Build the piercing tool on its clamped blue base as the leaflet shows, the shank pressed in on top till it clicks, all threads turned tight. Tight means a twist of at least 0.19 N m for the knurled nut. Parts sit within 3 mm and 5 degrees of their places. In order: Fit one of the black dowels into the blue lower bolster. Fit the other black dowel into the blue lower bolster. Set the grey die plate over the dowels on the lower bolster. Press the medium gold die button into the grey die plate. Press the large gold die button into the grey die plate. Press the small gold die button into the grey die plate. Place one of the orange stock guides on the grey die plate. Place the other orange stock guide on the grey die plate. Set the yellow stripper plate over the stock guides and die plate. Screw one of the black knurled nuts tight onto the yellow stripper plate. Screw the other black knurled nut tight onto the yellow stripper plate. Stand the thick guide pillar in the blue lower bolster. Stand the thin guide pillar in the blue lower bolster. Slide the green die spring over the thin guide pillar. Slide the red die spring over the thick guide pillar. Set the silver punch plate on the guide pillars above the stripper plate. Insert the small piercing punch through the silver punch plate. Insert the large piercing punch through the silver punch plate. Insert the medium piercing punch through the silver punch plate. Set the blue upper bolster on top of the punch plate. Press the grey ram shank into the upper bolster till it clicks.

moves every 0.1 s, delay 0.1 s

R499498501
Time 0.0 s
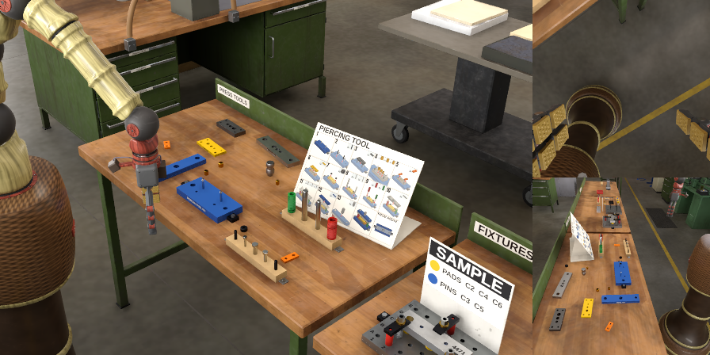C533 R424769619500600500516500401132e352631652

R499500501
R499506501e503509500
R498513501e502517500
R498520501e503522500
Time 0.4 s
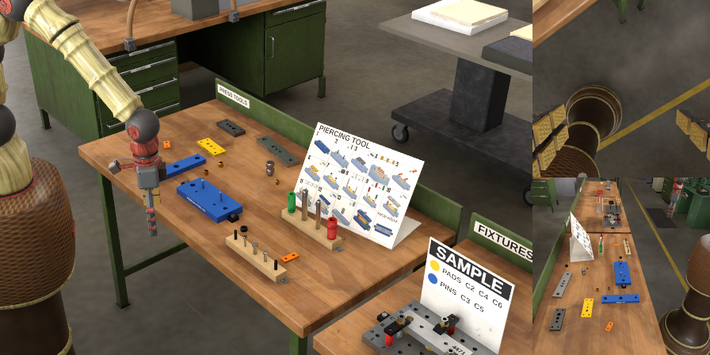C533 R425771619500600500516500401132e352632652

R499524501e505523499
R499524501e505523498
R498520501e503522499
R498517501e501521500
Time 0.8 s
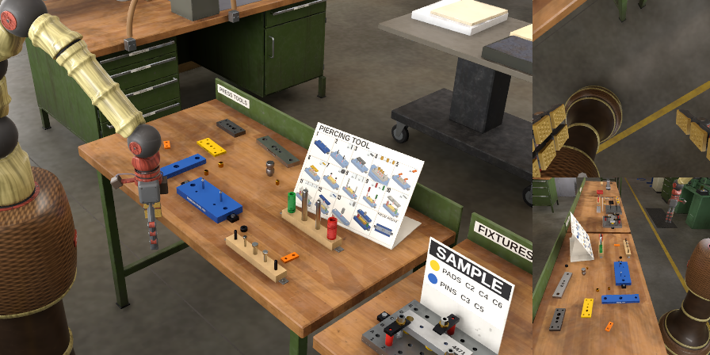C533 R425782619500600500516500401132e353642651

R498517501e502521500
R499517501e503521500
R499518501e503521499
R499519501e503521500
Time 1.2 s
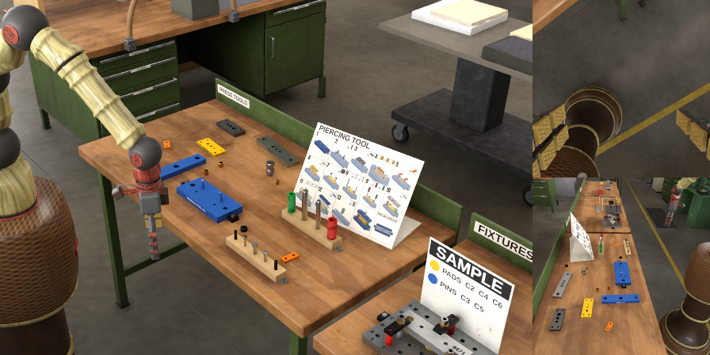C533 R424790619500600500516500401132e353650652

R499518501e502521500
R499516501e501521500
R498512501e499519501
R498506501e499513501
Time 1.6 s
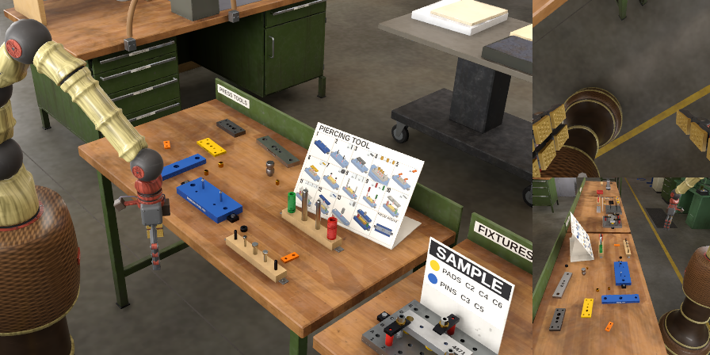C533 R424799619500600500516500401132e353659652

hold
hold
hold
hold
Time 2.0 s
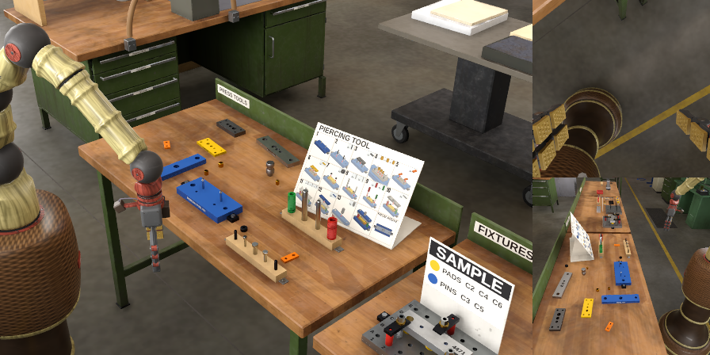C533 R424800619500600500516500401132e352662652

R500499501500500500460
R505501504500499500460
R513503508500498500460
R527507515500497500500
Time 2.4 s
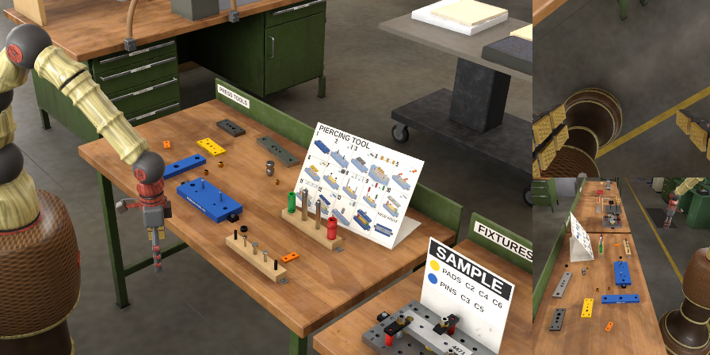C533 R426800620499600500517500401132e353663652

R539511521500496499500
R547515526500495499460
R551515528500494499460
R553514529500493499460
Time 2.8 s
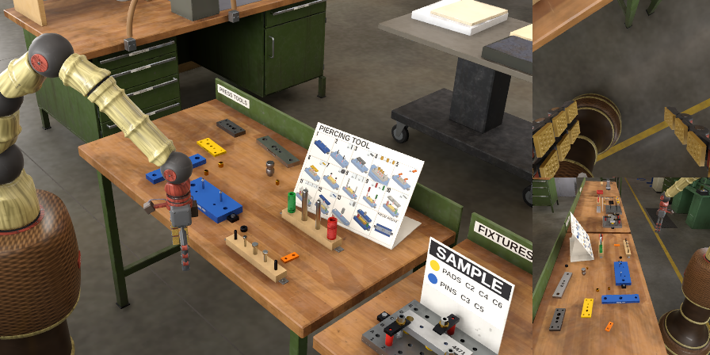C533 R444806629499600500523500403105e365669653

R553514529500494499460
R553515528500494499460
R553515528500494498460
R553515529500493498460
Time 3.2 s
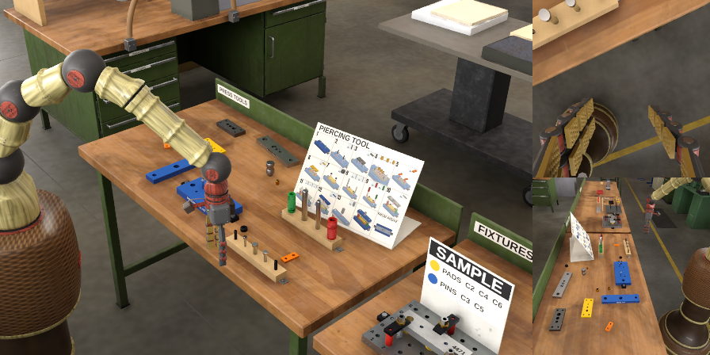C533 R471814642499600500533500406063e386684658

R553515529500493498462
R553515528500494499500
R552514527500494499500
R546513524500495498500
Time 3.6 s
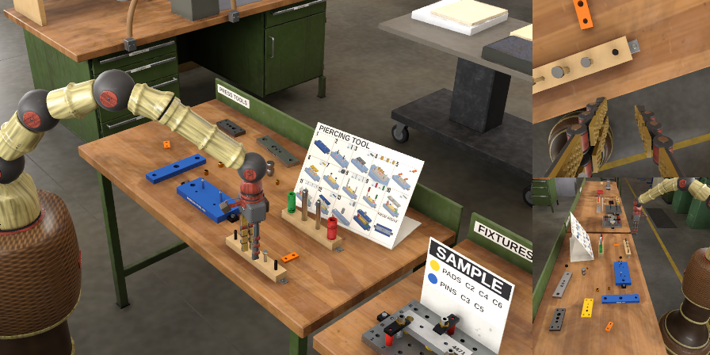C533 R494821654498600499542500409027e402701663

R537510520501496498500
R525506514501497498500
R514502508500498498500
R506499504500499499500
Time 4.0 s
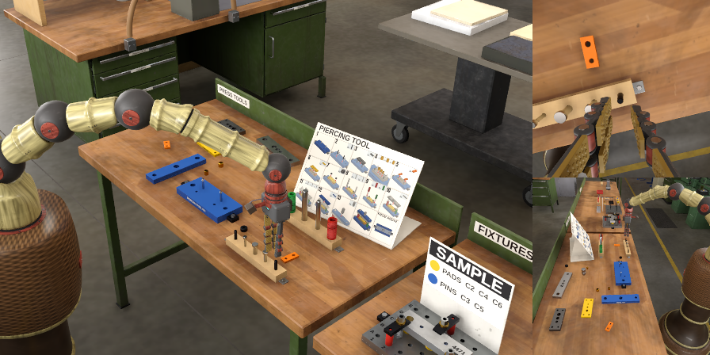C533 R506826660499600500546500411026e409712666

hold
hold
hold
hold
hold
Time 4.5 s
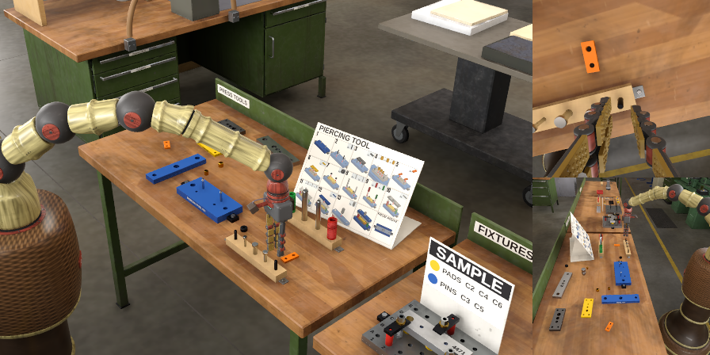C533 R507826661500600500547500412026e410714666

R498496500
hold
hold
hold
hold
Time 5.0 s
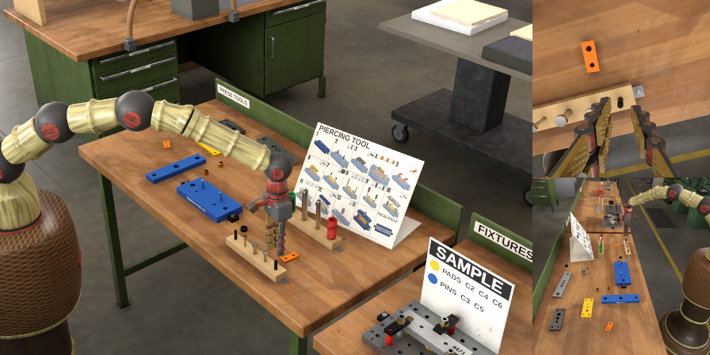C533 R507825661500600500547500412026e410713666

R497505500
R496513499
R496521499
R498524500
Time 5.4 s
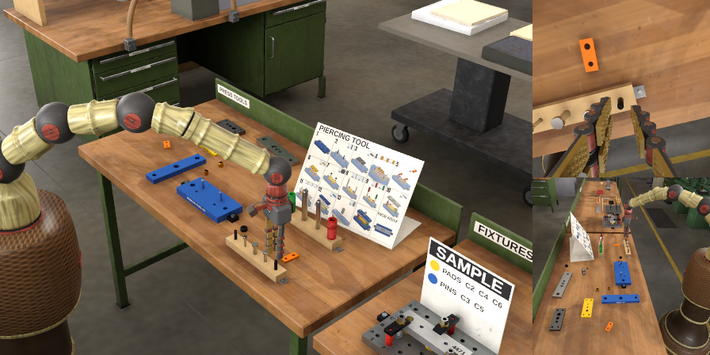C533 R506829660500600500547500412025e410715666

R498522500
R499514500
R499505500
hold
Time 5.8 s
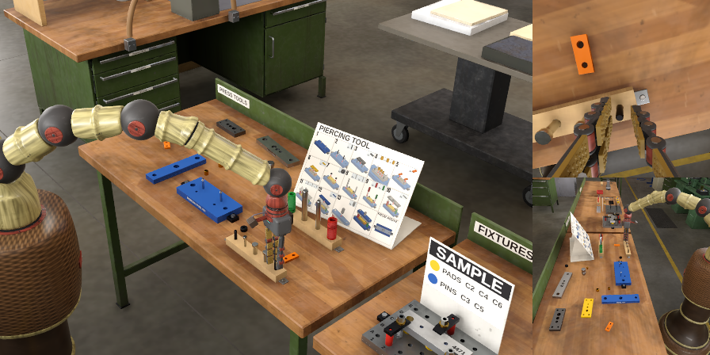C533 R506838660500600500547500412025e412720666

hold
hold
R498499501500500500474
hold
hold
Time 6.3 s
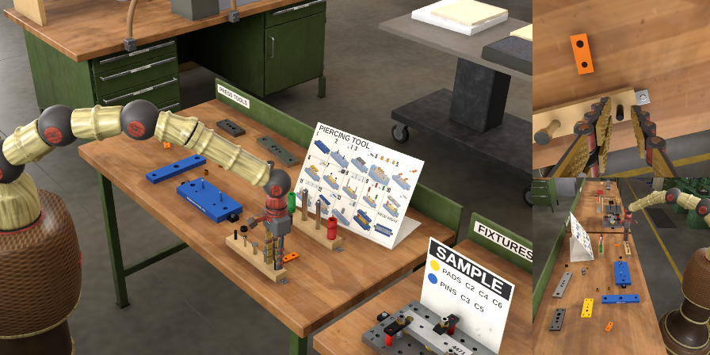C533 R506838660500600500547500412026e412720666

hold
hold
R499498500
hold
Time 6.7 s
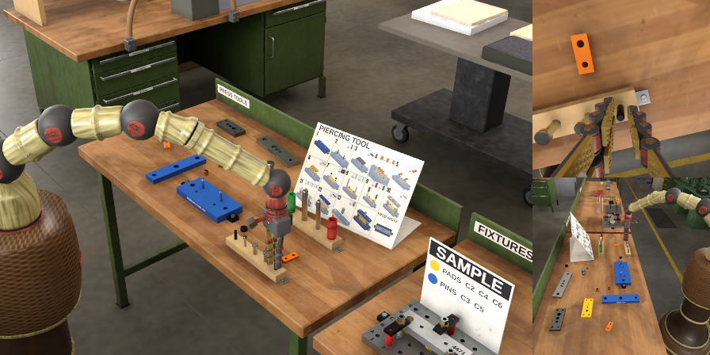C533 R506838660500600500547500412013e412720666

hold
hold
hold
hold
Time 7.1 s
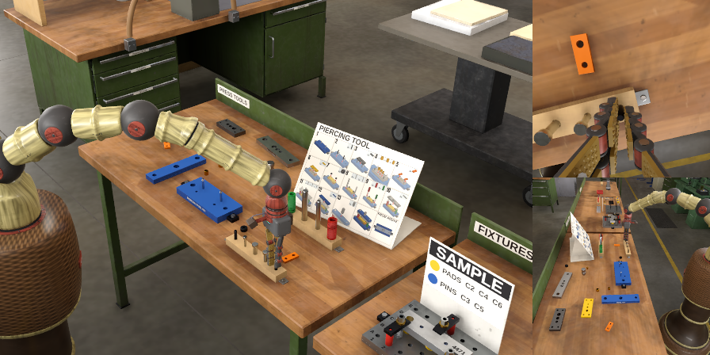C533 R506838660500600500547500412006e412720666

hold
R498496500
R498494500
R499491500
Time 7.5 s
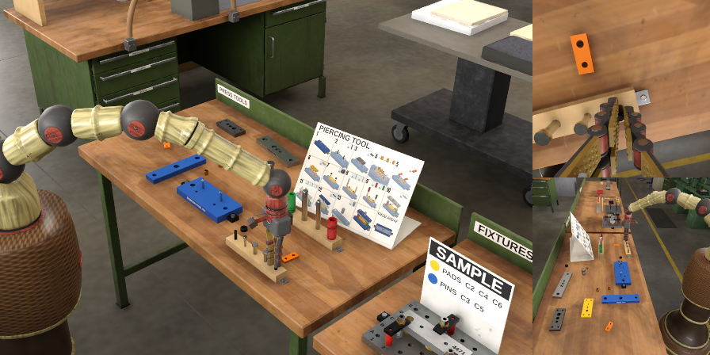C533 R506838660500600500547500412005e412720666

R499489500
R499487501
R498484501
R498477502
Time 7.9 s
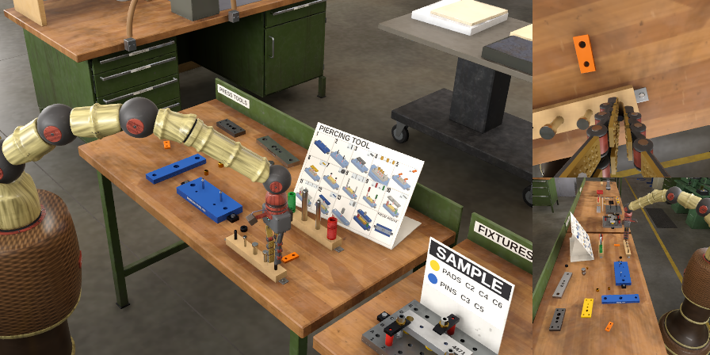C533 R506834660500600500547500412005e411718666

R496470504
R490466513500499500500
R484467525500498500500
R476478539500497500500
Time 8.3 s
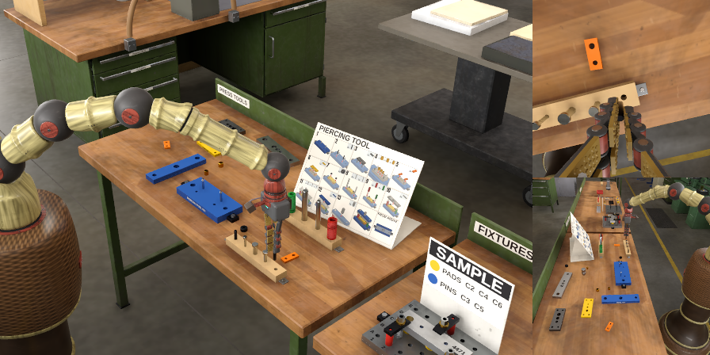C533 R505824663500600500547500412005e408710667

R469492550500496501500
R466502555499496501500
R467505555500497500500
R466506555501497500500
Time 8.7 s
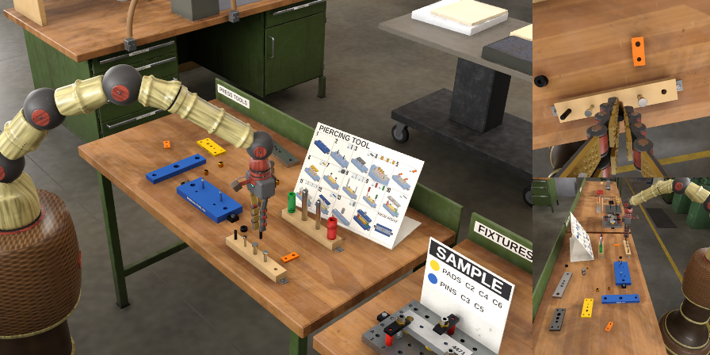C533 R493819683500600499552499414005e400698677

R466505554501496500500
R466505554500496501500
R466506554500496501500
R466506554501496500500
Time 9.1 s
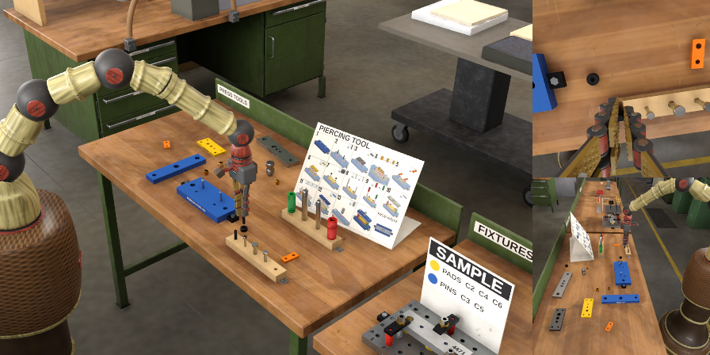C533 R479822707501600499556499417005e393692689

R466506553501496500500
R467505553501496500500
R467506552501497501500
R471504547501497501500
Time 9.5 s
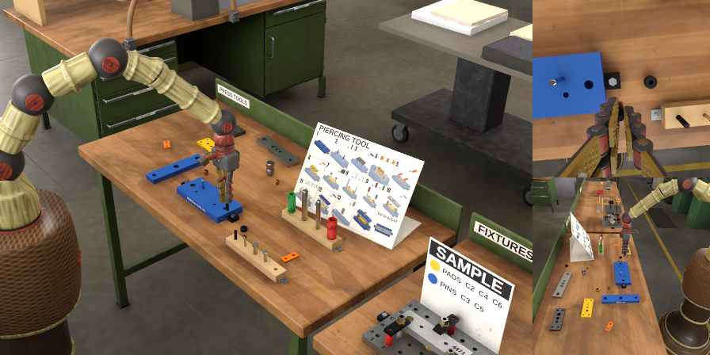C533 R464826730501600499561498421005e387690702

R475503538501497500500
R483502525501498500500
R489500514
R495499506
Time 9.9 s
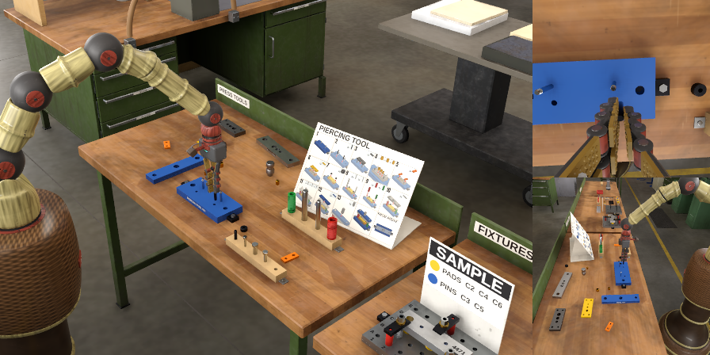C533 R454828749501600499564499423005e382690711

hold
hold
hold
hold
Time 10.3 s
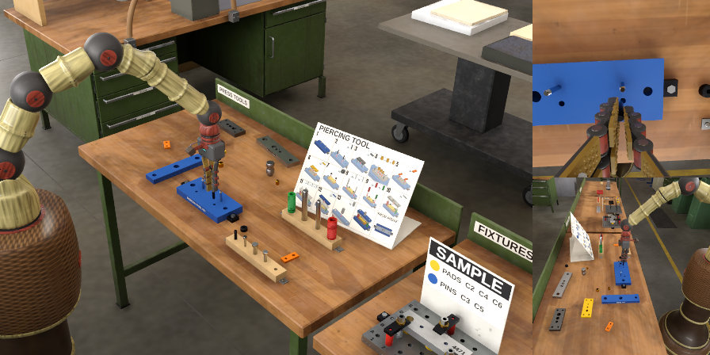C533 R453828750501600499564499423005e382690711

hold
hold
R500498498
hold
R499498498
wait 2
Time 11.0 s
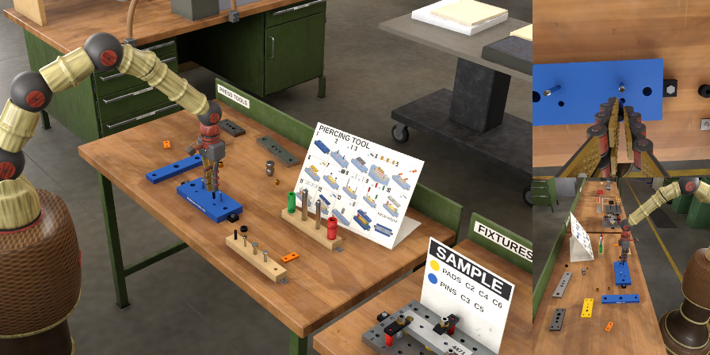C533 R453828749501600499564499423005e382690711

R499502497
R499506496
R499508496
R500506497
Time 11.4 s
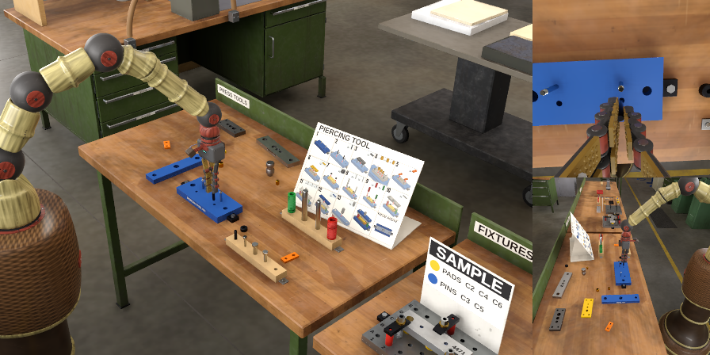C533 R453830749500600499564499423005e382691711

R499504498
R499501499
R499500499
R499501499
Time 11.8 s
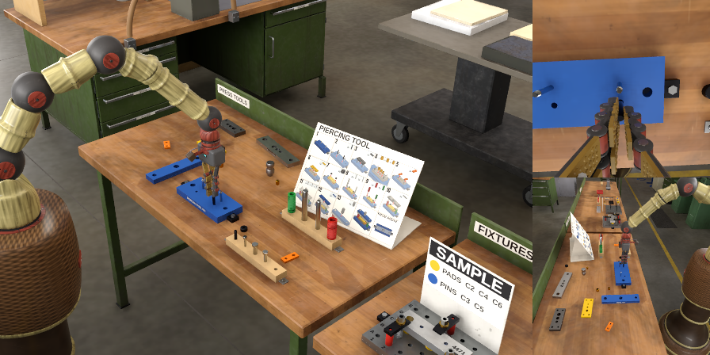C533 R453832748500600499564499423005e383692711

R499503499
R499504499
hold
hold
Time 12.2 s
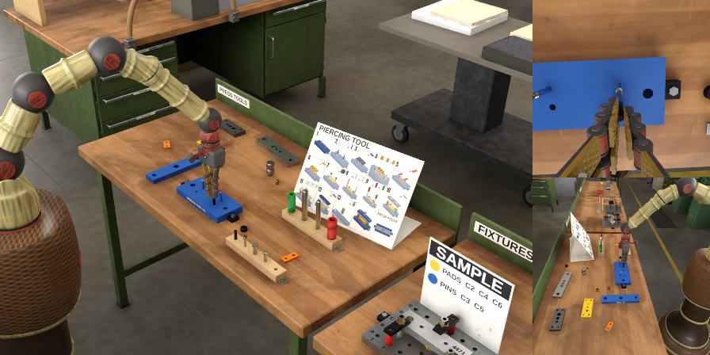C533 R453834748501600499564499423005e384693712

R498505498
R498510498
R498515498
R498518498
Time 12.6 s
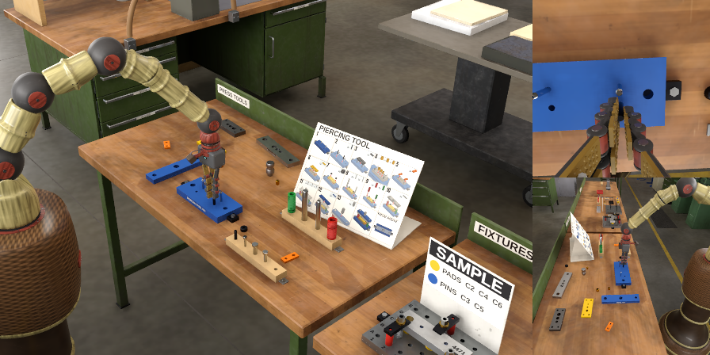C533 R453835748501600500564499423005e384694712

R498521499
R498521499
R498517498
R498513498
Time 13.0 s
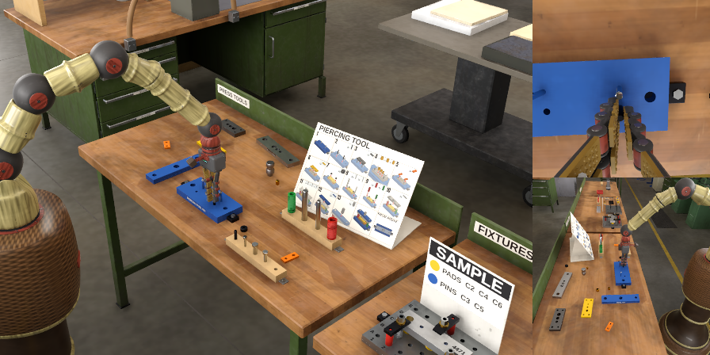C533 R453838748501600499564499423005e386697713

R498508498
R498503498
R498500498
R498498498
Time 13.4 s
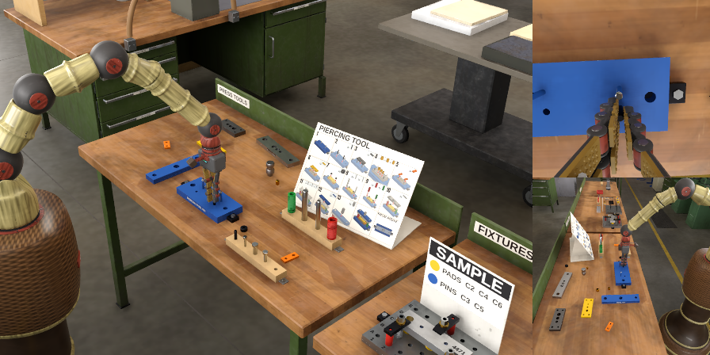C533 R453838748501600499564499423005e386697713

hold
R498497499
hold
hold
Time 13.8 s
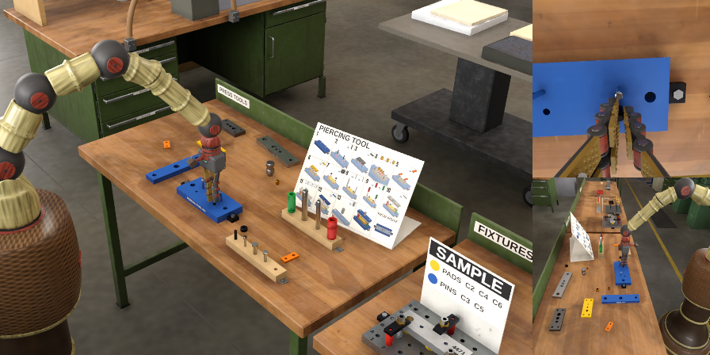C533 R453838748501600499564499423005e385696713

R498497499500500500532
hold
hold
hold
hold
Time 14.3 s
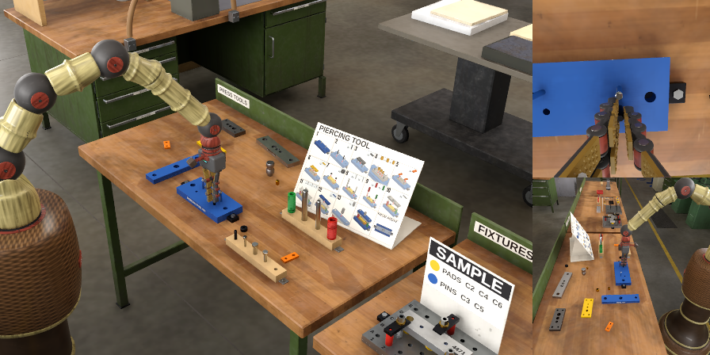C533 R453838748501600499564499423010e385695713

R498498499
hold
hold
hold
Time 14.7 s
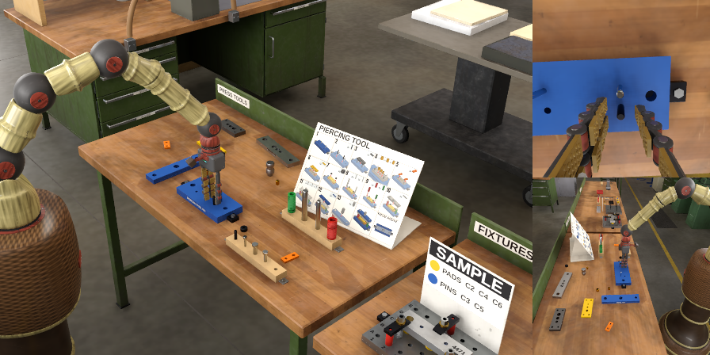C533 R453838748501600499564499423038e385696713

hold
hold
hold
R499491499500500500488
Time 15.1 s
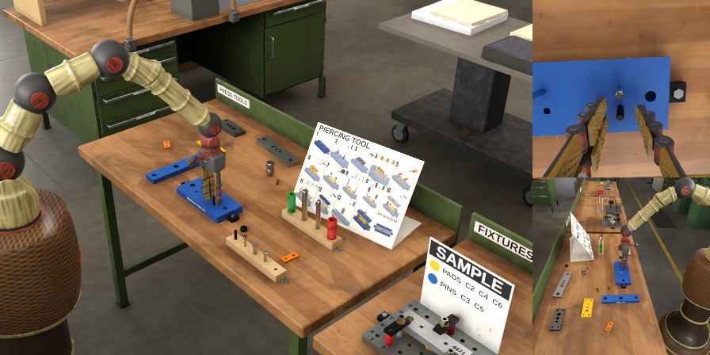C533 R453838748500600499564499423038e385696713

R499482499
R499467498
R499459496
R503461490
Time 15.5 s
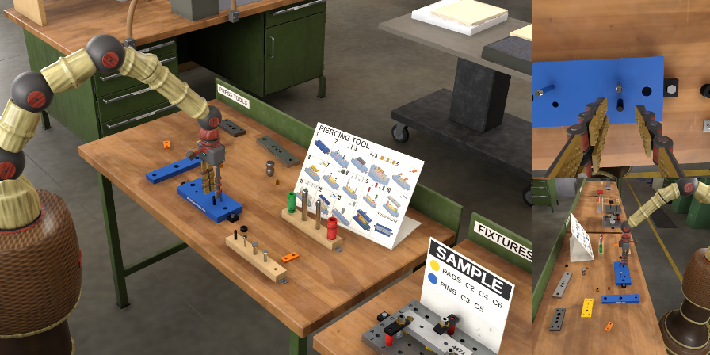C533 R453829748501600499564499423033e383691711

R507472481
R513488467
R518500455
R521507446
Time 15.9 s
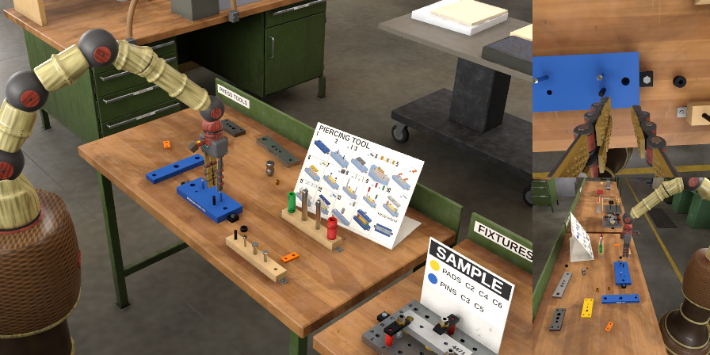C533 R457820738500600499564499423026e381685705

R522508443
R522509443
R521510445
R519509451
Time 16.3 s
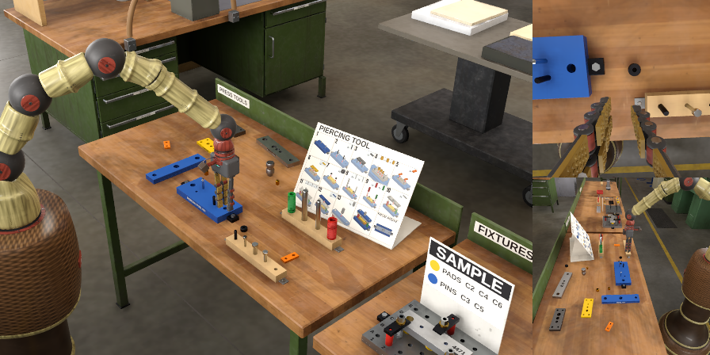C533 R467824714500600500564500423026e387688694

R516506460
R510504472
R506501483
R502500492
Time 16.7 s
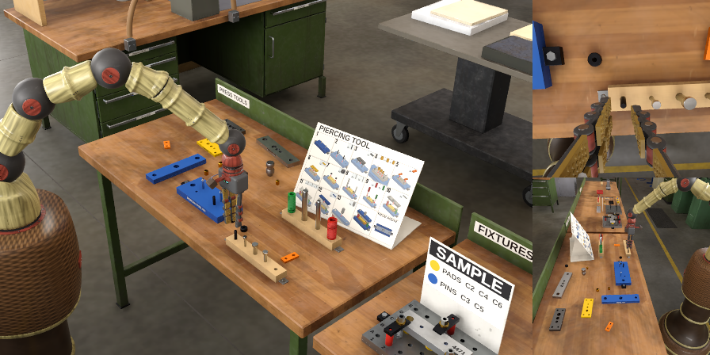C533 R474828698500600500564500423026e392692685

R500499498500500500500
hold
hold
R499503501
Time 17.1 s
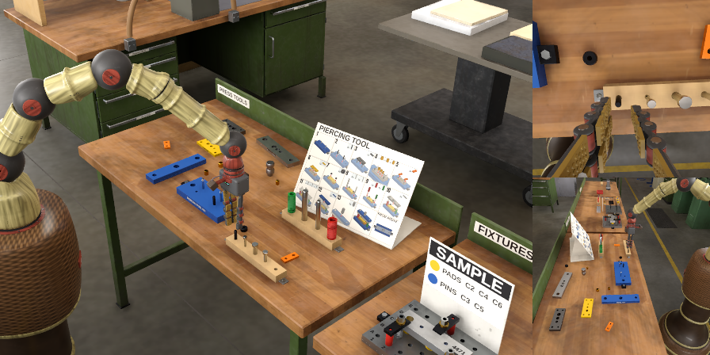C533 R474828698500600500564500423026e393692685

R498509502
R498516502
R499519501
R499517499
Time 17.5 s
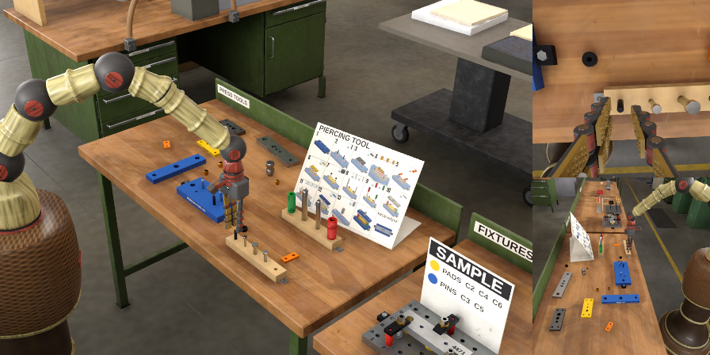C533 R474833699500600500564500423026e394694686

R499511499
R499504499
R499500499
hold
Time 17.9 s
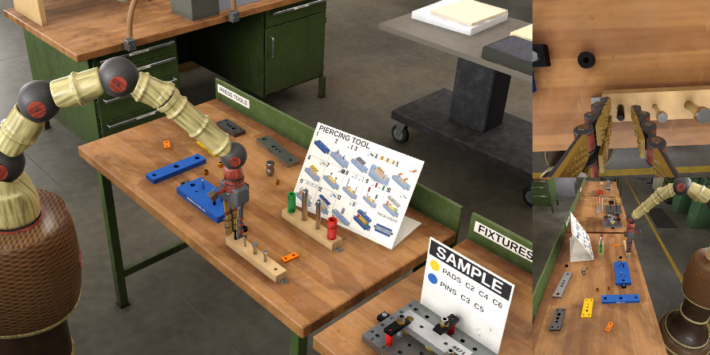C533 R474838699500600500564500423026e396698686

hold
R499499499500500500474
hold
R499498499
hold
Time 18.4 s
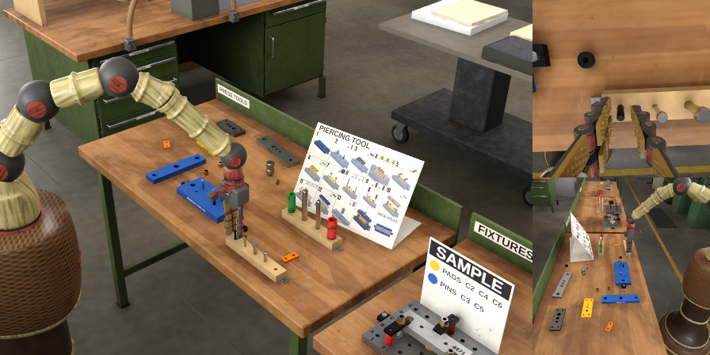C533 R474838699500600499564500423021e396698686

hold
hold
hold
hold
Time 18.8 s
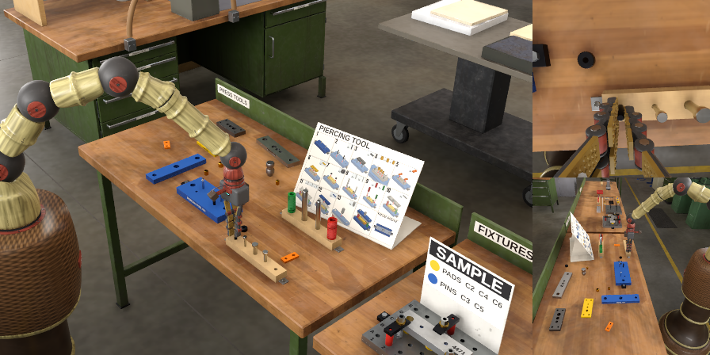C533 R474838699500600499564500423007e396698686

hold
hold
hold
hold
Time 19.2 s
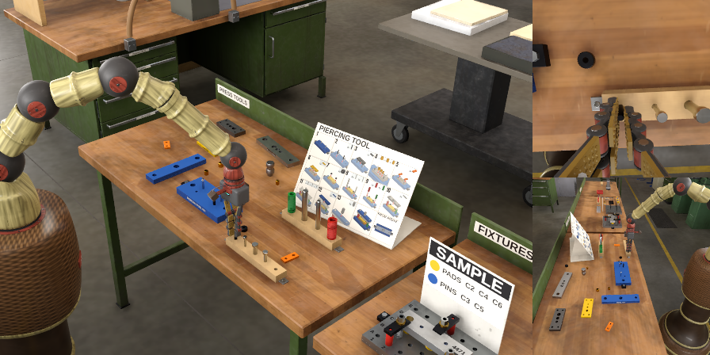C533 R474838699500600499564500423006e396698686

R499496499
R499495499
R499492499
R499491499
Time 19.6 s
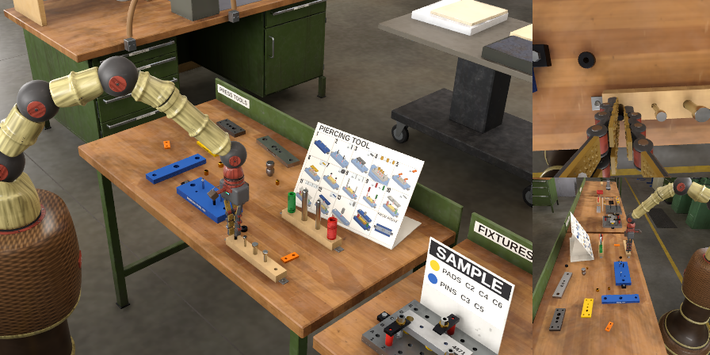C533 R474837699500600499564500423005e396697686

R499488499
R499486499
R499481500
R498478501
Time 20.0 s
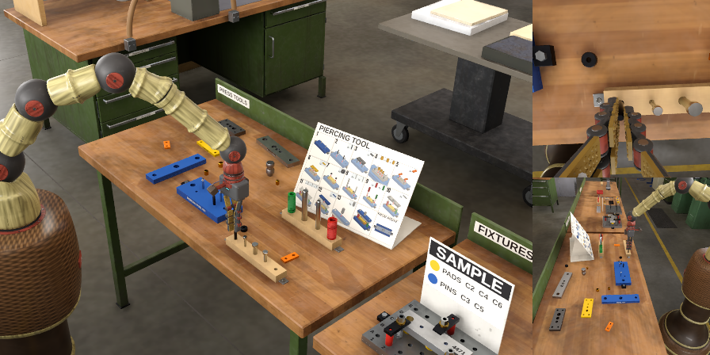C533 R474831699500600500564500423005e394694686

R494475508
R489476516
R482485530
R477495542
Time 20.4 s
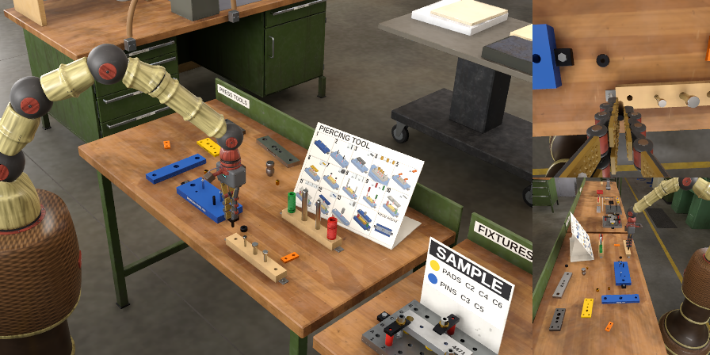C533 R471823704500600499564499423005e390689687

R472502549
R471504551
R470504551
R471503551
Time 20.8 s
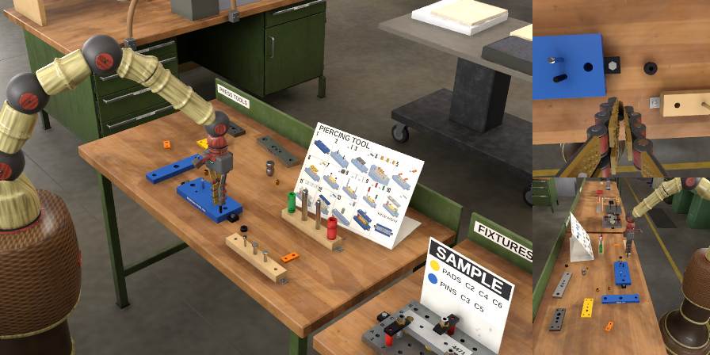C533 R458825729500600499564499423005e383686700

R471503551
R470504551
R470504551500500500500
R471504550
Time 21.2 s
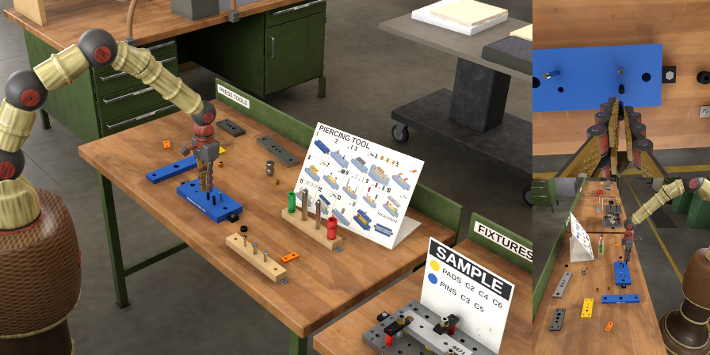C533 R447826749500600499564499423005e379686709

R475503543
R479501535
R486500523
R492499513
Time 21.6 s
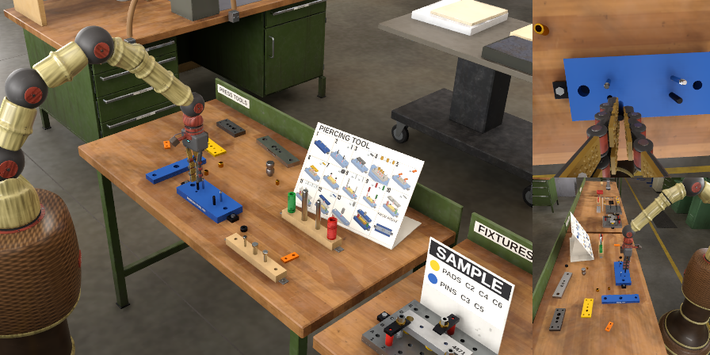C533 R437828767501600498564498423005e374688720

R496499505
hold
hold
hold
R499504499
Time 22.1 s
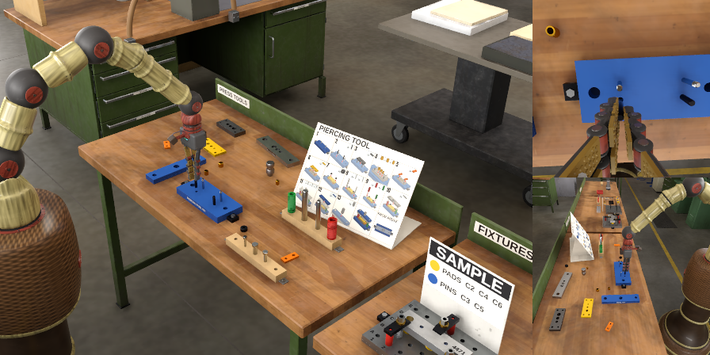C533 R436829769500600499564499423005e373689722

R499509499
R499509498501500500500
R500504499501500499500
R499503498
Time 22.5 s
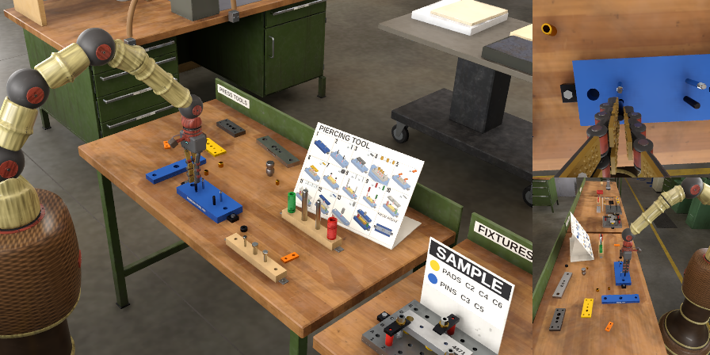C533 R436832769500600499564499423005e374691722

R499503499
R499502499
hold
hold
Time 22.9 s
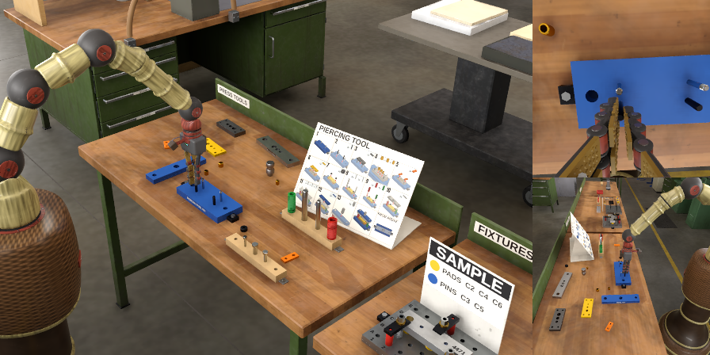C533 R436834769501600499564499423005e375692723

R499505499
R499510499
R499514499
R499517498
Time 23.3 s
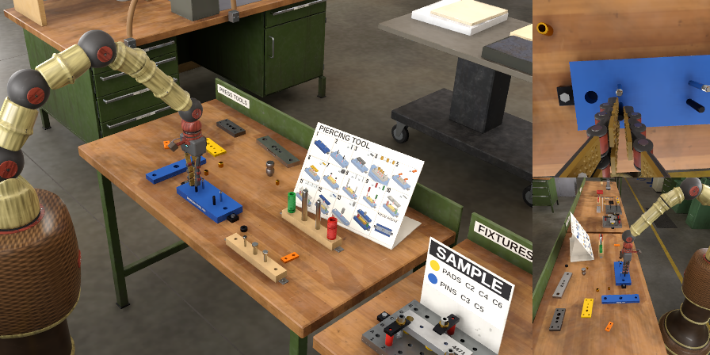C533 R436836769501600499564499423005e376693723

R499519498
R499517498
R499513499
hold
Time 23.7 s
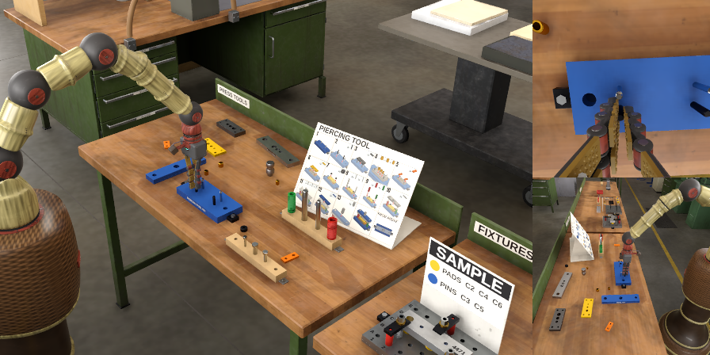C533 R436838769501600499564499423005e377695724

R498508499
R498503499
R498500499
R498498498
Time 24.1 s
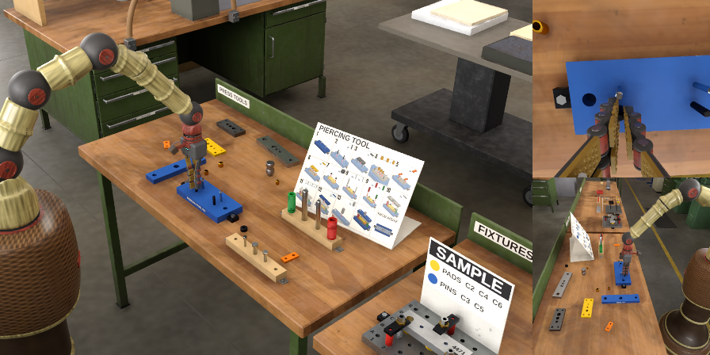C533 R436838769501600499564499423005e377695724

hold
hold
R499498499500500500532
hold
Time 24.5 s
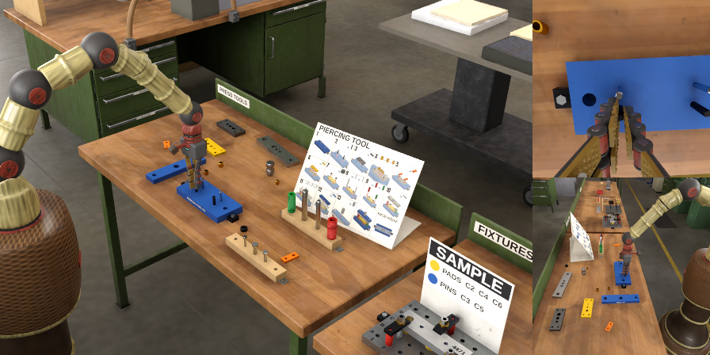C533 R436838769501600499564499423005e376694724

hold
hold
R499498499
hold
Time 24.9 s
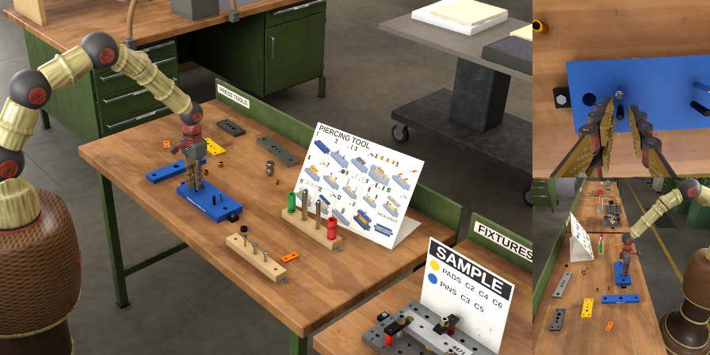C533 R436838769501600499564499423023e376694724

hold
hold
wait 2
R499494499
R499488499
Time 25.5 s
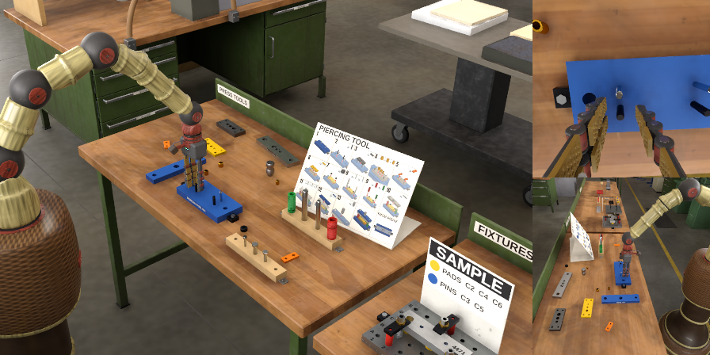C533 R436838769501600499564499423038e376694724

R499482499
R499479498
R499482498
R499487499
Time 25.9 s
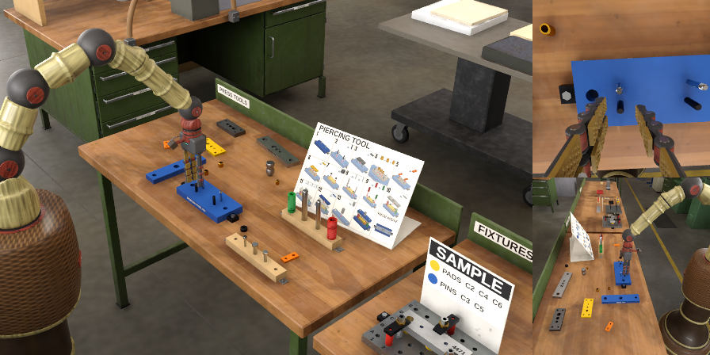C533 R436832769501600499564499423038e374690722

hold
hold
hold
hold
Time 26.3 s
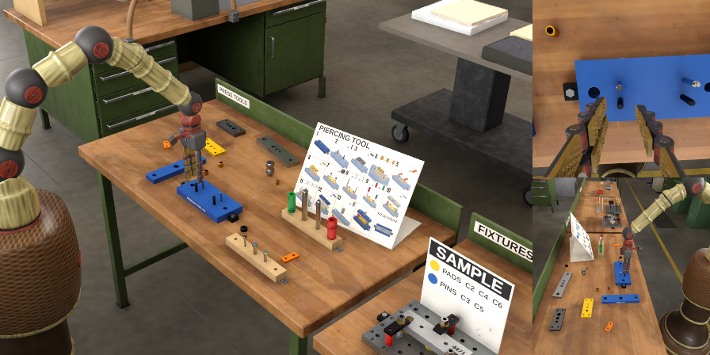C533 R436829769501600499564499423038e373689721

hold
B503502500
B507504500
B512508500
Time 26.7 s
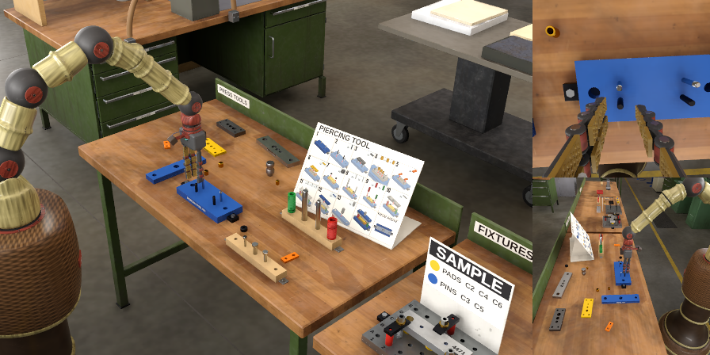C533 R436829769501600499564499423038e374689722

R501499500 B517511500
B522514500
R499498499 B527516500
B530518500
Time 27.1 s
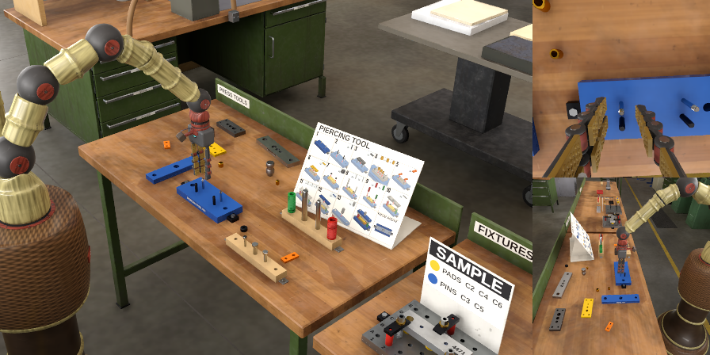C533 R444829776501600499564499423038e380689728

B533520500
B535522500
B537523500
B538523500
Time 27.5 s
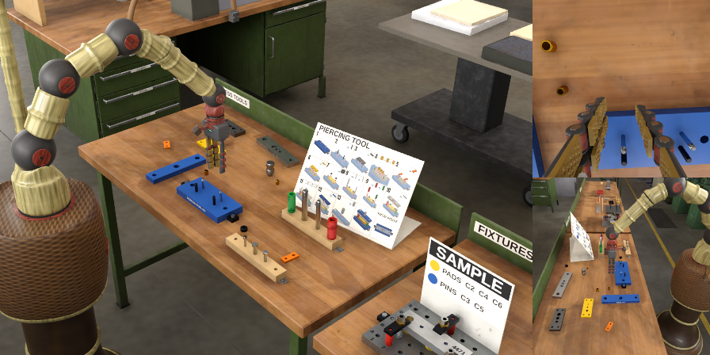C533 R457829787501600499564499423038e392689738

B538524500
B538524500
B536522500
B534521500
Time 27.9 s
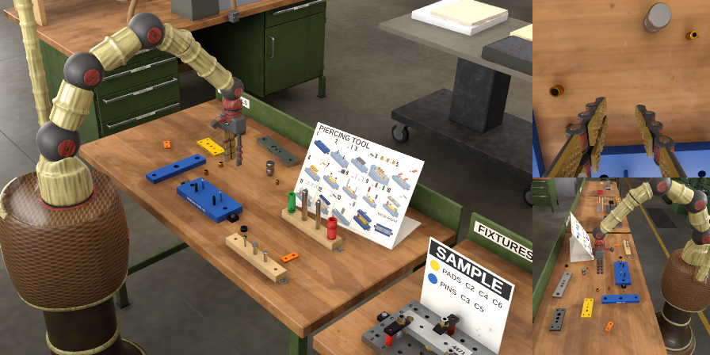C533 R473829801500600499564499423038e410689753

B532520500
B529518500
B525515500
B520512500
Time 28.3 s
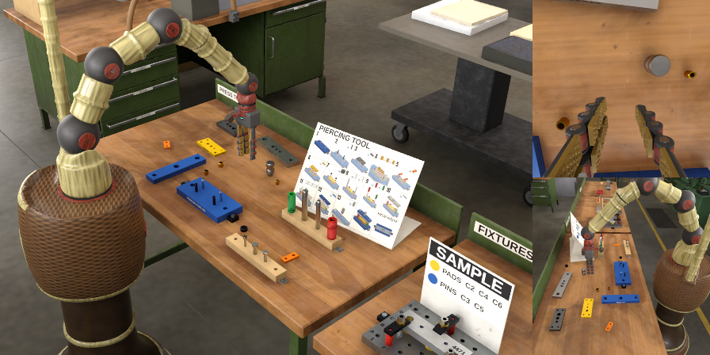C533 R483829810500600499564499423038e419689761

B515510500
B510507500
B506503500
hold
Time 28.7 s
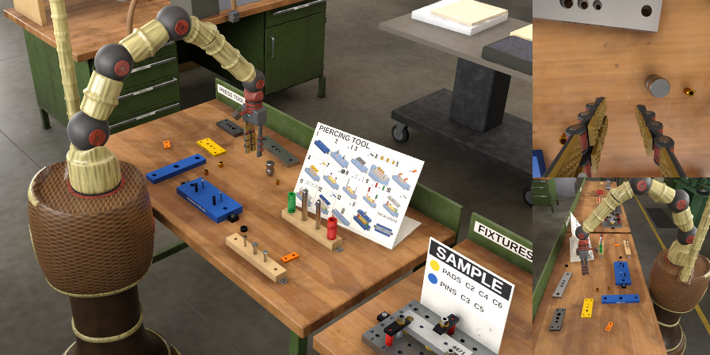C533 R488829815500600499564499423038e425688766

hold
hold
hold
R499499501500499500538
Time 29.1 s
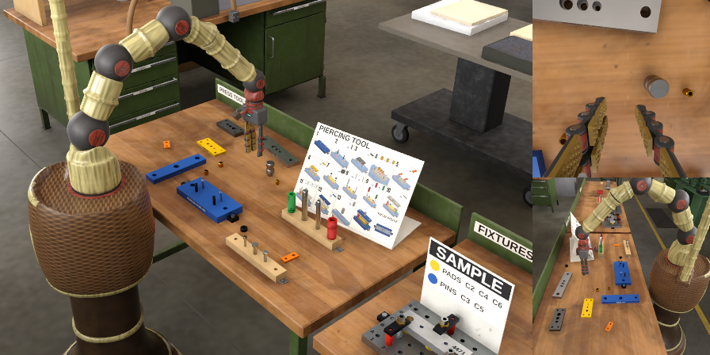C533 R488829814501600499564499423038e426689767

R497499505500497500500
R495500512500493500500
R490501525500486500500
R486503538500479500500
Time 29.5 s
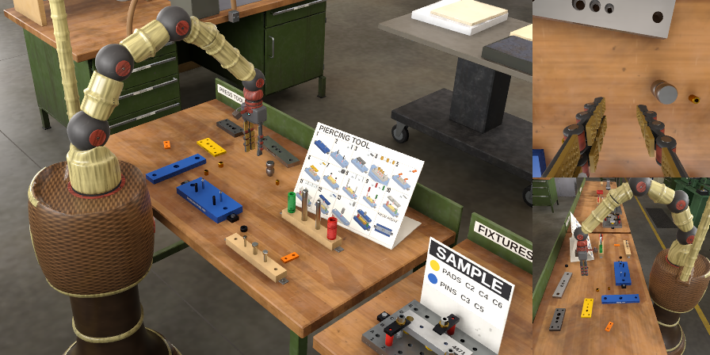C533 R487829819500600499570499429044e425690769

R483504548500474500500
R482505552500471500500
R482504554501470500500
R481505554501470500500
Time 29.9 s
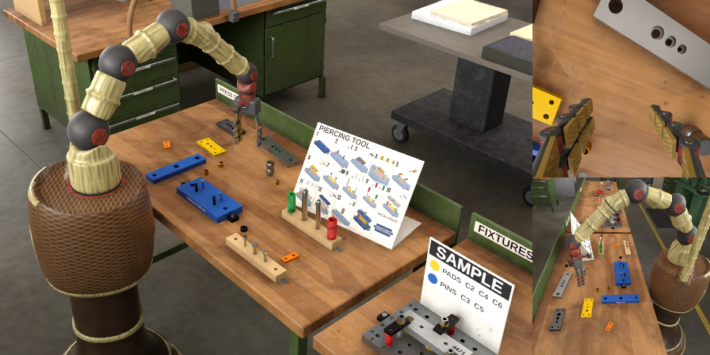C533 R479832843501600498594499467076e422698783

R481504554501471500500
R481505554501471501500
R481504555501470501500
R481505554501470500500
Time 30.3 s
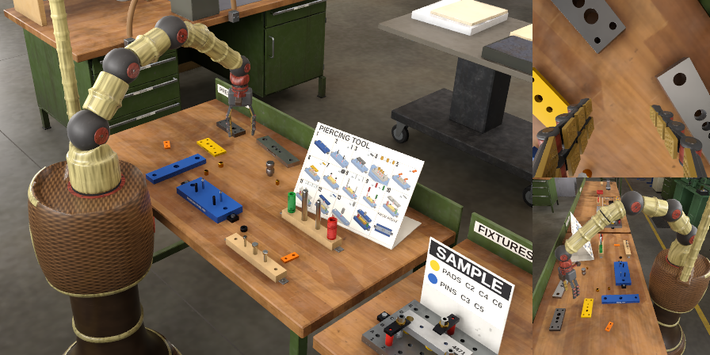C533 R472835868500600498599500511076e419709796

R481505553502471500500
R481505551502472500500
R484503544501475500500
R487502536501480500500
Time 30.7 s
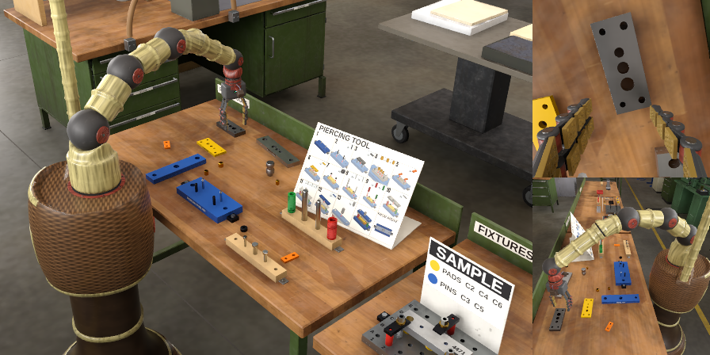C533 R464838890500600499586500551076e415724808

R491501524501486500500
R494500513501492500500
R497498504
R499497500501499500500
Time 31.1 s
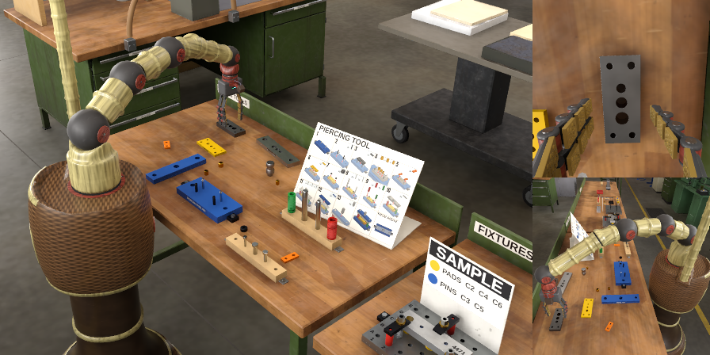C533 R462839898500600499578501562076e414731811

hold
R499498498501500500500
hold
hold
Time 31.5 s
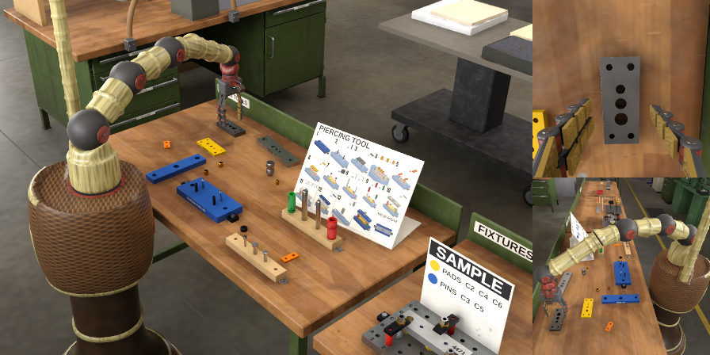C533 R462839898500600500578500563076e414731811

R498502500500501500500
R497506501500502500500
R496513501500502500500
R497515500
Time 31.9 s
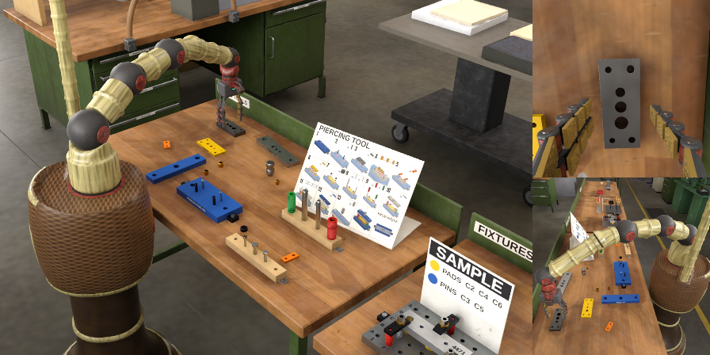C533 R461843899500600500579500561076e414734812

R498513499
R498508498
hold
R499498498
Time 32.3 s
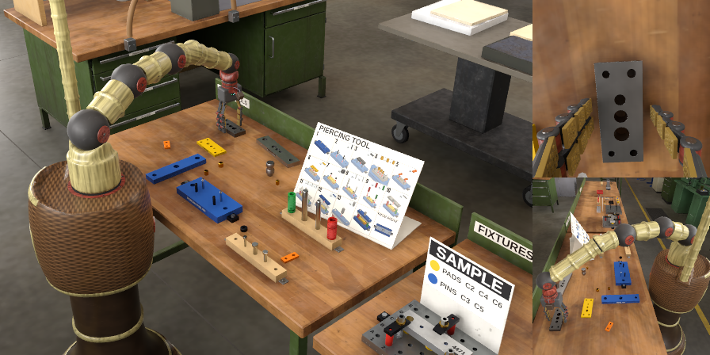C533 R461847899500600500579500561076e414737813

hold
R499498498
R499498498500500500460
R499498498500500500460
R499498498500500500460
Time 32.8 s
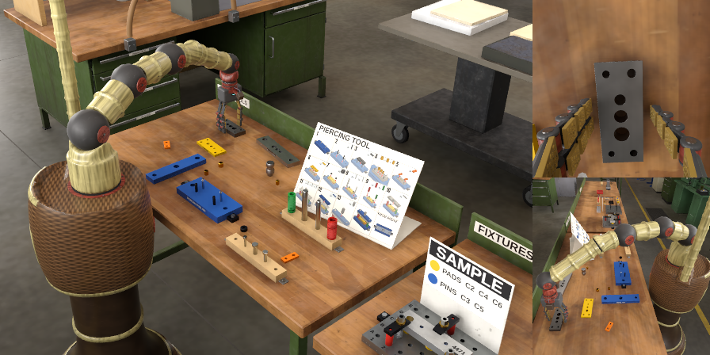C533 R461847899500600500579500561076e414737813

hold
R498497498500500500460
R498497498501500500460
R499497498501500500460
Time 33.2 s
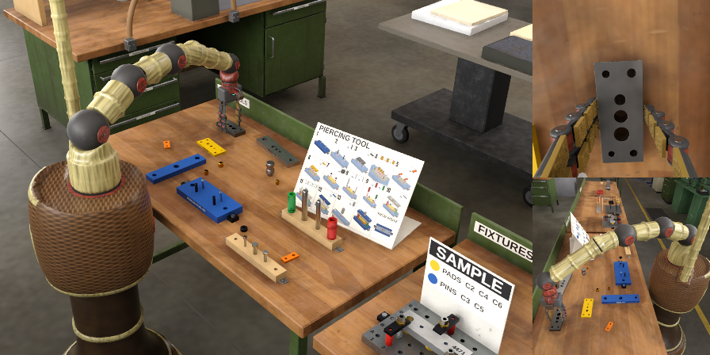C533 R461847899500600499579501561056e414737813

R499497498500500499490
R499497498500500499490
R499497498500500500490
hold
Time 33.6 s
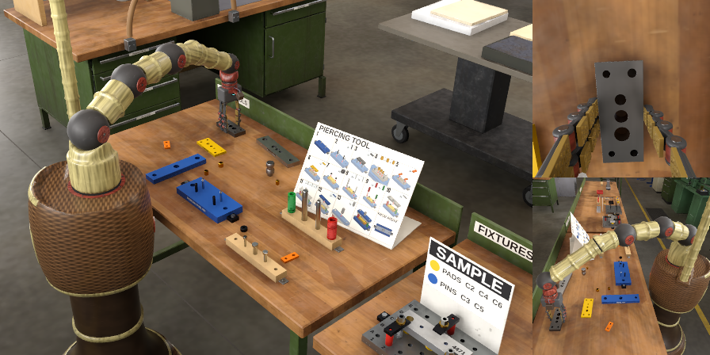C533 R461847899500600500579500561055e414737813

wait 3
R499496499
R499493498
R499489498500501500500
R499482496500502500500
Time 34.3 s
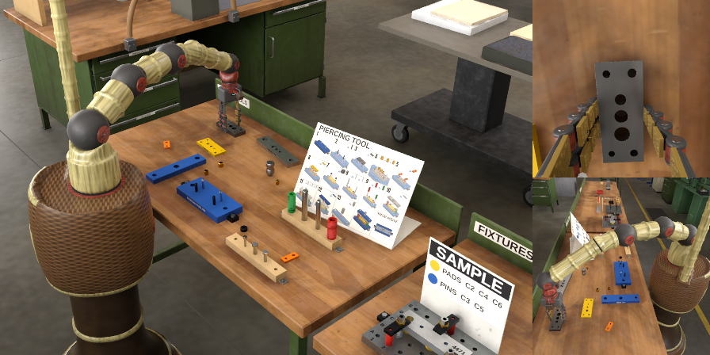C533 R461847899500600500579501561055e414737813

R498473489501506499500
R496469479501513499500
R495471464500522500500
R495479451500530501500
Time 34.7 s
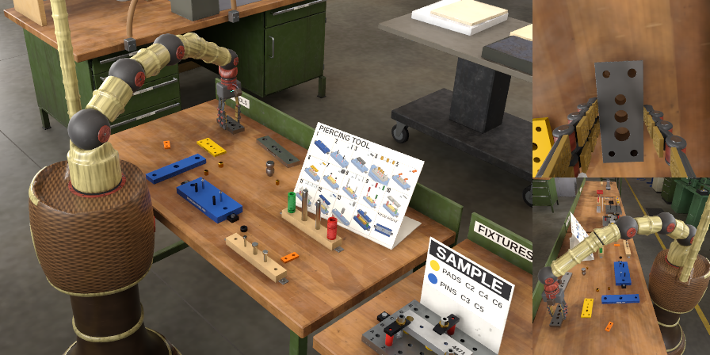C533 R461840895501600500585499552055e413725809

R495487443500535501500
R494490439499538501500
R493490437499539501500
R493490437499540500500
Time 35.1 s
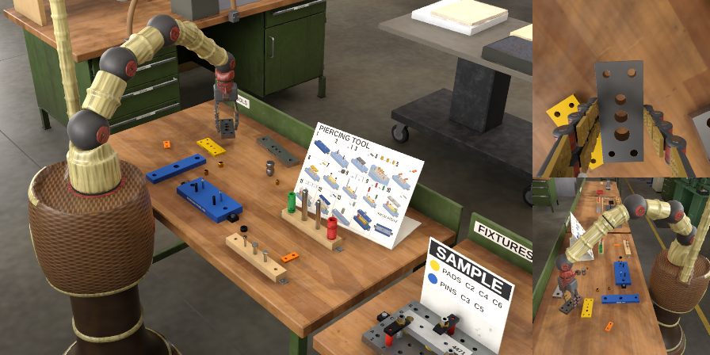C533 R458835871500600501600500504055e412704797

R493490437499540500500
R493490437499540501500
R493490436499540501500
R493490437499540501500
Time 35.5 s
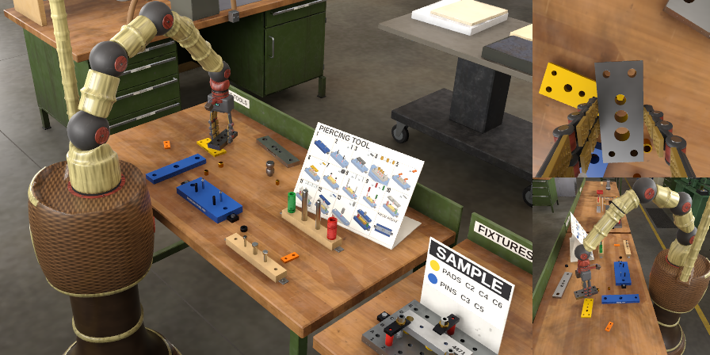C533 R455833844501600501584500446055e410689782

R493490437499540501500
R493490437499540501500
R493491436499540500500
R494491436499540500500
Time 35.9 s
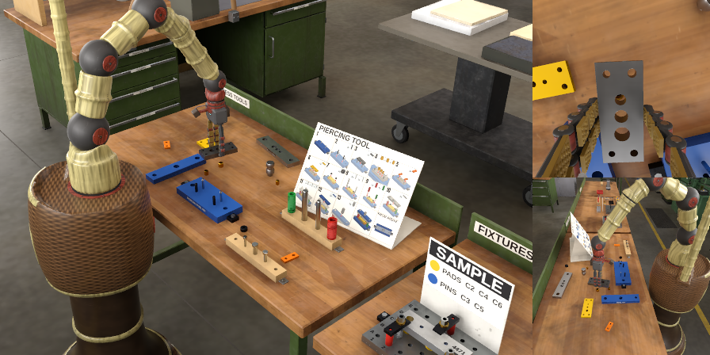C533 R453830817500600501538501408055e407679767

R494490437499539501500
R493490437499539501500
R493491437499540500500
R493492437499540500500
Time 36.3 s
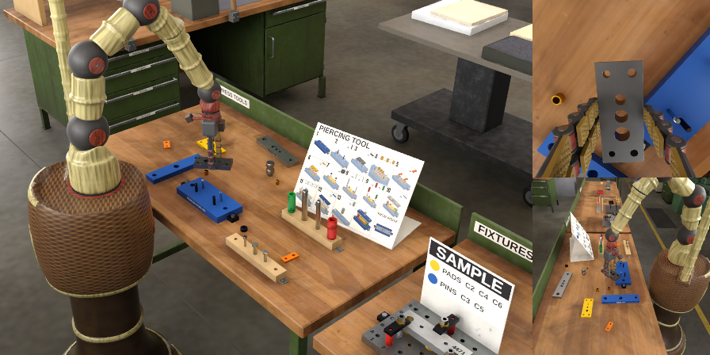C533 R449828787500600501472501404055e403669748

R494493443499535501500
R496493452499530500500
R497495466499521500500
R498495479499513500500
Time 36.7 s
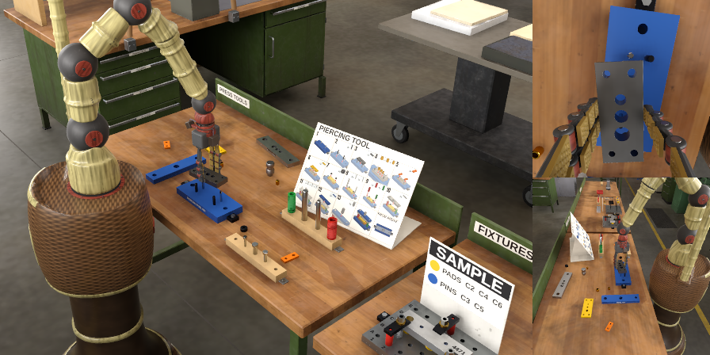C533 R447826766500600501432501427055e401666739

R499496490499506500500
hold
R499496499500500500500
hold
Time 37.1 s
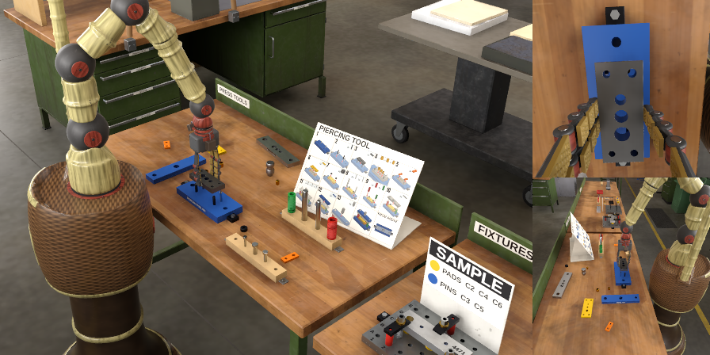C533 R447826761500600500423500436055e400666737

hold
hold
hold
R500496499
hold
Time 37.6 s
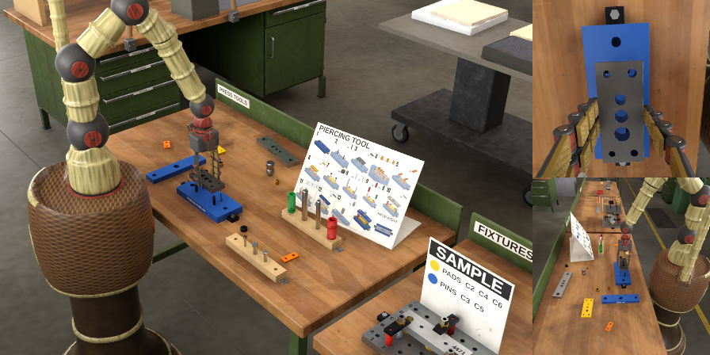C533 R447826761500600500423500436055e400666737

R500496499
hold
hold
R500501500
R501505501
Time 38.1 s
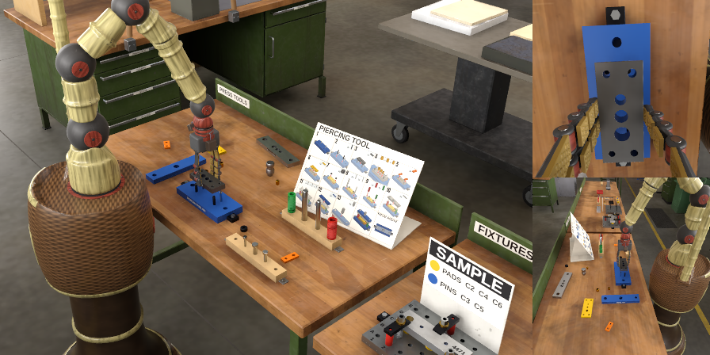C533 R447826761500600500423501436055e400666737

R500504501
R500500500
R499498499
R499498499
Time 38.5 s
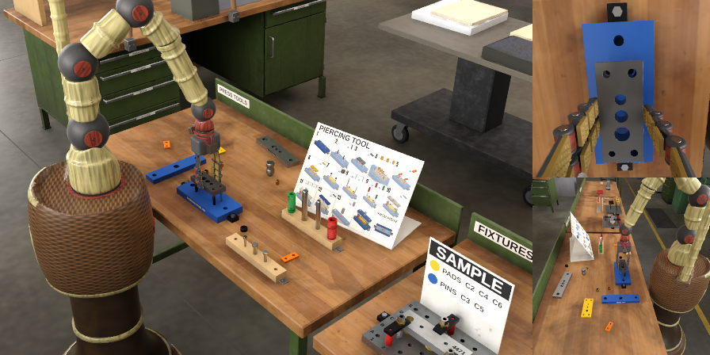C533 R447830761500600500423500436055e403668738

R499500499
R499503499
R499504499
R499503499
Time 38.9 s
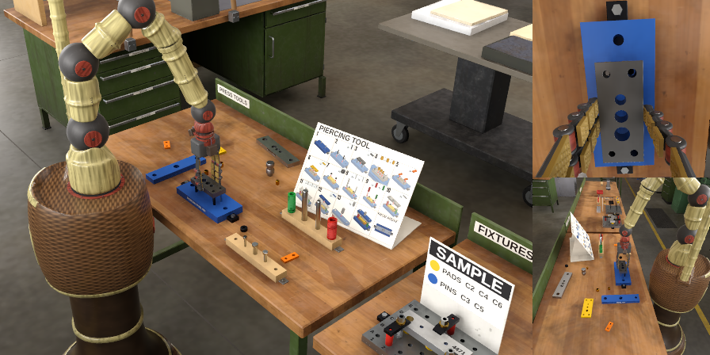C533 R447832761500600500423500436055e405669739

R499500499
hold
hold
hold
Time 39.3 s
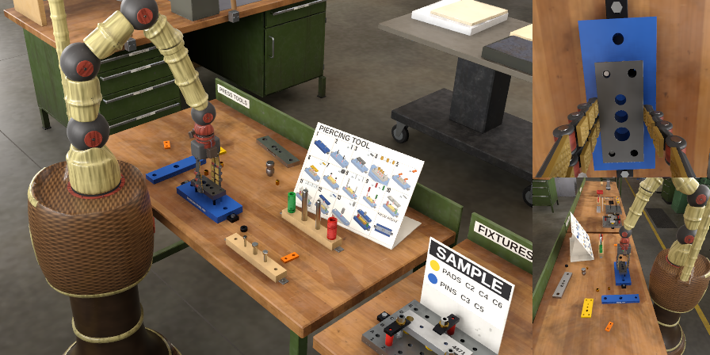C533 R447833761500600500423500436055e406670740

hold
R499500499
R499504499
R499510499
R499513499
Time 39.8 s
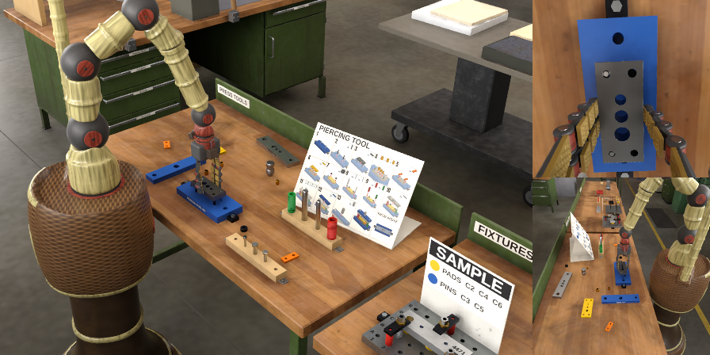C533 R447836761501600500423501436055e408672741

R499511499
R499505499
R499500499
hold
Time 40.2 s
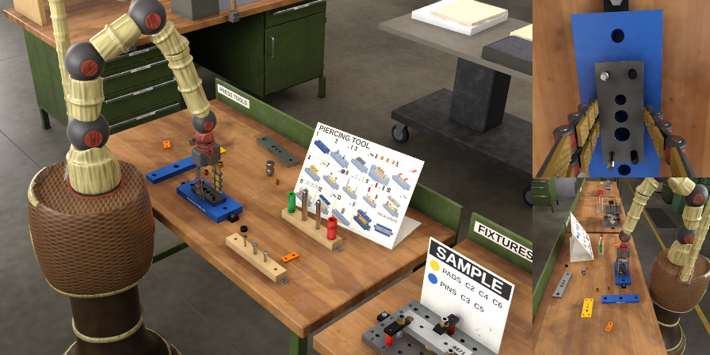C533 R447841761500600500423500436055e411675742

hold
R499502499500499500524
hold
hold
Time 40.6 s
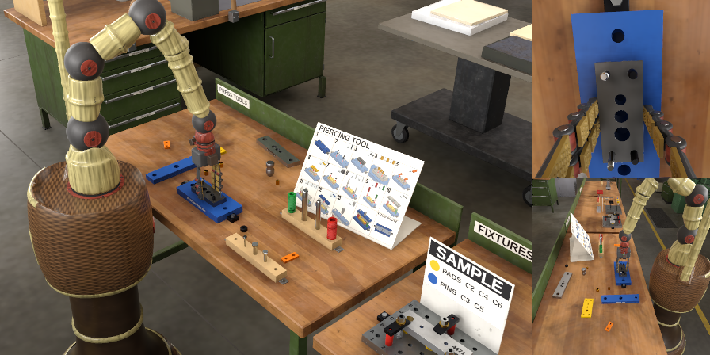C533 R447841761500600500423500436055e411675743

R499502499500500500500
hold
hold
hold
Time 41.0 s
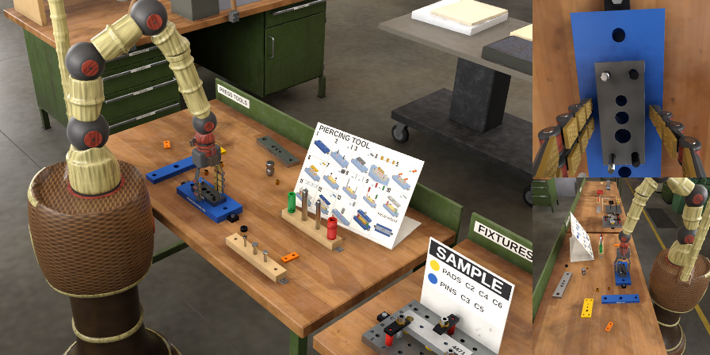C533 R447842761500600500423500436079e412675743

hold
hold
hold
R499492499500500500460
R499484499500500500460
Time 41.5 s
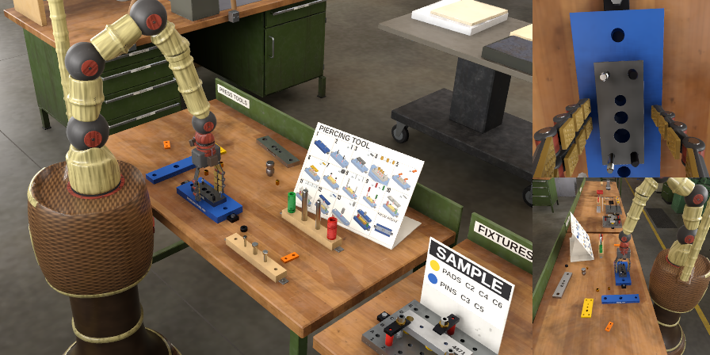C533 R447842761500600500423500436080e412675743

R499471499501500500460
R498464500
R499465507
R498474517499500501460
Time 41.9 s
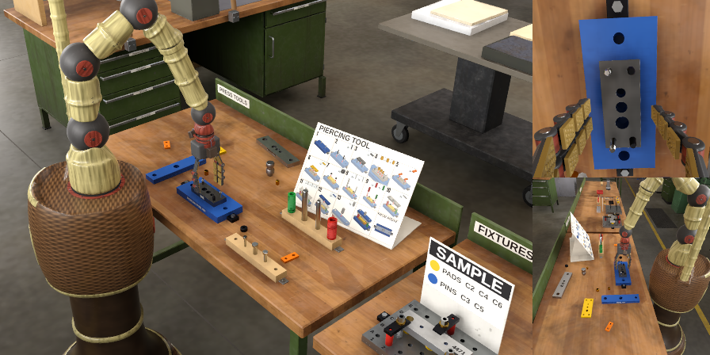C533 R447829762501600501423501436075e401667738

R497487532
R495498544
R493507551
R493512553
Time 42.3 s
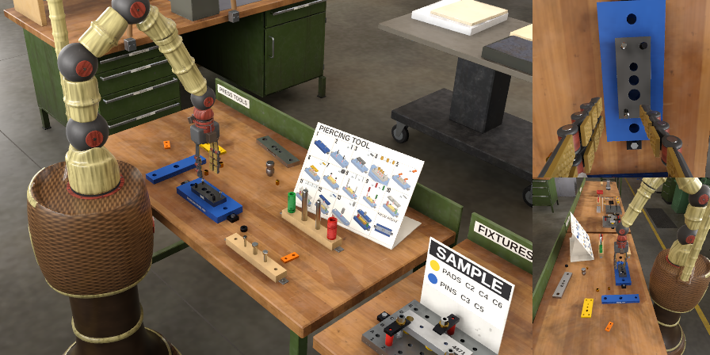C533 R446825774500600499423500436045e400667744

R493517551
R493520548
R493520542
R495516534
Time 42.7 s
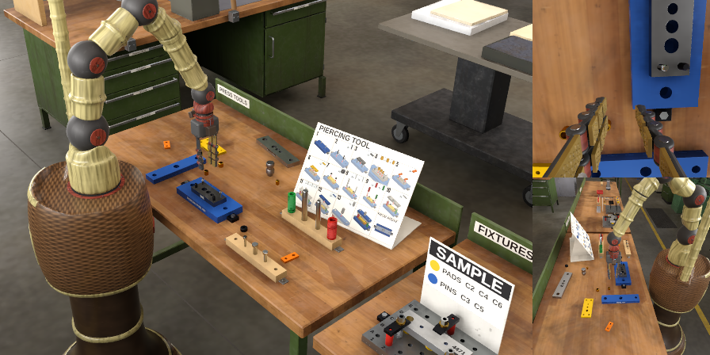C533 R444832797500600499423499436038e404674758

R497510522
R498505512
R498501504
R499499501
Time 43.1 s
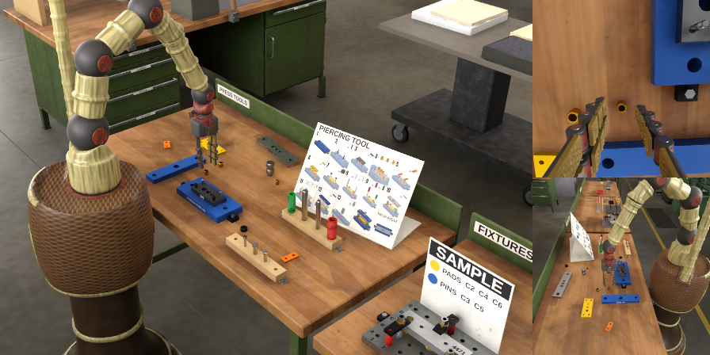C533 R442838808500600499423499436038e405679766

hold
hold
R499503499
R498508498
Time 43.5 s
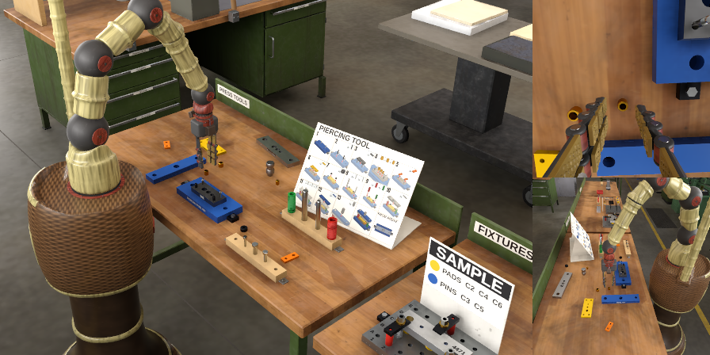C533 R442838809500600500423500436038e405680767

R497514498
R498516499
R498514499
R499508499
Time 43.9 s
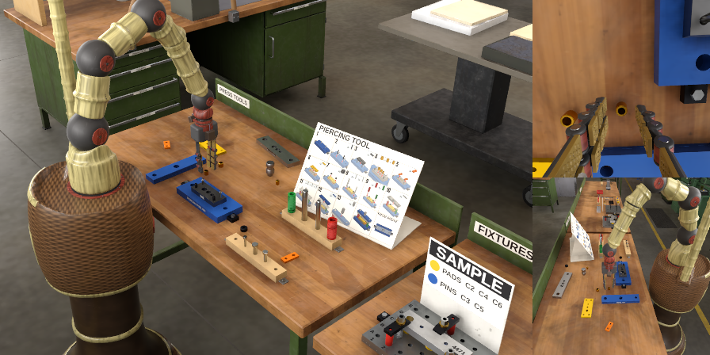C533 R442844808499600500423499436038e408683769

R499503498
hold
hold
hold
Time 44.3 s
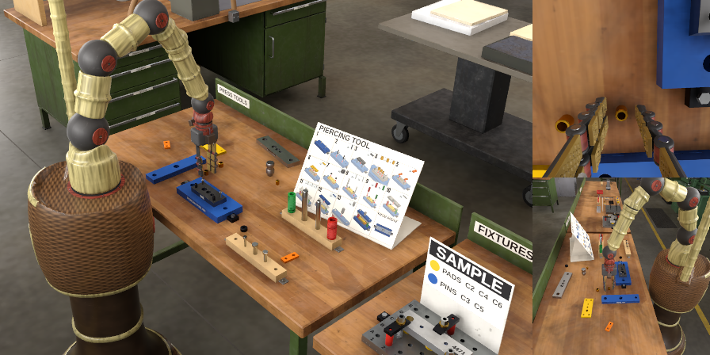C533 R442847808499600500423499436038e409685770

R499498499500500500462
hold
hold
hold
hold
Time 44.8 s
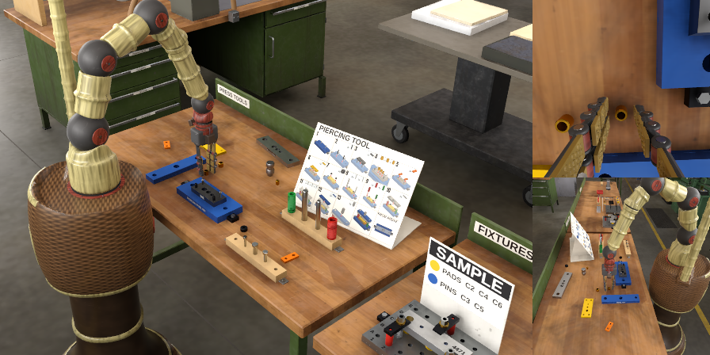C533 R442847808499600500423499436026e408685770

hold
hold
hold
hold
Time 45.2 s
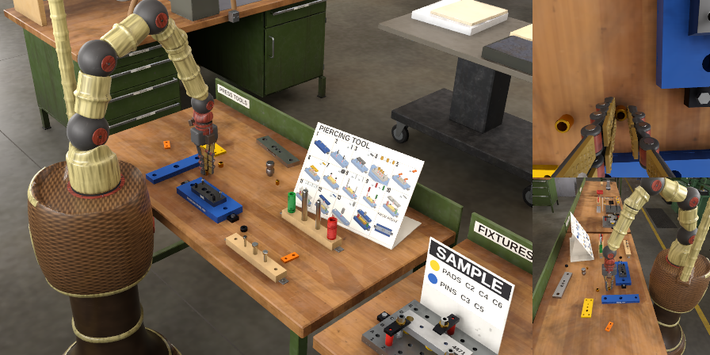C533 R442846808499600500423499436015e408685770

hold
hold
hold
R500497499
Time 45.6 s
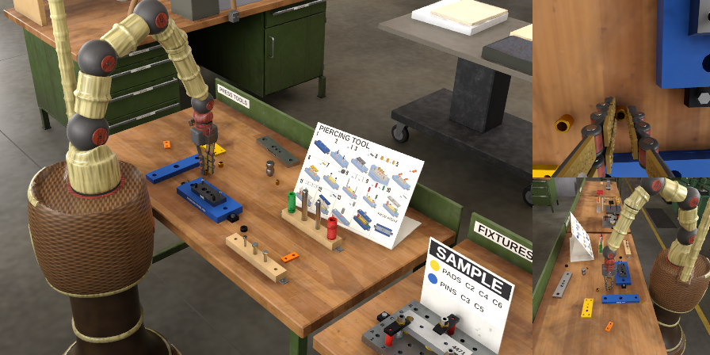C533 R442846808499600500423499436014e408685770

R500494499
R499489498500499499500
R499483496500497500500
R500475488500490500500
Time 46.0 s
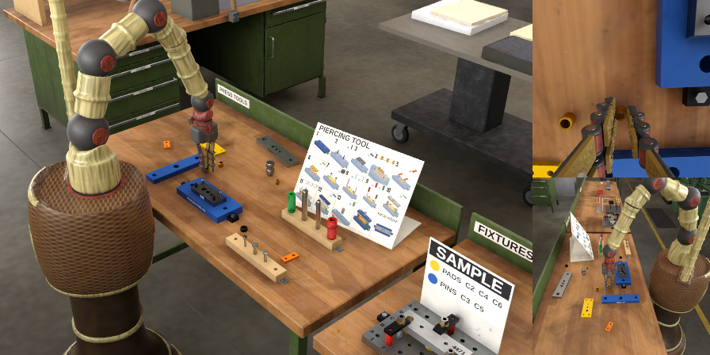C533 R442844808500600500424500435014e408683769

R502468479500481500500
R504469465500468500500
R505473454500458500500
R506477449499453500500
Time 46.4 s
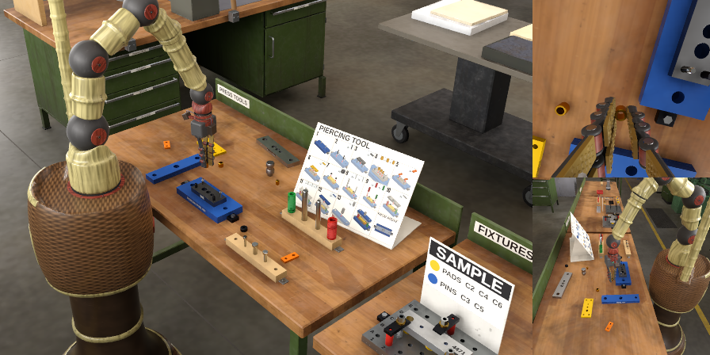C533 R443832797500600501453501412014e403674759

R506479448499451500500
R506488449499451500500
R506497450499453499500
R505509456498459499500
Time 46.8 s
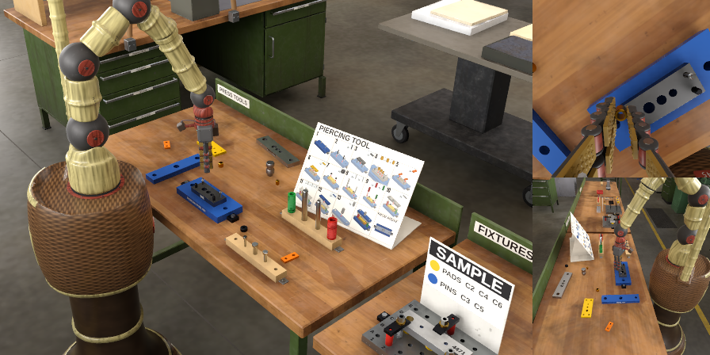C533 R446825775499600501522502403014e400667745

R504517464498467500500
R503518475499477500500
R502512485499486499500
R500505493500493499500
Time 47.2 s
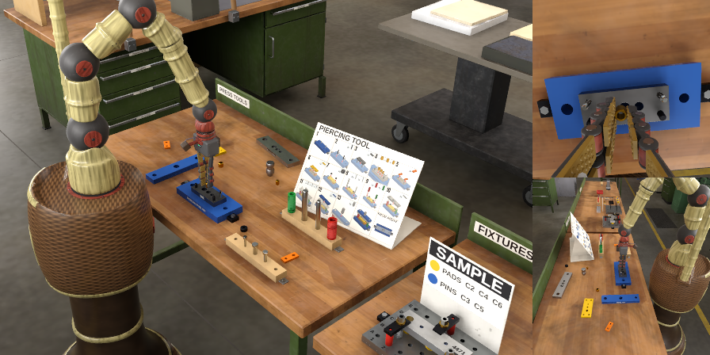C533 R448832762499600501561501421014e405669740

R498500497
hold
hold
hold
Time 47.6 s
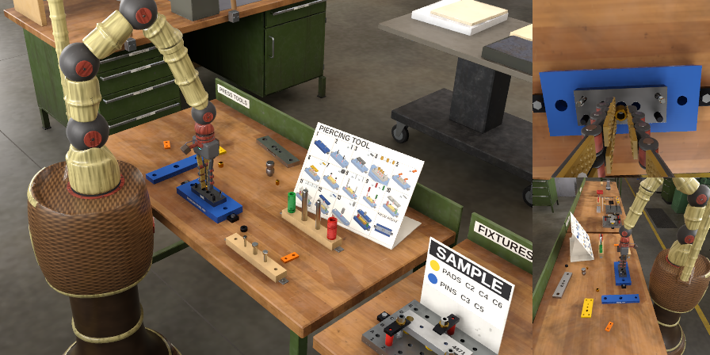C533 R447833761500600500564500423014e405670739

R500502499
R499505499499500500500
R499505499
R499504499
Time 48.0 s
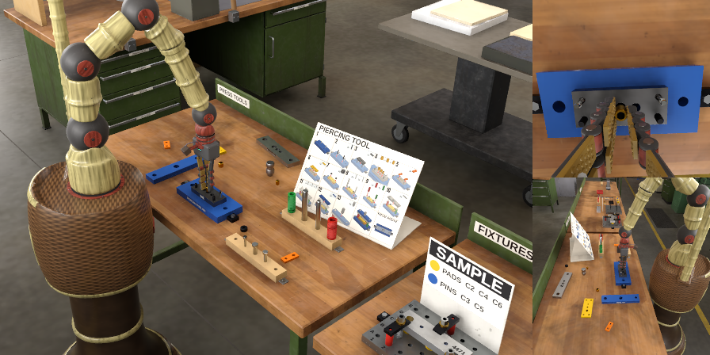C533 R447834761500600499564500423014e407671740

R499504499
R499504499
R499502499
hold
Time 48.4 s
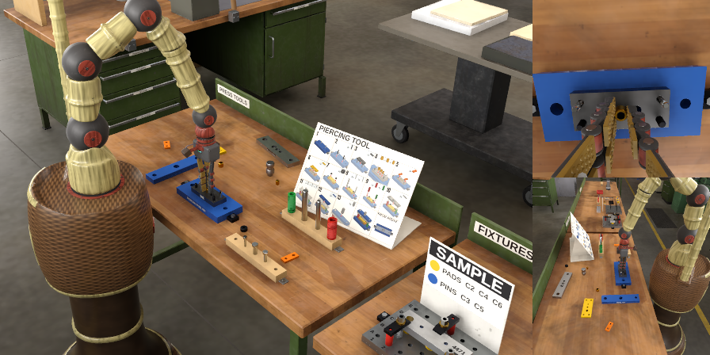C533 R448836761500600499564500423014e408672741

hold
R499504498
R499507498
R499508498
R499509499
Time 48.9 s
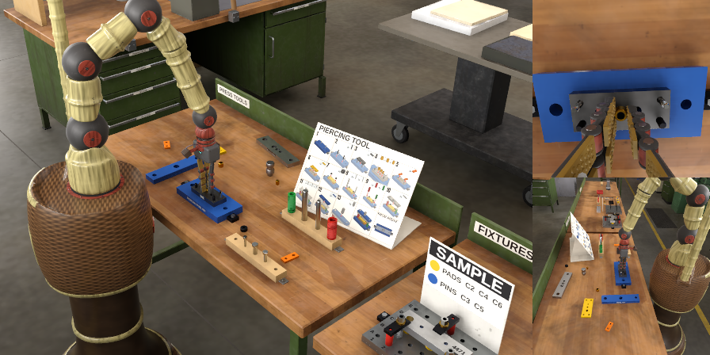C533 R448837761500600500564500423014e409673741

hold
hold
R499502498
R499498498
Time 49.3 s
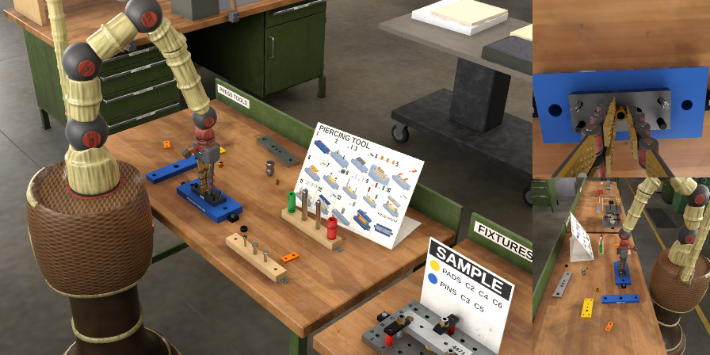C533 R448837761500600500564500423014e409673742

hold
R499497498
hold
hold
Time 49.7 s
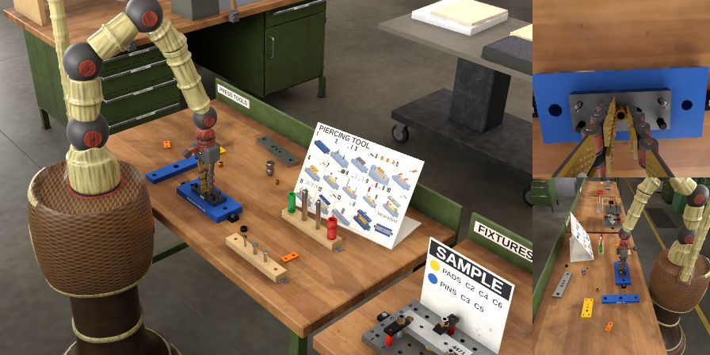C533 R448837761500600500564500423014e409673741

R499497499500500500510
R499497499500500500507
hold
hold
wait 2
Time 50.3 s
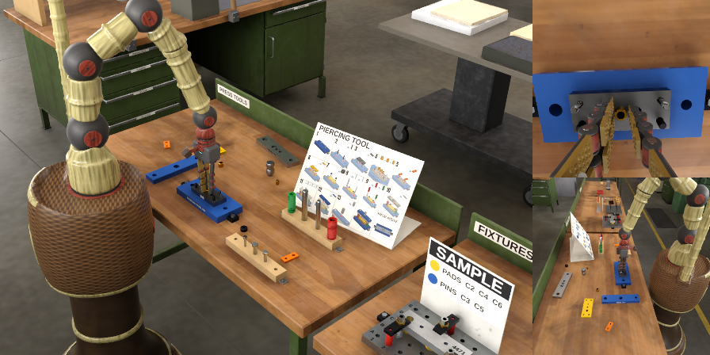C533 R448837761500600500564500423021e409672741

R499496499
R499489499
R499488499
R499492499
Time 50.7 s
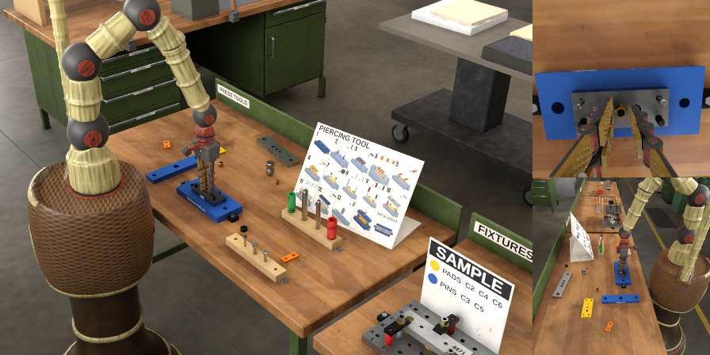C533 R448834761500600500564500423021e407671741

hold
R500499499
hold
hold
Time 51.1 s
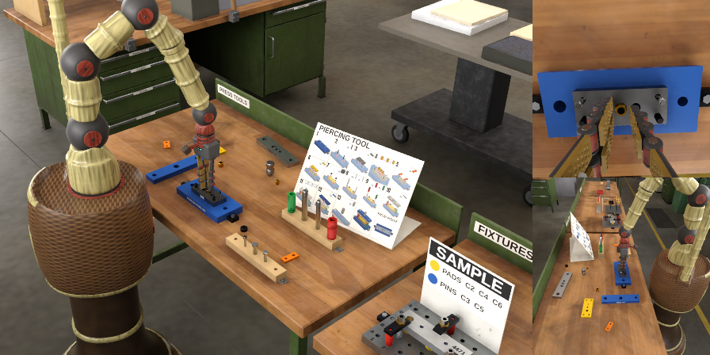C533 R448834761500600500564500423021e406670740

R499498499500500499479
hold
hold
hold
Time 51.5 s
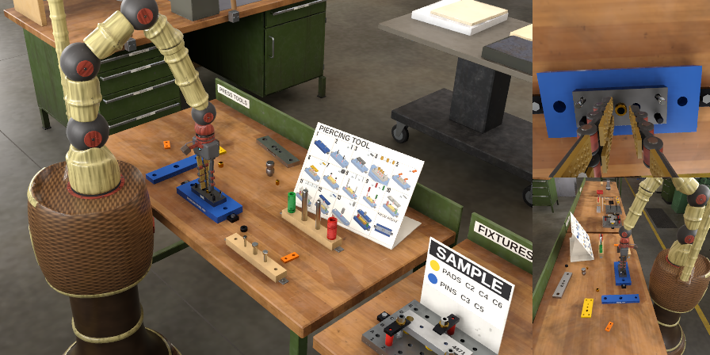C533 R447833761500600499564499423021e406670740

hold
hold
hold
hold
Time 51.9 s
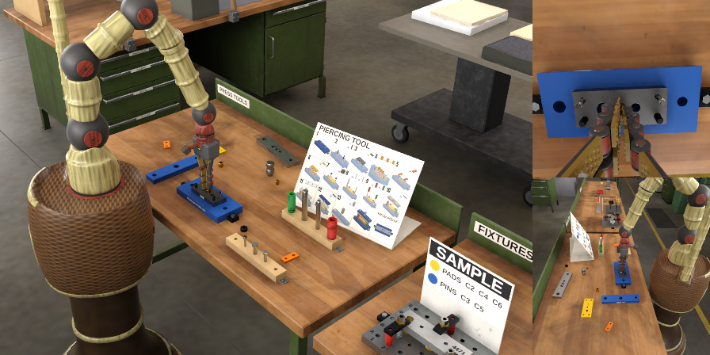C533 R448834761500600499564499423000e406670740

R499499499
R499501499
R499504499
R499507499
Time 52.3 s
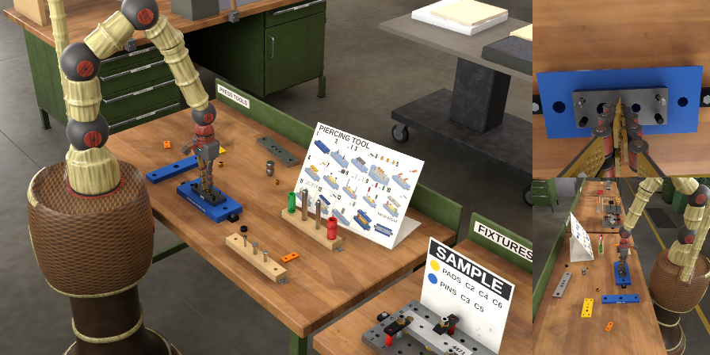C533 R447834761500600499564499423000e406670740

R499509499
R499511499
R499515499
R499517499
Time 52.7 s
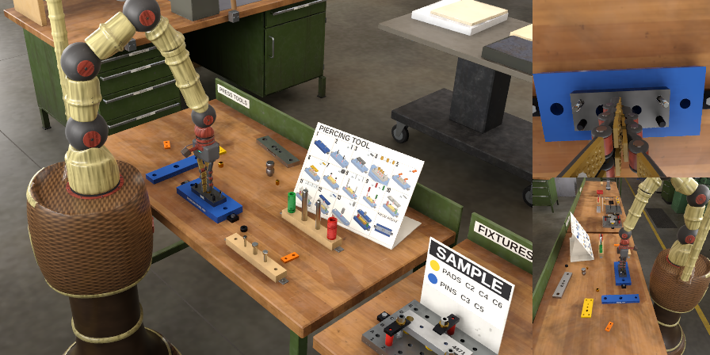C533 R448836761501600500564499423000e408672741

R499517499
R498514498
R498513498500500500500
R498505498
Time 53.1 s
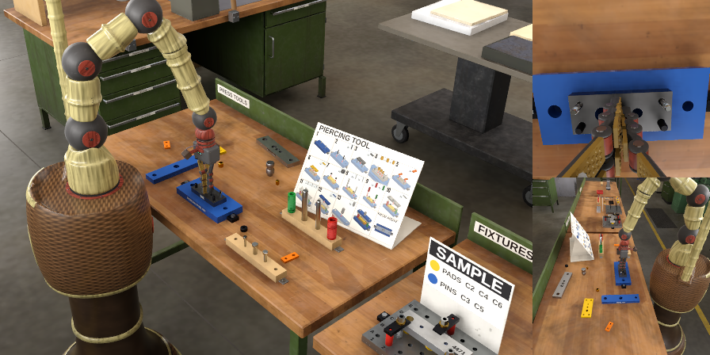C533 R448838761500600500564500423000e410674742

R498495498
R499482499
R500472500
R504475504
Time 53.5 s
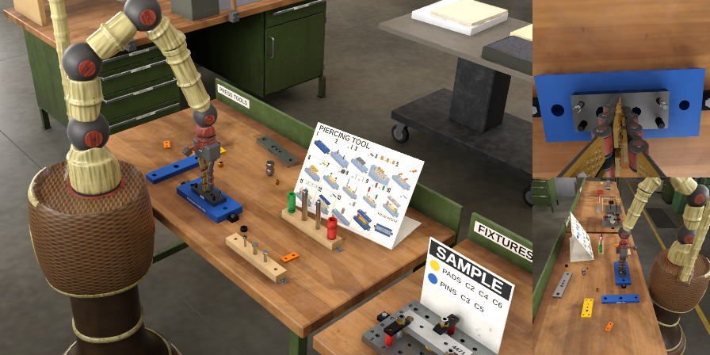C533 R448832762500600500564500423000e405669740

R510485509
R509493508
hold
hold
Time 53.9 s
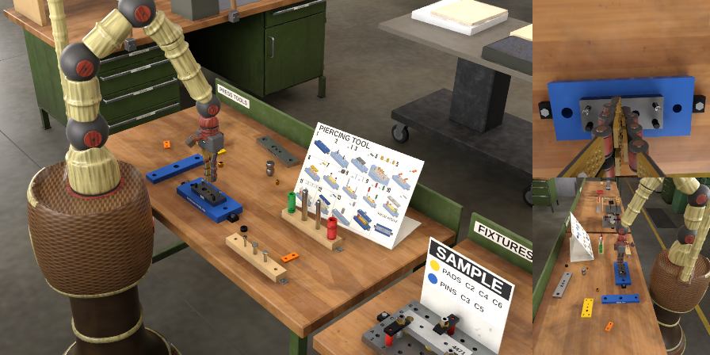C533 R451828765500600499564500424000e405668740

R499498497
R499498499501500500538
R500498505
R500497513
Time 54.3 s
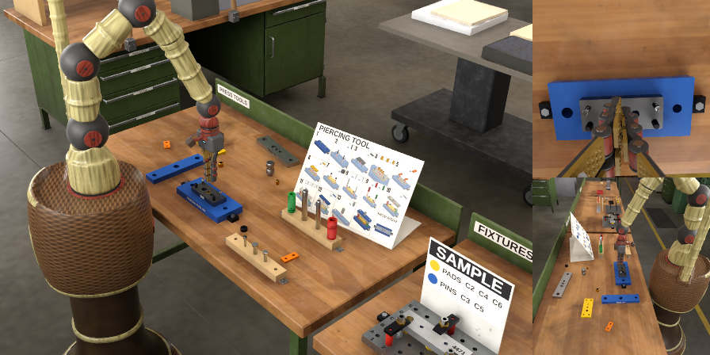C533 R451828765500600500564500423000e404668740

R501497526
R501499538
R502503548
R503507553
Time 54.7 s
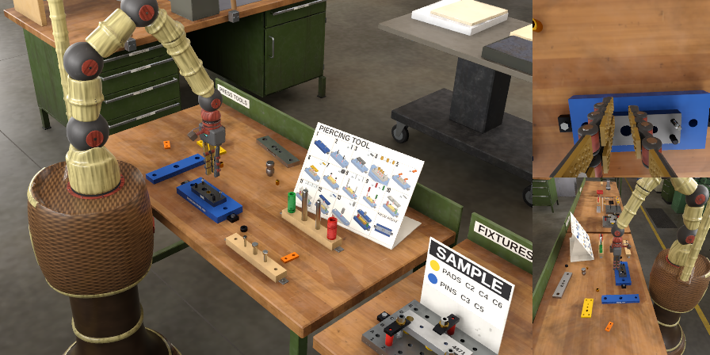C533 R452829781500600500564500423028e406671749

R503510555
R502511555
R502511554
R502510551
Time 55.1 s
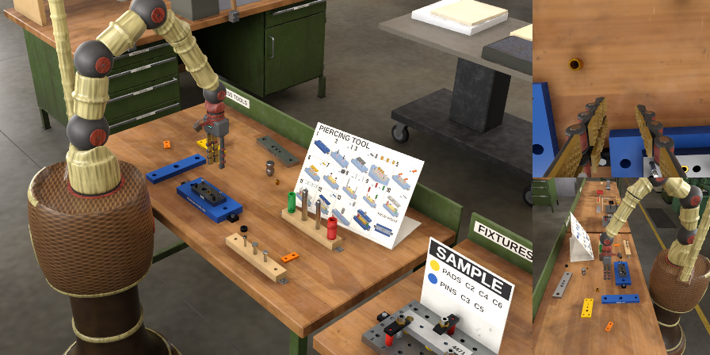C533 R454834805500600499564499423038e410679763

R502509544
R502507536
R501504524
R500501514
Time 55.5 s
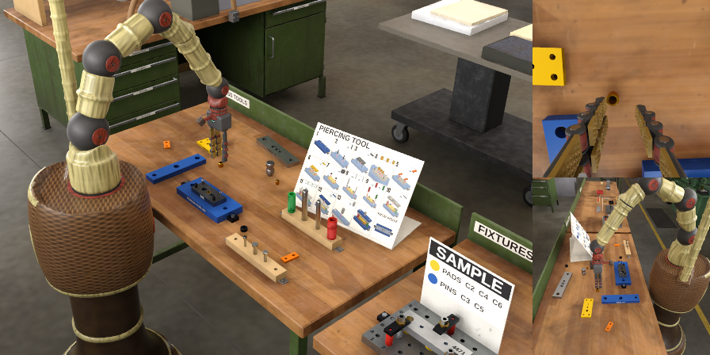C533 R455838822500600499564500424038e411686773

hold
hold
R500498499
hold
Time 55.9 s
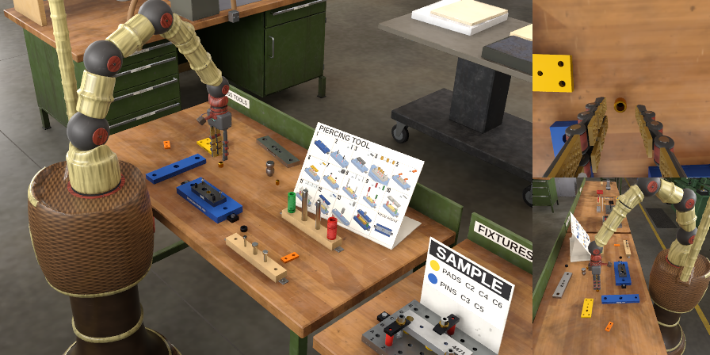C533 R455838823500600500564500424038e412686774

R499500500
R498503499
R498507498
R498512498
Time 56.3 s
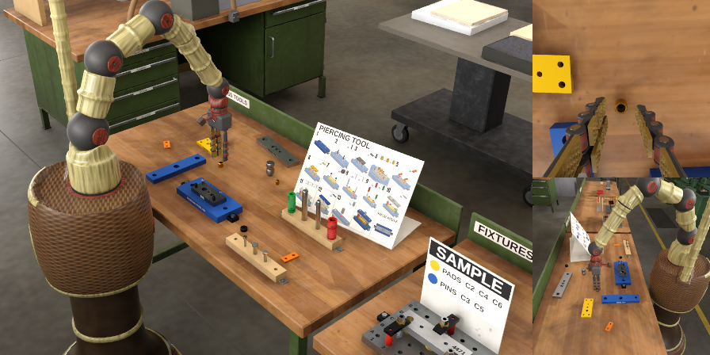C533 R455839823500600500564500423038e412687774

R499516499
R499514499
R499508499
R499502499
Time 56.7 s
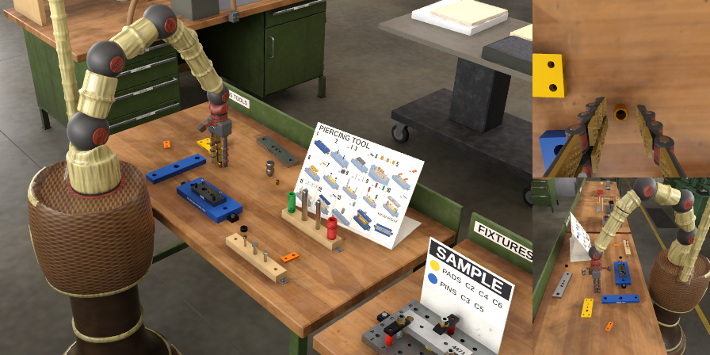C533 R455846823500600500564500423038e414691776

hold
hold
hold
R499499499500501500462
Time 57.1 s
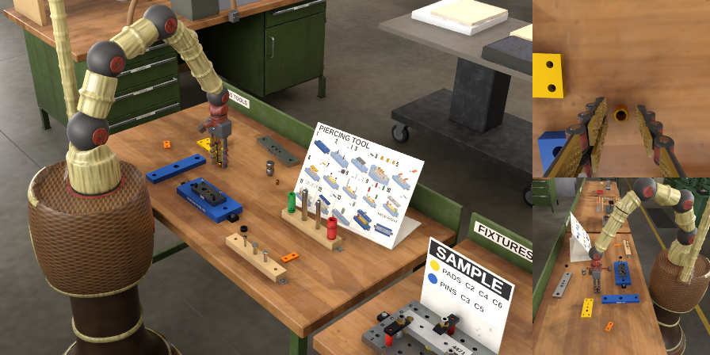C533 R455846823500600500564500424038e414691777

hold
hold
hold
hold
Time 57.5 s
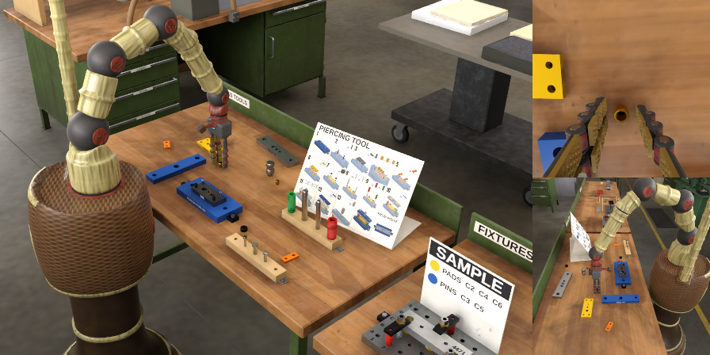C533 R455847823500600500564500423037e414692777

hold
hold
hold
hold
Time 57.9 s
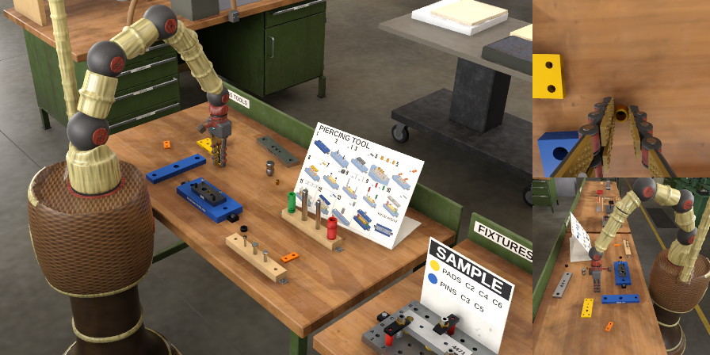C533 R455847823500600500564500423018e414692777

hold
hold
hold
hold
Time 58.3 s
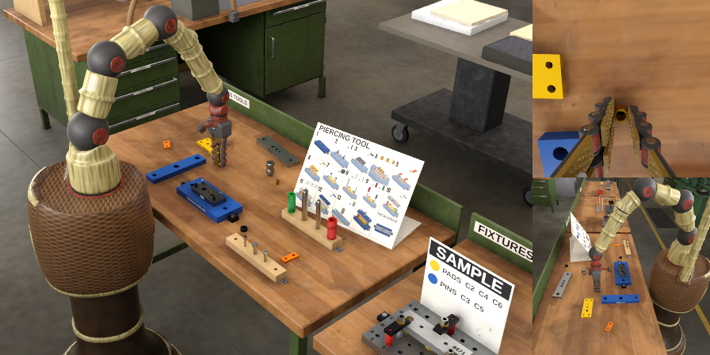C533 R455847823500600500564500423018e414692777

hold
R499496499
R499493498
R499488498
R499482495500503500500
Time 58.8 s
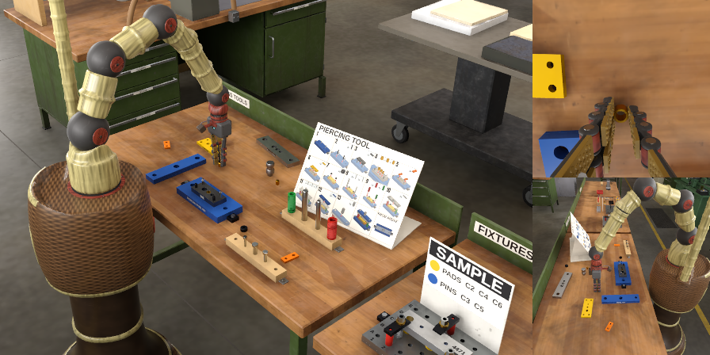C533 R455845823500600500564500423017e413690776

R497475486500511500500
R494471474500521500500
R491473458500534500500
R489479445499544500500
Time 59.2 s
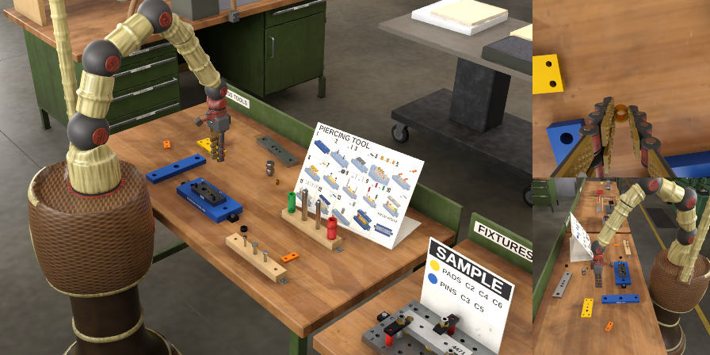C533 R453835815500600501544501410017e409680766

R488483439499549501500
R488484439499551501500
R488484439499551500500
R488486441499550500500
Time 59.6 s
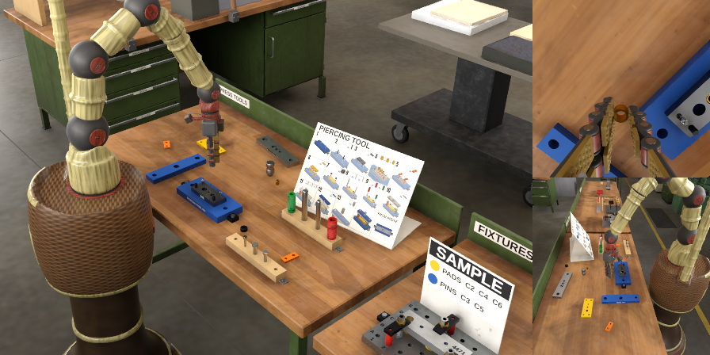C533 R449829793500600501482501402017e404672754

R489493447499545500500
R491501455499537501500
R494506469499525501500
R497506482499515500500
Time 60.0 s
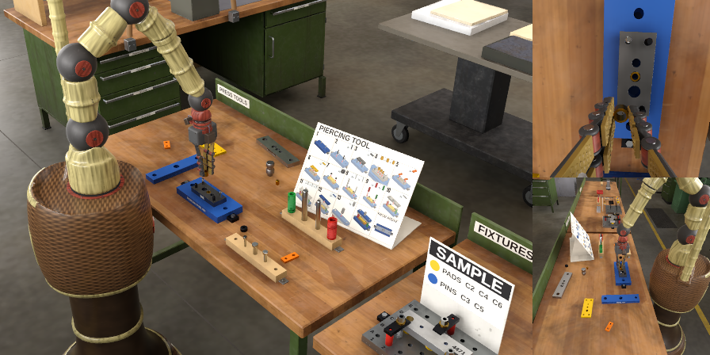C533 R444826769500600501422500437017e400666740

R498503492
R498500497499502500500
hold
hold
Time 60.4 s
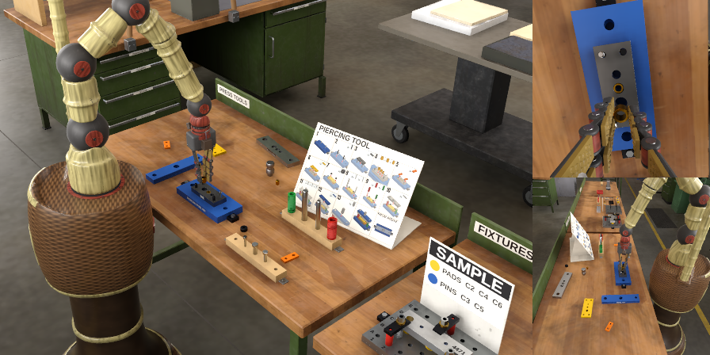C533 R443828766500600500417499445017e400667740

hold
R500506499
R500512499
R500514499
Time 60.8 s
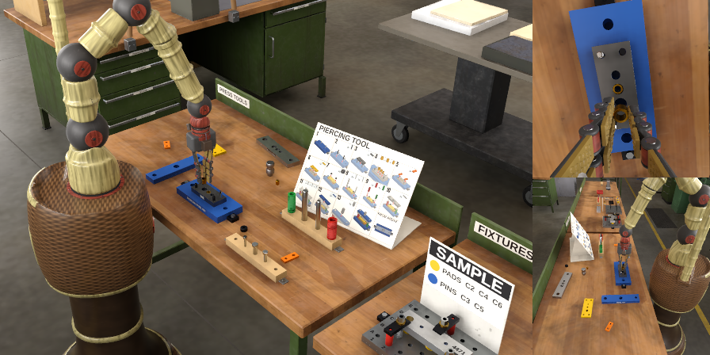C533 R443830766499600499417499445017e401667741

R500512499
R499508498
R499504499501500499500
R499504499
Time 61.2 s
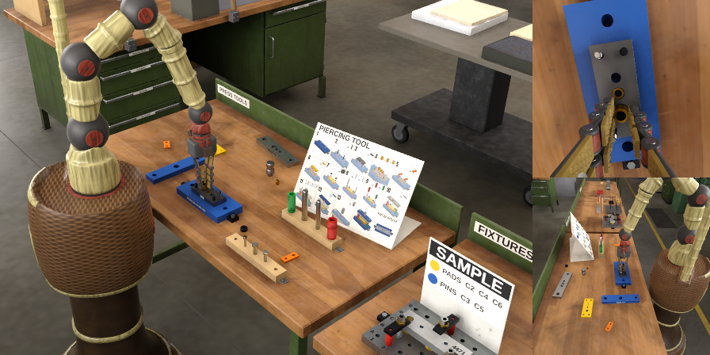C533 R444835766500600500417500445017e405671743

R499504499
R500502499
hold
hold
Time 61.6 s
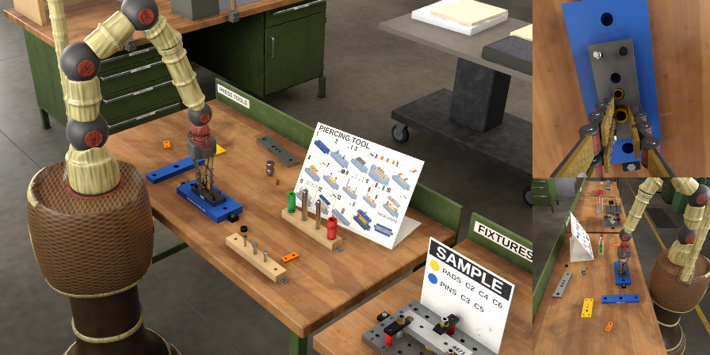C533 R443836766500600500417500445017e406672743

R499504499
R499506499
R499508499
R499509499
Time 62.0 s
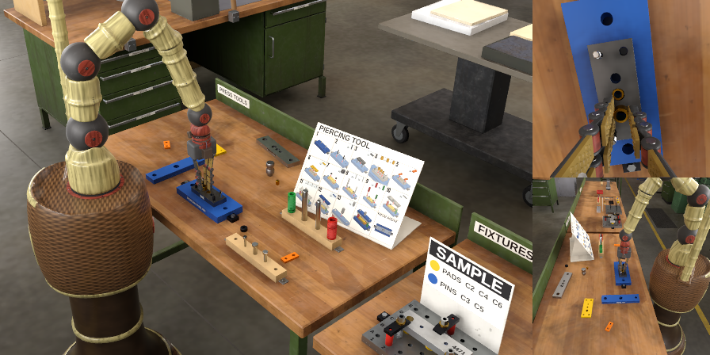C533 R443837766500600500417500445017e406672744

hold
hold
R499503499
R499498499
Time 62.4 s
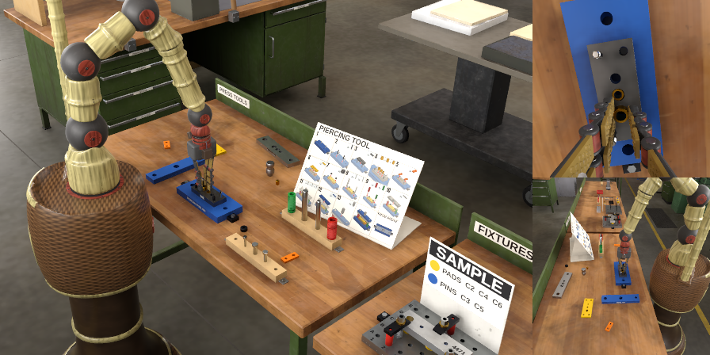C533 R443837766500600500417500445017e407673744

hold
R499497499
hold
hold
R499497499500500500510
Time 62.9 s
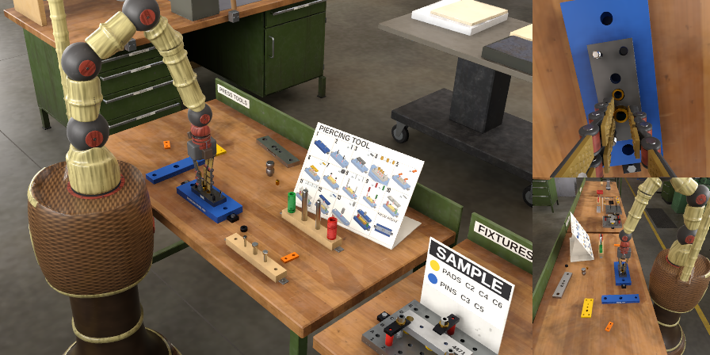C533 R443837766500600500417500445017e406672744

R499497499500500500507
hold
hold
hold
hold
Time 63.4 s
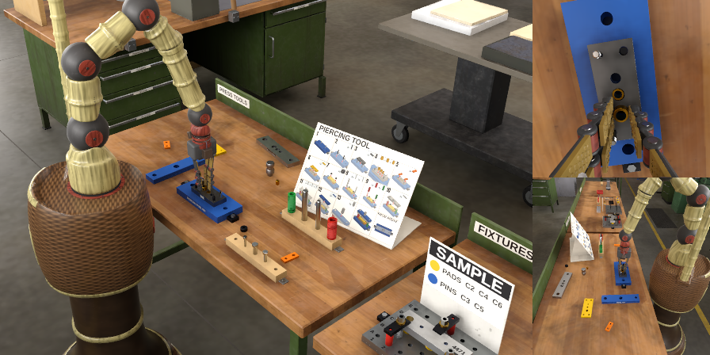C533 R443837766500600500417500445025e406672744

R500496499
R500489499
R499487499
R498492498
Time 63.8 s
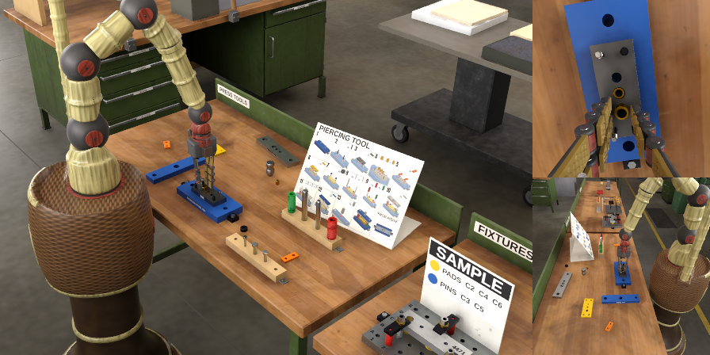C533 R444834766500600500417500445025e404670742

R499497499
hold
hold
R499498499500500500475
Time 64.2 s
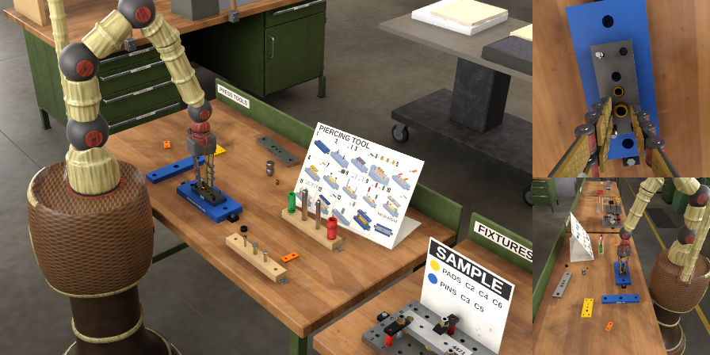C533 R444833766500600500417500445025e404670742

hold
hold
hold
hold
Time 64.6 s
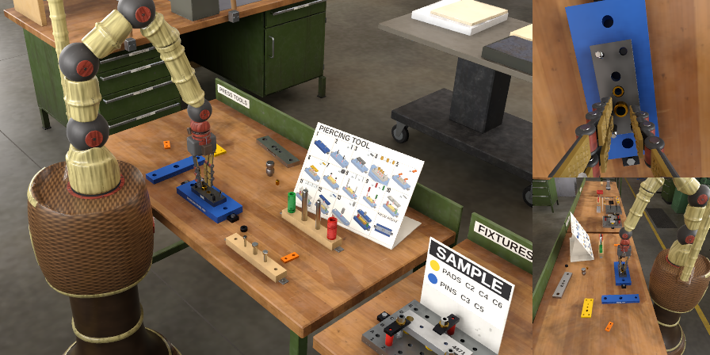C533 R443833766500600500417500445017e404670742

hold
hold
hold
R499500499
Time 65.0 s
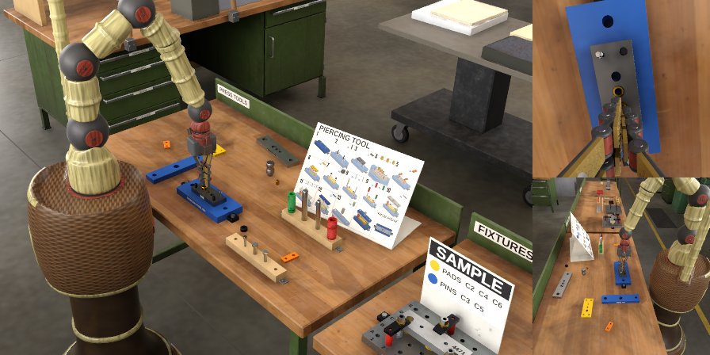C533 R443833766500600500417500445000e404670742

R500503499
R500506499
R500508499
R499509499
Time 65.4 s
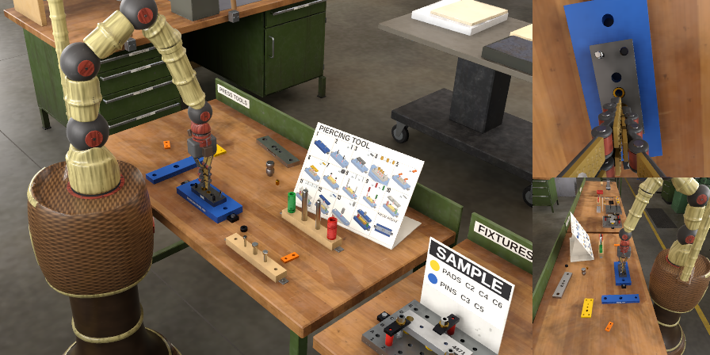C533 R444835766500600500417500445000e405671743

R499514499
R499518499
R499520499
R499517499
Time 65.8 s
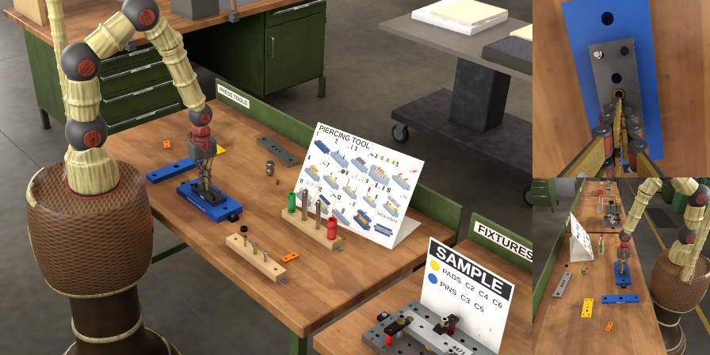C533 R444838766500600500417500445000e407673744

R500499499
hold
hold
hold
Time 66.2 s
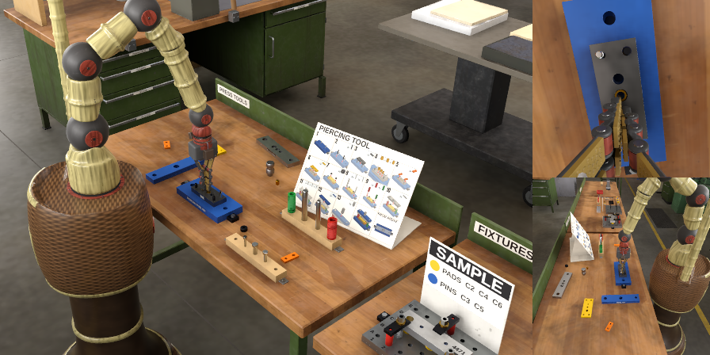C533 R444838766500600500417500445000e407673744

hold
R496496498
R495492497
R497482497
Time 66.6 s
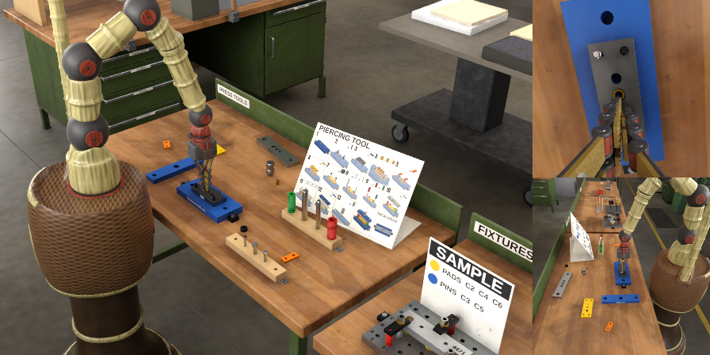C533 R443837766500600500417500445000e406672744

R500475496
R505478491
R508487486
R506494489
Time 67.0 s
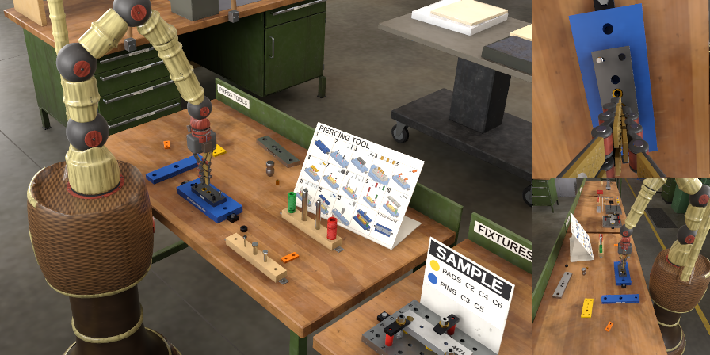C533 R444829763500600500417500445000e401668740

R503497495
R500498499
hold
hold
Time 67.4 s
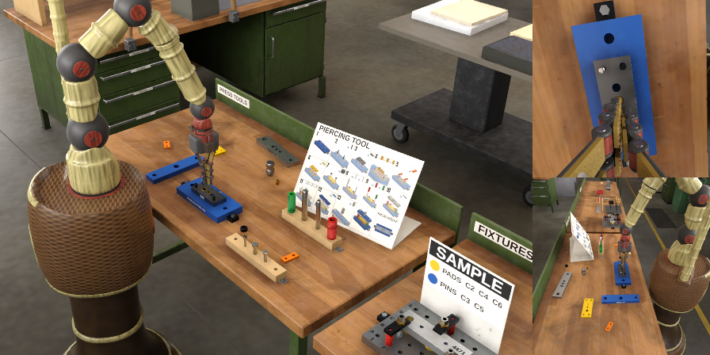C533 R446828762500600500417500445000e401667738

hold
R506500502500500500538
R515501506
R530504512
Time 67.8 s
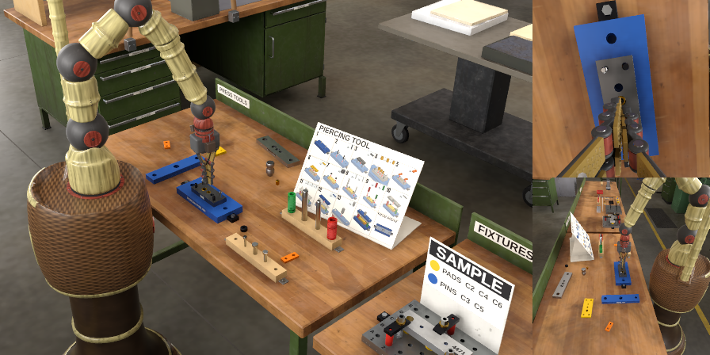C533 R448829763500600500417500445000e402667739

R542506518
R551507523
R555507525
R556507525
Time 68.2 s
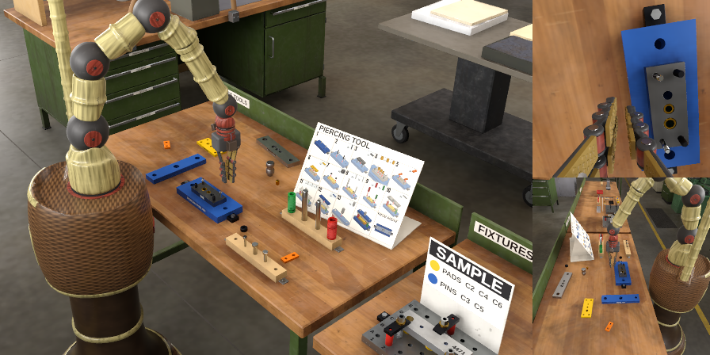C533 R470832773499600499417499445019e418677746

R556507524
R556506524
R555506524
R549506521
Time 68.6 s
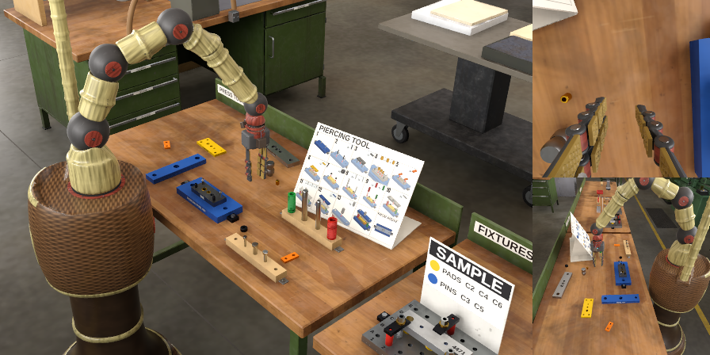C533 R495836784499600499417498445038e432689752

R540505518
R527502512
R516500506
R506498502
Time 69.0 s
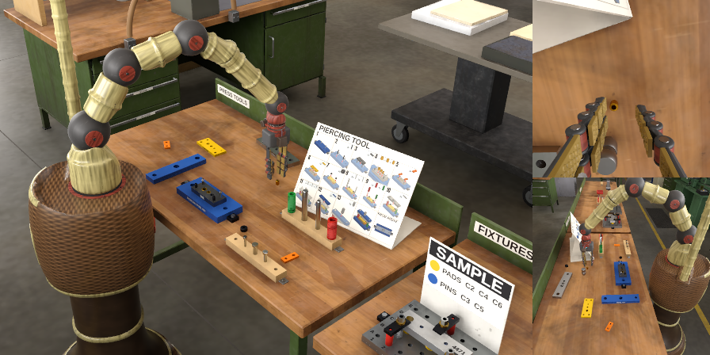C533 R508838790499600499417499445038e439696755

R501498500
hold
hold
R499503500
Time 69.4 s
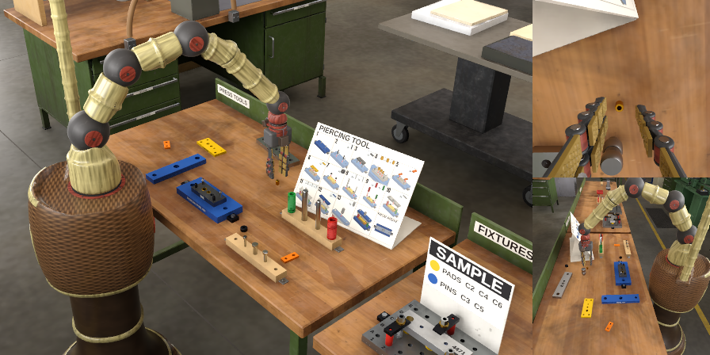C533 R509838790500600500417500445038e439697756

R499507501
R499513501
R499516500
R499514499
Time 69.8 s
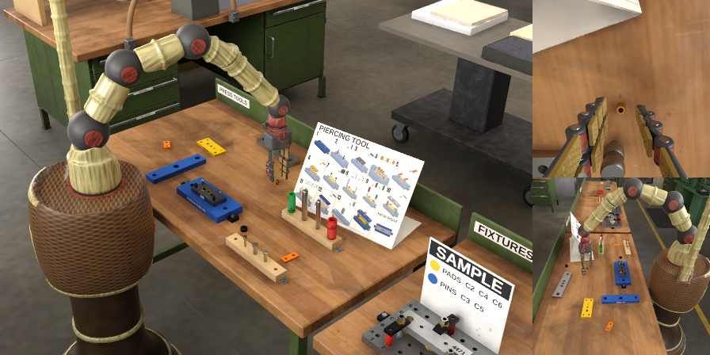C533 R509843791499600500417499445038e441699757

R499508499
hold
hold
hold
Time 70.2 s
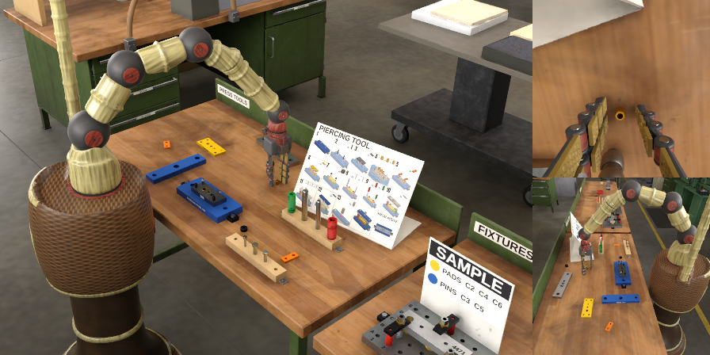C533 R509847791500600500417499445038e442702757

hold
R500499499500499500462
hold
hold
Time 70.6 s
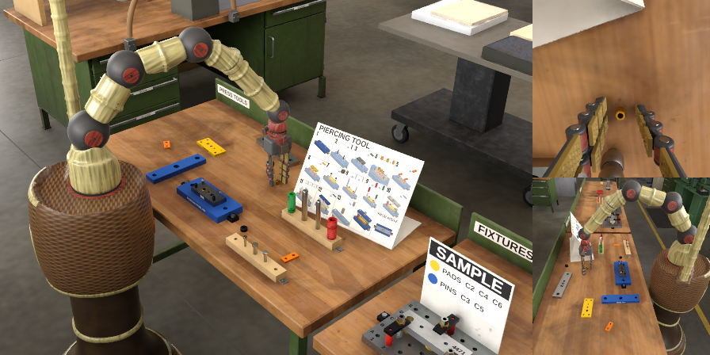C533 R509847791500600500417499444038e442702757

hold
hold
hold
hold
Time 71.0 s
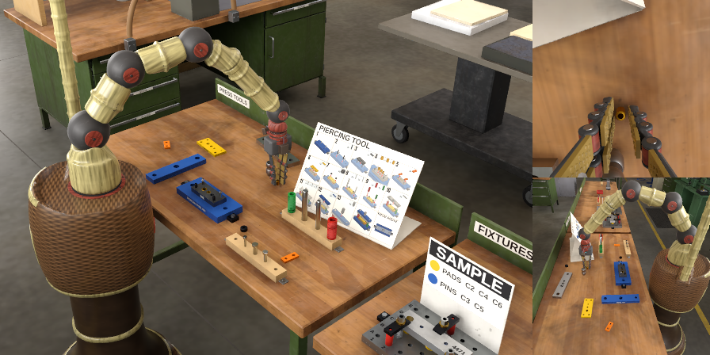C533 R509847791500600500417499444014e442703757

R499498499
hold
hold
hold
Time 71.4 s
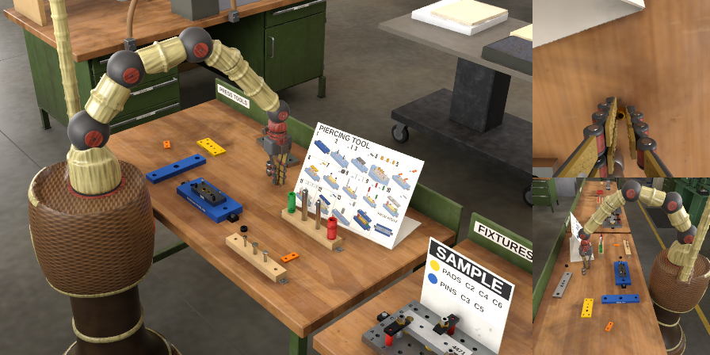C533 R509847791500600500417499444011e442702757

hold
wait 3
R498497499
hold
R499498499
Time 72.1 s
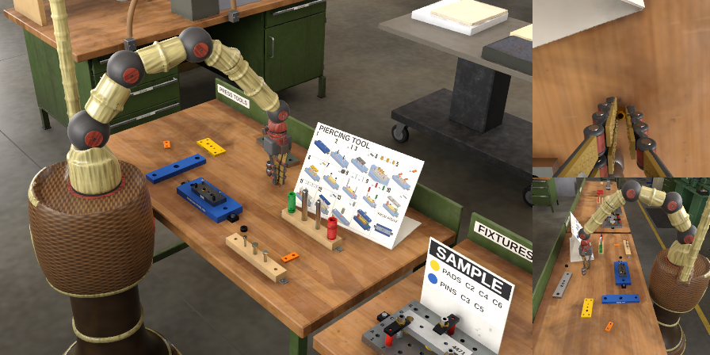C533 R509847791500600500417499444010e442702757

hold
hold
R499496499
R499494498
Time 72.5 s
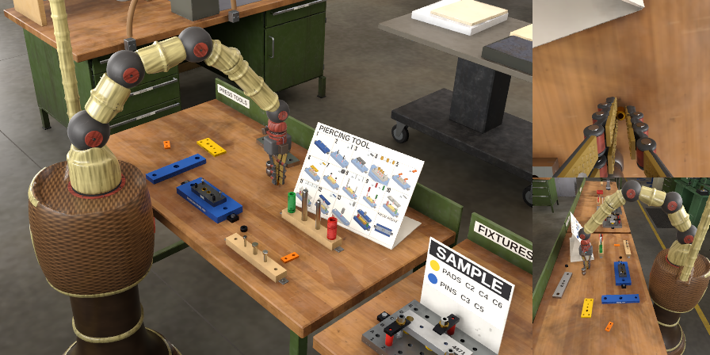C533 R509847791500600500417499444010e442702757

R498490498
R497485498500499500500
R492477495500495500500
R484471490500488500500
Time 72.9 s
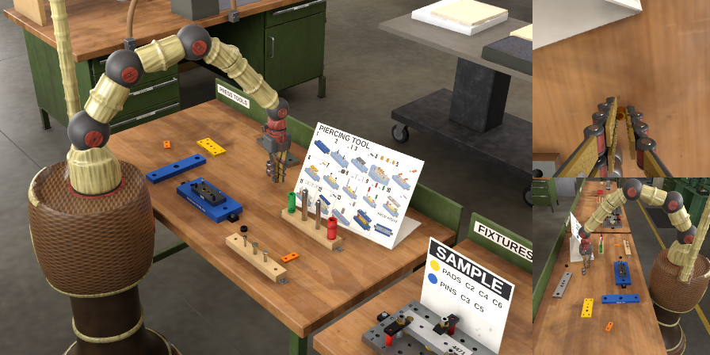C533 R508843790500600500418500443010e441700757

R471473482500478500500
R459478475500469501500
R451483470500463501500
R449484469500461501500
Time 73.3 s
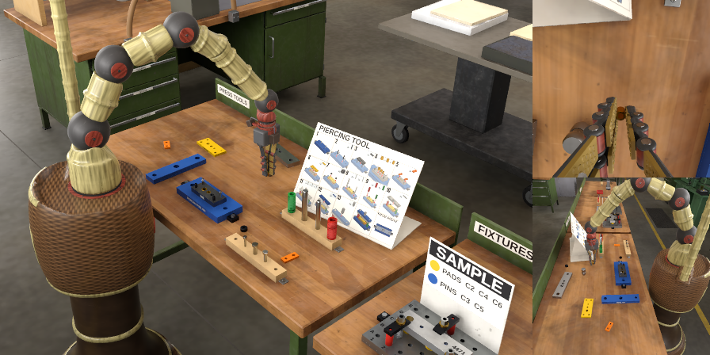C533 R497833784500600500439500421010e431687751

R448485469499460501500
R449485469499460501500
R449485469499460501500
R450487470499461501500
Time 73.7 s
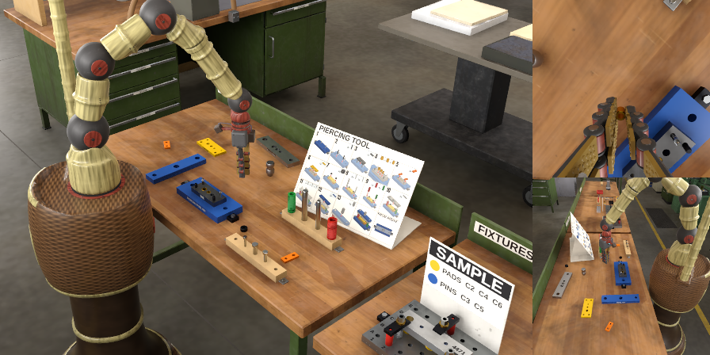C533 R475827771501600500493500400010e416674743

R454491473499464501500
R461499476499469501500
R473511483500478501500
R484522489500487501500
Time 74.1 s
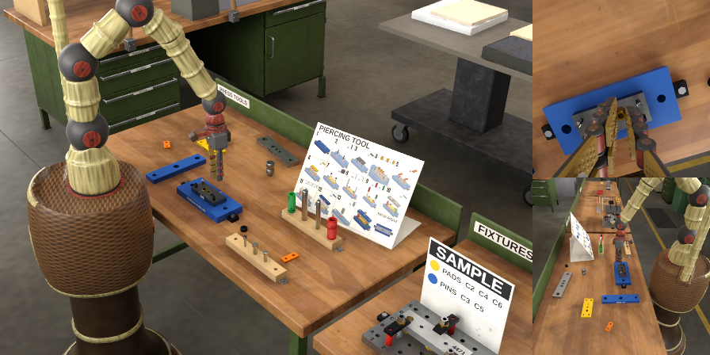C533 R455824760501600500545500411010e403666736

R492522494500494501500
R496514497500497500500
R497505498
R498500499
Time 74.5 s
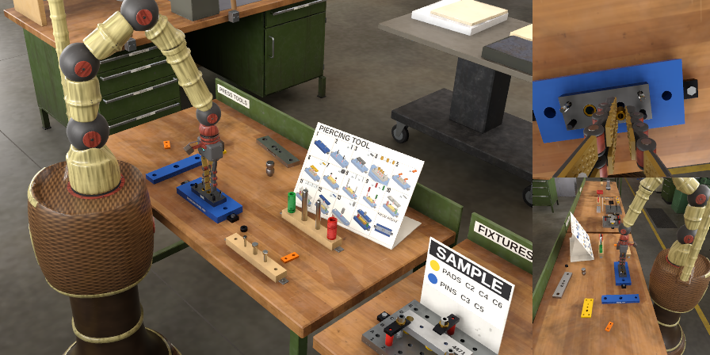C533 R451833757499600500556500417010e407670737

hold
hold
hold
hold
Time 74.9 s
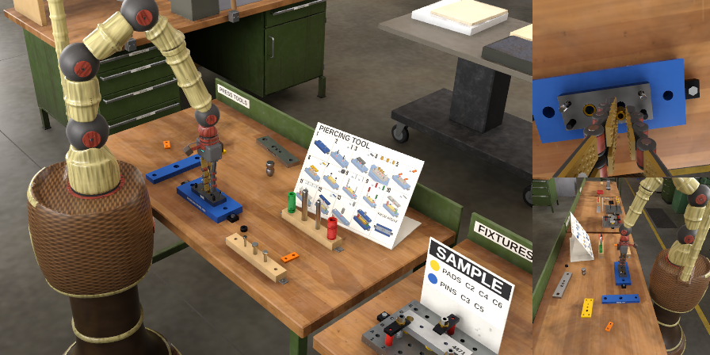C533 R451833757500600500556500417010e407670737

hold
hold
R500499499
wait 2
R499498499
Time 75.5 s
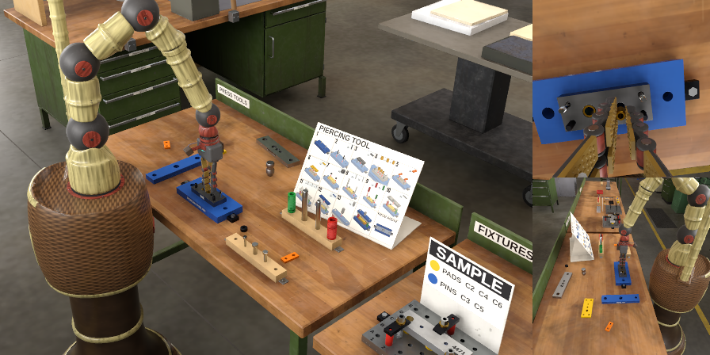C533 R451833757500600500556500417010e407670737

R499499499
R499502499
R499505499
R499505499
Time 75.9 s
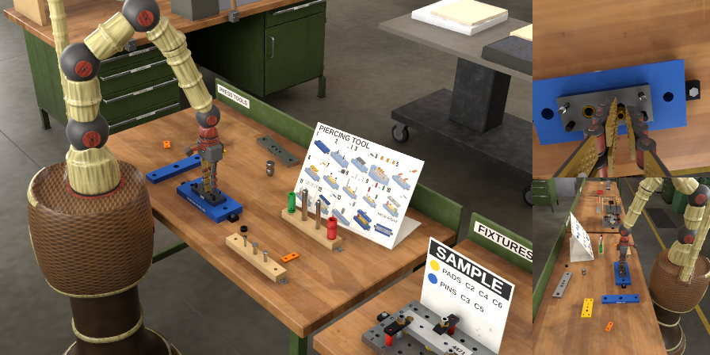C533 R451834757500600500556500417010e408671738

R499504499
R499504499
R499503499
hold
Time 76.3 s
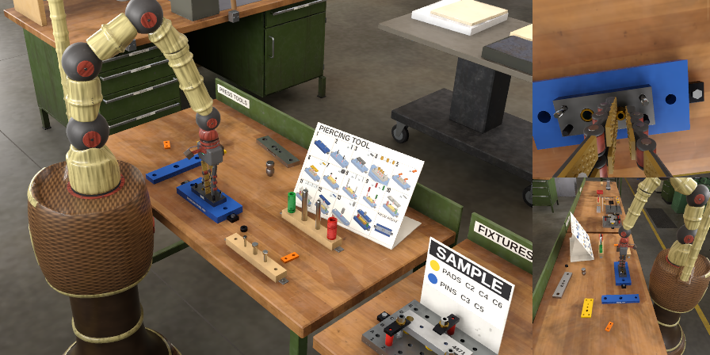C533 R451836757500600500556500417010e409672738

hold
R498503499
R498506499
R499507498
R499507498
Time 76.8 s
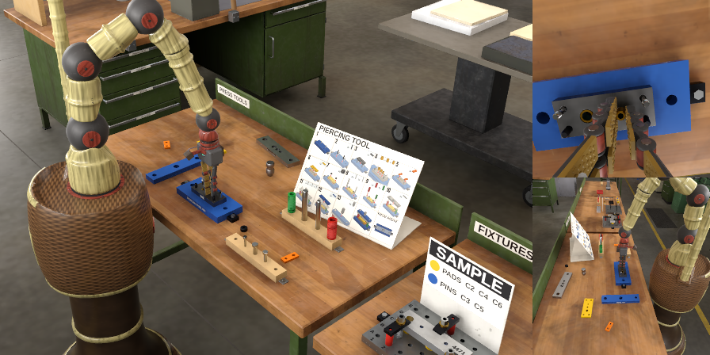C533 R451837757500600500556500417010e410673739

R498507498
R498506498
R498502498
R498498498
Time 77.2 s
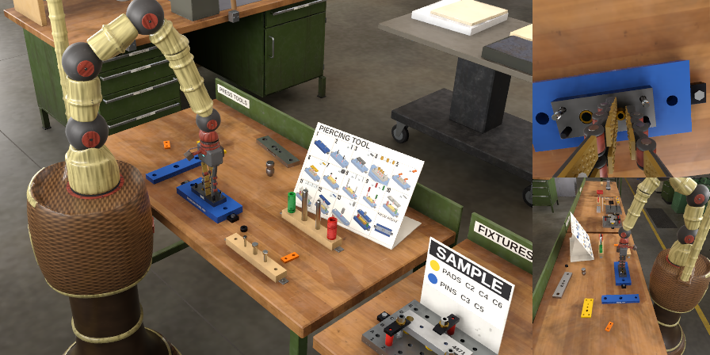C533 R451837757500600500556500417010e411673739

R498497498
hold
hold
R498496498500500500510
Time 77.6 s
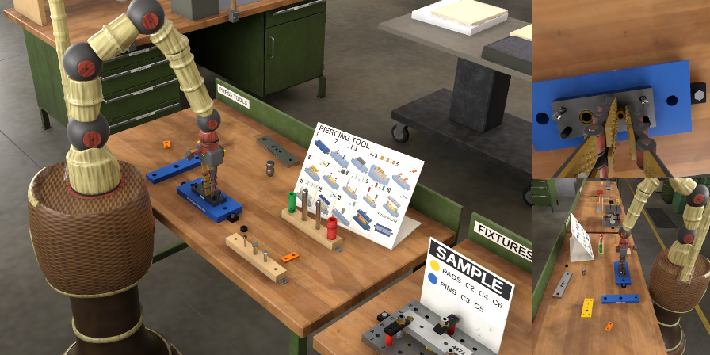C533 R451837757500600500556500417010e410673739

R499497499500500500508
R499497499
hold
hold
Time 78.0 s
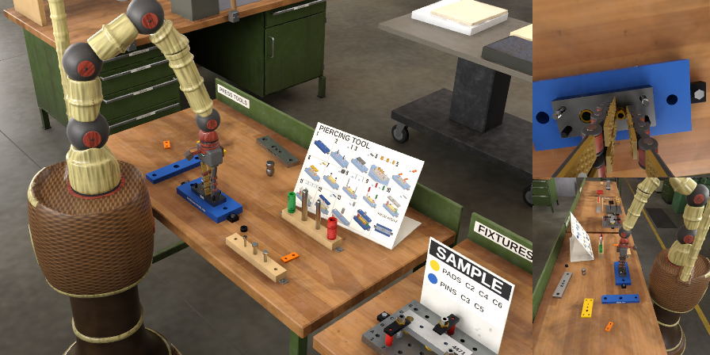C533 R451837757500600500556500417016e410673739

hold
R499495499
R499488499
R499487499
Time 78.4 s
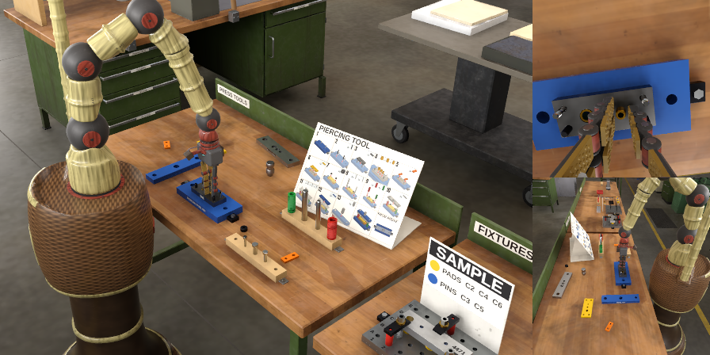C533 R451836757500600500556500417018e409672738

R499492499
hold
R500499499
hold
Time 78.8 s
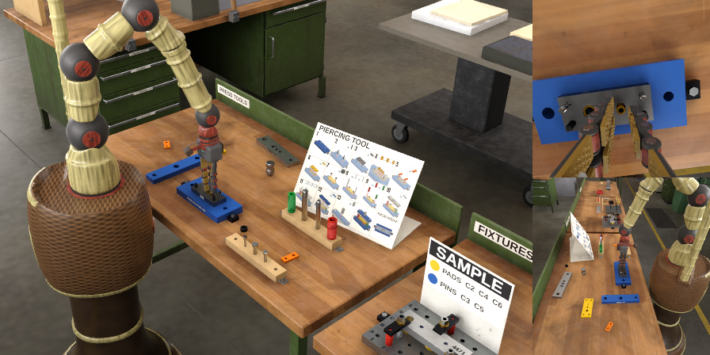C533 R451833757500600500556500417018e407671738

hold
hold
R498498498
hold
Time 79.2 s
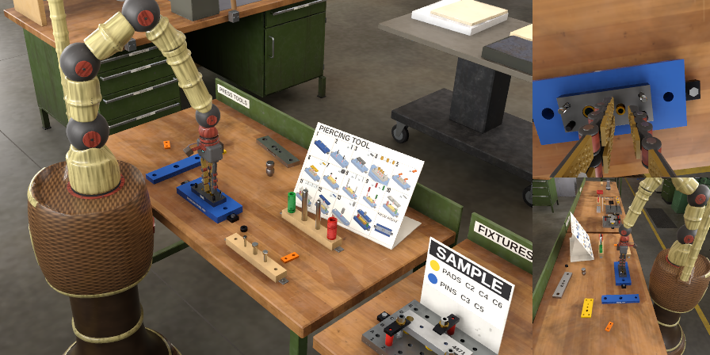C533 R451833757500600500556500417018e407671737

hold
hold
R499499499500500500482
hold
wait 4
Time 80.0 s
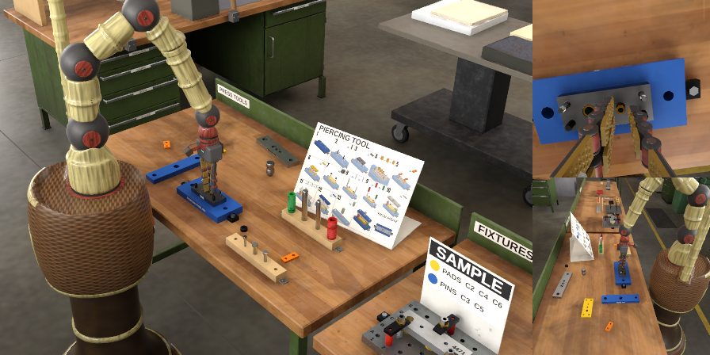C533 R451833757500600500556500417017e407671737

hold
hold
R499500500
R499502500
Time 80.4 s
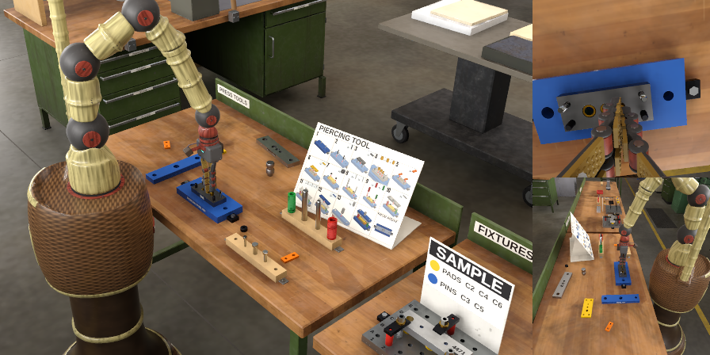C533 R451833757500600500556500417000e407671737

R499505500
R499508499
R499509499
R499513499
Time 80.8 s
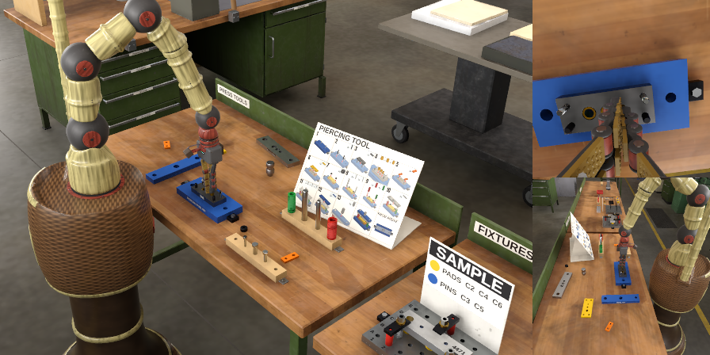C533 R451835757500600500556500417000e409672738

R499516499
R499517499
R499514498
R498514498
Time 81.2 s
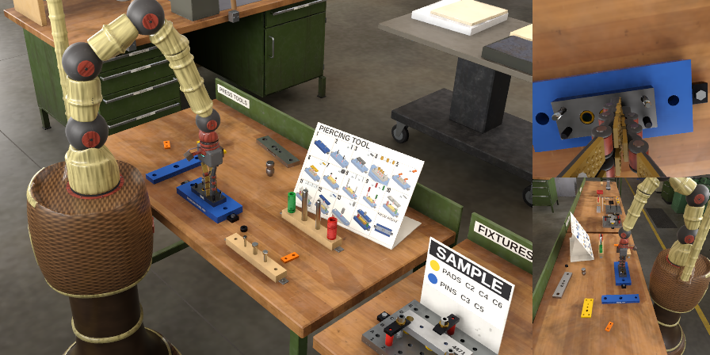C533 R451838757500600500556500417000e411674739

R498508498
R498499498
R499488499
R500475499
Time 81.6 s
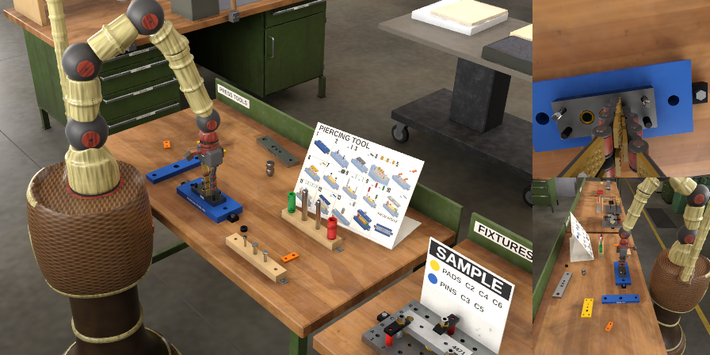C533 R451837757500600500556500417000e410673739

R502472502
R508480506
R511489507
R508496504
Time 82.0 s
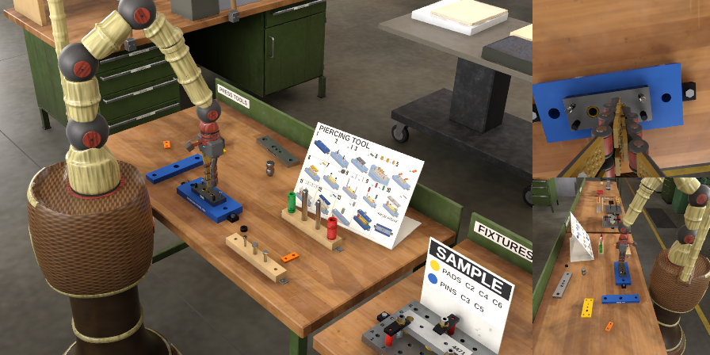C533 R453828759500600500556500417000e406669737

hold
hold
hold
hold
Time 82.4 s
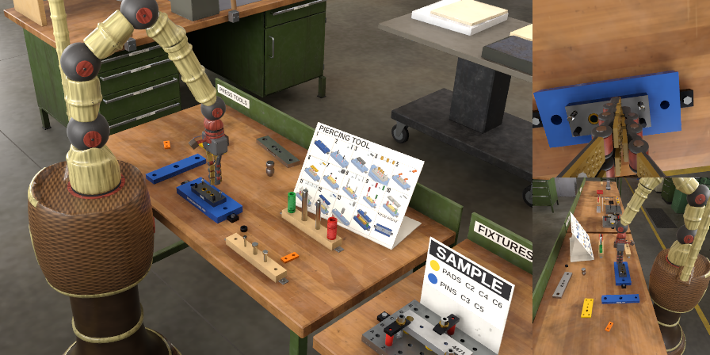C533 R455828760500600500556500417000e406669737

R503499493500497500540
R509499487500493500540
R518498476500487500540
R526498466500482500540
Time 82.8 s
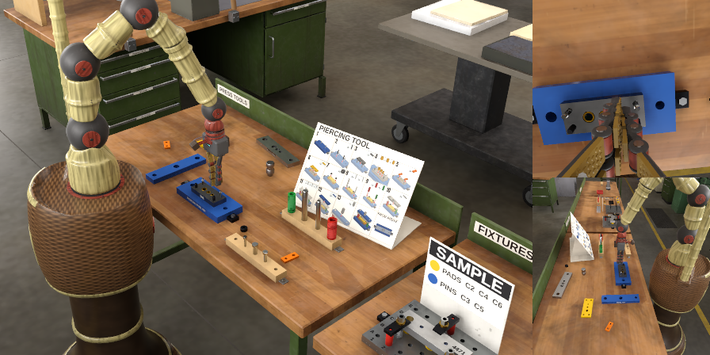C533 R457828757500600500560500420000e407669736

R532499458500477500540
R535501453500474499540
R536503452499473499540
R536505452499473499540
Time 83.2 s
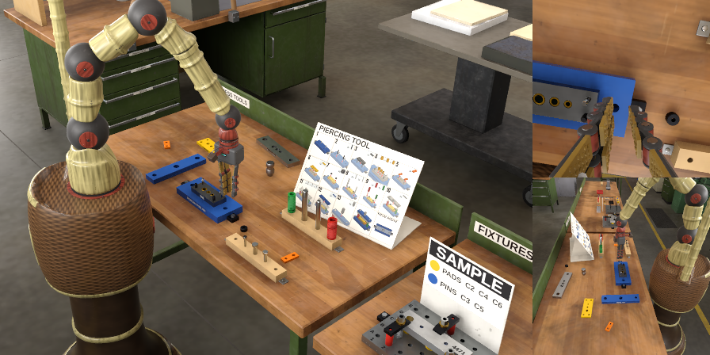C533 R470828741499600501582501443025e414671728

R536507452499473499540
R536507452499473499534
R536507452499473499500
R536507452499473499500
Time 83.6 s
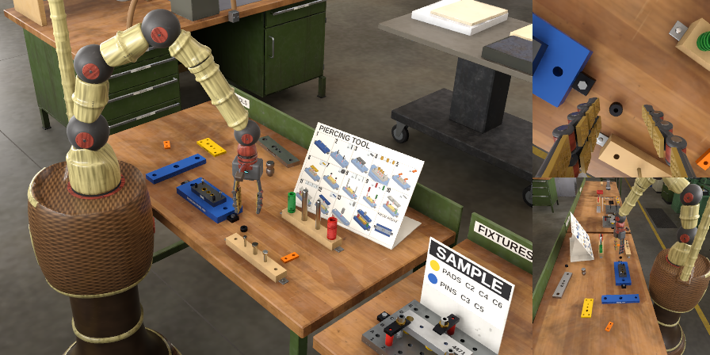C533 R486832721499600501598501480061e425677719

R536507452499473499500
R536507453499473499500
R535508453499473499500
R534508455499474499500
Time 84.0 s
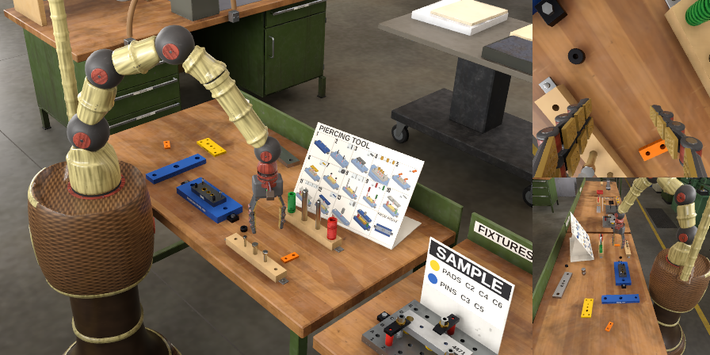C533 R501835700499600501598501520076e435685708

R530508461499478499500
R524508469499482499500
R515507480499488499500
R509504489499493499500
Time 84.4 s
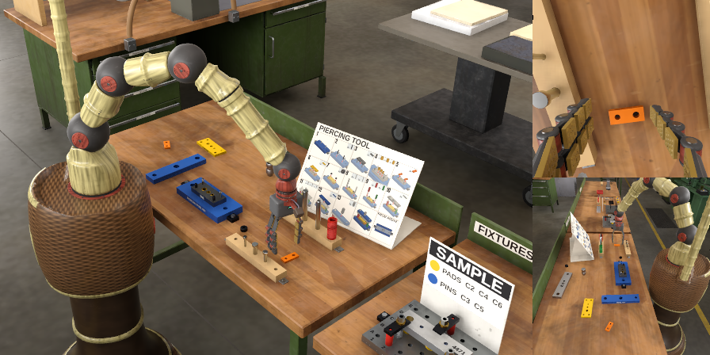C533 R515840682499600501585500553076e444696698

R503501496499497499500
R500499500499499499500
hold
hold
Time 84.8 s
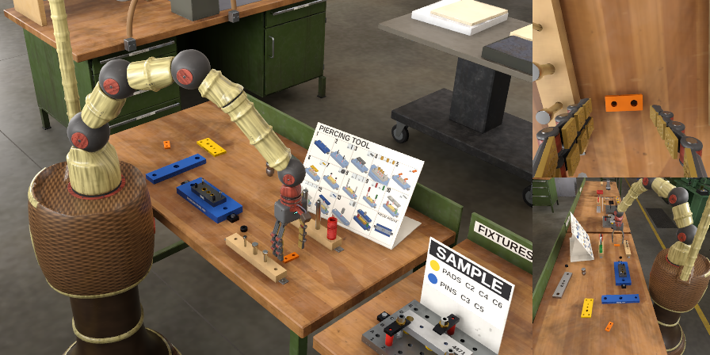C533 R517841680500600500582500557076e445697697

hold
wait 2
R499498502
hold
R499498502
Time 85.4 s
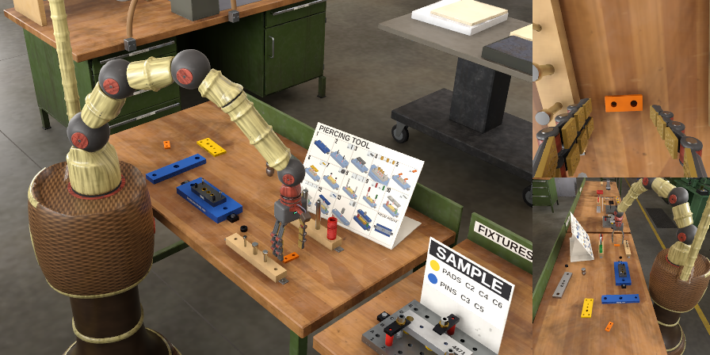C533 R517841680500600500582500557076e445697697

hold
hold
R499505502
R500511504
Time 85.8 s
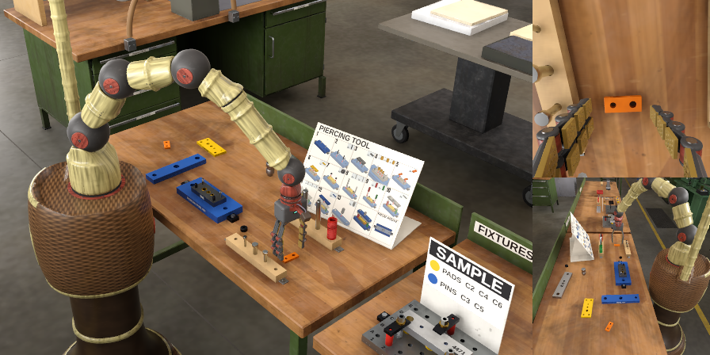C533 R517842681500600500582500557076e445697697

R499514504
R499511502
R498506501
hold
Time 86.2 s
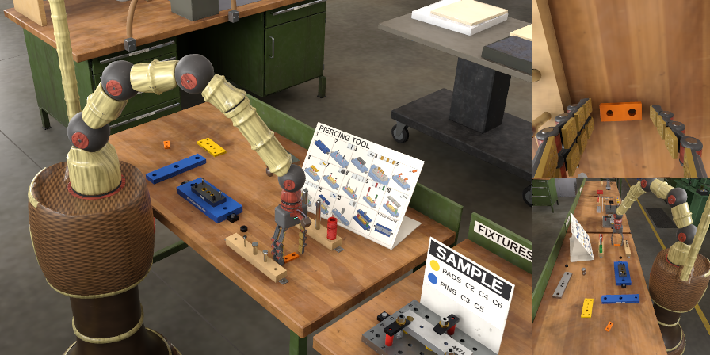C533 R517848681500600500582500557076e447701697

R499498500
hold
R499498501500500500460
R499498501500500500460
R499498501500500500460
hold
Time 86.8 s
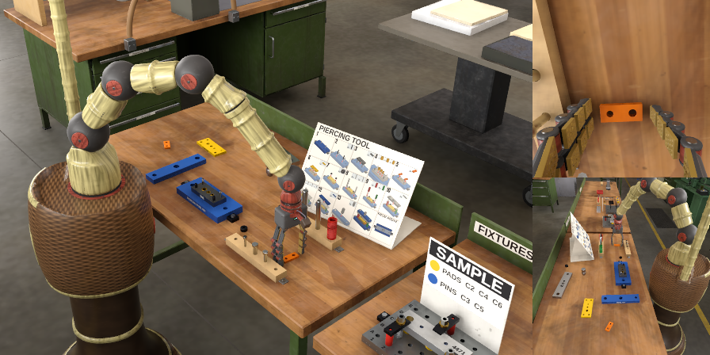C533 R517848681500600500582500557076e447701697

R499498500500500500460
R499498500500500500460
R499498501500500500460
R499498501500500500490
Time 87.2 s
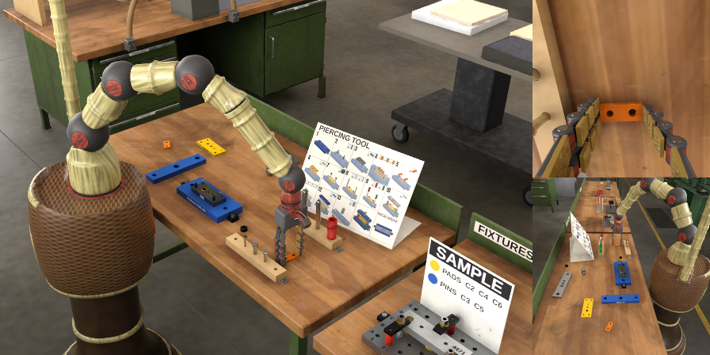C533 R517848681500600500582500557056e447701697

R499498501500500500490
R499498501500500500490
hold
hold
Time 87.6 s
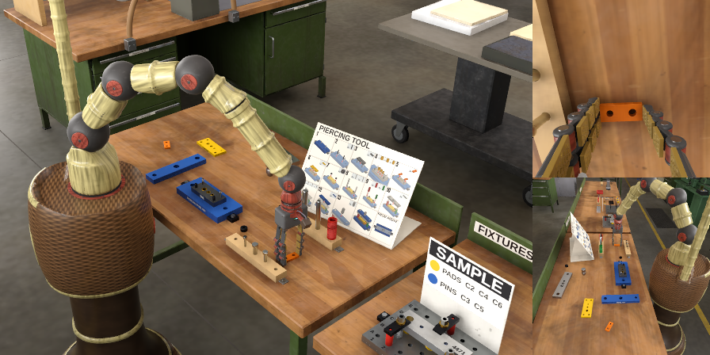C533 R517848681499600500582500557055e448701697

hold
hold
R498496501
R498494501
R498489501500501499500
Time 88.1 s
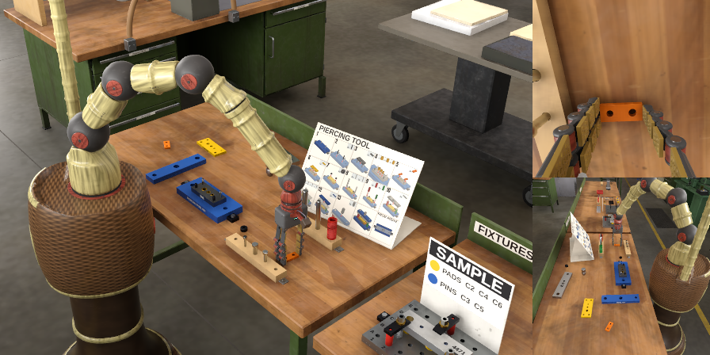C533 R517847681499600500582500557055e447701697

R497485502500503500500
R493478507500508500500
R488473514500516500500
R478478525500529500500
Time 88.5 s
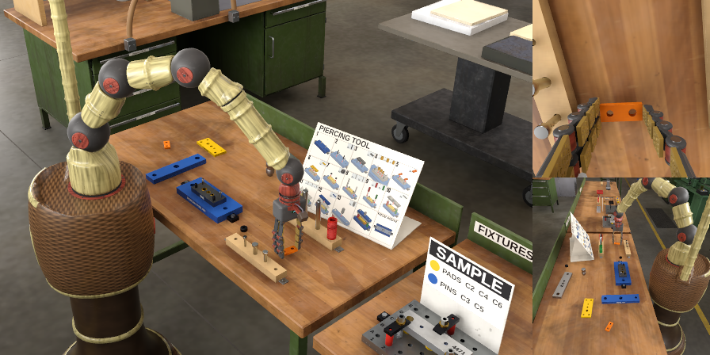C533 R515839684500600500589500545055e443693700

R470485534500540500500
R466491538500546500500
R465492539500549501500
R464492539501550501500
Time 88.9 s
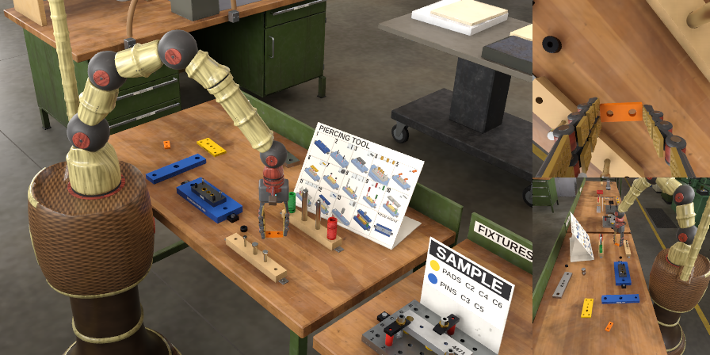C533 R503835698501600499600499491055e436686706

R464492539501550500500
R465492539501549500500
R464492539501549501500
R465492539501550501500
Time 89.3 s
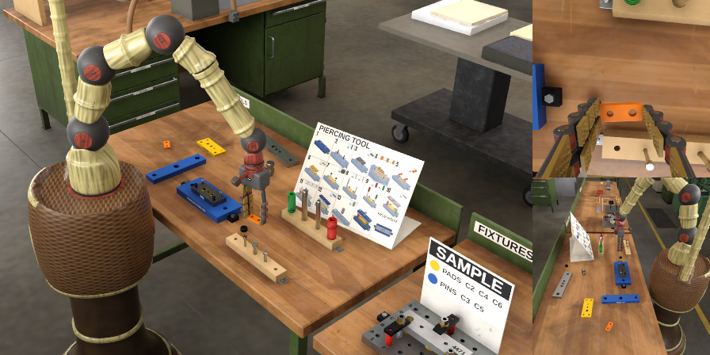C533 R486832717501600499560499420055e424677717

R465493539501550500500
R464492539501549500500
R464492539501549500500
R464492539501549501500
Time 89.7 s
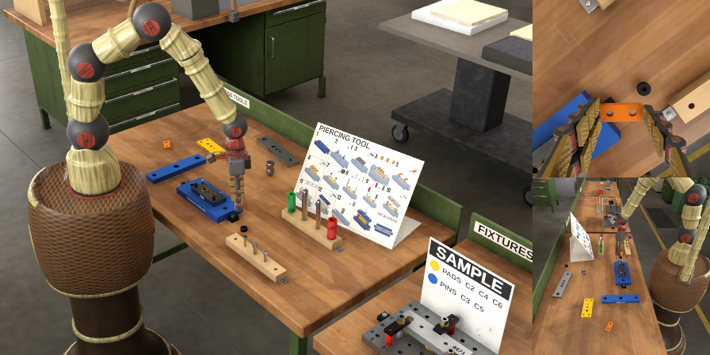C533 R473829732501600499499499400055e417672724

R466493538502548501500
R470495533502543500500
R475497526501535500500
R483498518501524501500
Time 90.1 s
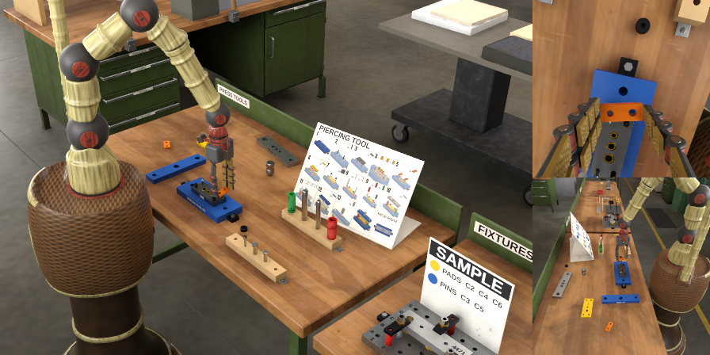C533 R459827747501600499437500422055e408668731

R490499511501515501500
R496499504501507500500
R498499501501502500500
hold
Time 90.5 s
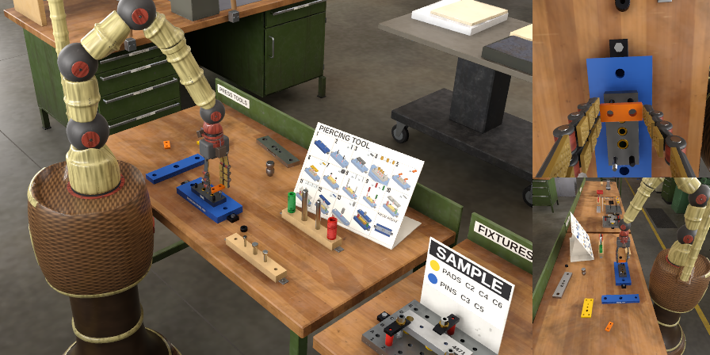C533 R456827752500600499423500436055e405668733

R499498499500500500500
hold
hold
hold
hold
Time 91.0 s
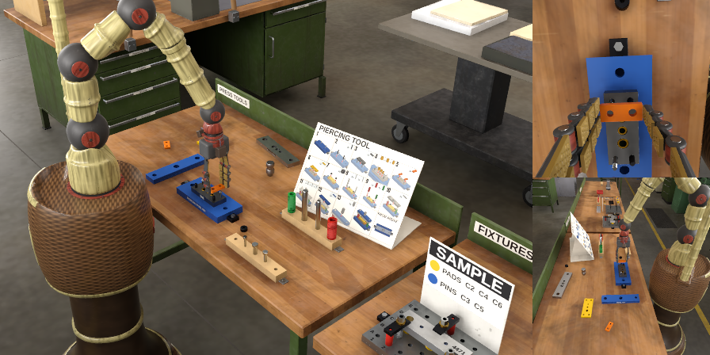C533 R455827752500600500423500436055e405668733

R500499498
R500499497
hold
R499498498
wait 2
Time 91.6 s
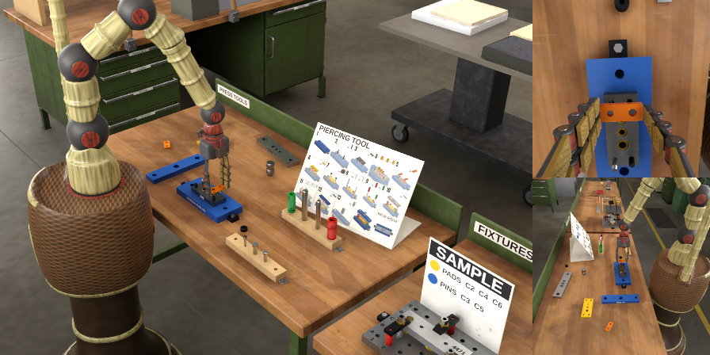C533 R456827751500600500423500436055e405668733

R500501499501500501500
R500504499503500502500
R500505499
R500504498
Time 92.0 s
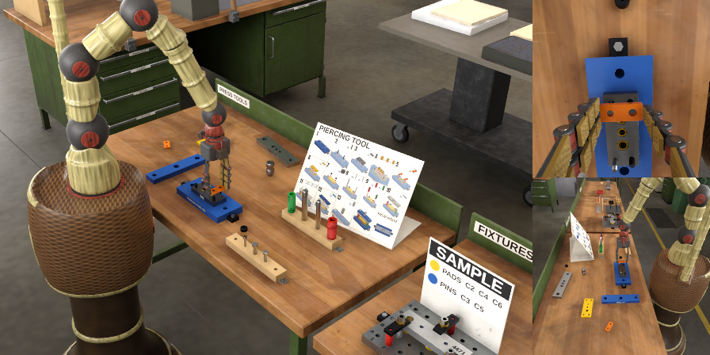C533 R456829751498600502423500436055e408669733

R499504499
R498505499
R499506499
R499506499
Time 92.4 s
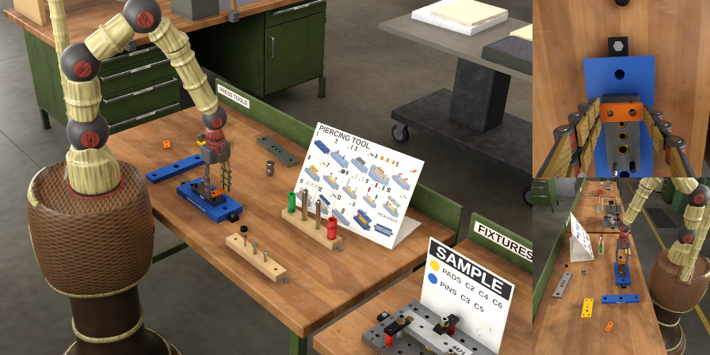C533 R456832751498600502423500436055e410671733

R499503499
R499500499
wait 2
R499502499
R499506499
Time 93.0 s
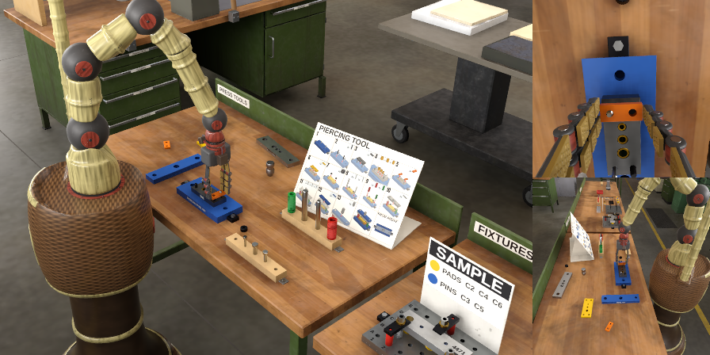C533 R456834751498600502423500436055e411672734

R499507499
R499506499
hold
hold
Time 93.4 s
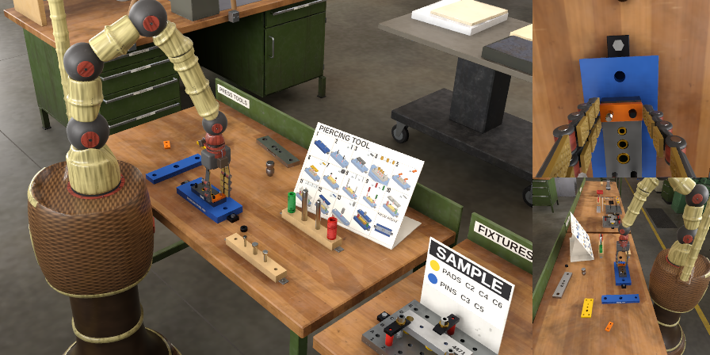C533 R456837751498600502423500436055e413673735

R499501499500500500525
hold
hold
hold
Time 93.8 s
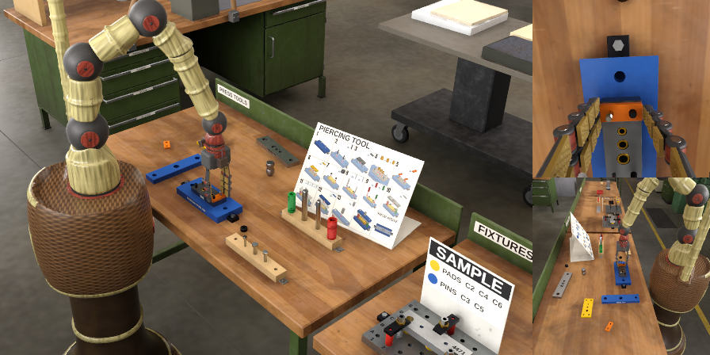C533 R456837751499600502423500436055e413673735

hold
hold
hold
hold
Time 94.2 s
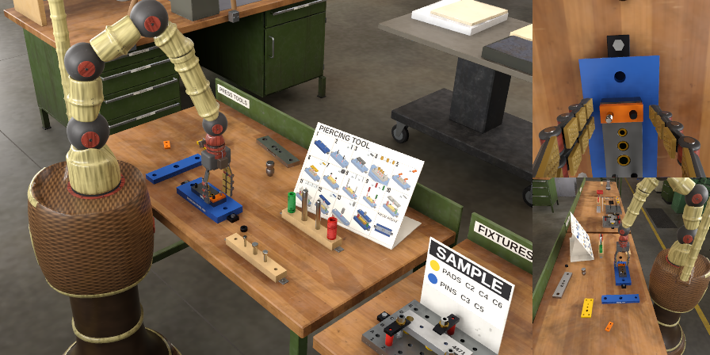C533 R456837751498600502423500436078e413674735

hold
hold
R500491499500500500496
R499483499
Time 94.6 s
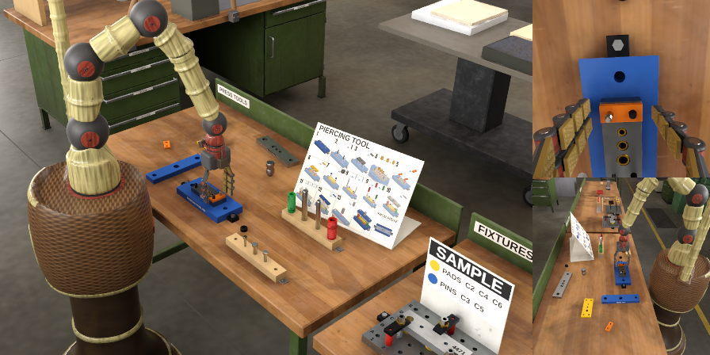C533 R456837751498600502423500436080e413674735

R497472502500499500500
R494467507500498500500
R489474518500495500500
R483487530500492501500
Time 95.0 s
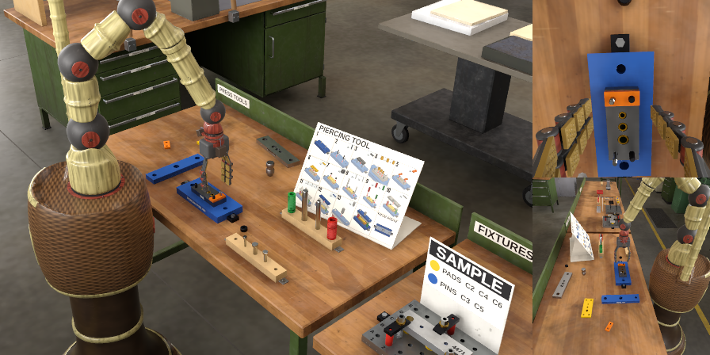C533 R455826754499600502425500434076e405668733

R478499543500490501500
R474505552501488500500
R471508555501487500500
R470508554501487500500
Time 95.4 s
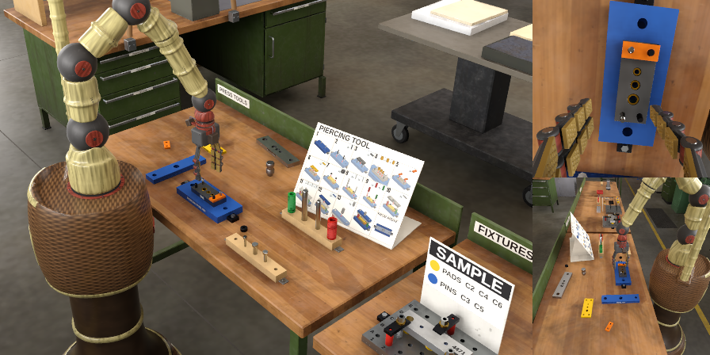C533 R445826773499600501436500423076e400667741

R470508554501487500500
R471508554501486500500
R471508555502486501500
R471508555502487501500
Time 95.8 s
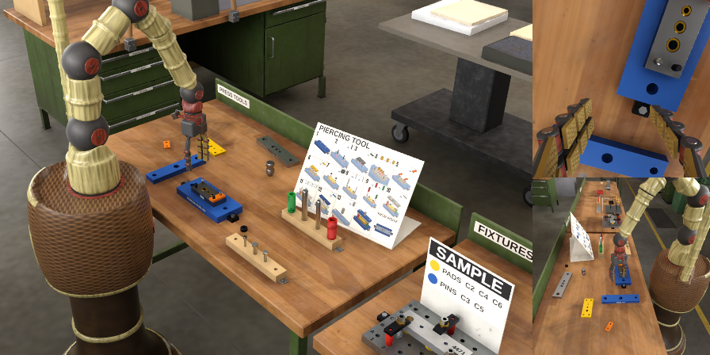C533 R433830797500600500453499412076e397670755

R471508555501487500500
R470508555501486500500
R470508554501487501500
R471508554502487501500
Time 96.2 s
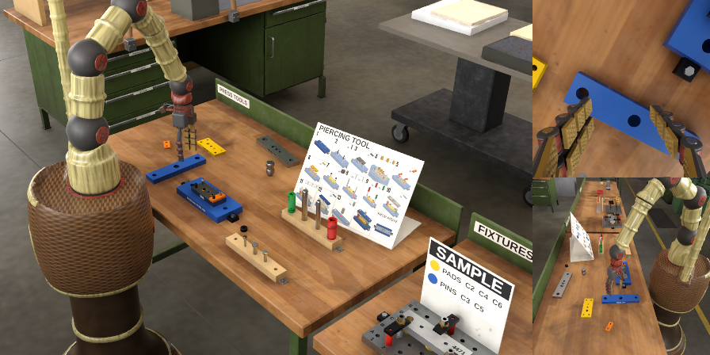C533 R419834824500600499473499404076e392677773

R471508555502487500500
R470508555501487500500
R471508554501486500500
R472508553501487500500
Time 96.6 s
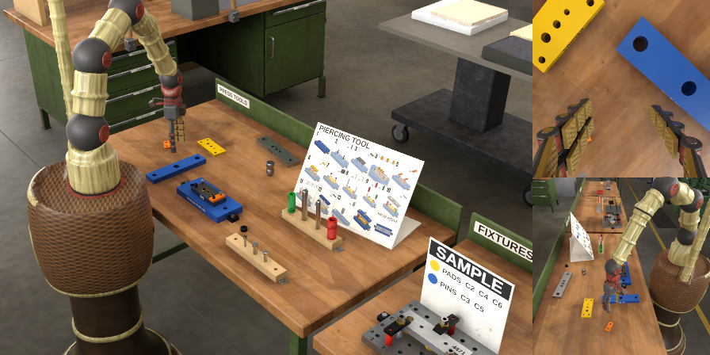C533 R409838845500600499490499400076e387683784

R475507546501489500500
R479505539501490501500
R485503526501493501500
R491501515501496500500
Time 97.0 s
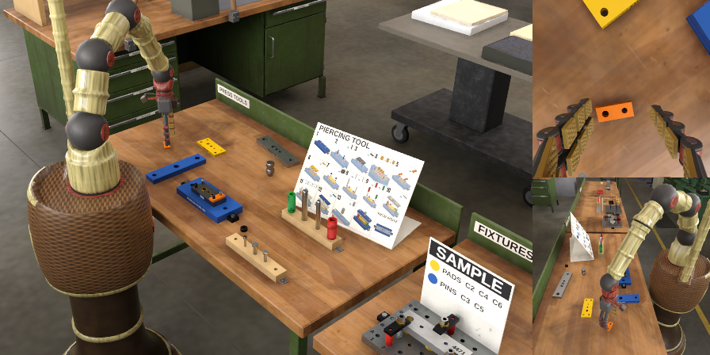C533 R399841865500600498507498400076e382693797

R496499506
R499499501
hold
hold
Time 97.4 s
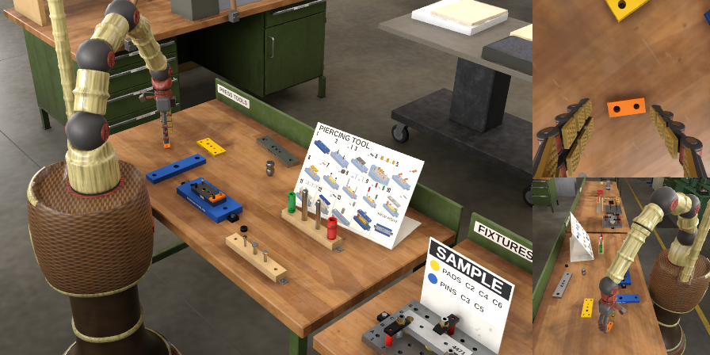C533 R398841866500600499509499400076e381694798

R499501497501497500500
R498503494501493500500
R498507493500493500500
R499510494500495500500
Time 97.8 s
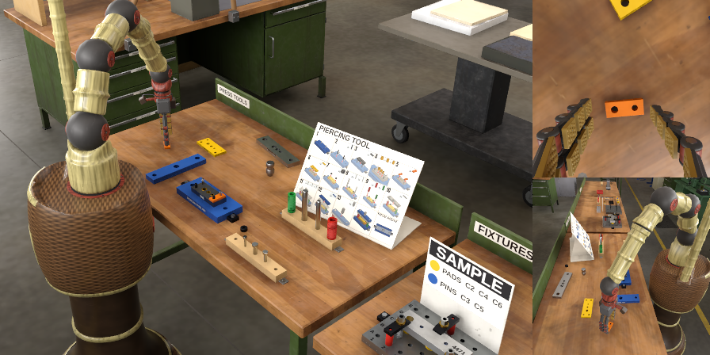C533 R398843865500600500515500401076e381694798

R499511497500497500500
R499509499
R499504499
hold
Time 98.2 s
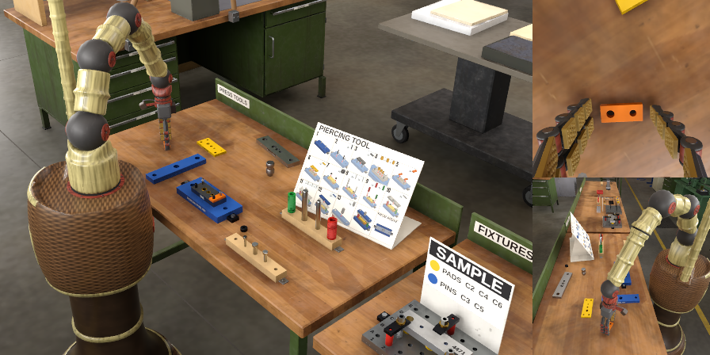C533 R398848865500600499519499402076e382697799

hold
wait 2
R499498499500500500460
R499498499500500500460
R499498499500500500460
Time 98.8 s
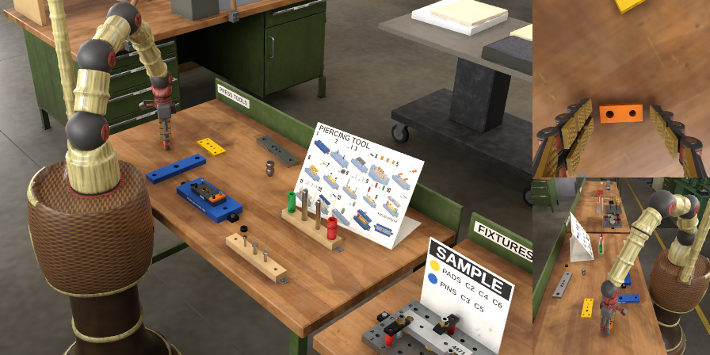C533 R397848864500600500519500402076e382697799

hold
hold
R500498499501500500460
R500498499501500500460
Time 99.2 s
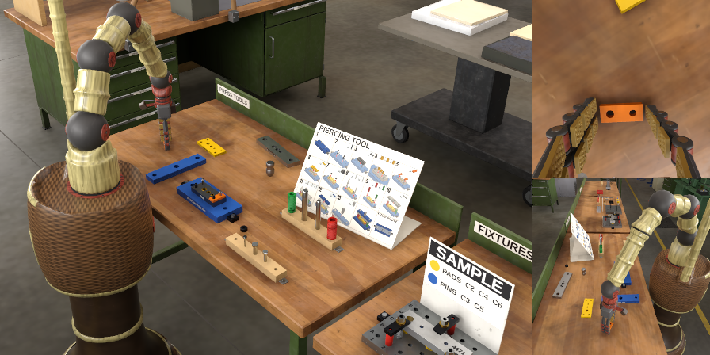C533 R397848864500600500519500402060e382697799

R499498499500500500460
R499498499500500500490
R499498499500500500490
R499498498500500500490
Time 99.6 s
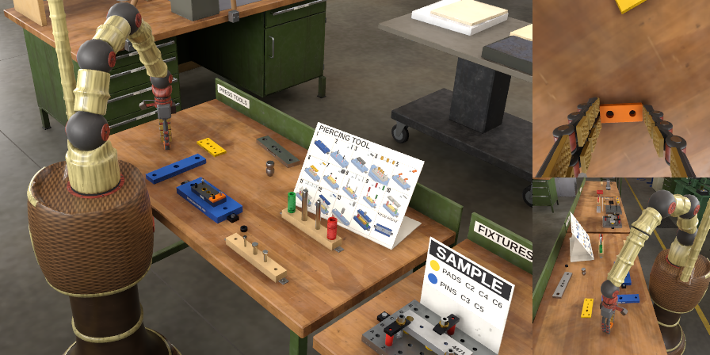C533 R398848864500600500519500402055e382697799

hold
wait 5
R500496499
R500494499
R500488498
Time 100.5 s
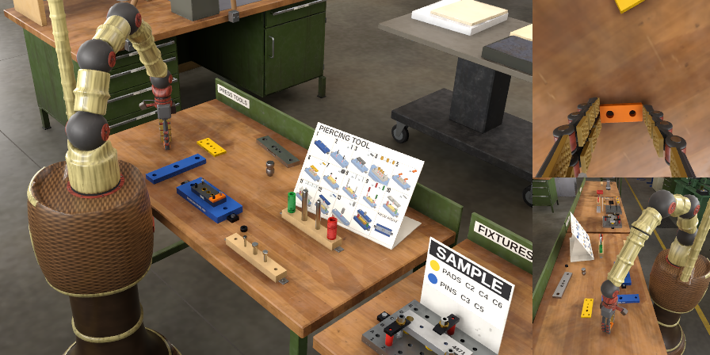C533 R398847864500600500519500402055e382696799

R500482496500498500500
R504476488500493500500
R509474477500486500500
R516478462500476500500
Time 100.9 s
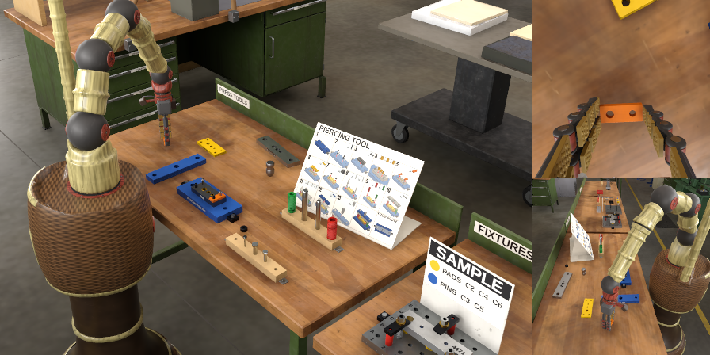C533 R399840861500600500526500403055e382689793

R522485449499468500500
R525491442499464500500
R526492442499463499500
R526492441499462499500
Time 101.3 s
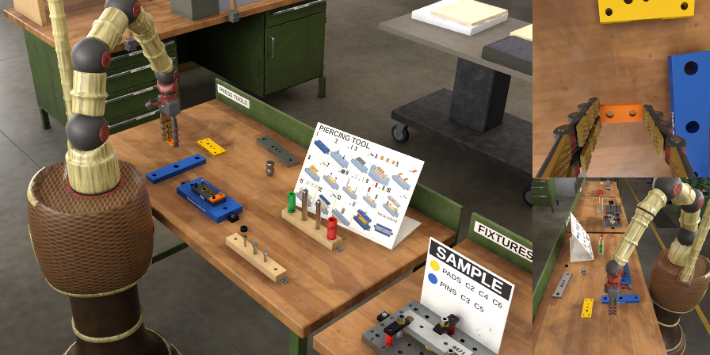C533 R407835843499600501562501422055e386681782

R525492441499462499500
R525492440499462499500
R526492441499462499500
R526492441499463499500
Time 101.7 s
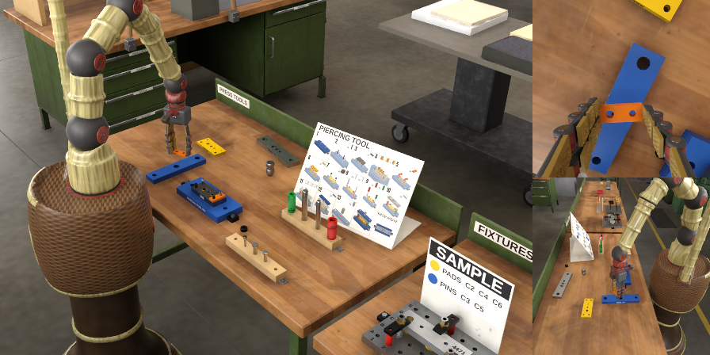C533 R418832817500600501595501468055e390674767

R527492441499463499500
R526492440499462499500
R526492442499463499500
R523494448498467499500
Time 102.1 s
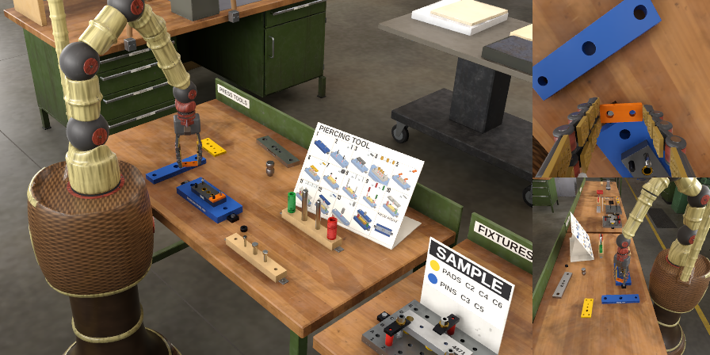C533 R430829792499600501597500523055e394669753

R518496456498473499500
R513498470499481499500
R508499481499488500500
R504499491499494500500
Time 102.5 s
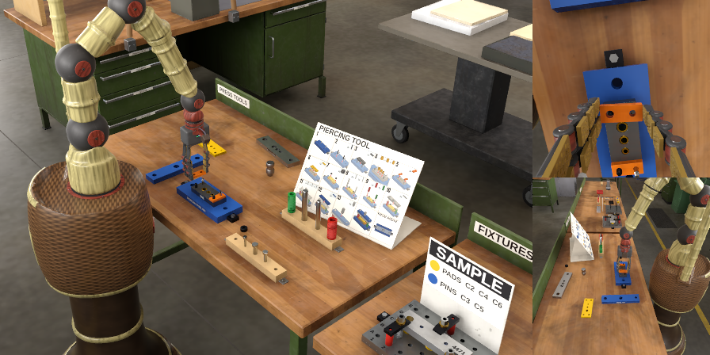C533 R438828773500600501579500561055e397667743

hold
hold
hold
hold
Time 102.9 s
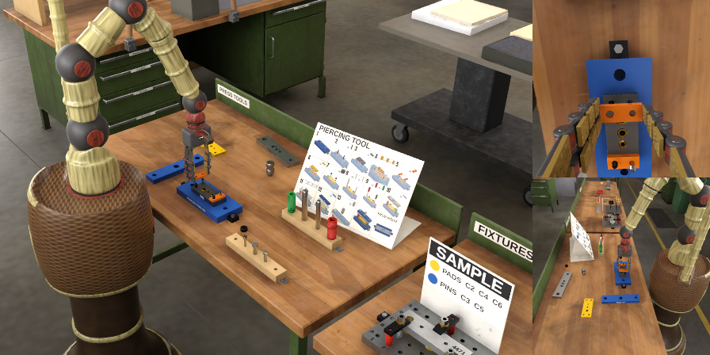C533 R439828772500600500577500564055e398667743

R499501498
R499504498
R499505499500500499500
R499504499
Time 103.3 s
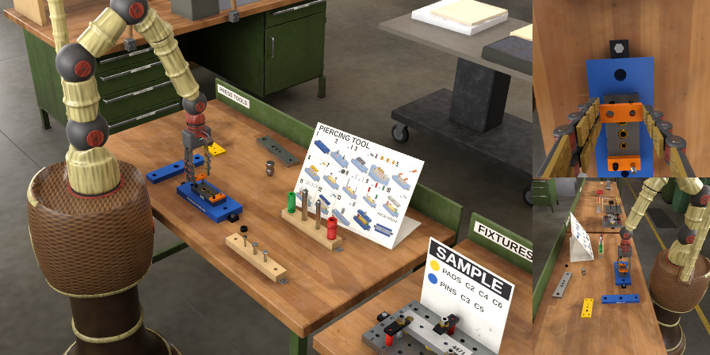C533 R439830772500600500577500564055e399668743

R499504499
R499505499
R499506499
R499506499
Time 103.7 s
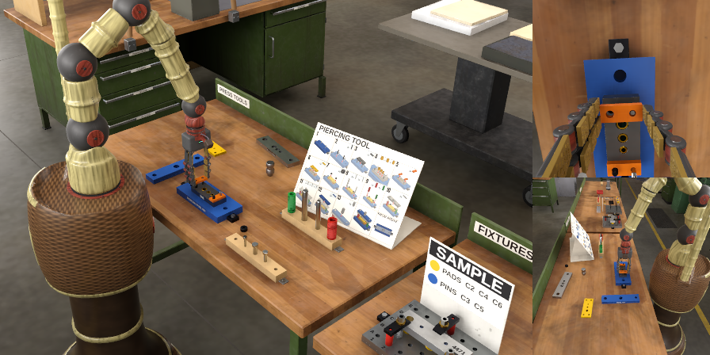C533 R439832772500600500577500564055e400669744

hold
hold
R499498498
hold
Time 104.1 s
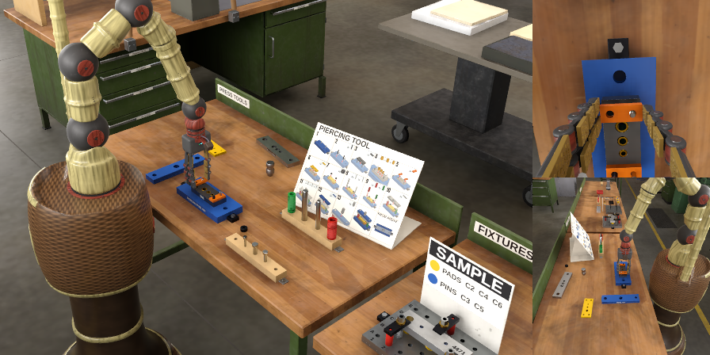C533 R439834772500600500577500564055e401670745

R499499499
R499503499
R499506499
R499507499
R499505499
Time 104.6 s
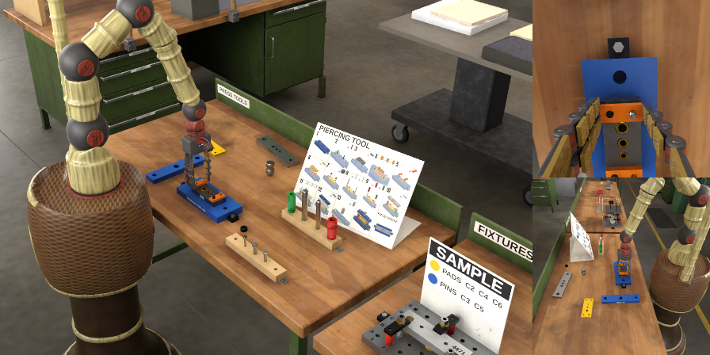C533 R439836772500600500577500564055e403672747

R499502499
hold
hold
R499501499500500500525
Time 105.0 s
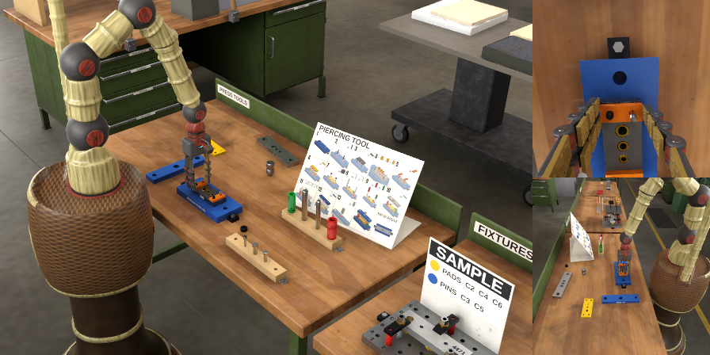C533 R439837772500600500577500564055e403672747

hold
hold
hold
hold
hold
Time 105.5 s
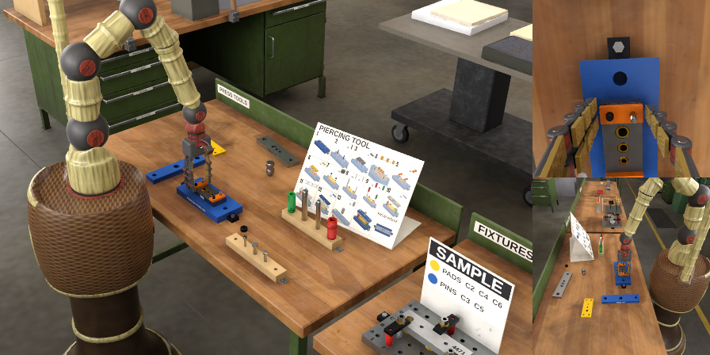C533 R439838772500600500577500564067e404672747

hold
hold
hold
hold
R500491499500500500496
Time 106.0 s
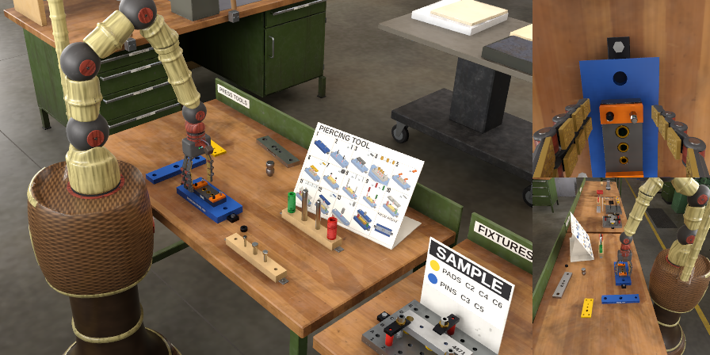C533 R439837772500600500577500564080e404672747

R500482499
R500471502
R498465506
R500472518
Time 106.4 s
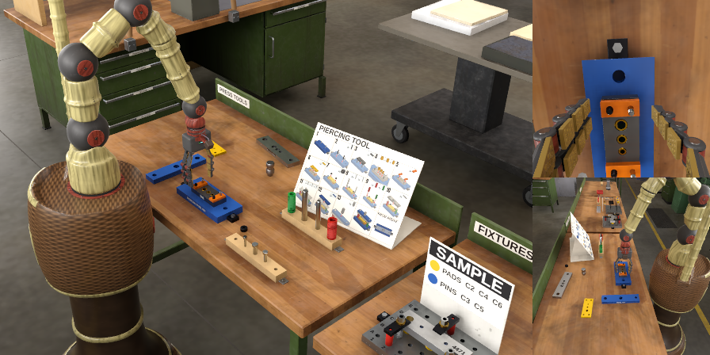C533 R439831772500600500577500564079e399668744

R501486531500501501500
R503500546
R503509556500501500500
R503512560500501500500
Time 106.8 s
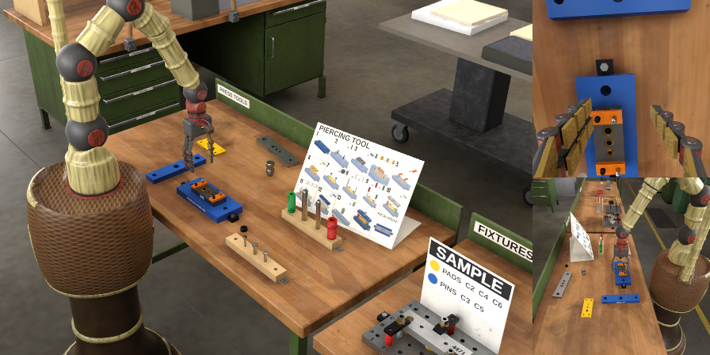C533 R440824785500600499578500563076e397667748

R502512560501501500500
R501512559502502500500
R501513559
R503512560502501500500
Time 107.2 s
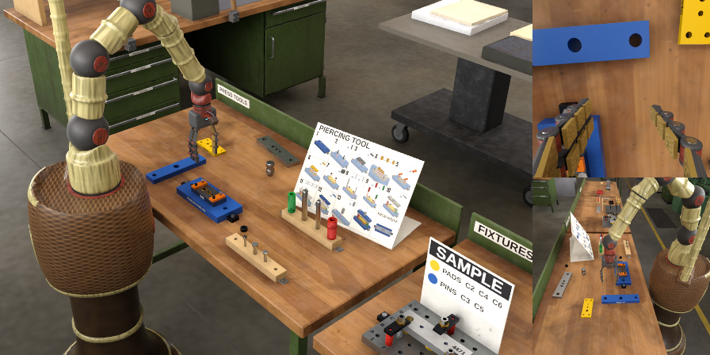C533 R441830811500600498579501561076e401675765

R503512561502501500500
R503513560501501500500
R502512558501501500500
R502511551502501500500
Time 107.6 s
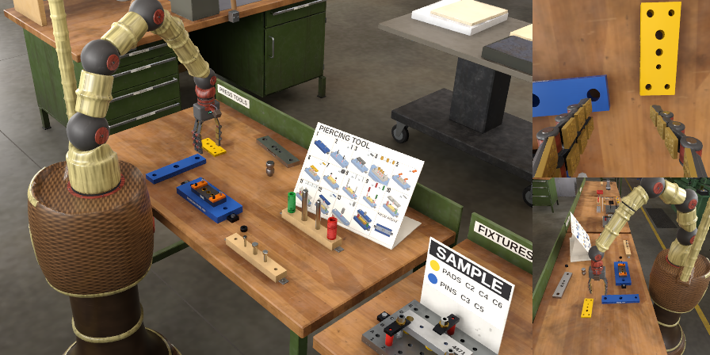C533 R443837841500600498580502560076e405690785

R502508542502501499500
R501505529502501499500
R500502517
R500500507
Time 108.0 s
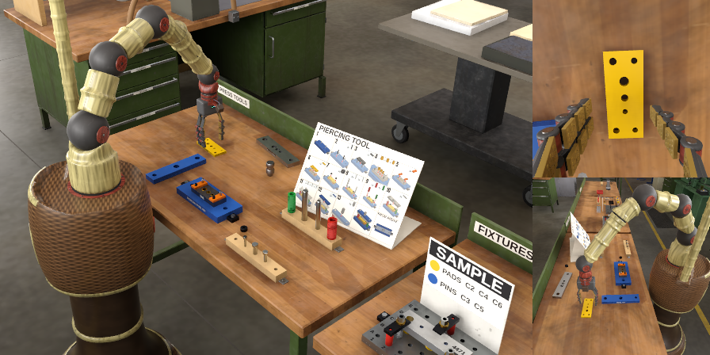C533 R444841857500600499581501559076e405697792

R500498501501500500500
hold
hold
R498505500
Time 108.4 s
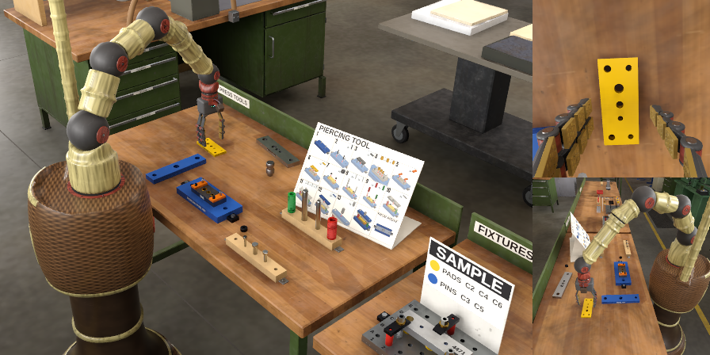C533 R444841859500600500581500559076e406698793

R496512500
R496515499
R498512499
R499506499
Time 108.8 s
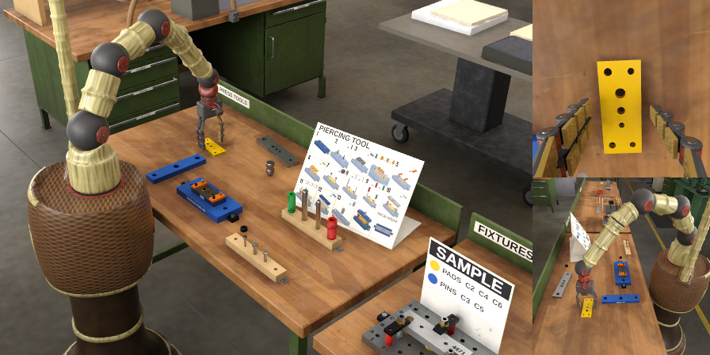C533 R443846859500600500581500559076e406702795

hold
hold
hold
R500498499500500500460
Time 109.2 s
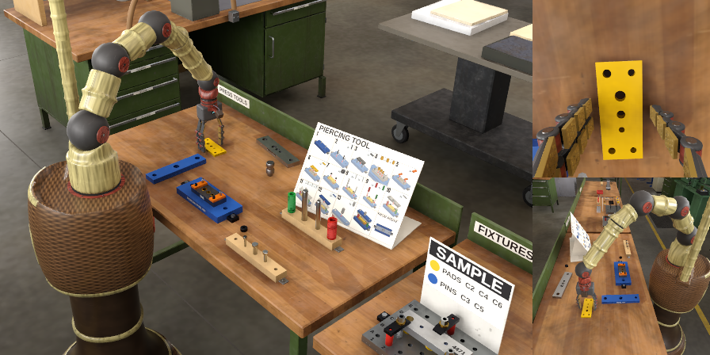C533 R443848859500600500581500559076e406702795

R500498499500500500460
R499498499500500500460
hold
hold
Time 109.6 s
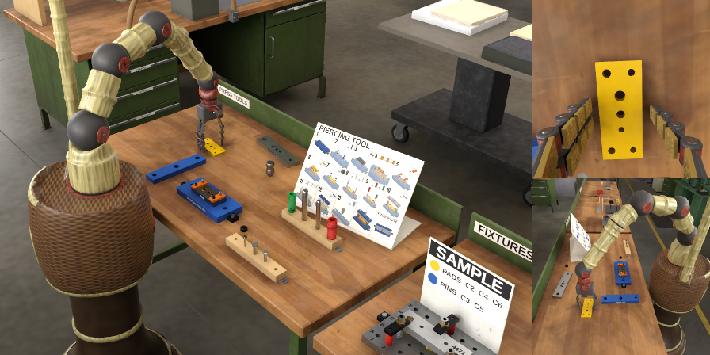C533 R443848859500600500581500559074e406702795

R500498498500500500460
R500498498500500500460
R499498499500501500460
R499498499501500500490
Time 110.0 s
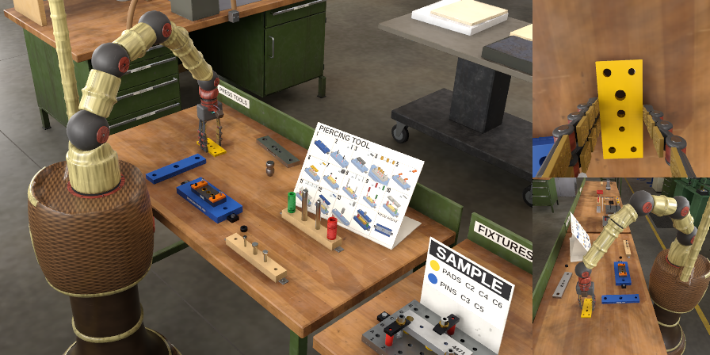C533 R443848859500600499581501558056e406702795

R499498499501500500490
R499498499500500500490
hold
hold
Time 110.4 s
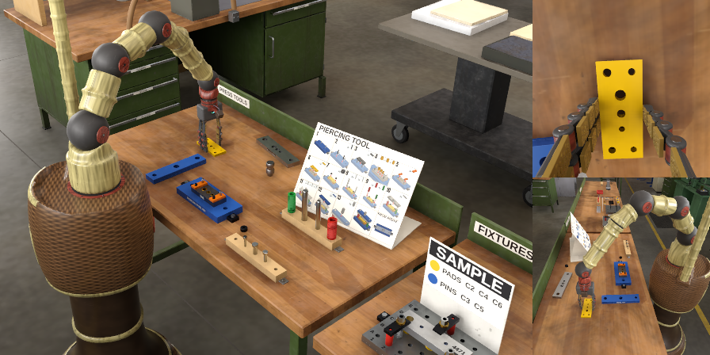C533 R443848859500600500581501559055e407702795

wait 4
R500496499
R500494499
R499488498
R499481496
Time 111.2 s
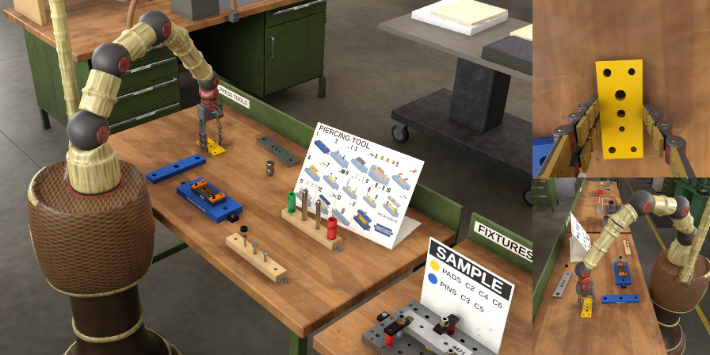C533 R443847859499600499581501559055e406702795

R500473489
R501467479
R501472462500499500500
R502481447
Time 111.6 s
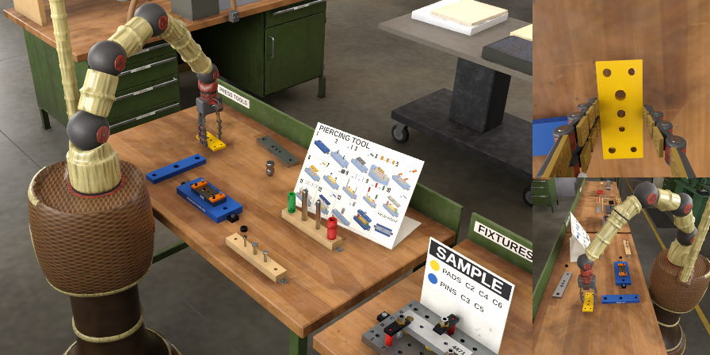C533 R444836850500600500581500559055e404691786

R502488438500499500500
R503488438499499500500
R502489437499498500500
R502489437
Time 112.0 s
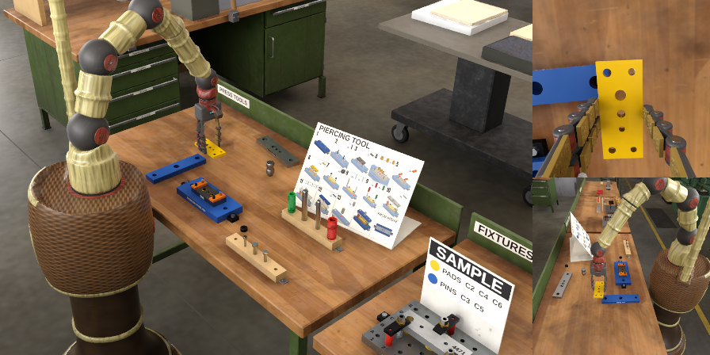C533 R445832823500600501580500561055e404680771

R502488437499499500500
R503488436
R503489436499498500500
R503490436
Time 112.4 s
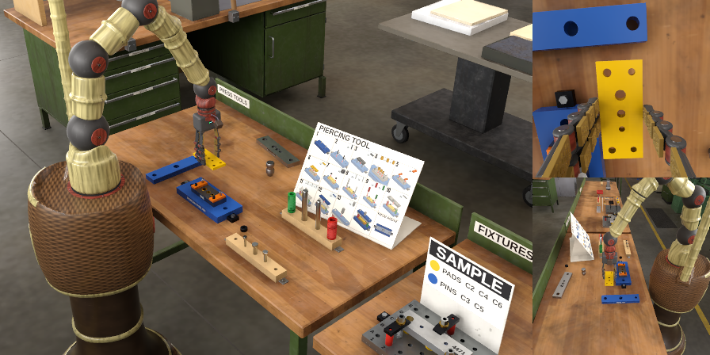C533 R446828796500600501578499562055e402672755

R503493437499499500500
R503496438498499500500
R502498445498499500500
R502498455499499500500
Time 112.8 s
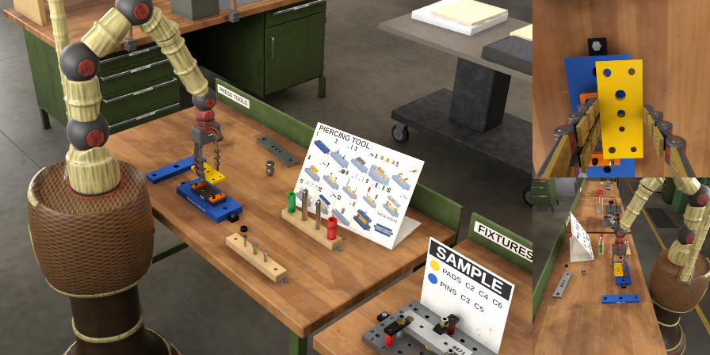C533 R447827773500600501577500563055e401668744

R501498468
R500498480499499500500
R501497491
hold
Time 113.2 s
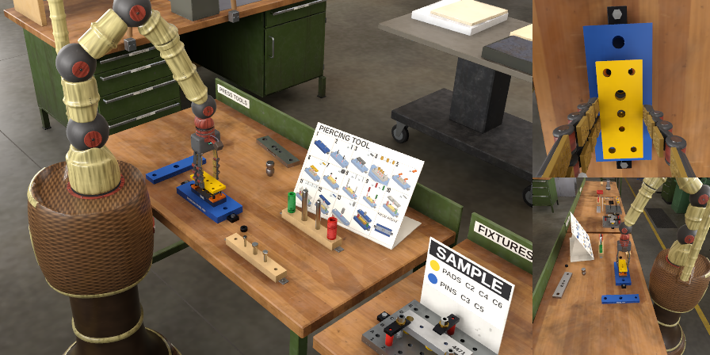C533 R447827761499600500577500564055e401667738

hold
hold
R499501499
R499504499
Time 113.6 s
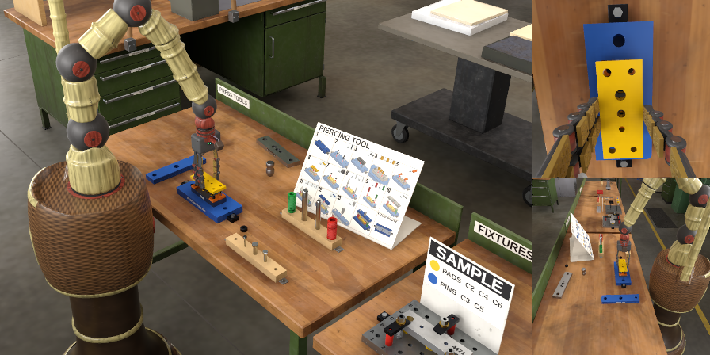C533 R448828761499600500576501565055e401667738

R499504499
R499502499
R499502499
R499504499
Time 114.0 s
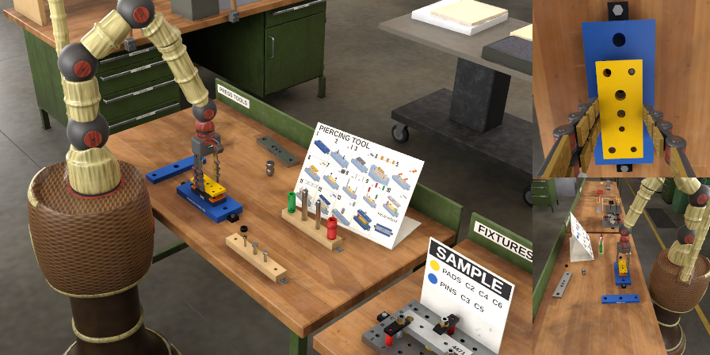C533 R447831761499600500576501564055e403669739

R500505499
R500504499
R499501499
hold
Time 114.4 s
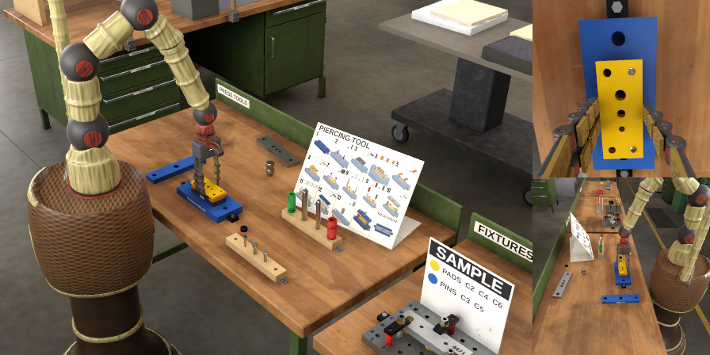C533 R448834761499600500576501564055e406671740

hold
hold
R499500499
R499503499
R499502499
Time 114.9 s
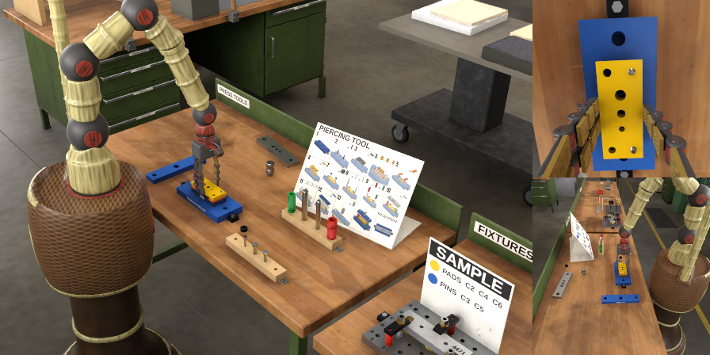C533 R447835761499600500577501564055e407671740

hold
hold
R499502499500500500524
hold
hold
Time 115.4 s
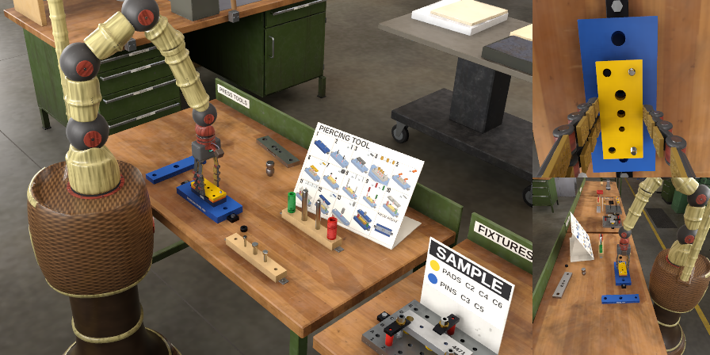C533 R447835761499600500576501564055e407671740

hold
hold
hold
hold
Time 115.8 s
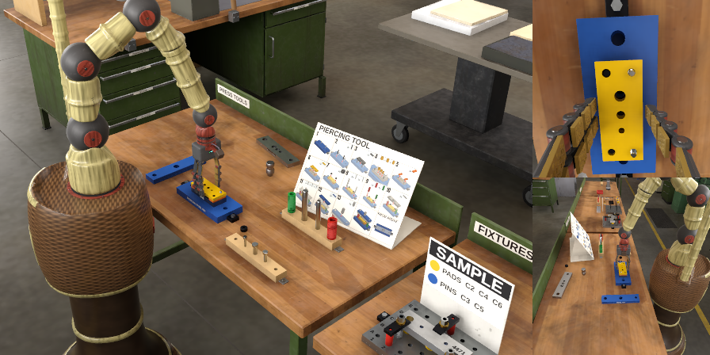C533 R448836761499600500576501564068e407672741

hold
hold
hold
R500491499500500500465
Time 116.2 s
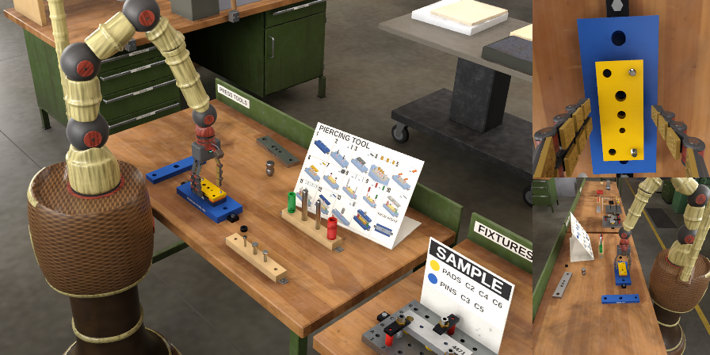C533 R447835761499600500576501564080e407672741

R500483498
R500471497
R501464495
R507470489
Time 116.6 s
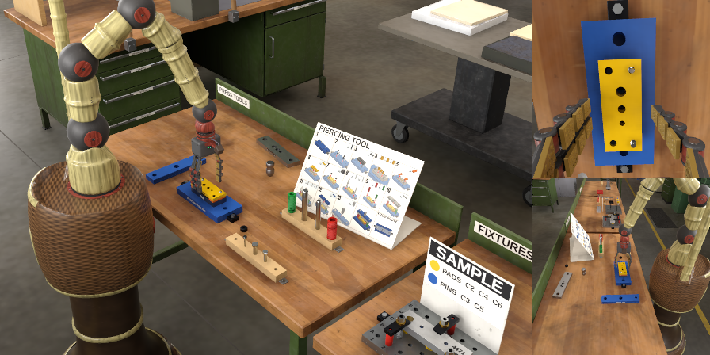C533 R448829761500600500576501564079e402668738

R513484480
R523501470500499500500
R530513461
R533520456500499500500
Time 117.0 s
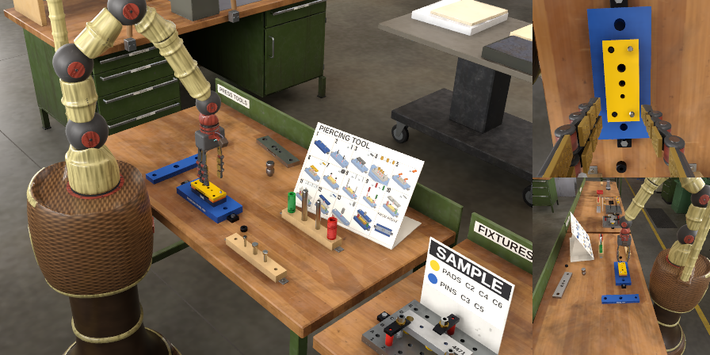C533 R455823751500600500576500565045e404666731

R533522453499499500500
R533522453499499499500
R532521455499498499500
R529519460
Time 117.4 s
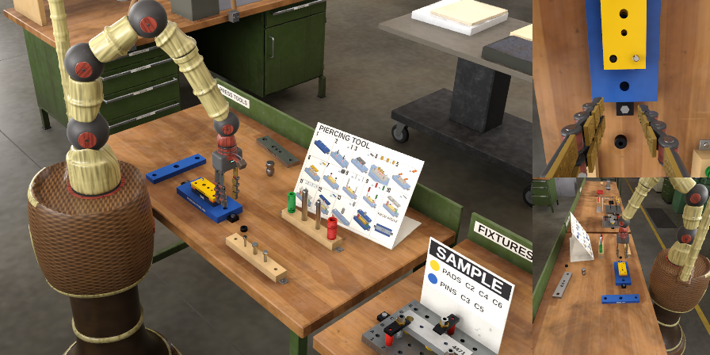C533 R468831734499600501575501566045e415672725

R524515466
R516510476
R509505486499499498500
R504501494
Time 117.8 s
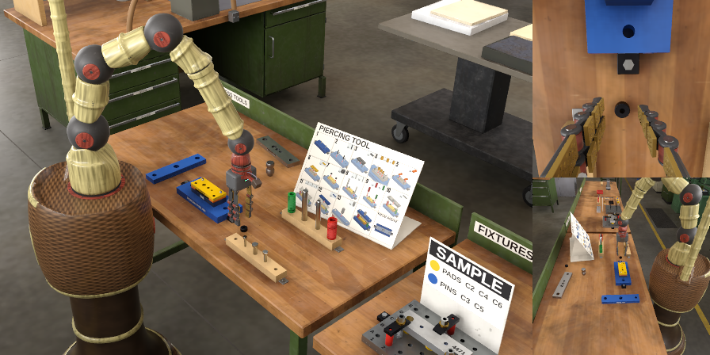C533 R479839720498600501574501567045e426679718

hold
R499499500
hold
hold
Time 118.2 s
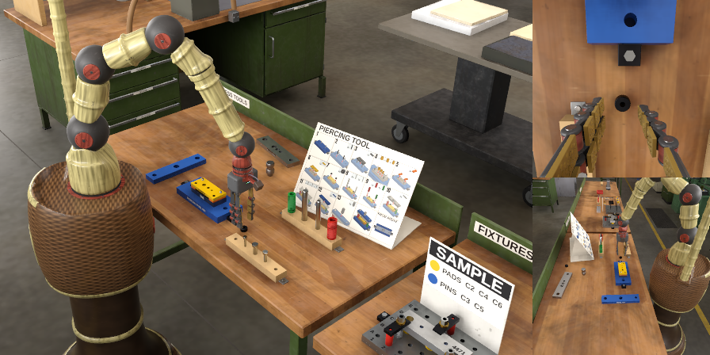C533 R480839718500600500574500568045e426680718

hold
hold
R499498501
hold
hold
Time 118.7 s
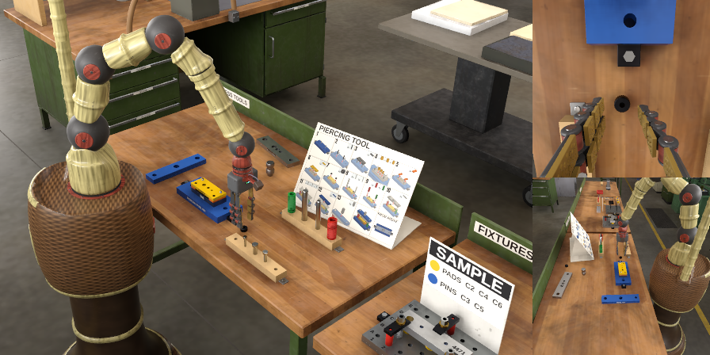C533 R480839719500600500574500568045e426680718

hold
R499507500
R499515501
R499518501
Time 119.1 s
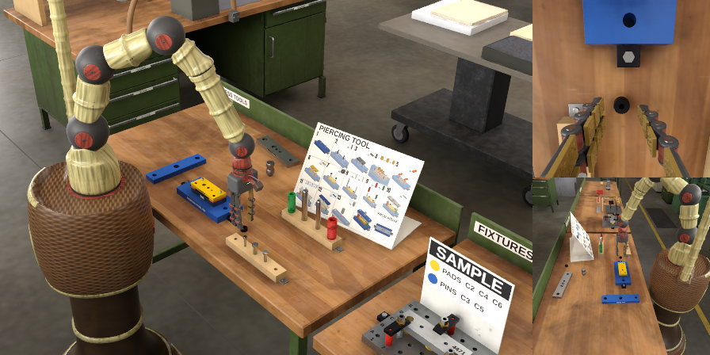C533 R480843719500600500574500568045e428682718

R500514500
R499508499
hold
hold
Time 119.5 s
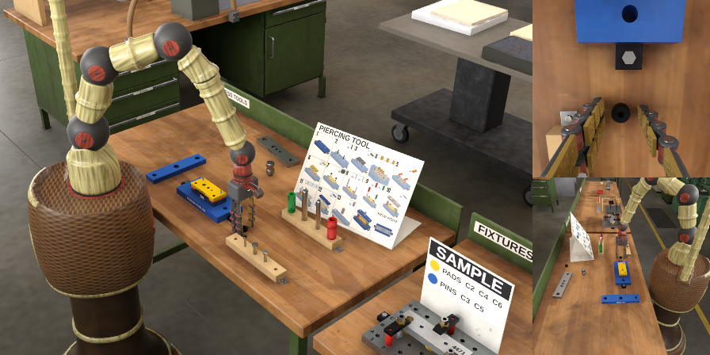C533 R480847719500600500574500568045e431685718

hold
R499499500500500500460
R499499500500500500460
R499499500500500500460
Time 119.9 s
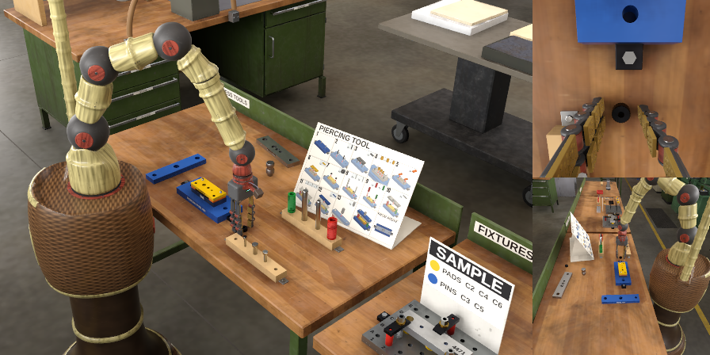C533 R480847719500600500574500568045e431685718

hold
hold
R499498499500500500460
hold
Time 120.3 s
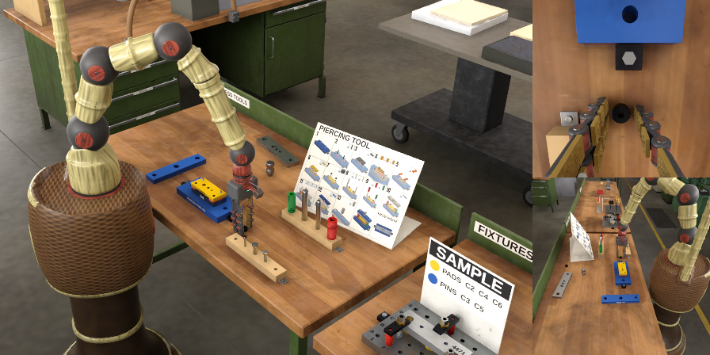C533 R480847719500600500574500568029e431685718

hold
hold
hold
hold
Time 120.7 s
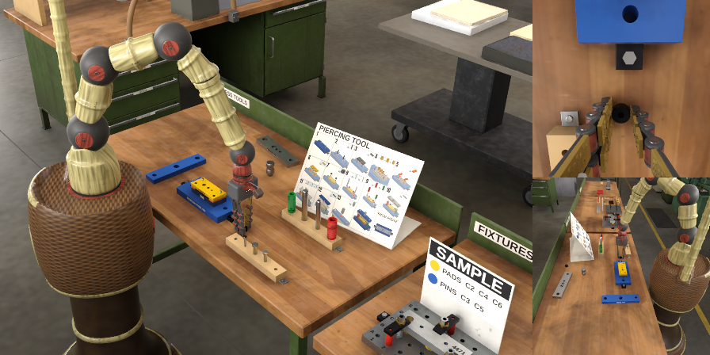C533 R480847719500600500574500568023e431685718

hold
hold
hold
R499497500
R499494500
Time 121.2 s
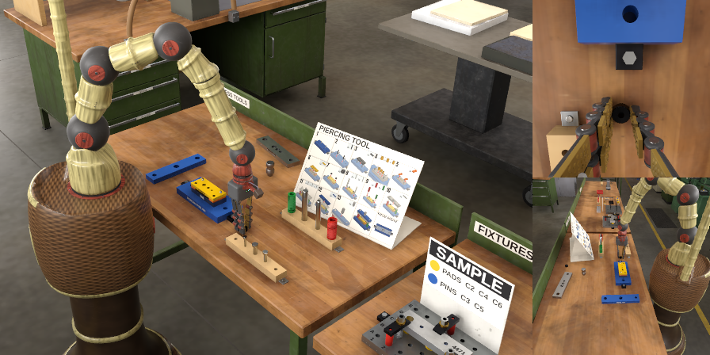C533 R480847719500600500574500568022e431685718

R499490500
R498486502500499500500
R494480509500494500500
R488474518500487500500
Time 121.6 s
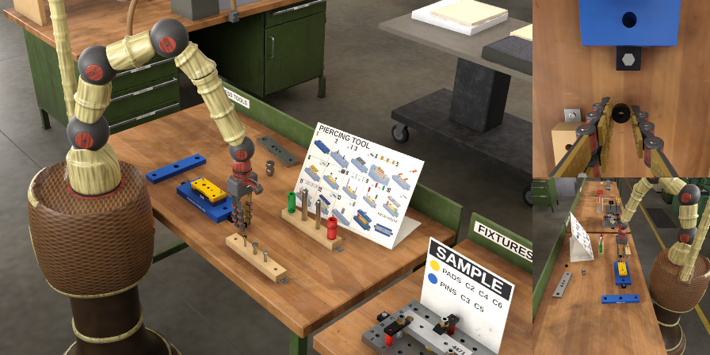C533 R479842721500600500571500570022e427681719

R480473531500478500500
R473475541501471501500
R471477546501468501500
R472479546501468501500
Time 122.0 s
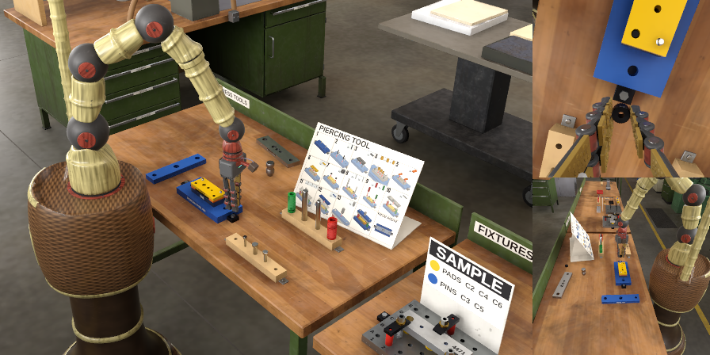C533 R469831737500600499539501592022e415672727

R474484541501471501500
R478490533501476501500
R485496522501483501500
R491499513501489501500
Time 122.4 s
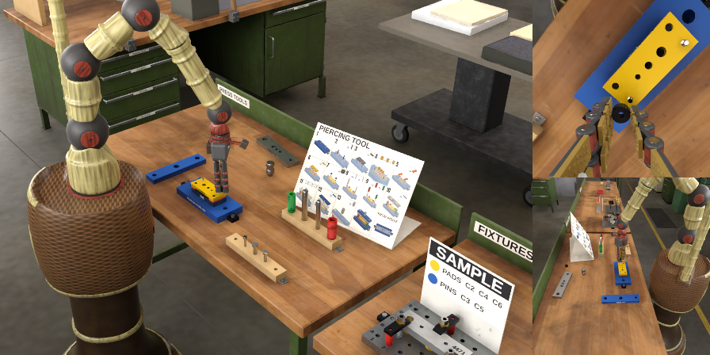C533 R460827751500600499506501600022e408669733

R496500506
R498499501501499500500
hold
hold
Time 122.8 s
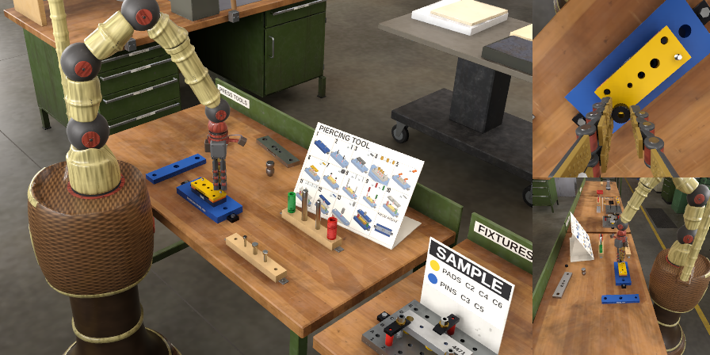C533 R459827754499600500500500600022e407669734

hold
hold
R499502499
R499505499
R499505499
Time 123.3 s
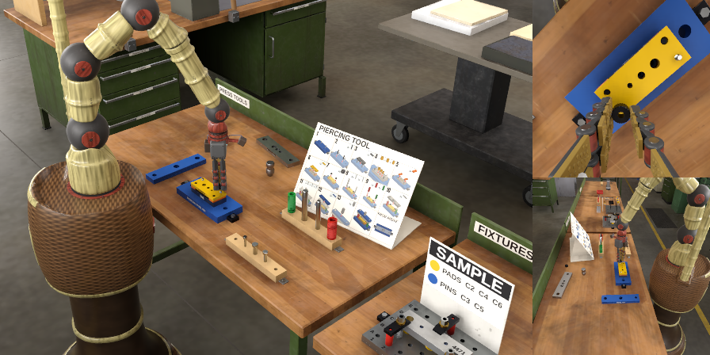C533 R459828754500600500500500600022e408669734

R500504499
R499504499
R499504499
hold
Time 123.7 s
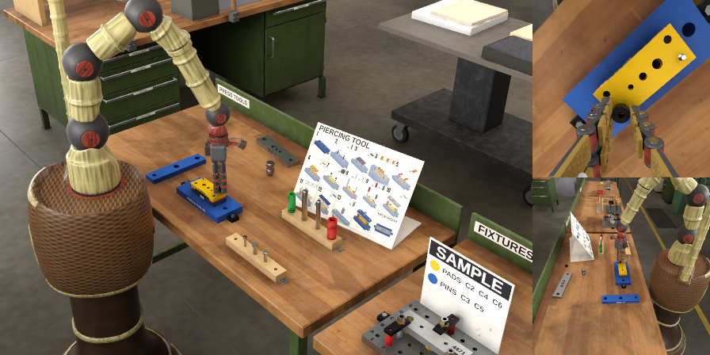C533 R459831753500600500500500600022e410671735

hold
R499501500500524500500
R499501500500548500500
R499501500500558500500
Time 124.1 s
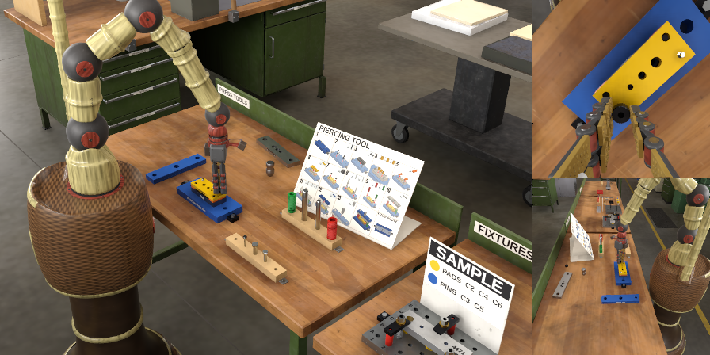C533 R459831753500600500513500599022e410671735

R499501500500559500500
R500501500500559500500
R500501500500559500500
R500501500500559500500
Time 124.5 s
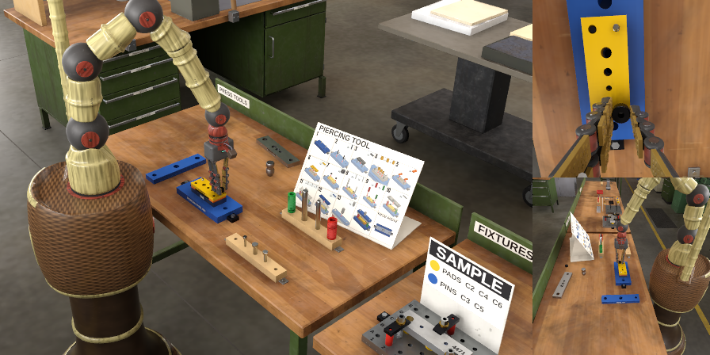C533 R459831753500600500589500545022e410671735

R500501500500559500500
R500501500500559500500
R500501500500559500500
R500501500500559500500
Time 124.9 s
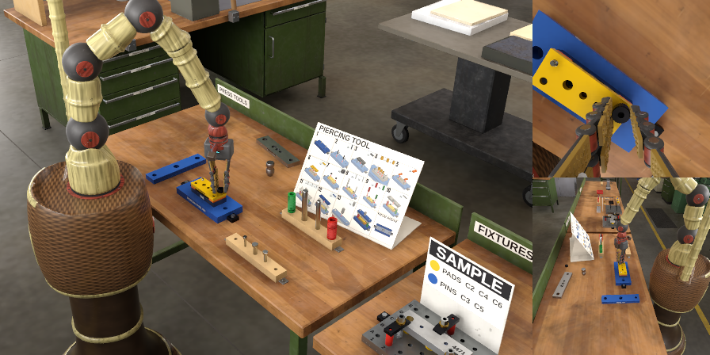C533 R459831753500600500592500461022e410671735

R500501500500559500500
R500501499500560500500
R500501499500560499500
R500501499500559499500
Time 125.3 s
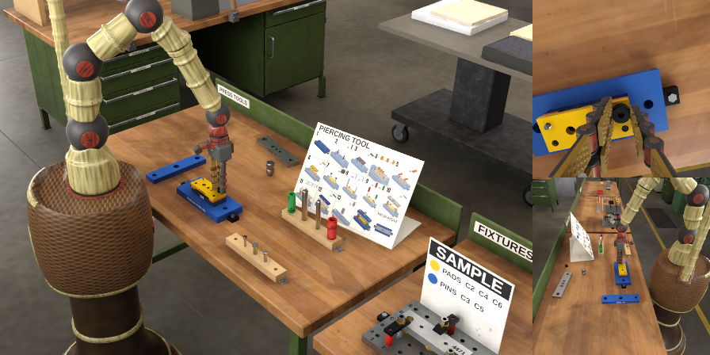C533 R459831753499600500539500408022e410671735

R500501499500559499500
R499501499500559499500
R499501499500559499500
R499501499500559499500
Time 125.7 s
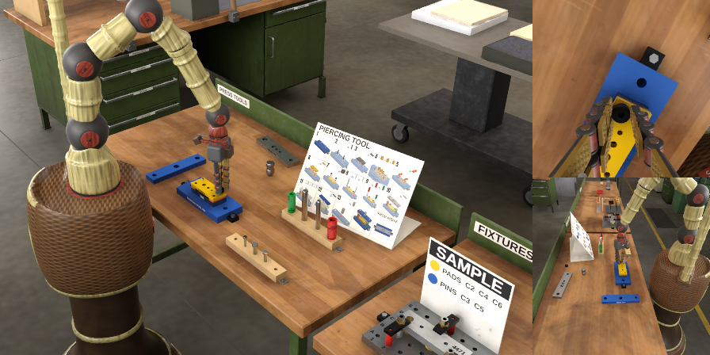C533 R459831753500600500455500411022e410671735

R499501499500559500500
R499501499500559500500
R499501499500559499500
R499501499500559500500
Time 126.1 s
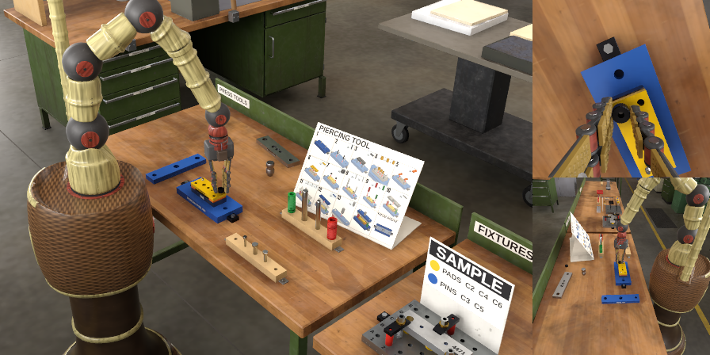C533 R459831753500600500403500477022e410671735

R499501500500560500500
R499501500500560499500
R499501500500555500500
R499501500500535500500
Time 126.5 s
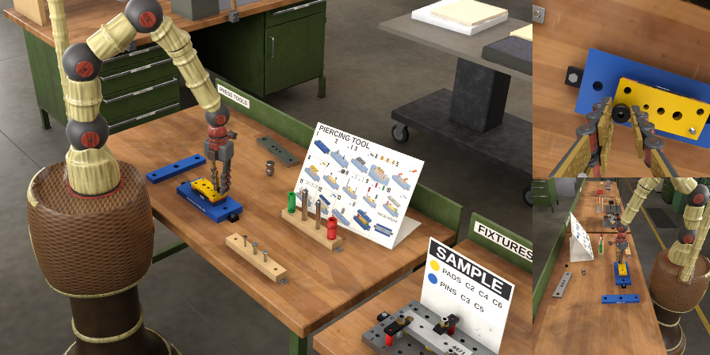C533 R459831753500600500420500560022e410671735

hold
hold
hold
R499501499500501500510
R499501499500501500509
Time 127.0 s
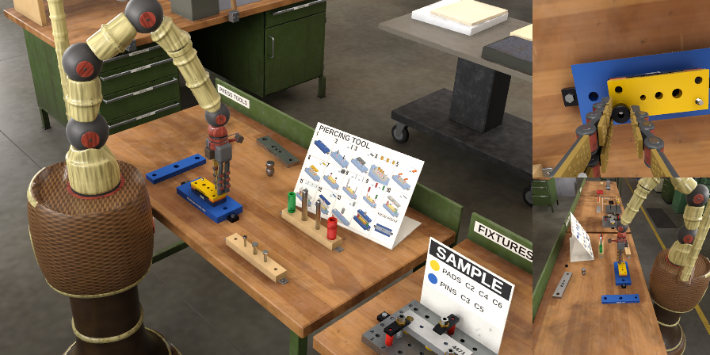C533 R459831753500600500442500581022e410671735

hold
hold
hold
hold
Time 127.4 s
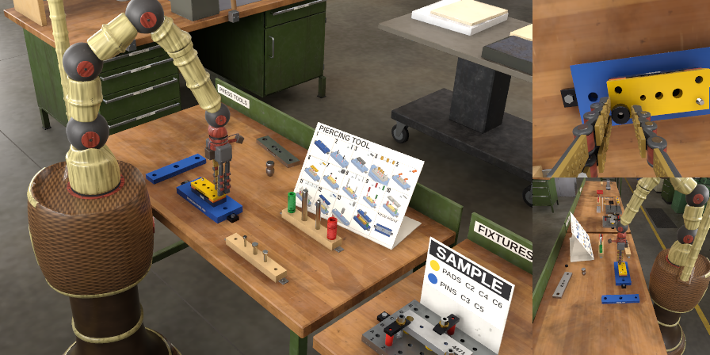C533 R459832754499600500442500582032e411671735

R498498499500486500500
R499498499500463500500
R499498499500447500500
R500499498501442500500
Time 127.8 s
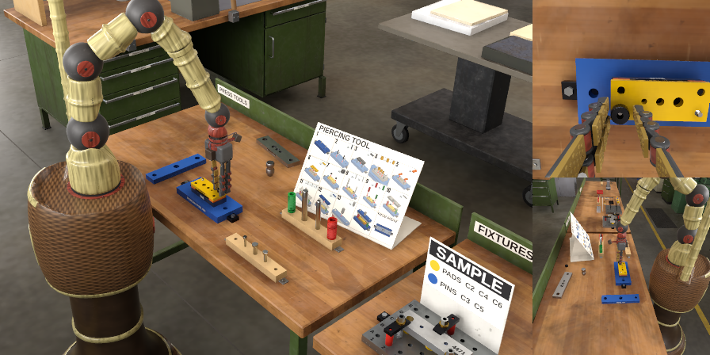C533 R459831754500600500417500556031e410671736

R500499498501441500500
R500498498500441500500
R499498499500440500500
R499498499500440500500
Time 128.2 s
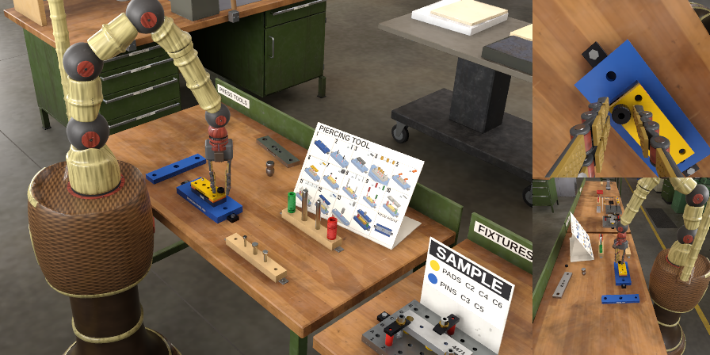C533 R459832753500600500401500483031e410671735

R499498499500441500500
R500498499500441500500
R500499499501441500500
R500499499501441500500
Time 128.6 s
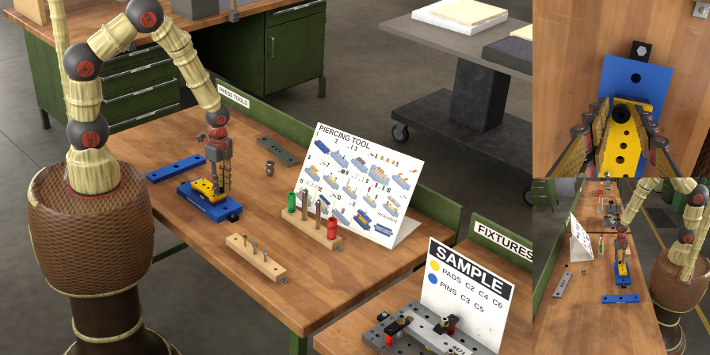C533 R459831753500600500461500408031e410671735

R500498499500441500500
R499498500500441500500
R499498500500441500500
R499499499500441500500
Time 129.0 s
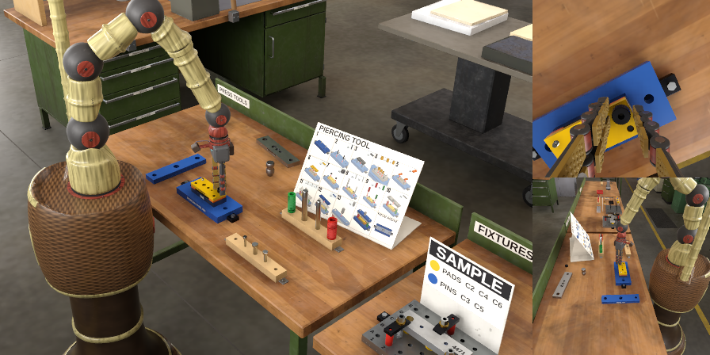C533 R459831754500600500546500411031e410671735

R499498499500441500500
R499498499500441500500
R499498499500441500500
R499499499500441500500
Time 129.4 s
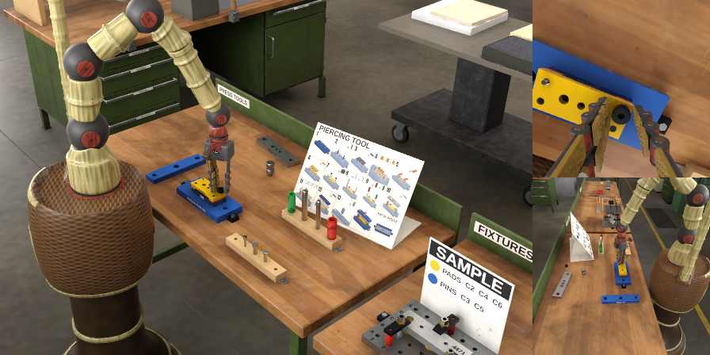C533 R459831754500600500598500479031e410671736

R499499499501441500500
R499498499501440500500
R499498499500440500500
R499498499500441499500
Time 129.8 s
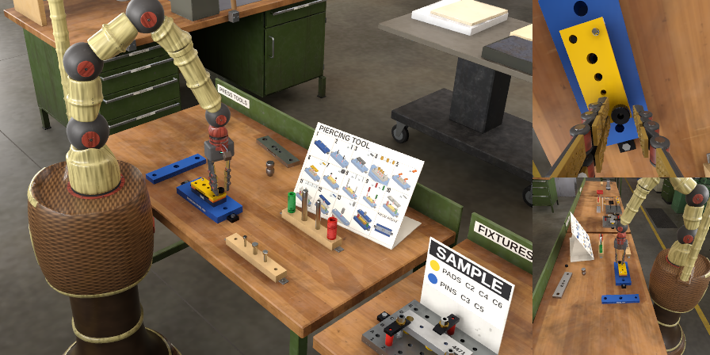C533 R459831754499600500578500563031e410671735

R498498499500441500500
R498498499500441500500
R499499499500454500500
R500499499501478500500
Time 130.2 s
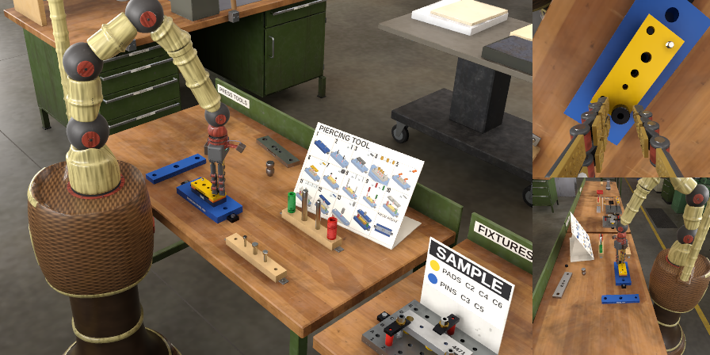C533 R459831754500600500503500600031e410671736

hold
R499498499500500500500
hold
R499498499
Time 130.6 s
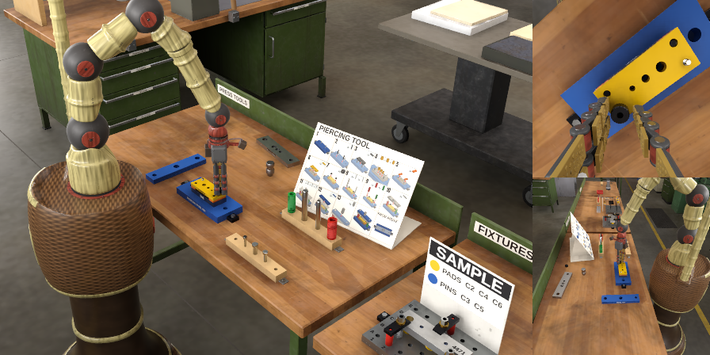C533 R459831754500600500492500600031e410671736

R500498499500500500468
hold
R499499498
hold
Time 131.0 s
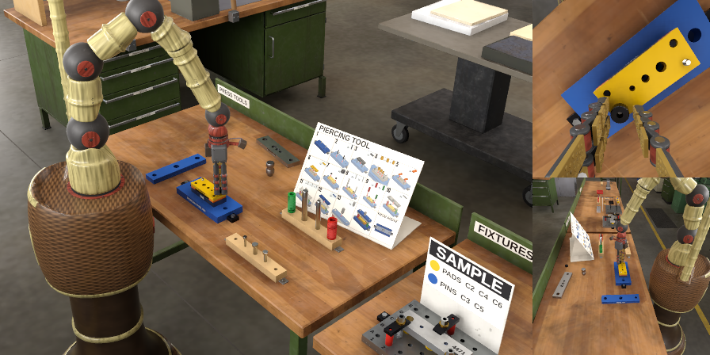C533 R459831754500600500492500600031e410671736

hold
R499498500
hold
hold
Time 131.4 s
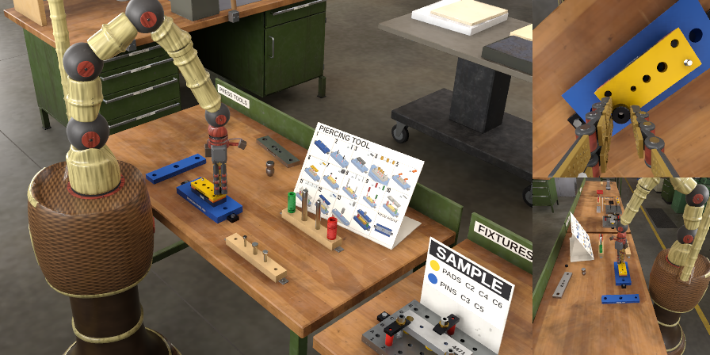C533 R459831753499600500492500600023e410671736

hold
hold
R499498500501513500500
R499498500501537499500
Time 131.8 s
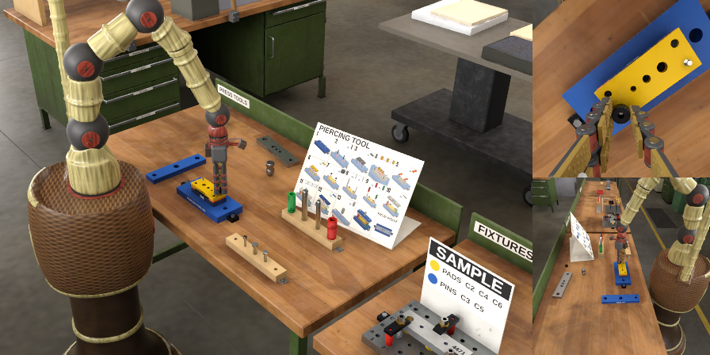C533 R459831753499600499492500600022e410671736

R499498500500554499500
R500498500500559500500
R500498500501559500500
R500498500501560500500
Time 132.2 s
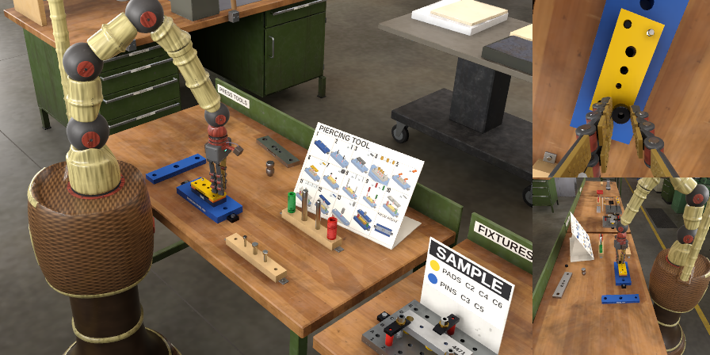C533 R459831754500600500556500583022e410671736

R500498500500560500500
R500498500500560500500
R500498500501560500500
R500498500501560500500
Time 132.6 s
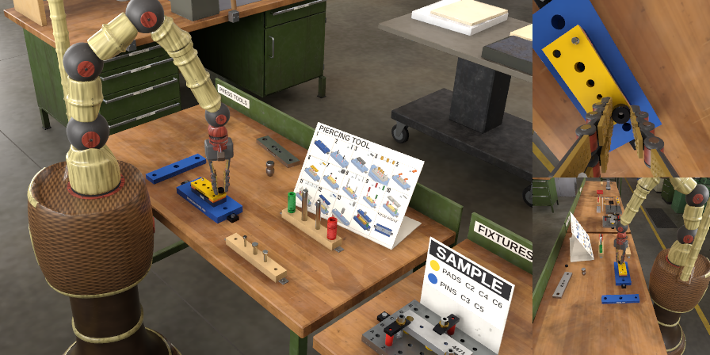C533 R459831754500600499600500497022e410671736

R500498499501560499500
R500498499500560499500
R500498499500559500500
R500498499500559500500
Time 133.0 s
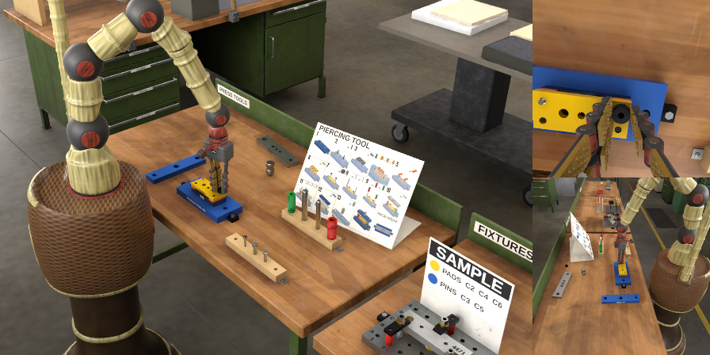C533 R459831753500600500569500428022e411671736

R499498499500559499500
R499498499500559499500
R499498499500559499500
R499498499500559500500
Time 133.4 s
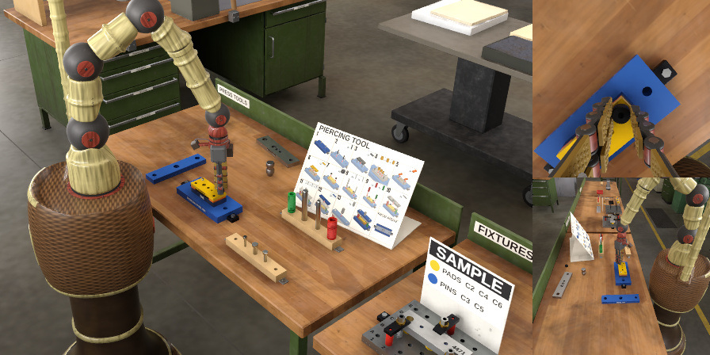C533 R459831753500600500478500403022e410671735

R499498499500559500500
R499498499500560500500
R499498499500560500500
R499498499500559499500
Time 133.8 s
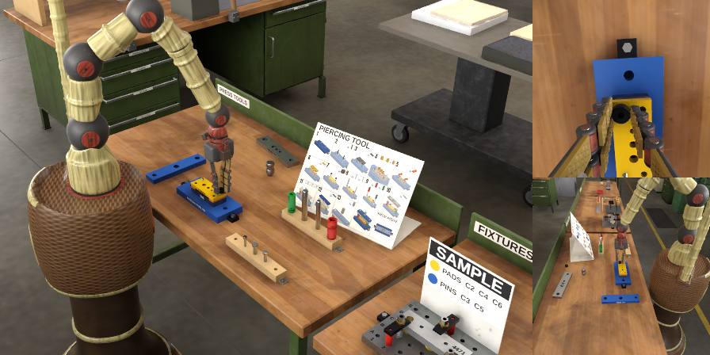C533 R459831753500600500416500446022e410671735

R499498500500559500500
R499498500500559500500
R499498500500559500500
R499498500500560500500
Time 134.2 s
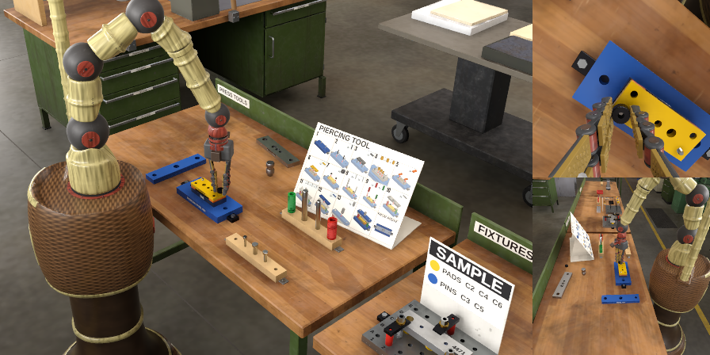C533 R459831753500600500405500531022e410671735

R499498500500547499500
R499498500500522500500
R499498500500506500500
hold
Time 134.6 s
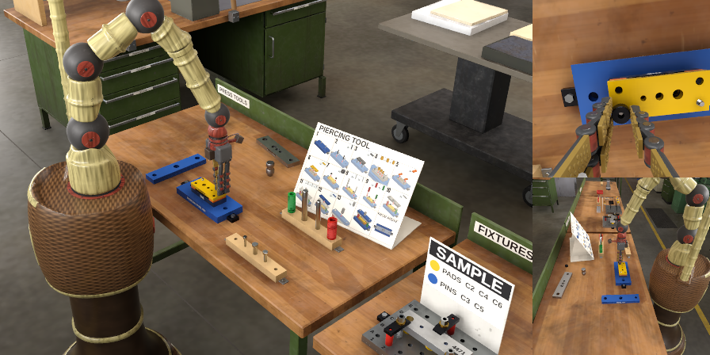C533 R459831753500600500442500582022e410671736

hold
R499498499500499500510
R499498499500499500508
hold
hold
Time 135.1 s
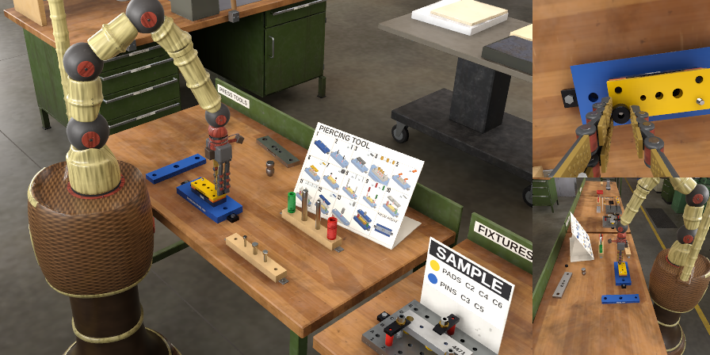C533 R459831753499600500443500582023e410671736

hold
R499499499
R499499499501487500500
R499499499501463500500
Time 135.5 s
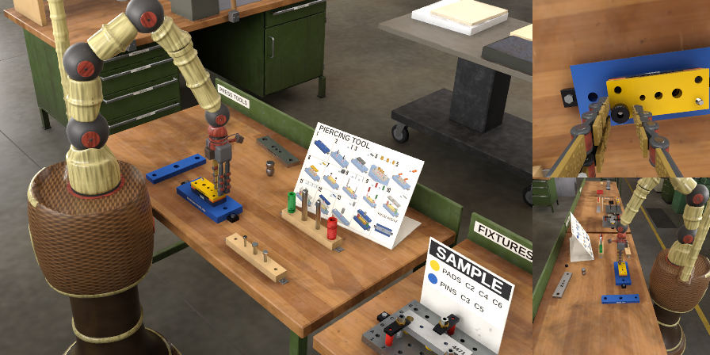C533 R459831754499600500441500581030e410671736

R499498498500446500500
R499498498500441499500
R500498499500441500500
R500499498500441500500
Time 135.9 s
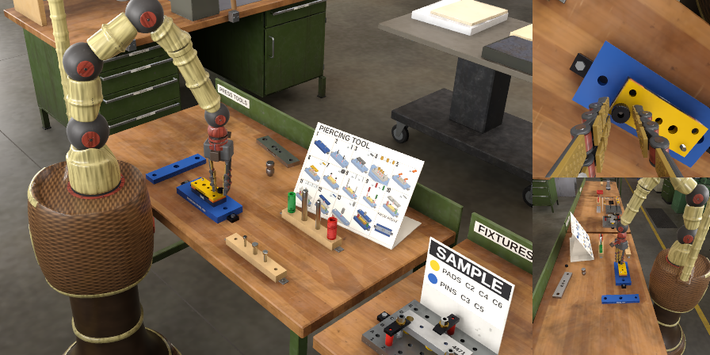C533 R459831753500600500401500516030e410671735

R500499499500440500500
R499499499500440500500
R499498499500441500500
R500498499500441500500
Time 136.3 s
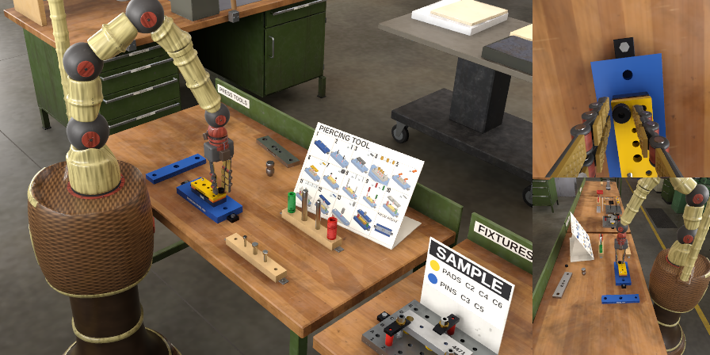C533 R459831753500600500426500433030e410671735

R500498499500440500500
R500498499500440500500
R499499499500441500500
R499499499500441500500
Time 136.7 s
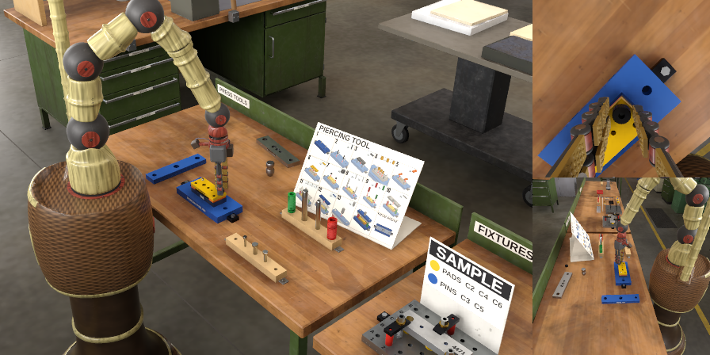C533 R459831754500600500516500401030e410671735

R499499499500441500500
R499498499500441500500
R499498500500440500500
R499498500500440500500
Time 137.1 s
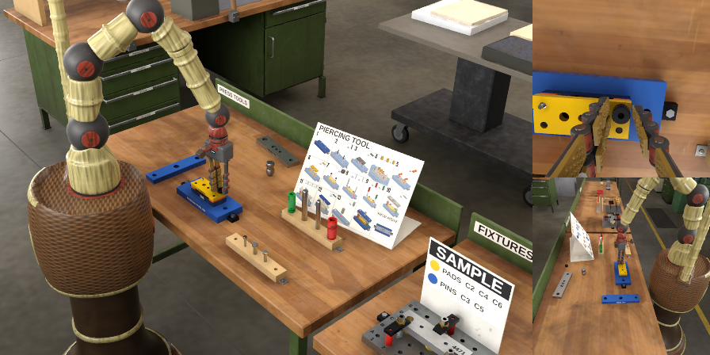C533 R459831754500600500587500450030e410671735

R499499499500441500500
R499499499500441500500
R499498499500440500500
R499498499500440500500
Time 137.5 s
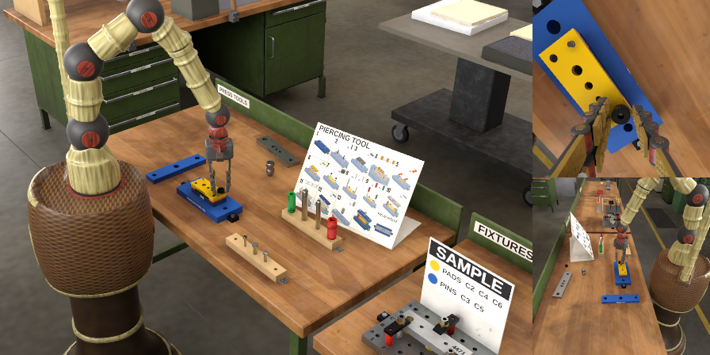C533 R459831754500600500593500536030e411671736

R499498499500441500500
R499499499500441500500
R499499499500441500500
R499499499501440500500
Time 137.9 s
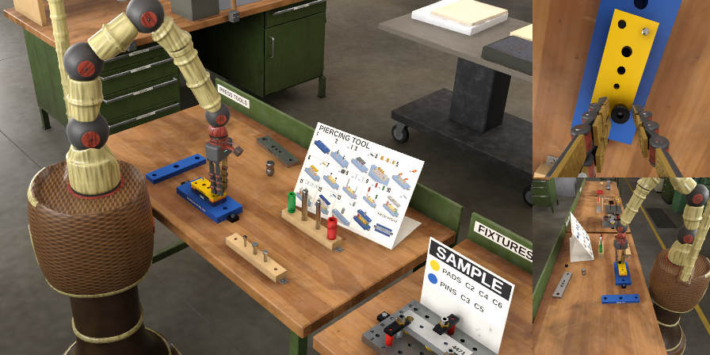C533 R459831754500600499532501595030e411671736

R499498499501453500500
R499498498500478500500
hold
hold
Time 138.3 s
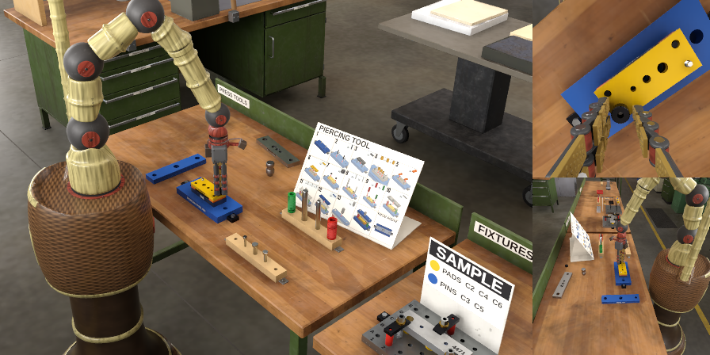C533 R459831754499600500490500599030e411671736

hold
R499499499500500500469
hold
R499498499
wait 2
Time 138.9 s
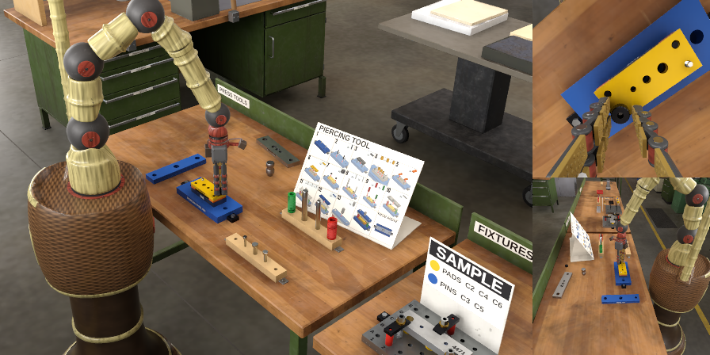C533 R459831754499600499490500599026e411671736

hold
hold
hold
hold
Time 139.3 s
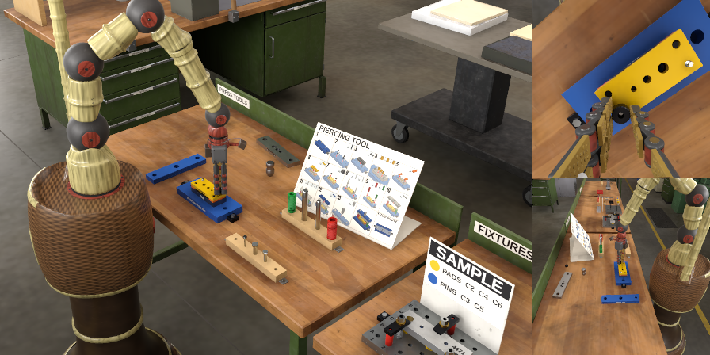C533 R459831753499600499490501599023e411671736

hold
R499499500501513499500
R499499500501536499500
R499499500500553500500
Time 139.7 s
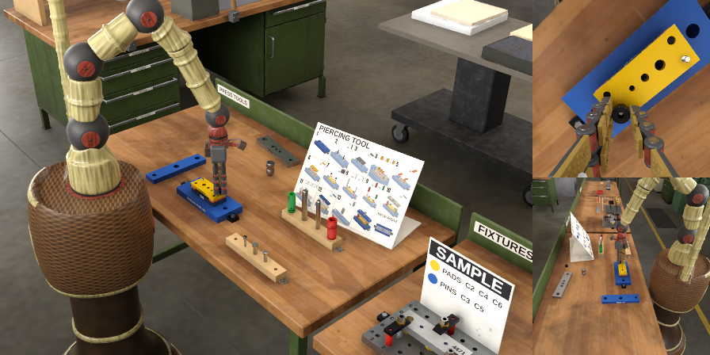C533 R459831754500600500514500599022e410671736

R500499500500559500500
R500499500501560500500
R500499500501561500500
R500499500500561500500
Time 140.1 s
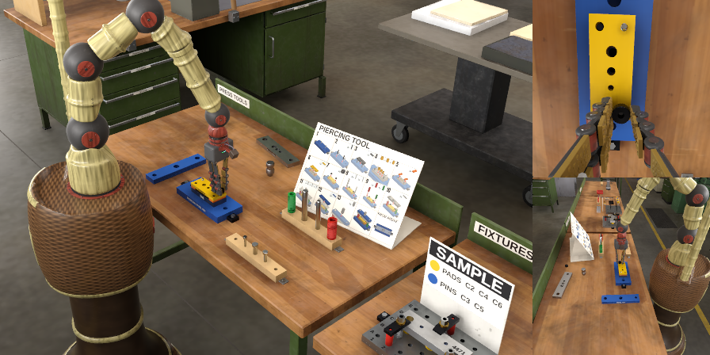C533 R459831754500600500585500552022e411671736

R500499500501560500500
R500499500501560500500
R500499500500560500500
R500499500500560499500
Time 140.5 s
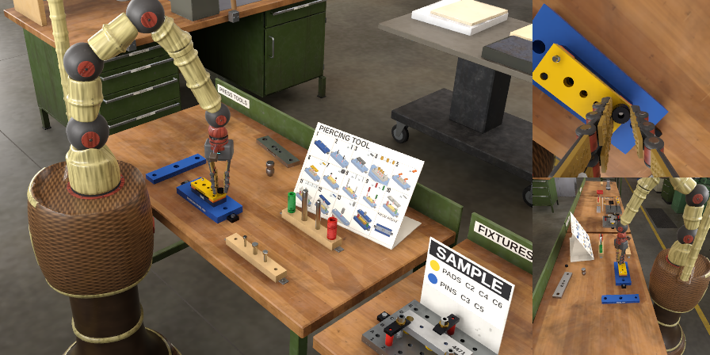C533 R459831753500600500597500478022e411671736

R500499499500560499500
R500499499501560499500
R500499499501560499500
R500499499500560499500
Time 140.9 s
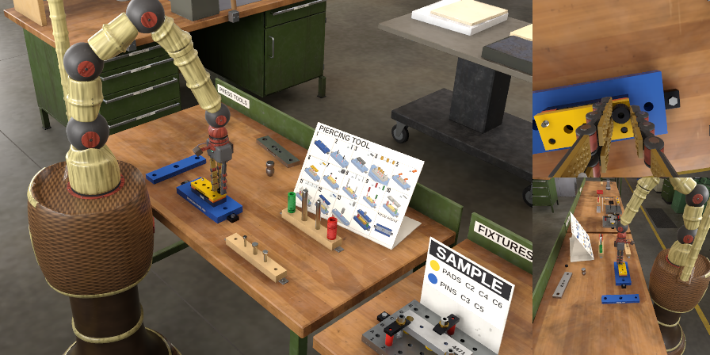C533 R459831753500600500544500410022e411671736

R499499499500560500500
R499499499500560500500
R499499499500560500500
R499499499500560500500
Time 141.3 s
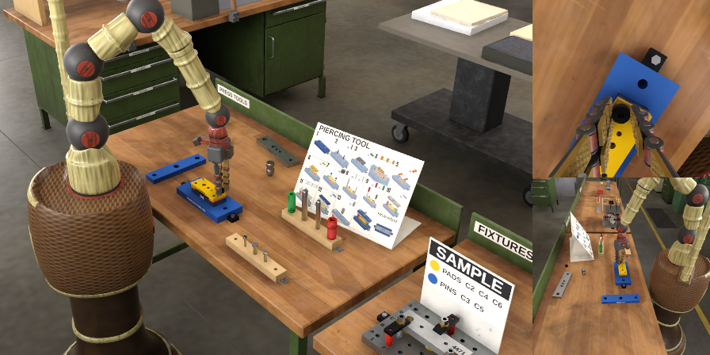C533 R459832753500600500458500409022e411671735

R499499499500559500500
R499499499500559500500
R499499499500560500500
R499499500500560500500
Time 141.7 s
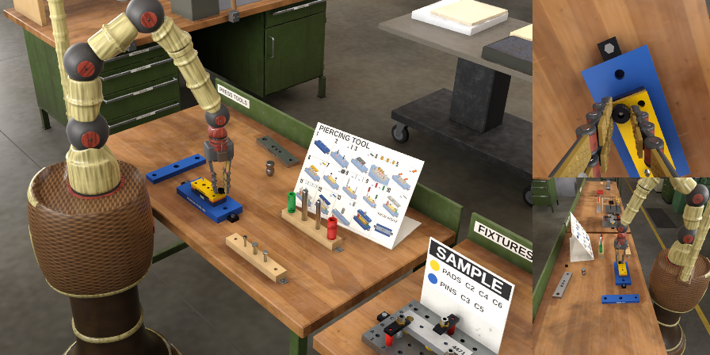C533 R459832753500600500401500487022e411671735

R499499500500559500500
R499499500500559500500
R499499500500560500500
R499499500500546500500
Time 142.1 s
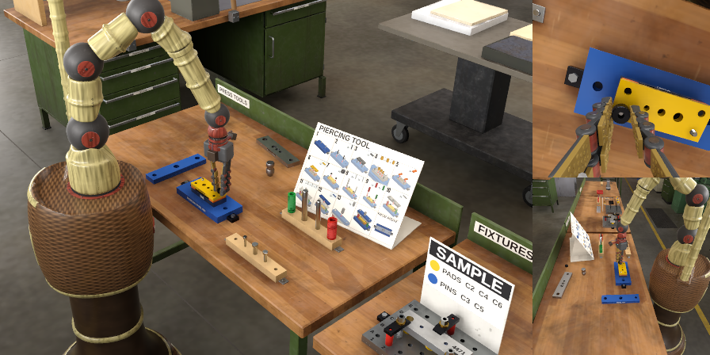C533 R459832753500600500420500560022e411671736

R499498500500522500500
R499498500500506500500
hold
hold
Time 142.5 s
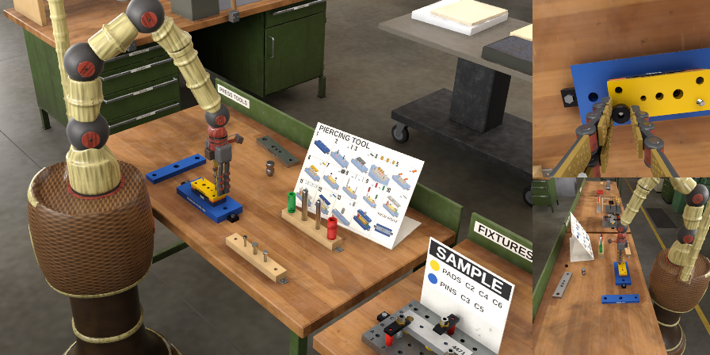C533 R459832753500600500442500582022e411671736

R499498500500500500510
R499498500500500500508
hold
hold
hold
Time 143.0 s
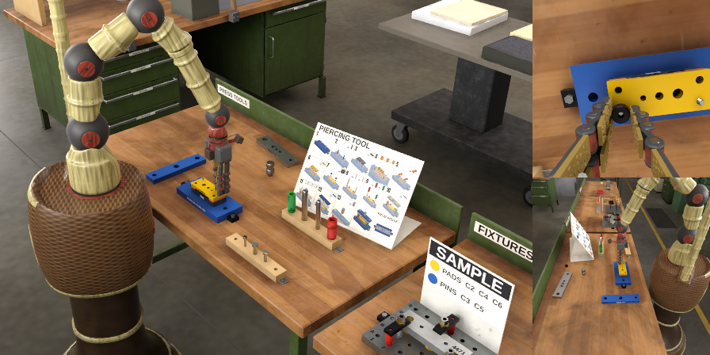C533 R459832754500600500443500582028e411671736

R499499498
R499499498500486500500
R499499498500463500500
R500498498500447500500
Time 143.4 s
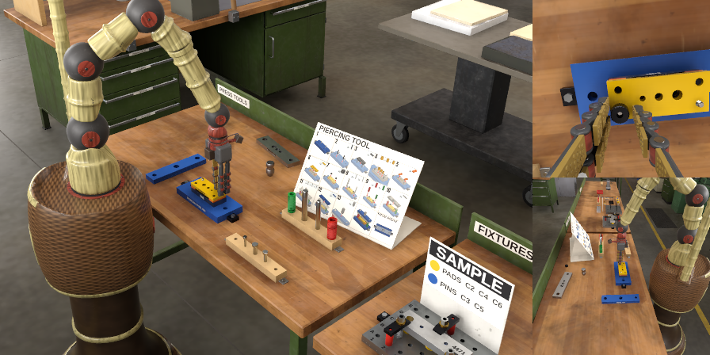C533 R459832754500600499430500572030e411671736

R500498498500441500500
R499499499500440500500
R499499499500441500500
R499498498500441500500
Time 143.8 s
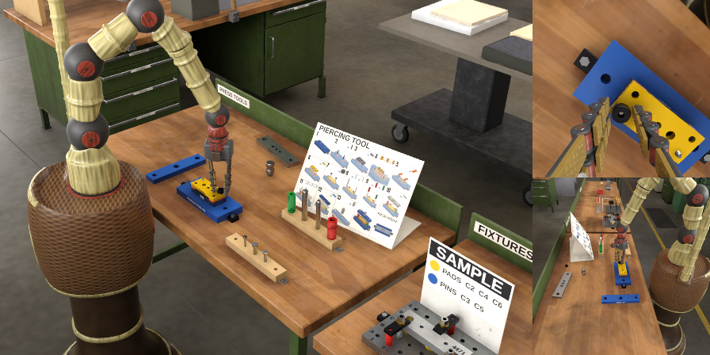C533 R459832754500600499400500493030e411671736

R500498498500441500500
R500499499500441500500
R500499499500440500500
R499498499500440500500
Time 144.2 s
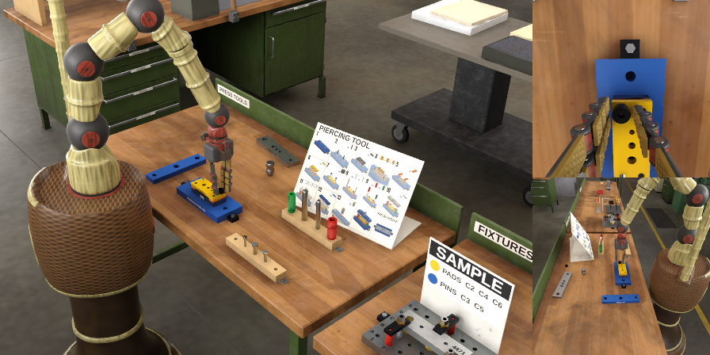C533 R459832753501600500433500426030e411671736

R499498499500441500500
R499499500500441500500
R500499500500441500500
R500499499500441500500
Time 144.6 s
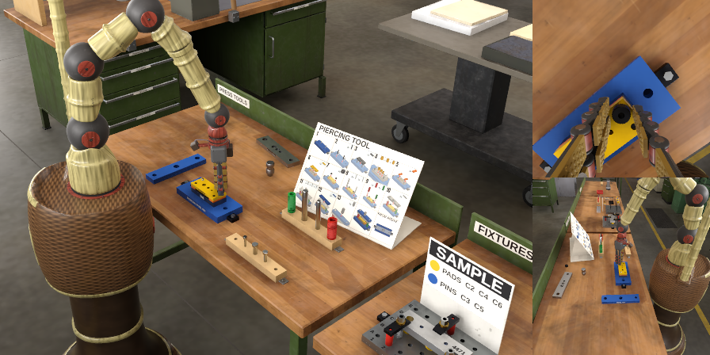C533 R459832754500600500516500401030e411671736

R499498499500441500500
R499498499500440500500
R499498500500440500500
R499499499500441500500
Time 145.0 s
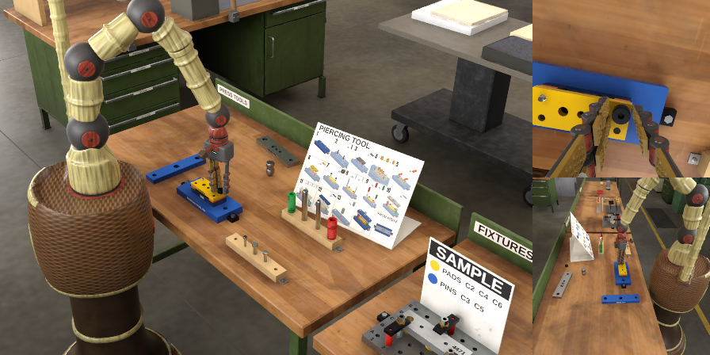C533 R459832754500600500587500450030e411671735

R499499499500441500500
R499498499500441499500
R499498499500441499500
R498498499500440500500
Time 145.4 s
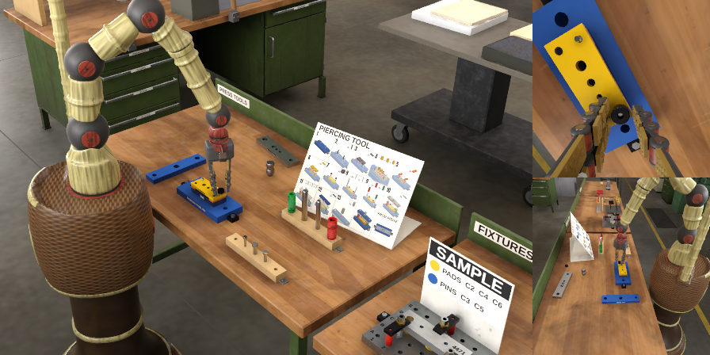C533 R459832754500600500589500545030e411671736

R498499499500440500500
R499499499500441500500
R499499499500441500500
R499498499500454500500
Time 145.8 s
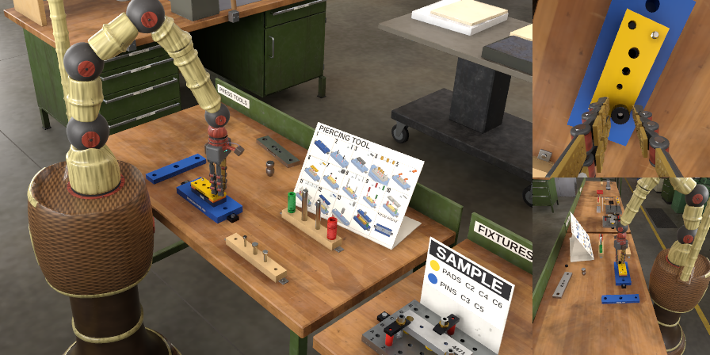C533 R459832754500600500532500595030e411671736

R499498499500478500500
hold
hold
hold
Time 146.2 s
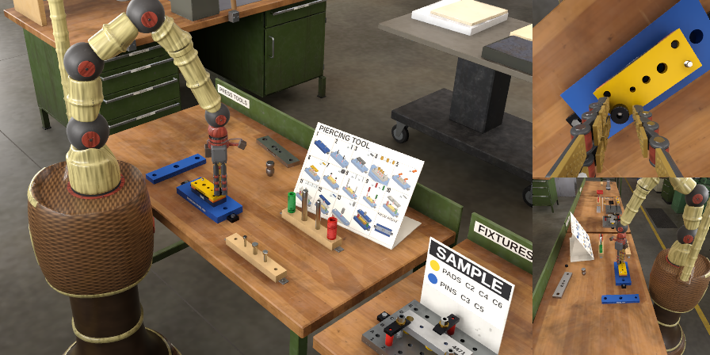C533 R459832754500600500491500600030e411671736

hold
R499498498
hold
R499499498
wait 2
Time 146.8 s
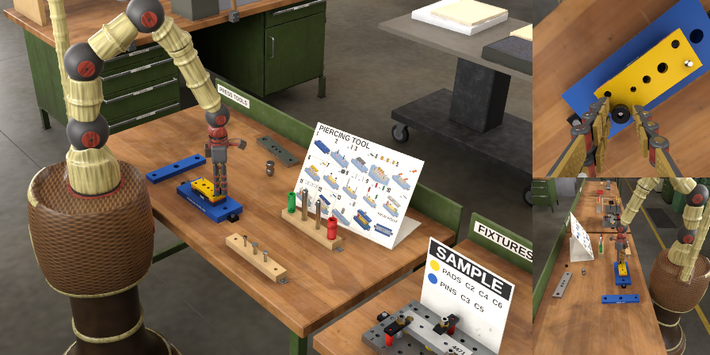C533 R459832754500600500491500600031e411671736

hold
R499498499500499500469
hold
hold
hold
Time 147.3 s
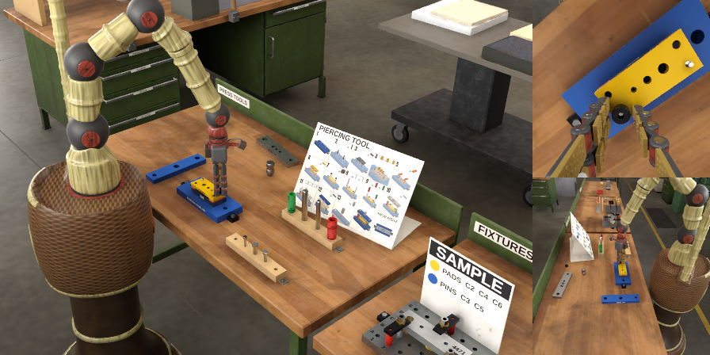C533 R459832753499600499490500600030e411671736

hold
hold
hold
hold
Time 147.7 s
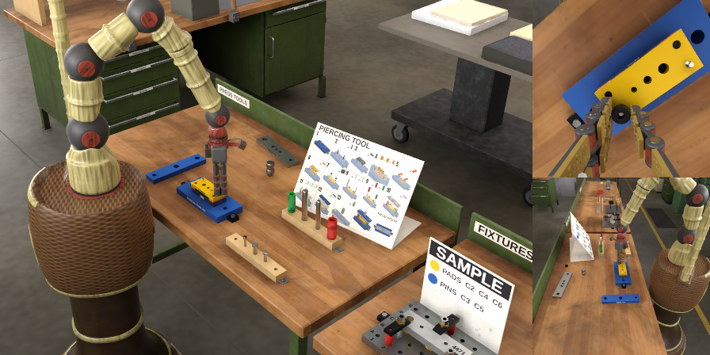C533 R459832753499600499490500600024e411671736

hold
hold
R500498499501513499500
R500498499501537499500
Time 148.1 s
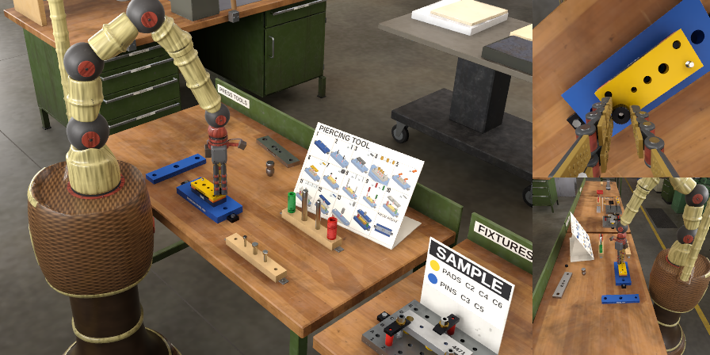C533 R459832753500600500492500600023e411671736

R500498499500554500500
R500498499500559500500
R500498499500559500500
R500498499500559500500
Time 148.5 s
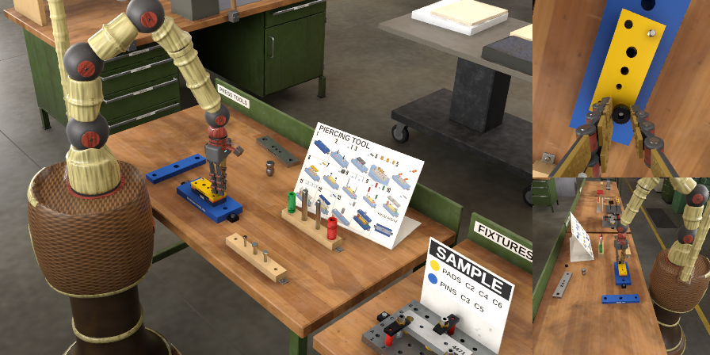C533 R459832754500600500556500583023e411671736

R500498499500559500500
R500498499500559500500
R500498499500559500500
R500498498500560500500
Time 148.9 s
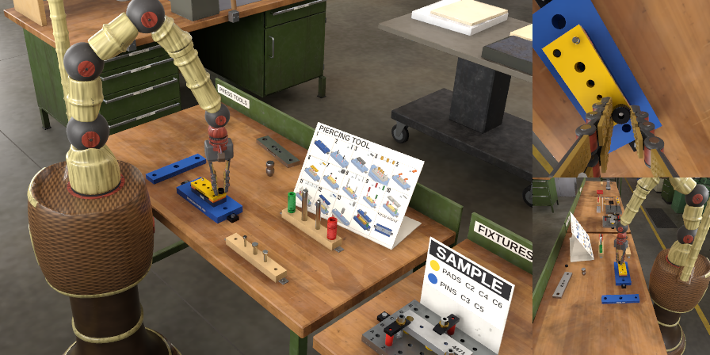C533 R459832754500600500600500499022e411671736

R500498498500560500500
R500498498500559500500
R500498498500559500500
R499498498500559500500
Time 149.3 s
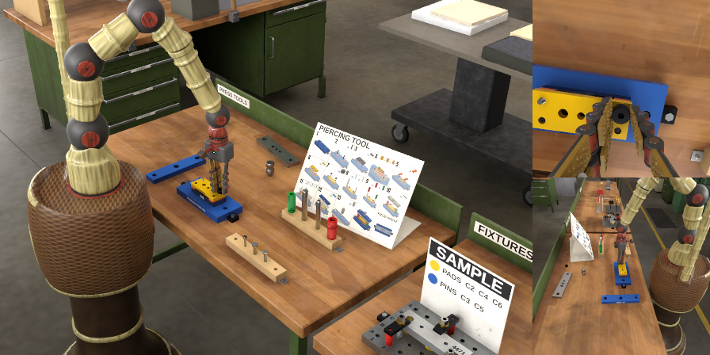C533 R459832754500600500571500429022e411671735

R499498498500559500500
R499498498500559500500
R499498498500560500500
R499498498500560500500
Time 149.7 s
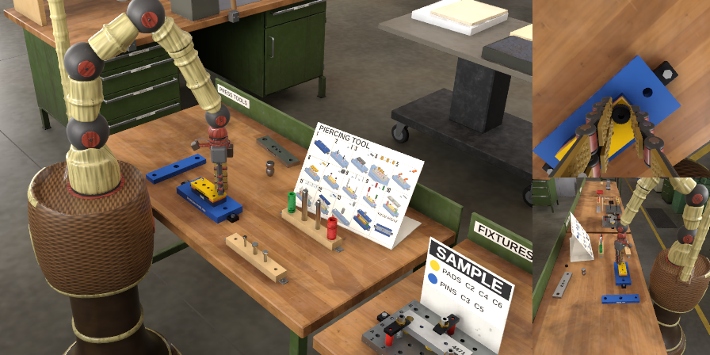C533 R459832753500600500490500400022e411671735

R499498498500559500500
R499498499500559500500
R499498499500559500500
R499498499500559500500
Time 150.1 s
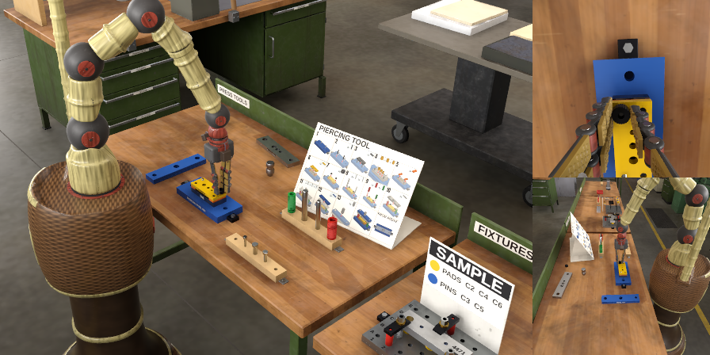C533 R459832753500600500411500454022e411671735

R499498499500560500500
R499498499500560500500
R499498499500559500500
R499498499500559500500
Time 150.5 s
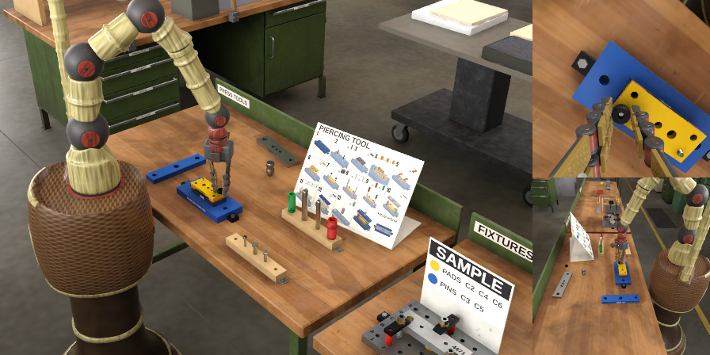C533 R459832753500600500405500530022e411671735

R499498499500546500500
R499498499500523500500
hold
hold
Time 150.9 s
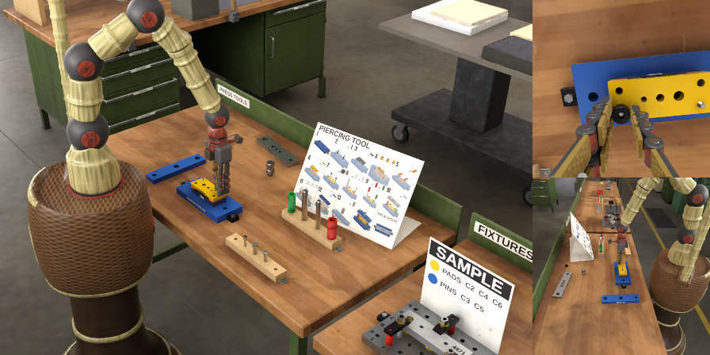C533 R459832753500600500442500581022e411671735

R499498499500500500510
R499498499500500500508
hold
hold
hold
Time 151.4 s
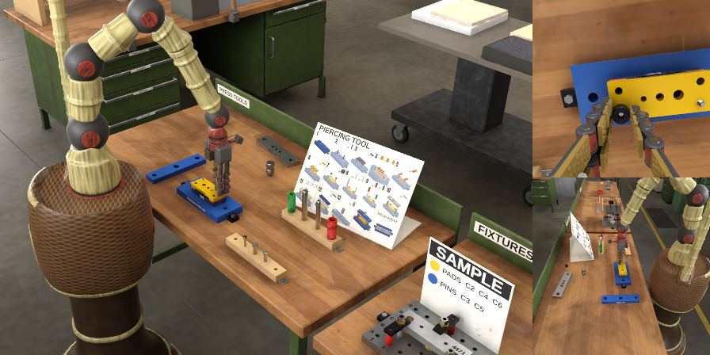C533 R459832753500600500442500581027e411671736

R499499499
R499499499500496500500
R499499499500476500500
R499498498500455500500
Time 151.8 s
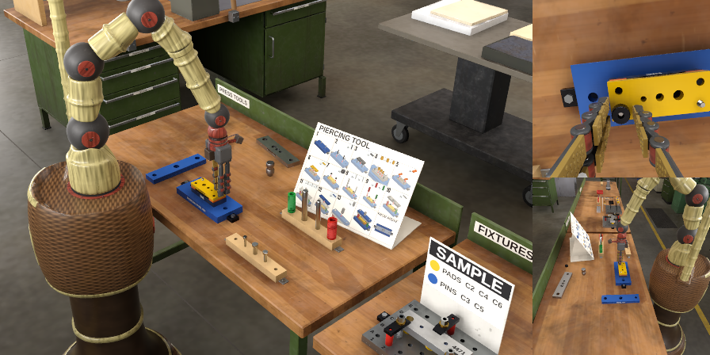C533 R459832753500600500440500580031e411671736

R500498498500445500500
R500498498500443500500
R499499499500443500500
R499499499500443500500
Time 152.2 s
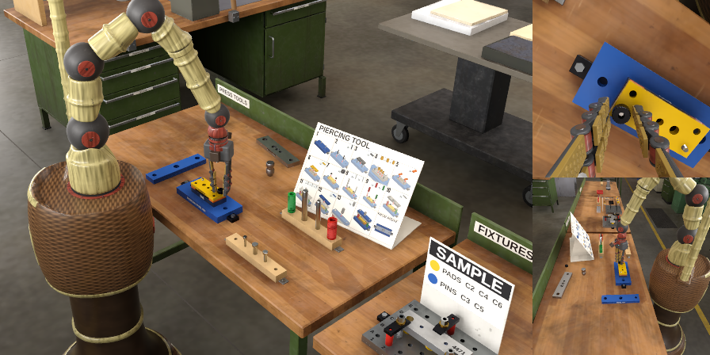C533 R459832753500600500400500507031e411671736

R500499499500443500500
R500498499500443500500
R500498499500442500500
R499498499500442500500
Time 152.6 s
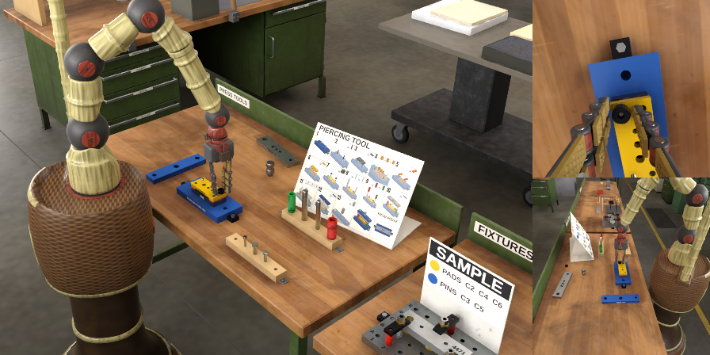C533 R459832753500600500422500438031e411671736

R499499499500443500500
R500499499500443500500
R500499499500443500500
R499498499500443500500
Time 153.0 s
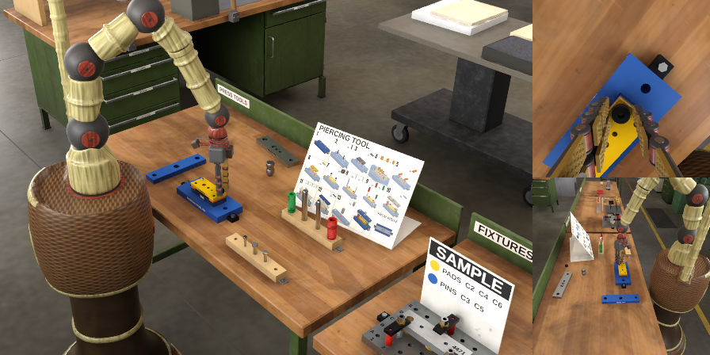C533 R459832753500600500496500400031e411671736

R499498499500443500500
R499498499500443500500
R499499499500443500500
R499499500500447500500
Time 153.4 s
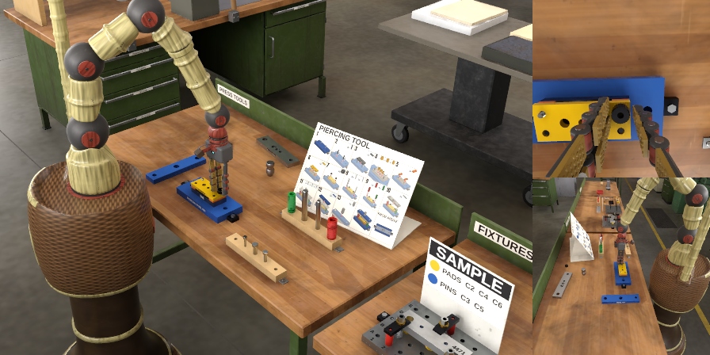C533 R459832753500600500573500431031e411671736

R499499500500467500500
R499498499500488500500
hold
hold
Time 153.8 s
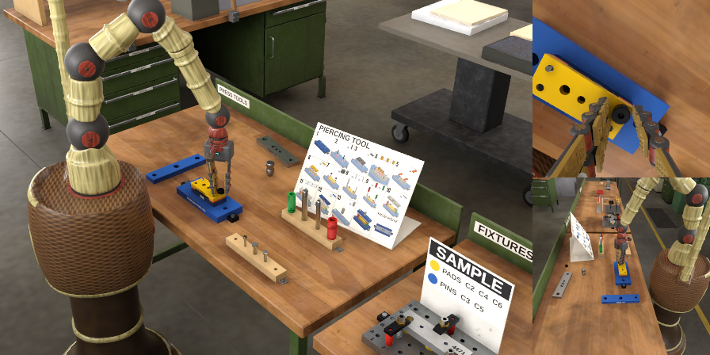C533 R459832754500600500597500476031e411671736

R499499499500500500469
hold
hold
R500498499
hold
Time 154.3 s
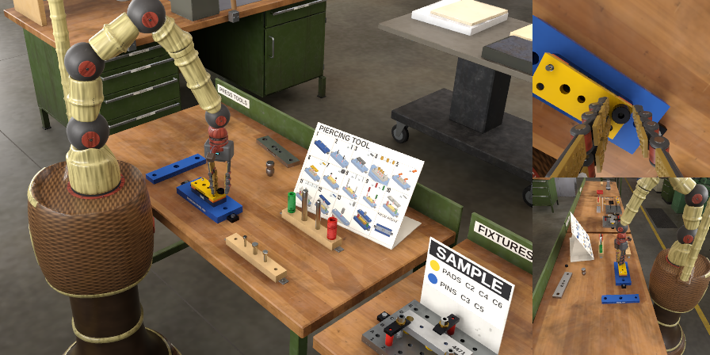C533 R459832754500600500597500476031e411671736

hold
hold
hold
hold
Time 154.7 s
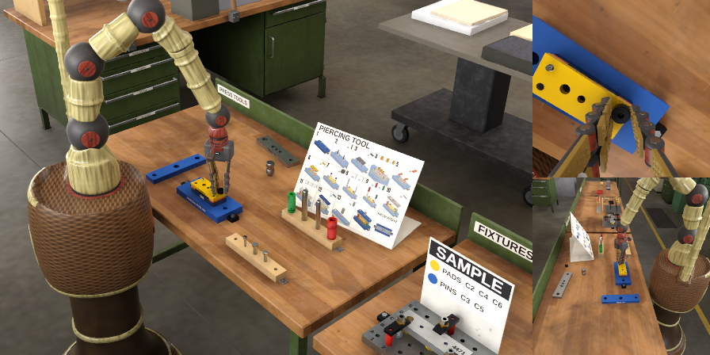C533 R459832754500600500597500476023e411671736

hold
R499498499500504500500
R500498499500524500500
R500498499501545500500
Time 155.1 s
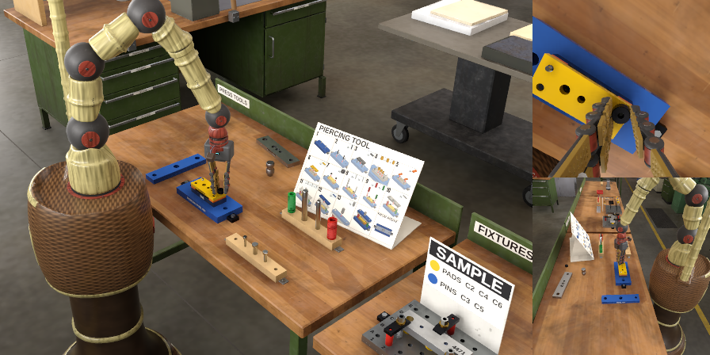C533 R459832754500600500597500474023e411671736

R500498498500555499500
R500498498500557500500
R499498498500557500500
R499498498500557499500
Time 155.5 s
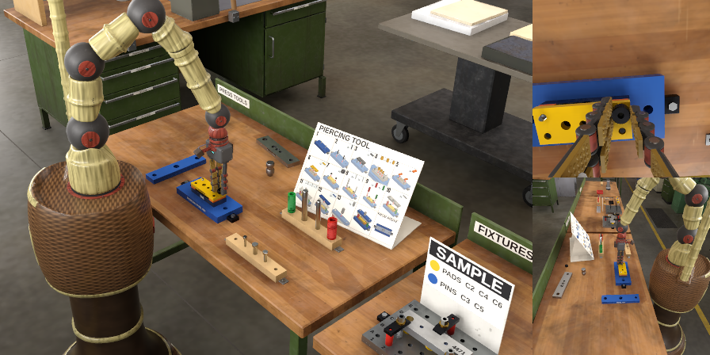C533 R459832753500600500553500415022e412671736

R499498498500557500500
R499498498500557500500
R499498499500557500500
R499498499500557500500
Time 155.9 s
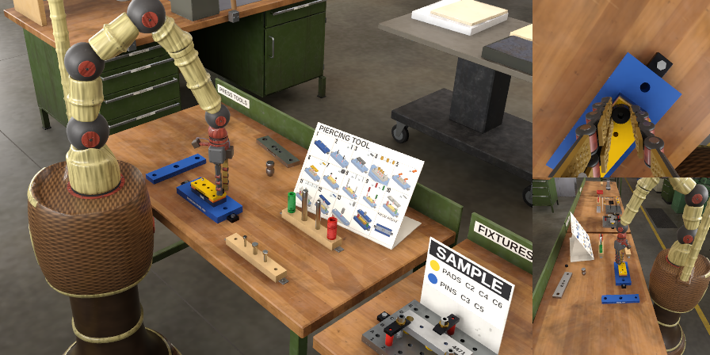C533 R459832753500600500461500408022e411671735

R499498499500557500500
R499498499500557500500
R499498499500557500500
R499498499500558500500
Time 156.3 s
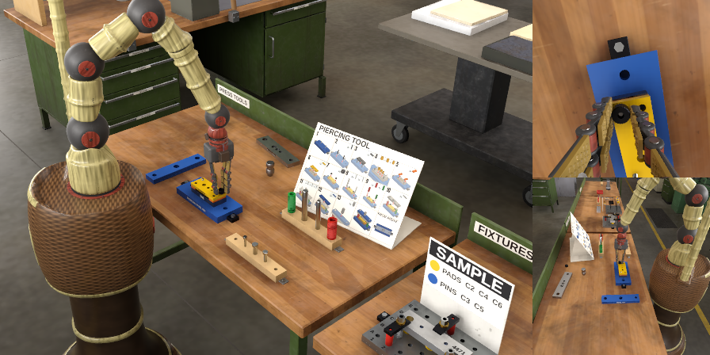C533 R459832753500600500409500458023e411671736

R499498498500559499500
R499498497500559499500
R498498498500559500500
R499498498500555500500
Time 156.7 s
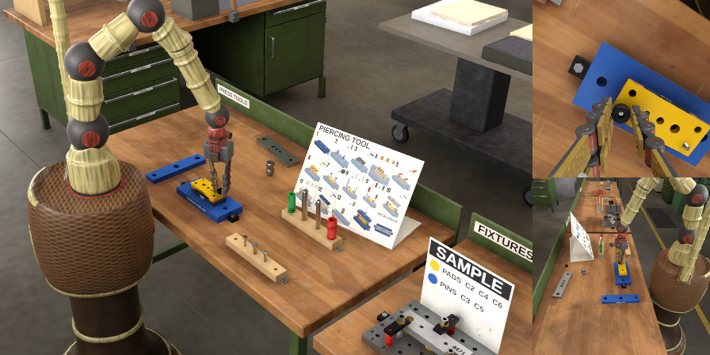C533 R459832754500600500408500540023e411671735

R499498498500535500500
hold
hold
hold
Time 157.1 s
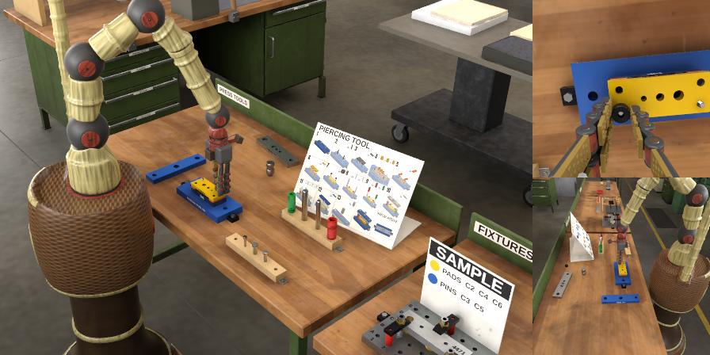C533 R459832754500600500440500580022e411671735

R498498498500502500510
R498498498500502500509
hold
hold
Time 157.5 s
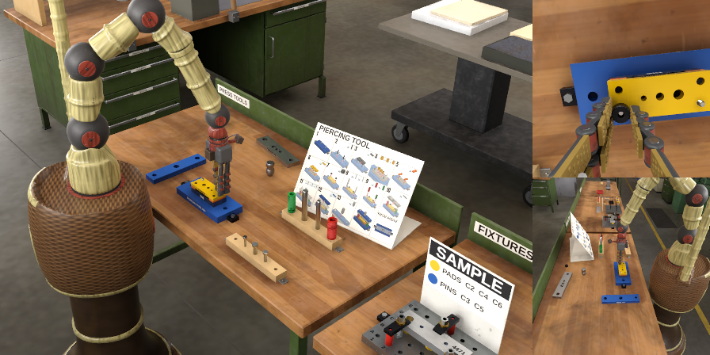C533 R459832754500600500441499581023e411671735

R498499498499500500500
R499499499
hold
hold
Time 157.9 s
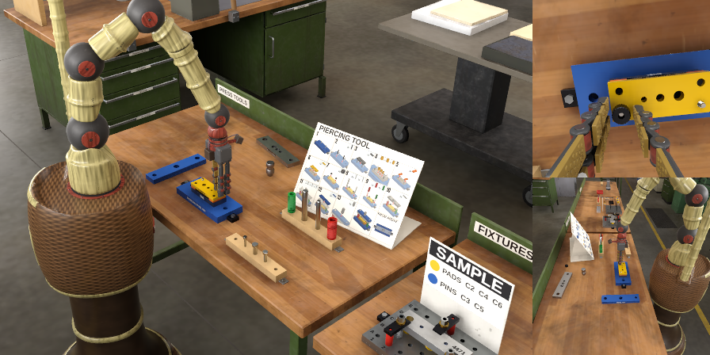C533 R459832753500600500441500581032e411671736

hold
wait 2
R499492499500500500513
R499483499
R500471501501499500500
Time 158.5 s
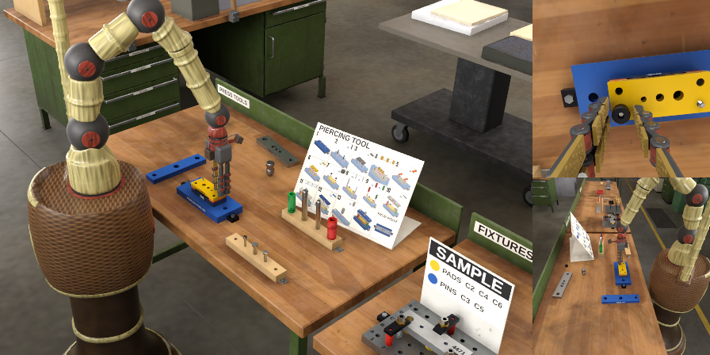C533 R459830753500600499441500581031e409669735

R501463504501496500500
R507466513500488500500
R514475523500479500500
R523486536500469500500
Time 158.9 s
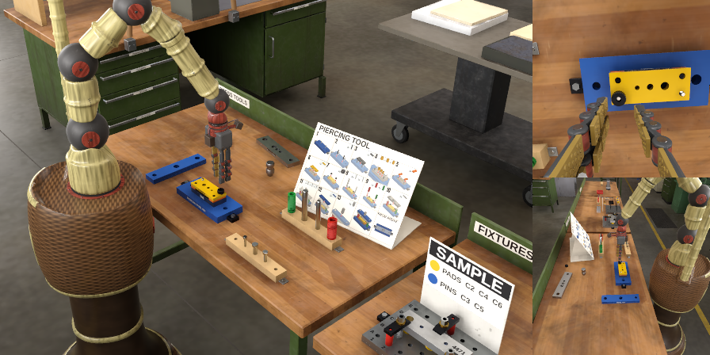C533 R461817757500600500432500573042e402664734

R530493545500460500500
R535496547500455500500
R537495545500453500500
R539495542501452500500
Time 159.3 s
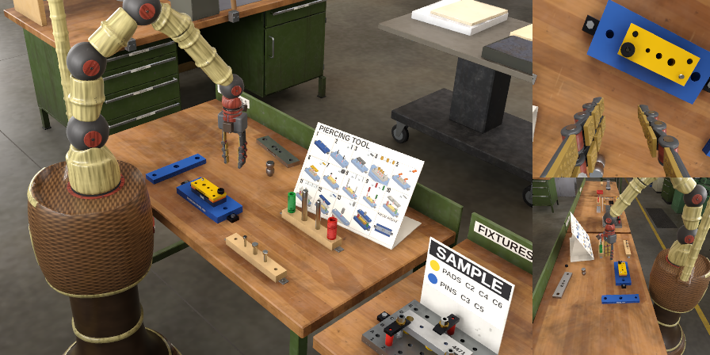C533 R473814774500600499405500530045e409668742

R542495539501451500500
R545495535501451499500
R548495532501452499500
R550495528501452500500
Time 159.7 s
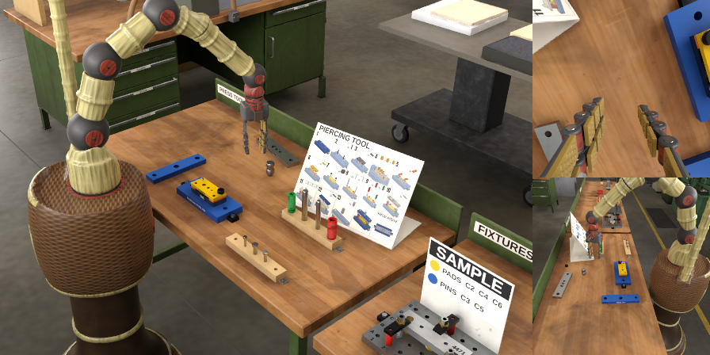C533 R494813794500600499413499450045e424679754

R552496525501452500500
R554496521501452499500
R555495518501452499500
R556495514501453499500
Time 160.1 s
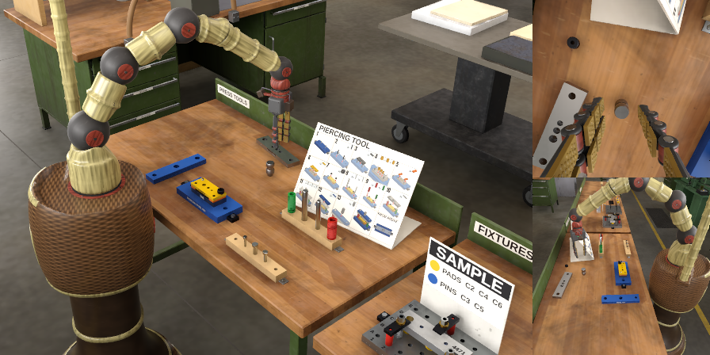C533 R514812804499600499459499409045e435689759

R555497510501455499500
R548499507501461499500
R539500503501469499500
R527499501501479499500
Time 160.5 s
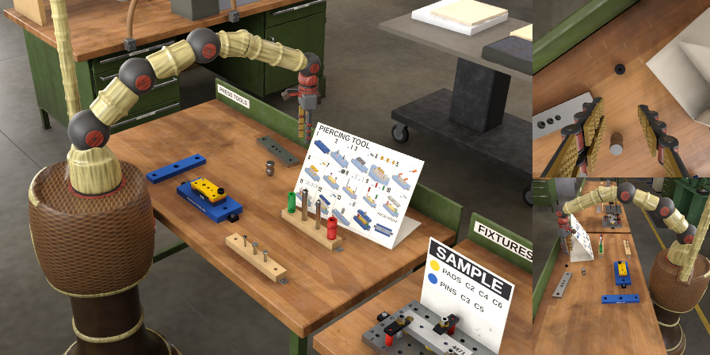C533 R538811809499600500523500403045e449707763

R515498500501488498500
R505498499500494498500
R500498498500498499500
hold
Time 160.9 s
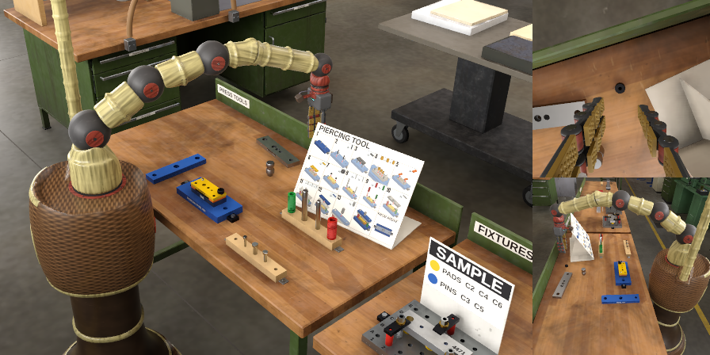C533 R546812810500600500544500410045e454716763

hold
hold
R499498499
R498499499
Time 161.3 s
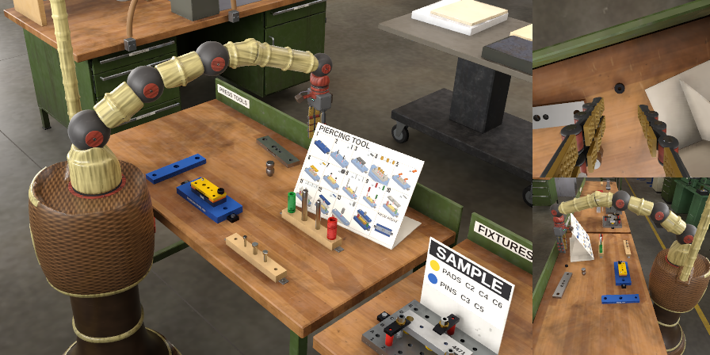C533 R546812810500600500544500410045e454716763

R498504499
R498511499
R499518500
R499523501
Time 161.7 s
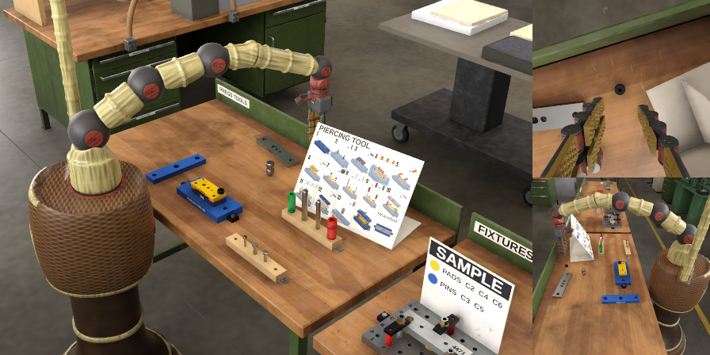C533 R546817810500600500544500410045e455719764

R499525500
R498525499
R498524499
R498525499
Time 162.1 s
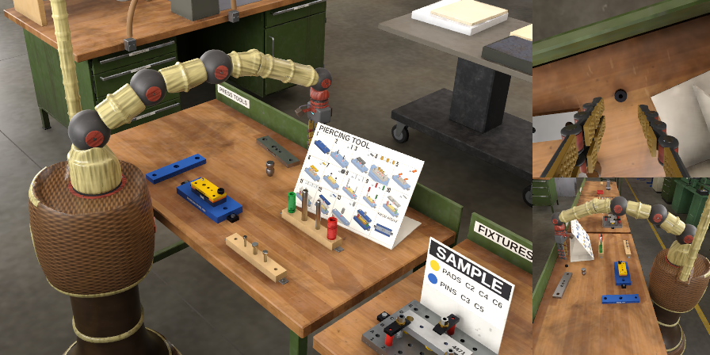C533 R546827811500600500544500410045e456724765

R498526498
R499525499
R498525499
R498524499
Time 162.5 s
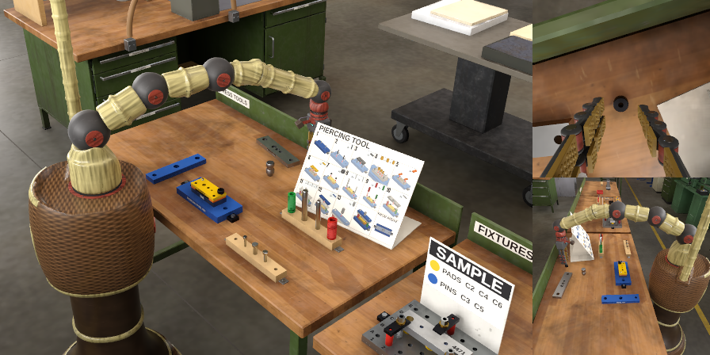C533 R546840811500600500544500410045e458733766

R498519498
R499512498
R499504498
hold
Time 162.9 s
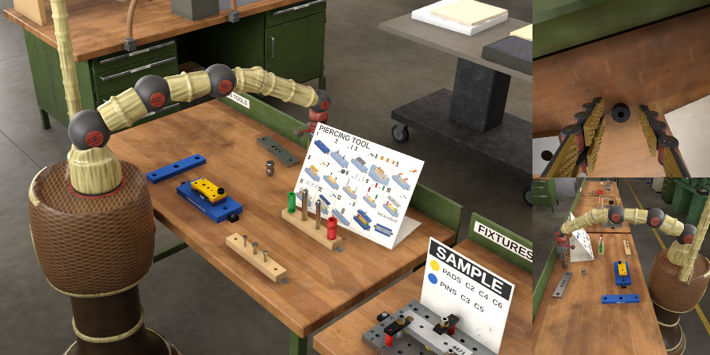C533 R546847811500600500544500410045e459737766

hold
R498498499
hold
hold
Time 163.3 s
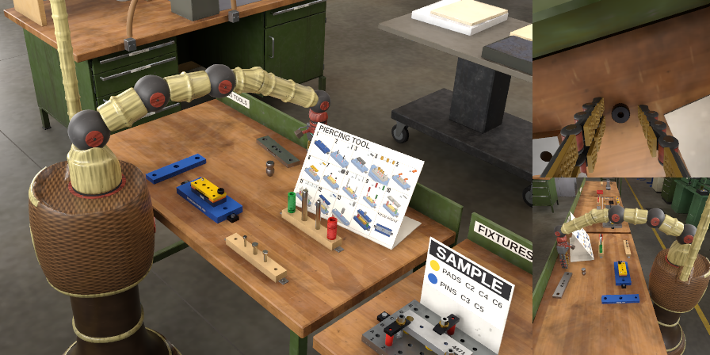C533 R546847811500600500544500410045e459737766

R498497499
hold
hold
hold
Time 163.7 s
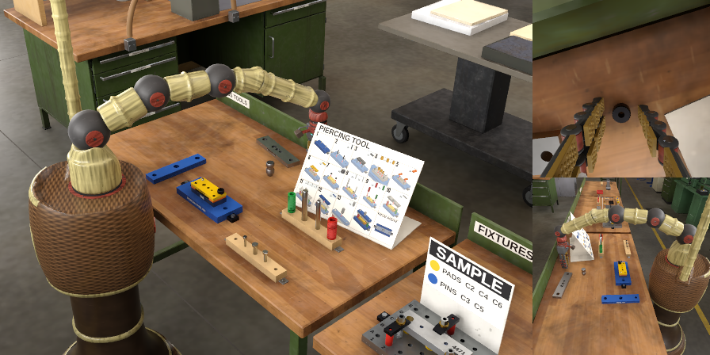C533 R546847811500600500544500410045e459737766

R498498499500500500460
R499498499500500500460
R499497498500500500460
R498497498
R498497498500500500461
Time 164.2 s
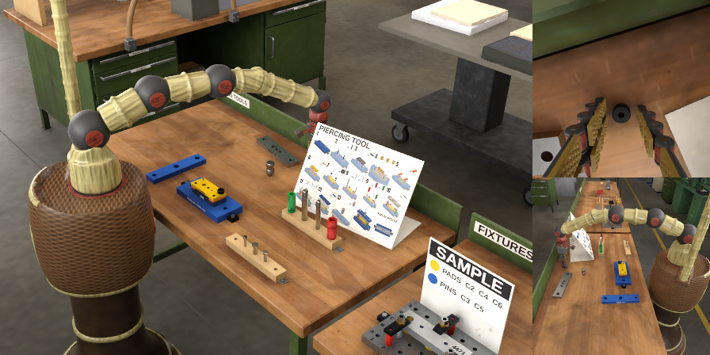C533 R546847811500600500544500410031e459737766

R498498499
hold
hold
hold
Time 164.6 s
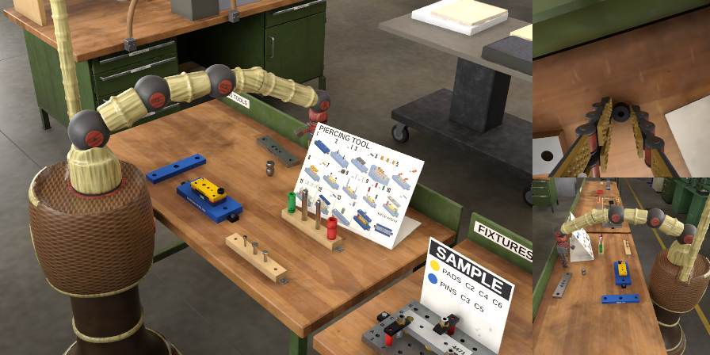C533 R546847811500600500544500410023e459737766

hold
hold
hold
R498496498
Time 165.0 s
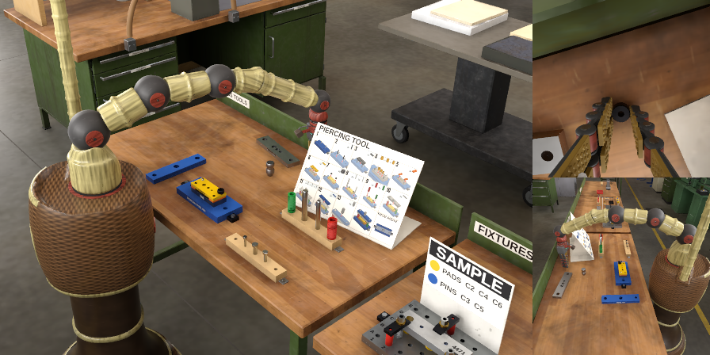C533 R546847811500600500544500410022e459737766

R498494498
R499488499
R499481499
R498467498
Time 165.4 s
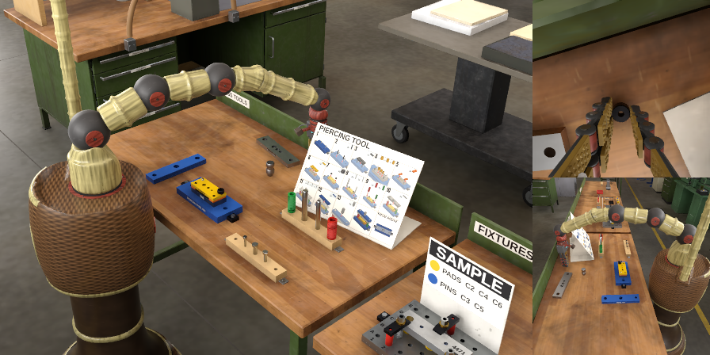C533 R546844811500600500544500410022e458736766

R497454498
R498441499
R498436498
R498436498
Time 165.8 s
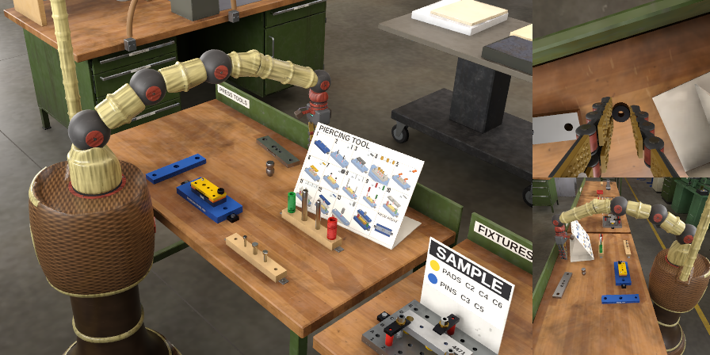C533 R546821811500600500544500410022e455720765

R496442498500498500500
R489456495500492500500
R480471492500485501500
R467488488500475501500
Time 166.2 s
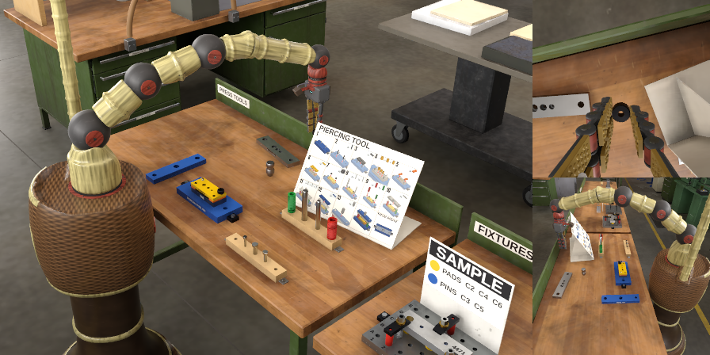C533 R542802809500600500555500416022e450707762

R457501484500466500500
R448510480500459500500
R443512479500455500500
R441513478499453501500
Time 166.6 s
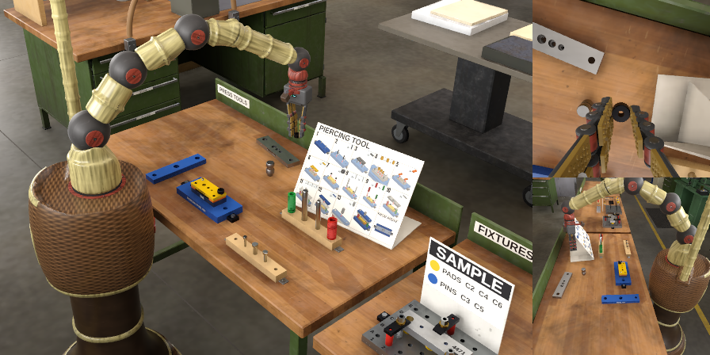C533 R524805803501600501588500453022e440693758

R441514478499452501500
R441514478499452501500
R441514478499452501500
R441513479500452501500
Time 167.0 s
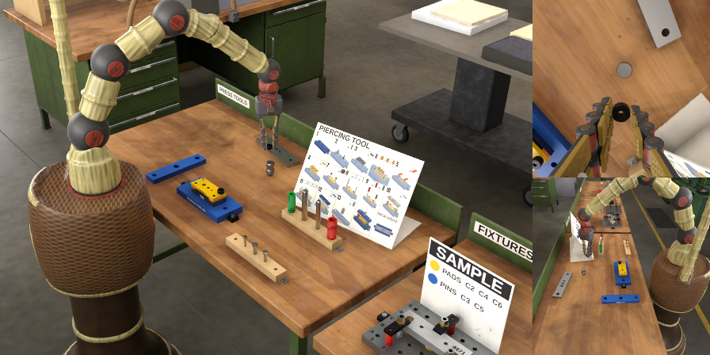C533 R498812794501600500598499522022e426680753

R441514479500453501500
R441514478500453501500
R441514478499452501500
R441514478499452501500
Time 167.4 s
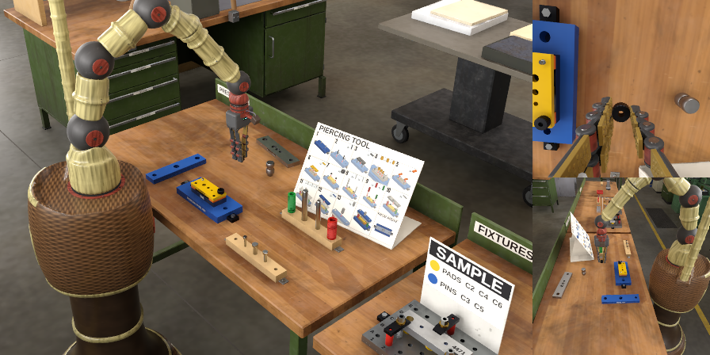C533 R470819784501600500552500586022e410670747

R441514479500453501500
R447512481500457501500
R455510483500464501500
R468507487500474501500
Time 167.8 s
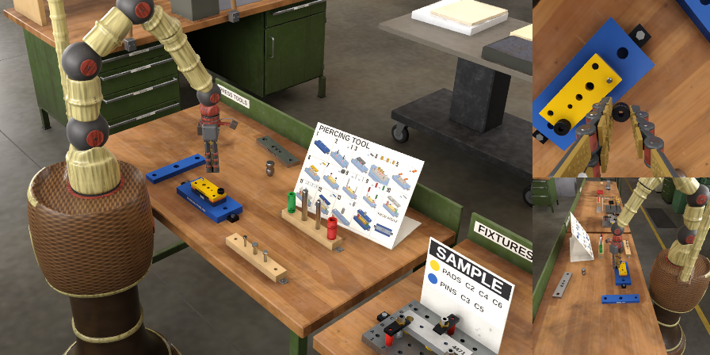C533 R447825776500600500491500600022e401667744

R479504492500483501500
R490501496500492500500
R497499498500498500500
hold
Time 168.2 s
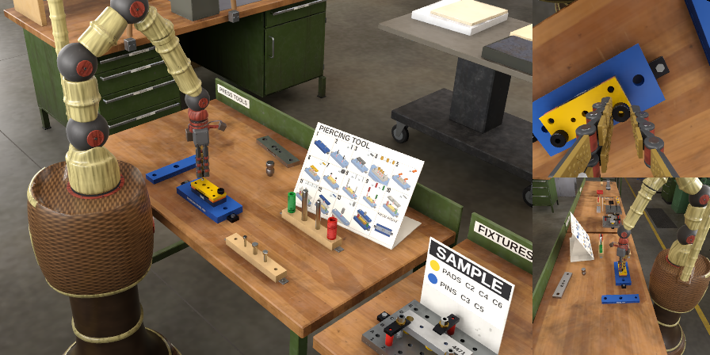C533 R441827774500600500475500597022e399667744

R500498499500500500500
hold
hold
R499501498
R498504498
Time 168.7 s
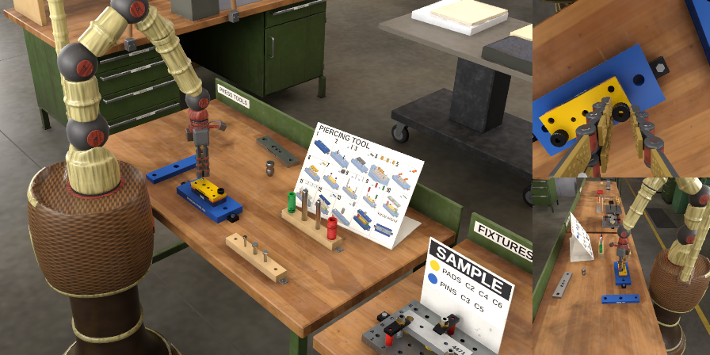C533 R442827774500600500475500597022e399667744

R499505498
R499504499
R499504499
R499504499
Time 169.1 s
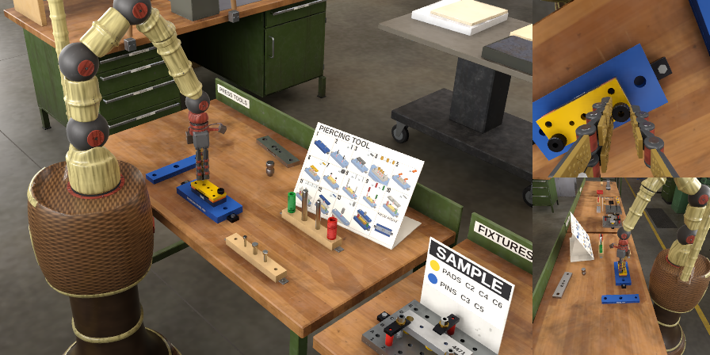C533 R441829774500600500475500597022e400668745

hold
hold
R500500499
R500497499
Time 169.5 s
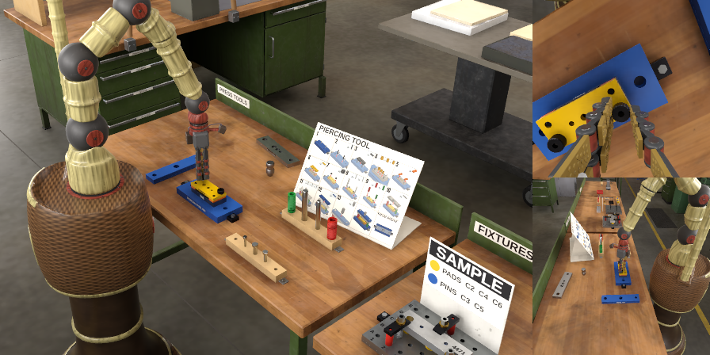C533 R441829774500600500475500597022e401668745

R500496499
hold
hold
R499500499
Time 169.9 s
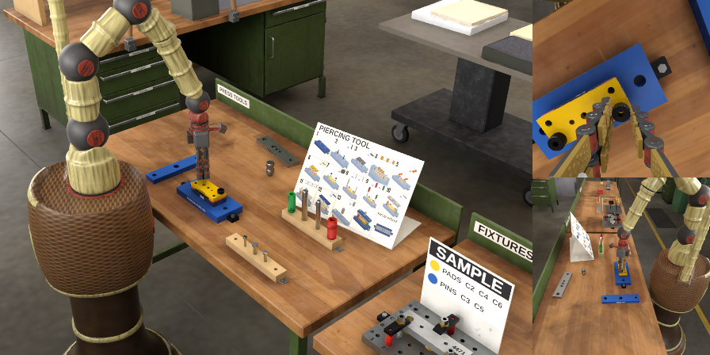C533 R442829774500600500475500597022e400668745

R499503499
R499504499
R499502499
hold
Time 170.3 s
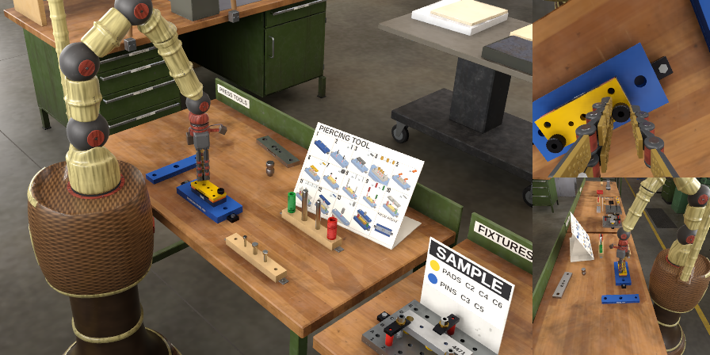C533 R442830774500600500475500597022e401669745

hold
R499501499501524500500
R499501499501548500500
R499501500500558500500
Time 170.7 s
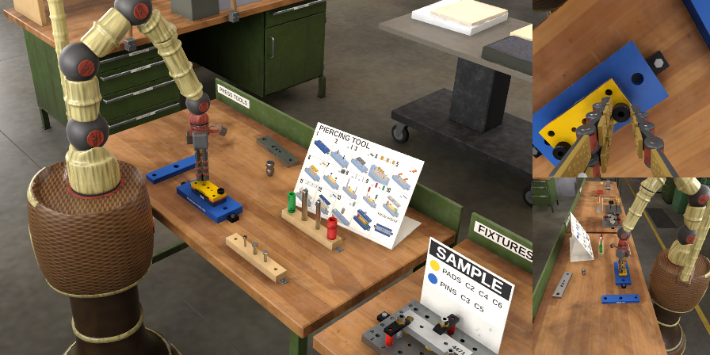C533 R442830774500600500499500600022e401669745

R499501500500559500500
R499501500501559500500
R499501500501559500500
R499501499500559500500
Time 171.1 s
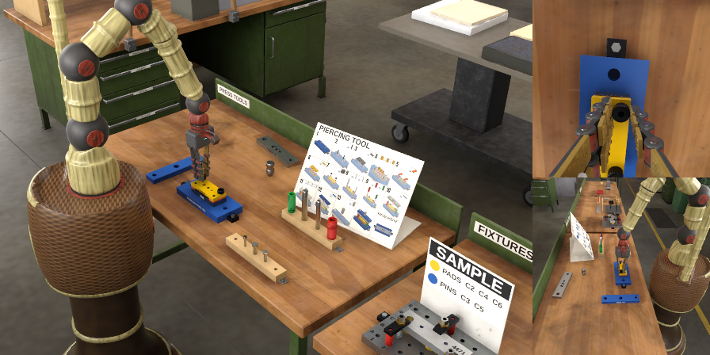C533 R442830774500600500576500566022e401669745

R499501499500558500500
R499501499501559500500
R499501499501559500500
R499501499500559500500
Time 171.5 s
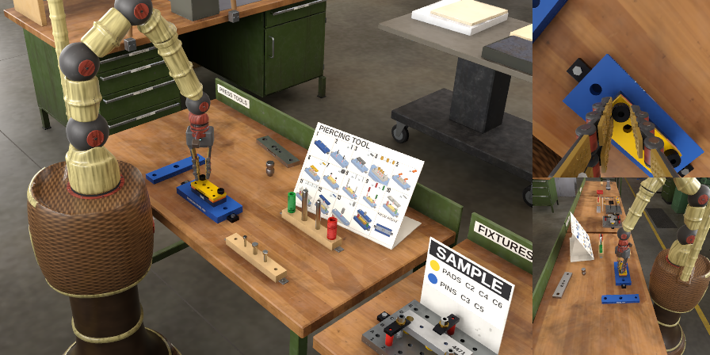C533 R442830774500600500599500485022e401669745

R499501499500559500500
R499501499501559500500
R499501499501559500500
R499501499500559500500
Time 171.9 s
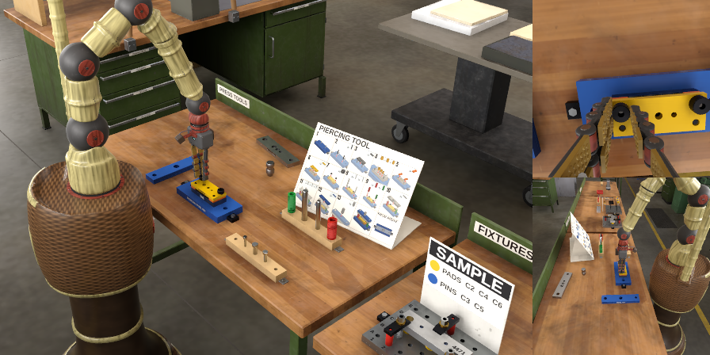C533 R442830774500600500542500409022e401669745

R499501499500559500500
R499501499501559500500
R499501499500559500500
R499501499500559500500
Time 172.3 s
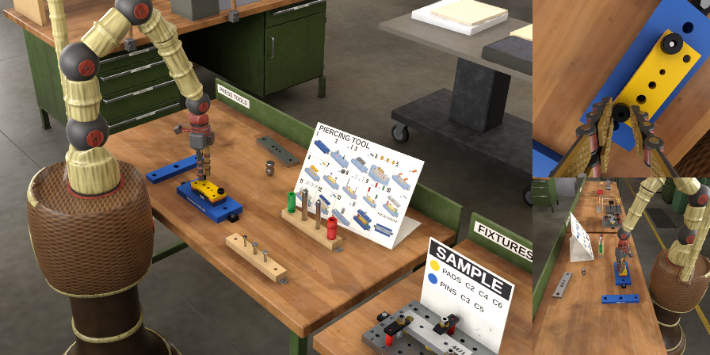C533 R442830774500600500458500409022e401669745

R499501499501559500500
R499501499500559500500
R499501499500558500500
R499501499500558500500
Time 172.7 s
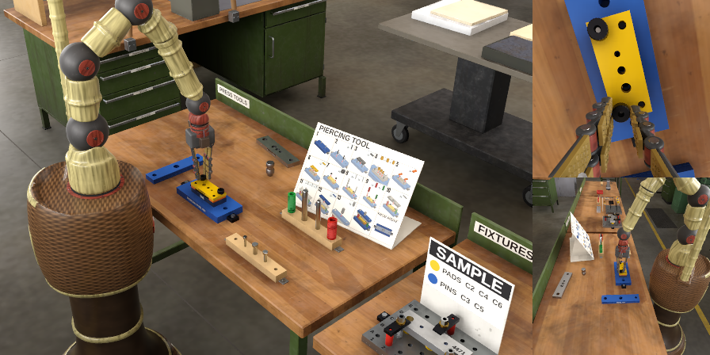C533 R442830774500600500404500473022e401669745

R499501499500559500500
R499501499500559500500
R499501499500555500500
R499501499500535500500
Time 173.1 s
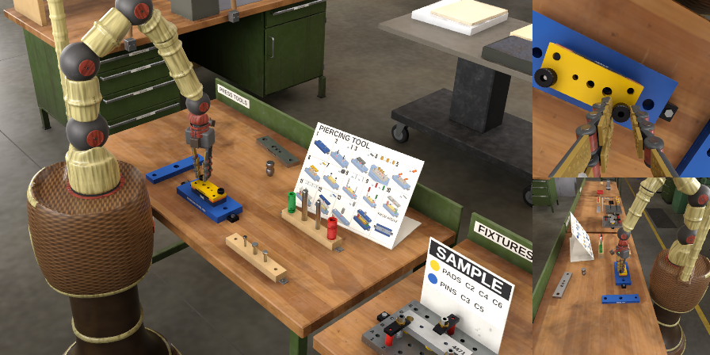C533 R442830774500600500416500554022e401669745

R499501499500513500500
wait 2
R499501499500500500510
R499501499500500500509
hold
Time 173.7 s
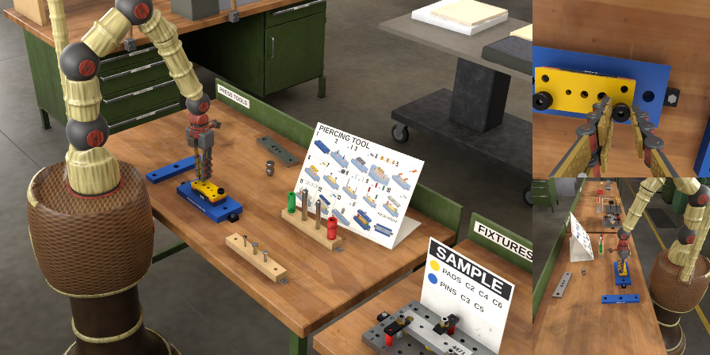C533 R442830774500600500423500564022e402669746

hold
hold
hold
R499498498500496500500
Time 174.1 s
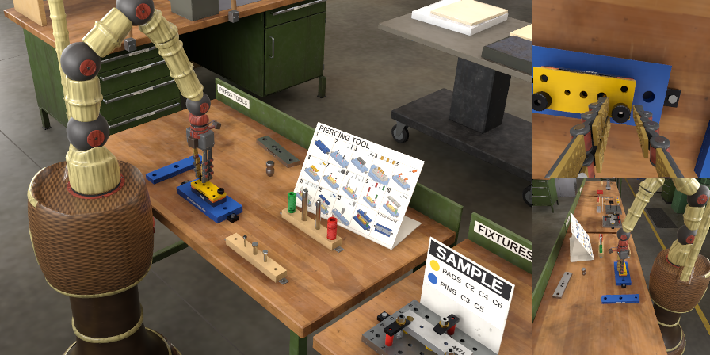C533 R442831774500600500423500564031e402669746

R499498499500476500500
R499498499501454500500
R499498499501443500500
R499498498500441499500
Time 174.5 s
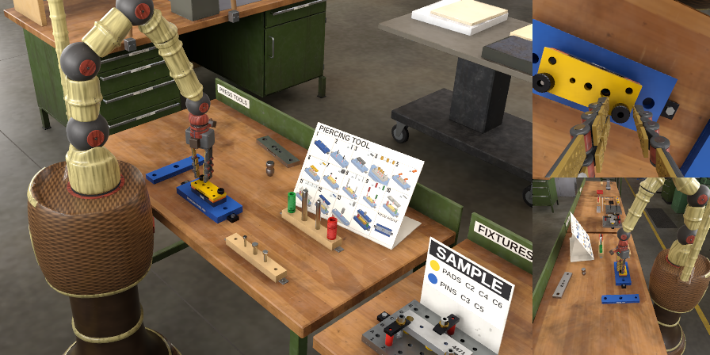C533 R441831774500600500406500533031e402669746

R500498498500441499500
R500498499500441500500
R500499499500441500500
R500499499500441500500
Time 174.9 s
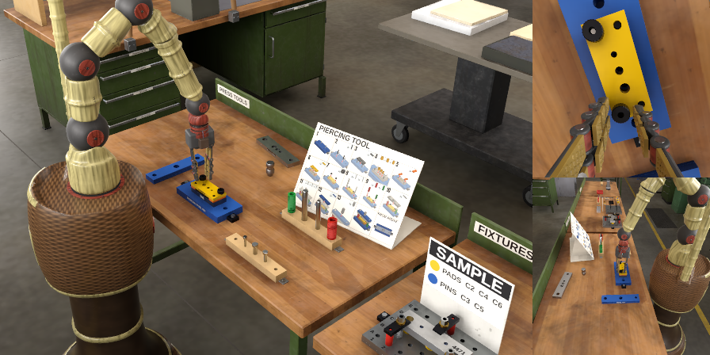C533 R442831774500600500414500448031e401669745

R499498499500441500500
R499498499500441500500
R499498499500440500500
R500498499500440500500
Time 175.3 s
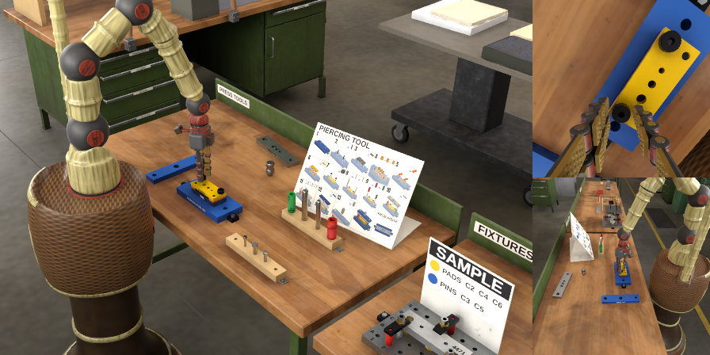C533 R442831774500600500486500401031e402669745

R500498499500441499500
R500499499500441499500
R499499500500441500500
R499498500500441500500
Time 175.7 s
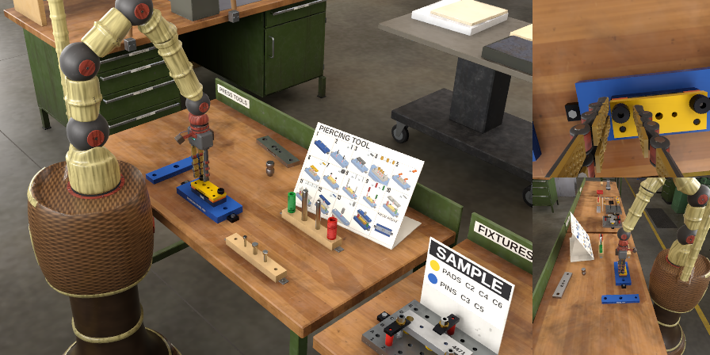C533 R442831774500600500568500427031e401669745

R499498499500441500500
R499498499500441500500
R499498499500441500500
R499498499500441500500
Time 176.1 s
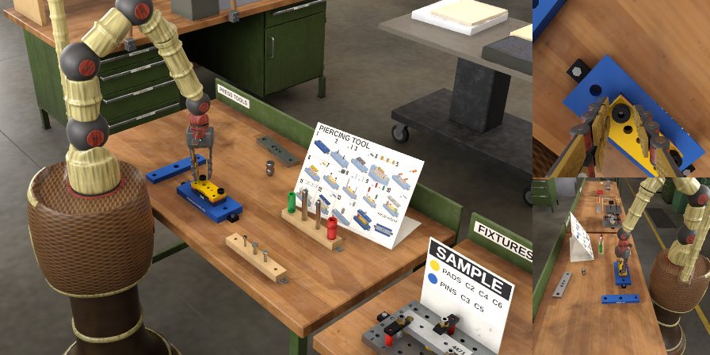C533 R442831774500600500600500506031e402669746

R499498499500441500500
R499498499500441499500
R499499499501441499500
R498499499500441500500
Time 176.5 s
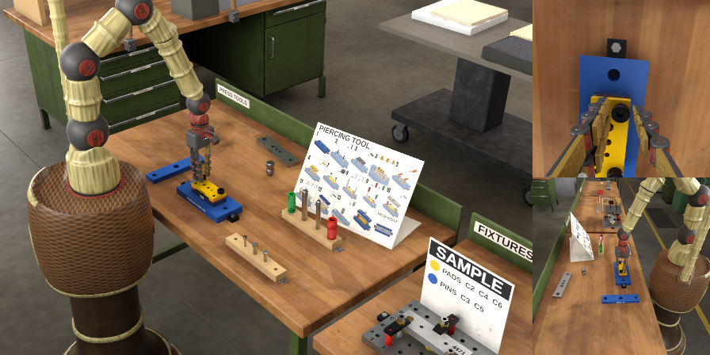C533 R442830774500600500550500587031e401669745

R499498498500441500500
R499498499500444500500
R499498499500465500500
hold
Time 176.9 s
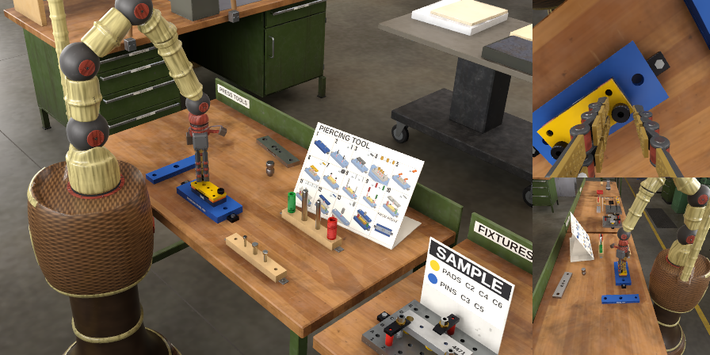C533 R442830774500600500477500597031e401669745

R499498499500498500500
hold
hold
R500499499501501500468
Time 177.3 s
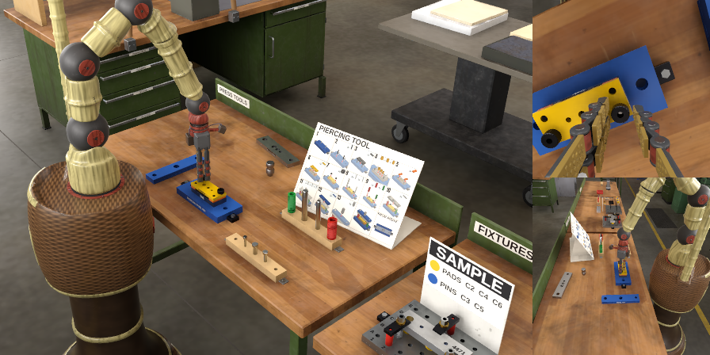C533 R441830774500600500466500594031e401669745

hold
R499499498500500500500
hold
R499498499
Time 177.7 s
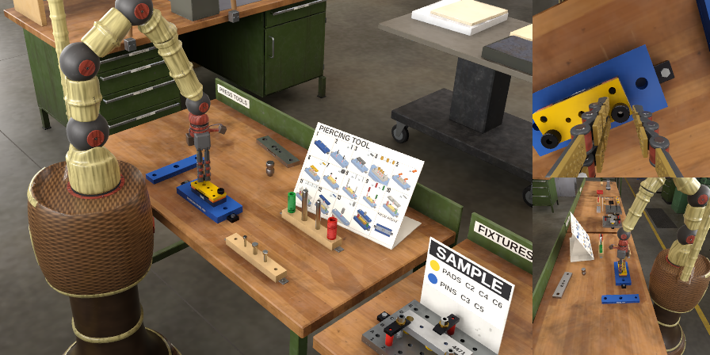C533 R442831774500600500467500594028e401669745

hold
hold
hold
R499498499500504500500
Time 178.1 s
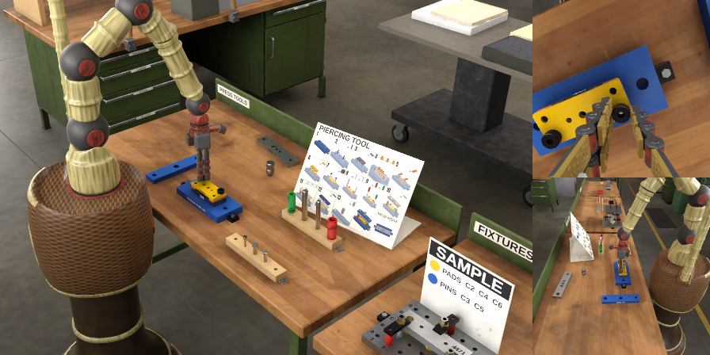C533 R442831774500600500466500594023e401669745

R499498500500525500500
R499498500500547500500
R499498500500557500500
R499498500500559500500
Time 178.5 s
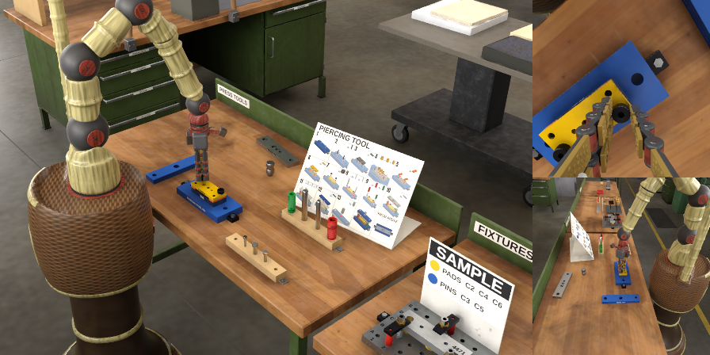C533 R442831774500600500512500599022e401669746

R500498499500560500500
R500498499500560500500
R500498499500560500500
R500498499500559500500
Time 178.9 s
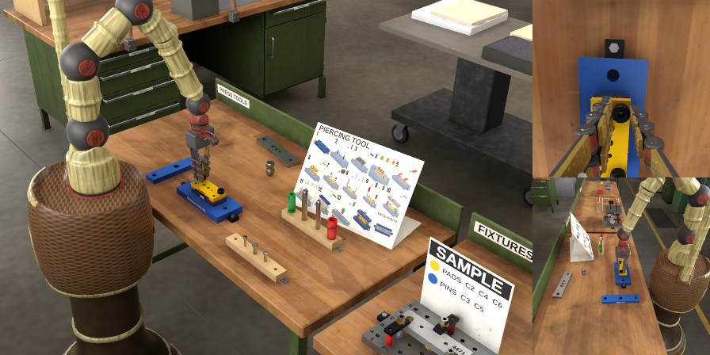C533 R442831774500600500578500563022e401669746

R499498499500559500500
R499498499500559500500
R499498499500559500500
R499498499501560500500
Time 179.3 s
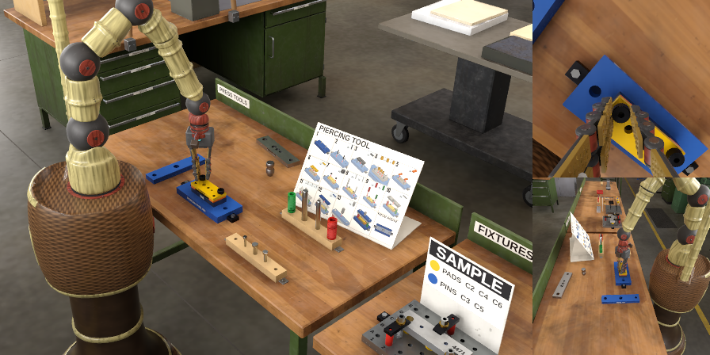C533 R442831774500600500595500469022e401669746

R499498499501560500500
R499498499500559500500
R499498499500559500500
R499498499501560500500
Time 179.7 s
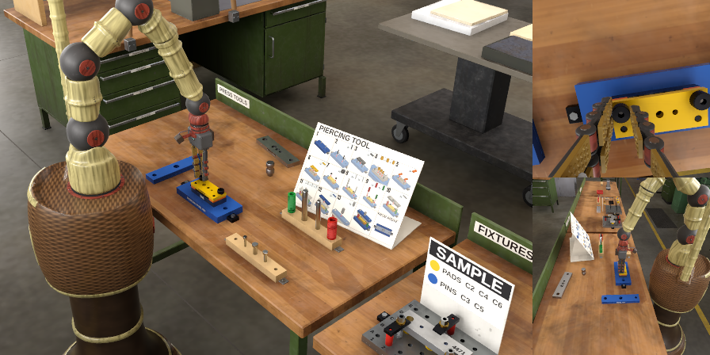C533 R442831774500600500546500411022e401669746

R499498499501560500500
R499498499500559500500
R499498499501559500500
R499498499501559500500
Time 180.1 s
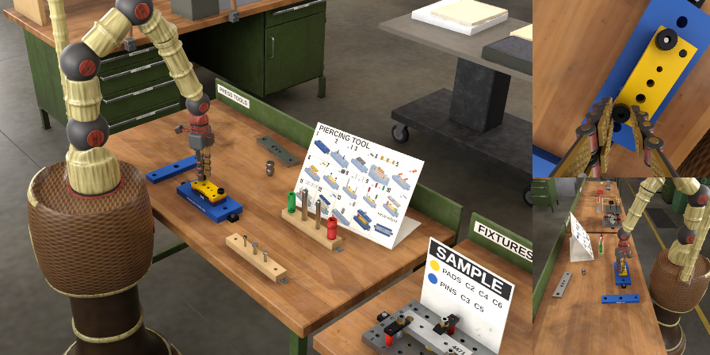C533 R442831774500600500450500413022e402669746

R499498499500559500500
R499498499500560500500
R499498499501560500500
R499498499501559500500
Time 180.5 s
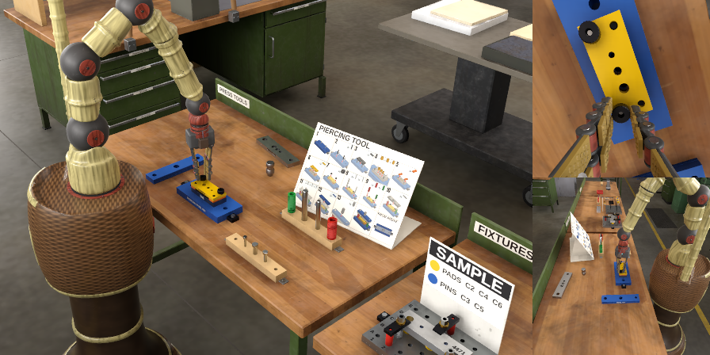C533 R442831774500600500404500473022e402669746

R499498500500559500500
R499498500500555500500
R499498500500535500500
hold
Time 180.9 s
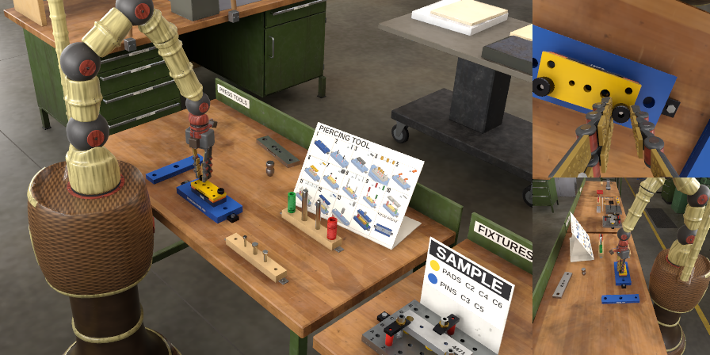C533 R442831774500600500417500555022e402669746

R499498499501502500500
hold
hold
R499498499500500500510
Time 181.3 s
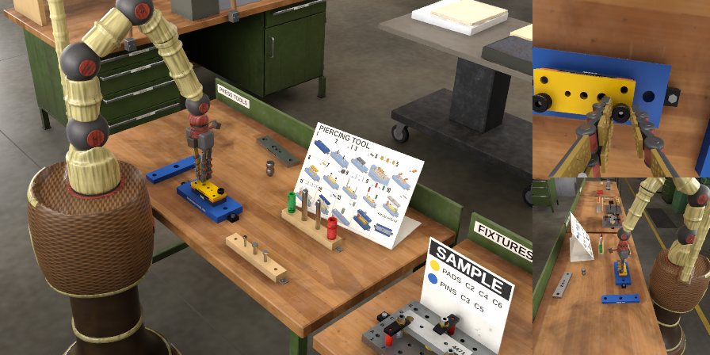C533 R442831774500600500424500565022e402669746

R499498499500500500508
hold
hold
hold
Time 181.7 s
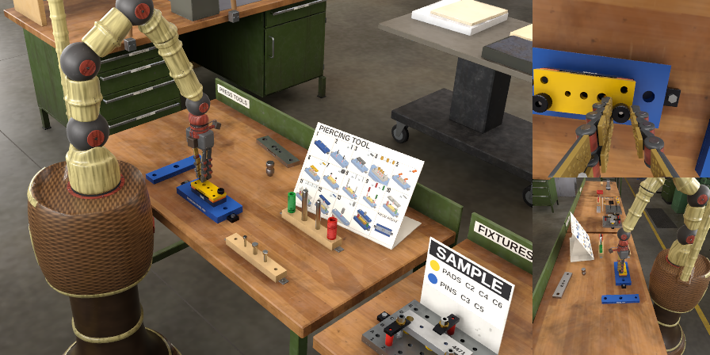C533 R442831774500600500424500565024e402669746

hold
R499498499500496500500
R499498499500475500500
R499499499500453500500
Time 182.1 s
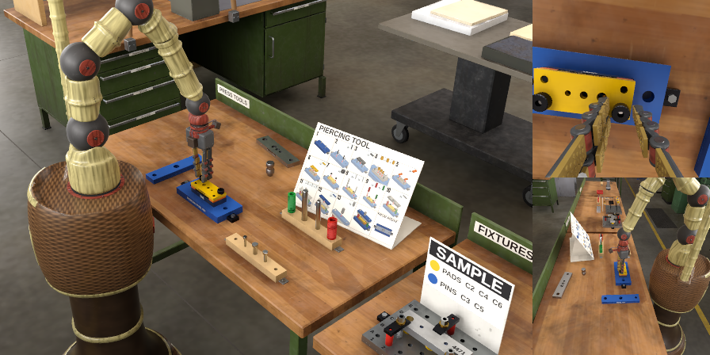C533 R441831774500600500422500563030e402669746

R499499499500443500500
R500499498500441500500
R500498498501441500500
R499498499501441500500
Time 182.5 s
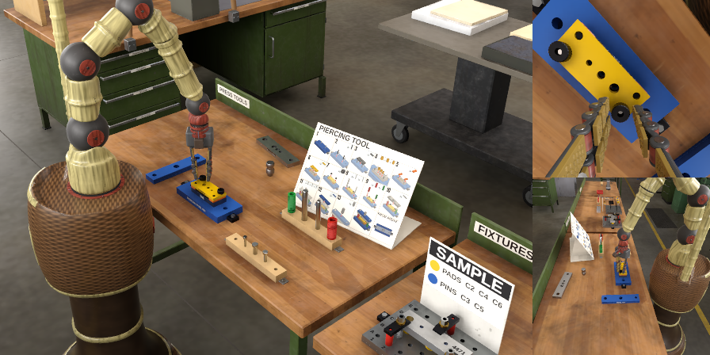C533 R442831774500600500402500479030e402669745

R499498499500440499500
R500499499500440499500
R500499499500441500500
R500498499500441500500
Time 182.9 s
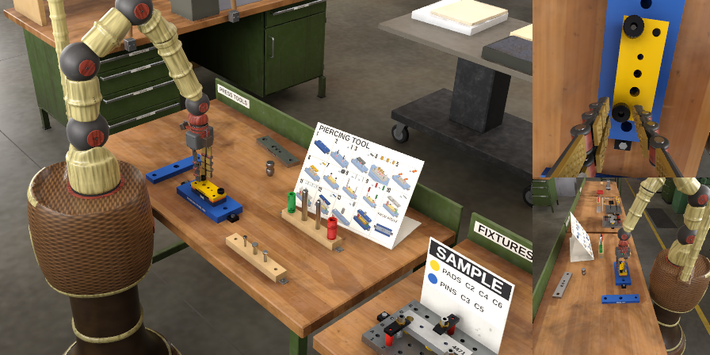C533 R442831774500600500445501417030e401669745

R500498499500441500500
R499498499500441500500
R499498499500441499500
R499498499500440499500
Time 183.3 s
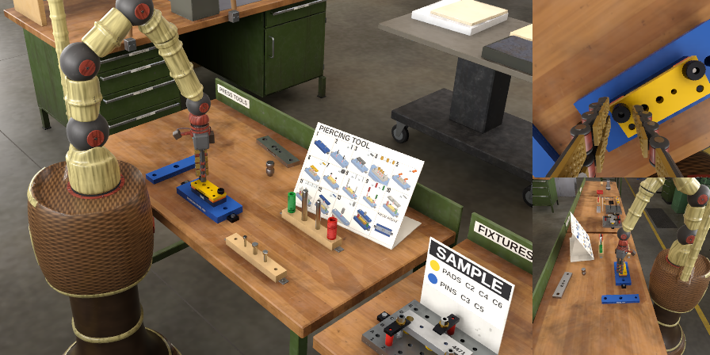C533 R442831774500600500529500404030e402669745

R499499499500440500500
R499499499500441500500
R500498499500441500500
R499498499500441499500
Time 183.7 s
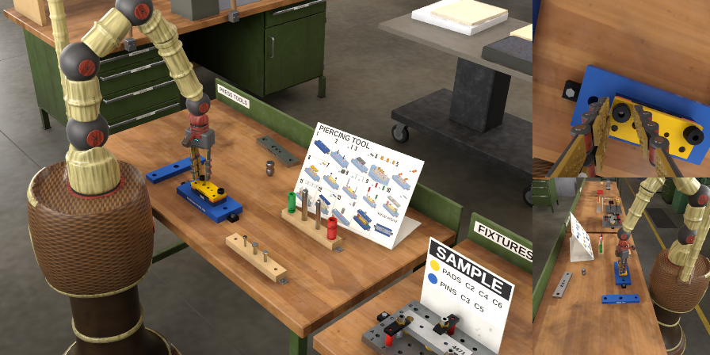C533 R442831774500600500593500462030e402669745

R499498500500441499500
R499499499500441500500
R499499499500441500500
R499499499500441500500
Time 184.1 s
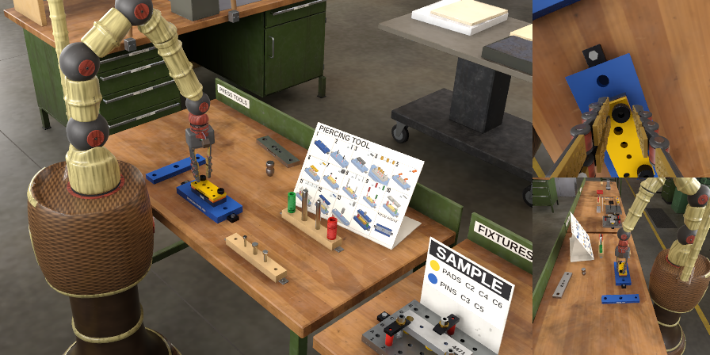C533 R442831774500600500582500557030e402669745

R499498499500440499500
R499498499500440499500
R498498499500441500500
R499498499500445500500
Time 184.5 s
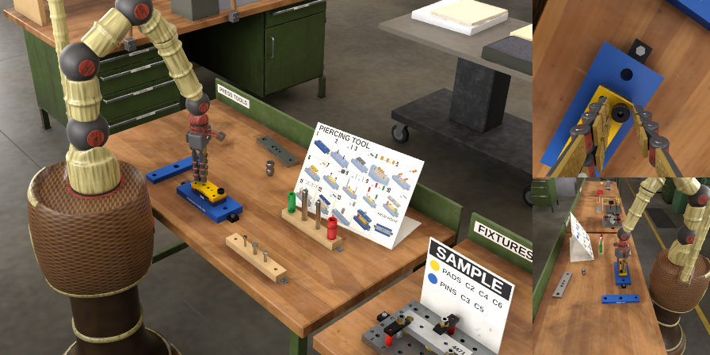C533 R442831774500600500507500600030e401669746

R500498499500465500500
hold
hold
hold
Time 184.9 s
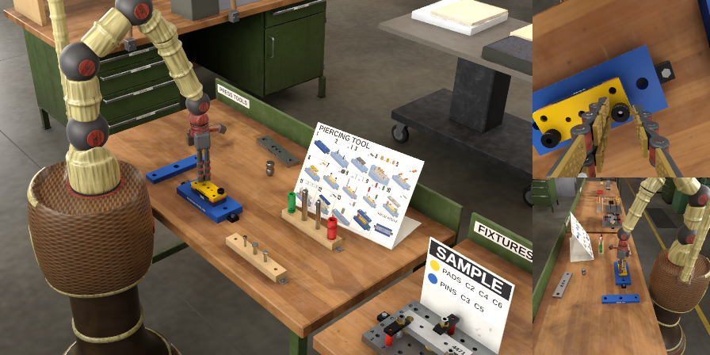C533 R442831774500600500466500594031e401669746

R499499499500500500469
hold
hold
hold
hold
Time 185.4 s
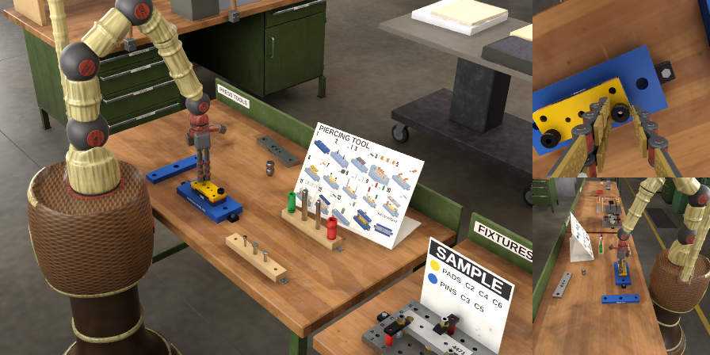C533 R442831774500600500466500594024e401669746

R499498499
hold
hold
hold
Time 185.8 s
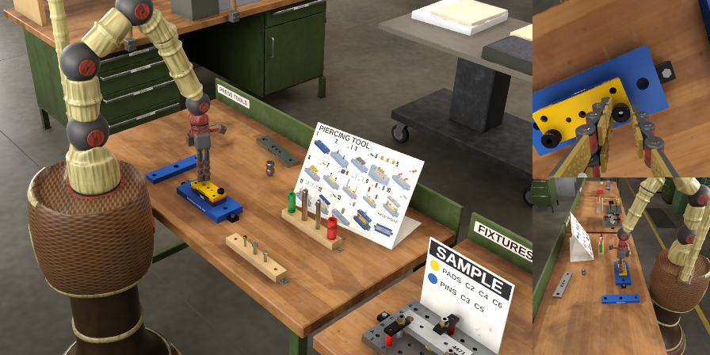C533 R442831774500600500466500594023e401669746

hold
R499498499501513500500
R499498499501537500500
R499498500500553500500
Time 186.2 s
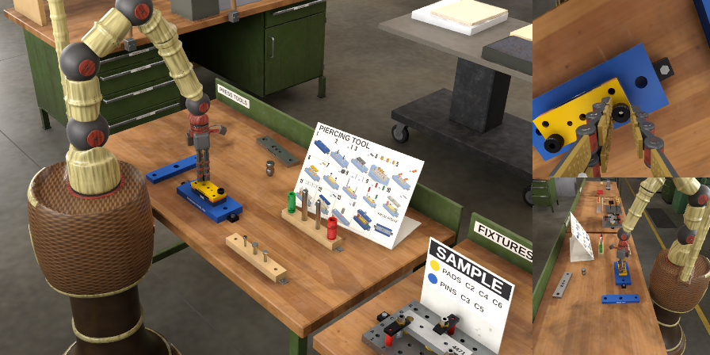C533 R442831774500600500490500600022e401669746

R499498500500558500500
R499498500501560500500
R499498500501560500500
R499498500501559500500
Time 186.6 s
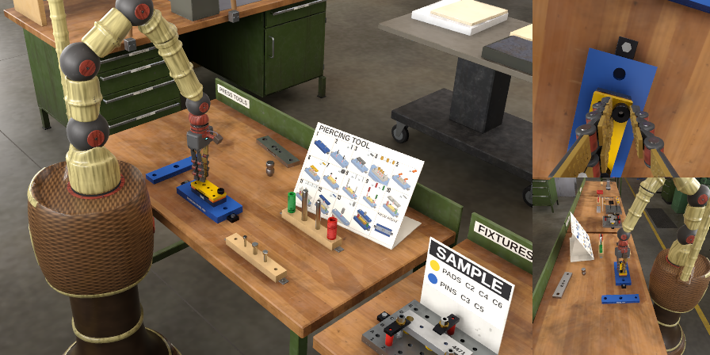C533 R442831774500600500570500571022e401669746

R499498499501559500500
R499498499501560500500
R499498499501560500500
R499498499501559500500
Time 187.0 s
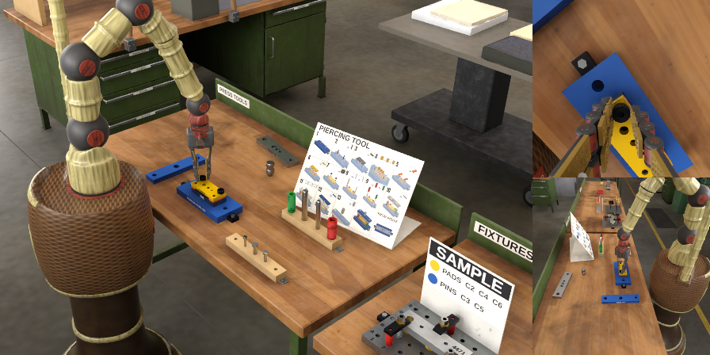C533 R442831774500600500600500501022e402669746

R499498499500559500500
R499498499500559500500
R499498499500559500500
R499498499500560500500
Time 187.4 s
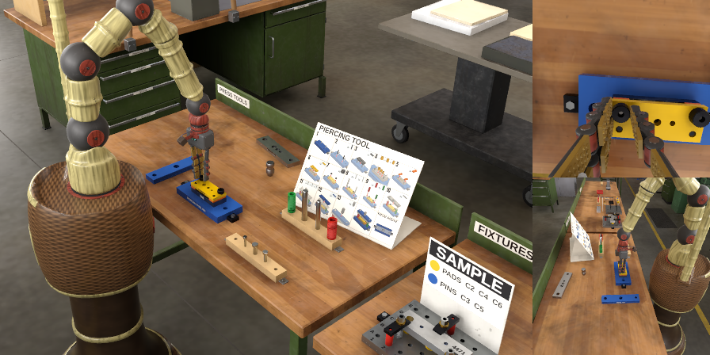C533 R442831774500600500565500424022e402669746

R499498499500560500500
R499498499500559500500
R499498499500559500500
R499498499500559500500
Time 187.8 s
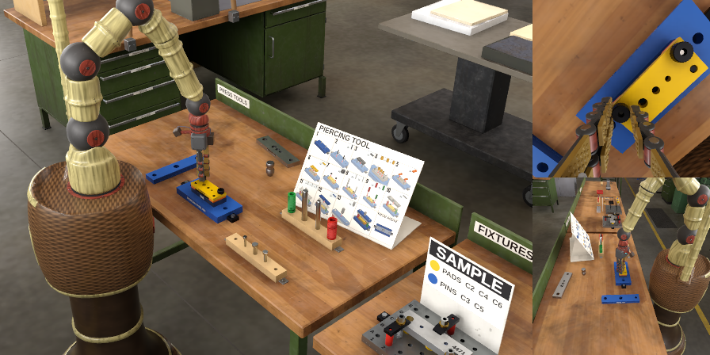C533 R442831774500600500482500402022e402669746

R499498499500559500500
R499498499500559500500
R499498499500560500500
R499498499500560500500
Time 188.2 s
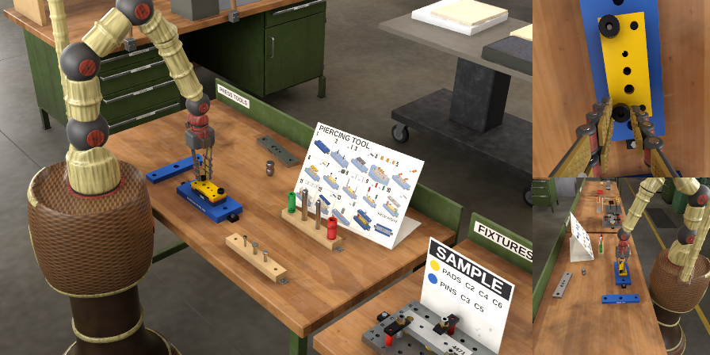C533 R442831774500600500412500452022e402669746

R499498499500559500500
R499498499500559500500
R499498499500559500500
R499498499500546500500
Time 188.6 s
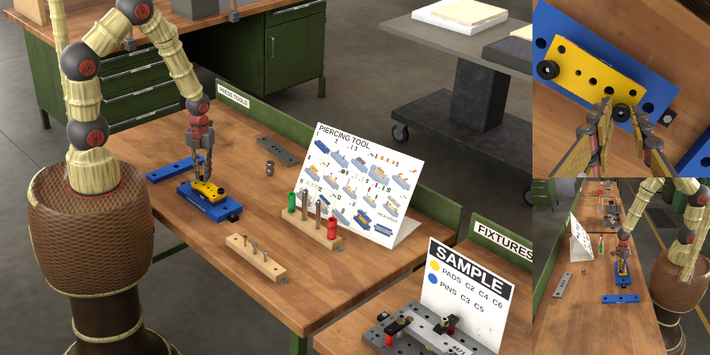C533 R442831774500600500407500537022e402669746

R499498499500523500500
hold
hold
R499498499500500500510
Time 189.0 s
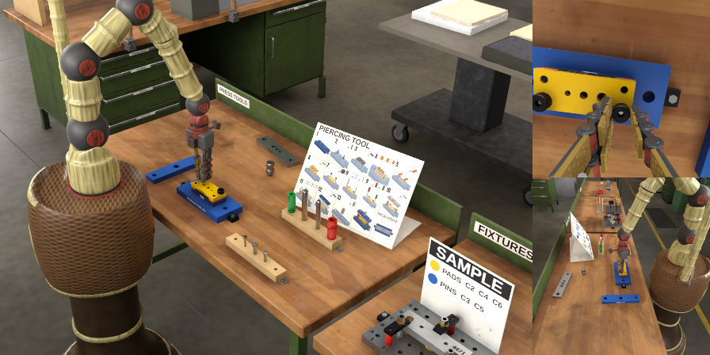C533 R442831774500600500423500564022e402669746

R499498499500500500509
hold
hold
hold
hold
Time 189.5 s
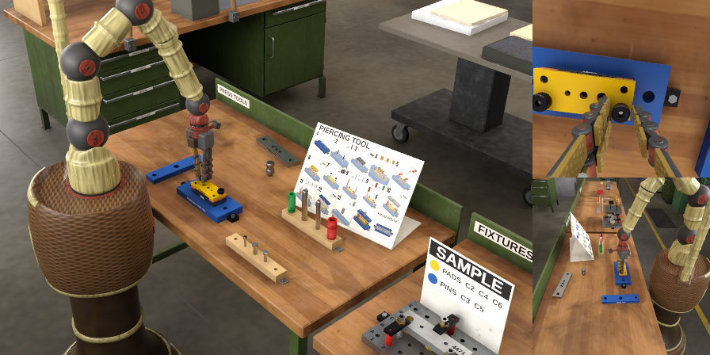C533 R441831774500600500423500564032e402669746

R499499499501496500500
R499498499501475500500
R499498498500453500500
R499498498500443499500
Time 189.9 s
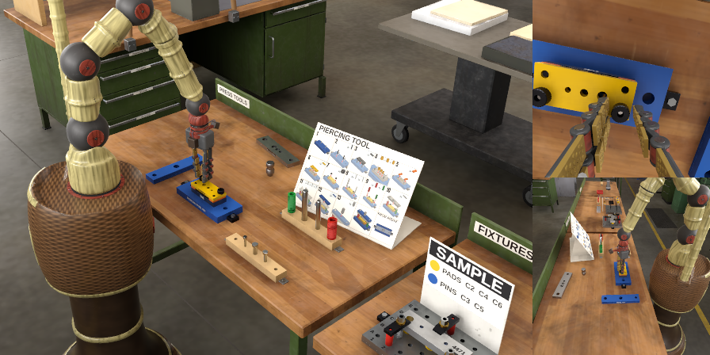C533 R441831774500600501414500552031e402669746

R499499499500441499500
R500499499500441500500
R500498499500441500500
R500498499500441500500
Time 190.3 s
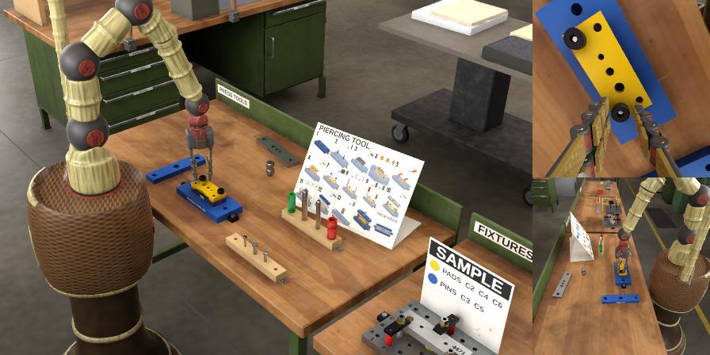C533 R441831774500600500405500468031e402669746

R499498499500440500500
R499499499500440500500
R500499499500441499500
R500498499500441499500
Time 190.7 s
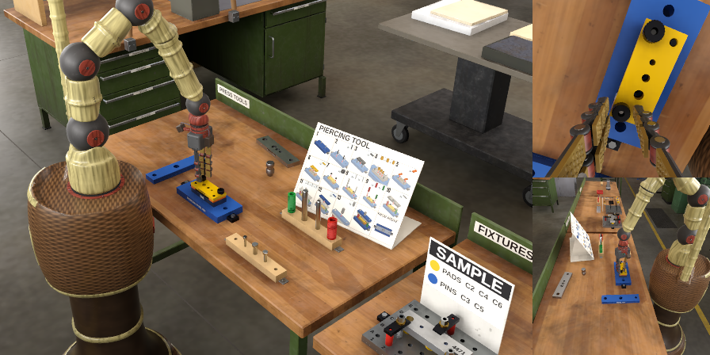C533 R442831774500600500465500406031e402669745

R499498499500441500500
R499498499500441500500
R500499499500441500500
R500499499500440500500
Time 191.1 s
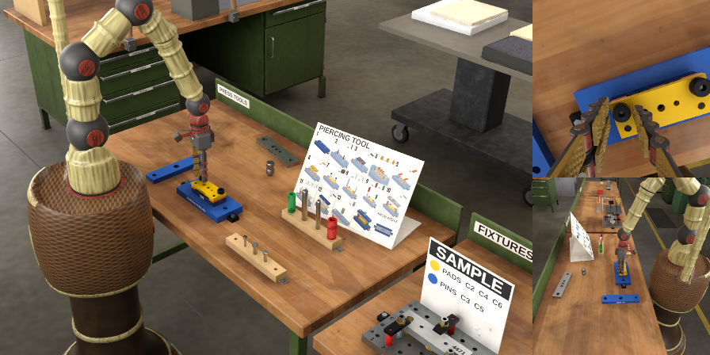C533 R442831774500600500550500413031e402669745

R499498499500440500500
R499498499500441499500
R499498499500441499500
R499499499500441500500
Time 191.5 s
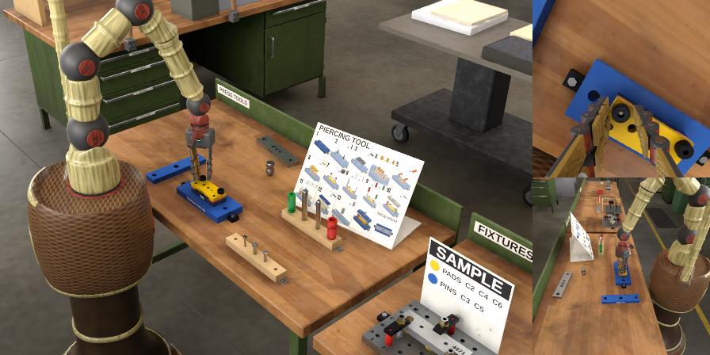C533 R442831774500600500600500495031e401669745

R499499499500441500500
R499499499500441500500
R498498499500441500500
R499498499500441500500
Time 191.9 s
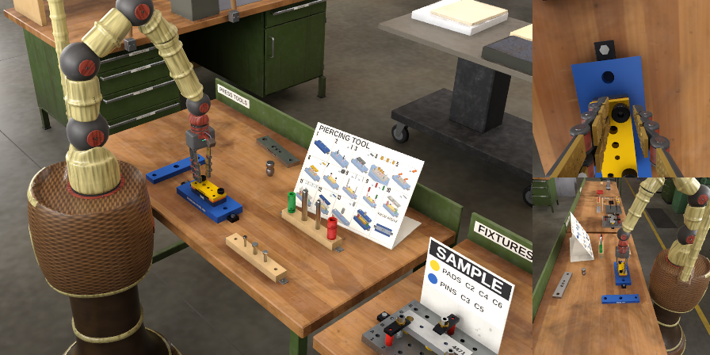C533 R442831774500600500567500574031e402669746

R499498499501440499500
R499498499501440499500
R499498498500445500500
R499499499500466500500
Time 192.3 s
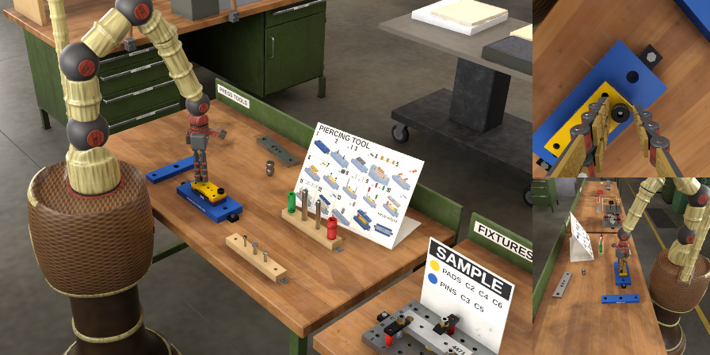C533 R442831774500600501495499600031e401669745

R499499499500488500500
R499499499500498500500
R499498499
hold
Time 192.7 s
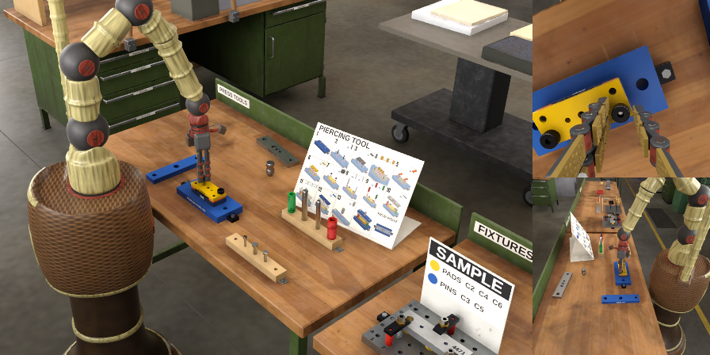C533 R441831774500600500465500594031e401669746

R499498499500500500468
hold
hold
hold
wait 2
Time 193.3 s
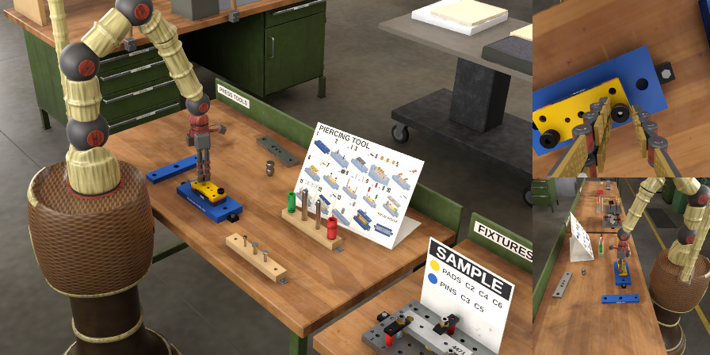C533 R442831774500600500465500594024e401669746

hold
hold
hold
hold
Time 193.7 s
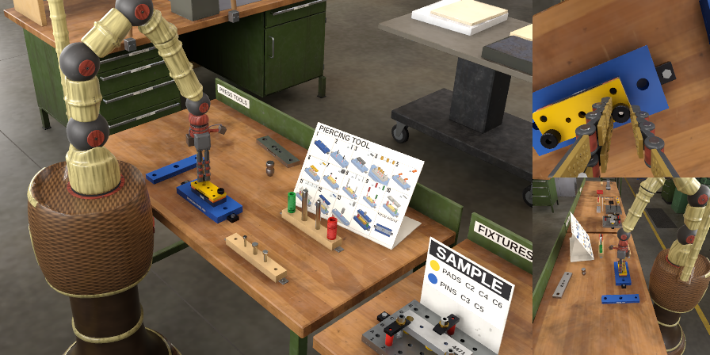C533 R442831774500600500465500594023e401669746

R499498499500504500500
R499498499500525500500
R499498500500547500500
R499498500500557500500
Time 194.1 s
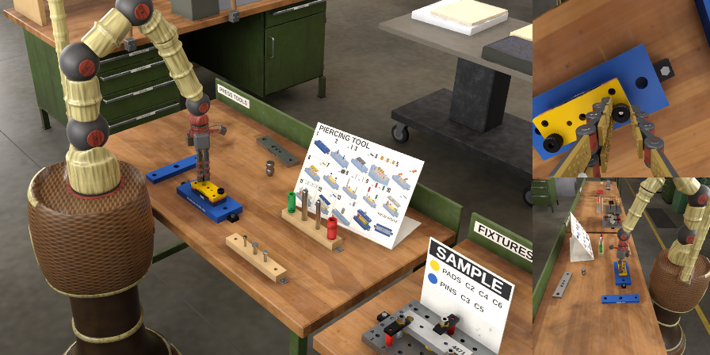C533 R442831774500600500480500598022e401669746

R499498500500560500500
R499498500500560500500
R499498499500560500500
R499499499500560500500
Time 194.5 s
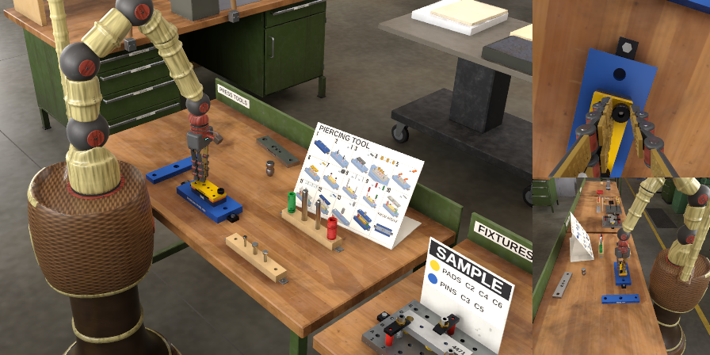C533 R442831774500600500561500579022e401669746

R499499499500560500500
R499498499500560500500
R499498499500560500500
R499498499500559500500
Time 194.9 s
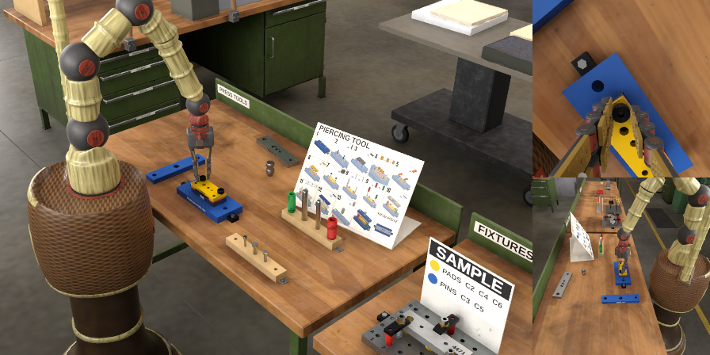C533 R442831774500600500600500490022e402669746

R499498499500559500500
R499498499500560500500
R499498499500560500500
R499498499500559500500
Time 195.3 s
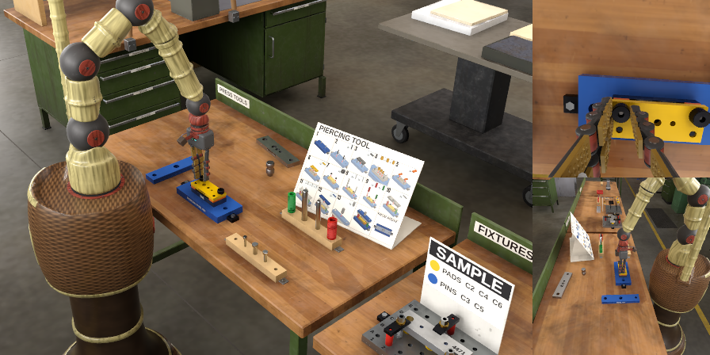C533 R442831774500600500564500423022e402669746

R499498499501559500500
R499498499501560500500
R499498499500560500500
R499498499500559500500
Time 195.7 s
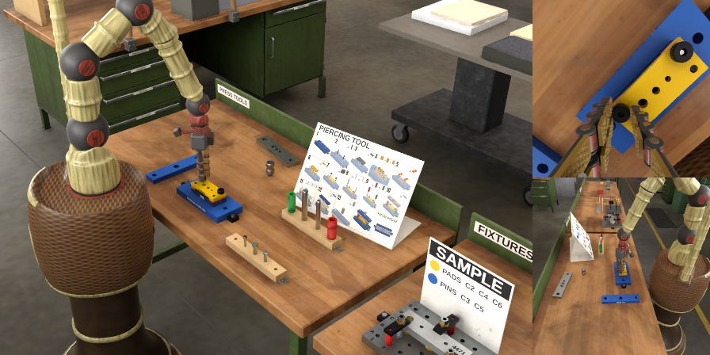C533 R442831774500600500481500402022e402669746

R499498499501559500500
R499498499501560500500
R499499499500560500500
R499499499500559500500
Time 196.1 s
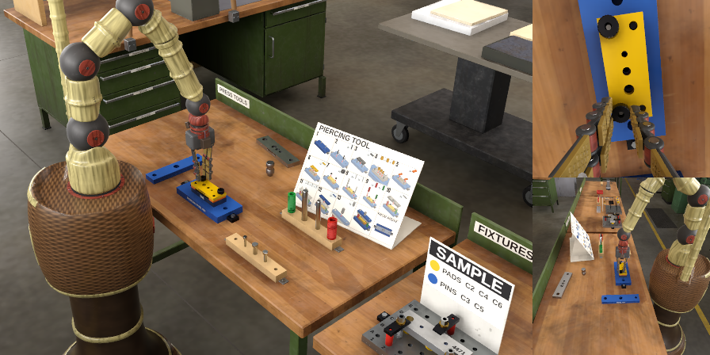C533 R442831774500600500407500463022e402669746

R499499500500559500500
R499498500500560500500
R499498500500556500500
R499498499500535500500
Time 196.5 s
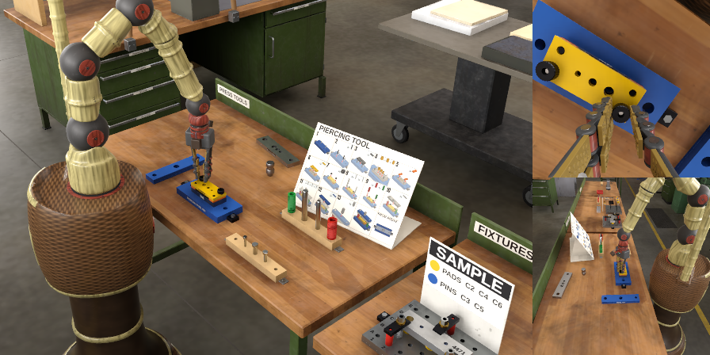C533 R442831774500600500412500548022e402669746

hold
hold
hold
R499498499501500500510
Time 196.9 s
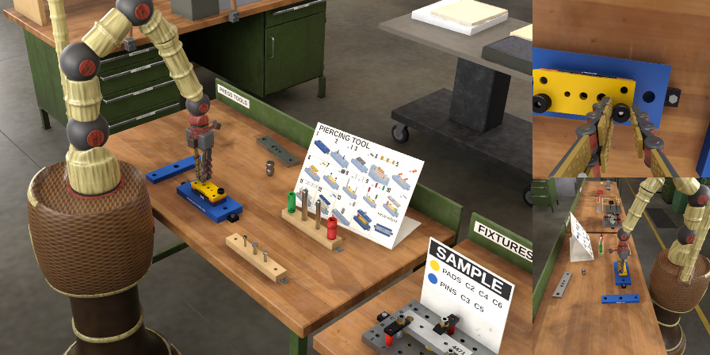C533 R442831774500600500424500565022e402669746

R499498499501500500508
R499498499500500500500
hold
hold
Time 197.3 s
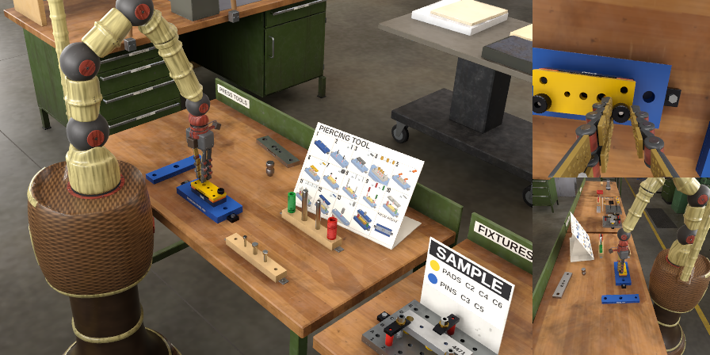C533 R442831774500600500424500565023e402669746

hold
R499499499
hold
R499499499500487500500
R499498499500464500500
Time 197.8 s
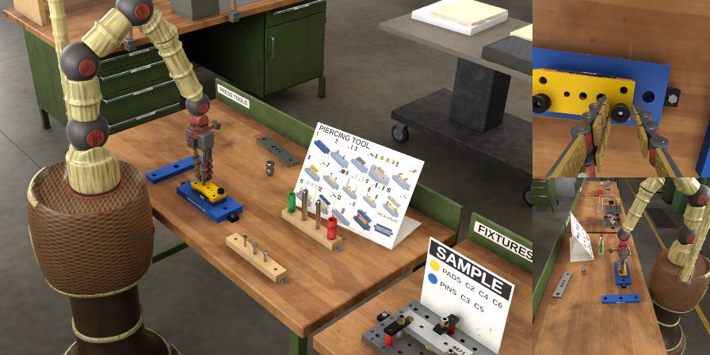C533 R441831774500600500424500565031e402669746

R499498499500448500500
R500498499500443500500
R500499498500442500500
R500499498501442500500
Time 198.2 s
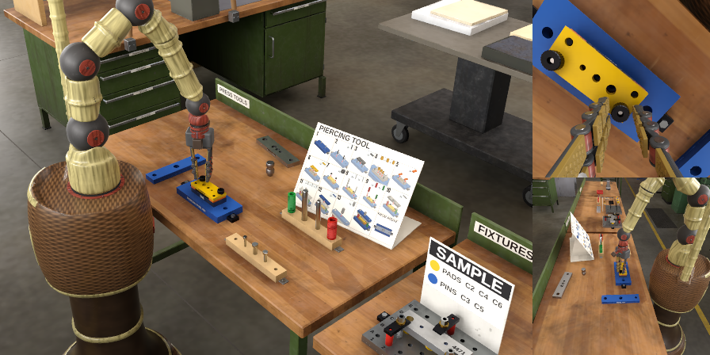C533 R442831774500600500400500493030e402669746

R499498499501443500500
R499498499500443499500
R499498499500442499500
R499499499500442500500
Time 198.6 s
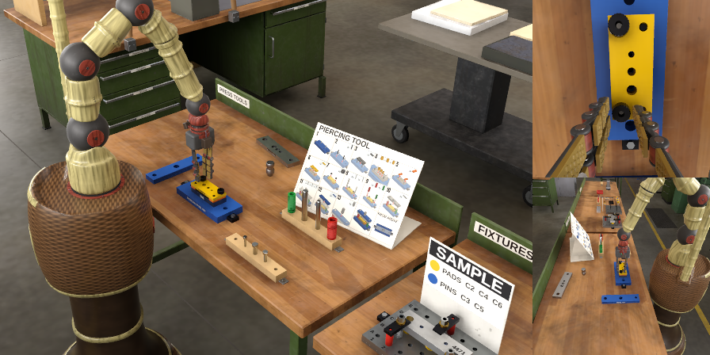C533 R442831774500600500440500420030e401669746

R500499499500442500500
R500499499500442500500
R500498499500442500500
R499498499500442500500
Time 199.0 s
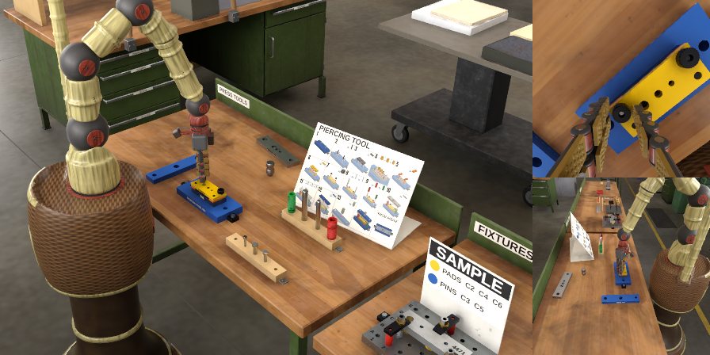C533 R442831774500600500523500403030e402669746

R499498499500443500500
R499498499500443499500
R499499499500442499500
R499499499500442500500
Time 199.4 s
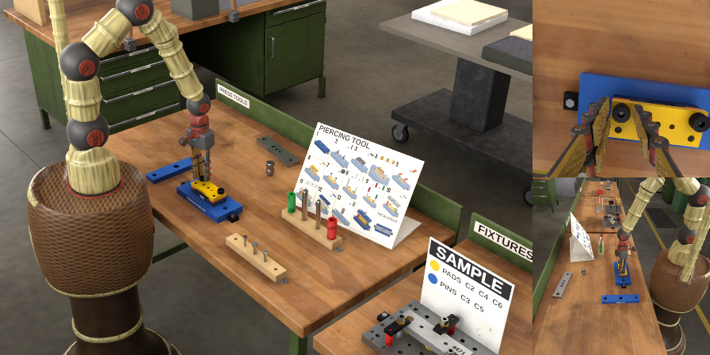C533 R442831774500600500583500444030e402669745

R499498499500455500500
R500498499500478500500
hold
hold
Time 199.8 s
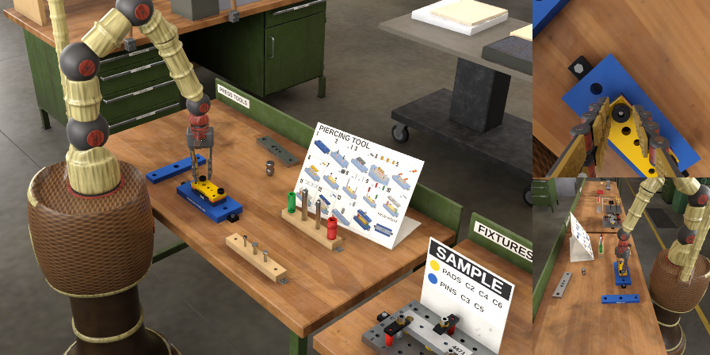C533 R442831774500600500600500504030e402669746

hold
R499499499500500500469
hold
R499498499
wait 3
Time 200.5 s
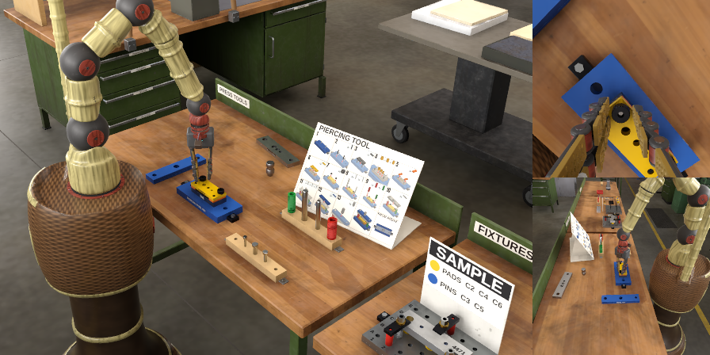C533 R442831774500600500600500504028e402669746

hold
hold
hold
hold
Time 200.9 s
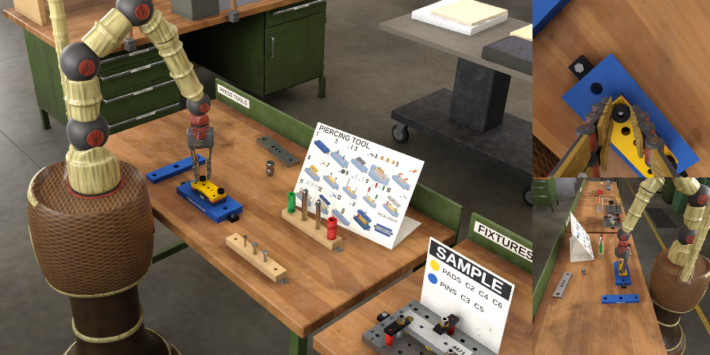C533 R442831774500600500600500504023e402669746

R499499499500513500500
R499499499500536500500
R499499499500551500500
R499499498500556500500
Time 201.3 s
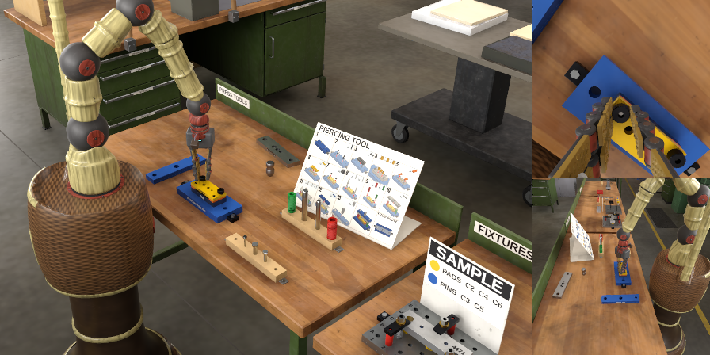C533 R442831774500600500595500470023e402669746

R499499498500557500500
R499499499500558500500
R499499499500558500500
R498499499500557500500
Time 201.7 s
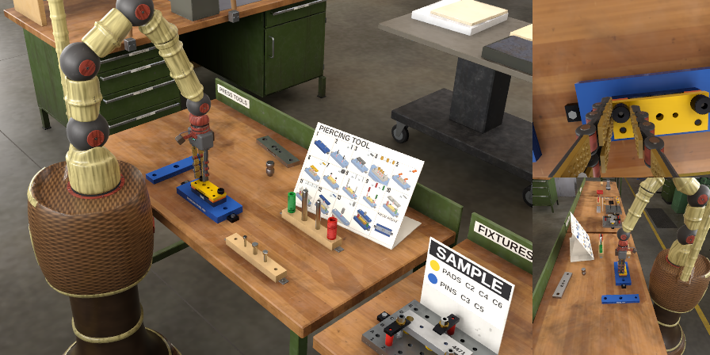C533 R442831774500600500549500413023e402669746

R498499499500557500500
R498499499500558500500
R498499499500558500500
R498498499500557500500
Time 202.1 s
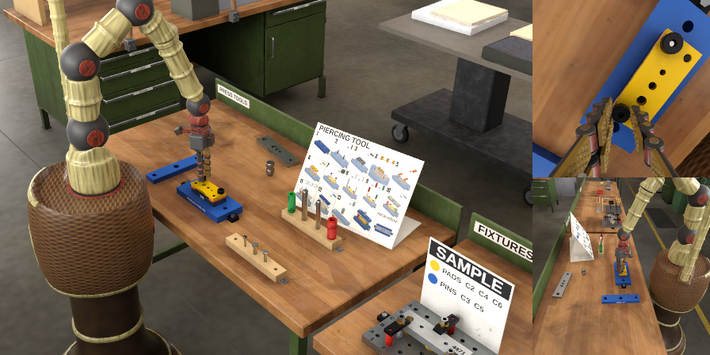C533 R442831774500600500466500406023e402669746

R498498500500557500500
R499499500500558500500
R499499499501559500500
R499498499501559500500
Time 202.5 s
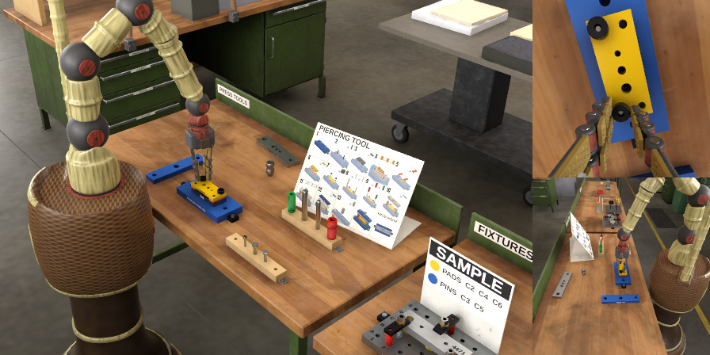C533 R441831774500600500404500472023e402669746

R499498498500559500500
R499498499500559500500
R499499498500546500500
R499498499501523500500
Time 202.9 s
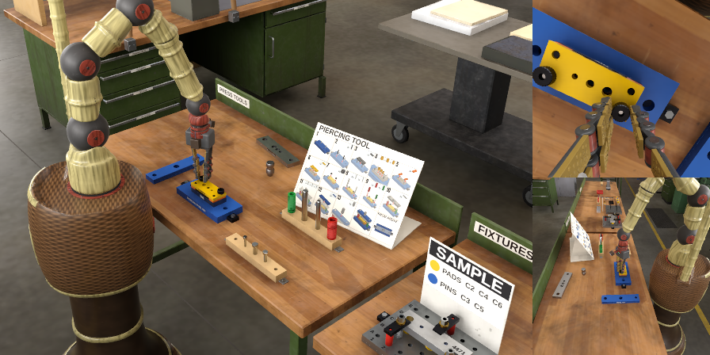C533 R442831774500600500411500546023e402669746

R499498499500507500500
hold
hold
hold
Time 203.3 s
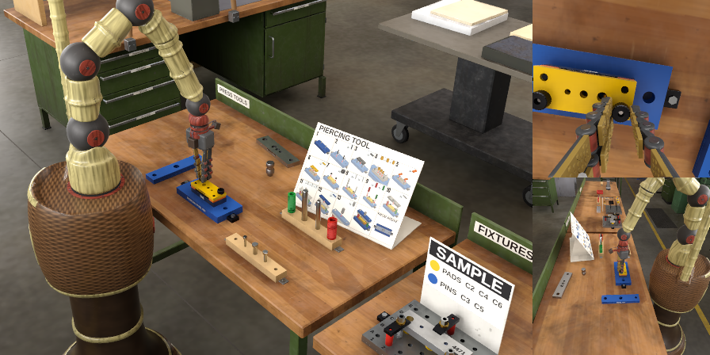C533 R442831774500600500422500562022e402669746

R498498499500501500510
R498498499500501500509
hold
hold
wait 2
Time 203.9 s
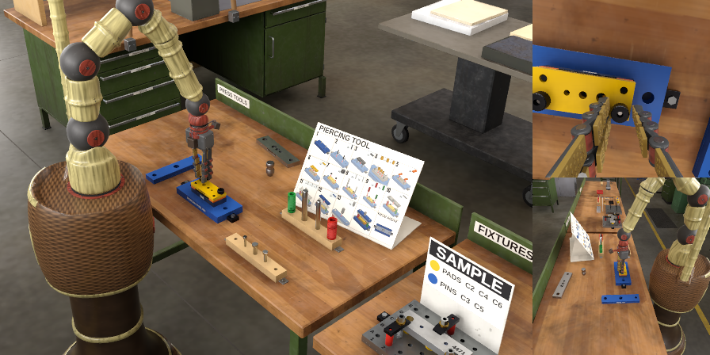C533 R441831774500600500422500562033e402669746

hold
R500499499
hold
hold
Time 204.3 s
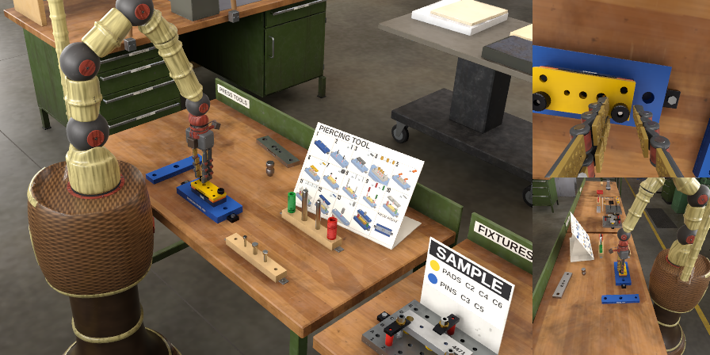C533 R441831774500600500422500563031e402669746

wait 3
R499491499500500500504
R500482498
R502470497
R506463494
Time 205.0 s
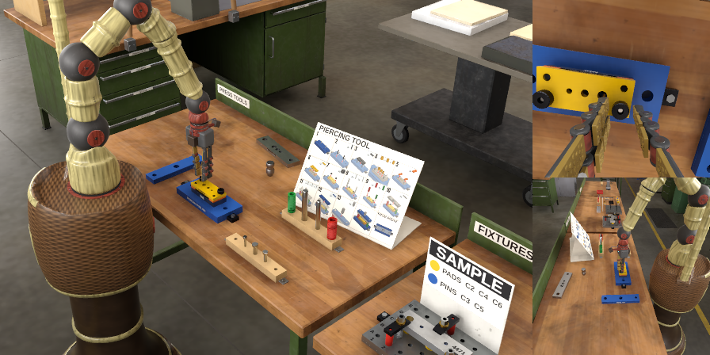C533 R442827774500600500422500563031e397665742

R518467489
R530477482
R543487475
R551492470
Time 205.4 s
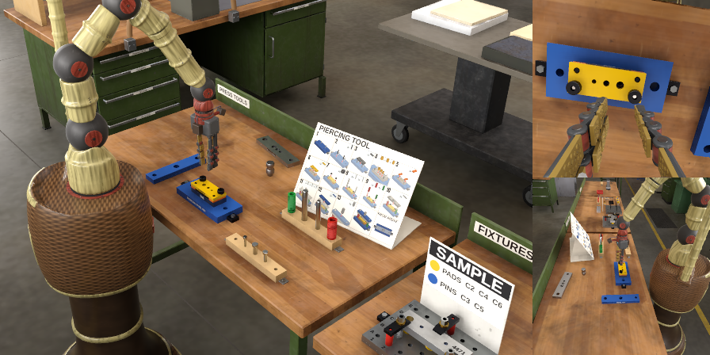C533 R449815770500600501422500563035e395662737

R554493468
R553492468
R552492468
R553492469
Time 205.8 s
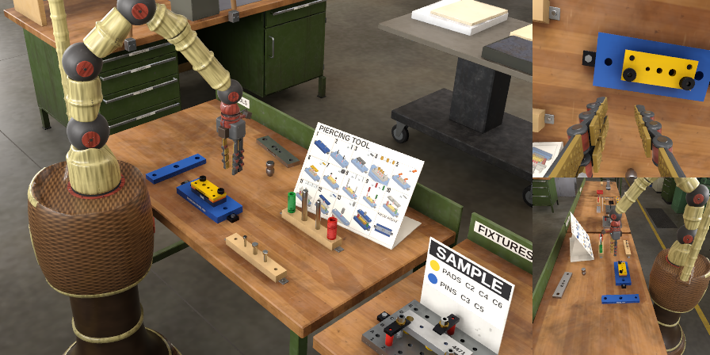C533 R475812755499600501422498563035e409665732

R553493469
R554493469499499498500
R554494468
R554493468
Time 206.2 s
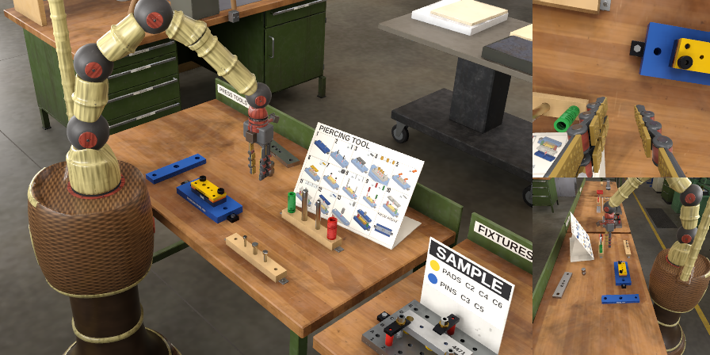C533 R498810742499600501422499562036e422671727

R553493469
R551493470
R545494473
R537494478
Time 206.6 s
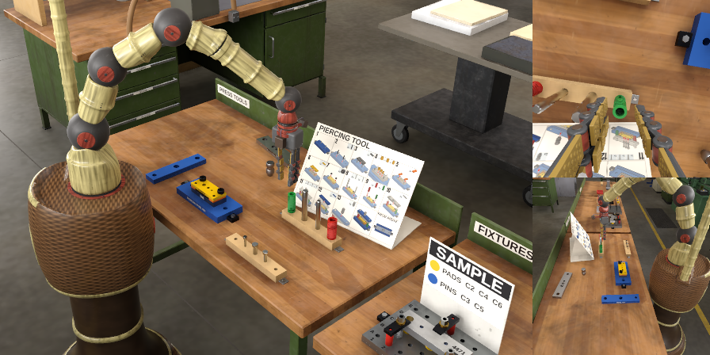C533 R518807731499600500422499562036e432677723

R525495485
R514496491
R505498496
hold
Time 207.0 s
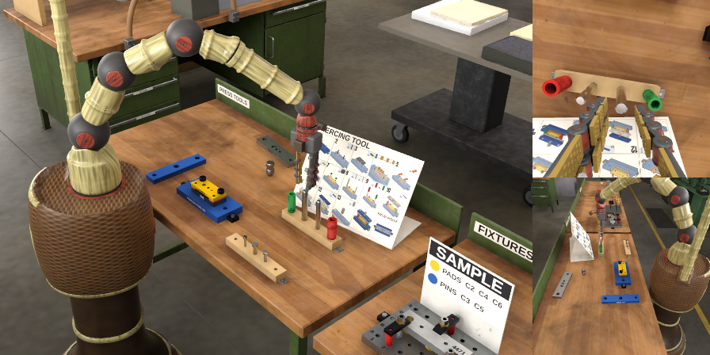C533 R531806723500600500422500562036e440683720

hold
hold
R499498500
hold
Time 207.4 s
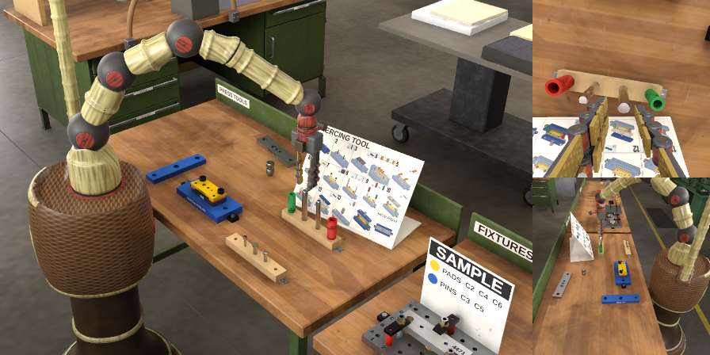C533 R531806723500600500422500562035e440683720

R499498500
R499498501
hold
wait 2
R498506501
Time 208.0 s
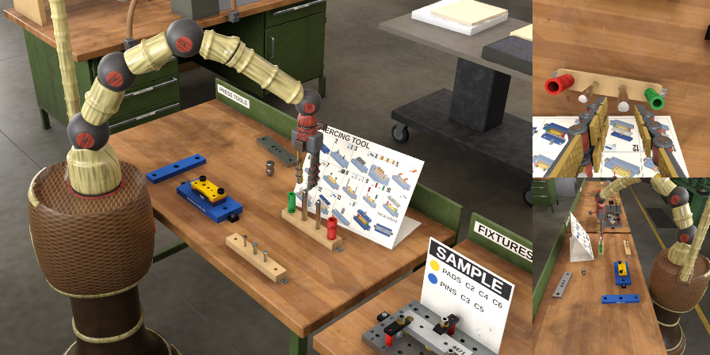C533 R531806724500600500422500562035e440683720

R498515502
R498524502
R499527501
R499523500
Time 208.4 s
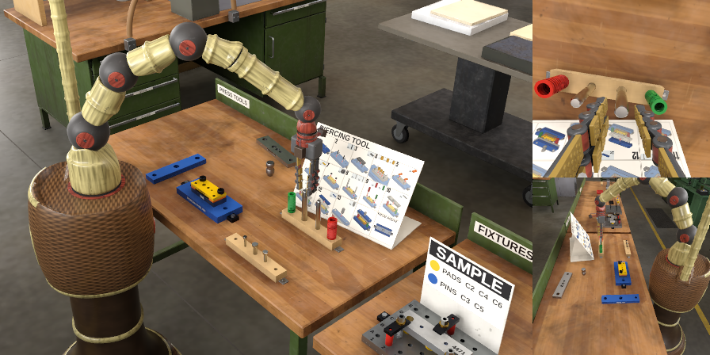C533 R531814725500600500422500562035e442686721

R499516499
R498507499
R498501499
hold
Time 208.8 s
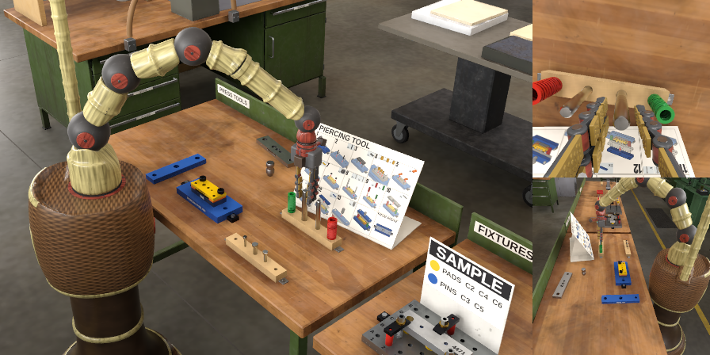C533 R531820724500600500422500562035e444689721

hold
R499498500500500500464
hold
hold
hold
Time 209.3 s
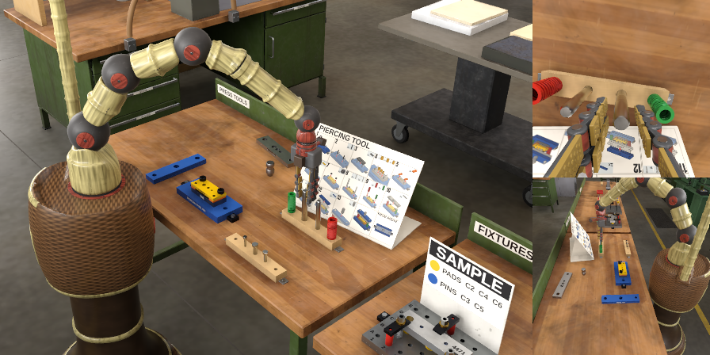C533 R531820725500600500422500562035e444689721

hold
hold
hold
hold
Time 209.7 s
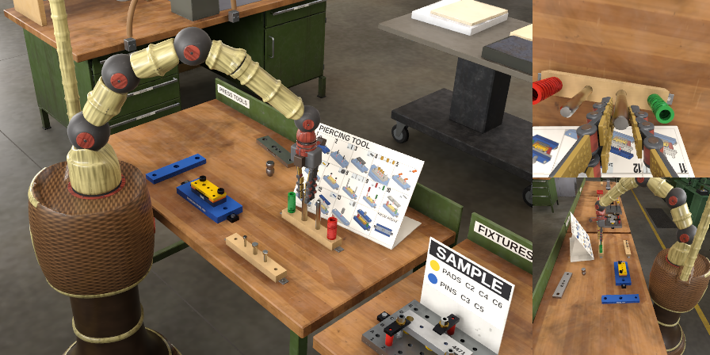C533 R531820725500600500422500562019e444689721

hold
hold
hold
hold
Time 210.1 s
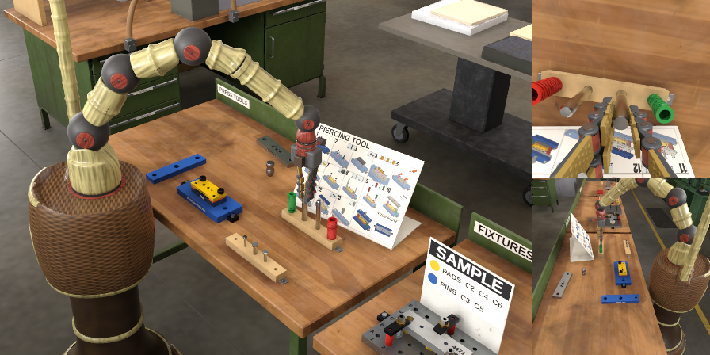C533 R531820725500600500422500562018e444689721

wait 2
R499497500
R499495500
R499491500
R499488499
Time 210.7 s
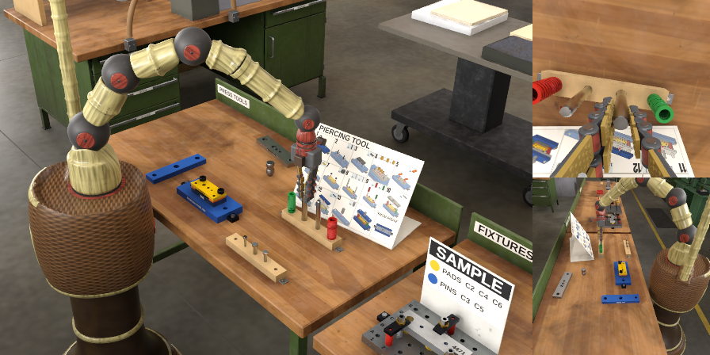C533 R531819725500600500422500562018e444689721

R498485499
R498482499
R498475500500499500500
R496469500500497501500
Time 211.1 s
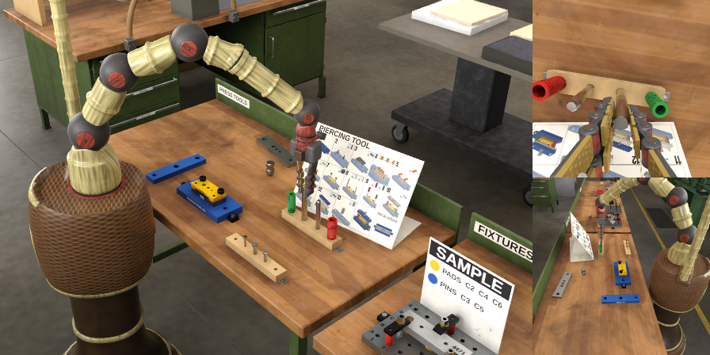C533 R530814724500600500421500562018e442686721

R486467500500491500500
R473471501500483500500
R456479503500471500500
R443487506500462501500
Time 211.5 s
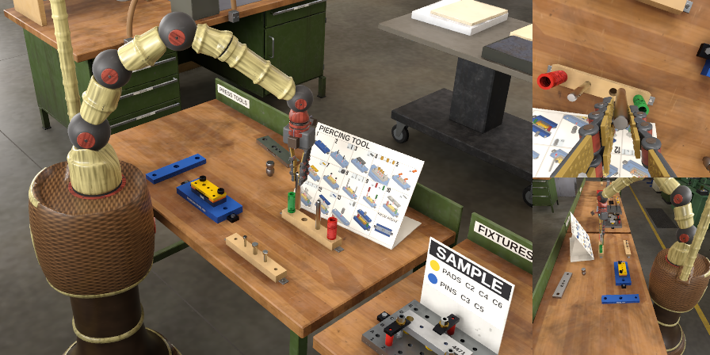C533 R523802725501600500411501546018e434678721

R436493510500456501500
R437494514500454501500
R438494518500453501500
R438495520500453502500
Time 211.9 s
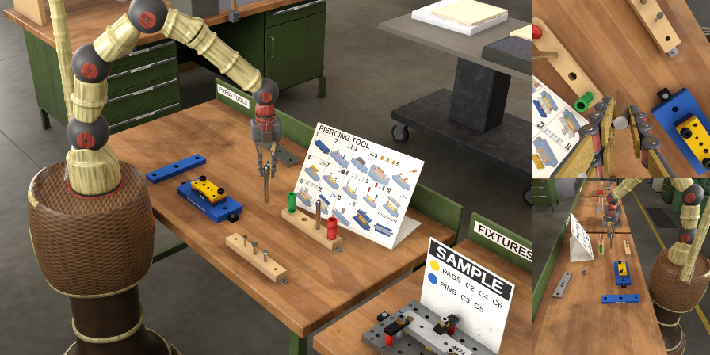C533 R496800730501600500402501482018e415666722

R439494524500452502500
R441494528500451501500
R444493532500452501500
R446494536501452502500
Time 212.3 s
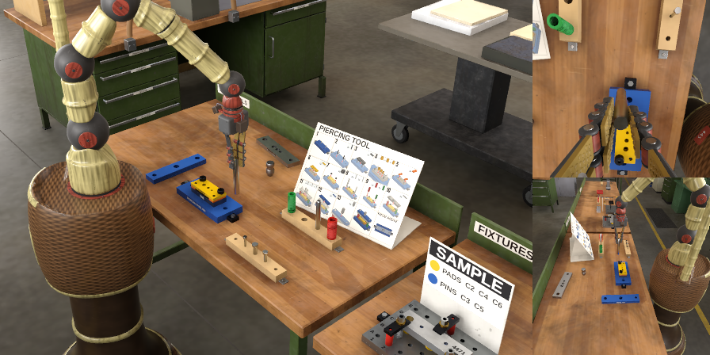C533 R470798741501600500438500421018e396658724

R449494539501452502500
R451494542501452501500
R453494545501453501500
R456496546501455501500
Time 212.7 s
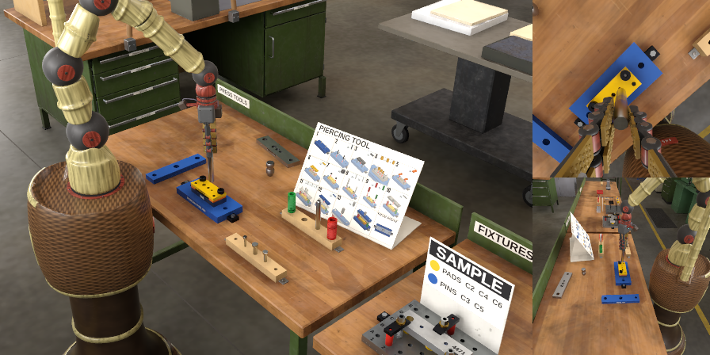C533 R448796759500600500505500400018e381655726

R464504543501461501500
R472514536501469501500
R482526526501478501500
R489534517501486501500
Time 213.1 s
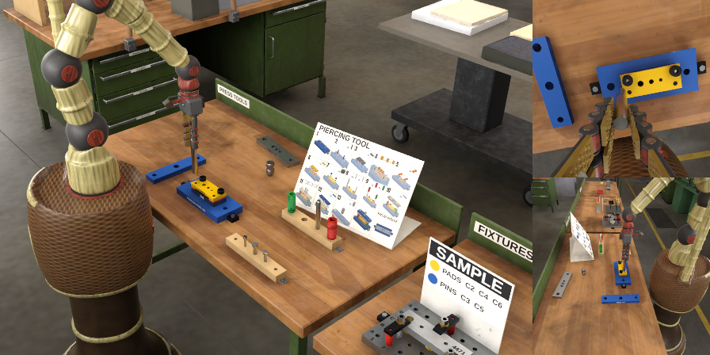C533 R434803777500600499558500418018e379656732

R494528509501492501500
R496517504
R497506501501499500500
hold
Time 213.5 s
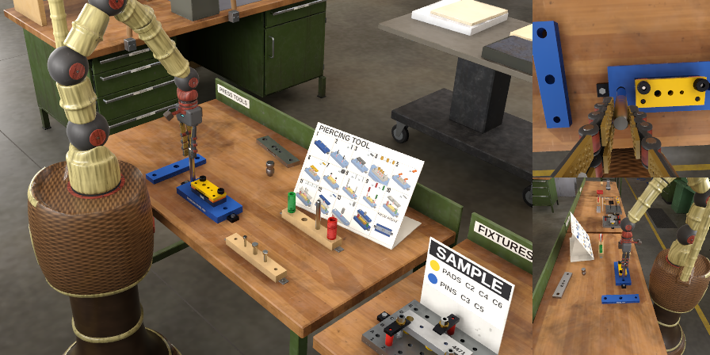C533 R432812780499600500564501423018e384659737

hold
R500498500
hold
hold
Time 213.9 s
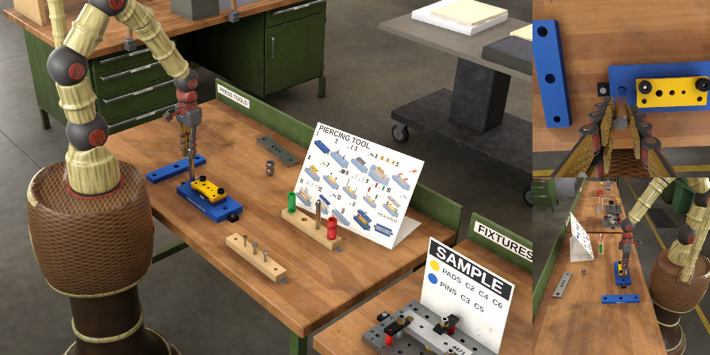C533 R432812780499600500564501423018e385659738

R500498499
R500498498
hold
hold
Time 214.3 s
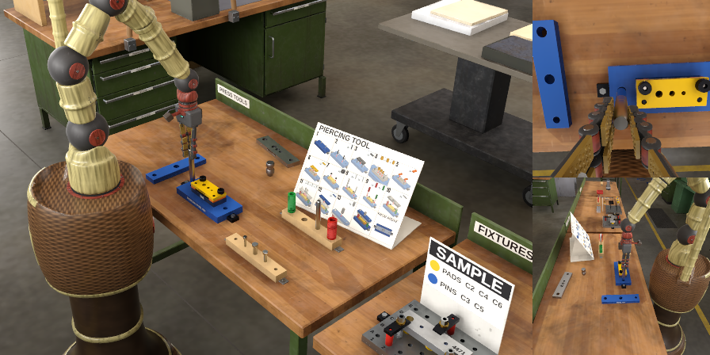C533 R432812780499600500564501423018e385659738

hold
R499501499
R498504499
R499504499
R499502499
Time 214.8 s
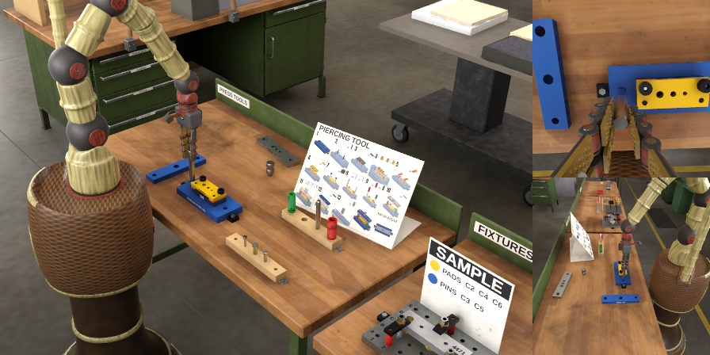C533 R432814780499600500564501423018e386660739

R499503498
R499503498
hold
hold
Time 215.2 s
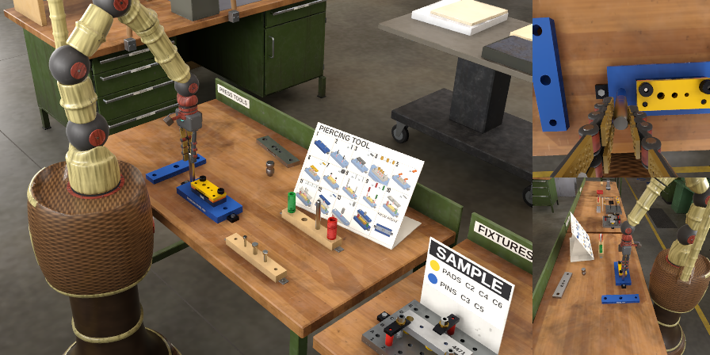C533 R432816780499600500564501423018e387661740

hold
hold
hold
R498497498
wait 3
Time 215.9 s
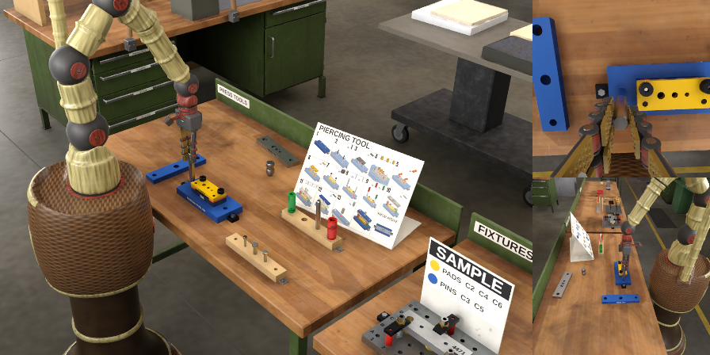C533 R432816780499600501564501423018e387661740

R499503499
R499507499
R499509499
R500506499
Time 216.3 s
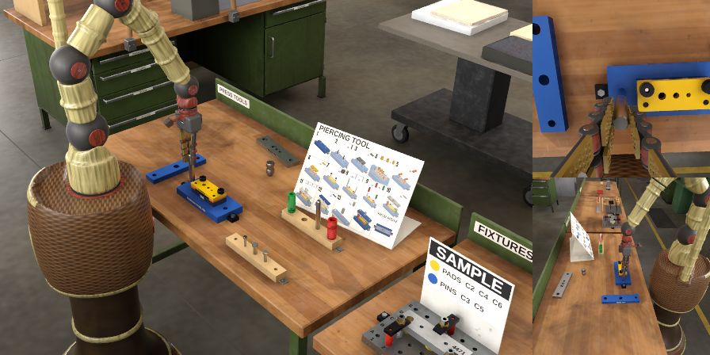C533 R432819780499600500564501423018e389662742

R500502499
hold
hold
R499500498500500500513
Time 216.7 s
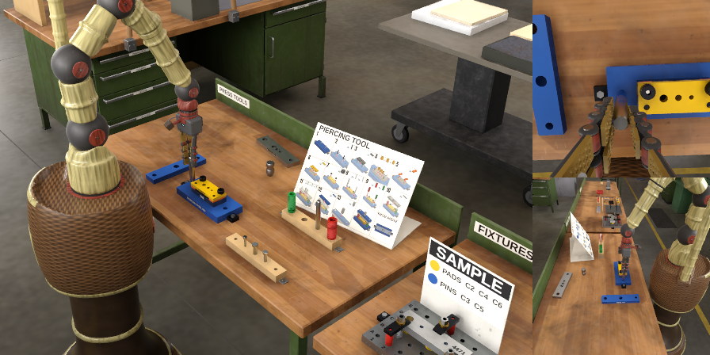C533 R432820780499600500564501423018e390663742

hold
hold
hold
R499500499
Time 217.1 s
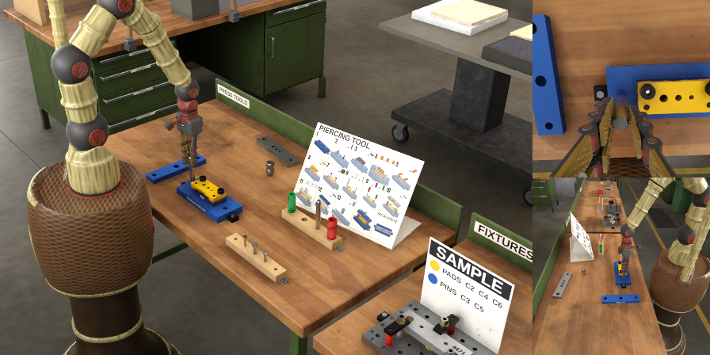C533 R432820780499600500564501423023e390663742

hold
hold
hold
hold
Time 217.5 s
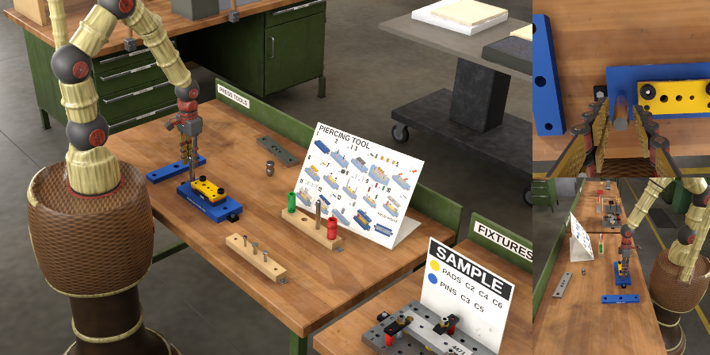C533 R432821780499600500564501423031e390663742

hold
R499491499
R499482499
R499468498
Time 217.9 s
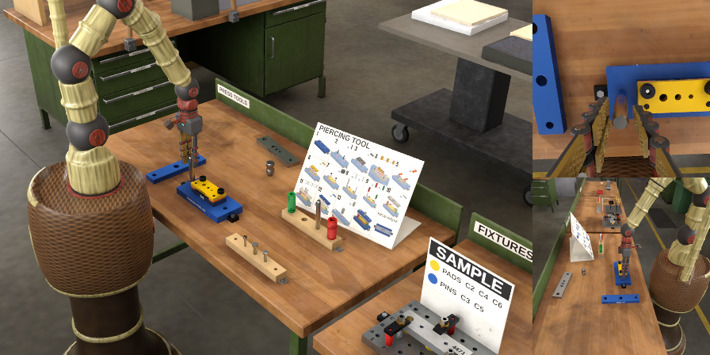C533 R432819780499600500564501423031e389662742

R500458498
R504458495
R511465491
R524478485
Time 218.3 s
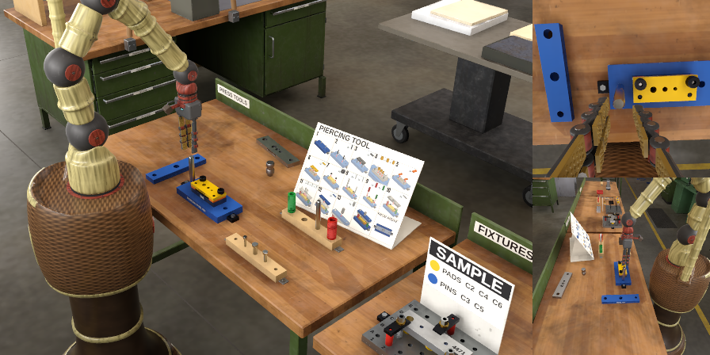C533 R433803779499600501564501423031e380657733

R536490478
R545498471
R549502467
R550503466
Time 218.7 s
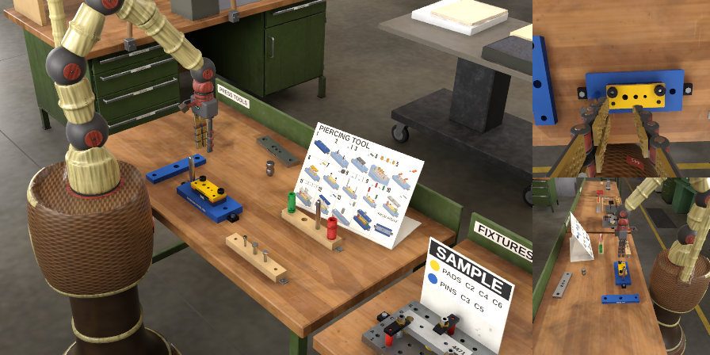C533 R452800767498600501564502423031e387657731

R550503466
R551503466
R551504466499500498500
R551504467
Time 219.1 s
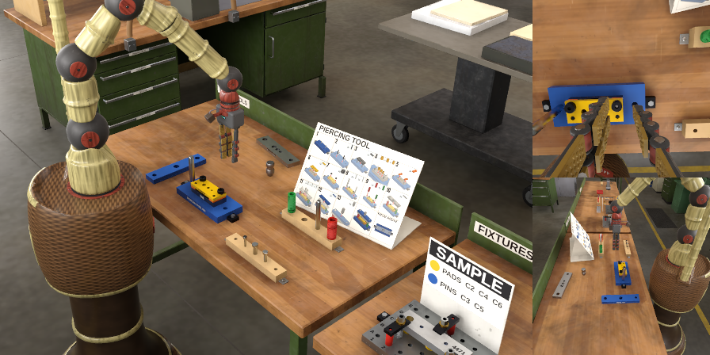C533 R474802753498600501564502423031e401661730

R551504467
R551504466
R551504466
R551503466
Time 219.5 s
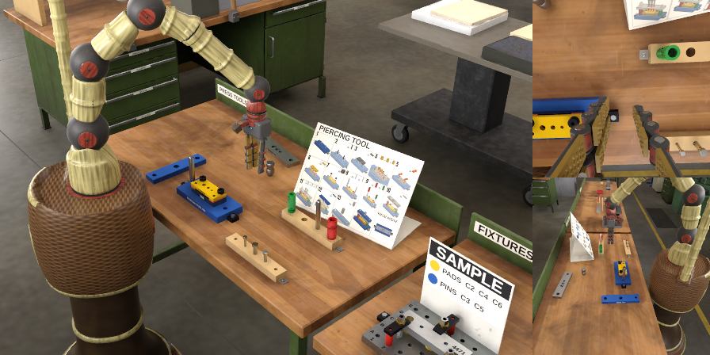C533 R494803741498600501564502423031e413666727

R551503466
R551503466
R551504467
R551504467
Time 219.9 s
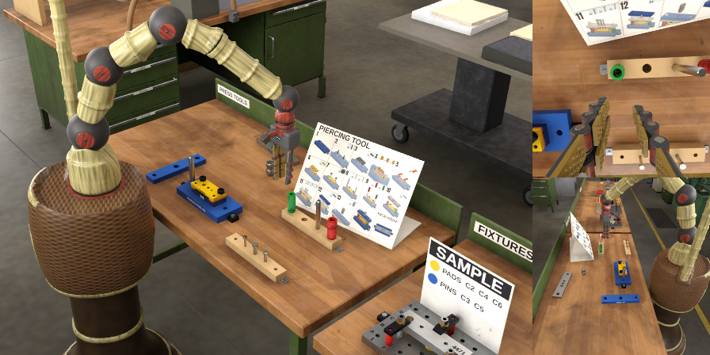C533 R516805727498600501564502423031e428674722

R549504468
R543503472
R535502477
R523501484
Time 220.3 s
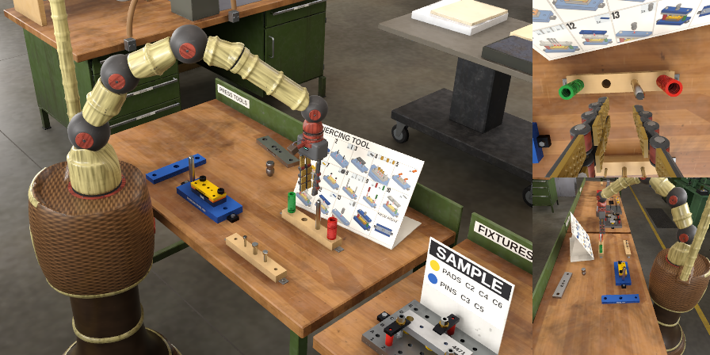C533 R536807714498600501564502423031e442686716

R513500491
R505499497
hold
hold
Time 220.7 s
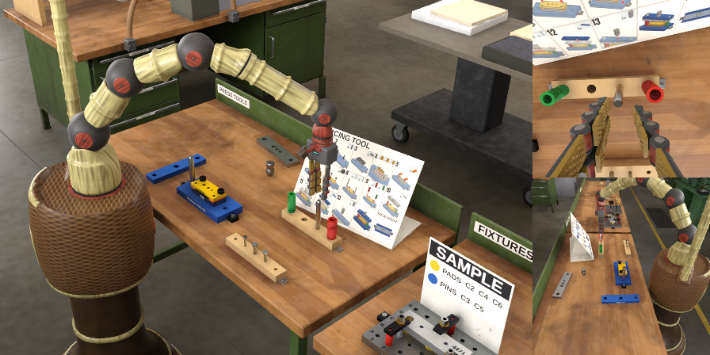C533 R541808710499600501564501423031e447691714

R499499500
hold
hold
R499498501
hold
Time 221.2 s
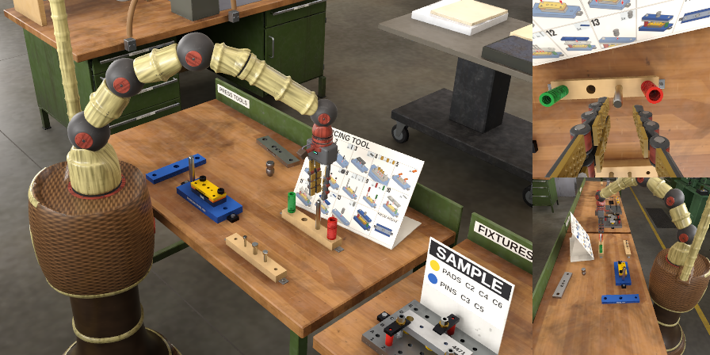C533 R542808711499600500564501423031e447691714

hold
hold
R498506502
R498515504
R498523504
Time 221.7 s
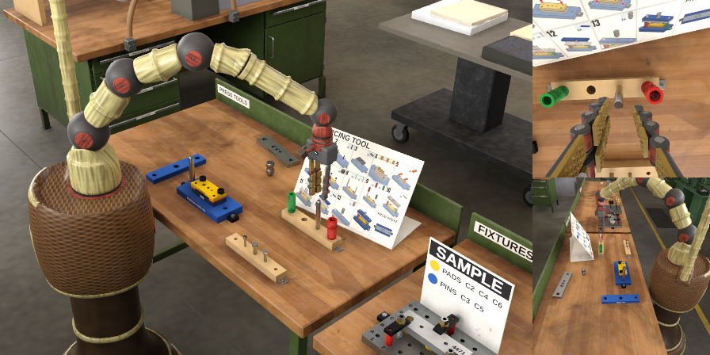C533 R542809711500600500564500423031e447691714

R499526502500500499500
R499524501
R499516500
R498507500
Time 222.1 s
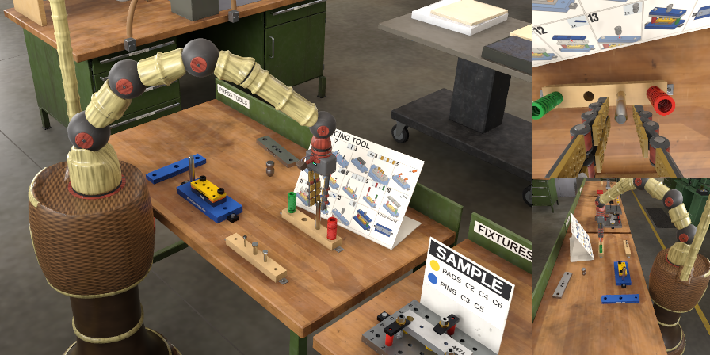C533 R541820712500600500564500423031e451696714

hold
hold
hold
R499498500500500500469
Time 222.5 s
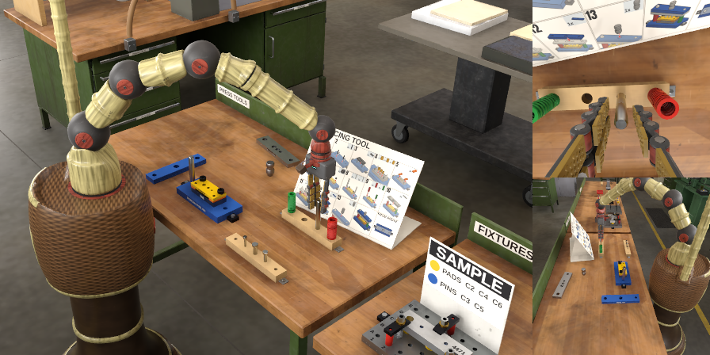C533 R541822712500600500564500423031e451697714

hold
hold
hold
hold
hold
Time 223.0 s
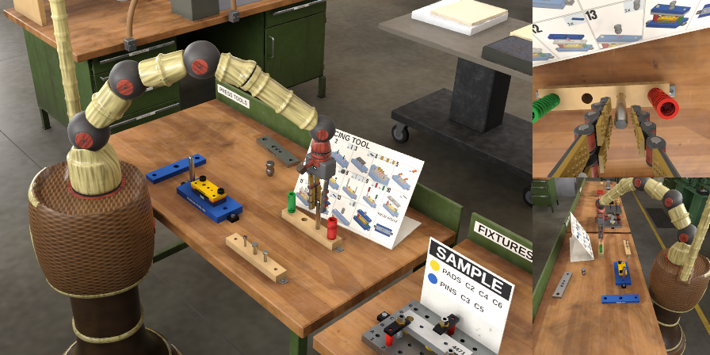C533 R541822712500600500564500423018e451697714

hold
hold
hold
hold
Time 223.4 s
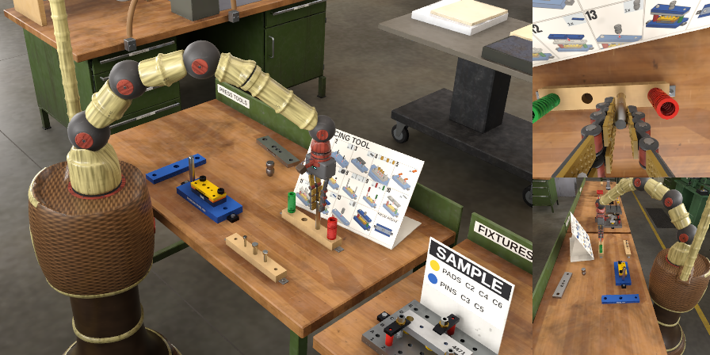C533 R541822712500600500564500423014e451697714

hold
hold
R499497500
R499495500
R499492500
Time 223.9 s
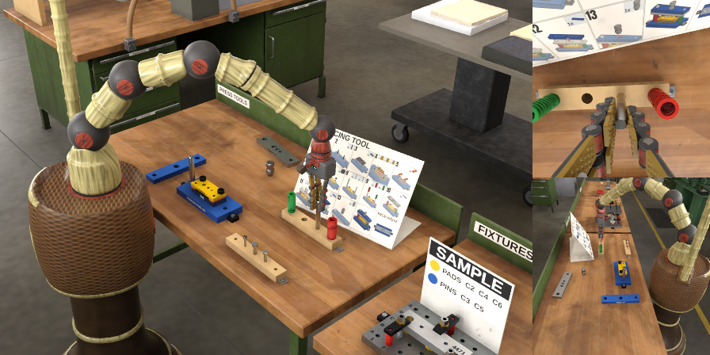C533 R541822712500600500564500423014e451697714

R499489500
R498487500
R498484500
R498478501
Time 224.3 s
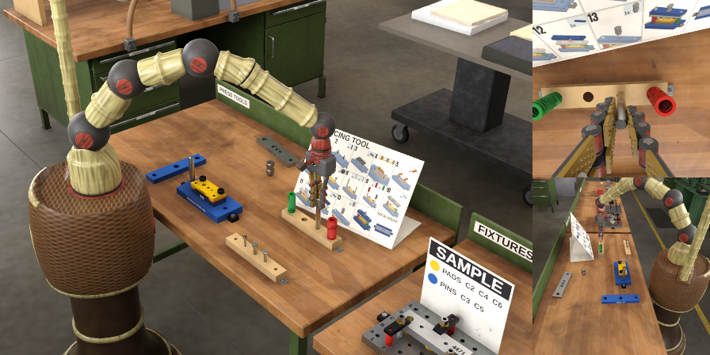C533 R541819712500600500564500423014e450695714

R496473501
R489472504
R478476508
R464486514
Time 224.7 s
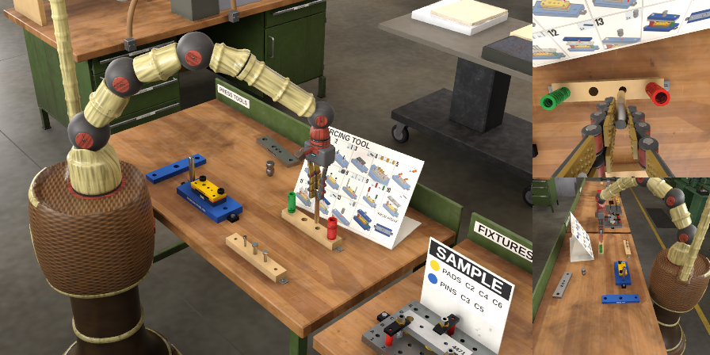C533 R539810713500600500564500423014e446689715

R452496519
R444503521
R442504522
R441505522
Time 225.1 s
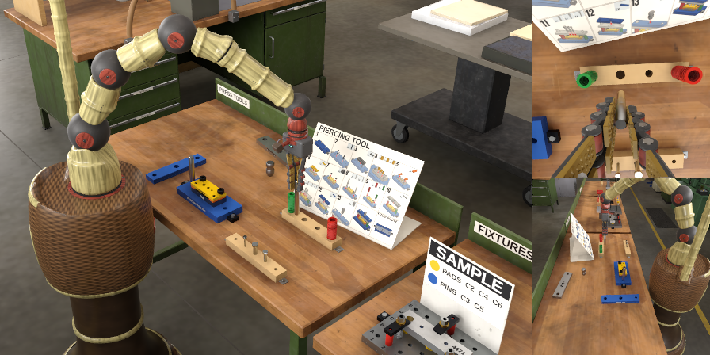C533 R517808721501600500564499423014e429675720

R442505522
R442505522
R442505522
R442505521
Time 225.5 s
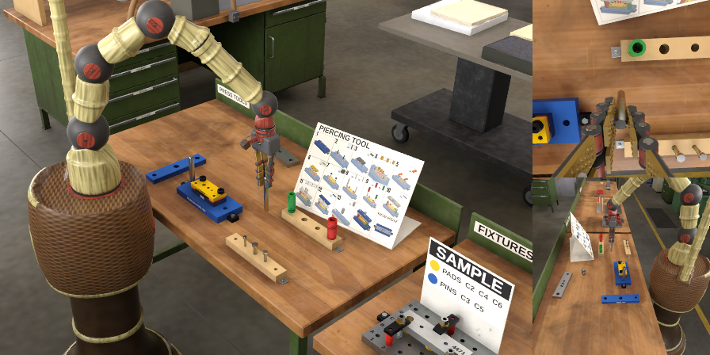C533 R496810730501600500564499423014e418669723

R443504521
R450503518
R459503515
R472502510
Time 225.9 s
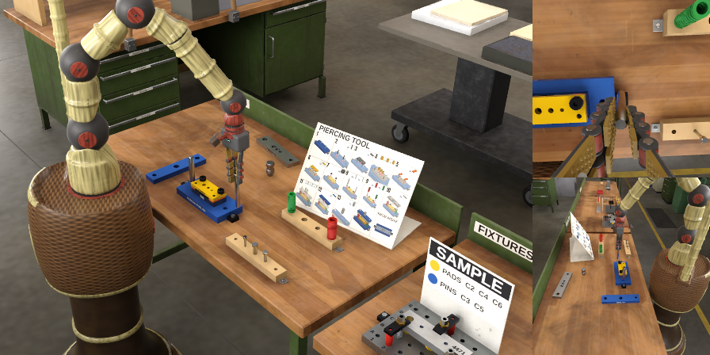C533 R472813739501600500564499423014e404664726

R483500505
R492499501
hold
hold
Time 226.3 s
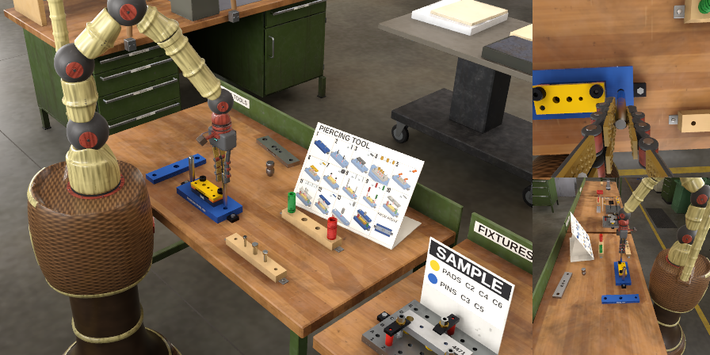C533 R463814743500600500564500423014e400662727

hold
hold
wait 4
R500501498
R500505498
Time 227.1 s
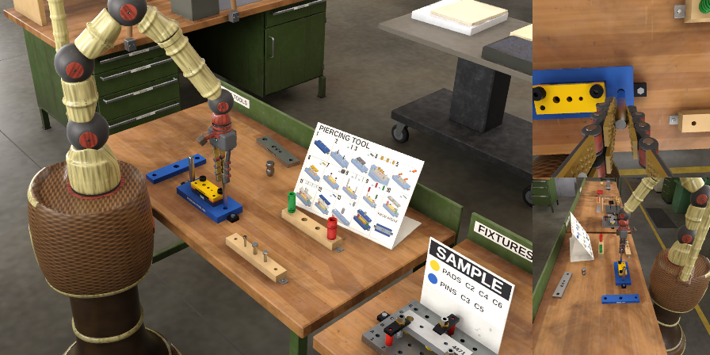C533 R463814743500600500564500423014e400662727

R499505499
R499503499
R499503499500500500500
R499503499
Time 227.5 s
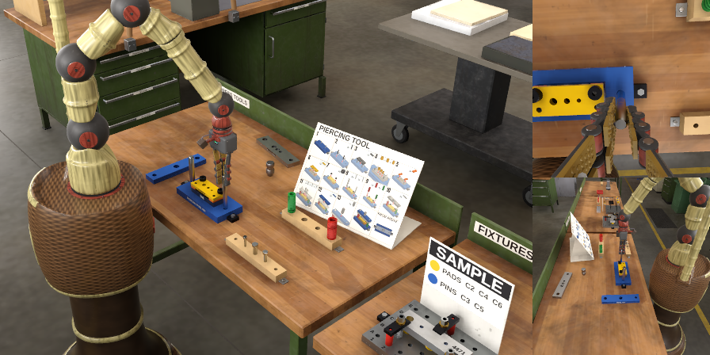C533 R463817743500600500564500423014e402664727

R499501499
hold
hold
R499503498
R499507499
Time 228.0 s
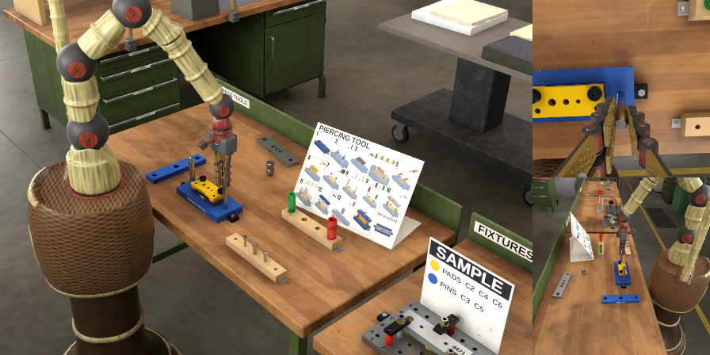C533 R463818743500600500564500423014e403664727

R500509499
R500507499
R499504499
hold
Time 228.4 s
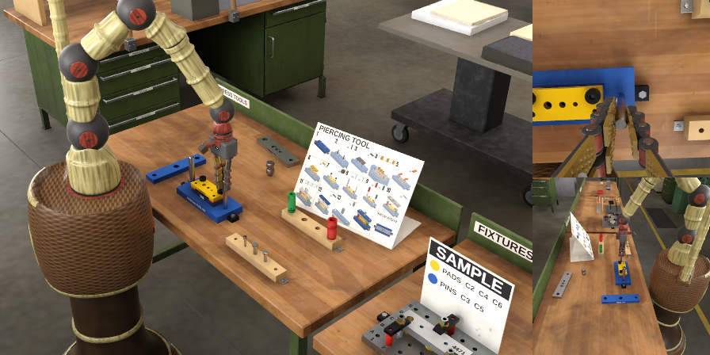C533 R464822743500600500564500423014e406666728

hold
R499501498500500500514
hold
hold
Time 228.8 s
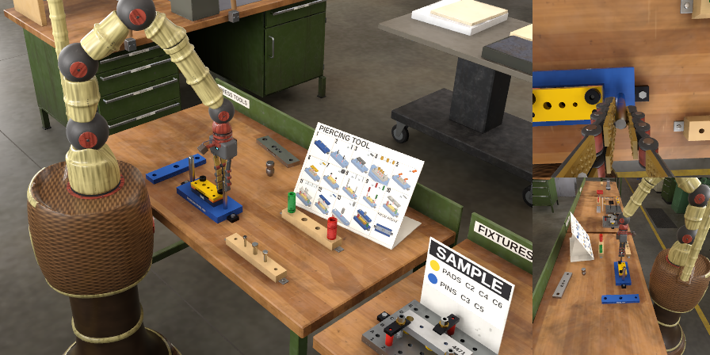C533 R464822743500600500564500423014e406666728

hold
hold
hold
hold
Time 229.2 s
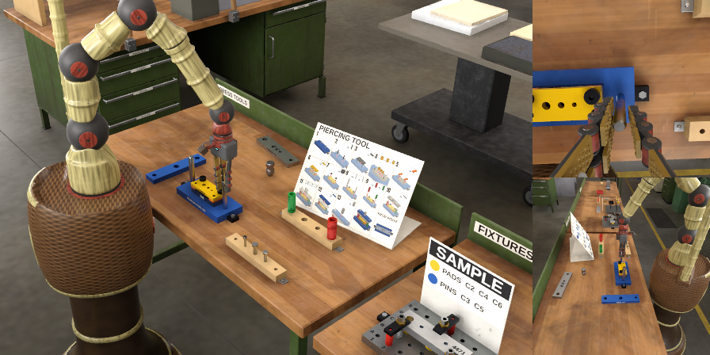C533 R464823742500600500564500423026e407667728

hold
hold
hold
hold
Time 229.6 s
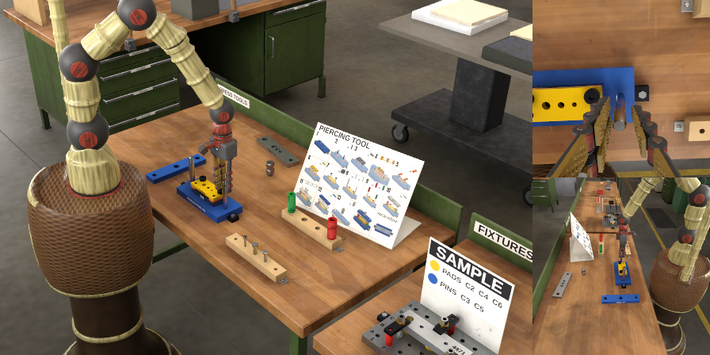C533 R463823742500600500564500423028e406666728

R499492499500500500515
R499483499
R499469499
R500459499
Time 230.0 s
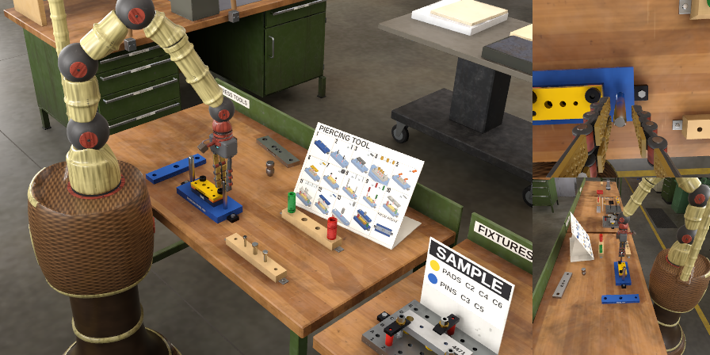C533 R464820743500600500564500423028e404665728

R504457498
R509465498
R522480497
R534495495
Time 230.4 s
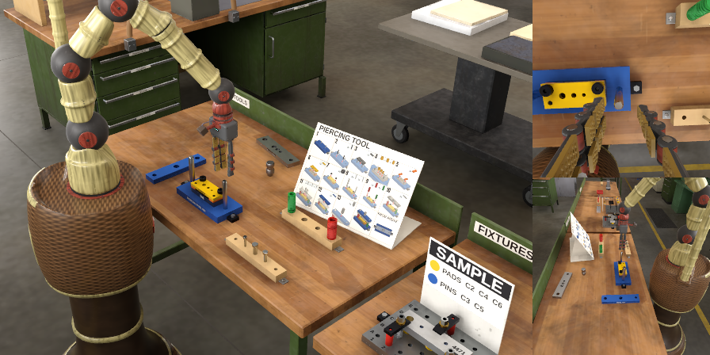C533 R466802742500600500564500423043e396659725

R546508494
R553514493
R555517493
R555517493
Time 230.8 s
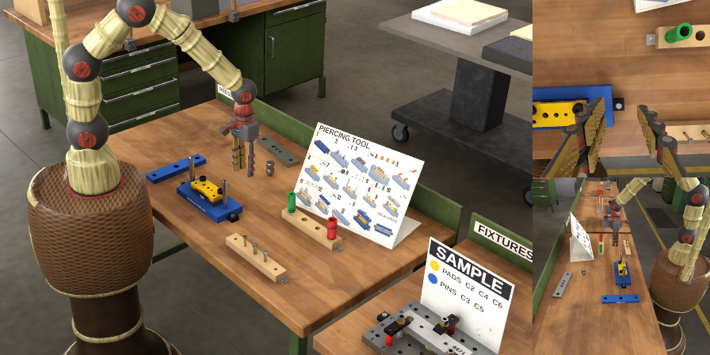C533 R484806740499600500564501423043e409664726

R555516493
R553516493
R547514493
R538512494
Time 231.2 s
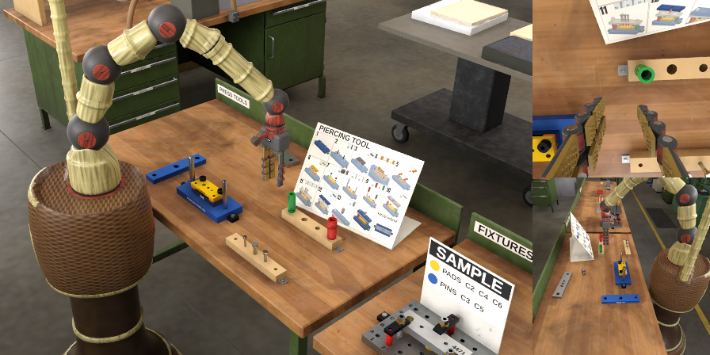C533 R508813738499600500564501423043e429676726

R526506496
R514503498
R506500499
hold
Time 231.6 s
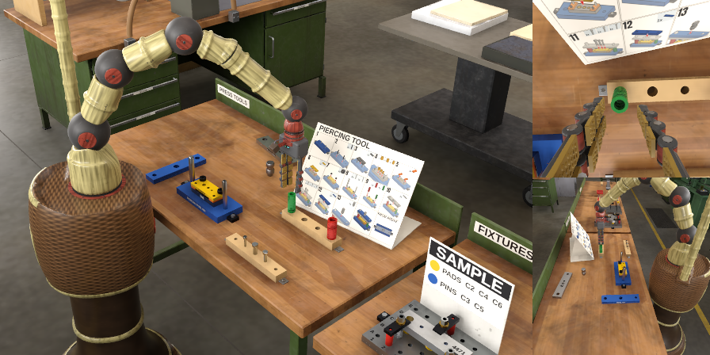C533 R521818736499600500564501423043e438684726

hold
hold
R498503500
R496509501
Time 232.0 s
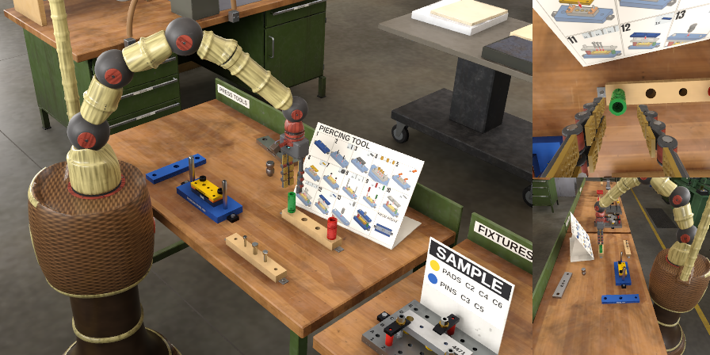C533 R521818736500600500564500423043e438684726

R496516501
R497519501
R498516500
R499510499
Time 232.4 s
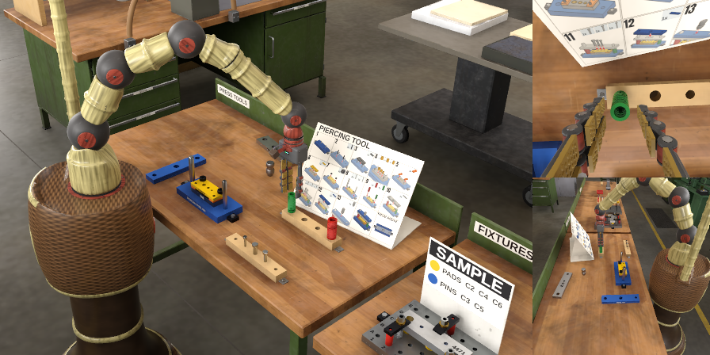C533 R521824737500600500564500423043e440687727

R500503499
hold
hold
R499498499500500500460
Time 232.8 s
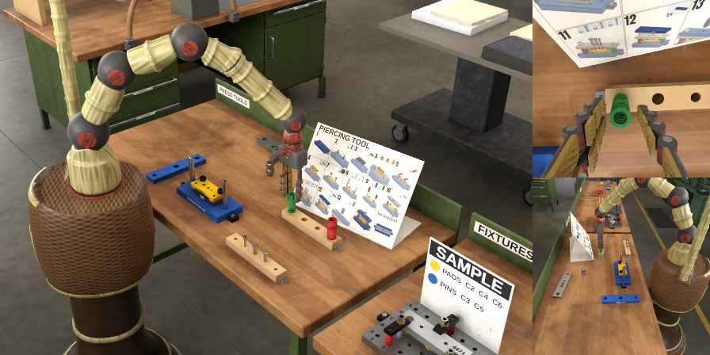C533 R521827737500600500564500423043e441689727

R499499499500500500460
R499499499500500500460
hold
hold
R499498499500500500460
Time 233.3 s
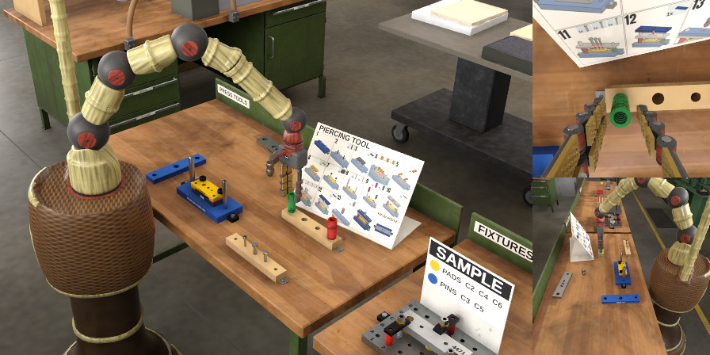C533 R520828737500600500564500423039e442689727

R499498499500500500464
hold
hold
hold
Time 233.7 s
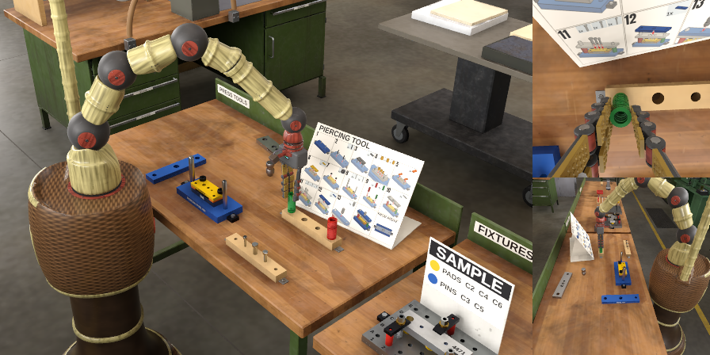C533 R520828737500600500564500423025e442689727

hold
hold
hold
hold
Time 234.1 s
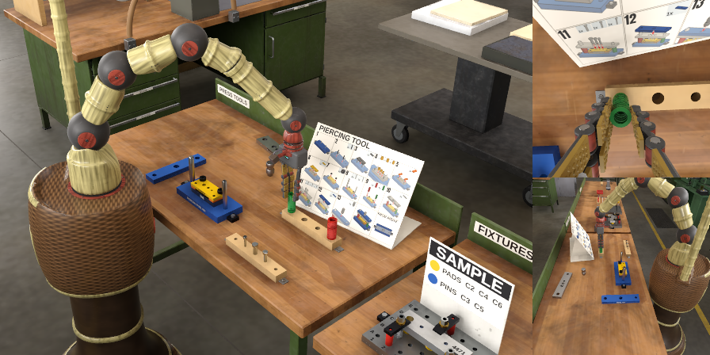C533 R520828737500600500564500423024e442689727

R499496500
R499494500
R499492499
R499490499
R499487499
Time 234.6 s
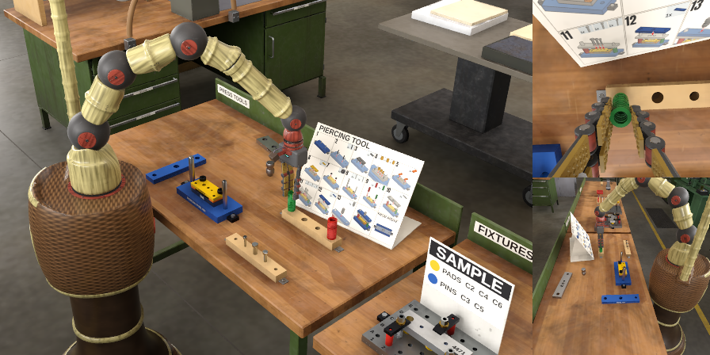C533 R520826737500600500564500423024e441688727

R499484499
R498479499
R495474499
R487469500
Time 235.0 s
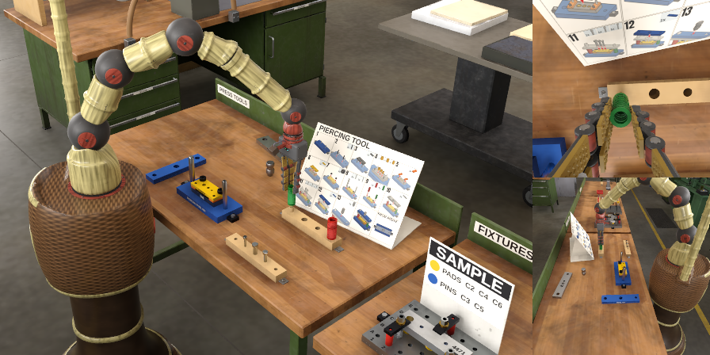C533 R520819737500600500564500423024e438685727

R475467502
R459470503
R446477504
R440481505
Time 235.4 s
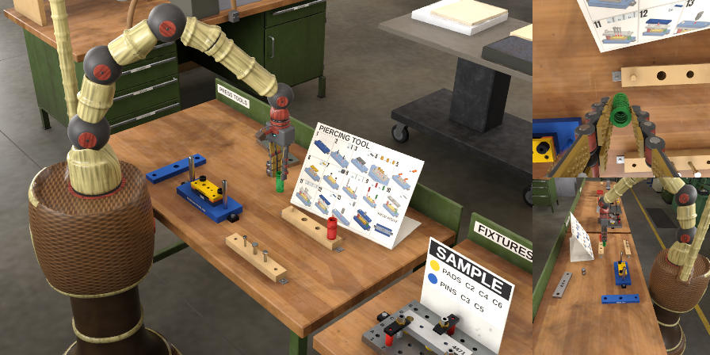C533 R504806738501600500564499423024e421670726

R440482505
R439484505
R441485504
R447489504
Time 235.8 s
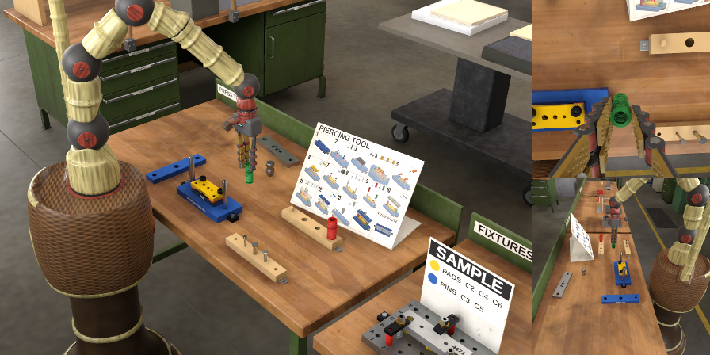C533 R478799741501600500564499423024e400660725

R456494503
R469498502
R482500501
R492500499
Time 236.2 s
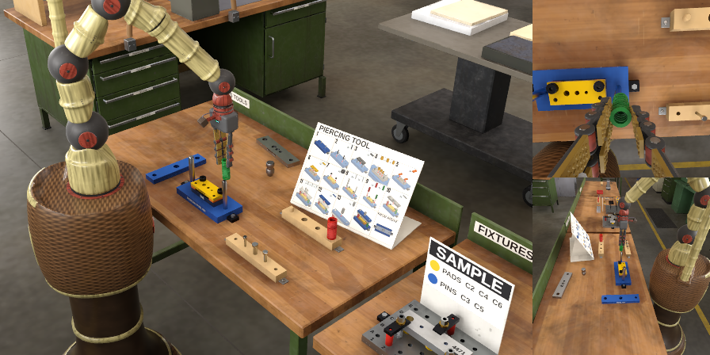C533 R464798743500600500564500423024e390657724

hold
R499498499
hold
hold
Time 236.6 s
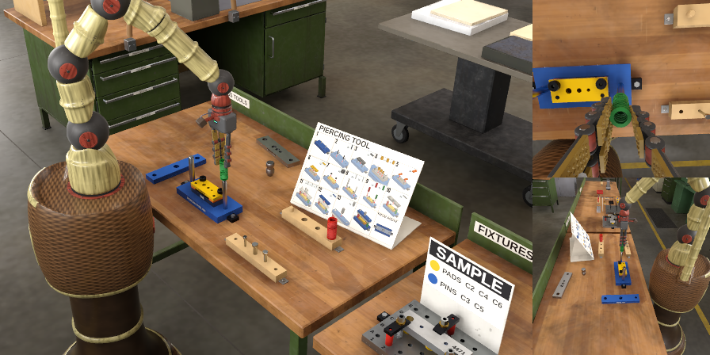C533 R464798743499600500564500423024e389657724

R499500499500500499500
R499503499
R499504499500500499500
R499503499
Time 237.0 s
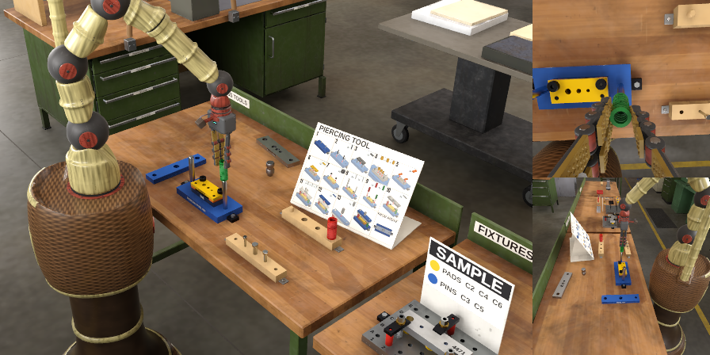C533 R463800743501600500564499423024e390657724

R499503499
R499503498
R499502498
hold
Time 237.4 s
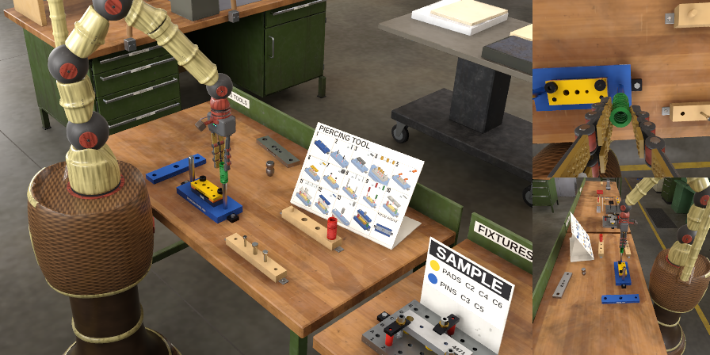C533 R463801743501600500564499423024e391658725

R499498499
hold
R499499499
R499504499
R499510499
R500517499
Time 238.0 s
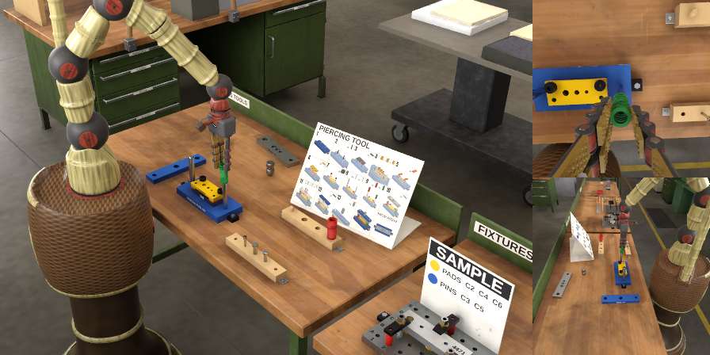C533 R463803743501600500564499423024e393659725

R500522499
R499524499
R499524498
R498524498
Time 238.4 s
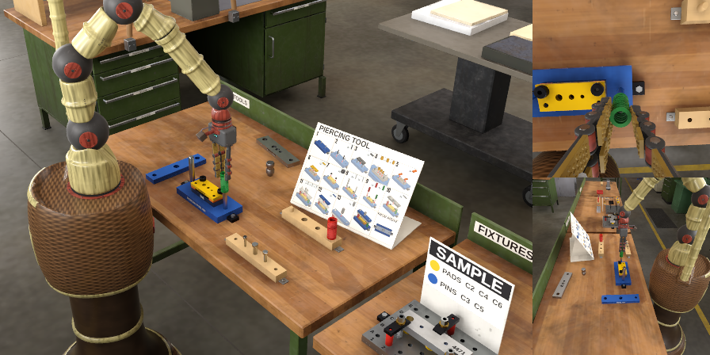C533 R464812743500600499564499423024e398662727

R499523499
R499523499
R499523499
R499518499
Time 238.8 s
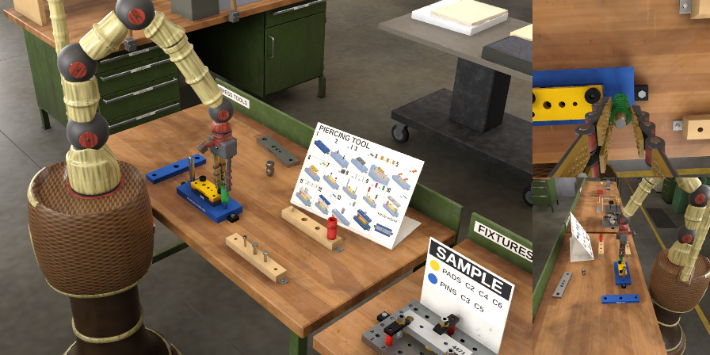C533 R463824743500600499564499423024e408668729

R499511499
R499503499
hold
hold
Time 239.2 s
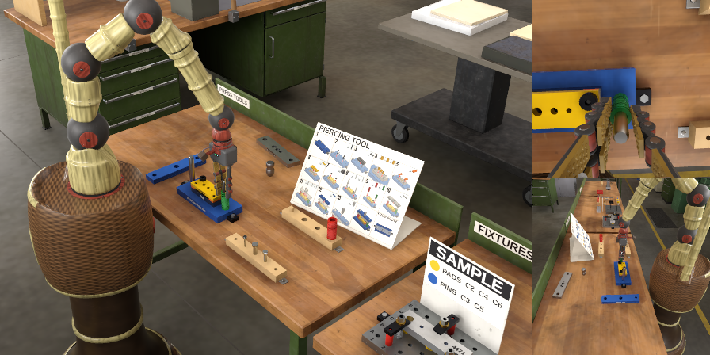C533 R463829743501600500564499423024e410670729

R499501499500500500515
hold
hold
hold
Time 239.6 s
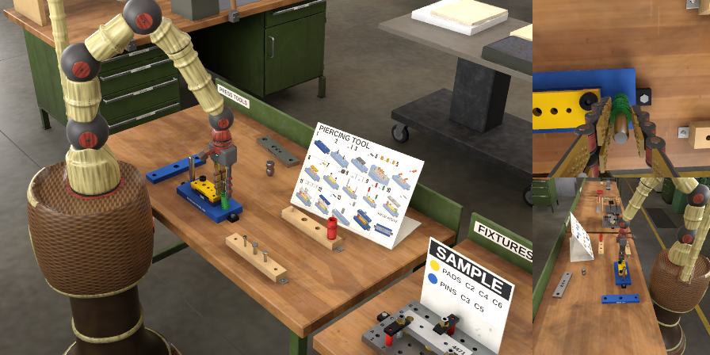C533 R463829743501600500564499423029e410670730

hold
hold
hold
hold
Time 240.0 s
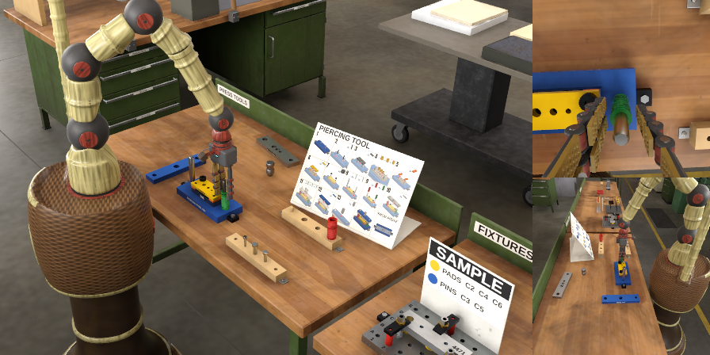C533 R463829743501600500564499423039e410670730

hold
R499492499500500500508
R499483499
R499468498
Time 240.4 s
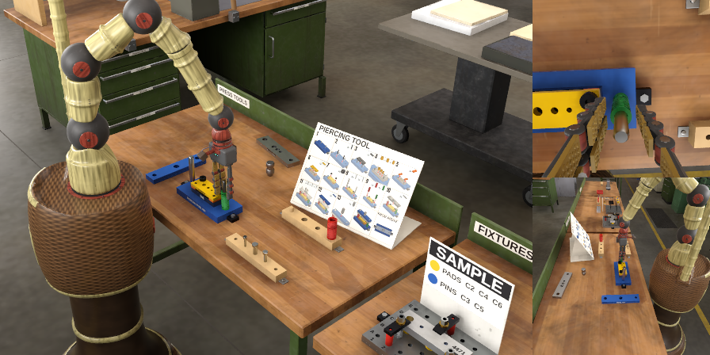C533 R463827743501600499564499423039e409669729

R501456498
R504452496
R509455494
R520469489
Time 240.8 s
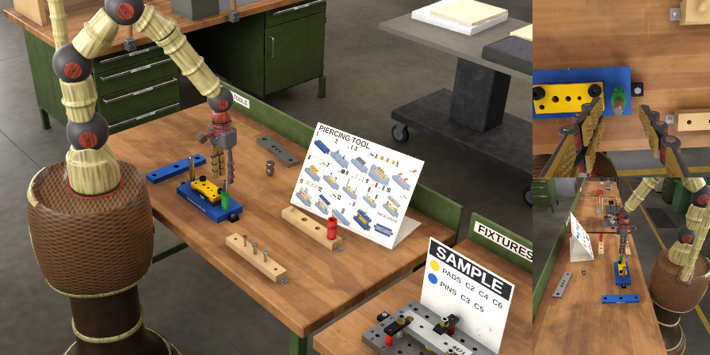C533 R464810742502600500564499423047e398662726

R531484484
R542498479
R550504475
R552507472
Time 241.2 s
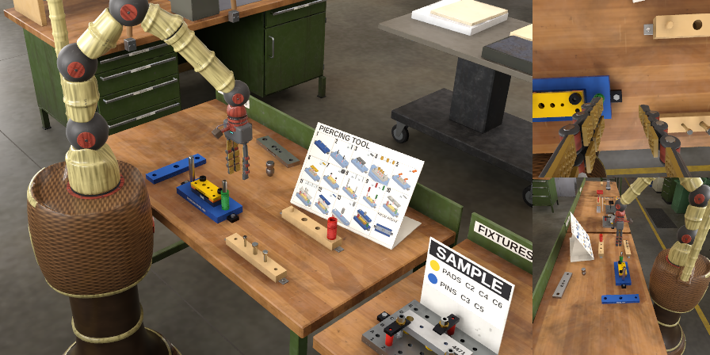C533 R482805733500600500564500423047e407663723

R551508472
R551508472
R552508472
R552508472
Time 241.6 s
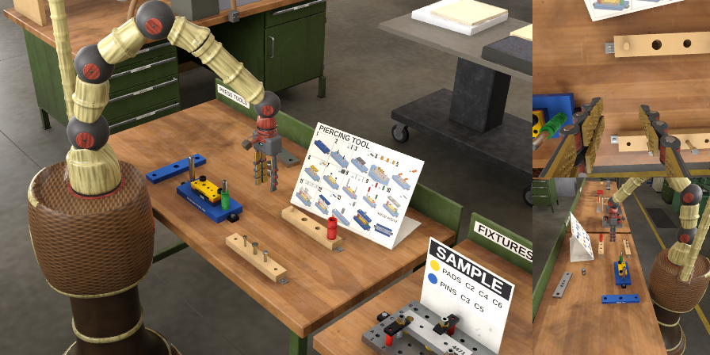C533 R502809723500600500564500423047e420670720

R553508473
R552509473500500499500
R552509473
R552508473
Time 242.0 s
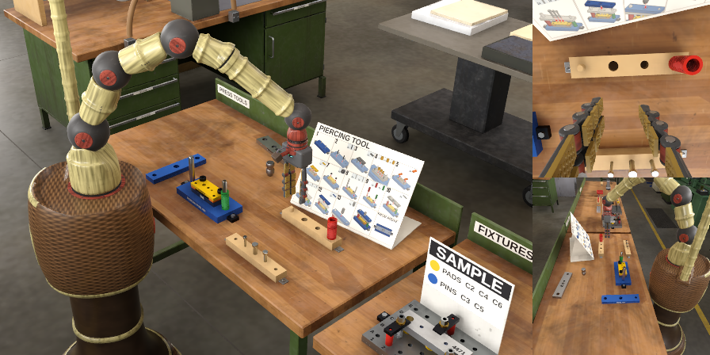C533 R525813711499600500564501423047e437682715

R550507474
R543507478499501499500
R535505482
R524503489
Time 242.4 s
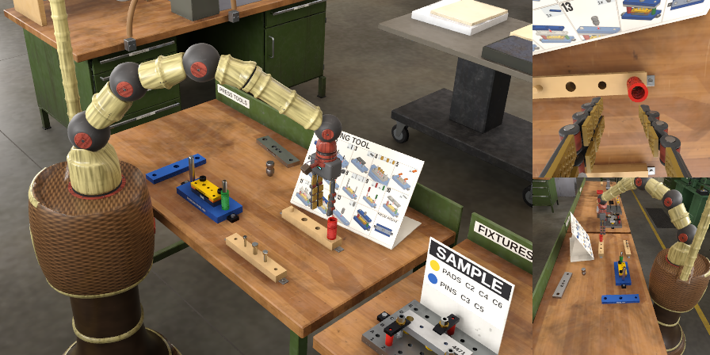C533 R546817701499600500564501423047e451697709

R514500494
R505499498
hold
hold
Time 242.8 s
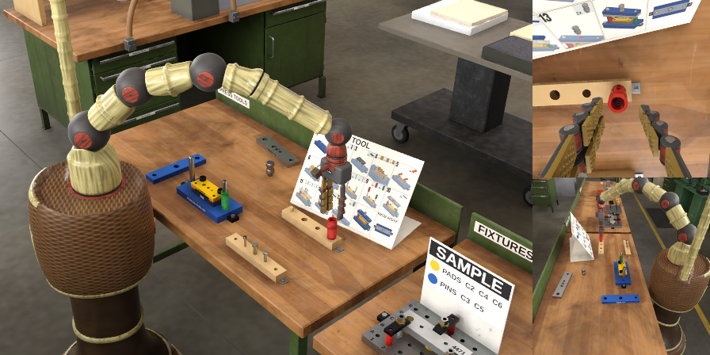C533 R552818698500600500564500423047e456703708

hold
hold
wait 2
R499498502
hold
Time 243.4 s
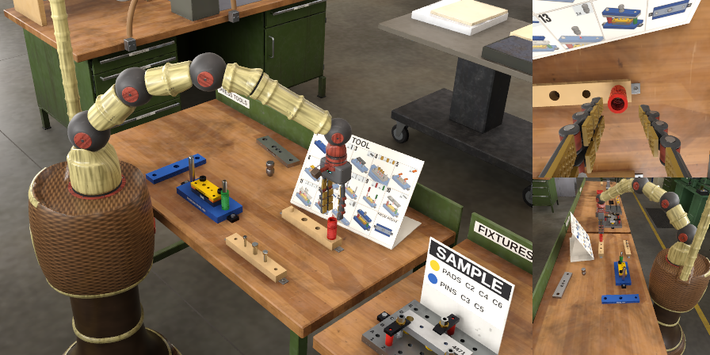C533 R552818698500600500564500423047e456703708

hold
hold
R498503502
R498509503
R498516504
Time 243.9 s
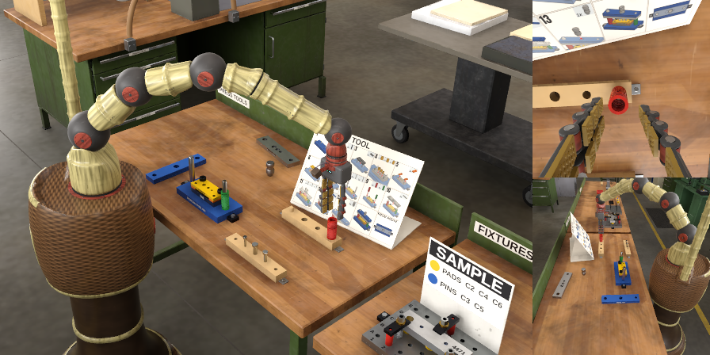C533 R552819699500600500564500423047e456705708

R499518503
R499516501
R498510500
R498504500
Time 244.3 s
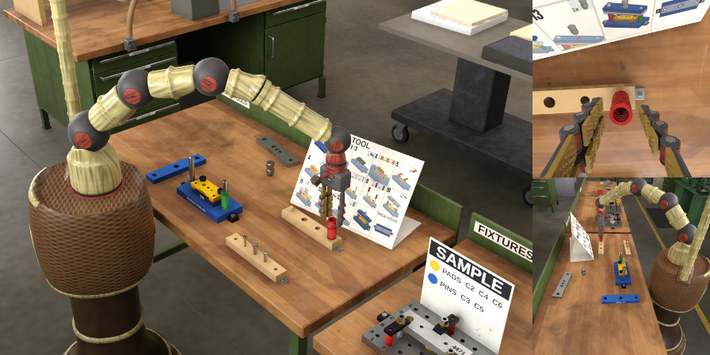C533 R552827700500600500564500423047e458708708

hold
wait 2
R498498501500500500460
R498498501500500500460
R499498500500500500460
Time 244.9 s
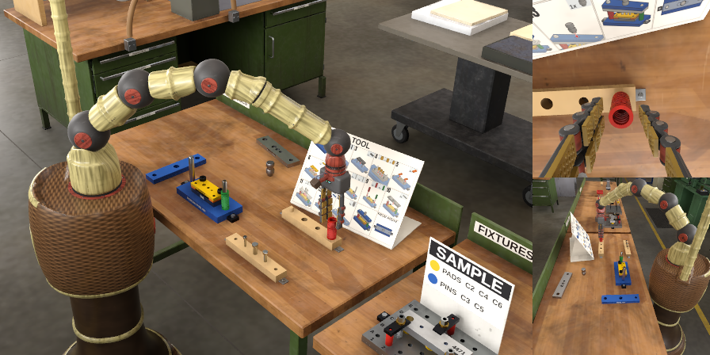C533 R552828700500600500564500423047e458708708

R499498500
hold
R498498501500500500460
R498498501500500500460
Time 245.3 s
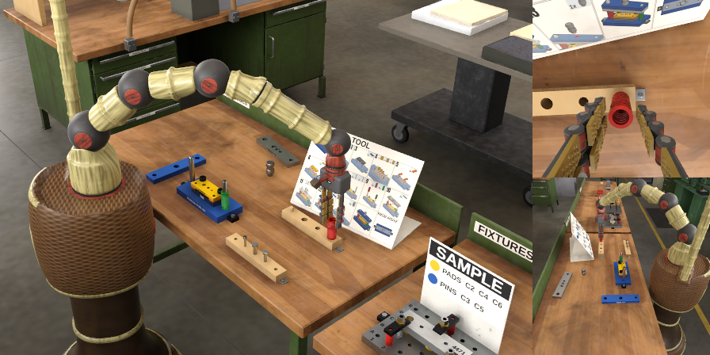C533 R552828699500600500564500423032e458708708

hold
hold
hold
hold
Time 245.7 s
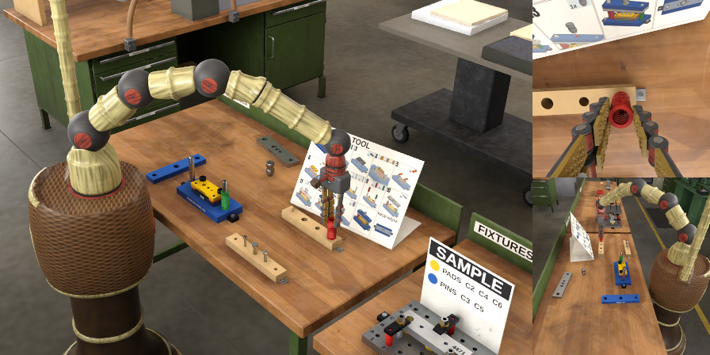C533 R552828700500600500564500423029e458708708

hold
hold
hold
R499496500
R499494500
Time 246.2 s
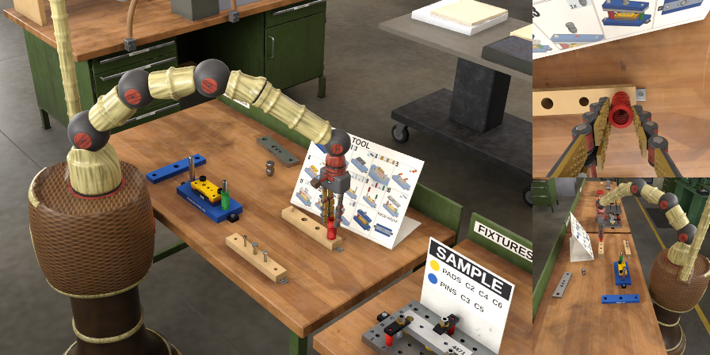C533 R552828700500600500564500423029e458708708

R499491500
R498489501
R498487501
R498483501
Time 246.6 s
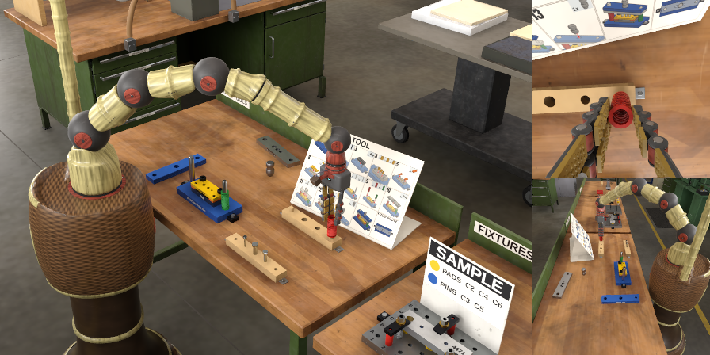C533 R552825700500600500564500423029e458707708

R498476501
R497469502
R489467507
R479469514
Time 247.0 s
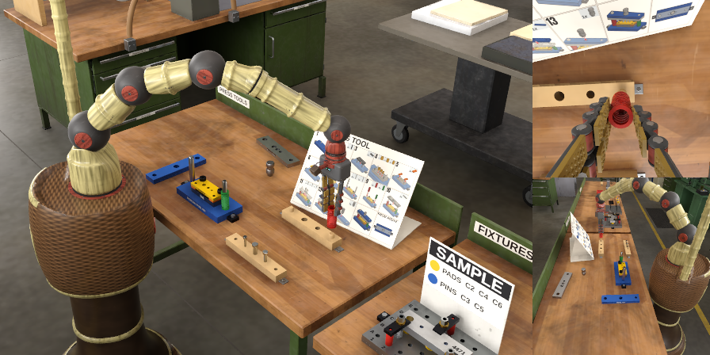C533 R550813701500600500564500423029e453699709

R464477524
R452485531
R447490535
R446491536
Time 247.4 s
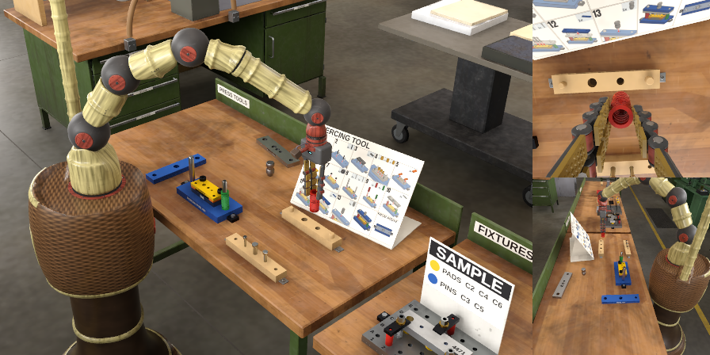C533 R532806713501600499564499423029e439683715

R446493536
R446493536
R446493536
R445492536
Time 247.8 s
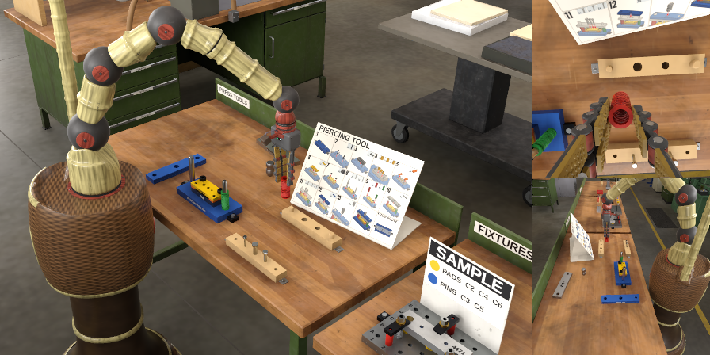C533 R512804727501600499564499423029e427674721

R445492535
R445492535
R446492535501500502500
R446492535
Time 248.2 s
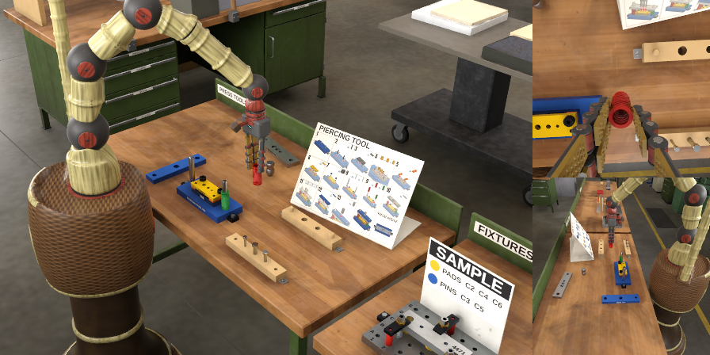C533 R485801744501600499564499423029e407663727

R446493535
R446492535
R446492535
R446492535
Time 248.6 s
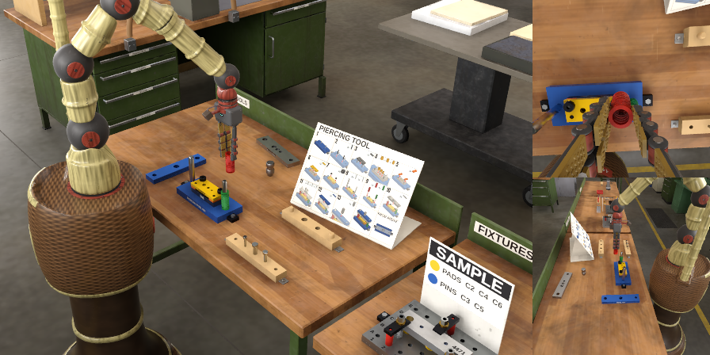C533 R465798758500600499564499423029e394659730

R446493536
R447493535
R452494531
R460496525
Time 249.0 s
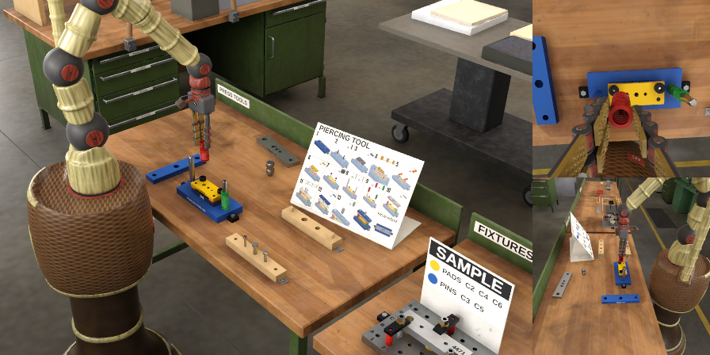C533 R442796773500600499564499423029e380656730

R473498518
R484499510
R493499505
hold
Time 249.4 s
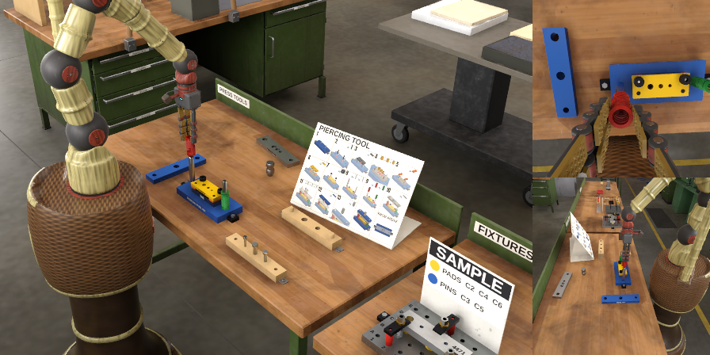C533 R432796780499600500564500423029e375655730

hold
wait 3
R499498498
R499498497
hold
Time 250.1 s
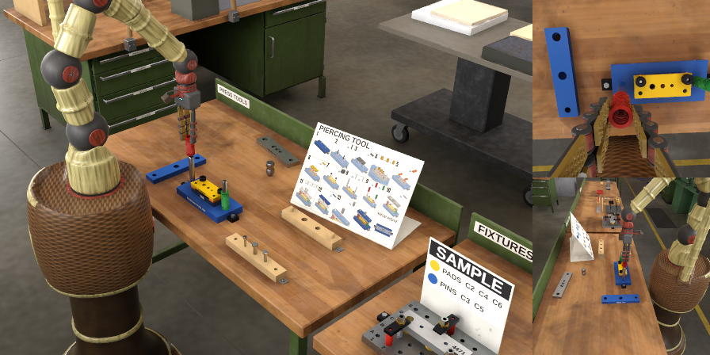C533 R432796780499600500564500423029e375655730

hold
hold
R499500499
R500502498
R500504498
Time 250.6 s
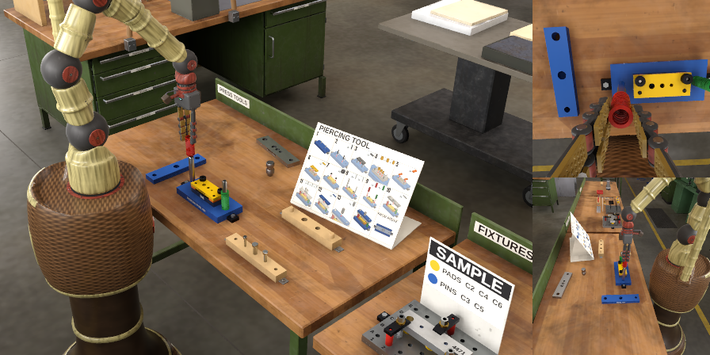C533 R432796780499600500564500423029e375655730

R499503499501500501500
R499503499
R499503499
hold
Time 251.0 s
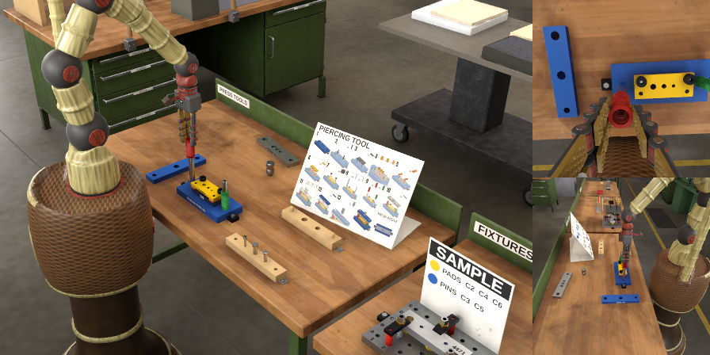C533 R432799780498600500564502423029e377656731

hold
hold
R499505498
R500512498
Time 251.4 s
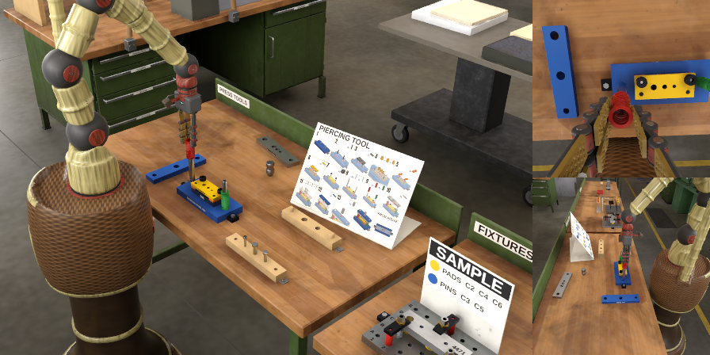C533 R432800780498600501564502423029e378656732

R500519499
R499523500
R499525499
R499525498
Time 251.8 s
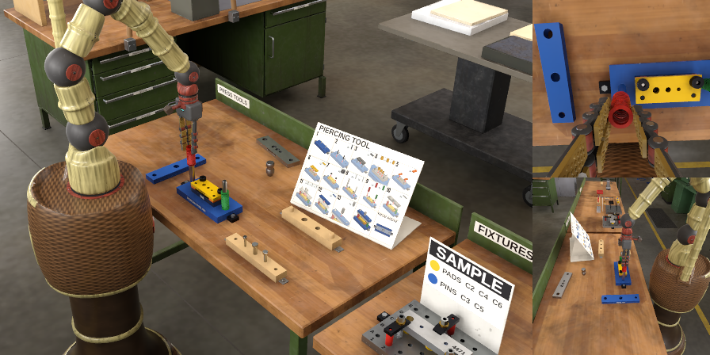C533 R432809780498600500564502423029e384659737

R499524498
R498525498
R499525499
R499524499
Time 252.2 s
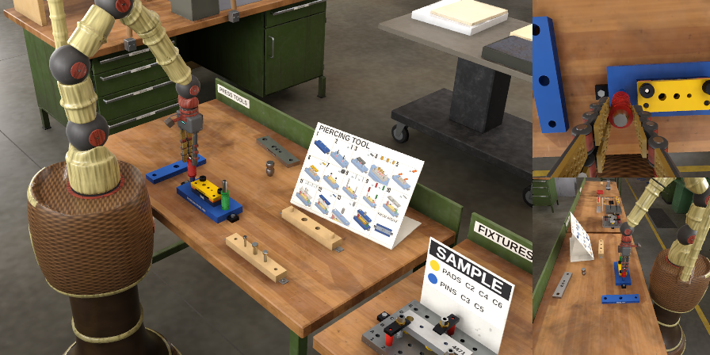C533 R432821780498600500564502423029e391664743

R499518499
R499512499
R499505499
hold
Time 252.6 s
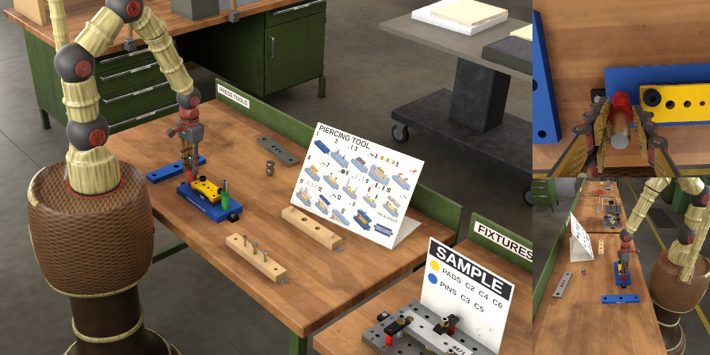C533 R432828780498600500564501423029e395667746

hold
R499501499500500500514
hold
hold
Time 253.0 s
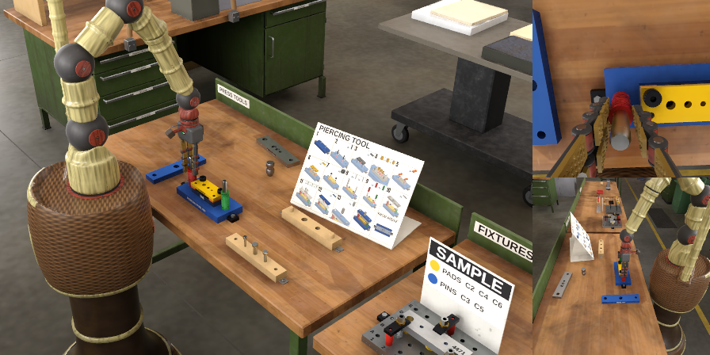C533 R432828780498600500564501423029e395668746

hold
hold
hold
hold
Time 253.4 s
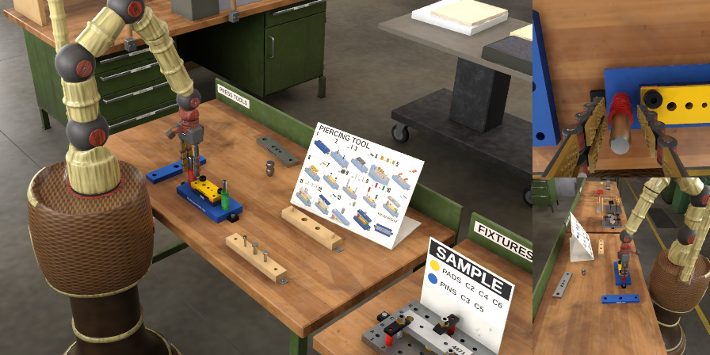C533 R432829780498600500564501423043e395668747

R499498498
hold
hold
hold
R499491499500500500533
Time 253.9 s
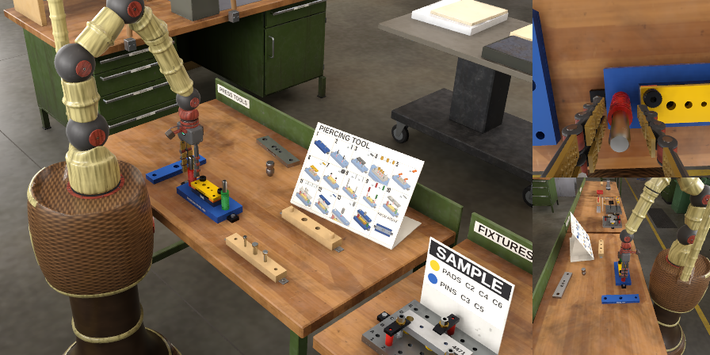C533 R432829780498600500564501423043e395668746

R499482499
R500470500500499500500
R501463501500498500500
R508466506500496500500
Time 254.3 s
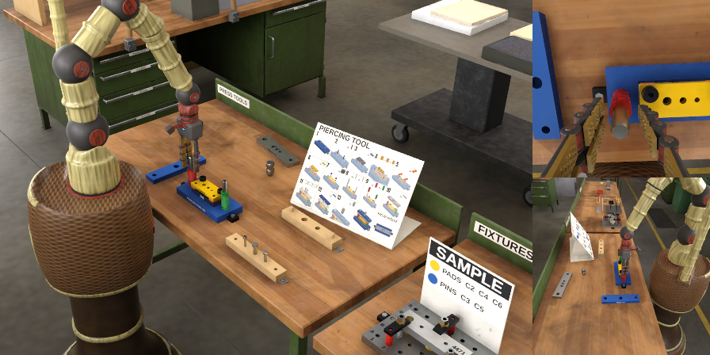C533 R432820780498600500564501423052e388662741

R515477512500492500500
R526493523500487500500
R535505531500482500500
R541512536500479500500
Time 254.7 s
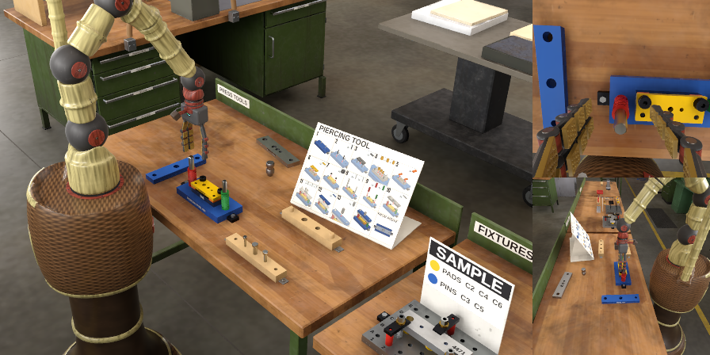C533 R440813788498600500575501434076e394664746

R542514537500477499500
R542514537501477499500
R542514537501477499500
R543514538501477499500
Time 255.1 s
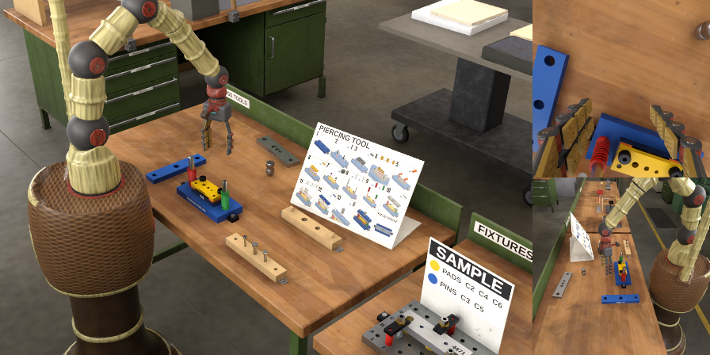C533 R457819802498600499591502459076e405672756

R543515538501477499500
R543514539502477499500
R542514538502477498500
R543514538502477498500
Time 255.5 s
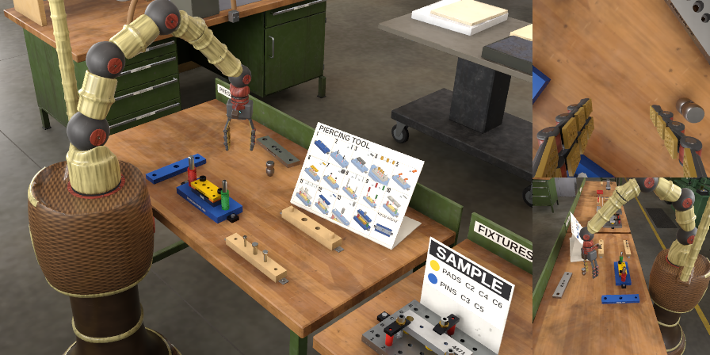C533 R479827821498600499600502496076e422690771

R543514538501477498500
R543514538501477498500
R541514537501478499500
R536512532502481499500
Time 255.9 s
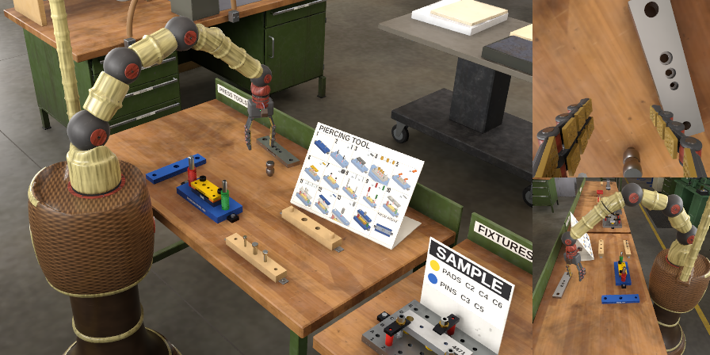C533 R495833836499600499596502527076e431704779

R529509526502484498500
R520504517501489498500
R511501510501493498500
R504499504
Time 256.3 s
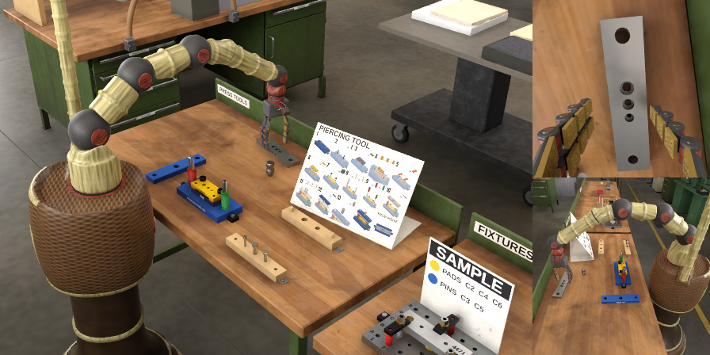C533 R509839848499600499587501550076e439722786

hold
R499498499
hold
hold
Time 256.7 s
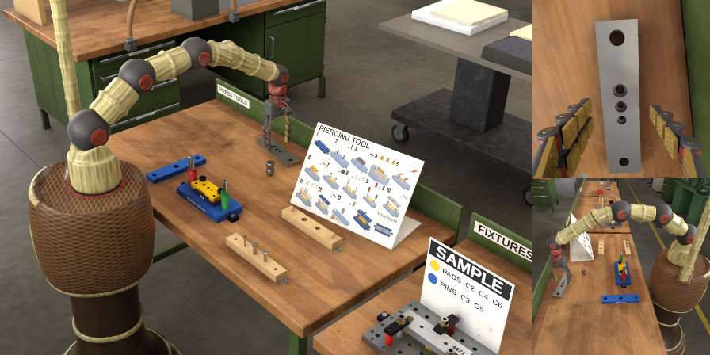C533 R510839849500600500586500551076e439722786

R499502499
R499507498500499500500
R499513498
R499516498
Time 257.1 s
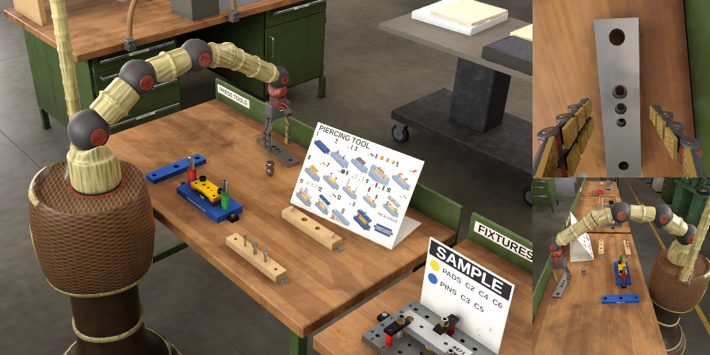C533 R510842849500600499586500552076e439723786

R499513498
R499508498
R499501499501500500500
hold
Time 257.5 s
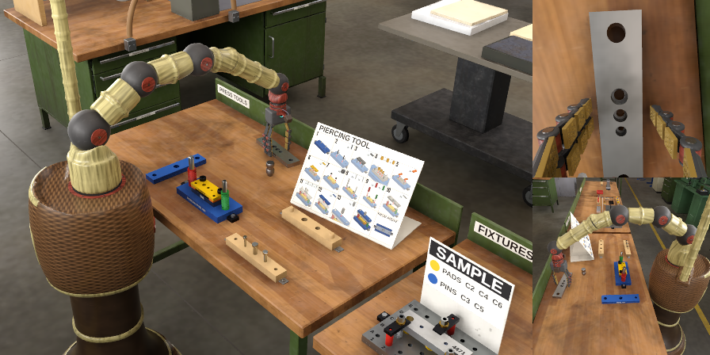C533 R510847849500600499586500552076e440727787

hold
hold
R499498499500500500460
R499498499500500500460
R499498499500500500460
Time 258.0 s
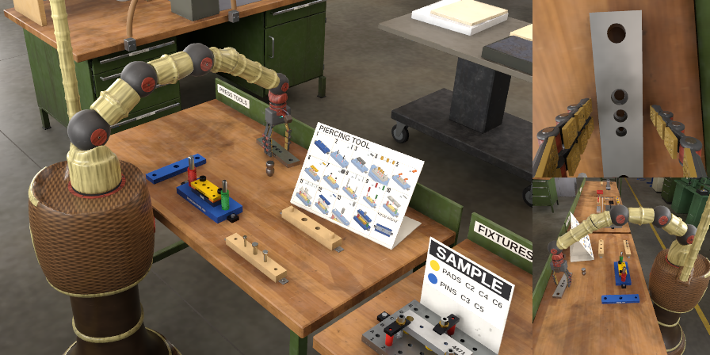C533 R510847849500600500586500552076e440727787

hold
R499498498500500500460
R499498498500500500460
R499498499500500500460
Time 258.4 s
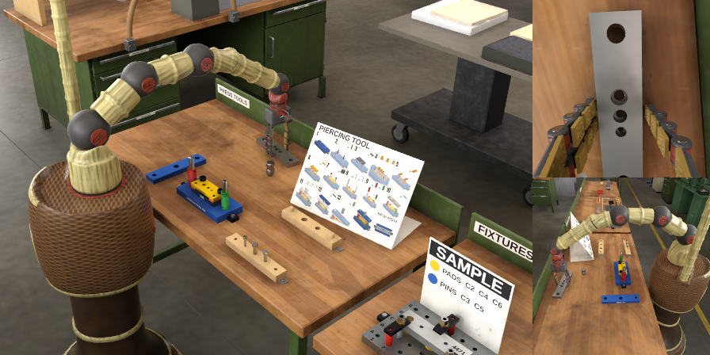C533 R510847849499600500585501552056e440727787

R499498499500500499490
R499498499500500499490
R499498499500500500490
hold
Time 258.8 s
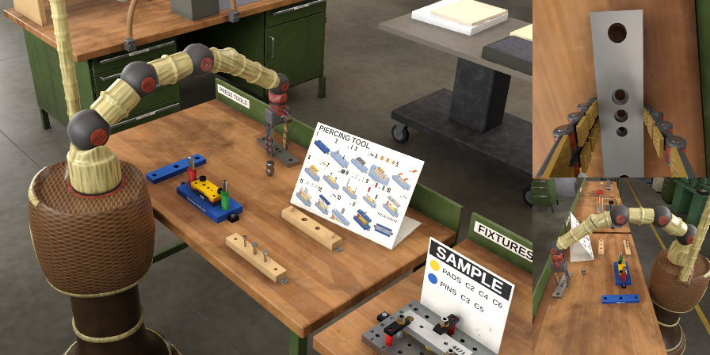C533 R510847849500600500586500552055e440727787

hold
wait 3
R499496499
R499493498
R498488498
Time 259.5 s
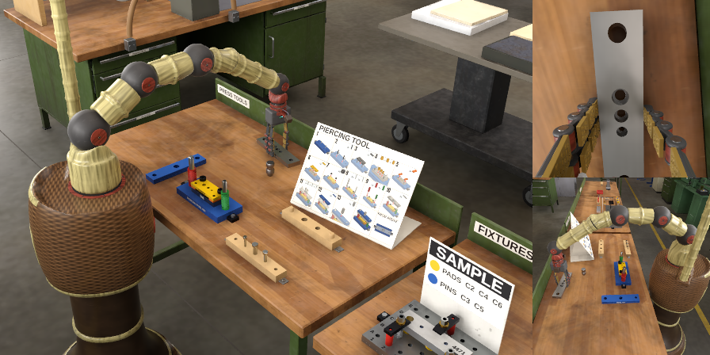C533 R510847849500600499585501552055e440728787

R498481497
R494470491
R488460482501499500500
R480458469501498500500
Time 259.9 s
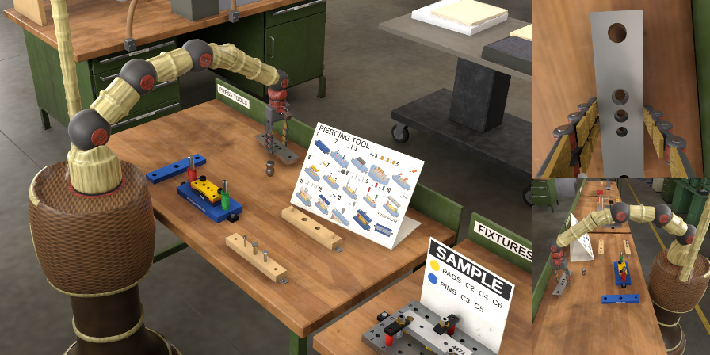C533 R508840847500600500585500552055e437716783

R473464458500498500500
R469473451499498500500
R468477450498497501500
R467481449498497501500
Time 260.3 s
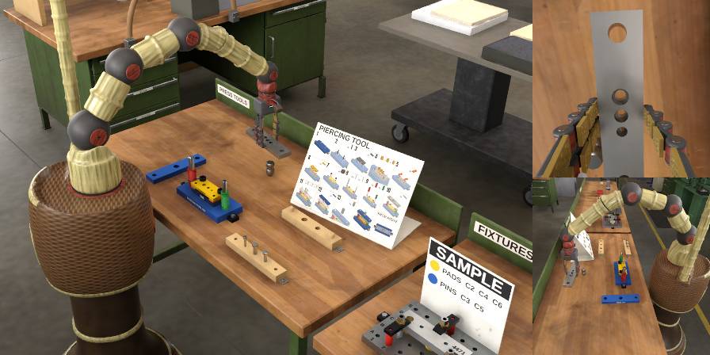C533 R497827829501600501584499555055e428694771

R468482449499497501500
R467481448499497501500
R467480449499497501500
R467481449499497501500
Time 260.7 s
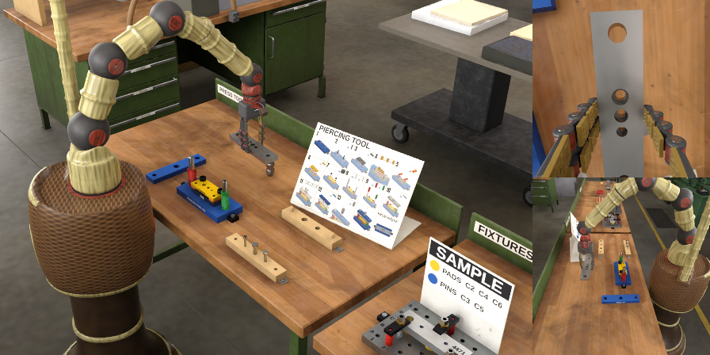C533 R484821810501600500581499558055e420682761

R467482449499497501500
R467482449499497501500
R468482450499497501500
R472484456499498501500
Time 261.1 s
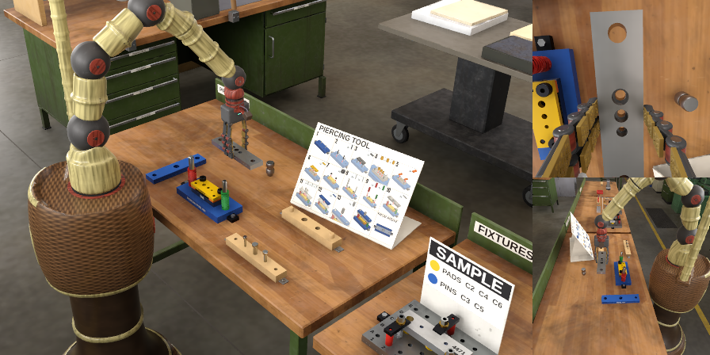C533 R468813786500600500578499563055e404667744

R477486464499498501500
R484489475
R491493485
R496496493
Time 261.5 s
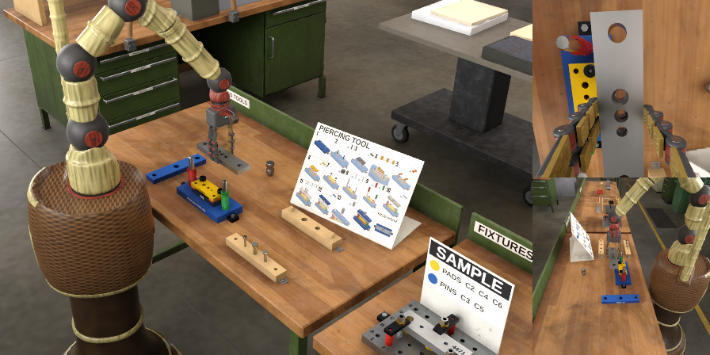C533 R460809773500600500577500564055e397663737

hold
hold
R499496498
hold
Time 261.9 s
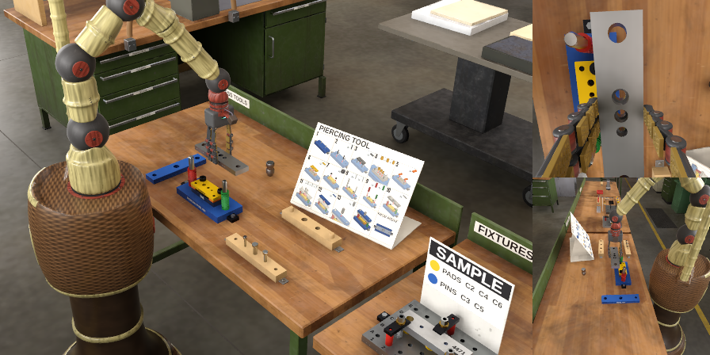C533 R459809771499600499577501564055e397662737

hold
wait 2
R499496499
hold
R499496498
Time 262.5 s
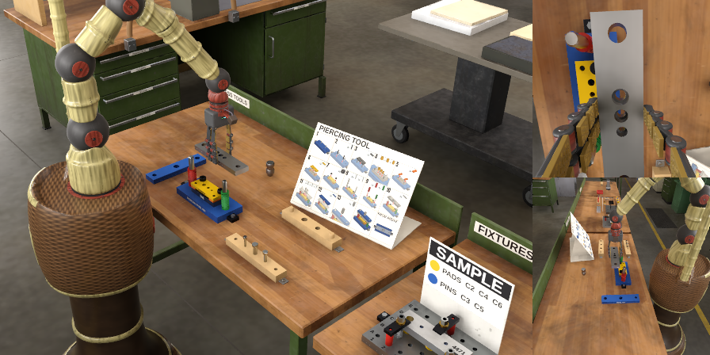C533 R459809771499600499577501564055e397662737

hold
R496497496
R490497491
R482498484
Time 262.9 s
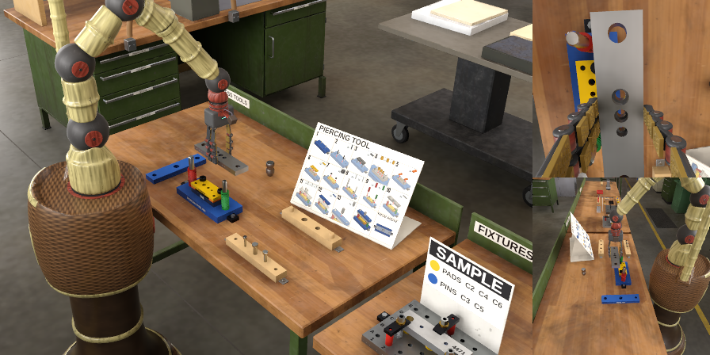C533 R458809770499600499577501564055e395662736

R474498478
R475498478
R483498485499500500500
R492499493
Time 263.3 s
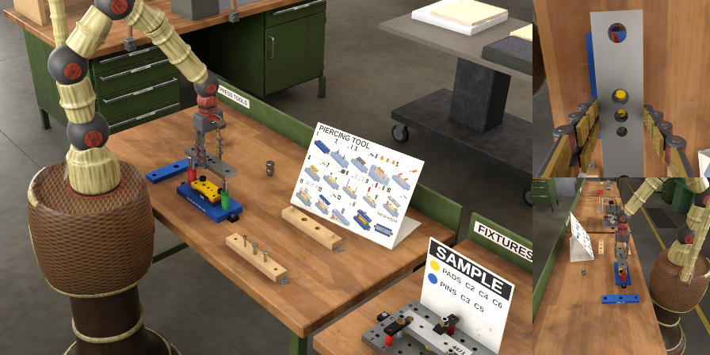C533 R449809763500600500577500564055e389660732

R497500498
R500500499
hold
hold
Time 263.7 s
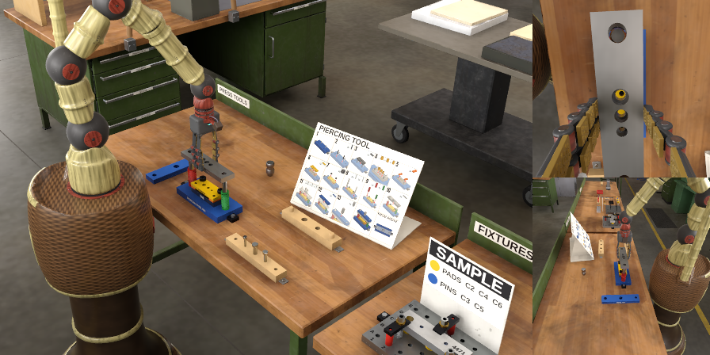C533 R448810761500600499577501564055e389660731

R498497498
R499500499
R499502499
R500503499
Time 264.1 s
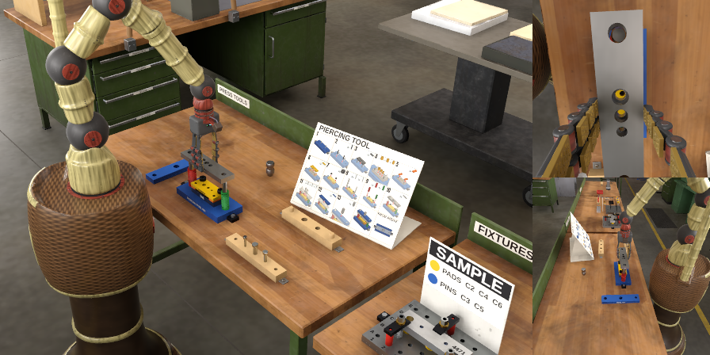C533 R447811761500600499577501564055e389660732

R500503499
R499502499
hold
hold
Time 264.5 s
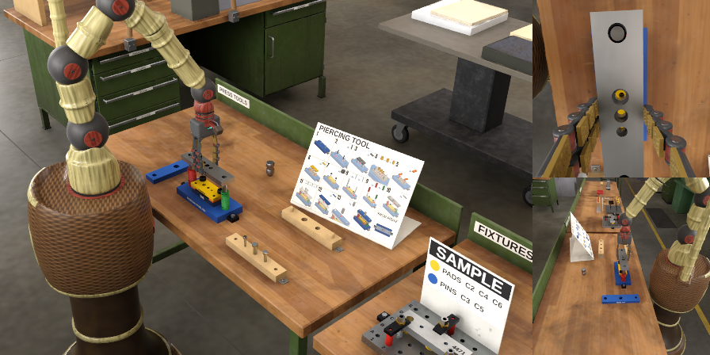C533 R448814761500600499577501564055e391661733

hold
hold
R499502499
R499508499
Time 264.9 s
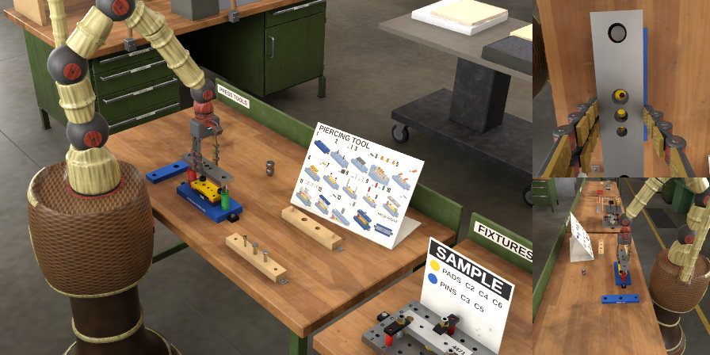C533 R447814761500600499577501564055e391661733

R499515499
R500518499
R499515498
R499509499
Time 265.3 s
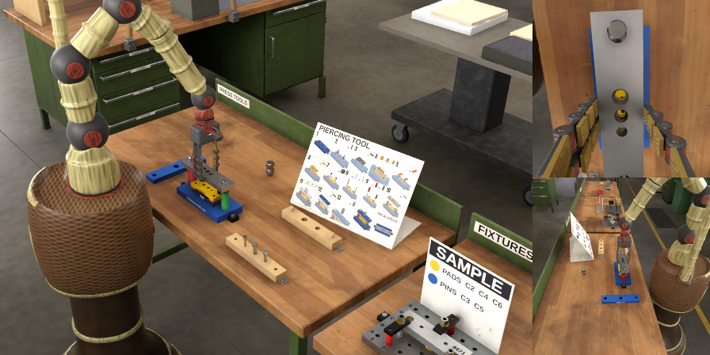C533 R448821761499600499577501564055e396664735

hold
hold
R499499499
hold
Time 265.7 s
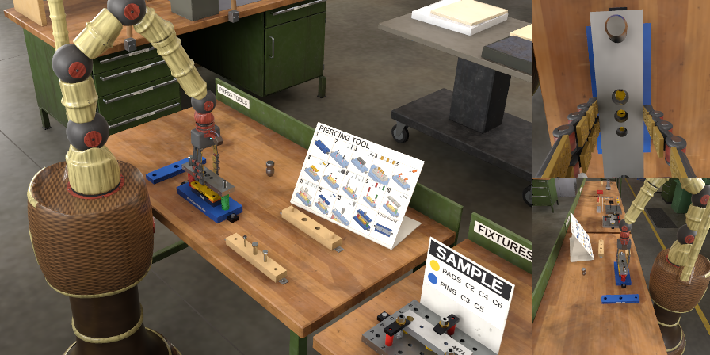C533 R448823761500600499577501564055e398665736

R499501499500500499524
hold
hold
hold
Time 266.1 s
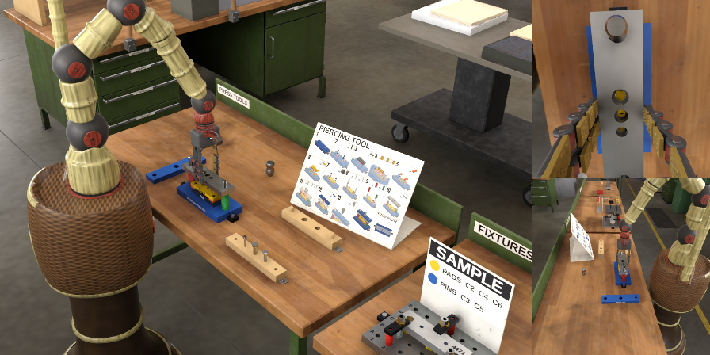C533 R447824761500600499577501564059e398666736

hold
R499498498501500500500
hold
hold
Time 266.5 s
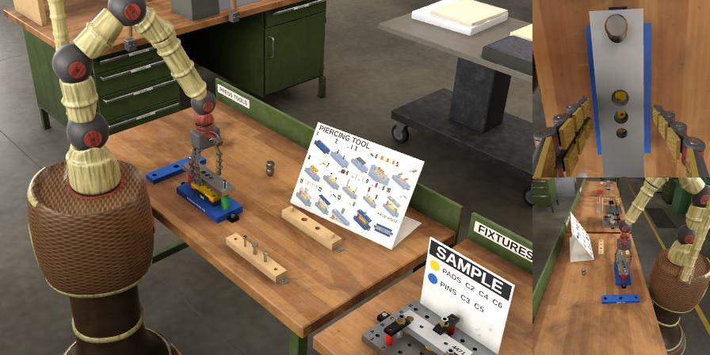C533 R447824761500600499577501564080e398666736

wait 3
R499498499
hold
hold
R500499500
hold
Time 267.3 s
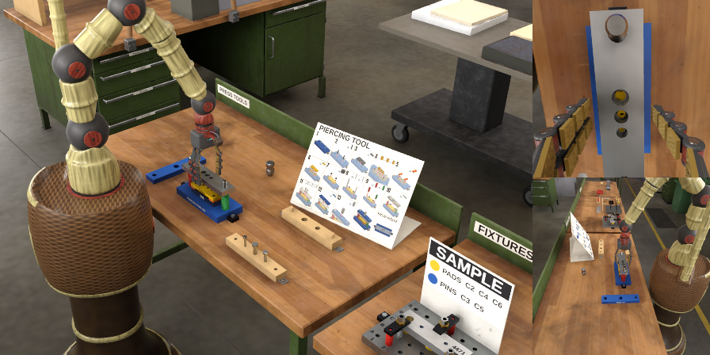C533 R448824761500600499577500564080e398666736

hold
R499491498500500500460
R498482498500500500460
R499470497500500500460
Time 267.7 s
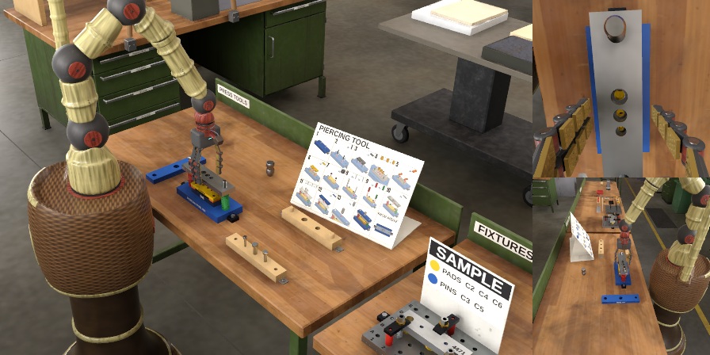C533 R448822761500600499577501564080e397665736

R500463495
R505465487
R510476477500500500460
R517490463500500500462
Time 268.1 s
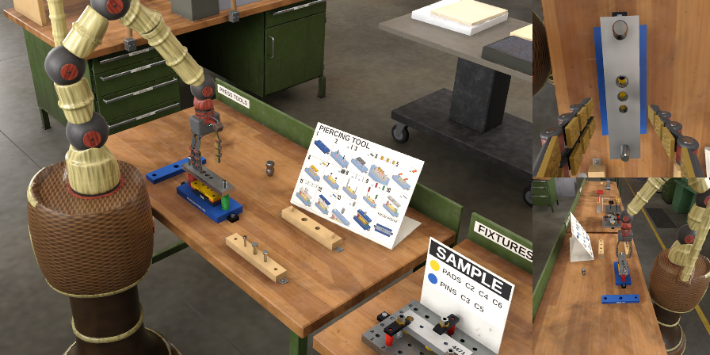C533 R450808756500600500576500564064e387659729

R523500452
R525506446
R525508445
R524512445
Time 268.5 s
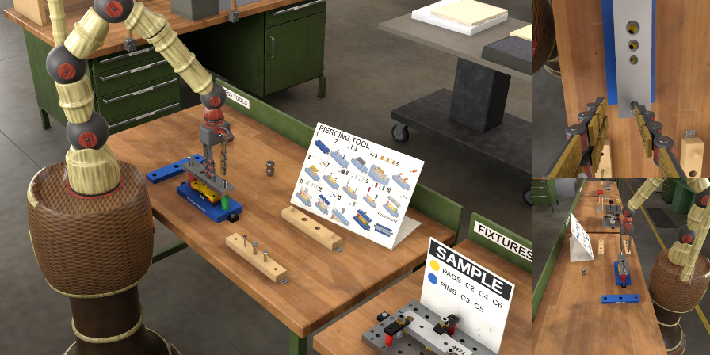C533 R459809738500600500576500565034e391659724

R524516445
R524519445
R524519446
R524519446
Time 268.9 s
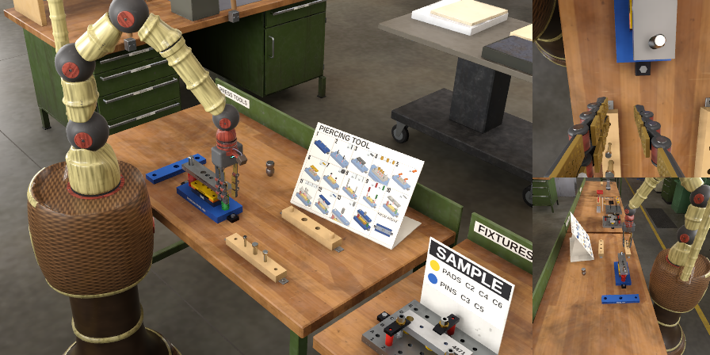C533 R470816715500600501576500564034e403664717

R523519447
R520517454
R516513463
R510508474
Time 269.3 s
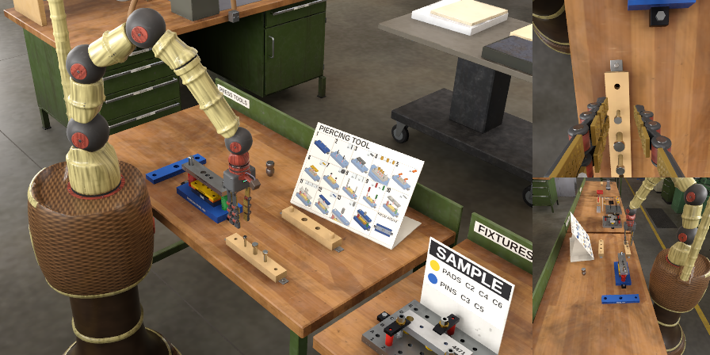C533 R479824694500600501576500564034e415671707

R505505485
R502502494
hold
hold
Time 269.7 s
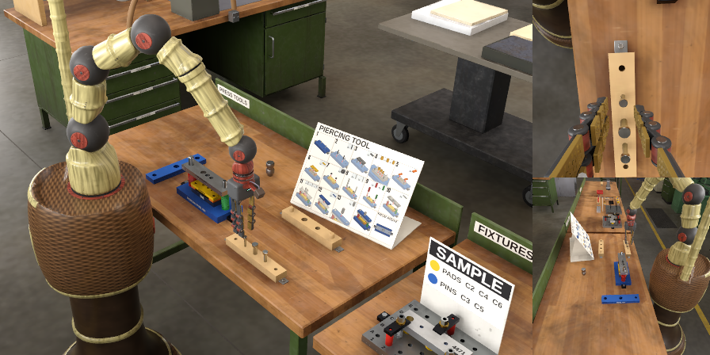C533 R482826688500600500576500564034e419674703

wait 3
R499499501
hold
hold
R499498501
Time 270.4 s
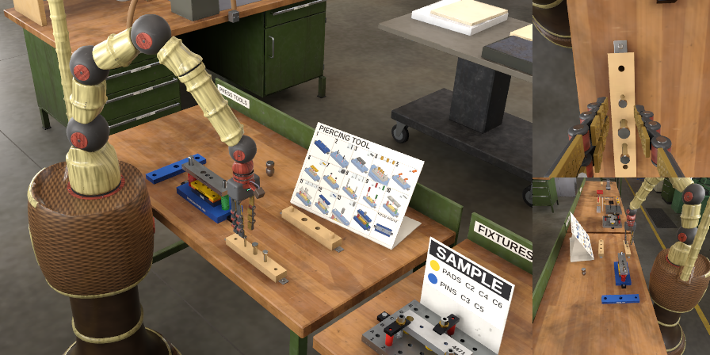C533 R482826689500600499576500564034e419674704

hold
R499499501
R499506502
R499513503
R499515502
R499513501500500500500
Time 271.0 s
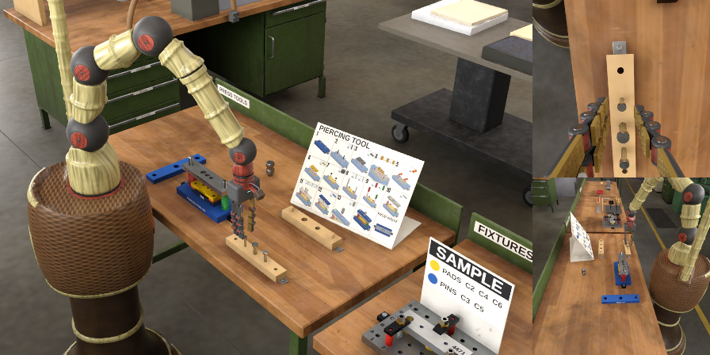C533 R482831689500600499576500564034e422677703

R499507501
hold
hold
hold
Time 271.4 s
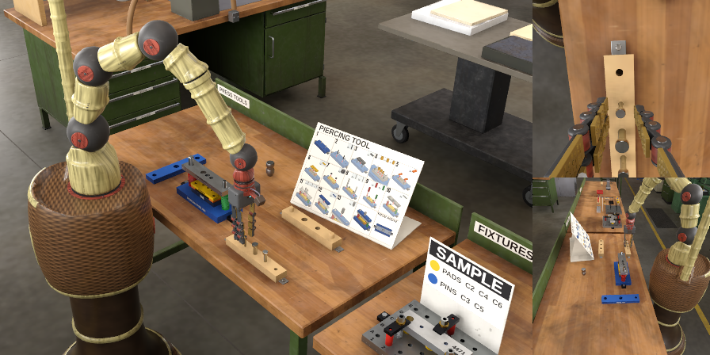C533 R482834690500600500576500564034e423678703

R499499500500500500466
hold
hold
hold
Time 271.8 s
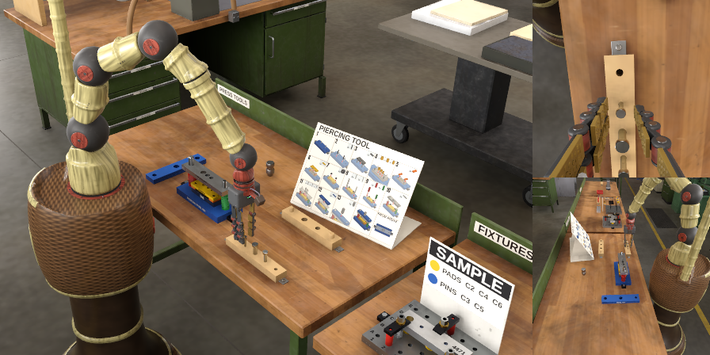C533 R482834689500600500576500564034e423678703

hold
hold
hold
R499498500
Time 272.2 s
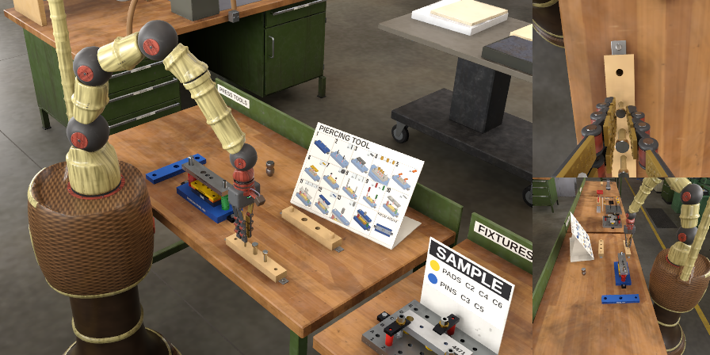C533 R482834689500600500576500564011e423678703

hold
hold
hold
hold
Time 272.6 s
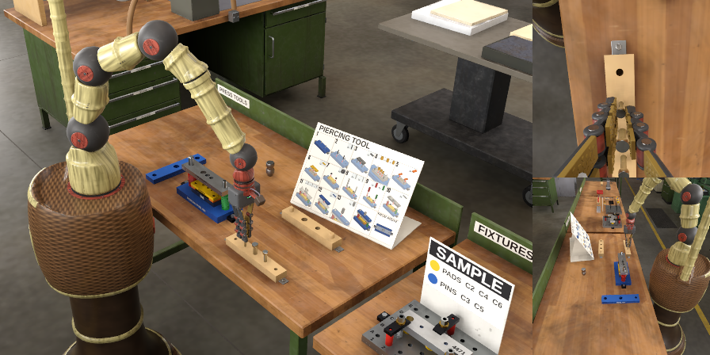C533 R482834689500600500576500564010e423678703

R499496501
R499494501
R499492500
R499490500
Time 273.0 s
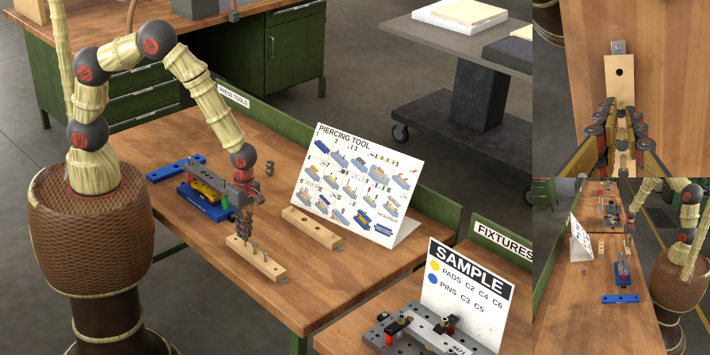C533 R482833690500600500576500564010e423678703

R499487500
R498484501
R498477502
R496470506
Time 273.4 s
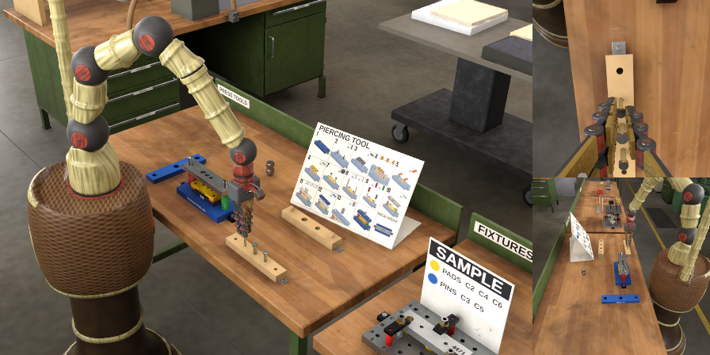C533 R482827690500600500576500564010e418673704

R491466518
R485465532
R479468545
R475473553
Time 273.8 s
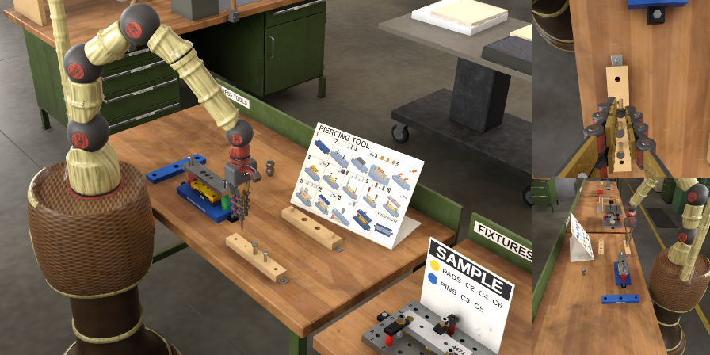C533 R478813699501600499577500564010e406664712

R473475556
R473475557
R473476556
R473478556
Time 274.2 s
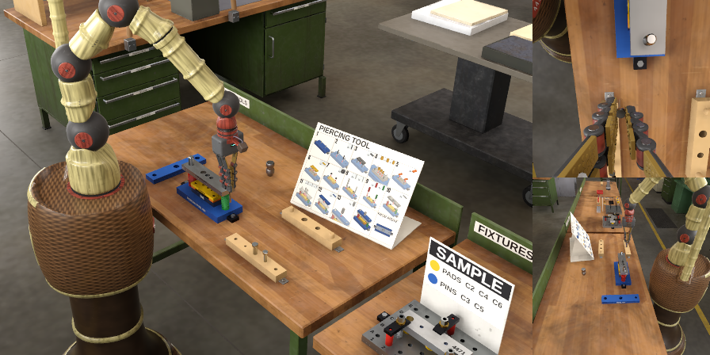C533 R468804720501600498577501564010e394659719

R473486556
R474496554
R478508548
R481515540
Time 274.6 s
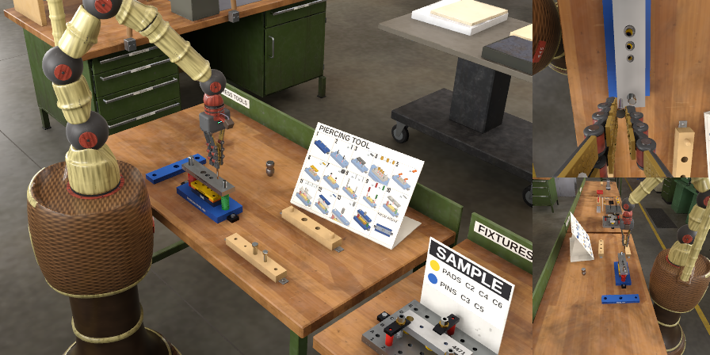C533 R457798744501600498576501564010e384656724

R486514527
R491509515
R495503506
R497500501
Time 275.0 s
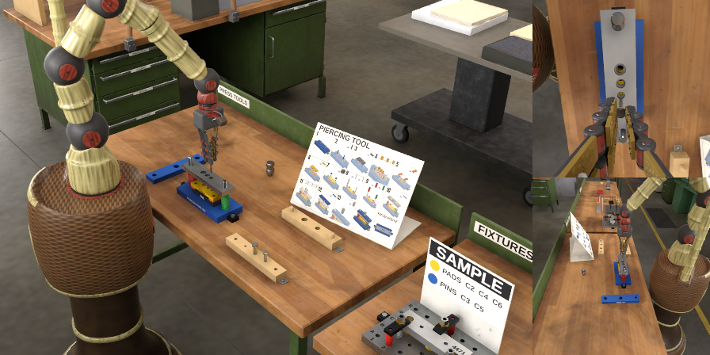C533 R451803757500600499576501564010e386658728

hold
hold
hold
hold
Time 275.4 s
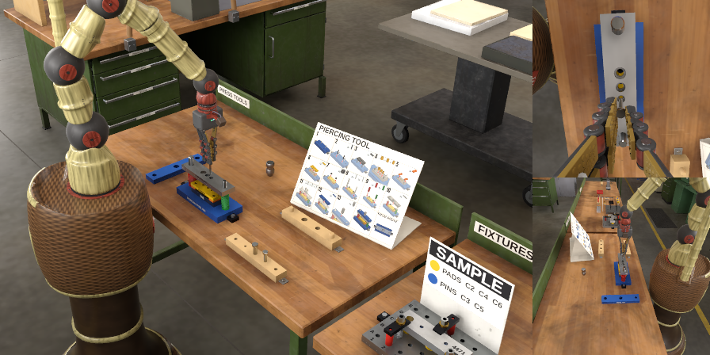C533 R451804758500600499576500564010e386658728

R500499498
hold
R499498498
R499498498
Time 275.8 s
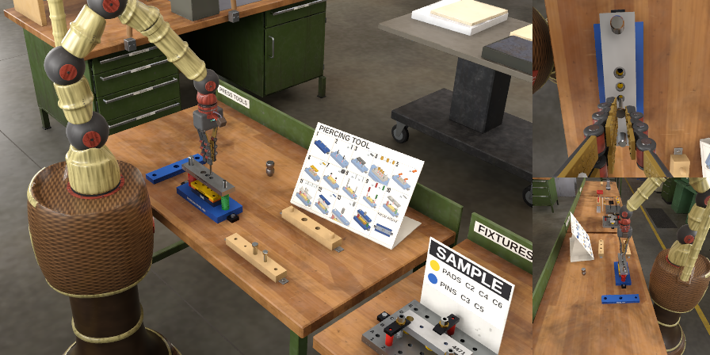C533 R451804757500600499576501564010e386658729

hold
hold
R499502499
R499505499500500499500
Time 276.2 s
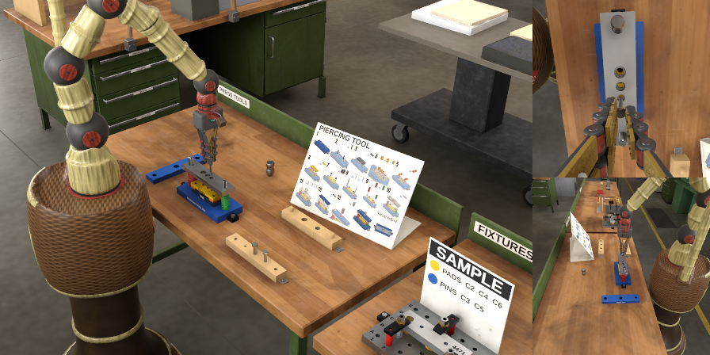C533 R451804757500600499576500564010e386658728

R499505499
R499504499
R498504498
R499505498
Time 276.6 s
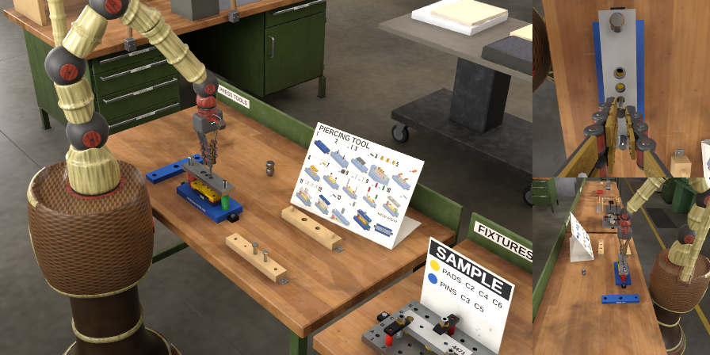C533 R451807757501600499576500564010e387658729

R499505499
R500505499
hold
hold
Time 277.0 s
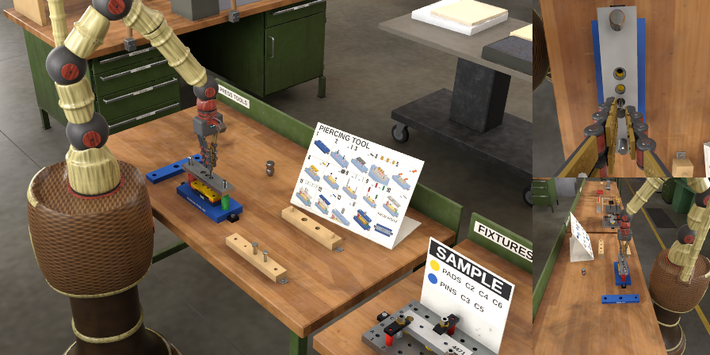C533 R451810757501600499576500564010e390660730

hold
hold
hold
R499504499
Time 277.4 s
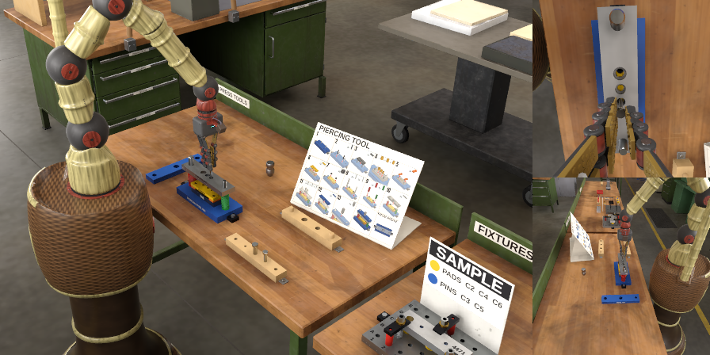C533 R451810757501600499576500564010e389660730

R499510499
R499517499
R499519499
R499517499
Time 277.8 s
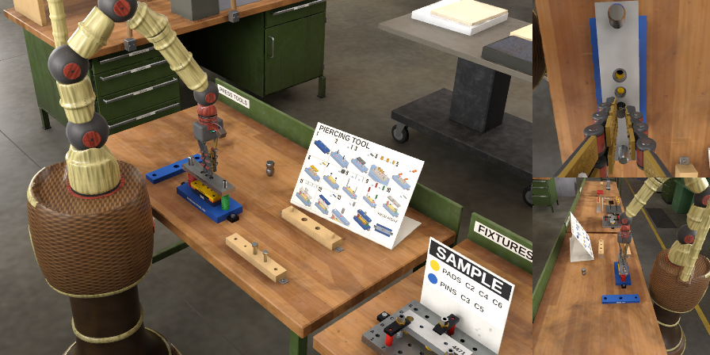C533 R451817757500600499576500564010e394662732

R499510498
R499504498
hold
hold
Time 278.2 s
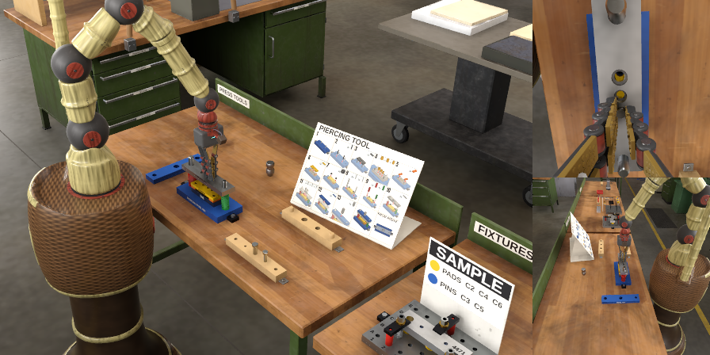C533 R451820757501600499576500564010e397664733

R499498499500500500511
hold
hold
hold
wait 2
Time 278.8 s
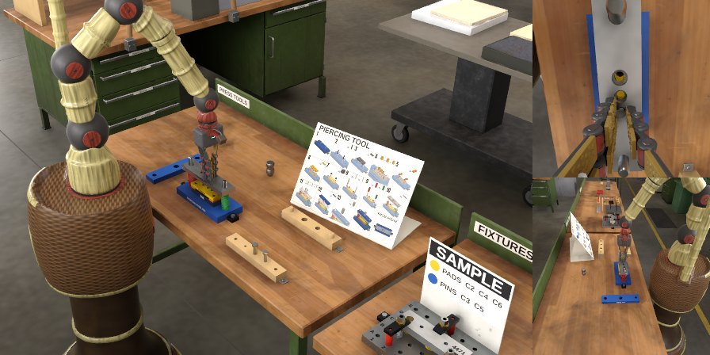C533 R451820757501600499576500564017e396664733

hold
hold
R499493499501500500513
R500485498
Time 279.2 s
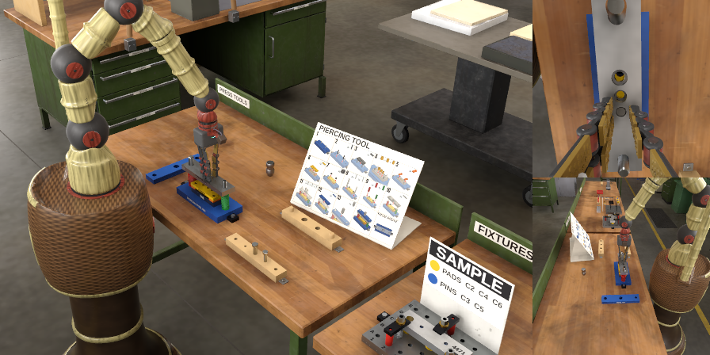C533 R451819757500600500577500564021e396663733

R502475493
R504471487
R511478474
R518490462
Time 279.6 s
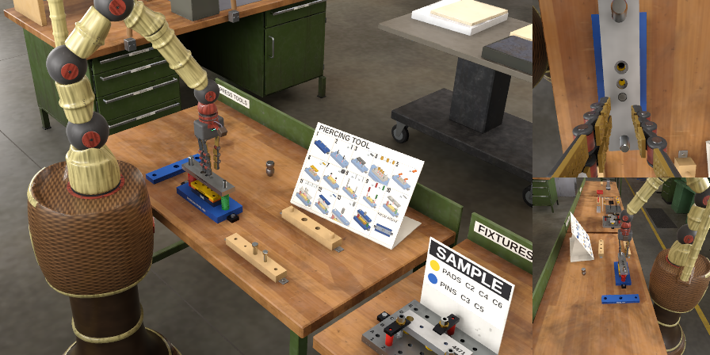C533 R453810753501600500576499564031e390660729

R524500453
R526505447
R526510445
R525513445
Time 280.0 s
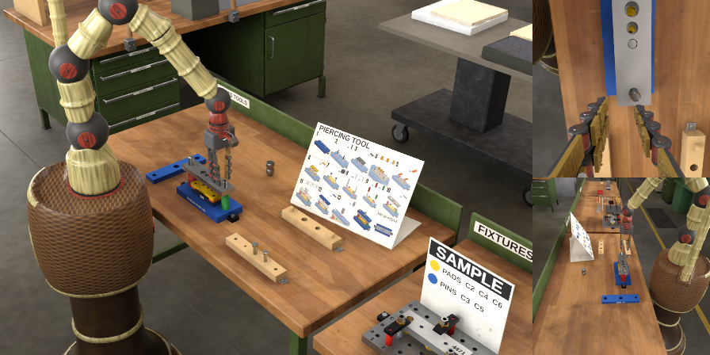C533 R463810733500600501577499564034e395660723

R525514446
R525515446
R526516446
R526516447
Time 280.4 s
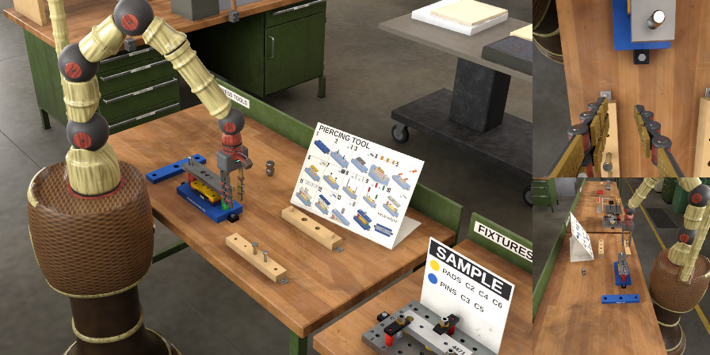C533 R476818708500600501577499564034e410667713

R525516447498500500500
R524515449
R521513455
R517510463
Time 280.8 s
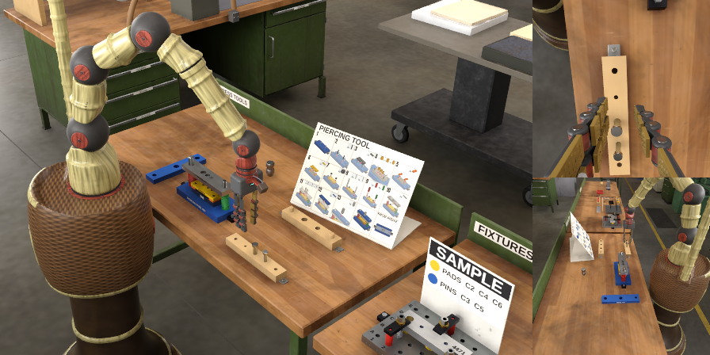C533 R486824686499600501576500564034e421675702

R511507475
R506504486
R502501494
R500499499
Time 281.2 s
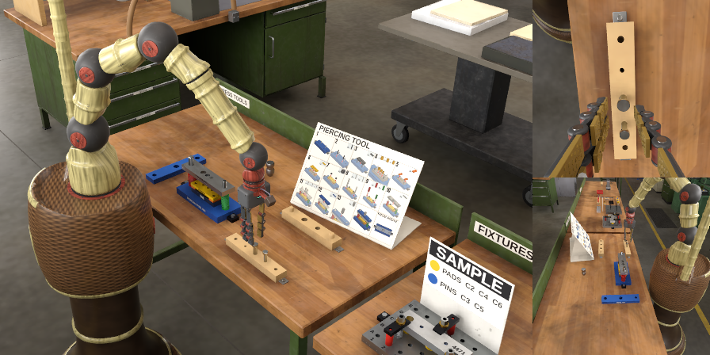C533 R490827679500600500576500564034e424678698

hold
hold
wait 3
R499499502
hold
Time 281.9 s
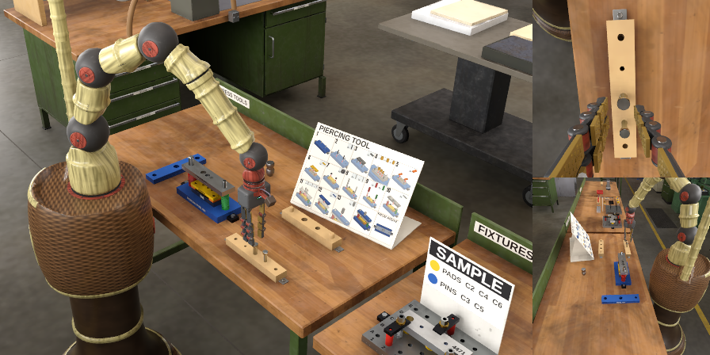C533 R490827679500600500576500564034e424678698

hold
hold
R499504503
R499511504
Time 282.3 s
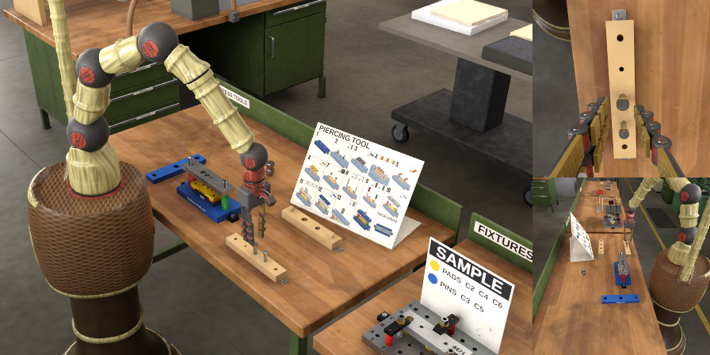C533 R490827679500600500577500564034e424678699

R499514503
R500512501
R500506501
hold
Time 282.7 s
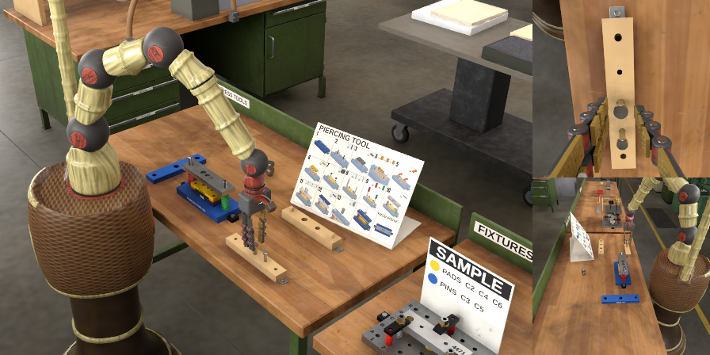C533 R490833680500600500576500564034e427681698

hold
hold
hold
R499499500500500500466
hold
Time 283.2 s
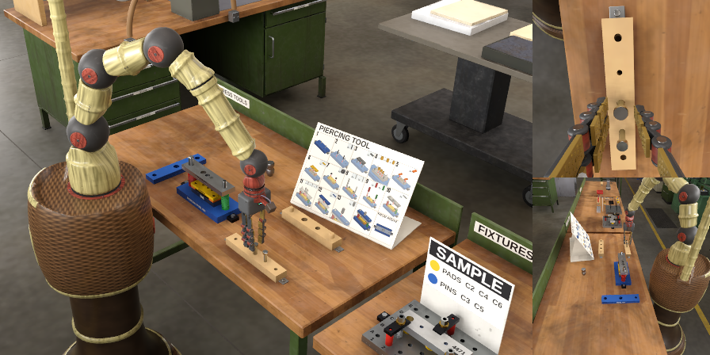C533 R490833680500600500577500564034e428681698

hold
hold
hold
R499498501
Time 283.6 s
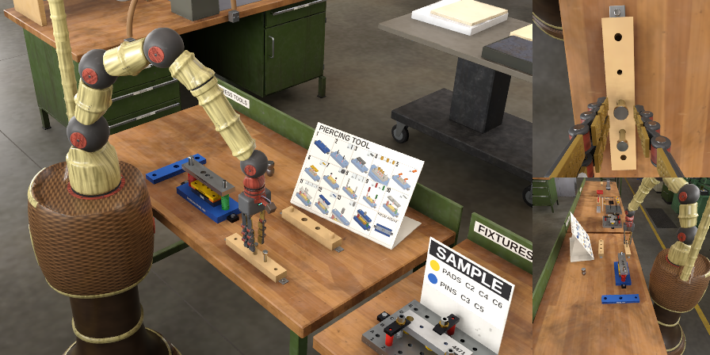C533 R490834680500600500577500564027e428681698

hold
hold
hold
hold
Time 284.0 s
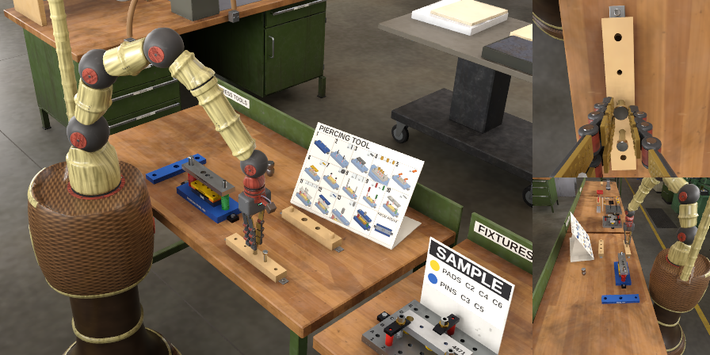C533 R490834680500600500577500564018e428681698

hold
hold
hold
hold
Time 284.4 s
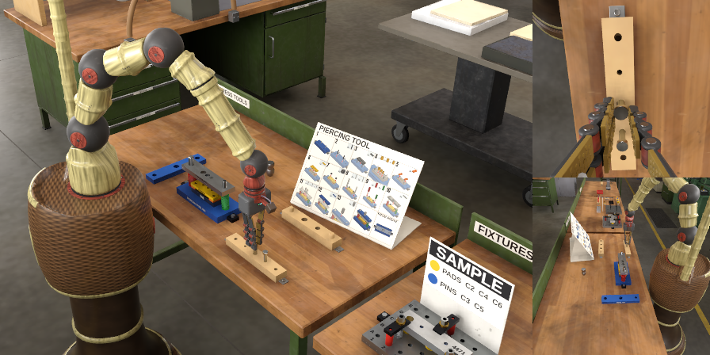C533 R490834680500600500577500564018e428681698

R499496501
R499494501
R499492501
R499490501
R499488500
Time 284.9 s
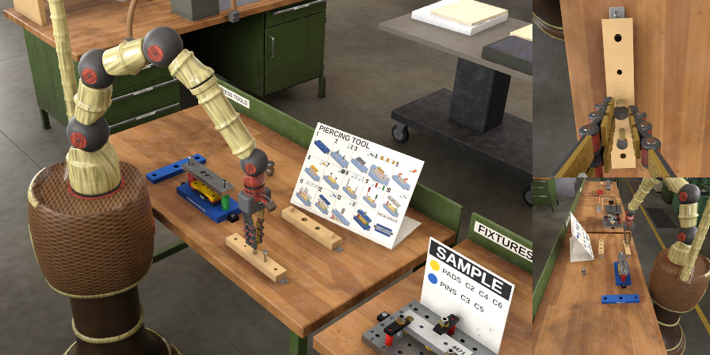C533 R490832680500600500577500564018e426680698

R499485501
R498480502
R496474504
R491470513
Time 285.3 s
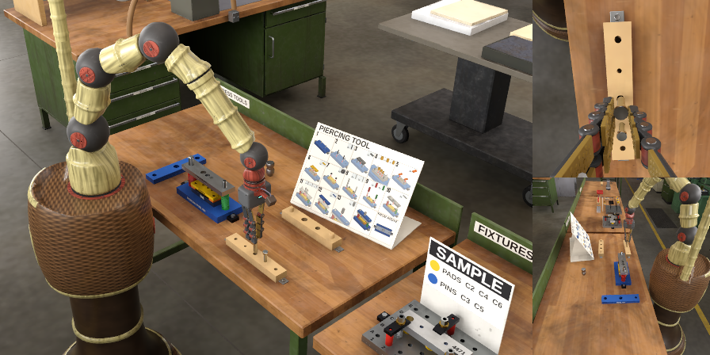C533 R490825680500600500577500564018e422676700

R486469525
R479473538
R474479548
R471482553
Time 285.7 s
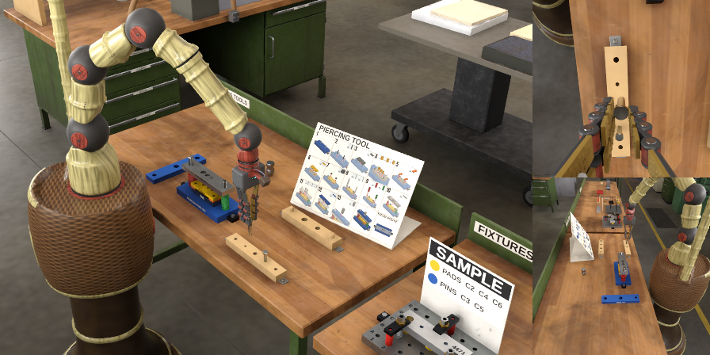C533 R485814690500600499577500564018e413669706

R470483554
R470483553
R470483553
R470485553
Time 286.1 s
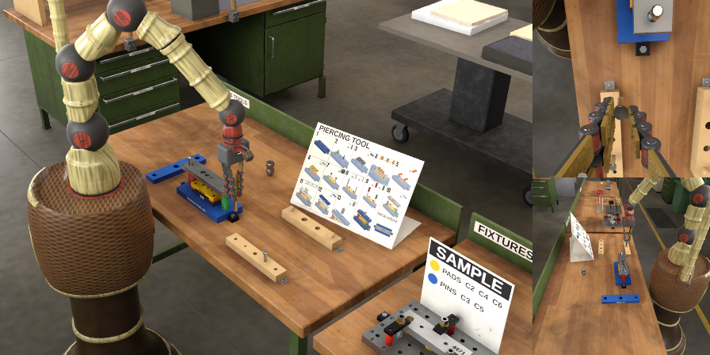C533 R471807716501600498577501564018e397660718

R470487553
R470492554
R470497555
R470500554
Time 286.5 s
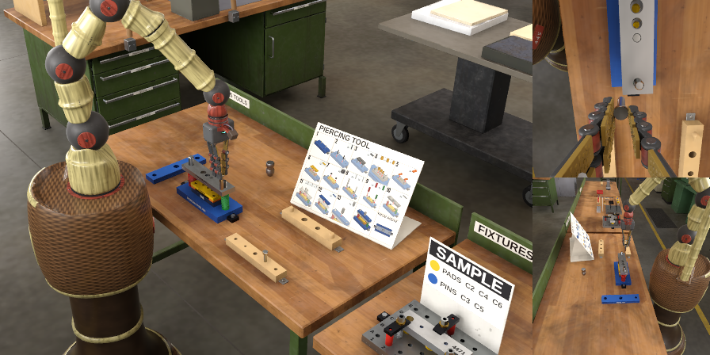C533 R460802736501600498577501564018e388658723

R470501552
R473501546
R478501538
R485500526
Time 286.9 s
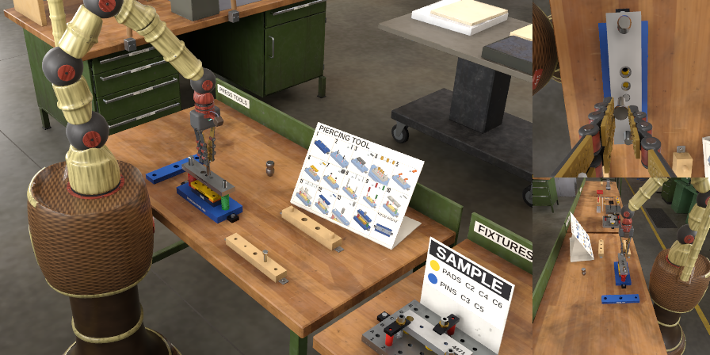C533 R448803758501600498576501564018e383657728

R491500515
R495499506
hold
hold
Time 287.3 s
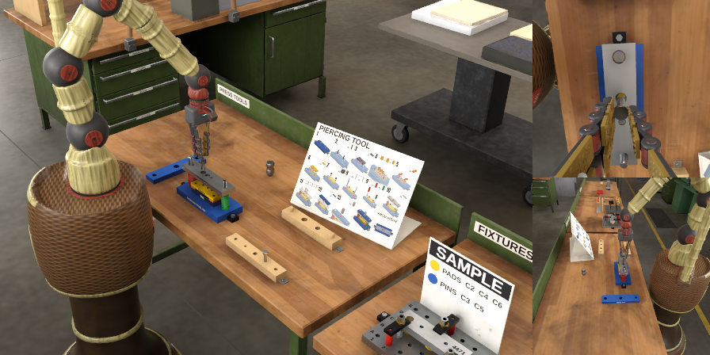C533 R443804766500600499577501564018e383657730

hold
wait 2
R500498498
hold
hold
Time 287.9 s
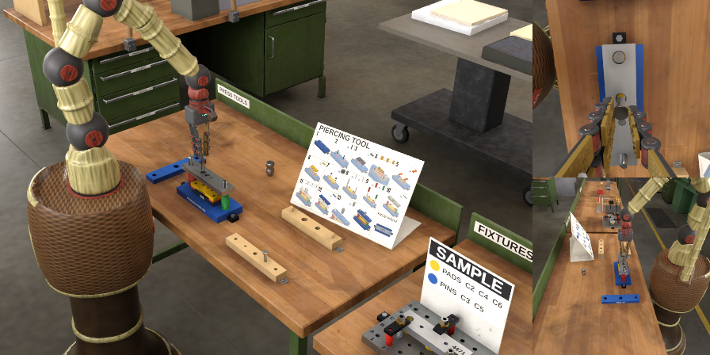C533 R444804766500600500576500564018e383657730

hold
R499502498501500500500
R499506498
R499506498
R499504499
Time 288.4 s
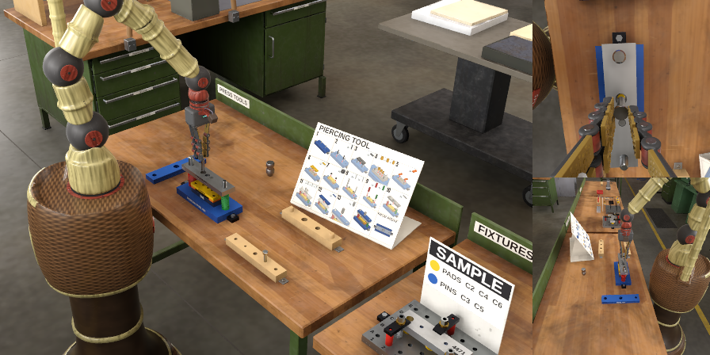C533 R444806766500600500577500564018e384658731

R499504499
R499505499501500499500
R499505499
R499504498
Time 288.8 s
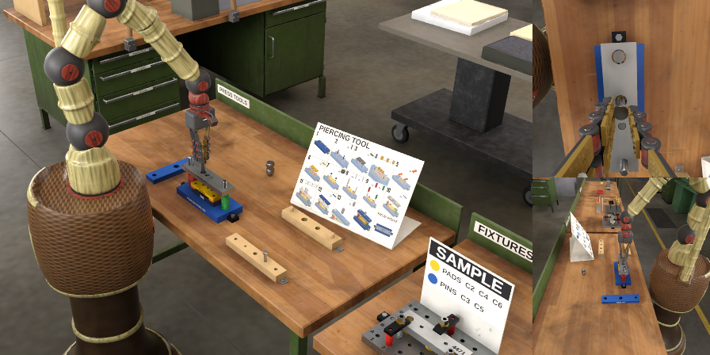C533 R444808766500600501577500564018e385658731

R500502498
hold
hold
hold
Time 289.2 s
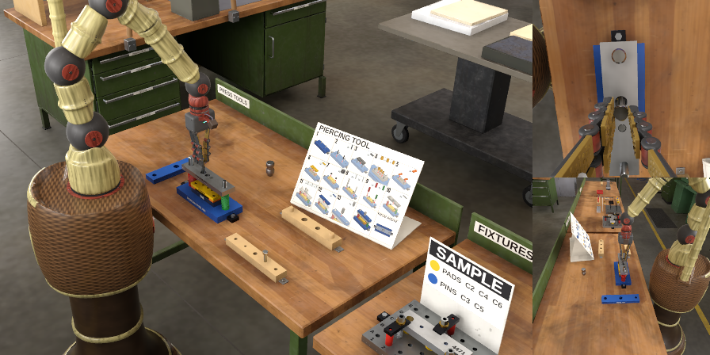C533 R444810766500600501577499564018e386659732

R499503500
R499509500
R499516500
R499519499
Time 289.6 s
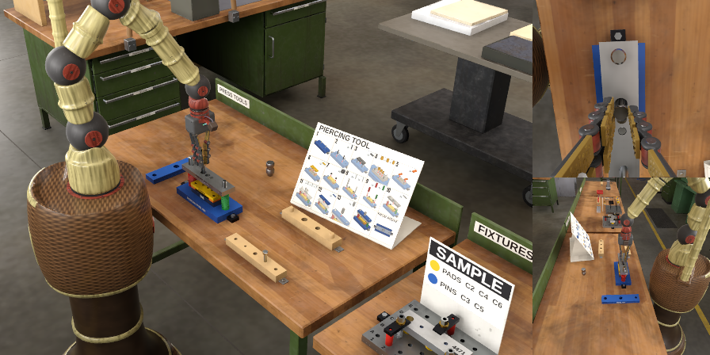C533 R444814766500600501577499564018e389661734

R499517499
R499510499
R499503499
hold
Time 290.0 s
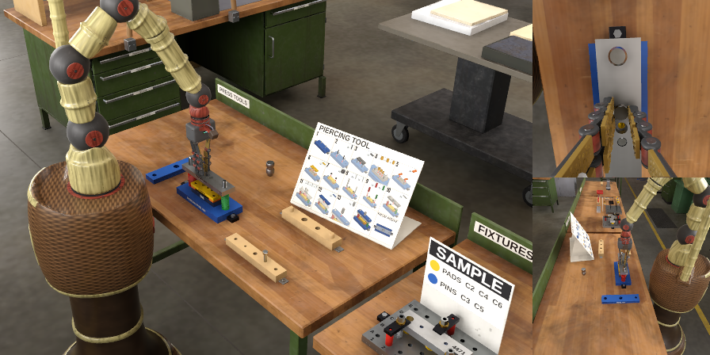C533 R444820766500600501577499564018e393663736

hold
R499499499500500501510
hold
hold
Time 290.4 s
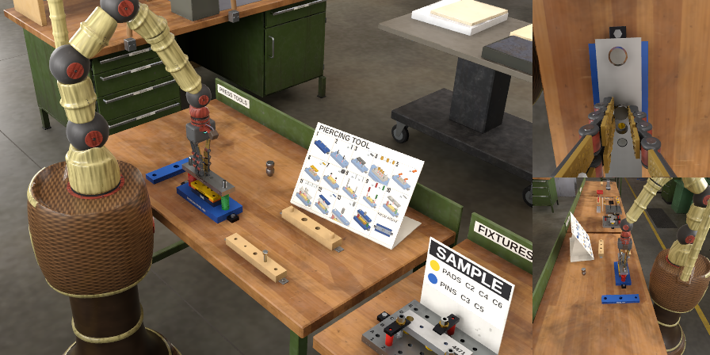C533 R444820766500600501577500564018e393663736

hold
hold
hold
hold
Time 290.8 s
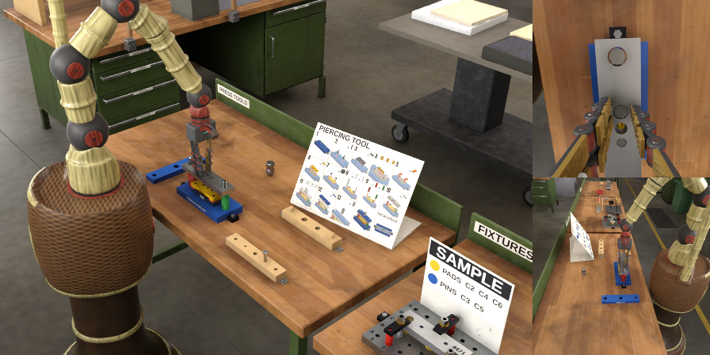C533 R444820766500600501577500564028e393663736

hold
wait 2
R499491498500500500506
R500483497
R504475491
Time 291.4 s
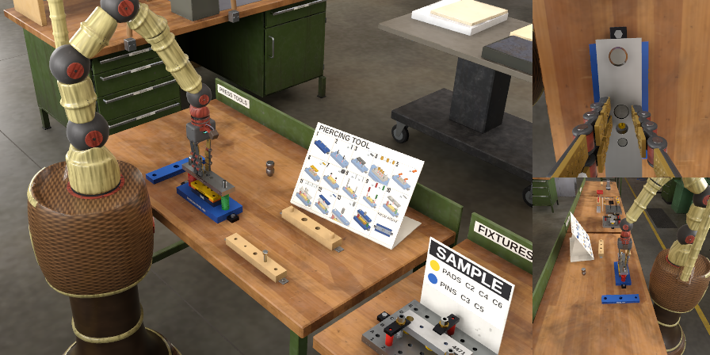C533 R444817766500600501576500564028e391662735

R508473482
R517480468
R524492455
R529500447
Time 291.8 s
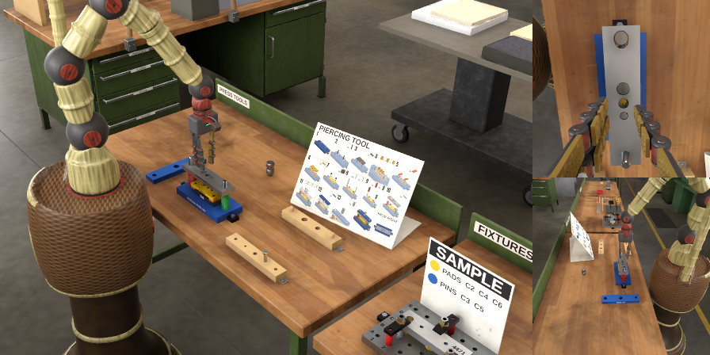C533 R448809759500600501576499564034e387659729

R531502444
R531504443499501499500
R530507443
R530510444
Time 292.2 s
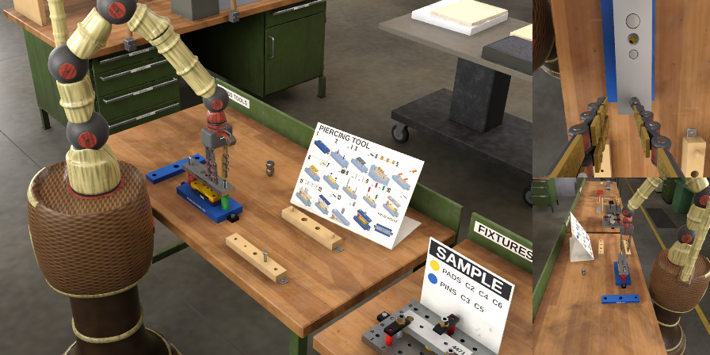C533 R463810733499600502577499564034e397661721

R530512444
R530514444
R531514443498500499500
R531514444
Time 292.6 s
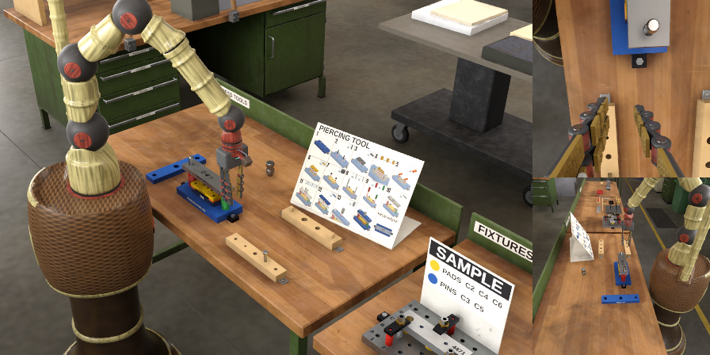C533 R476816709499600502577499564034e410667712

R530514444
R529514445
R529513446
R526512452
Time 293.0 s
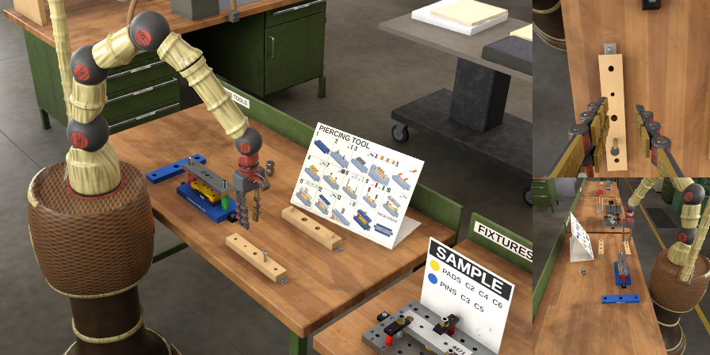C533 R487821688500600502577499564034e420673703

R522510460
R514506473
R508503485
R503501494
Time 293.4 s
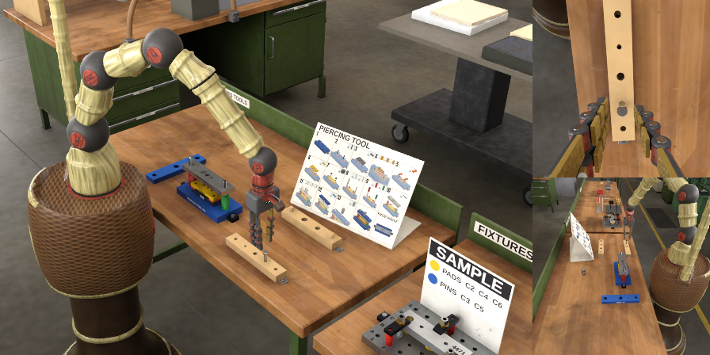C533 R497826670500600501577499564034e428681693

hold
hold
R500498501499500500500
hold
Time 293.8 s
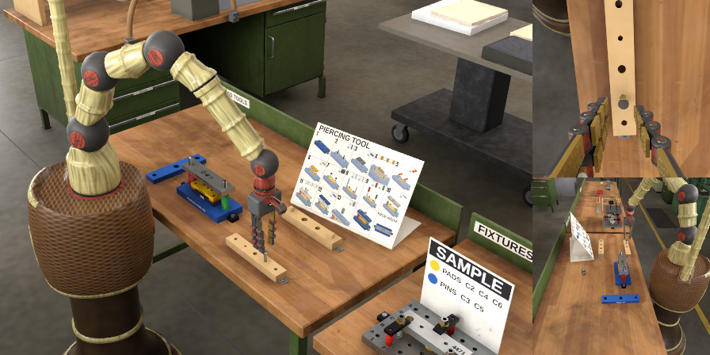C533 R498827669500600501577500564034e429682693

R499499501
hold
hold
hold
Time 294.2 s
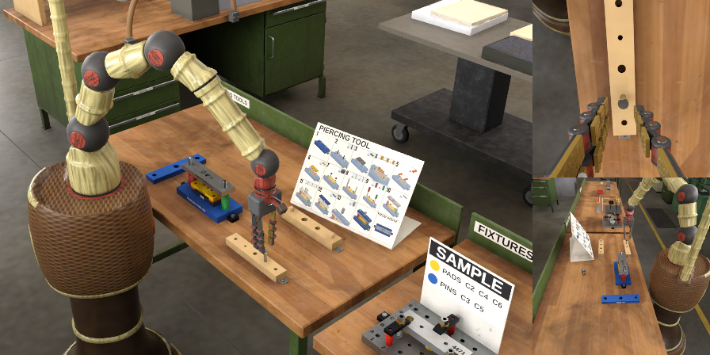C533 R498827669500600500577500564034e429682693

R498498502
hold
hold
hold
R500505503
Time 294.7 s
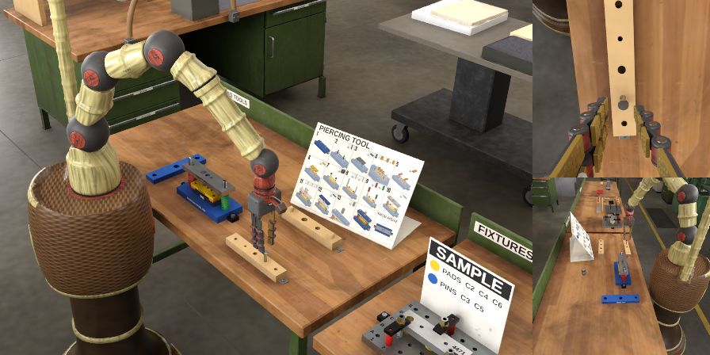C533 R498827669500600500577500564034e429682694

R501512504
R500515503
R499512502
R498506501
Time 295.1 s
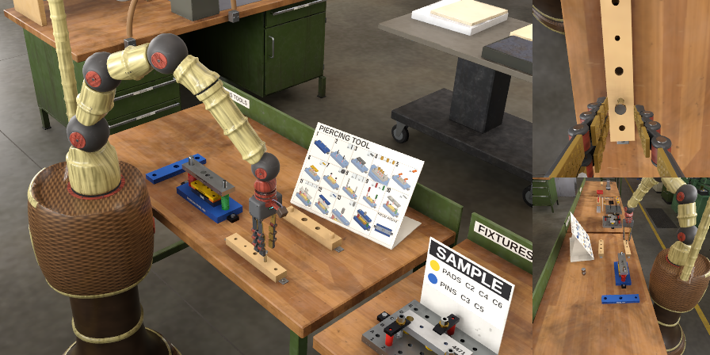C533 R498831670500600500577500564034e431684693

hold
hold
hold
R499499501500500500466
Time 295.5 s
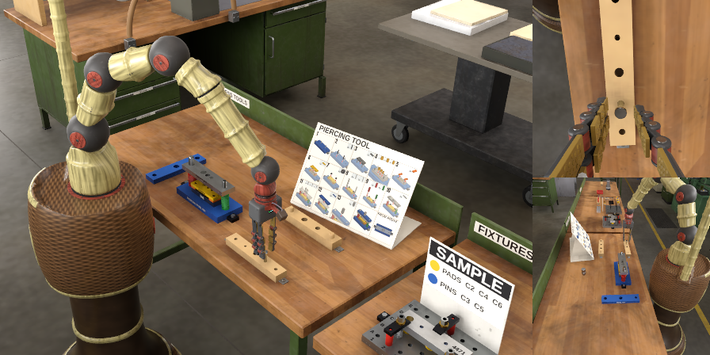C533 R498833670500600500577500564034e432685693

hold
hold
hold
hold
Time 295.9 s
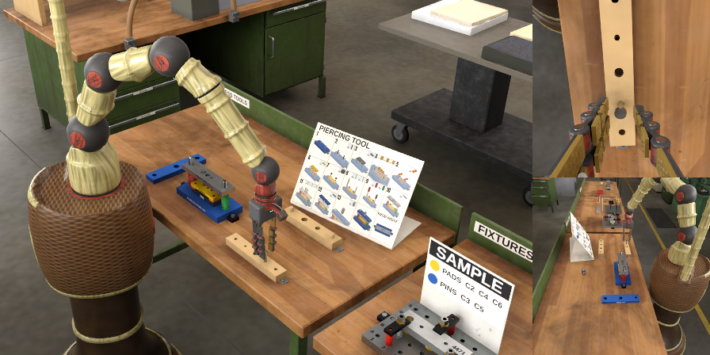C533 R498834670500600500577500564030e432686693

hold
hold
hold
hold
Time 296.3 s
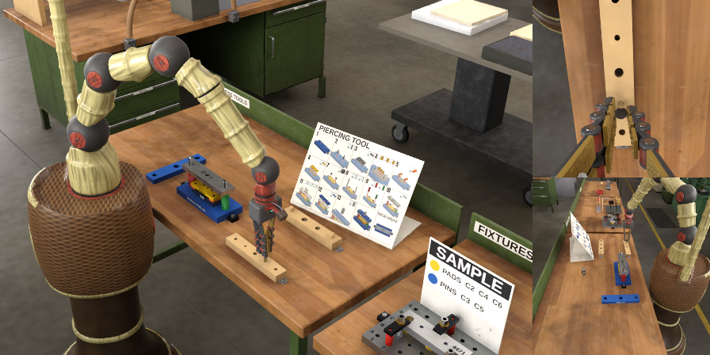C533 R498834670500600500577500564014e432686693

hold
hold
hold
R499496500
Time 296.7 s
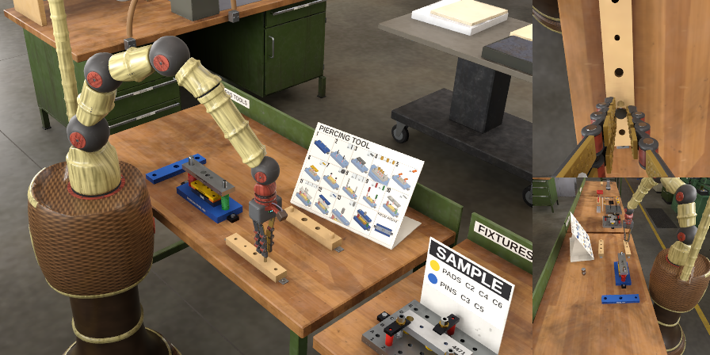C533 R498834670500600500577500564014e432686693

R499494500
R499492501
R498491501
R499488501
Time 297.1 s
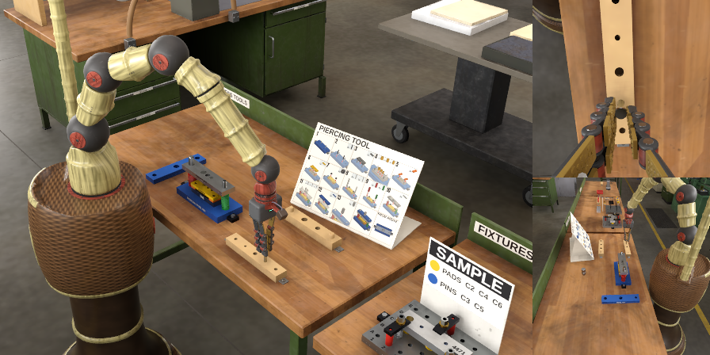C533 R498832670500600500577500564014e431684693

R499485501
R498481501
R497477503
R495470509
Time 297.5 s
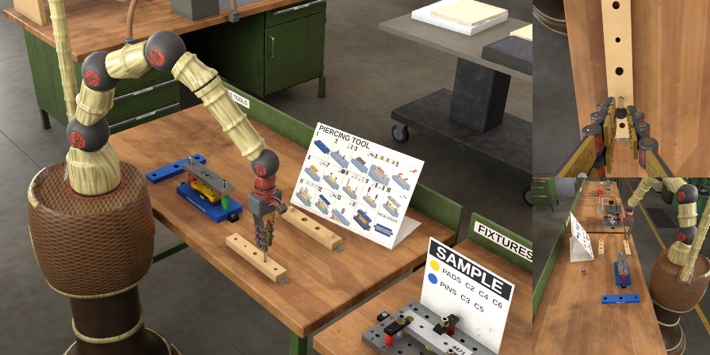C533 R498826671500600500577500564014e427680695

R490466518
R481470532
R475477544
R471482550
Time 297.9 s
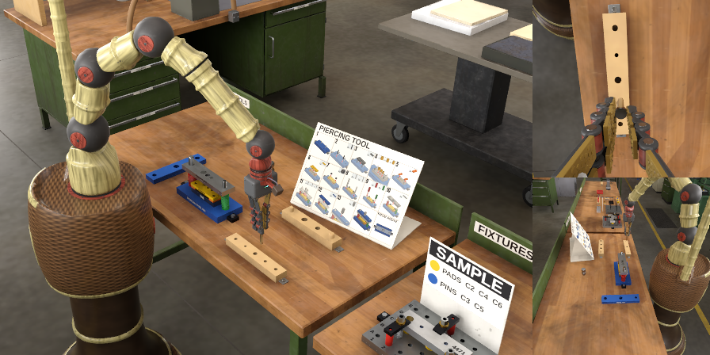C533 R494814678500600500577500564014e420673700

R471483552
R470484552
R470484552
R470484552
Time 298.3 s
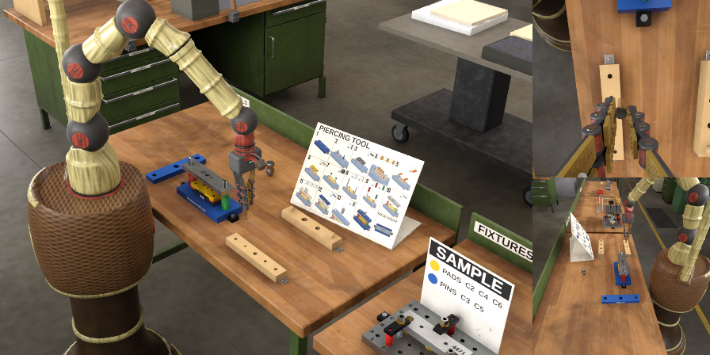C533 R480806703501600499577500564014e403663713

R470484552
R470484552
R470484552
R470486552
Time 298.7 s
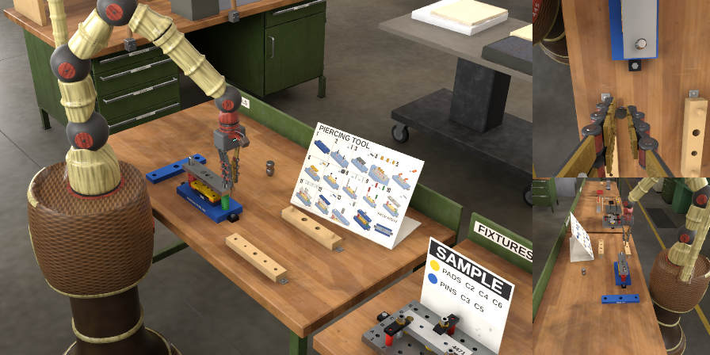C533 R469801722501600499577500564014e393659719

R470490552
R470499551
R471509549
R475514542
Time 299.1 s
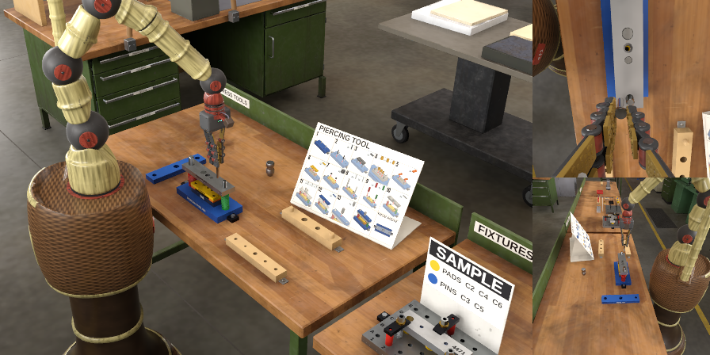C533 R455798748501600499577501564014e383656725

R480513534
R486509523
R492505514
R496502506
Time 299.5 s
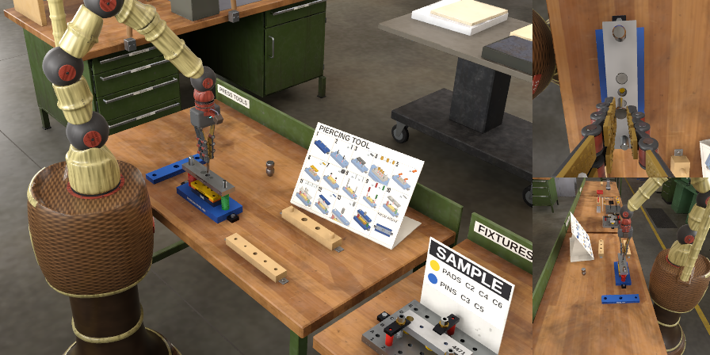C533 R448803760500600499577501564014e384657729

hold
hold
hold
hold
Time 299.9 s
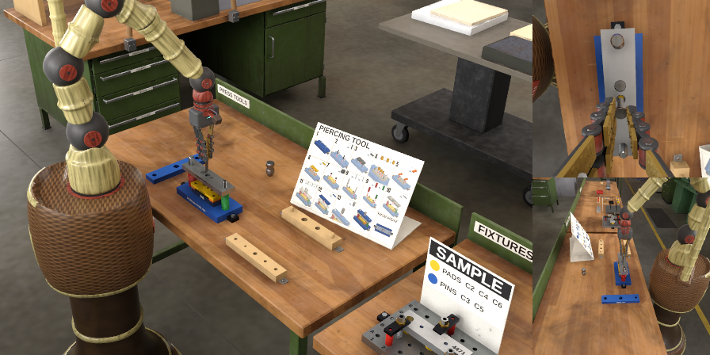C533 R447804762500600500577500564014e384657729

hold
R500498497
hold
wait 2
R499499499
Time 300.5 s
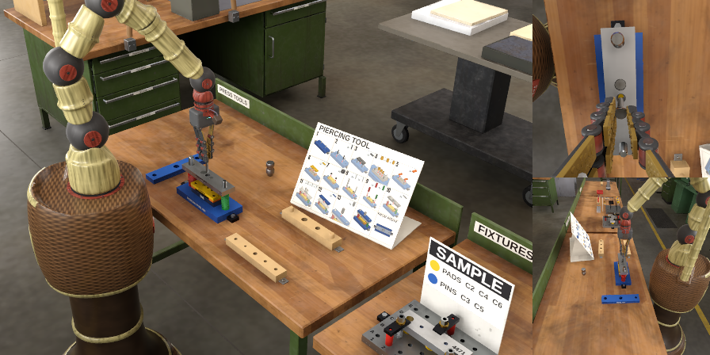C533 R448804762500600500577500564014e384657729

hold
R499502499501500499500
R499504499
R499505498501500499500
R499504498
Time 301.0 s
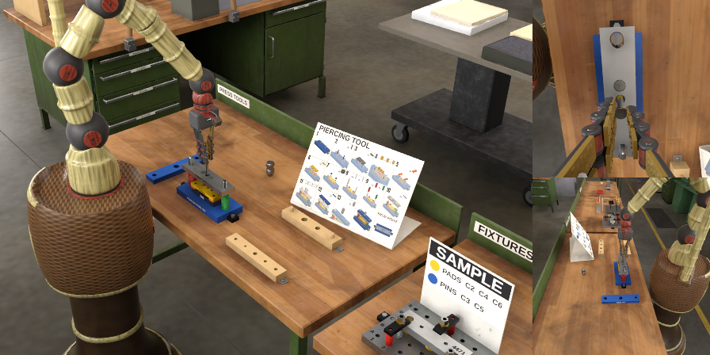C533 R448805762501600501577499564014e385658729

R499504499
R499505499
R499506499
R499505499
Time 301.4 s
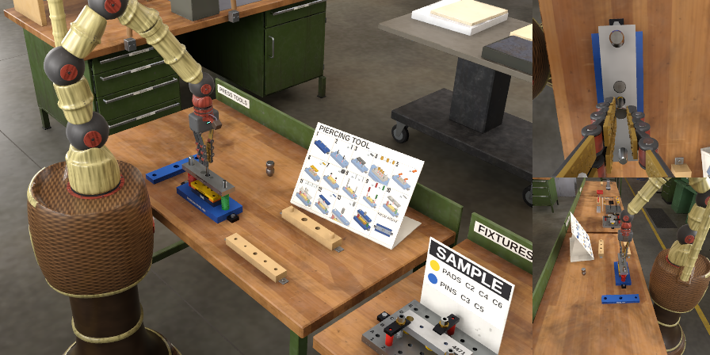C533 R448808762501600501577499564014e386659730

R499502499
hold
hold
R499503499
R499509499
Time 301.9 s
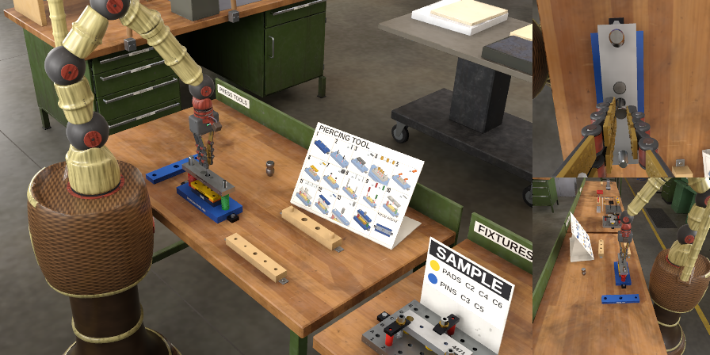C533 R448810762501600501577499564014e388660731

R499516499
R499519499
R499517499
R499511499
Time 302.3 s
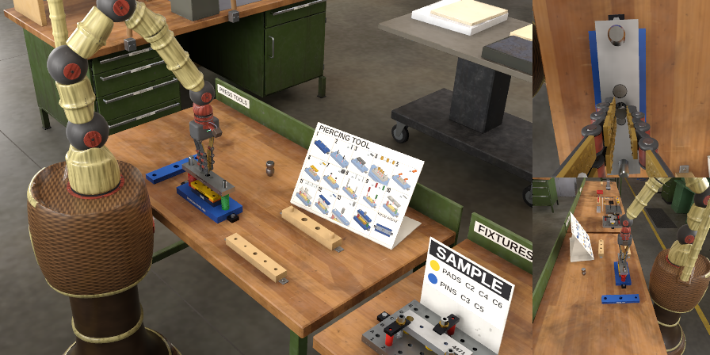C533 R448816762501600501577499564014e392662733

hold
hold
hold
hold
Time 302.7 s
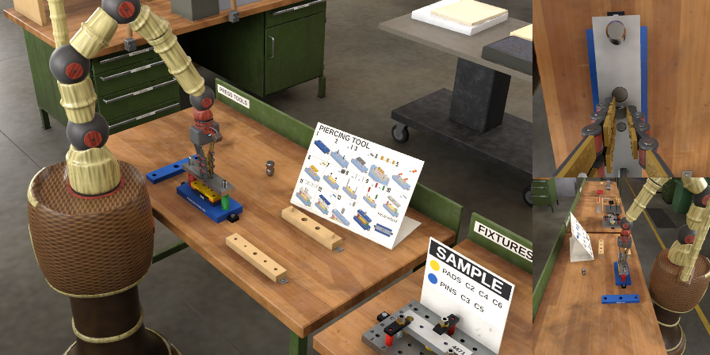C533 R448820762501600501577499564014e394663734

R499499499500500500511
hold
hold
hold
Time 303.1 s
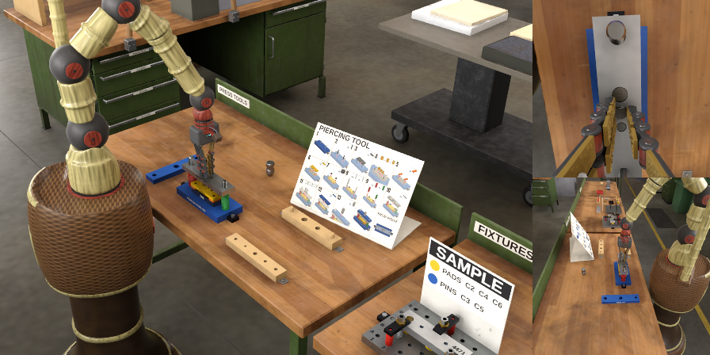C533 R448820762501600501577499564016e394663734

hold
hold
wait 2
R499492499500500500540
R498484500500498500540
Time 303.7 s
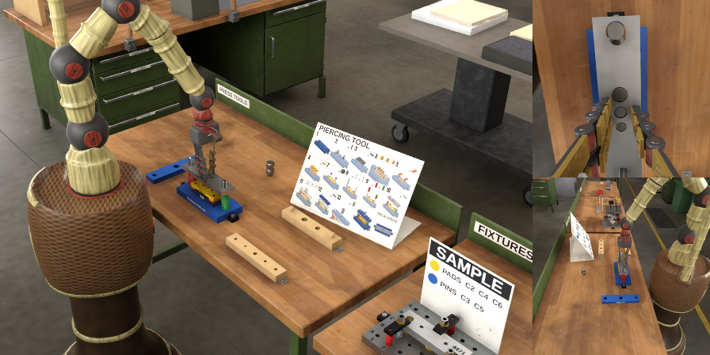C533 R448820762501600501577499564025e394663734

R495474506501494500540
R489470514500488500540
R481476527500477500540
R473486540500466500540
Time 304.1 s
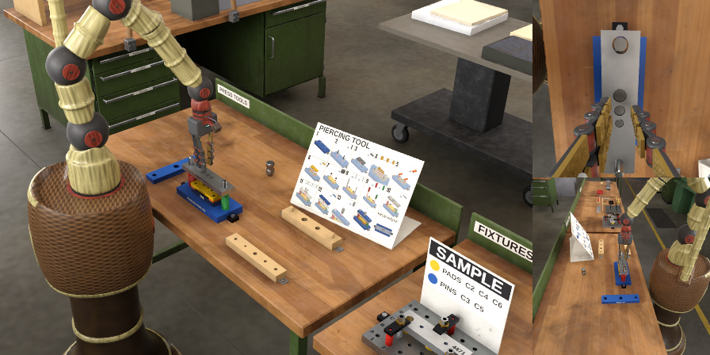C533 R444809766501600501567498574031e385659732

R468492548500460500540
R467494551500458500533
R467500548500459501500
R469508545500462501500
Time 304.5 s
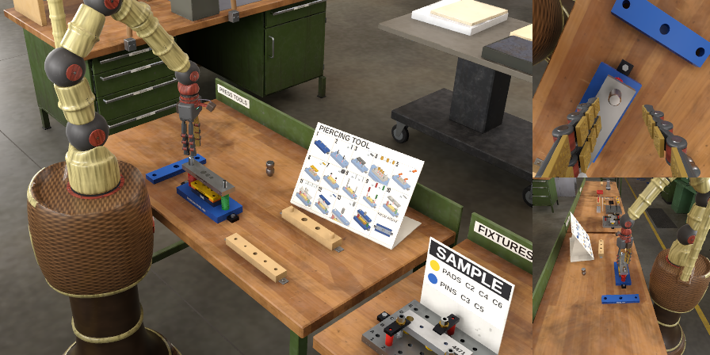C533 R431806787502600500515500599065e381659739

R473524540501466501500
R477538535501470501500
R479547531501473501500
R480548529501475501500
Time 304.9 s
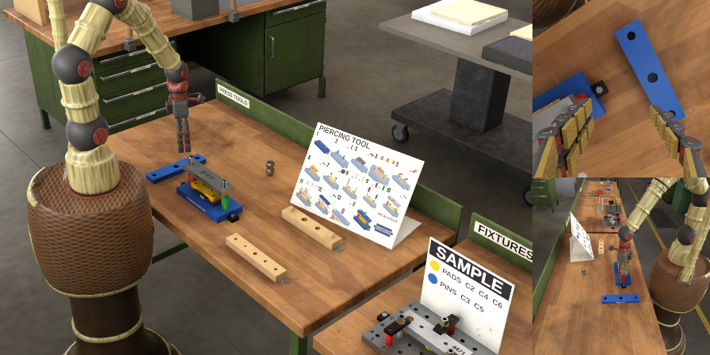C533 R421818804501600499467501594076e386666755

R482543525501478501500
R485535520501482500500
R489524513501488500500
R493514507502493500500
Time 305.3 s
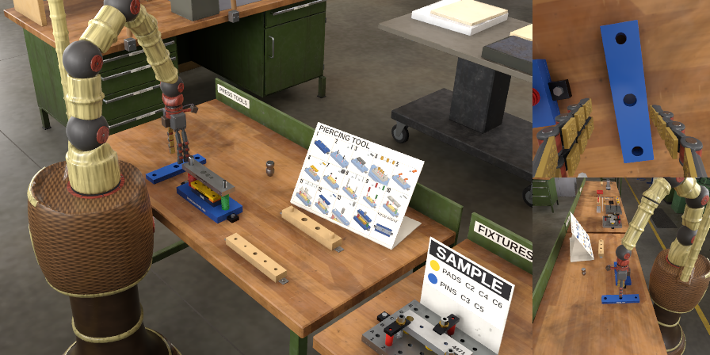C533 R415834814500600499442501582076e389675767

R497505502
R498501499501499500500
R499499499
hold
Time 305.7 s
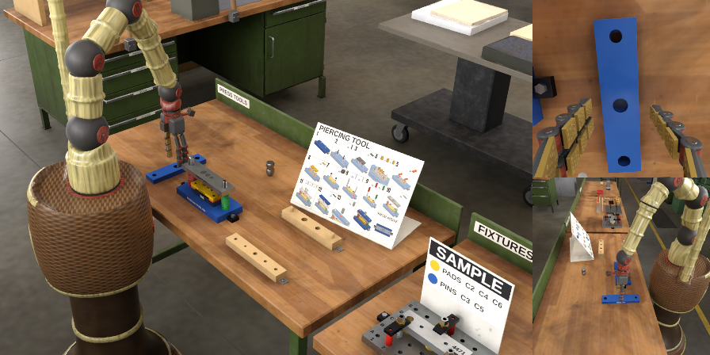C533 R413838816500600500437500578076e389677770

hold
R500498499500506500500
R500497499500513500500
R499496499500522500500
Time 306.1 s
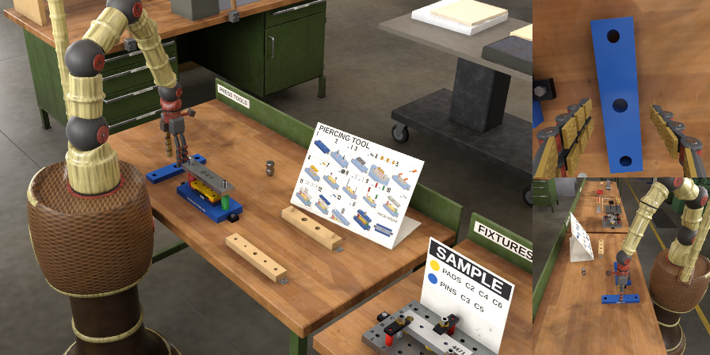C533 R413838816500600500444500583076e389677770

R499495499500529500500
R499494498500533500500
R499495498500535500500
R499495499500535500500
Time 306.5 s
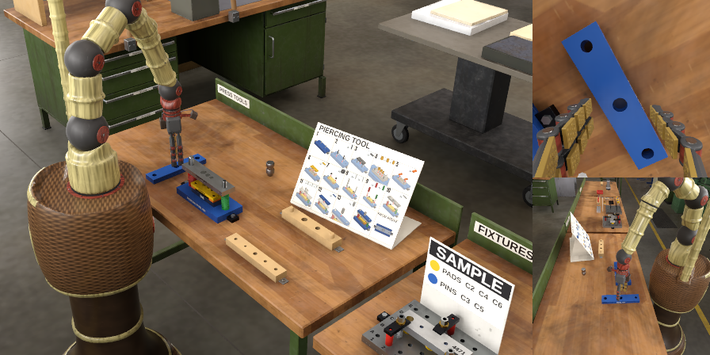C533 R413837816500600500482500598076e389676770

R499495499500535500500
R500494499500535500500
R500494499500535500500
R499494499501535500500
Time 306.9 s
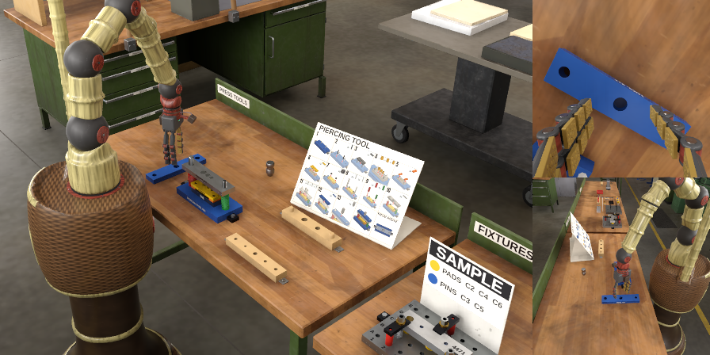C533 R413835816500600500534501594076e388676769

R499495498500535500500
R499495498500535500500
R500495499500535500500
R499495499500535500500
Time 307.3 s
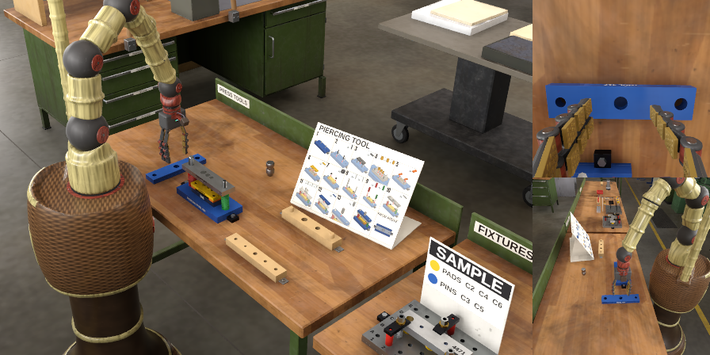C533 R413834816500600500581500559076e388674767

R499494499500534500500
R499494499500534500500
R500495499500535500500
R500495499500535500500
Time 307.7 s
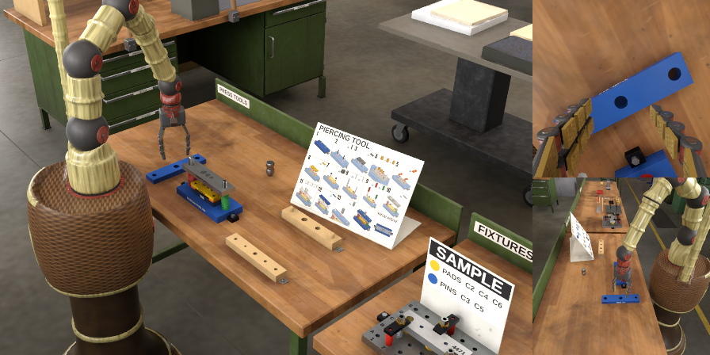C533 R413832816500600500599500517076e387673767

R499495499500535500500
R499495498500535500500
R499495498500535500500
R499496499500535500500
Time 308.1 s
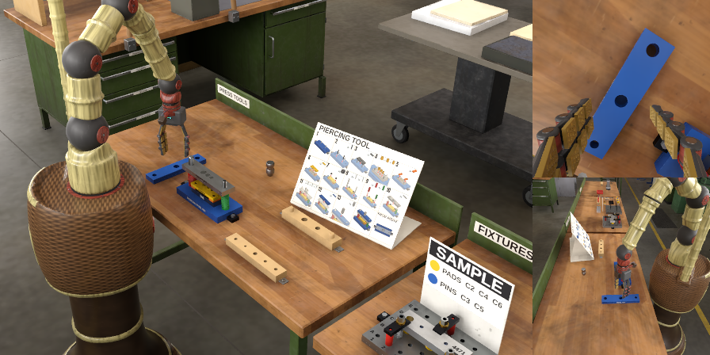C533 R413830816500600500591500459076e387672765

R499499499500533500500
R499509499500527500500
R499520498500519500500
R499529499500511500500
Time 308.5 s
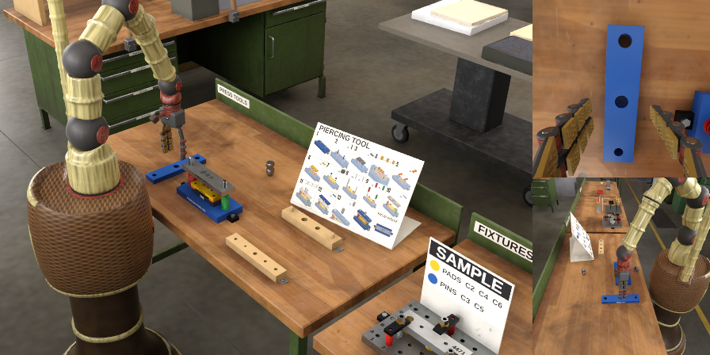C533 R413835816500600500567500426076e388675768

R500532499
R499526499
R499516498
R499506498
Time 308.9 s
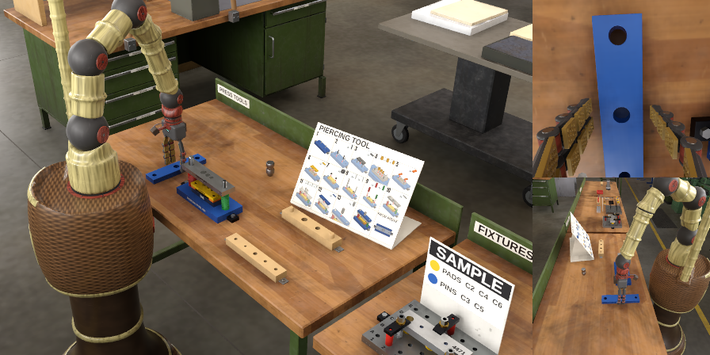C533 R413846816499600499564500423076e391682774

hold
R499498499
hold
R499498499500500500460
R499498499500500500460
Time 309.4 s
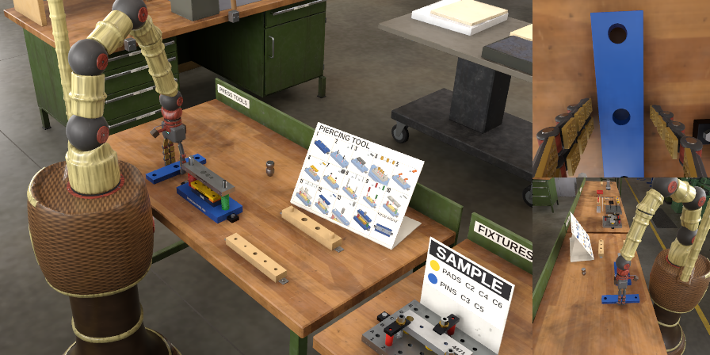C533 R413847816500600500564500423076e392683775

R499498499500500500460
hold
hold
hold
R500499499500500500460
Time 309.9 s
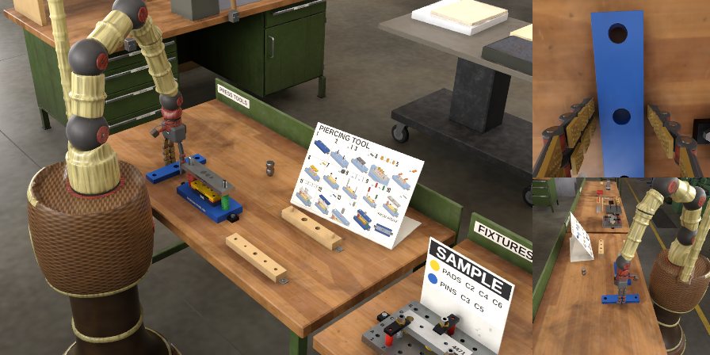C533 R413847816500600500564500423062e392683775

R500499499501500500460
R499498499501500499460
R499498499500500499490
R499498499500500500490
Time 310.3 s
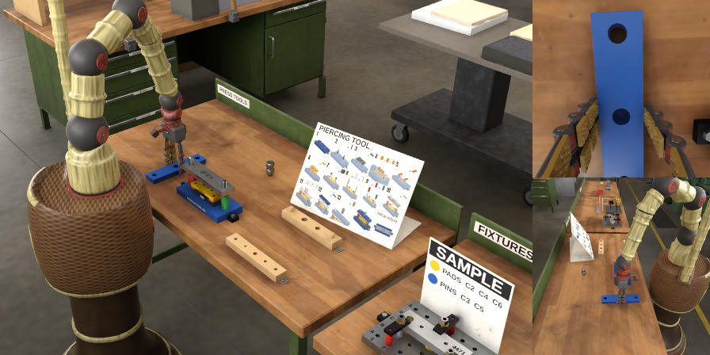C533 R413847816500600500564500424055e392683775

R500498499500500500490
hold
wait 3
R499497499
R499494499
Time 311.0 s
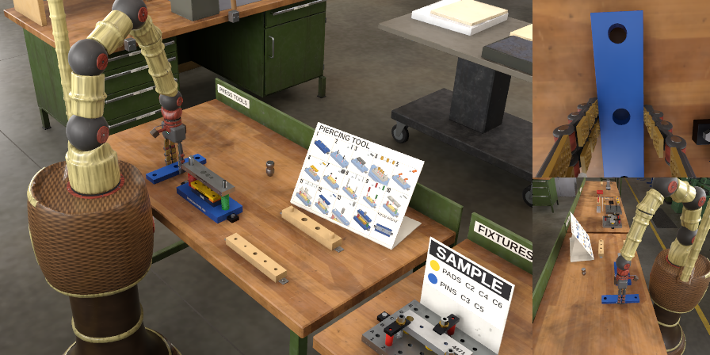C533 R413847816500600500564500423055e392683775

R500489499
R501482498500499500500
R504470494500495500500
R509456490501491500500
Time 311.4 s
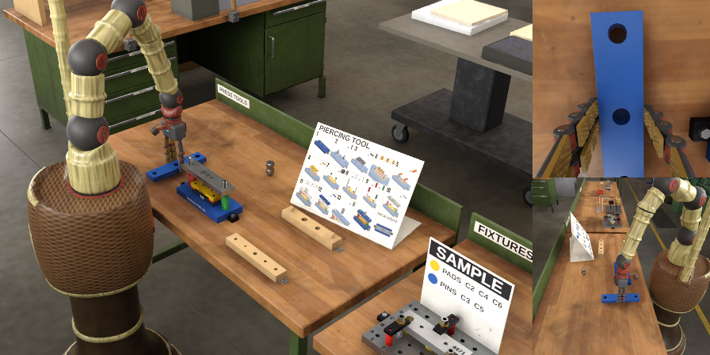C533 R413844815500600499565500424055e391681773

R516446484501485500500
R520444479500480500500
R523444477499478500500
R524446476499477499500
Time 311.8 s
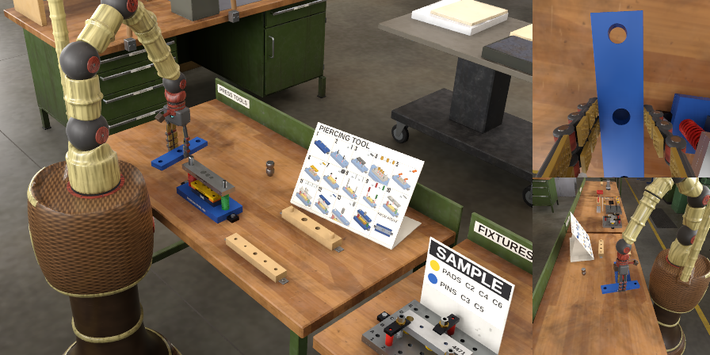C533 R420821808499600501582501443055e386665754

R526454475499475499500
R529465472499472499500
R535481466500466500500
R541495460500461500500
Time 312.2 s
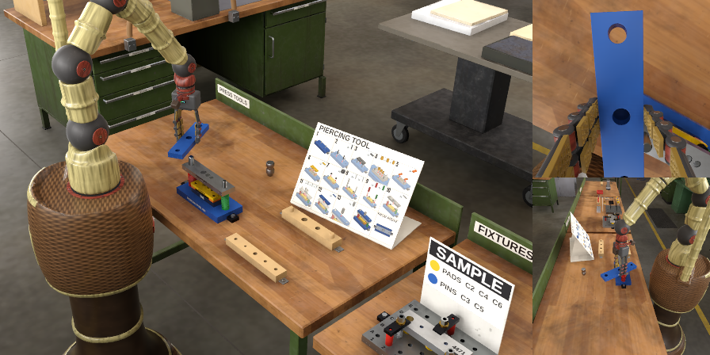C533 R432805797500600501598500480055e385659742

R544502457499459499500
R544503458499459498500
R538503462499463499500
R530502468499470499500
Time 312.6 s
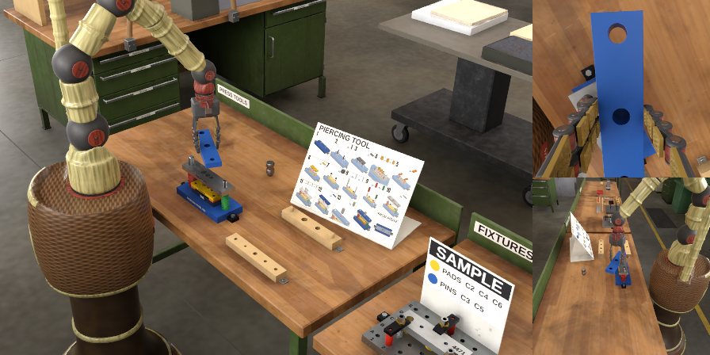C533 R449807781499600501594501534055e391660739

R521500478500479499500
R513499486500487499500
R506497493
hold
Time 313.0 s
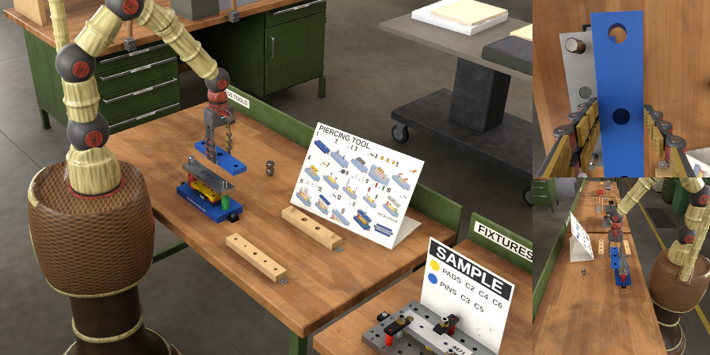C533 R459809771499600500577501564055e397662736

R499496499500500499500
hold
hold
hold
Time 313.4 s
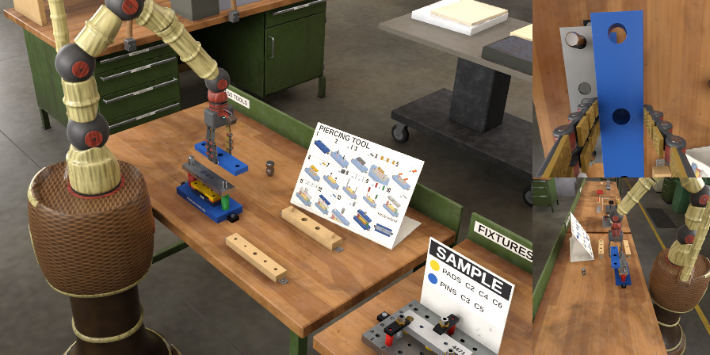C533 R459808771500600500577500564055e396662736

R494497494
R486497489
R477497482
R472498477499500500500
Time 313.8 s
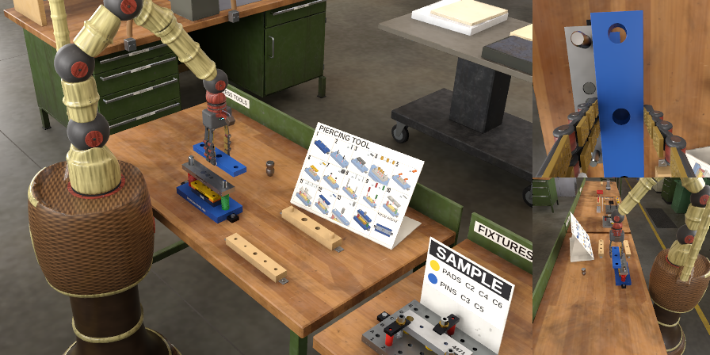C533 R455809768500600500577500564055e392660734

R478499481
R488498490
R496498497
R499499499
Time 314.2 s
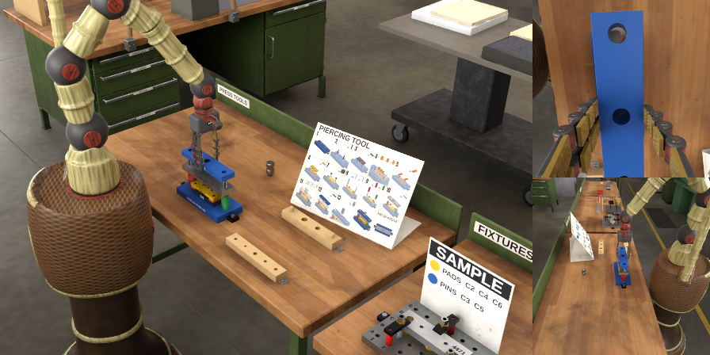C533 R447809762500600500577500564055e388659731

R499499499
R499498498
hold
R499498499
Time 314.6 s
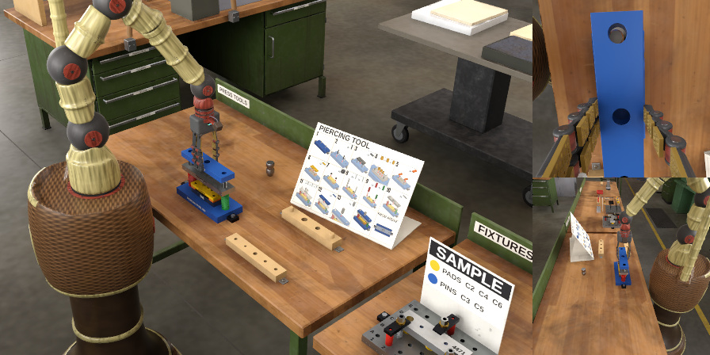C533 R448810762500600499577501564055e389659732

R499500499
R499503499
R500503499
R499503499
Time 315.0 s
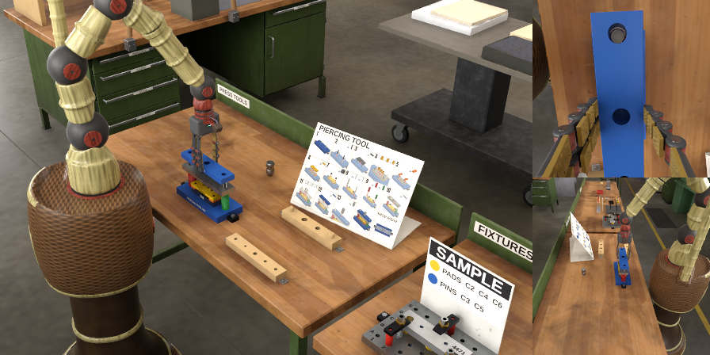C533 R447812762500600499577501564055e390660732

R499500499
hold
hold
R499502499
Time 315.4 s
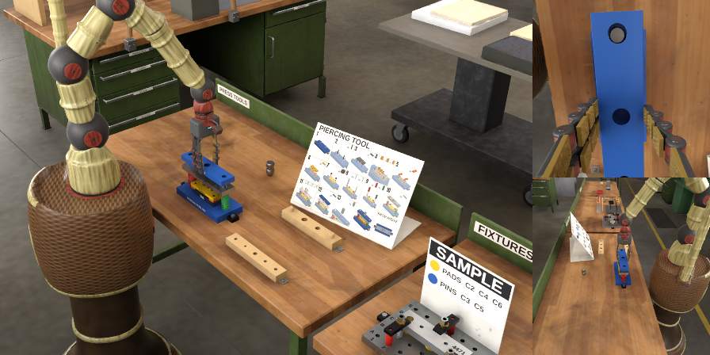C533 R448813762500600499577501564055e391661733

R499508499
R499511499
R500509499
R499503499
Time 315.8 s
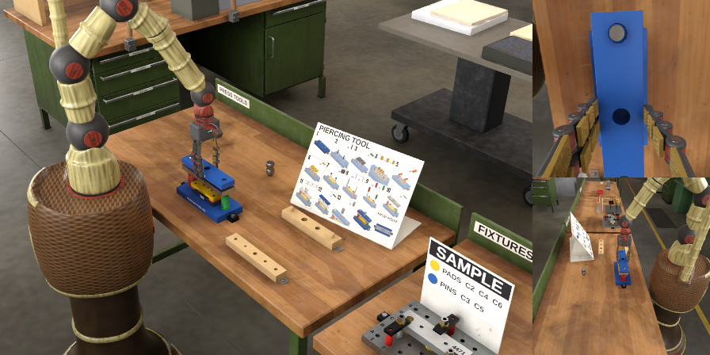C533 R447817762500600499577501564055e394662734

hold
hold
hold
R499501499500500501525
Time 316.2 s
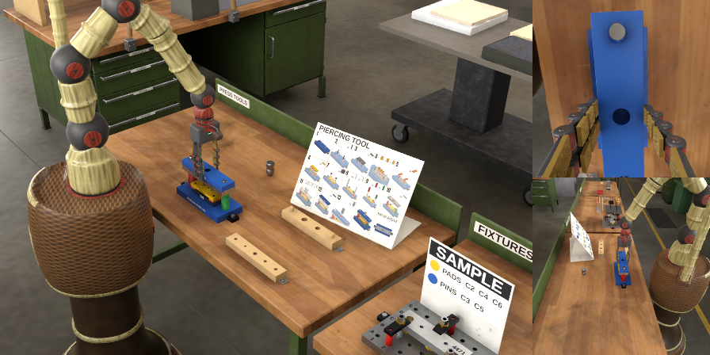C533 R448818762500600500577500564055e394663734

hold
hold
R498501499500500500500
hold
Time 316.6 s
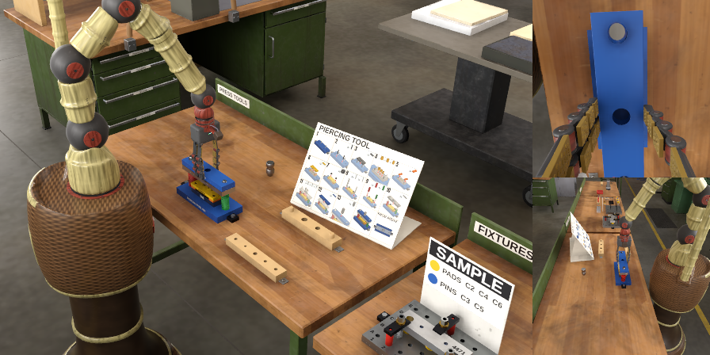C533 R448818762500600500577500564056e395663735

hold
R499498498
hold
hold
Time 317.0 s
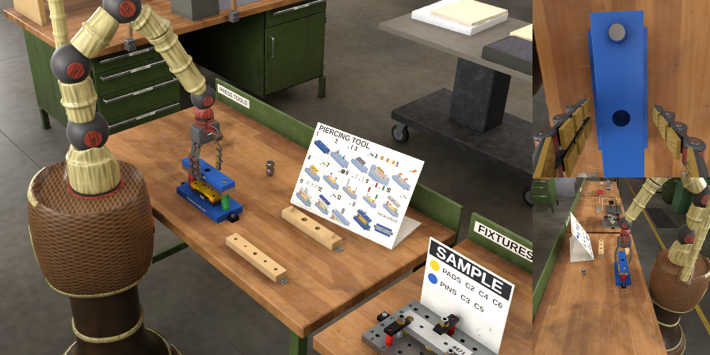C533 R448819762500600500577500564080e395663735

hold
R499492499500500500471
R499483499
R499471499
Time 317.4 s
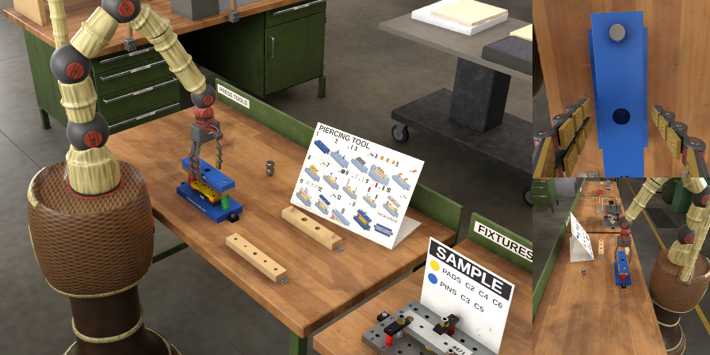C533 R448816762500600500577501564080e393662734

R501463500
R506465504
R512476509
R522493517
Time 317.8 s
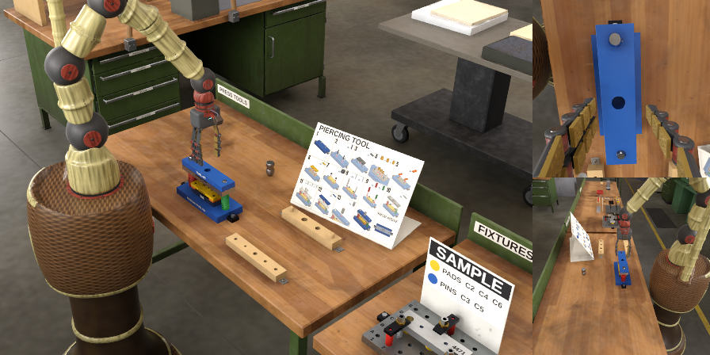C533 R450803764500600500577500564058e386658731

R531507525
R537516530
R540519532
R540520533
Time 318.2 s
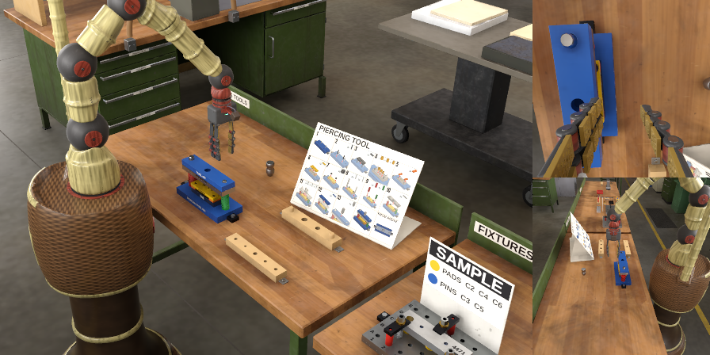C533 R464808775499600499577502564051e398662738

R541521533
R541521533
R542521534
R541521534
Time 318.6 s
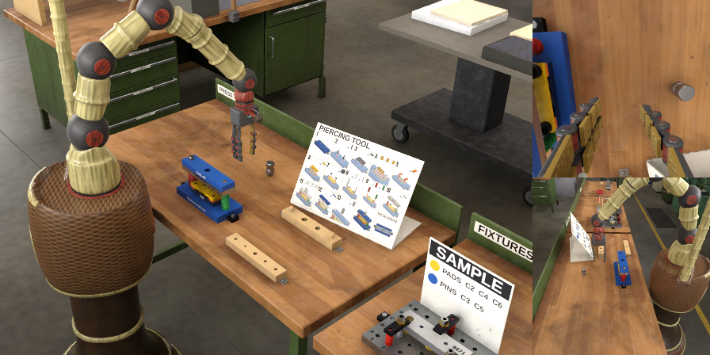C533 R482818790499600499577502564051e415674749

R540520532
R535517527
R528513522
R518508515
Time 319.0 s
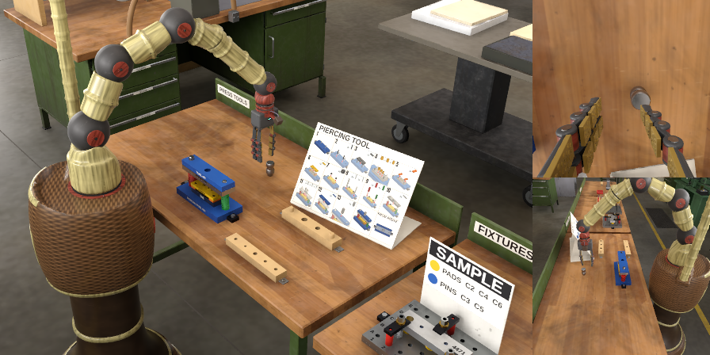C533 R500827804499600499577502564051e431690761

R511503509
R505500503
hold
R499498499
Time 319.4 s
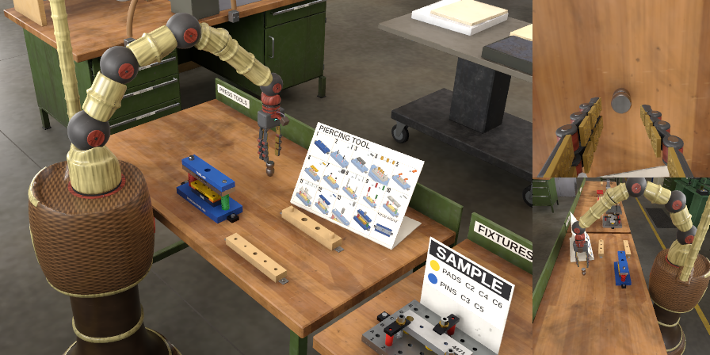C533 R503829806499600499577501564051e433693763

hold
hold
hold
R499503499
R498509500
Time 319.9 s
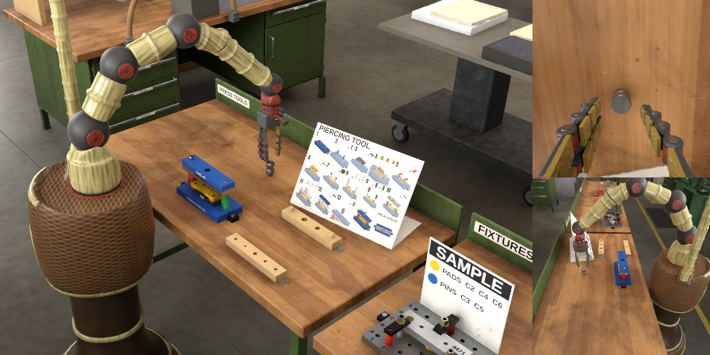C533 R503829807500600499577501564051e433693763

R498516500
R499519500
R499521499
R499520499
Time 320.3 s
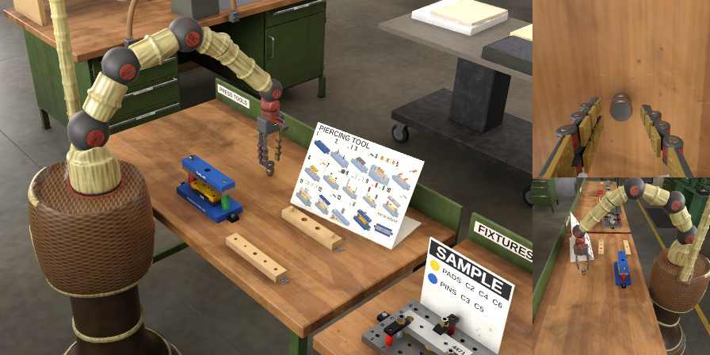C533 R503836807499600499577501564051e435697764

R498515499
R499509499
hold
hold
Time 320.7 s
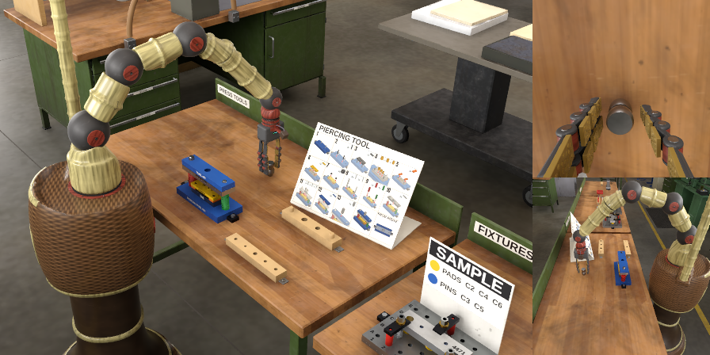C533 R503843807500600499577501564051e437702766

R499498499
hold
R499498499501500500460
R499498499501500500460
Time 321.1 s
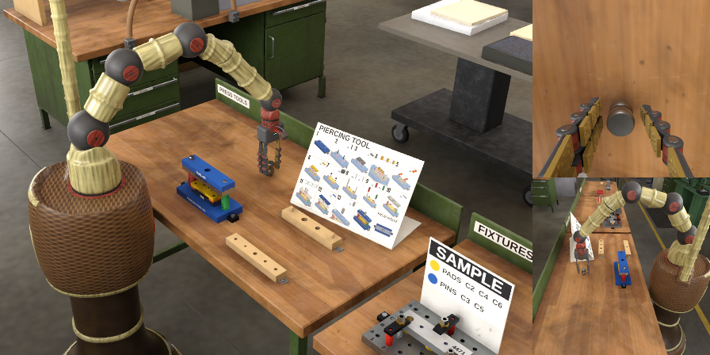C533 R502843807500600499577501564051e437702766

R499498499500500500460
hold
hold
R499498499500500500460
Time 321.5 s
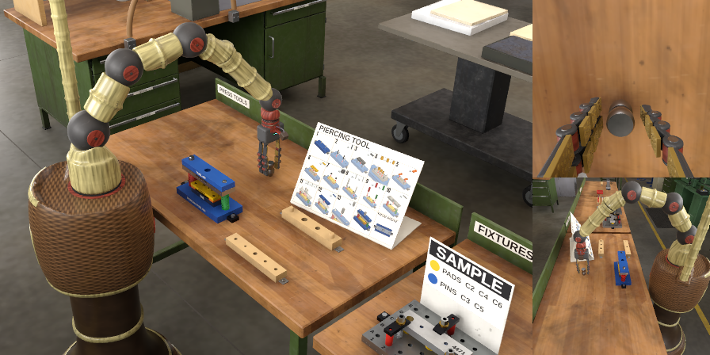C533 R502843807500600500577500564047e437702766

R499498498500500500460
R499498498500500500464
hold
hold
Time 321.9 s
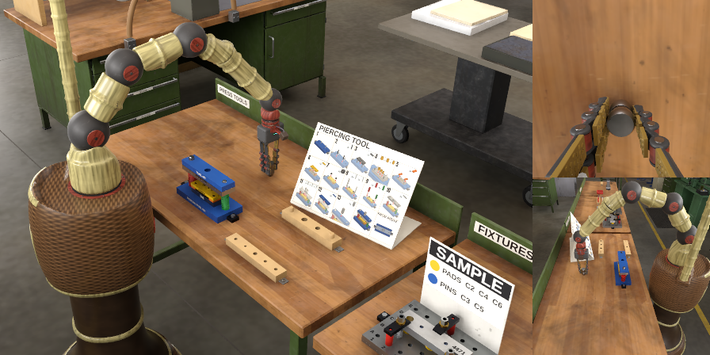C533 R502843807500600500577501564031e437702765

hold
hold
hold
hold
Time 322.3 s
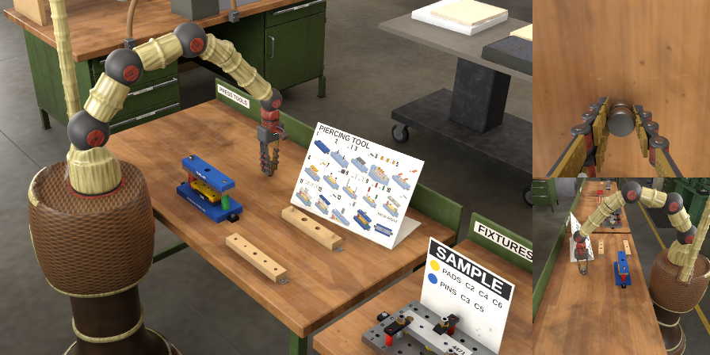C533 R502843807500600500577500564030e437702765

hold
hold
R499497499
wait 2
R499495499
R499492498
R498487498501501499500
R496481497501503500500
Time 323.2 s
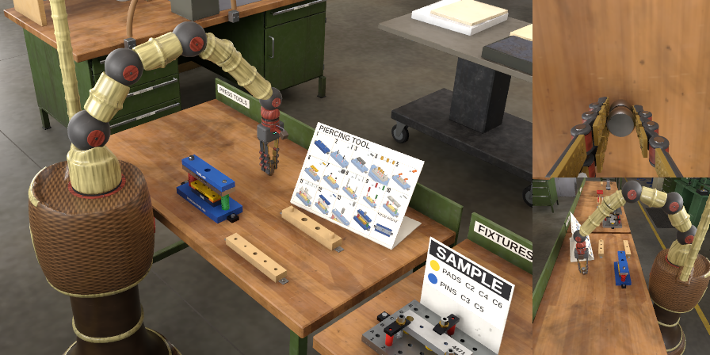C533 R502842807500600500577500564030e437701765

R489470490500508500500
R481462482500516500500
R468462472500526500500
R458466465499533501500
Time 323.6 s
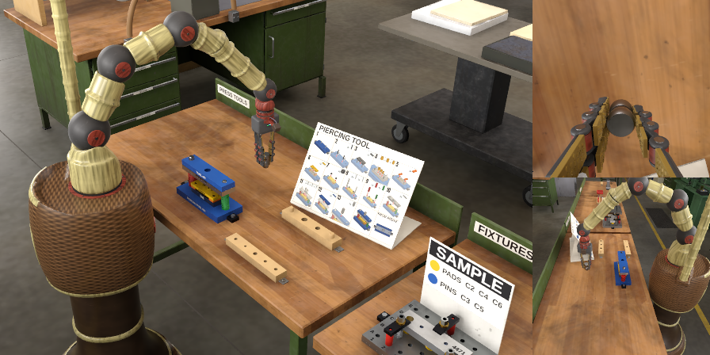C533 R496830802501600501587499549030e431691761

R454469461499537501500
R454470461500538501500
R454471461500538501500
R454471461499538502500
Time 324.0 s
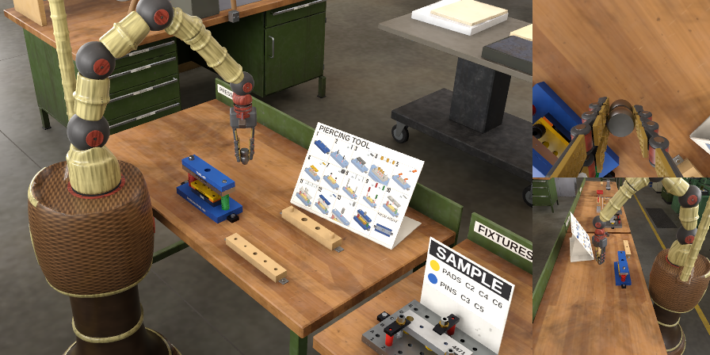C533 R474816784501600501599499490030e410670746

R453471460499538502500
R454474461499538501500
R458483464499535501500
R464493469500530501500
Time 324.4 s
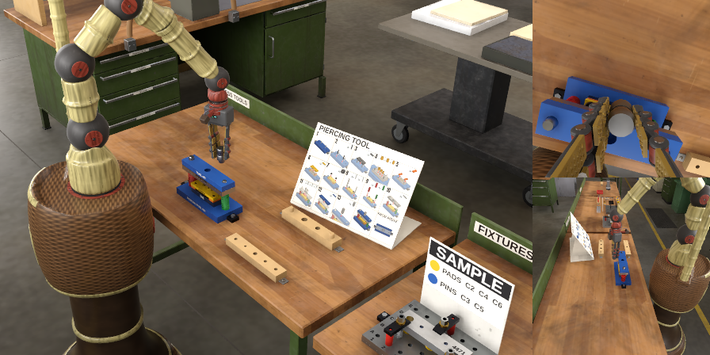C533 R457807770501600500583499444030e396662736

R475500478500521501500
R484501486499513501500
R493500493499506501500
hold
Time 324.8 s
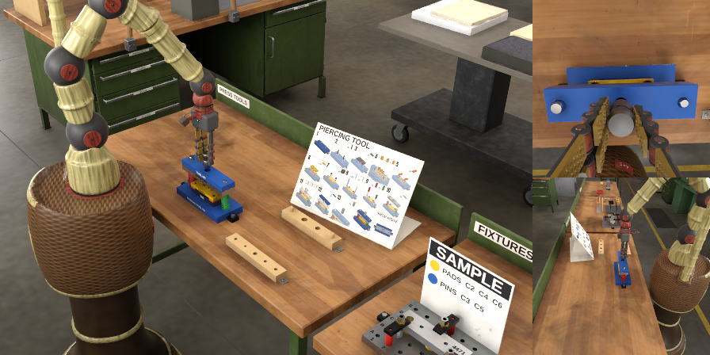C533 R447807762500600500564500423030e387658730

R499498499
hold
hold
hold
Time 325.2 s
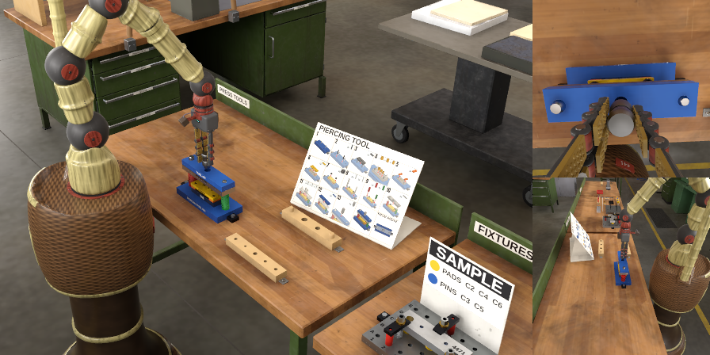C533 R447807762500600500564500423030e386658730

R500501499
R500504500
R500505500
R500503499
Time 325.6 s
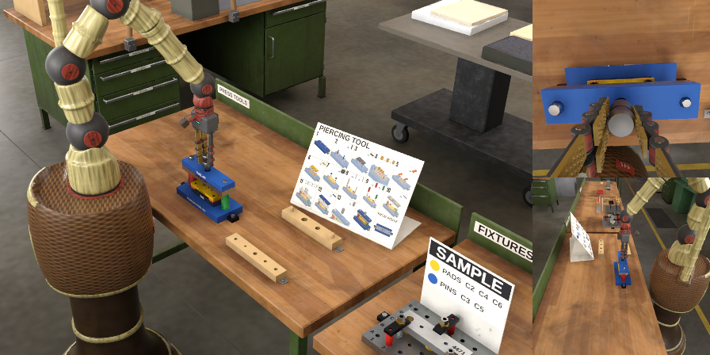C533 R448809762500600500564500423030e388659731

R499503498
R498502499
R499501499
R499499499
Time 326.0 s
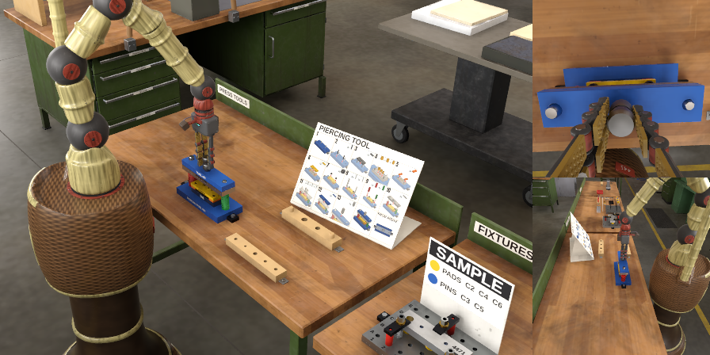C533 R448811762500600500564500423030e389660732

hold
hold
R499501498
R499505498
R499508499
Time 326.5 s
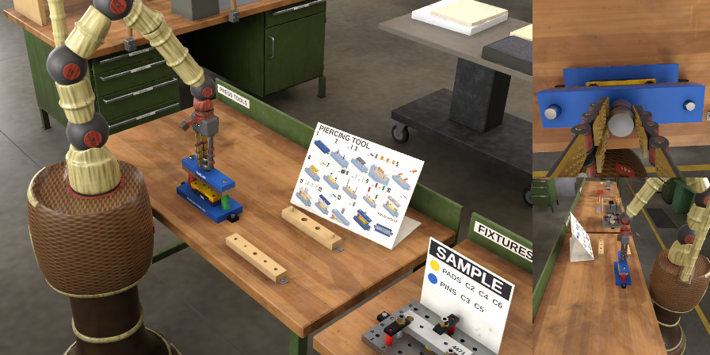C533 R448812762500600500564500423030e390660732

R498508499
R498510498
R498513498
R498514498
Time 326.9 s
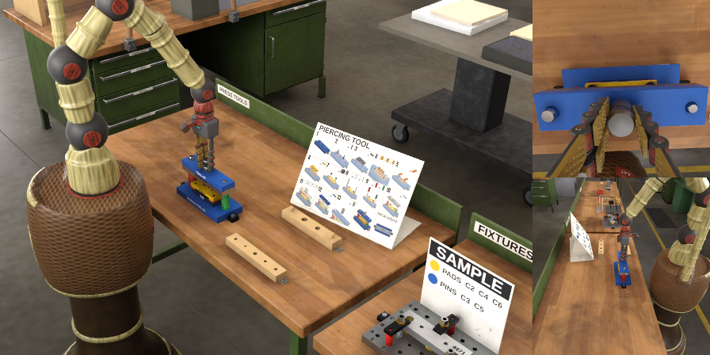C533 R448813762500600500564500423030e391661733

R498513498
R498509498
R498504498
R498500498
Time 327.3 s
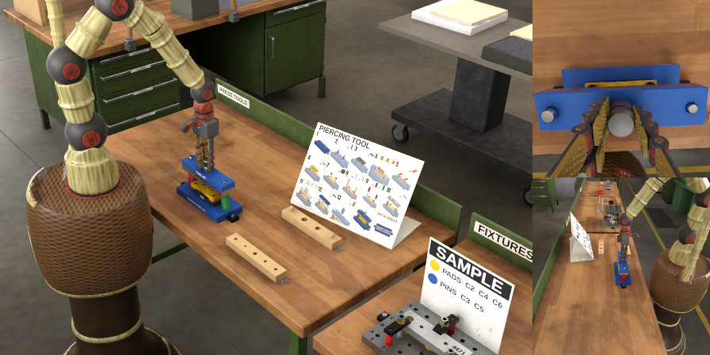C533 R448813762500600500564500423030e392661733

R498497498
R498496498
hold
hold
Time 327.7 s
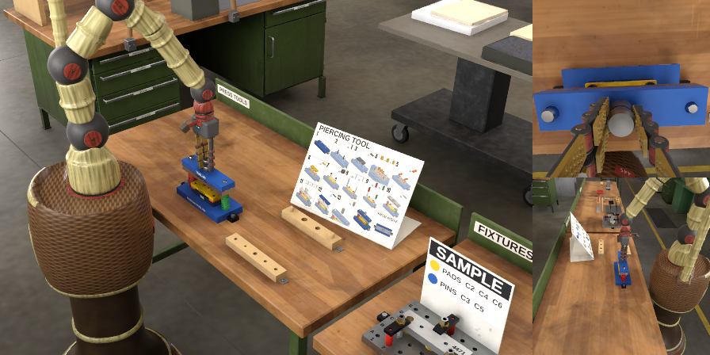C533 R448813762500600500564500423030e390661732

R498497499500500500513
R499497499
hold
R499497499
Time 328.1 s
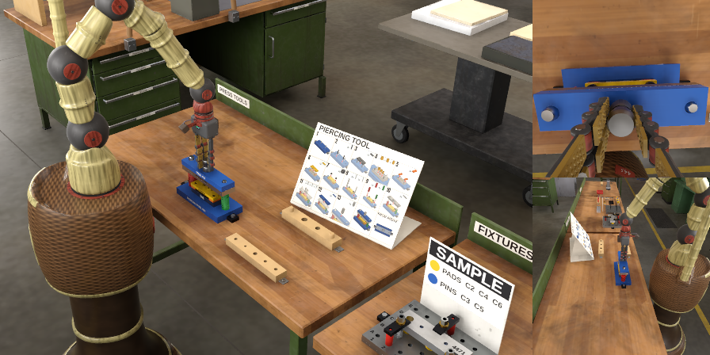C533 R448813762500600500564500423034e390660732

hold
hold
hold
hold
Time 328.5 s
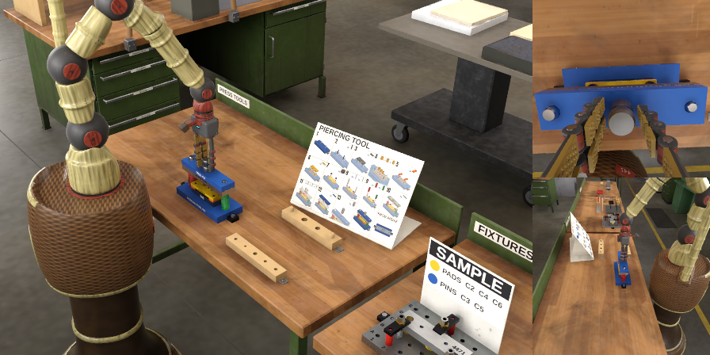C533 R448813762500600500564500423043e390660732

R499491499
R499481499
R499466499
R498455498
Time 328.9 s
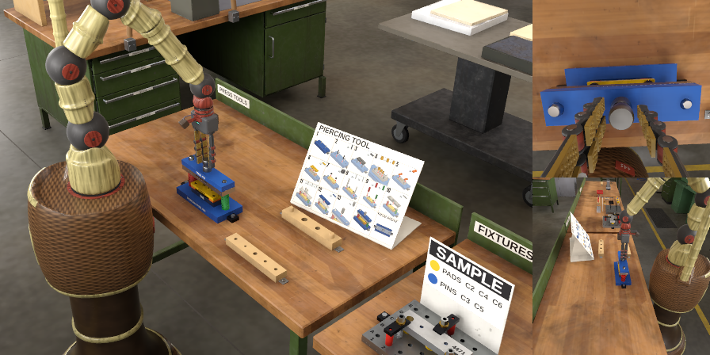C533 R447807762500600500564500423043e388659731

R499451498
R499455498
R500467499
R500480499
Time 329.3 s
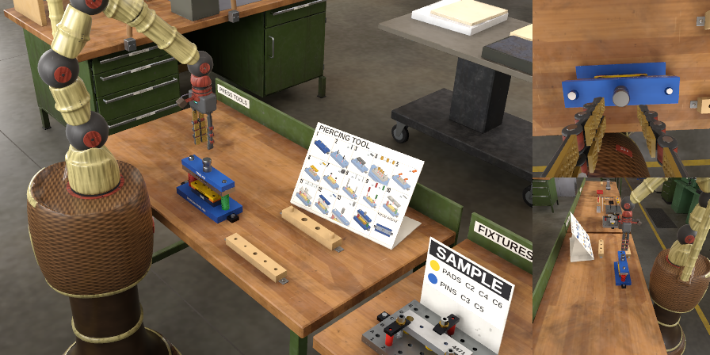C533 R447788761501600500564500423043e375654725

R500491499
hold
hold
hold
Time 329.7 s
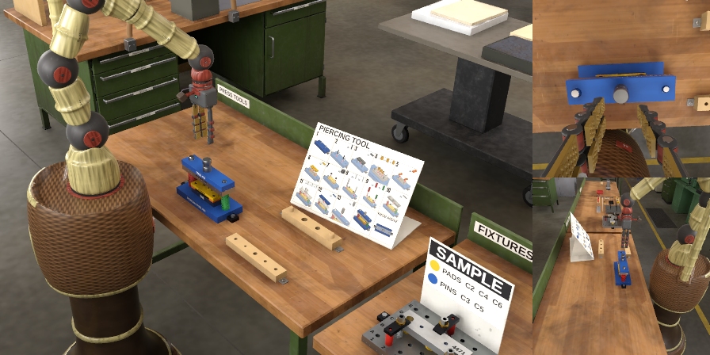C533 R448785762500600500564500423043e373653723

hold
hold
hold
hold
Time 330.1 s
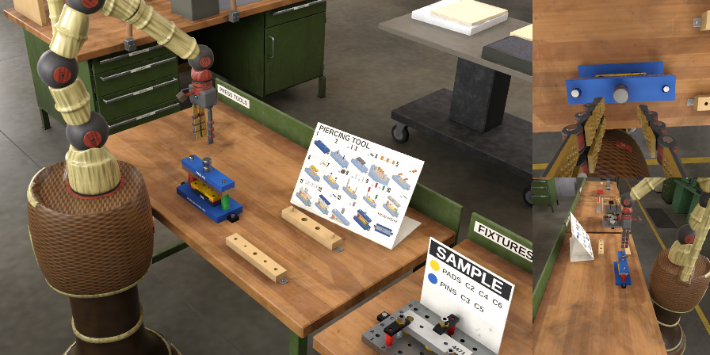C533 R448785762500600500564500423043e373653723

hold
hold
hold
hold
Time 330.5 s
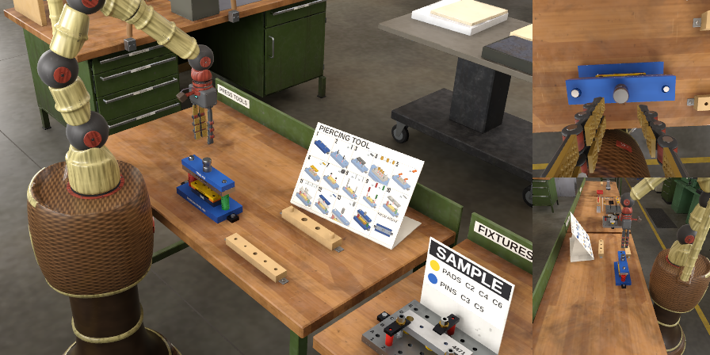C533 R448785762500600500564500423043e373653723

done
